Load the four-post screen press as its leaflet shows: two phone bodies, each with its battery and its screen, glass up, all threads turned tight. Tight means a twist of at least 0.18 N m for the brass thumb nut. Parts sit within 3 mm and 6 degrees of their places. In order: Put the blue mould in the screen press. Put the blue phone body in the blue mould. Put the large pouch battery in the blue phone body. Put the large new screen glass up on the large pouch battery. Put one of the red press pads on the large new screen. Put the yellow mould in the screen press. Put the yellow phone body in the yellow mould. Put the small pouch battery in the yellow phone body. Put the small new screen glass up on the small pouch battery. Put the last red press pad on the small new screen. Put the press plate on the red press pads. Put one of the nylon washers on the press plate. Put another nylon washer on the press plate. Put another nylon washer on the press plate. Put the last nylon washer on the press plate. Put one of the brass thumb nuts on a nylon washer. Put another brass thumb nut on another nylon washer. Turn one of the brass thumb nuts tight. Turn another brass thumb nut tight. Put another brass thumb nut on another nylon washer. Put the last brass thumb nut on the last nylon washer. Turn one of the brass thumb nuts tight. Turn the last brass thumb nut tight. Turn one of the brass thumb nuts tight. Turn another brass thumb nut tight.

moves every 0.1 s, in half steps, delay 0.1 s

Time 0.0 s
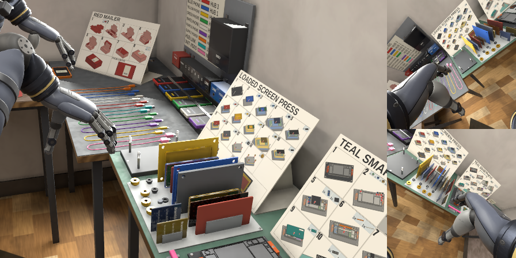C525 R450599434500600500595500532096t515488623i521606624m504606625r487607622l472604602e423578349 L408588521500600500405500468096t515512623i521394624m504394625r487393622l472396602e339590557

hold
B504500501
B516500505
B531500510
B543501514
B552501517
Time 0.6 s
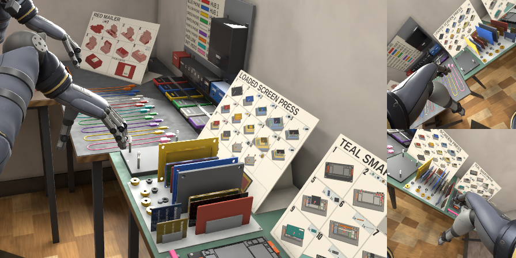C525 R458599439501600500594499534096t515488623i521606624m504606625r487607622l472604602e431578353 L413587525501600500406501466096t515512623i521394624m504394625r487393622l472396602e344590560

B556501517
B554501516
B548501515
B539500511
B525500507
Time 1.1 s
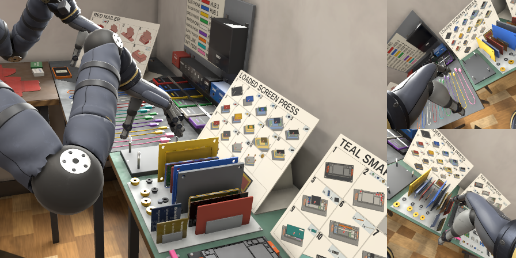C525 R485600458500600500592500540096t515488623i521606624m504606625r487607622l472604602e463578370 L436588541500600500408500460096t515512623i521394624m504394625r487393622l472396602e363590571

B510500504
hold
hold
hold
hold
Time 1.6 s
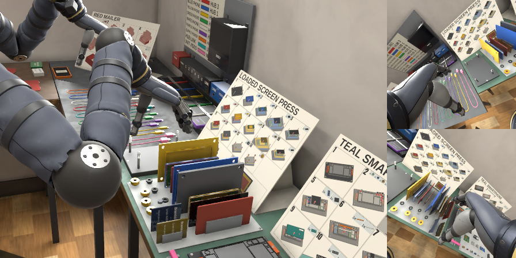C525 R488599460500600500591500541096t515488623i521606624m504606625r487607622l472604602e470578374 L438587543500600500409500459096t515512623i521394624m504394625r487393622l472396602e367590574

hold
hold
hold
hold
hold
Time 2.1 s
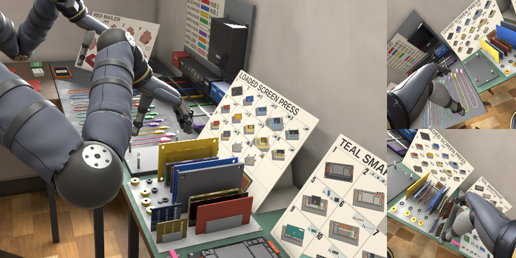C525 R489599461500600500591500541096t515488623i521606624m504606625r487607622l472604602e469578374 L438588543500600500409500459096t515512623i521394624m504394625r487393622l472396602e367590573

R502502501 L502502501
R502510501e500508500 L502510501e500508500
R500522500e500522500 L500522500e500522500
R498536499e500536500 L498536499e500536500
R500546500e498544499 L500546500e496544499
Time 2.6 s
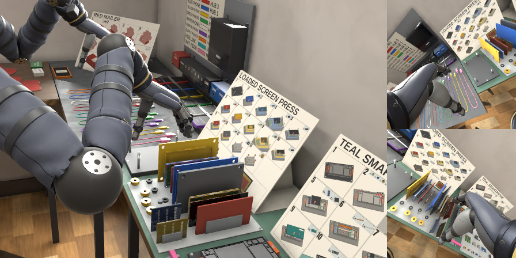C525 R489603461500600500591500541096t515488623i521606624m504606625r487607622l472604602e469580374 L438591544500600500409500459096t515512623i521394624m504394625r487393622l472396602e367592573

R500550500e497546498 L500550500e494544498
R500546500e498542499 L500546500e496542499
R498542499e498542499 L500542500e498542499
R500538500e500540500 L500538500e502540501
R500538500e502540501 L500538500e502540501
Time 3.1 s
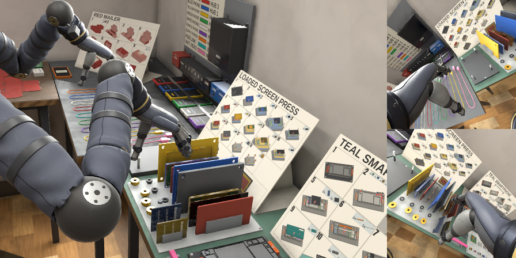C525 R489616461500600500591500541096t515488623i521606624m504606625r487607622l472604602e469592374 L438605544500600500409500459096t515512623i521394624m504394625r487393622l472396602e366604573

R500540500e500540500 L500540500e500542500
R500536500e500538500 L500536500e503540499
R500524500e505534503 L498524499e511534502
R500510500
L500502500
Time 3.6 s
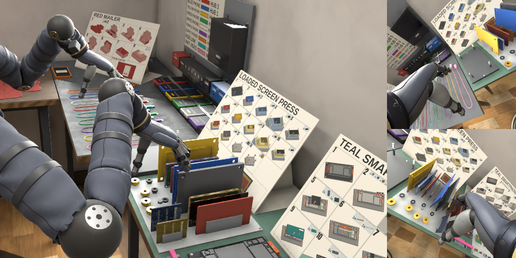C525 R489625461500600500591500541096t515488623i521606624m504606625r487607622l472604602e469603374 L438613543500600500409500459096t515512623i521394624m504394625r487393622l472396602e367615573

hold
hold
hold
E497502
E483514
E463530
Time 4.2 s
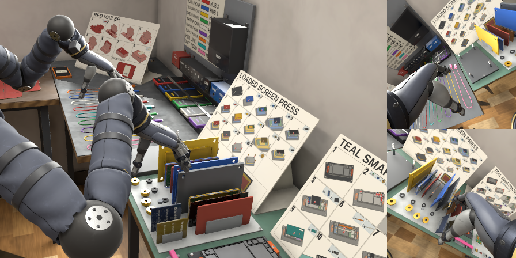C525 R489625461500600500591500541096t515488623i521606624m504606625r487607622l472604602e469603374 L438613544500600500409500459096t515512623i521394624m504394625r487393622l472396602e367615573

E453538
E462531
hold
hold
hold
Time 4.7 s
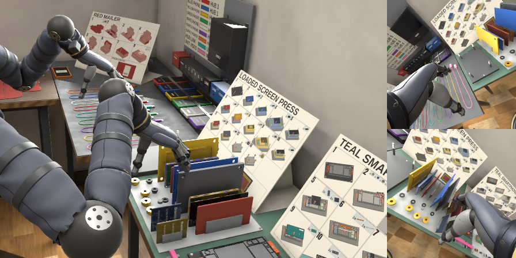C525 R489625461500600500591500541096t515488623i521606624m504606625r487607622l472604602e469603374 L438613544500600500409500459096t515512623i521394624m504394625r487393622l472396602e367615573

hold
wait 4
Ri501500500m501500500r500484501l500495502
Ri502500500r500456492l502471507
Ri502500500m502500500r502438465l506442491
Rr503453448l507442463
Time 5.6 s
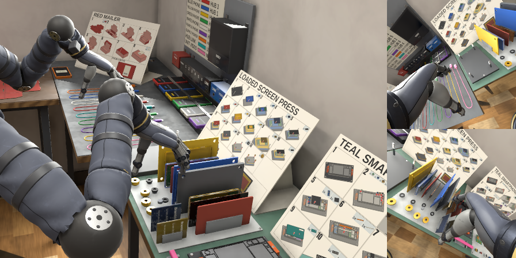C525 R489625461500600500591500541096t515488623i522605624m505606625r487586622l472595606e469603374 L438613544500600500409500459096t515512623i521394624m504394625r487393622l472396602e367615573

Rr502479458l505468455
Rl501493470
Rl500500490
Rr500500498l501500498
Rr500500498l501500498 Lt500502500i500497499m500499500
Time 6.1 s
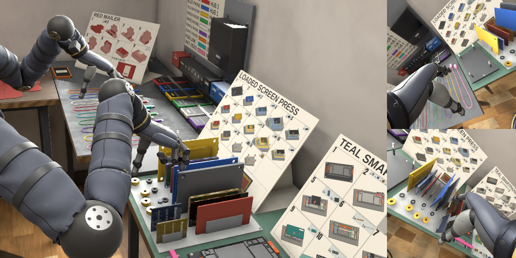C525 R489625461500600500591500541096t515488623i523606624m506606625r490539570l479538564e469603374 L438613544500600500409500459096t515512623i521394624m504394625r487393622l472396602e367615573

Rr500500498 Lt500509496i500489495m500493497r500497498l500499499
Rr500500498l500500498 Lt500517490i500481488m500485490r500489494l499493495
Rl500500498 Lt500519487i500482487m500483488r500485491l499489492
Rr500501499 Lt501515487i500486487m500484487r500484489l498482484
Rr500501499 Lt502509492m500489491
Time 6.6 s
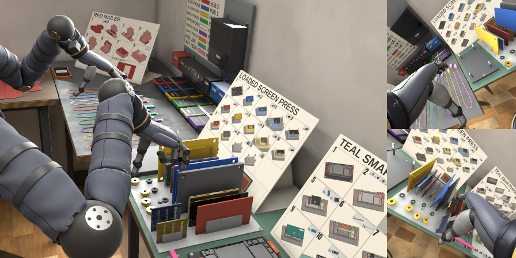C525 R489625461500600500591500541096t515488623i523606624m506606625r490539567l479539561e469603374 L438613544500600500409500459096t515531612i521376613m504378615r487381614l471388597e367615573

Lt499504496r500494494
Lr500494495
Rt500502501i500496501m500498500 Ll499497496
R499498502499496497500t500510501i500486501m500489500 L513496495500504500500e513490505
R500496504498488495500t500511501i501486501m500488500 L530490486500510500500l499497496e527476513
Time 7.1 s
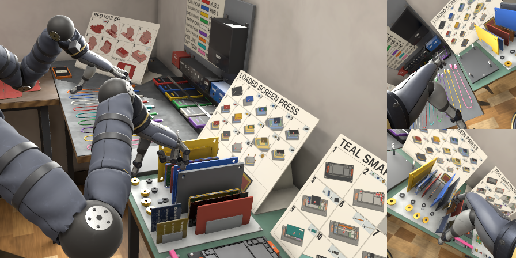C525 R489625461500600500591500541096t515489623i523603625m506605625r490540566l479539560e469603374 L439613543500600500408500460096t515536606i521370607m504370608r487369605l471380589e367615573

R503492508497480492500t500514501i501489500m500488500 L552482479500516500500t501500500e547458518
R504490510496472490500t500512500i500489500m500488500 L573476470500522500500l499497496e562446517
R504488510494468489500t500512500i500489500m500488500 L584474466500524500500e575456503
R502488510493466486500t500512500i500489500m500488500 L587472463498524499500l499497496
R502488510493466486500t500511500i500488500m500488500 L585472462498526499500
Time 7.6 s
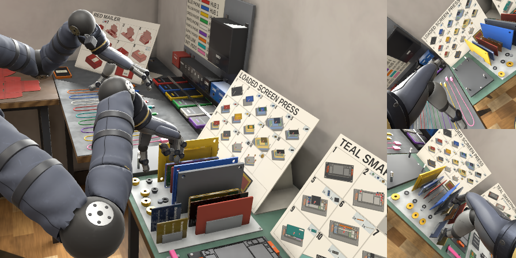C525 R490622463510599496579494562059t515509624i524581626m506584625r490540566l479539560e470601373 L456608536499600501403499477096t516536606i521370607m504369608r487369605l471379588e382605577

R503488512495468487500t500510500i500488500m500488500 L585472462500528500500l499497496
R503488512495468487500t500509500i500487500m500488500 L587472463500526500500l499497496
R504488510495466487500t500509500i500494500m500488500 L587472463499526497500
R502488510495466487500t500510500i500494500m500495500 L585472462499526497500l499497496
R502490512495468487500t500506500m500495500 L583474463500526500500l499497496
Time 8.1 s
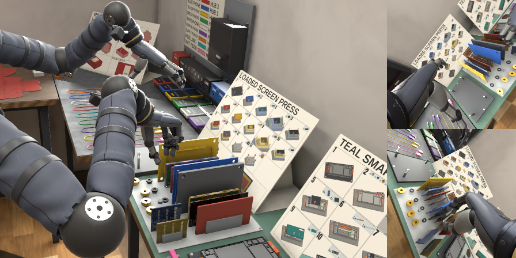C525 R491619466525597496554490584026t515524625i524565626m506566626r490540566l479539560e471598371 L480600526499600500400499502096t516536606i521370607m504369608r487369605l470378587e403599568

R502490512495468487500t500505500m500497500 L567478470501520498500
R504488510495466487500t500502499i500497499m500498499l500500499 L548486479499514497500
R502488510495466487500t501511497i499494498m500495498r500500498l500501498 L526492489499508497500
R502488512495468487500t500502500i500499500m500499500r501500500l500500499
R502488512495468487500i500502501r500500501
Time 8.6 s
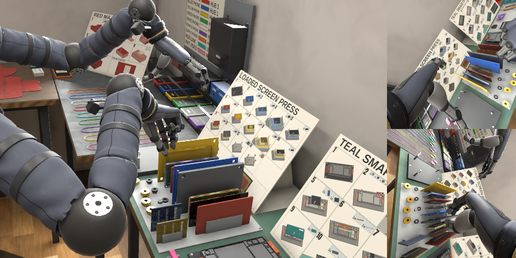C525 R493616470538593500523490597010t516535623i523559624m506560624r490540565l478539559e471594369 L494596520499600501401499516096t516536606i521370607m504369608r487369605l470377586e415592560

R504488510495466487500r500500501l500500501
R504488510494466489500
R504488510492468488500
R504490510493468486500
R504488510495466487500
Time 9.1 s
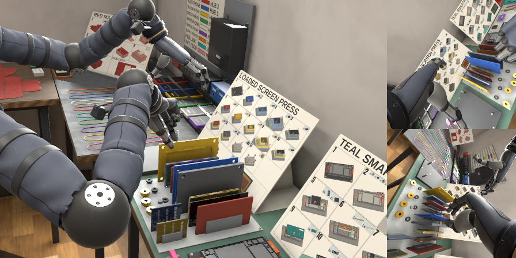C525 R494612473548587508490496599014t515532625i524562626m506561625r490540566l478539560e473590369 L494596520499600500401499516096t516536606i521370607m504369608r487369605l470377586e415592560

R505492509495468487500
R507500509495470487500
R514524513497478492500
R523552512497488497500
R529566512499494497500e497520507
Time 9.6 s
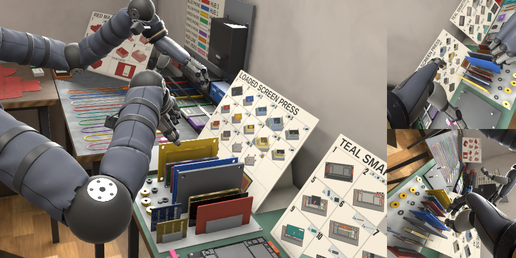C525 R497615476553583517465503594014t515532625i524562626m506561625r490540566l478539560e474589370 L494596520499600500401499516096t516536606i521370607m504369608r487369605l470377586e415593560

R531564513e496522509
R524550510e498518510
R517532507
R507514503
R502504501
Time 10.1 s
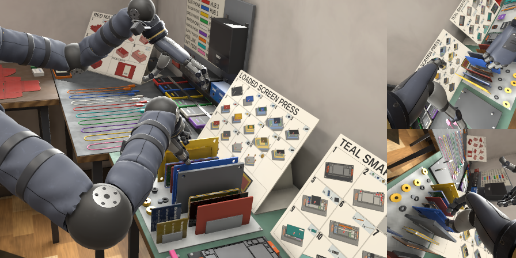C525 R504628479554582518464503593014t515532625i524562626m506561625r490540566l478539560e473594372 L494596520499600500401499516096t516536606i521370607m504369608r487369605l470377586e415593560

R500500500
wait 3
R502502501
R504506502
R507514503
R510518502
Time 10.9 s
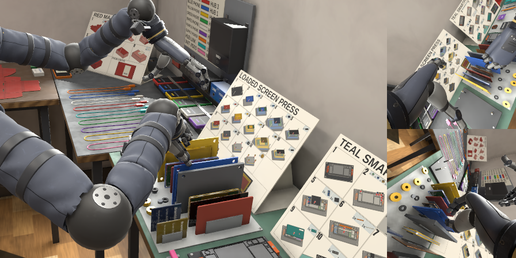C525 R505629480554582518464503593014t515532625i524562626m506561625r490540566l478539560e473595372 L494596520499600500401499516096t516536606i521370607m504369608r487369605l470377586e415593560

R512518503
R511518505
R507514503
R506510502
hold
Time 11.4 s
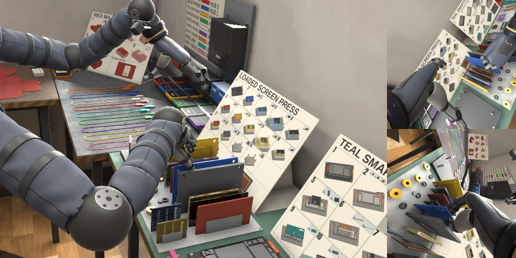C525 R508634480554582518464503593014t515532625i524562626m506561625r490540566l478539560e473597374 L494596520499600500401499516096t516536606i521370607m504369608r487369605l470377586e415593560

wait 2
Rt500506500i500494500m500495500
hold
Rt500506500i500493500m500495500
Rt500505500i500493499m500495500
Rt500505500m500495500
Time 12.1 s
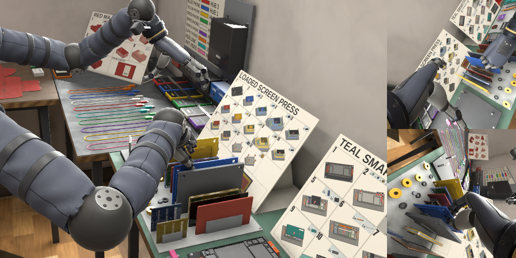C525 R508634481554582518464503593004t515537625i524556626m506557625r490540566l478539560e473597374 L494596520499600500401499516096t516536606i521370607m504369608r487369605l470377586e415593560

Rt500501499i500497499m500497499
Rt501516494i498492497m500494497r500500499l501500499
Rt503531485i496485493m499488492r500500497l501500497
Rt505540477i494480490m499483489
Rr500500497l501500497
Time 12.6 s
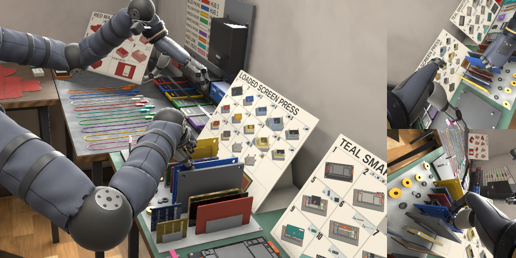C525 R508634481554582518464503593000t515539624i525553626m506553625r490540565l479539559e473597374 L494596520499600500401499516096t516536606i521370607m504369608r487369605l470377586e415593560

R500496500r500500497l501500498 L500496500
R500490500502498501500i493480490r500500497l501500498 L498492499
R501480498504498502500r500500497l500500498 L499486497
R501468498504498502500 L499480497
R499450497m500483490r500501497l500500498 L499482497
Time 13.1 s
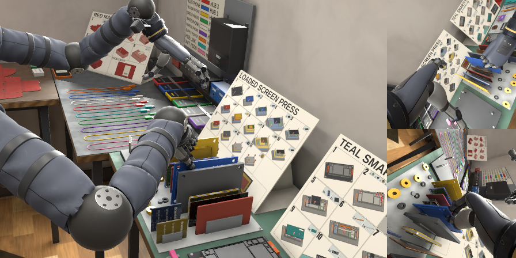C525 R508632481553583520463502593000t515540624i525553625m504553625r490540560l479539555e473596374 L494594520499600500401499516096t516536606i521370607m504369608r487369605l470377586e416592560

R499430497502498501500
R500414500
R500402500r499501498l500501499
R497402503498498499500
R495414507495496496500
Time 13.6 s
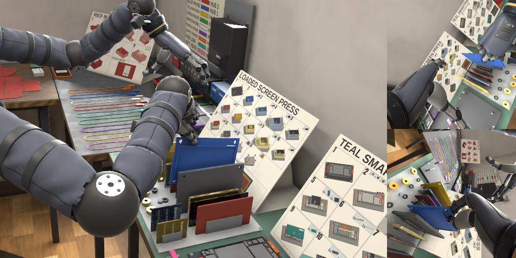C525 R508612480552583522461500592000t514541624i525552625m507554625r490541557l479540552e476589374 L494592520499600500401499516096t516536606i521370607m504369608r487369605l470377586e417590560

R491440511488492493500t507537478m498482488r500502499l500501499
R484472517479486489500
R480494522474482485500
R477504523472480484500
R475506522472480484500e516470546
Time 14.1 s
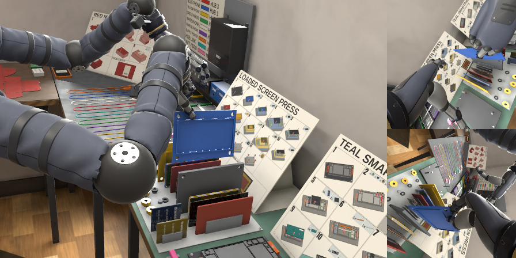C525 R505599484557581516453517587000t514541624i525552625m506554625r490543556l478541551e481580383 L494592520499600500401499516096t516536606i521370607m504369608r487369605l470377586e417590560

R475506522473480482500e513474547
R476506520474480480500e510480548
R475508522475480481500e508480547
R475508522476480479500t508537479i493480490l500501500
R475508522477480477500
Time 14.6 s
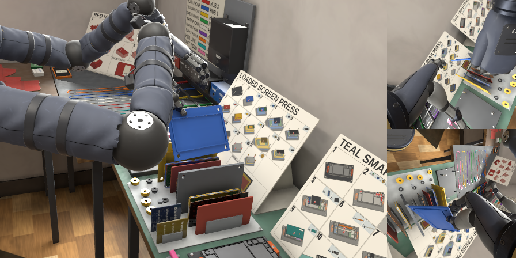C525 R499601490568573508443546568000t514541624i525552625m506554625r490543556l478541551e484574396 L494592520499600500401499516096t516536606i521370607m504369608r487369605l470377586e416590560

R476508520477480477500
R476506520477480477500
R476508520480480476500
R476508520482480475500
R474510520483480473500
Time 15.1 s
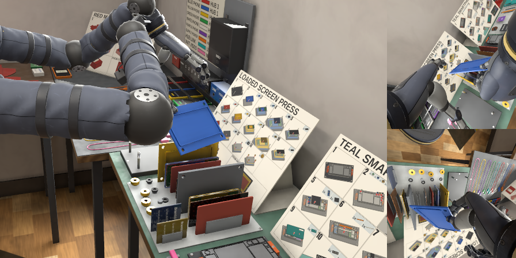C525 R493603495581558508445571544000t515541624i525552626m506554625r490543556l478542551e485569409 L494592520499600500401499516096t516536606i521370607m504369608r487369605l470377586e416590560

R475508518483480473500
R477508519483480473500t508537478i493479489
R477510519484480471500
R477510519484480471500
R477510519486480470500
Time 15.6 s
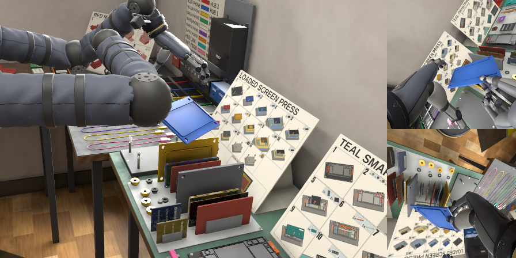C525 R487605501591537517460589522000t515540624i524552626m506554625r490543556l478542551e484566420 L494592520499600500401499516096t516536606i521370607m504369608r487369605l470377586e416590560

R477510519489480469500
R478510517491480470500
R480510517491480470500
R480510517491480470500
R480508516491482475500
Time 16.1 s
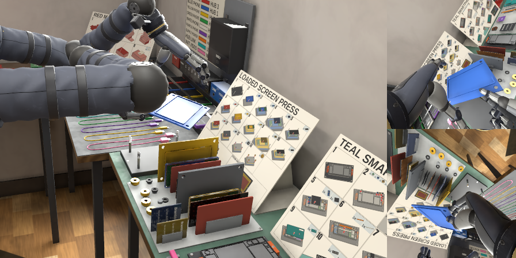C525 R481607507594513532485599506000t515540624i524552626m506554624r490543556l478542551e481564430 L494592520499600500401499516096t516536606i521370607m504369608r487369605l470377586e416590560

R486504512495486481500
R493502506497492488500
hold
hold
hold
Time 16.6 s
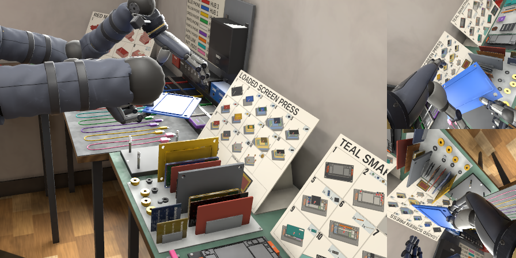C525 R478608510591500542500600500000t515540624i524552626m506553624r490543556l478542551e480563435 L494592520499600500401499516096t516536606i521370607m504369608r487369605l470377586e416590560

L500508500497502501500
L500520500
L500536500495502502500
L500546500490504502500
L500548500490504502500
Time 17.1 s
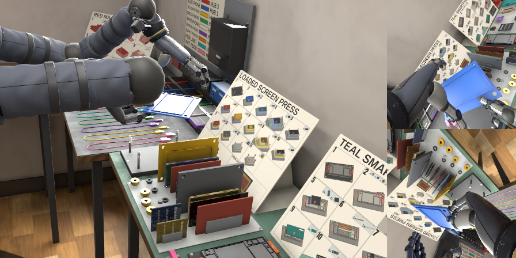C525 R478608510591500542500600500000t515540624i524552626m506553624r490543556l478542551e480563435 L494596520498600498402498518096t516536606i521370607m504369608r487369605l470377586e415593560

Rt509538478i494478488m499483490 L500546500493502501500
R498500499 L500540500
L499532497
L499522497
L499516497
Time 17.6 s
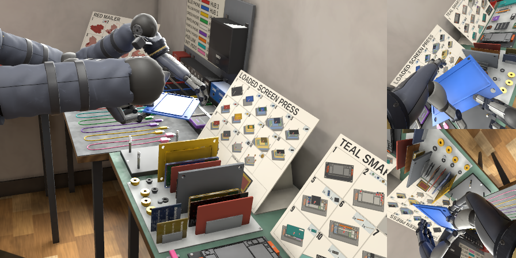C525 R478608510591500542500600500000t515540624i523553626m506553624r490543556l478542551e480563435 L494608519497600493402498520096t516536606i521370607m504369608r487369605l470377586e411600560

hold
hold
hold
L500500500501500503500
L500502500
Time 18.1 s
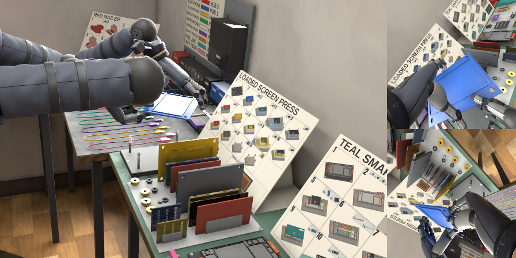C525 R478608510591500542500600500000t515540624i523553625m506553624r490543556l478542551e480563435 L494610519497600493402498519096t516536606i521370607m504369608r487369605l470377586e410602560

L500502500501500503500
L500502500503500503500
L498500499501500503500
hold
hold
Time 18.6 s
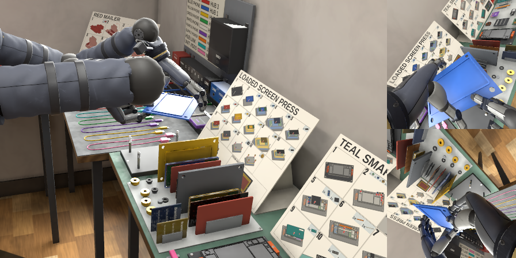C525 R478608510591500542500600500000t515540624i523553625m506553624r490543556l478542551e480563435 L494611519494600494402495519096t516536606i521370607m504369608r487369605l470377586e411601559

hold
Lt499495505i500505505m500505505r500506505l502506506
hold
Li500505504m500505504r500506505l501506506
Lt500497503i500506505m500506505r500506504l500505504
Lt501497502i500506504m500506504r500506504l499505504
Lt500497502i500505504m500505504r500505504l500506505
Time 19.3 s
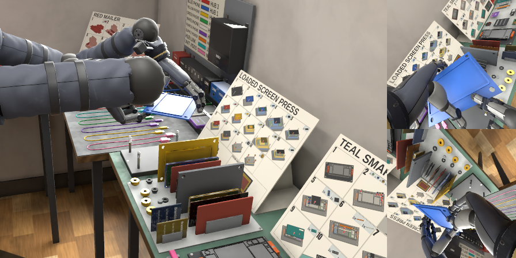C525 R478608510591500542500600500000t515540624i523553625m506553624r490543556l478542551e480563435 L494611519494600494402495519096t515531612i521376612m504376614r487376611l472387596e411601559

Lt500497502i500506504m500505504r500504503l500508505
Lt500497502m500505504r500505503
Lt500496502i500501500m500506503r500505503l500504502
Lt500495503i500499499m500506503r500505503l499500500
Lm500505503r500499500
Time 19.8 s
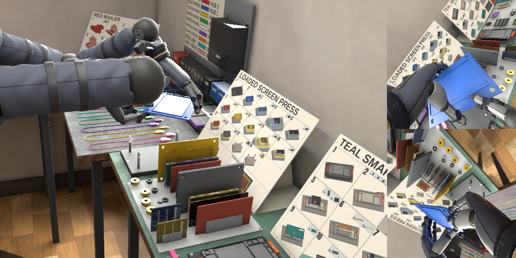C525 R477608510591500542500600500000t515540624i523553625m506553624r490543556l478542551e480563435 L494611519494600494402495519096t515526615i521382617m504384620r488384616l472398604e411601559

Lt500499500i500502501m500501500r500501500l500493496
Lt500496501i500504502r500502501
Lt500493503i500506503m500503500
Li500505502
Lt500493503i500505503m500505502r501504501l500501500
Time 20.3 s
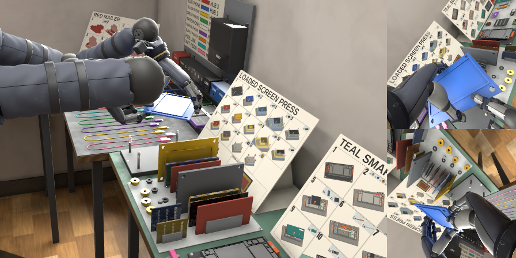C525 R478608510591500542500600500000t515540624i523553626m506553624r490543556l478542551e480563435 L494611519494600494402495520096t515522617i521383617m504385621r487384617l472392600e411601559

Lm500504501
hold
Li500505502r500502501
Rt504521491i498489495m499491496
Rt499500500i500499500m500499500
Rt500499500i500501500m500501500
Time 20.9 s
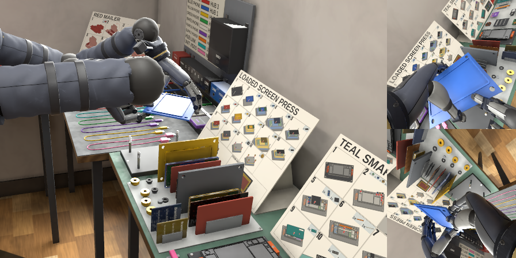C525 R478608510591500542500600500000t515540624i523553626m506553624r490543556l478542551e480563435 L494611519494600494402495520096t515522618i521383617m504386621r487385617l472393600e411601559

Rt500498500i500503500m500503500
Rt501498500i500504500m500504500
Rt501493500i500510500m500508500r500499502l500499501
Rt500494500i500509499m500508500r500497504l501498505
Ri500505500r500499505l500499503 Lt499494502r500503501
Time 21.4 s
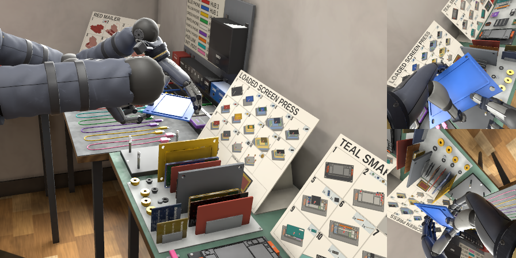C525 R478608510591500542500600500008t515535625i524559626m507559625r490543556l478542551e480563435 L494611519494600494402495520096t515522618i521383617m504386621r487385617l472393600e411601559

Ri500501500m500501501r500499503l501499505
Ri500499500r500500502l501499504
R494500498r500500502
R485498494i500499500r500500502l500499502 L500498500
R471498488r500500502
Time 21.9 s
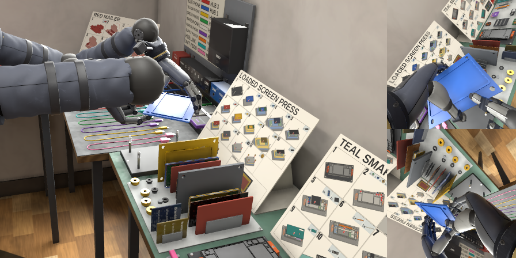C525 R477608510591500542500600500017t515531624i524563625m506563626r490541562l479539558e480563435 L494611519494600494402495519096t516522618i521383617m504386621r487385617l472393600e411601559

R456496481502500501500r500500502l500500501 L500498500t498495501m501504501r501503501
R450496475507502505500r500500502
R458496471512504512500r500500502
R472500473516504518500
R487504475521506522500r500499501
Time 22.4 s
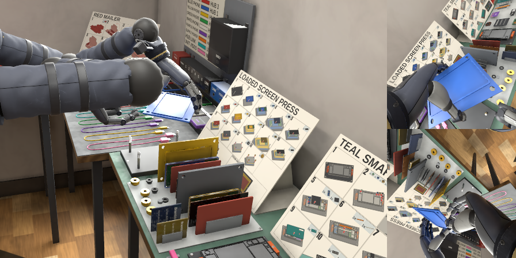C525 R467607504591502541496600505017t515531624i524563626m506563626r490541565l478539559e479565436 L494611520494600494402495519096t516521618i521383617m504386621r488385617l472393600e411601559

R498512480525506523500
R504520486526506526500
R508524490526506526500
R511526494527506524500
R511528494527504524500 L499502502500502500500
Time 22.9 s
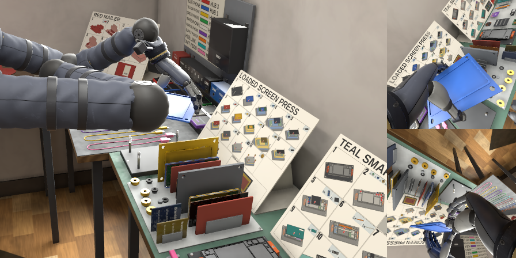C525 R466611499591515538474592528017t515531624i524563626m506563626r490540566l478539559e483573423 L494611519494600494402495519096t516521618i521383617m504386621r488385617l472393600e411601559

R512528492526504526500 L497506503500506500500t497497501m500505501r500505502
R512526492526506526500 L494514508501514498500
R512528492527506524500 L492526514501524498500
R510528491527506524500 L489536521501532498500
R512528492526504526500 L488540523502536496500
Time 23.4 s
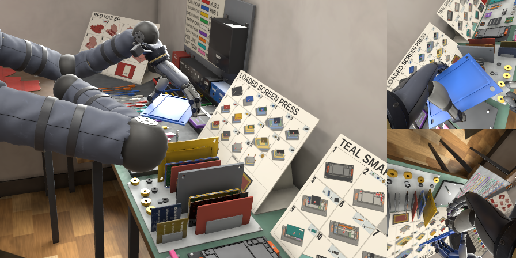C525 R469619497588527538455573552017t515531624i524563626m506563626r490540566l478539559e483584406 L493614521494600495405496530096t515522618i521383617m504386621r487385617l472393600e409602561

R514528493524504525500 L486540522502536496500
R515526491525506523500 L486540522501536498500
R514526493527506524500 L488538523501536498500
R516526494526504526500 L488540523502536496500
R518526493526504526500e478520445 L486540522502536496500
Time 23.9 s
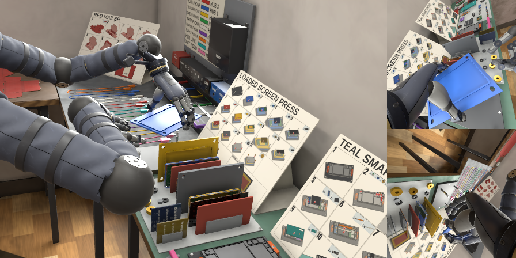C525 R473627496583539541444546569017t515531624i524563626m506563626r490540566l478539559e479593389 L489626528495600498421498561096t515522617i521383617m504386621r487385617l472393600e403606564

R518526493527506524500e476522449 L486540522501536498500
R516528492527506524500 L488540523501536498500
R516528492526506526500 L488540523502536496500
R518526493527506524500 L487540521502534496500
R518526494527506524500 L488538519501530498500
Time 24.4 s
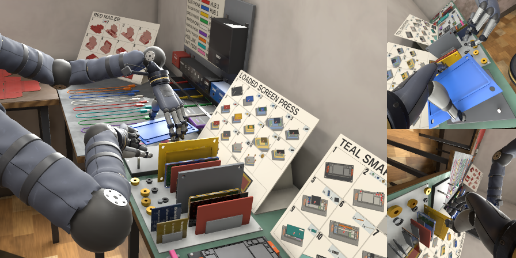C525 R477635494574548548441512580017t515531624i524563626m506563626r490540566l478539559e472600375 L486637534498600500447499585096t515522617i521383617m504386621r487385617l472393600e401608564

R520528498522504520500 L492532514501522498500
R529530503514502513500 L497522507501512498500
R532526507508502508500 L499512502
R527518509
R517510507
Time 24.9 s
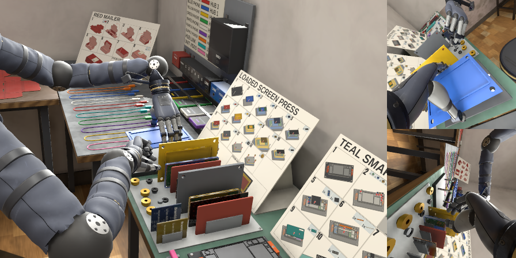C525 R484643494568550553444489582017t515531624i524563626m506563626r490540566l478539559e466607371 L484645537500600501462499592096t515522618i521383617m504386621r487385617l472393600e401609563

L498498499
hold
hold
R500500500
R502502501 L500500500499502502500
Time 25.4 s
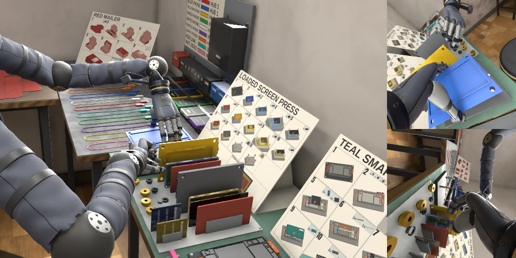C525 R486644495568550553444488582017t515531624i524563626m506563626r490540566l478539559e466607372 L484645537500600501462499592096t515522617i521383617m504386621r487385617l472393600e401609563

R505504504500502500500 L500502500497502503500
R508506506500504500500 L502504501496504505500
R515508506500504500500 L501506503496504505500
R518510508 L500506500498502504500m501506502r501505502
R518510510 L500510500499500502500
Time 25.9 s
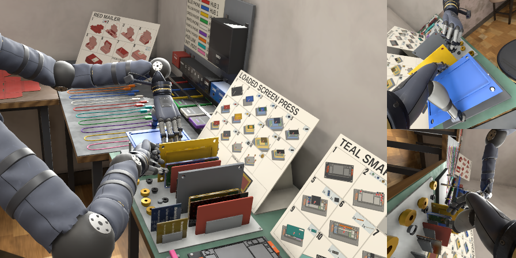C525 R489646496569551552446488583017t515531624i524563626m506563626r490540566l478539559e466608373 L484646538497600498464501593096t515522617i521383617m504386621r487385617l472393600e403608562

R515510506 L500512500
R511508505 L500516500
R506504502 L500518500
R502502501 L500522500
Rt500499500m500501500 L500526500
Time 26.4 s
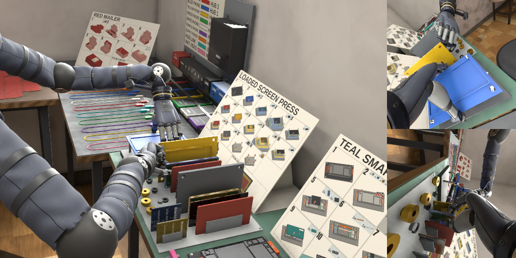C525 R492648498569550552446488583016t515532624i524563626m506562625r490540566l478539559e467609375 L484651538496600498464501593096t515522617i521383618m504386622r488385617l472393600e403609561

L500532500
L500532500
L500528500
Rt500498500 L500518500
Rm500502500 L500510500
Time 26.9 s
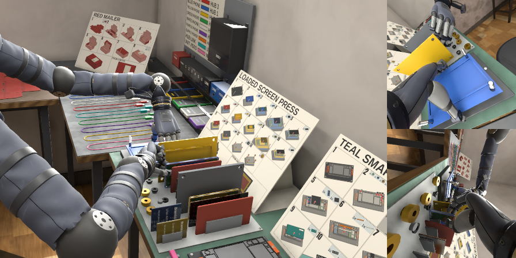C525 R492648498569550552446488583016t515532624i524563626m506562625r490540566l478539559e467609376 L484659537496600498464501593096t515522617i521383618m504386622r488385617l472393600e403612559

hold
Rt500498501 Lt499496502m500504501r500505502
hold
hold
Rm500503501
Rt500505500i500495500m500497501 Lt499497501i500501501m500502501r500502501
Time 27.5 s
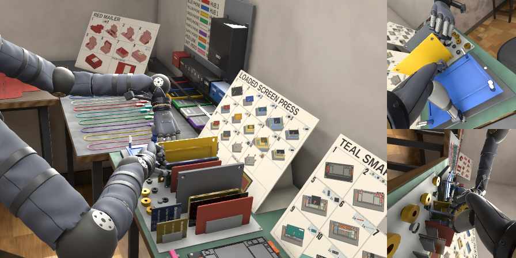C525 R492648498569550552446488583016t515531624i524563626m506562625r490540566l478539559e467609376 L485659537497600497464501593096t516523617i521384618m505387621r488386617l472393600e403612559

Lt500499500i500499500m500499500r500499500
Rt500506500i500494500m500495500 Lt501502499i500499499m500498499r500498499l500498499
Rt500505500i500494500m500494500 Lt500503498i500498498m500497498r500497498l500497498
Rt500505500i500494500m500494500 Lt499504497i500497497m500497497r500497497l500496497
Ri500497500m500495500 L498502499t498507495i500492494m500490492r500493494l499490491
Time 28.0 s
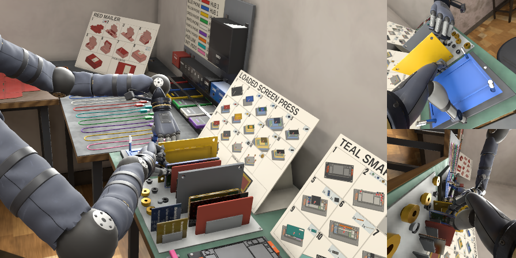C525 R492648498569550552446488583004t515537625i524556626m506556626r490540566l478539559e467609376 L485659538497600497464501593096t516526616i521381616m505384620r488383616l472390598e403612559

Rt500508497i499495498m500497498 Lt499509492i500491492m500488489r500489491l498486487
Rt502523490i497488495m499491494r500501498l501500498 Li500493495m500490492r500491493l498490490
Rt505536481i495482491m498484490r500500497 Lr500494495l499495494
Rt506539478i495479490m498482489r500500497l501500497
R497496501499502497500r500500497 L500496500l500499500
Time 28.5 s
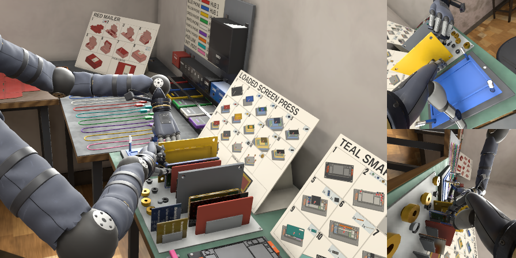C525 R492648498569551552446488583000t515540624i522554626m508554625r490540564l479539558e467609376 L484660537496600498464501593096t515535607i521372609m505371609r487371606l470377585e403612559

R496492500497506497500r500500497l500500498 L500488500l500499500
R489484500494512498500t505537479r500500497l500500498 L500470500
R480474500491518496500r500500497l500501498 L500446500
R477460499489520495500 L500422500e502472520
R476446494491518496500r500501497l500501498 L499404502500496500500e503464525
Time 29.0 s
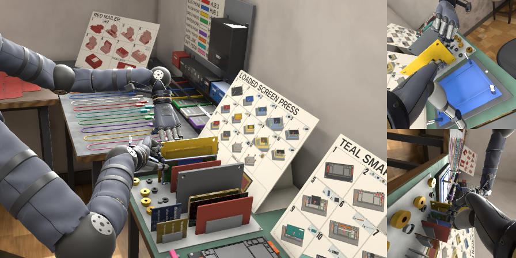C525 R489644497575551541455495589000t515540624i523554626m507554625r490540560l479540554e466611377 L485651537496600498464501593096t515535607i521372609m505371609r487371606l470377586e403611560

R481428494493512497500 L498394499500488500500
R489412495496506498500 L498392499502478501500
R494402498499502497500r499501499l500501498 L498392499503470499500
R497402501497500497500 L500390500501466498500
R497422503489496495500 L504396491500464500500
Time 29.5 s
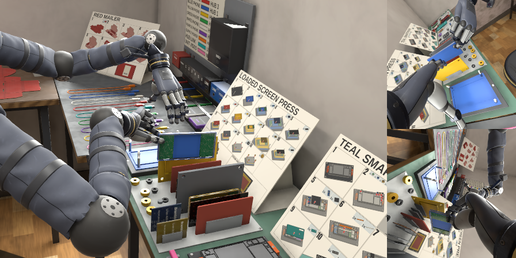C525 R486622496579551533462500592000t515540624i523553626m507554625r490541557l478541552e471605380 L484621538498600499447500585096t515535607i521372609m505371609r487371606l470377586e403602567

R495454507482492492500r500502499 L510408476503464499500
R494482508475490487500 L519424454503464499500
R492498508469488485500 L529438430501466498500
R492504508468488484500 L530454428501470498500
R492506510468488482500e520464541 L523468445500478500500
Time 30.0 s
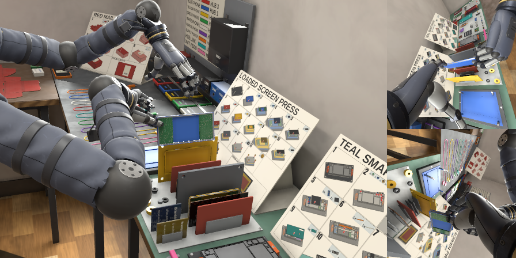C525 R484613498582549529455524586000t515540624i523553626m507554625r490543556l478541551e479593388 L489599526499600500422500563096t515535607i521372609m505371609r488371606l470377586e408593566

R489506511468488482500 L514482467500486500500
R489506511471488481500
R490506509471486481500 L501500498
R490506509469486481500
R490506509470486479500
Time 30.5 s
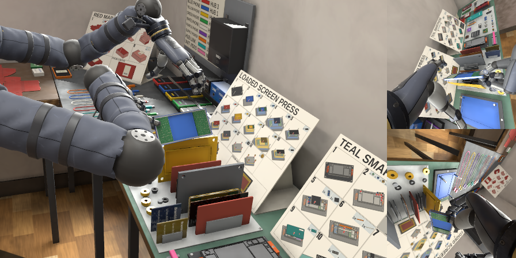C525 R482615500587542526453556568000t515540624i523553626m507554625r490543556l478541551e483585400 L492596520499600500417500555096t515535607i521372609m505371609r488371606l470377586e414591563

R492506508472488479500
R492506508473488478500
R490508509473486476500
R490508509473486476500
R491506507473488476500t507538478m498482489
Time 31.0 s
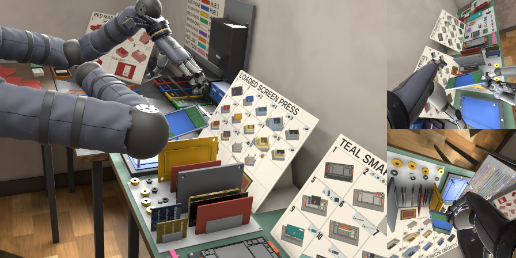C525 R480617503591530528460581544000t515540624i523553626m507554625r490543556l478541551e484579412 L492596520499600500417500555096t515535607i521372609m505371609r488371606l470377586e414591563

R491508507475488477500
R491508507476486475500
R491508507477486473500
R491506507477488473500
R491506505479488474500
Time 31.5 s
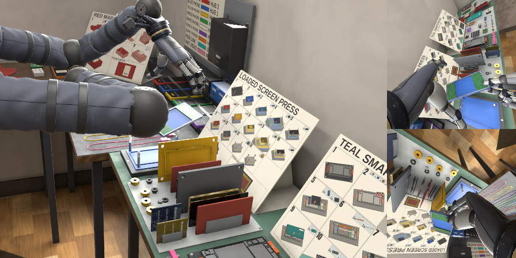C525 R477618505593514535479596518000t514540624i523553626m505554625r490543556l478541551e483574424 L492596520499600500417500555096t515535607i521372609m505371609r488371606l470377586e414591563

R491508505479488472500
R493506506482488475500
R494504504485492483500
R497504501491496490500
hold
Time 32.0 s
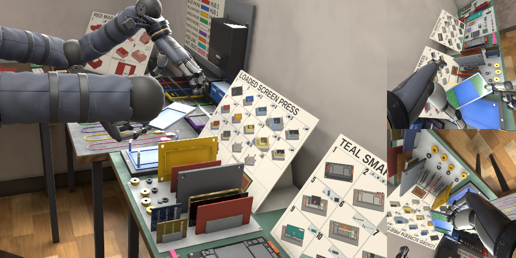C525 R475619507591501542499600500000t514540624i523553626m505554625r490543556l478541551e480571433 L492596520499600500417500555096t515535607i521372609m505371609r488371606l470377586e414591563

hold
Rm500483490
hold
L497504501t500493506i500511508m499508507r500508507l502508508
L497510501501500498500t500488510i500515511m499512510r500512509l502511511
L497520501502500496500t500488509i500514510m500512509r500512509l501512510
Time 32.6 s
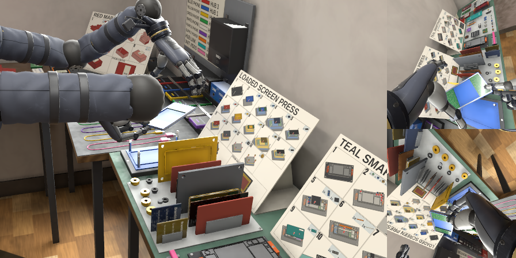C525 R476620507590500543500600500000t514540624i523553626m505554625r490543556l478541551e480571434 L492597520500600500417500555096t515532611i521377613m504375613r488375609l471382592e413591563

L497530501502498496500t500492505i500514508m500513508r500512508l500511508
L497536503502498494500t500495502i500513506m500513507r500511507l500510507
L497538503502498494500t500497502i500512505m500512505r500511505l500509506
L497536503500498494500t500496502i500503502m500511502r500511503l500503502
L498536504500498494500t500494504i500503501m500504501r500504501l500502501
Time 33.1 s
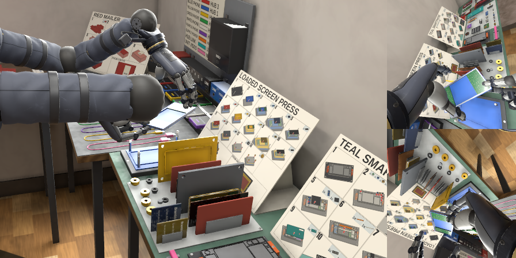C525 R476620507590500543500600500000t514540624i523553626m505554625r490543556l478541551e480571434 L492606520504600502416502554096t515520619i521398625m504395625r488393621l472399604e409597564

L498534504502500496500t500492504i500503500m500503500r500504500l500501501
L499530502501500498500t500489504i500502500
L500526500501500498500t500490502i500501500m500505500
L500524500t500498500i500495498m500501500
L500520500t500493501m500502500
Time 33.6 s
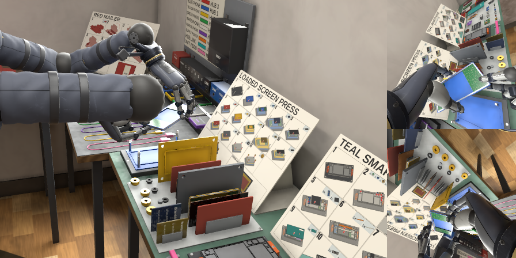C525 R476620507590500543500600500000t514540624i523553626m505554625r490543556l478541551e480571434 L491614521507600503416505554088t515506624i521406627m504401625r488399621l472400605e405602565

L500514500t500500501m500499500
L500508500m500499500
hold
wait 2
Lt500497500i500498499m500505500r500506500l500501501
Li500498499
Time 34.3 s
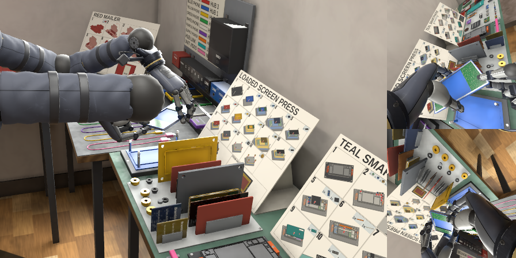C525 R476620507590500543500600500000t514540624i523553626m505554625r490543556l478541551e480571434 L492617521507600503416505554089t515506625i521403627m504400625r488399621l472400605e404604564

Lm500505500r500506500l500503501
Lt500497500i501492498m500505500r500506500l500505502
Lm500505500r500506500l500505502
Lt500497500m500505500r500506500l500506502
Lt500498499i500497499m500505500r500506500l500505501
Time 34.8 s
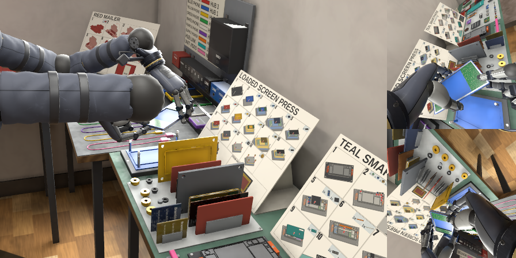C525 R475620507590500543500600500000t514540624i523553626m505554625r490543556l478541551e480571434 L492617521507600503416505554082t515501625i521399626m504408625r488409621l473409608e404604564

Ri495479489m500483491 Lt500500499m500501500r500501500l500503500
Lt500497501i500502501r500496500l499492498
Lt500492502i500504501m500501500
Lt500491501i500504501m500503500r500498500
Li500503501m500505500r500501500
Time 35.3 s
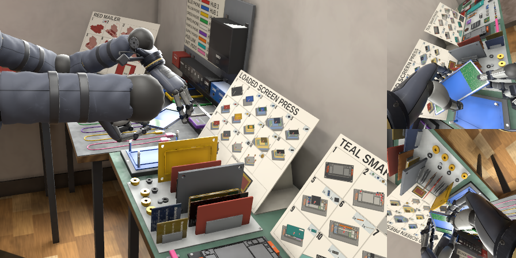C525 R475620507590500543500600500000t514540624i524553625m505554625r490543556l478541551e480571434 L492617521507600503416505554080t515499625i521399626m504409625r488408621l473411609e404604564

Ll500498499
Li500502500m500507499r500503500l500499500
Lt500494500
Lt501493500i500501500
Lt501492500i500501500l500501500
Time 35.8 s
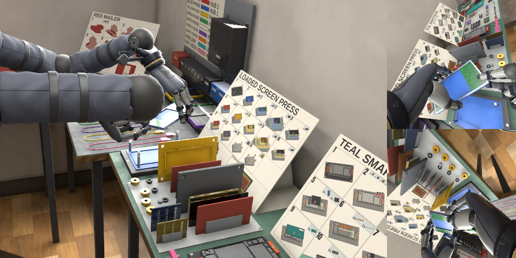C525 R476620507590500543500600500000t514540624i524553625m505554625r490543556l478541551e480571434 L492617521507600503416505554076t515498625i521404627m504410625r487409621l473408608e404604564

Rt503521492i497490496m500491496 Lt500491500m500507500
Rt499500500i500499500m500499500
Rt500499500i500501500m500501500
Rt500498500i500503500m500503500
Rt500498499i500504499m500504499
Rt500494500i501509500m500507500r500499502l500499501
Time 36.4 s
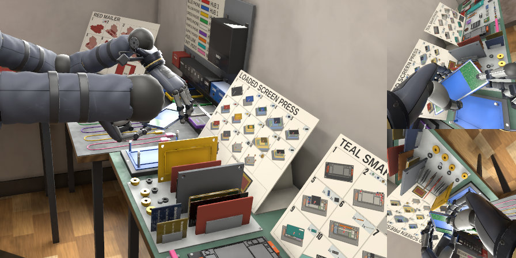C525 R476619507590500543500600500004t514537625i525555626m505556625r490543556l478541551e480571434 L492617521507600503416505554075t515498624i521405627m504410625r487409621l473409608e404604564

Ri500507500r500500504l500498505
Rt501496500i499504500m501503500r500499504l500499504
Rt501499500m501501500r500498506 Lt499491501i500502500m501507500r500502501l500501501
Rr500498505l501499504 Lt500492500i500505500m500505500r500502500l500503501
R493500495r500500503l501499504 Lr500502500
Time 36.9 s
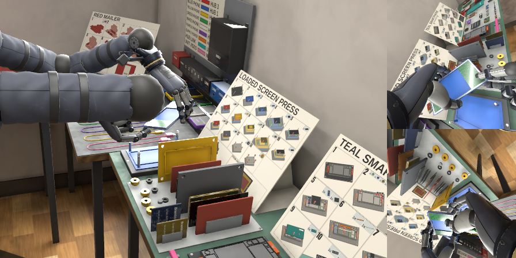C525 R476620507590500543500600500016t515531624i524562625m506562625r490541562l478540555e480571434 L492617521507600503416505554070t515495625i521405626m504414625r487411622l473409609e404604564

R486500487r500500502l501499504 Ll500501500
R477502477r500500502 Lt499491500r500502500l500501500
R467506464503500503500e499504497
R472508458508504508500 L499502502500502500500
R489510459516508513500 L498508506500506500500
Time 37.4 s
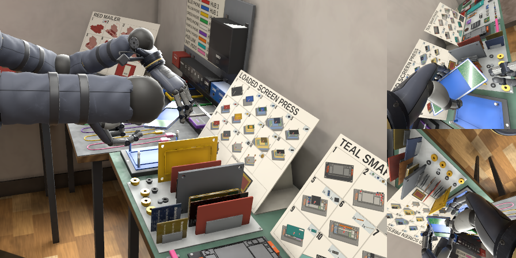C525 R470620500590501543498600502016t515531625i524562625m506563625r490541566l479539560e480572433 L492617521507600503416505554068t516495625i521406626m504416625r487412621l472411609e404604564

R506514459522512520500 L495520513499514502500
R514514461525514523500 L493532523500524504500
R518514462524514525500 L489542530500532504500
R518514462527514524500 L486546533500534504500
R518516462527514524500 L486546533500534504500
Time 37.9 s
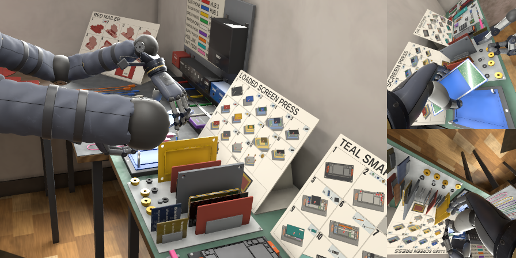C525 R472625489594512533479595524016t515531625i524562625m506563625r490541566l479539560e484577417 L489625527505600501429502570068t516495625i521406626m504416625r487413621l472411609e401605566

R519514460527512524500 L486546533500536504500t498491500
R519514460527512524500 L489546532500536504500
R517514459527514524500 L489546530500534504500
R513516458524514525500 L489546526500528504500
R512514457525512523500 L492548518498520504500
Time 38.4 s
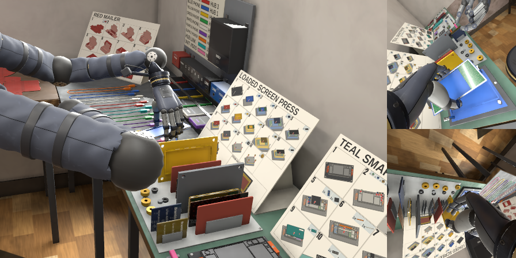C525 R477629478593527525463578551016t515531625i524562625m506563625r490541566l479539560e483582393 L486639536501600501456500590068t515495625i521406626m504416625r487413621l472411609e401605565

R512512457527512524500 L496548509499510502500
R512514457527514524500 L498548504
R512514457527514524500 L497542501
R510514456527512524500 L498532499
R505512457527512524500 L500518500
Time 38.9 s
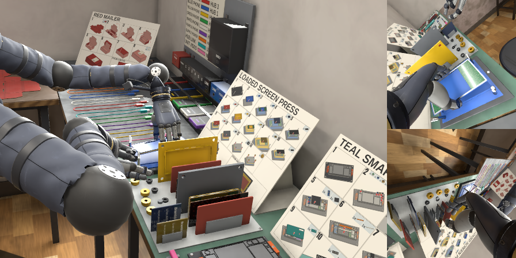C525 R480634466587543523455552573016t515531625i524562625m506563625r490541566l479539560e474584368 L485651538499600500462500592068t515495625i521406626m504416625r487413621l472411609e401609563

R497512455527514524500
R493512456525514523500
R491512455525512523500
R490512457527512524500
R490514457527514524500
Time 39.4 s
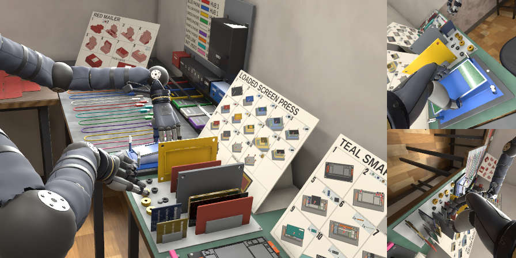C525 R479638453578557525457522588016t515531625i524562625m506563625r490541566l479539560e459581347 L485653538499600500462500592068t515495625i521406626m504416625r487413621l472411609e401609562

R500518465521512522500
R513524479513508514500
R521524496508504508500
R520522504
R515514506502500501500
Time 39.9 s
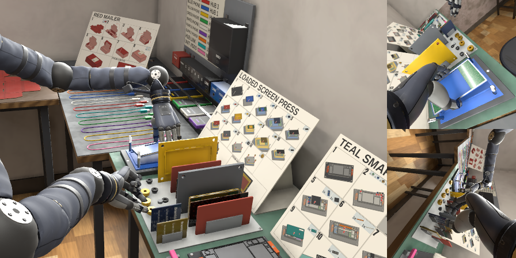C525 R481644448571564528462502593016t515531625i524562625m506563625r490541566l479539560e451579339 L485653538499600500462500592068t515495625i521406626m504416625r487413621l472411609e401609562

hold
R500500500
hold
hold
R504502502 L500502500500502500500
R510504502 L497504501500504500500
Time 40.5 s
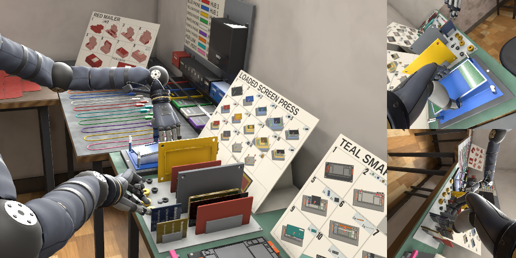C525 R482645448571564528462502593016t515531625i524562625m506563625r490541566l479539560e452580340 L485653538499600500462500592068t515495625i521406626m504416625r487413621l472411609e401609562

R514508504 L497508501
R517514505 L497512503500502500500
R518516508 L497512501
R517514507 L498508499500502500500
R513512505 L500504500
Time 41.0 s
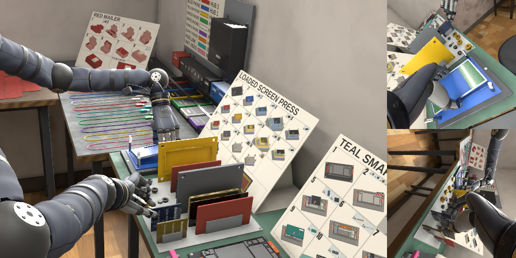C525 R486648450571564528462502593016t515531625i524562625m506563625r490541566l479539560e454582342 L484655538499600500464500593068t515495625i521406626m504416625r487413621l472411609e401610562

R507508503
R504504502
hold
hold
hold
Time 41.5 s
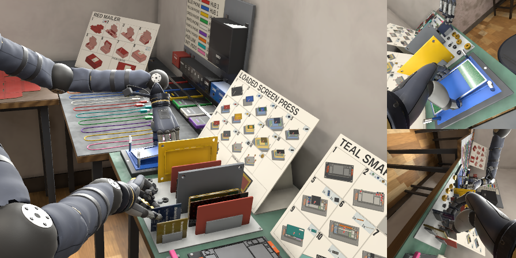C525 R488650450571564528462502593016t515531625i524562625m506563625r490541566l479539560e455584343 L484656538499600500465500593068t515495625i521406626m504416625r487413621l472411609e401610561

Rt500506500i500496500m500495500 Lt499496500i500502500m501501499r500501500l500501500
L498500499t501500500i500501500m500501500r500501500l500500501
Ri500496500m500495500 Lt500501500i500498500m500498500r500498500l501501500
Rt500505500i500495500m500495500 Lt500502500i500496500m500497500r500497500l500497499
Rt500505500m500495500 Lt499503500i500498501m500495500r500495500l500496499
Rt500505500i500495500m500495500 Lt499509500i500494500m500488500r500489500l499489496
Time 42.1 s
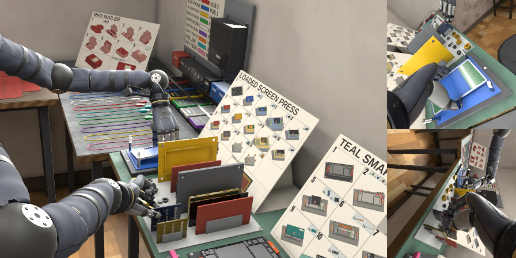C525 R488650450571564528462502593003t515538625i524556625m506556625r490541566l479539560e455584343 L484656538499600500464500593073t515497624i521403626m504414625r487410621l473409608e401610562

Rt500500499i500495500m500500499 Lt500509500i500492498m500484500r500490500l500491496
Rt502516494i498493497m499493496r500500499l500501499 Li500495499m500486500r500492500l500494497
Rt504531485i496487493m499487492r500500497l500500498 Li500499500m500486499
Rt506541477i495482490m498482490l501500497 Lt500501500i500503501m500486499
R501496498t505539478r500500497l501500497 L502498494m500486499
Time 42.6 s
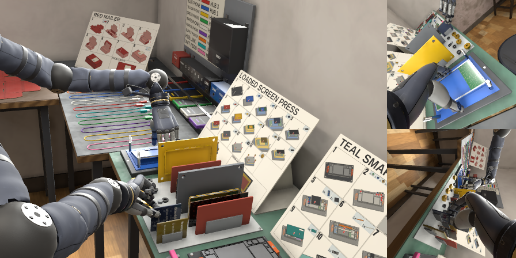C525 R488650451571564528462502593000t515541624i523554625m508554625r490541564l479539558e455584343 L484656539500600500464500593093t515507624i521397625m504400626r487399622l473400605e401610562

R500490500t505538478r500500497 L501492498m501500500
R500480500r500500497l500500498 L499476502m500506501
R498468499m497482489r500500497l500500498 L499456502
R498450499 L500434500500498500500
R501432498r500501497l500501498 L501418498500494500500e502472520
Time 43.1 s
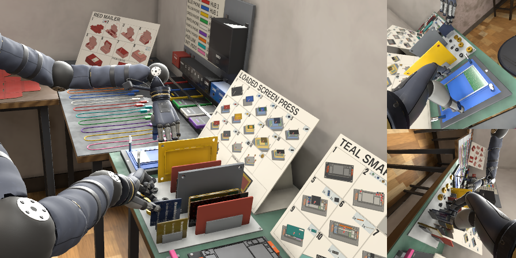C525 R488644450571564528462502593000t515542624i525554625m507554625r490541560l479539554e454581343 L484649538499600500464500593094t515508624i521400626m504398626r487399622l473400605e401609563

R500414500 L498414499500486500500e496470524
R499402502 L497422501498476499500
R498402506496498498500r499501498l500501498 L499426502498468499500
R497414512493496497500 L500430500498464499500
R499442523487494495500e526478520 L503436493498464499500e494492510
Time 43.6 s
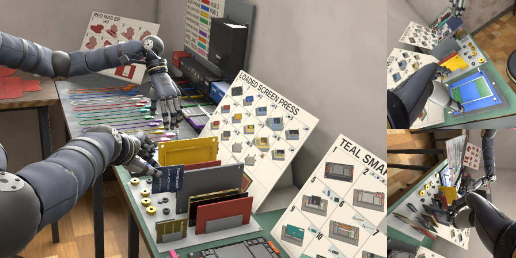C525 R488620451572564528461504592000t515542624i525554625m506554625r490542557l478541552e452571339 L484627538500600500446500584093t515508624i521400626m504398626r487399622l473400605e400602568

R497474538479488489500e551484543 L508444482498466499500e499488508
R495494548474484485500e566486560 L514454467499464497500
R495502552471484486500e569490573 L519462454499464497500
R495504552470484483500e568490581 L521468444498464499500
R494504550471484481500e560484584 L522470442498464499500e515496491
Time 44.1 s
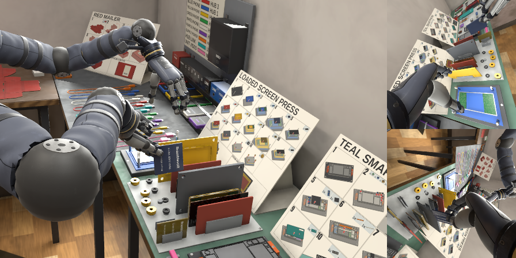C525 R487615462576561523452529583000t515542624i525554625m506554625r490542556l478541551e466566352 L488613530502600499420503560093t515508624i521400626m504398626r487399622l473400605e400599570

R494504550471484481500 L519474449498470499500e527494483
R494506550472484479500 L514480462498478499500e526498480
R494506550474484480500 L509488480498486499500
R492506549474484480500 L503496493
R492504549473484478500
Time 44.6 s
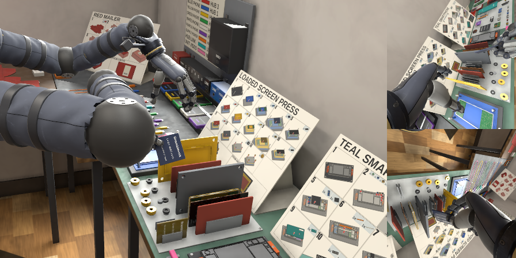C525 R486616476583551520449559563000t515542624i525554625m506554625r490542556l478541551e480562376 L492608520503600498409504541093t515508624i521400626m504398626r487399622l473400605e407598565

R492504549475484477500
R495506548475484477500
R495506548476484475500
R495506548479484474500
R493506547479484474500
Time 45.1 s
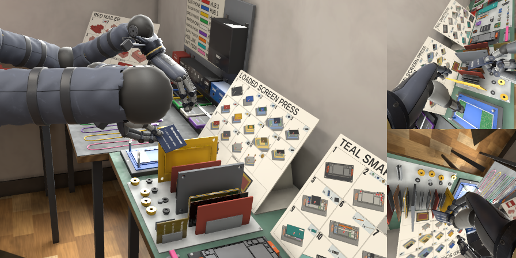C525 R485617490591536523458582538000t515542624i525554625m506554625r490542556l478541551e485557402 L492608519503600498409504542093t515508624i521400626m504398626r487399622l473400605e407598565

R493506547479484474500
R495506548480484474500
R496506546481484473500
R496506546482484471500
R494508545482484471500
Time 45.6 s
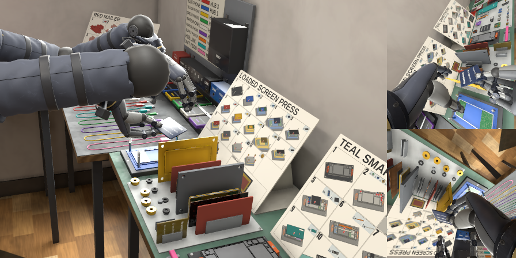C525 R484618503593517532478596515000t515542624i525554625m506554625r490542556l478541551e482555424 L492608519503600498409504542093t515508624i521400626m504398626r487399622l473400605e407598565

R494508545484482471500
R496506540487484475500
R497504527488490482500t506537478i494481490r500501500l500501500
R498502514494494489500e491508520
Re498506506
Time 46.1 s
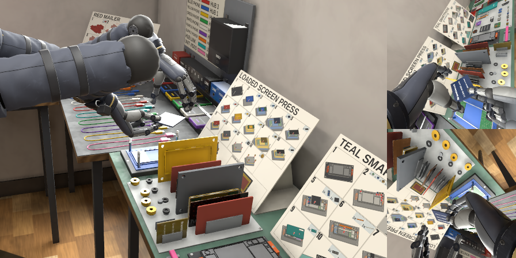C525 R483619514591500542499600500000t515542624i525554625m506554625r490542556l478542551e477555440 L492608520503600498409504542093t515508624i521400626m504398626r487399622l473400605e407598565

R500500500500500500500
hold
hold
hold
Lt500501500i501498500r500508500l500501500
Lt500503499i502496499m501498499r500536494l501520505
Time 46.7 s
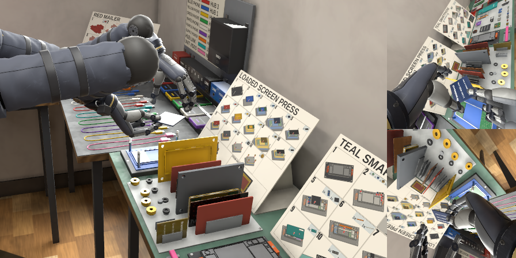C525 R483619514590500543500600500000t515542624i525554625m506554625r490543556l478542551e476556441 L492608520503600498409504542093t515508624i521399626m504398626r487399622l473400605e407598565

Lt500504499i502496499m502496500r502555472l505549495
Li502496499m502496500r503549449l506558468
Ll504537452
Lm501499500l502510462
Lt500501500l501500485
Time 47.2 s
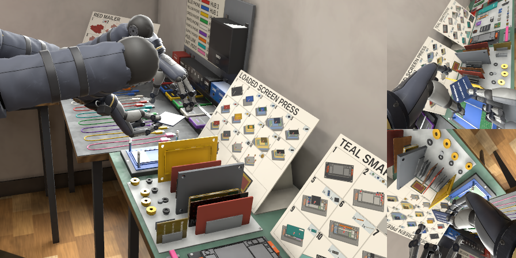C525 R483619514590500543500600500000t515542624i525554625m506554625r490543556l478542551e476556441 L492608519503600498409504542096t515512623i524394624m506394626r490461573l478463569e407598565

Lr500499495l501499495
L500504500500502500500t500492501i500508501m500508499
L499512502496504500500t500493501m500511499l500499498
L498522504491504501500t500492502i500507501m500505500
L498530504491504501500t500496501i500504500m500504501
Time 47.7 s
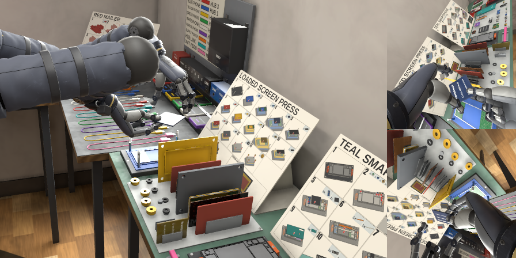C525 R483619514590500543500600500000t515542624i525554625m506554625r490543556l478542551e476556441 L492610520503600495410505543089t515507624i524402625m506403625r490460567l479461560e407599565

L499534502493504501500m500502500
L500530500
L499524497m500501500
L499516497t500500499
L500510500i500502500m500502500
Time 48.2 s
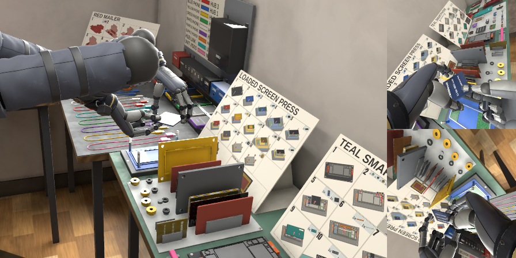C525 R483619514590500543500600500000t515542624i525554625m506554625r490543556l478542551e476556441 L492618519502600491411506545083t515503625i524405625m506405625r490460567l479461560e404603565

L500504500t500491502i500506501m500506500r500500498l500500499
Lt500498500i500501500m500501500r500500499l501500500
Lt500500499i500498500m500498500l500500501
Lr500500501l500500501
hold
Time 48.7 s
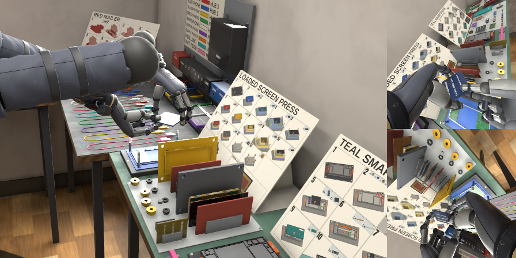C525 R483619514590500543500600500000t515542624i525554625m506554625r490543556l478542551e476556441 L492618519502600491411506545078t515500625i524406626m506406625r490460566l479461560e403604565

Ri494480489 L498498499503500499500t500501500
L498498499504500500500
L499498497506500500500
L499498497504500500500
hold
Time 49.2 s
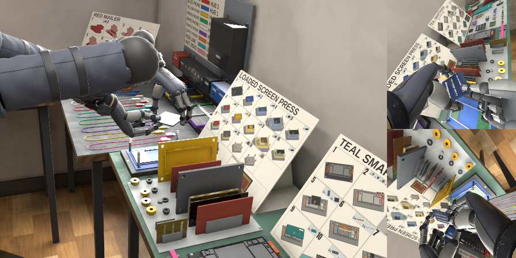C525 R483619514590500543500600500000t515542624i524554625m506554625r490543556l478542551e476556441 L492618519503600495411505545080t515501624i524406626m506406625r490460566l479461560e404603565

hold
Lt500496500i500503500m500504500
Lt500495500i500504500m500505500
Lt500495500m500505500
Lt500495500i500504500m500505500
Lt500495500i500504500m500505500
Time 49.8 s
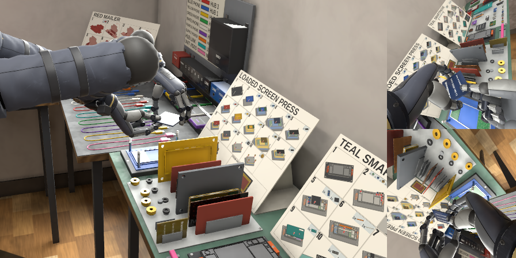C525 R483619514590500543500600500000t515542624i524554625m506554625r490543556l478542551e476556441 L491618519503600495411505545072t515497624i524409626m506410625r490460566l479461560e404603565

Lt500495500i500504500m500505500
Lt500496500i500504500m500499500
Li500501500m500502500r500500499l500500499
Lt500495500i500501500m500503500r500500497l500500497
hold
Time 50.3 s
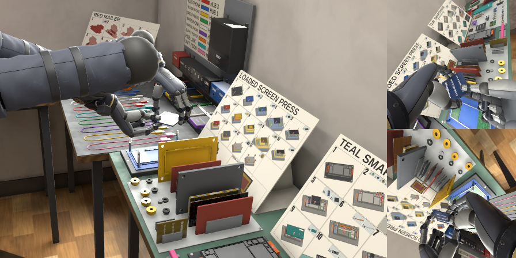C525 R483619514590500543500600500000t515542624i524554625m506554625r490543556l478542551e476556441 L491618519503600495411505545066t515493624i524412626m506412625r490460566l479461560e404603565

Lt500494500i500503500m500504499r500500497l501500497
Lr500500497l501499498
Lr500500497l501499498
Rt504529486i496484493m499486493 Lm500504500l500499498
Rt501510497i499495498m500495498
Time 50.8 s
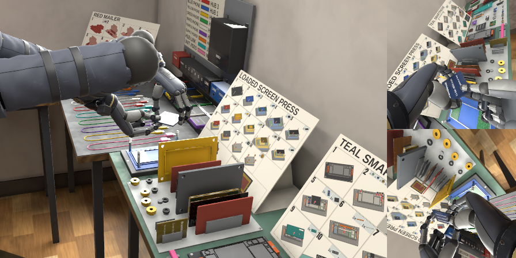C525 R483619514590500543500600500000t515542624i524554625m506554625r490543556l478542551e476556441 L491618519503600495411505545065t515493624i524412625m506413625r490460561l479460555e404603565

Rt500499500i500501500m501501500 Lr500499499
Rt501498500i500502500m501502500
Rt500498500i500503500m500503500
Rt500497500i500504500m500504500 Li499503500r499499499l500500499
Rt500493499i500506500m500506500r500499502l501498502
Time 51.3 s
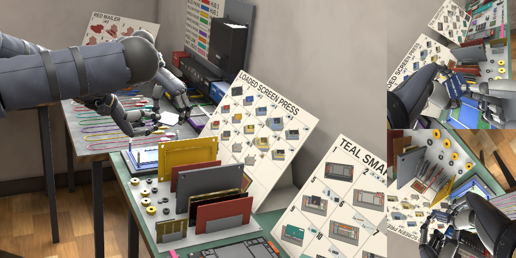C525 R483619514590500543500600500003t515538625i524556625m506556625r490543556l478542551e476556441 L491618519503600495411505545065t515493624i524412625m506413625r491459560l479460554e404603565

Rt500494500i500504500m500504500r500498506l500499503
Rr500499504l501498505
Rl500499503
R496500498r500500502l501498503
R490498492l501499503
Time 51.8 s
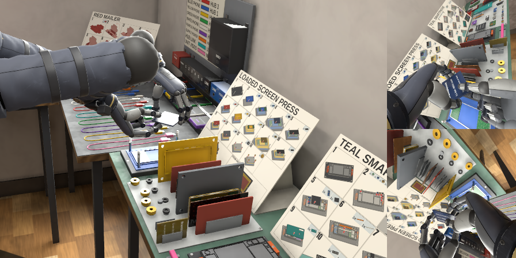C525 R483619514590500543500600500014t514532625i524561625m506561625r490541561l478540556e476556441 L491618519503600495411505545065t515493624i523412625m506413625r490459559l478460553e404603565

R484498482r500500502
R473498467502500501500r500500502
R462500456505502504500r500500502l500500501 L500500500500502500500
R467500454511506511500r500500502 L498508506500508500500
R478500454516510518500 L495516513502514501500
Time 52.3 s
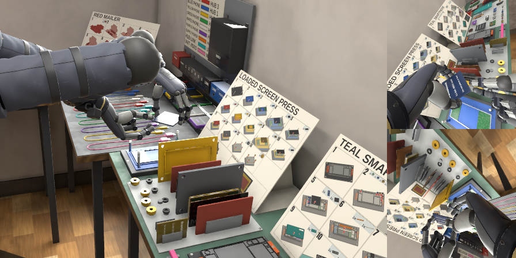C525 R477619508590500543499600502015t515532625i524561625m506561625r490541564l479539559e477556439 L491618519503600495411505546065t515493624i523412625m506413625r490459559l478460553e404603565

R494506456521512522500r500499501 L491526522502524501500
R509510458525514523500r500499501l500501501 L490534528502534501500
R516514457527514524500 L489538532503538499500
R520516458527514524500 L489540532504538500500
R520516458527512524500 L488540534504538502500
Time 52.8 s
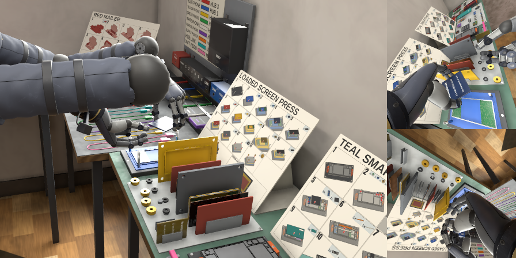C525 R476621495594512533480595524015t515532625i524561625m506561625r490540566l478539560e483560423 L489626526501600496426504567065t515493624i523412625m506413625r490459559l478460553e401604567

R520514458525512523500 L488540534504538502500
R520514457524514525500 L489540532502536501500
R522514457526514526500 L488540529502536501500
R522516457527512524500 L490544524504528502500
R522514457525512523500 L493546517504520500500
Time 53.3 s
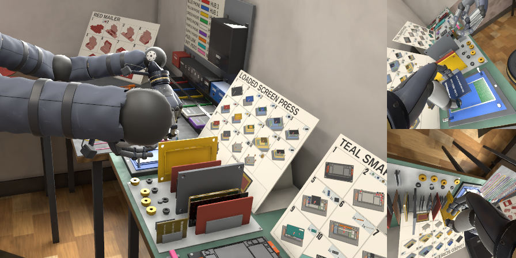C525 R482626483593528526463579550015t515532625i524561625m506561625r490540566l478539560e485567397 L486637535500600499454501589065t515493624i523412625m506413625r490459559l478460553e401605566

R522514457525512523500 L497548507
R524514458527514524500 L499548502500502500500
R526514459527514524500 L500538500
R526514459525512523500 L500526500
R526514459525512523500 L500514500
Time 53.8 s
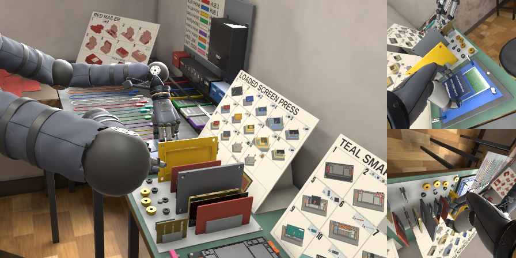C525 R488631471587543523455553572015t515532625i524561625m506561625r490540566l478539560e478572372 L485650537499600500462500592065t515493624i523412625m506413625r490459559l478460553e401608564

R528514460526512526500
R529516458526512526500
R527516457527514524500
R526514459525514523500
R528516464523512523500
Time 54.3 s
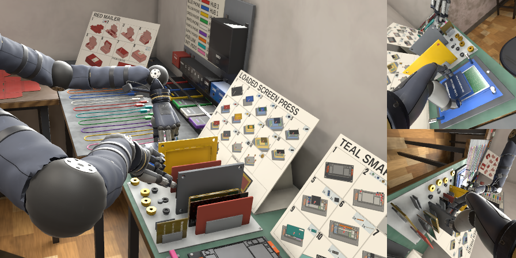C525 R495636460578557525456522587015t515532625i524561625m506561625r490540566l478539560e466574353 L485652537500600500462499592065t515493624i523412625m506413625r490459559l478460553e401609563

R532522476519508517500
R535528489511506511500
R530524500505504504500
R521518507502500501500
R511510505
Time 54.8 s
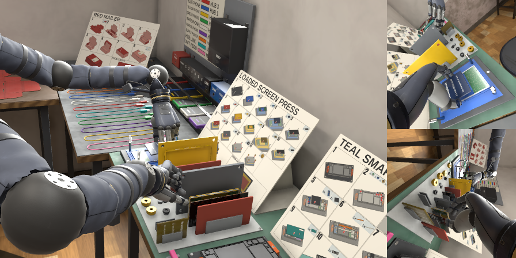C525 R504642454572564528461504592015t515532625i524561625m506561625r490540566l478539560e463576349 L485652537500600500462499592065t515493624i523412625m506413625r490459559l478460553e401609563

hold
hold
hold
R503502499504500502500 L500502500
R505506498505498504500 L499504502500502500500
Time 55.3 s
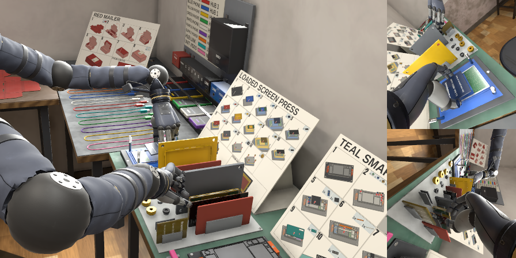C525 R505643455571564529460503592015t515532625i524561625m506561625r490540566l478539560e463577350 L485652537500600500462499592065t515493624i523412625m506413625r490459559l478460553e401609563

R511510500505498504500 L498508499
R516512504 L498512499
R516514504502500501500 L498512499
R516514504 L500508500
R511512505 L500506500
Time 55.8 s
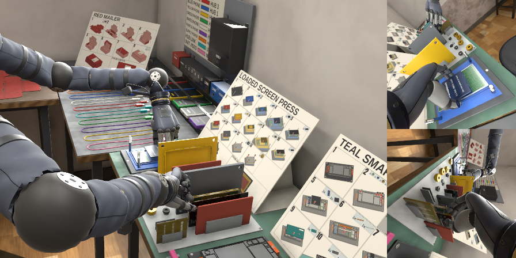C525 R509647456570564532459499591015t515532625i524561625m506561625r490540566l478539560e465578352 L485655538500600500462499593065t515493624i523412625m506413625r490459559l478460553e401609563

R507506505
R504502502m501500500
hold
Rm501501501
hold
Rt500505500i500497500m500497501 Lt501496500i501502500m500503500
R502502501t500506500i500496500m500496500 Lt500499500i500501500m500501500
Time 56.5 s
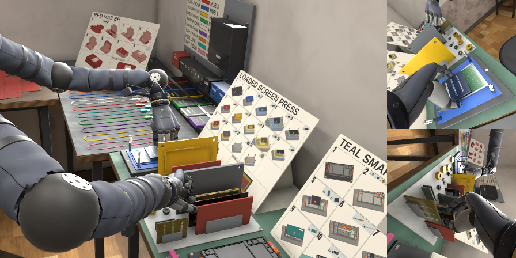C525 R510648456570564532459499591014t515532625i524561625m507560625r490540566l478539560e465579353 L485655538500600500462499593065t515493624i523412625m506413625r490459559l478460553e401610563

Rt500506500i500496500m500495500 Lt500501500i500499500m500499500
Rt500506500i500496500m500495500 Lt500502500i499497500m500497500
Rt500505500i500496500m500495500 Lt500503500i500496500m500496500
Rt500505500i500496500m500495500 Lt500504500i500495500m500495500
Rt500501499i500495500m500499499 Lt500511500i500489500m500486500r500500502l500501502
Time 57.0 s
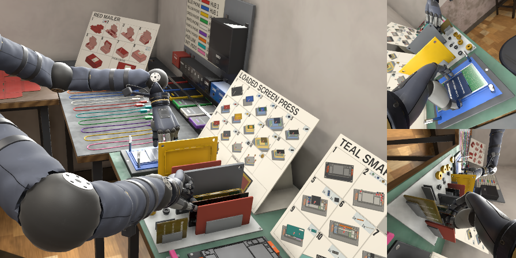C525 R510648456570564532459499591000t515539625i524555625m507554626r490540566l478539560e466579353 L485655538500600500462500593070t515496624i523409625m506412625r490459559l478460553e401610563

Rt501510497i499497499m499495498l501500499 Lt500511500i500491500m500483500l501502503
Rt503525489i497491496m499489494r500500498l501500498 Ll501502503
Rt505538480i496485492m498482490r500500497l501500497 Lm500498500r500500502l501501503
Rt506540477i496482491m498480488r500500497 L500498500m500503500r500500502
R498494499i495482491m497480487r500500497l501500497 L500494500r500500502
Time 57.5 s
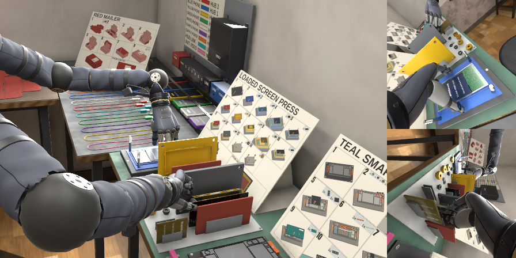C525 R510648456570564532459499591000t515542624i525553625m507553626r490540564l479539558e466579353 L485655538500600500462499593095t515508624i523399625m506396625r490459562l479462557e401610563

R500486500498502499500r500500497 L500486500r500500502l500500501
R500472500498504499500r500500497l500500498 L500468500r500500502
R497460501498504499500r500500497l500500498 L498448499l500499501
R497442501 L498428499500496500500r500501501
R500422500498502499500r500501497l500501498 L499414502500492500500r500501501
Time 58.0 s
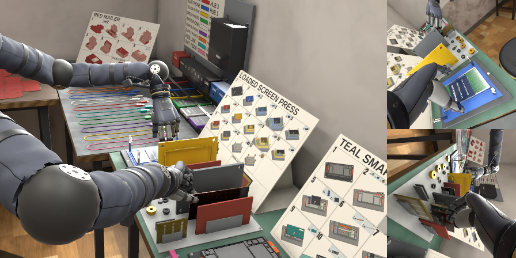C525 R510641457571564529461501592000t515542624i525553625m506553626r490540560l479540554e466575352 L485646537500600501462499593094t515508624i523399625m506399625r490459565l479461559e401608564

R500406500e499420497 L499414502498482499500e494470524
R499400502498500499500e494414498 L498420499498472499500
R498408506494498498500r500501499l500501498e493428501 L499424502498466499500
R493424512491494496500e497448507 L500426500496466498500
R485456524482490490500e511472520 L504430491497466497500
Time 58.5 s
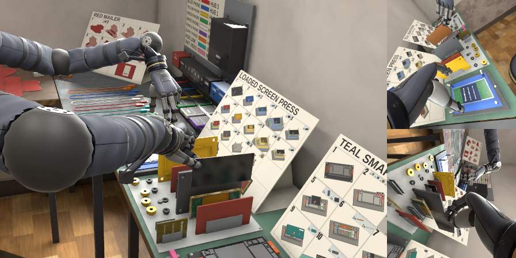C525 R510616457572564528461504592000t515542624i525553625m506553626r490541557l478541552e464556351 L484624538500600499442501581094t515508624i523399625m506399625r490460566l478461559e399601570

R479486535476486485500r499501499e525490532 L507440479499464497500
R475500539472486484500e532492542 L514452462498464499500
R473504539469484485500e534482558 L520460448498466499500
R473506539470484483500e533474566 L521466439498466499500
R475506539471484481500 L520468441499466497500
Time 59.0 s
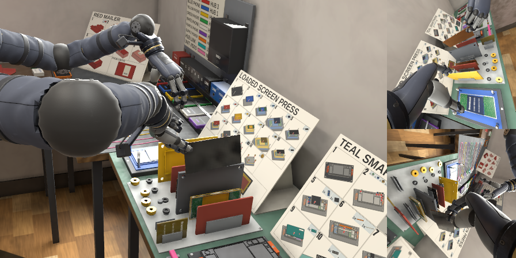C525 R503613467576561522451532581000t515542624i525553625m506553626r490542556l478541551e471550361 L488609528503600498418503557093t515508624i523399625m506399625r490460566l478461559e401597570

R473506539472484479500 L517474455499474497500
R473506539472484479500 L511484470498482499500
R473506539474484480500 L504492484
R473506539474484478500
R471508538475484477500
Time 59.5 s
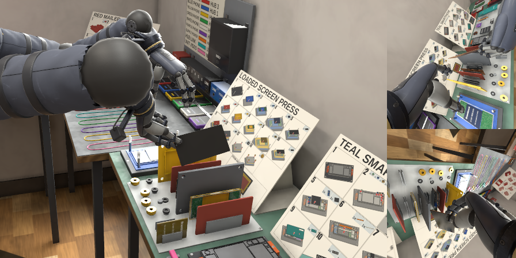C525 R497615477584550520449561561000t515542624i525553625m506553626r490542556l478541551e478542381 L491604519504600498409505542093t515508624i523399625m506399625r490460566l479461559e408595566

R474508537475484477500
R474508537475484477500
R474506537476484475500
R474508535479484474500
R474508535479484474500e489484589
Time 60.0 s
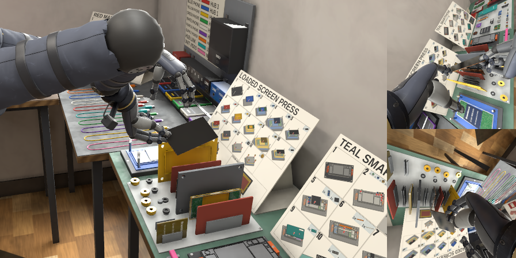C525 R489616488591534523459584536000t515542624i525553625m506553626r490542556l478541551e480537405 L491604519504600498409505542093t515508624i523399625m506399625r490460566l478461559e408595566

R474508535479484474500
R474508537479484472500e488508580
R472508536482484471500e496536566
R474508535484484471500e500550556
R477508534484484471500e500554552
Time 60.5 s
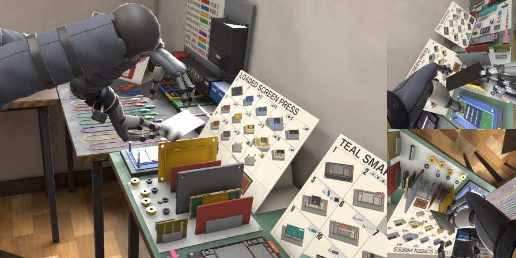C525 R482618498593515533480597514000t515542624i525553625m506553626r490542556l478541551e477539428 L491604519504600498409505542093t515508624i523399625m506399625r490460566l479461559e407595566

R476508531484484471500e498554547
R481506525488488477500e496544535
R486504518492492484500e496526524
hold
R497500501499498497500
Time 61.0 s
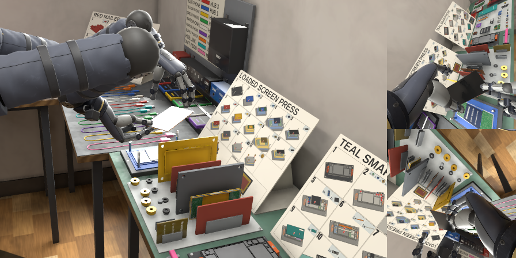C525 R477619505590500543500600501000t515542624i525553625m506553626r490542556l478541551e477551439 L491604519504600498409505542093t515508624i523399625m506399625r490460566l479461559e407595566

hold
hold
R500500500 L500510500t500497500i500502500m500503500
L499522502t500491502i500504501m500505500
L500534504501500498500t500498500i500502500m500502500
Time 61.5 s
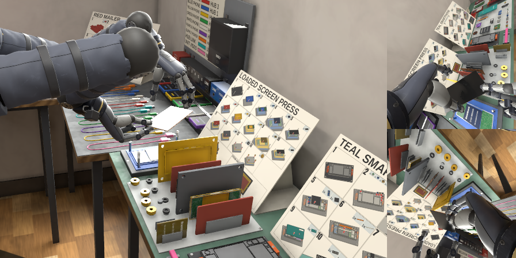C525 R477619505590500543500600500000t515542624i525553625m506553626r490542556l478541551e476551440 L491606519504600498409505542090t515506625i523401626m506400625r490460566l479461559e407595566

L500544504t500490502i500505501m500505501r500500499l500500499
L499544502t500503499i500498499m500499500r500500501l500500501
L500536500i500499499
L500524500r500500501
Rt506538478i494482490m498479487r500501500 L500516500
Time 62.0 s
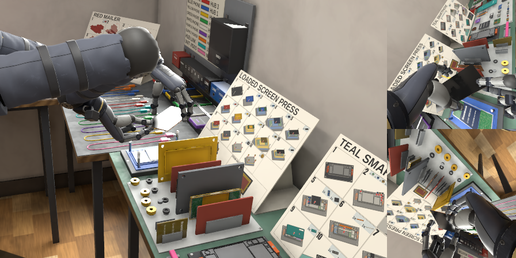C525 R477619505590500543500600500000t515542624i525553625m506553626r490542556l478541551e476551440 L492616520505600498409505542086t515504625i523402625m506402625r490460566l478461560e404601566

L500508500
hold
hold
L499500497
L501500498498502499500
L501500498
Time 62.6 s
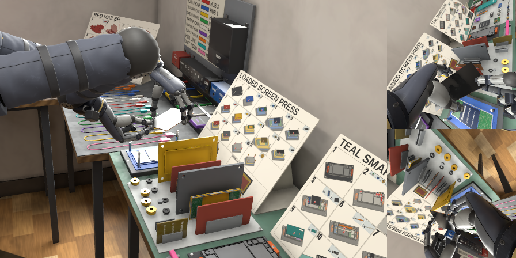C525 R477619505590500543500600501000t515542624i525552624m506553626r490543556l478541551e476551440 L492618520505600498409505542088t515505624i523402625m506402625r490460566l478461560e403602566

L500502500498502499500
hold
L500500500
hold
hold
Lt500495500i500507500m500505500
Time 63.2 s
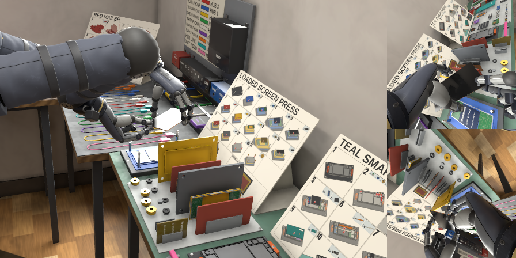C525 R477619505590500543500600501000t515542624i525552624m506553626r490543556l478541551e476551440 L492618519506600496410507543088t515505624i523402625m506402625r490460566l478461560e403602566

hold
Li500506500m500505500
Lt500496500i500507500m500505500
Lt500496500m500505500
Lt500496500i500501500m500505500
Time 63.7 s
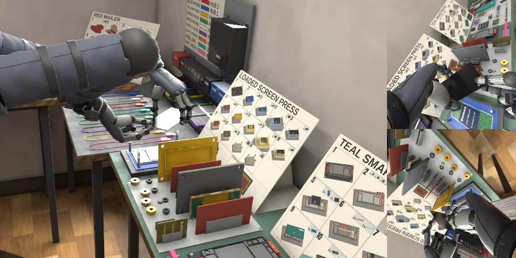C525 R477619505590500543500600500000t515542624i525552624m506553626r490543556l478541551e476551440 L492618519506600496410507543074t515499625i523411625m506409625r490460566l478461560e403602566

Lt500501500m500505500
Lt500498500i500503500m500501500
Lt500494501i500506501m500502500r500500498l501500498
Lt500490501m500503500r500500497
Lr500500497l501500497
Lt500492500r500500497l501500497
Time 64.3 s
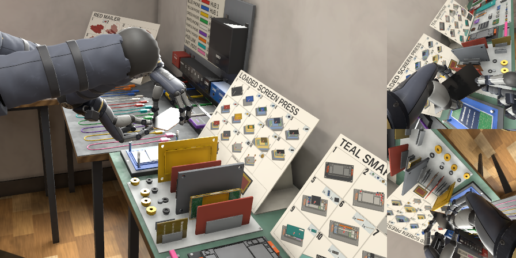C525 R477619505590500543500600501000t515542624i525552624m506553626r490543556l478541551e476551440 L492618519506600496410507543071t515497625i524411626m506411625r490460564l479461558e403602566

Li500506500r500500497
Lr500500497l501500498
Lr500500497l500500498
Rt503521491i496491496m499489494
Rt501500500i500499500m500499500 Lr500499497l500499498
Rt500498500i501501500m500501500
Rt500498500i501503500m500503500
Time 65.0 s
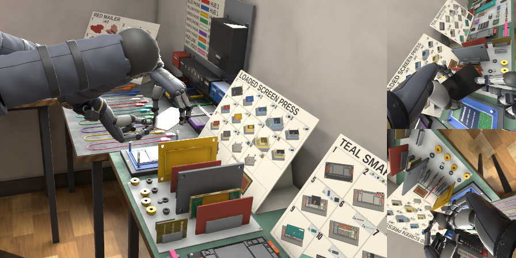C525 R477619505590500543500600501000t514539625i525553625m506553626r490543556l478541551e476551439 L492618520506600496410507543071t515497625i524411625m506411625r490460558l479460553e403602566

Rt500498499i500504499m500504499 Lr500499499l500499499
Rt500493499i500508500m500508499r500499502l500499501
Rt501492500i499508501m500507500r500499504l501498505
Rt501494500i499505501l500499504 Lr499499499
Rt500498500r500499506l500499503
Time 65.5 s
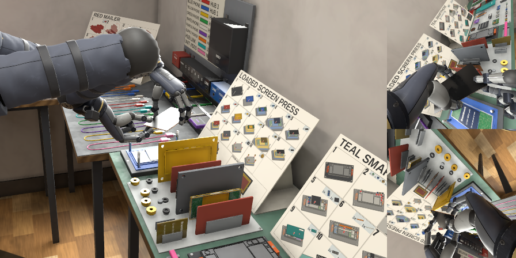C525 R477619505590500543500600501015t515532624i525562625m506562625r490542559l478540554e476551440 L492618519506600496410507543071t515497624i524412625m506411625r490458557l478459552e403602566

Ri499500500r500499505l500499504
R495500496r500499505l501499504
R490500487r500500502e505512493
R481500477r500500501e511528485
R472500464501502503500r500500501l500500501e511524483
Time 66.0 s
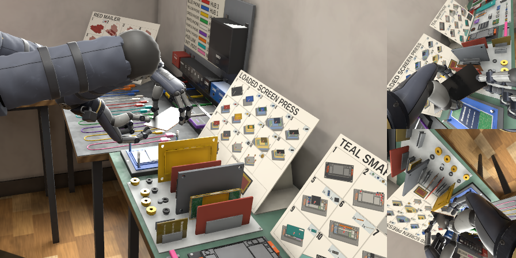C525 R476619504590500543500600501016t515531624i524562625m506563625r490540565l479539559e477552439 L492618520506600496410507543071t515497624i524412625m506411625r490458557l478459552e403602566

R472502464506504507500e508514486 L500502500500502500500
R483506473512506512500e508516482 L496506505500508500500t502492501i499505500
R496508483517510516500 L493516512502516501500
R508510492522512520500 L491526522502524501500
R513512495523512523500 L489534526501532503500
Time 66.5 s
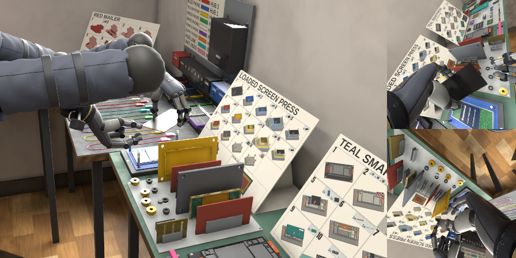C525 R471621496592505538490599511016t515531624i524562625m506563625r490540566l478539559e480558433 L491621521505600497414506551071t516498625i523412625m506411626r490458557l478459552e402603567

R513512495524512525500 L488536528503534503500
R513510495524514525500 L488536529504536502500t499492500
R515510495525514523500 L488536529502536501500
R514512497525512523500 L488536529502536501500
R513510495525512523500 L488538529504536502500
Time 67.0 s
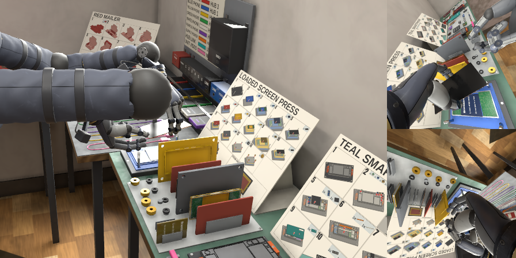C525 R476624495594520528471588536016t515531624i524562625m506563625r490540566l478539559e484564420 L487631530502600498436503577071t516497625i523412625m506411626r490458557l478459552e399604568

R513510495525512523500 L488538528504534502500
R513510495525512523500 L487538525504532502500
R516512494523512523500 L490540520504526502500
R516510494523512523500 L495544513502514501500
R513510495524514525500 L498546506502506501500
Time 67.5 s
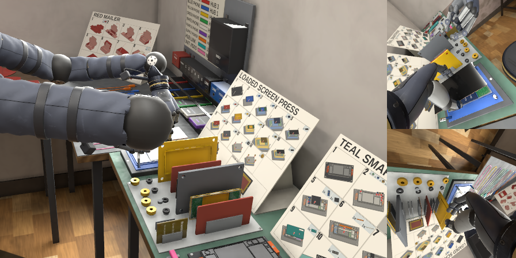C525 R479628493591535523458569559016t515531624i524562625m506563625r490540566l478539559e485571406 L484642536501600500460500592071t515497625i523412625m506411626r490458557l478459552e400604567

R513510495524514525500 L499546502
R516510494525512523500 L500538500500500500500
R516512494525512523500 L500526500
R516512494525514523500 L500512500
R516512494525514523500
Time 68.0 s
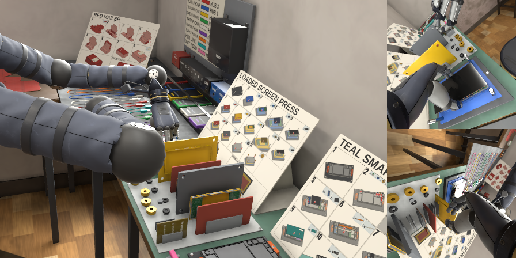C525 R483632491583551522454542578016t515531624i524562625m506563625r490540566l478539559e483578392 L484652537500600500461500592071t515497625i523412625m506411626r490458557l478459552e400608564

R514510493525512523500
R514510493525512523500e486518461
R516512494523512523500
R518512494523512523500
R520518498520510519500
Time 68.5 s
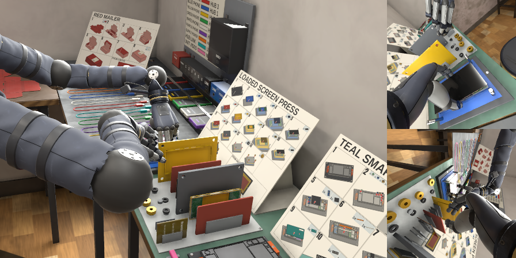C525 R487635490573563525458512590016t515531624i524562625m506563625r490540566l478539560e480584381 L484653537501600501461500592071t515497625i523412625m506411626r490458557l478459552e400608564

R527524503514508513500
R526526506508504508500
R523522507
R515514506
hold
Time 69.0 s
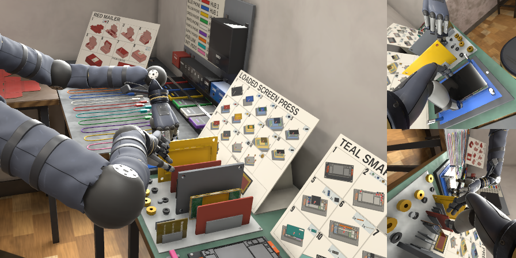C525 R494642491568567528462500593016t515531624i524562625m506563625r490540566l478539560e477590378 L484652537501600501461500592071t515497625i523412625m506411626r490458557l478459552e400608564

hold
hold
hold
L500504500498500499500
L499508502496500498500
L500510500496500498500
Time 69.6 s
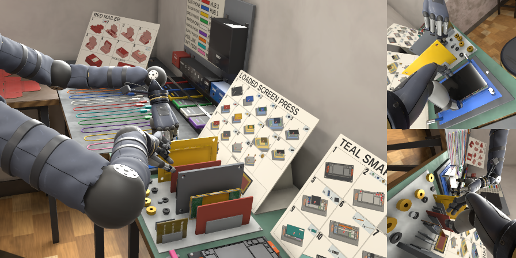C525 R494642491568567528462500592016t515531624i524562625m506563625r490540566l478539559e477590379 L484653537501600500461501592071t515497625i523412625m506411626r490458557l478459552e400608564

L500510500496500498500
L502508496
L503504493
L503500493
L500498494
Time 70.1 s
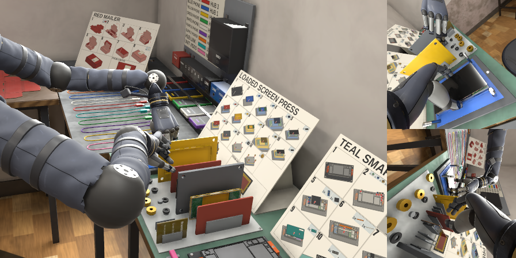C525 R494642491569567528462500592016t515531624i524562625m506563625r490540566l478539560e477590379 L485655536502600498461503592071t515498625i523412625m506411626r490458557l478459552e399610563

L500492496
L500488500502500501500
L501488503504500502500
L499490502506500502500
hold
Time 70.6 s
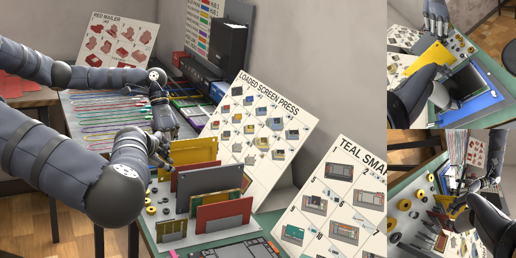C525 R494642491569567528462500592016t515531624i524562625m506563625r490540566l478539559e477590379 L485653536501600500461501592071t515498625i523412625m506411626r490458557l478459552e400609564

hold
hold
R503502503 L499502502
R507506505501500498500 L499506502
R512510507 L499508502500502500500
R516512509 L497510503
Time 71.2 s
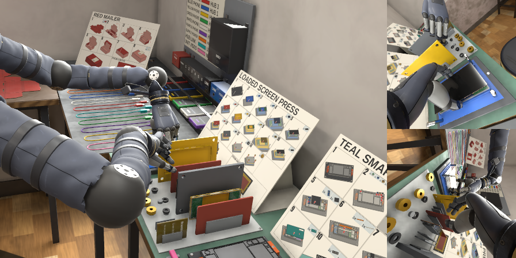C525 R495642492569567528462500592016t515531624i524562625m506563625r490540566l478539559e477590379 L485653536500600501461500592071t515498625i523412625m506411626r490458557l478459552e400609564

R517516507 L497510503
R515516506 L499510502
R513512505 L500506500
R507508503
R504504502
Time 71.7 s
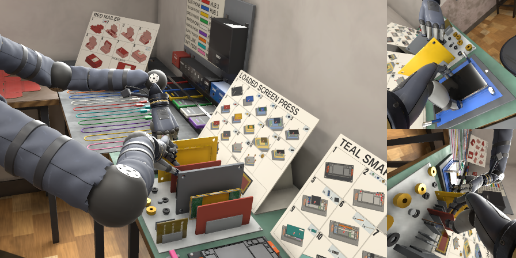C525 R499646494569567528462500592016t515531624i524562625m506563625r490540566l478539560e478592382 L484656537500600501462500593071t515497625i523412625m506411626r490458557l478459552e400609563

L500500500
hold
hold
Rt500504500i500497500m501496500 Lt500494500i500504500
Ri500496500m501495500 Lt500498500i500501500m500501500
Rt500504500i500496500m500495500 Lt500501500i500499500m500499500
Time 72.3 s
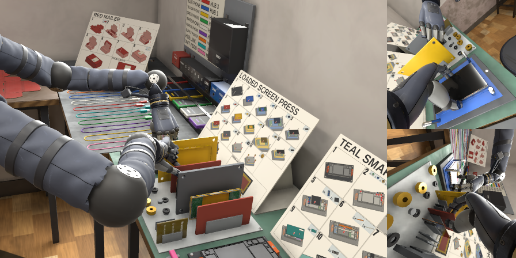C525 R499647494569567528462500592013t515533624i524561625m506561626r490540566l478539559e478592382 L484656536500600501462500593071t515498624i523412625m506411626r490458557l478459552e400609563

Rt500504500i500496500m500494500 Lt500502500i500498500m500498500
Rt500504500i500496500m500494500 Lt500503500i500497500m500496500
Rt500504500i500496500m500494499 Lt500504500i500496500m500495500
Rt500502500i500495500m500498499 Lt500506500i500491500m500491500r500502503l500501503
Rt500499500i500495500 Lt500504500r500502506
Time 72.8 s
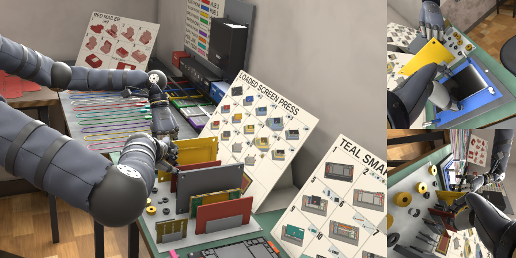C525 R499647494569567528462500592002t515537625i524555625m507553626r490540566l478539559e478592382 L484656536500600501462500593081t515502624i523407625m506406626r490458557l478459552e400609563

Rt502515495i498495498m499492497r500500499l501501499
Rt504530487i496489494m498486493r500500497l501501498 Ll500500502
Rt506540478i495484491m498482489l501500497 Lr500500502
Rm500481488r500500497l501500497 L500496500r500500502l500500502
Rr500500497 L499492502r500500502
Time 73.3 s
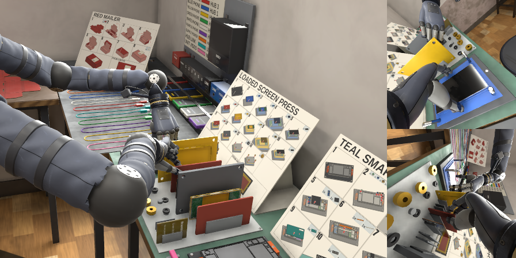C525 R499647494569567528462500592000t515539624i527552624m504552625r490540564l479539557e478592382 L484656536500600501462500593090t515506624i523400625m506400626r490460563l478460556e400609563

Rm499482489r500500497l500500498 L495488511502500501500r500500502l501500502
Rr500500497l500500498 L490488519r500500502
L488492528504500502500
Ri491484491r500501497l500501498 L487500531504500502500l500501501
R498496499 L490506524e493492512
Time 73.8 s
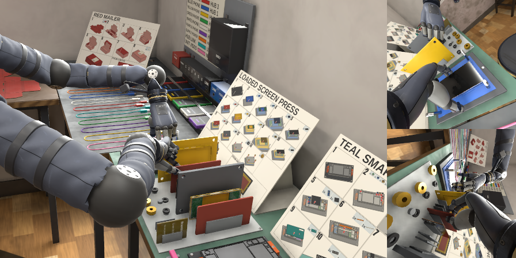C525 R499647494569566528462500592000t516539624i528551624m507552625r490540560l479539554e478592382 L482653541500600503462497593090t515506624i523400625m506400626r490460566l478460558e399608565

R498490499 L495510511502500501500
R500476500r500501498l500501498 L500508506l501500501
R501464498 L500506506m500501500
R502446501 L502506505
R501430503r499501499l500501500 L504506502
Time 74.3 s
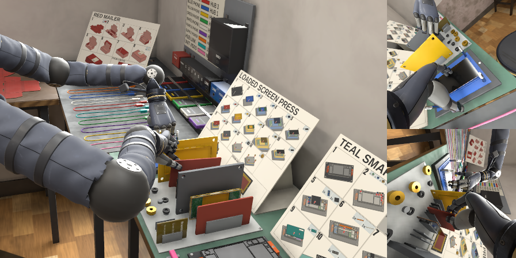C525 R499640494569567528462500592000t516540624i526552624m507552625r490542557l478541551e478589381 L481654544500600503462497593091t515506624i523400625m507399625r490460566l479461560e397607567

R501414503e513436495 L504506495
R499410502496498498500 L503506493m499502501
R495430502489494495500 L499504493
R491456505482492490500 L493506495
R489478511477488488500 L492506499
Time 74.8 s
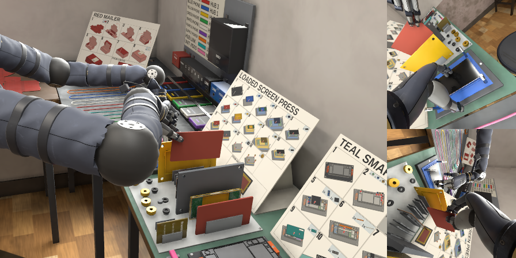C525 R498620494570566527459506591000t516540624i525552624m507552625r489542556l478542551e482573382 L482654543500600503462497593089t515506624i523400625m506402625r490460566l479461560e398607566

R486494513473484487500 L492506503
R484500513470484483500 L495506507
R483500510470484483500 L497506507501500503500
R485500511472484484500 L500502506
R485502511473484482500 L501494503
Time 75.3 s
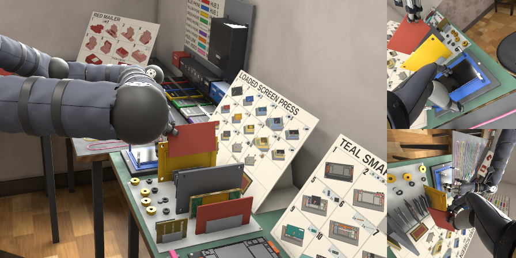C525 R494618497576561521450536579000t516540624i525552624m507552625r489542556l478542551e484561392 L481654544500600503462497592091t515506624i523400625m506399625r490460566l479461560e397607567

R485502511474484480500 L503474499
R483502510474484478500 L501450498
R483502510474484478500e496468555 L498426499500496500500
R481502509474484478500 L500408500500490500500m500499499
R484502508475484477500 L500400500500480500500
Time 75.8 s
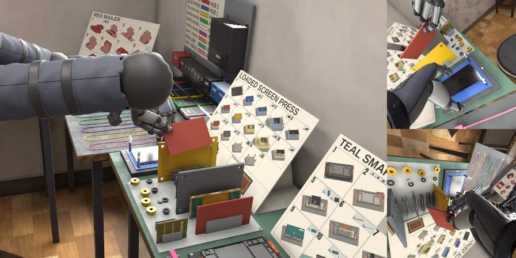C525 R490618500584550519449564558000t516540624i525552624m507552625r489542556l478542551e484553406 L481642544499600504460496592090t515506624i523400625m506401626r490460566l479461560e397604569

R484502508477484477500 L500400500500472500500
R483502510478484475500 L500400500498466499500
R482504507478484475500 L501402498498464499500
R482502507479484474500 L505410489498464499500
R484502508479484474500 L510418476498464499500
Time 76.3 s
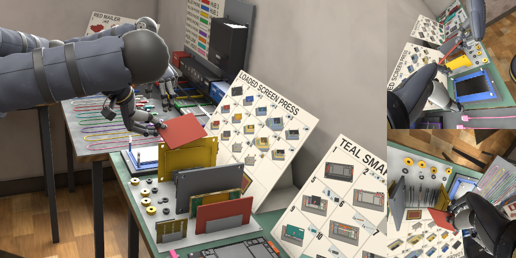C525 R486619502591534523459585534000t516540624i525552624m507552625r489542556l478542551e482548420 L481614544499600503435497576090t515506624i523400625m506400625r490460566l479461560e396595574

R485504509480484474500 L520436452498464499500e523472497
R486504507481484473500e493516538 L529454430498464499500
R484504506484484471500e498528530 L534462419501464498500
R485504505486484472500e497532529 L535466417501464498500
R484502506485484470500e493526532 L528474434498472499500
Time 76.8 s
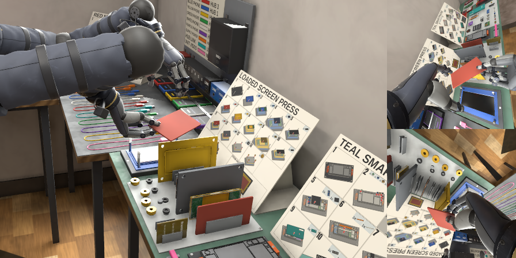C525 R482619505593515533480597512000t516540624i525552624m507552625r489542556l478542551e479549431 L488599528500600502413499549090t515506624i523400625m506400625r490460566l479461560e404588572

R484504506486484472500e496532524 L518484458498482499500
R489502506488488477500e497530518 L508492482
R491502505492492484500e500522511 L502498494500496500500
hold
hold
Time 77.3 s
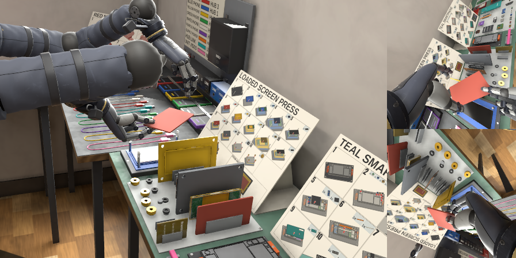C525 R479619507590500543500600500000t516540624i525552624m507552625r489542556l478542551e478556437 L492596520499600501407499538090t515506624i523400625m506400625r490460566l479461560e411586567

L498500499
hold
hold
Lt500504499i500495498m500498500r500500501
Rt504537479i494482491 Lt499514496i499485493m500490497r500498514l500501504
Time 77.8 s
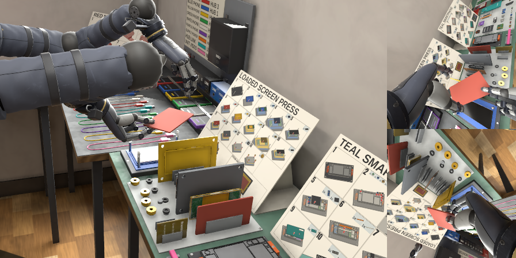C525 R479619507590500543500600500000t516540624i525552624m507552625r489542556l478542551e478557437 L492596519500600501407499538090t515506624i523400625m506400625r490460566l479461560e411586567

Lt499523490i498480490m499479491r497475542l499494529
Lt502525484i498476484m498478488r496434544l494461545
Lt501517486m498480487r498414521l491421523
Lt499508491m499488491l491425498
Lt499503496i500497497l495456482
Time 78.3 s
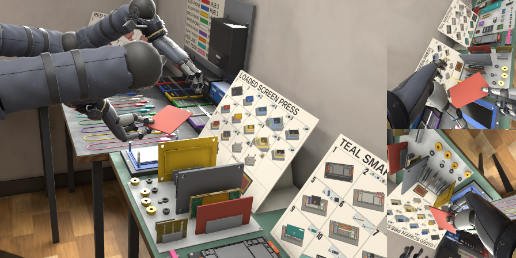C525 R479619507590500543500600500000t515540624i521553625m507552625r489542556l478542551e478557437 L492596519499600501407499538096t516535608i521372608m504373611r486387613l471404604e411586567

Lr501491494l499485487
L500500500t500497503i500503503m500505504r500503503l503505505
L500508500500502500500t500489510i500511510m500512510r500511509l503511510
L498516499t500488510m500512510
L499526497500502500500t500489508i500512509m500512509r500512508l501511508
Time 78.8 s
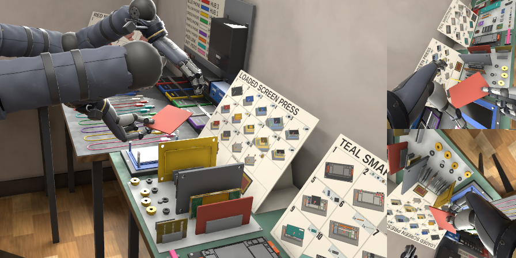C525 R479619507590500543500600500000t515540624i521553625m507552625r489542556l478542551e478557437 L492597519499600501408499539096t515530612i521377613m504377615r487378612l471387596e411586567

L502536496500504500500t500493504i500514509m500513508r500512507l500509506
Rt504536479i498482491 L501540498499504502500i500513507m500513506r500511506
L499540497499504502500t500496502i500508504m500506503r500510504l500503502
L499540497t500495503i500506503m500505502r500503502
L499540497499504502500t500492504m500504500r500503501
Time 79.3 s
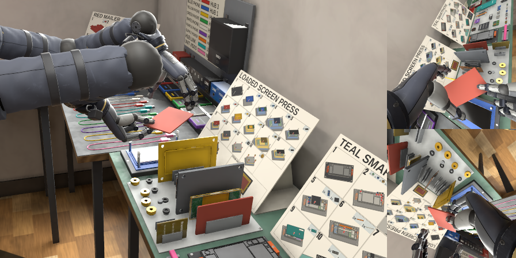C525 R479619507590500543500600500000t515540624i525552625m507552625r489542556l478542551e478557437 L492607519498600500409498542096t515519619i521394624m504393625r488395621l472397603e409591567

L499534497t500495503m500504500
L499530497t500495502
L500526500t500495502
L500524500t500492502i500502500m500502500
L500518500t500498501i500499500m500500501
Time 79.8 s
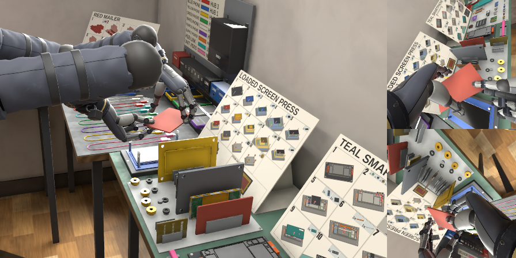C525 R479619507590500543500600500000t515540624i525552624m507552625r489542556l478542551e478557437 L492616518498600500410498543096t515510624i521399626m504397625r488396622l472398603e407596566

L500510500m500499500
L498506499i500495499
Li500497499
hold
hold
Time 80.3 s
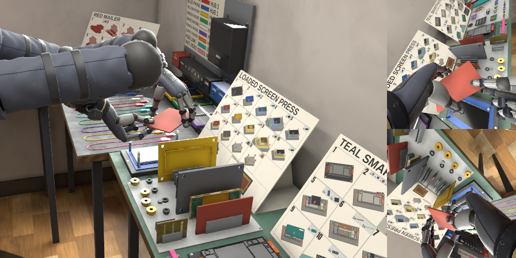C525 R479619507590500543500600500000t515540624i525552624m507552625r489542556l478542551e478557437 L492618518498600500410498543096t515509624i521397625m504397625r488396622l472398603e406597566

Lt500495500i500505500m500505500r500503500l500503502
Lt500494500i500506500m500506500r500504500
Lt500494500i500505500m500506500r500504500l500503502
Lt500494500m500506500r500504500l501502501
Lt500494500i500499500m500506500r500504500l501503501
Lt500494500i500499500m500501500r500504500l500504502
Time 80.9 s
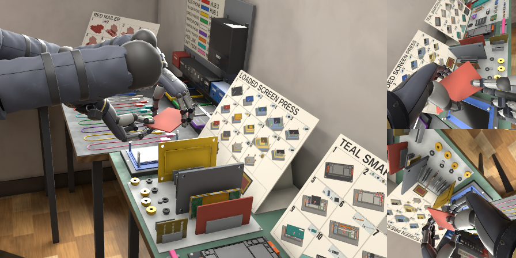C525 R479619507590500543500600500000t515540624i525552624m507552625r489542556l478542551e478557437 L492618518498600500410498543082t515501624i521403625m504404625r488402622l472402606e406597566

Lt500496500i500502500m500501500r500507500l500505502
Lt500492501i500505501m500503501
Lt500491501i500506501r500501500
Lt500489501m500505500l500502501
Lm500504500r500501500
Lt500490501
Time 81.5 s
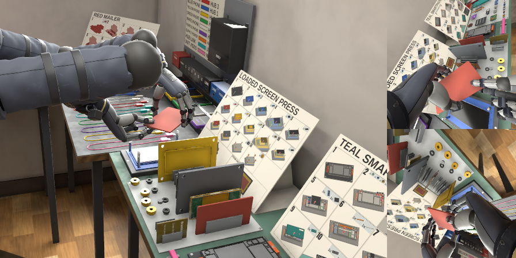C525 R479619507590500543500600500000t516540624i525552624m507552625r489542556l478542551e478557437 L492618518498600500410498543079t515499624i521404626m504405626r488405622l472408608e406597566

hold
Rt501529486i495487494m498486492
Rt500510497i498496499m499495498
Rt500499500i501501500m500501500
Rt500498500i501502500m500502500
Rt500497499i501503499m500503499
Rt500497500i501504500m500504500
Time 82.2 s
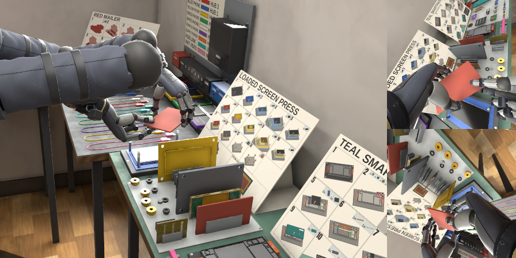C525 R479619507590500543500600500002t515537624i525554625m507554626r489542556l478542551e478557437 L492618518498600500410498543079t515499624i521404626m504405625r487405621l472409609e406597566

Rt500494500i500507500m500508500r500500503l501498503
Rt500496500i499506501m500506500r500499504l500499503
Rt500498500i498503501r500498507l501498505
Rr500499504l500499503
R498500499i499500500r500501503
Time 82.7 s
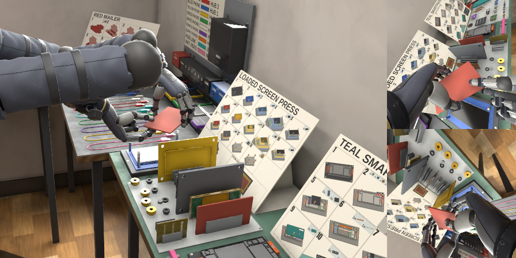C525 R479619507590500543500600501015t515532624i525562625m507562625r490541560l478540555e478557437 L492618518498600500410498543079t515499624i521404626m504405625r487405621l472409609e406597566

R493500491r500500502l500500502
R484500480r500499503
R473500467
R463498458501502503500l501500501 L500500500500502500500
R469498461507506509500l501500501 L498504504500506500500
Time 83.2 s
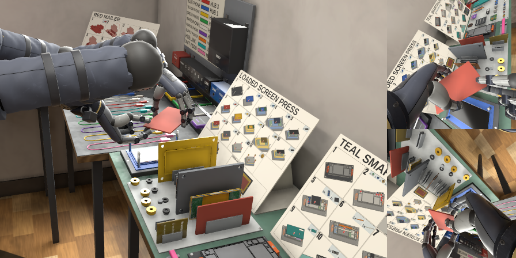C525 R475619503590500543500600500015t515532624i524562625m507562625r490540565l478540558e478557437 L492618518498600500410498543079t515499624i521404626m504405625r487405621l472409609e406597566

R476498468513510516500 L496510509498510499500
R484498476517514520500l500500501 L493522521499520497500
R489498485520518524500 L490530528501530498500
R497498492521518526500 L489534532500534500500
R501500498521516526500 L489536532498536499500
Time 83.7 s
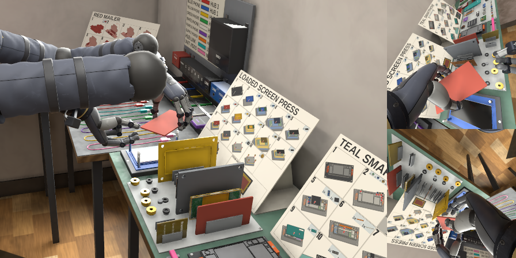C525 R469619494594510534485598514015t515532624i524562625m507562625r490540566l478539559e481560430 L490623522499600500418499557079t515499624i521404626m504405625r487405621l472409609e403599568

R508500506521516526500 L489536530498536499500
R514500513521518526500 L489538532500536500500
R515500515521518526500 L488538534501536498500
R517502516520516526500 L488538534501536498500
R518502514520516526500 L488538529500534500500
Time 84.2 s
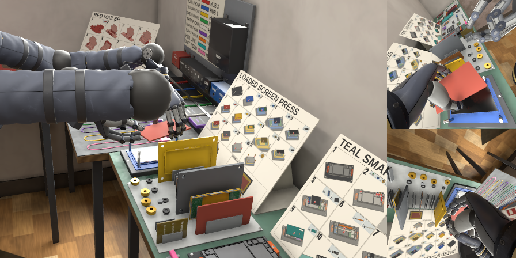C525 R472620496593528522465586538015t515532624i524562625m507562625r490540566l478539559e484565420 L487634531499600500442500581079t515499624i521404626m504405625r487405621l472409609e401601568

R516500513522516525500 L490538524500530500500
R516500513522516525500 L493542517500520500500
R518500514521516526500 L496546509500510500500
R519500512521518526500 L498548504
R519500512521516526500e500512474 L499544502
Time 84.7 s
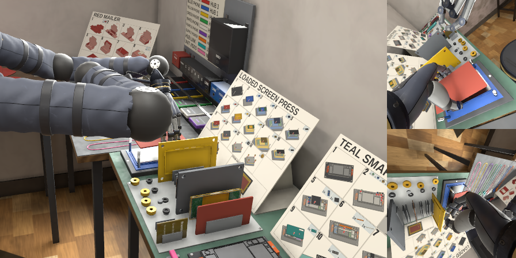C525 R476621500587548515454566560015t515532624i524562625m507562625r490540566l478539559e485571412 L485645537500600500462500593079t515499624i521404626m504405625r487405621l472409609e401604566

R519500512521516526500e499512476 L500532500
R520500510521516526500 L500518500
R520502510521516526500 L501506498
R520500510520518524500
R519500512520518524500
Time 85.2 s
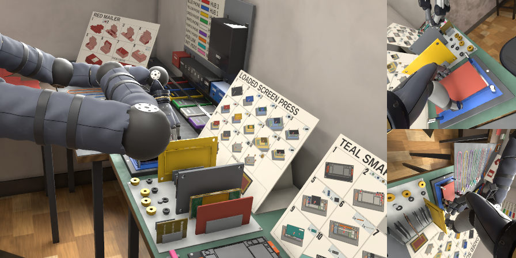C525 R481622503574566513451539578015t515532624i524562625m507562625r490540566l478539559e485576405 L485653538500600500462500593079t515499624i521404626m504405625r487405621l472409609e401607565

R519500512521516526500
R520502510521516526500
R522506509520516524500
R524516510515512517500
R524526510511506511500
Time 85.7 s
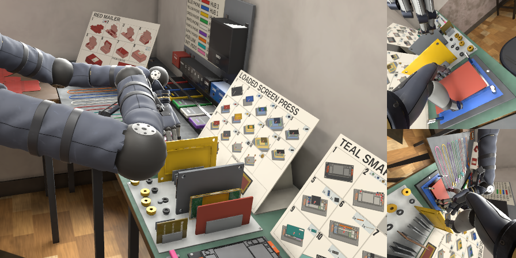C525 R486623506559579517459511591015t515532624i524562625m507562625r490540566l478539559e483583399 L485653537500600500462500593079t515499624i521404626m504405625r487405621l472409609e401607565

R520526509
R516522504502502501500
R507514503
R502504501
hold
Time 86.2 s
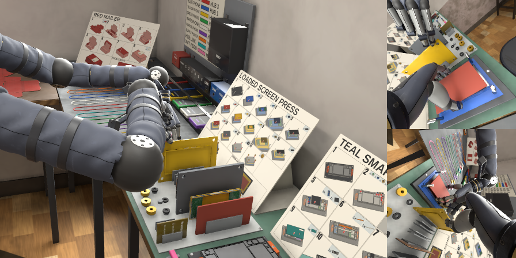C525 R491629508555582518462505592015t515532624i524562625m507562625r490540566l478539559e482587399 L485653537500600500462500593079t515499624i521404626m504405625r487405621l472409609e401607565

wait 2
R501502503498498499500 L500502500500502500500
R504504506496498498500 L498506499
R508510508 L497510501500502500500
R512516507498498499500 L497512501500502500500
R513520505 L500510500500502500500
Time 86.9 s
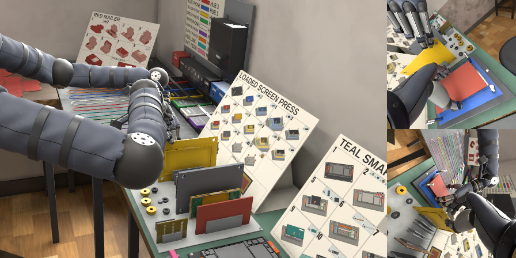C525 R492630509555581517461507592015t515532624i524562625m507562625r490540566l478539559e482587401 L485654538500600500463500593079t515499624i521404626m504405625r487405621l472409609e401607564

R513518505 L500508500
R510516502
R506510502 L500502500
R502504501
hold
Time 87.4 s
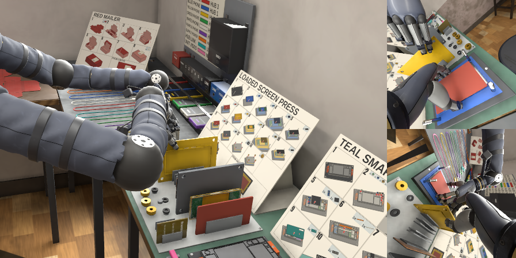C525 R495635511555581517461507592015t515532624i524562625m507562625r490540566l478539559e482589402 L485656538500600500464500593079t515499624i521404626m504405625r487405621l472409609e401608564

hold
Rt500503500i500496500m500496500 Lt499493500i499503500m500503499
Rt500504500i500495500m500495500 Lt500498500i500501500m500501500r500501500
R500500500i500495500 Lt500501500i500499500m500499500r500499500l500499500
Rt500504500i500495500m500495500 Lt500502500i500497500m500497500r500497500l500498499
Ri500495500m500495500 Lt500503500i500496500m500496500r500496500l500496499
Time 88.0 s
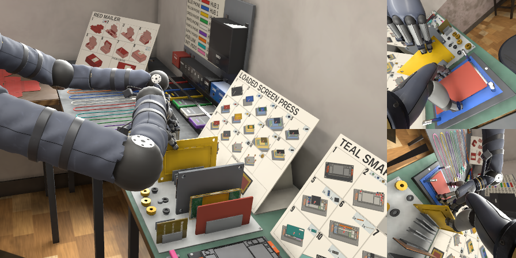C525 R495635511555581517461507592007t515535624i524557625m507558625r490540566l478539559e482589402 L485656538500600500464500593081t515501624i521404625m504405625r487405621l472409609e401608564

Rt500504500i500494500m500495500 Lt500504500m500496500r500495500l500495498
Rt500501500i500498500m500498500 Lt500511498i500490497m500489499r500491499l499487494
Rt501514495i498493497m499494497r500500499l501500499 Lt500517494i500482491m500483494r500484495l499480488
Rt503529486i496487493m498488492r500500497l501500497 Lt500521490i500476485m500479489r500477488l499479485
Rt505538478i495481490m498483489 Lt501523485i500483488m500482487r500477485l498482484
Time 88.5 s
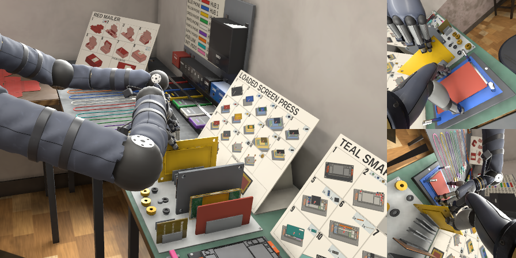C525 R495635511555581518461507592001t515537624i524553626m507553625r490540566l478539559e482589402 L485656538500600500464500593096t515512622i521392622m504392624r487393620l472396602e401608564

Rt505536479r500500497 Lt499515489i500488490r500485489
Ri496481490m500483490r500500497l501500498 Lt500508493i500494496m500492494l499493493
Rt505535480l501501498 Lt500502497
Rr500500497l500501498 Ll499496495
L498498499
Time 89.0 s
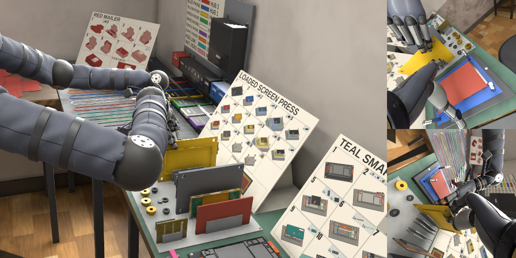C525 R495635511555581518461507592000t515540623i524553625m506553625r490540561l479540555e482589402 L485656538500600500464500593096t515535608i521371608m504372610r487370605l470378588e401608564

R500494500r500501497l500500498 L498494499
R500486500 L500488500e500490506
R498474499r500501498l500501498 L500468500
R498462499498500499500 L500446500
R498450499496500498500 L501424498500498500500
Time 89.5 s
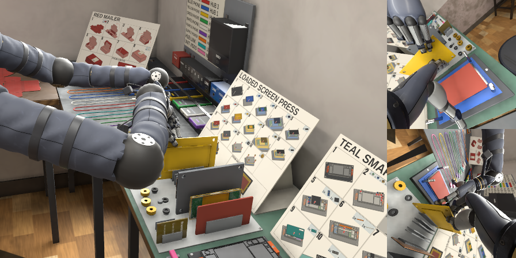C525 R495632511555581518460507592000t515540623i524553625m506553625r490541558l478541552e482587402 L485653538500600500464500593096t515536607i521371608m504371609r487370605l470378587e401606565

R496446500494496498500r500501499l500501499 L498412499500492500500
R494458500488490493500 L498412499500482500500
R489474500480484490500 L500420500500472500500
R487488501476480485500r500501499 L499422502500468500500
R484494502474478485500e504462532 L500424500499466502500e489470521
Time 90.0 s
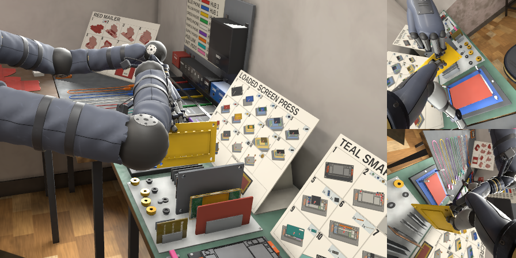C525 R494621510558580514455518587000t515540623i524552625m506553625r490542556l478542551e484579405 L485631538500600500452500588096t515536607i521371608m504371609r487370605l470378587e400599570

R484496502474478485500 L500424500500464500500
R485494500475478483500 L499424497500464500500
R486496498475480481500 L500424500500464500500
R486496498476480479500 L501424498500466500500
R485498500476480479500 L504430491499466502500
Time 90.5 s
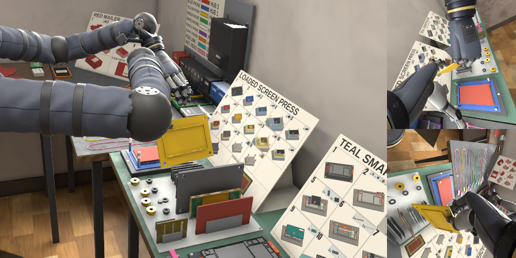C525 R490620510568572509443545569000t515540623i524552625m506553625r490542556l478542551e485570414 L485609538500600500425500567096t515536607i521371608m504371609r487370605l470378587e398591575

R485498500479480478500 L510438482499464502500
R486498498479480478500 L517450464500464500500
R486496498479480478500 L526458448500464500500
R486498498480482474500 L529464441502466501500
R487498499481482473500 L529468443502468501500
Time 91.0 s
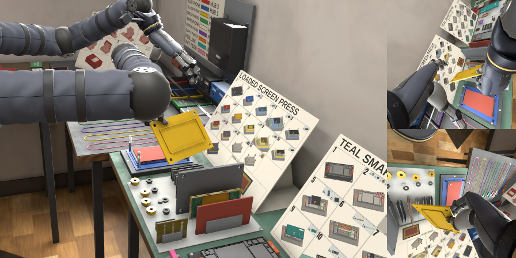C525 R487619510581559509444570545000t515540623i524552625m506553625r490542556l478542551e483564423 L489593530499600500407500537096t515536607i521371608m504371609r487370605l470378587e405583573

R486498498483480473500 L523474455500474500500
R486498498483480473500 L515482469500482500500
R486498498483480473500 L506492485501490498500
R486498498486480472500
R486500496486480472500e491480520
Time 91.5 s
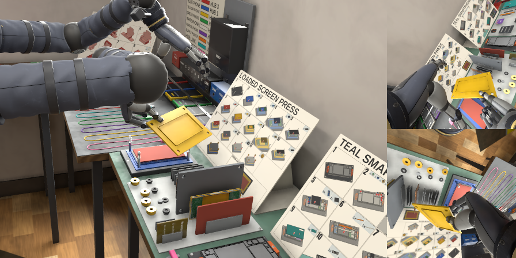C525 R483617510591538518459588522000t515540623i524552625m506553625r490542556l478542551e481559430 L494587520499600500401499517096t515536607i521371608m504371609r487370605l470378587e414578566

R486500496488480471500e491482522
R488498497491482470500e491486520
R486500496491482470500i495481490m498482488e487484525
R489500495491480470500e489488521
R488498497490482472500e489488521
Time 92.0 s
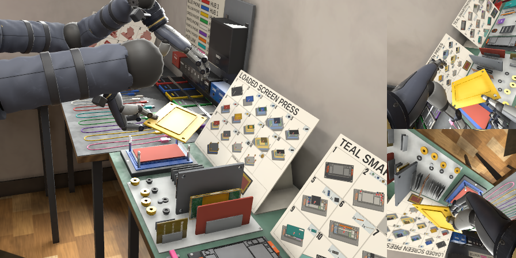C525 R480617510594515532482598506000t515540623i524552625m506553625r490542556l478542551e478555436 L494588520500600500401500517096t515536607i521371608m504371609r487370605l470378587e414578566

R491498496492486477500m498483490e490492520
R494500498495490485500
R498500499499496493500
hold
hold
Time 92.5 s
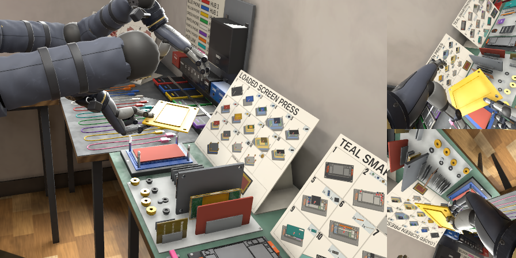C525 R478616510590500543500600500000t515540623i523553625m505552624r490542556l478542551e476553440 L494588520500600500401500517096t515536607i521371608m504371609r487370605l470378587e414578566

L500508500499500502500
L500520500
L499536497499500502500
R500498500501498498500 L498548499500500504500e492518503
L500552500e490520504
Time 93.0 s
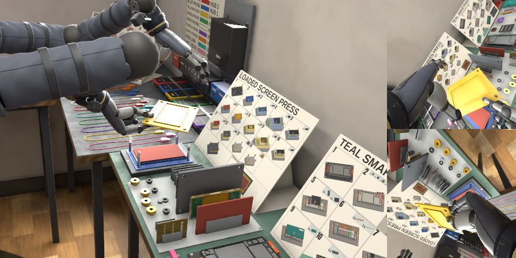C525 R478616510591501543500600500000t515540623i523553625m505552624r490542556l478542551e476553440 L494592520498600500401498517096t515536607i521371608m504371609r487370605l470378587e414581566

L500552500499500502500
L498554499498500504500
R498500499 L500552500500502504500
L500550500
L499548497499500502500
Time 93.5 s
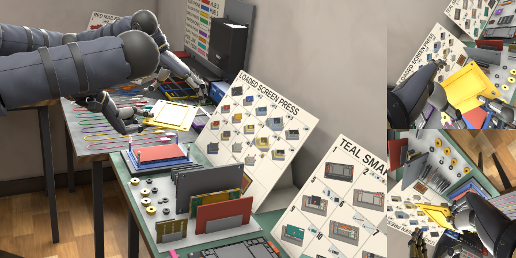C525 R478616510590500543500600500000t515540623i523553625m505552624r490542556l478542551e476553440 L494607520494600500402495517096t515536607i521371608m504371609r487370605l470378587e411587566

L498540499
R500500500 L497532501
L498522499
L498516499
Rt504535480i496480490
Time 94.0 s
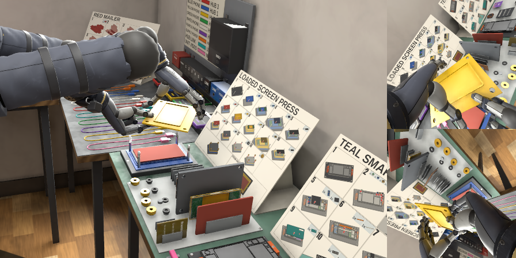C525 R478616510590500543500600500000t515540623i523553625m505552624r490542556l478542551e476553440 L493617520494600499402494517096t515536607i521371608m504371609r487370605l470378587e409592566

hold
hold
Lt500496504i500507505m500505504r500506505l501506506
hold
Lt500496504i500506505m500505504r500505504l501506505
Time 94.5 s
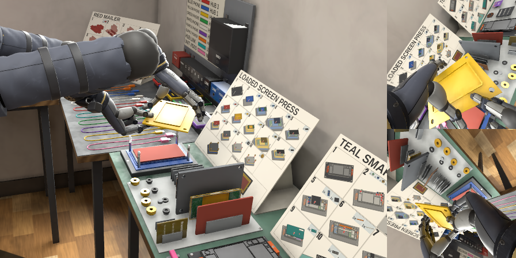C525 R478616510590500543500600500000t515540623i522553625m505552624r490542556l478542551e476553440 L493618520494600499402494517096t515535608i521372609m504372610r487371606l471380589e409593566

Lt500497503i500505504m500504504r500505504l500505504
Lt500497503i500505504m500504504r500505504l500507505
Lt500497502i500506504m500505504r500505504l500510507
Lt500497502i500506504m500506504r500505504
Lt500496502i500506503m500506503r500506504l499504503
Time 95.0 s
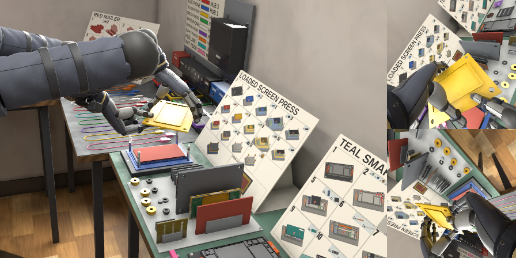C525 R478616510590500543500600500000t515540623i522553625m505552624r490542556l478542551e476553440 L493618520494600499402494517096t515529614i521382617m504380617r487380614l473396602e409593566

Lt500495503i501500500m500505503r500506504l500504502
Lm500505503r500506503
Lt500501499i500499499m500504503r500503502l500498499
Lt500498501i500504502m500500499r500502501l500491495
Lt499493503i500506503m500501499r500503501
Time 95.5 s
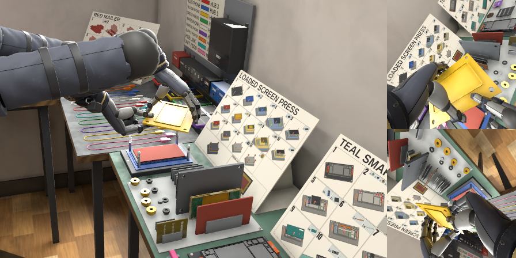C525 R478616510590500543500600500000t515540623i522553625m505552624r490542556l478542551e476553440 L493618520494600499402494518096t516524616i521383618m504386621r487386618l472401605e409593566

Lt499489504i500506503r501503501
Rt503535481 Lt499491503m500502500r501504501
Lt500493502m500504501
Lt500495502i499507503
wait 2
Rt501519492i499489495m500491495
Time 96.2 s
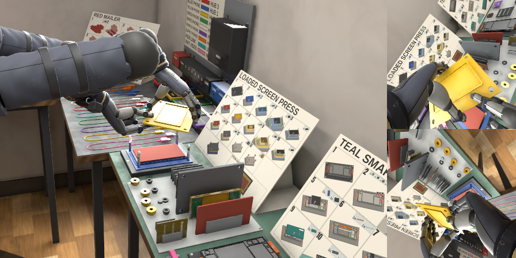C525 R478616510590500543500600500000t514540623i522553625m505552624r490542556l478542551e476553440 L493618520494600499402494518096t515522617i521384618m504385620r488386618l472393600e409593566

Rt501500500i500500501m500499500
Rt500499500i499502500m500501500
Rt500498500i499503500m500503500
Rt499497499i500504499m500504499
Rt500493500i500508500m500508500r500499502l500499501
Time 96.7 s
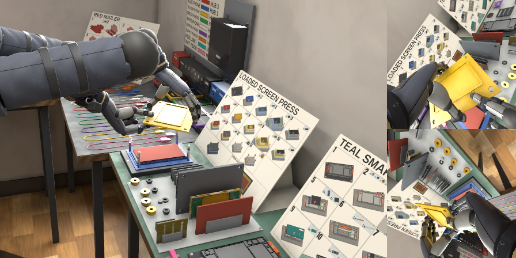C525 R478616510590500543500600500003t515537624i522556626m505555625r490542556l478542551e476553440 L493618520493600499402494518096t516522617i521384618m504385620r487386618l472393600e409593566

Ri500508499m500509500r500498506l501498504
Ri501506500m501506501r500499505l500499503
Ri501502500m501502500r500499503l501498505
Rm501500501r500500502l500500503 Lt498494502i500506502m501503501r500503501
R495500496r500500502l500500503
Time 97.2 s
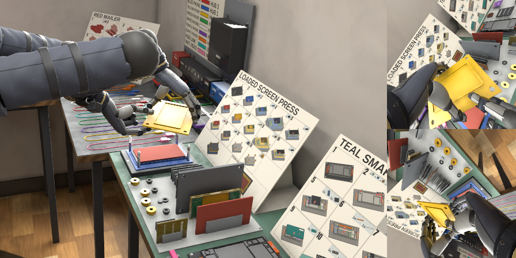C525 R478616510590500543500600500019t515530624i523564625m506564625r490540561l478540556e476553440 L493618520494600499402494518096t516522618i521384619m504385620r488386618l472393600e409593566

R486500492r500500502l500500502
R471498486r500500502
R453496478r500500502 Lt497495502r500504501
R449496472504502506500r500500502l501500501 L497502501500502500500
R456496466510502513500r500500502 L497504503500506500500
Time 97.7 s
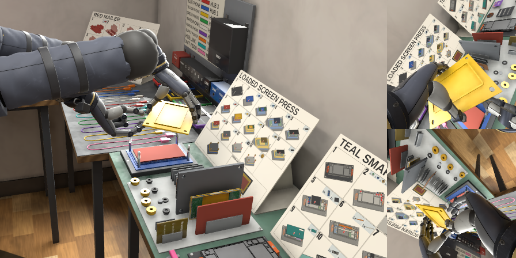C525 R470615506590500543500600500019t515530624i523564625m507564626r490540564l478540558e476553441 L493618520494600499402494518096t516523617i521385618m504385621r487386618l472393600e409593566

R474500465514504519500l500499501 L496512509500516500500
R491504464520504526500 L494520515500526500500i500505502r500502501
R507510464523504527500 L490526520499532497500
R517512466523504527500 L489528521499534497500
R521514465523504529500 L487530521499534497500
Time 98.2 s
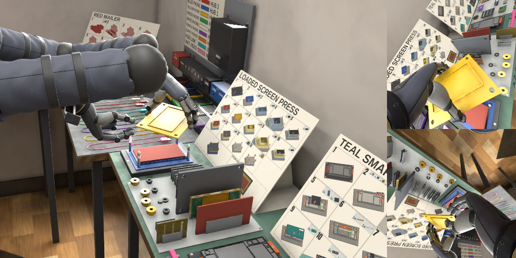C525 R467617496590513541478596518019t515530624i523564625m507564626r490540566l478539560e481556430 L491623524495600501408495538096t515523617i521385618m504386621r487386618l472393600e405595569

R523516466523504529500 L490528520499536497500t500495501r501504501
R523516466523504529500 L489528521498536499500
R524516464523504529500 L489528521498536499500
R524516464523504529500 L487530521499536497500
R523516466523504527500 L487530521499536497500
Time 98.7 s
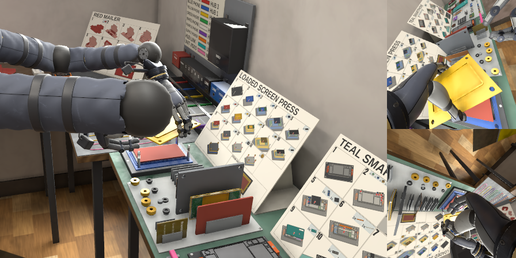C525 R473622487586529542454580538019t515530624i523564625m507564626r490540566l478539560e485563401 L488632529497600501426497568096t516522618i521384618m504385620r488386617l472393600e400598570

R525516467523504527500 L488528523499534497500
R526516465523502529500 L489528521499534497500
R526516465523502529500 L487530521500534500500
R526516465523504529500 L490530519500534500500
R525516467523504529500 L492526514499526497500t497497501i500507503m500504501
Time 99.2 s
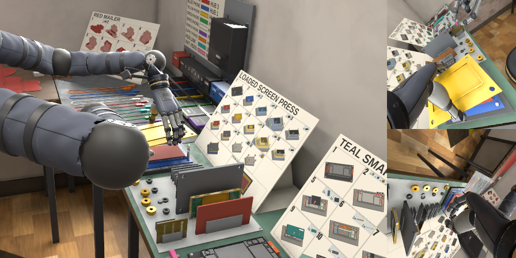C525 R479627477578542547437554555019t515530624i523564625m507564626r490540566l478539560e479568373 L485640536499600501453499588096t517522618i521384618m504385620r488386617l472393600e400600569

R527518468523504529500 L494522508501514498500
R527518468523504529500 L498514506500506500500
R527516468523504527500 Le504494502
R527516468523502527500 L500500500
R527516468523502529500
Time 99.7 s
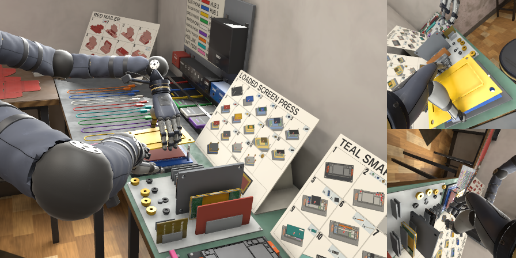C525 R486632469566551554429522566019t515530624i523564625m507564626r490540566l478539560e469569356 L484644537499600500462500592096t516522617i522384618m504385621r488386617l472393600e401601568

R530514469524506530500e503450508
R532514470523506527500e502472505
R527518468523504529500e501496503
R527518468523504529500e499514497
R528524475519502523500e505524504
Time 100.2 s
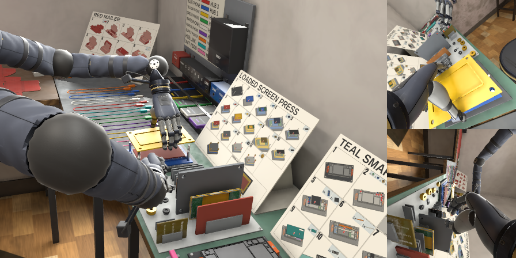C525 R494637460554555564430486571019t515530624i523564625m507564626r490540566l478539560e469560356 L484644537500600500462500592096t516522617i522384618m504385621r488386617l472393600e401601569

R534526491513502516500e511528511
R532526502507502509500e512526514
R526520506e512522514
R517510507e507514509
R506504502
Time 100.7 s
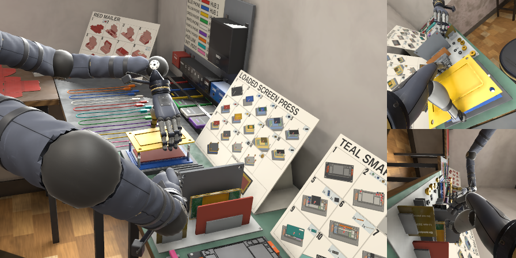C525 R502643459549555568433473570019t515530624i523564625m507564626r490540566l478539560e471566359 L484645537500600500462500592096t516522617i522384618m504385621r488386617l472393600e401601569

hold
hold
hold
R503502503499500497500 L500502500499502502500
R507504505498500495500 L498504499496504505500
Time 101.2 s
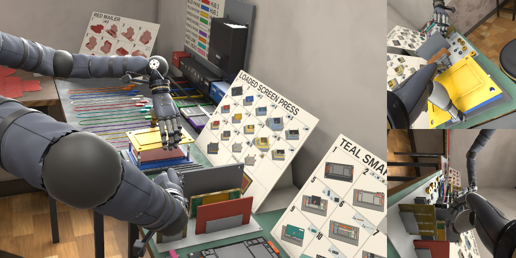C525 R502644459549555568433473570019t515530624i523564625m507564626r490540566l478539560e471567359 L484645537499600500462500592096t516522617i522384618m504385621r488386617l472393600e401601569

R511508505498502495500e497514501 L498504499496506505500
R515512506e501518503 L500506500496504505500
R517514507499500497500e506518511 L500508500497502503500
R516514509e506518511 L500510500
R517512507e506514511 L499512502
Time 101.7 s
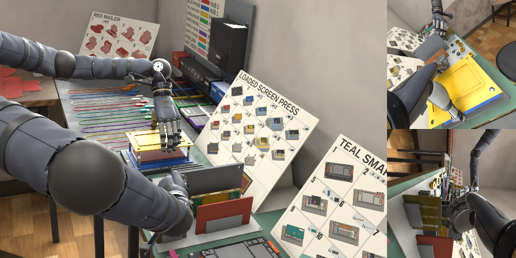C525 R506646461551554567433477570018t515530624i523564625m507564626r490540566l478539560e472570361 L484646537496600497465502594096t516522617i522384618m504385621r488386617l472393600e403601567

R517512507e507516514 L498514499
R517512507e507516514 L498516499
R517512507e504516510 L500520500
R513512505e500516504 L500526500
R509506504 L500528500
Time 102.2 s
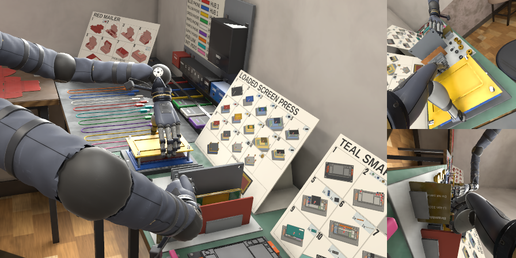C525 R511650463551554567433477570018t515530624i523564625m507563626r490540566l478539560e474575364 L484651537496600497465502594096t516522617i522384618m504385621r488386617l472393600e403603566

Rm500500499 L498526499
L500520500
Rt500499501m499501500 L500514500
L500506500
L499502502
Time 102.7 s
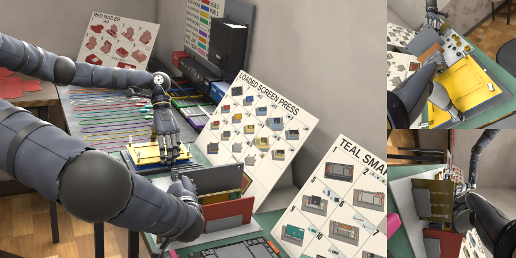C525 R511651463551554567433477570018t515531624i523564625m506563625r490540566l478539560e474576364 L484657537496600497465502594096t516522617i521384618m504385621r488386617l472393600e403605564

hold
R499500502
hold
Rm501502500
hold
Rt500507499i500496500m501496500 Lt497498501i500503501m501502500r500502501
Lt499500500i499500500m500500501r500500501
Ri500496500m500496500 Lt501501499i500498499m500498499r500498499l500499499
Rt500504500i500495500m500495500 Lt501502498i500497498m500497498r500497498l500497498
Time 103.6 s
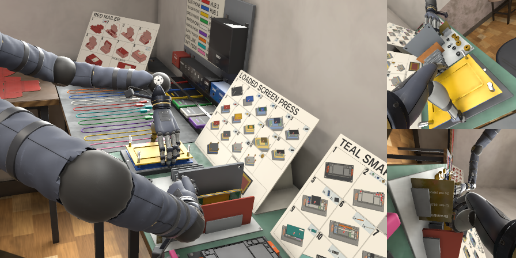C525 R511651463551554567433477570011t515535624i523561625m507560625r490540566l478539560e474576364 L484657537496600497465501594096t515523617i521384618m504385620r488385617l472393600e403605564

R500500500m500495500 Lt505504497i500496497m500496496r500497497l500496497
Rt500503500m500495500 Lt498507495i500493494m500492493r500491493l499488490
Rt500502500i500501500m499500500 Lt498509493i500491492m500489491r500491493l498486487
Rt501513495i499492497m499493496r500500499l501500499 Li500493494r500492493l498489490
Rt503527487i497485494m499486492r500500497l501500497 Lt499503496r500495495
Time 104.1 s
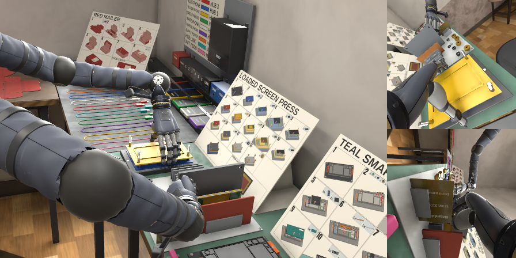C525 R511651463551554567433477570004t515538624i524558626m507556626r490540566l478539560e474576365 L484657537496600497465502594096t516531612i521376612m504376613r487376611l472382592e403605564

Rt505536479i496479491m498481489 Ll499497497
R498498499t505534480r500500497l501500497 L500496500
R494494498i496480491m496481489r500500497l501501497 L500492500
R490484498500502500500t504533481 L500478500
R484474497498504499500r500500497l500500498 L500456500
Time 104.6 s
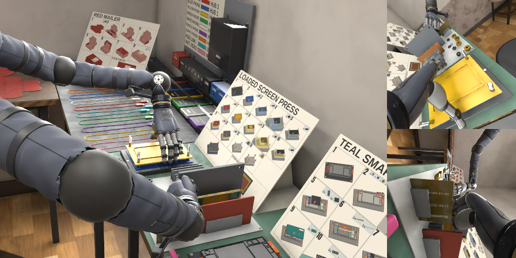C525 R511650463551554566433477571000t516542623i525556625m508556625r491540562l479539556e474576364 L484657537496600497465501594096t515534608i521372609m504371610r487371606l470377586e403605564

R480468496495508496500i489482491r500500497l500500498 L498434499500498500500
R477466497490516494500 L497416497500496500500
R479460498485522494500r499501498l500501498 L498410499501490498500
R481454499483522493500 L500414500503480499500e489466526
R486456503483522493500 L500418500502470501500
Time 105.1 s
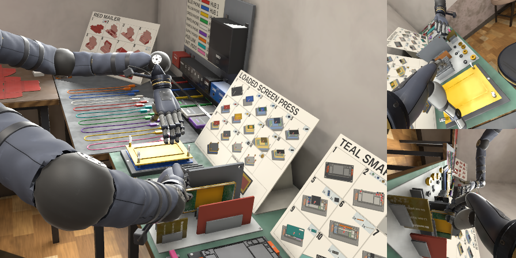C525 R507642462561557555442485580000t518541623i529555625m507555625r490540558l479540553e468573356 L484638537497600497461501592096t515534608i521372609m504371610r487371606l470377586e402599569

R489460506482524492500t502535480r500501499l500501499 L498420499500466500500
R496454505484522491500 L502426496503466499500
R500436506490518494500 L507432488503466499500
R500424506493510497500t504536479r500501499 L512442472503464499500
R497418507493502497500e503470497 L520452452503464499500
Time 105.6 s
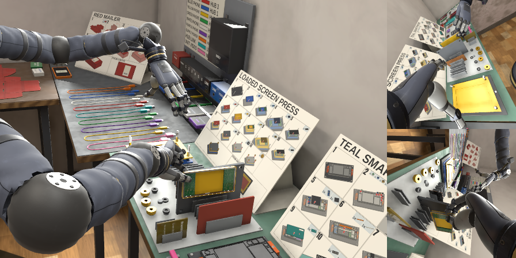C525 R505629462574559532459501591000t517540624i528553624m507555625r490542557l478541551e464576350 L485617536498600499435500576096t515534608i521372609m504371610r487371606l470377586e399591574

R493436512488496493500e511474509 L526460439501466498500
R486466522481490490500 L527464440503468499500
R482488533473486487500i491483491r500501499 L522474453503472499500
R479500539469486485500 L515484469501482498500
R478504541470486483500 L506492485500490500500
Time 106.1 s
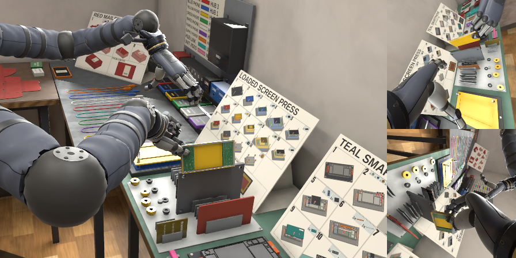C525 R502615466577557527455518588000t517540624i527553624m507554625r490543556l478541551e469569356 L491606522499600501414499552096t515534608i521372609m504371610r487371606l470377586e407586571

R477504540470486483500
R476504536471486481500i496482492m498484491
R479504535472484479500 L500498500
R478504536472484479500
R478504536472486479500
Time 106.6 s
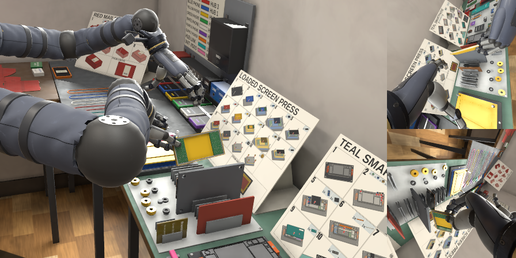C525 R497616477583550523450550571000t517540624i528552624m507555625r490543556l478541551e479566373 L492605520499600501412499548096t515534608i521372609m504371610r487371606l470377586e408585570

R478504536472486479500
R479504535474486478500i491484492m497483490
R479506535475486477500e514478575
R477506534476484475500
R479504535476484475500
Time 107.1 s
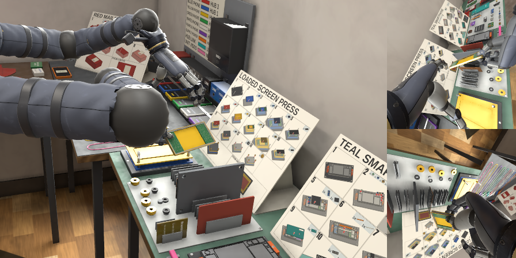C525 R491617487589538524455576548000t516540624i525553625m508554625r490543556l478541551e484561394 L492605520499600501412499548096t515534608i521372609m504371610r487371606l470377586e408585570

R479506535476486475500
R480506533476486475500
R479506535479486474500i496483491m496485491
R480506533479486472500
R478506532479486472500
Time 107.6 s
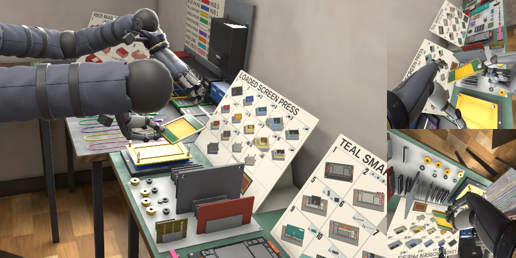C525 R486618497593521530471593523000t517540624i522554625m509554624r490543556l478541551e484558416 L492605520499600501412499548096t515534608i521372609m504371610r487371606l470377586e408585570

R480506533481486473500i501486493m496486492
R480506533481484473500
R482504527484486476500
R487502521488490482500t504536479i497484492m497484491
R494502510494496489500
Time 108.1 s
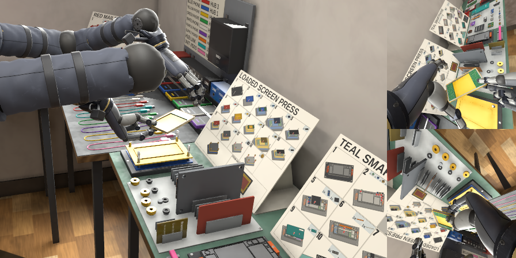C525 R480619506591503541495600503000t516540623i524554624m508554624r490543556l478541551e479557434 L492605520499600500412499548096t515534608i521372609m504371610r487371606l470377586e408585570

hold
Rm500483490
R500500500
hold
Rt503536479m498484491 L500502500t500495505i500508507m500509507r500507507l502508508
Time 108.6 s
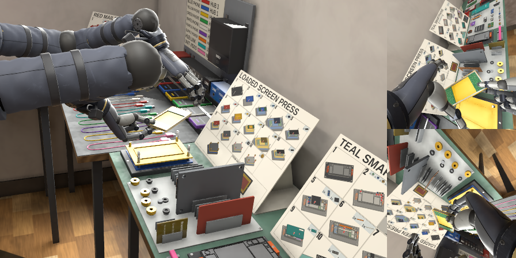C525 R479619507590500543500600500000t516540623i522554624m506554624r490543556l478541551e478557438 L492605520499600500412499548096t515534608i521372609m504371610r487371606l470377586e408585570

L500506500502500501500t500490509i500511510m500512510r500511509l502511511
Rt502536479m498485492 L501512498504500502500t500490508i500512509m500512509r500512509l501512510
L501518498506500502500t500491506i500515509m500512508r500513508l500511508
L501522498506500502500i500515508m500513507r500512507l500510507e500498500
Rm501483490 L501522498506498502500t500496502i500513506m500512505r500511505l500510506
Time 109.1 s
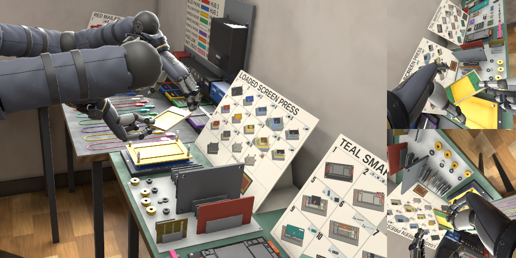C525 R479619507590500543500600500000t516540623i522554624m504554624r490543556l478541551e478557438 L492607520498600503412497548096t515524617i521386620m504385620r487385616l472391599e409586569

L500522500506498502500t500496502i500512503m500512502r500511503l501508504
L499522497505500504500t500494504i500509501m500511501r500510501l501506503
Rt502536479m499484491 L498518499t500492504m500505500r500506500l500502501
L500514500502500501500t500488504i500502500m500504500r500505500
L500514500t500487503
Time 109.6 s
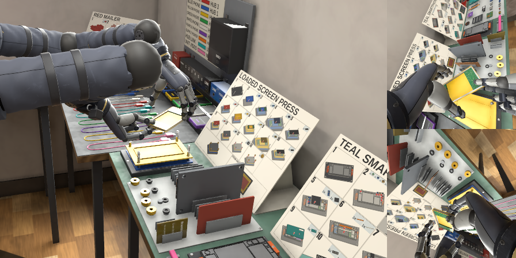C525 R479619507590500543500600500000t516540623i522554624m506554624r490543556l478541551e478557438 L492613519495600507412492547096t515515622i521404626m504403626r488402622l472403606e409587568

L498514499m500502500l500501501
L497512501i500501500
L499512502t501486502i500507501m500504500
L500510500t500497501i500501500m500501500
L500508500t501487501i500506501m500504500
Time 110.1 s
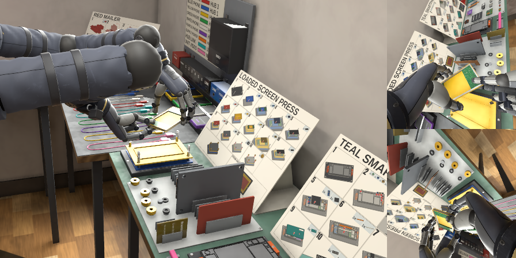C525 R479619507590500543500600500000t516540623i522554624m506554624r490543556l478541551e478557438 L492617520495600508412492547079t515500625i521407626m504406625r488404622l472404607e408588568

Rt501536479i498484493 L500506500t500504499i500498499m500499500
Lt500494500i500503500m500502500
Lt500509498i500495499m500497500
hold
Lt500507499
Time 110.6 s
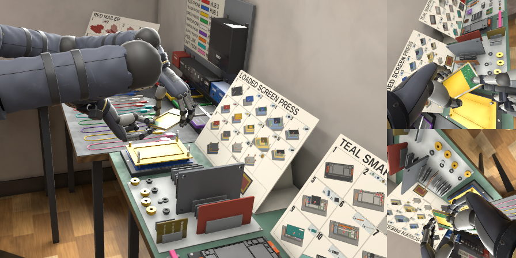C525 R479619507590500543500600500000t516540623i525553624m506554625r490543556l478541551e478557438 L492618520495600508412492547071t515494626i521409626m504408625r488404622l472404607e408589568

L500500500496500498500
L500502500489502495500
L499504502484504496500
L499502502483504495500
L502502501486504496500
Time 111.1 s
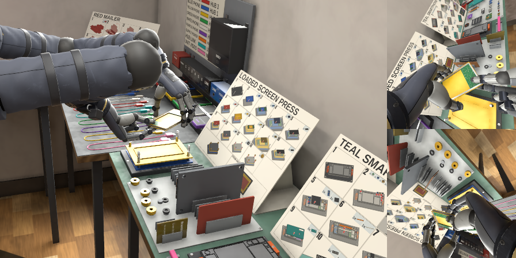C525 R479619507590500543500600500000t516540623i525553624m506554625r490543556l478541551e478557438 L492619520497600501413497549081t515501625i521405625m504405625r488404622l472404607e406591569

L502502501493502497500
hold
L498500499
hold
Lt500496500i500505500m500505500r500505500l500503501
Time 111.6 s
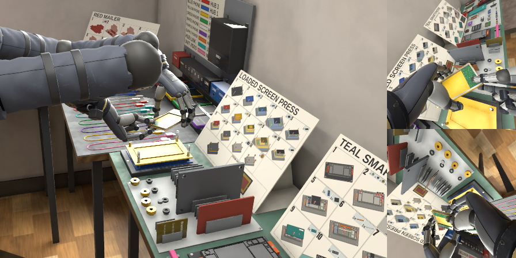C525 R479619507590500543500600500000t516540623i525553624m506554625r490543556l478541551e478557438 L492619519500600494414503550081t515501625i521405625m504405625r488404622l472404607e404593570

hold
Lt500496500i500505500m500505500r500505500
Lt500496500i500505500m500505500r500505500l500507502
Li500505500m500505500r500505500l500509501
Lt500496500i500505500m500505500r500505500l500508501
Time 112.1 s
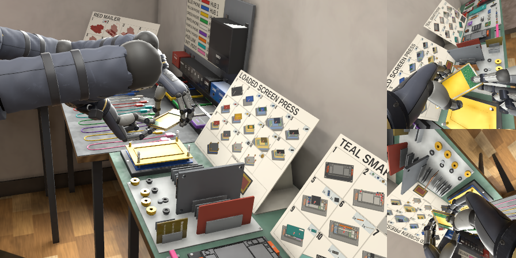C525 R479619507590500543500600500000t516540623i525553624m506554625r490543556l478541551e478557438 L492619520500600494414503550070t515496625i521411625m504411625r488410622l472409608e404593570

Lt500496500i500499500m500505500r500505500l500505500
Lm500505500r500505500l500505500
Lt500499500i500502500m500500499r500500499l500501500
Lt500494500i500505500m500500499r500501500
Lt500489500i500507500m500501500
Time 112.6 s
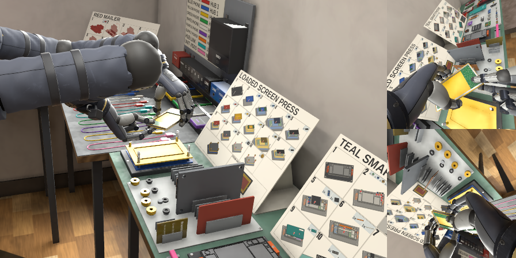C525 R479619507590500543500600500000t516540623i525553624m506554625r490543556l478541551e478557438 L492619520500600494414503550065t515494625i521413625m504416625r487416622l472419609e404593570

Lm500502500
Lt500490500i500506500m500504500l501502500
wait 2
Rt499520492i497492497m499491496 Ll500502500
Rt501500500i500499500m500499500
Rt500499500i500501500m500501500
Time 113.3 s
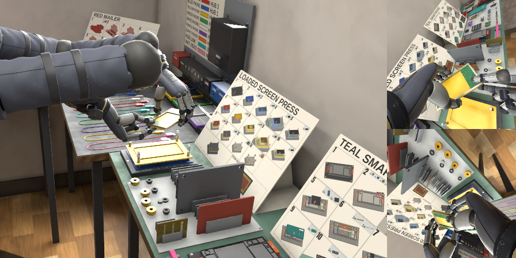C525 R479619507590500543500600500000t515539624i525554625m506554625r490543556l478541551e478557438 L492619520500600494414503550061t515493625i521416625m504417625r487415622l472418609e404593570

Rt500498500i501503500m500503500
Rt500498499i500504500m500504500
Rt500495499i500507500m500506500r500499502l500499502
Rt499494500i499505500r500496503l501497503
Rt499496500r500498506l500498505
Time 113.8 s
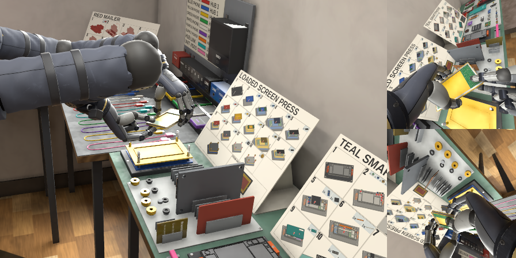C525 R479619507590500543500600500011t516534623i526559625m506560625r490542557l478541552e478557438 L492619520500600494414503550061t516493625i521416625m504417625r487415622l472418609e404593570

R495500496t499499501i499502501r500499504
R489498489i499501501r500500503l500500502
R479498478r500500502l501500502
R467498464r500500502
R470502457505502504500r500500502 L498502504500504500500
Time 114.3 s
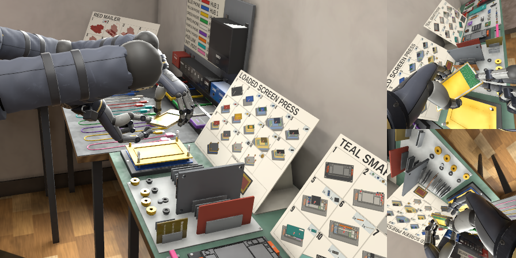C525 R476619504590500543500600500015t515531624i524562626m506562625r490540563l479539557e478557437 L492619520500600494414503550061t516493625i521416625m504417625r487415622l472419609e404593570

R484506454512506512500r500500502l500500502 L496510509502510501500
R500512454518510519500r500500502 L492522518502520501500
R512516455521512522500r500500502 L489534526503530499500
R519516456523512523500 L486540533503534499500
R519516456525512523500l500500501e517512418 L483542534503538499500
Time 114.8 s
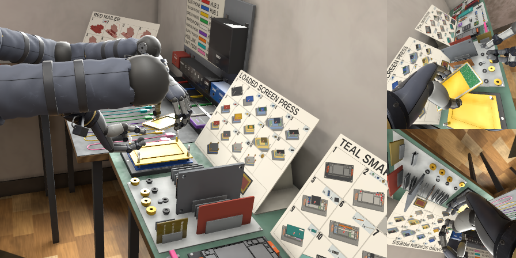C525 R475622491593508536486598516015t515532624i524562626m506562625r490540566l479539559e482560426 L490625524499600496424502565061t516493625i521416625m504417625r487415622l472419609e402595571

R519516456525514523500 L484542537503538499500
R519516456526514522500 L484542537503538499500
R517518455525512523500 L485542535504536500500
R517518455525512523500 L487542531505534498500
R517516455525512523500 L488546523503528499500
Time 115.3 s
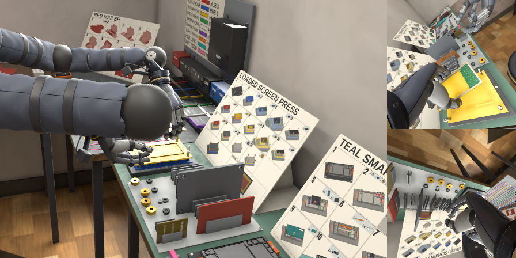C525 R480627479594522528468585541015t515532624i524562626m506562625r490540566l478539560e485565402 L486637535499600499451500587060t516493625i521416625m504418625r487415622l472419609e400597570

R513516453525512523500 L492548514502518501500
R511516453525512523500 L497542507502508501500
R512516451526512522500 L498532504
R512514451526512522500 L499518502501500498500
R511514453525512523500 L498506499
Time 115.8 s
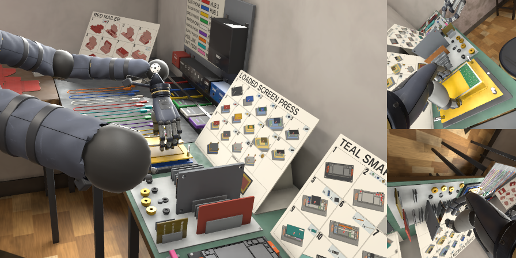C525 R483633465590536524458564564015t515532624i524562626m506562625r490540566l478539560e479571374 L485648538499600501462499593060t516492625i521416625m504418625r487415622l472419609e401601568

R511516453525512523500
R509516452525512523500 Lt499490500m500501500r501502500l499501500
R503516451525512523500
R497514451523512523500
R493514449523512523500
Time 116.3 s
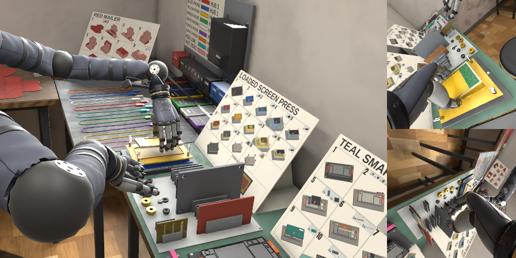C525 R485637452583551524455536581015t515532624i524562626m506562625r490540566l478539560e464573350 L485649538500600501462499593060t515492625i521416625m504418625r488415622l471419609e400602568

R490514450525514523500
R492514453525514523500
R493514454526512522500
R500518463521510517500
R513524479514506513500
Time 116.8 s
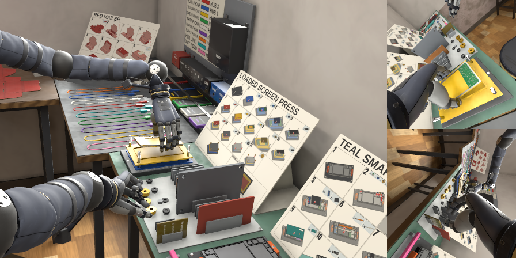C525 R483642439574562527461507592015t515532624i524562626m506562625r490540566l478539560e447572336 L484649538500600501462499593059t515492625i521417625m504418625r488415622l471419609e400602568

R521526496508504508500 L502500501t499491499l501500500
R520522504 Lr500502500
R515514506
R506506502500500500500
R500500500 Lt499492500
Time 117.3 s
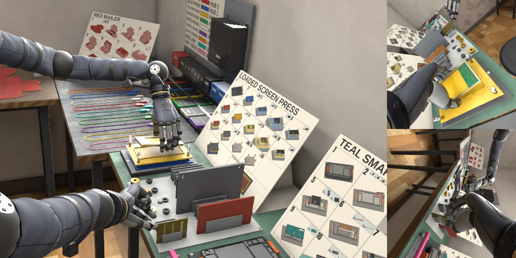C525 R487647438571564529463500593015t515532624i524562626m506562625r490540566l478539560e447574336 L485649538500600501462499593058t515491624i521417625m504418625r488414622l472419609e401601568

hold
hold
R501504503 L500502500
R505506504 L499506502500502500500
R510510506 L499510502
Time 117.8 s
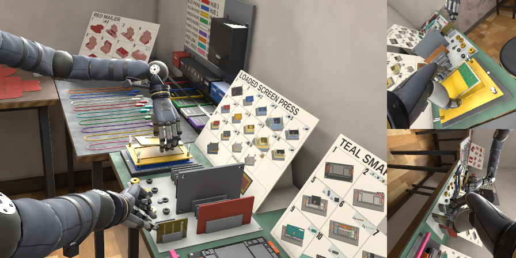C525 R487648438571564529462500593015t515532624i524562626m506562625r490540566l478539560e448574336 L485649538500600501462499593058t515491625i521417625m504418625r488414622l472419609e401602568

R514514508499502502500 L499512502
R514514508 L500512500t500492500
R515514506 L500508500
R513512505 L500504500
R509508504
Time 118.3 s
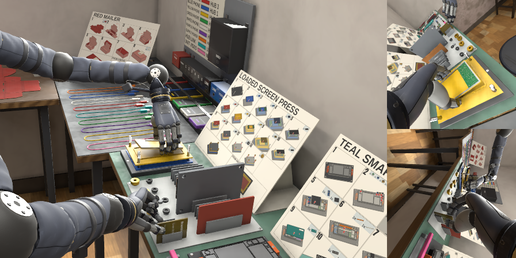C525 R491652440571565528463500593015t515532624i524562626m506562625r490540566l478539560e451577339 L485652538500600501463499593058t515491625i521417625m504418625r488414622l472419609e401603567

Ll500501501
hold
L498500499
Ll501500500
Rt500505500i500495500m500497500 Lt500494500i500503500r500502500
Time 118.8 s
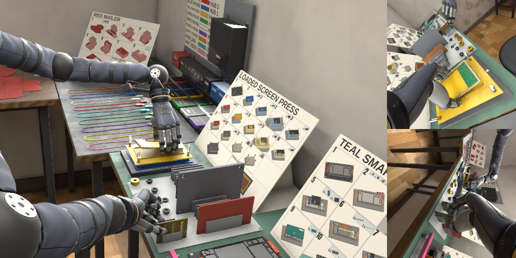C525 R492652441571565528463500593015t515532624i524562626m506562625r490540566l478539560e452577340 L485652538500600501463499593058t515491625i521417625m504418625r488414622l472419610e401603567

Ri500494500m500496500 Lt500498500i500501500r500501500l500499500
Rt500505500i500494500m500496501 Lt500501500i500499500m500499500r500499500
Rt500505500i500493500m500496501 Lt500502500i500498500m500497500r500498500l500498500
Rt500505500i500494500m500495500 Lt500503500i500496500m500496500r500496500l500497500
Rt500503500m500494499 Lt500504500i500495500m500495500r500495500l500497500
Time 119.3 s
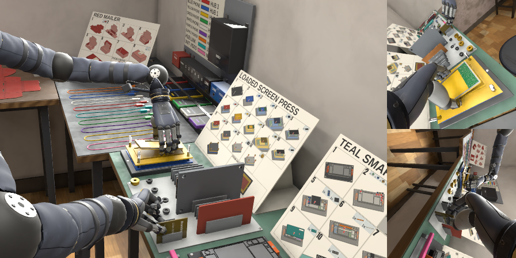C525 R492652441571565528463500593003t515538625i524554626m506557626r490540566l478539560e452577340 L485652538500600501463499593062t515493625i521416625m504416625r488413622l472417610e401603567

Rt501507497i498494498m500496498 Lt500511500i500487500m500488500r500490500l500490498
Rt503523490i496488494m499491494r500500498l501501498 Lt500508500i500485500m500490500r500493500l501491498
Rt505536481i495482491m499485491r500500497 Lt500504500i500492500m500491500
Rt506538478i494480489m498484490l501500497 Li500500499l500495498
R500498500r500500497l500500497 Li500503500
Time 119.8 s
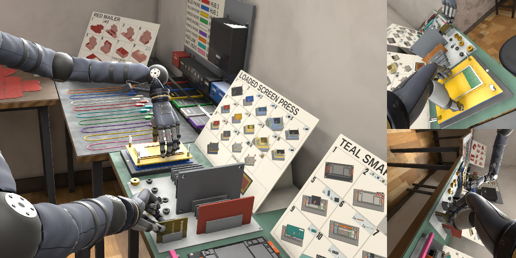C525 R492652440571565528463500593000t513540624i522552626m503553624r490540564l479540558e452577340 L485652538500600501463499593085t515503625i521402626m504404625r488404622l473406607e401603567

R500492500i496479490r500500497 L500494500
R498488499i493480490m498484491l500500498 L500486500
R498474499r500500497l501501498 L500468500
R500458500 L499450502
R500440500t505536479r500501497l500501498 L499434502500494500500e499472519
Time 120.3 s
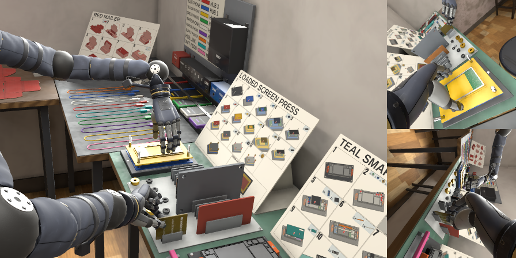C525 R492648441571565528463500593000t515541624i525552626m506553625r491540560l479540554e451575339 L485647538500600501463499593083t515502625i521404625m504404625r488404622l472404607e401601568

R500428500 L500426500498488499500e493470523
R500422500i493480490r499501498l500500498 L498432499498482499500
R500420500 L497444501498478499500
R501422503498500499500 L500448500498474499500
R500424511495496496500r500501499l500501499 L500444500498470499500
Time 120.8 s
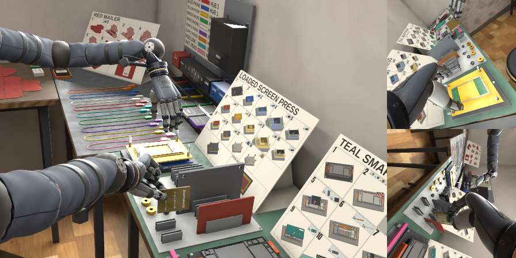C525 R492628440571564528463500593000t515541624i524552626m506554625r490541557l479540552e446567335 L484629538501600500449501586083t515502625i521404625m504404625r488403622l472404607e399595573

R498434521490492494500e509494504 L502438494498466499500
R495460537480488490500e543486527 L508444482498466499500
R494486550473486487500e569476547 L513456464498466499500
R494498556471484486500e579470566 L519464454499464497500
R493502558471484486500e578464572 L521470446499466497500
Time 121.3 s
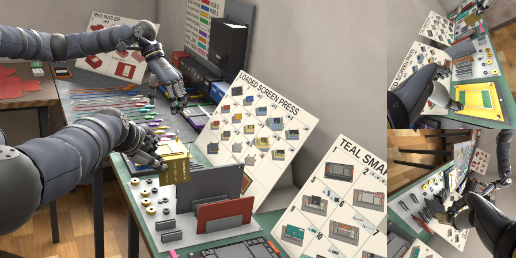C525 R491616449574562524455520587000t515541623i524552626m506554625r490542556l478541551e453563340 L487615533502600499424502565083t515502625i521404625m504404625r488403622l472404607e397590576

R494502556470484483500 L521470444498468499500
R494502556471482481500 L518472451498470499500
R491502557472484479500 L512482466498478499500
R491502557473484478500 L507490479498488499500
R491504557474484480500 L501496492498494499500
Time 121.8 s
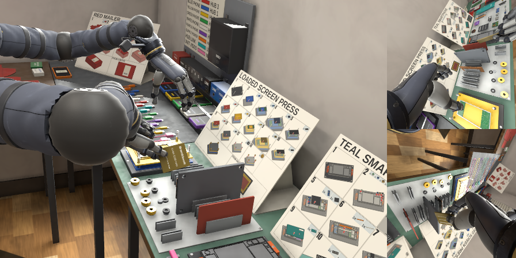C525 R489617465581555520449551569000t515541623i524552626m506554625r490542556l478541551e473554363 L492608520504600498410504543083t515502625i521404625m504404625r488403622l472404607e404587572

R493504558474484478500
R491504557473482476500
R492504555473484476500e519468605
R493504553475484477500
R492504555478484475500
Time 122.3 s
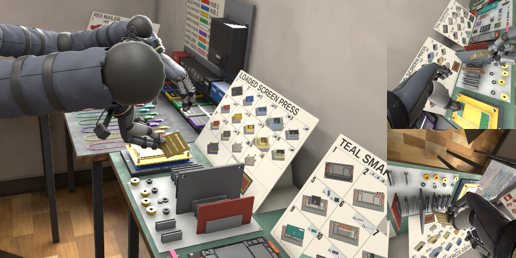C525 R488618481589541521454576545000t515541623i524552626m506554625r490542556l478541551e482546393 L492608520504600498409504542083t515502625i521404625m504404625r488403622l472404607e405587572

R492504555479484474500
R493504553479484474500
R493504553479484474500
R493504553479484472500e489512582
R492506555482482471500e492534570
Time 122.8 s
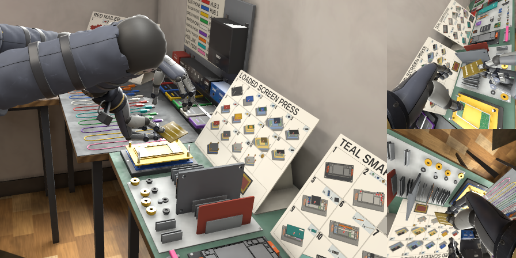C525 R486618496593523528471593521000t515541623i524552626m506554625r490542556l478541551e480543420 L492608520504600498409504542083t515502625i521404625m504404625r488403622l472404607e405587572

R493506553482482471500e495548559
R494506552482484471500e495556554
R492504549486486472500e490540550
R493504536490488478500e487524540
R496502524491492485500e493516523
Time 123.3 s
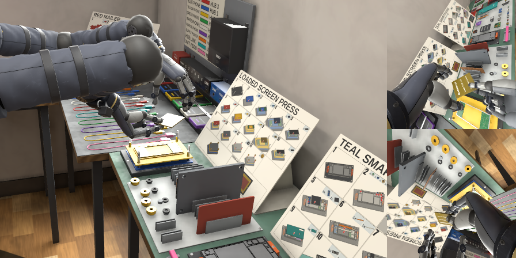C525 R484619511591503540495600503000t515541623i524552626m506554625r490542556l478541551e478554437 L492608520504600498409504542083t515502625i521404625m504404625r488403622l472404607e405587572

R497500512e495508513
R499500502499498497500t505535480i494479489r500501499
hold
hold
L493500517500506500500r500502500l500501500
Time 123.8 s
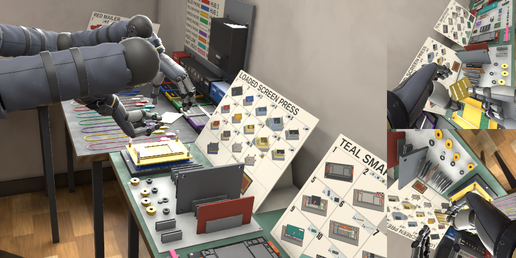C525 R484619514590500543500600500000t514541624i525552626m506554625r490543556l478542551e477556440 L492608520504600498409505542083t515502625i521404625m504404625r488403622l472404607e405588572

L484500539502512501500t500493501i500504501m500502500
L473500565502518501500t500498500i500501500
L466502581500524500500t500491501i500505501m500503500l499497499
L465512583500526500500t500480500i500511500m500506500
L469526574500526500500t500499500i500501500m500501500e458502522
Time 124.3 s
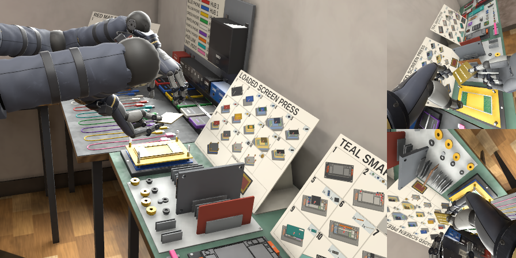C525 R484619514590500543500600500000t514541624i525552626m506554625r490543555l478542551e477556440 L485608535504600498417504556073t515496626i521408626m504406625r488405622l473407608e397588577

L477554553502528501500t500509499i500495499m500498500
L483580534502528501500
L486594522501528503500t500507499
L490598520502526501500
L489598515500526500500
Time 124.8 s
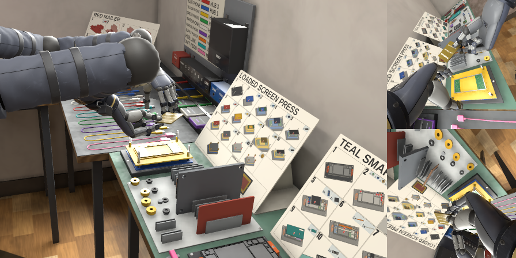C525 R484619514590500543500600500000t514541624i525552626m506554625r490543555l478542551e477556440 L480628547502600498435503576079t515500625i521406625m504406625r488405622l472404607e389593579

L492590510500528500500
L504568484502528501500
L516544457502526501500
L521524446502522501500
Rt506535480m498482489 L521514446502518501500e536500476
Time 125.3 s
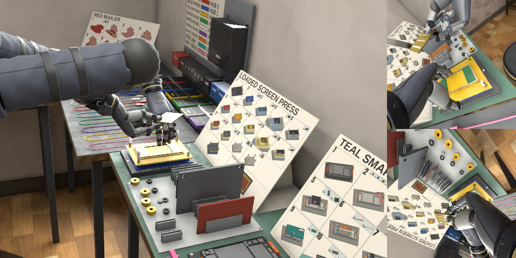C525 R484619514590500543500600500000t514541624i525552626m506554625r490543555l478542551e477556440 L481647543501600498456502590079t515500625i521406625m504406625r488405622l472404607e393602573

L515514465500510500500
L505520487
L498520499
L498512499
hold
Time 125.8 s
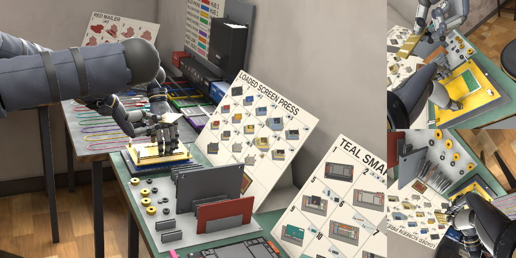C525 R484619514590500543500600500000t515541624i525552625m507554625r490543555l478542551e477556440 L483651537501600498461502592079t515500625i521406625m504406625r488405622l472404607e399603569

L501500498
L500500500
hold
Lt500497500i500504500m500504500r500503500l501504501
Lt500489500i500512500m500512500r500511500l501511502
Li500512500m500512500l500509502
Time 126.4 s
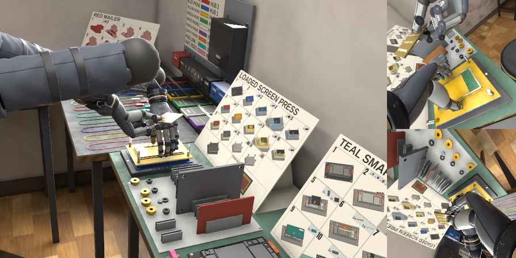C525 R484619514590500543500600500000t515541624i525552625m507554625r490543555l478542551e477556440 L483652537501600498461502592078t515500625i521407625m504406625r488406622l472405607e399603569

Lt500490500i500505500m500505500r500510500l500508501
Lt500502500m500501500
Lt500498500i500501500r500504500l500504500
Lt500496500i500504500m500502500
Lt500494500r500502500l500502500
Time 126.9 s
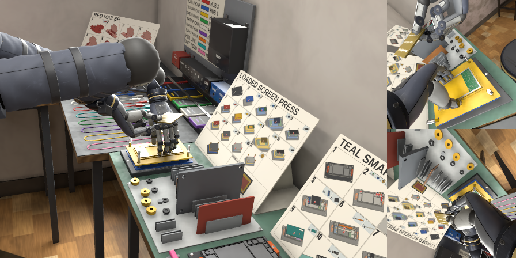C525 R484619514590500543500600500000t515541624i525552625m507554625r490543555l478542551e477556440 L483652537501600498461502592060t515492625i521416625m504416625r488420622l473418609e399603569

Lt500494500i500504500m500503500r500503500l500502500
L499502502t500494500i500504500m500504500r500503500l500503500
L501502503500502500500t500494500i500504500m500504500r500498500l500497500
Lr500502500l500502500
Lt500496499
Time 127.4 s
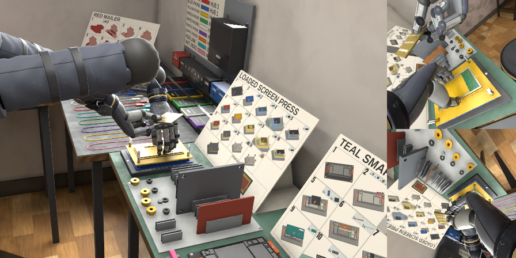C525 R484619513590500543500600500000t515541624i525552625m507554625r490543555l478542551e477556440 L483651537501600498462502593051t515486625i521421626m504419626r488421622l472419609e399603569

Lt500499499
Rt507535481 Lt500501500i500501500
Li500500499m500501499
Lt500502501i500499500
Lt500502500
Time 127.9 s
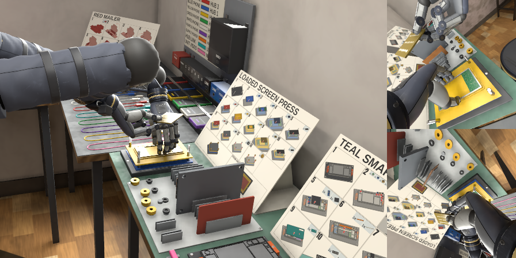C525 R484619513590500543500600500000t515541624i525552625m507554625r490543555l478542551e477556440 L483651537501600498462502593051t515486624i521422625m504419625r488424622l472422609e399603569

Lt500503500
L497504501
hold
Lt501500500r500495499l500495500
L497502501
Li500502500m500503501r500499500l500499500
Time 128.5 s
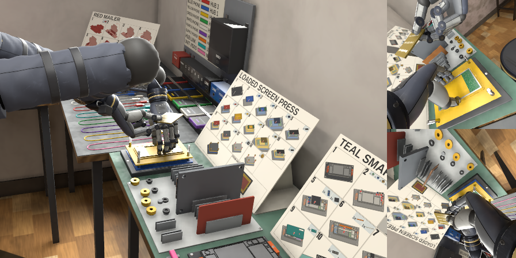C525 R484619513590500543500600500000t515541624i525552625m507554625r490543555l478542551e477556440 L483651537501600498462502593051t515487624i521421626m504420625r488423622l472421609e399603569

Lt500501500r500507500l500507500
Lm500503500l500507500
L499500502t500505500i500496500m500498500r499499501l500499501
L499496502t501511500i500488500m500490500r499485501l500486500
L500486500t501515500i500483500m500486500r500479500l501482498
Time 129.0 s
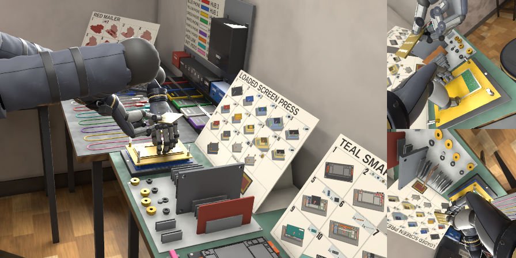C525 R484619513590500543500600500000t515541624i525552625m507554625r490543555l478542551e477556440 L483651537501600498462502593051t514487624i521422626m504420626r488426622l472424610e399603569

L503478499m500487500
L503478499t500506500r500491499l500492497
L501484498
L500492500
hold
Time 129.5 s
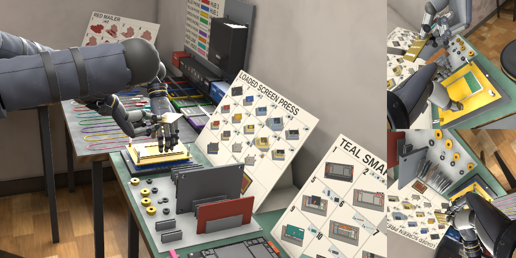C525 R484619514590500543500600500000t515541624i525552625m507554625r490543555l478542551e477556440 L483647537501600498462502593082t515502624i521405626m504404626r487404622l472404606e399602570

hold
hold
L492500518500494500500
L484498539500488500500
L477486555501482498500
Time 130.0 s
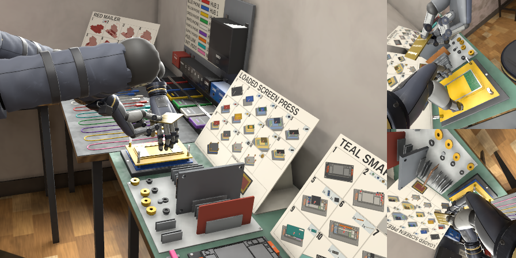C525 R484619513590500543500600500000t515541624i525552625m507554625r490543555l478542551e477556440 L482647540501600498459502591083t515502624i521405626m504404626r487404622l472403606e398601570

L476470557501476498500
L489442532498472499500
L502414501498472499500
L509396484500472500500e496458520
L510394481500472500500e504454517
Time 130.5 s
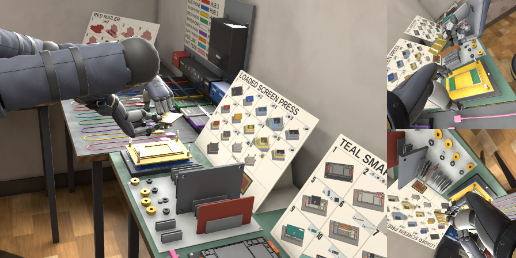C525 R484619514590500543500600500000t515541624i525552625m507554625r490543555l478542551e477556440 L479631548503600498439503579083t515502624i521405626m504404626r487404622l472403606e389597577

L511394479498472499500
L513400473498470499500
L520422457500470500500
L527448435500472500500
L536474415498472499500
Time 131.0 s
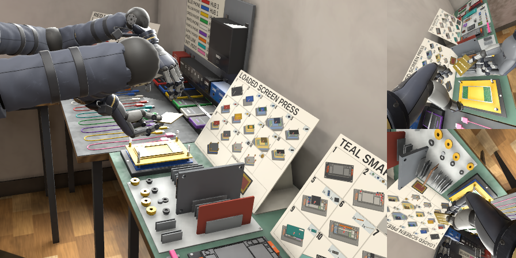C525 R483619514590500543500600500000t515541624i525552625m507554625r490543555l478542551e477556440 L484606539504600499419504559083t515502624i521405626m504404626r487404622l472403606e393586580

L539492408498474499500
L530500424498480499500
L519500449501486498500
L508500475501492498500
hold
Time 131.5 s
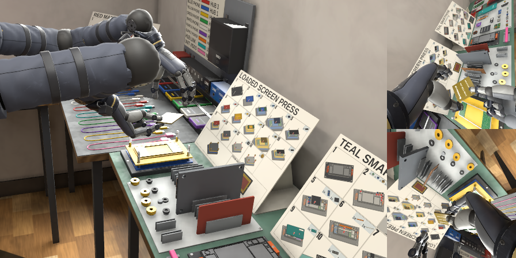C525 R484619513590500543500600500000t515541624i525552625m507554625r490543555l478542551e477556440 L492604519505600499409505542083t515502624i521405626m504404626r487404622l472403606e405585572

hold
Rt508535480m497481488
hold
Lt500501500i500498500r500501500
Lt500504500i501495500m501497500r500518498l501508503
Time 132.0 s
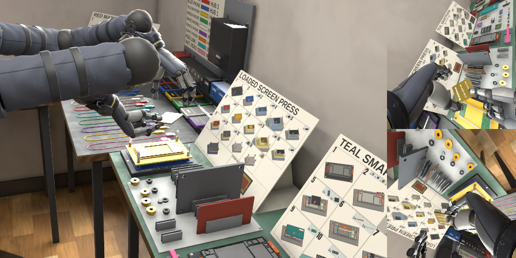C525 R484619514590500543500600500000t515540624i525552626m506553625r490543555l478542551e477556440 L492604519505600499409505542083t515502624i521405626m504404626r487404622l472403606e405585572

Ri493480490m498482489 Lt500507499i502492499m501493499r501546481l504534502
Lt500508499i502493499m502491500r503552456l507556481
Lt500506499i502495499m502493500r502533450l506547456
Lm501496500r502511469l503522456
Ll500501475
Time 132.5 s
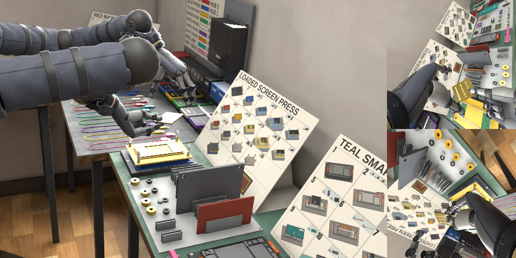C525 R484619514590500543500600500000t516540624i525552626m507554625r490543555l478542551e477556440 L492604519505600499409505542096t515512623i524394624m506394626r490460574l479463577e405585572

Lr500500498l499497492
L500502500t500492501i500504501m500504500r500500496l500499495
L498510499497502497500t500484501i500512501m500512500
L496522500494504493500t500486501i500513501r500500497
L495536502489506489500t500495500i500510500m500511500
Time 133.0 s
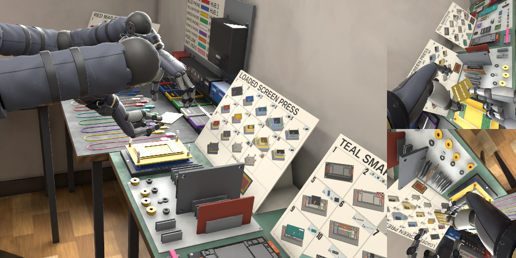C525 R484619513590500543500600500000t516540624i525552626m507554625r490543555l478542551e477556440 L492606519507600497410507542083t515501624i524403626m506402626r490460567l478461560e405586572

L496544505488506486500t500498500i500504500m500505500e462534512
L497542501491504490500i500499500m500499500
R500500500 L501536498495502496500t500493500i500501500m500500499r500500499
L502526496t500499500m500502500r500499500
L501516498t500497500r500500499
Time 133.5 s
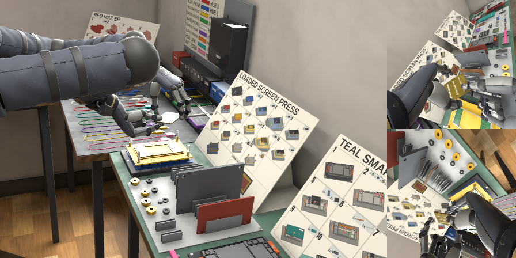C525 R484619514590500543500600500000t516540624i525552626m507554625r490543555l478542551e477556440 L491616519514598490412517545071t515494624i524409626m506407625r490460566l479461559e397594574

L500508500t500503500r500500501
Lt500502500
L500500500
hold
Lt500496500i500503500m500504500
Li500504500m500505500
Lt500495500i500504500m500505500
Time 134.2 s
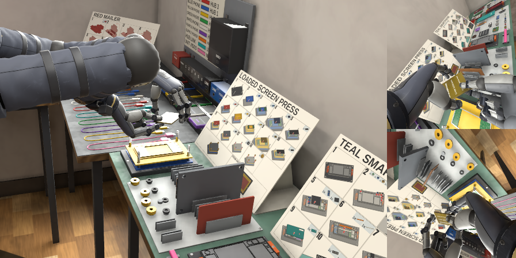C525 R484619514590500543500600500000t516540624i525552626m507554625r490543555l478542551e477556440 L492618519514598490412517545069t515495624i524411626m506411626r490460566l479461559e397595574

Lt500496500i500504500m500505500
Lt500496500i500504500m500505500
Lt500496500i500504500m500505500
Lt500496500i500504500m500505500
Rt506535481 Lt500501500i500505500m500500499
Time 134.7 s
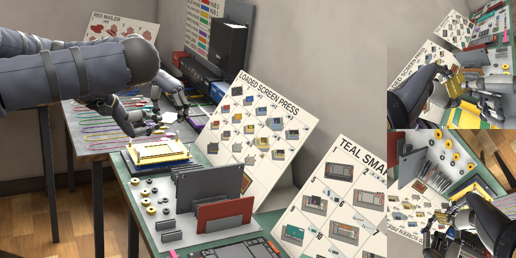C525 R484619514590500543500600500000t516540624i525552626m507553625r490543555l478542551e477556440 L492618519514598490412517545056t515489624i524417626m506418626r490460566l479461559e397595574

Lt500497500i500501500m500502499r500500499
Lt500494499i500501499m500503499r500500497l500500498
Li500501500m500503500l501500497
Lt500494500i499503500m500504500r500500497
Lr500500497l501499498
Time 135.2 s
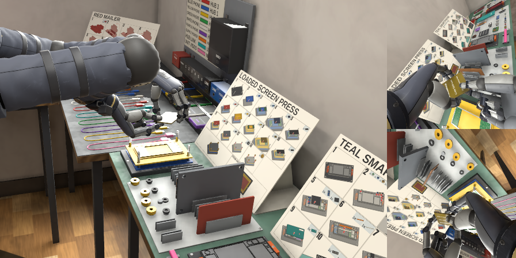C525 R484619514590500543500600500000t515540624i525552626m507553625r490543555l478542551e477556440 L492618519514598490412517545054t515488624i524418625m506419625r490460564l479461558e397595574

Lr500500497l500499498
Li500503500
Rt505527487i494484493m498486492
Rt502510497i498495498m499495498 Lr500499498l500500499
Rt500499500i499501500m499501500
Rt499499500i498503500m499502500
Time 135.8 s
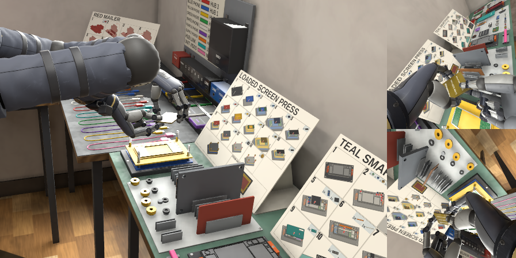C525 R484619514590500543500600500000t516539624i527551626m508553625r490543555l478542551e477556440 L492618519514598490412517545054t515488625i524418626m506419626r490460560l479460554e397595574

Rt500498500i500503500m500503500
Rt500497500i500504500m500504500
Rt500493500i499508500m500506500r500499504l500500503
Rt500495500m499504500l500499503
Ri499504500r500498507l501498506
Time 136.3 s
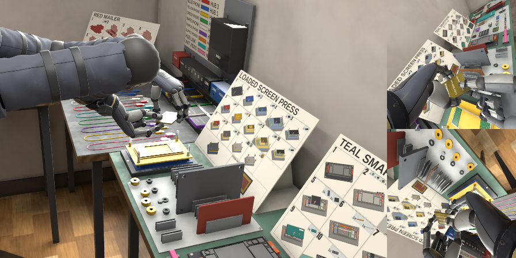C525 R484619514590500543500600500008t515535624i525557626m507559625r490542556l478541551e477556440 L492618519514598490412517545054t515488625i524418626m506419626r490459559l478460554e397595574

Ri499501500r500499503l500499504
Rr500500502l500500503
R492500492r500500502l500500502
R485500483
R476500470502500501500
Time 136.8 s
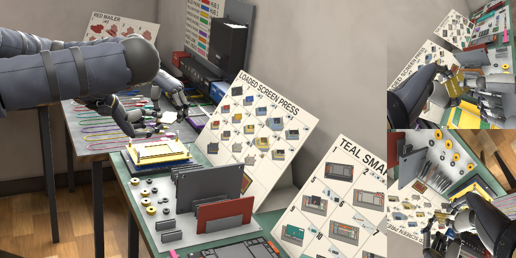C525 R483619513590500543500600500014t515532624i524562626m506561625r490541562l478540557e477556440 L492618519514598490412517545054t515488625i524418626m506419626r490459559l478460554e397595574

R468502463505502504500r500500502l500500501 L498500499500502500500
R475506466509506510500 L499504502502506501500
R490508472515508515500 L497510507502510501500
R502512479522510520500r500500501l501499501 L495520517504518502500
R510516482525512523500 L491530527507528505500
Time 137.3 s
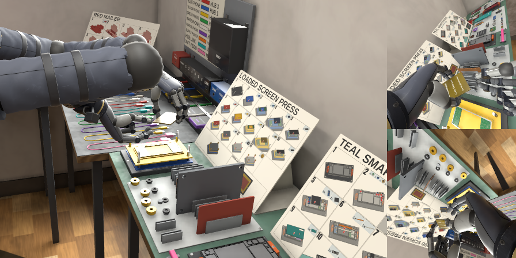C525 R477620504592503540493600507014t515532624i524562626m506561625r490541565l478540559e479558435 L491619520513599490414517549054t515488625i524418626m506419626r490459559l478460554e397595574

R511514483525514523500 L489536530508532506500
R511514483525512523500 L489538530507534505500
R511514485525512523500 L488538529507534505500
R511514483525512523500 L488536529508536506500
R511514483525512523500 L488538529508536506500
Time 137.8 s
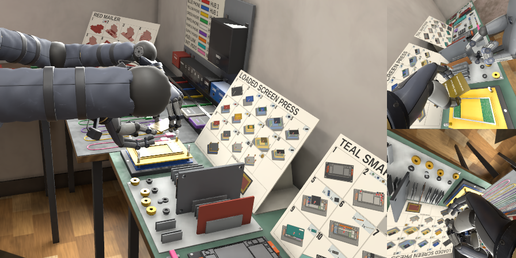C525 R480625500594516531474591532014t515532624i524562626m506561625r490540566l479539560e484564421 L488629528506600494432509573054t515488625i524418626m506419626r490459559l478460554e396596574

R511514483525512523500 L489538530507534503500
R511514483525512523500 L490538528507532503500
R512512481526512522500 L490538524507528505500
R512514481526512522500 L493542517505520504500
R512514481525512523500 L496544509502510501500
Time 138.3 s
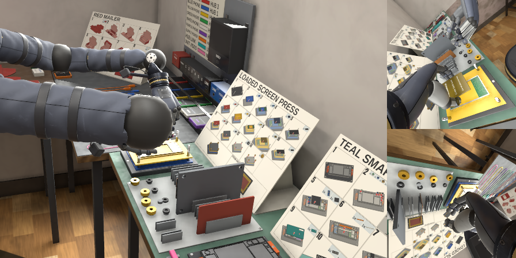C525 R483629495592531525460573556014t515532624i524562626m506561625r490540566l479539560e485572405 L485640536501600499458501591054t515488625i524418626m506419626r490459559l478460554e400597571

R511514483525512523500e494520441 L498536504
R511514483525512523500e491520444 L500522500
R511514483525512523500e487526443 L500510500
R512512481525512523500e485524444
R515514480525512523500e482524445
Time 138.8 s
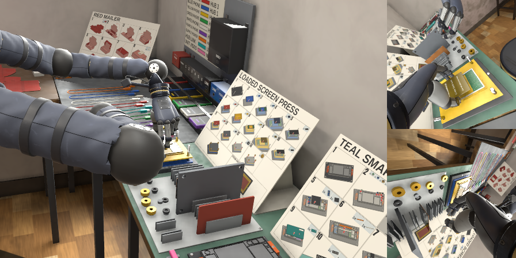C525 R487634490586546524454546576014t515532624i524562626m506561625r490540566l479539560e483579389 L484648538501600500462500592054t515488625i524418626m506419626r490459559l478460554e400600569

R514514482525512523500e480526444
R512514481525512523500e478526449
R512514481526512522500e477522451
R514516482526512522500
R515518485524510521500
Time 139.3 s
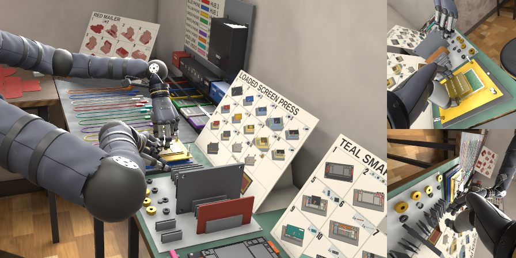C525 R490638485577558527457516589014t515532624i524562626m506561625r490540566l479539560e477586375 L484648538501600500462500592054t515488625i524418626m506419626r490459559l478460554e400600569

R521522491517508516500
R528526501511506511500
R526524506
R518518508502500501500
R510508506
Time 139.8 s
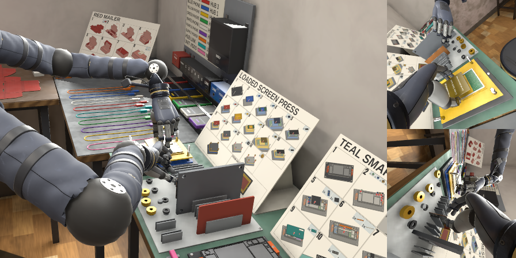C525 R496645483570564530462498593014t515532624i524562626m506561625r490540566l479539560e473591370 L484648538501600500462500592054t515488625i524418626m506419626r490459559l478460554e400600569

hold
hold
hold
R500504500 L498502499
R503508503 L498506499
R508510506498500499500 L498510499
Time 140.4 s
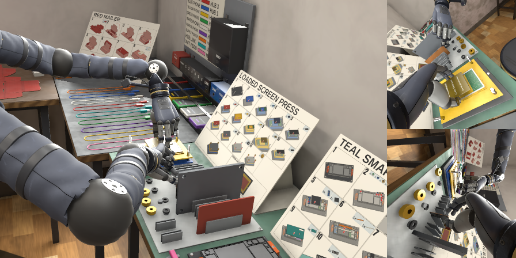C525 R497646484570564530462498593014t515532624i524562626m506561625r490540566l479539560e473592371 L484648538501600500462500592054t515488625i524418626m506419626r490459559l478460554e400600569

R512514507 L501512498
R514514508 L501512498
R513514505 L500508500
R512512503 L500504500
R507508503
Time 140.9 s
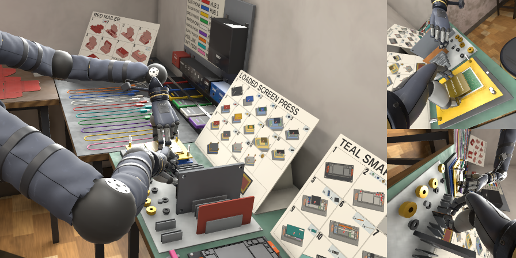C525 R501650486571564530462498593014t515532624i524562626m506561625r490540566l479539560e474593374 L484651537500600500462500592054t515488625i524418626m506419626r490459559l478460554e400602569

hold
hold
hold
Rt500505500i500494500m500495500 Lt500497500i500501500m500501500
Lt500501500i500501500m500498500
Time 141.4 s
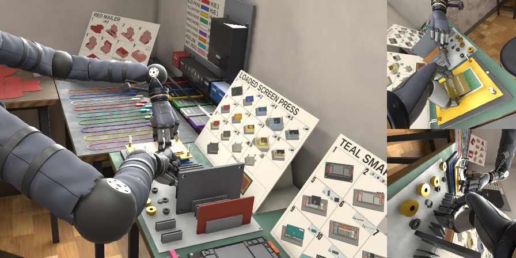C525 R502651486571564530462498593014t515532624i524562626m506561625r490540566l479539560e474594375 L484651537501600500462500592052t515488625i524418626m506421625r490459559l478460554e400602569

Rt500505500i500493499m500495500 Lt500502500i500499500m500497500
Rt500504500i500493499m500495500 Lt500503500i500497500m500496500
Rt500504500m500495500 Lt500504500i500496500m500495500
Rt500504500i499500500m500495500 Lt500508500i500492500m500489500r500500502l500500501
Rt500506498i498496499m500497499 Lt500512500i500489500m500483500r500500503l500500502
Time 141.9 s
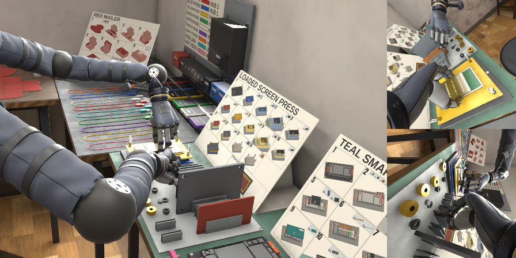C525 R501651487571564530462498593000t515538625i525553626m506554626r490540566l479539560e474594375 L484651537501600500462500592059t515491625i524415626m506418625r490459559l478460554e400602569

Rt502521491i497489495m499491494r500500498l500500498 Lm500488500r500500504
Rt504533482i496482492m499484490r500500497l500500497 Lm500495500r500499503l500500502
Rt505537479i495480490m498482488l501500497 Lm500501500r500500502
R500496500r500500497l501500497 L498496499r500500502l500500502e500492504
R500492500r500500497 L498490499
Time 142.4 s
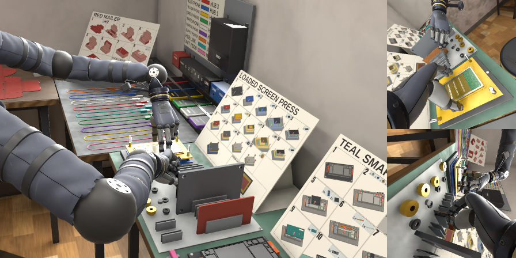C525 R502651486571564530462498593000t515541624i522552625m505552625r491540563l479539557e474594375 L484651537501600500462500592084t515503625i524404626m506403625r490459564l478460557e400602569

R500482500m498482489l500500497 L499474502r500500502
R500470500r499500497 L500452500r500501501l501500501
R500458500 L500430500500492500500
R498448499496498498500r500501497l500501498 L498420499500482500500l500501501
R494448504491496496500 L497418501498474499500l500501501
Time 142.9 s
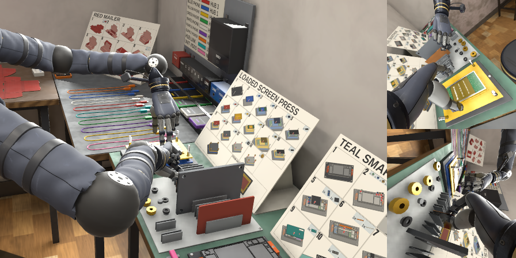C525 R502645487570564530462498593000t516541624i524552625m506552625r490540559l479539554e476589374 L484641537501600500460500591083t515503625i524404626m506404625r490460566l479460558e400597571

R489460511482492490500 L499420502499468497500
R487474514475488487500r499501499l500501499 L502428496499464497500e482470523
R485482515471486486500 L505434487496462498500e490470518
R485486515471486486500e521444552 L511444470496462498500
R485488515471484486500r500501499l500501499 L518456453496462498500
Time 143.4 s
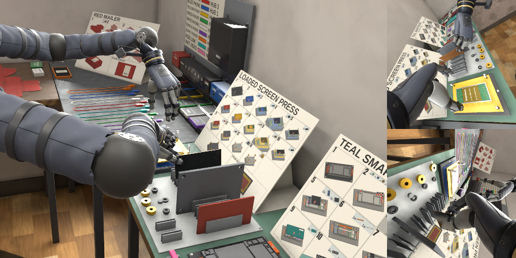C525 R499635489574562525455519587000t516541624i524552625m506552625r490542557l479541552e481575381 L485620536503600499434502575083t515503625i524404626m506404625r490460566l479461559e396589577

R485488515470484483500 L522464442497462497500
R482488516471486481500 L524468438499462497500
R482488516474486480500 L521472446498468499500
R482488516474484480500 L514478461498476499500
R481488514474484480500 L507486477499486497500
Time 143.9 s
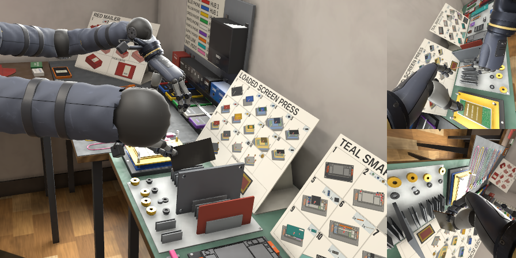C525 R495631493581555520449549571000t516541624i524552625m506552625r490542556l478542551e485563396 L490610522505600498412505547083t515503625i524404626m506404625r490460566l479461559e402586574

R483486515474486480500 L501496492
R482488516476486479500 L499500497
R482488516477484477500 L500500500500500500500
R483490515477484477500
R483488515478486475500e489468558
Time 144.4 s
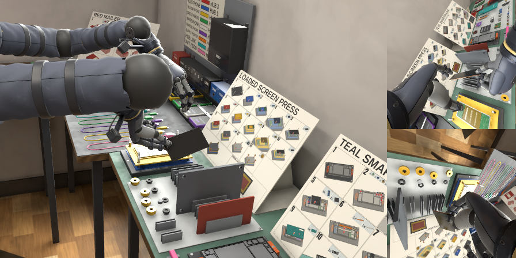C525 R490628497588543521453574548000t516541624i524552625m506552625r490542556l478542551e484554411 L491608519506600498409506542083t515503625i524404626m506404625r490460566l479461559e404585573

R481490514478486475500
R483488515478484475500
R484490513479484474500e492506540
R484490513481486473500e498528532
R484490513483486473500e498528530
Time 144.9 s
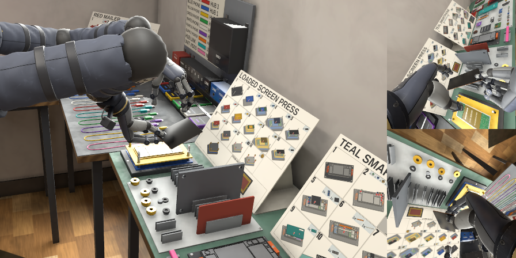C525 R486624502593525528468591524000t516541624i524552625m506552625r490542556l478542551e481549425 L491608519506600498409506542083t515503625i524404626m506404625r490460566l479461559e404585573

R484488513484484471500e497528529
R483490515484484471500e493522532
R484490513484486471500e490510535
R486492512487488475500e489510532
R490494509490490483500e495512517
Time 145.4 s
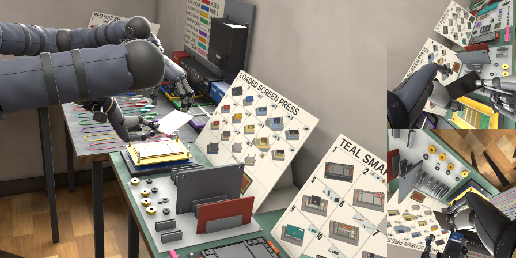C525 R481620506592506538491599506000t516541624i524552625m506552625r490542556l478542551e479555434 L492608519506600498409506542083t515503625i524404626m506404625r490460566l479461559e404585573

R494496504494494489500e499510508
hold
hold
hold
L497508501501500498500t500497500i500502500m500503500
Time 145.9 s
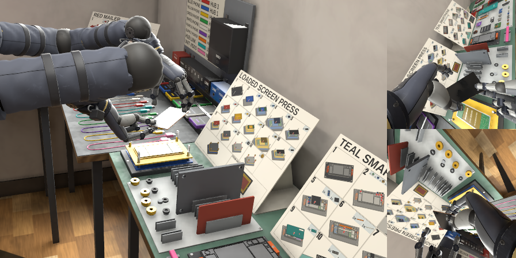C525 R480619507590499543500600501000t516541624i524552625m506552625r490542556l478542551e478557437 L492608519506600498409506542083t515503625i524404626m506404625r490460566l479461559e404585573

L496516500502498496500t501491501i500504500m500505500
L496524500502498494500t500498500i500502500m500502500
L497530501502500494500t500490501i500505501m500506500r500499499l500500499
L499530502t500503499i500499500m500499500r500499500l501500500
L500524500t500503499
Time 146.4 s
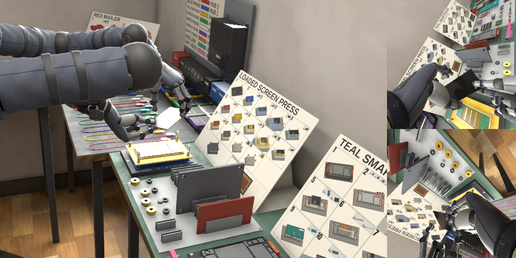C525 R480619507590500543500600501000t516541624i524552625m506552625r490542556l478542551e478557437 L491613519509600500409509541074t515497625i524408626m506408625r490460566l479461559e402588574

L500518500r500500501l500500501
Rt504535480r500501500 L500512500
L500506500
hold
hold
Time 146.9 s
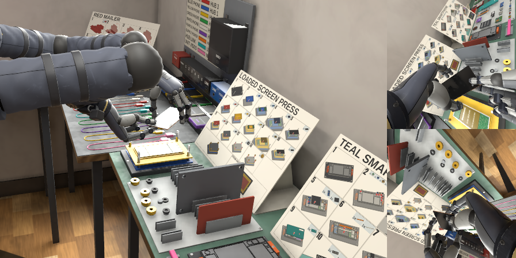C525 R480619507590500543500600501000t515541624i524552625m506552625r490543556l478542551e478557437 L491618519510600500409509541078t515500624i524406626m506407625r490460566l479461560e401590574

hold
Lt500494500i500504500m500505500
hold
Lt500494500m500505500
Lt500495500i500504500m500505500
Lt500495500m500505500
Lt500495500i500503500m500505500
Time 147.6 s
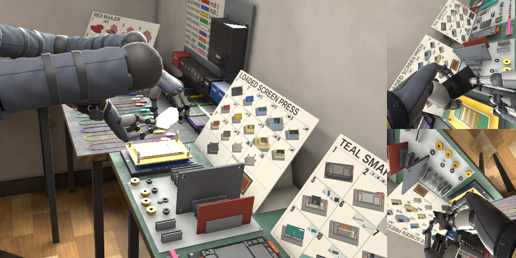C525 R480619507590500543500600501000t515541624i524552625m506552625r490543556l478542551e478557437 L491618519510600500409509541066t515493624i524411626m506413625r490460566l478461560e401590574

Lt500501500i500504500m501500500
Lt500501500m500499500
Lt500499500i500499500m500501500
Lt500493500i500500499m500503499r500500499l500500499
Lt500492500i500501500m500504499r500500497l501500497
Li500502500
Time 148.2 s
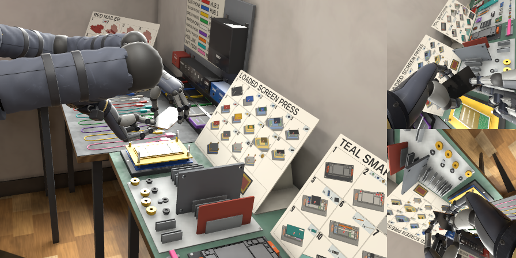C525 R480619507590500543500600501000t515541624i524552625m506552625r490543556l478542551e478557437 L491618519510600500409509541062t515491624i524414625m506414625r490460566l478461559e401590574

Li500503500m500504500r500500497l501500497
Lr499500497l500500498
Ll500500498
Lr500499497l500499498
hold
Rt502519492i497490496m499490495
Rt501500500i500499500m500499500
Rt500499500i500501500m500501500
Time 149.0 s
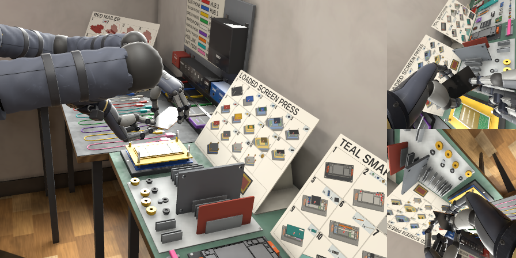C525 R480619507590500543500600501000t515541624i524552625m506552625r490543556l478542551e478557437 L491618519510600500409509541061t515491624i524414625m506415625r490459560l479460554e401590574

Rt500498500i500503500m500503500
Rt500498499i500504499m500504499
Rt500493500i501509500m500508500r500499502l500499501
Rt500493500i500507500r500500504l501497503
Rr500499504l501498505
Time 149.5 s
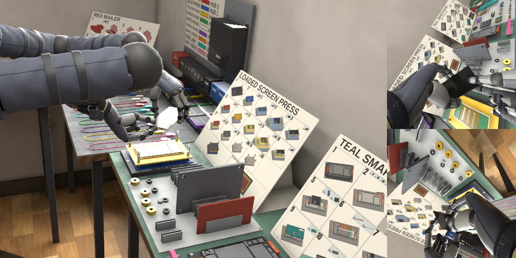C525 R480619507590499543500600501006t516536624i524557625m506558625r490543557l478541551e478557437 L491618519510600500409509541061t515491624i524414625m506415625r490459559l479460554e401590574

hold
Rr500497504l500500502
R498500495r500498505l500501503
R490500487
R480500476l500500503
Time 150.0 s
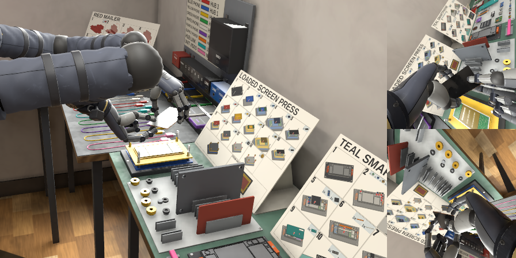C525 R480619507590500543500600501016t516531624i524562625m506562625r490540563l478539556e479557437 L491618519510600500409509541061t515491624i524414625m506415625r490459559l479460554e401590574

R468502463r500500501
R466502453504502506500 L499502502500502500500
R470500453512506514500 L497508507502508501500
R484502456519510517500 L496518516501518503500
R502506460522514520500 L491528522500528504500
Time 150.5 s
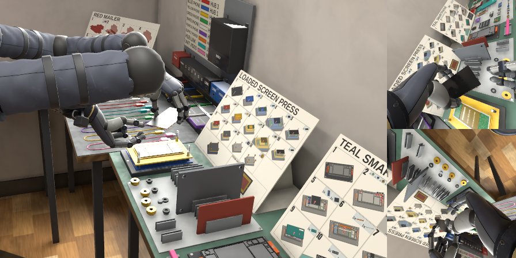C525 R472620496591503541495600505016t516531624i524562625m506562625r490540566l478539559e480559432 L491618520509600500411508544061t515491624i524414625m506415625r490459559l479460554e400590574

R514510461523514523500 L490534528503534503500
R523512462524512525500 L489538530503536503500
R527512461525512523500 L488538529500536504500
R527512461525514523500 L488536528500536504500
R526512463525514523500 L490538528503536503500
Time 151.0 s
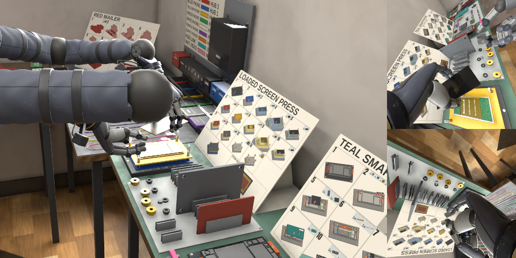C525 R476623485594515531476593528016t516531624i524562625m506562625r490540566l478539559e485563412 L488628527505600499428504569061t515491624i524414625m506415625r490459559l479460554e397593575

R526510463525512523500 L489538530503538503500
R527512461525512523500 L488538529502536505500
R530512460525512523500 L489538526502532505500
R530510460522512525500 L491542520501526503500
R529510462522512525500 L495546513502516501500
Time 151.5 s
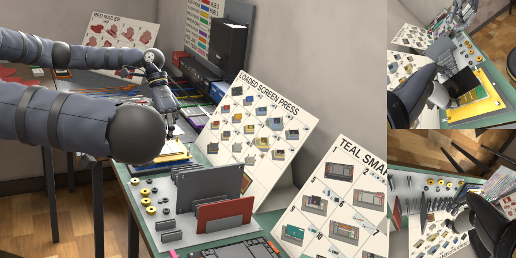C525 R484627474592530525461576553016t516531624i524562625m506562625r490540566l478539559e483568385 L485639535501600500455501589061t515491624i524414625m506415625r490459559l479460554e399596572

R529512462525514523500 L498542506t501494500
R531512463525514523500 L499530502
R533510464525512523500 L500518500e500500500
R533510462525512523500
R532512461525512523500 L499500502500500500500
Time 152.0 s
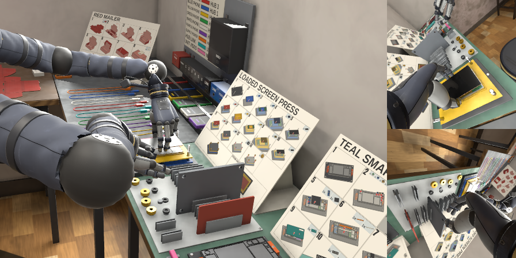C525 R492630464586546522454551573016t516531624i524562625m506562625r490540566l478539559e473570363 L484648537501600500462500592061t516491624i524414625m506415625r490459559l479460554e400598570

R531512463525512523500
R533512464523514523500
R533512464522514525500
R533512464524512525500
R533512464523512523500
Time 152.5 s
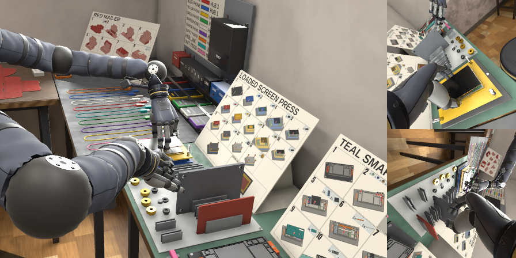C525 R501634454577560524456522587016t516531624i524562625m506562625r490540566l478539559e463571349 L484648537501600500462500592061t516491624i524414625m506415625r490459559l479460554e400598571

R534518471518510519500
R537524485514508513500
R533524499508504506500
R524522506503502503500
R515514506
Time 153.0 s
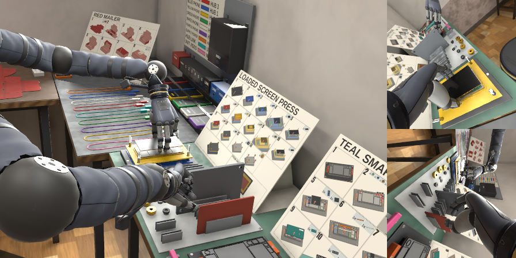C525 R510640448569567528462501592016t516531624i524562625m506562625r490540566l478539559e462570347 L484648537501600500462500592061t516491624i524414625m506415625r490459559l479460554e400598571

R506506502
hold
hold
R502502501 L500502500
R506506500 L502506501500502500500
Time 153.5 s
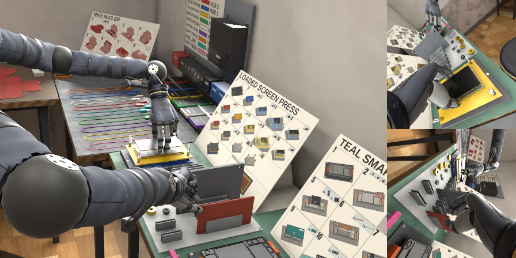C525 R512642449569567528462500593016t516531624i524562625m506562625r490540566l478539559e463570349 L484648537501600500462500592061t516491624i524414625m506415625r490459559l479460554e400598571

R511510505498498499500 L502510501
R515514506 L502512501
R517514507 L502510501
R513514505 L502508501
R511510505
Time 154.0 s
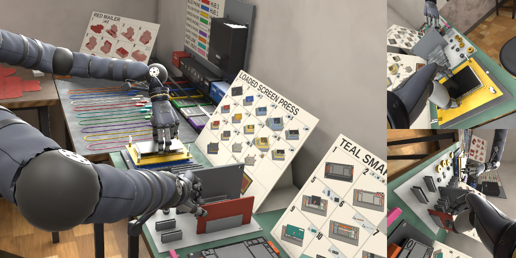C525 R515645450569567528461501592016t516531624i524562625m506562625r490540566l478539559e466570352 L484651537500600500463500593061t516491624i524414625m506415625r490459559l479460554e400599570

R507508503
L498500499
R500500500
L500500500
hold
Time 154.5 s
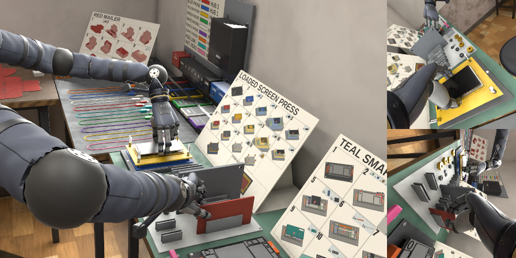C525 R517647451569567528461501592016t516531624i524562625m506562625r490540566l478539559e468571354 L484652537501600500463500593061t516491624i524414625m506415625r490459559l479460554e400600569

Rt499503501i500496500m500495500 Lt499495500i500502500m500503500
Ri500495500 Lt500498500i500501500m500501500
Rt500504500i500495500m500495500 Lt500501500i500499500m500499500
Rt500506500i500494500m500494500 Lt500502500i500498500m500498500
Rt500506500i500495500m500495500 Lt500503500i500496500m500496500
Rt500505500i500494500m500494500 Lt500504500i500495500m500496500
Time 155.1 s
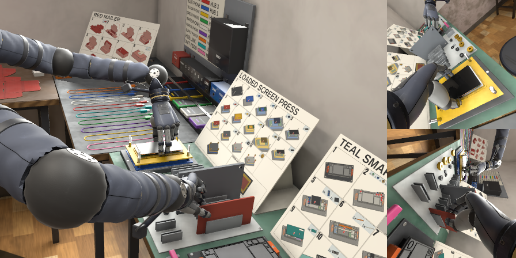C525 R517647451569567528461501592006t515535625i524556626m506556626r490540566l478539559e467571354 L484652537501600500463500593064t515492624i524413625m506413626r490459559l479460554e401599569

Ri500498499m500498499 Lt500508500i500493500m500493500r500500502l500500502
Rt502516494i498492497m499492496r500500499l501500499 Ll500501504
Rt504530485i496486493m498486491r500500497l501500497 Li500498500
Rt505539477i494480490m498481488 Lr500500502
Rm499481488r500500497 Ll500500502
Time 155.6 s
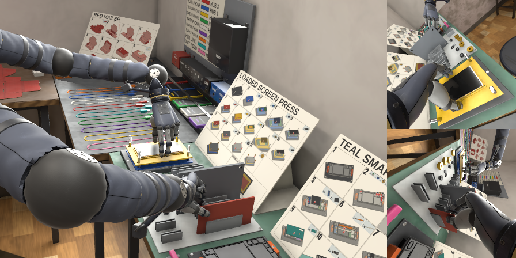C525 R517647451569567528461501592000t515540624i524554626m506553626r490540565l479539558e467571354 L484652537501600500463500593079t515500624i524406625m507406626r491459561l479461557e401599569

R500494500t505537479i494480490m500481488r500500497l501500498 L498496499r499500502
R501488498l501501498 L497492501r499500502
R501476498r500500497l500501498 L495488511502500501500r500500502
R498464499r500500497l500500498 L489488521504500502500
R500446500 L484494528504498502500r500501501
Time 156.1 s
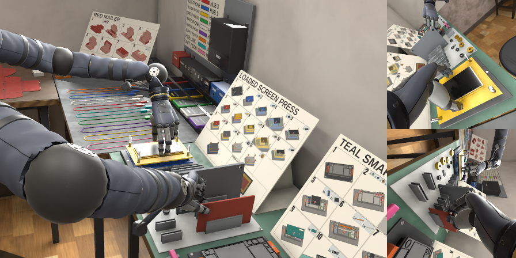C525 R517644451569567528461501592000t515540624i524553625m506553625r490540560l479540554e468568354 L484650538500600501463499593080t515501624i524406625m507406626r490459564l478461559e400599570

R500436500r500501498l500501498 L483500530504498502500r500501501
R499448502 L490502520
R499468502500500500500 L497502507
R501478498r499501499l500501499 L500504500
R501480498
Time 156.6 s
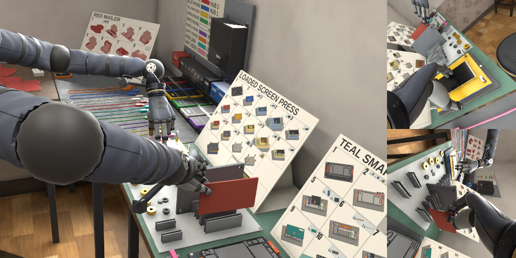C525 R517631451569567528461501592000t515540624i524553625m505553625r491541558l479541552e467555354 L481650544499600503462497592080t515501624i524406625m506406626r490460566l478461559e397598572

R500478500 L500502500
R499478502i494480490r500501499 L499504502
R499478502e493490497
R502478501e488508486 L499504502
R501476498e486514481 L499506502
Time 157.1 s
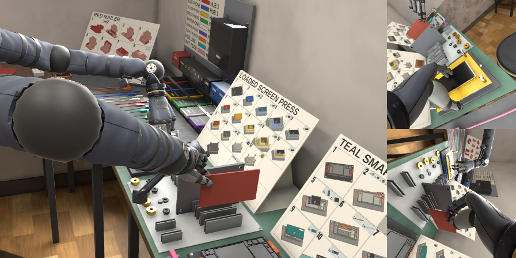C525 R517625451569567528462501592000t515540624i525553625m505553625r490542556l478542551e466549355 L481650544500600503462497592080t515501624i524406625m507405625r490460566l478461559e397598572

R497458501500498500500e483514478 L498506504
R497430507497498497500e480512474 L500506506m500501500
R489440517490494494500e491502490 L500506504m499501500
R481468529480490490500e511490515 L504506500
R477490538475486487500e524492530 L505506498m499502501
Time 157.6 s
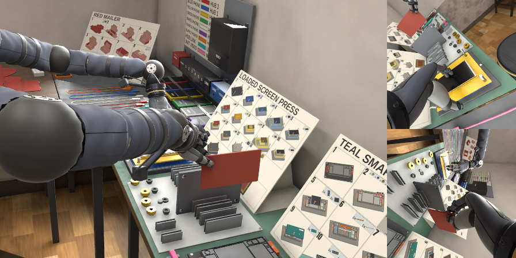C525 R516613452570566527459505591000t515540624i525553625m505553625r490542556l478542551e463551350 L481650544500600503462497593080t515501624i524406625m506405625r490460566l478461559e397599572

R476502542473486487500e530498537 L502506496
R473508543472484484500e533492546 L496506494
R471506542472484484500 L491506496
R469506543473484482500 L491506501m501498501
R471506544474484480500 L493506506
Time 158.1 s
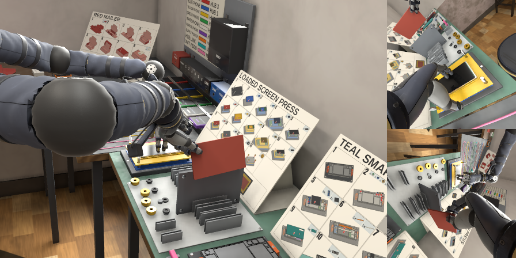C525 R509612463575562521450534580000t515540624i525553625m505553625r490542556l478542551e471548362 L481650543500600503462497592079t515501624i524406625m505408625r490460566l478461559e397599572

R471508542474484480500 L495506507
R472508540474484480500 L499506508m501499500
R470508540475484481500i494479489r500501499 L500498504
R471506542476484479500 L502488501
R471506542477484477500 L503460499502498501500m500502500
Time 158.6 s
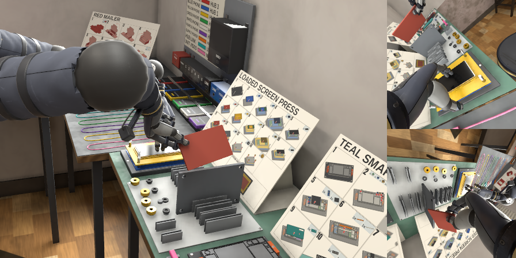C525 R501614474583552519448562559000t515540624i524553625m505553625r490542556l478542551e478542380 L481650545500600503462497592081t515501624i524406625m506404625r490460566l478461559e397599573

R470508540477484477500 L501430498502496501500m500501500e498466514
R469508537478484475500 L498410499500488500500e493458521
R471508538479484474500 L497400501500476500500
R470508540480484474500e495484589 L500396500498468499500
R470508540480484476500 L500396500498464499500
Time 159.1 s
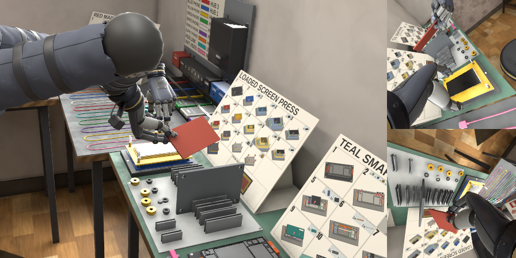C525 R493616486590536523458583536000t514541624i522553625m505553625r490543556l478542551e480538404 L481631545499600504453496588080t515501624i524406625m506405625r490460566l478461559e395590577

R470508540480484474500 L502402494498462499500
R471508538481484473500e490510580 L507408483498462499500
R474508537484484471500e495530569 L516426461498462499500
R474510537486484472500e499546560 L528446434498464499500
R474510537486484472500e498552556 L537460418500464500500
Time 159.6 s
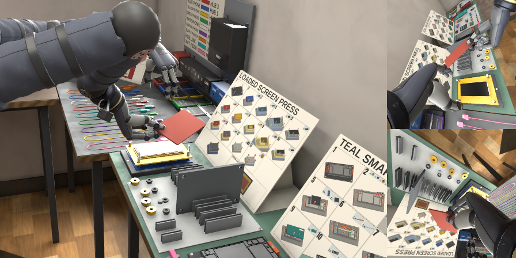C525 R485617497593517532477596514000t514541624i522553625m505553625r490543556l478542551e478539426 L483605540500600502425499566080t515501624i524406625m506405625r490460566l478461559e395580580

R474508537486484472500e491546557 L538464414500462500500
R476506531489488476500e491536546 L530470428499468497500
R483504521492492484500e490526535 L519478449499478497500
R491502511495494491500e496516516 L512488472498488499500
R498500506
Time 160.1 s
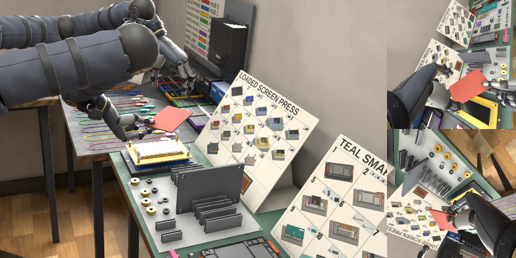C525 R479619506591501542499600501000t514541624i522553625m505553625r490543556l478542551e476550440 L491596521500600501408500540080t515501624i524406625m506405625r490460566l478461559e407574573

L501500498
hold
R498500499
L493500512500504500500
L488500529502508501500
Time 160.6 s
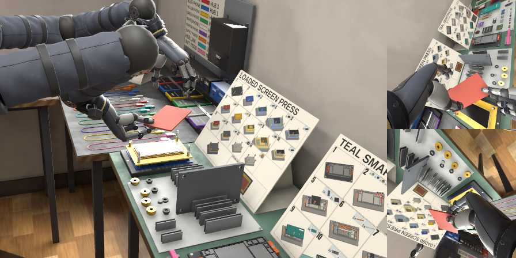C525 R479619507590500543500600500000t514541624i522553625m505553625r490543556l478542551e476550440 L492596520500600500408500539080t515501624i524406625m506405625r490460566l478461559e408574572

L476500557502514501500
L466500581502522501500
L464508591501526503500
L465520587501526503500
L471544575501526503500
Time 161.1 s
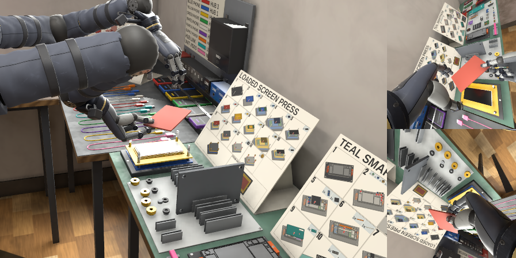C525 R478619507590500543500600500000t514541624i522553625m505553625r490543556l478542551e476550440 L484597539499600502417498555080t515501624i524406625m506405625r490460566l478461559e398576579

R501500498 L477568564501526503500e464526513
L481582559502526501500e470526509
L482584558502528501500
L482586553501528503500
L485586546503526503500
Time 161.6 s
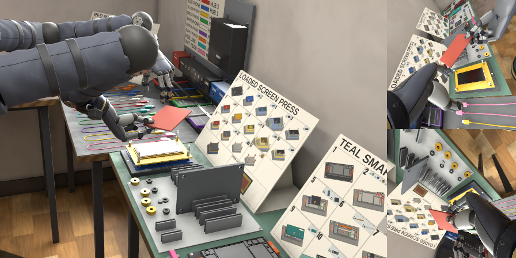C525 R479619507590500543500600500000t514541624i522553625m505553625r490543556l478542551e476550440 L478617557498600503434496575080t515501624i524406625m506405625r490460566l478461559e389583582

Rt505536479i496479489 L497582516504526502500
R501500498501500498500 L510578482502526501500
L519574456502526501500
L523572440504526502500
R500498500 L521562446504520502500
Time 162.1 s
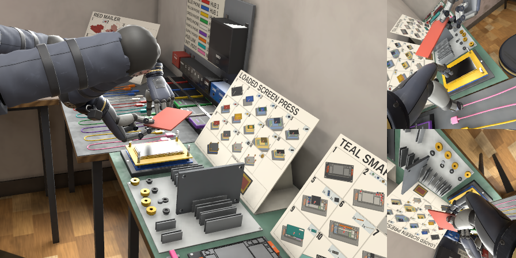C525 R479619507590500543500600500000t514540624i524552625m505553625r490543556l478542551e476551440 L479640555498600506454494589080t515501624i524406625m506405625r490460566l478461559e393592578

L515548465502512501500e524514480
L505532483500506500500
L502520494
L498512499
L494506498
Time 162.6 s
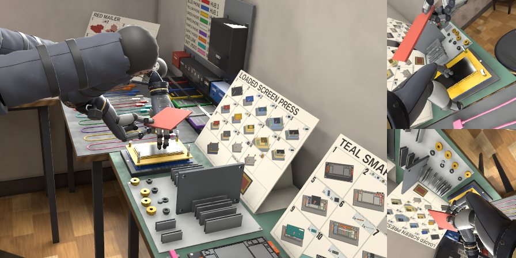C525 R479619507590499543500600500000t514540624i524552625m505553625r490543556l478542551e476551440 L482650548498600507462493592080t515501624i524406625m507406625r490460566l478461559e399596572

L492504499
L490504498
L490502498
L490500498
L494494498
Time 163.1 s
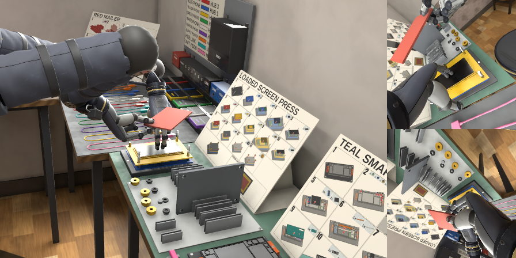C525 R479619507590499543500600500000t514540624i524552625m505553625r490543556l478542551e476551440 L480650547498600507462493592080t515501624i524406625m506406625r490460566l478461559e397597573

L498486499
L500480500
L500484500
L500490500
hold
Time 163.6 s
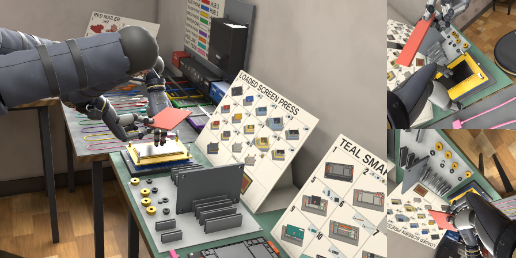C525 R479619507590499543500600500000t514540624i524552625m505553625r490543556l478542551e476551440 L480647547498600507462493592080t515501624i524406625m506405625r490460566l478461559e397596574

hold
L495488513500496500500
L488470528500490500500
L481450544499482497500
L476436557499478497500
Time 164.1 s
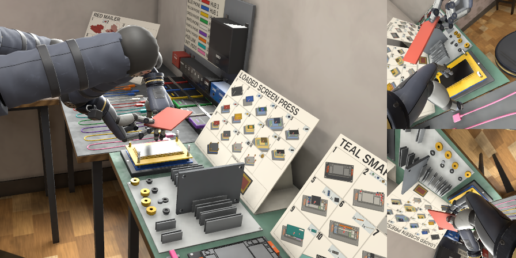C525 R479619507590500543500600500000t514540624i524552625m505553625r490543556l478542551e476551440 L478642551497600507457493590080t515501624i524406625m506405625r490460566l478461559e395594576

L477426553498476499500
L484422537498474499500e468462525
L499416508498474499500
L510410482498474499500
L517412466498474499500
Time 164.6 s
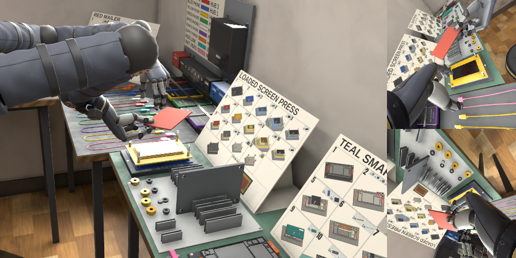C525 R479619507590499543501600500000t514540624i524552625m505553625r490543556l478542551e476551440 L475620560498600504437495577080t515501624i524406625m506405625r490460566l478461559e386585583

L520420457499474497500
L527444440499474497500
L532468424498474499500
L535488413498474499500e540492482
L539496408497474497500e543490479
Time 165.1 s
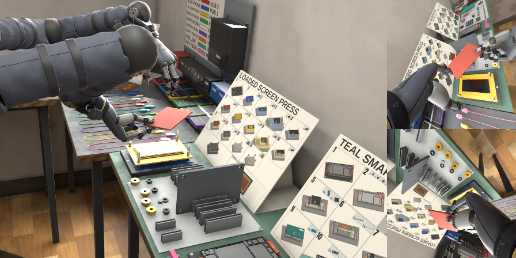C525 R479619507590499543500600500000t514540624i524552625m505553625r490543556l478542551e476551440 L482605544499600503419497559080t515501624i524406625m506405625r490460566l478461559e392580582

L538500405497474497500e548498473
L535500411499476497500e553498468
L528500429498482499500
Rt506536480i494479489m499480488 L518500453498486499500
L507500477
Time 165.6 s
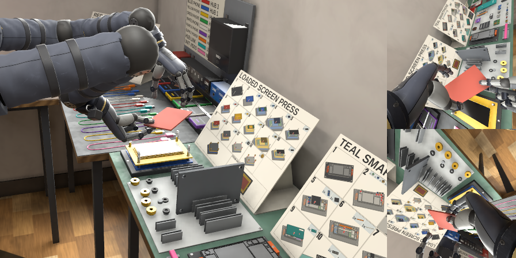C525 R479619507590499543500600500000t514540624i524552625m505553625r490543556l478542551e476551440 L491604521500600501409499541080t515501624i524406625m506405625r490460566l478461559e405578574

hold
hold
hold
hold
Lt500504500i499494499m500498500r500500501
Lt499516497i499482494m499488497r499500512l501501507
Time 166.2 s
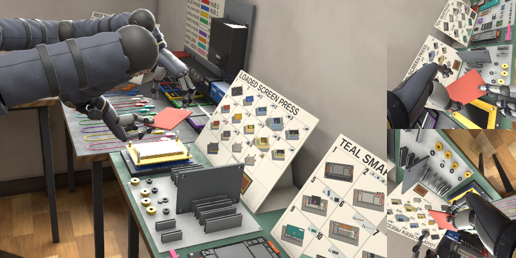C525 R479619507590499543500600500000t514540624i524552625m506553625r490543556l478542551e476551440 L492605519500600501408500539080t515501624i524406625m506405625r490460566l478461559e406578573

Lt499526490i498475489m499478492r497477541l499494529
Lt502529483i498472484m498471486r496434545l495461545
Lt500520485r498413523l488424524
Li499490492m499487491r500439501l492425497
Lm499494495l495455482
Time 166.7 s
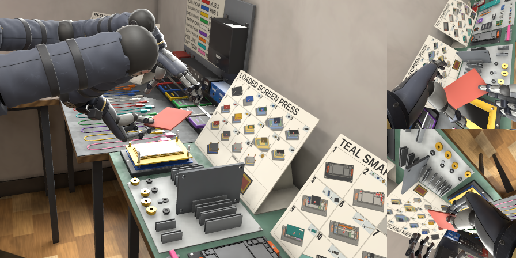C525 R479619507590499543500600500000t514540624i524552625m506553625r490543556l478542551e476551440 L492605519500600501408500539096t515532611i521372609m505374612r487387613l470406604e406578573

Lr501489494l501483485
L500500500t501496504i500504504m500504504r500499502l504505504
L500506500t501488510i500512510m500511510r500508508l504511510
L498512499501500498500t500488509m500511509l502512510
L498522499500498496500t500489507i500513509m500512509r500513509l500511508
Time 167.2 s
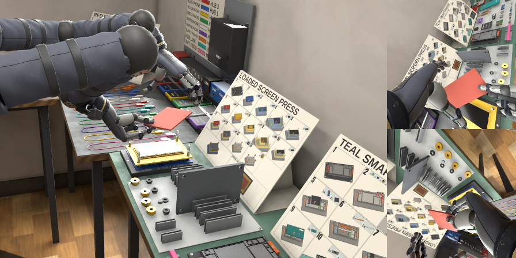C525 R479619507590499543500600500000t514540624i524552625m506553625r490543556l478542551e476551440 L492606519500600501408500539096t515529613i521378614m504377615r487379613l472389598e406578573

L497528501500498496500i500512508m500513508r500513507
L496530500t500496502i500512507m500513506r500513505
L498528499499500497500t500497502i500511505m500506503r500505502
L500526500t500495503i500506503m500505502r500504501
L498522499501500498500t500492504m500504500
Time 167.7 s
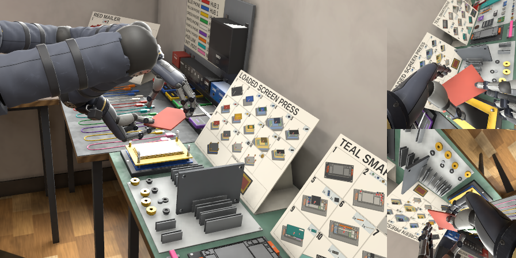C525 R479619507590499543500600500000t514540624i524552625m506553625r490543556l478542551e476551440 L491613520503600500407503538096t515519619i521396624m504393625r488395621l472398603e404583574

L498518499t500495503m500504500
L500518500t500495502i500501500
L500514500t500496501
L501508498t500498501i500502501
L501504498t500498501i500499500
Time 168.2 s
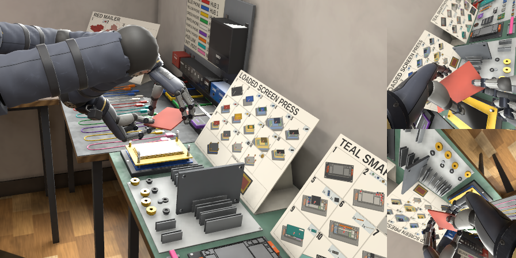C525 R479619507590499543500600500000t514540624i524552625m506553625r490543556l478542551e476551440 L491618520504600501408503538096t515510623i521398625m504397625r488397622l472398603e403585574

hold
hold
hold
Lt500495500i500503500m500506500r500504500l500504502
Li500503500
Lt500495500m500506500r500504500
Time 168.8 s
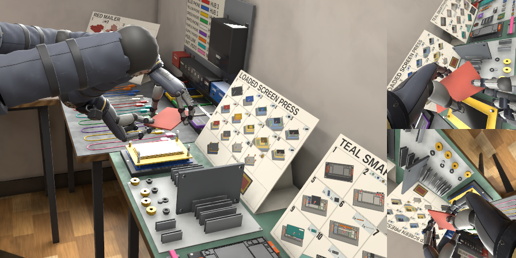C525 R479619507590499543500600500000t514540624i524552625m506553625r490543556l478542551e476551440 L492618520504600501408503538090t516506625i521401626m504401625r488399622l472400605e403586574

Lt499495500i500494498m500506500r500504500
Lt500494500m500505500r500504500
Lt500499500m500505500r500504500
Lt500497501i500496499m500501500l500504502
Lt500492501i500499500m500502500
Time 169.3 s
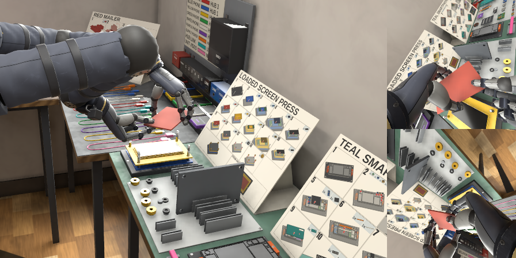C525 R479619507590499543500600500000t514540624i524552625m506553625r490543556l478542551e476551440 L492618519504600501408503538084t515502624i521401626m504406625r488405622l472402605e403586574

Lt500490501
Lt500492501
Li500501500m500504500r500502500
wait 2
Rt503520492i497489495m499489494
Rt501500500i500499500m500499500
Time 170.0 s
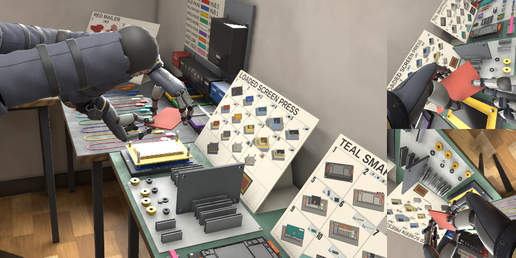C525 R479619507590499543500600500000t514540624i524552625m506553625r490543556l478542551e476551440 L492618520504600501408503538082t515500625i521401626m504405625r488405622l472406607e403586574

Rt500499500i500502500m500501500
Rt500498500i500503500m500503500
Rt500498499i500504499m500504499
Rt500493500i500508500m500509500r500499502l500499501
Rt500492500i500509500m500508500r500498506l500500503 Li500501500m500505500
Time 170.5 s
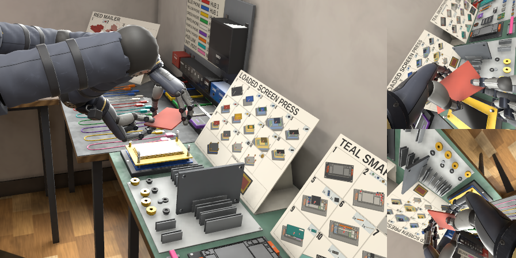C525 R479619507590499543501600500004t514537624i524555625m506556626r490543556l478542551e476551440 L492618520504600501408503538082t515500625i521401626m504405625r488405622l472406607e403586574

Rr500499504l500499504
Rr500499503l501497504
Rr500499505l501498505
R495500496
R488500486r500500504e505510493
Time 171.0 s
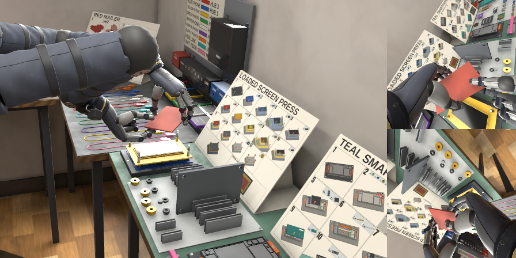C525 R479619507590499543501600500020t514529624i524564625m506564626r490540562l479539556e476551440 L492618519504600501408503538081t516500625i521402626m504405625r488405621l472406607e403586574

R481502473499500502500l500500501e511526483
R472502458499502502500l500500501e522544468 L500498500
R476502453504504506500e520548463 L499502502500502500500
R490502461512510514500 L497510507500510500500
R505500472516514518500 L493520517500520500500t498494500
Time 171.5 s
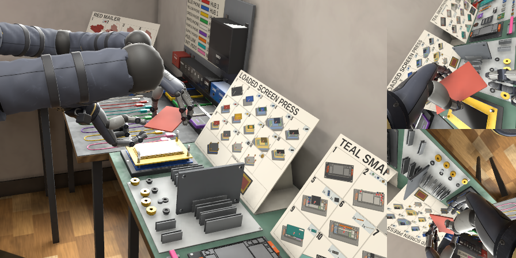C525 R473620499591502542498600501020t514529624i524564625m506564626r490540566l479539559e480558434 L491618520504600501408503539081t516500625i521402626m504405625r488405621l472406607e403586574

R517500481519516523500 L491528527499530502500
R522502483521516526500 L490534528501536503500
R523502481521516526500 L490536528501538503500
R524502480521516526500 L488536528501538503500
R524500480521518526500 L488536529502538501500
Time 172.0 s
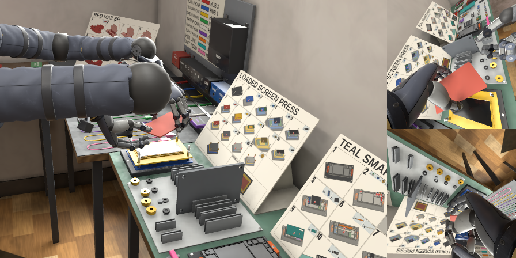C525 R478620492594516530477595521020t514529624i524564625m506564626r490540566l479539559e484562419 L489626526502600500422502563082t515500624i521402626m504405625r488405621l472406607e399589575

R523500481521518526500 L488538529500538500500t499492501l500501500
R525500482521516526500 L489536530499538502500
R526502480521516526500 L490538528501536503500
R526502480521518526500 L492538525502534501500
R524500480521518526500 L492540518502526501500
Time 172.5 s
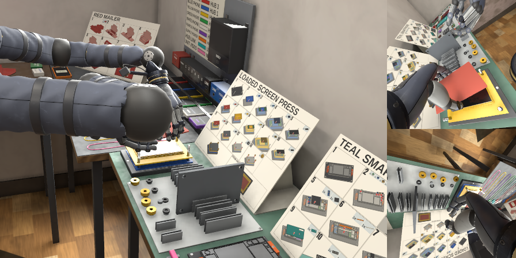C525 R484621486592535520460580545020t514529624i524564625m506564626r490540566l479539559e485566401 L486637535501600500450501586081t515500625i521402626m504405625r488405621l472407607e399593573

R523500481521516526500 L495544513502516501500e506508492
R525502482521516526500 L498542506
R526500480521516526500 L500530500500502500500
R526502479523516527500 L498518499
R526502479521518526500 L500508500
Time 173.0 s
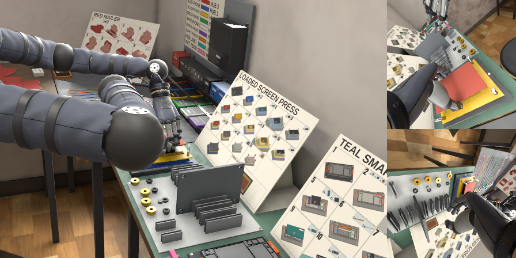C525 R491623481583555514451557566020t514529624i524564625m506564626r490540566l479539559e483569384 L485648537501600500462500593081t515500625i521402626m504405625r488405621l472407607e401596571

R525500478521518526500
R526500480521516526500
R526502480521516526500e482502460
R526504479521518526500e481500457
R526502479521518526500
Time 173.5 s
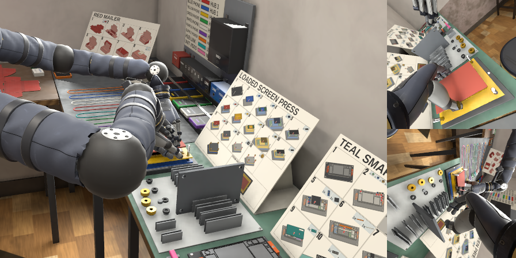C525 R498624475568571515452528583020t514529624i524564625m506564626r490540566l479539559e478571371 L485649537501600500462500593081t515500625i521402626m504405625r488405621l472407607e401597571

R526502479521516526500
R529510484517514520500
R529522493513510514500 Lt499493500m501506500
R526528500507506509500
R518526503
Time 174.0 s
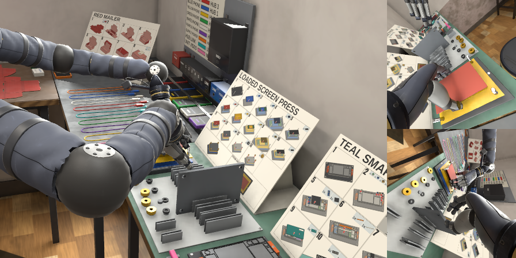C525 R505627471554582520462503592020t514529624i524564625m506564626r490540566l479539559e474574363 L485649537501600501462500593081t515500625i521402626m504405625r488405621l472407607e401597571

R508518506
R504508502
hold
hold
hold
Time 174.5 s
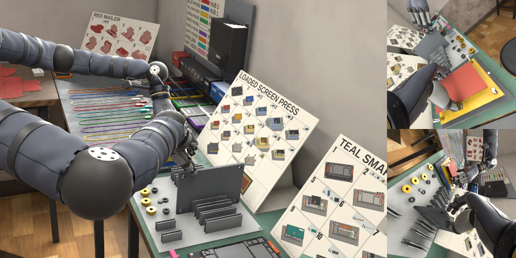C525 R508631471553582520463502593020t514529624i524564625m506564626r490540566l479539559e474575365 L485649537501600500462500593081t515500624i521402626m504405625r488405621l472407607e401597571

R502504501502498501500 L499502502
R504508502 L499504502
R508514501503500499500 L500508500
R511518505 L500510500499500502500
R513522505 L500510500
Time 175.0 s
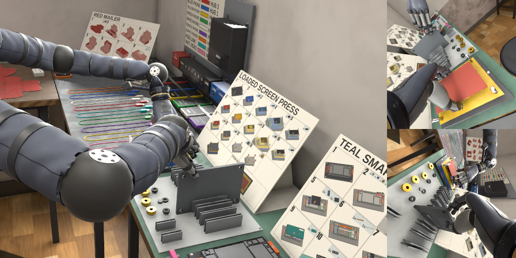C525 R509633472553582521462500593020t514529624i524564625m506564626r490540566l479539559e474576365 L485650538500600500462500593081t515500624i521402626m504405625r488405621l472407607e401597570

R513522505 L500508500
R513520505
R513520505 L500502500
R513520505 L500500500
R513518505
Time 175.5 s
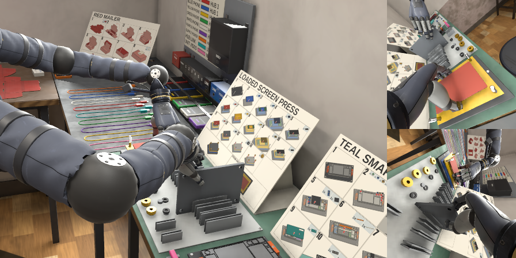C525 R513639473553582522462500592020t514529624i524564625m506564626r490540566l479539559e475579368 L485652538500600500462500593081t515500624i521402626m504405625r488405621l472407607e401598570

R509514504
R506510502
Lt500493501r500503501
hold
hold
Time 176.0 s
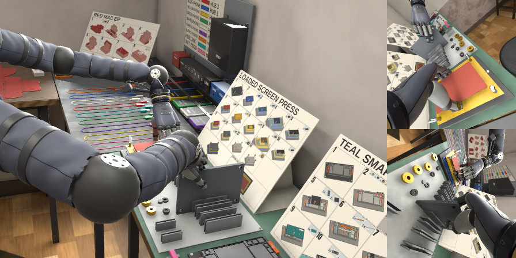C525 R515642474553582522462500592020t514529624i524564625m506564626r490540566l479539559e476581370 L485652538500600500462500593082t515500624i521402626m504406625r488405622l472407607e401598570

Rt501505500i500496500m500495500 Lt500496500m500502500r500501500
Lt499500500m500499500r500499500
Ri500496500m501494500 Lt499501500i500498500m500498500r500498500l500498500
Rt500504500i500496500m501494499 Lt499503500i500497500m500497500r500497500
Rt500504500i500496500m500494499 Lt500504500i500496499m500496500r500496500l500496499
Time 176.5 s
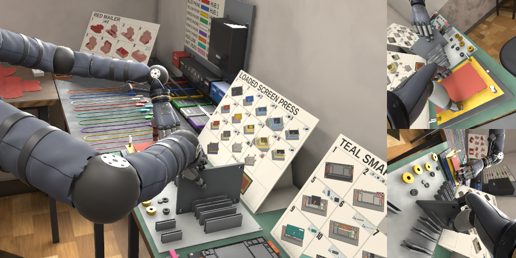C525 R515642474553582522462500593011t515534624i524560625m506559626r490540566l479539559e476581370 L485652538500600500462500593085t515502624i521400626m504404625r487404622l472405607e401598570

Rt500504500i500495500m500499500 Lt500509499i500493497m500492500r500491500l500492496
Rt500504500i500495500 Lt500515495i500485493m500485496r500484496l500483490
Rt500501500i499500500m500498499 Lt500518492i500477486m500483493r500483492l500480486
Rt501515494i498494497m499491496r500500499l500500499 Lt501521487i500476483m500478486r500478485l498481484
Rt503529486i497486493m498484491r500500497l500500497 Lt499517488m500485489
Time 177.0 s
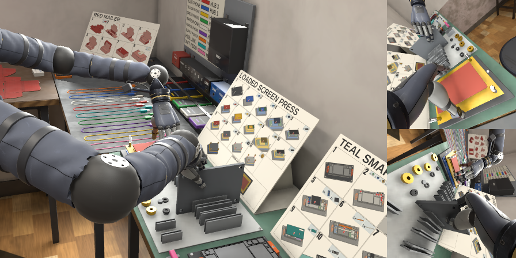C525 R515642474553582522462500592005t515537625i524557626m507557626r490540566l479539559e476581370 L485652538500600500462500593096t515521619i520382618m504386620r487385617l472387596e401598570

Rt505537479i496481491m498480489l501500497 Lt499511491m500488491r500489492
R500500500m500480489r500500497 Lt500505495r500495496l499496496
Rt506535480r500500497l501501498
Ri502481491l501500498 Ll499496495
R500496500r500500497l500500498 L500496500l499497496
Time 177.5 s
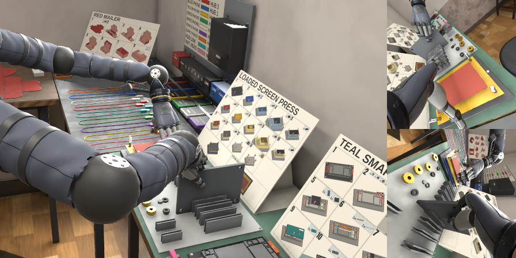C525 R515642474553582522462500592002t514539623i517556624m505556625r490540561l479540556e476581370 L485652538500600500462500593096t515535607i521371607m504371609r487370605l470378588e401598570

R500492500t504535481r500500497l500500498 L498490499
R501482498502500501500t503536480i492485493m500482489l500500498 L498474499
R499468497502498501500 L500452500
R498448499i493484493r499501498l500501498 L498432499500494500500
R497434501e502468494 L498424499500486500500
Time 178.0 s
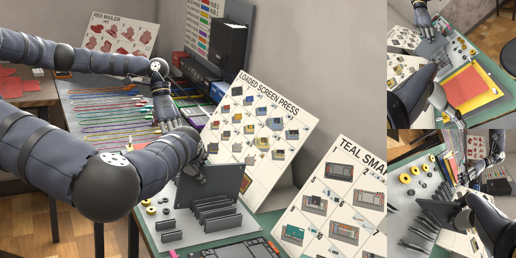C525 R515638474552582523461499592002t515539624i522556625m505555625r491540558l479540553e476580369 L485644538500600500462500592096t515535607i521371607m504370609r487370605l470378587e401596571

R493430506495496496500i498482492 L497426501500476500500
R489442511488492493500r500502499l500501499 L497434501500468500500e481468525
R483462519480488490500 L498440499500464500500
R481478525476484485500 L500442500500462500500
R479488528475480483500i491486493 L500442500500462500500
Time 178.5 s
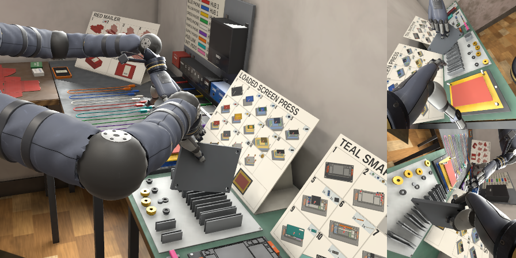C525 R513624477555581518455512588001t516538624i529553624m505556625r490542556l478542551e478572372 L485625538500600501438499578096t515535607i521371607m504370609r487370605l470378587e397588577

R477490529475480483500 L500444496500464500500
R477490529473482482500 L504450484500464500500
R478492527473482482500i496482491 L512460471500462500500
R478492526475480481500 L516466461500462500500
R477492525476480479500e510470554 L519470454500462500500
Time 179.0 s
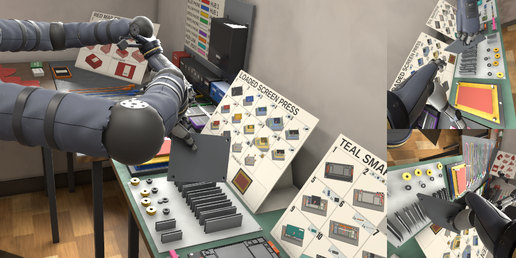C525 R507622485566575509444541572002t516539624i523556625m505555625r490543556l478542551e483566386 L487612533500600500414499551096t515535607i521371607m504370609r487370605l470378587e396581579

R476492527479480478500 L520472452500462500500
R476492527479480478500 L520474452500464500500
R476492527477480477500 L515476459498468499500e532478481
R476492527477480477500 L512482471499476497500
R476494527480482476500 L507490483501486498500
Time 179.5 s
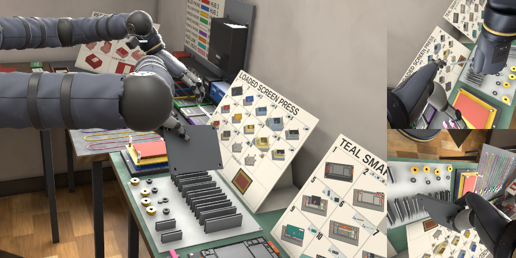C525 R502620492578561508443566549002t516539624i523556625m505555625r490543556l478542551e485560401 L492605521500600500402500520096t515535607i521371607m504370609r487370605l470378587e405576574

R476494527483482473500 L501496492
R477492525483480473500
R477492525483480473500
R477494525486480472500
R477494523486480472500t502535480
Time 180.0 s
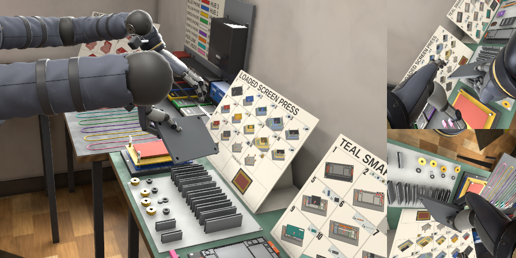C525 R496619500589543515455585526002t516539624i523556625m505555625r490543556l478542551e484555415 L493604520500600500401500516096t515535607i521371607m504370609r487370605l470378587e407575573

R477494523486480472500
R477494523488480471500
R477494523489482469500
R479496524492482468500
R479496524492480468500
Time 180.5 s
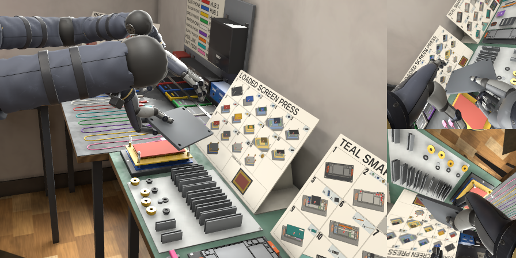C525 R490617507594520528477597508002t516538624i523556625m505555625r490543556l478542551e481552428 L493604520500600500401500517096t515535607i521371607m504370609r487370605l470378587e407575573

R480494522491480470500
R481494518493484475500
R487496514495488481500
R492496508497492486500e498508510
Rt501536480m500483490e502510501
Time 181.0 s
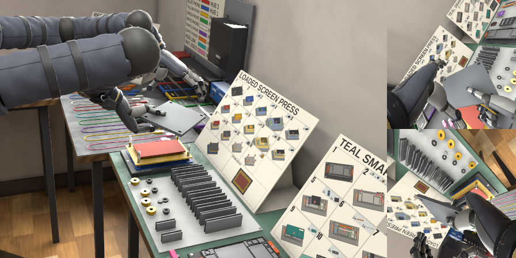C525 R486616513591501542499600500002t516538624i523556625m505555624r490543556l478542551e477551438 L493604520500600500401500517096t515535607i521371607m504370609r487370605l470378587e407575573

hold
hold
L498498499
hold
hold
L496498498
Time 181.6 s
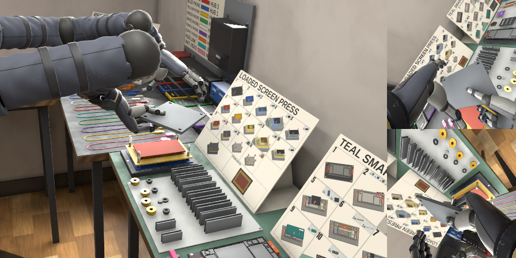C525 R486615513590500543500600500002t515538624i523556625m506555625r490543556l478542551e477552438 L493604520500600500401500517096t515535607i521371607m504370609r487370605l470378587e407575573

hold
hold
L500498500499500502500
hold
L499500497
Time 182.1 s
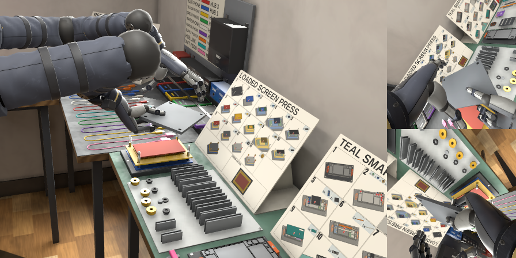C525 R486615513590500543500600500002t515538624i523556625m506555625r490543556l478542551e477552438 L493604520500600500401500517096t515535607i521371607m504370609r487370605l470378587e407575573

L502508496499506502500
L503516497497512507500
L506528496495518513500
Rt500535480m499483491 L508536492493522517500
L508538492494522515500
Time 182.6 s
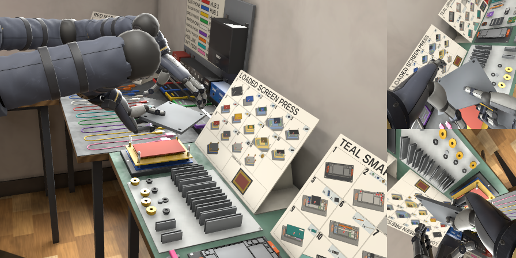C525 R486615513590500543500600500002t515538624i523556625m506555625r490543556l478542551e477552438 L494609519492600497404493527096t515535607i521371607m504370609r487370605l470378587e409576571

L505536493495518511500
L500534496497510507500
L497528497498504504500
L496520498
L496512498
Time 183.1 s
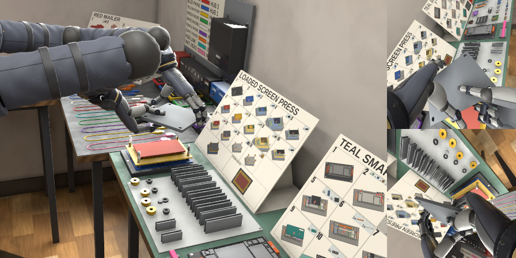C525 R486615513590500543500600500002t514539624i523555624m507556625r490543556l478542551e477552438 L494618518483598495409486538096t515535607i521371607m504370609r487370605l470378587e412581568

L498506499
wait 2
L498498499
Lt500496504i501503504m500504504r500504504l501505505
Lt500495505i501504504m500505504r500505504l502506506
Lt500495504i500505504m500505504r500505504l501506505
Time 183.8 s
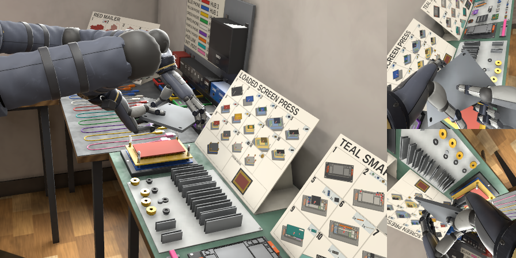C525 R486615513590500543500600500002t514539624i523555624m507556625r490543556l478542551e477552438 L494620518483599495409486538096t515535608i521372608m504371610r487371606l471380589e411582568

Lt500496503i500507505m500505504r500505504l500505504
Lm500505504r500504504l500505504
Li500505504m500505504r500504504l500510507
Lt500498501i500499499m500505503r500505504l500509506
Lt500497502m500505504r500506504
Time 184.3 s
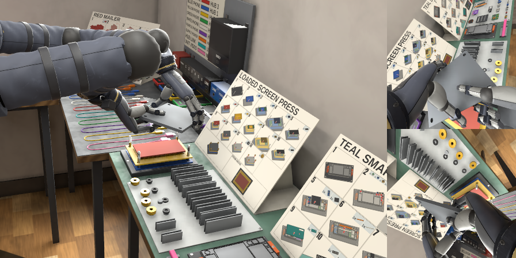C525 R486616513590500543500600500002t514539624i523555625m507556625r490543556l478542551e477552438 L494620518484599495409487538096t515528614i521379615m504380617r487378613l473392600e411582568

Lt500496503m500505503r500507504
Lt500495503m500505503r500506504l500504502
Lt500495503m500501500r500501500l500504502
Lt500494502i500503502m500502500r500503501l500490494
Lt500488504i500507503m500504500r501504501
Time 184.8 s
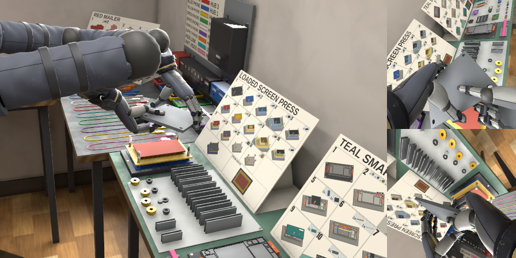C525 R486616513590501543499600499002t514539624i523555625m507556625r490543556l478542551e477552438 L494619518484599495409487538096t515523617i521377613m504385620r487384617l472400604e411582568

Lt500482506i500509505m500507502l500492495
Lt500484505i500507503m500508502r501506502l500497497
Lt500483505i500508504m500509503l499500500
hold
hold
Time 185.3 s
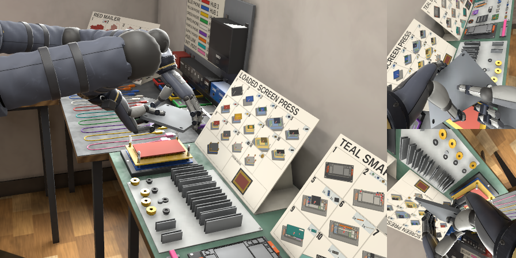C525 R486616513590501543500600499002t514539624i523555625m507556625r490543556l478542551e477552438 L494619518484599495409487538096t515520618i521382615m504385620r487384616l472390598e411582568

L498502499t500492503i500503502m500504501r500502501
Rt502535481 L496504498t500500501i500500499m500500499r500499500l501499499
L496506498t499501500i500499499m500498499r500498499l501498498
L496510498t501502499i500498498m500497498r500498498l500496497
L496510498t500503497i500496497m500496497r500497497l500496496
L498508499t501507495i500493494m500491492r500491493l499490491
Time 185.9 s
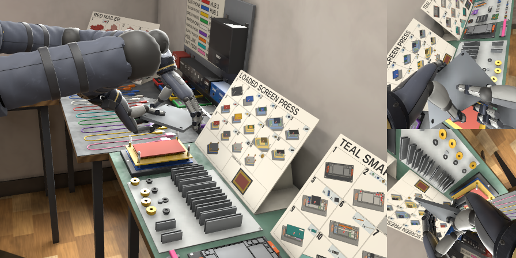C525 R486616513590501543500600499002t514539624i523555625m507556625r490543556l478542551e477552438 L494620518484599495409487538096t515523617i521379613m504383619r487382615l472389597e411582568

L498506499t500514487i500493494m500489491r501492493l498491491
Lt498510489i500493494m500490492r501492493l498491490
L500494500t499505492i500497498r500495495
L501490498t500502496l499496496
Rt504535480i497483492 L501488498i500501502l499497496
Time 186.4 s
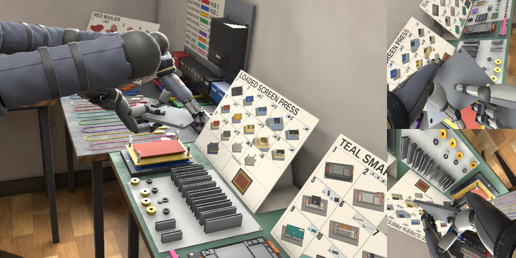C525 R486615513590500543500600500002t513539624i523555624m507556625r490543556l478542551e477552438 L493621518483598495409486538096t513536605i521369606m504370608r488371606l470378587e411583568

L500490500t502501499
Lt502501500i500501501
L500498500
hold
hold
L497500501495498496500
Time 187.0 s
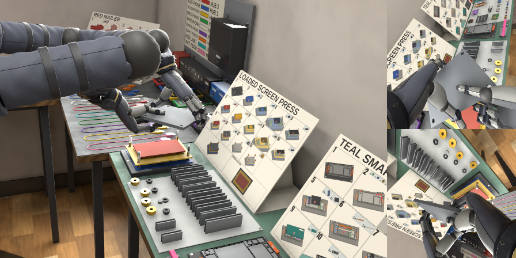C525 R486615513590500543500600500002t514539623i523555624m507556625r490543556l478542551e477552438 L494620518483599495409486538096t515536606i521371607m503370608r487370604l469375583e411582568

L495500502488494493500
L492502503486492492500
L494502504488492493500
L496500500492496494500
hold
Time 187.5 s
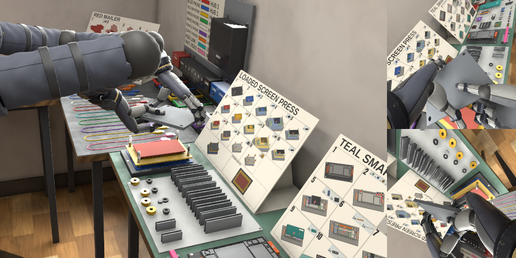C525 R486615513590500543500600500002t514539623i523555624m507556625r490543556l478542551e477552438 L493620518489598486406495534096t515536606i521371607m504370608r487370604l469375583e406586571

hold
hold
Lt500497504i500505504m500504504r500504504l501503504
Rt505536480m498481490 Lt500496505m500505504
Lt500496504i500505504m500505504r500504504l501503504
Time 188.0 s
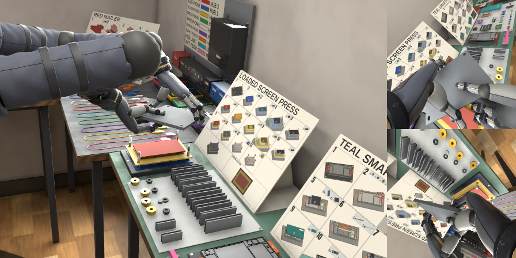C525 R486615513590500543500600500002t514539623i523555624m507556625r490543556l478542551e477552438 L493620518491598484406497534096t515535608i521373609m504372610r487371606l470377585e405586571

Lt500497503i500504504m500505504r500505504l501503503
Lt500502498i500499500m500504504r500505504l501504504
Li500499499m500504504r500505504l501504504
Lm500505504r500505504
Lm500506504r500500499l500503503
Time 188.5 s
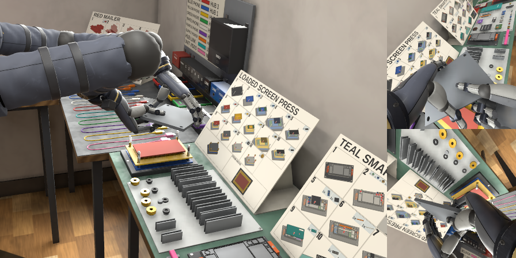C525 R486616513590500543500600500002t514539624i523555624m506556625r490543556l478542551e477552438 L493620518491598484406497534096t515535609i521375611m504378616r487378612l472382591e406586571

Lt500498501i500501501m500501500r500501500l500504503
Lt500492505i500505503m501502500r500502501l500503503
Lt500486508i500508504m501504500r500501501
Lt500484509i500509504m500507501r500502501
Lt500487508m500508502r500504502
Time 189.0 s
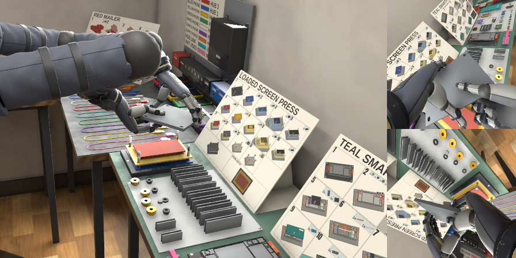C525 R486616513590500543500600499002t514539623i523555624m506557625r490543556l478542551e477552438 L493620518491598484406497534096t515529612i521378613m504380617r487378612l472386595e406586571

L498502499t500489506i500507504m500506502r500503501
Li500507504
Lt499490505i500508505m500507503l500501501
Lt499490504i500510505m500509503l500503502
Lt499489505i500511506m500510504l500504503
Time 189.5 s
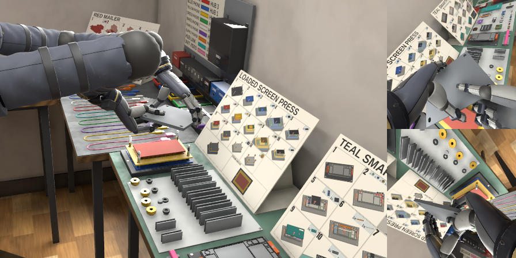C525 R486616513590500543500600499002t514539623i523555624m506557625r490543556l478542551e477552438 L493620518491598484406496534096t516523617i521380614m504382618r487380613l472387596e406586571

hold
hold
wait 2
Lt498490503i500511504m501508502r501502501
hold
Lm501508502r500500501
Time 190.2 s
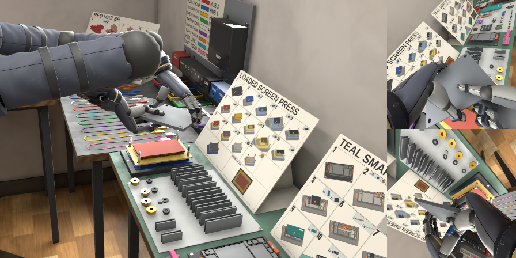C525 R485616513590500543500600500002t514539623i523555625m506556625r490543556l478542551e477552438 L493620518491598484406497534096t515521618i521381616m504384620r487382613l472390598e406586571

hold
Lr500501501
hold
Rt506536480
Lm501508502r500502501
hold
hold
hold
Lt499493503r500503501
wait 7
Lt499493503r500503502
hold
hold
L496504500t500496502i500504502m500504501r500502501
Lt500499500i500499500m500499500r500500499
L496508498t501501499i500498499m500498499r500498498l500498499
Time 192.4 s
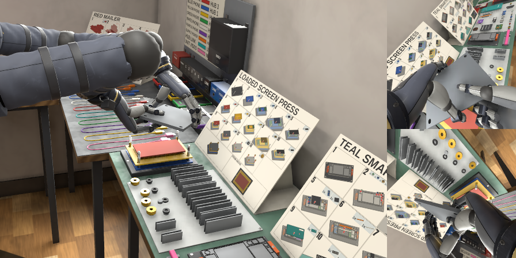C525 R485616513590501543500600499002t514539624i523555625m506556625r490543556l478542551e477552438 L493620518491598484406497534096t516523617i521382616m504384620r488383615l472390598e406586571

L494510498t499502499i500498498m500498498r500497497l500497498
L494510498t499504497i500498497m500497497r500496497l500496497
L496510498t499508495i500494494m500491492r500495496l499490491
Lt498512489i500493494m500490491r500489491
Lt498511488i500493494m500490491r500491493l499493493
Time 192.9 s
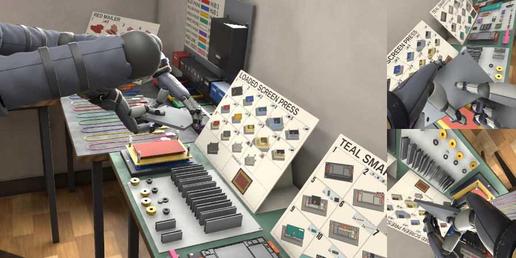C525 R486616513590500543500600499002t514539624i523555625m506557625r490543556l478542551e477552438 L493622518490598484406496534096t516529613i521374609m504376614r487376610l471383592e405587571

L500498500t499506491i500496497m500496496r500495496l499496495
L500492500t501502496i500499500l499496495
L500488500l499496496e500486504
L500490500i500502502e501490503
Lt503501498i500501501
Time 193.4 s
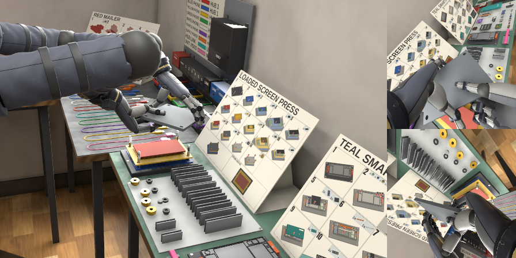C525 R486615513590500543500600500002t514539624i523555625m506556625r490543556l478542551e477552438 L493620518491598484406496534096t513536605i521370606m504370608r487369604l470376585e405586572

Lt502501500
Lt502500500
Lt501500501
hold
L498498499501500503500
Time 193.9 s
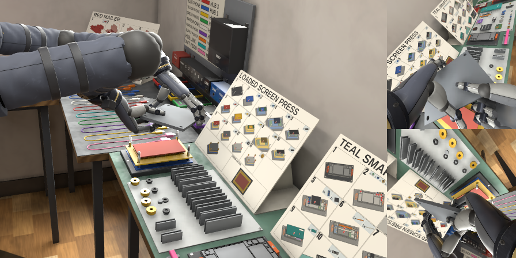C525 R486615513590500543500600500002t514539624i523555625m506556625r490543556l478542551e477552438 L493620518491598484406496534096t516536606i521370607m504370608r487369604l469375584e405585572

L498498499504502506500
L498498499506502507500
L498500499507502505500
hold
hold
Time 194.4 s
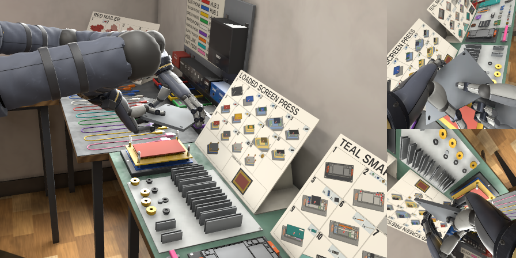C525 R486615513590500543500600500002t514539624i523555625m506556625r490543556l478542551e477552438 L493620518486598488407491535096t516536606i521370607m504370608r487369604l469375584e408584571

hold
Lt499495505i500505505m500505505r500505505l501503504
hold
Li500506505m500505504r500505504
Lt500497502i500502501m500505504r500506504l501504505
Lt500499501m500505504r500506504l501505505
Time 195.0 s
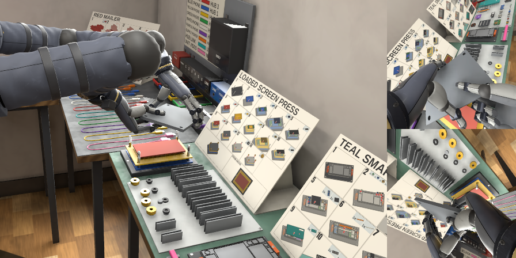C525 R486616513590500543500600500002t514539624i523555625m506556625r490543556l478542551e477552438 L493620518486598488407491535096t515532611i521374611m504374612r487374609l470378587e408584570

Lt500502497m500505504l501505505
Lt500503497m500505504r500499499l501504504
L498498499t500499501i500502501m500501500r501500500
Lt500491506i500506503m500502500r500501500l500502502
Lt500485509i500509505m500504500
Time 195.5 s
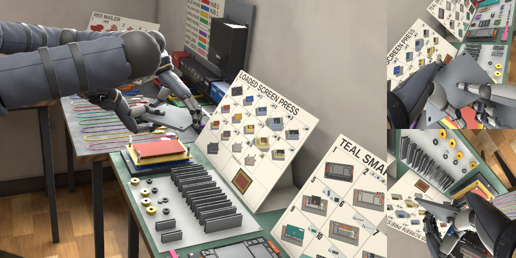C525 R486616513590500543500600500002t514539624i523555625m506556625r490543556l478542551e477552438 L493620518486598488407491535096t515533610i521375611m504379617r487377611l472385594e408584570

R500498500 Lt500485508i500509505m500505501r500502501
Lt500487506i500509504m500505501
Lt500489505i500510505m500506502l500501501
L498500499500500500500t500490505i500511506m500507503l500502502
Lr500502501
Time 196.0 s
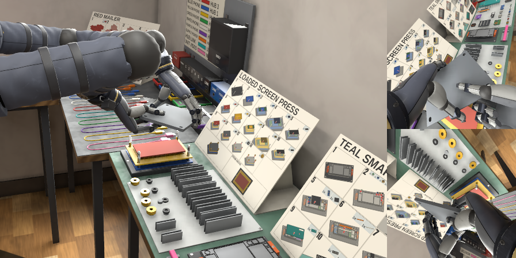C525 R485616513590500543500600500002t514539624i523555625m506556625r490543556l478542551e477552438 L493620518486598488407491535096t515522617i521378613m504381617r487379612l472386595e408584570

Lt500491504i500510505r500501501
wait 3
Lr500501501
hold
hold
Lt499492503m501506502r500502501
hold
hold
Rt506536480m499482492
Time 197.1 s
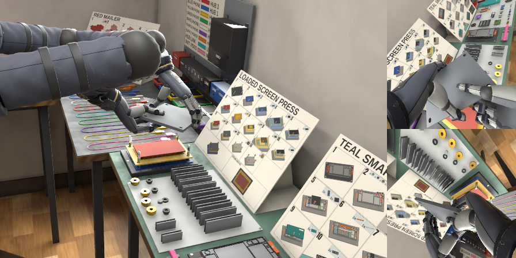C525 R485616513590500543500600500002t514539624i523555625m506556625r490543556l478542551e477552438 L493620518486598488407491535096t515521618i520380614m504383618r487380614l472388596e408584570

Lr500503501
hold
Rm497482490
hold
hold
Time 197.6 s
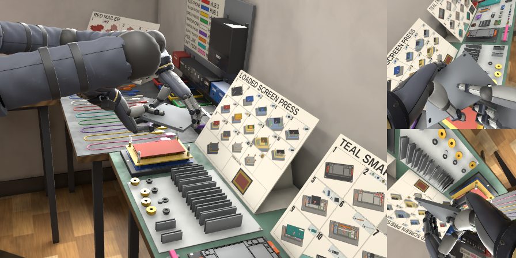C525 R485616513590500543500600500002t515538624i523555625m507556625r490543556l478542551e477552438 L493620518486598488407491535096t515521618i520380614m504383619r487381614l472388596e408584570

Lt499493502
hold
hold
Lt499490504i501513506m500508503l500503502
hold
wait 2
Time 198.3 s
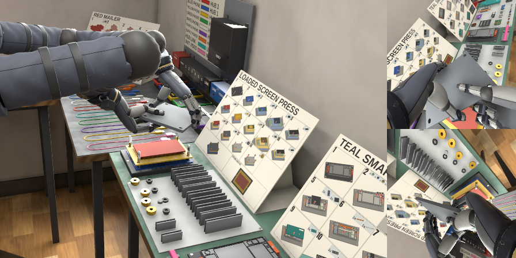C525 R485616513590500543500600500002t515538624i523555625m506556625r490543556l478542551e477552438 L493620518486598488407491535096t515521617i521381615m504385620r487382614l472391599e408584570

hold
hold
Li500511505r500502501
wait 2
L496502498t497494503i500505503m500503501r500501501
L496504498t500499500i501500500m501500500r500499500
L494506498t501501499i500499499m500499499r500498499l500498499
L494508498t501502499i500498498m500498498r500497497l500497498
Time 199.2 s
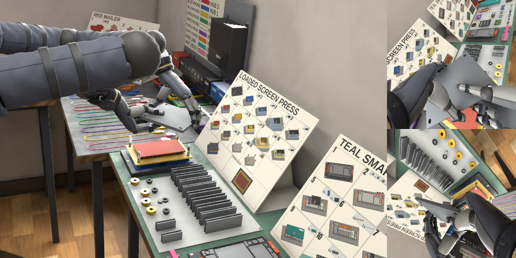C525 R485616513590500543500600500002t515538624i523555625m506556625r490543556l478542551e477552438 L493620518486598488407491535096t514522618i521380615m503384620r487382614l472391599e408584570

L494510498t501504497i500498497m500497497r500497497l500496497
L496510498t500509495i501493494m500493494r500492493l500493493
Lt498514487i501493494m501487489r500491493l498489489
Lt498511489i501493494m501490491l498490490
L498496499t500505492i500498498m500495495l498493492
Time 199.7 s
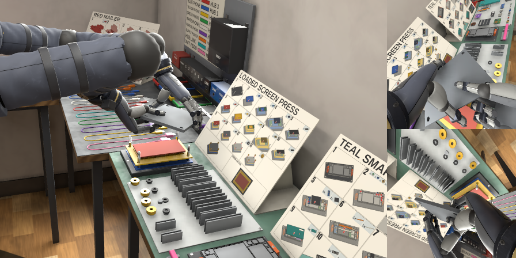C525 R486616513591500542500600499002t514539624i523555625m506556625r490543556l478542551e477552438 L492622518486598488407491535096t515532612i521372608m504375612r487373607l472383592e407585570

L500490500t501502496m500499500l499496495
L500490500i500502502m500500501
L500492500t502502497r500499500l499498498
L500494500t502501500
hold
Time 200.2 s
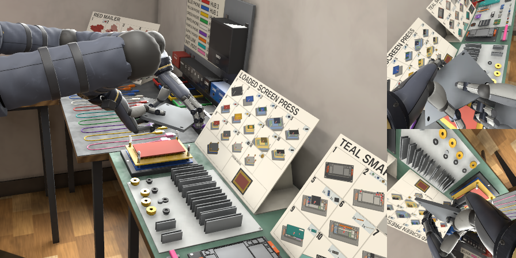C525 R486615513590500543500600500002t514539624i523555625m506556625r490543556l478542551e477552438 L493620518486598488407491535096t513536606i521370607m504369608r487370605l469375584e408584570

Lt501500501
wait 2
L498498499501498503500
L496498500502498505500
L496498500502498505500
hold
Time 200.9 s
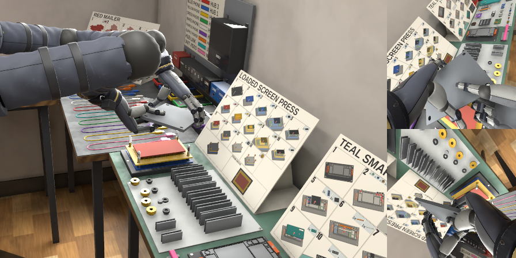C525 R486616513590500543500600500002t514539624i523555625m506556625r490543556l478542551e477552438 L492620519484598489407489534096t515536606i521371607m504369608r487369605l469375584e408583570

hold
L497500501502500501500
hold
hold
Lt500497504i500504504m500505504r500505504l501503504
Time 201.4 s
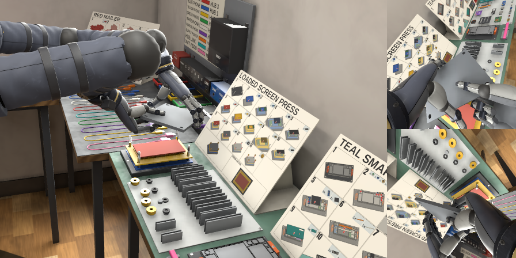C525 R486616513590500543500600500002t514539624i523555625m506556625r490543556l478542551e477552438 L492620519482598490407487533096t515536606i521371607m504369608r487369605l469375584e409583570

Lt500496505i500505505r500506505
Lt500496504i500501500m500505504r500506505l502504505
Lt500496503m500505504r500505504l502505505
Lt500496502m500505504r500503502l501505505
Lt500497502m500505504r501500500l501504504
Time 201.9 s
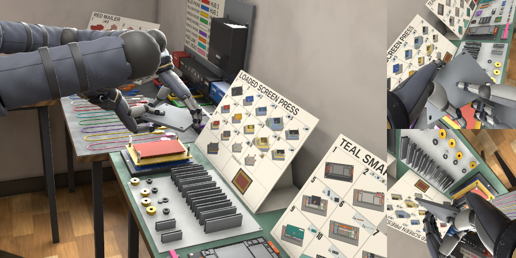C525 R486616513590500543500600500002t515538624i523555625m506556625r490543556l478542551e477552438 L492620519482598490407487533096t515531612i521373608m504376614r487376610l471381591e409583570

Lt500498501i500498499m500499499l500503503
Lt500498501l500504504
Lt500498501l500505504
Ll500505504
Lt500499501r500501500l500505504
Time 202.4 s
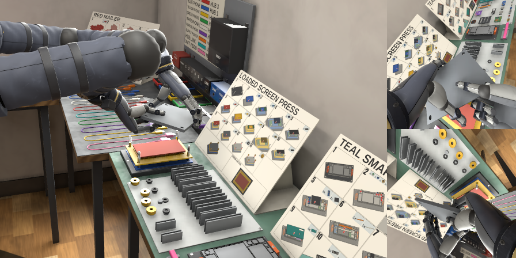C525 R486616513590500543500600500002t515538624i523555625m506556625r490543556l478542551e477552438 L492620519482598490407487533096t515527614i521371607m504375613r488375610l472388596e409583570

Lt500499501l500505504
Lt500499501
Lt500501499i500501500m500501500l500501501
Lt500499500i500503502m500502501l500491492
Lt500493503i500505503m500504501r500501501
Lt500486506i499508504m500506502r500502501
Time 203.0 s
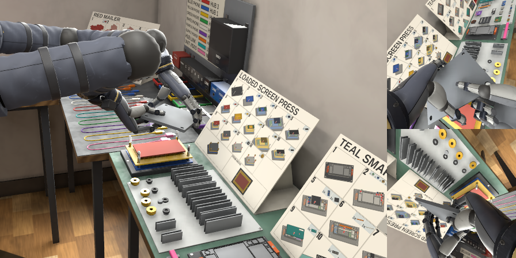C525 R486616513590500543500600499002t515538624i523555625m506556625r490543556l478542551e477552438 L492620519483598490407487534096t515526615i521372608m504376613r488375610l472390598e409583570

Lt500486506i499507504
Lt500489505i500507505m500506503r500502501l499498498
Li500506504
hold
Lt501489503i500507504m500507503r500502501l500499499
hold
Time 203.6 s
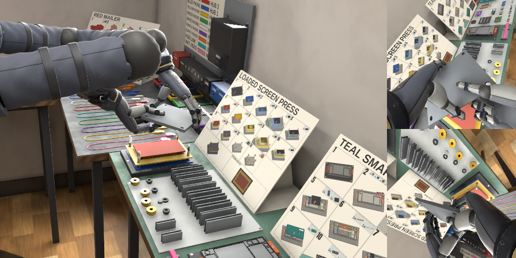C525 R486616513590500543500600500002t515538624i523555625m506556625r490543556l478542551e477552438 L492620519482598490407487533096t515518619i521375611m504378615r488377610l472386595e409583570

Li500508504
hold
hold
hold
hold
Lt499490504i500507504r500502501l499499499
hold
hold
hold
L498500499
hold
hold
hold
hold
Lr500503502
hold
hold
hold
hold
Lr500504502
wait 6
Lt500485505i500509505m500508503r500504502
Lt500484505
Lt500483505i500510505
L498500499r500504502l500499499
hold
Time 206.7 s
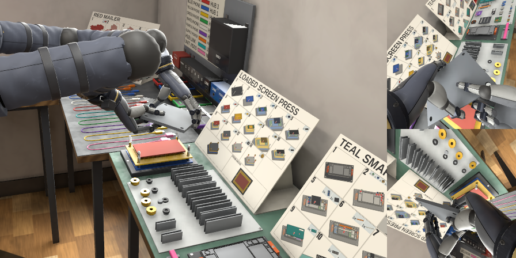C525 R485616513590500543500600500002t515538624i523555625m506556625r490543556l478542551e477552438 L492620519482598490407487533096t515517619i521377612m504379616r487378612l473387596e409583570

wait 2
Rt503520492i499491497m499490496
Rt499500500i500499500m500499500
Rt500499500i500501500m500501500
R501498498500500500500t500498500i499503500m500503500
Rt501497499i500503499m500503499
Rt501491500i500508500m500507500r500499502l500499501
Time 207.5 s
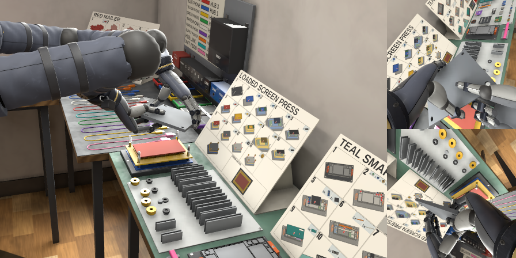C525 R485615513590500543500600500007t514536624i523558625m506559625r490543556l478542551e477552438 L492620519482598490407486533096t515517619i520377612m503379616r487379612l473387596e409583570

R500500500t500488500i500513500m500511500r500497503l501498505
Rt500491501i500513500m500511500r500498506l500499504
Ri500506500m500505500l500499503 Lt500483505r501505502
Ri500499500m501500500r500500504l500499504
R494500498m500498500r500500504l501499504
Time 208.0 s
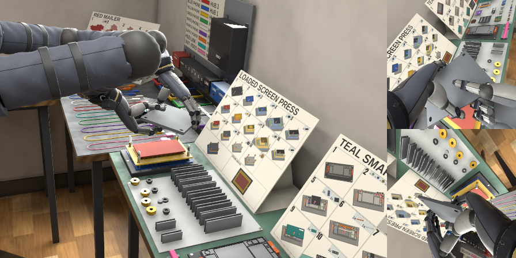C525 R486615513590500543500600500033t515524624i523573625m506572625r490540561l478540555e477552438 L492621519482598490407486533096t515517619i521377612m503379616r487379612l473387596e409583570

R485498494r500500505
R470492489r500500505
R451488484r500500502l500500501
R439484481
R435484479r500500499
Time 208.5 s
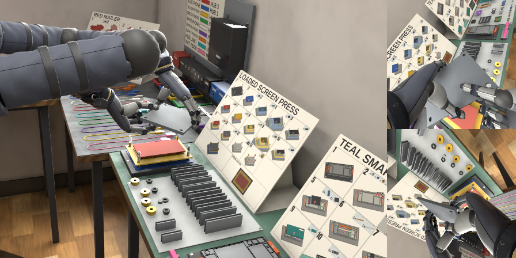C525 R479614511590500543500600500031t515524625i523570625m506570625r490540567l479539559e476552439 L492621519482598490407486533096t515517619i521377612m503379616r488379612l472387596e409583570

R439486479503504503500
R452488480506510507500
R467492482510516513500e497504507 L499498502498502499500
R481496483514522519500 L496504505499508497500
R490498483517524522500 L493512512502516494500
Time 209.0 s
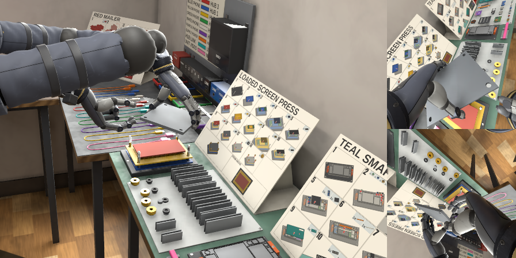C525 R465611505593504537494600504031t515524625i523570625m506570625r490540566l478539560e474551443 L492621519482598490407487534096t515517619i521377612m503379616r488379612l472387596e408583570

R494500482517526522500 L490520520501526492500t499482505i500508504r500504502
R501500483517526522500 L487526525501534492500
R506500485517524522500 L485528526501536492500
R509500484517524522500 L485526526500536489500
R510502482517526522500 L487526527500536489500
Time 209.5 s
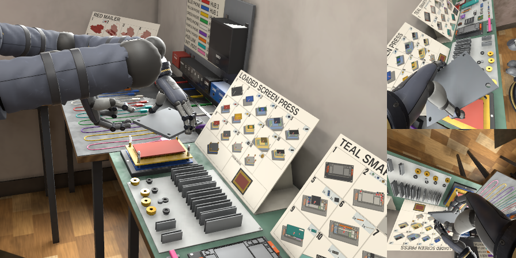C525 R465611500596521516476594523031t515524625i523570625m506570625r490540566l478539560e478556437 L489627525487599495418492557096t514517619i521377612m503379616r487379612l472387596e404588572

R510502482517526520500 L485528526501536492500
R511502483517524522500 L485528526501536492500t500482505m501506501
R511502483517524522500 L487528527502534490500
R511502483517524522500 L487528527502534490500e490508502
R510502482515524521500 L485528526501536492500e493506501
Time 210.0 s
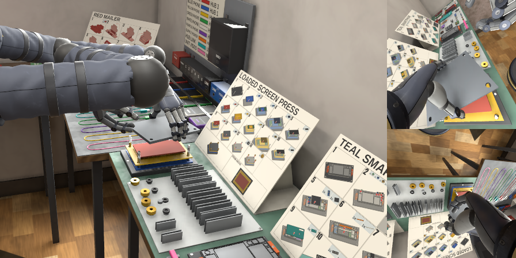C525 R468613494591540498465582545031t515524625i523570625m506570625r490540566l478539560e482562427 L486636532495600499442498581096t515517619i521377612m504379616r488379612l472387596e400593573

R510502480515524521500 L485528524501534492500
R512502481517524522500 L490526518501526492500
R514502482517524522500 L494520510500516496500
R508502486513520516500 L497510503
R503500493 L497502501
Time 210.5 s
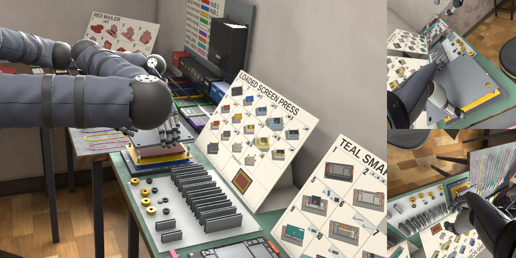C525 R471614489578561486462565565031t515524625i523570625m506570625r490540566l478539560e485567415 L483644538502600500465501594096t515517619i521377612m504379616r488379612l472387596e399595573

R499500497502502501500
hold
L500496500
R501500498501502503500
R502500496504506506500 L501498498
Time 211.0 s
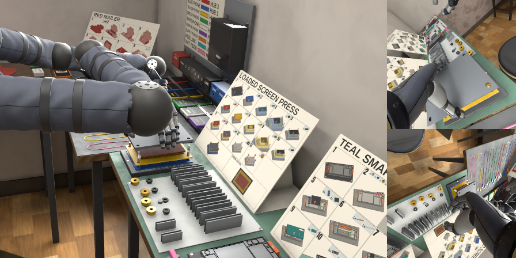C525 R471615488576563484463562569031t515524625i523570625m506570625r490540566l478539560e485568413 L483645539502600500465501594096t515517619i521377612m504379616r488379612l472387596e399596572

R506500492509510510500 L500502500499500502500
R508502486513516516500 L502504501
R511502483516522520500 L503506499499500502500
R513502484517524522500 L501506498
R516502483517524522500 L498506499
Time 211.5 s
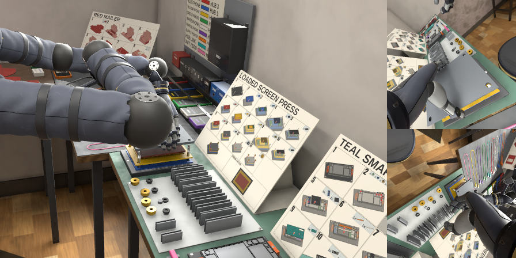C525 R473616486565574481465551579031t515524625i523570625m506570625r490540566l478539560e485571406 L483647539501600499465501594096t515517619i521377612m504379616r488379612l472387596e400596571

R516502483515524521500 L498508499
R514502482515524521500 L498512499
R516502483517524520500 L500514500t499481506i500507504r500505503
R516502483517522520500 L501516498
R517504481515522521500e490510452 L501518498
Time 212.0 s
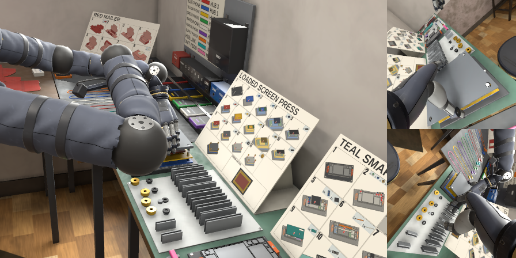C525 R476617481543588481476531592031t515524625i523570625m506570625r490540566l478539560e484577393 L483651539500600499465501594096t515517619i521377612m504379616r488379612l472387596e400598571

R515504480515524521500 L498514499t500481505r500507503
R514502482516524520500 L498506499
R515504480516524520500 L498500499
R517504481517524522500
R515504480517522522500
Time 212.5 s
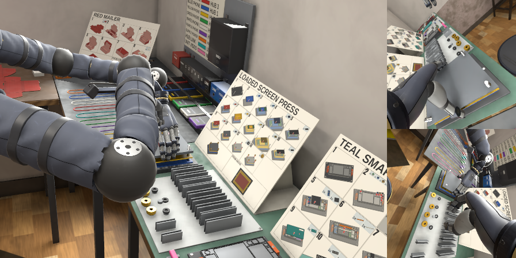C525 R480618476521597488493513599031t515524625i523570625m506570625r490540566l478539560e480580380 L483654539500600499465501594096t515517619i521376612m504379616r488379612l472387596e400600570

R515504480516522520500
R513504484512520518500
R509502489509516515500
R505500493506508507500
hold
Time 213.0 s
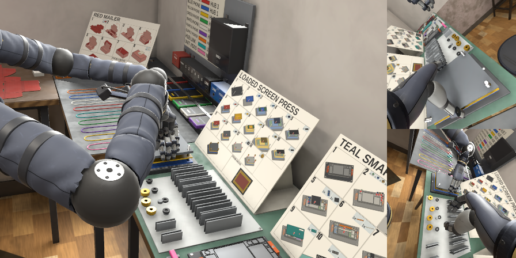C525 R483619472501600499512501599031t515524625i523570625m506570625r490540566l478539560e476583370 L483654539500600499465501594096t515517619i521376612m504379616r488379612l472387596e400600570

hold
R498500499500500500500
L500496500
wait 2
R498498499 L500494500
hold
L500494500
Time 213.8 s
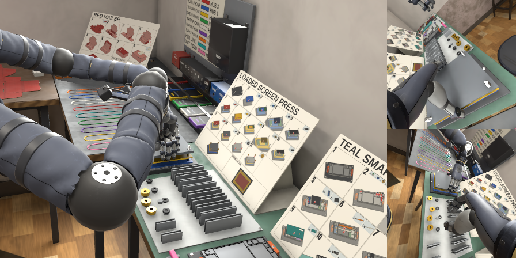C525 R483620472500600500513500599031t515524625i523570625m506570625r490540566l478539560e475583369 L483654539500600500465501594096t515517619i521376612m504379616r488379612l472387596e400600570

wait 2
Lt498486505i500505503m500505502r501504502
Lt499495502i500502501m500502501r500501501l500499500
Lt500501499i500499499m500499499r500499499
Lt499502499i500498498m500498498r500498498l500498498
Lt500503498i500496497m500497497r500497497l500496497
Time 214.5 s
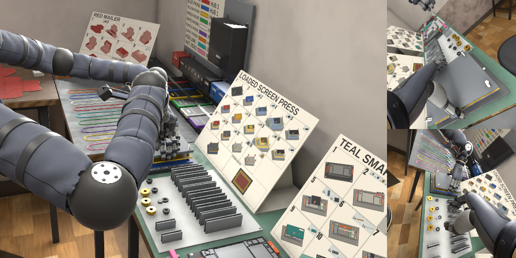C525 R483620472500600500513500599031t515524625i523570625m506570625r490540566l478539560e475583369 L483654539500600499465501594096t515518618i521376612m504378616r488378612l472386595e400599570

Lt499504498i500496497m500496496r500495496l500496496
Lt501511493i500497497m500495496r500495495l498492491
Lt501511493i500499499l498493492
Lt501508494r500498498l498494493
Lt500505496i500501501l499496496
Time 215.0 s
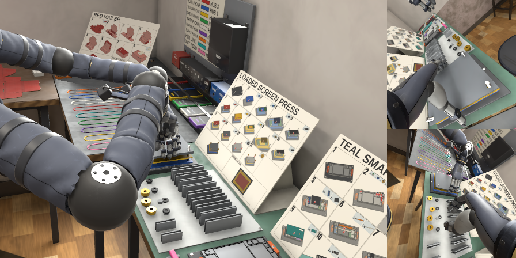C525 R483620472500600500513500599031t515524625i523570625m506570625r490540566l478539560e475583369 L483654539501600499465501594096t515530612i521371608m504372610r488372606l471380589e400599570

L500498500
L500490500
L500478500
L500450500
L500428500
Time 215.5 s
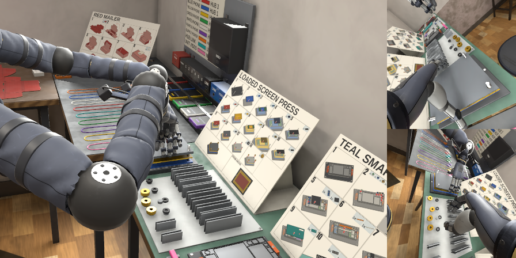C525 R483620472500600500513500599031t515524625i523570625m506570625r490540566l478539560e475583369 L483651539501600499465501594096t515534608i521372609m504372610r488371606l470376585e400598570

L498430499e500466515
L498448499
L500470500
hold
hold
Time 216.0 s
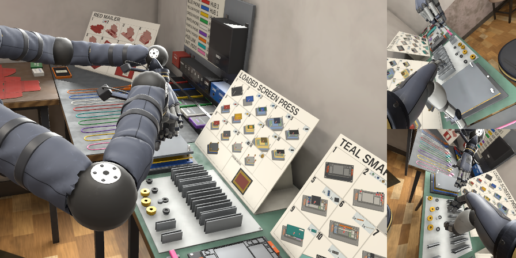C525 R483620472500600500513500599031t515524625i523570625m506570625r490540566l478539560e475583369 L483636539501600500465501594096t515534608i521372609m504371610r488371606l470376585e400592573

hold
hold
hold
L500504500
hold
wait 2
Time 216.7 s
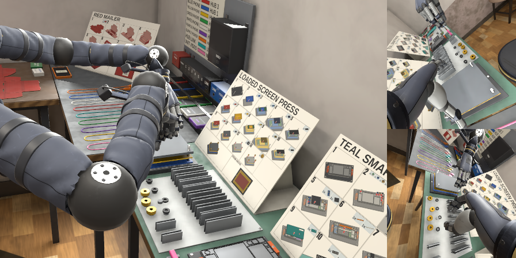C525 R483619472501600500513500599031t515524625i523570625m506570625r490540566l478539560e475583369 L483637539500600499465501594096t515534608i521372609m504371610r488371606l470376585e400592573

Li500500501m500501500
Lt500496504i498505505m500514506r500507504l500501501
Lt501490509i496513510m500554501r499537510l500514512
Lt500483513i495519513m501576478r501577490l505555518
Lt500482510i496517510m502563462r502577461l509579492
Lt501487506r502547453l508565463
Lt500494503r502513469l504528460
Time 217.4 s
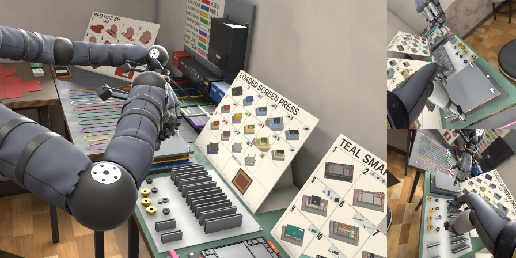C525 R483620472501600500513500599031t515524625i523570625m506570625r490540566l478539560e475583369 L483637539500600499465501594085t515519620i516389622m505447593r488447598l474432602e400592573

Lm501502493r501502489l501505480
Lm501501495r500500498
Lr500500499l501500498
Rt500498500i500502501m500498499 Lm500501499l500499497
Rt500489502i499513503m499487491
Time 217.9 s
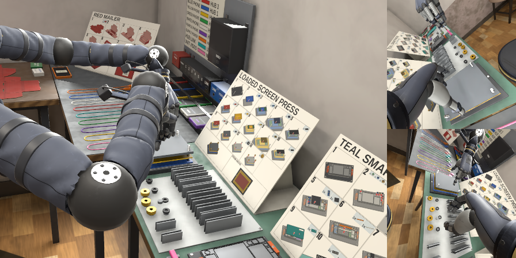C525 R483620472501600500513500599031t515524625i523570625m506570625r490540566l478539560e475583369 L483637539500600499465501594072t515513623i515394624m506456574r490460567l479461563e400592573

Rt500476501i496524501m499476474 Ll500500498
Rt500469499i494528499m500478460
Rt500475497i494523496m501489466
Ri496512497m501497479
Rm501498492
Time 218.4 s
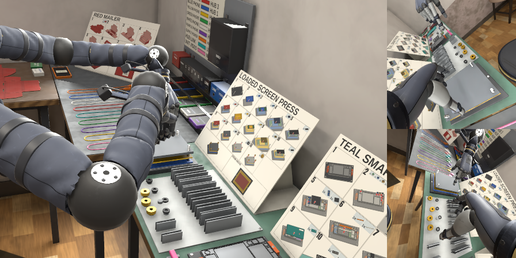C525 R483619472501600500513500599064t515493625i518601625m506544585r490540566l478539560e475583369 L483637539500600499465501594072t515512623i515394624m506457574r490460566l478461560e400592573

Rm500499494
Rt500501500i499496501m500500496 Lt500498501i500505502
R503512499500506500500t500509501i499486501 L498504490500494500500t500490502i500515502
R508528497500512500500t501515501i500484498 L497508475500488500500t500489501i500516499
R516550494500520500500t500514497i500487494 L497512455500480500500t500488500i500512496
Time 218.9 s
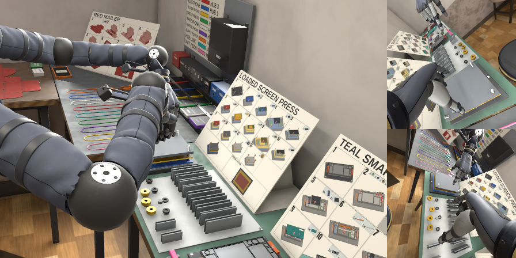C525 R483621472500600500514500599065t515491624i515599625m506543574r490540566l478539560e475584369 L483637538501600499464501593065t515509624i515401625m506457574r490460566l478461560e400592573

R521572491500530500500t500512492i501487484 L496516438500470500500t500490496i500510486
R524584490500534500500t501513483i501489485 L494520426502466501500t500490491i501511484
R525588491501536498500t501510486i501490490 L494520422500466500500t501487483i501510487
R527588492501536498500t501511490i501490497 L496520422500464500500i501510495
R525586491500534500500t501511497i501495500e488536503 L493522423500464500500t501489491i501508499
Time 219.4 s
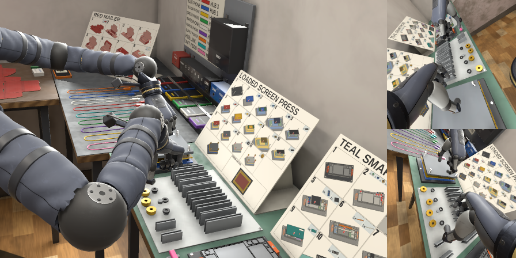C525 R489640470500600500541500591030t516514610i516576608m506543574r490540566l478539560e471592368 L482641521500600500440500580034t516489616i516423608m506457574r490460566l478461560e398596573

R521572491500530500500t500508499 L495524424500464500500t500490497
R516552494501522498500t500504498i501493497m500500499r500501498l501500499 L501526426500464500500t499498499e519520475
R508528497501512498500t500499500i500498500m500501500r500501500l501500500 L507534431498464499500t499503500e523528466
R503510499t500499500 L512544440500464500500t501499500i500501500
Rt500503499i500497499m500500499r499500500 L515546454500468500500t501497500
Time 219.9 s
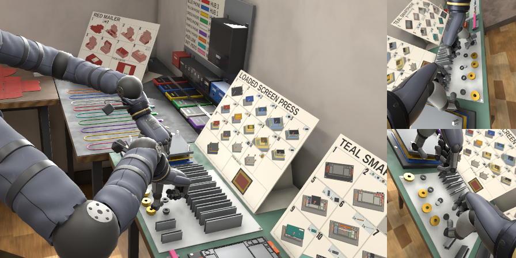C525 R494657468500600500561500579015t517524606i518566606m506543574r490540565l479539559e469600369 L482649500500600500417500555021t516480607i517431607m506457574r490460566l478461560e402602567

Rt501500500i500501500m500499500r500499500 L514536467501476498500t501496499
Rt501501500m500500501 L509522480501486498500t500497499i500503499
Rt500500501m500500501 L501508492500494500500t500499500i500500501
L500502500t500498500i500502500
Li500499500
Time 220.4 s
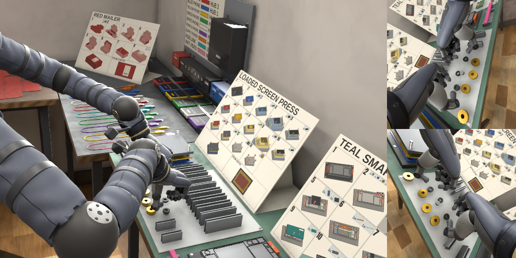C525 R495657468500600500561500579016t517525606i517569607m506543574r490540566l479539559e469600369 L485657492500600500408500538016t517476606i517433607m506457574r490460566l478461560e405609559

Li500499500
R500502500 L500500500
R500508500 L500506500
R500516500 L500516500
R500522500 L498522499
R500526500 L498526499
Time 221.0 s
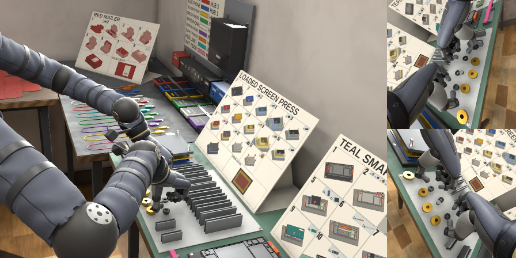C525 R495659468500600500561500579015t517526607i517569607m506543574r490540566l479539559e468601369 L485659492500600500408500538015t517474606i517432608m506457574r490460566l478461560e405610558

R498522499 L500522500
R498512499 L500514500
R500504500
hold
L500500500
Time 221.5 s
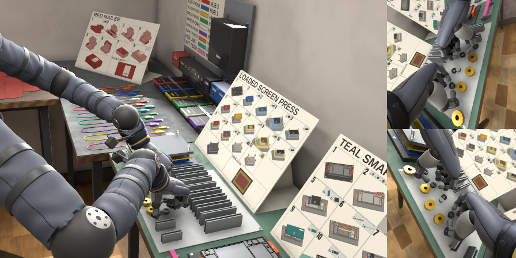C525 R494664468500600500561500579015t517526607i517569607m506543574r490540566l479539559e467603369 L485664492500600500408500538015t517474606i517432608m506457574r490460566l478461560e404612557

hold
Rt500502500i500499500 Lt500499500i500502500
R499500502t500505500i500495500 Lt501495500i501505500
R501502503
Ri500495500 Li500505500
Ri501495500 Li500505500
Ri501495500 Lt500499500i500505500
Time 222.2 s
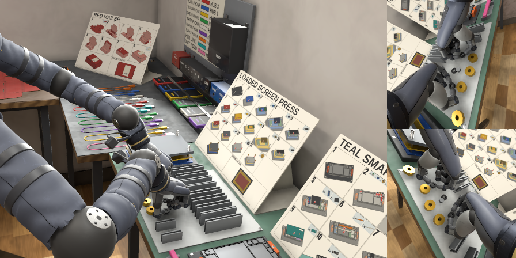C525 R495664468500600500561500579008t517531607i518564608m506543574r490540566l479539559e467603370 L485664492500600500408500538007t518470606i518437608m506457574r490460566l478461560e404612557

Rt501502500i501495500 Lt500498500i501505500
Rt501500500i500499500 Lt500500499i501501499r500500499
Rt501501499i500498499m500500499r500501499l500500499 Lt500499499i500502498m500500497r500500497l501500498
Rt500501498m500500497r500500497l500500498 Lt500498499i500504498
Rt500503499i500497499l500500497 Lt500497499m500500497r500500497l501500497
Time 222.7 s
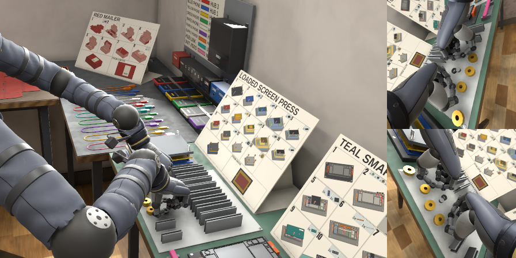C525 R495664468500600500561500579006t518531607i518560608m506543574r490540565l479539559e467603370 L485664492500600500408500538006t518470606i518440608m506457573r490460564l479461559e404612557

Rm500500497r500500497 Lm500500497r500500497
R502500501m500500497r500500497l500501498 Lm500500497l500500498
Rm500500497r500501498 Lm500500497r500499498l500499498
Rr500501498l500501498
hold
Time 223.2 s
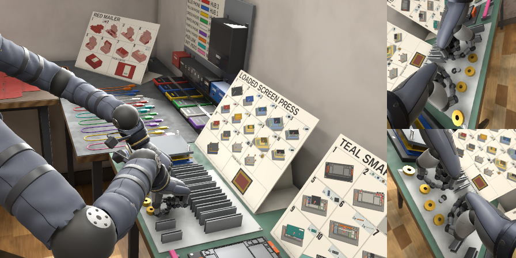C525 R495664468500600500561500579005t518532607i518560608m506543569r490540561l479540556e468603370 L485663492500600500408500538005t518468606i518439608m506457568r490460561l479460555e404612557

hold
R500498500 L500498500
R500492500 L500490500
R502478505 L498474504
R503466514500498500500 L495458513500502500500i501504498
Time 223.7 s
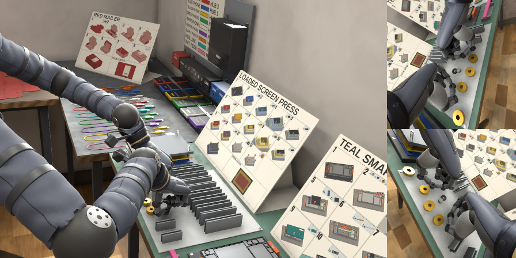C525 R495662468500600500561500579005t518532607i518560608m506543568r490541560l478540554e468603370 L485662492500600500408500538005t518468606i518440609m506457568r490459560l479460555e405612557

R508462538499496502500 L483446534500506500500
R515464563499492502500 L472440556500508500500e472458556
R522468583500490500500 L468436571500512500500t500499499
R524472593500490500500 L464438576500514500500
R523472594500490500500e529486590 L463444578499512502500
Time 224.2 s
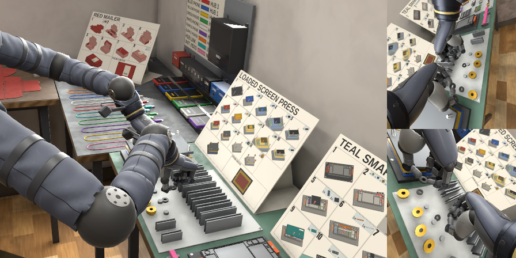C525 R499653484500600500556500583005t518532607i518560608m506543568r490541560l478540554e473601381 L479646506500600501411500545005t518468606i518440608m506457568r490459560l479460555e399603569

R523472594501490498500e524484593 L462454580499512502500
R525472595501490498500 L460480585500514500500
R525472595501490498500 L456510588499514502500t500498499
R525472595501488498500 L456526590499512502500
R523474594501488498500 L459530587500512500500
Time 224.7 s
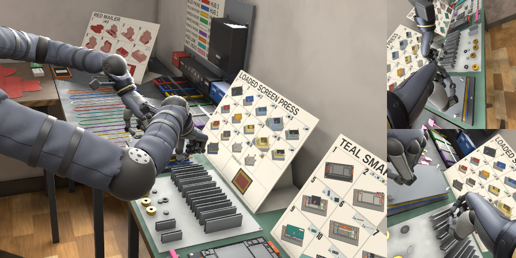C525 R506645511500600500547500588005t518532607i518560608m506543568r490541560l478540554e479598408 L467641529500600500417500556005t518468607i518440608m506457568r490459560l479460555e381594582

R517484589501490498500t499502499i501496498m500501499 L468526567500510500500
R510498580500492500500 L479516545500506500500
R502512557502492501500 L489508521
R496520535 L498502506
R497516516501498498500
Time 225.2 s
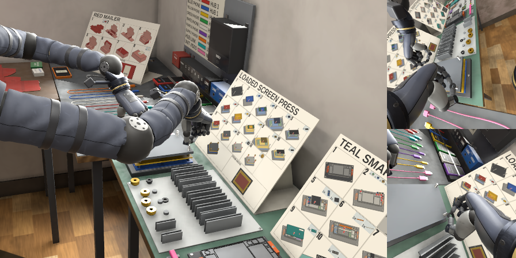C525 R508644532499600500539501592005t517532607i518560608m506544567r490541560l478540554e476594432 L461646542500600500421500561005t518468607i518440608m506457568r490459560l479460555e369592585

hold
hold
hold
R501500498505502504500
R501500498506506511500
R501498498509508519500
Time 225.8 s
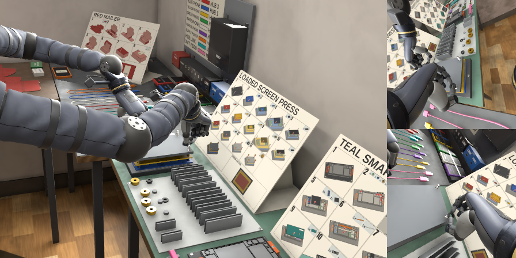C525 R508646533499600501539500592005t517532607i518560608m506544567r490541560l478540554e474595434 L461646542500600500421500561005t518468607i518440608m506457568r490459560l479460555e369592585

R501498498513510527500
R503500497514512530500
R503500499514512530500
R501500498514512530500
R501500498514512528500
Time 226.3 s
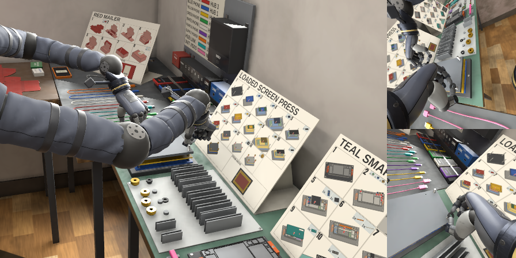C525 R508645533475596513548500588005t517532607i518560608m506544567r490541560l478540554e473598434 L461646542500600500421500561005t518468607i518440608m506457568r490459560l479460555e369592585

R503502497514512528500
R502502496514512530500
R501500498514510530500
R501502498513510525500
R500502500510508517500
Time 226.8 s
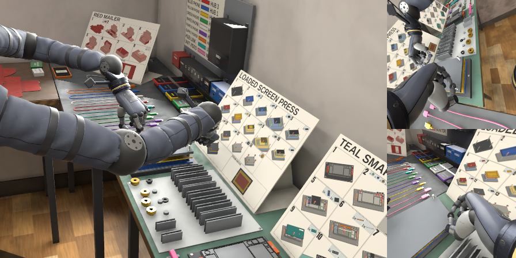C525 R507645533452583529557504582005t517532607i518560608m506544567r490541560l478540554e472602433 L461646542500600500421500561005t518468607i518440608m506457568r490459560l479460555e369592585

R501500498504504510500
R500500500502502505500
R500500500
hold
hold
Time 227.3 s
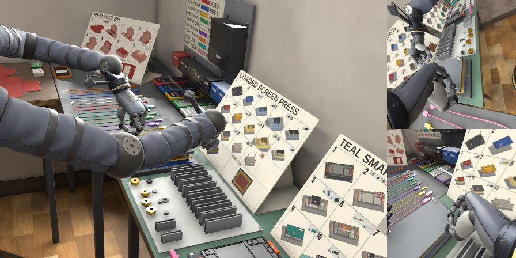C525 R507645533446576535560505580005t517532607i518560608m506544567r490541560l478540554e471603433 L461646542500600500421500561005t518468607i518440608m506457568r490459560l479460555e369592585

R500500500493500495500e505490498 L500500500501500498500
R500500500489500489500e510484496 L502500501502500494500
R499500502485498483500 L500502500502500494500
R497500501483498480500 L500506500502500496500
R497502501487498484500 L500508500
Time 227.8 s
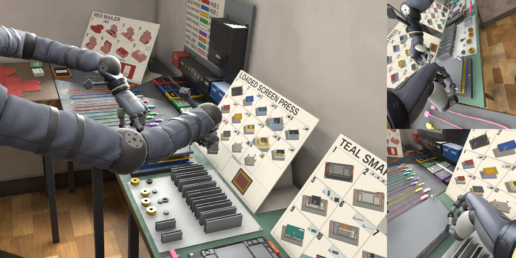C525 R507646533453584528560507580005t517532607i518560608m506544567r490541560l478540554e472601433 L461646542503600502421502561005t518468607i518440608m506457568r490459560l479460555e368592585

R500502500493500491500 L500508500
R500506500497500497500 L501510498
R500510500 L501512498
R500512500 L500516500
R500512500 L500516500
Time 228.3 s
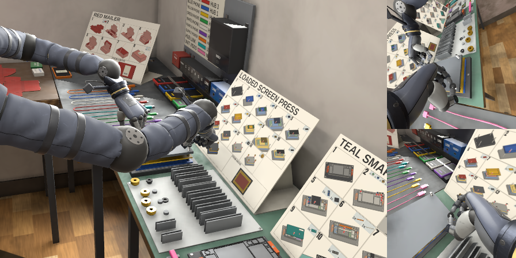C525 R507648533459588523560507580005t517532607i518560608m506544567r490541560l478540554e473599433 L461649542504600502421502561005t518468607i518440608m506457568r490459560l479460555e368593585

R498514499 L500514500
R498518499 L500510500
R500516500
R500510500
R500504500
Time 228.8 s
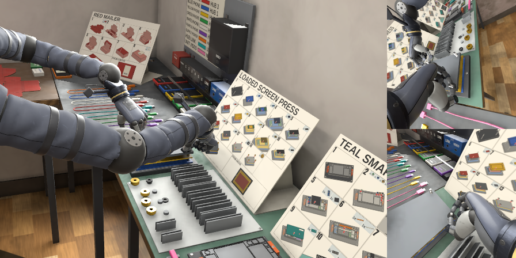C525 R507652533459588523560507580005t517532607i518560608m506544567r490541560l478540554e472601434 L461652542504600502421502561005t518468607i518440608m506457568r490459560l479460555e368594585

hold
hold
Rt500501499i500498499 Lt500499499i500502499
Rt499500500i500500501 Lt500499500i500501500
Rt500498500i500502500 Lt500502500i500498500
Rt500497500i500503500 Lt500503500i500497500
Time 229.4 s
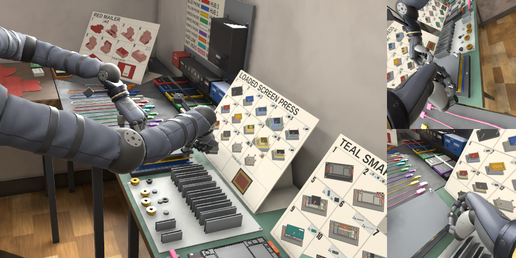C525 R507652533459588523560507580005t517532607i518560608m506544567r490541560l478540554e471601435 L461652542504600502421502561005t518468607i518440608m506457568r490459560l479460555e368594585

Rt500495500i499505499 Lt500505501i500494500
Rt500495500i499507500m500499503r500500502l500500502 Lt499505500i499493500m500500503r500500502l500500502
Ri499506500m500499505r500499503l501499503 Lm500500505r500500503
Rm500500505l501498503 Li499497499m500500505r500499503
Rm500500504r500499503l500499503 Lm500500504r500500502l500500502
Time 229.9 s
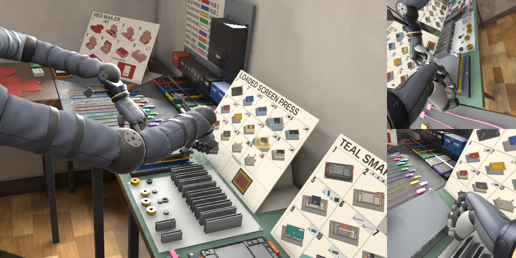C525 R507652533459588523560507580015t517526607i517567608m506543570r490540562l479540556e471601435 L461652542504600502421502561015t517474607i517432608m506457570r490459562l479460556e368594585

Rl500500502 Lr500500502
hold
R500496500r500501501 L498496499r500500502l500501501
R500484500l500500501 L498484499r500501501
R500468500 L500470500e500482506
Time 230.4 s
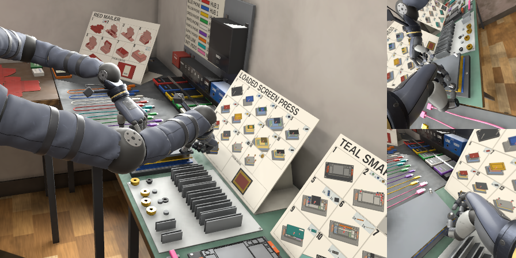C525 R507651533459588523560507580016t517525607i517569608m506543574r491540565l479539559e471601435 L461651542504600502421502561016t517475607i517431607m506457574r490459566l478460559e368594585

R501456498 L501458498l501501501
R501450498 L500450500l501500501
R498454499 L500454500502500501500
R497464501 L500464500
R500478500 L498480499
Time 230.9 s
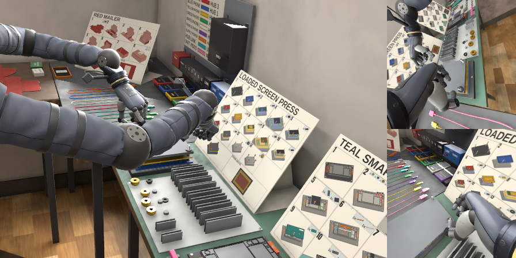C525 R507640533459588523560507580016t517525607i517569608m506543574r491540566l479539560e474597432 L461640542504600503421501561016t517475607i517431607m506457574r490460566l479461560e368590586

L500492500
hold
hold
R500500500
L505500489500498500500
L512498472500496500500
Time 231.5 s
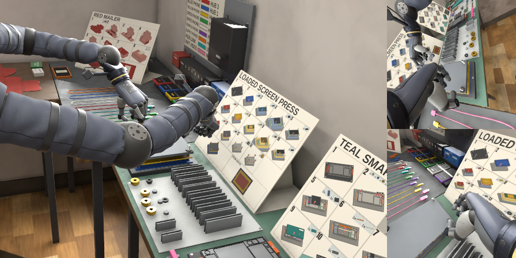C525 R507638533459588523560507580016t517525607i517569608m506543574r491540566l479539560e475596432 L461638542504600503421501561016t517475607i517431607m506457574r490460566l479461560e368589586

L523498451500490500500
L535498428497484501500
L542498411497482501500
L541498407499482502500
R499500497500498500500 L538508414499480502500
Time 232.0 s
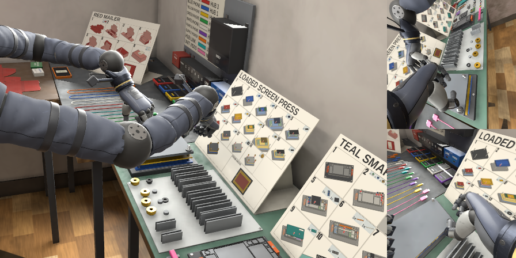C525 R507638533459588523560507580016t517525607i517569608m506543574r491540566l479539560e475596432 L469638527503600501414501552016t517475607i517431607m506457574r490460566l479461560e380593582

R498500495501496498500 L535530426499480502500e563530459
R495506485500490496500 L530556439499480502500e548536457
R490512472499482491500 L527574451498480499500
R487516460501474487500 L521580461498484499500
R486520451502468486500 L513572473500488500500
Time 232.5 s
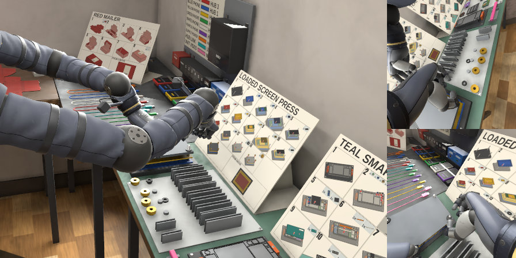C525 R506639530460590520554505584016t517525607i517569608m506543574r491540566l479539560e475598429 L478649507500600501406500534016t517475607i517431607m506457574r490460566l479461560e396603570

R484522450502464486500 L509556484
R482522449500464485500 L503540493500498500500
R482522449500466485500 L498526499
R483520447502466486500e503508456 L497516501
R483520447502464486500
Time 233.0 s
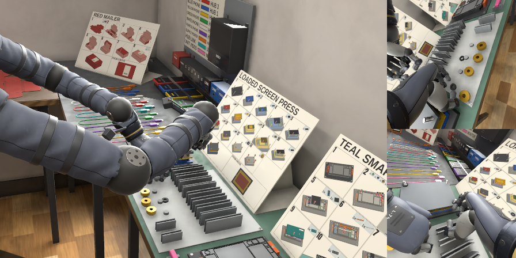C525 R502645515470595509524498597016t517525607i517569608m506543574r491540566l479539560e476603417 L480663503500600500404500529016t517475607i517431607m506457574r490460566l479461560e397611564

R483522447500464485500
R482522449500466485500 L500500500
R482522449500466485500
R483522447500466485500
R483522447502466486500
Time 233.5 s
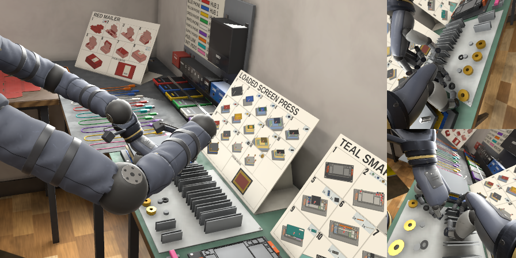C525 R498652500483598502490496599016t517525607i517569608m506543574r491540566l479539560e475605406 L480664503500600500404500529016t517475607i517431607m506457574r490460566l479461560e397611564

R483522447502466486500
R483522447500466485500
R481528453499468487500
R479536463498472490500 L508492506499498497500
R481538477498482495500 Li499497501
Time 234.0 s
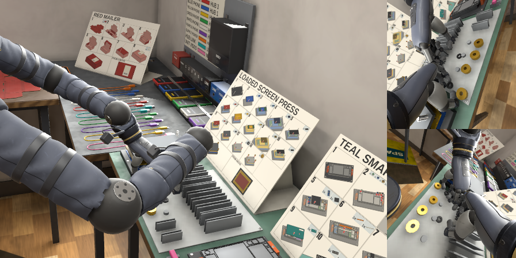C525 R495657486498600501460498592015t517525607i517568608m506543574r491540566l479539560e474607395 L479665503499600501404499529014t517475607i518434607m506457574r490460566l479461560e396612564

R490534492499492497500
R499526497
R500516500
R502506501
hold
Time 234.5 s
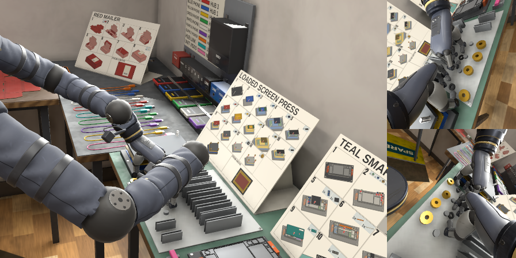C525 R493665483500600500452500588016t517525607i517569608m506543574r491540566l479539560e472610394 L480664503500600500404500529016t517475607i517431608m506457574r490460566l479461560e397611564

hold
hold
R500502500t501505499i501495500 L500500500500504500500t501495500i501506500
R500504500499500497500 L497500501500508500500
L497500501500506500500i501506500
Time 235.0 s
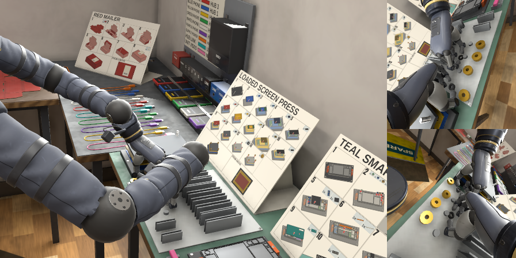C525 R493665483500600500453500588012t517527607i518566608m506543574r491540566l479539560e472610394 L480664503500600500405500531012t517473607i517434608m506457574r490460566l479461560e397611564

Rt500502500i500496500 L500500500500504500500i501506500
Ri500496500 L500500500t500499500i501506500
Rt500502500i500496500 Lt500498500i501506500
Rt500503500i500496501 Lt500501499i500501499
Rt500500499i500499500 Lt500499498i500502498m500500498r500499498l500500498
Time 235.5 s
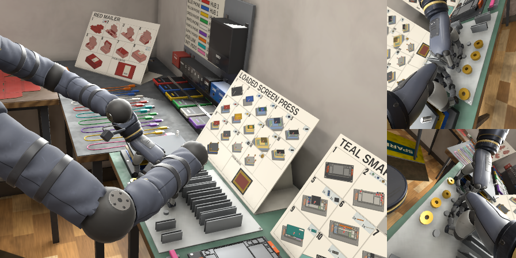C525 R493665483501600500453500588006t517531606i518561607m506543574r491540566l479539560e472610394 L480663503500600500406500533006t518470607i519441609m506457574r490460566l479461560e397611565

R500504500t500501499i500498499m500500498r499500498l500501498 L500500500m500500497r500500497
Rm500500497r499500497l501500497 L502496501t500496499i500503499m500500497l500500497
Rt501503499i501497499m500500497 L502490501m500500497r500500497
R500500500m500500497r500500497l500500498 L500476500500502500500t500497499m500500497l500500498
R500494500m500500497l500501498 L499460502i501504498l500499498
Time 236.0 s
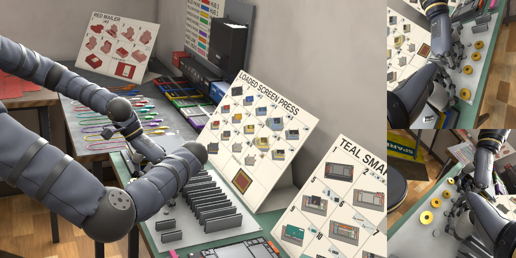C525 R493665483501600500453500588006t518531606i518561607m506543571r490540563l479539557e472610394 L480662503500600500406500534006t518469607i518440609m506457570r491460562l479461557e397610565

R499480502t500502499r500501498 L504446510500504500500
R497466507500502500500i500497499l500501499e510482498 L510440522500508500500e508458523
R485456526500508500500 L519452547500512500500
R474452547500514500500 L529468571499514502500
R464450565500518500500 L533478586499514502500
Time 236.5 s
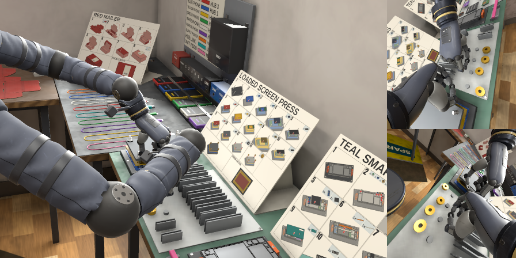C525 R491657487501600500456501590005t518532606i518561608m506543568r490541561l478540555e473607394 L483649511500600501409500541005t518469607i518440609m506457569r491460561l479460555e398602570

R458450574500522500500 L536480591500512500500
R457452575500522500500 L536482589500512500500
R456456575500522500500 L538482590500514500500
R452472573500522500500 L538482590500514500500
R452490569500522500500 L536484589501512498500
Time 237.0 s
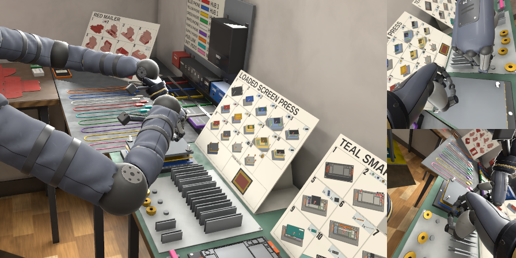C525 R479645507501600499476501597005t518532606i518561608m506543568r490541561l478540555e476605406 L493643536500600500414500552005t518469607i518440609m506457569r491460561l479460555e398595574

R458504554502518501500t499501500i501496498 L528496583501512498500i501505497m500499499r499499499
R468510534502512501500 L518506577500512500500
R483508515 L506516557500510500500l500500499
R496502505 L497520533501508498500
L495514517
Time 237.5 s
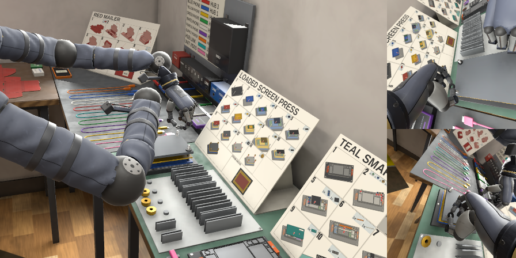C525 R471646518500600500487500599005t518531607i519560608m506543568r490541561l478540555e474607416 L498644556500600499420501561006t518469607i518440609m506456568r490459560l478459555e402593571

hold
hold
hold
R501500498503500499500 L499502497498500504500
R501502498505502498500 L500502496494500508500
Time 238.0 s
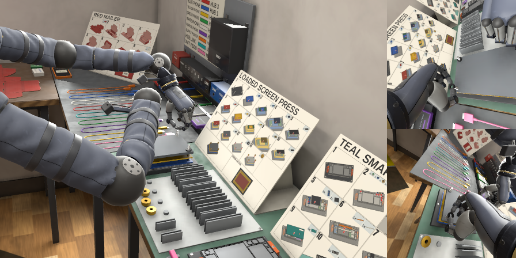C525 R471646518500600500487500599005t518531607i519560608m506543568r490541561l478540555e474607416 L498645557500600500421500561006t518469607i518440609m506456568r490459560l478460554e402594571

L502502496492500508500
R500504500503500499500 L501502498494500504500
R499506502 L500506500
R498510499e501498498 L500510500
R498510499 L500512500
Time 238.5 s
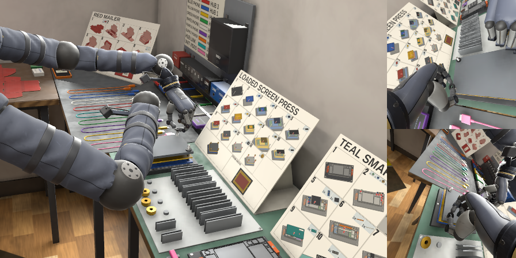C525 R471647518501600503487497599005t518531607i519560608m506543568r490541561l478540555e473608414 L498647556496600495421500561006t518469607i518440609m506456568r490459560l478460554e404594569

R500512500 L500512500
R500516500 L501514498
R500516500 L500516500
R500514500 L498516499
R500510500 L498510499
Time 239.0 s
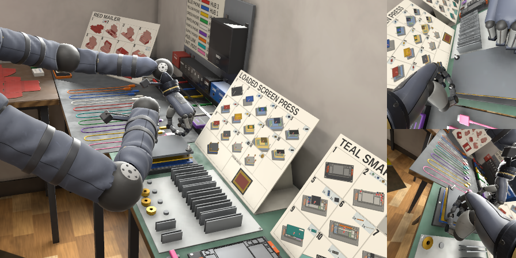C525 R471651518501600503487497599005t518531607i519560608m506543568r490541561l478540555e472609414 L498651557496600495421500561006t518469607i518440609m506456568r490459560l478460554e405595568

L500504500
hold
hold
Ri500498499 Lt499499499i500504499l501500500
Rt500501500i500499500 Lt500499500i500501500l501500500
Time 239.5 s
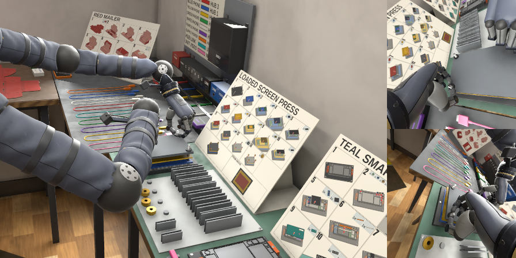C525 R471652518501600503487497599005t518531607i519560608m506543568r490541561l478540555e472610414 L498652557496600495421500561006t518469607i518440609m506456568r490459560l478460554e405596568

Rt500499500i500501500 Lt500501500i500499500l499500500
Rt500497500i500502500 L500500500t500502500i500498499l499500500
Rt500495502i500504500 Lt500504501i500496499
Rt500494500i499507500m500500502r500500502l500500501 Lt500506501i499492500m500500503r500500502l501500502
Rm500500504r500499503l500500502 Lt499504500i499493500m500501505
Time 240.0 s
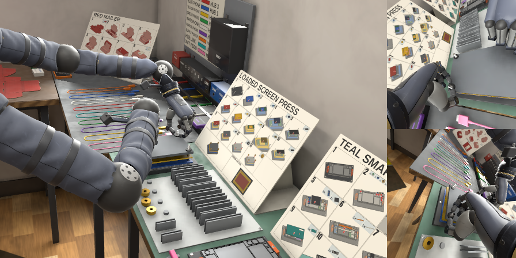C525 R471652518501600503487497599011t517528608i518563608m506543568r490541561l478540555e472610414 L498652557496600495421500561010t518472608i518437608m506456568r490459560l477460554e405596568

Rt500499499m500500504 Lt499502499r500499503
Rt500500499m500500503r500500502l500500502 Lm500500503r500500502l500500502
Rm500500502r500500502 Lt500500499m500500502r500500502
Rr500500502 Lr500500502
R498496499r500500502l501500501 L500496500r500500502l501500501
R498492499m500500501 L500490500r500501501
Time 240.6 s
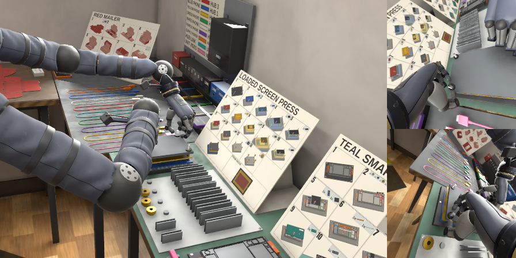C525 R471652518501600503487497599016t518525606i517568608m506543574r490540565l478540558e472610414 L498652556496600495421500561016t517475607i517431608m506457574r490459565l478460558e405596568

R500478500l501499501 L500476500r500501501
R500464500 L500464500l500501501
R500454500 L500454500
R500450500 L498450499e498474514
R500458500 L500458500
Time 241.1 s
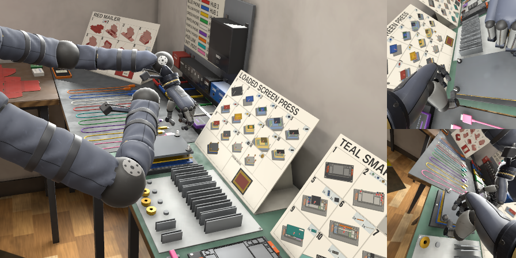C525 R471643518502600503487497599016t518525606i517568608m506543574r490540566l479539559e474607414 L498643556496600495421500561016t517475607i517431608m506457574r490460566l478461559e404593569

R500470500 L500472500
R498486499 L501486498499500502500
hold
R500500500
hold
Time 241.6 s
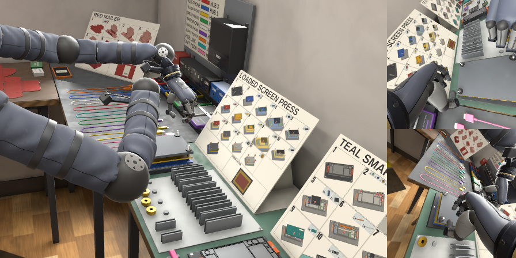C525 R471638518501600503487497599016t518525606i517568608m506543574r490540566l479539559e475604415 L498638556495600495421499561016t517475607i517431608m506457574r490460566l478461559e405590571

hold
Lt500502504i499496506m500500505
Lt501511513i500485514m499495522
Lt500524517i501472516m498473543
Lt499529512i506471509m499448544
Lt500526504i506481502m499445527
Lt498514499i505492499m502466507
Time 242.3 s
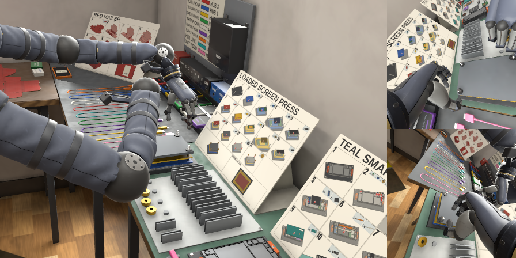C525 R471638518501600503487497599016t518525606i517568608m506543574r490540566l479539559e475604415 L498638556495600495421499561065t517498624i518403625m504432618r490460566l478461559e405590571

Lt498506499m502483500
hold
hold
Ri500501500
Rt500497506i499506508m499500507
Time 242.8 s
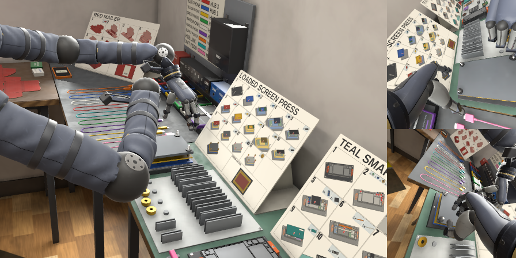C525 R471638518501600503487497599016t518525606i517568608m506543574r490540566l479539559e475604415 L498638556495600495421499561096t515512623i523395624m506394626r490460566l478461559e405590571

Rt501486515i501518516m499505525
Rt499473517i503530515m499530544
Rt499470511i504527508m498552541
Rt499478503i506517501m500554524
Rt498489499i504507499m503536506
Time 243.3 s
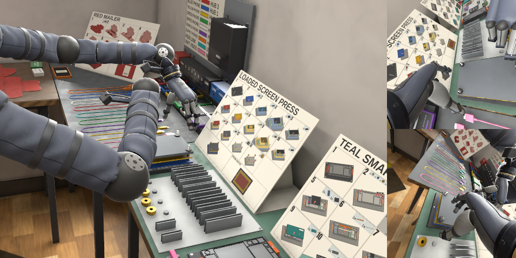C525 R471638518501600503487497599081t517496625i520602625m504581624r490540566l479539559e475604415 L498638556495600495421499561096t515512623i523395624m506394626r490460566l478461559e405590571

Rt498495499m502516500
hold
R502500496500502500500t499506501i500494501m501494500 L496500494t500490502i500506501m500506500
R504504484500508500500t500515501i500488501m500488500 L490500478t500484502i500512501m500512500
R507510468500516500500t500515501i500487501m500489500 L483504458501498498500t500486501i501513501
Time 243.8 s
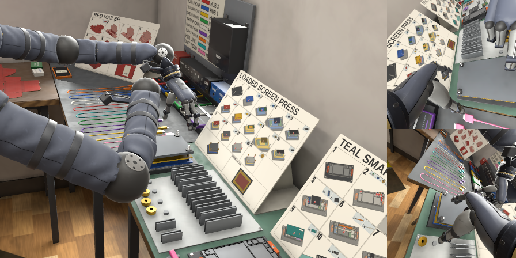C525 R471638517501600503489497599094t515492624i523601625m506602626r490540566l479539559e475604415 L497638555495600495421499561093t515507624i523399625m506397626r490460566l478461559e404590571

R514516447500526500500t500512500i500489500m500489500 L472506432503496499500t500490500i501511500m500511500
R517520433499532502500t500511500i500489500m500488500 L466508412503496499500t500492500i500510500m500511500
R519522430499534502500t500513500i500490500m500488500 L462508404501496498500t500490500i500510500m500512500
R519522428497536501500t500512500i500489500m500488500 L463512402501496498500t500490500i500510500m500512500e484508506
R519522430497536501500t500510500i500489500m500488500 L467518404503496499500t500491500i500511500m500512500
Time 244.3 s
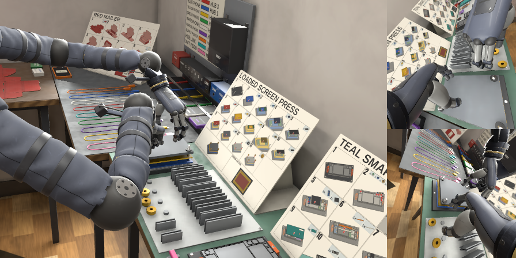C525 R475643501501600502516498599054t515514625i523583626m506582626r490540566l479539559e474608399 L489640534497600496419500558057t515489625i524417626m506416626r490460566l478461559e397593575

R519524430500536500500t500501500i500499500m500498500 L473522404503496499500t500492500i500505500m500506500
R519524428500536500500i500499500m500499500e481504436 L478528404501496498500t500498499i500505499m500506499
R519522428497536501500t500499500i500498500m500499500 L480530403501496498500t500497499
R519522430497536501500t500505499i500494499m500495499r500500498l500500499 L480534403501496498500t500497499i500504499m500503499r500500499l501500500
R520522432497534501500t500504500i500496500m500497500r500499500l500500501 L481532405503496497500t500501500i500500501m500500501r501500500
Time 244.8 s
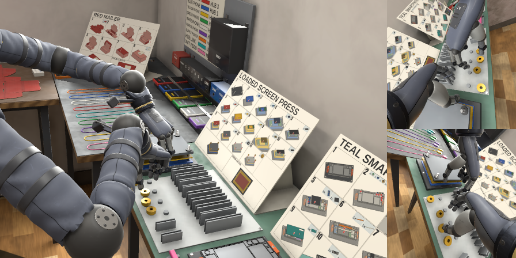C525 R481649481501600501550499587042t515518625i523575626m506575626r490540566l479539559e468610381 L482647507499600498417500555038t515480624i524427625m506427625r490460566l478461559e399598571

R518522436499532502500t500504500i500498500m500498500r500500499l500499500 L481530412503496499500t500499500i500500501m500501500
R514518445500526500500t500499500r500500501l500500501 L486524425501496498500t500501500m500500501r500500501
R508510466498516499500t499500500 L490518452t500499500
R504508486497508501500t500499500 L494510478
R501514498 L498514495m500500499
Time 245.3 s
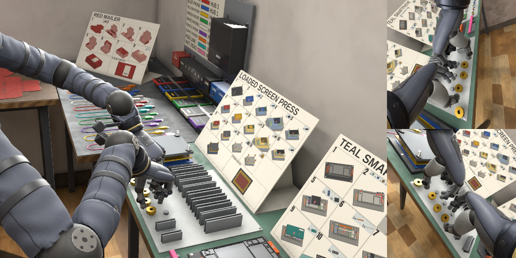C525 R485654467500600500568500573036t515521624i523572626m506572625r490540566l478539560e462611369 L479654488500600500415500553037t515479624i524427626m506427626r490460566l479461559e405606562

R500520500 L500520500
R500524500 L500524500
R500524500 L500524500
R499518502 L500518500
R499510502 L500510500
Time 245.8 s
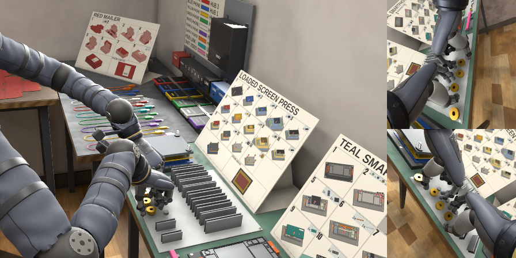C525 R485660467500600500569500573036t515521624i523572626m506572625r490540566l478539560e461612369 L479660487500600500415500553036t515479624i524427626m506427625r490460566l479461559e404609560

hold
hold
Rt500502500i500498500m500498500 L500500500t500499500i500503499m500501500
Rt500505500i500494500m500495500 Lt500496500i500507499m500504500
Rm500495500 Li500506500
Rt500505500i500494500m500495500 Lt500496500i500504500m500504500
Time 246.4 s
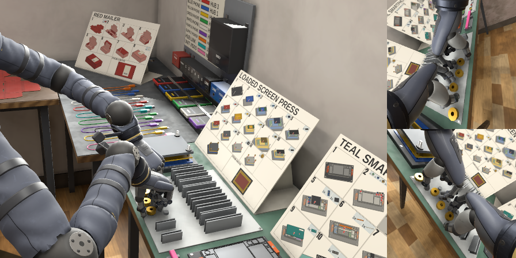C525 R485660467500600500569500573030t515524624i523568626m506569625r490540566l478539560e461613369 L479660487500600500415500553031t515477624i524432625m506430625r490460566l479461559e404610560

Rt500504500i500494500m500495500 Lt500497500i500504500m500504500
Rt500504500i500494500m500495500 Lt500497500i500505500m500504500
Rt500504500i500494500m500495500 Lt500496500m500504500
Rt500499500i500499500m500494500 Lt500496500i500505500m500504500
Rt500505499i500497499m500498499 Lt500501500i500499500m500504501
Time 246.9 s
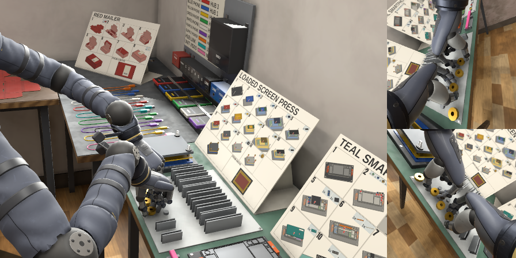C525 R485660467500600500569500573020t515527625i524562626m506563626r490540566l478539560e461613369 L479660487500600500415500553021t515473624i524437626m506436625r490460566l479461559e404610560

Rt501512497i499495498m500497498r500500497l501500498 Li500499500m500504501
Rt501515496i499494498m500497497 Lt500497500i499503500m500500499
Rt501512497i499495498r500500497l501500497 Lt501491498i499506498m500501498r500500499
Ri499493498m500494498r500500497 Lt501490498i499506498r500500497l500500497
R499500502t501511497r500500497l501500498 Lm500503499
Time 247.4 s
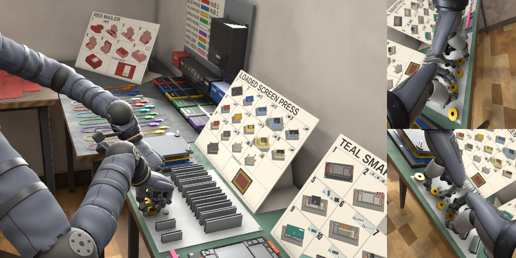C525 R485660467500600500569500573018t515529624i524561626m506563625r490540563l479539557e461613369 L479660487500600500415500553019t515472624i524438626m506438625r490460566l479461559e404610560

Rt501512497r500500497l500500498 Lt501490498i499506499r500500497
Rr500500497l500500498 Lt501489497i499507498m500504499r500500497l501499498
Rt502513497l500500498 Ll501499498
Rr500501497l500501498 Lr500500497l501499498
Rl500501498 Lr500500497l500500498
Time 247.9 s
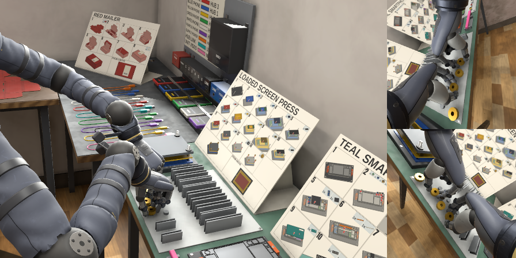C525 R485660468500600500569500573018t515529624i524561626m507562625r490540559l479540554e461613369 L479660487500600500415500553018t515471624i524438626m506438625r490460561l479460555e404610560

Ri499493498m499493498l500501498
Rt502514496m499493497r500501499 Lt501490498r500499497l500500498
Rl500501499
R500496500t502515496r499501499 L500496500
R500492500i499492498r499501499 L500492500r499499499l500499499
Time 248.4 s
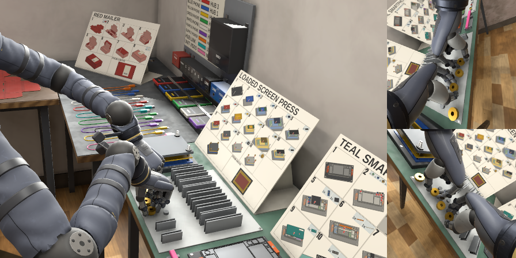C525 R485660468500600500569500573017t516529624i524561626m506562625r490541557l478541551e461613369 L479660487500600500415500553018t515472624i524438626m506438625r490459557l479460552e404610560

R501480503r499502499 L499480502500498500500e504486506
R502468510500496500500i498492497 L498466506500496500500
R512462533500488500500i498492497 L491450520500490500500r500499499
R525462560500480500500 L484440539500480500500
R531466580500474500500 L480436552500470500500
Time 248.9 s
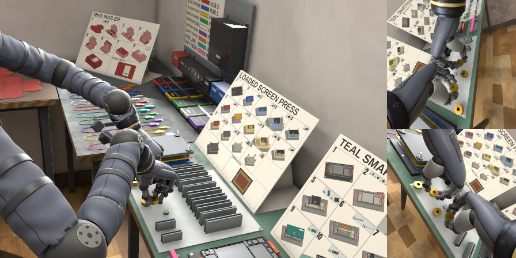C525 R487653473500600500564500577017t516529624i524561626m506562625r490543556l478542551e463611372 L477651490500600500412500547018t515472624i524438626m506438625r490458556l478459551e404606562

R536468591500470500500 L475436559500466500500t502488497i499508498
R539470592501468498500 L474444567500464500500t502486496m499505498r500499500
R539470592503466499500 L473456573502464501500t502485496i498509498
R538470594502466501500 L473474580501464503500i498509497e456478538
R538468594500468500500 L474490587499464502500t502486496m500505498
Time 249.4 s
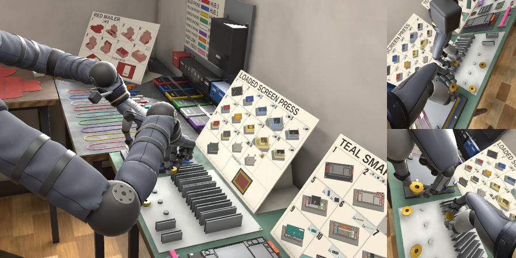C525 R497645498500600500538500592017t516529624i524561626m506562625r490543556l478542551e473607395 L470636509501600500401501516017t515471624i524438626m506438625r490457556l478459551e395601572

R538470594501468498500 L475496591500464500500t501489497i499508497m500504498
R538470594503468499500 L473498591502466501500t501491498i499507498m500503499
R532478589503468499500 L474506589502466501500
R524492586501468498500 L475516581500466500500
R513508568501474498500 L478522562500470500500
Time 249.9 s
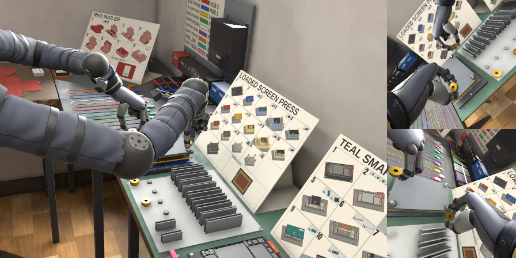C525 R507638524500600500508500600017t516529624i524561626m506562625r490543556l478542551e477597424 L463637534500600500402501482018t515472624i524438626m506438625r490457556l478459551e379597581

R498518545501482498500 L485522541500478500500
R496518520501490498500t501516496 L493516521502488501500
R498508504
hold
hold
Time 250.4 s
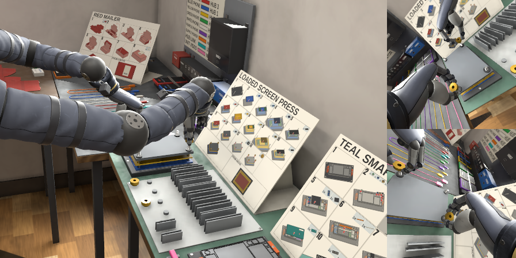C525 R507641533501600500496500600017t515529625i524561626m506562625r490543556l478542551e472594440 L460641542500600500405500468018t515472624i524438626m506438625r490457556l478459551e372598583

hold
R500502500 L500500500
R502504501 L501502498498500499500
R501504503 L503506499e498494504
R499504502 L502508501498500499500e498494504
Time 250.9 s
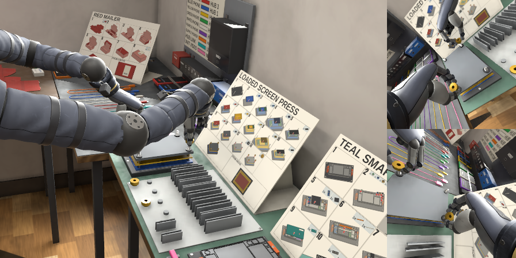C525 R507641533501600500496500600017t515529625i524561626m506562625r490543556l478542551e472594440 L461641541500600500405500468018t515472624i524438626m506438625r490457556l478459551e372598583

R499506502501500498500 L500508500e497500501
R500510500 L500508500e498504499
R500510500 L500508500
R500510500 L501510498
R500510500 L500512500
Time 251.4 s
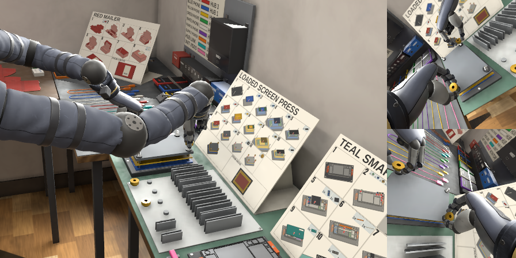C525 R507644533501600500496500600017t515529625i524560626m506562625r490543556l478542551e472595440 L461644542501600499405500469018t515472624i524438626m506439625r490457556l478459551e372598583

R500510500 L500510500
R500508500 L500508500
R500506500 L501506498t502489497m500502499
hold
Lt502487497i498508498m500503499
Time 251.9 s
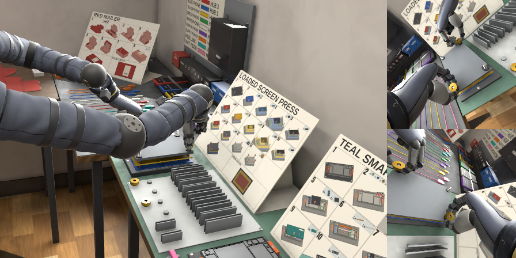C525 R507646533501600500496500600017t515529625i524560626m506562625r490543556l478542551e471596441 L461646542501600499405501468018t515472624i524439626m506439625r490457556l478459551e371599582

Lt503486496i498508497
Lt503485496i498509497m500504499
hold
R502502501500514500500 L500502500499512502500
R502502501500532500500 L500502500499530502500m500504498
R503504499500552500500 L501504498500550500500i499508497
R503504499500568500500 L501502498500566500500t502486496m500503499
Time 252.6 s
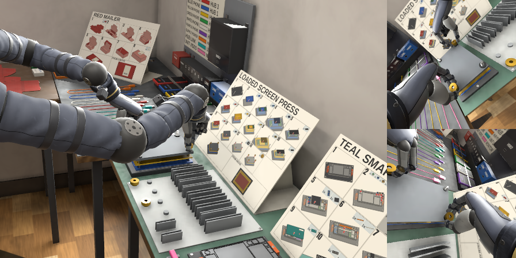C525 R507646533501600500513500599017t515529625i524560625m506562625r490543556l478542551e472597438 L461646542500600499401500484017t515472624i523439626m506439624r490457556l478459551e370597583

R503502497500578500500 L501502498500574500500t502485496i499509497
R503502497500582500500 L501502498498578499500
R503502497500582500500 L499502497497578501500e512470507
R503502497500580500500 L499502497499578502500
R502502496500580500500e483486545 L499502497500578500500
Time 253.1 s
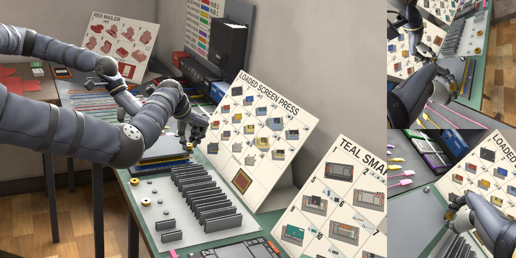C525 R507646533501600499576500565017t515529625i524561626m506562625r490543556l478542551e471600437 L461646542499600499415499552017t515471624i524438626m506439625r490457556l478459551e368590586

R502502496500584500500e487462557 L499502497498580499500
R502504496498580499500e484446565 L499502497500576500500
R502502496498564499500e481450559 L499502497500562500500
R502502496500546500500e481466544 L499502497499544502500
R502500496500524500500 L499500497499522502500
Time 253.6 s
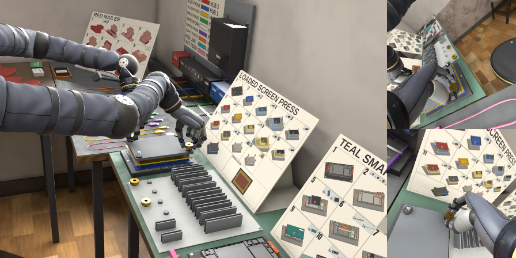C525 R507646533501600499600499501017t515529625i524561626m506562625r490543556l478542551e466591452 L461646541500600499465500594017t515471624i524439626m506439625r490457556l478459551e379590584

hold
hold
R501498498500500500500 L499502497502500501500
hold
R501500498
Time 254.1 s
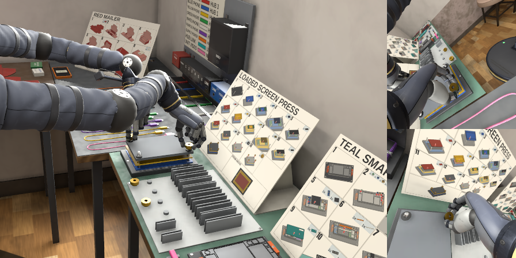C525 R507646533501600499600499494017t515529625i524561626m506562625r490543556l478542551e464589455 L461646541499600500470500595017t515471624i524439626m506439625r490457556l478459551e381591583

hold
Rt501512496i499494498m500495498 Lt501489497i499507498m500503499
R501500498502496501500t500504499i500498499m500498499 Lt500496499i500502499m500501499
R500500496t500499500i500501500m500501500 L499500497501498498500t500501500i500499500m500499500
R499500497501492503500t500498500i500502500m500502500 L498500499501494498500t500502500i500498500m500498500
R498500499501486503500t500497500i499503500m500504500 L498500499501488498500t500503500i500496500m500496500
R498500499500474500500t499496500i500504500m500505500 L499498502500472500500t500504500i500495500m500495500
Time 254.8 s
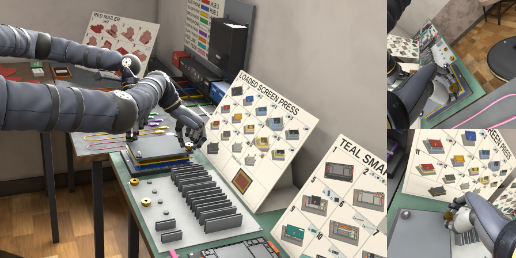C525 R507646532500600500600500497021t516527625i524563626m506563625r490543556l478542551e465589454 L461646541500600500468500595021t515474624i524437626m506438625r490457556l478459551e380591583

R497498501500462500500t499495500i500509500m500506500r500498504l501498502 L499498502500452500500t500505500i500493500m500493501r500502503l500500503
R497498501500450500500t499498500i500507500r500499504l501497503 L500498500501436498500t500502500r500503504l500501503
R498498499502440501500i500504500r500498507l501498505 L500500500501426498500r500502507l501502506
R500500500502438501500r500500504e529498447 L498500499500422500500t500499500
R500500500502438501500i500499500r500500503l500500503 L499500497500420500500r500500504l500500503e468522498
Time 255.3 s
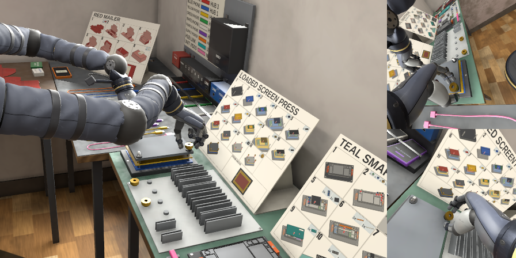C525 R507646532500600500593500536033t515523625i524571626m506570625r490541560l479539554e472591443 L461646542500600500428500569033t515478624i524430626m506430625r490460561l478460555e371589586

R500498500500436500500r500500502 L501500498500418500500r500500502l500500502e476556485
R500498500499432502500r500500502l500500502 L500500500500412500500r500500502e489574474
R500498500501426503500r500500502 L500498500500404500500
R503498499502434501500l501500502 L502500501500414500500l500500501
R501500498502450501500r500499501 L502500501503434499500
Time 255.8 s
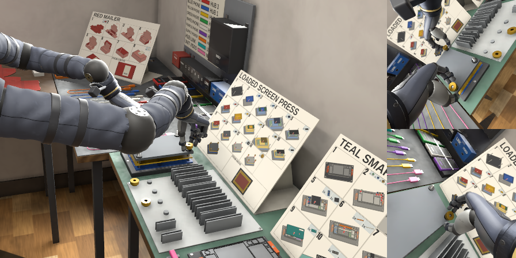C525 R507646532500600499553501585032t515523625i524570626m506570625r490541565l478539558e476590434 L460646541500600500400500494032t515477624i524429626m506430626r490460565l479461559e367602582

R482500492502470501500 L482500512502460501500
R454500485 L457502525
R468500484500498500500 L466500514502496501500
R503500488 L493500486i499505499
R531502489m500492499 L513502469499500502500i499507499
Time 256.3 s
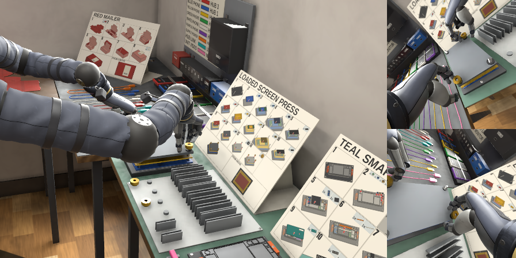C525 R502645531501600501530499595035t515523625i524570626m506576626r490540566l479539560e478591429 L455645545501600500408501462035t515477624i525424626m506430626r490460566l478461559e365605581

R541502485m500491498 L517502459i499509499
R542502479m499490498 L511502453i500511499
R537500474m499490497e505492493 L507500453i499510498m501501499
R530500502i498493499 L523500477i500507498m501506498
R519500547i498490498m500502500 L548500514i500498500m501509497
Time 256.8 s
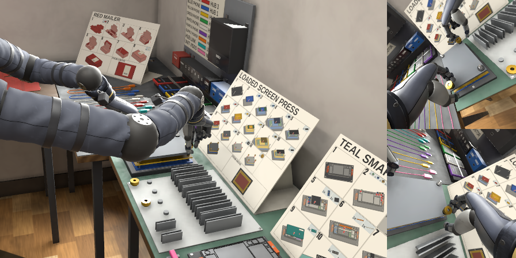C525 R510646528500600500530500595035t515523625i525578626m506567625r490540566l479539560e478590429 L459646537501600500408501461034t515477624i523433625m506422627r490460566l478461559e372609577

R496500557i499494499m500504502 L538500538i501496501m500504499
R473500532i500499500 L503502540i500495501m500501500
R464498513i500502501m500502501 L485500537m500499501
R458498517t505503500 L485500541t494497500
R457500499t507505499 L467502532t491494499
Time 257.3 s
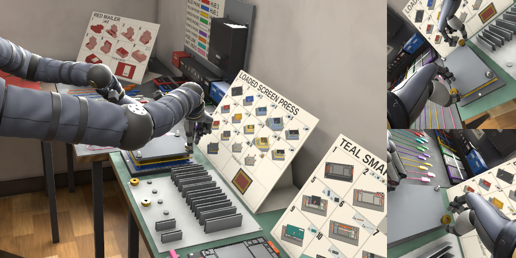C525 R508646535500600500530500595035t510519625i524569625m506570626r490540566l479539560e475590438 L464646542500600500407500462036t522482625i524430625m506430625r490460566l478461559e373608577

R458502465t506507499 L439504511t491490498
R485502453t502503500e523498440 L452504484t497495499
R516498468t499500500 L492498466t501500500
R535500484m500499499 L516498461t503501501
R545502486t499499500m499495498 L521500457i501504500
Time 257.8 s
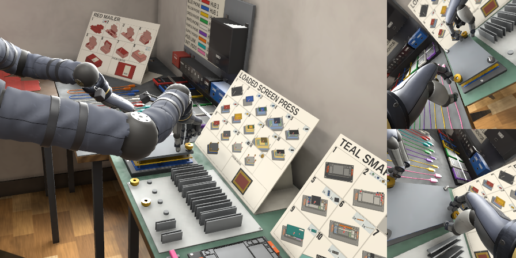C525 R502645531500600501530499595033t516524624i523570626m507575627r490540566l479539560e478590429 L455646544501600501408501461032t513475624i522426626m506430625r490460566l478461559e365606580

R544500477m499492497 L513500453i501509499
R538498473m499492498 L508500451i501509499
R532500501i499494499 L524500473i501506499
R519500547i499490498m500500501 L550500515i501500500m500509498e533494494
R495500559m500502501 L538500540i500498501
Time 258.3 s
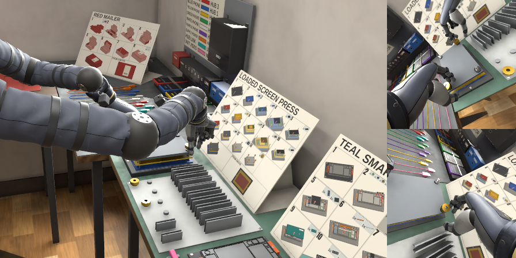C525 R512646528500600500530500595032t515523624i524574626m506568624r490540566l479539560e478590431 L461646535500600500408501462032t515477625i524432625m506427626r490460566l478461559e374611575

R473500534i500499500 L502502542m500501500
R463498515i500501500 L485498537i499499500m500499500
R458498517m500501500 L483498541t493498499
R457500499t506505500i500501500 L466502534t490496499
R456502466t506506500 L440502514t490491498
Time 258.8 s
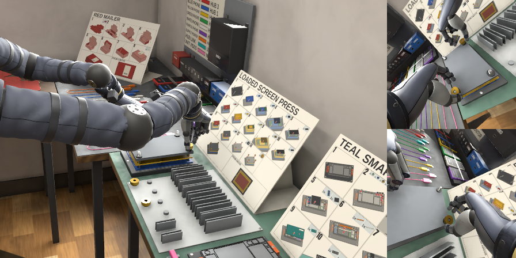C525 R506646536500600500531500595036t511519625i524570625m506570625r490540566l479539560e474589439 L463646544500600500407500462038t522484625i524430625m506430625r490460566l478461559e371607578

R483504454t502502500 L452502484t496495499
R518500468t499500500 L492498466t501499500
R536500482e503492497 L516500461
R545502486m499496499 L521500455
R544502478m499493498 L514500452t501501500i501508499
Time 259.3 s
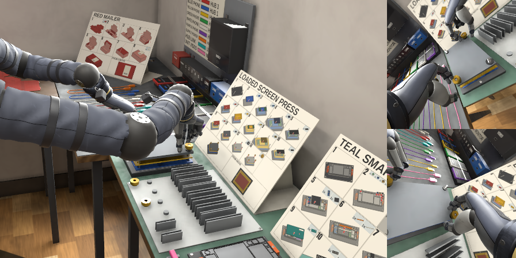C525 R503646531500600501530499596034t515524625i524570625m507576626r490540566l479539560e478590430 L456646543501600501408501461034t514476624i522423626m506430625r490460566l478461559e367607579

R538498473m499492498 L508500451i501509499
R530498500i498494499 L524500475i501506499m501506499e533504490
R519500547i498490499m500500501 L550500515i501500500m501509498
R495500559i499494500m500502501 L538498538i500498500
R473502534i500499500 L502500542m500501500
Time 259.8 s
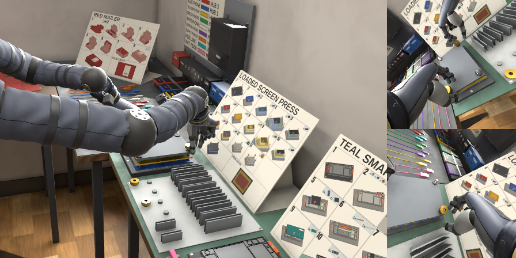C525 R513646531500600501531500595031t515524625i523570625m506568625r490540566l479539560e476589436 L464646537500600501407500462030t515477624i524432625m507430625r490460566l478461559e376610575

R463498515i500501500 L484500539m500499500
R458498517t505503500 L483500541
R457500499t507505500 L467500532t491494499
R456502464t506506499e525502435 L441502512t491491499
R483504454t502502500e523498440 L452504484t497496499
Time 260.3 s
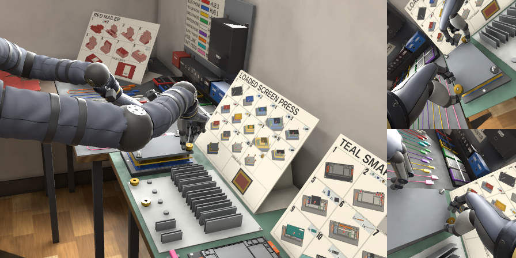C525 R504646536500600500530500595033t514522625i523570625m506570625r490540566l479539560e475590437 L461646546500600500408500462034t516480624i524430625m507430625r490460566l478461559e369606579

R517498470t499500500 L492498466t501500500
R537498483 L516498461
R546502485 L521500455t502501501
R542502477m499493498 L514500452i501509499
R538500473i500499500m499493498 L508498449i500509499m500501500
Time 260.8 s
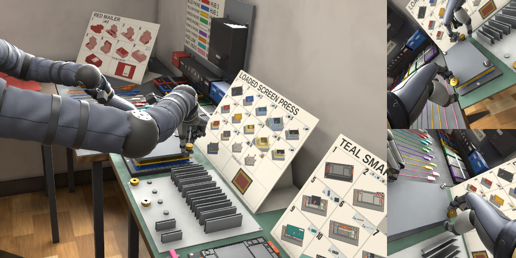C525 R506646530500600500530500595034t515524624i524571625m507575627r490540566l479539560e478589430 L457646541501600500408501461035t514476624i524424626m507429625r490460566l478461559e369609578

R530500500i499494499m500497499 L524500473
R520500545i499491499m500501500 L549500517i499500500m500509499e532492496
R495498559i499494499 L538500540i500498501
R473500534i500499500 L502502542m500501500
R462500514i500501500 L484498539i500499500m500499500
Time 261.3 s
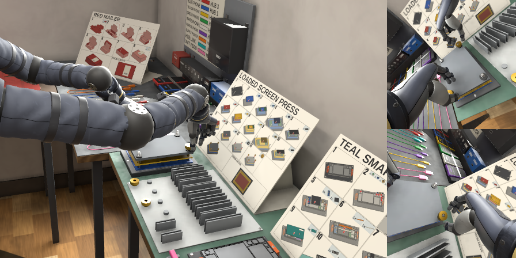C525 R512646535500600500530500595031t515523624i524569625m506570625r490540566l479539560e475589439 L466646539500600500407500462031t515477625i523431625m506431625r490460566l478461559e376609576

R458500517t505502500 L486498540t493498499
R476500505t507504499 L484500522t491494499
R501502481t506506499 L480502490t491491498
R514502471t503505499 L486502472t495492498
R511500479t501503500 Lt500499500
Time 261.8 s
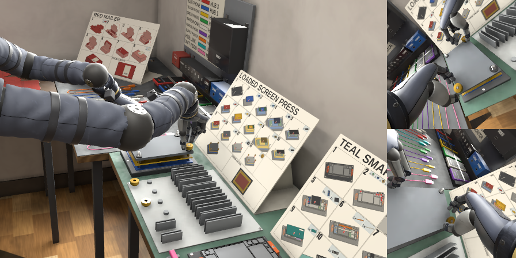C525 R506646535500600500530500595032t516523624i524570625m506570625r490540566l479539560e476589436 L461646544501600500408500462032t513477624i523430625m507430625r490460566l478461559e370607578

Rt499500500 L499498491t503501501
Lt503502501
R498500504t498498500
hold
hold
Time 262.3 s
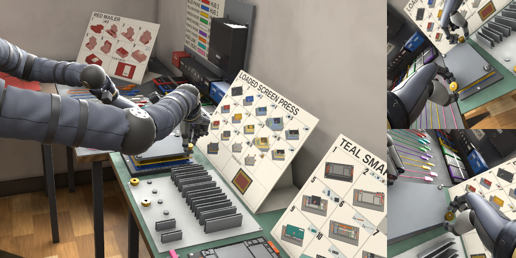C525 R507646533500600500530500595031t516524624i524570625m506570625r490540566l479539560e476590434 L460646542500600500408500462031t515476624i523430625m507430625r490460566l478461559e370608578

R502498496
L500500500
hold
R500500500
hold
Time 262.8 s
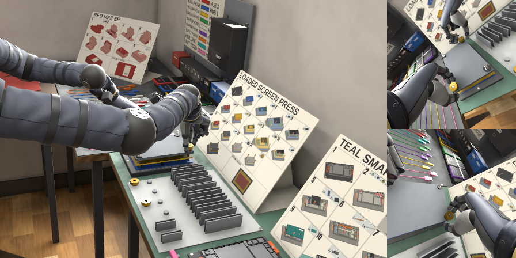C525 R507646532500600500530500595032t515523624i524570625m506570625r490540566l479539560e477590433 L460646542500600500407500462031t515476624i523430625m507430625r490460566l478461559e371608578

R492500494e506494492 L492500503
R464500483e513494469 L469500517
R452500475 L459500520
R479502478 L480500500
R517504481m500489498 L504500476
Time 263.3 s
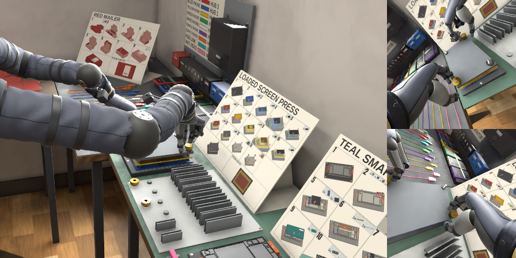C525 R502646530501600501530499595036t515523624i524570625m506579627r490540566l479539560e479589428 L456646545501600500408501462034t515476624i524425626m507430625r490460566l478461559e365606580

R540504482m499488498 L516500463i500507499
R549504477m498486497 L517500455i501509499
R549502471m498483496 L511500448i501511499
R545502482m499483496 L514500456i500510498
R530502526i497488499m500494499 L537500490m501508498
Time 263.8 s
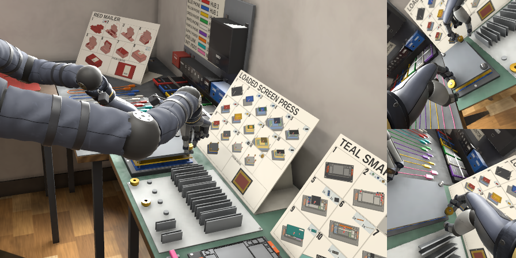C525 R509646528500600501529499596037t515523624i526581626m506570625r490540566l479539560e479589428 L458646538501600500408501461035t515476624i524430626m506423627r490460566l478461559e371610577

R507502561i498488499m500504502 L547500527i500498500m500508498
R480500552i500497500m500507502 L521500543i500496501m500502500
R465502527i500501500m500506501 L491500542i500496501e475480518
R461498516 L484498539m500499501e470478520
R457500510t506503501i500502500 L478500536t491496499m500499500
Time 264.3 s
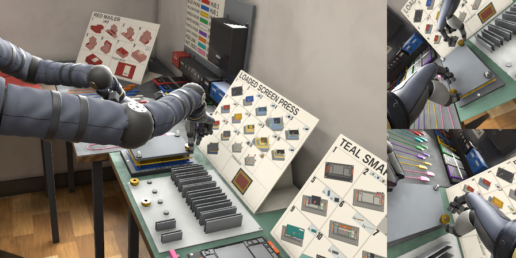C525 R510646535500600500531500595033t510520624i523568625m506569625r490540566l479539560e475589438 L464646542500600499407500462034t523480625i524431625m506431625r490460566l478461559e374609577

R451502477t507505501e522498448 L453502524t490493499
R461504447 L441502501t492492498
R497500451t500501500 L470500474t499498500
R528500470 L507498462t502501500
R545502482 L522500459
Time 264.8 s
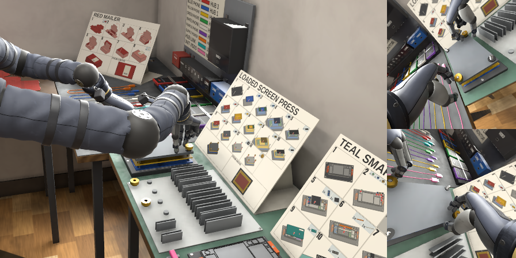C525 R500646530501600501530499595034t516524625i523570625m507575626r490540566l479539560e479589428 L454646545501600501408501461031t512475624i523428626m507430625r490460566l478461559e364606580

R555502478m498493498 L521500450i501504500
R559502469m497489498 L515500443499504502500i501508499
R551502478m498486497 L518498453i501510499
R534502523i497489499 L538498488m501507499
R508500562i498488499m500501500 L547500527i501500500m500507498
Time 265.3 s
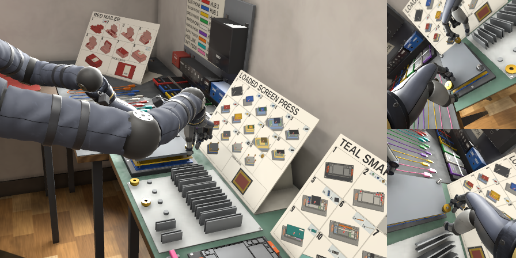C525 R511646527500600500530500595035t515524625i525579626m506569625r490540566l479539560e479589428 L459647536500600500408500462034t514477624i524430625m506425626r490460566l478461559e373611575

R481500557i500497500 L520502545i500498500m500501499
R464500530i500501500m500504501 L489500543
R461498516 L483498541m500499501e467478521
R458498508 L477500538t491497500
R450500479t507506499e521496450 L451500525t490494499
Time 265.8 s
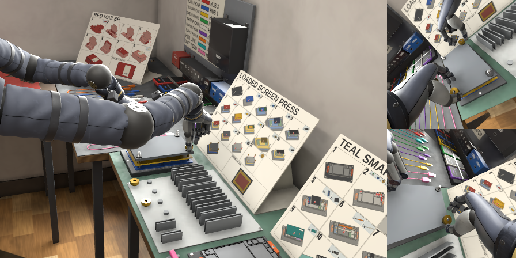C525 R508646535500600500531500595036t510519625i523570625m506570625r490540566l479539560e475589438 L464646543500600500407500463036t524481625i524430625m506430625r490460566l478461559e372608577

R461504449e531496426 L438502502t490492499
R496500453t500501500 L471500475500500500500t499498500
R531498468t499499500 L510496461t501500500
R547502481 L522498457t503501500
R557502479m498495499 L522500448i501502500
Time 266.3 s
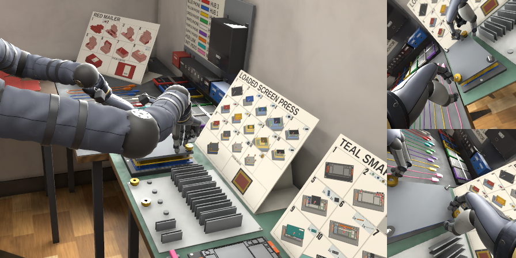C525 R501646529500600501529499596033t515524624i523570625m508575626r490540566l479539560e479588428 L455646544500600501408500460032t513476624i522428625m506430626r490460566l478461559e365607579

R561502469m497491498 L517500440i502507499
R551502476i500498500m498487497 L519498451i501510499
R537502520i498490499 L539498484i501508499m501506498
R511500561i498488498m500500501 L548500525i500501500m501508498
R481500557i500497500m500503501 L520500545i500498500m500502499
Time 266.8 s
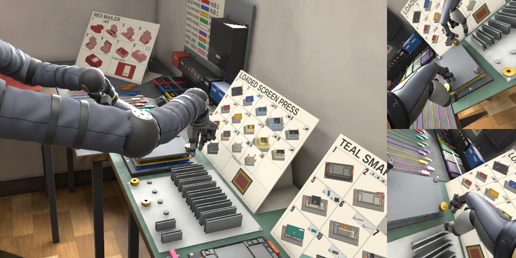C525 R513646528500600500530500595031t515524624i524572626m506567624r490540566l479539560e477588432 L462646535500600501407500462031t515476624i524432625m506429626r490460566l478461559e375611575

R464500530i500501500 L488500545m500499500
R461498516 L483498541m500499500
R456498507t506503501e505496493 L478500538e465478522
R448500478t509505501e523494451 L448502526t486498500
R462500452 L435502510t484495499
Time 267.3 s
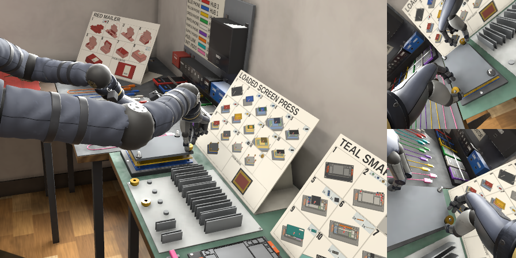C525 R505646535500600501531500595034t513521624i524570625m506570625r490540566l479539560e475588438 L463646544500600500407500463036t527481625i524430625m507430625r490460566l478461559e371608578

R494500456t500501500 L470500479t495498499
R528500469 L509498463t501500500
R548502479t499499499 L522500457
R560502478 L524500449i502500500
R565502469m497494499 L520500437i503503500
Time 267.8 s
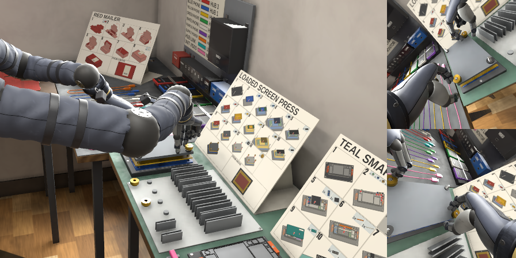C525 R502646530500600501528499596034t516524625i524570625m509575626r490540566l479539560e479588428 L455646544500600501408501460033t514477624i520427625m507430625r490460566l478461559e367608579

R559504475m497489497 L524500445i503509499
R543502516m499490497 L542498477i502509499m501503500
R513500556i497489499m500499500 L549498518500504500500i501502500m501507499
R479500556i499497500m500502501 L518500544i500499500
R462500534 L487502547498500499500m500501500
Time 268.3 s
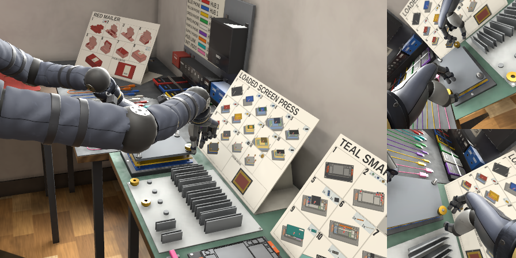C525 R513646531499600501531500595030t515523624i524570625m506568624r490540566l479539560e476588437 L466646537500600501407500463031t515477624i525431625m506430625r490460566l478461559e376611575

R462498519i500501500 L480498542i499499500m500499500
R458498508t506504501e504494495 L476500538t491499500m500499500
R453500478t506506500 L447502528t488500500
R460502451t503504500 L434502512t485498500
R493500456t500501500 L469500481t493498500e487496505
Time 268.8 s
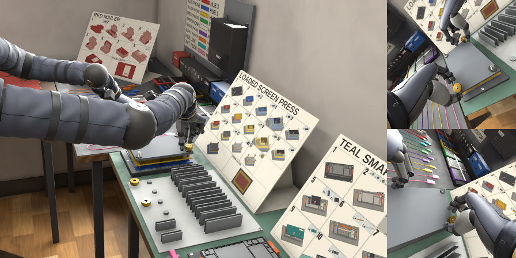C525 R503646534500600500531500595032t515523624i523570625m506570625r490540566l479539560e477587434 L459646546500600500408500462033t519478625i524430625m506429625r490460566l478461559e367607579

R530500469 L509498463t498499500
R548502479t499499500 L524500458t501500500
R558502477 L525500447i502500500
R565502469m498494499 L522498433
R563502475m497490498 L528498436i504505500
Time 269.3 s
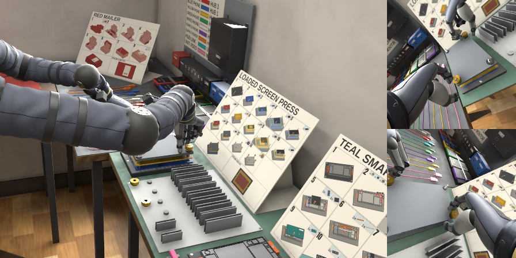C525 R504646530500600500528500596036t515523624i523570625m509578627r490540566l479539560e479588428 L456647543500600501409501459034t515477624i520425626m506429625r490460566l478461559e368609578

R549502512m498489497 L547498472i502510499
R520502550i497491499m499497499 L553500509i501505500m502508499
R479500554i500497500m500502500 L519500543i500501500m500502500
R459500537i501500500e496492514 L484500550i500499500
R458498524 L479498545
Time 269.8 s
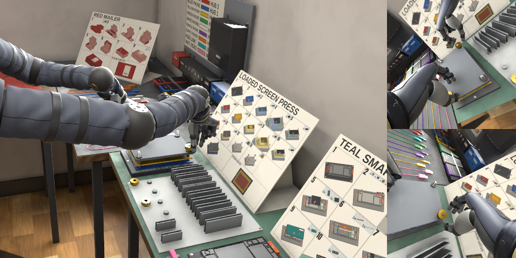C525 R512647534499600500531500595031t515523624i523569625m506568624r490540566l479539560e475588438 L466647540500600500407500462031t516477624i524431625m506430626r490460566l478461559e376610575

R467498512i500501500 L484500534t491500500
R486498492t509506500 L479500509t486501500
R508500475t506507499 L473502491t483501500
R510502480t502503500 L483502489t485499499
R507502488t499500500 L497500488t494499500
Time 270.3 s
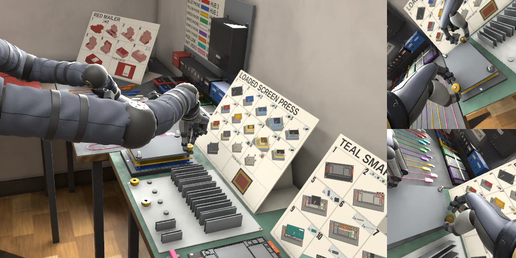C525 R506646534500600500530500595032t516524624i524570625m506570625r490540566l479539560e477587435 L460646543500600500408500462033t517478624i524430625m506430626r490460566l478461559e370609577

R505500489 L504498491t500499500
L504500495t503499500
R500500500 Lt503500500
R490500498 L491500505
R463500484 L469498517e466480518
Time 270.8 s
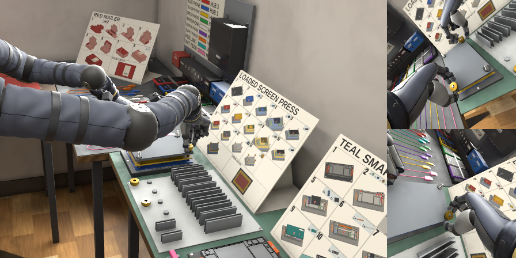C525 R507646532500600500530500595031t516524624i524570625m506570625r490540566l479539560e477587433 L460647542500600500407500462031t514476624i524430625m506430626r490460566l478461559e370609577

R452498475 L459498520
R481498479 L478500500
R513502484m501487498 L503500477i499505499
R537502483m499486498 L513500464i499508499
R546502478m498484497 L515500454i500510499
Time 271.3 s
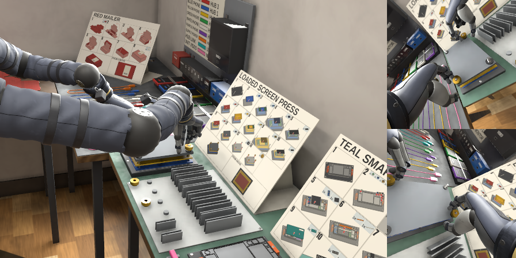C525 R502646529500600501530499595037t515524624i524570625m508580627r490540566l479539560e479587428 L456646544501600500408501461035t515477624i523423626m506430626r490460566l478461559e366607579

R554502471m497483496e502494494 L512500446i501512499
R552502479m497481495e499492506 L517500455i500514498
R547502518i497495499m498483495 L543500475i499514497m503502499
R520500550i497490499m499497499 L556500502
R486500544i499497500m500507502 L525496532i500498500
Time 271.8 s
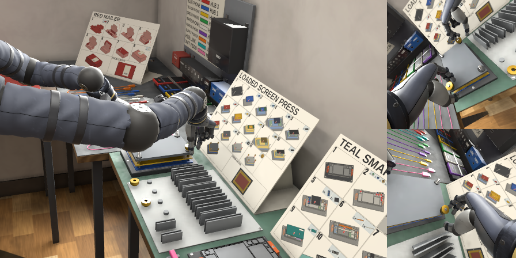C525 R512646530500600500530500595029t515523624i524573625m506562623r490540566l479539560e478587433 L461647537500600500408500462031t515477624i524435624m506427626r490460566l478461559e374611575

R462498530m501509503 L489500543i500494502
R456496523i500501500 L479498545i500494502
R457498510 L483500536t491500500i500496501
R451500477t508505500m500501500 L479502509
R462502450t504504500e529492425 L473502491t482500501
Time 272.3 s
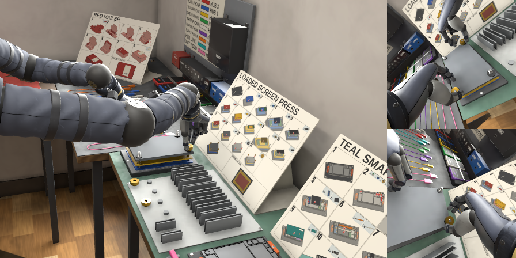C525 R505646536500600500531500595034t513520624i523570625m506570625r490540566l479539560e476587438 L464646543500600499407500463031t531477624i523431625m507430625r490460566l478461559e371609577

R494500458t501501500 L484498487t485498499
R528500475t499500500 L497498488t496499500
R546502478 L503500493t502500500
R558502477m498495499 L506502496
R564504473m497491498 Lt503500500
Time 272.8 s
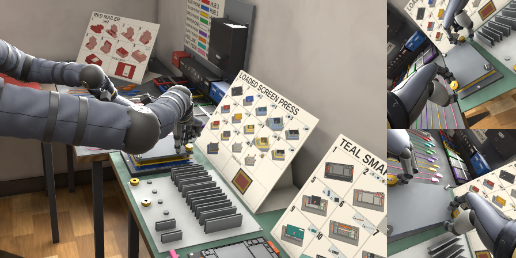C525 R502646529500600501528499596035t516524624i523570625m510578627r490540566l479539560e479586428 L459646542500600500408500462032t512477624i523429626m507430625r490460566l478461559e369609577

R557504483m496484497
R555504519i498498500m497483496
R535504550i495490499 L506500496
R486502548m500501500
R463498526i499499500m501505501 L495500507
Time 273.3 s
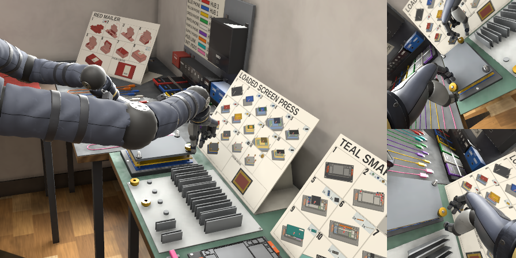C525 R513646532499600500530500595029t515523624i524571626m505565624r490540566l479539560e476587437 L461646541500600500407500462032t515477624i523429625m507430625r490460566l478461559e371609577

R460496518i500501500 L492498503
R457498510t506502500m501503501
R447500476t511504501e522492453
R457500447t509506500e531490426
R495500455t502502500e518494451
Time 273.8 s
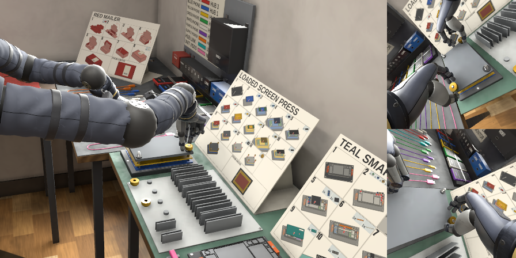C525 R502646534500600500530500595033t515522624i524570625m507570625r490540566l479539560e477586434 L460646542500600500407500462032t515477624i523429626m507430625r490460566l478461559e370609577

R528500475t499500500
R546502483m498495499 L503500497
R556502480t498499500m497492498
R559502473m496488497
R554504481m497484496 L505500493
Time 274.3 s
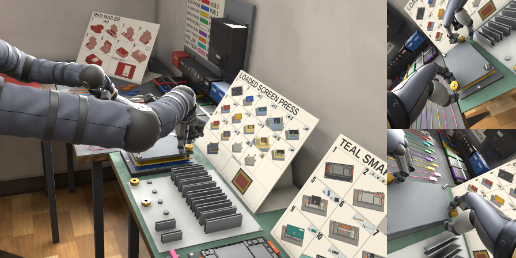C525 R505646529500600501529499596038t516524625i525572626m508581627r490540566l479539560e480586428 L459646542500600500408500462032t515477624i523429625m507430625r490460566l478461559e370609577

R545504521i496491499m498486497
R518504555i496487499m500497500
R480500552i499497500m501504501 L498500506
R463498526
R463498517i501502500
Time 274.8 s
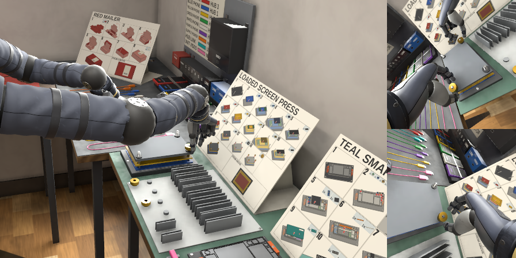C525 R511647535500600500530500595030t514522625i523569625m506567624r490540566l479539560e475586439 L460647541500600500407500462032t515477624i523429625m507430625r490460566l478461559e371609577

R467498512t507503500 L500498496
R484498491t512504501
R502498475t513507500e516494468
R509500478t507506499
Rt500501500
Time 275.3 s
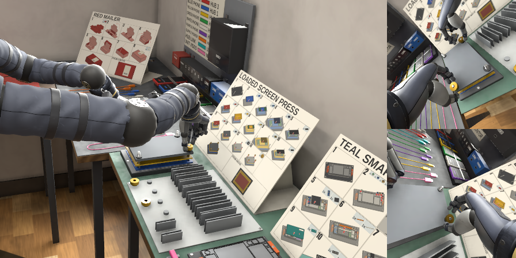C525 R507646534500600500530500595032t517523625i524571625m506570625r490540566l479539560e477585435 L460646542500600500407500462032t515477624i523429625m507430625r490460566l478461559e370609577

R502500494t496499500
R501500498 L500500500
Rt498505500i500494500m500495501 Lt500494500i500506500m500505500
Rt499510500i500489500m500490501 Lt500496500i500504500m500503500
Rt500508498i499496499m500497499 Lt501487497i500506498m499505498r500500499l501500499
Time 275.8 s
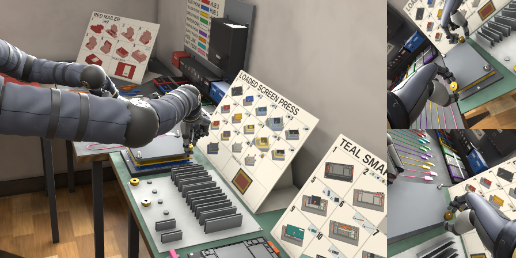C525 R507646532500600500530500595029t515525624i524569625m506569625r490540566l479539560e478585434 L460646542500600500407500462030t515476624i523431626m507431625r490460566l478461559e370609577

Rt502520494i498491497m500491496r500500498l500500498 Lt500496500i500505500m500504500r500500501l501500500
Rt504532486i497484494m499486492r500500497 Lt500500501i500502501
Rt504536483i498480493m499483492l501500497 Lt500503500i500498500r500500501
Rr500500497l501501497 Lt502487496i499505498m500504498r500500499l500500499
Rt505535483i497480493m499484493r500500497 Lt503473490i498513495m499510495r500500497l500500497
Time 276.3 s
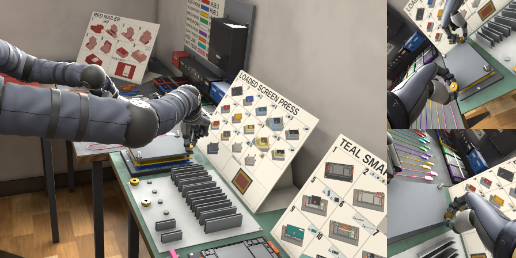C525 R507647532500600500530500595016t515533623i524564625m506563624r490540563l479539557e478585434 L460646542500600500407500462021t515472625i524435626m507436625r490460566l479461559e370609577

R500498500500504500500l500500498 L501500498500502500500t503473490i498514496m499511495
R499498502500514500500r500501497l500500498 L503500499500510500500m499512495r500500497l500500497
R499500502500528500500 L503500497500520500500t504474490i498514496r500500497e493484512
R499500502500540500500i496482493m501485493r500501497l500501498 L503500497500528500500t505470487i498516494m500513494r500500497l501499498
R499500502500546500500t508533484i496484493l500501498 L503500499500532500500t505466484i498518493m500514493r500500497l501499498
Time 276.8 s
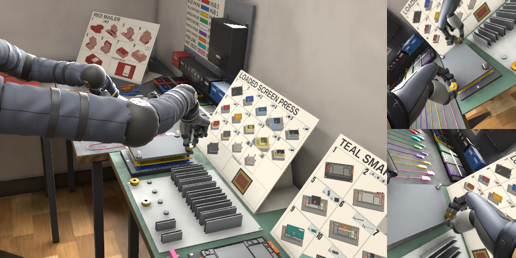C525 R507646532500600500541500591015t512533623i525562625m504563624r490541559l479540554e478585434 L460646542500600500405500469016t514468624i523436625m506438624r490460562l479460556e369608578

R501500503500544500500t510532485i497485494m501485493r500501498 L502500496498532499500t505464482i498519492m500515493r500500497l500499498
R501500503500534500500t511531486m500485493l500501499 L502500494498526499500t503464482m499514493l500500498
R500498500500518500500t513531486i498487495r500501499l500501499 Lr500499497l500500498
R500498500t515531487r500501499 Lt500465483l500499498
L502500494500502500500
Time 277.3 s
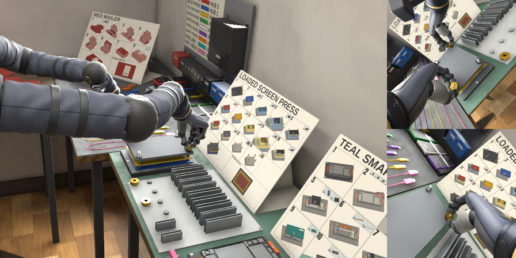C525 R507647533500600500568500573015t507533623i524561624m507564625r490542557l478541551e477584436 L460647542500600500400500492015t518468623i523435625m505440624r490460558l479460553e366604581

hold
R500498500500506500500t517530487 L502500494498508499500t499465483i497520493m500512494r499499499
R499500502500526500500 L502500494498524499500
R501500503500542500500t518531486e489494526 L502500494500536500500
R501498503500540500500t519531486 L502500494500536500500
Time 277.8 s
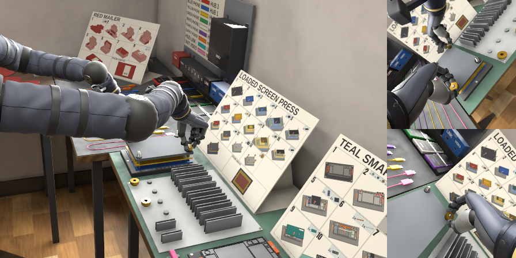C525 R507647533500600500574500568015t507532623i524561624m507564625r490543556l478542551e477584437 L460647542500600500400500500015t518468624i522435625m504441623r490458556l478458551e365603582

R498498504500528500500 L503500493498526499500t496465483i499522492r500499499
R499498502500514500500t522531486 L501500492498514499500
Lt493465482m501509495
Rt523531485m499487494
hold
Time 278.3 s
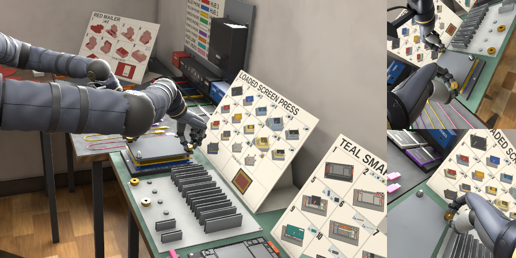C525 R507647533500600500586500551013t507533623i525561624m507562624r490543556l478542551e475583441 L460647542500600500402500517014t521467623i521434625m504442623r490458556l478458551e365600583

Lt491465482i500523491r500499500
hold
Rt522530486i496486495 L500500500500500500500
Lt490465483i497522492
hold
hold
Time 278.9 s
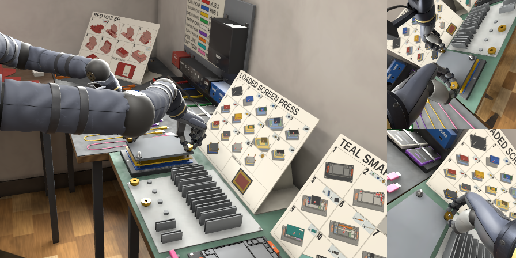C525 R507647532500600500586500551014t508533623i525562625m507562624r490543556l478542551e475583441 L460647542501600501401500516014t518467623i524435625m504441623r490457556l478458551e364600583

L499500502500500500500
Ri496484494 Lt492466482
hold
hold
R499498502500518500500t519526490i497486495m499490496 L503500497499522502500t493471487i497520493m501510496
R500500500500534500500t509511497i498494498m499496498 L505500493499538502500t496488496i499509498m501504499
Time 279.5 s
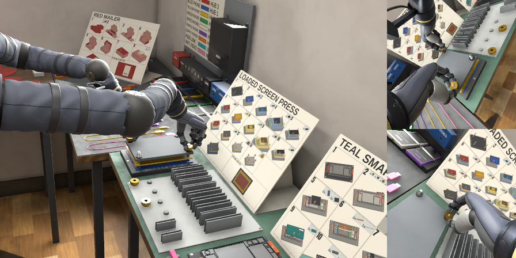C525 R507647532500600500587500550014t507533623i524562625m506562624r490543556l478542551e475583441 L460647542501600501402500518014t516466623i524434626m504440624r490457556l478458551e364600583

R500500500500540500500t500499500i500500499m500501500 L503500493498542499500t500501500i500499500m500499500
R497498503500540500500t500498500i500502500m501505501e477516534 L499500491497542501500t509505501i500497500m499495500
R497498503500532500500t501497500i501503500m501506501 L499500491497534501500t507504501i500496500m499494501
R495500502499522502500t502497500i500504501m500505501 L499500491498524499500t504503500i500496500m500494501
R498500499500512500500t505492501i500506501m500506501r500500503l500499503 Lt501507500i500496500m501492501r500502504l500501501
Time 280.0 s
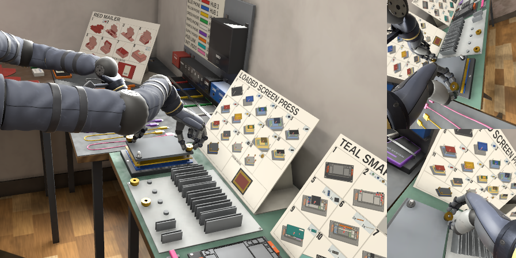C525 R507646533500600500598500520020t507529623i524565625m507565624r490543556l478542551e471585447 L461647542500600500413500550021t515471624i524431626m503437624r490457556l478458551e366598584

Rt506493501i500504500r500499504 Lt501507500i500499500m502494501r500501503l501502505
Rt506496501i500503500r500497504l501498506 L500498500t500506501m502496501r500502507l500501504
Rr500498505 Lt499502501m501498501l500501503
Ri499501500m500501500r500499505l500500503 Lt499499500m501499500r500500504l500500502
Rt501500500l500500502 Lr500500502
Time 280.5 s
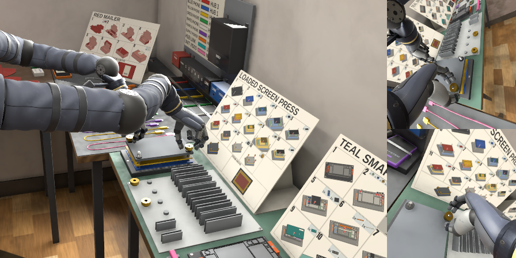C525 R507646532500600500599500516032t514523624i524570625m507570625r490540562l479539557e470586448 L461646541501600500415501552033t515478625i524429626m506430625r490459563l478460556e366598584

R500500500500490500500r500500502l500500502 Lt500499500r500500502l500500502
R500500500500470500500t501500500r500500502
R501500498499446502500 Lr500500502l500500502
R501500498499422502500
R501500498500412500500
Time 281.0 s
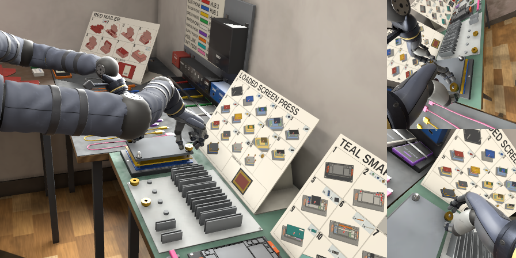C525 R507647533500600499589501546032t515523624i523570625m507570625r490540566l478539559e473586443 L461646542501600500415501552032t515477624i524429626m506430625r490459566l478460558e366598584

R501500498502416501500e520490457
R500500500502424501500 Ll501501501
R502496501502436501500 Lr500501500
R500498500502450501500
R501500498503472499500
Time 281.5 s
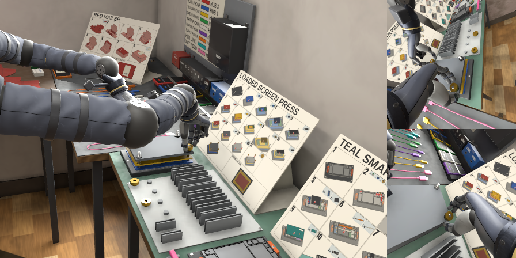C525 R507646532500600500538500593032t515523624i523570625m507570625r490540566l478539559e478586434 L460646542501600500415501552032t515477624i524429626m506430625r490460566l479461560e366598584

hold
hold
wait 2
Rt500503500i500497500m500496500
Rt500511500i500489500m500489500
Rt501508499i500497500m500496499r500500499
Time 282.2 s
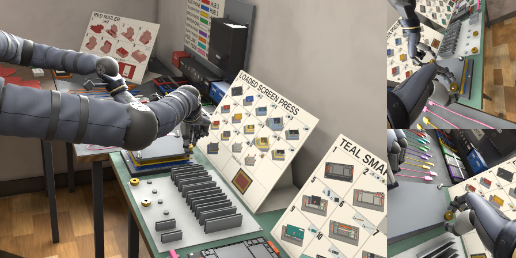C525 R507647532500600501530499595031t515524624i523570625m507570625r490540566l478539559e477587433 L461646542501600500415501552032t515477624i524429626m506430625r490460566l479461560e366598584

Rt500501500i500499500m500498500r499500500
Rt501505499i499495499m499496499
Rt502521493i499487496m499488496r500501498l501500498
Rt504534485i498481493m499482492r500500497
Rt505536482i497480492m499482491l501500497
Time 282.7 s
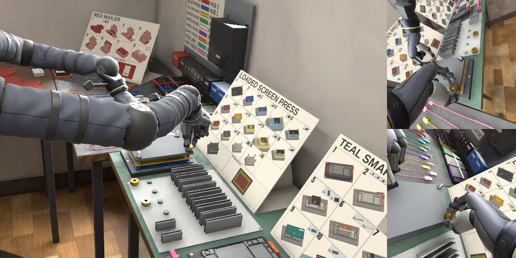C525 R507647532500600501530499595018t515531624i524565625m506562625r490540566l478539559e477587433 L461646542501600500415501552032t515477624i524429626m506430625r490460566l479461560e366598584

R500498500500502500500t505536483i496480493r500500497
R497498503497512501500r500500497l501500498
R496498505497524501500l500500498e501484507
R497498503500538500500r500500497l500500498
R497498503500546500500t508534484i498481493m501484493l500500498
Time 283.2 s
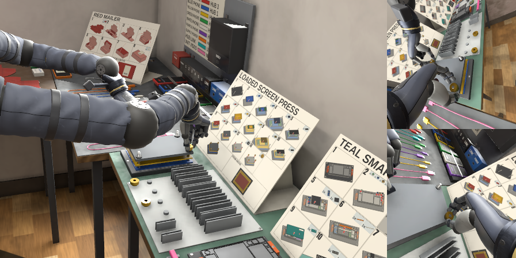C525 R507647533500600499539501592015t512532624i523563625m505561624r490540561l479540555e478585434 L461646541501600500415501552032t515477624i524429626m506430625r490460566l479461560e366598584

R497498503500544500500t509532485i498483494m501484493r500501497l500501498
R497498503500536500500t511531487i498485495m500485493l500501498
R497498503500520500500t512528488i498487495r500501498
R497498501500508500500t514526490i498489496m499486493r500501499l500501498
Rt515524491i498491496m499487494r500501499
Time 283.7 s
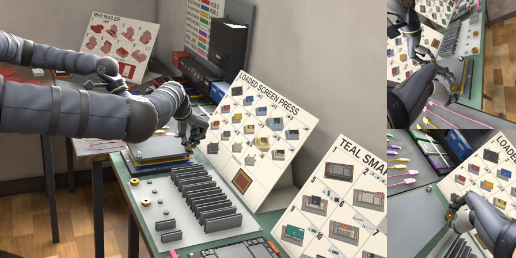C525 R507647533500600500567500574014t507532623i523561625m506563625r490541557l478541552e477584436 L461646541501600500415501552032t515477624i524429626m506430625r490460566l479461560e366598584

Rt515523492i498492497r500501499l500501499
R497498501500504500500t516522492m499487495r500501499
R499498502500522500500t516524491i498491497m499487494r499502499
R498498504498540499500t517526490i498490496m499486493e489492526
R497498503498540499500t518527489i498489496m499485493
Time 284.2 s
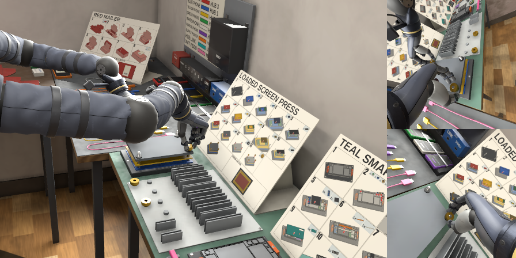C525 R507647533500600500573500569015t508532623i523561625m506563625r490542556l478542551e477584437 L461646541501600500415501552032t515477624i524429626m506430625r490460566l479461560e366598584

R495498507500530500500t518529488i498487495
R495498507502518501500t519530487i497485495m500486494
Rt520531486
Rt521530487
Rt522529487m500487494
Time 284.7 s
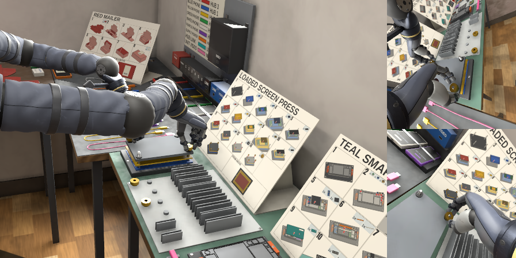C525 R507647533500600500586500551013t507532623i524561625m506561624r489543556l478542551e475584441 L461646541501600500415501552032t515477624i524429626m506430625r490460566l479461560e366598584

Rt522527489i497487495m500488495
Rt521526490m500489495
R495498507499504502500t514519494i497491497m499492497
R497498503500516500500t506507499i499497499m500497499
R497498501500530500500t500499500i500501500m500501500
R498498499500540500500t501498500i500502500m500502500
R498498499500542500500t503497500i500503500m500503499
R498498499498532499500t502496500i500504500m500503499
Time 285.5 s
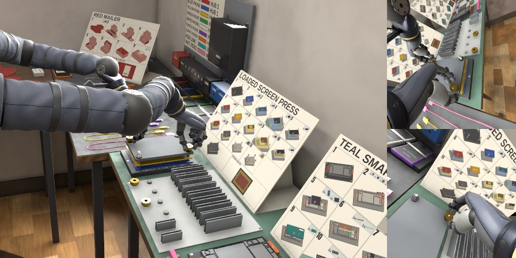C525 R507646533499600501594500534018t504530623i525563625m506563625r489543556l478542551e473584444 L461646542501600500415501552032t515477624i524429626m506430625r490460566l479461560e366598584

R499500497498522499500t505493501i499507500m500507500r500498504l501498504 L501500498
R501502498500512500500t506494501i499505500r500499503l500499503
Rt506497501m500504501r500498507l501498506
Rt504499500r500499504l500499503
Rt503500500r500500504l500500503
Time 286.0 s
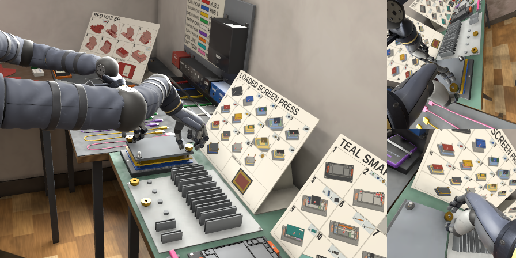C525 R507647533500600500599500516032t512523624i524570625m506570625r490542560l478540554e470584449 L461647541501600500415501552032t515477624i524429626m506430625r490460566l479461560e366598583

R497498501r500500502l500500502 L499500502
Rt501500501r500500502
R500496500t500498501i500503500m500502500r500500502 Lt500502500i500498500m500498501
R501490498r500500502l501500501
R497480497500498500500i500502500m500501500l501500501e509482495 Lm500498500
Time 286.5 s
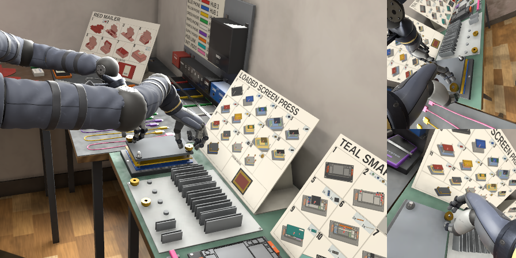C525 R507646533500600500599500516033t515523624i524570625m506571625r490541565l478539558e470584449 L461647542501600500415501552032t515477624i524429626m506430625r490460566l479461560e366598583

R493470491500494500500r500499501
R481468477500486500500
R464474461499476502500
R454482450499468502500 L499498497
R448486443500464500500 L499496497
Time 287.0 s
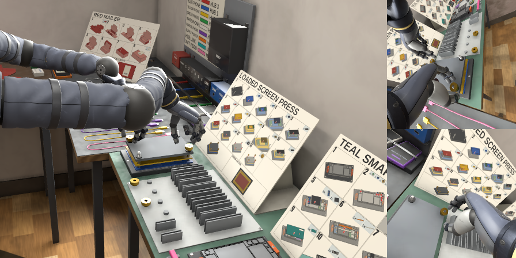C525 R503639528500600500596500527036t515521625i524572625m506572625r490540566l479539559e476580440 L461647542501600500415501552036t515479624i524428626m506428625r490460566l479461560e366598584

R447492441500462500500e529488415 L498490499
R450498438499460502500 L501478498
R460508435499460502500 L501470481
R472522432499462502500 L503468456
R480532429499462502500 L508472430501498503500
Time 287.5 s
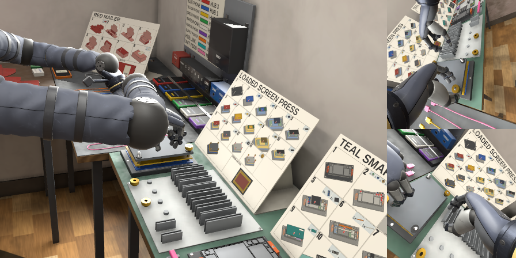C525 R489638511500600500581500559036t515521625i524572625m506572625r490540566l479539559e484578417 L461642540501600500415501552036t515479624i524428626m506428625r490460566l479461560e367597584

R483534428500462500500e501502416 L511478407
R483534428500462500500 L514494400500498500500
R482532429499462502500 L517516407500496500500
R480532429499462502500 L520540415500496500500
R482532429500462500500 L525560424
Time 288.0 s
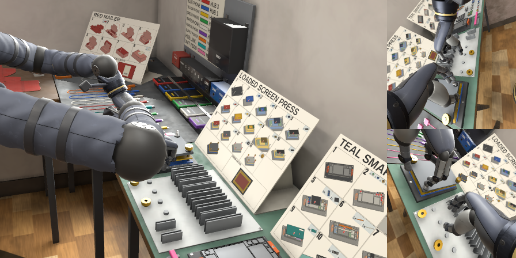C525 R484647492500600500554500584036t515521625i524572625m506572625r490540566l479539559e483579393 L464640516500600500414500550036t515479624i524428626m506428625r490460566l479461560e381603578

R485534437500468500500 L525568437500498500500
R490536452500474500500 L520566452
R491534470499484502500 L512554471501498498500e513524475
R497532488499494502500 L505540489
R499526497 L500526500
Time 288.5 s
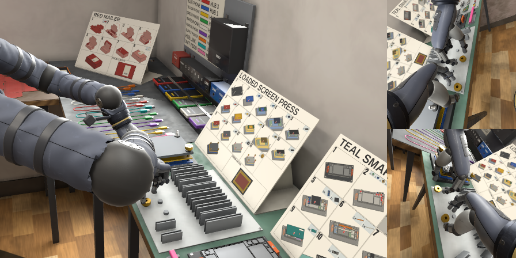C525 R480656477500600500529500596036t515521625i524572625m506572625r490540566l479539559e480579378 L470656501499600500412499548036t515479624i524428626m506428625r490460566l479461560e390613567

R500516500 L497516501
R500508500 L500508500500500500500
hold
L500500500
hold
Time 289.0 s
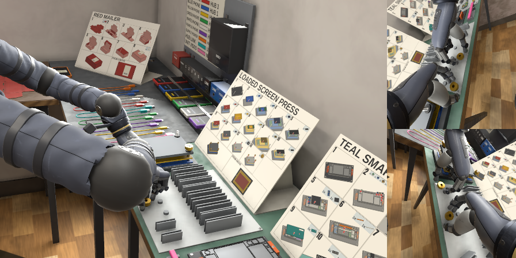C525 R480660476500600500529500596036t515521625i524572625m506572625r490540566l479539559e479582379 L470660500500600500412499548036t515479624i524428626m506428625r490460566l479461560e390615566

hold
hold
hold
R499500502e504490506
Re504490506
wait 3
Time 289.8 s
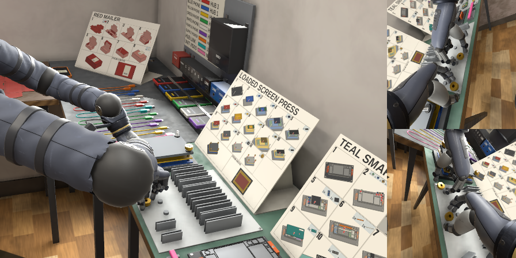C525 R480660477500600500529500596036t515521625i524572625m506572625r490540566l479539559e480580380 L470660501500600500412499548036t515479624i524428626m506428625r490460566l479461560e389615566

Rt500506500i500496500m500495500 L499500497t500494500i500506500m500505500
R498500499 L500500496
Rt500506500i500496500m500495500 Li500507500m500505500
Rt500506500i500496500m500495500 Lt500495500i500507500m500505500
Rt500505500i500496500m500495500 Lt500496500i500507500m500505500
Rt500505500i500496500m500495500 Lt500496500i500507500m500505500
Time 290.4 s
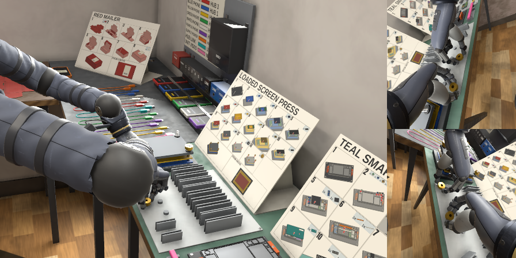C525 R480660476500600500529500596022t515529625i524567625m506565626r490540566l479539559e480581379 L470660500500600500412499548021t515472625i524436626m506435625r490460566l479461560e390615566

Rt500501499i500496500m500500499 Lt500501500i499502499m500505500
Ri500498500m500500499 Lt500497499i499504499m500501500
Rt501508498m500496499r500500499 Lt501491498i499506498m500502499r500500499l500500499
Rt501514497i499497499m500493498r500500497l500500498 Lt502484496i499508498m500503498r500500497l500500497
Rl501500497 Lt502482495i498509497m500505497l501500497
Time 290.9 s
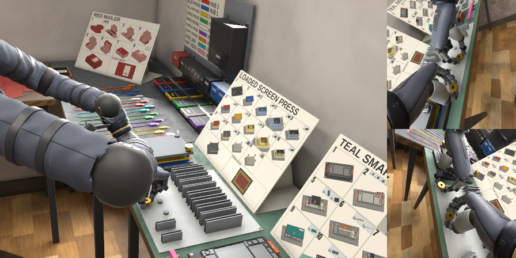C525 R480660476500600500529500596019t515530625i524564626m506564626r490540566l479539559e480581379 L470660500500600500412499548019t515472625i524439626m506438625r490460566l479461559e390615566

Ri499495499r500500497 L499496497r500500497
Ri499495498r500500497l501501498 L501488498i498510497m499506498r500500497l501499497
R500496500i499494498r500500497l500500498 L500470500500498500500t502489497i499509497m499504499r500500497
R500490500500498500500m500493498r500500497l500500498 L501454503500494500500r500500497l500500498
R498476504r500500497l500500498 L509442515500484500500r500500497l500500498
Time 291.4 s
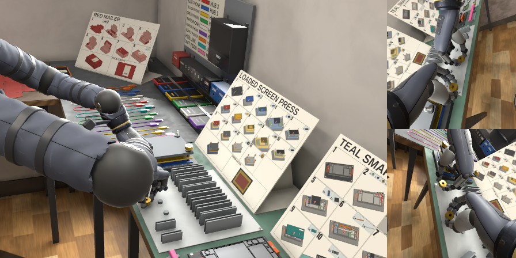C525 R480660476500600500529500596018t515531625i524565625m506564626r490540561l479540555e480580379 L470656500500600500412499547017t515471624i525438626m506438625r490460561l479460555e390614566

R496464509500494500500t501512497r500501497l500501498 L517438531500474500500i498508498l500500498
R492458529500484500500t501513496l500501498 L532450557500468500500
R486456548500474500500r500501498l500501498 L544470577500466500500t502488497m500503499r500499498l500499498
R483458560500468500500r500501498 L552478589500466500500
R481460566500464500500m499493497l500501499 L552480593500466500500
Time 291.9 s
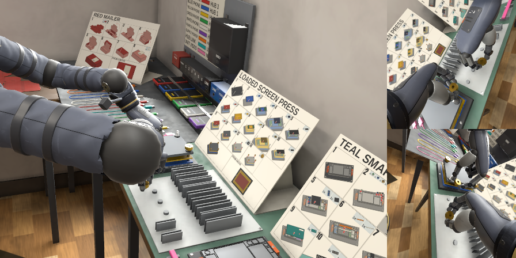C525 R478650484500600500514500599018t515531625i524565625m507564626r490541557l478541552e482573384 L478643514500600500402500522018t515471624i524438626m506438625r491460558l479460552e392610569

R480460568500464500500t500514496i499494498r500501499 L553480592500464500500t502487497r499499499l500499499
R481462566500464500500r500502499 L551480591500464500500
R481464566500462500500t501515496i499493498m500492497 L551480591501464498500t502486496i498510497m500504498r499498499l500499500e518478503
R482470568500462500500 L551482591501464498500t501488497i498509497e522478500
R486488570500464500500 L542492587503466499500t502486497i498510497e519484497
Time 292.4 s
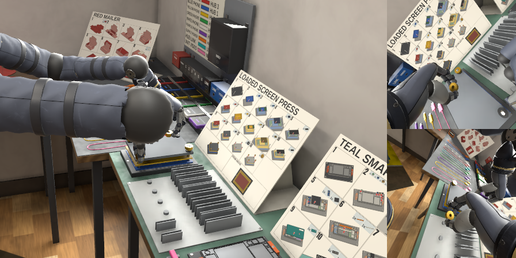C525 R473639503501600500478501598018t515532625i524565625m506564626r490543556l478542551e485566403 L492638540500600499401500487017t515471624i524438626m506438625r490458556l478458551e395604570

R489504567502466501500t501515495 L530504578502468501500t502485496m500505498
R491512553502472501500 L514514560500474500500t502484495i498511496
R494512534500480500500 L500520537501482498500
R497506516501490498500 L495514517503490499500t502487497i498510497m500504499
Lt502489497i499508497m500503499r500499499
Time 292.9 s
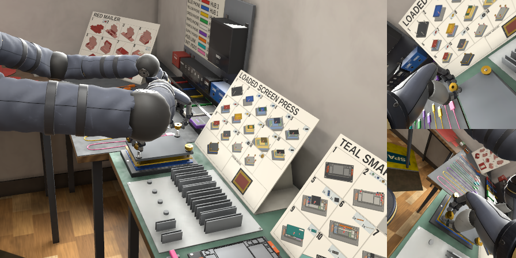C525 R470641517500600500454500589017t515532624i524565625m506564626r490543556l478542551e484574420 L497641557500600499407500464017t514471624i524439626m506438625r490458556l478458551e397603570

hold
hold
Lt502488497i498508498
hold
R500500500 L500500500
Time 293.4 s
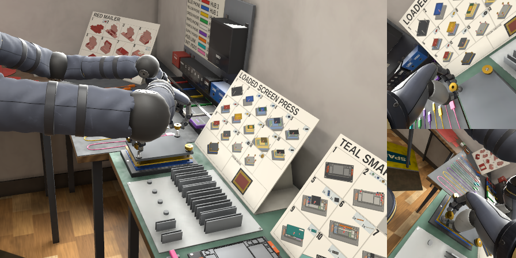C525 R470641517501600500454500589017t515532624i524565625m506564626r490543556l478542551e483574420 L497641557500600500407500463018t514471624i524438626m506438625r490457556l478458551e397603570

R501502498501500503500 L502502501498500499500
R501506498 L502504501497500501500
R501508498 L502506501
R500506500t500514496 L503508499
R500508500 L501510498
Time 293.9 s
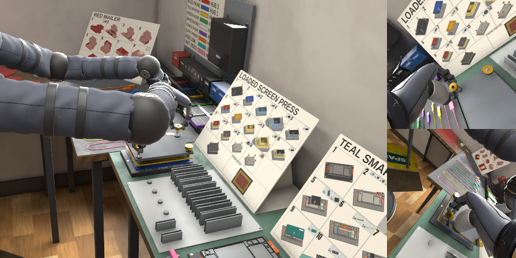C525 R470642517499600501454499589017t515532624i524565625m506564626r490543556l478542551e483576420 L498642557499600499407499463018t514471624i524438626m506438625r490457556l478458551e398603569

R500510500 L498510499
R498510499 L498510499
R498510499 L500510500
R500510500 L500510500
R500508500 L500508500
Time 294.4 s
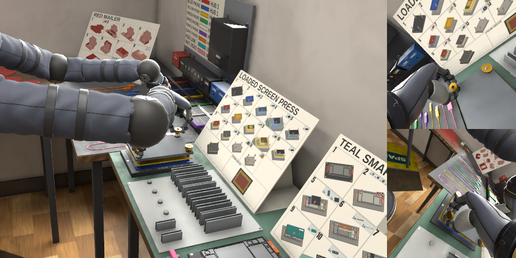C525 R470645517500600501454499589018t515531625i524565625m506564626r490543556l478542551e483577420 L498645557499600499407499463018t514471624i524438626m506438625r490457556l478458551e397605569

R498506499 L500506500
hold
Lt502485496i499509497m500504498
Lt503484496i499510497
Lt503483495i498510497m500505498
hold
R500502500499510502500e502490501 L500502500499510502500m500504499
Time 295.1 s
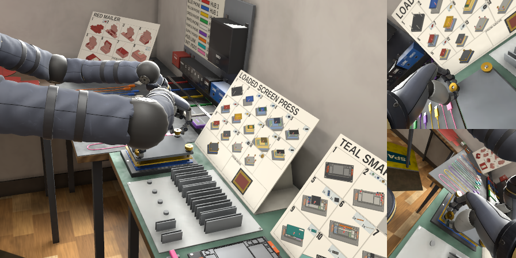C525 R470646517500600501454499589017t514531625i524564625m506563626r490543556l478542551e483578420 L498646557499600499407499463017t514471624i524439626m506439624r490457556l478458551e397605568

R498502499499528502500 L501502498499526502500
R498502499500544500500 L501502498500538500500
R500502500500550500500 L501502498498544499500
R498502499500552500500e502468501 L501502498498546499500e496496505
R498502499500552500500e501506492 L501502498500548500500e499486508
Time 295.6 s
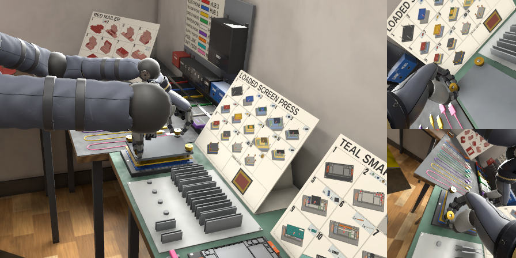C525 R470646517500600501486499599017t513531625i524564625m506563626r490543556l478542551e484570419 L498646557499600499400499493017t515471624i524439626m506439625r490457556l478458551e396604570

R498504499500560500500e498556484 L501502498500556500500t501488497i499508497m500502499
R498504499500572500500t503515496e493570495 L501502498500564500500t502487497i499509497m500503499
R500502500500582500500 L499502497500570500500t502485496
R500502500500588500500 L498502499500576500500t502483495i498510497m500504498
R499502502500592500500 L498502499500580500500
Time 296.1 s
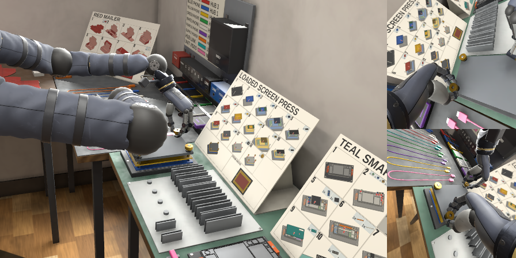C525 R470646517500600501550499587017t514531625i524564625m506564626r490543556l478542551e483580418 L498646557498600500413498549017t514471624i525439626m506439625r490457556l478458551e399600570

R500502500500592500500e477532566 L499502497500582500500
R500502500498580499500 L499502497500572500500t503484496
R500502500498560499500 L501502498502554501500
R500502500498538499500 L501500498502534501500
R501502498498516499500
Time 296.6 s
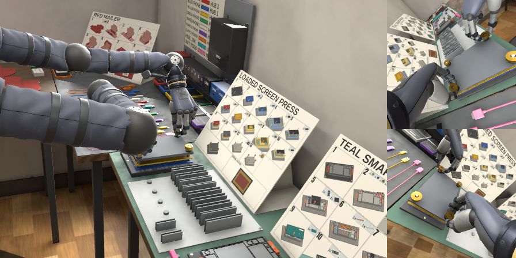C525 R470646517501600502594499534017t514531625i524564625m506564626r490543556l478542551e477589432 L498646557499600501459499591017t515472625i524439626m506439624r490457556l478458551e416593559

hold
L498502499
Rt503515495
L500500500500500500500
hold
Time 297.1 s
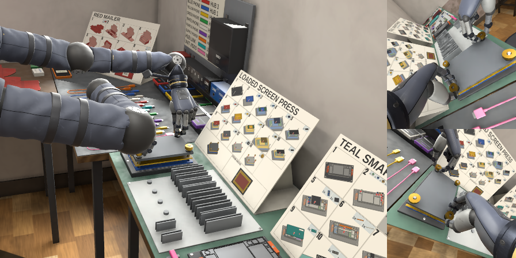C525 R470646517501600501595499530017t514531625i524564625m506563625r490543556l478542551e476589434 L498646556499600501462499593017t514472625i524440626m506439624r490457556l478458551e418591557

hold
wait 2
L500500500500500500500
hold
R500500500
hold
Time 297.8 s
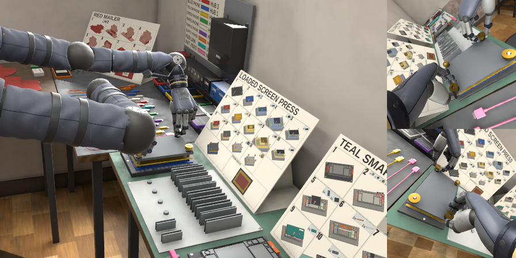C525 R470646517501600501595499530017t515531624i524564625m506563625r490543556l478542551e476589434 L498646557499600500463500593017t514472625i524439626m506439624r490457556l478458551e419591557

Rt501510497i499496499m500495498 Lt502489497i499506498m500502499
R500500500499500502500t500502500i500499500m500499500 L498500499501498498500t500497500i500501500m500501500
R500500500497498501500t500499500i500501500m500501500 L498500499501496498500t500501500i500499500m500499500
R500500500497494501500t500498500i500503500m500502500 L499500502501492498500t500502500i500497500m500497500
R501500498500486500500t500497500i500504500m500504500 L499500502500484500500t501503500i500496500m500496500
R501498498500472500500t500494500i500505500m500506500r500499501l500500501 L499500502500472500500t501505500i500493500m500494500r500501501l500500501
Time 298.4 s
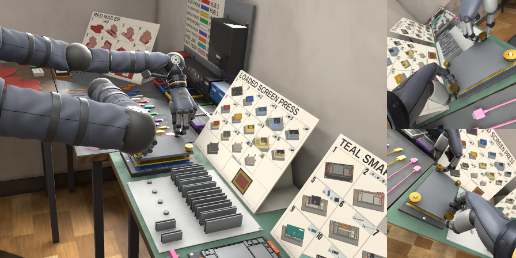C525 R470646517500600499594500534022t515529625i524566625m506565626r490543556l478542551e476589434 L498646556500600500458500591022t514474625i524437626m506437624r490457556l478458551e417592559

R500498500500454500500r500498504l501498503 L499500502502456501500i500492499m500494500r500502504l501502503
R500498500500434500500i500501500l500499503e521478450 L499500502502434501500t500501499i499495499l501502505
R500500500500420500500r500499506l501498505 L497498501501418498500m500498501r500501506l500501503
R501500498502416501500r500499505e520472443 L498498499501416498500m500499501r500501505l500500502
R499498497501416503500r500499504l500500503 L499500497498418499500r500501505l500500502
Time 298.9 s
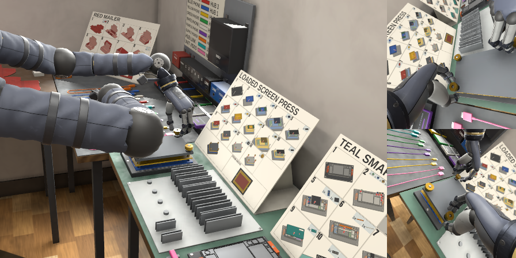C525 R470646517501600499561501579032t515523625i524570625m506571626r490541562l478540556e481585424 L497646557499600501416499554032t515477624i523430625m506430625r490459561l478460555e402600569

R501498498501418503500r500500502l500500502 L502500496498418499500e470526505
R500500500501420503500r500500502l500500502e509442493 L501500498500420500500r500500502l500500502
R502498501502434501500 L500500500500432500500
R502494501503452499500 L498500504500450500500l500500502
R482498481502472501500 L480500517500472500500
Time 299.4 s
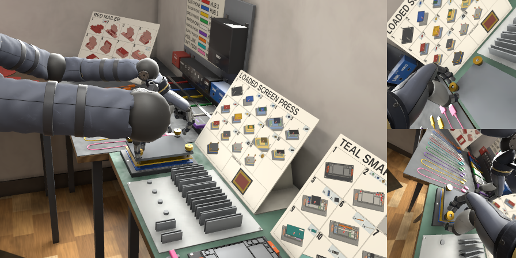C525 R470646517501600500495500600032t515523625i524570625m506571626r490540565l478539559e484573418 L497646557500600500401500487032t515477624i523430625m506430625r490460566l478460558e395605570

R467500464 L462500529500490500500l501500501
R484502476i500501500 L475500513l501501501
R512502497m501493498 L496500483i500506500
R533502503m500492498 L508502464
R543502501m499491498 L510502455i501509499
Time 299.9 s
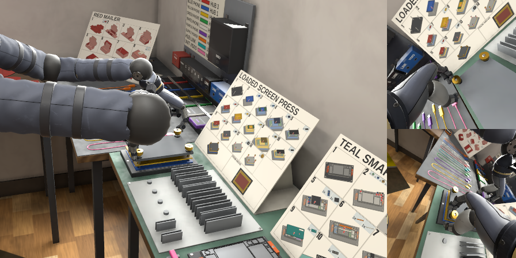C525 R468645514500600501486499599035t515523625i524570625m507576626r490540566l478539559e484574414 L493645559500600500403501477036t515477624i523422626m506430625r490460566l479461560e391606572

R544502495m499490498 L506502450i500512498
R539500495i499496500m499491498 L503500451i499512498
R519500523i498492499m500498499 L526502479m501508498
R490500554i498490499m500503501e491500557 L554502512i500498500m501509497
R471500542i499496500m500504501 L539500532i500495501m500503499
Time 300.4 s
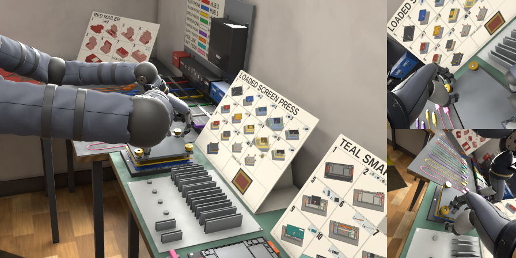C525 R475646518500600501487499599030t515523625i524571625m506566624r490540566l478539559e484575416 L499646551500600500402500478030t515477624i523435625m506429625r490460566l479461560e396607568

R465500511i500500501m500503501 L504500536m500500501
R458500496i501502500 L490498539t499499500m500499501
R456500497t506504500m500501500 L488500545t494497500
R467500475t507506499 L465502537t491493500
R487502447t504505499 L438504519t491490499
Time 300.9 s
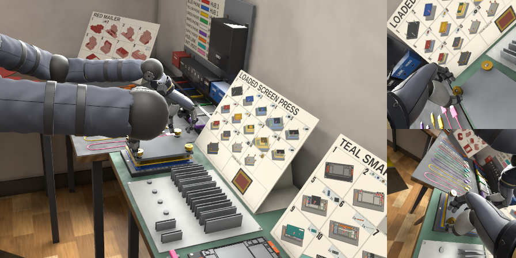C525 R465646519501600501487499599033t514522625i524570625m506570625r490540566l478539559e483574421 L500645560500600500402500478037t518482625i523430626m507430625r490460566l479461560e398605568

R512502457t500501500e507488457 L455502488t498496499
R528498486t499499500 L495496465t501500500
R539500501 L513498458
R545502502m499494499 L517500449t502501500
R544500495m499492498 L510500446t501501500i501509499
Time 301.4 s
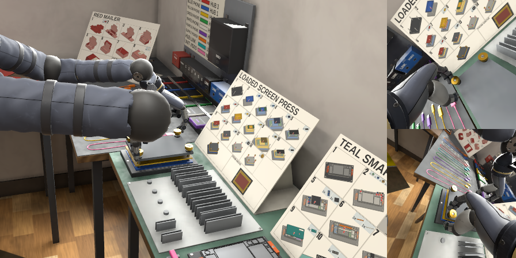C525 R470646515500600500486500599035t515524624i524571625m507576626r490540566l478539559e485573415 L494646558500600500403500477035t514476624i522422626m507430625r490460566l479461560e391607571

R540498493m499493498 L504500450i501509499
R519500523i497492499m500498499 L525500476
R490502554i497489499m500501500 L554500512i501500500m500508498
R470500546m500502501 L539500536i500498500m500503499
R464500513i501500500m500502501e498488514 L503502540m499500500
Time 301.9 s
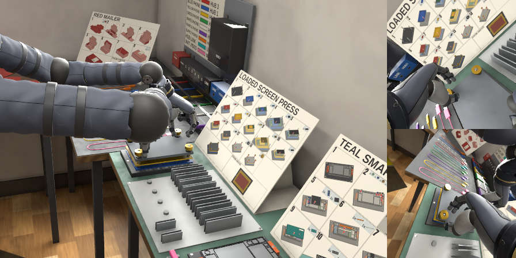C525 R474646521500600500487500599030t515523624i523569625m506569625r490540566l478539559e483575420 L502646553499600500402499479031t515477624i524431625m507430625r490460566l479461560e399607566

R460498498i501502500e500486504 L490498539m500499500
R456500497e500492506 L488500545t493498499
R467502475t507506500 L465502537t490494499e462496528
R487502447t504506500 L437502521t490490499e439500537
R510502456t501501500 L455502488t497496500
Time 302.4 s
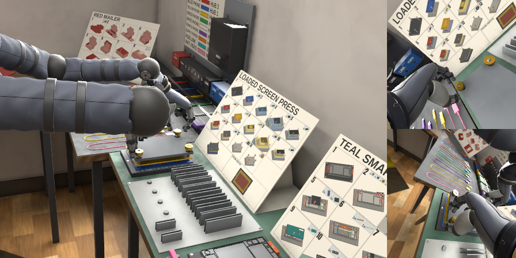C525 R465646517501600500487500599032t516523624i524570625m506570625r490540566l478539559e484572420 L496646562500600500402500478033t514478624i524430625m507430625r490460566l479461560e395605570

R526498485t499500500 L495498465t501500500
R539500501 L514498456
R547502502t499499500m499495498 L516500448t502501500
R544500495m499492498 L507500447i501509499
R540500493 L504500450i500510499
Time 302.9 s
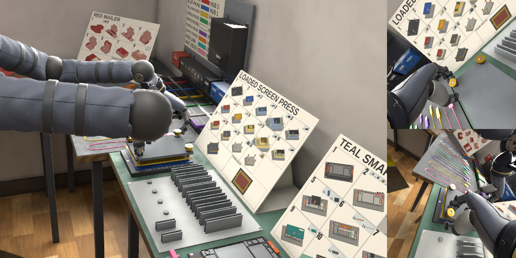C525 R472646515500600500486500599035t515524624i525576626m506572625r490540566l478539559e485572415 L495646556500600500403500477036t514476624i524425626m506425626r490460566l479461560e392607570

R517500522i498492499m500499500 L527500477i500505499m500508499
R490500554i498490499e491502557 L554500512i501500500m500509498
R470500546m500502501 L538500533i500498500m500503499
R464502513i501500500 L503502538m500499500
R458500496i501502500m500501500 L492498540
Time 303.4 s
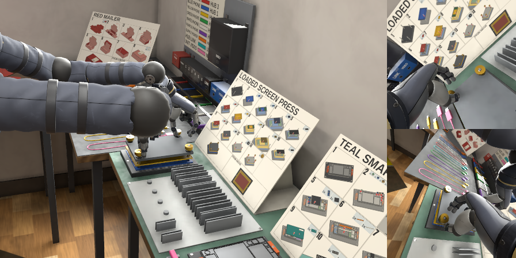C525 R472646521501600500487500599033t512521624i523568625m506570625r490540566l478539559e483573422 L502646555499600499402499479032t519478625i524431625m506431625r490460566l479461560e400606566

R456498497t505504500 L488498545t493498500
R467500475t507506500 L464500539t490495499
R487504447t504505500e508488449 L439504522t490491498e438500535
R510502456t501501500 L455504488t498496499
R528498486t499500500 L495496465t501500500
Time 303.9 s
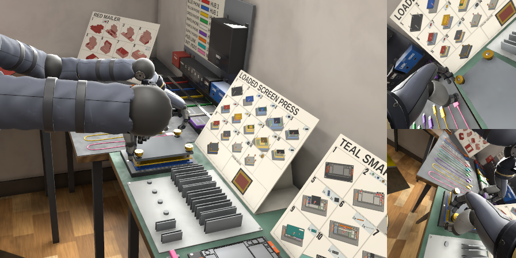C525 R465646514501600500487500599031t517524624i524570625m506571625r490540566l478539559e484571417 L492647562500600500402500478031t513476624i524430625m506429625r490460566l479461560e391606572

R539500501 L514498456t502501501
R545502502t499499500m499495499 L516500448
R544502495m499492498 L508500445i501509499
R540500493i499497500m499493499 L504498450i500509499
R519500523i498492500m500498500 L526500479m501508499
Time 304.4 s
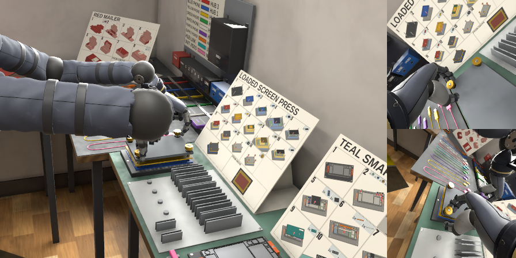C525 R474646514500600501487499599035t515523624i526578626m506570625r490540566l478539559e485572415 L495646553500600500402500478036t514477625i524430625m506422627r490460566l479461560e393607570

R490500554i498489499m500501500e490504559 L555502514i500499500m500509498
R470500546i499495499m500502500e492492544 L538500533m500503499
R464500513i500500499e498486514 L503500538m500499500
R458498496i500502500 L489498541
R457500499t505504500 L490498544
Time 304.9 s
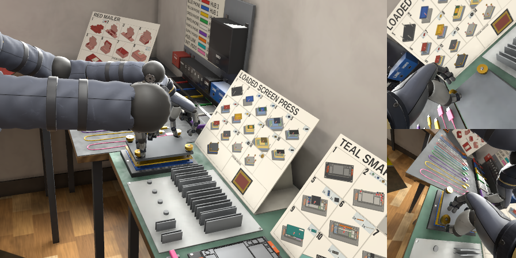C525 R471646521501600500487500599035t510519624i523569625m506570625r490540566l478539559e483571422 L502646556499600499402499479034t522480625i524430625m506430625r490460566l479461560e400606567

R487500495t506506500 L484500522t490495499
R520502482t504507499 L476502490t490490498
R526502479t501503499 L482502475t495493498
R513500484 L494498482t501499500
Rt498499500 L500498494
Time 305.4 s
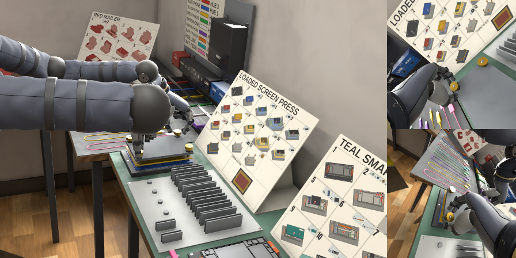C525 R470646517501600500487500599030t517525624i523570625m506570625r490540566l478539559e484571419 L497646557500600500402500479030t512475624i524430625m506429625r490460566l479461560e395607569

Lt503502501
R498500504
hold
R490500487 L491498507
R470500463 L468500524
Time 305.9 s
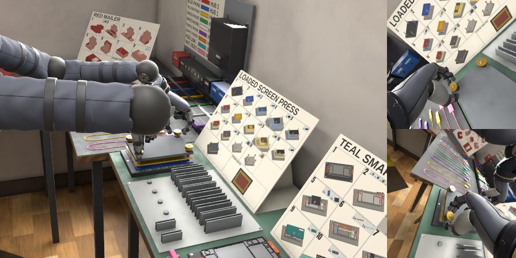C525 R470646517500600500487500599031t516524624i523570625m506570625r490540566l478539559e484571419 L497646557500600500402500479032t515477625i524430625m506429625r490460566l479461560e395607569

R471500460e505484467 L464500524
R499502478 L485500500
R528502495m500491498 L505502472i499507500
R546502500m499489498 L512502457i500508499
R555502499m498487497 L510502450i501511499
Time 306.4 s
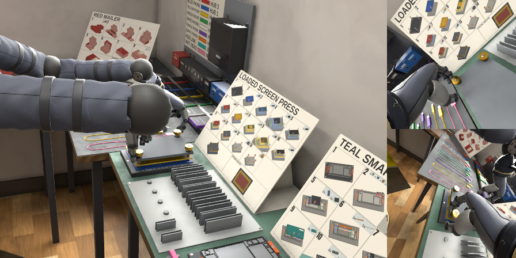C525 R468646513500600501486499599036t515524624i523570625m508580627r490540566l478539559e485569415 L493646559500600500403500478036t515477625i523422626m506429625r490460566l479461560e391607571

R554502495i500499500m498484496 L503502451i500513498e509502493
R538502507i498492499m499486496 L512502462i499511498m501506499
R504502543i498487499m500499500 L543502492i500502500m501510498
R475500559i499490499m500505502e490500561 L552500522i500496501m500508498
R465500531i500498500e494488534 L521500537m500501500
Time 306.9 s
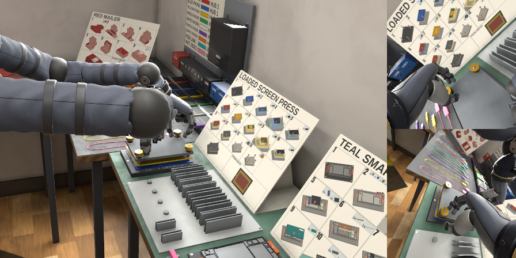C525 R474646519500600501487499599028t515524624i524569625m506565624r490540566l478539559e484572419 L501646552500600500402500479029t515477625i524434625m507431625r490460566l479461560e398607567

R462500502i500502500m500504501e500486506 L495500539m500498500
R455498499e499490508 L490498544
R458500487t506505500 L479500541t491495499i500499500m500499500
R474502452t506507500 L448502530t490491498
R498504438t502503500 L442504504t494492498
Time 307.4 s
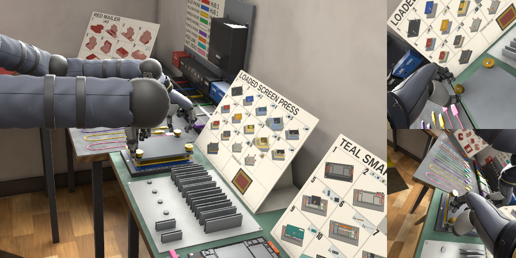C525 R465646518501600500487500599032t515523624i523570625m506570625r490540566l478539559e483569423 L498646561500600500402500478034t515479625i523430626m507430625r490460566l479461560e397606569

R520500463t499500500 L476500475t500499500
R535498489t499499500 L506498459t502501501
R548502501m499494499e500498500 L515500454
R556502500m498490498 L514502447i501507499
R554502495m498486497 L506502446i501512499
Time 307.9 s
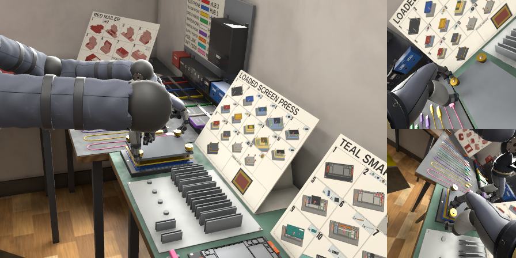C525 R470646514500600501486499599038t515524624i525574626m507580627r490540566l478539559e485568415 L494646557500600500403500477036t514476625i523422626m506428625r490460566l479461560e392607570

R538502507m499488497 L513502458i501510499
R505502544i497487499m500498499 L543502492i501503500m501509499
R475500559i499489499m500503501 L550498525i500498500m500506499
R464500535i500497500e493488536 L520500541m500501500
R461500505i501501500 L494500541m500499500
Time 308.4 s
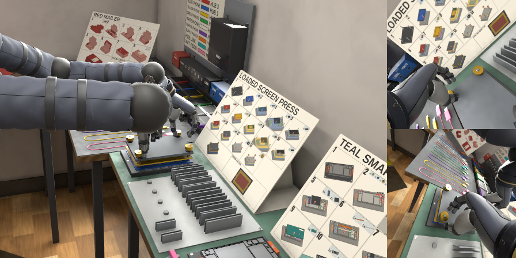C525 R473647521500600500487500599031t514522624i523567625m506569625r490540566l478539559e483571422 L503646554499600500402499479031t516477625i524431625m507431625r490460566l479461560e400607566

R455500499i500503500 L490498544t496499499
R458500487t506505500i500502500 L479500541t491497499
R474500452t506507500 L448502530t490492498e447498534
R498500438t502503500 L443502507t493492499
R520500463t499500500 L475500477t499498500
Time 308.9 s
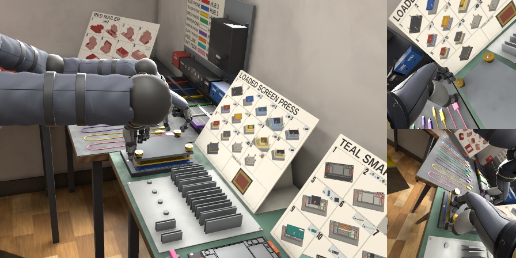C525 R465647514501600500487500599031t516524625i523570625m506570625r490540566l478539559e484567420 L494647563500600500402500478032t514477624i524430625m507430625r490460566l479461560e393606571

R537500490 L506496459t502501500
R548502501t499499500 L516500452
R556502500m498491498e501500498 L514502445t502501500i501506499
R553502492m498486497 L506502446i501511499
R538502507i498492499m499488497 L513500458i500510498
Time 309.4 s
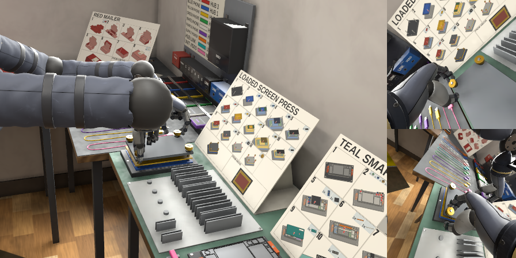C525 R473646514500600501486499599038t515524625i526580626m506573626r490540566l478539559e485567416 L495646555500600500403500478037t515477624i523426626m506424626r490460566l479461560e393607570

R505502545i497486499m500498500 L543502490i501503499m501509498
R474502561i498489499m500503501 L551500524i500499500
R464500535i500497500 L520500541i500497501m500501500
R462500503i501501500e498482510 L494500541
R455498499i501503500e497480512 L488498545t495499500
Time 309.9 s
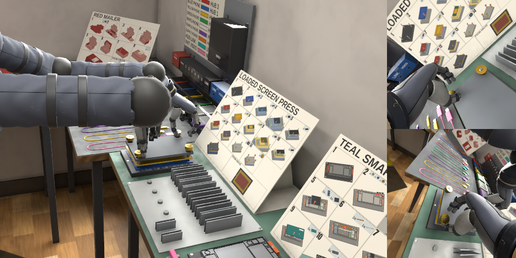C525 R472647521501600500487500599033t511521625i523567625m506570625r490540566l478539559e483569424 L502647555499600499402499479032t522478624i524430625m507431625r490460566l479461560e400606566

R458498487t506504500 L475498544m500499500
R472500454t507507499 L447500534
R497502440t502503500 L443502513t488493499
R519500465t499500500 L475502477t498498500
R538500488 L506498459t501500500
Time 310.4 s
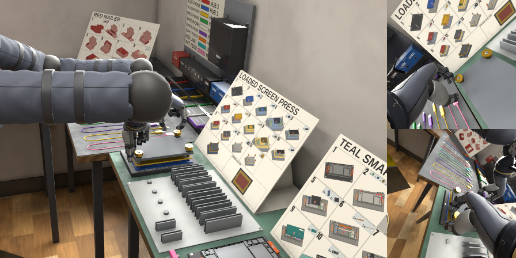C525 R465647512501600501487500599032t516524624i524570625m506574626r490540566l478539559e484565417 L492647562500600500402500478032t513476624i524429625m507430625r490460566l479461560e390607572

R548502501e500500500 L516500452e514504488
R558502501m498492498 L516500442e521502487
R559502495m497488497 L515498428
R548500505m499489497 L526500435i505508499
R520500539i496492499 L553500466i502513498m501502500
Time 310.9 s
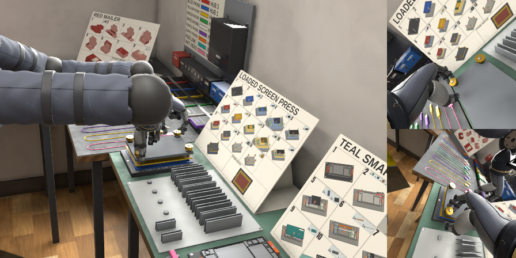C525 R474646514500600500486500599036t515523624i527579626m506570625r490540566l478539559e485567416 L494646556500600501403500475038t515477624i524422626m504426626r490460566l479461560e393607570

R480502552500502500500i497491499m500501500 L556500502i500506499
R462500534i499498500m501504501e493486538 L517498537i499500500m500502500
R456500512e496480520 L486500550i499498501
R455498505i501501500e496482514 L486498550
R458498487t507504500 L485500535t491503501
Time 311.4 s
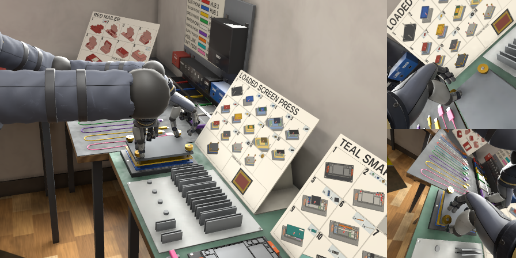C525 R470647521501600500488500599036t507519624i523569625m507570625r490540566l478539559e483566425 L502646557500600499402500479028t528474624i524431625m506430625r490460566l479461560e400606567

R469500450499498502500t511508500 L473500508t484503501i500499500
R494500441t504504499 L467504495t482506501
R516500468500500500500t500501500 L479504498t480508501
R535502493t498499500e501498492 L496502494t491502499
R549502501m498496499 L505502493t500499500
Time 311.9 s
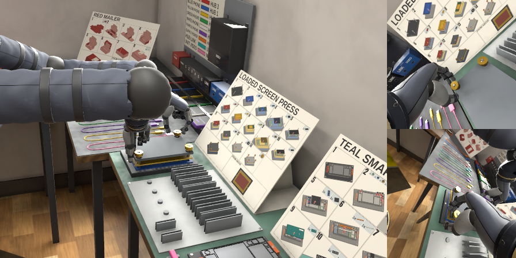C525 R466646512500600501486499599033t516524624i524570625m508575626r490540566l478539559e484563418 L496646558500600500402500478033t511478625i524429626m506430625r490460566l479461560e395607569

R556502500m498492499 L507502494t504498500
R560502497m497487497 L507502494t505499500
R551502513499506497500m498484497 L506500496
R530504547i494494499m498483496
R497504558i494489499m499493498e488500560
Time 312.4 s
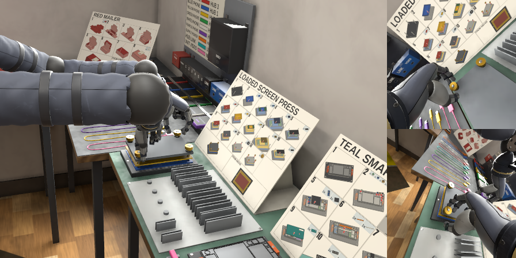C525 R475646515501600500486500599034t515523624i526576626m506568625r490540566l478539559e484566418 L497646556500600500402500479032t515477624i524429626m506430625r490460566l479461560e395607569

R467500532i498496500m500503501e492482536 L499502502
R456496506501500498500i501500500m501506502e496476516 L492498503
R453498498t502501500e497490512
R467498495t508503500e502512496 L498498499
R498500484t513507500m500501500e506518474
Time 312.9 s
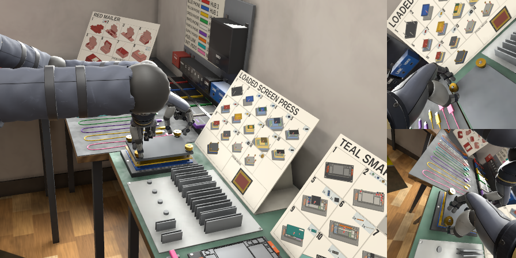C525 R468647520501600500487500599038t509517624i524570625m507570625r490540566l478539559e483564426 L498646556500600500402500479032t515477624i524429626m506430625r490460566l479461560e396607569

R524500480t507508499 L498500504
R519500486t501502500
R507500494t498500500
L501498498
Rt498499500
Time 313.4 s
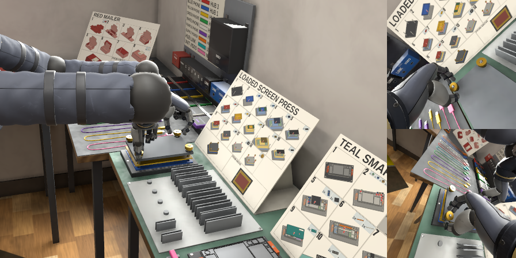C525 R470647517501600500487500599031t516524624i524570625m507570625r490540566l478539559e484566421 L497646557500600500402500479032t515477624i524429626m506430625r490460566l479461560e395607569

hold
Rt499502500i500498500m500497500 Lt500497500i500504500m500504500
Rt500510500i500490500m500489500 Lt500489500i500511500m500505500
Rt500508499i499497500m500496499 Li500506500m500505500
Rt500501500i500499500m500498500 Lt500496500i500506500m500505500
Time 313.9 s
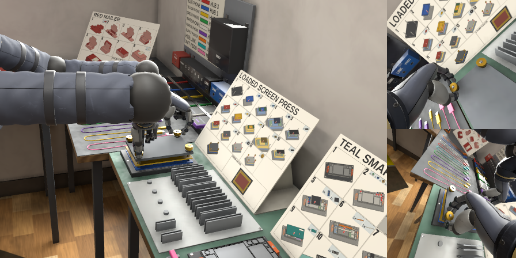C525 R470647517501600500487500599021t515529624i524565625m507565626r490540566l478539559e484566421 L497646557500600500402500479021t515472624i524436626m506434625r490460566l479461560e395607569

Rt500506498i499496499m500495498 Lt500502500i500501500m500505500
Rt502521494i498488497m499487496r500500498l501500498 Lt501487496i499509497m500506497r500500499l500500499
Rt504534485i497481494m499481492r500500497 Lt503471489i498515494m500511494r500500497l500500497
Rt505537483i497481493m499481491l501500497 Lt505459480i497521491m499516491l501500497
R501498498500502500500t505537482i497481493m499481491r500500497 Lr500500497
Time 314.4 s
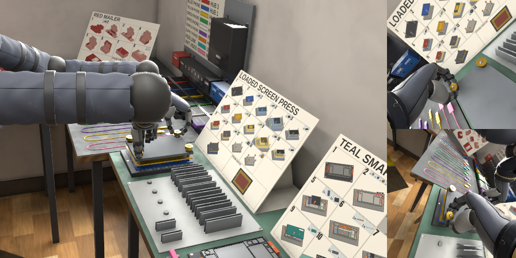C525 R470647517501600500487500599016t515531624i523562625m506562625r490540563l479539557e484566421 L497646557500600500402500479016t514469624i525438625m506438624r490460564l479461558e395607569

R498498499500510500500r500500497l500500498 L501500498501508498500m499516492r500500497l501499497
R496498500500522500500l500500498 L500500500501518498500t507463482
R496498500499536502500t505535483r500500497l500501498 L502500501500526500500t507465483i494517493r500500497
R497500501499546502500t507533484i498483493m500482491l500501498 L502500501500532500500t505467485i494516494m500515493r500499497l500500498
R497498501500546500500t508531486i498485494m500482492r500501497l500501498 L500500500498532499500t504469487i495515494m500513494l500500498
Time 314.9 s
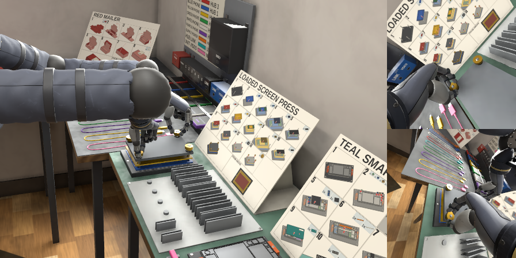C525 R470647517500600500508500600015t510532623i523561625m506563625r491540559l479540554e484565422 L497647557500600500400500494014t516468624i526439625m505438624r490460560l479460554e395606570

R500498500500538500500t510529488i498487495m499483492l500501498 L501500498498528499500t502471488i496516494m500511495r500499498l500500498
R499498502500524500500t512528489i497489496 L501500498501516498500t500476491i497515495m500509496r500499498l500499498
Rt513526490m498484493r499501499l500501499 Lt499474490m500509496
Rt514525491i497490497m500485494 L501500498500502500500r499499499
Rm500486494r499501499 Lt498475490r499499499l500499499
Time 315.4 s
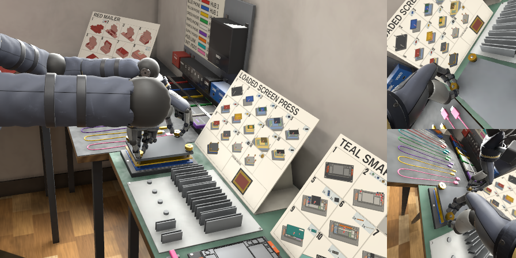C525 R470647518500600500530500595015t508532623i524561625m505563625r490541557l478542551e483569422 L497646557501600500400501510014t518468624i525438626m505439624r490459557l478459551e394605571

Rt515524491i498490496r500501499
R498498499500502500500t515523491i498490496m499487494r500502499 L501500498500502500500
R497500501500520500500t515523492 L501500498500518500500t497474489i496516494m501510495r500499500
R497498501500540500500t515525491i498489496m499486494e496514514 L502500496500534500500
R497498503500540500500t514529488i497487495m499485493 L502500496500536500500t497473489i496517494
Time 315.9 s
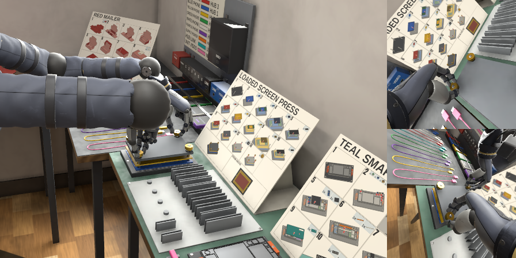C525 R470647518500600500540500592016t510531624i524561625m506563625r490543556l478542551e483570422 L497647557500600500402500519014t519468624i525438626m505439624r490457556l478458551e395604571

R497498503500530500500t514530487i497486495m499484493 L502500496500528500500
R495498502500518500500m500485493 L500500496500516500500t496472488
Rt515531487
Ri498485495 Lt494473489
hold
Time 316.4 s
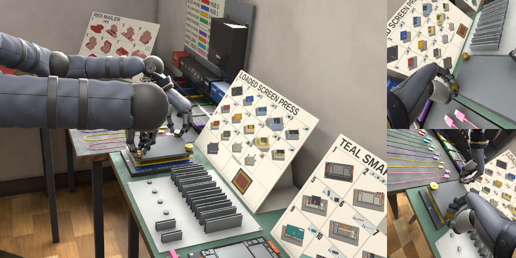C525 R470647518500600500556500583016t511531624i523561625m506562625r490543556l478542551e483572425 L497647557500600500406500535014t519468624i524437626m505439624r490457556l478458551e397603570

hold
R495498502t515530487i497486494m499486493 L500500500500500500500
Lt493473489
hold
hold
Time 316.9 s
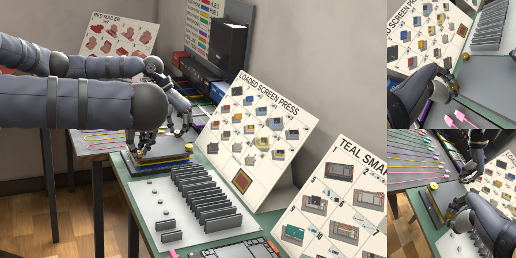C525 R470647518500600500556500583016t512531624i524561625m505562625r490543556l478542551e483572425 L497647557500600500406500534014t519468624i524437626m505439624r490457556l478458551e397603570

L500500500500500500500t492473489m501509496
hold
Rt515529487m501487494
hold
R497498503500504500500t511523492i497489496m501490496 L500500500500504500500t496479493i498513496m500507497
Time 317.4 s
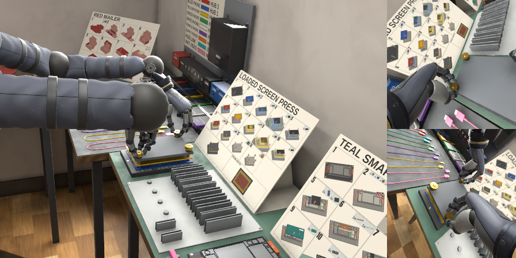C525 R470647518500600500556500583016t514531624i524562625m505562625r490543556l478542551e483572425 L497647557500600500406500534015t516469624i524437626m505439625r490457556l478458551e397603570

R497498501502516501500t503508498i499496499m499496499 L498500499500518500500t498493498i499504499m500502499
R500498500502530501500t499499500i500501500m499501500 L499500497500532500500t500501500i500499500m500499500
R501498498500538500500t500498500i501502500m499502500 L500500496500540500500t500502500i499498500m500498500
R501500498498540499500t501498500i500503500m499504500 L500500496500540500500t499503500i500497500m500496500
R498500499498532499500t501497500i500504500m499504500e492506525 L498500495500532500500t499504499i500497499m500495500
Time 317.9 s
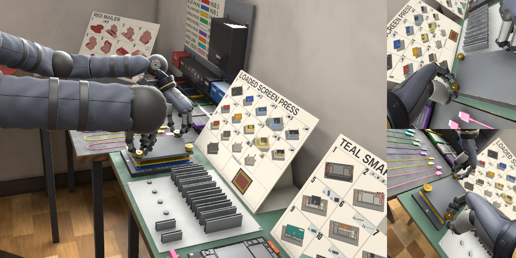C525 R470646517500600501574500568021t512528624i524564625m505564625r490543556l478542551e482574427 L498646557500600500417500555020t517471625i524435626m505437625r490457556l478458551e400602569

R498500499500522500500t503494500i500505500m500505500r500498503l501498502 L498498499500522500500t498506499i500494499m501492500r500501502l500501504
Rt503495500i500504500m501504500r500499503l500499503 L500500500500512500500t498505500i499496500m501494501r500502506l500501503
Rt502498500m502503500r500498506l501498506 Lt499503500r500501504l501502506
Ri499502500r500499503 Ll500501502
Rl500500503 Lr500500502l501502503
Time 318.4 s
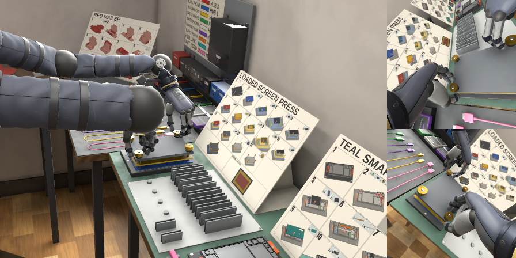C525 R470647517500600501582500557032t515523624i524569625m506570625r490541561l479540556e481576431 L498647557500600500426500567033t515477624i524429626m506429626r490459561l478460555e403601567

R498500499500498500500r500500502l500500502 L498498499500496500500t500499501l501501503
R500500500500480500500l500500502 L500500500500482500500r500500502l501500504
R500500500500458500500r500500502 L499502502500464500500r500500502l500500502
R501500498500434500500r500500502e514472462 L497500501500444500500r500500502
R499500497500416500500r500500502 L499498497500428500500r500500502
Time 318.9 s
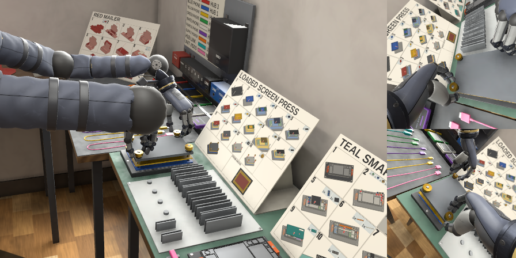C525 R470647517500600500567500574032t515523624i523571625m506570625r490541564l478539559e482575428 L497647557500600500414500550032t515476625i523429626m506429626r490459564l479461559e400602568

R499498497499420502500 L501498498500430500500
R500498500499430502500r500499501e503452493 L501498498500440500500r500501501e490502502
R502500501500436500500 L500500500500446500500r500501501
R502498501502444501500e497462507 L499500502500452500500
R502498501502454501500 L500502500500460500500
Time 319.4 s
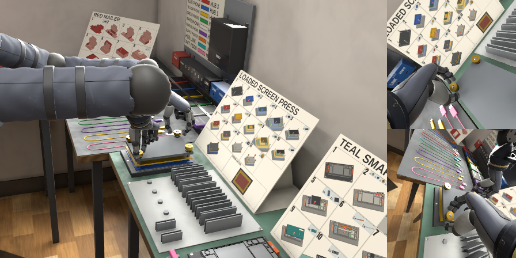C525 R470647517500600499504501600032t515523624i523571625m506570625r490540566l478539559e483563423 L497646557500600500400500494032t515476625i523429626m506429626r490460566l478461559e394605570

R502498501502472501500 L501500498500476500500
hold
hold
hold
Rt500503500i500498500m500497500 Lt500495500i500505500m501504500
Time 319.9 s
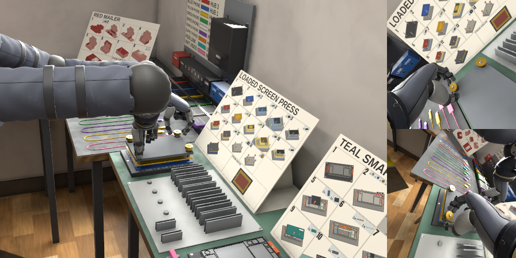C525 R470647517500600500487500599032t515523624i523571625m506570625r490540566l478539559e483563423 L497646557500600500402500479032t515476625i523429626m506429626r490460566l478461559e395606569

Rt500511500i500489500m500490500 Lt500494500i500506500m501511500
Rt501508499i500497500m500496499 Lt500494500i500506500m500506500
Rt500501500i500499500m500498500 Lt500494500i500506500m500506500
Rt501506498i500496499m500496498 Lt500494498i500504499m499504498
Rt502521493i499487497m500488496r500501498l500500498 Lt501479493i499509497m499511495r500500498l501499498
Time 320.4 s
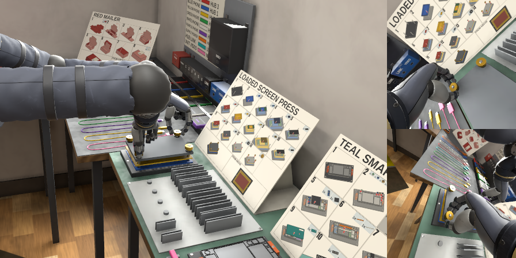C525 R470647517500600500487500599022t515529624i524566625m506565625r490540566l478539559e483563423 L497646557500600500402500479020t515471625i524436626m506436626r490460566l478461559e395606569

Rt504535485i498481494m499482492r500500497 Lt502474489i498512495m499514493r500500497
Rt505537482i497481492m499482491r500500497l501500497 Lt502475490l501499497
Rt506537482m499482491r500500497 Lt502474490i498512496m500514494r500500497
R496498500498510499500i496481493r500500497l501501498e495472511 L499498502500508500500t502473490r500500497l500500498
R494498500498524499500i496481493r500500497l501501498 L499498502500516500500l500500498
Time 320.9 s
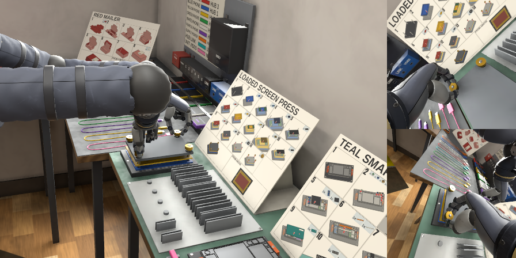C525 R471647517499600500489500599015t514532623i524563625m507562624r490540562l479540556e483563423 L497647557500600500402500480016t516469624i523438625m506438625r490460562l479460556e395606569

R491498501498536499500r500500497l500500498e499496502 L497498501499526497500t501473489r500500497l500500498
R493498501500546500500t508535483i497482493l500500498e505530487 L497498501499532497500
R496498500503546499500t511534485i498484494m498482492r500501497l500500498 L500498500500532500500t499470487i498514494m499515493r500499497l500499498
R496498500501538498500t513532486i498486494m498483492l500501498 L498498499500528500500t498468486i498516494m499515493l500499498
R497498501500524500500t515530488i498488496 L499498497500516500500t497467485i498517494r500499498
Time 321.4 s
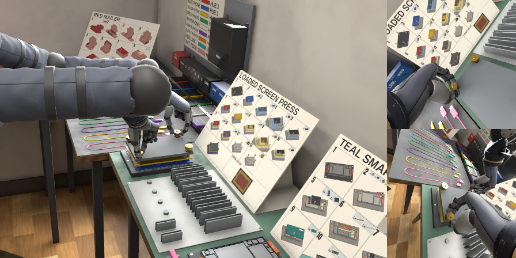C525 R470647517500600500524500597015t508532623i524560625m506563625r490541558l479540553e483564423 L497647557500600500400500506016t520469624i523437625m506439625r490459558l478460553e394604571

R497498501t515528489i497489496m500484493r499501499l500501499 L499498497500506500500i498518493r500499498l500499498
Rt516528489l500501499 Lt497467485
Rt514527489i498490496m500485493r500502499 Lt499469486r500499499
R500498500500504500500t507527489m500484493 L500498496500502500500
R498498499500520500500t505529488i498489496m500483493 L500498496500518500500t499471487i497517494m500513494r499499500
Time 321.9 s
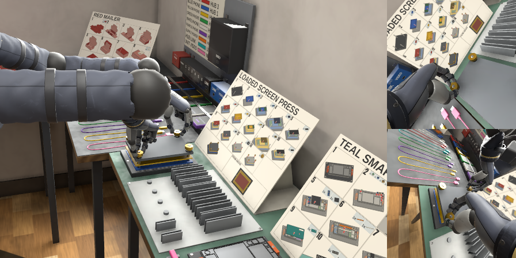C525 R469647518500600500531500595015t517531624i524560624m506563625r490542556l478542551e483566423 L497647557501600500401501510015t517468624i524436625m506439625r490458556l478458551e394604571

R497498501500540500500t505531486i498488495m499482492 L499498497500534500500
R499498502500540500500 L500498496500536500500
R499498502501530498500t508530487i498490496r499500500 L498498495500528500500
R500498500501518498500e496500514 L498498495499516502500t498472488m499511495
R500498500500508500500
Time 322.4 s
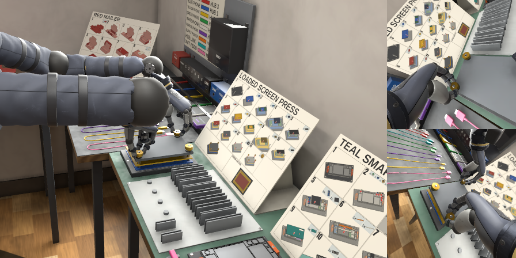C525 R469647518500600500555500583015t514531624i524559624m505564626r490543556l478542551e483570426 L497647558501600500406501534015t517468624i523435625m506440625r490458556l478458551e396603571

hold
L498498495500502500500t497473489
hold
hold
R503498497500516500500t504517495i499495499m500490496 L498498495500518500500t497484495i499510497m500506498
R506498496500532500500t500502500i500499500m500499500 L498498495500534500500t500498500i500501500m500501500
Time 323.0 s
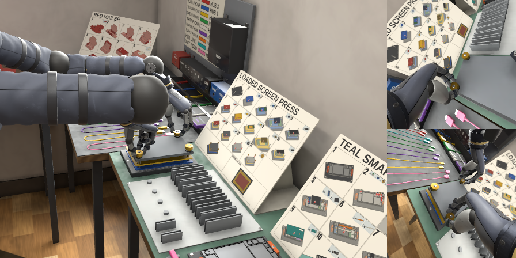C525 R469647518500600500558500582015t515531624i523559624m505564626r490543556l478542551e482569426 L497647558501600500407500536015t517468624i523435626m505441625r490458556l478458551e396603570

R506498496500540500500t500499500i500501500m500501500 L498498495500540500500t500501500i500499500m500499500
R504500495498540499500t501498500i500502500m500502500 L498500495499540502500t499502500i500498500m500497500
R502500494498532499500t501498499i500503499m500504499 L499500493499532502500t499504499i500498499m500496499
R502500496500522500500t501494500i500507500m500506500r500499502l500499501e494498519 L499498493500522500500t498507500i500495500m501491500r500501502l500501501
R499500497500512500500t501494500i499508500m500504500r500499504l501498503 L498498495500512500500i500496500m501490500l500501503
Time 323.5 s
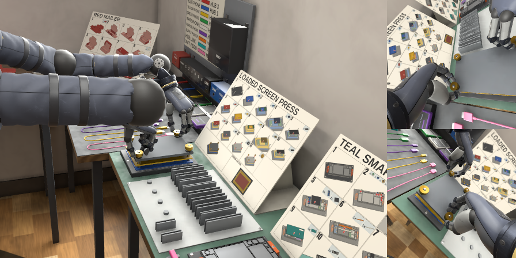C525 R470647518500600500581500559024t514527624i524563625m506567625r490543556l478542551e481573431 L498646557501600500423501564023t518472624i523432625m505437625r490458556l478458551e402601568

R498498499t501496500l501497504 Lt498504500i501499500m501493500r500502506l501502506
Rt500499500i500503500r500499506l501499505 Lm501498500r500501504
Rt500501500 Lt499500500l501500502
Rr500499505l500500502 Lr500500502l500500502
Rl500500502 Ll501501502
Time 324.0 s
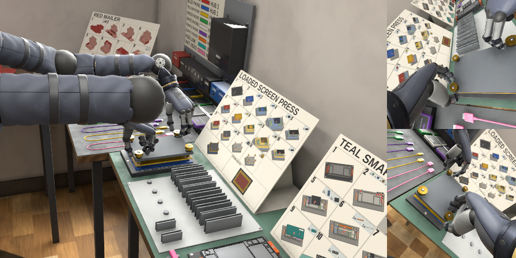C525 R470646517500600500583500556033t515523624i524571625m506570626r490541563l479540557e480572433 L497646557501600500425501566032t515477624i524429625m506429625r490459562l479460556e403601567

R500500500500488500500 L498500499500492500500r500500502l501501503
R500500500500470500500r500500501l500500502 L498500499500474500500r500500502l500500502e479500513
R501500498500446500500 L500502500500452500500r500500502
R498500499500422500500l501500501 L498502499500434500500r500500502
R499500497502416501500e512470462 L499500497500428500500
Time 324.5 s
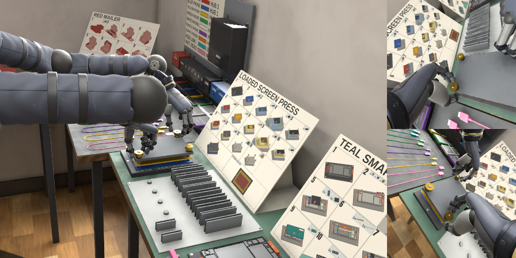C525 R470647517500600499561501579032t515523624i524571625m506570626r490540566l478539559e482570428 L497647557500600500410500544032t515477624i524429625m506429625r490460565l478461559e399601570

R501498498502424501500 L501498498500436500500
R500500500499432502500e498448499 L500498500500442500500
R500500500499442502500 L500500500500448500500
R502496501502452501500 L500500500498456499500
R502498501502462501500 L500500500500468500500
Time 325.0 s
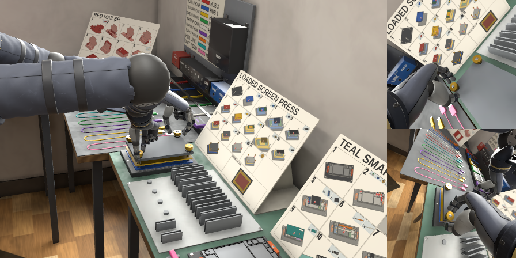C525 R470647517500600499500501600032t515523624i524571625m506570626r490540566l479539559e483559425 L497646557500600500401500489032t515477624i524429625m506429625r490460566l478461560e394604571

R502500501502480501500 L501500498500484500500
R501500498500494500500
hold
hold
R476500475
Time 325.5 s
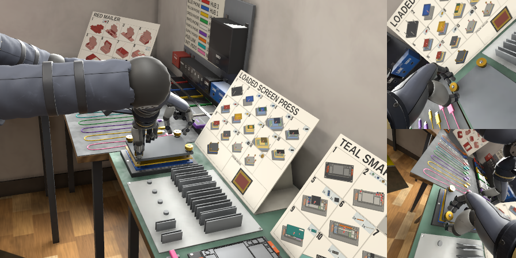C525 R470646517500600500487500599032t515523624i524571625m506570626r490540566l479539559e483560424 L497646557501600500402501479032t515477624i524429625m506429625r490460566l478461560e395605570

R461500453
R485500468m501498499
R518502488m501491497e501498492
R540502502m500489497e502508496
R550502504i500500501m498487497e503516493
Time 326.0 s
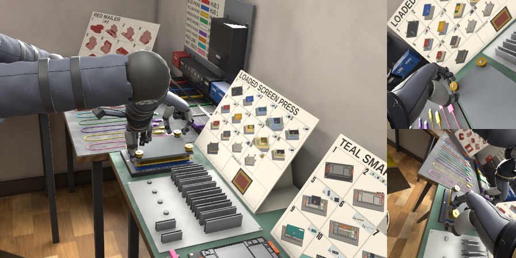C525 R467646512500600500486500599037t515523624i524571625m509579627r490540566l479539559e483557421 L497646557501600500402501479032t515477624i524429625m506429625r490460566l478461560e395605570

R559502499m497485496e504518484
R556502502i499498500m497482495
R531502530i496491499m498485496 L504500495
R492502560i496487498m499498500
R465500546i499496499m500506502 L497500501
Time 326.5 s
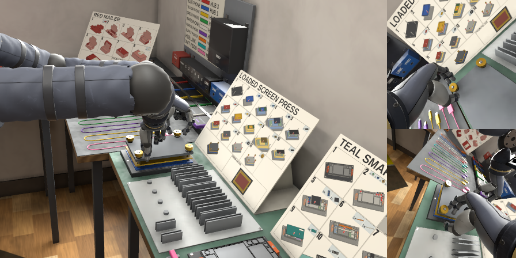C525 R476647518500600500487500599028t515523624i524571626m506563622r490540566l479539559e483562422 L498646556501600500402501479032t515477624i524429625m506429625r490460566l478461560e395605570

R459500511i501500500m501507502e497500512
R458498496i501502500e502508496
R458500491t507504500m500502501e502510496
R463500463t512506501e508498466 L498496499
R480498435t510508500e512488440 L496498505
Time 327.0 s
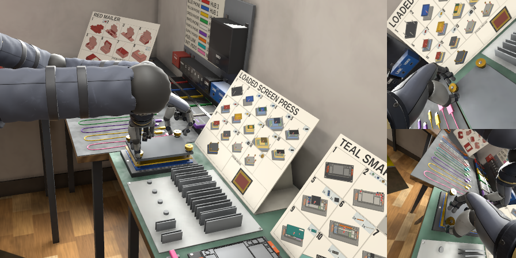C525 R466647519500600500487500599035t512520624i524570625m506570625r490540566l479539559e482564426 L498647556500600500402500479032t515477624i524429625m506429625r490460566l478461560e395605570

R509498452t502502500 L499500502
R532500485t498500500
R545502502t497499500
R552502505m498492498 L502502501
R558504501m497487497 L503502499
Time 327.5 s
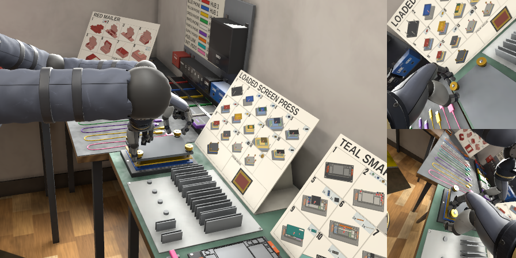C525 R469646513500600500486500599037t515524624i524570625m509581627r490540566l479539559e484563418 L497646557501600500402501478032t515477624i524429625m506429625r490460566l478461560e395605570

R558504503m497484496
R532504531i497493500m498485496e496506531 L506500496
R495504559i496487499m500497499e489500563
R468500545i499495500m501504502
R458498513i500499500 L493500506
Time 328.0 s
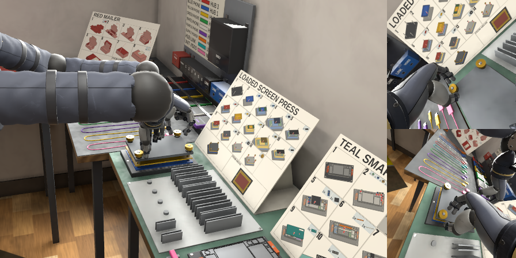C525 R474647521500600500487500599028t515524624i523569625m506565623r490540566l479539559e483566424 L498647556500600500402500479032t515477624i524429625m506429625r490460566l478461560e395605570

R458496497i500502500m500504501
R460498496t506503500i500502500e499498502 L500498496
R485498489t511506500m500501500e505518483 L498498499
R515498480t510509499e508516471
R523500481t505507499 L499500502
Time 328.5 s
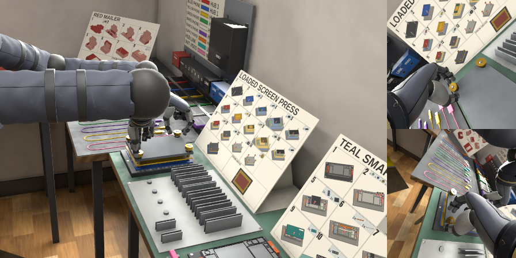C525 R468646519501600500487500599034t516521625i523570625m506570625r490540566l479539559e483566424 L497646557501600500402501479032t515477624i524429625m506429625r490460566l478461560e395605570

Rt501502500
Rt498499500
Rt497498500
Rt497502500i500496500m500496500 Lt500496500i500504500m500503500
Rt498507500i500492500m500492500 Lt500489500i500511500m500511500
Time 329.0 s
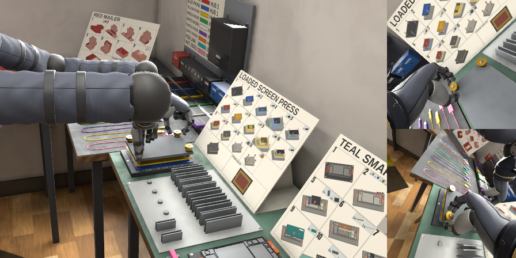C525 R470647517500600500487500599031t516524624i523570625m506570625r490540566l479539559e484566421 L497647557501600500402501479032t515477624i524429625m506429625r490460566l478461560e395605570

Rt500509498i500495499m500496498r500500499l500500499 Lt500491498i499505499m500504499r500500499l501500499
Rt500501500i500498500m500498500r501500500l500499500 Lt500499500i500503500m500501500r501500500l501500500
Rt500502500i500498500m500498500 Lt501491497i499506498m500504498r500500499
Rt501517495i499490497m500490497r500500498l500500499 Lt502476492i498514496m499512496r500500497l500500498
Rt503532487i498483494m499484493r499500497l501500497 Lt503472490i498515495m499514495
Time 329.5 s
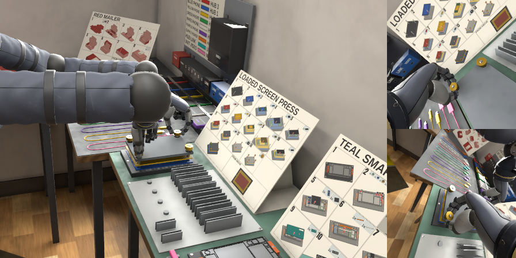C525 R470647517500600500487500599020t515529624i524564625m506564625r491540566l479539559e484566421 L497647557501600500402501479019t515470624i524436625m506435625r490460565l479461559e395605570

Rt504537482i497481492m499482491 Lt502474490r500500497l501500497
R500498500500502500500i497482493r500500497l501501497 Lt502473489i498515495r500500497l501499497
R497498501500512500500i497481493r500500497 L500498500500508500500m500513495
R496498500502524501500m499483492l500500498 L501498498502518501500t502472488m500513494r500500497l500500498
R494498500502538501500t505535483i496482493r500500497l500500498 L501498498502528501500t503469486i497517494m500515493r500499497l500500498
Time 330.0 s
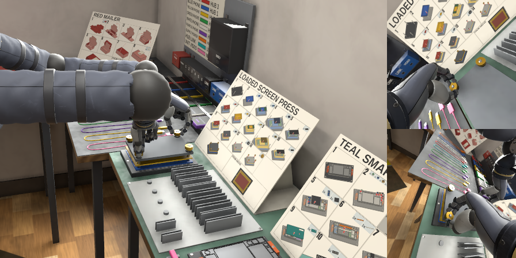C525 R470647517500600500494500600015t514532623i525561625m506562624r490540561l479540555e484565422 L497647557500600500401500483016t516469624i524437625m506437625r490460561l479460555e395605570

R495498502500546500500 L500498500500534500500t503465483i496519492m499517492l500500498
R497498503500544500500t509534484r500501497l500501498 L500498500498532499500t502464482i496520492r500499498l500499498
R499498502501536498500t511533485i497485494l500501498 L501498498500526500500t500464482r500499498
R499498502501522498500t513532486 L501498498500516500500t499465483l500499499
Rt514530487i497487495m501484493r500501499l500501499
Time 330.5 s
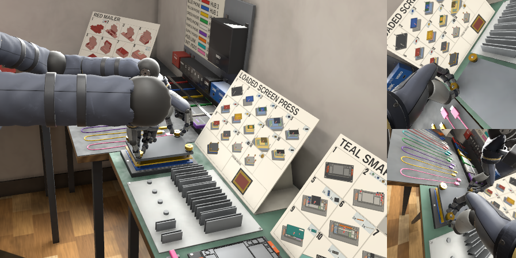C525 R469647517500600500529500596014t508532623i524560624m504563625r490541558l478540552e484568422 L497647557500600501400500509015t520468624i523437625m504439624r490458557l478459552e394603571

Rt514529488i497488495l500501499 Lt496466484m501514493r499499499l500499499
Rt514528488m501485493
R500498500500504500500t514528489i498489496m501486494r499501499 L501498498500504500500t495468485i498519493m501512494
R499498502500522500500t515527489 L499498497500520500500t494469486i498518493
R499498502500542500500r500501499e496518516 L499498497500536500500
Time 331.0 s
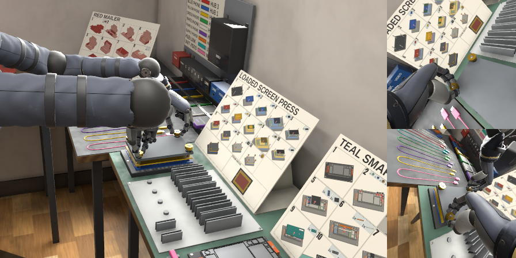C525 R469647518500600500533499594015t509532623i524560625m505563625r490542556l478541551e483569422 L497647557500600500401500513015t520468624i524437625m505439624r490457556l478458551e395603571

R498498504500540500500 L499498497500536500500t493470486m501512494
R498498504500530500500 L499498497500526500500
R497498503500516500500 L501498498500514500500t493471487i498517494
R497498503500506500500t515528488i497488495
Lt494469486
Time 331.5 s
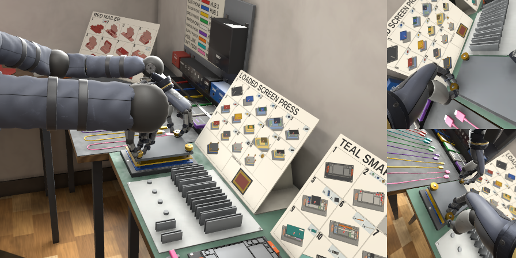C525 R470647518500600500556500583015t510531623i524560625m505563625r490543556l478542551e483573425 L497647557500600501406500535016t518469624i524438625m507438624r490457556l478458551e397602571

hold
Rt516530487i497487495m500485493
Lt494470487i497515495
R497498501500504500500t512523491i497490496m500488495 L498498499498504499500t497477491i497511496m499509496
R500498500500516500500t504508498i499496499m500496499 L498498499498516499500t498492498i499504499m500503499
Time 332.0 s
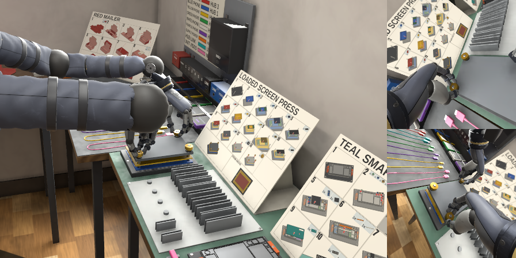C525 R470647518501600500557500582015t512531623i524560625m506563625r490543556l478542551e483573425 L497647557500600501406500535016t517469624i525438625m507438624r490457556l478458551e397602571

R503498499500530500500t499499500i500501500m500501500e496504516 L498498499500530500500t500501500i500499500m500499500
R503498497500538500500t499498500i500502500m500502500 L499498497500538500500t500502500i501499500m501498500
R502500496500540500500t501498500i500503500m500503500 L499500497500540500500t499503500i500498500m500497500
R499500497500532500500t501497500i500503500m500505500 L499500502500532500500t499503500i500496500m500496500
R498500499500522500500t503493500i500507500m500505500r500500503l500499504 L500500500500522500500t498506500i500494500m500493500r500500503l501502502
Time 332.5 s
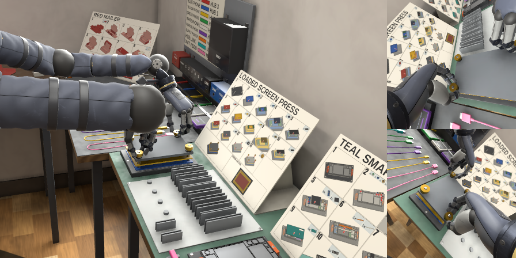C525 R470646517500600501578500562022t510528624i525564625m506566625r490543556l478542551e481575429 L497646556500600500421500561023t518473624i525435626m507434625r490457556l478458551e401601569

Rt503495500i499506500r500499504l500499503 Lt498505500i499495500m500495500r500501504l501503503
Rr500498507l501498506 L500498500500504500500t498503500m500498500r500502507l501502505
R500500500t502500500r500499504l500500503 Lt499500500r500501504
Rr499501503l500500503 Lr500499503l500500503
R500500500498498499500r500500502l500500502 L500500500502496501500r500500502
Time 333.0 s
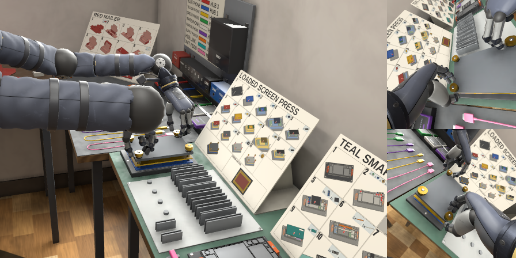C525 R470646517500600501582500557032t514523624i524570625m506570625r490541562l478540557e480576431 L497646557501600500426501567032t515477624i524429626m507430625r490459562l479461556e403600567

R500500500498480499500r500500502 L500500500502482501500r500500502l500500502
R500500500500458500500e511484470 L499500502500464500500
R501500498500434500500t500500501r500499501l501500501 L498500499500442500500r500500502l501500502
R501500498500416500500r500499501e514466456 L498502499500428500500r500501501
R499500497501418503500m501501500r500499501 L499500497500430500500r500501501e474506515
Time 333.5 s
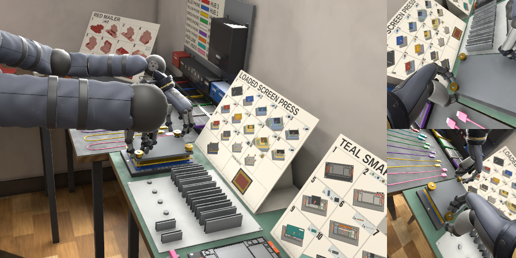C525 R470647517501600499555500584032t514523624i524570625m506570625r490541565l479540559e482573426 L497646557500600501407500538032t515477624i524429626m507430625r490459565l479461559e398601570

R500498500501428503500l500499501e505448489 L500498500500438500500e490498509
R500498500502434501500r500500501 L502498501500444500500
R502498501502444501500 L500502500500452500500
R502496501502456501500 L501500498501462498500
R502498501500474500500 L501498498500478500500
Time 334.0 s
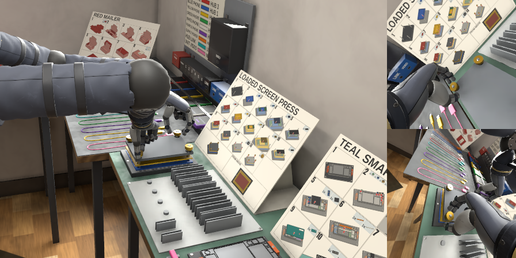C525 R470647517500600500495500600033t514523625i524570625m507571625r490540566l479539560e483561423 L497646557500600501401500485032t515477624i524429626m507430625r490460566l479461559e395603571

Re499498502 L501500498500492500500
R500500500500498500500 L500500500
hold
hold
Rt501505500i500497500m500496500 Lt500496500i500505499m500503500
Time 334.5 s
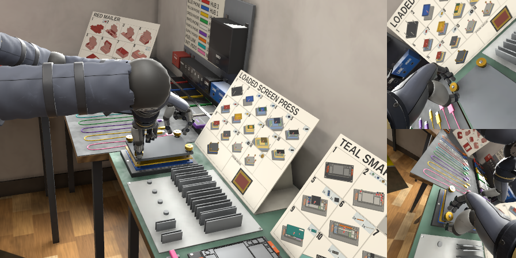C525 R470646518500600500487500599033t514523625i524570625m507571625r490540566l479539560e483561424 L497646557500600501402501479032t515477624i524429626m507430625r490460566l479461559e395604571

Rt501511500i500489500m500489500 Lt500489500i500506499m500511500
Rt501510498i500497500m499496499r500500499l500501499 Li500505500
Rt500501500i500499500m500498500r499500500 Lt500496500i500503500m500504500
Rt500507498i499497499m500497499 Lt500502500i500504501m500499500
Rt502522493i499488497m500489497r500500498l501500498 Lt500499499i499500500m500502499
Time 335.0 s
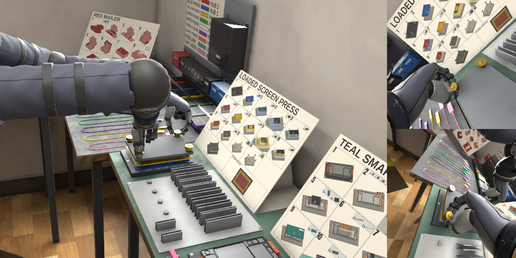C525 R470647517500600500487500599021t515529624i524566625m506565625r490540566l478539559e483561424 L497646557500600501402501479020t515471625i524435625m507436626r490460566l479461559e395604571

Rt504536485i498482494m499483493r501500497 Lt501483495i499506498m499509497r500500499l500500499
Rt505539481i497480493m499482491l501500497 Lt503471489i498511495m499515494r500500497l500500497
R498498499500502500500r500500497 L497500501500502500500t503470488i498513495m499515493l501500497
R496500498500512500500t506538481r500500497l500500498 L499500502497508501500t503471489m499514494r500500497
R493500497499524502500t506537482r500500497l500500498 L500500500497518501500t503472489r500500497l501499497
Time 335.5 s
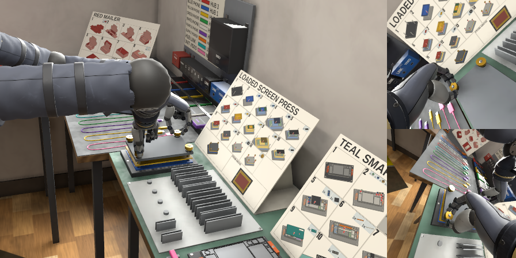C525 R471647517500600500489500599016t514532624i524563625m508562625r490540562l479540556e483561424 L497647557500600500402500480016t515468624i523436625m506438625r490460563l479461557e395604571

R490500498499538502500t507535483i497482493m497483492r500500497l500501498e501504498 L499500502500526500500t503470488i499514496m500514494
R492502499500546500500t508532486i497483494m497484493l500501498e505536487 L499500502500532500500t504467485i498516495m500516493r500500497l500500498
R496500500500544500500t510530488i498486495r500501497l500501498 L500500500500532500500t503464483i498518494m500517492r500499497l500500498
R497500501500536500500t513528489i498487495m500484493l500501498 L501500498500526500500t501463482i497519493l500500498
R497500501500522500500t515527490i498488496m500484493l500501498 L499500497500514500500t498470487i497515495m500514494r500499497l500499498
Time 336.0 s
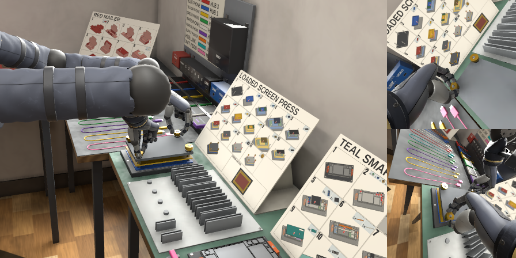C525 R470647517500600500524500597015t507532623i524561625m506564625r490541558l479541553e483564423 L497647557500600500400500506014t519468624i524436625m506439625r490459559l479460553e395602572

Rt516526491i498490497m499485494r499501499 Lt496474489i497513495m500511495
Rt516525491i498492497m498486494 Lt496473488i497514495m500512494r500499498l500499499
Rt516524491r499501499 Lt496471487i498515494m500513493l500499499
Rt509522492i498493498m499487495r500502499 Lt496470487r500499499
Rt506525490i498492497m499485494 Li497516494r499499499
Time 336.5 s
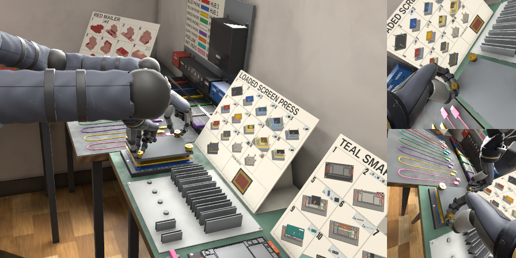C525 R469647518500600500530500595016t517531624i523560625m506564625r490543556l478542551e483566423 L497647557500600500400500509015t519467624i524436625m506439625r490458556l478459551e395602572

Rt506529488i498490496m499483492 Lt496469486m500515493l500499500
R502502496 Li497517494
Rt506529488 Lt495468485
R502500496t506530487i499489496 L501500498500502500500
Rm500482492
Ri498488496
R501502498500514500500t505530487 L501500498500510500500
R500500500500536500500 L499500497500530500500t494468485
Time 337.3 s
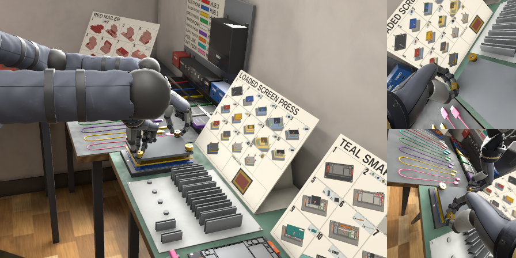C525 R469647517500600501530500595015t517532624i524560625m507564625r490543556l478542551e483566423 L497647557500600500400500510015t519467624i524436625m506439625r489457556l478458551e395602572

R500500500500544500500t505529488i498489496 L499500497500538500500
R503500499500536500500t507528488i498491496 L499500497500532500500t493469486
R503500499500522500500t508526490i499492497m498484493e496502514 L500500496500520500500
Rt510525490i499493497 L500500496500510500500
R503500497498504499500i499494498m498482492 Lt492469486
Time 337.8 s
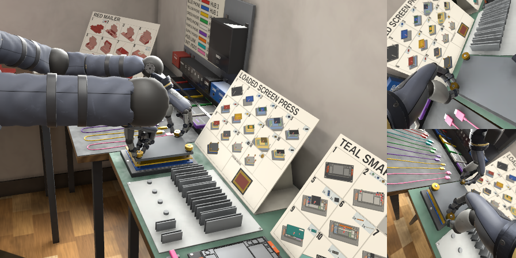C525 R469647518500600501555499583015t512531624i523559624m508565626r490543556l478542551e483570425 L497647557500600500406500534015t519467624i524436625m505439625r489457556l478458551e396601572

hold
hold
R506500496500518500500t506513496i499497499m499490496 L499498497499516502500t495484494i499509497m500508497
R509500493500534500500t500501500i500499500m499500500 L499498497499532502500t501500500i500500501m500501500
R509500493500540500500t500499500i500501500m500501500 L499500497500540500500t501502500i500499500m500499500
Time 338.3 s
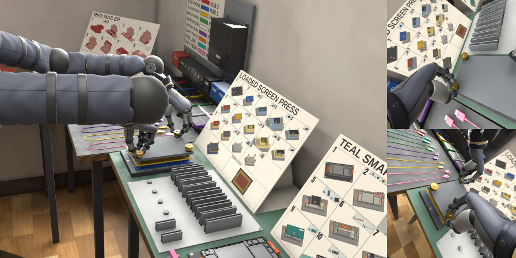C525 R469647518500600500560500580016t512531624i524559625m507566626r490543556l478542551e482570427 L497646557500600500408500539015t517467624i524436625m505438625r489457556l478458551e397600571

R507500494500540500500t501497500i499502500m500503500 L500500496500540500500t500503500i500498500m500497500
R507500494498534499500t501497500i499504500m500504500 L499500493499532502500t499503500i500497499m500496500
R509500493498524499500t501493500i500508500m500506500r500499502l500499501e495498517 L499500493499524502500t498507500i500495500m501492500r500501502l500501501
R502500496500512500500t502494500i499508500m500503500r500497503l501497503e497498507 L498498499500512500500t497506500i500496500m501493500r500502506l501502505
Rt502496500i499507500m499500499r500499505l501498505 Li500499500m501496500r500501504l500501503
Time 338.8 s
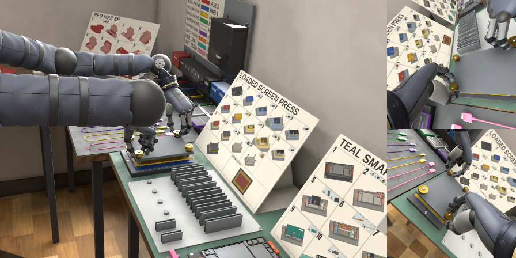C525 R471647517500600500582500558027t512526624i524565625m507571626r490543556l478541551e481573431 L497647557500600500424500565025t519472624i524431625m505434625r489458556l478458551e403599568

Rt502499500i499503500r500499503l500499503 L499500502t498502500l501501505
Rr500500502l500500502 Lr500501505
Ri500499500m500499500r500500503l500500502 Lt499500500
Rr500501504 Lr500501505l500500502
hold
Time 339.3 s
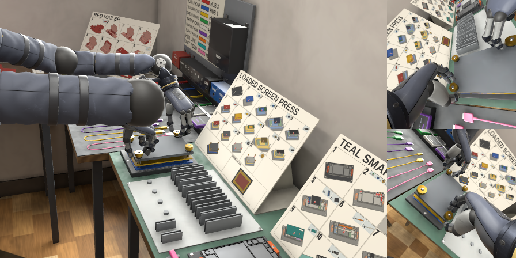C525 R470647517500600500583500556033t515523624i523571625m506571625r490541562l478539556e480573432 L497647557500600500425500566032t516477624i524429625m506429625r490460564l478460557e403598568

R499498502r500500502l501500502 L499498502
Ll501500501
Rr500499501
Rl500500501 Ll501501501
Rr500499501
R500500500500490500500 L500500500500492500500
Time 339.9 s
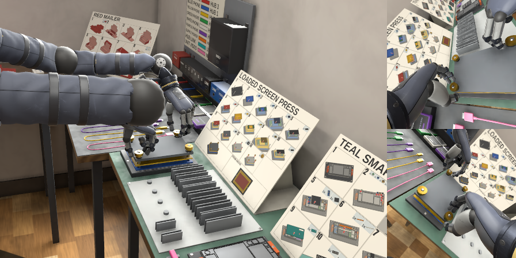C525 R470647517500600500583500556033t515523624i523570625m506570625r490541566l479539559e480573432 L497646557500600500425500566032t515477624i524429625m506429625r490460566l479460559e403598568

R500500500500470500500 L500500500500474500500
R500500500500446500500 L498500499502452501500
R501500498500422500500e514472456 L498500499502434501500
R499500497500416500500 L499500497500430500500
R500498500501424503500 L501498498499436497500
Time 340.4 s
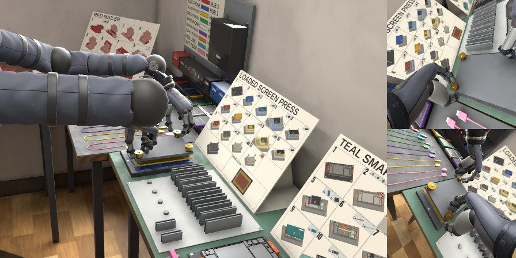C525 R470647517500600499555500584033t515523624i523570625m506570625r490540566l479539559e483570425 L497647557499600501407499538032t515477624i524429625m506429625r490460566l479461560e397600571

R500500500501432503500e498442504 L500500500501442498500e490506502
R500500500502442501500 L500502500500450500500
R502496501500452500500 L500500500498458499500
R502498501500462500500 L501500498500466500500
R502498501502480501500 L501498498500482500500
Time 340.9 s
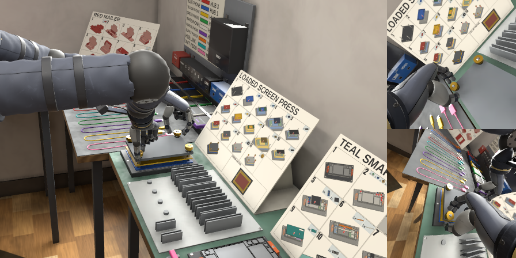C525 R470647517500600500497500600033t515523624i523570625m506570625r490540566l479539559e482557426 L497646557500600500401500487032t515477624i524429625m506429625r490460566l479461560e394602571

hold
R500500500500498500500
hold
hold
Rt500505500i500495500m500494500 L500500500t500495500i500505500m500506500
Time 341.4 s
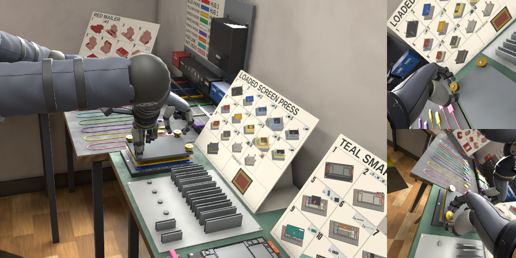C525 R470647517500600500487500599033t515523624i523570625m506570625r490540566l479539559e483559425 L497646557500600500402500479032t515477624i524429625m506429625r490460566l479461560e395603571

Rt500509500i500491500m500492500 Lt500494500i500506500
Rt501511498i500495499m500495498r500500499l500500499 Lt501488497i499505499m500505498r500499498l500500499
Rt500502500i500498500m500497500r499500500l500500501 Lt500497500i500503500m500504500r500499500l501500500
Rt501505499i500497499m500497499l501500500 Lt499502500i500504500m500504500
Rt502520494i499489497m500490497r500500498l500501498 Lt500496500i500502500m500501500
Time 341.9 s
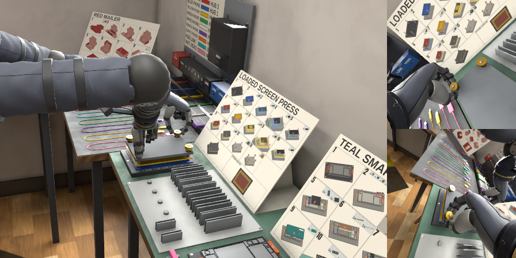C525 R470647517500600500487500599020t515530624i524565625m506564624r490540566l479539559e483559425 L497646557500600500402500479020t516470624i524435625m506435624r490460565l479461559e395603571

Rt504534485i498482494m499484493r500500497l501500497 Lt502479493i498508497m500507496r500500497l500500498
Rt505536483i497481493m499483492l501500497 Lt504465485i497514494m499513493
R498500499500504500500t505536483i496480493m499482492r500500497l501501498 L500500500500502500500t505463482i498517493m499515492l500500497
R494500500500516500500r500500497l501500498e499494502 L501500498502510501500i498519493m499517492r500500497l501500497
R492500499498528499500i497480492l500500498e501504498 L503500499502520501500t505464483
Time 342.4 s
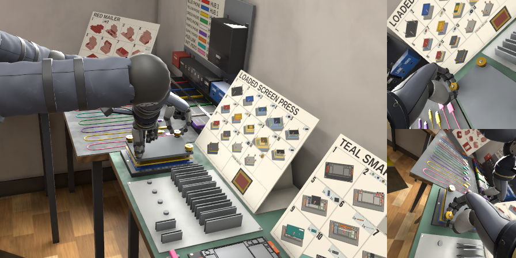C525 R471647517500600500489500599015t514532624i524563625m506562624r490540563l479540556e483559425 L497647557500600500402500480016t515468623i523436624m505437624r490460563l479461557e395603571

R492500499498538499500t508535483i498481493m499483492r500500497l500500498e505532489 L503500499500528500500r500500497l501499498
R494500500500546500500t509533485i498483494m499483492l500500498 L501500498500532500500m501514494r500500497l500500498
R496500500502544501500t511531487i497486495m499484493r500501497l500501498 L500500496500532500500t505465483l500500498
R496500500500534500500t513529488i497488495m499485493l500501498 L500500496500524500500t503466484i497518494m501511495r500499497l500500498
R496500500500518500500t515526490i498490496r500501498 L500500494498514499500t502465483i497520493m500513494l500499498
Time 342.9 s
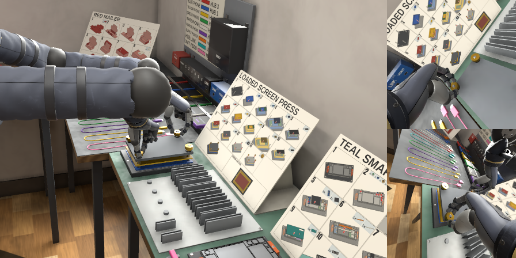C525 R470647518500600500523500597014t507532623i524560625m506563625r490540559l479540553e483565422 L497647558500600501400500504015t517468624i524436625m505440624r490460559l479460553e394600572

Rt516525491i498491497m500486494r500501499l500501499 Lr500499498
R498498499t518525491r500501499l500501499 Li496520492r500499499l500499499
Rr500501499 Lm500512494r500499499l500499499
R498500499500508500500t518524491r500501499 L499500493500506500500
R496500500499528502500t519524491i498492497r500501499 L499500493500524500500
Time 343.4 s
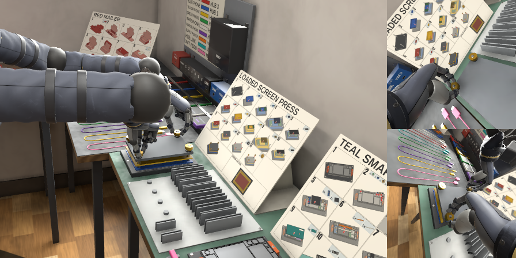C525 R470647518500600500530500595015t507531623i523560625m507563625r490542557l478542551e483567422 L497647558500600500401500510015t518468624i523436625m505440624r490458557l478459551e394600572

R497500501500542500500m498486494 L500500494499536502500t500465483r499499499
R497500501500540500500t517526490i498491497m498484493e495516517 L500500494499534502500
R500500500500528500500t509530487i499490496m498482491 L499500491500526500500
R504500495498514499500t495523489i499489496m499482492 Lt496466483i499523491
Rt493512494i499491496m499485493
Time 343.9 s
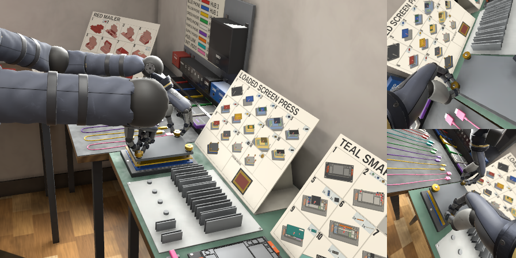C525 R469646519500600501555500583000t526548618i522556623m506561625r490543556l478542551e482571426 L497647558500600501406500534014t521467623i521434625m505442623r489457556l478459551e396599572

Rt493511495i498488495m499485493
R501500487500502500500t494509496i499489496m499485494 Lt494466483m501510495
Rt494507498i499490497m500486495
Rt493504499i499491497m501487495
Rt493502500i499492498m501488496 L500496496500500500500t493466483i497522492
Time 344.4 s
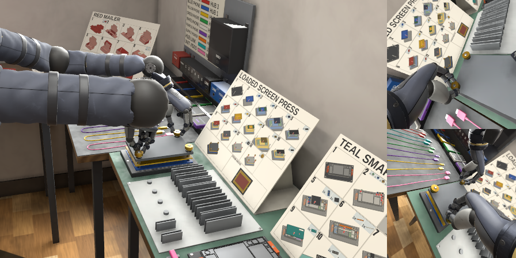C525 R469646519500600501557499582000t525550618i523558624m505561625r490543556l478542551e482571426 L498647558501600501406500534014t520467623i523435625m506441624r489457556l478459551e396599572

Ri499491497
Rm499488495
Rt492503499i499490497m498487494
L500498496500500500500
R501502487 Lt495467484m499510495
hold
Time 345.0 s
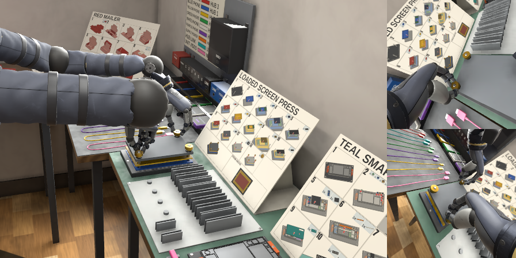C525 R469646519500600501557499582000t525550619i524558625m506561626r490543556l478542551e482571426 L498647558501600500406501533014t518467623i523434625m507441624r489457556l478459551e396599572

hold
Ri498491497
Rt494502498i498492497 Lt497469485i498521492
R504504486498510499500t493499499i499495498m500489495r499500501l500500501 L500498494501514503500t497484494i500510497m500505498
R507504483498526499500t491487503i500503500m500498498r500498503l501499504 L499500491501530503500t500501500i500499500m500499500
R507502483497536501500t490476505i501513501m500507499r500498506l501498507 L498500488499538502500t500502500i500499500m500498500
R507502483498540499500t490473505i501515501m499509499l500498504 L498500488499542502500t499503500i500498500m500497500
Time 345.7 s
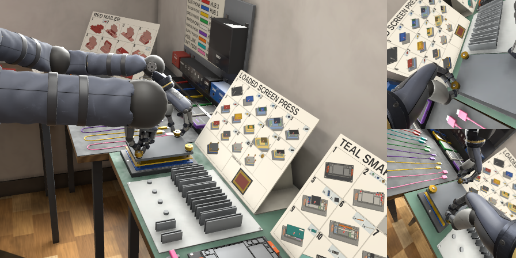C525 R469646519500600501564499577000t525548618i523558625m507562626r490542557l478541552e482572427 L497647558501600501410500543016t518468623i523433625m506441624r489457556l478459551e398599571

R506504485498536499500t488471505i500511500m500509499e493504523 L498500488502538501500t499503500i500498500m500496500
R503506488498526499500t487477503i500504500m500504500r500500502l500500502e493502521 L498500488500528500500t498507500i500495500m501491501r500501502l500501502
R502500496498516499500t494491501r500500502e496506509 L497498492499516502500t498507501i500497500m501490502r500501504l500501503
Rt500502500i500499500r500500502 L499498502500506500500t498505501i501500500m501493501r501503505l501502506
R498500504t503506500r500500502l501500501 L499500502t499502501i501502500m500498501r500501506l501500504
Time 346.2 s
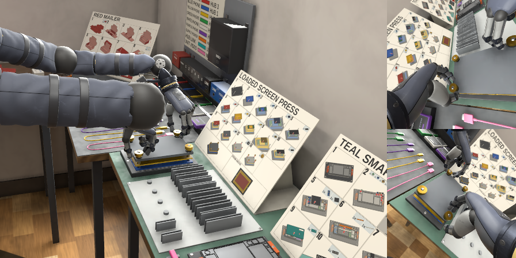C525 R470647517500600500583500556040t512516624i524572626m506571625r490540563l478540558e480574431 L497647556500600501425500566031t516476624i523427626m506432625r490458558l478459552e403598568

Rt503506500r500500502 Lt499500500i501502500l501500502
Ri500499500r500500502 Lt500499500m500501500r500499503l500500502
R501500498500486500500t501502501l500499501 Lr500500502
R499500497500468500500 Lt500499500r500500502
R501500498500444500500e514478461 Ll500500502
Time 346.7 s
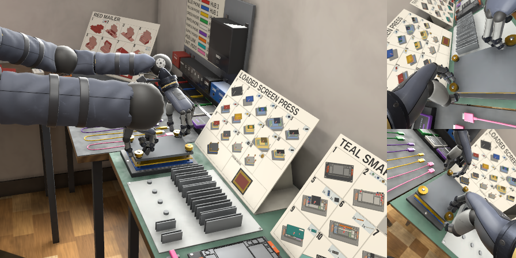C525 R470647517500600500580500560033t515523624i524571626m506571625r490540566l479539559e480574431 L497647557500600500426500567032t515477625i524430626m506430625r490460564l478460558e403597568

R501500498500420500500 Lr500500501
R501498498500416500500e512464462 Ll501500501
R501498498501424503500e506450485
R500500500501432503500e500438506 Le502502501
R502498501500442500500 L500500500
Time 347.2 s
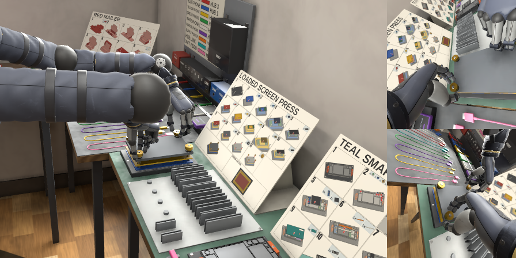C525 R470647517500600499526501597032t515523625i524570626m506571625r490540566l479539560e483565423 L497647557500600501425500567032t515477625i524430626m506430625r490460566l479460559e403597568

R504496502500450500500 L500498500
R502498501502466501500
R500498500502484501500
hold
hold
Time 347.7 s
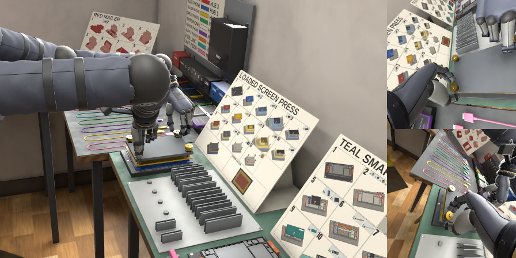C525 R470646517500600500488500599032t515523625i524570626m506571625r490540566l479539560e483559424 L497647557500600501425500567032t515477625i524430626m506430625r490460566l479460559e403597568

hold
Rt500506500i500494500m500492500
Rm500489500
Rt500506500i500493500m500495500
Rt500505500i500494500
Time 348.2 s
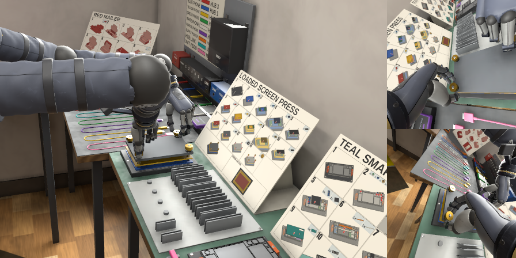C525 R470646517500600500488500599023t515527625i524566626m506564625r490540566l479539560e483560424 L497647557500600500425500567032t515477625i524430626m506430625r490460566l479460559e403597568

Rt500501499i500498499m500498499
Rt501516495i499492497m499490497r500500498l500501499
Rt503527490i498486495m499485494r500500497l501500497
Rt503527490i498485495l501501497
R498500499500506500500t503528489i497484495m500485494r500500497
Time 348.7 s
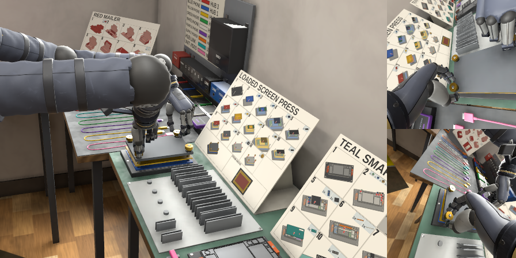C525 R470647517500600500488500599017t515531624i524563625m506562625r490540564l479539558e483560424 L497647557500600500425500567032t515477625i524430626m506430625r490460566l479460559e403597568

R496502500501518498500t504529488m500485493r500500497l501500497e498492504
R494502500501532498500i497484494l500500498e501504498
R494502500500544500500r500500497l500500498
R495502502499546502500t508531487m498484492l500500498
R496500500500542500500m498483492r500501497l500501498
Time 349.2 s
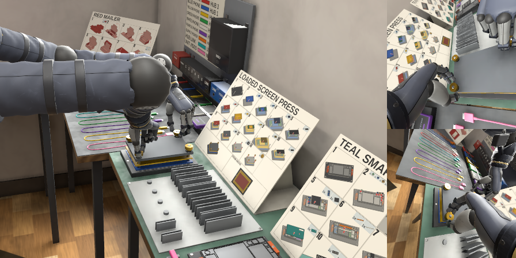C525 R470647517501600500514500599016t510531624i524561625m507563625r490540560l479540554e483560424 L497647557500600500425500567032t515477625i524430626m506430625r490460566l479460559e403597568

R497500501500530500500t512529488i498488496l500501498
Rt514527489i498489496m499483492l500501498
Rt515527490i498491497m499484493r499501498
Rt514526490l500501499
Rt507525490r500501499
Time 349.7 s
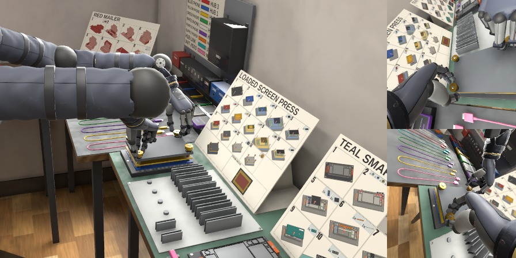C525 R469647518500600500530500595015t515531624i524559625m507563626r490541557l478541551e483565424 L497647557500600500425500567032t515477625i524430626m506430625r490460566l479460559e403597568

R500500500500514500500r500502499
R499500502500534500500t506526490m499483493
R499500502500542500500e496518516
R502500501500536500500t508527489m498482492
R502500501500524500500
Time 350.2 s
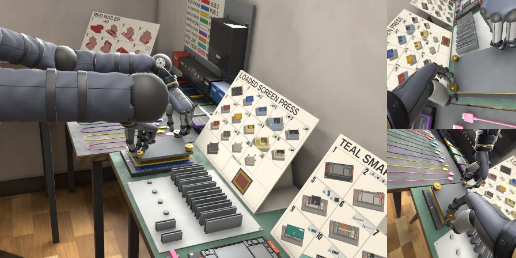C525 R469647518500600500551500586015t513531624i524558624m508564626r490543556l478542551e483568425 L497647557500600501425500567032t515477625i524430626m506430625r490460566l479460559e403597568

Rt511526490i498494497m497483492
Ri499495498
Rt513525491m499482492
Rt513528489i498493498m500481492
Rt512529488i498492497m500481491
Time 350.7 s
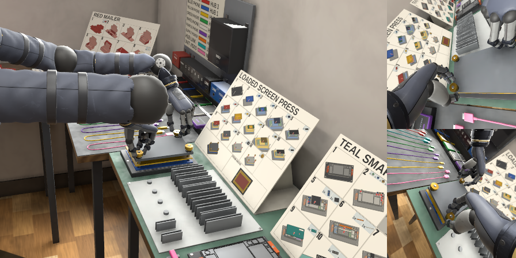C525 R469647518500600500557500582015t513531624i524558625m505564626r490543556l478542551e482569427 L497646557500600501425500567032t515477625i524430626m506430625r490460566l479460559e403597568

hold
R502500501500510500500t506515495i499496498m501490496
R505500498500524500500t500499500i500501500m501500500
R508500497500536500500t500498500i500502500m501502500
R506500496501542498500t501497500i500503500m500503500e493508523
R503500497501538498500t502497500i499503500m500504500
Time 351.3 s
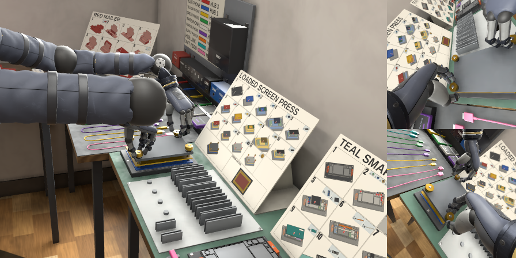C525 R470647518500600500572500570020t511528624i525561625m505565626r490543556l478542551e482571428 L497647557500600500425500567032t515477625i524430626m506430625r490460566l479460559e403597568

R500500500500526500500t502494500i500507500m500506500r500499502l500499501
R498500499498516499500t503495500i499508500m500504499r500496503l501497503
Rt502497500r500499505l501498505
Rt501500501i499503501m501500500r500499503l500499503
Rr500501505l500500502
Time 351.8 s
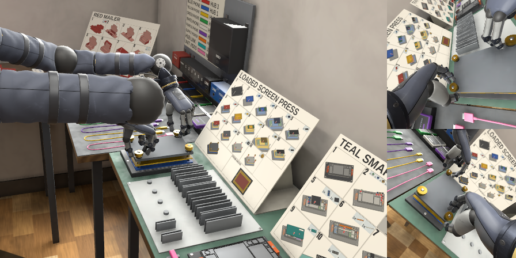C525 R470647517501600500583499556033t515522624i524570625m506571625r490541560l479539555e480572433 L497647557500600500425500567032t515477625i524430626m506430625r490460566l479460559e403597568

Rt500501500l500500502
R500500500500488500500r500501503
R500500500499470502500r500500502l501500502
R500500500499446502500e513482464
R501500498500422500500l500500502
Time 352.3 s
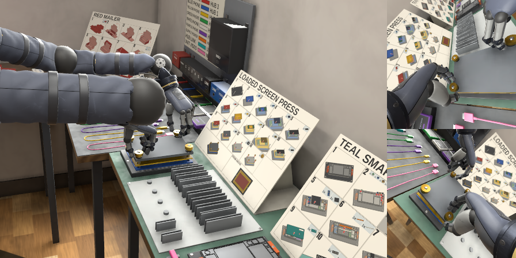C525 R470647518500600499573500569032t515523624i524571626m506571625r490541565l479539558e481572430 L497647557500600500425500567032t515477625i524430626m506430625r490460566l479460559e403597568

R501500498502416501500r500499501l500500502e512464462
R501500498502424501500
R498500499499430502500e498440506 Le500500500
R500498500499440502500
R504496502502452501500e496474509
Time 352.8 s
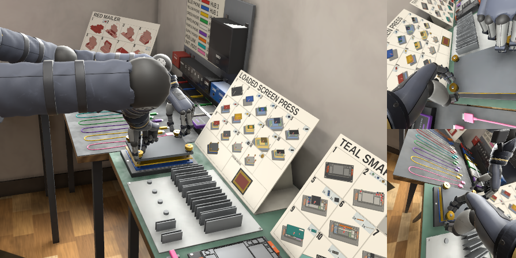C525 R470647517501600499509501600032t515523624i524571626m507571625r490540566l479539560e483561425 L497647557500600501425500567032t515477625i524430626m506430625r490460566l479460559e403597568

R502498501502464501500
R500500500502480501500
R500500500
R500500500
hold
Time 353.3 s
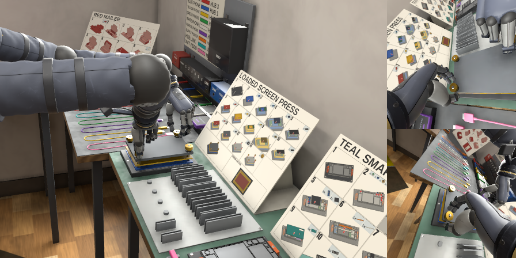C525 R470647517500600501487499599032t515523624i524571626m507571625r490540566l479539560e483559425 L497647557500600501425500567032t515477625i524430626m506430625r490460566l479460559e403597568

Rt500506500i500494500m500493500
Rt500511500m500489500
Ri500493500m500494500
Rt500499500i500494500m500495500
Rt501510497i499494498m499494497l500500499
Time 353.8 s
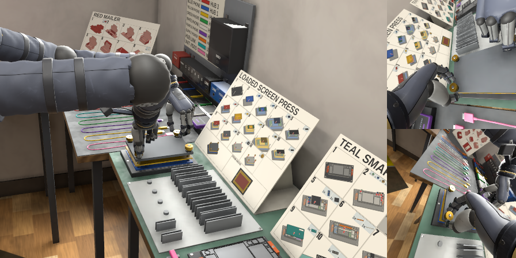C525 R470647517500600500487500599019t515529625i524565626m507563626r490540566l479539560e483559425 L497647557500600501425500567032t515477625i524430626m506430625r490460566l479460559e403597568

Rt503525490i498488495m499487493r500500497l501500497
Rt503528489i498488495
Rt504528489i498487496m500487495r500500497l501501497
R498498499500506500500r500500497l501500497e500498500
R494498500498516499500i498486495m499487494l500500498e499494502
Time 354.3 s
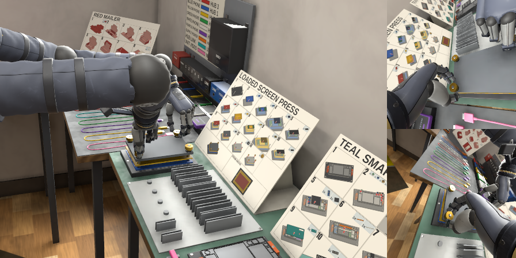C525 R471647517500600500488500599016t514531624i523563625m507562625r490540563l479540556e483559425 L497647557500600501425500567032t515477625i524430626m506430625r490460566l479460559e403597568

R492498499498528499500t504528489i498485495m499485493r500500497l500500498e501504498
R492498499500540500500t506530487i498485494r500500497l500500498e504532484 Le502500501
R494498500500546500500t508532486i498485494m499483492l500501498e505542487
R494498500500544500500r500501498l500501498
R495498502500532500500t512530487i497487495
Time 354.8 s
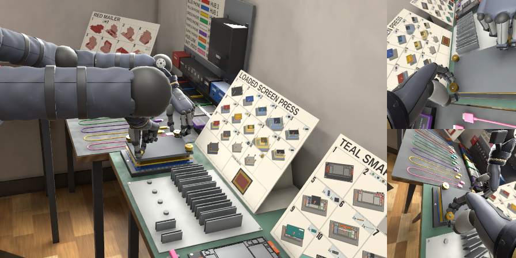C525 R470647517500600500520500598015t508532623i524561625m507563626r490540558l479540553e483564423 L498647557500600500425500567032t515477625i524430626m506430625r490460566l479460559e403597568

R496496500500516500500t514529488i497488496r499501498l500501499
R496496500500506500500t516528489i498490497m498483492r499501499l500501499
Rt517527490
Rt517525491i498491497m499484493r500502499
R497498501500510500500t518523492i498492497m500485493
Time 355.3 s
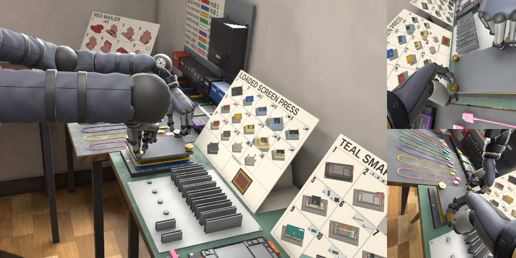C525 R470647518501600500530500595015t507532623i524560625m506563626r490542557l478541551e483567423 L497647557500600501425500567032t515477625i524430626m506430625r490460566l479460559e403597568

R496498500500530500500t518522492i498493497
R495496502500542500500t518522493m498486494
R497498503500538500500t514522492m498484493
R499498502500526500500t509527489i498492497m498481491
R503500497500514500500t499523490i498492497m499478489
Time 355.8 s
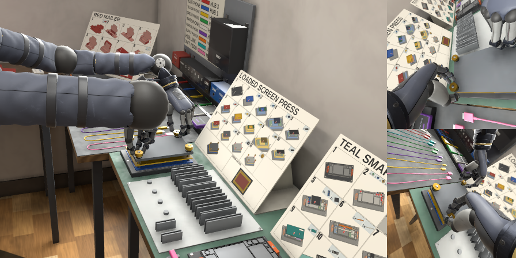C525 R469647519500600500554500584004t525541621i523556623m506564626r490543556l478541551e483571425 L497647557500600500425500567032t515477625i524430626m506430625r490460566l479460559e403598568

Rt493515493i498490497m499482492
hold
R498500490498500499500t493509496m499485493
Rt493506498i499491497m499486494
Rt492500501i500493498m499488496
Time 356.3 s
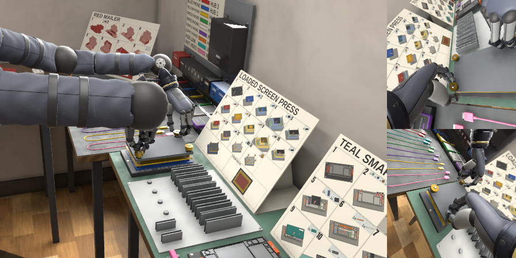C525 R469646519500600500557500582000t525550618i522557624m507560626r490543556l478541551e482572426 L497647557500600500425500567032t515477625i524430626m506430625r490460566l479460559e403598568

R501500487498506499500t493498501i500495498m499490496
R504500486498520499500t491490503i500500499m500496497r500498502l500499501e498500504
R506502485498534499500t490479505i500508500m500505498r500499504l501498506e496500514
R506502485498540499500t490475506i501512501m500509499r500499506l500498505
R506504485498538499500t488472506m499508499r500499505
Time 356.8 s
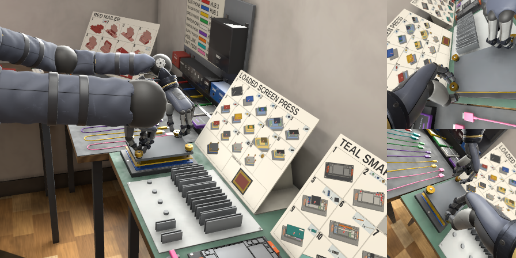C525 R469646519500600501570499571002t526546619i523562624m507564625r490542559l479540554e482572428 L497647557500600500425500567032t515477625i524430626m506430625r490460566l479460559e403597568

R505506487497528501500t486473504l500500502
R504506495498518499500t490484501r500500502
R500500500500508500500t499499500r500500502l501500502
R497498503t503505500r500500502
Rt504507500r500500502l500500502 L497498501
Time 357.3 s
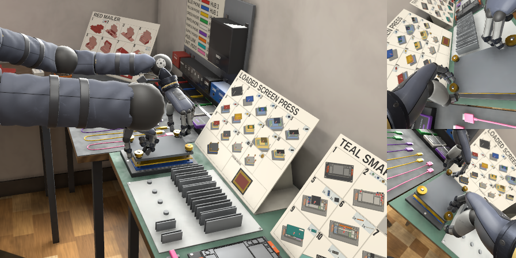C525 R470646517500600500583500556038t512518625i524570625m506571625r490541564l479539558e480575431 L497647557500600500426500567032t515477625i524430626m506430625r490460566l479460559e403598568

Rr500500502
Rl500500501 L500500500500494500500
R501500498 L501502498500478500500
L500502500500458500500
L499500502500436500500
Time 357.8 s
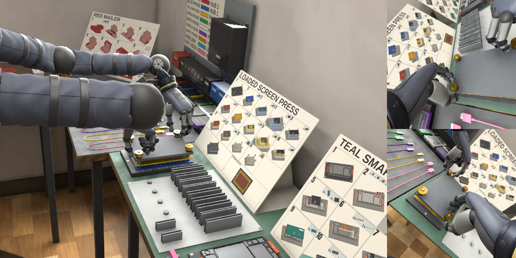C525 R470646517500600500583500556032t515523625i524570625m506571625r490541566l478539560e480575431 L497647557500600501418500557032t515477625i524430626m506430625r490460566l479460559e401598569

L500498500500422500500
R500500500 L499498497500418500500
L501498498500424500500
L501500498500440500500
L501500498500460500500
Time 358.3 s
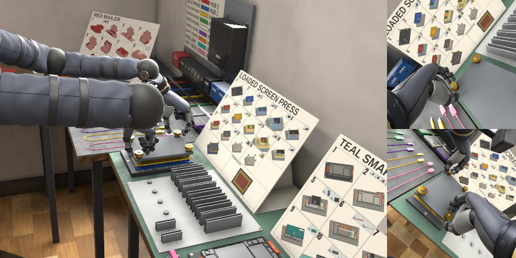C525 R470646517500600500583500556032t515523625i524570625m506571625r490541566l478539560e480575431 L497647557500600501400500491032t515477625i524430626m506430625r490460566l479460559e395601572

L500500500500482500500
L500500500
hold
L500500500500500500500
Lt500493500i500506500m500507500
Lt500489500m500510500
Lt500495500i500506500m500505500
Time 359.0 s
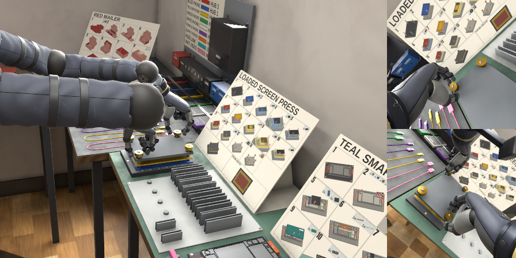C525 R470646517500600500583500556032t515523625i524570625m506571625r490541566l478539560e480575431 L497647557500600500402500479029t515475625i524431626m506431625r490460566l479460559e395602571

Lt500500499i500506500
Lt501488496i499506498m500507497r500500499
Lt502472490i498512496m499514494r500500497l500500498
Lt503467486i497515494m499517492
Lt502472489i498512496m499514494r500500497l501500497
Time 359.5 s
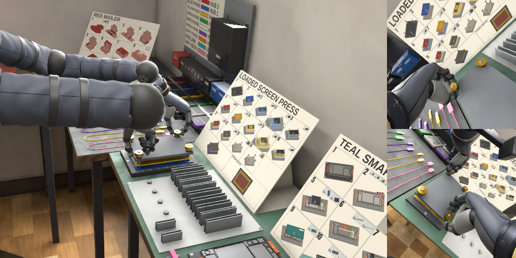C525 R470646517500600500583500556032t515523625i524570625m506571625r490541566l478539560e480575431 L497647557500600500402500479017t516470624i524438625m506437625r490460565l479460559e395602571

L500498500500502500500i498513495r500500497
L500498500500512500500l501500498
L502498501500522500500r500500497l500500498
L502498501500528500500t501474490i498512496l500500498
L500498500498532499500t500472489i498513496r500499497l500500498
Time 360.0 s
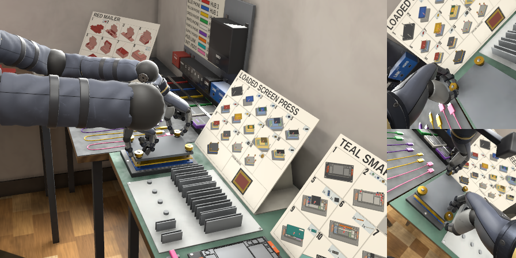C525 R470646517500600500583500556032t515523625i524570625m506571625r490541566l478539560e480575431 L497647557500600500401500487016t517469624i524438625m505438625r490460561l479460555e395601571

L500498500498530499500t499470487i498515495m500514493l500499498
L501498498500524500500t498467485i498517493m500515492r500499498l500499498
L501498498i497518493r500499498
Lt496467485m501514493l500499499
Lr499499499l500499499
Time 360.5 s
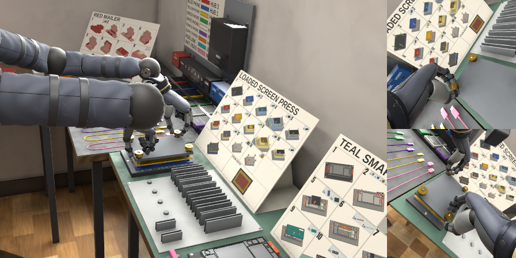C525 R470646518500600500583500556032t515523625i524570625m506571625r490541566l478539560e480575431 L497647557500600500400500510015t520469624i524437625m505439624r490459557l478459552e395600572

Lr499499499
L499498497500508500500t495468486i498517494m499513494r500498499e499492502
L500498496500526500500e504488502
L500498496500538500500t495470487i499516494r500499500
L500498496498534499500t499472488m500511495
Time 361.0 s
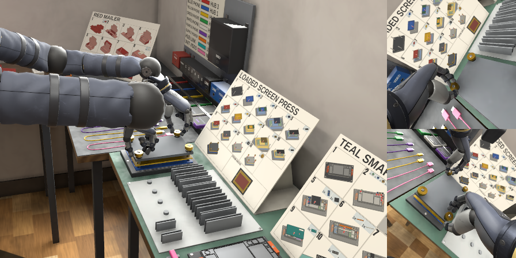C525 R470646518500600500583500556032t515523625i524570625m506571625r490541566l478539560e480574431 L497647557499600500402499518015t515468624i523436626m505440624r490457556l478458551e395599572

L500498496498524499500t499473489
Lm501509496
Lt498474489m501508496
L498498495500502500500
Lt498475490i497515495m500508496
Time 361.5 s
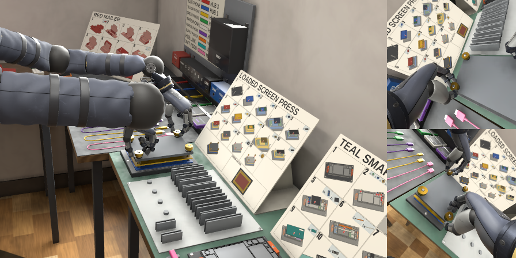C525 R470647518500600500583500556032t515523625i524570625m506571625r490541566l478539560e480575432 L497647558500600500406500535015t515468624i525436625m506440625r490457556l478458551e397598572

L499498493
hold
L499498497500500500500
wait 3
L500498496500518500500t498482494i497511497m500506498
L499498493500534500500t499495498i499503499m500502499
L499498493500540500500t499501500i500499500m500499500
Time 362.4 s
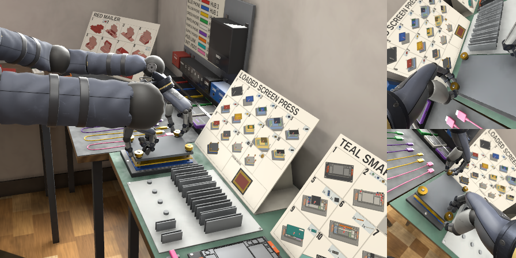C525 R470646518500600500583500556032t515523625i524570625m506571625r490541566l478539560e480574431 L497647558500600500409500542015t516468624i525435626m505440625r490457556l478458551e397598572

L499498493500540500500t498502500i501498500m500497500
L499498493499534502500t498503500i500497500m501496500
L499498493499524502500t499504500i500496500m501494500
L498500495500512500500t499507500i499496500m501491500r500500503l500500503
L498500499500504500500i499498500r500502506l500501504
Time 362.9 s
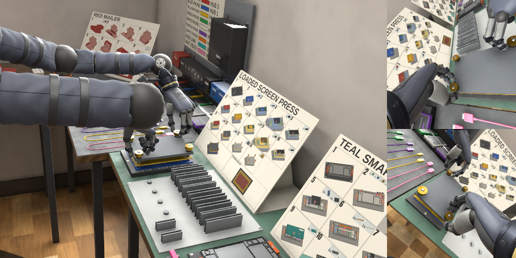C525 R470646517500600500583500556032t515523625i524570625m506571625r490541566l478539560e480574431 L498646557500600500425500566026t515474624i525431626m506435625r490457556l478458551e403597568

Lt500503500m500496501r500504505l501502506
Lt500501500r500502505l500501503
Rt500497500i500504500m501503501 Lt500503500i500497499m500497500r500499503
Li500497500r500499503l500500502
Rt500497500m500502500 Lt500502500r500500502
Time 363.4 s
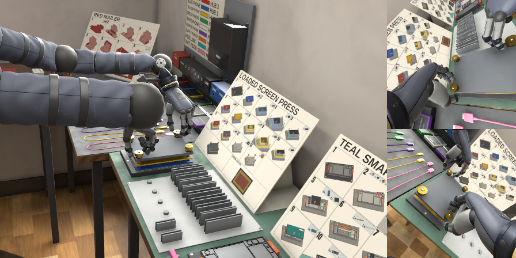C525 R470646517500600500583500556035t515522625i524572625m506572625r490541566l478539560e480575431 L497647557500600500425500567036t515479624i524428625m506428625r490459564l478460557e403597568

hold
L500498500r500501501
R500494500 L500494500l501501501
R502484501 L498486499
R509472504500496500500 L489474495500496500500
R523462507500490500500 L478464491500492500500
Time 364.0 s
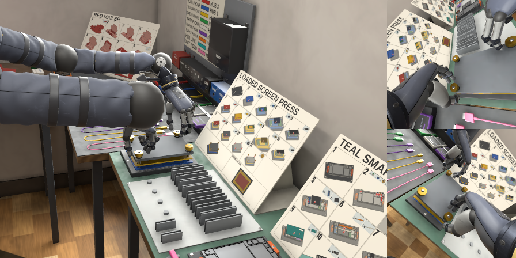C525 R470645518500600500583500556039t515520625i524574625m506573625r490541566l478539560e480574431 L497645557500600500425500566039t515480624i524426626m506426625r490460566l479461559e403596568

R547462518500480500500 L453466482500482500500
R570466529500470500500e507470483 L427472472500472500500
R586482534500464500500e504482491 L409480464500468500500e401496549
R591498536501462498500e501500498 L403486461500466500500
R591512536501462498500e496514509 L406502460499464502500
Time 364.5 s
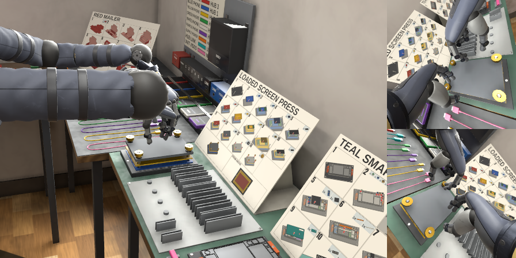C525 R485636524500600499568501573039t515520625i524574625m506573625r490541566l478539560e482567428 L482637551500600501414500550039t515480624i524426626m506426625r490460566l479461559e385596579

R587520535502464501500e492524525 L412518461497466501500
R573524528502470501500e488528528 L433526469497474501500
R552526522503478499500 L454530481499482502500
R526530511 L476532490499490502500
R507530503 L492528494
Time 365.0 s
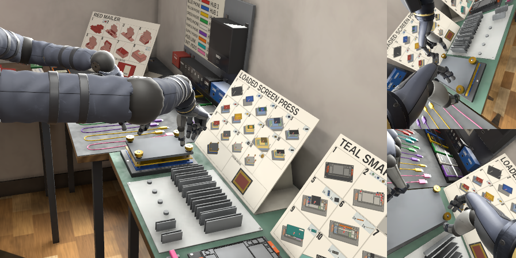C525 R506641532500600500543500590039t515520625i524574625m506574625r490541566l478539560e479573434 L461641542500600501403500525039t515480624i524426626m506426625r490460566l479461559e366596583

R502522501501498498500 L499520497
R501516498 L500514500
R500506500500500500500
hold
R498500499
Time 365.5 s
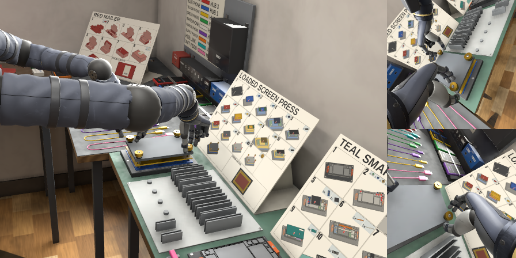C525 R508647533501600500542500591039t515520625i524574625m506574625r490541566l478539560e478577435 L460647542500600500403500523039t515480624i524426626m506426625r490460566l479461559e365598583

hold
Rt500506500i500496500m500496500 Lt500496500i499506499m500503500
Rt500513500i500488500m500488500 Lt500488500i499513499m500511500
Rt500513500i500488500 Li500513500m500511500
Rt500504499i499498500m500499500 Lt500490500i500504500m500510500
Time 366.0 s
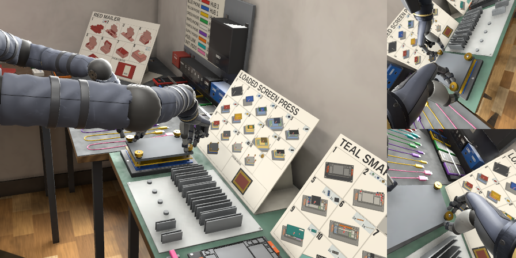C525 R507647533500600500542500591023t515528625i524567626m506566625r490541566l478539560e478577435 L460647542500600500403500523024t515473624i524435625m506433625r490460566l479461559e365598583

Rt502516494i499494497m500495497r500500498l501500498 Lt500499500i500498500m500499500
Rt503530487i498486495m500488494r500500497 Lt501487496i498508497m500506497r500500499l500500499
Rt505537482i497481493m499483492l501500497 Lt503474489i498516495m500513494r500500497l500500497
Ri497481493r500500497 Lt503474489i498516495m499514494l501500497
Rt505536482i497481493r500500497l501500497 Lt503474490i498516495m499514494r500500497
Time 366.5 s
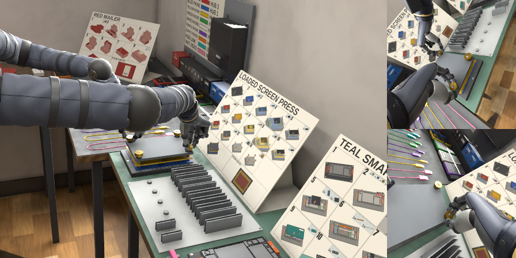C525 R507647532500600500542500591015t515533623i523564625m505562624r490541563l479539557e478577435 L460647542500600500403500523017t516468624i524437625m507436625r490460564l479461557e365598583

Rr500500497 Lt502473489m499514494r500500497l501499498
R499498502500502500500r500500497l500500498 L500500500500502500500m500514494l500500498
R498498504500512500500r500500497l500500498 L501500498500510500500t502472488i497516494m500514494r500500497l500500498
R496498505500526500500 L501498498501518498500t503468486i496518494m500516493r500500497l500500498
R496498505500538500500r500501497l500501498 L501500498500526500500t503464483i496519493m499517492l500499498
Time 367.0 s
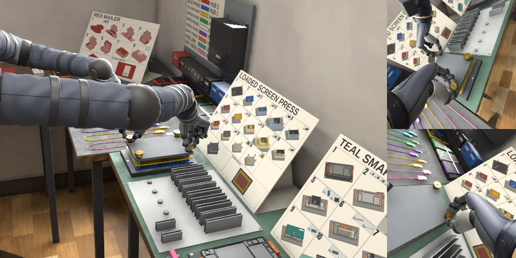C525 R507647532500600500548500588015t513533623i523564625m505562624r490540559l479539553e478577435 L460647542500600500404500528016t516469624i524438625m506437625r490460560l479461554e365598583

R496498505500546500500e493482521 L501500498500532500500i497519492r500499498l500499498
R498498506500544500500 L501498498498532499500t501465484m499515493
R498498504500536500500t513535483m500483493r499501499l500501499 L500498500498526499500t499467485i497518493m501513494r500499498l500499499
R499496502501522498500 L501498498500516500500t498469486i496517493m501512494r499499499l500499499
Rt517535483i497485494m500482492r499501499l500501499 Lt496470487i497517494m501511495
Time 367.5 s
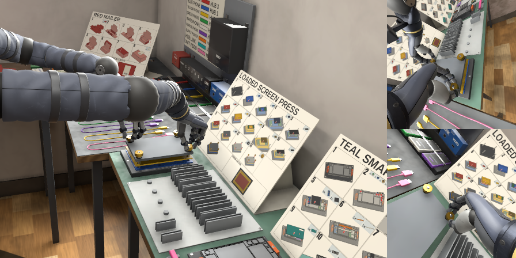C525 R507647533500600500575500566014t506533622i524561624m505564624r490542556l478541551e477574440 L461647542500600500414500551015t520469624i523437625m505439624r490459557l478459552e366596583

Rt518534484i497486495r500501499 Lt495471488m500510495r500498499l500499499
Lt494471488i498516494
R501498503500506500500t519533485i498486495m500483492 L499500497500504500500t493472488i498516494
R501498503499524502500t520533485 L499500497500520500500
R500498504499540502500t520532485i498487495m500484493 L499500497500536500500t493473489i498516494m500509496
R498498504500540500500t521532486i497488495 L499500497498536499500
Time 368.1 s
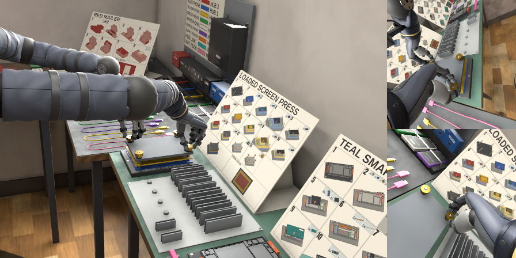C525 R507647533500600500581500559014t506533623i524561624m505564624r490543556l478541551e476574442 L461647542500600501418500557016t519469624i524437626m506439624r490457556l478458551e367596583

R498496506501530498500t522531486m500487494e486514522 L498498495498528499500
R498496506500518500500m500488494 L498498495500516500500
Rt524530487i497489496m500488495 Lt497474490m501506497
Rt515531486m500486494
Rt513534484i498488495m500485493
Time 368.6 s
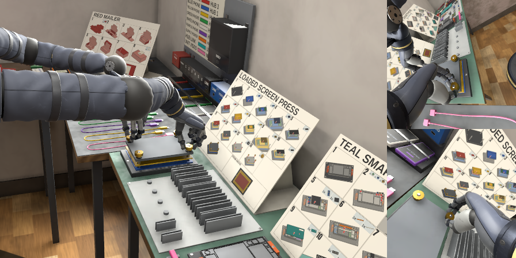C525 R507647533500600500592500540016t515531624i523561624m505563624r490543556l478541551e474577445 L461647542501600500431500572015t515469624i524436626m505441624r490457556l478458551e370596583

Rt500525488i498487495m500483492
Rt491511495i499488496m500486494
R491496496500502500500t493509496i499488496m500488495 L496498494500504500500t497480493i498513496m500504498
R492496492500516500500t492501500i499494498m500494497r500499502l500499501e496512505 L496498494500518500500t499493498i499505499m500501499
R494498489500530500500t491484506i500504500m501504500r500499504l501499503e490524509 L496498494500532500500t500501500i500499500m500499500
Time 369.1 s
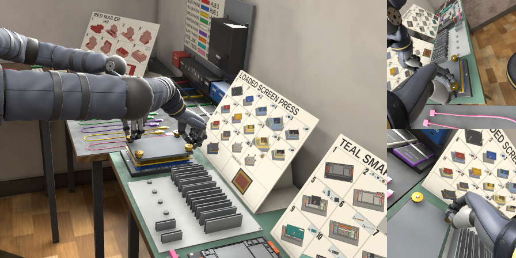C525 R508647534500600500592500539000t528553617i523558624m505559624r490543556l478541551e473577446 L461647542501600500431501573015t515469624i524436626m506441624r490457556l478458551e370596583

R496498490500538500500t490472507i500511501m501510501r500498508l501498507e481530518 L496498494500538500500t499502500i500498500m500497500
R496498490500540500500t489469508i501511502m501510502r500499505l501499505e477530525 L496498494502540501500t498503500i500497500m500496500
R497502488498532499500t487469506m501508501e479526519 L496498494501532503500t499503500i500496500m500495500
R499506491498522499500t486478502i500503500m501503500r500500502l500500502e483518519 L495500496499522502500t499506500i500496500m501492501r500500503l500502504
R501502498500512500500t495496500e491508511 L500500500500512500500i500498499m501493501r500501504l500501503
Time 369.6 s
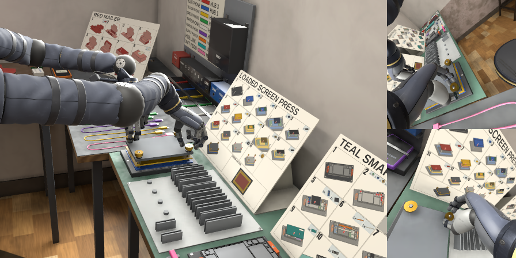C525 R507646533500600500600500509031t519524624i524569626m506570625r490541563l479539557e468584451 L461646541500600500457500590024t515474624i524432626m506436624r490457556l478458551e376597581

Rt500505500m500499500r500500502l500500502 Lm500495501r500502507l501502506
Rr500500502 Lt500501500r500501504l500500503
Rt502505499l500500501 Lt500499500r499499503l500500503
R499500497500496500500t501502499 Lr500500502l500500502
R500500500500480500500t501501500 Lr500500502
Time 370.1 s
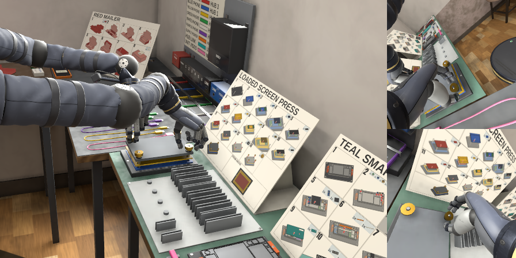C525 R507647532500600500600500504033t514522625i524570625m506570625r490540566l479539559e467585452 L461646541500600500462500593033t515478624i524430625m506430625r490459563l478460557e378597581

R500500500500458500500
R500500500500432500500 Lr500501501l501500501
R501500498499414502500e537496433 Lr500501501
R501500498499408502500 Ll500501501
R501498498502410501500e525490456 Lr500500501l500501501
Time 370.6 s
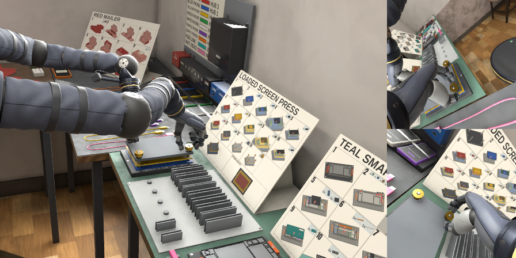C525 R507647533500600499586500550032t515523624i523570625m506570625r490540566l478539559e474584441 L461646541500600500462500592032t515477624i524430625m506430625r490459565l479460559e378597581

R500498500503426499500
R502496501503446499500
R500498500502468501500
hold
hold
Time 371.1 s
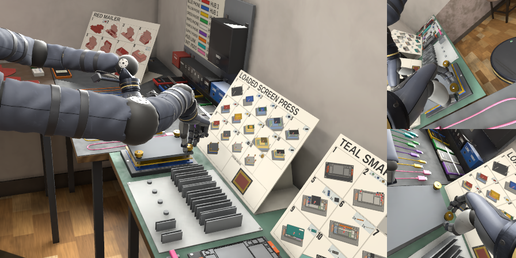C525 R507646533501600500542500591032t515523624i523570625m506570625r490540566l478539559e478584434 L461646541500600500462500592032t515477624i524430625m506430625r490459566l479461560e378597581

R500500500
hold
hold
hold
R498502499
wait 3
Rt500508500i500494500m500493500
Rt500503499i500498500m500499500
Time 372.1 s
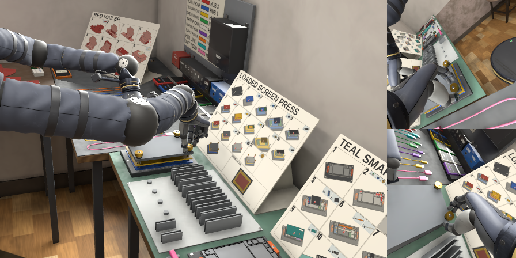C525 R507647532501600500542499591032t515523624i523570625m506570625r490540566l478539559e477584434 L461646541500600500462500592032t515477624i524430625m506430625r490459566l479461560e378597581

Rt501515496i499494499m500493498r500500498l501500499
Rt500504500i500496500m500495500r500499500l501500500
Rt499496501m500496501r500500501
Rt500506498i500498499m500498499r500500501
Rt502523492i499491497m499491495r500500498l500500498
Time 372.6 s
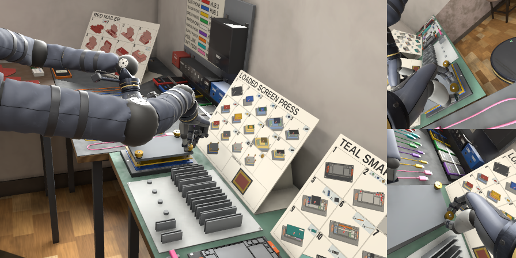C525 R507647532501600501542499591021t515529624i524565625m507564626r490540566l479539559e478584434 L461646541500600500462500592032t515477624i524430625m506430625r490459566l479461560e378597581

Rt504535484i498484494m499484492r500500497
R500498500500506500500t505534484i498483494m499484492r500500497l500500497
R498496504499516502500t505534484i497481493m499482492r500500497l501500497
R498496506499530502500r500500497e499486513
R498496506500542500500t505534484r500500497l501501498
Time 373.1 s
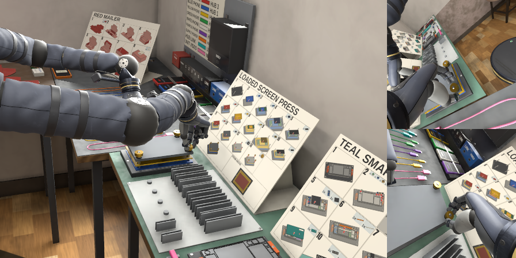C525 R507647532500600500547500588016t515532623i524564625m506563624r490540562l479539556e477584434 L461646541500600500462500592032t515477624i524430625m506430625r490459566l479461560e378597581

R498496506501546498500t506535483m500484493r500500497l500500498
R498496506500542500500
R498496504500530500500r500501497l500500498
hold
hold
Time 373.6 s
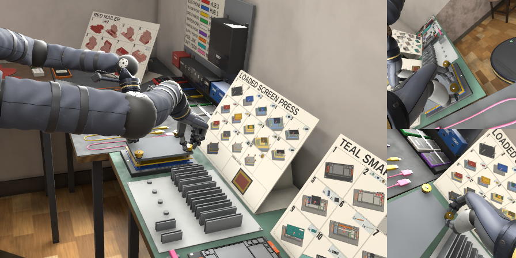C525 R507647533500600500576500565016t514531624i523563624m506562624r491540558l479540553e476583438 L461646541500600500462500592032t515477624i524430625m506430625r490459566l479461560e378597581

Rr499501499l500501499
hold
R498496506500510500500
R498496506500532500500r500502499l500501499
R498496506502542501500
R497496507503534499500
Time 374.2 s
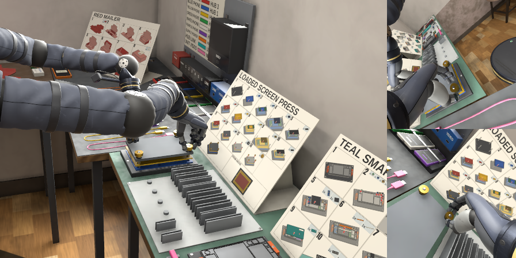C525 R507647533500600500583501556016t514531623i523563624m506562624r490542556l478541551e475583440 L461646541500600500462500592032t515477624i524430625m506430625r490459566l479461560e378597581

R500496506501522498500
R500496506500510500500
hold
Rt508536482
hold
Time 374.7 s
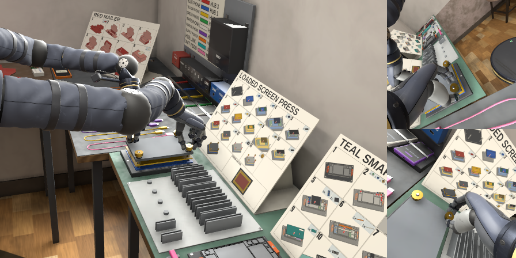C525 R507647533500600500592500539016t513531623i523562624m506562625r490543556l478542551e473583444 L461646541500600500462500592032t515477624i524430625m506430625r490459566l479461560e378597581

hold
R499496502500516500500t504521492i499490497m500491496
R501496498500532500500t500502500i500499500m500499500e485510520
R502496501500538500500t499498500i500501500m500501500
R500496500500538500500t499498500i499502500m500502500
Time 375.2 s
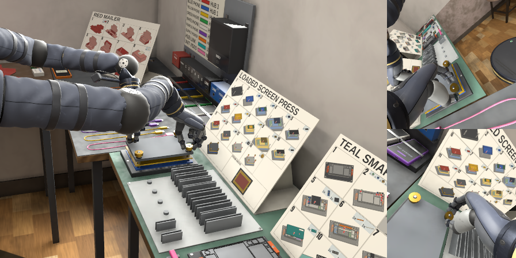C525 R507647533499600500596501528018t514530624i524563625m506563625r490543556l478542551e472584446 L461646541500600500462500592032t515477624i524430625m506430625r490459566l479461560e378597581

R498498499501530498500t500498500i500504500m500503500
R500500500501522498500t501495500i500506500m500506500r500499502l500499501
R501500498i500506500m500506500r500498504l500499503
Rt501497500i500502500m500504500r500497505l501498506
Rt501499500m500501500r500499506
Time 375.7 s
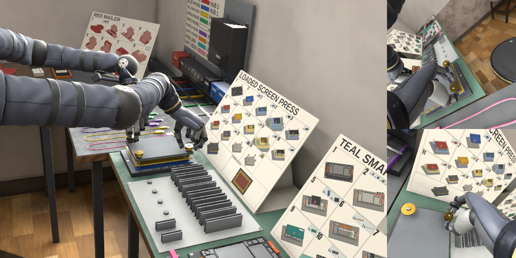C525 R507646533500600501600500504030t514524624i524569625m506569625r490542558l478541552e467585452 L461646542500600500462500592032t515477624i524430625m506430625r490459566l479461560e378597581

Ri500500501l500499502
Rr500500504l500500502
Rr500500502
Rr500500502
Rl500500502
R500500500499496502500
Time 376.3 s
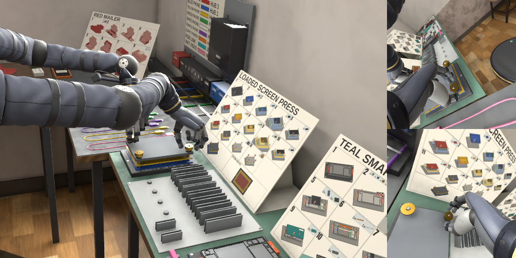C525 R507646533500600501600500504032t515523624i524570626m506570625r490540565l478539558e467585452 L461646541500600500462500592032t515477624i524430625m506430625r490459566l479461560e378597581

R500500500499492502500
R500500500500482500500l501500501
R500498500500466500500
R501500498500446500500
R501500498500426500500e536496441
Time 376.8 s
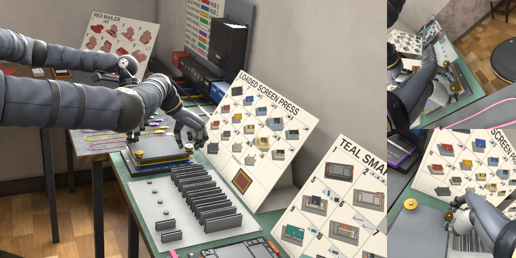C525 R507646533500600500598501520032t515523624i524570626m506570625r490541566l479539560e470585448 L461646542500600500462500592032t515477624i524430625m506430625r490459566l479461560e378597581

R498500499502414501500
R500500500502410501500e525494450
R500500500502418501500
R500498500502438501500e508494482
R483500495502462501500
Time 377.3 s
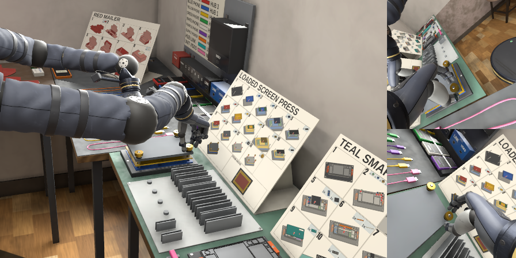C525 R507646533500600500557500582032t515523624i524570626m506570625r490541566l479539560e477584435 L461646541500600500462500592032t515477624i524430625m506430625r490459566l479461560e378597581

R452500484500484500500
R457500480 L498500499
R493500480
R526502480499500502500m499491498
R542504478m498489497
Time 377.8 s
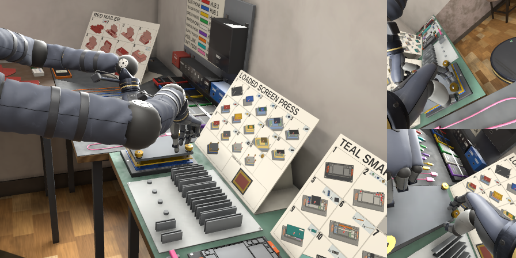C525 R501646530500600500541500591036t515523624i524570626m508579627r490541566l479539560e479584429 L460647542500600500462500592032t515477624i524430625m506430625r490459566l479461560e377597581

R548504473m497486497
R549504466m497482496
R552504485i499498499m498481495 L502498494
R546504530i496490498m500485495
R510502559i498491498m501502500
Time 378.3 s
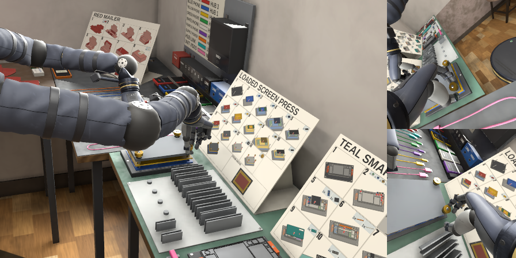C525 R511646527500600500540500592033t515523624i525577626m505566624r490541566l479539560e479584429 L460646542500600500462500592032t515477624i524430625m506430625r490459566l479461560e377597581

R480500543i499498500m501507503
R464500524i500501500m501508503e497492512 L496500505
R462498523
R452498506t509502501i500501500 L499498497
R434498470t515503501 L497500503
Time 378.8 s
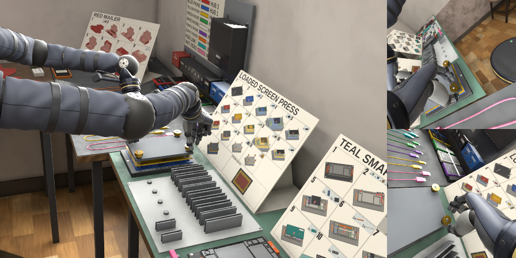C525 R509646536500600499541500591034t503521623i524570625m507570625r490541566l479539560e475584439 L461646541500600500462500593032t515477624i524430625m506430625r490459566l479461560e378597581

R457498454t513506500
R501500461t502502500
R532502475t498500500
R547504476t496499500m498496499 L503500497
R554504471m497493498 L503500497
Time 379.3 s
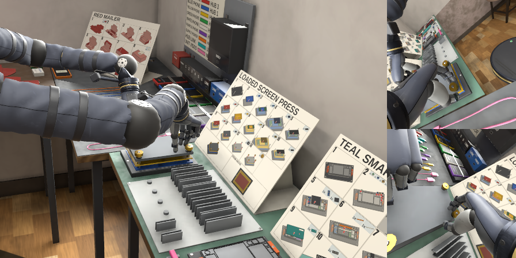C525 R501646530499600501540499592034t517524624i523570625m509576626r490541566l479539560e479584429 L460646542501600500462500592032t515477624i524430625m506430625r490459566l479461560e377597581

R561504463m496489498 L504500495
R554504486498506499500i499498500m496484497 L506500492
R548504529i496492499m498486496
R513502556i497491499m499498499e474496578
R477500545i500498500m501503501 L495500507
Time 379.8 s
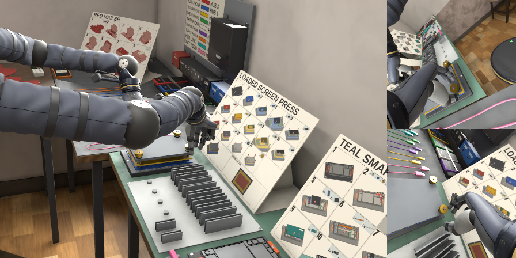C525 R513646530499600500541500591031t515523624i524571625m505566624r490541566l479539560e477584433 L461646540500600500462500592032t515477624i524430625m506430625r490459566l479461560e378597581

R463498526m501505502
R462498523i501501500 L498498499
R471498512t509502501i500501500
R485498485t515504501
R495498476t516506501
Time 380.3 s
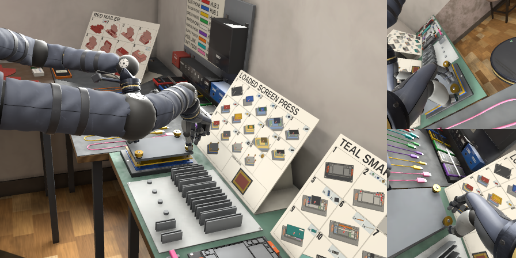C525 R508647536500600500542500591036t505519624i524570625m506570625r490541566l479539560e475583439 L461646541500600500462500593032t515477624i524430625m506430625r490459566l479461560e378597581

R503500482500500500500t507505500
R504500491t499501500
R504500495t496499500 L503500497
hold
Rt498505500i500492500m500492500
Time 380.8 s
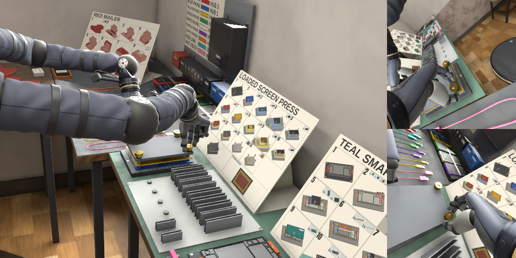C525 R507646533500600500541500591031t517525625i524570625m506570625r490541566l479539560e478584434 L461646541500600500462500592032t515477624i524430625m506430625r490459566l479461560e377597581

Ri500489500m500490500
Rt499506500i500495500m500495500
Rt500505500
Rt500508498i499495499m500495498l500500499
Rt502523492i498487496m499487495r500500498l500500498
Rt503527489i498483494m499485493r500500497l500500497
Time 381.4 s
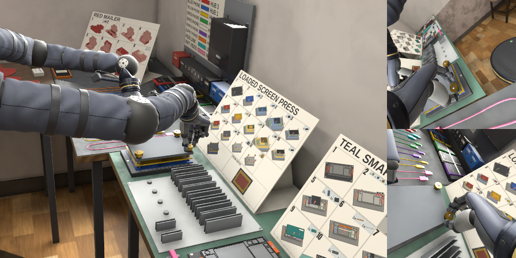C525 R507646533500600500541500591020t515530625i524564626m506564626r490541566l479539560e478583434 L461646541500600500462500592032t515477624i524430625m506430625r490459566l479461560e378597581

Rt503525490r500500497
R501500498500508500500t503526490m500486494r500500497l501501497
R500500500500520500500t504529488i496483494m500485493r500500497
R500500500498532499500t505532486i496482494m500483493r500500497l501501498
R500500500498542499500t506534485i496481493m499482492r500500497l500500498e497488516
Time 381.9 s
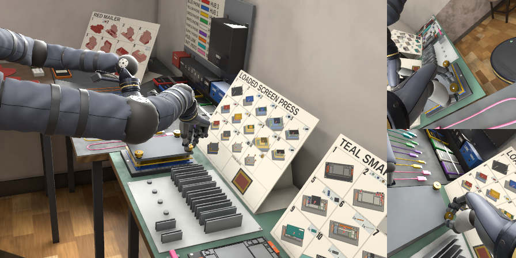C525 R507646533500600500548500588016t514531624i525562625m506562625r490540561l479540555e478583434 L461646541500600500462500592032t515477624i524430625m506430625r490459566l479461560e378597581

R499500502500546500500t507532486i496482493m499483492l500500498
R499500502500542500500t509529488i496485494m498484492r500501497l500500498
R500500500500528500500t511525491i496489496m498486494l500501498
R500500500500512500500t513522493i497491497m498488495
Rt514520494i498493498m499489496r499501499l500501499
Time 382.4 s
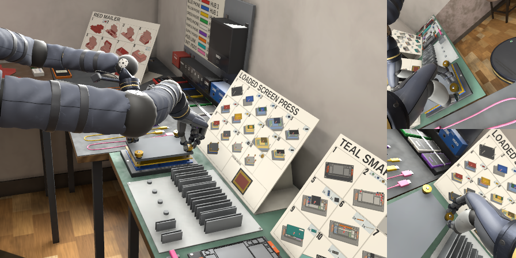C525 R507646533500600500575500566016t508530624i524559625m507563626r490541557l479541552e476582438 L461646542500600500462500592032t515477624i524430625m506430625r490459566l479461560e377597581

R503500497500502500500t514519494
Rt507518494i499494498m499488495r499501499
Rt505519494i498493498m499487495r500501499
R503500497500512500500t504522492i498491497m499486494
R503500499500534500500t505523491i498491496m499485493
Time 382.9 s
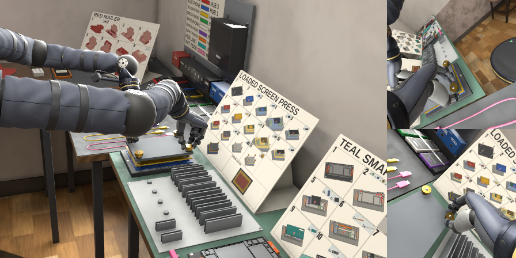C525 R507646533500600500577500564015t516531624i524559625m506563626r490542556l478542551e476582438 L461646542500600500462500592032t515477624i524430625m506430625r490459566l479461560e377597581

R503500499498542499500
R503500497498536499500i498493497
R504500495500524500500t508526490i498493497m499483492e493494517
Rt510530488i498492497m499481491
Rm499480491
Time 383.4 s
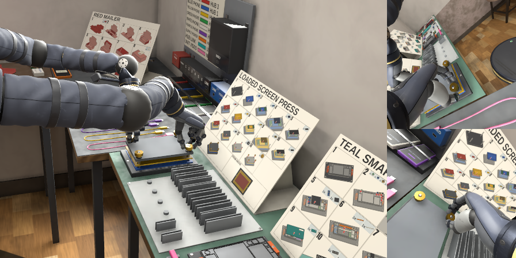C525 R507646534500600500591500541015t512531624i523557624m506565626r490543556l478542551e473582444 L460646542500600500462500592032t515477624i524430625m506430625r490459566l479461560e377597581

Rt511530488
Rt511529488
Rt512528489i499493497m499481491
hold
R506500492499512502500t506514496i499497499m499490497
R507500490499526502500t499500500i499500500m499500500e490514509
R507500488498536499500t499499500i499501500m499501500e483520519
R507500488498542499500t499498500i499502500m499502500
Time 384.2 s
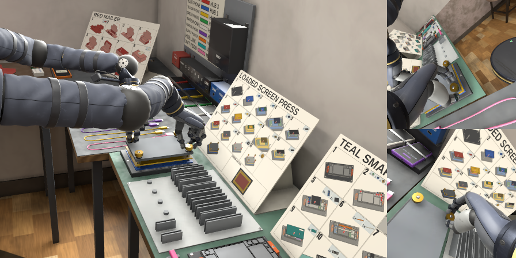C525 R507646534500600501594500533017t513530624i524558625m507566627r490543556l478542551e472583446 L461647542500600500462500592032t515477624i524430625m506430625r490459566l479461560e377597581

R507500490500538500500t500497500i499503500m500503500
R507500490498528499500t501494500i500509500m500506499r500499502l500499501
R501500492499518502500t502495500i500510500m500503499r500497503l500498504
R498500499t503497500r500498506l500499503
Rt502500500i500503501r500499504l501499505
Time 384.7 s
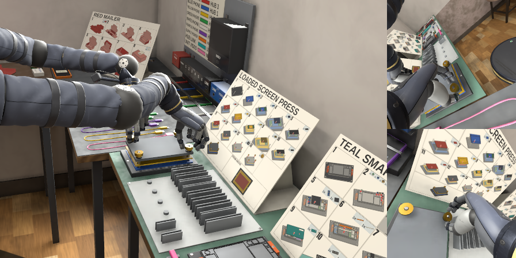C525 R508646532500600500600500505031t513523624i524567625m506571626r490541558l478540553e468585452 L461646541500600500462500592032t515477624i524430625m506430625r490459566l479461560e378597581

R497500503r500500503 L499500502
R497500501i500499500r500500502l501499504
Rr500500502l500500502
R501500498r500500502l500500502
R503500499r500500502
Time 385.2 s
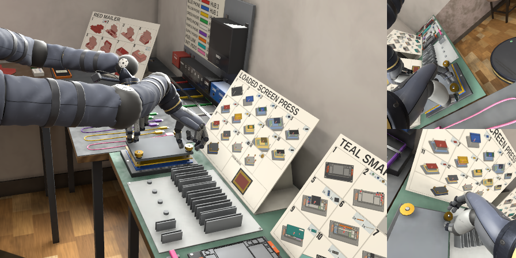C525 R507646532499600500600501504032t515523624i524570625m506571626r490540563l479539558e467585452 L461646541500600500462500592032t515477624i524430625m506430625r490459566l479461560e378597581

Rr500500502
hold
hold
R500500500500480500500
R500500500500456500500
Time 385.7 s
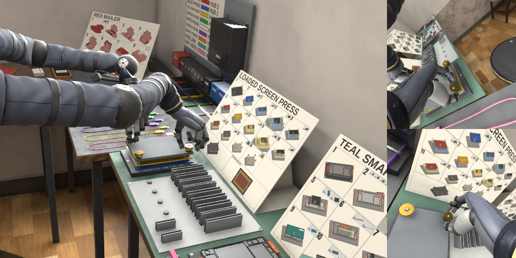C525 R508646533499600500600501506032t515523624i524570625m506571626r490540566l479539560e467585452 L461646542500600500462500592032t515477624i524430625m506430625r490459566l479461560e377597581

R501500498500432500500e537496442
R501500498500414500500
R502500496500408500500
R499500497502410501500e524492454
R500498500502426501500
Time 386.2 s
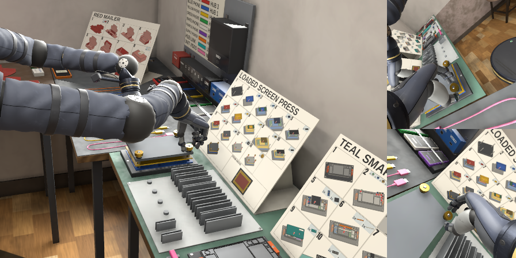C525 R508647532500600499570501571032t515523624i524570625m506571626r490540566l479539560e476585438 L461646541500600500462500592032t515477624i524430625m506430625r490459566l479461560e377597581

R502496501502446501500
R502498501502470501500
hold
R500500500
R498500499500500500500
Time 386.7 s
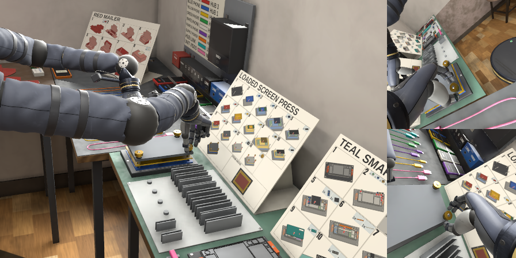C525 R508646532500600500542500591032t515523624i524570625m506571626r490540566l479539560e477584434 L461646542500600500462500592032t515477624i524430625m506430625r490459566l479461560e377597581

hold
hold
R497500501
hold
R495502502
hold
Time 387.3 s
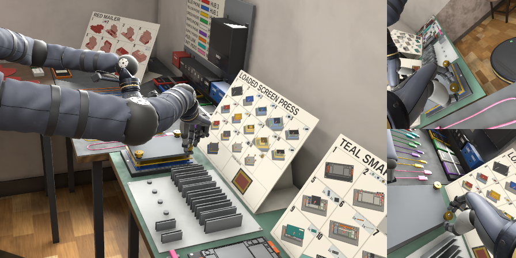C525 R508646532500600500542500591032t515523624i524570625m506571626r490540566l479539560e477584434 L461646542500600500462500592032t515477624i524430625m506430625r490459566l479461560e377597581

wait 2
Rt500507500i500493500m500492500
Rt501504500i500499500m500498500
Rt501516496i499493498m500492497r500501498l500500498
Rt500504500i500495500m500494500r500500501l501500500
Rt500498500i500497500m500496500r500500501
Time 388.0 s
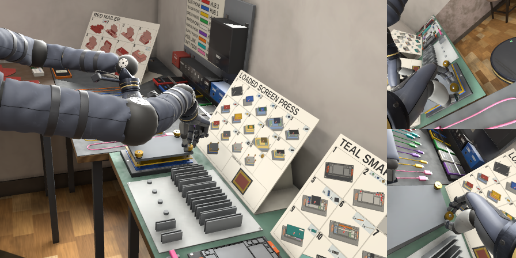C525 R507647533500600500542500591022t515529624i524566625m506566625r490540565l479539559e477584434 L461646542500600500462500592032t515477624i524430625m506430625r490459566l479461560e377597581

Rt501507498m500498499r500500501
Rt503524491i498492496m499492495r500500497l500500498
Rt504537483i497485494m499485492
R500498500502506501500t505536483i498484494r500500497l500500497
R498496504503516499500i498482494m499484493r500500497l501500497
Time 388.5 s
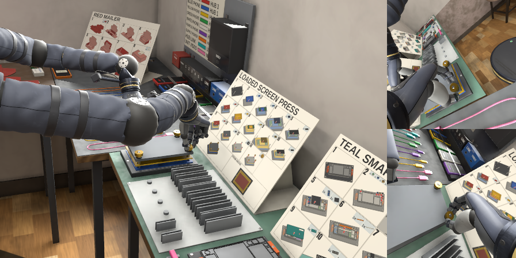C525 R507647532500600500543500590016t514532623i523564624m506563624r490540563l479539557e477584434 L461646541500600500462500592032t515477624i524430625m506430625r490459566l479461560e377597581

R498496504501530498500t506535483r500500497e501486507
R498496506500542500500m500483493r500500497l500500498
R500496504500546500500r500500497l500500498
R500496504500542500500
R498496504501532498500t512536482i497485494m498482491r500501498l500501498
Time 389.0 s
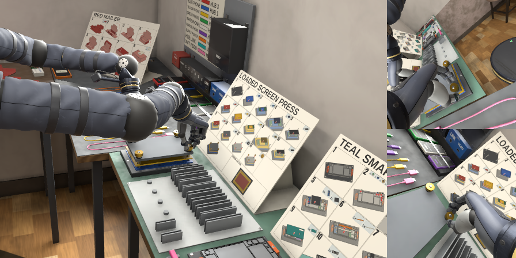C525 R507647533500600500570500572015t509532623i524561624m507564625r490540559l479539554e477583436 L461646542500600500462500592032t515477624i524430625m506430625r490459566l479461560e377597581

R499496502501516498500t515535483i497486494
R501496503t516534484i497487495r499501498
hold
Rt518534484i498488495m500483492r500501499l500501499
R502496501500512500500
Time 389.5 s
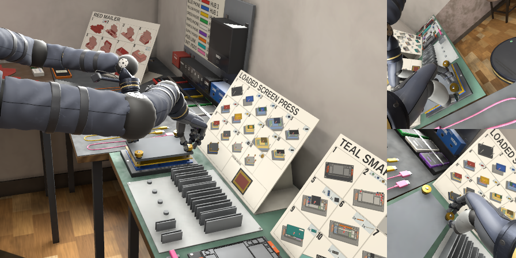C525 R507647533501600501576499565015t506532623i523561624m505564625r490541557l479540552e476583438 L461646542500600500462500592032t515477624i524430625m506430625r490459566l479461560e377597581

R501496503500532500500t519534484r500502499
R500496504500542500500
R501496507500538500500e484496532
R503496503500526500500
Rt512535482i497487495m501482491
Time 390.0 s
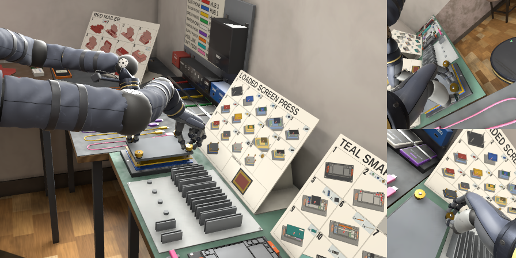C525 R506647533500600500591500542014t514532623i524560624m504564625r490543556l478541551e474583443 L460646542500600500462500592032t515477624i524430625m506430625r490459566l479461560e377597581

hold
hold
R505496498500518500500t507521493i498493498m501489496
R507496494500534500500t501502500i500499500m501499500
R507496494500542500500t500499500i500501500m500501500
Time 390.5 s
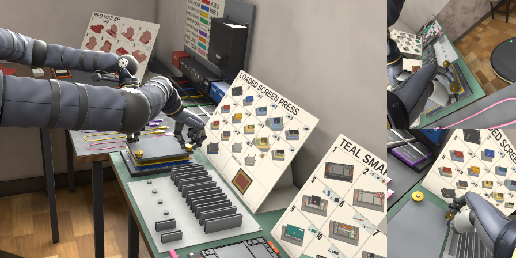C525 R506647533500600500594500533015t512532623i524560624m503564625r490543556l478541551e473583445 L461646542500600500462500592032t515477624i524430625m506430625r490459566l479461560e377597581

R505498493499542497500t502498500i500503500m500502500
R502498494499534497500t503498499i500504499m499503499
R502500496500524500500t502494500i500506500m500506500r500499502l500499502
R500500500500512500500t502494500i499508500m501503500r500499504
Rt502495501i499505502m502502501r500499503l500498505
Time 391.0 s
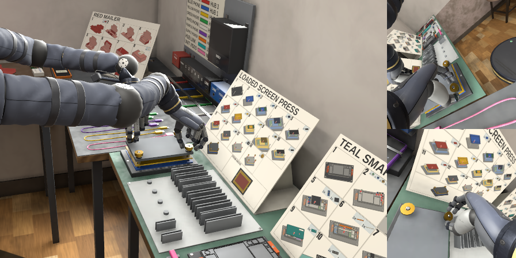C525 R507646533501600501600499504027t513525624i525566624m503569625r490542557l478541552e468584452 L461646541500600500462500592032t515477624i524430625m506430625r490459566l479461560e377597581

Rt501498501i499502501r500499506
Rt501500500m502500500
Rt500497500i500504500m501505500r500499505l501500502e503506497 Lt500504500i500496500m500496500e501510503
R500494500t500488500i500513500m501513500r500500502l501500502 L500494500t500513500i500487500m500487500
R501486498t500487500i500513500m500513500r500500502 L499484502t500513500i500487500m500487500
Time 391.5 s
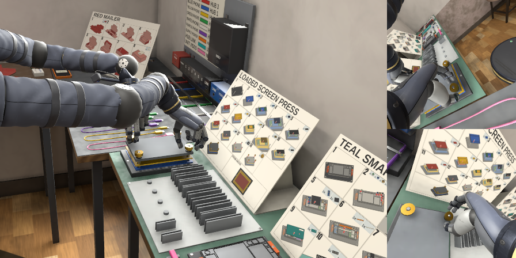C525 R507647533501600500600499504037t515521624i524572625m506573625r490540565l479539557e467584453 L461647541500600500462500592036t515479624i524427625m506427625r490459566l479461560e378598581

R499468493i500509500m500509500l500500502 L494470504
R494456482 L484458506t500504500
R490444461 L466444518
R487438443 L450438531
R484436430499500502500 L441436536
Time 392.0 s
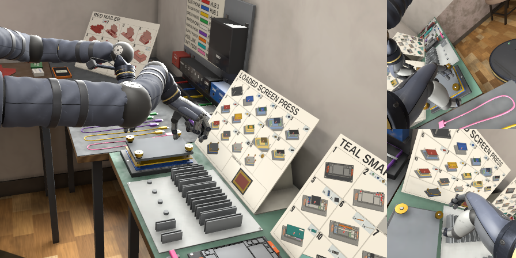C525 R506635527501600500600499504060t515509624i524584625m506584625r490541566l479539559e473581446 L455635545501600500462500592060t515491624i524416625m506416625r490459566l479461560e374594584

R482440429e535470432 L439438537
R485452442e525472445 L451452529
R490468461 L467468521
R497486481 L485486511
hold
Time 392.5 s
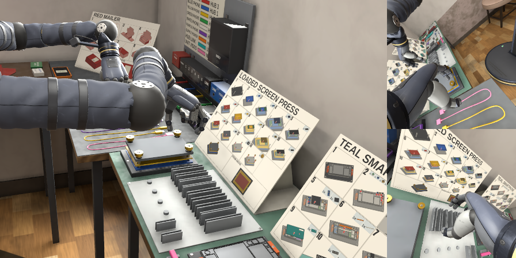C525 R502622512501600501600499504060t515509624i524584625m506584625r490541566l479539559e481574430 L442622553501600500462500592060t515491624i524416625m506416625r490459566l479461560e360586588

R500500500
L500500500
hold
hold
hold
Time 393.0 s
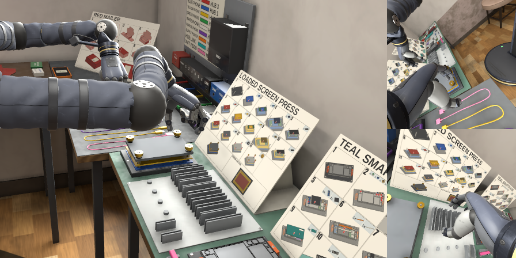C525 R502622512500600500600500504060t515509624i524584625m506584625r490541566l479539559e481574429 L442622553500600500462500592060t515491624i524416625m506416625r490459566l479461560e359586588

hold
hold
hold
hold
hold
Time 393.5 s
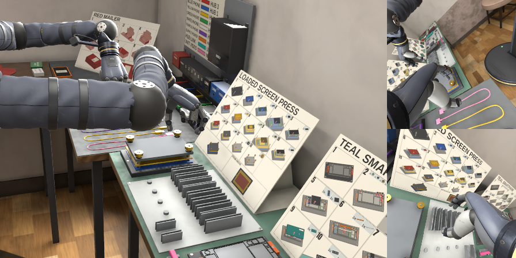C525 R502622512500600500600500504060t515509624i524584625m506584625r490541566l479539559e481574429 L442622553500600500462500592060t515491624i524416625m506416625r490459566l479461560e360586588

hold
hold
hold
hold
hold
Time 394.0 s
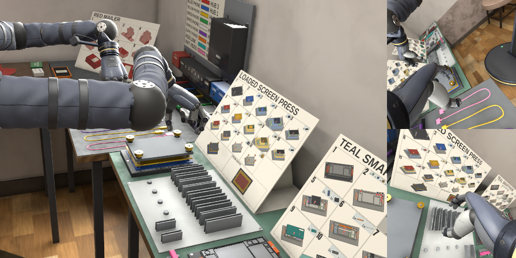C525 R502622512500600500600500504060t515509624i524584625m506584625r490541566l479539559e481574429 L442622553500600500462500592060t515491624i524416625m506416625r490459566l479461560e360586588

done
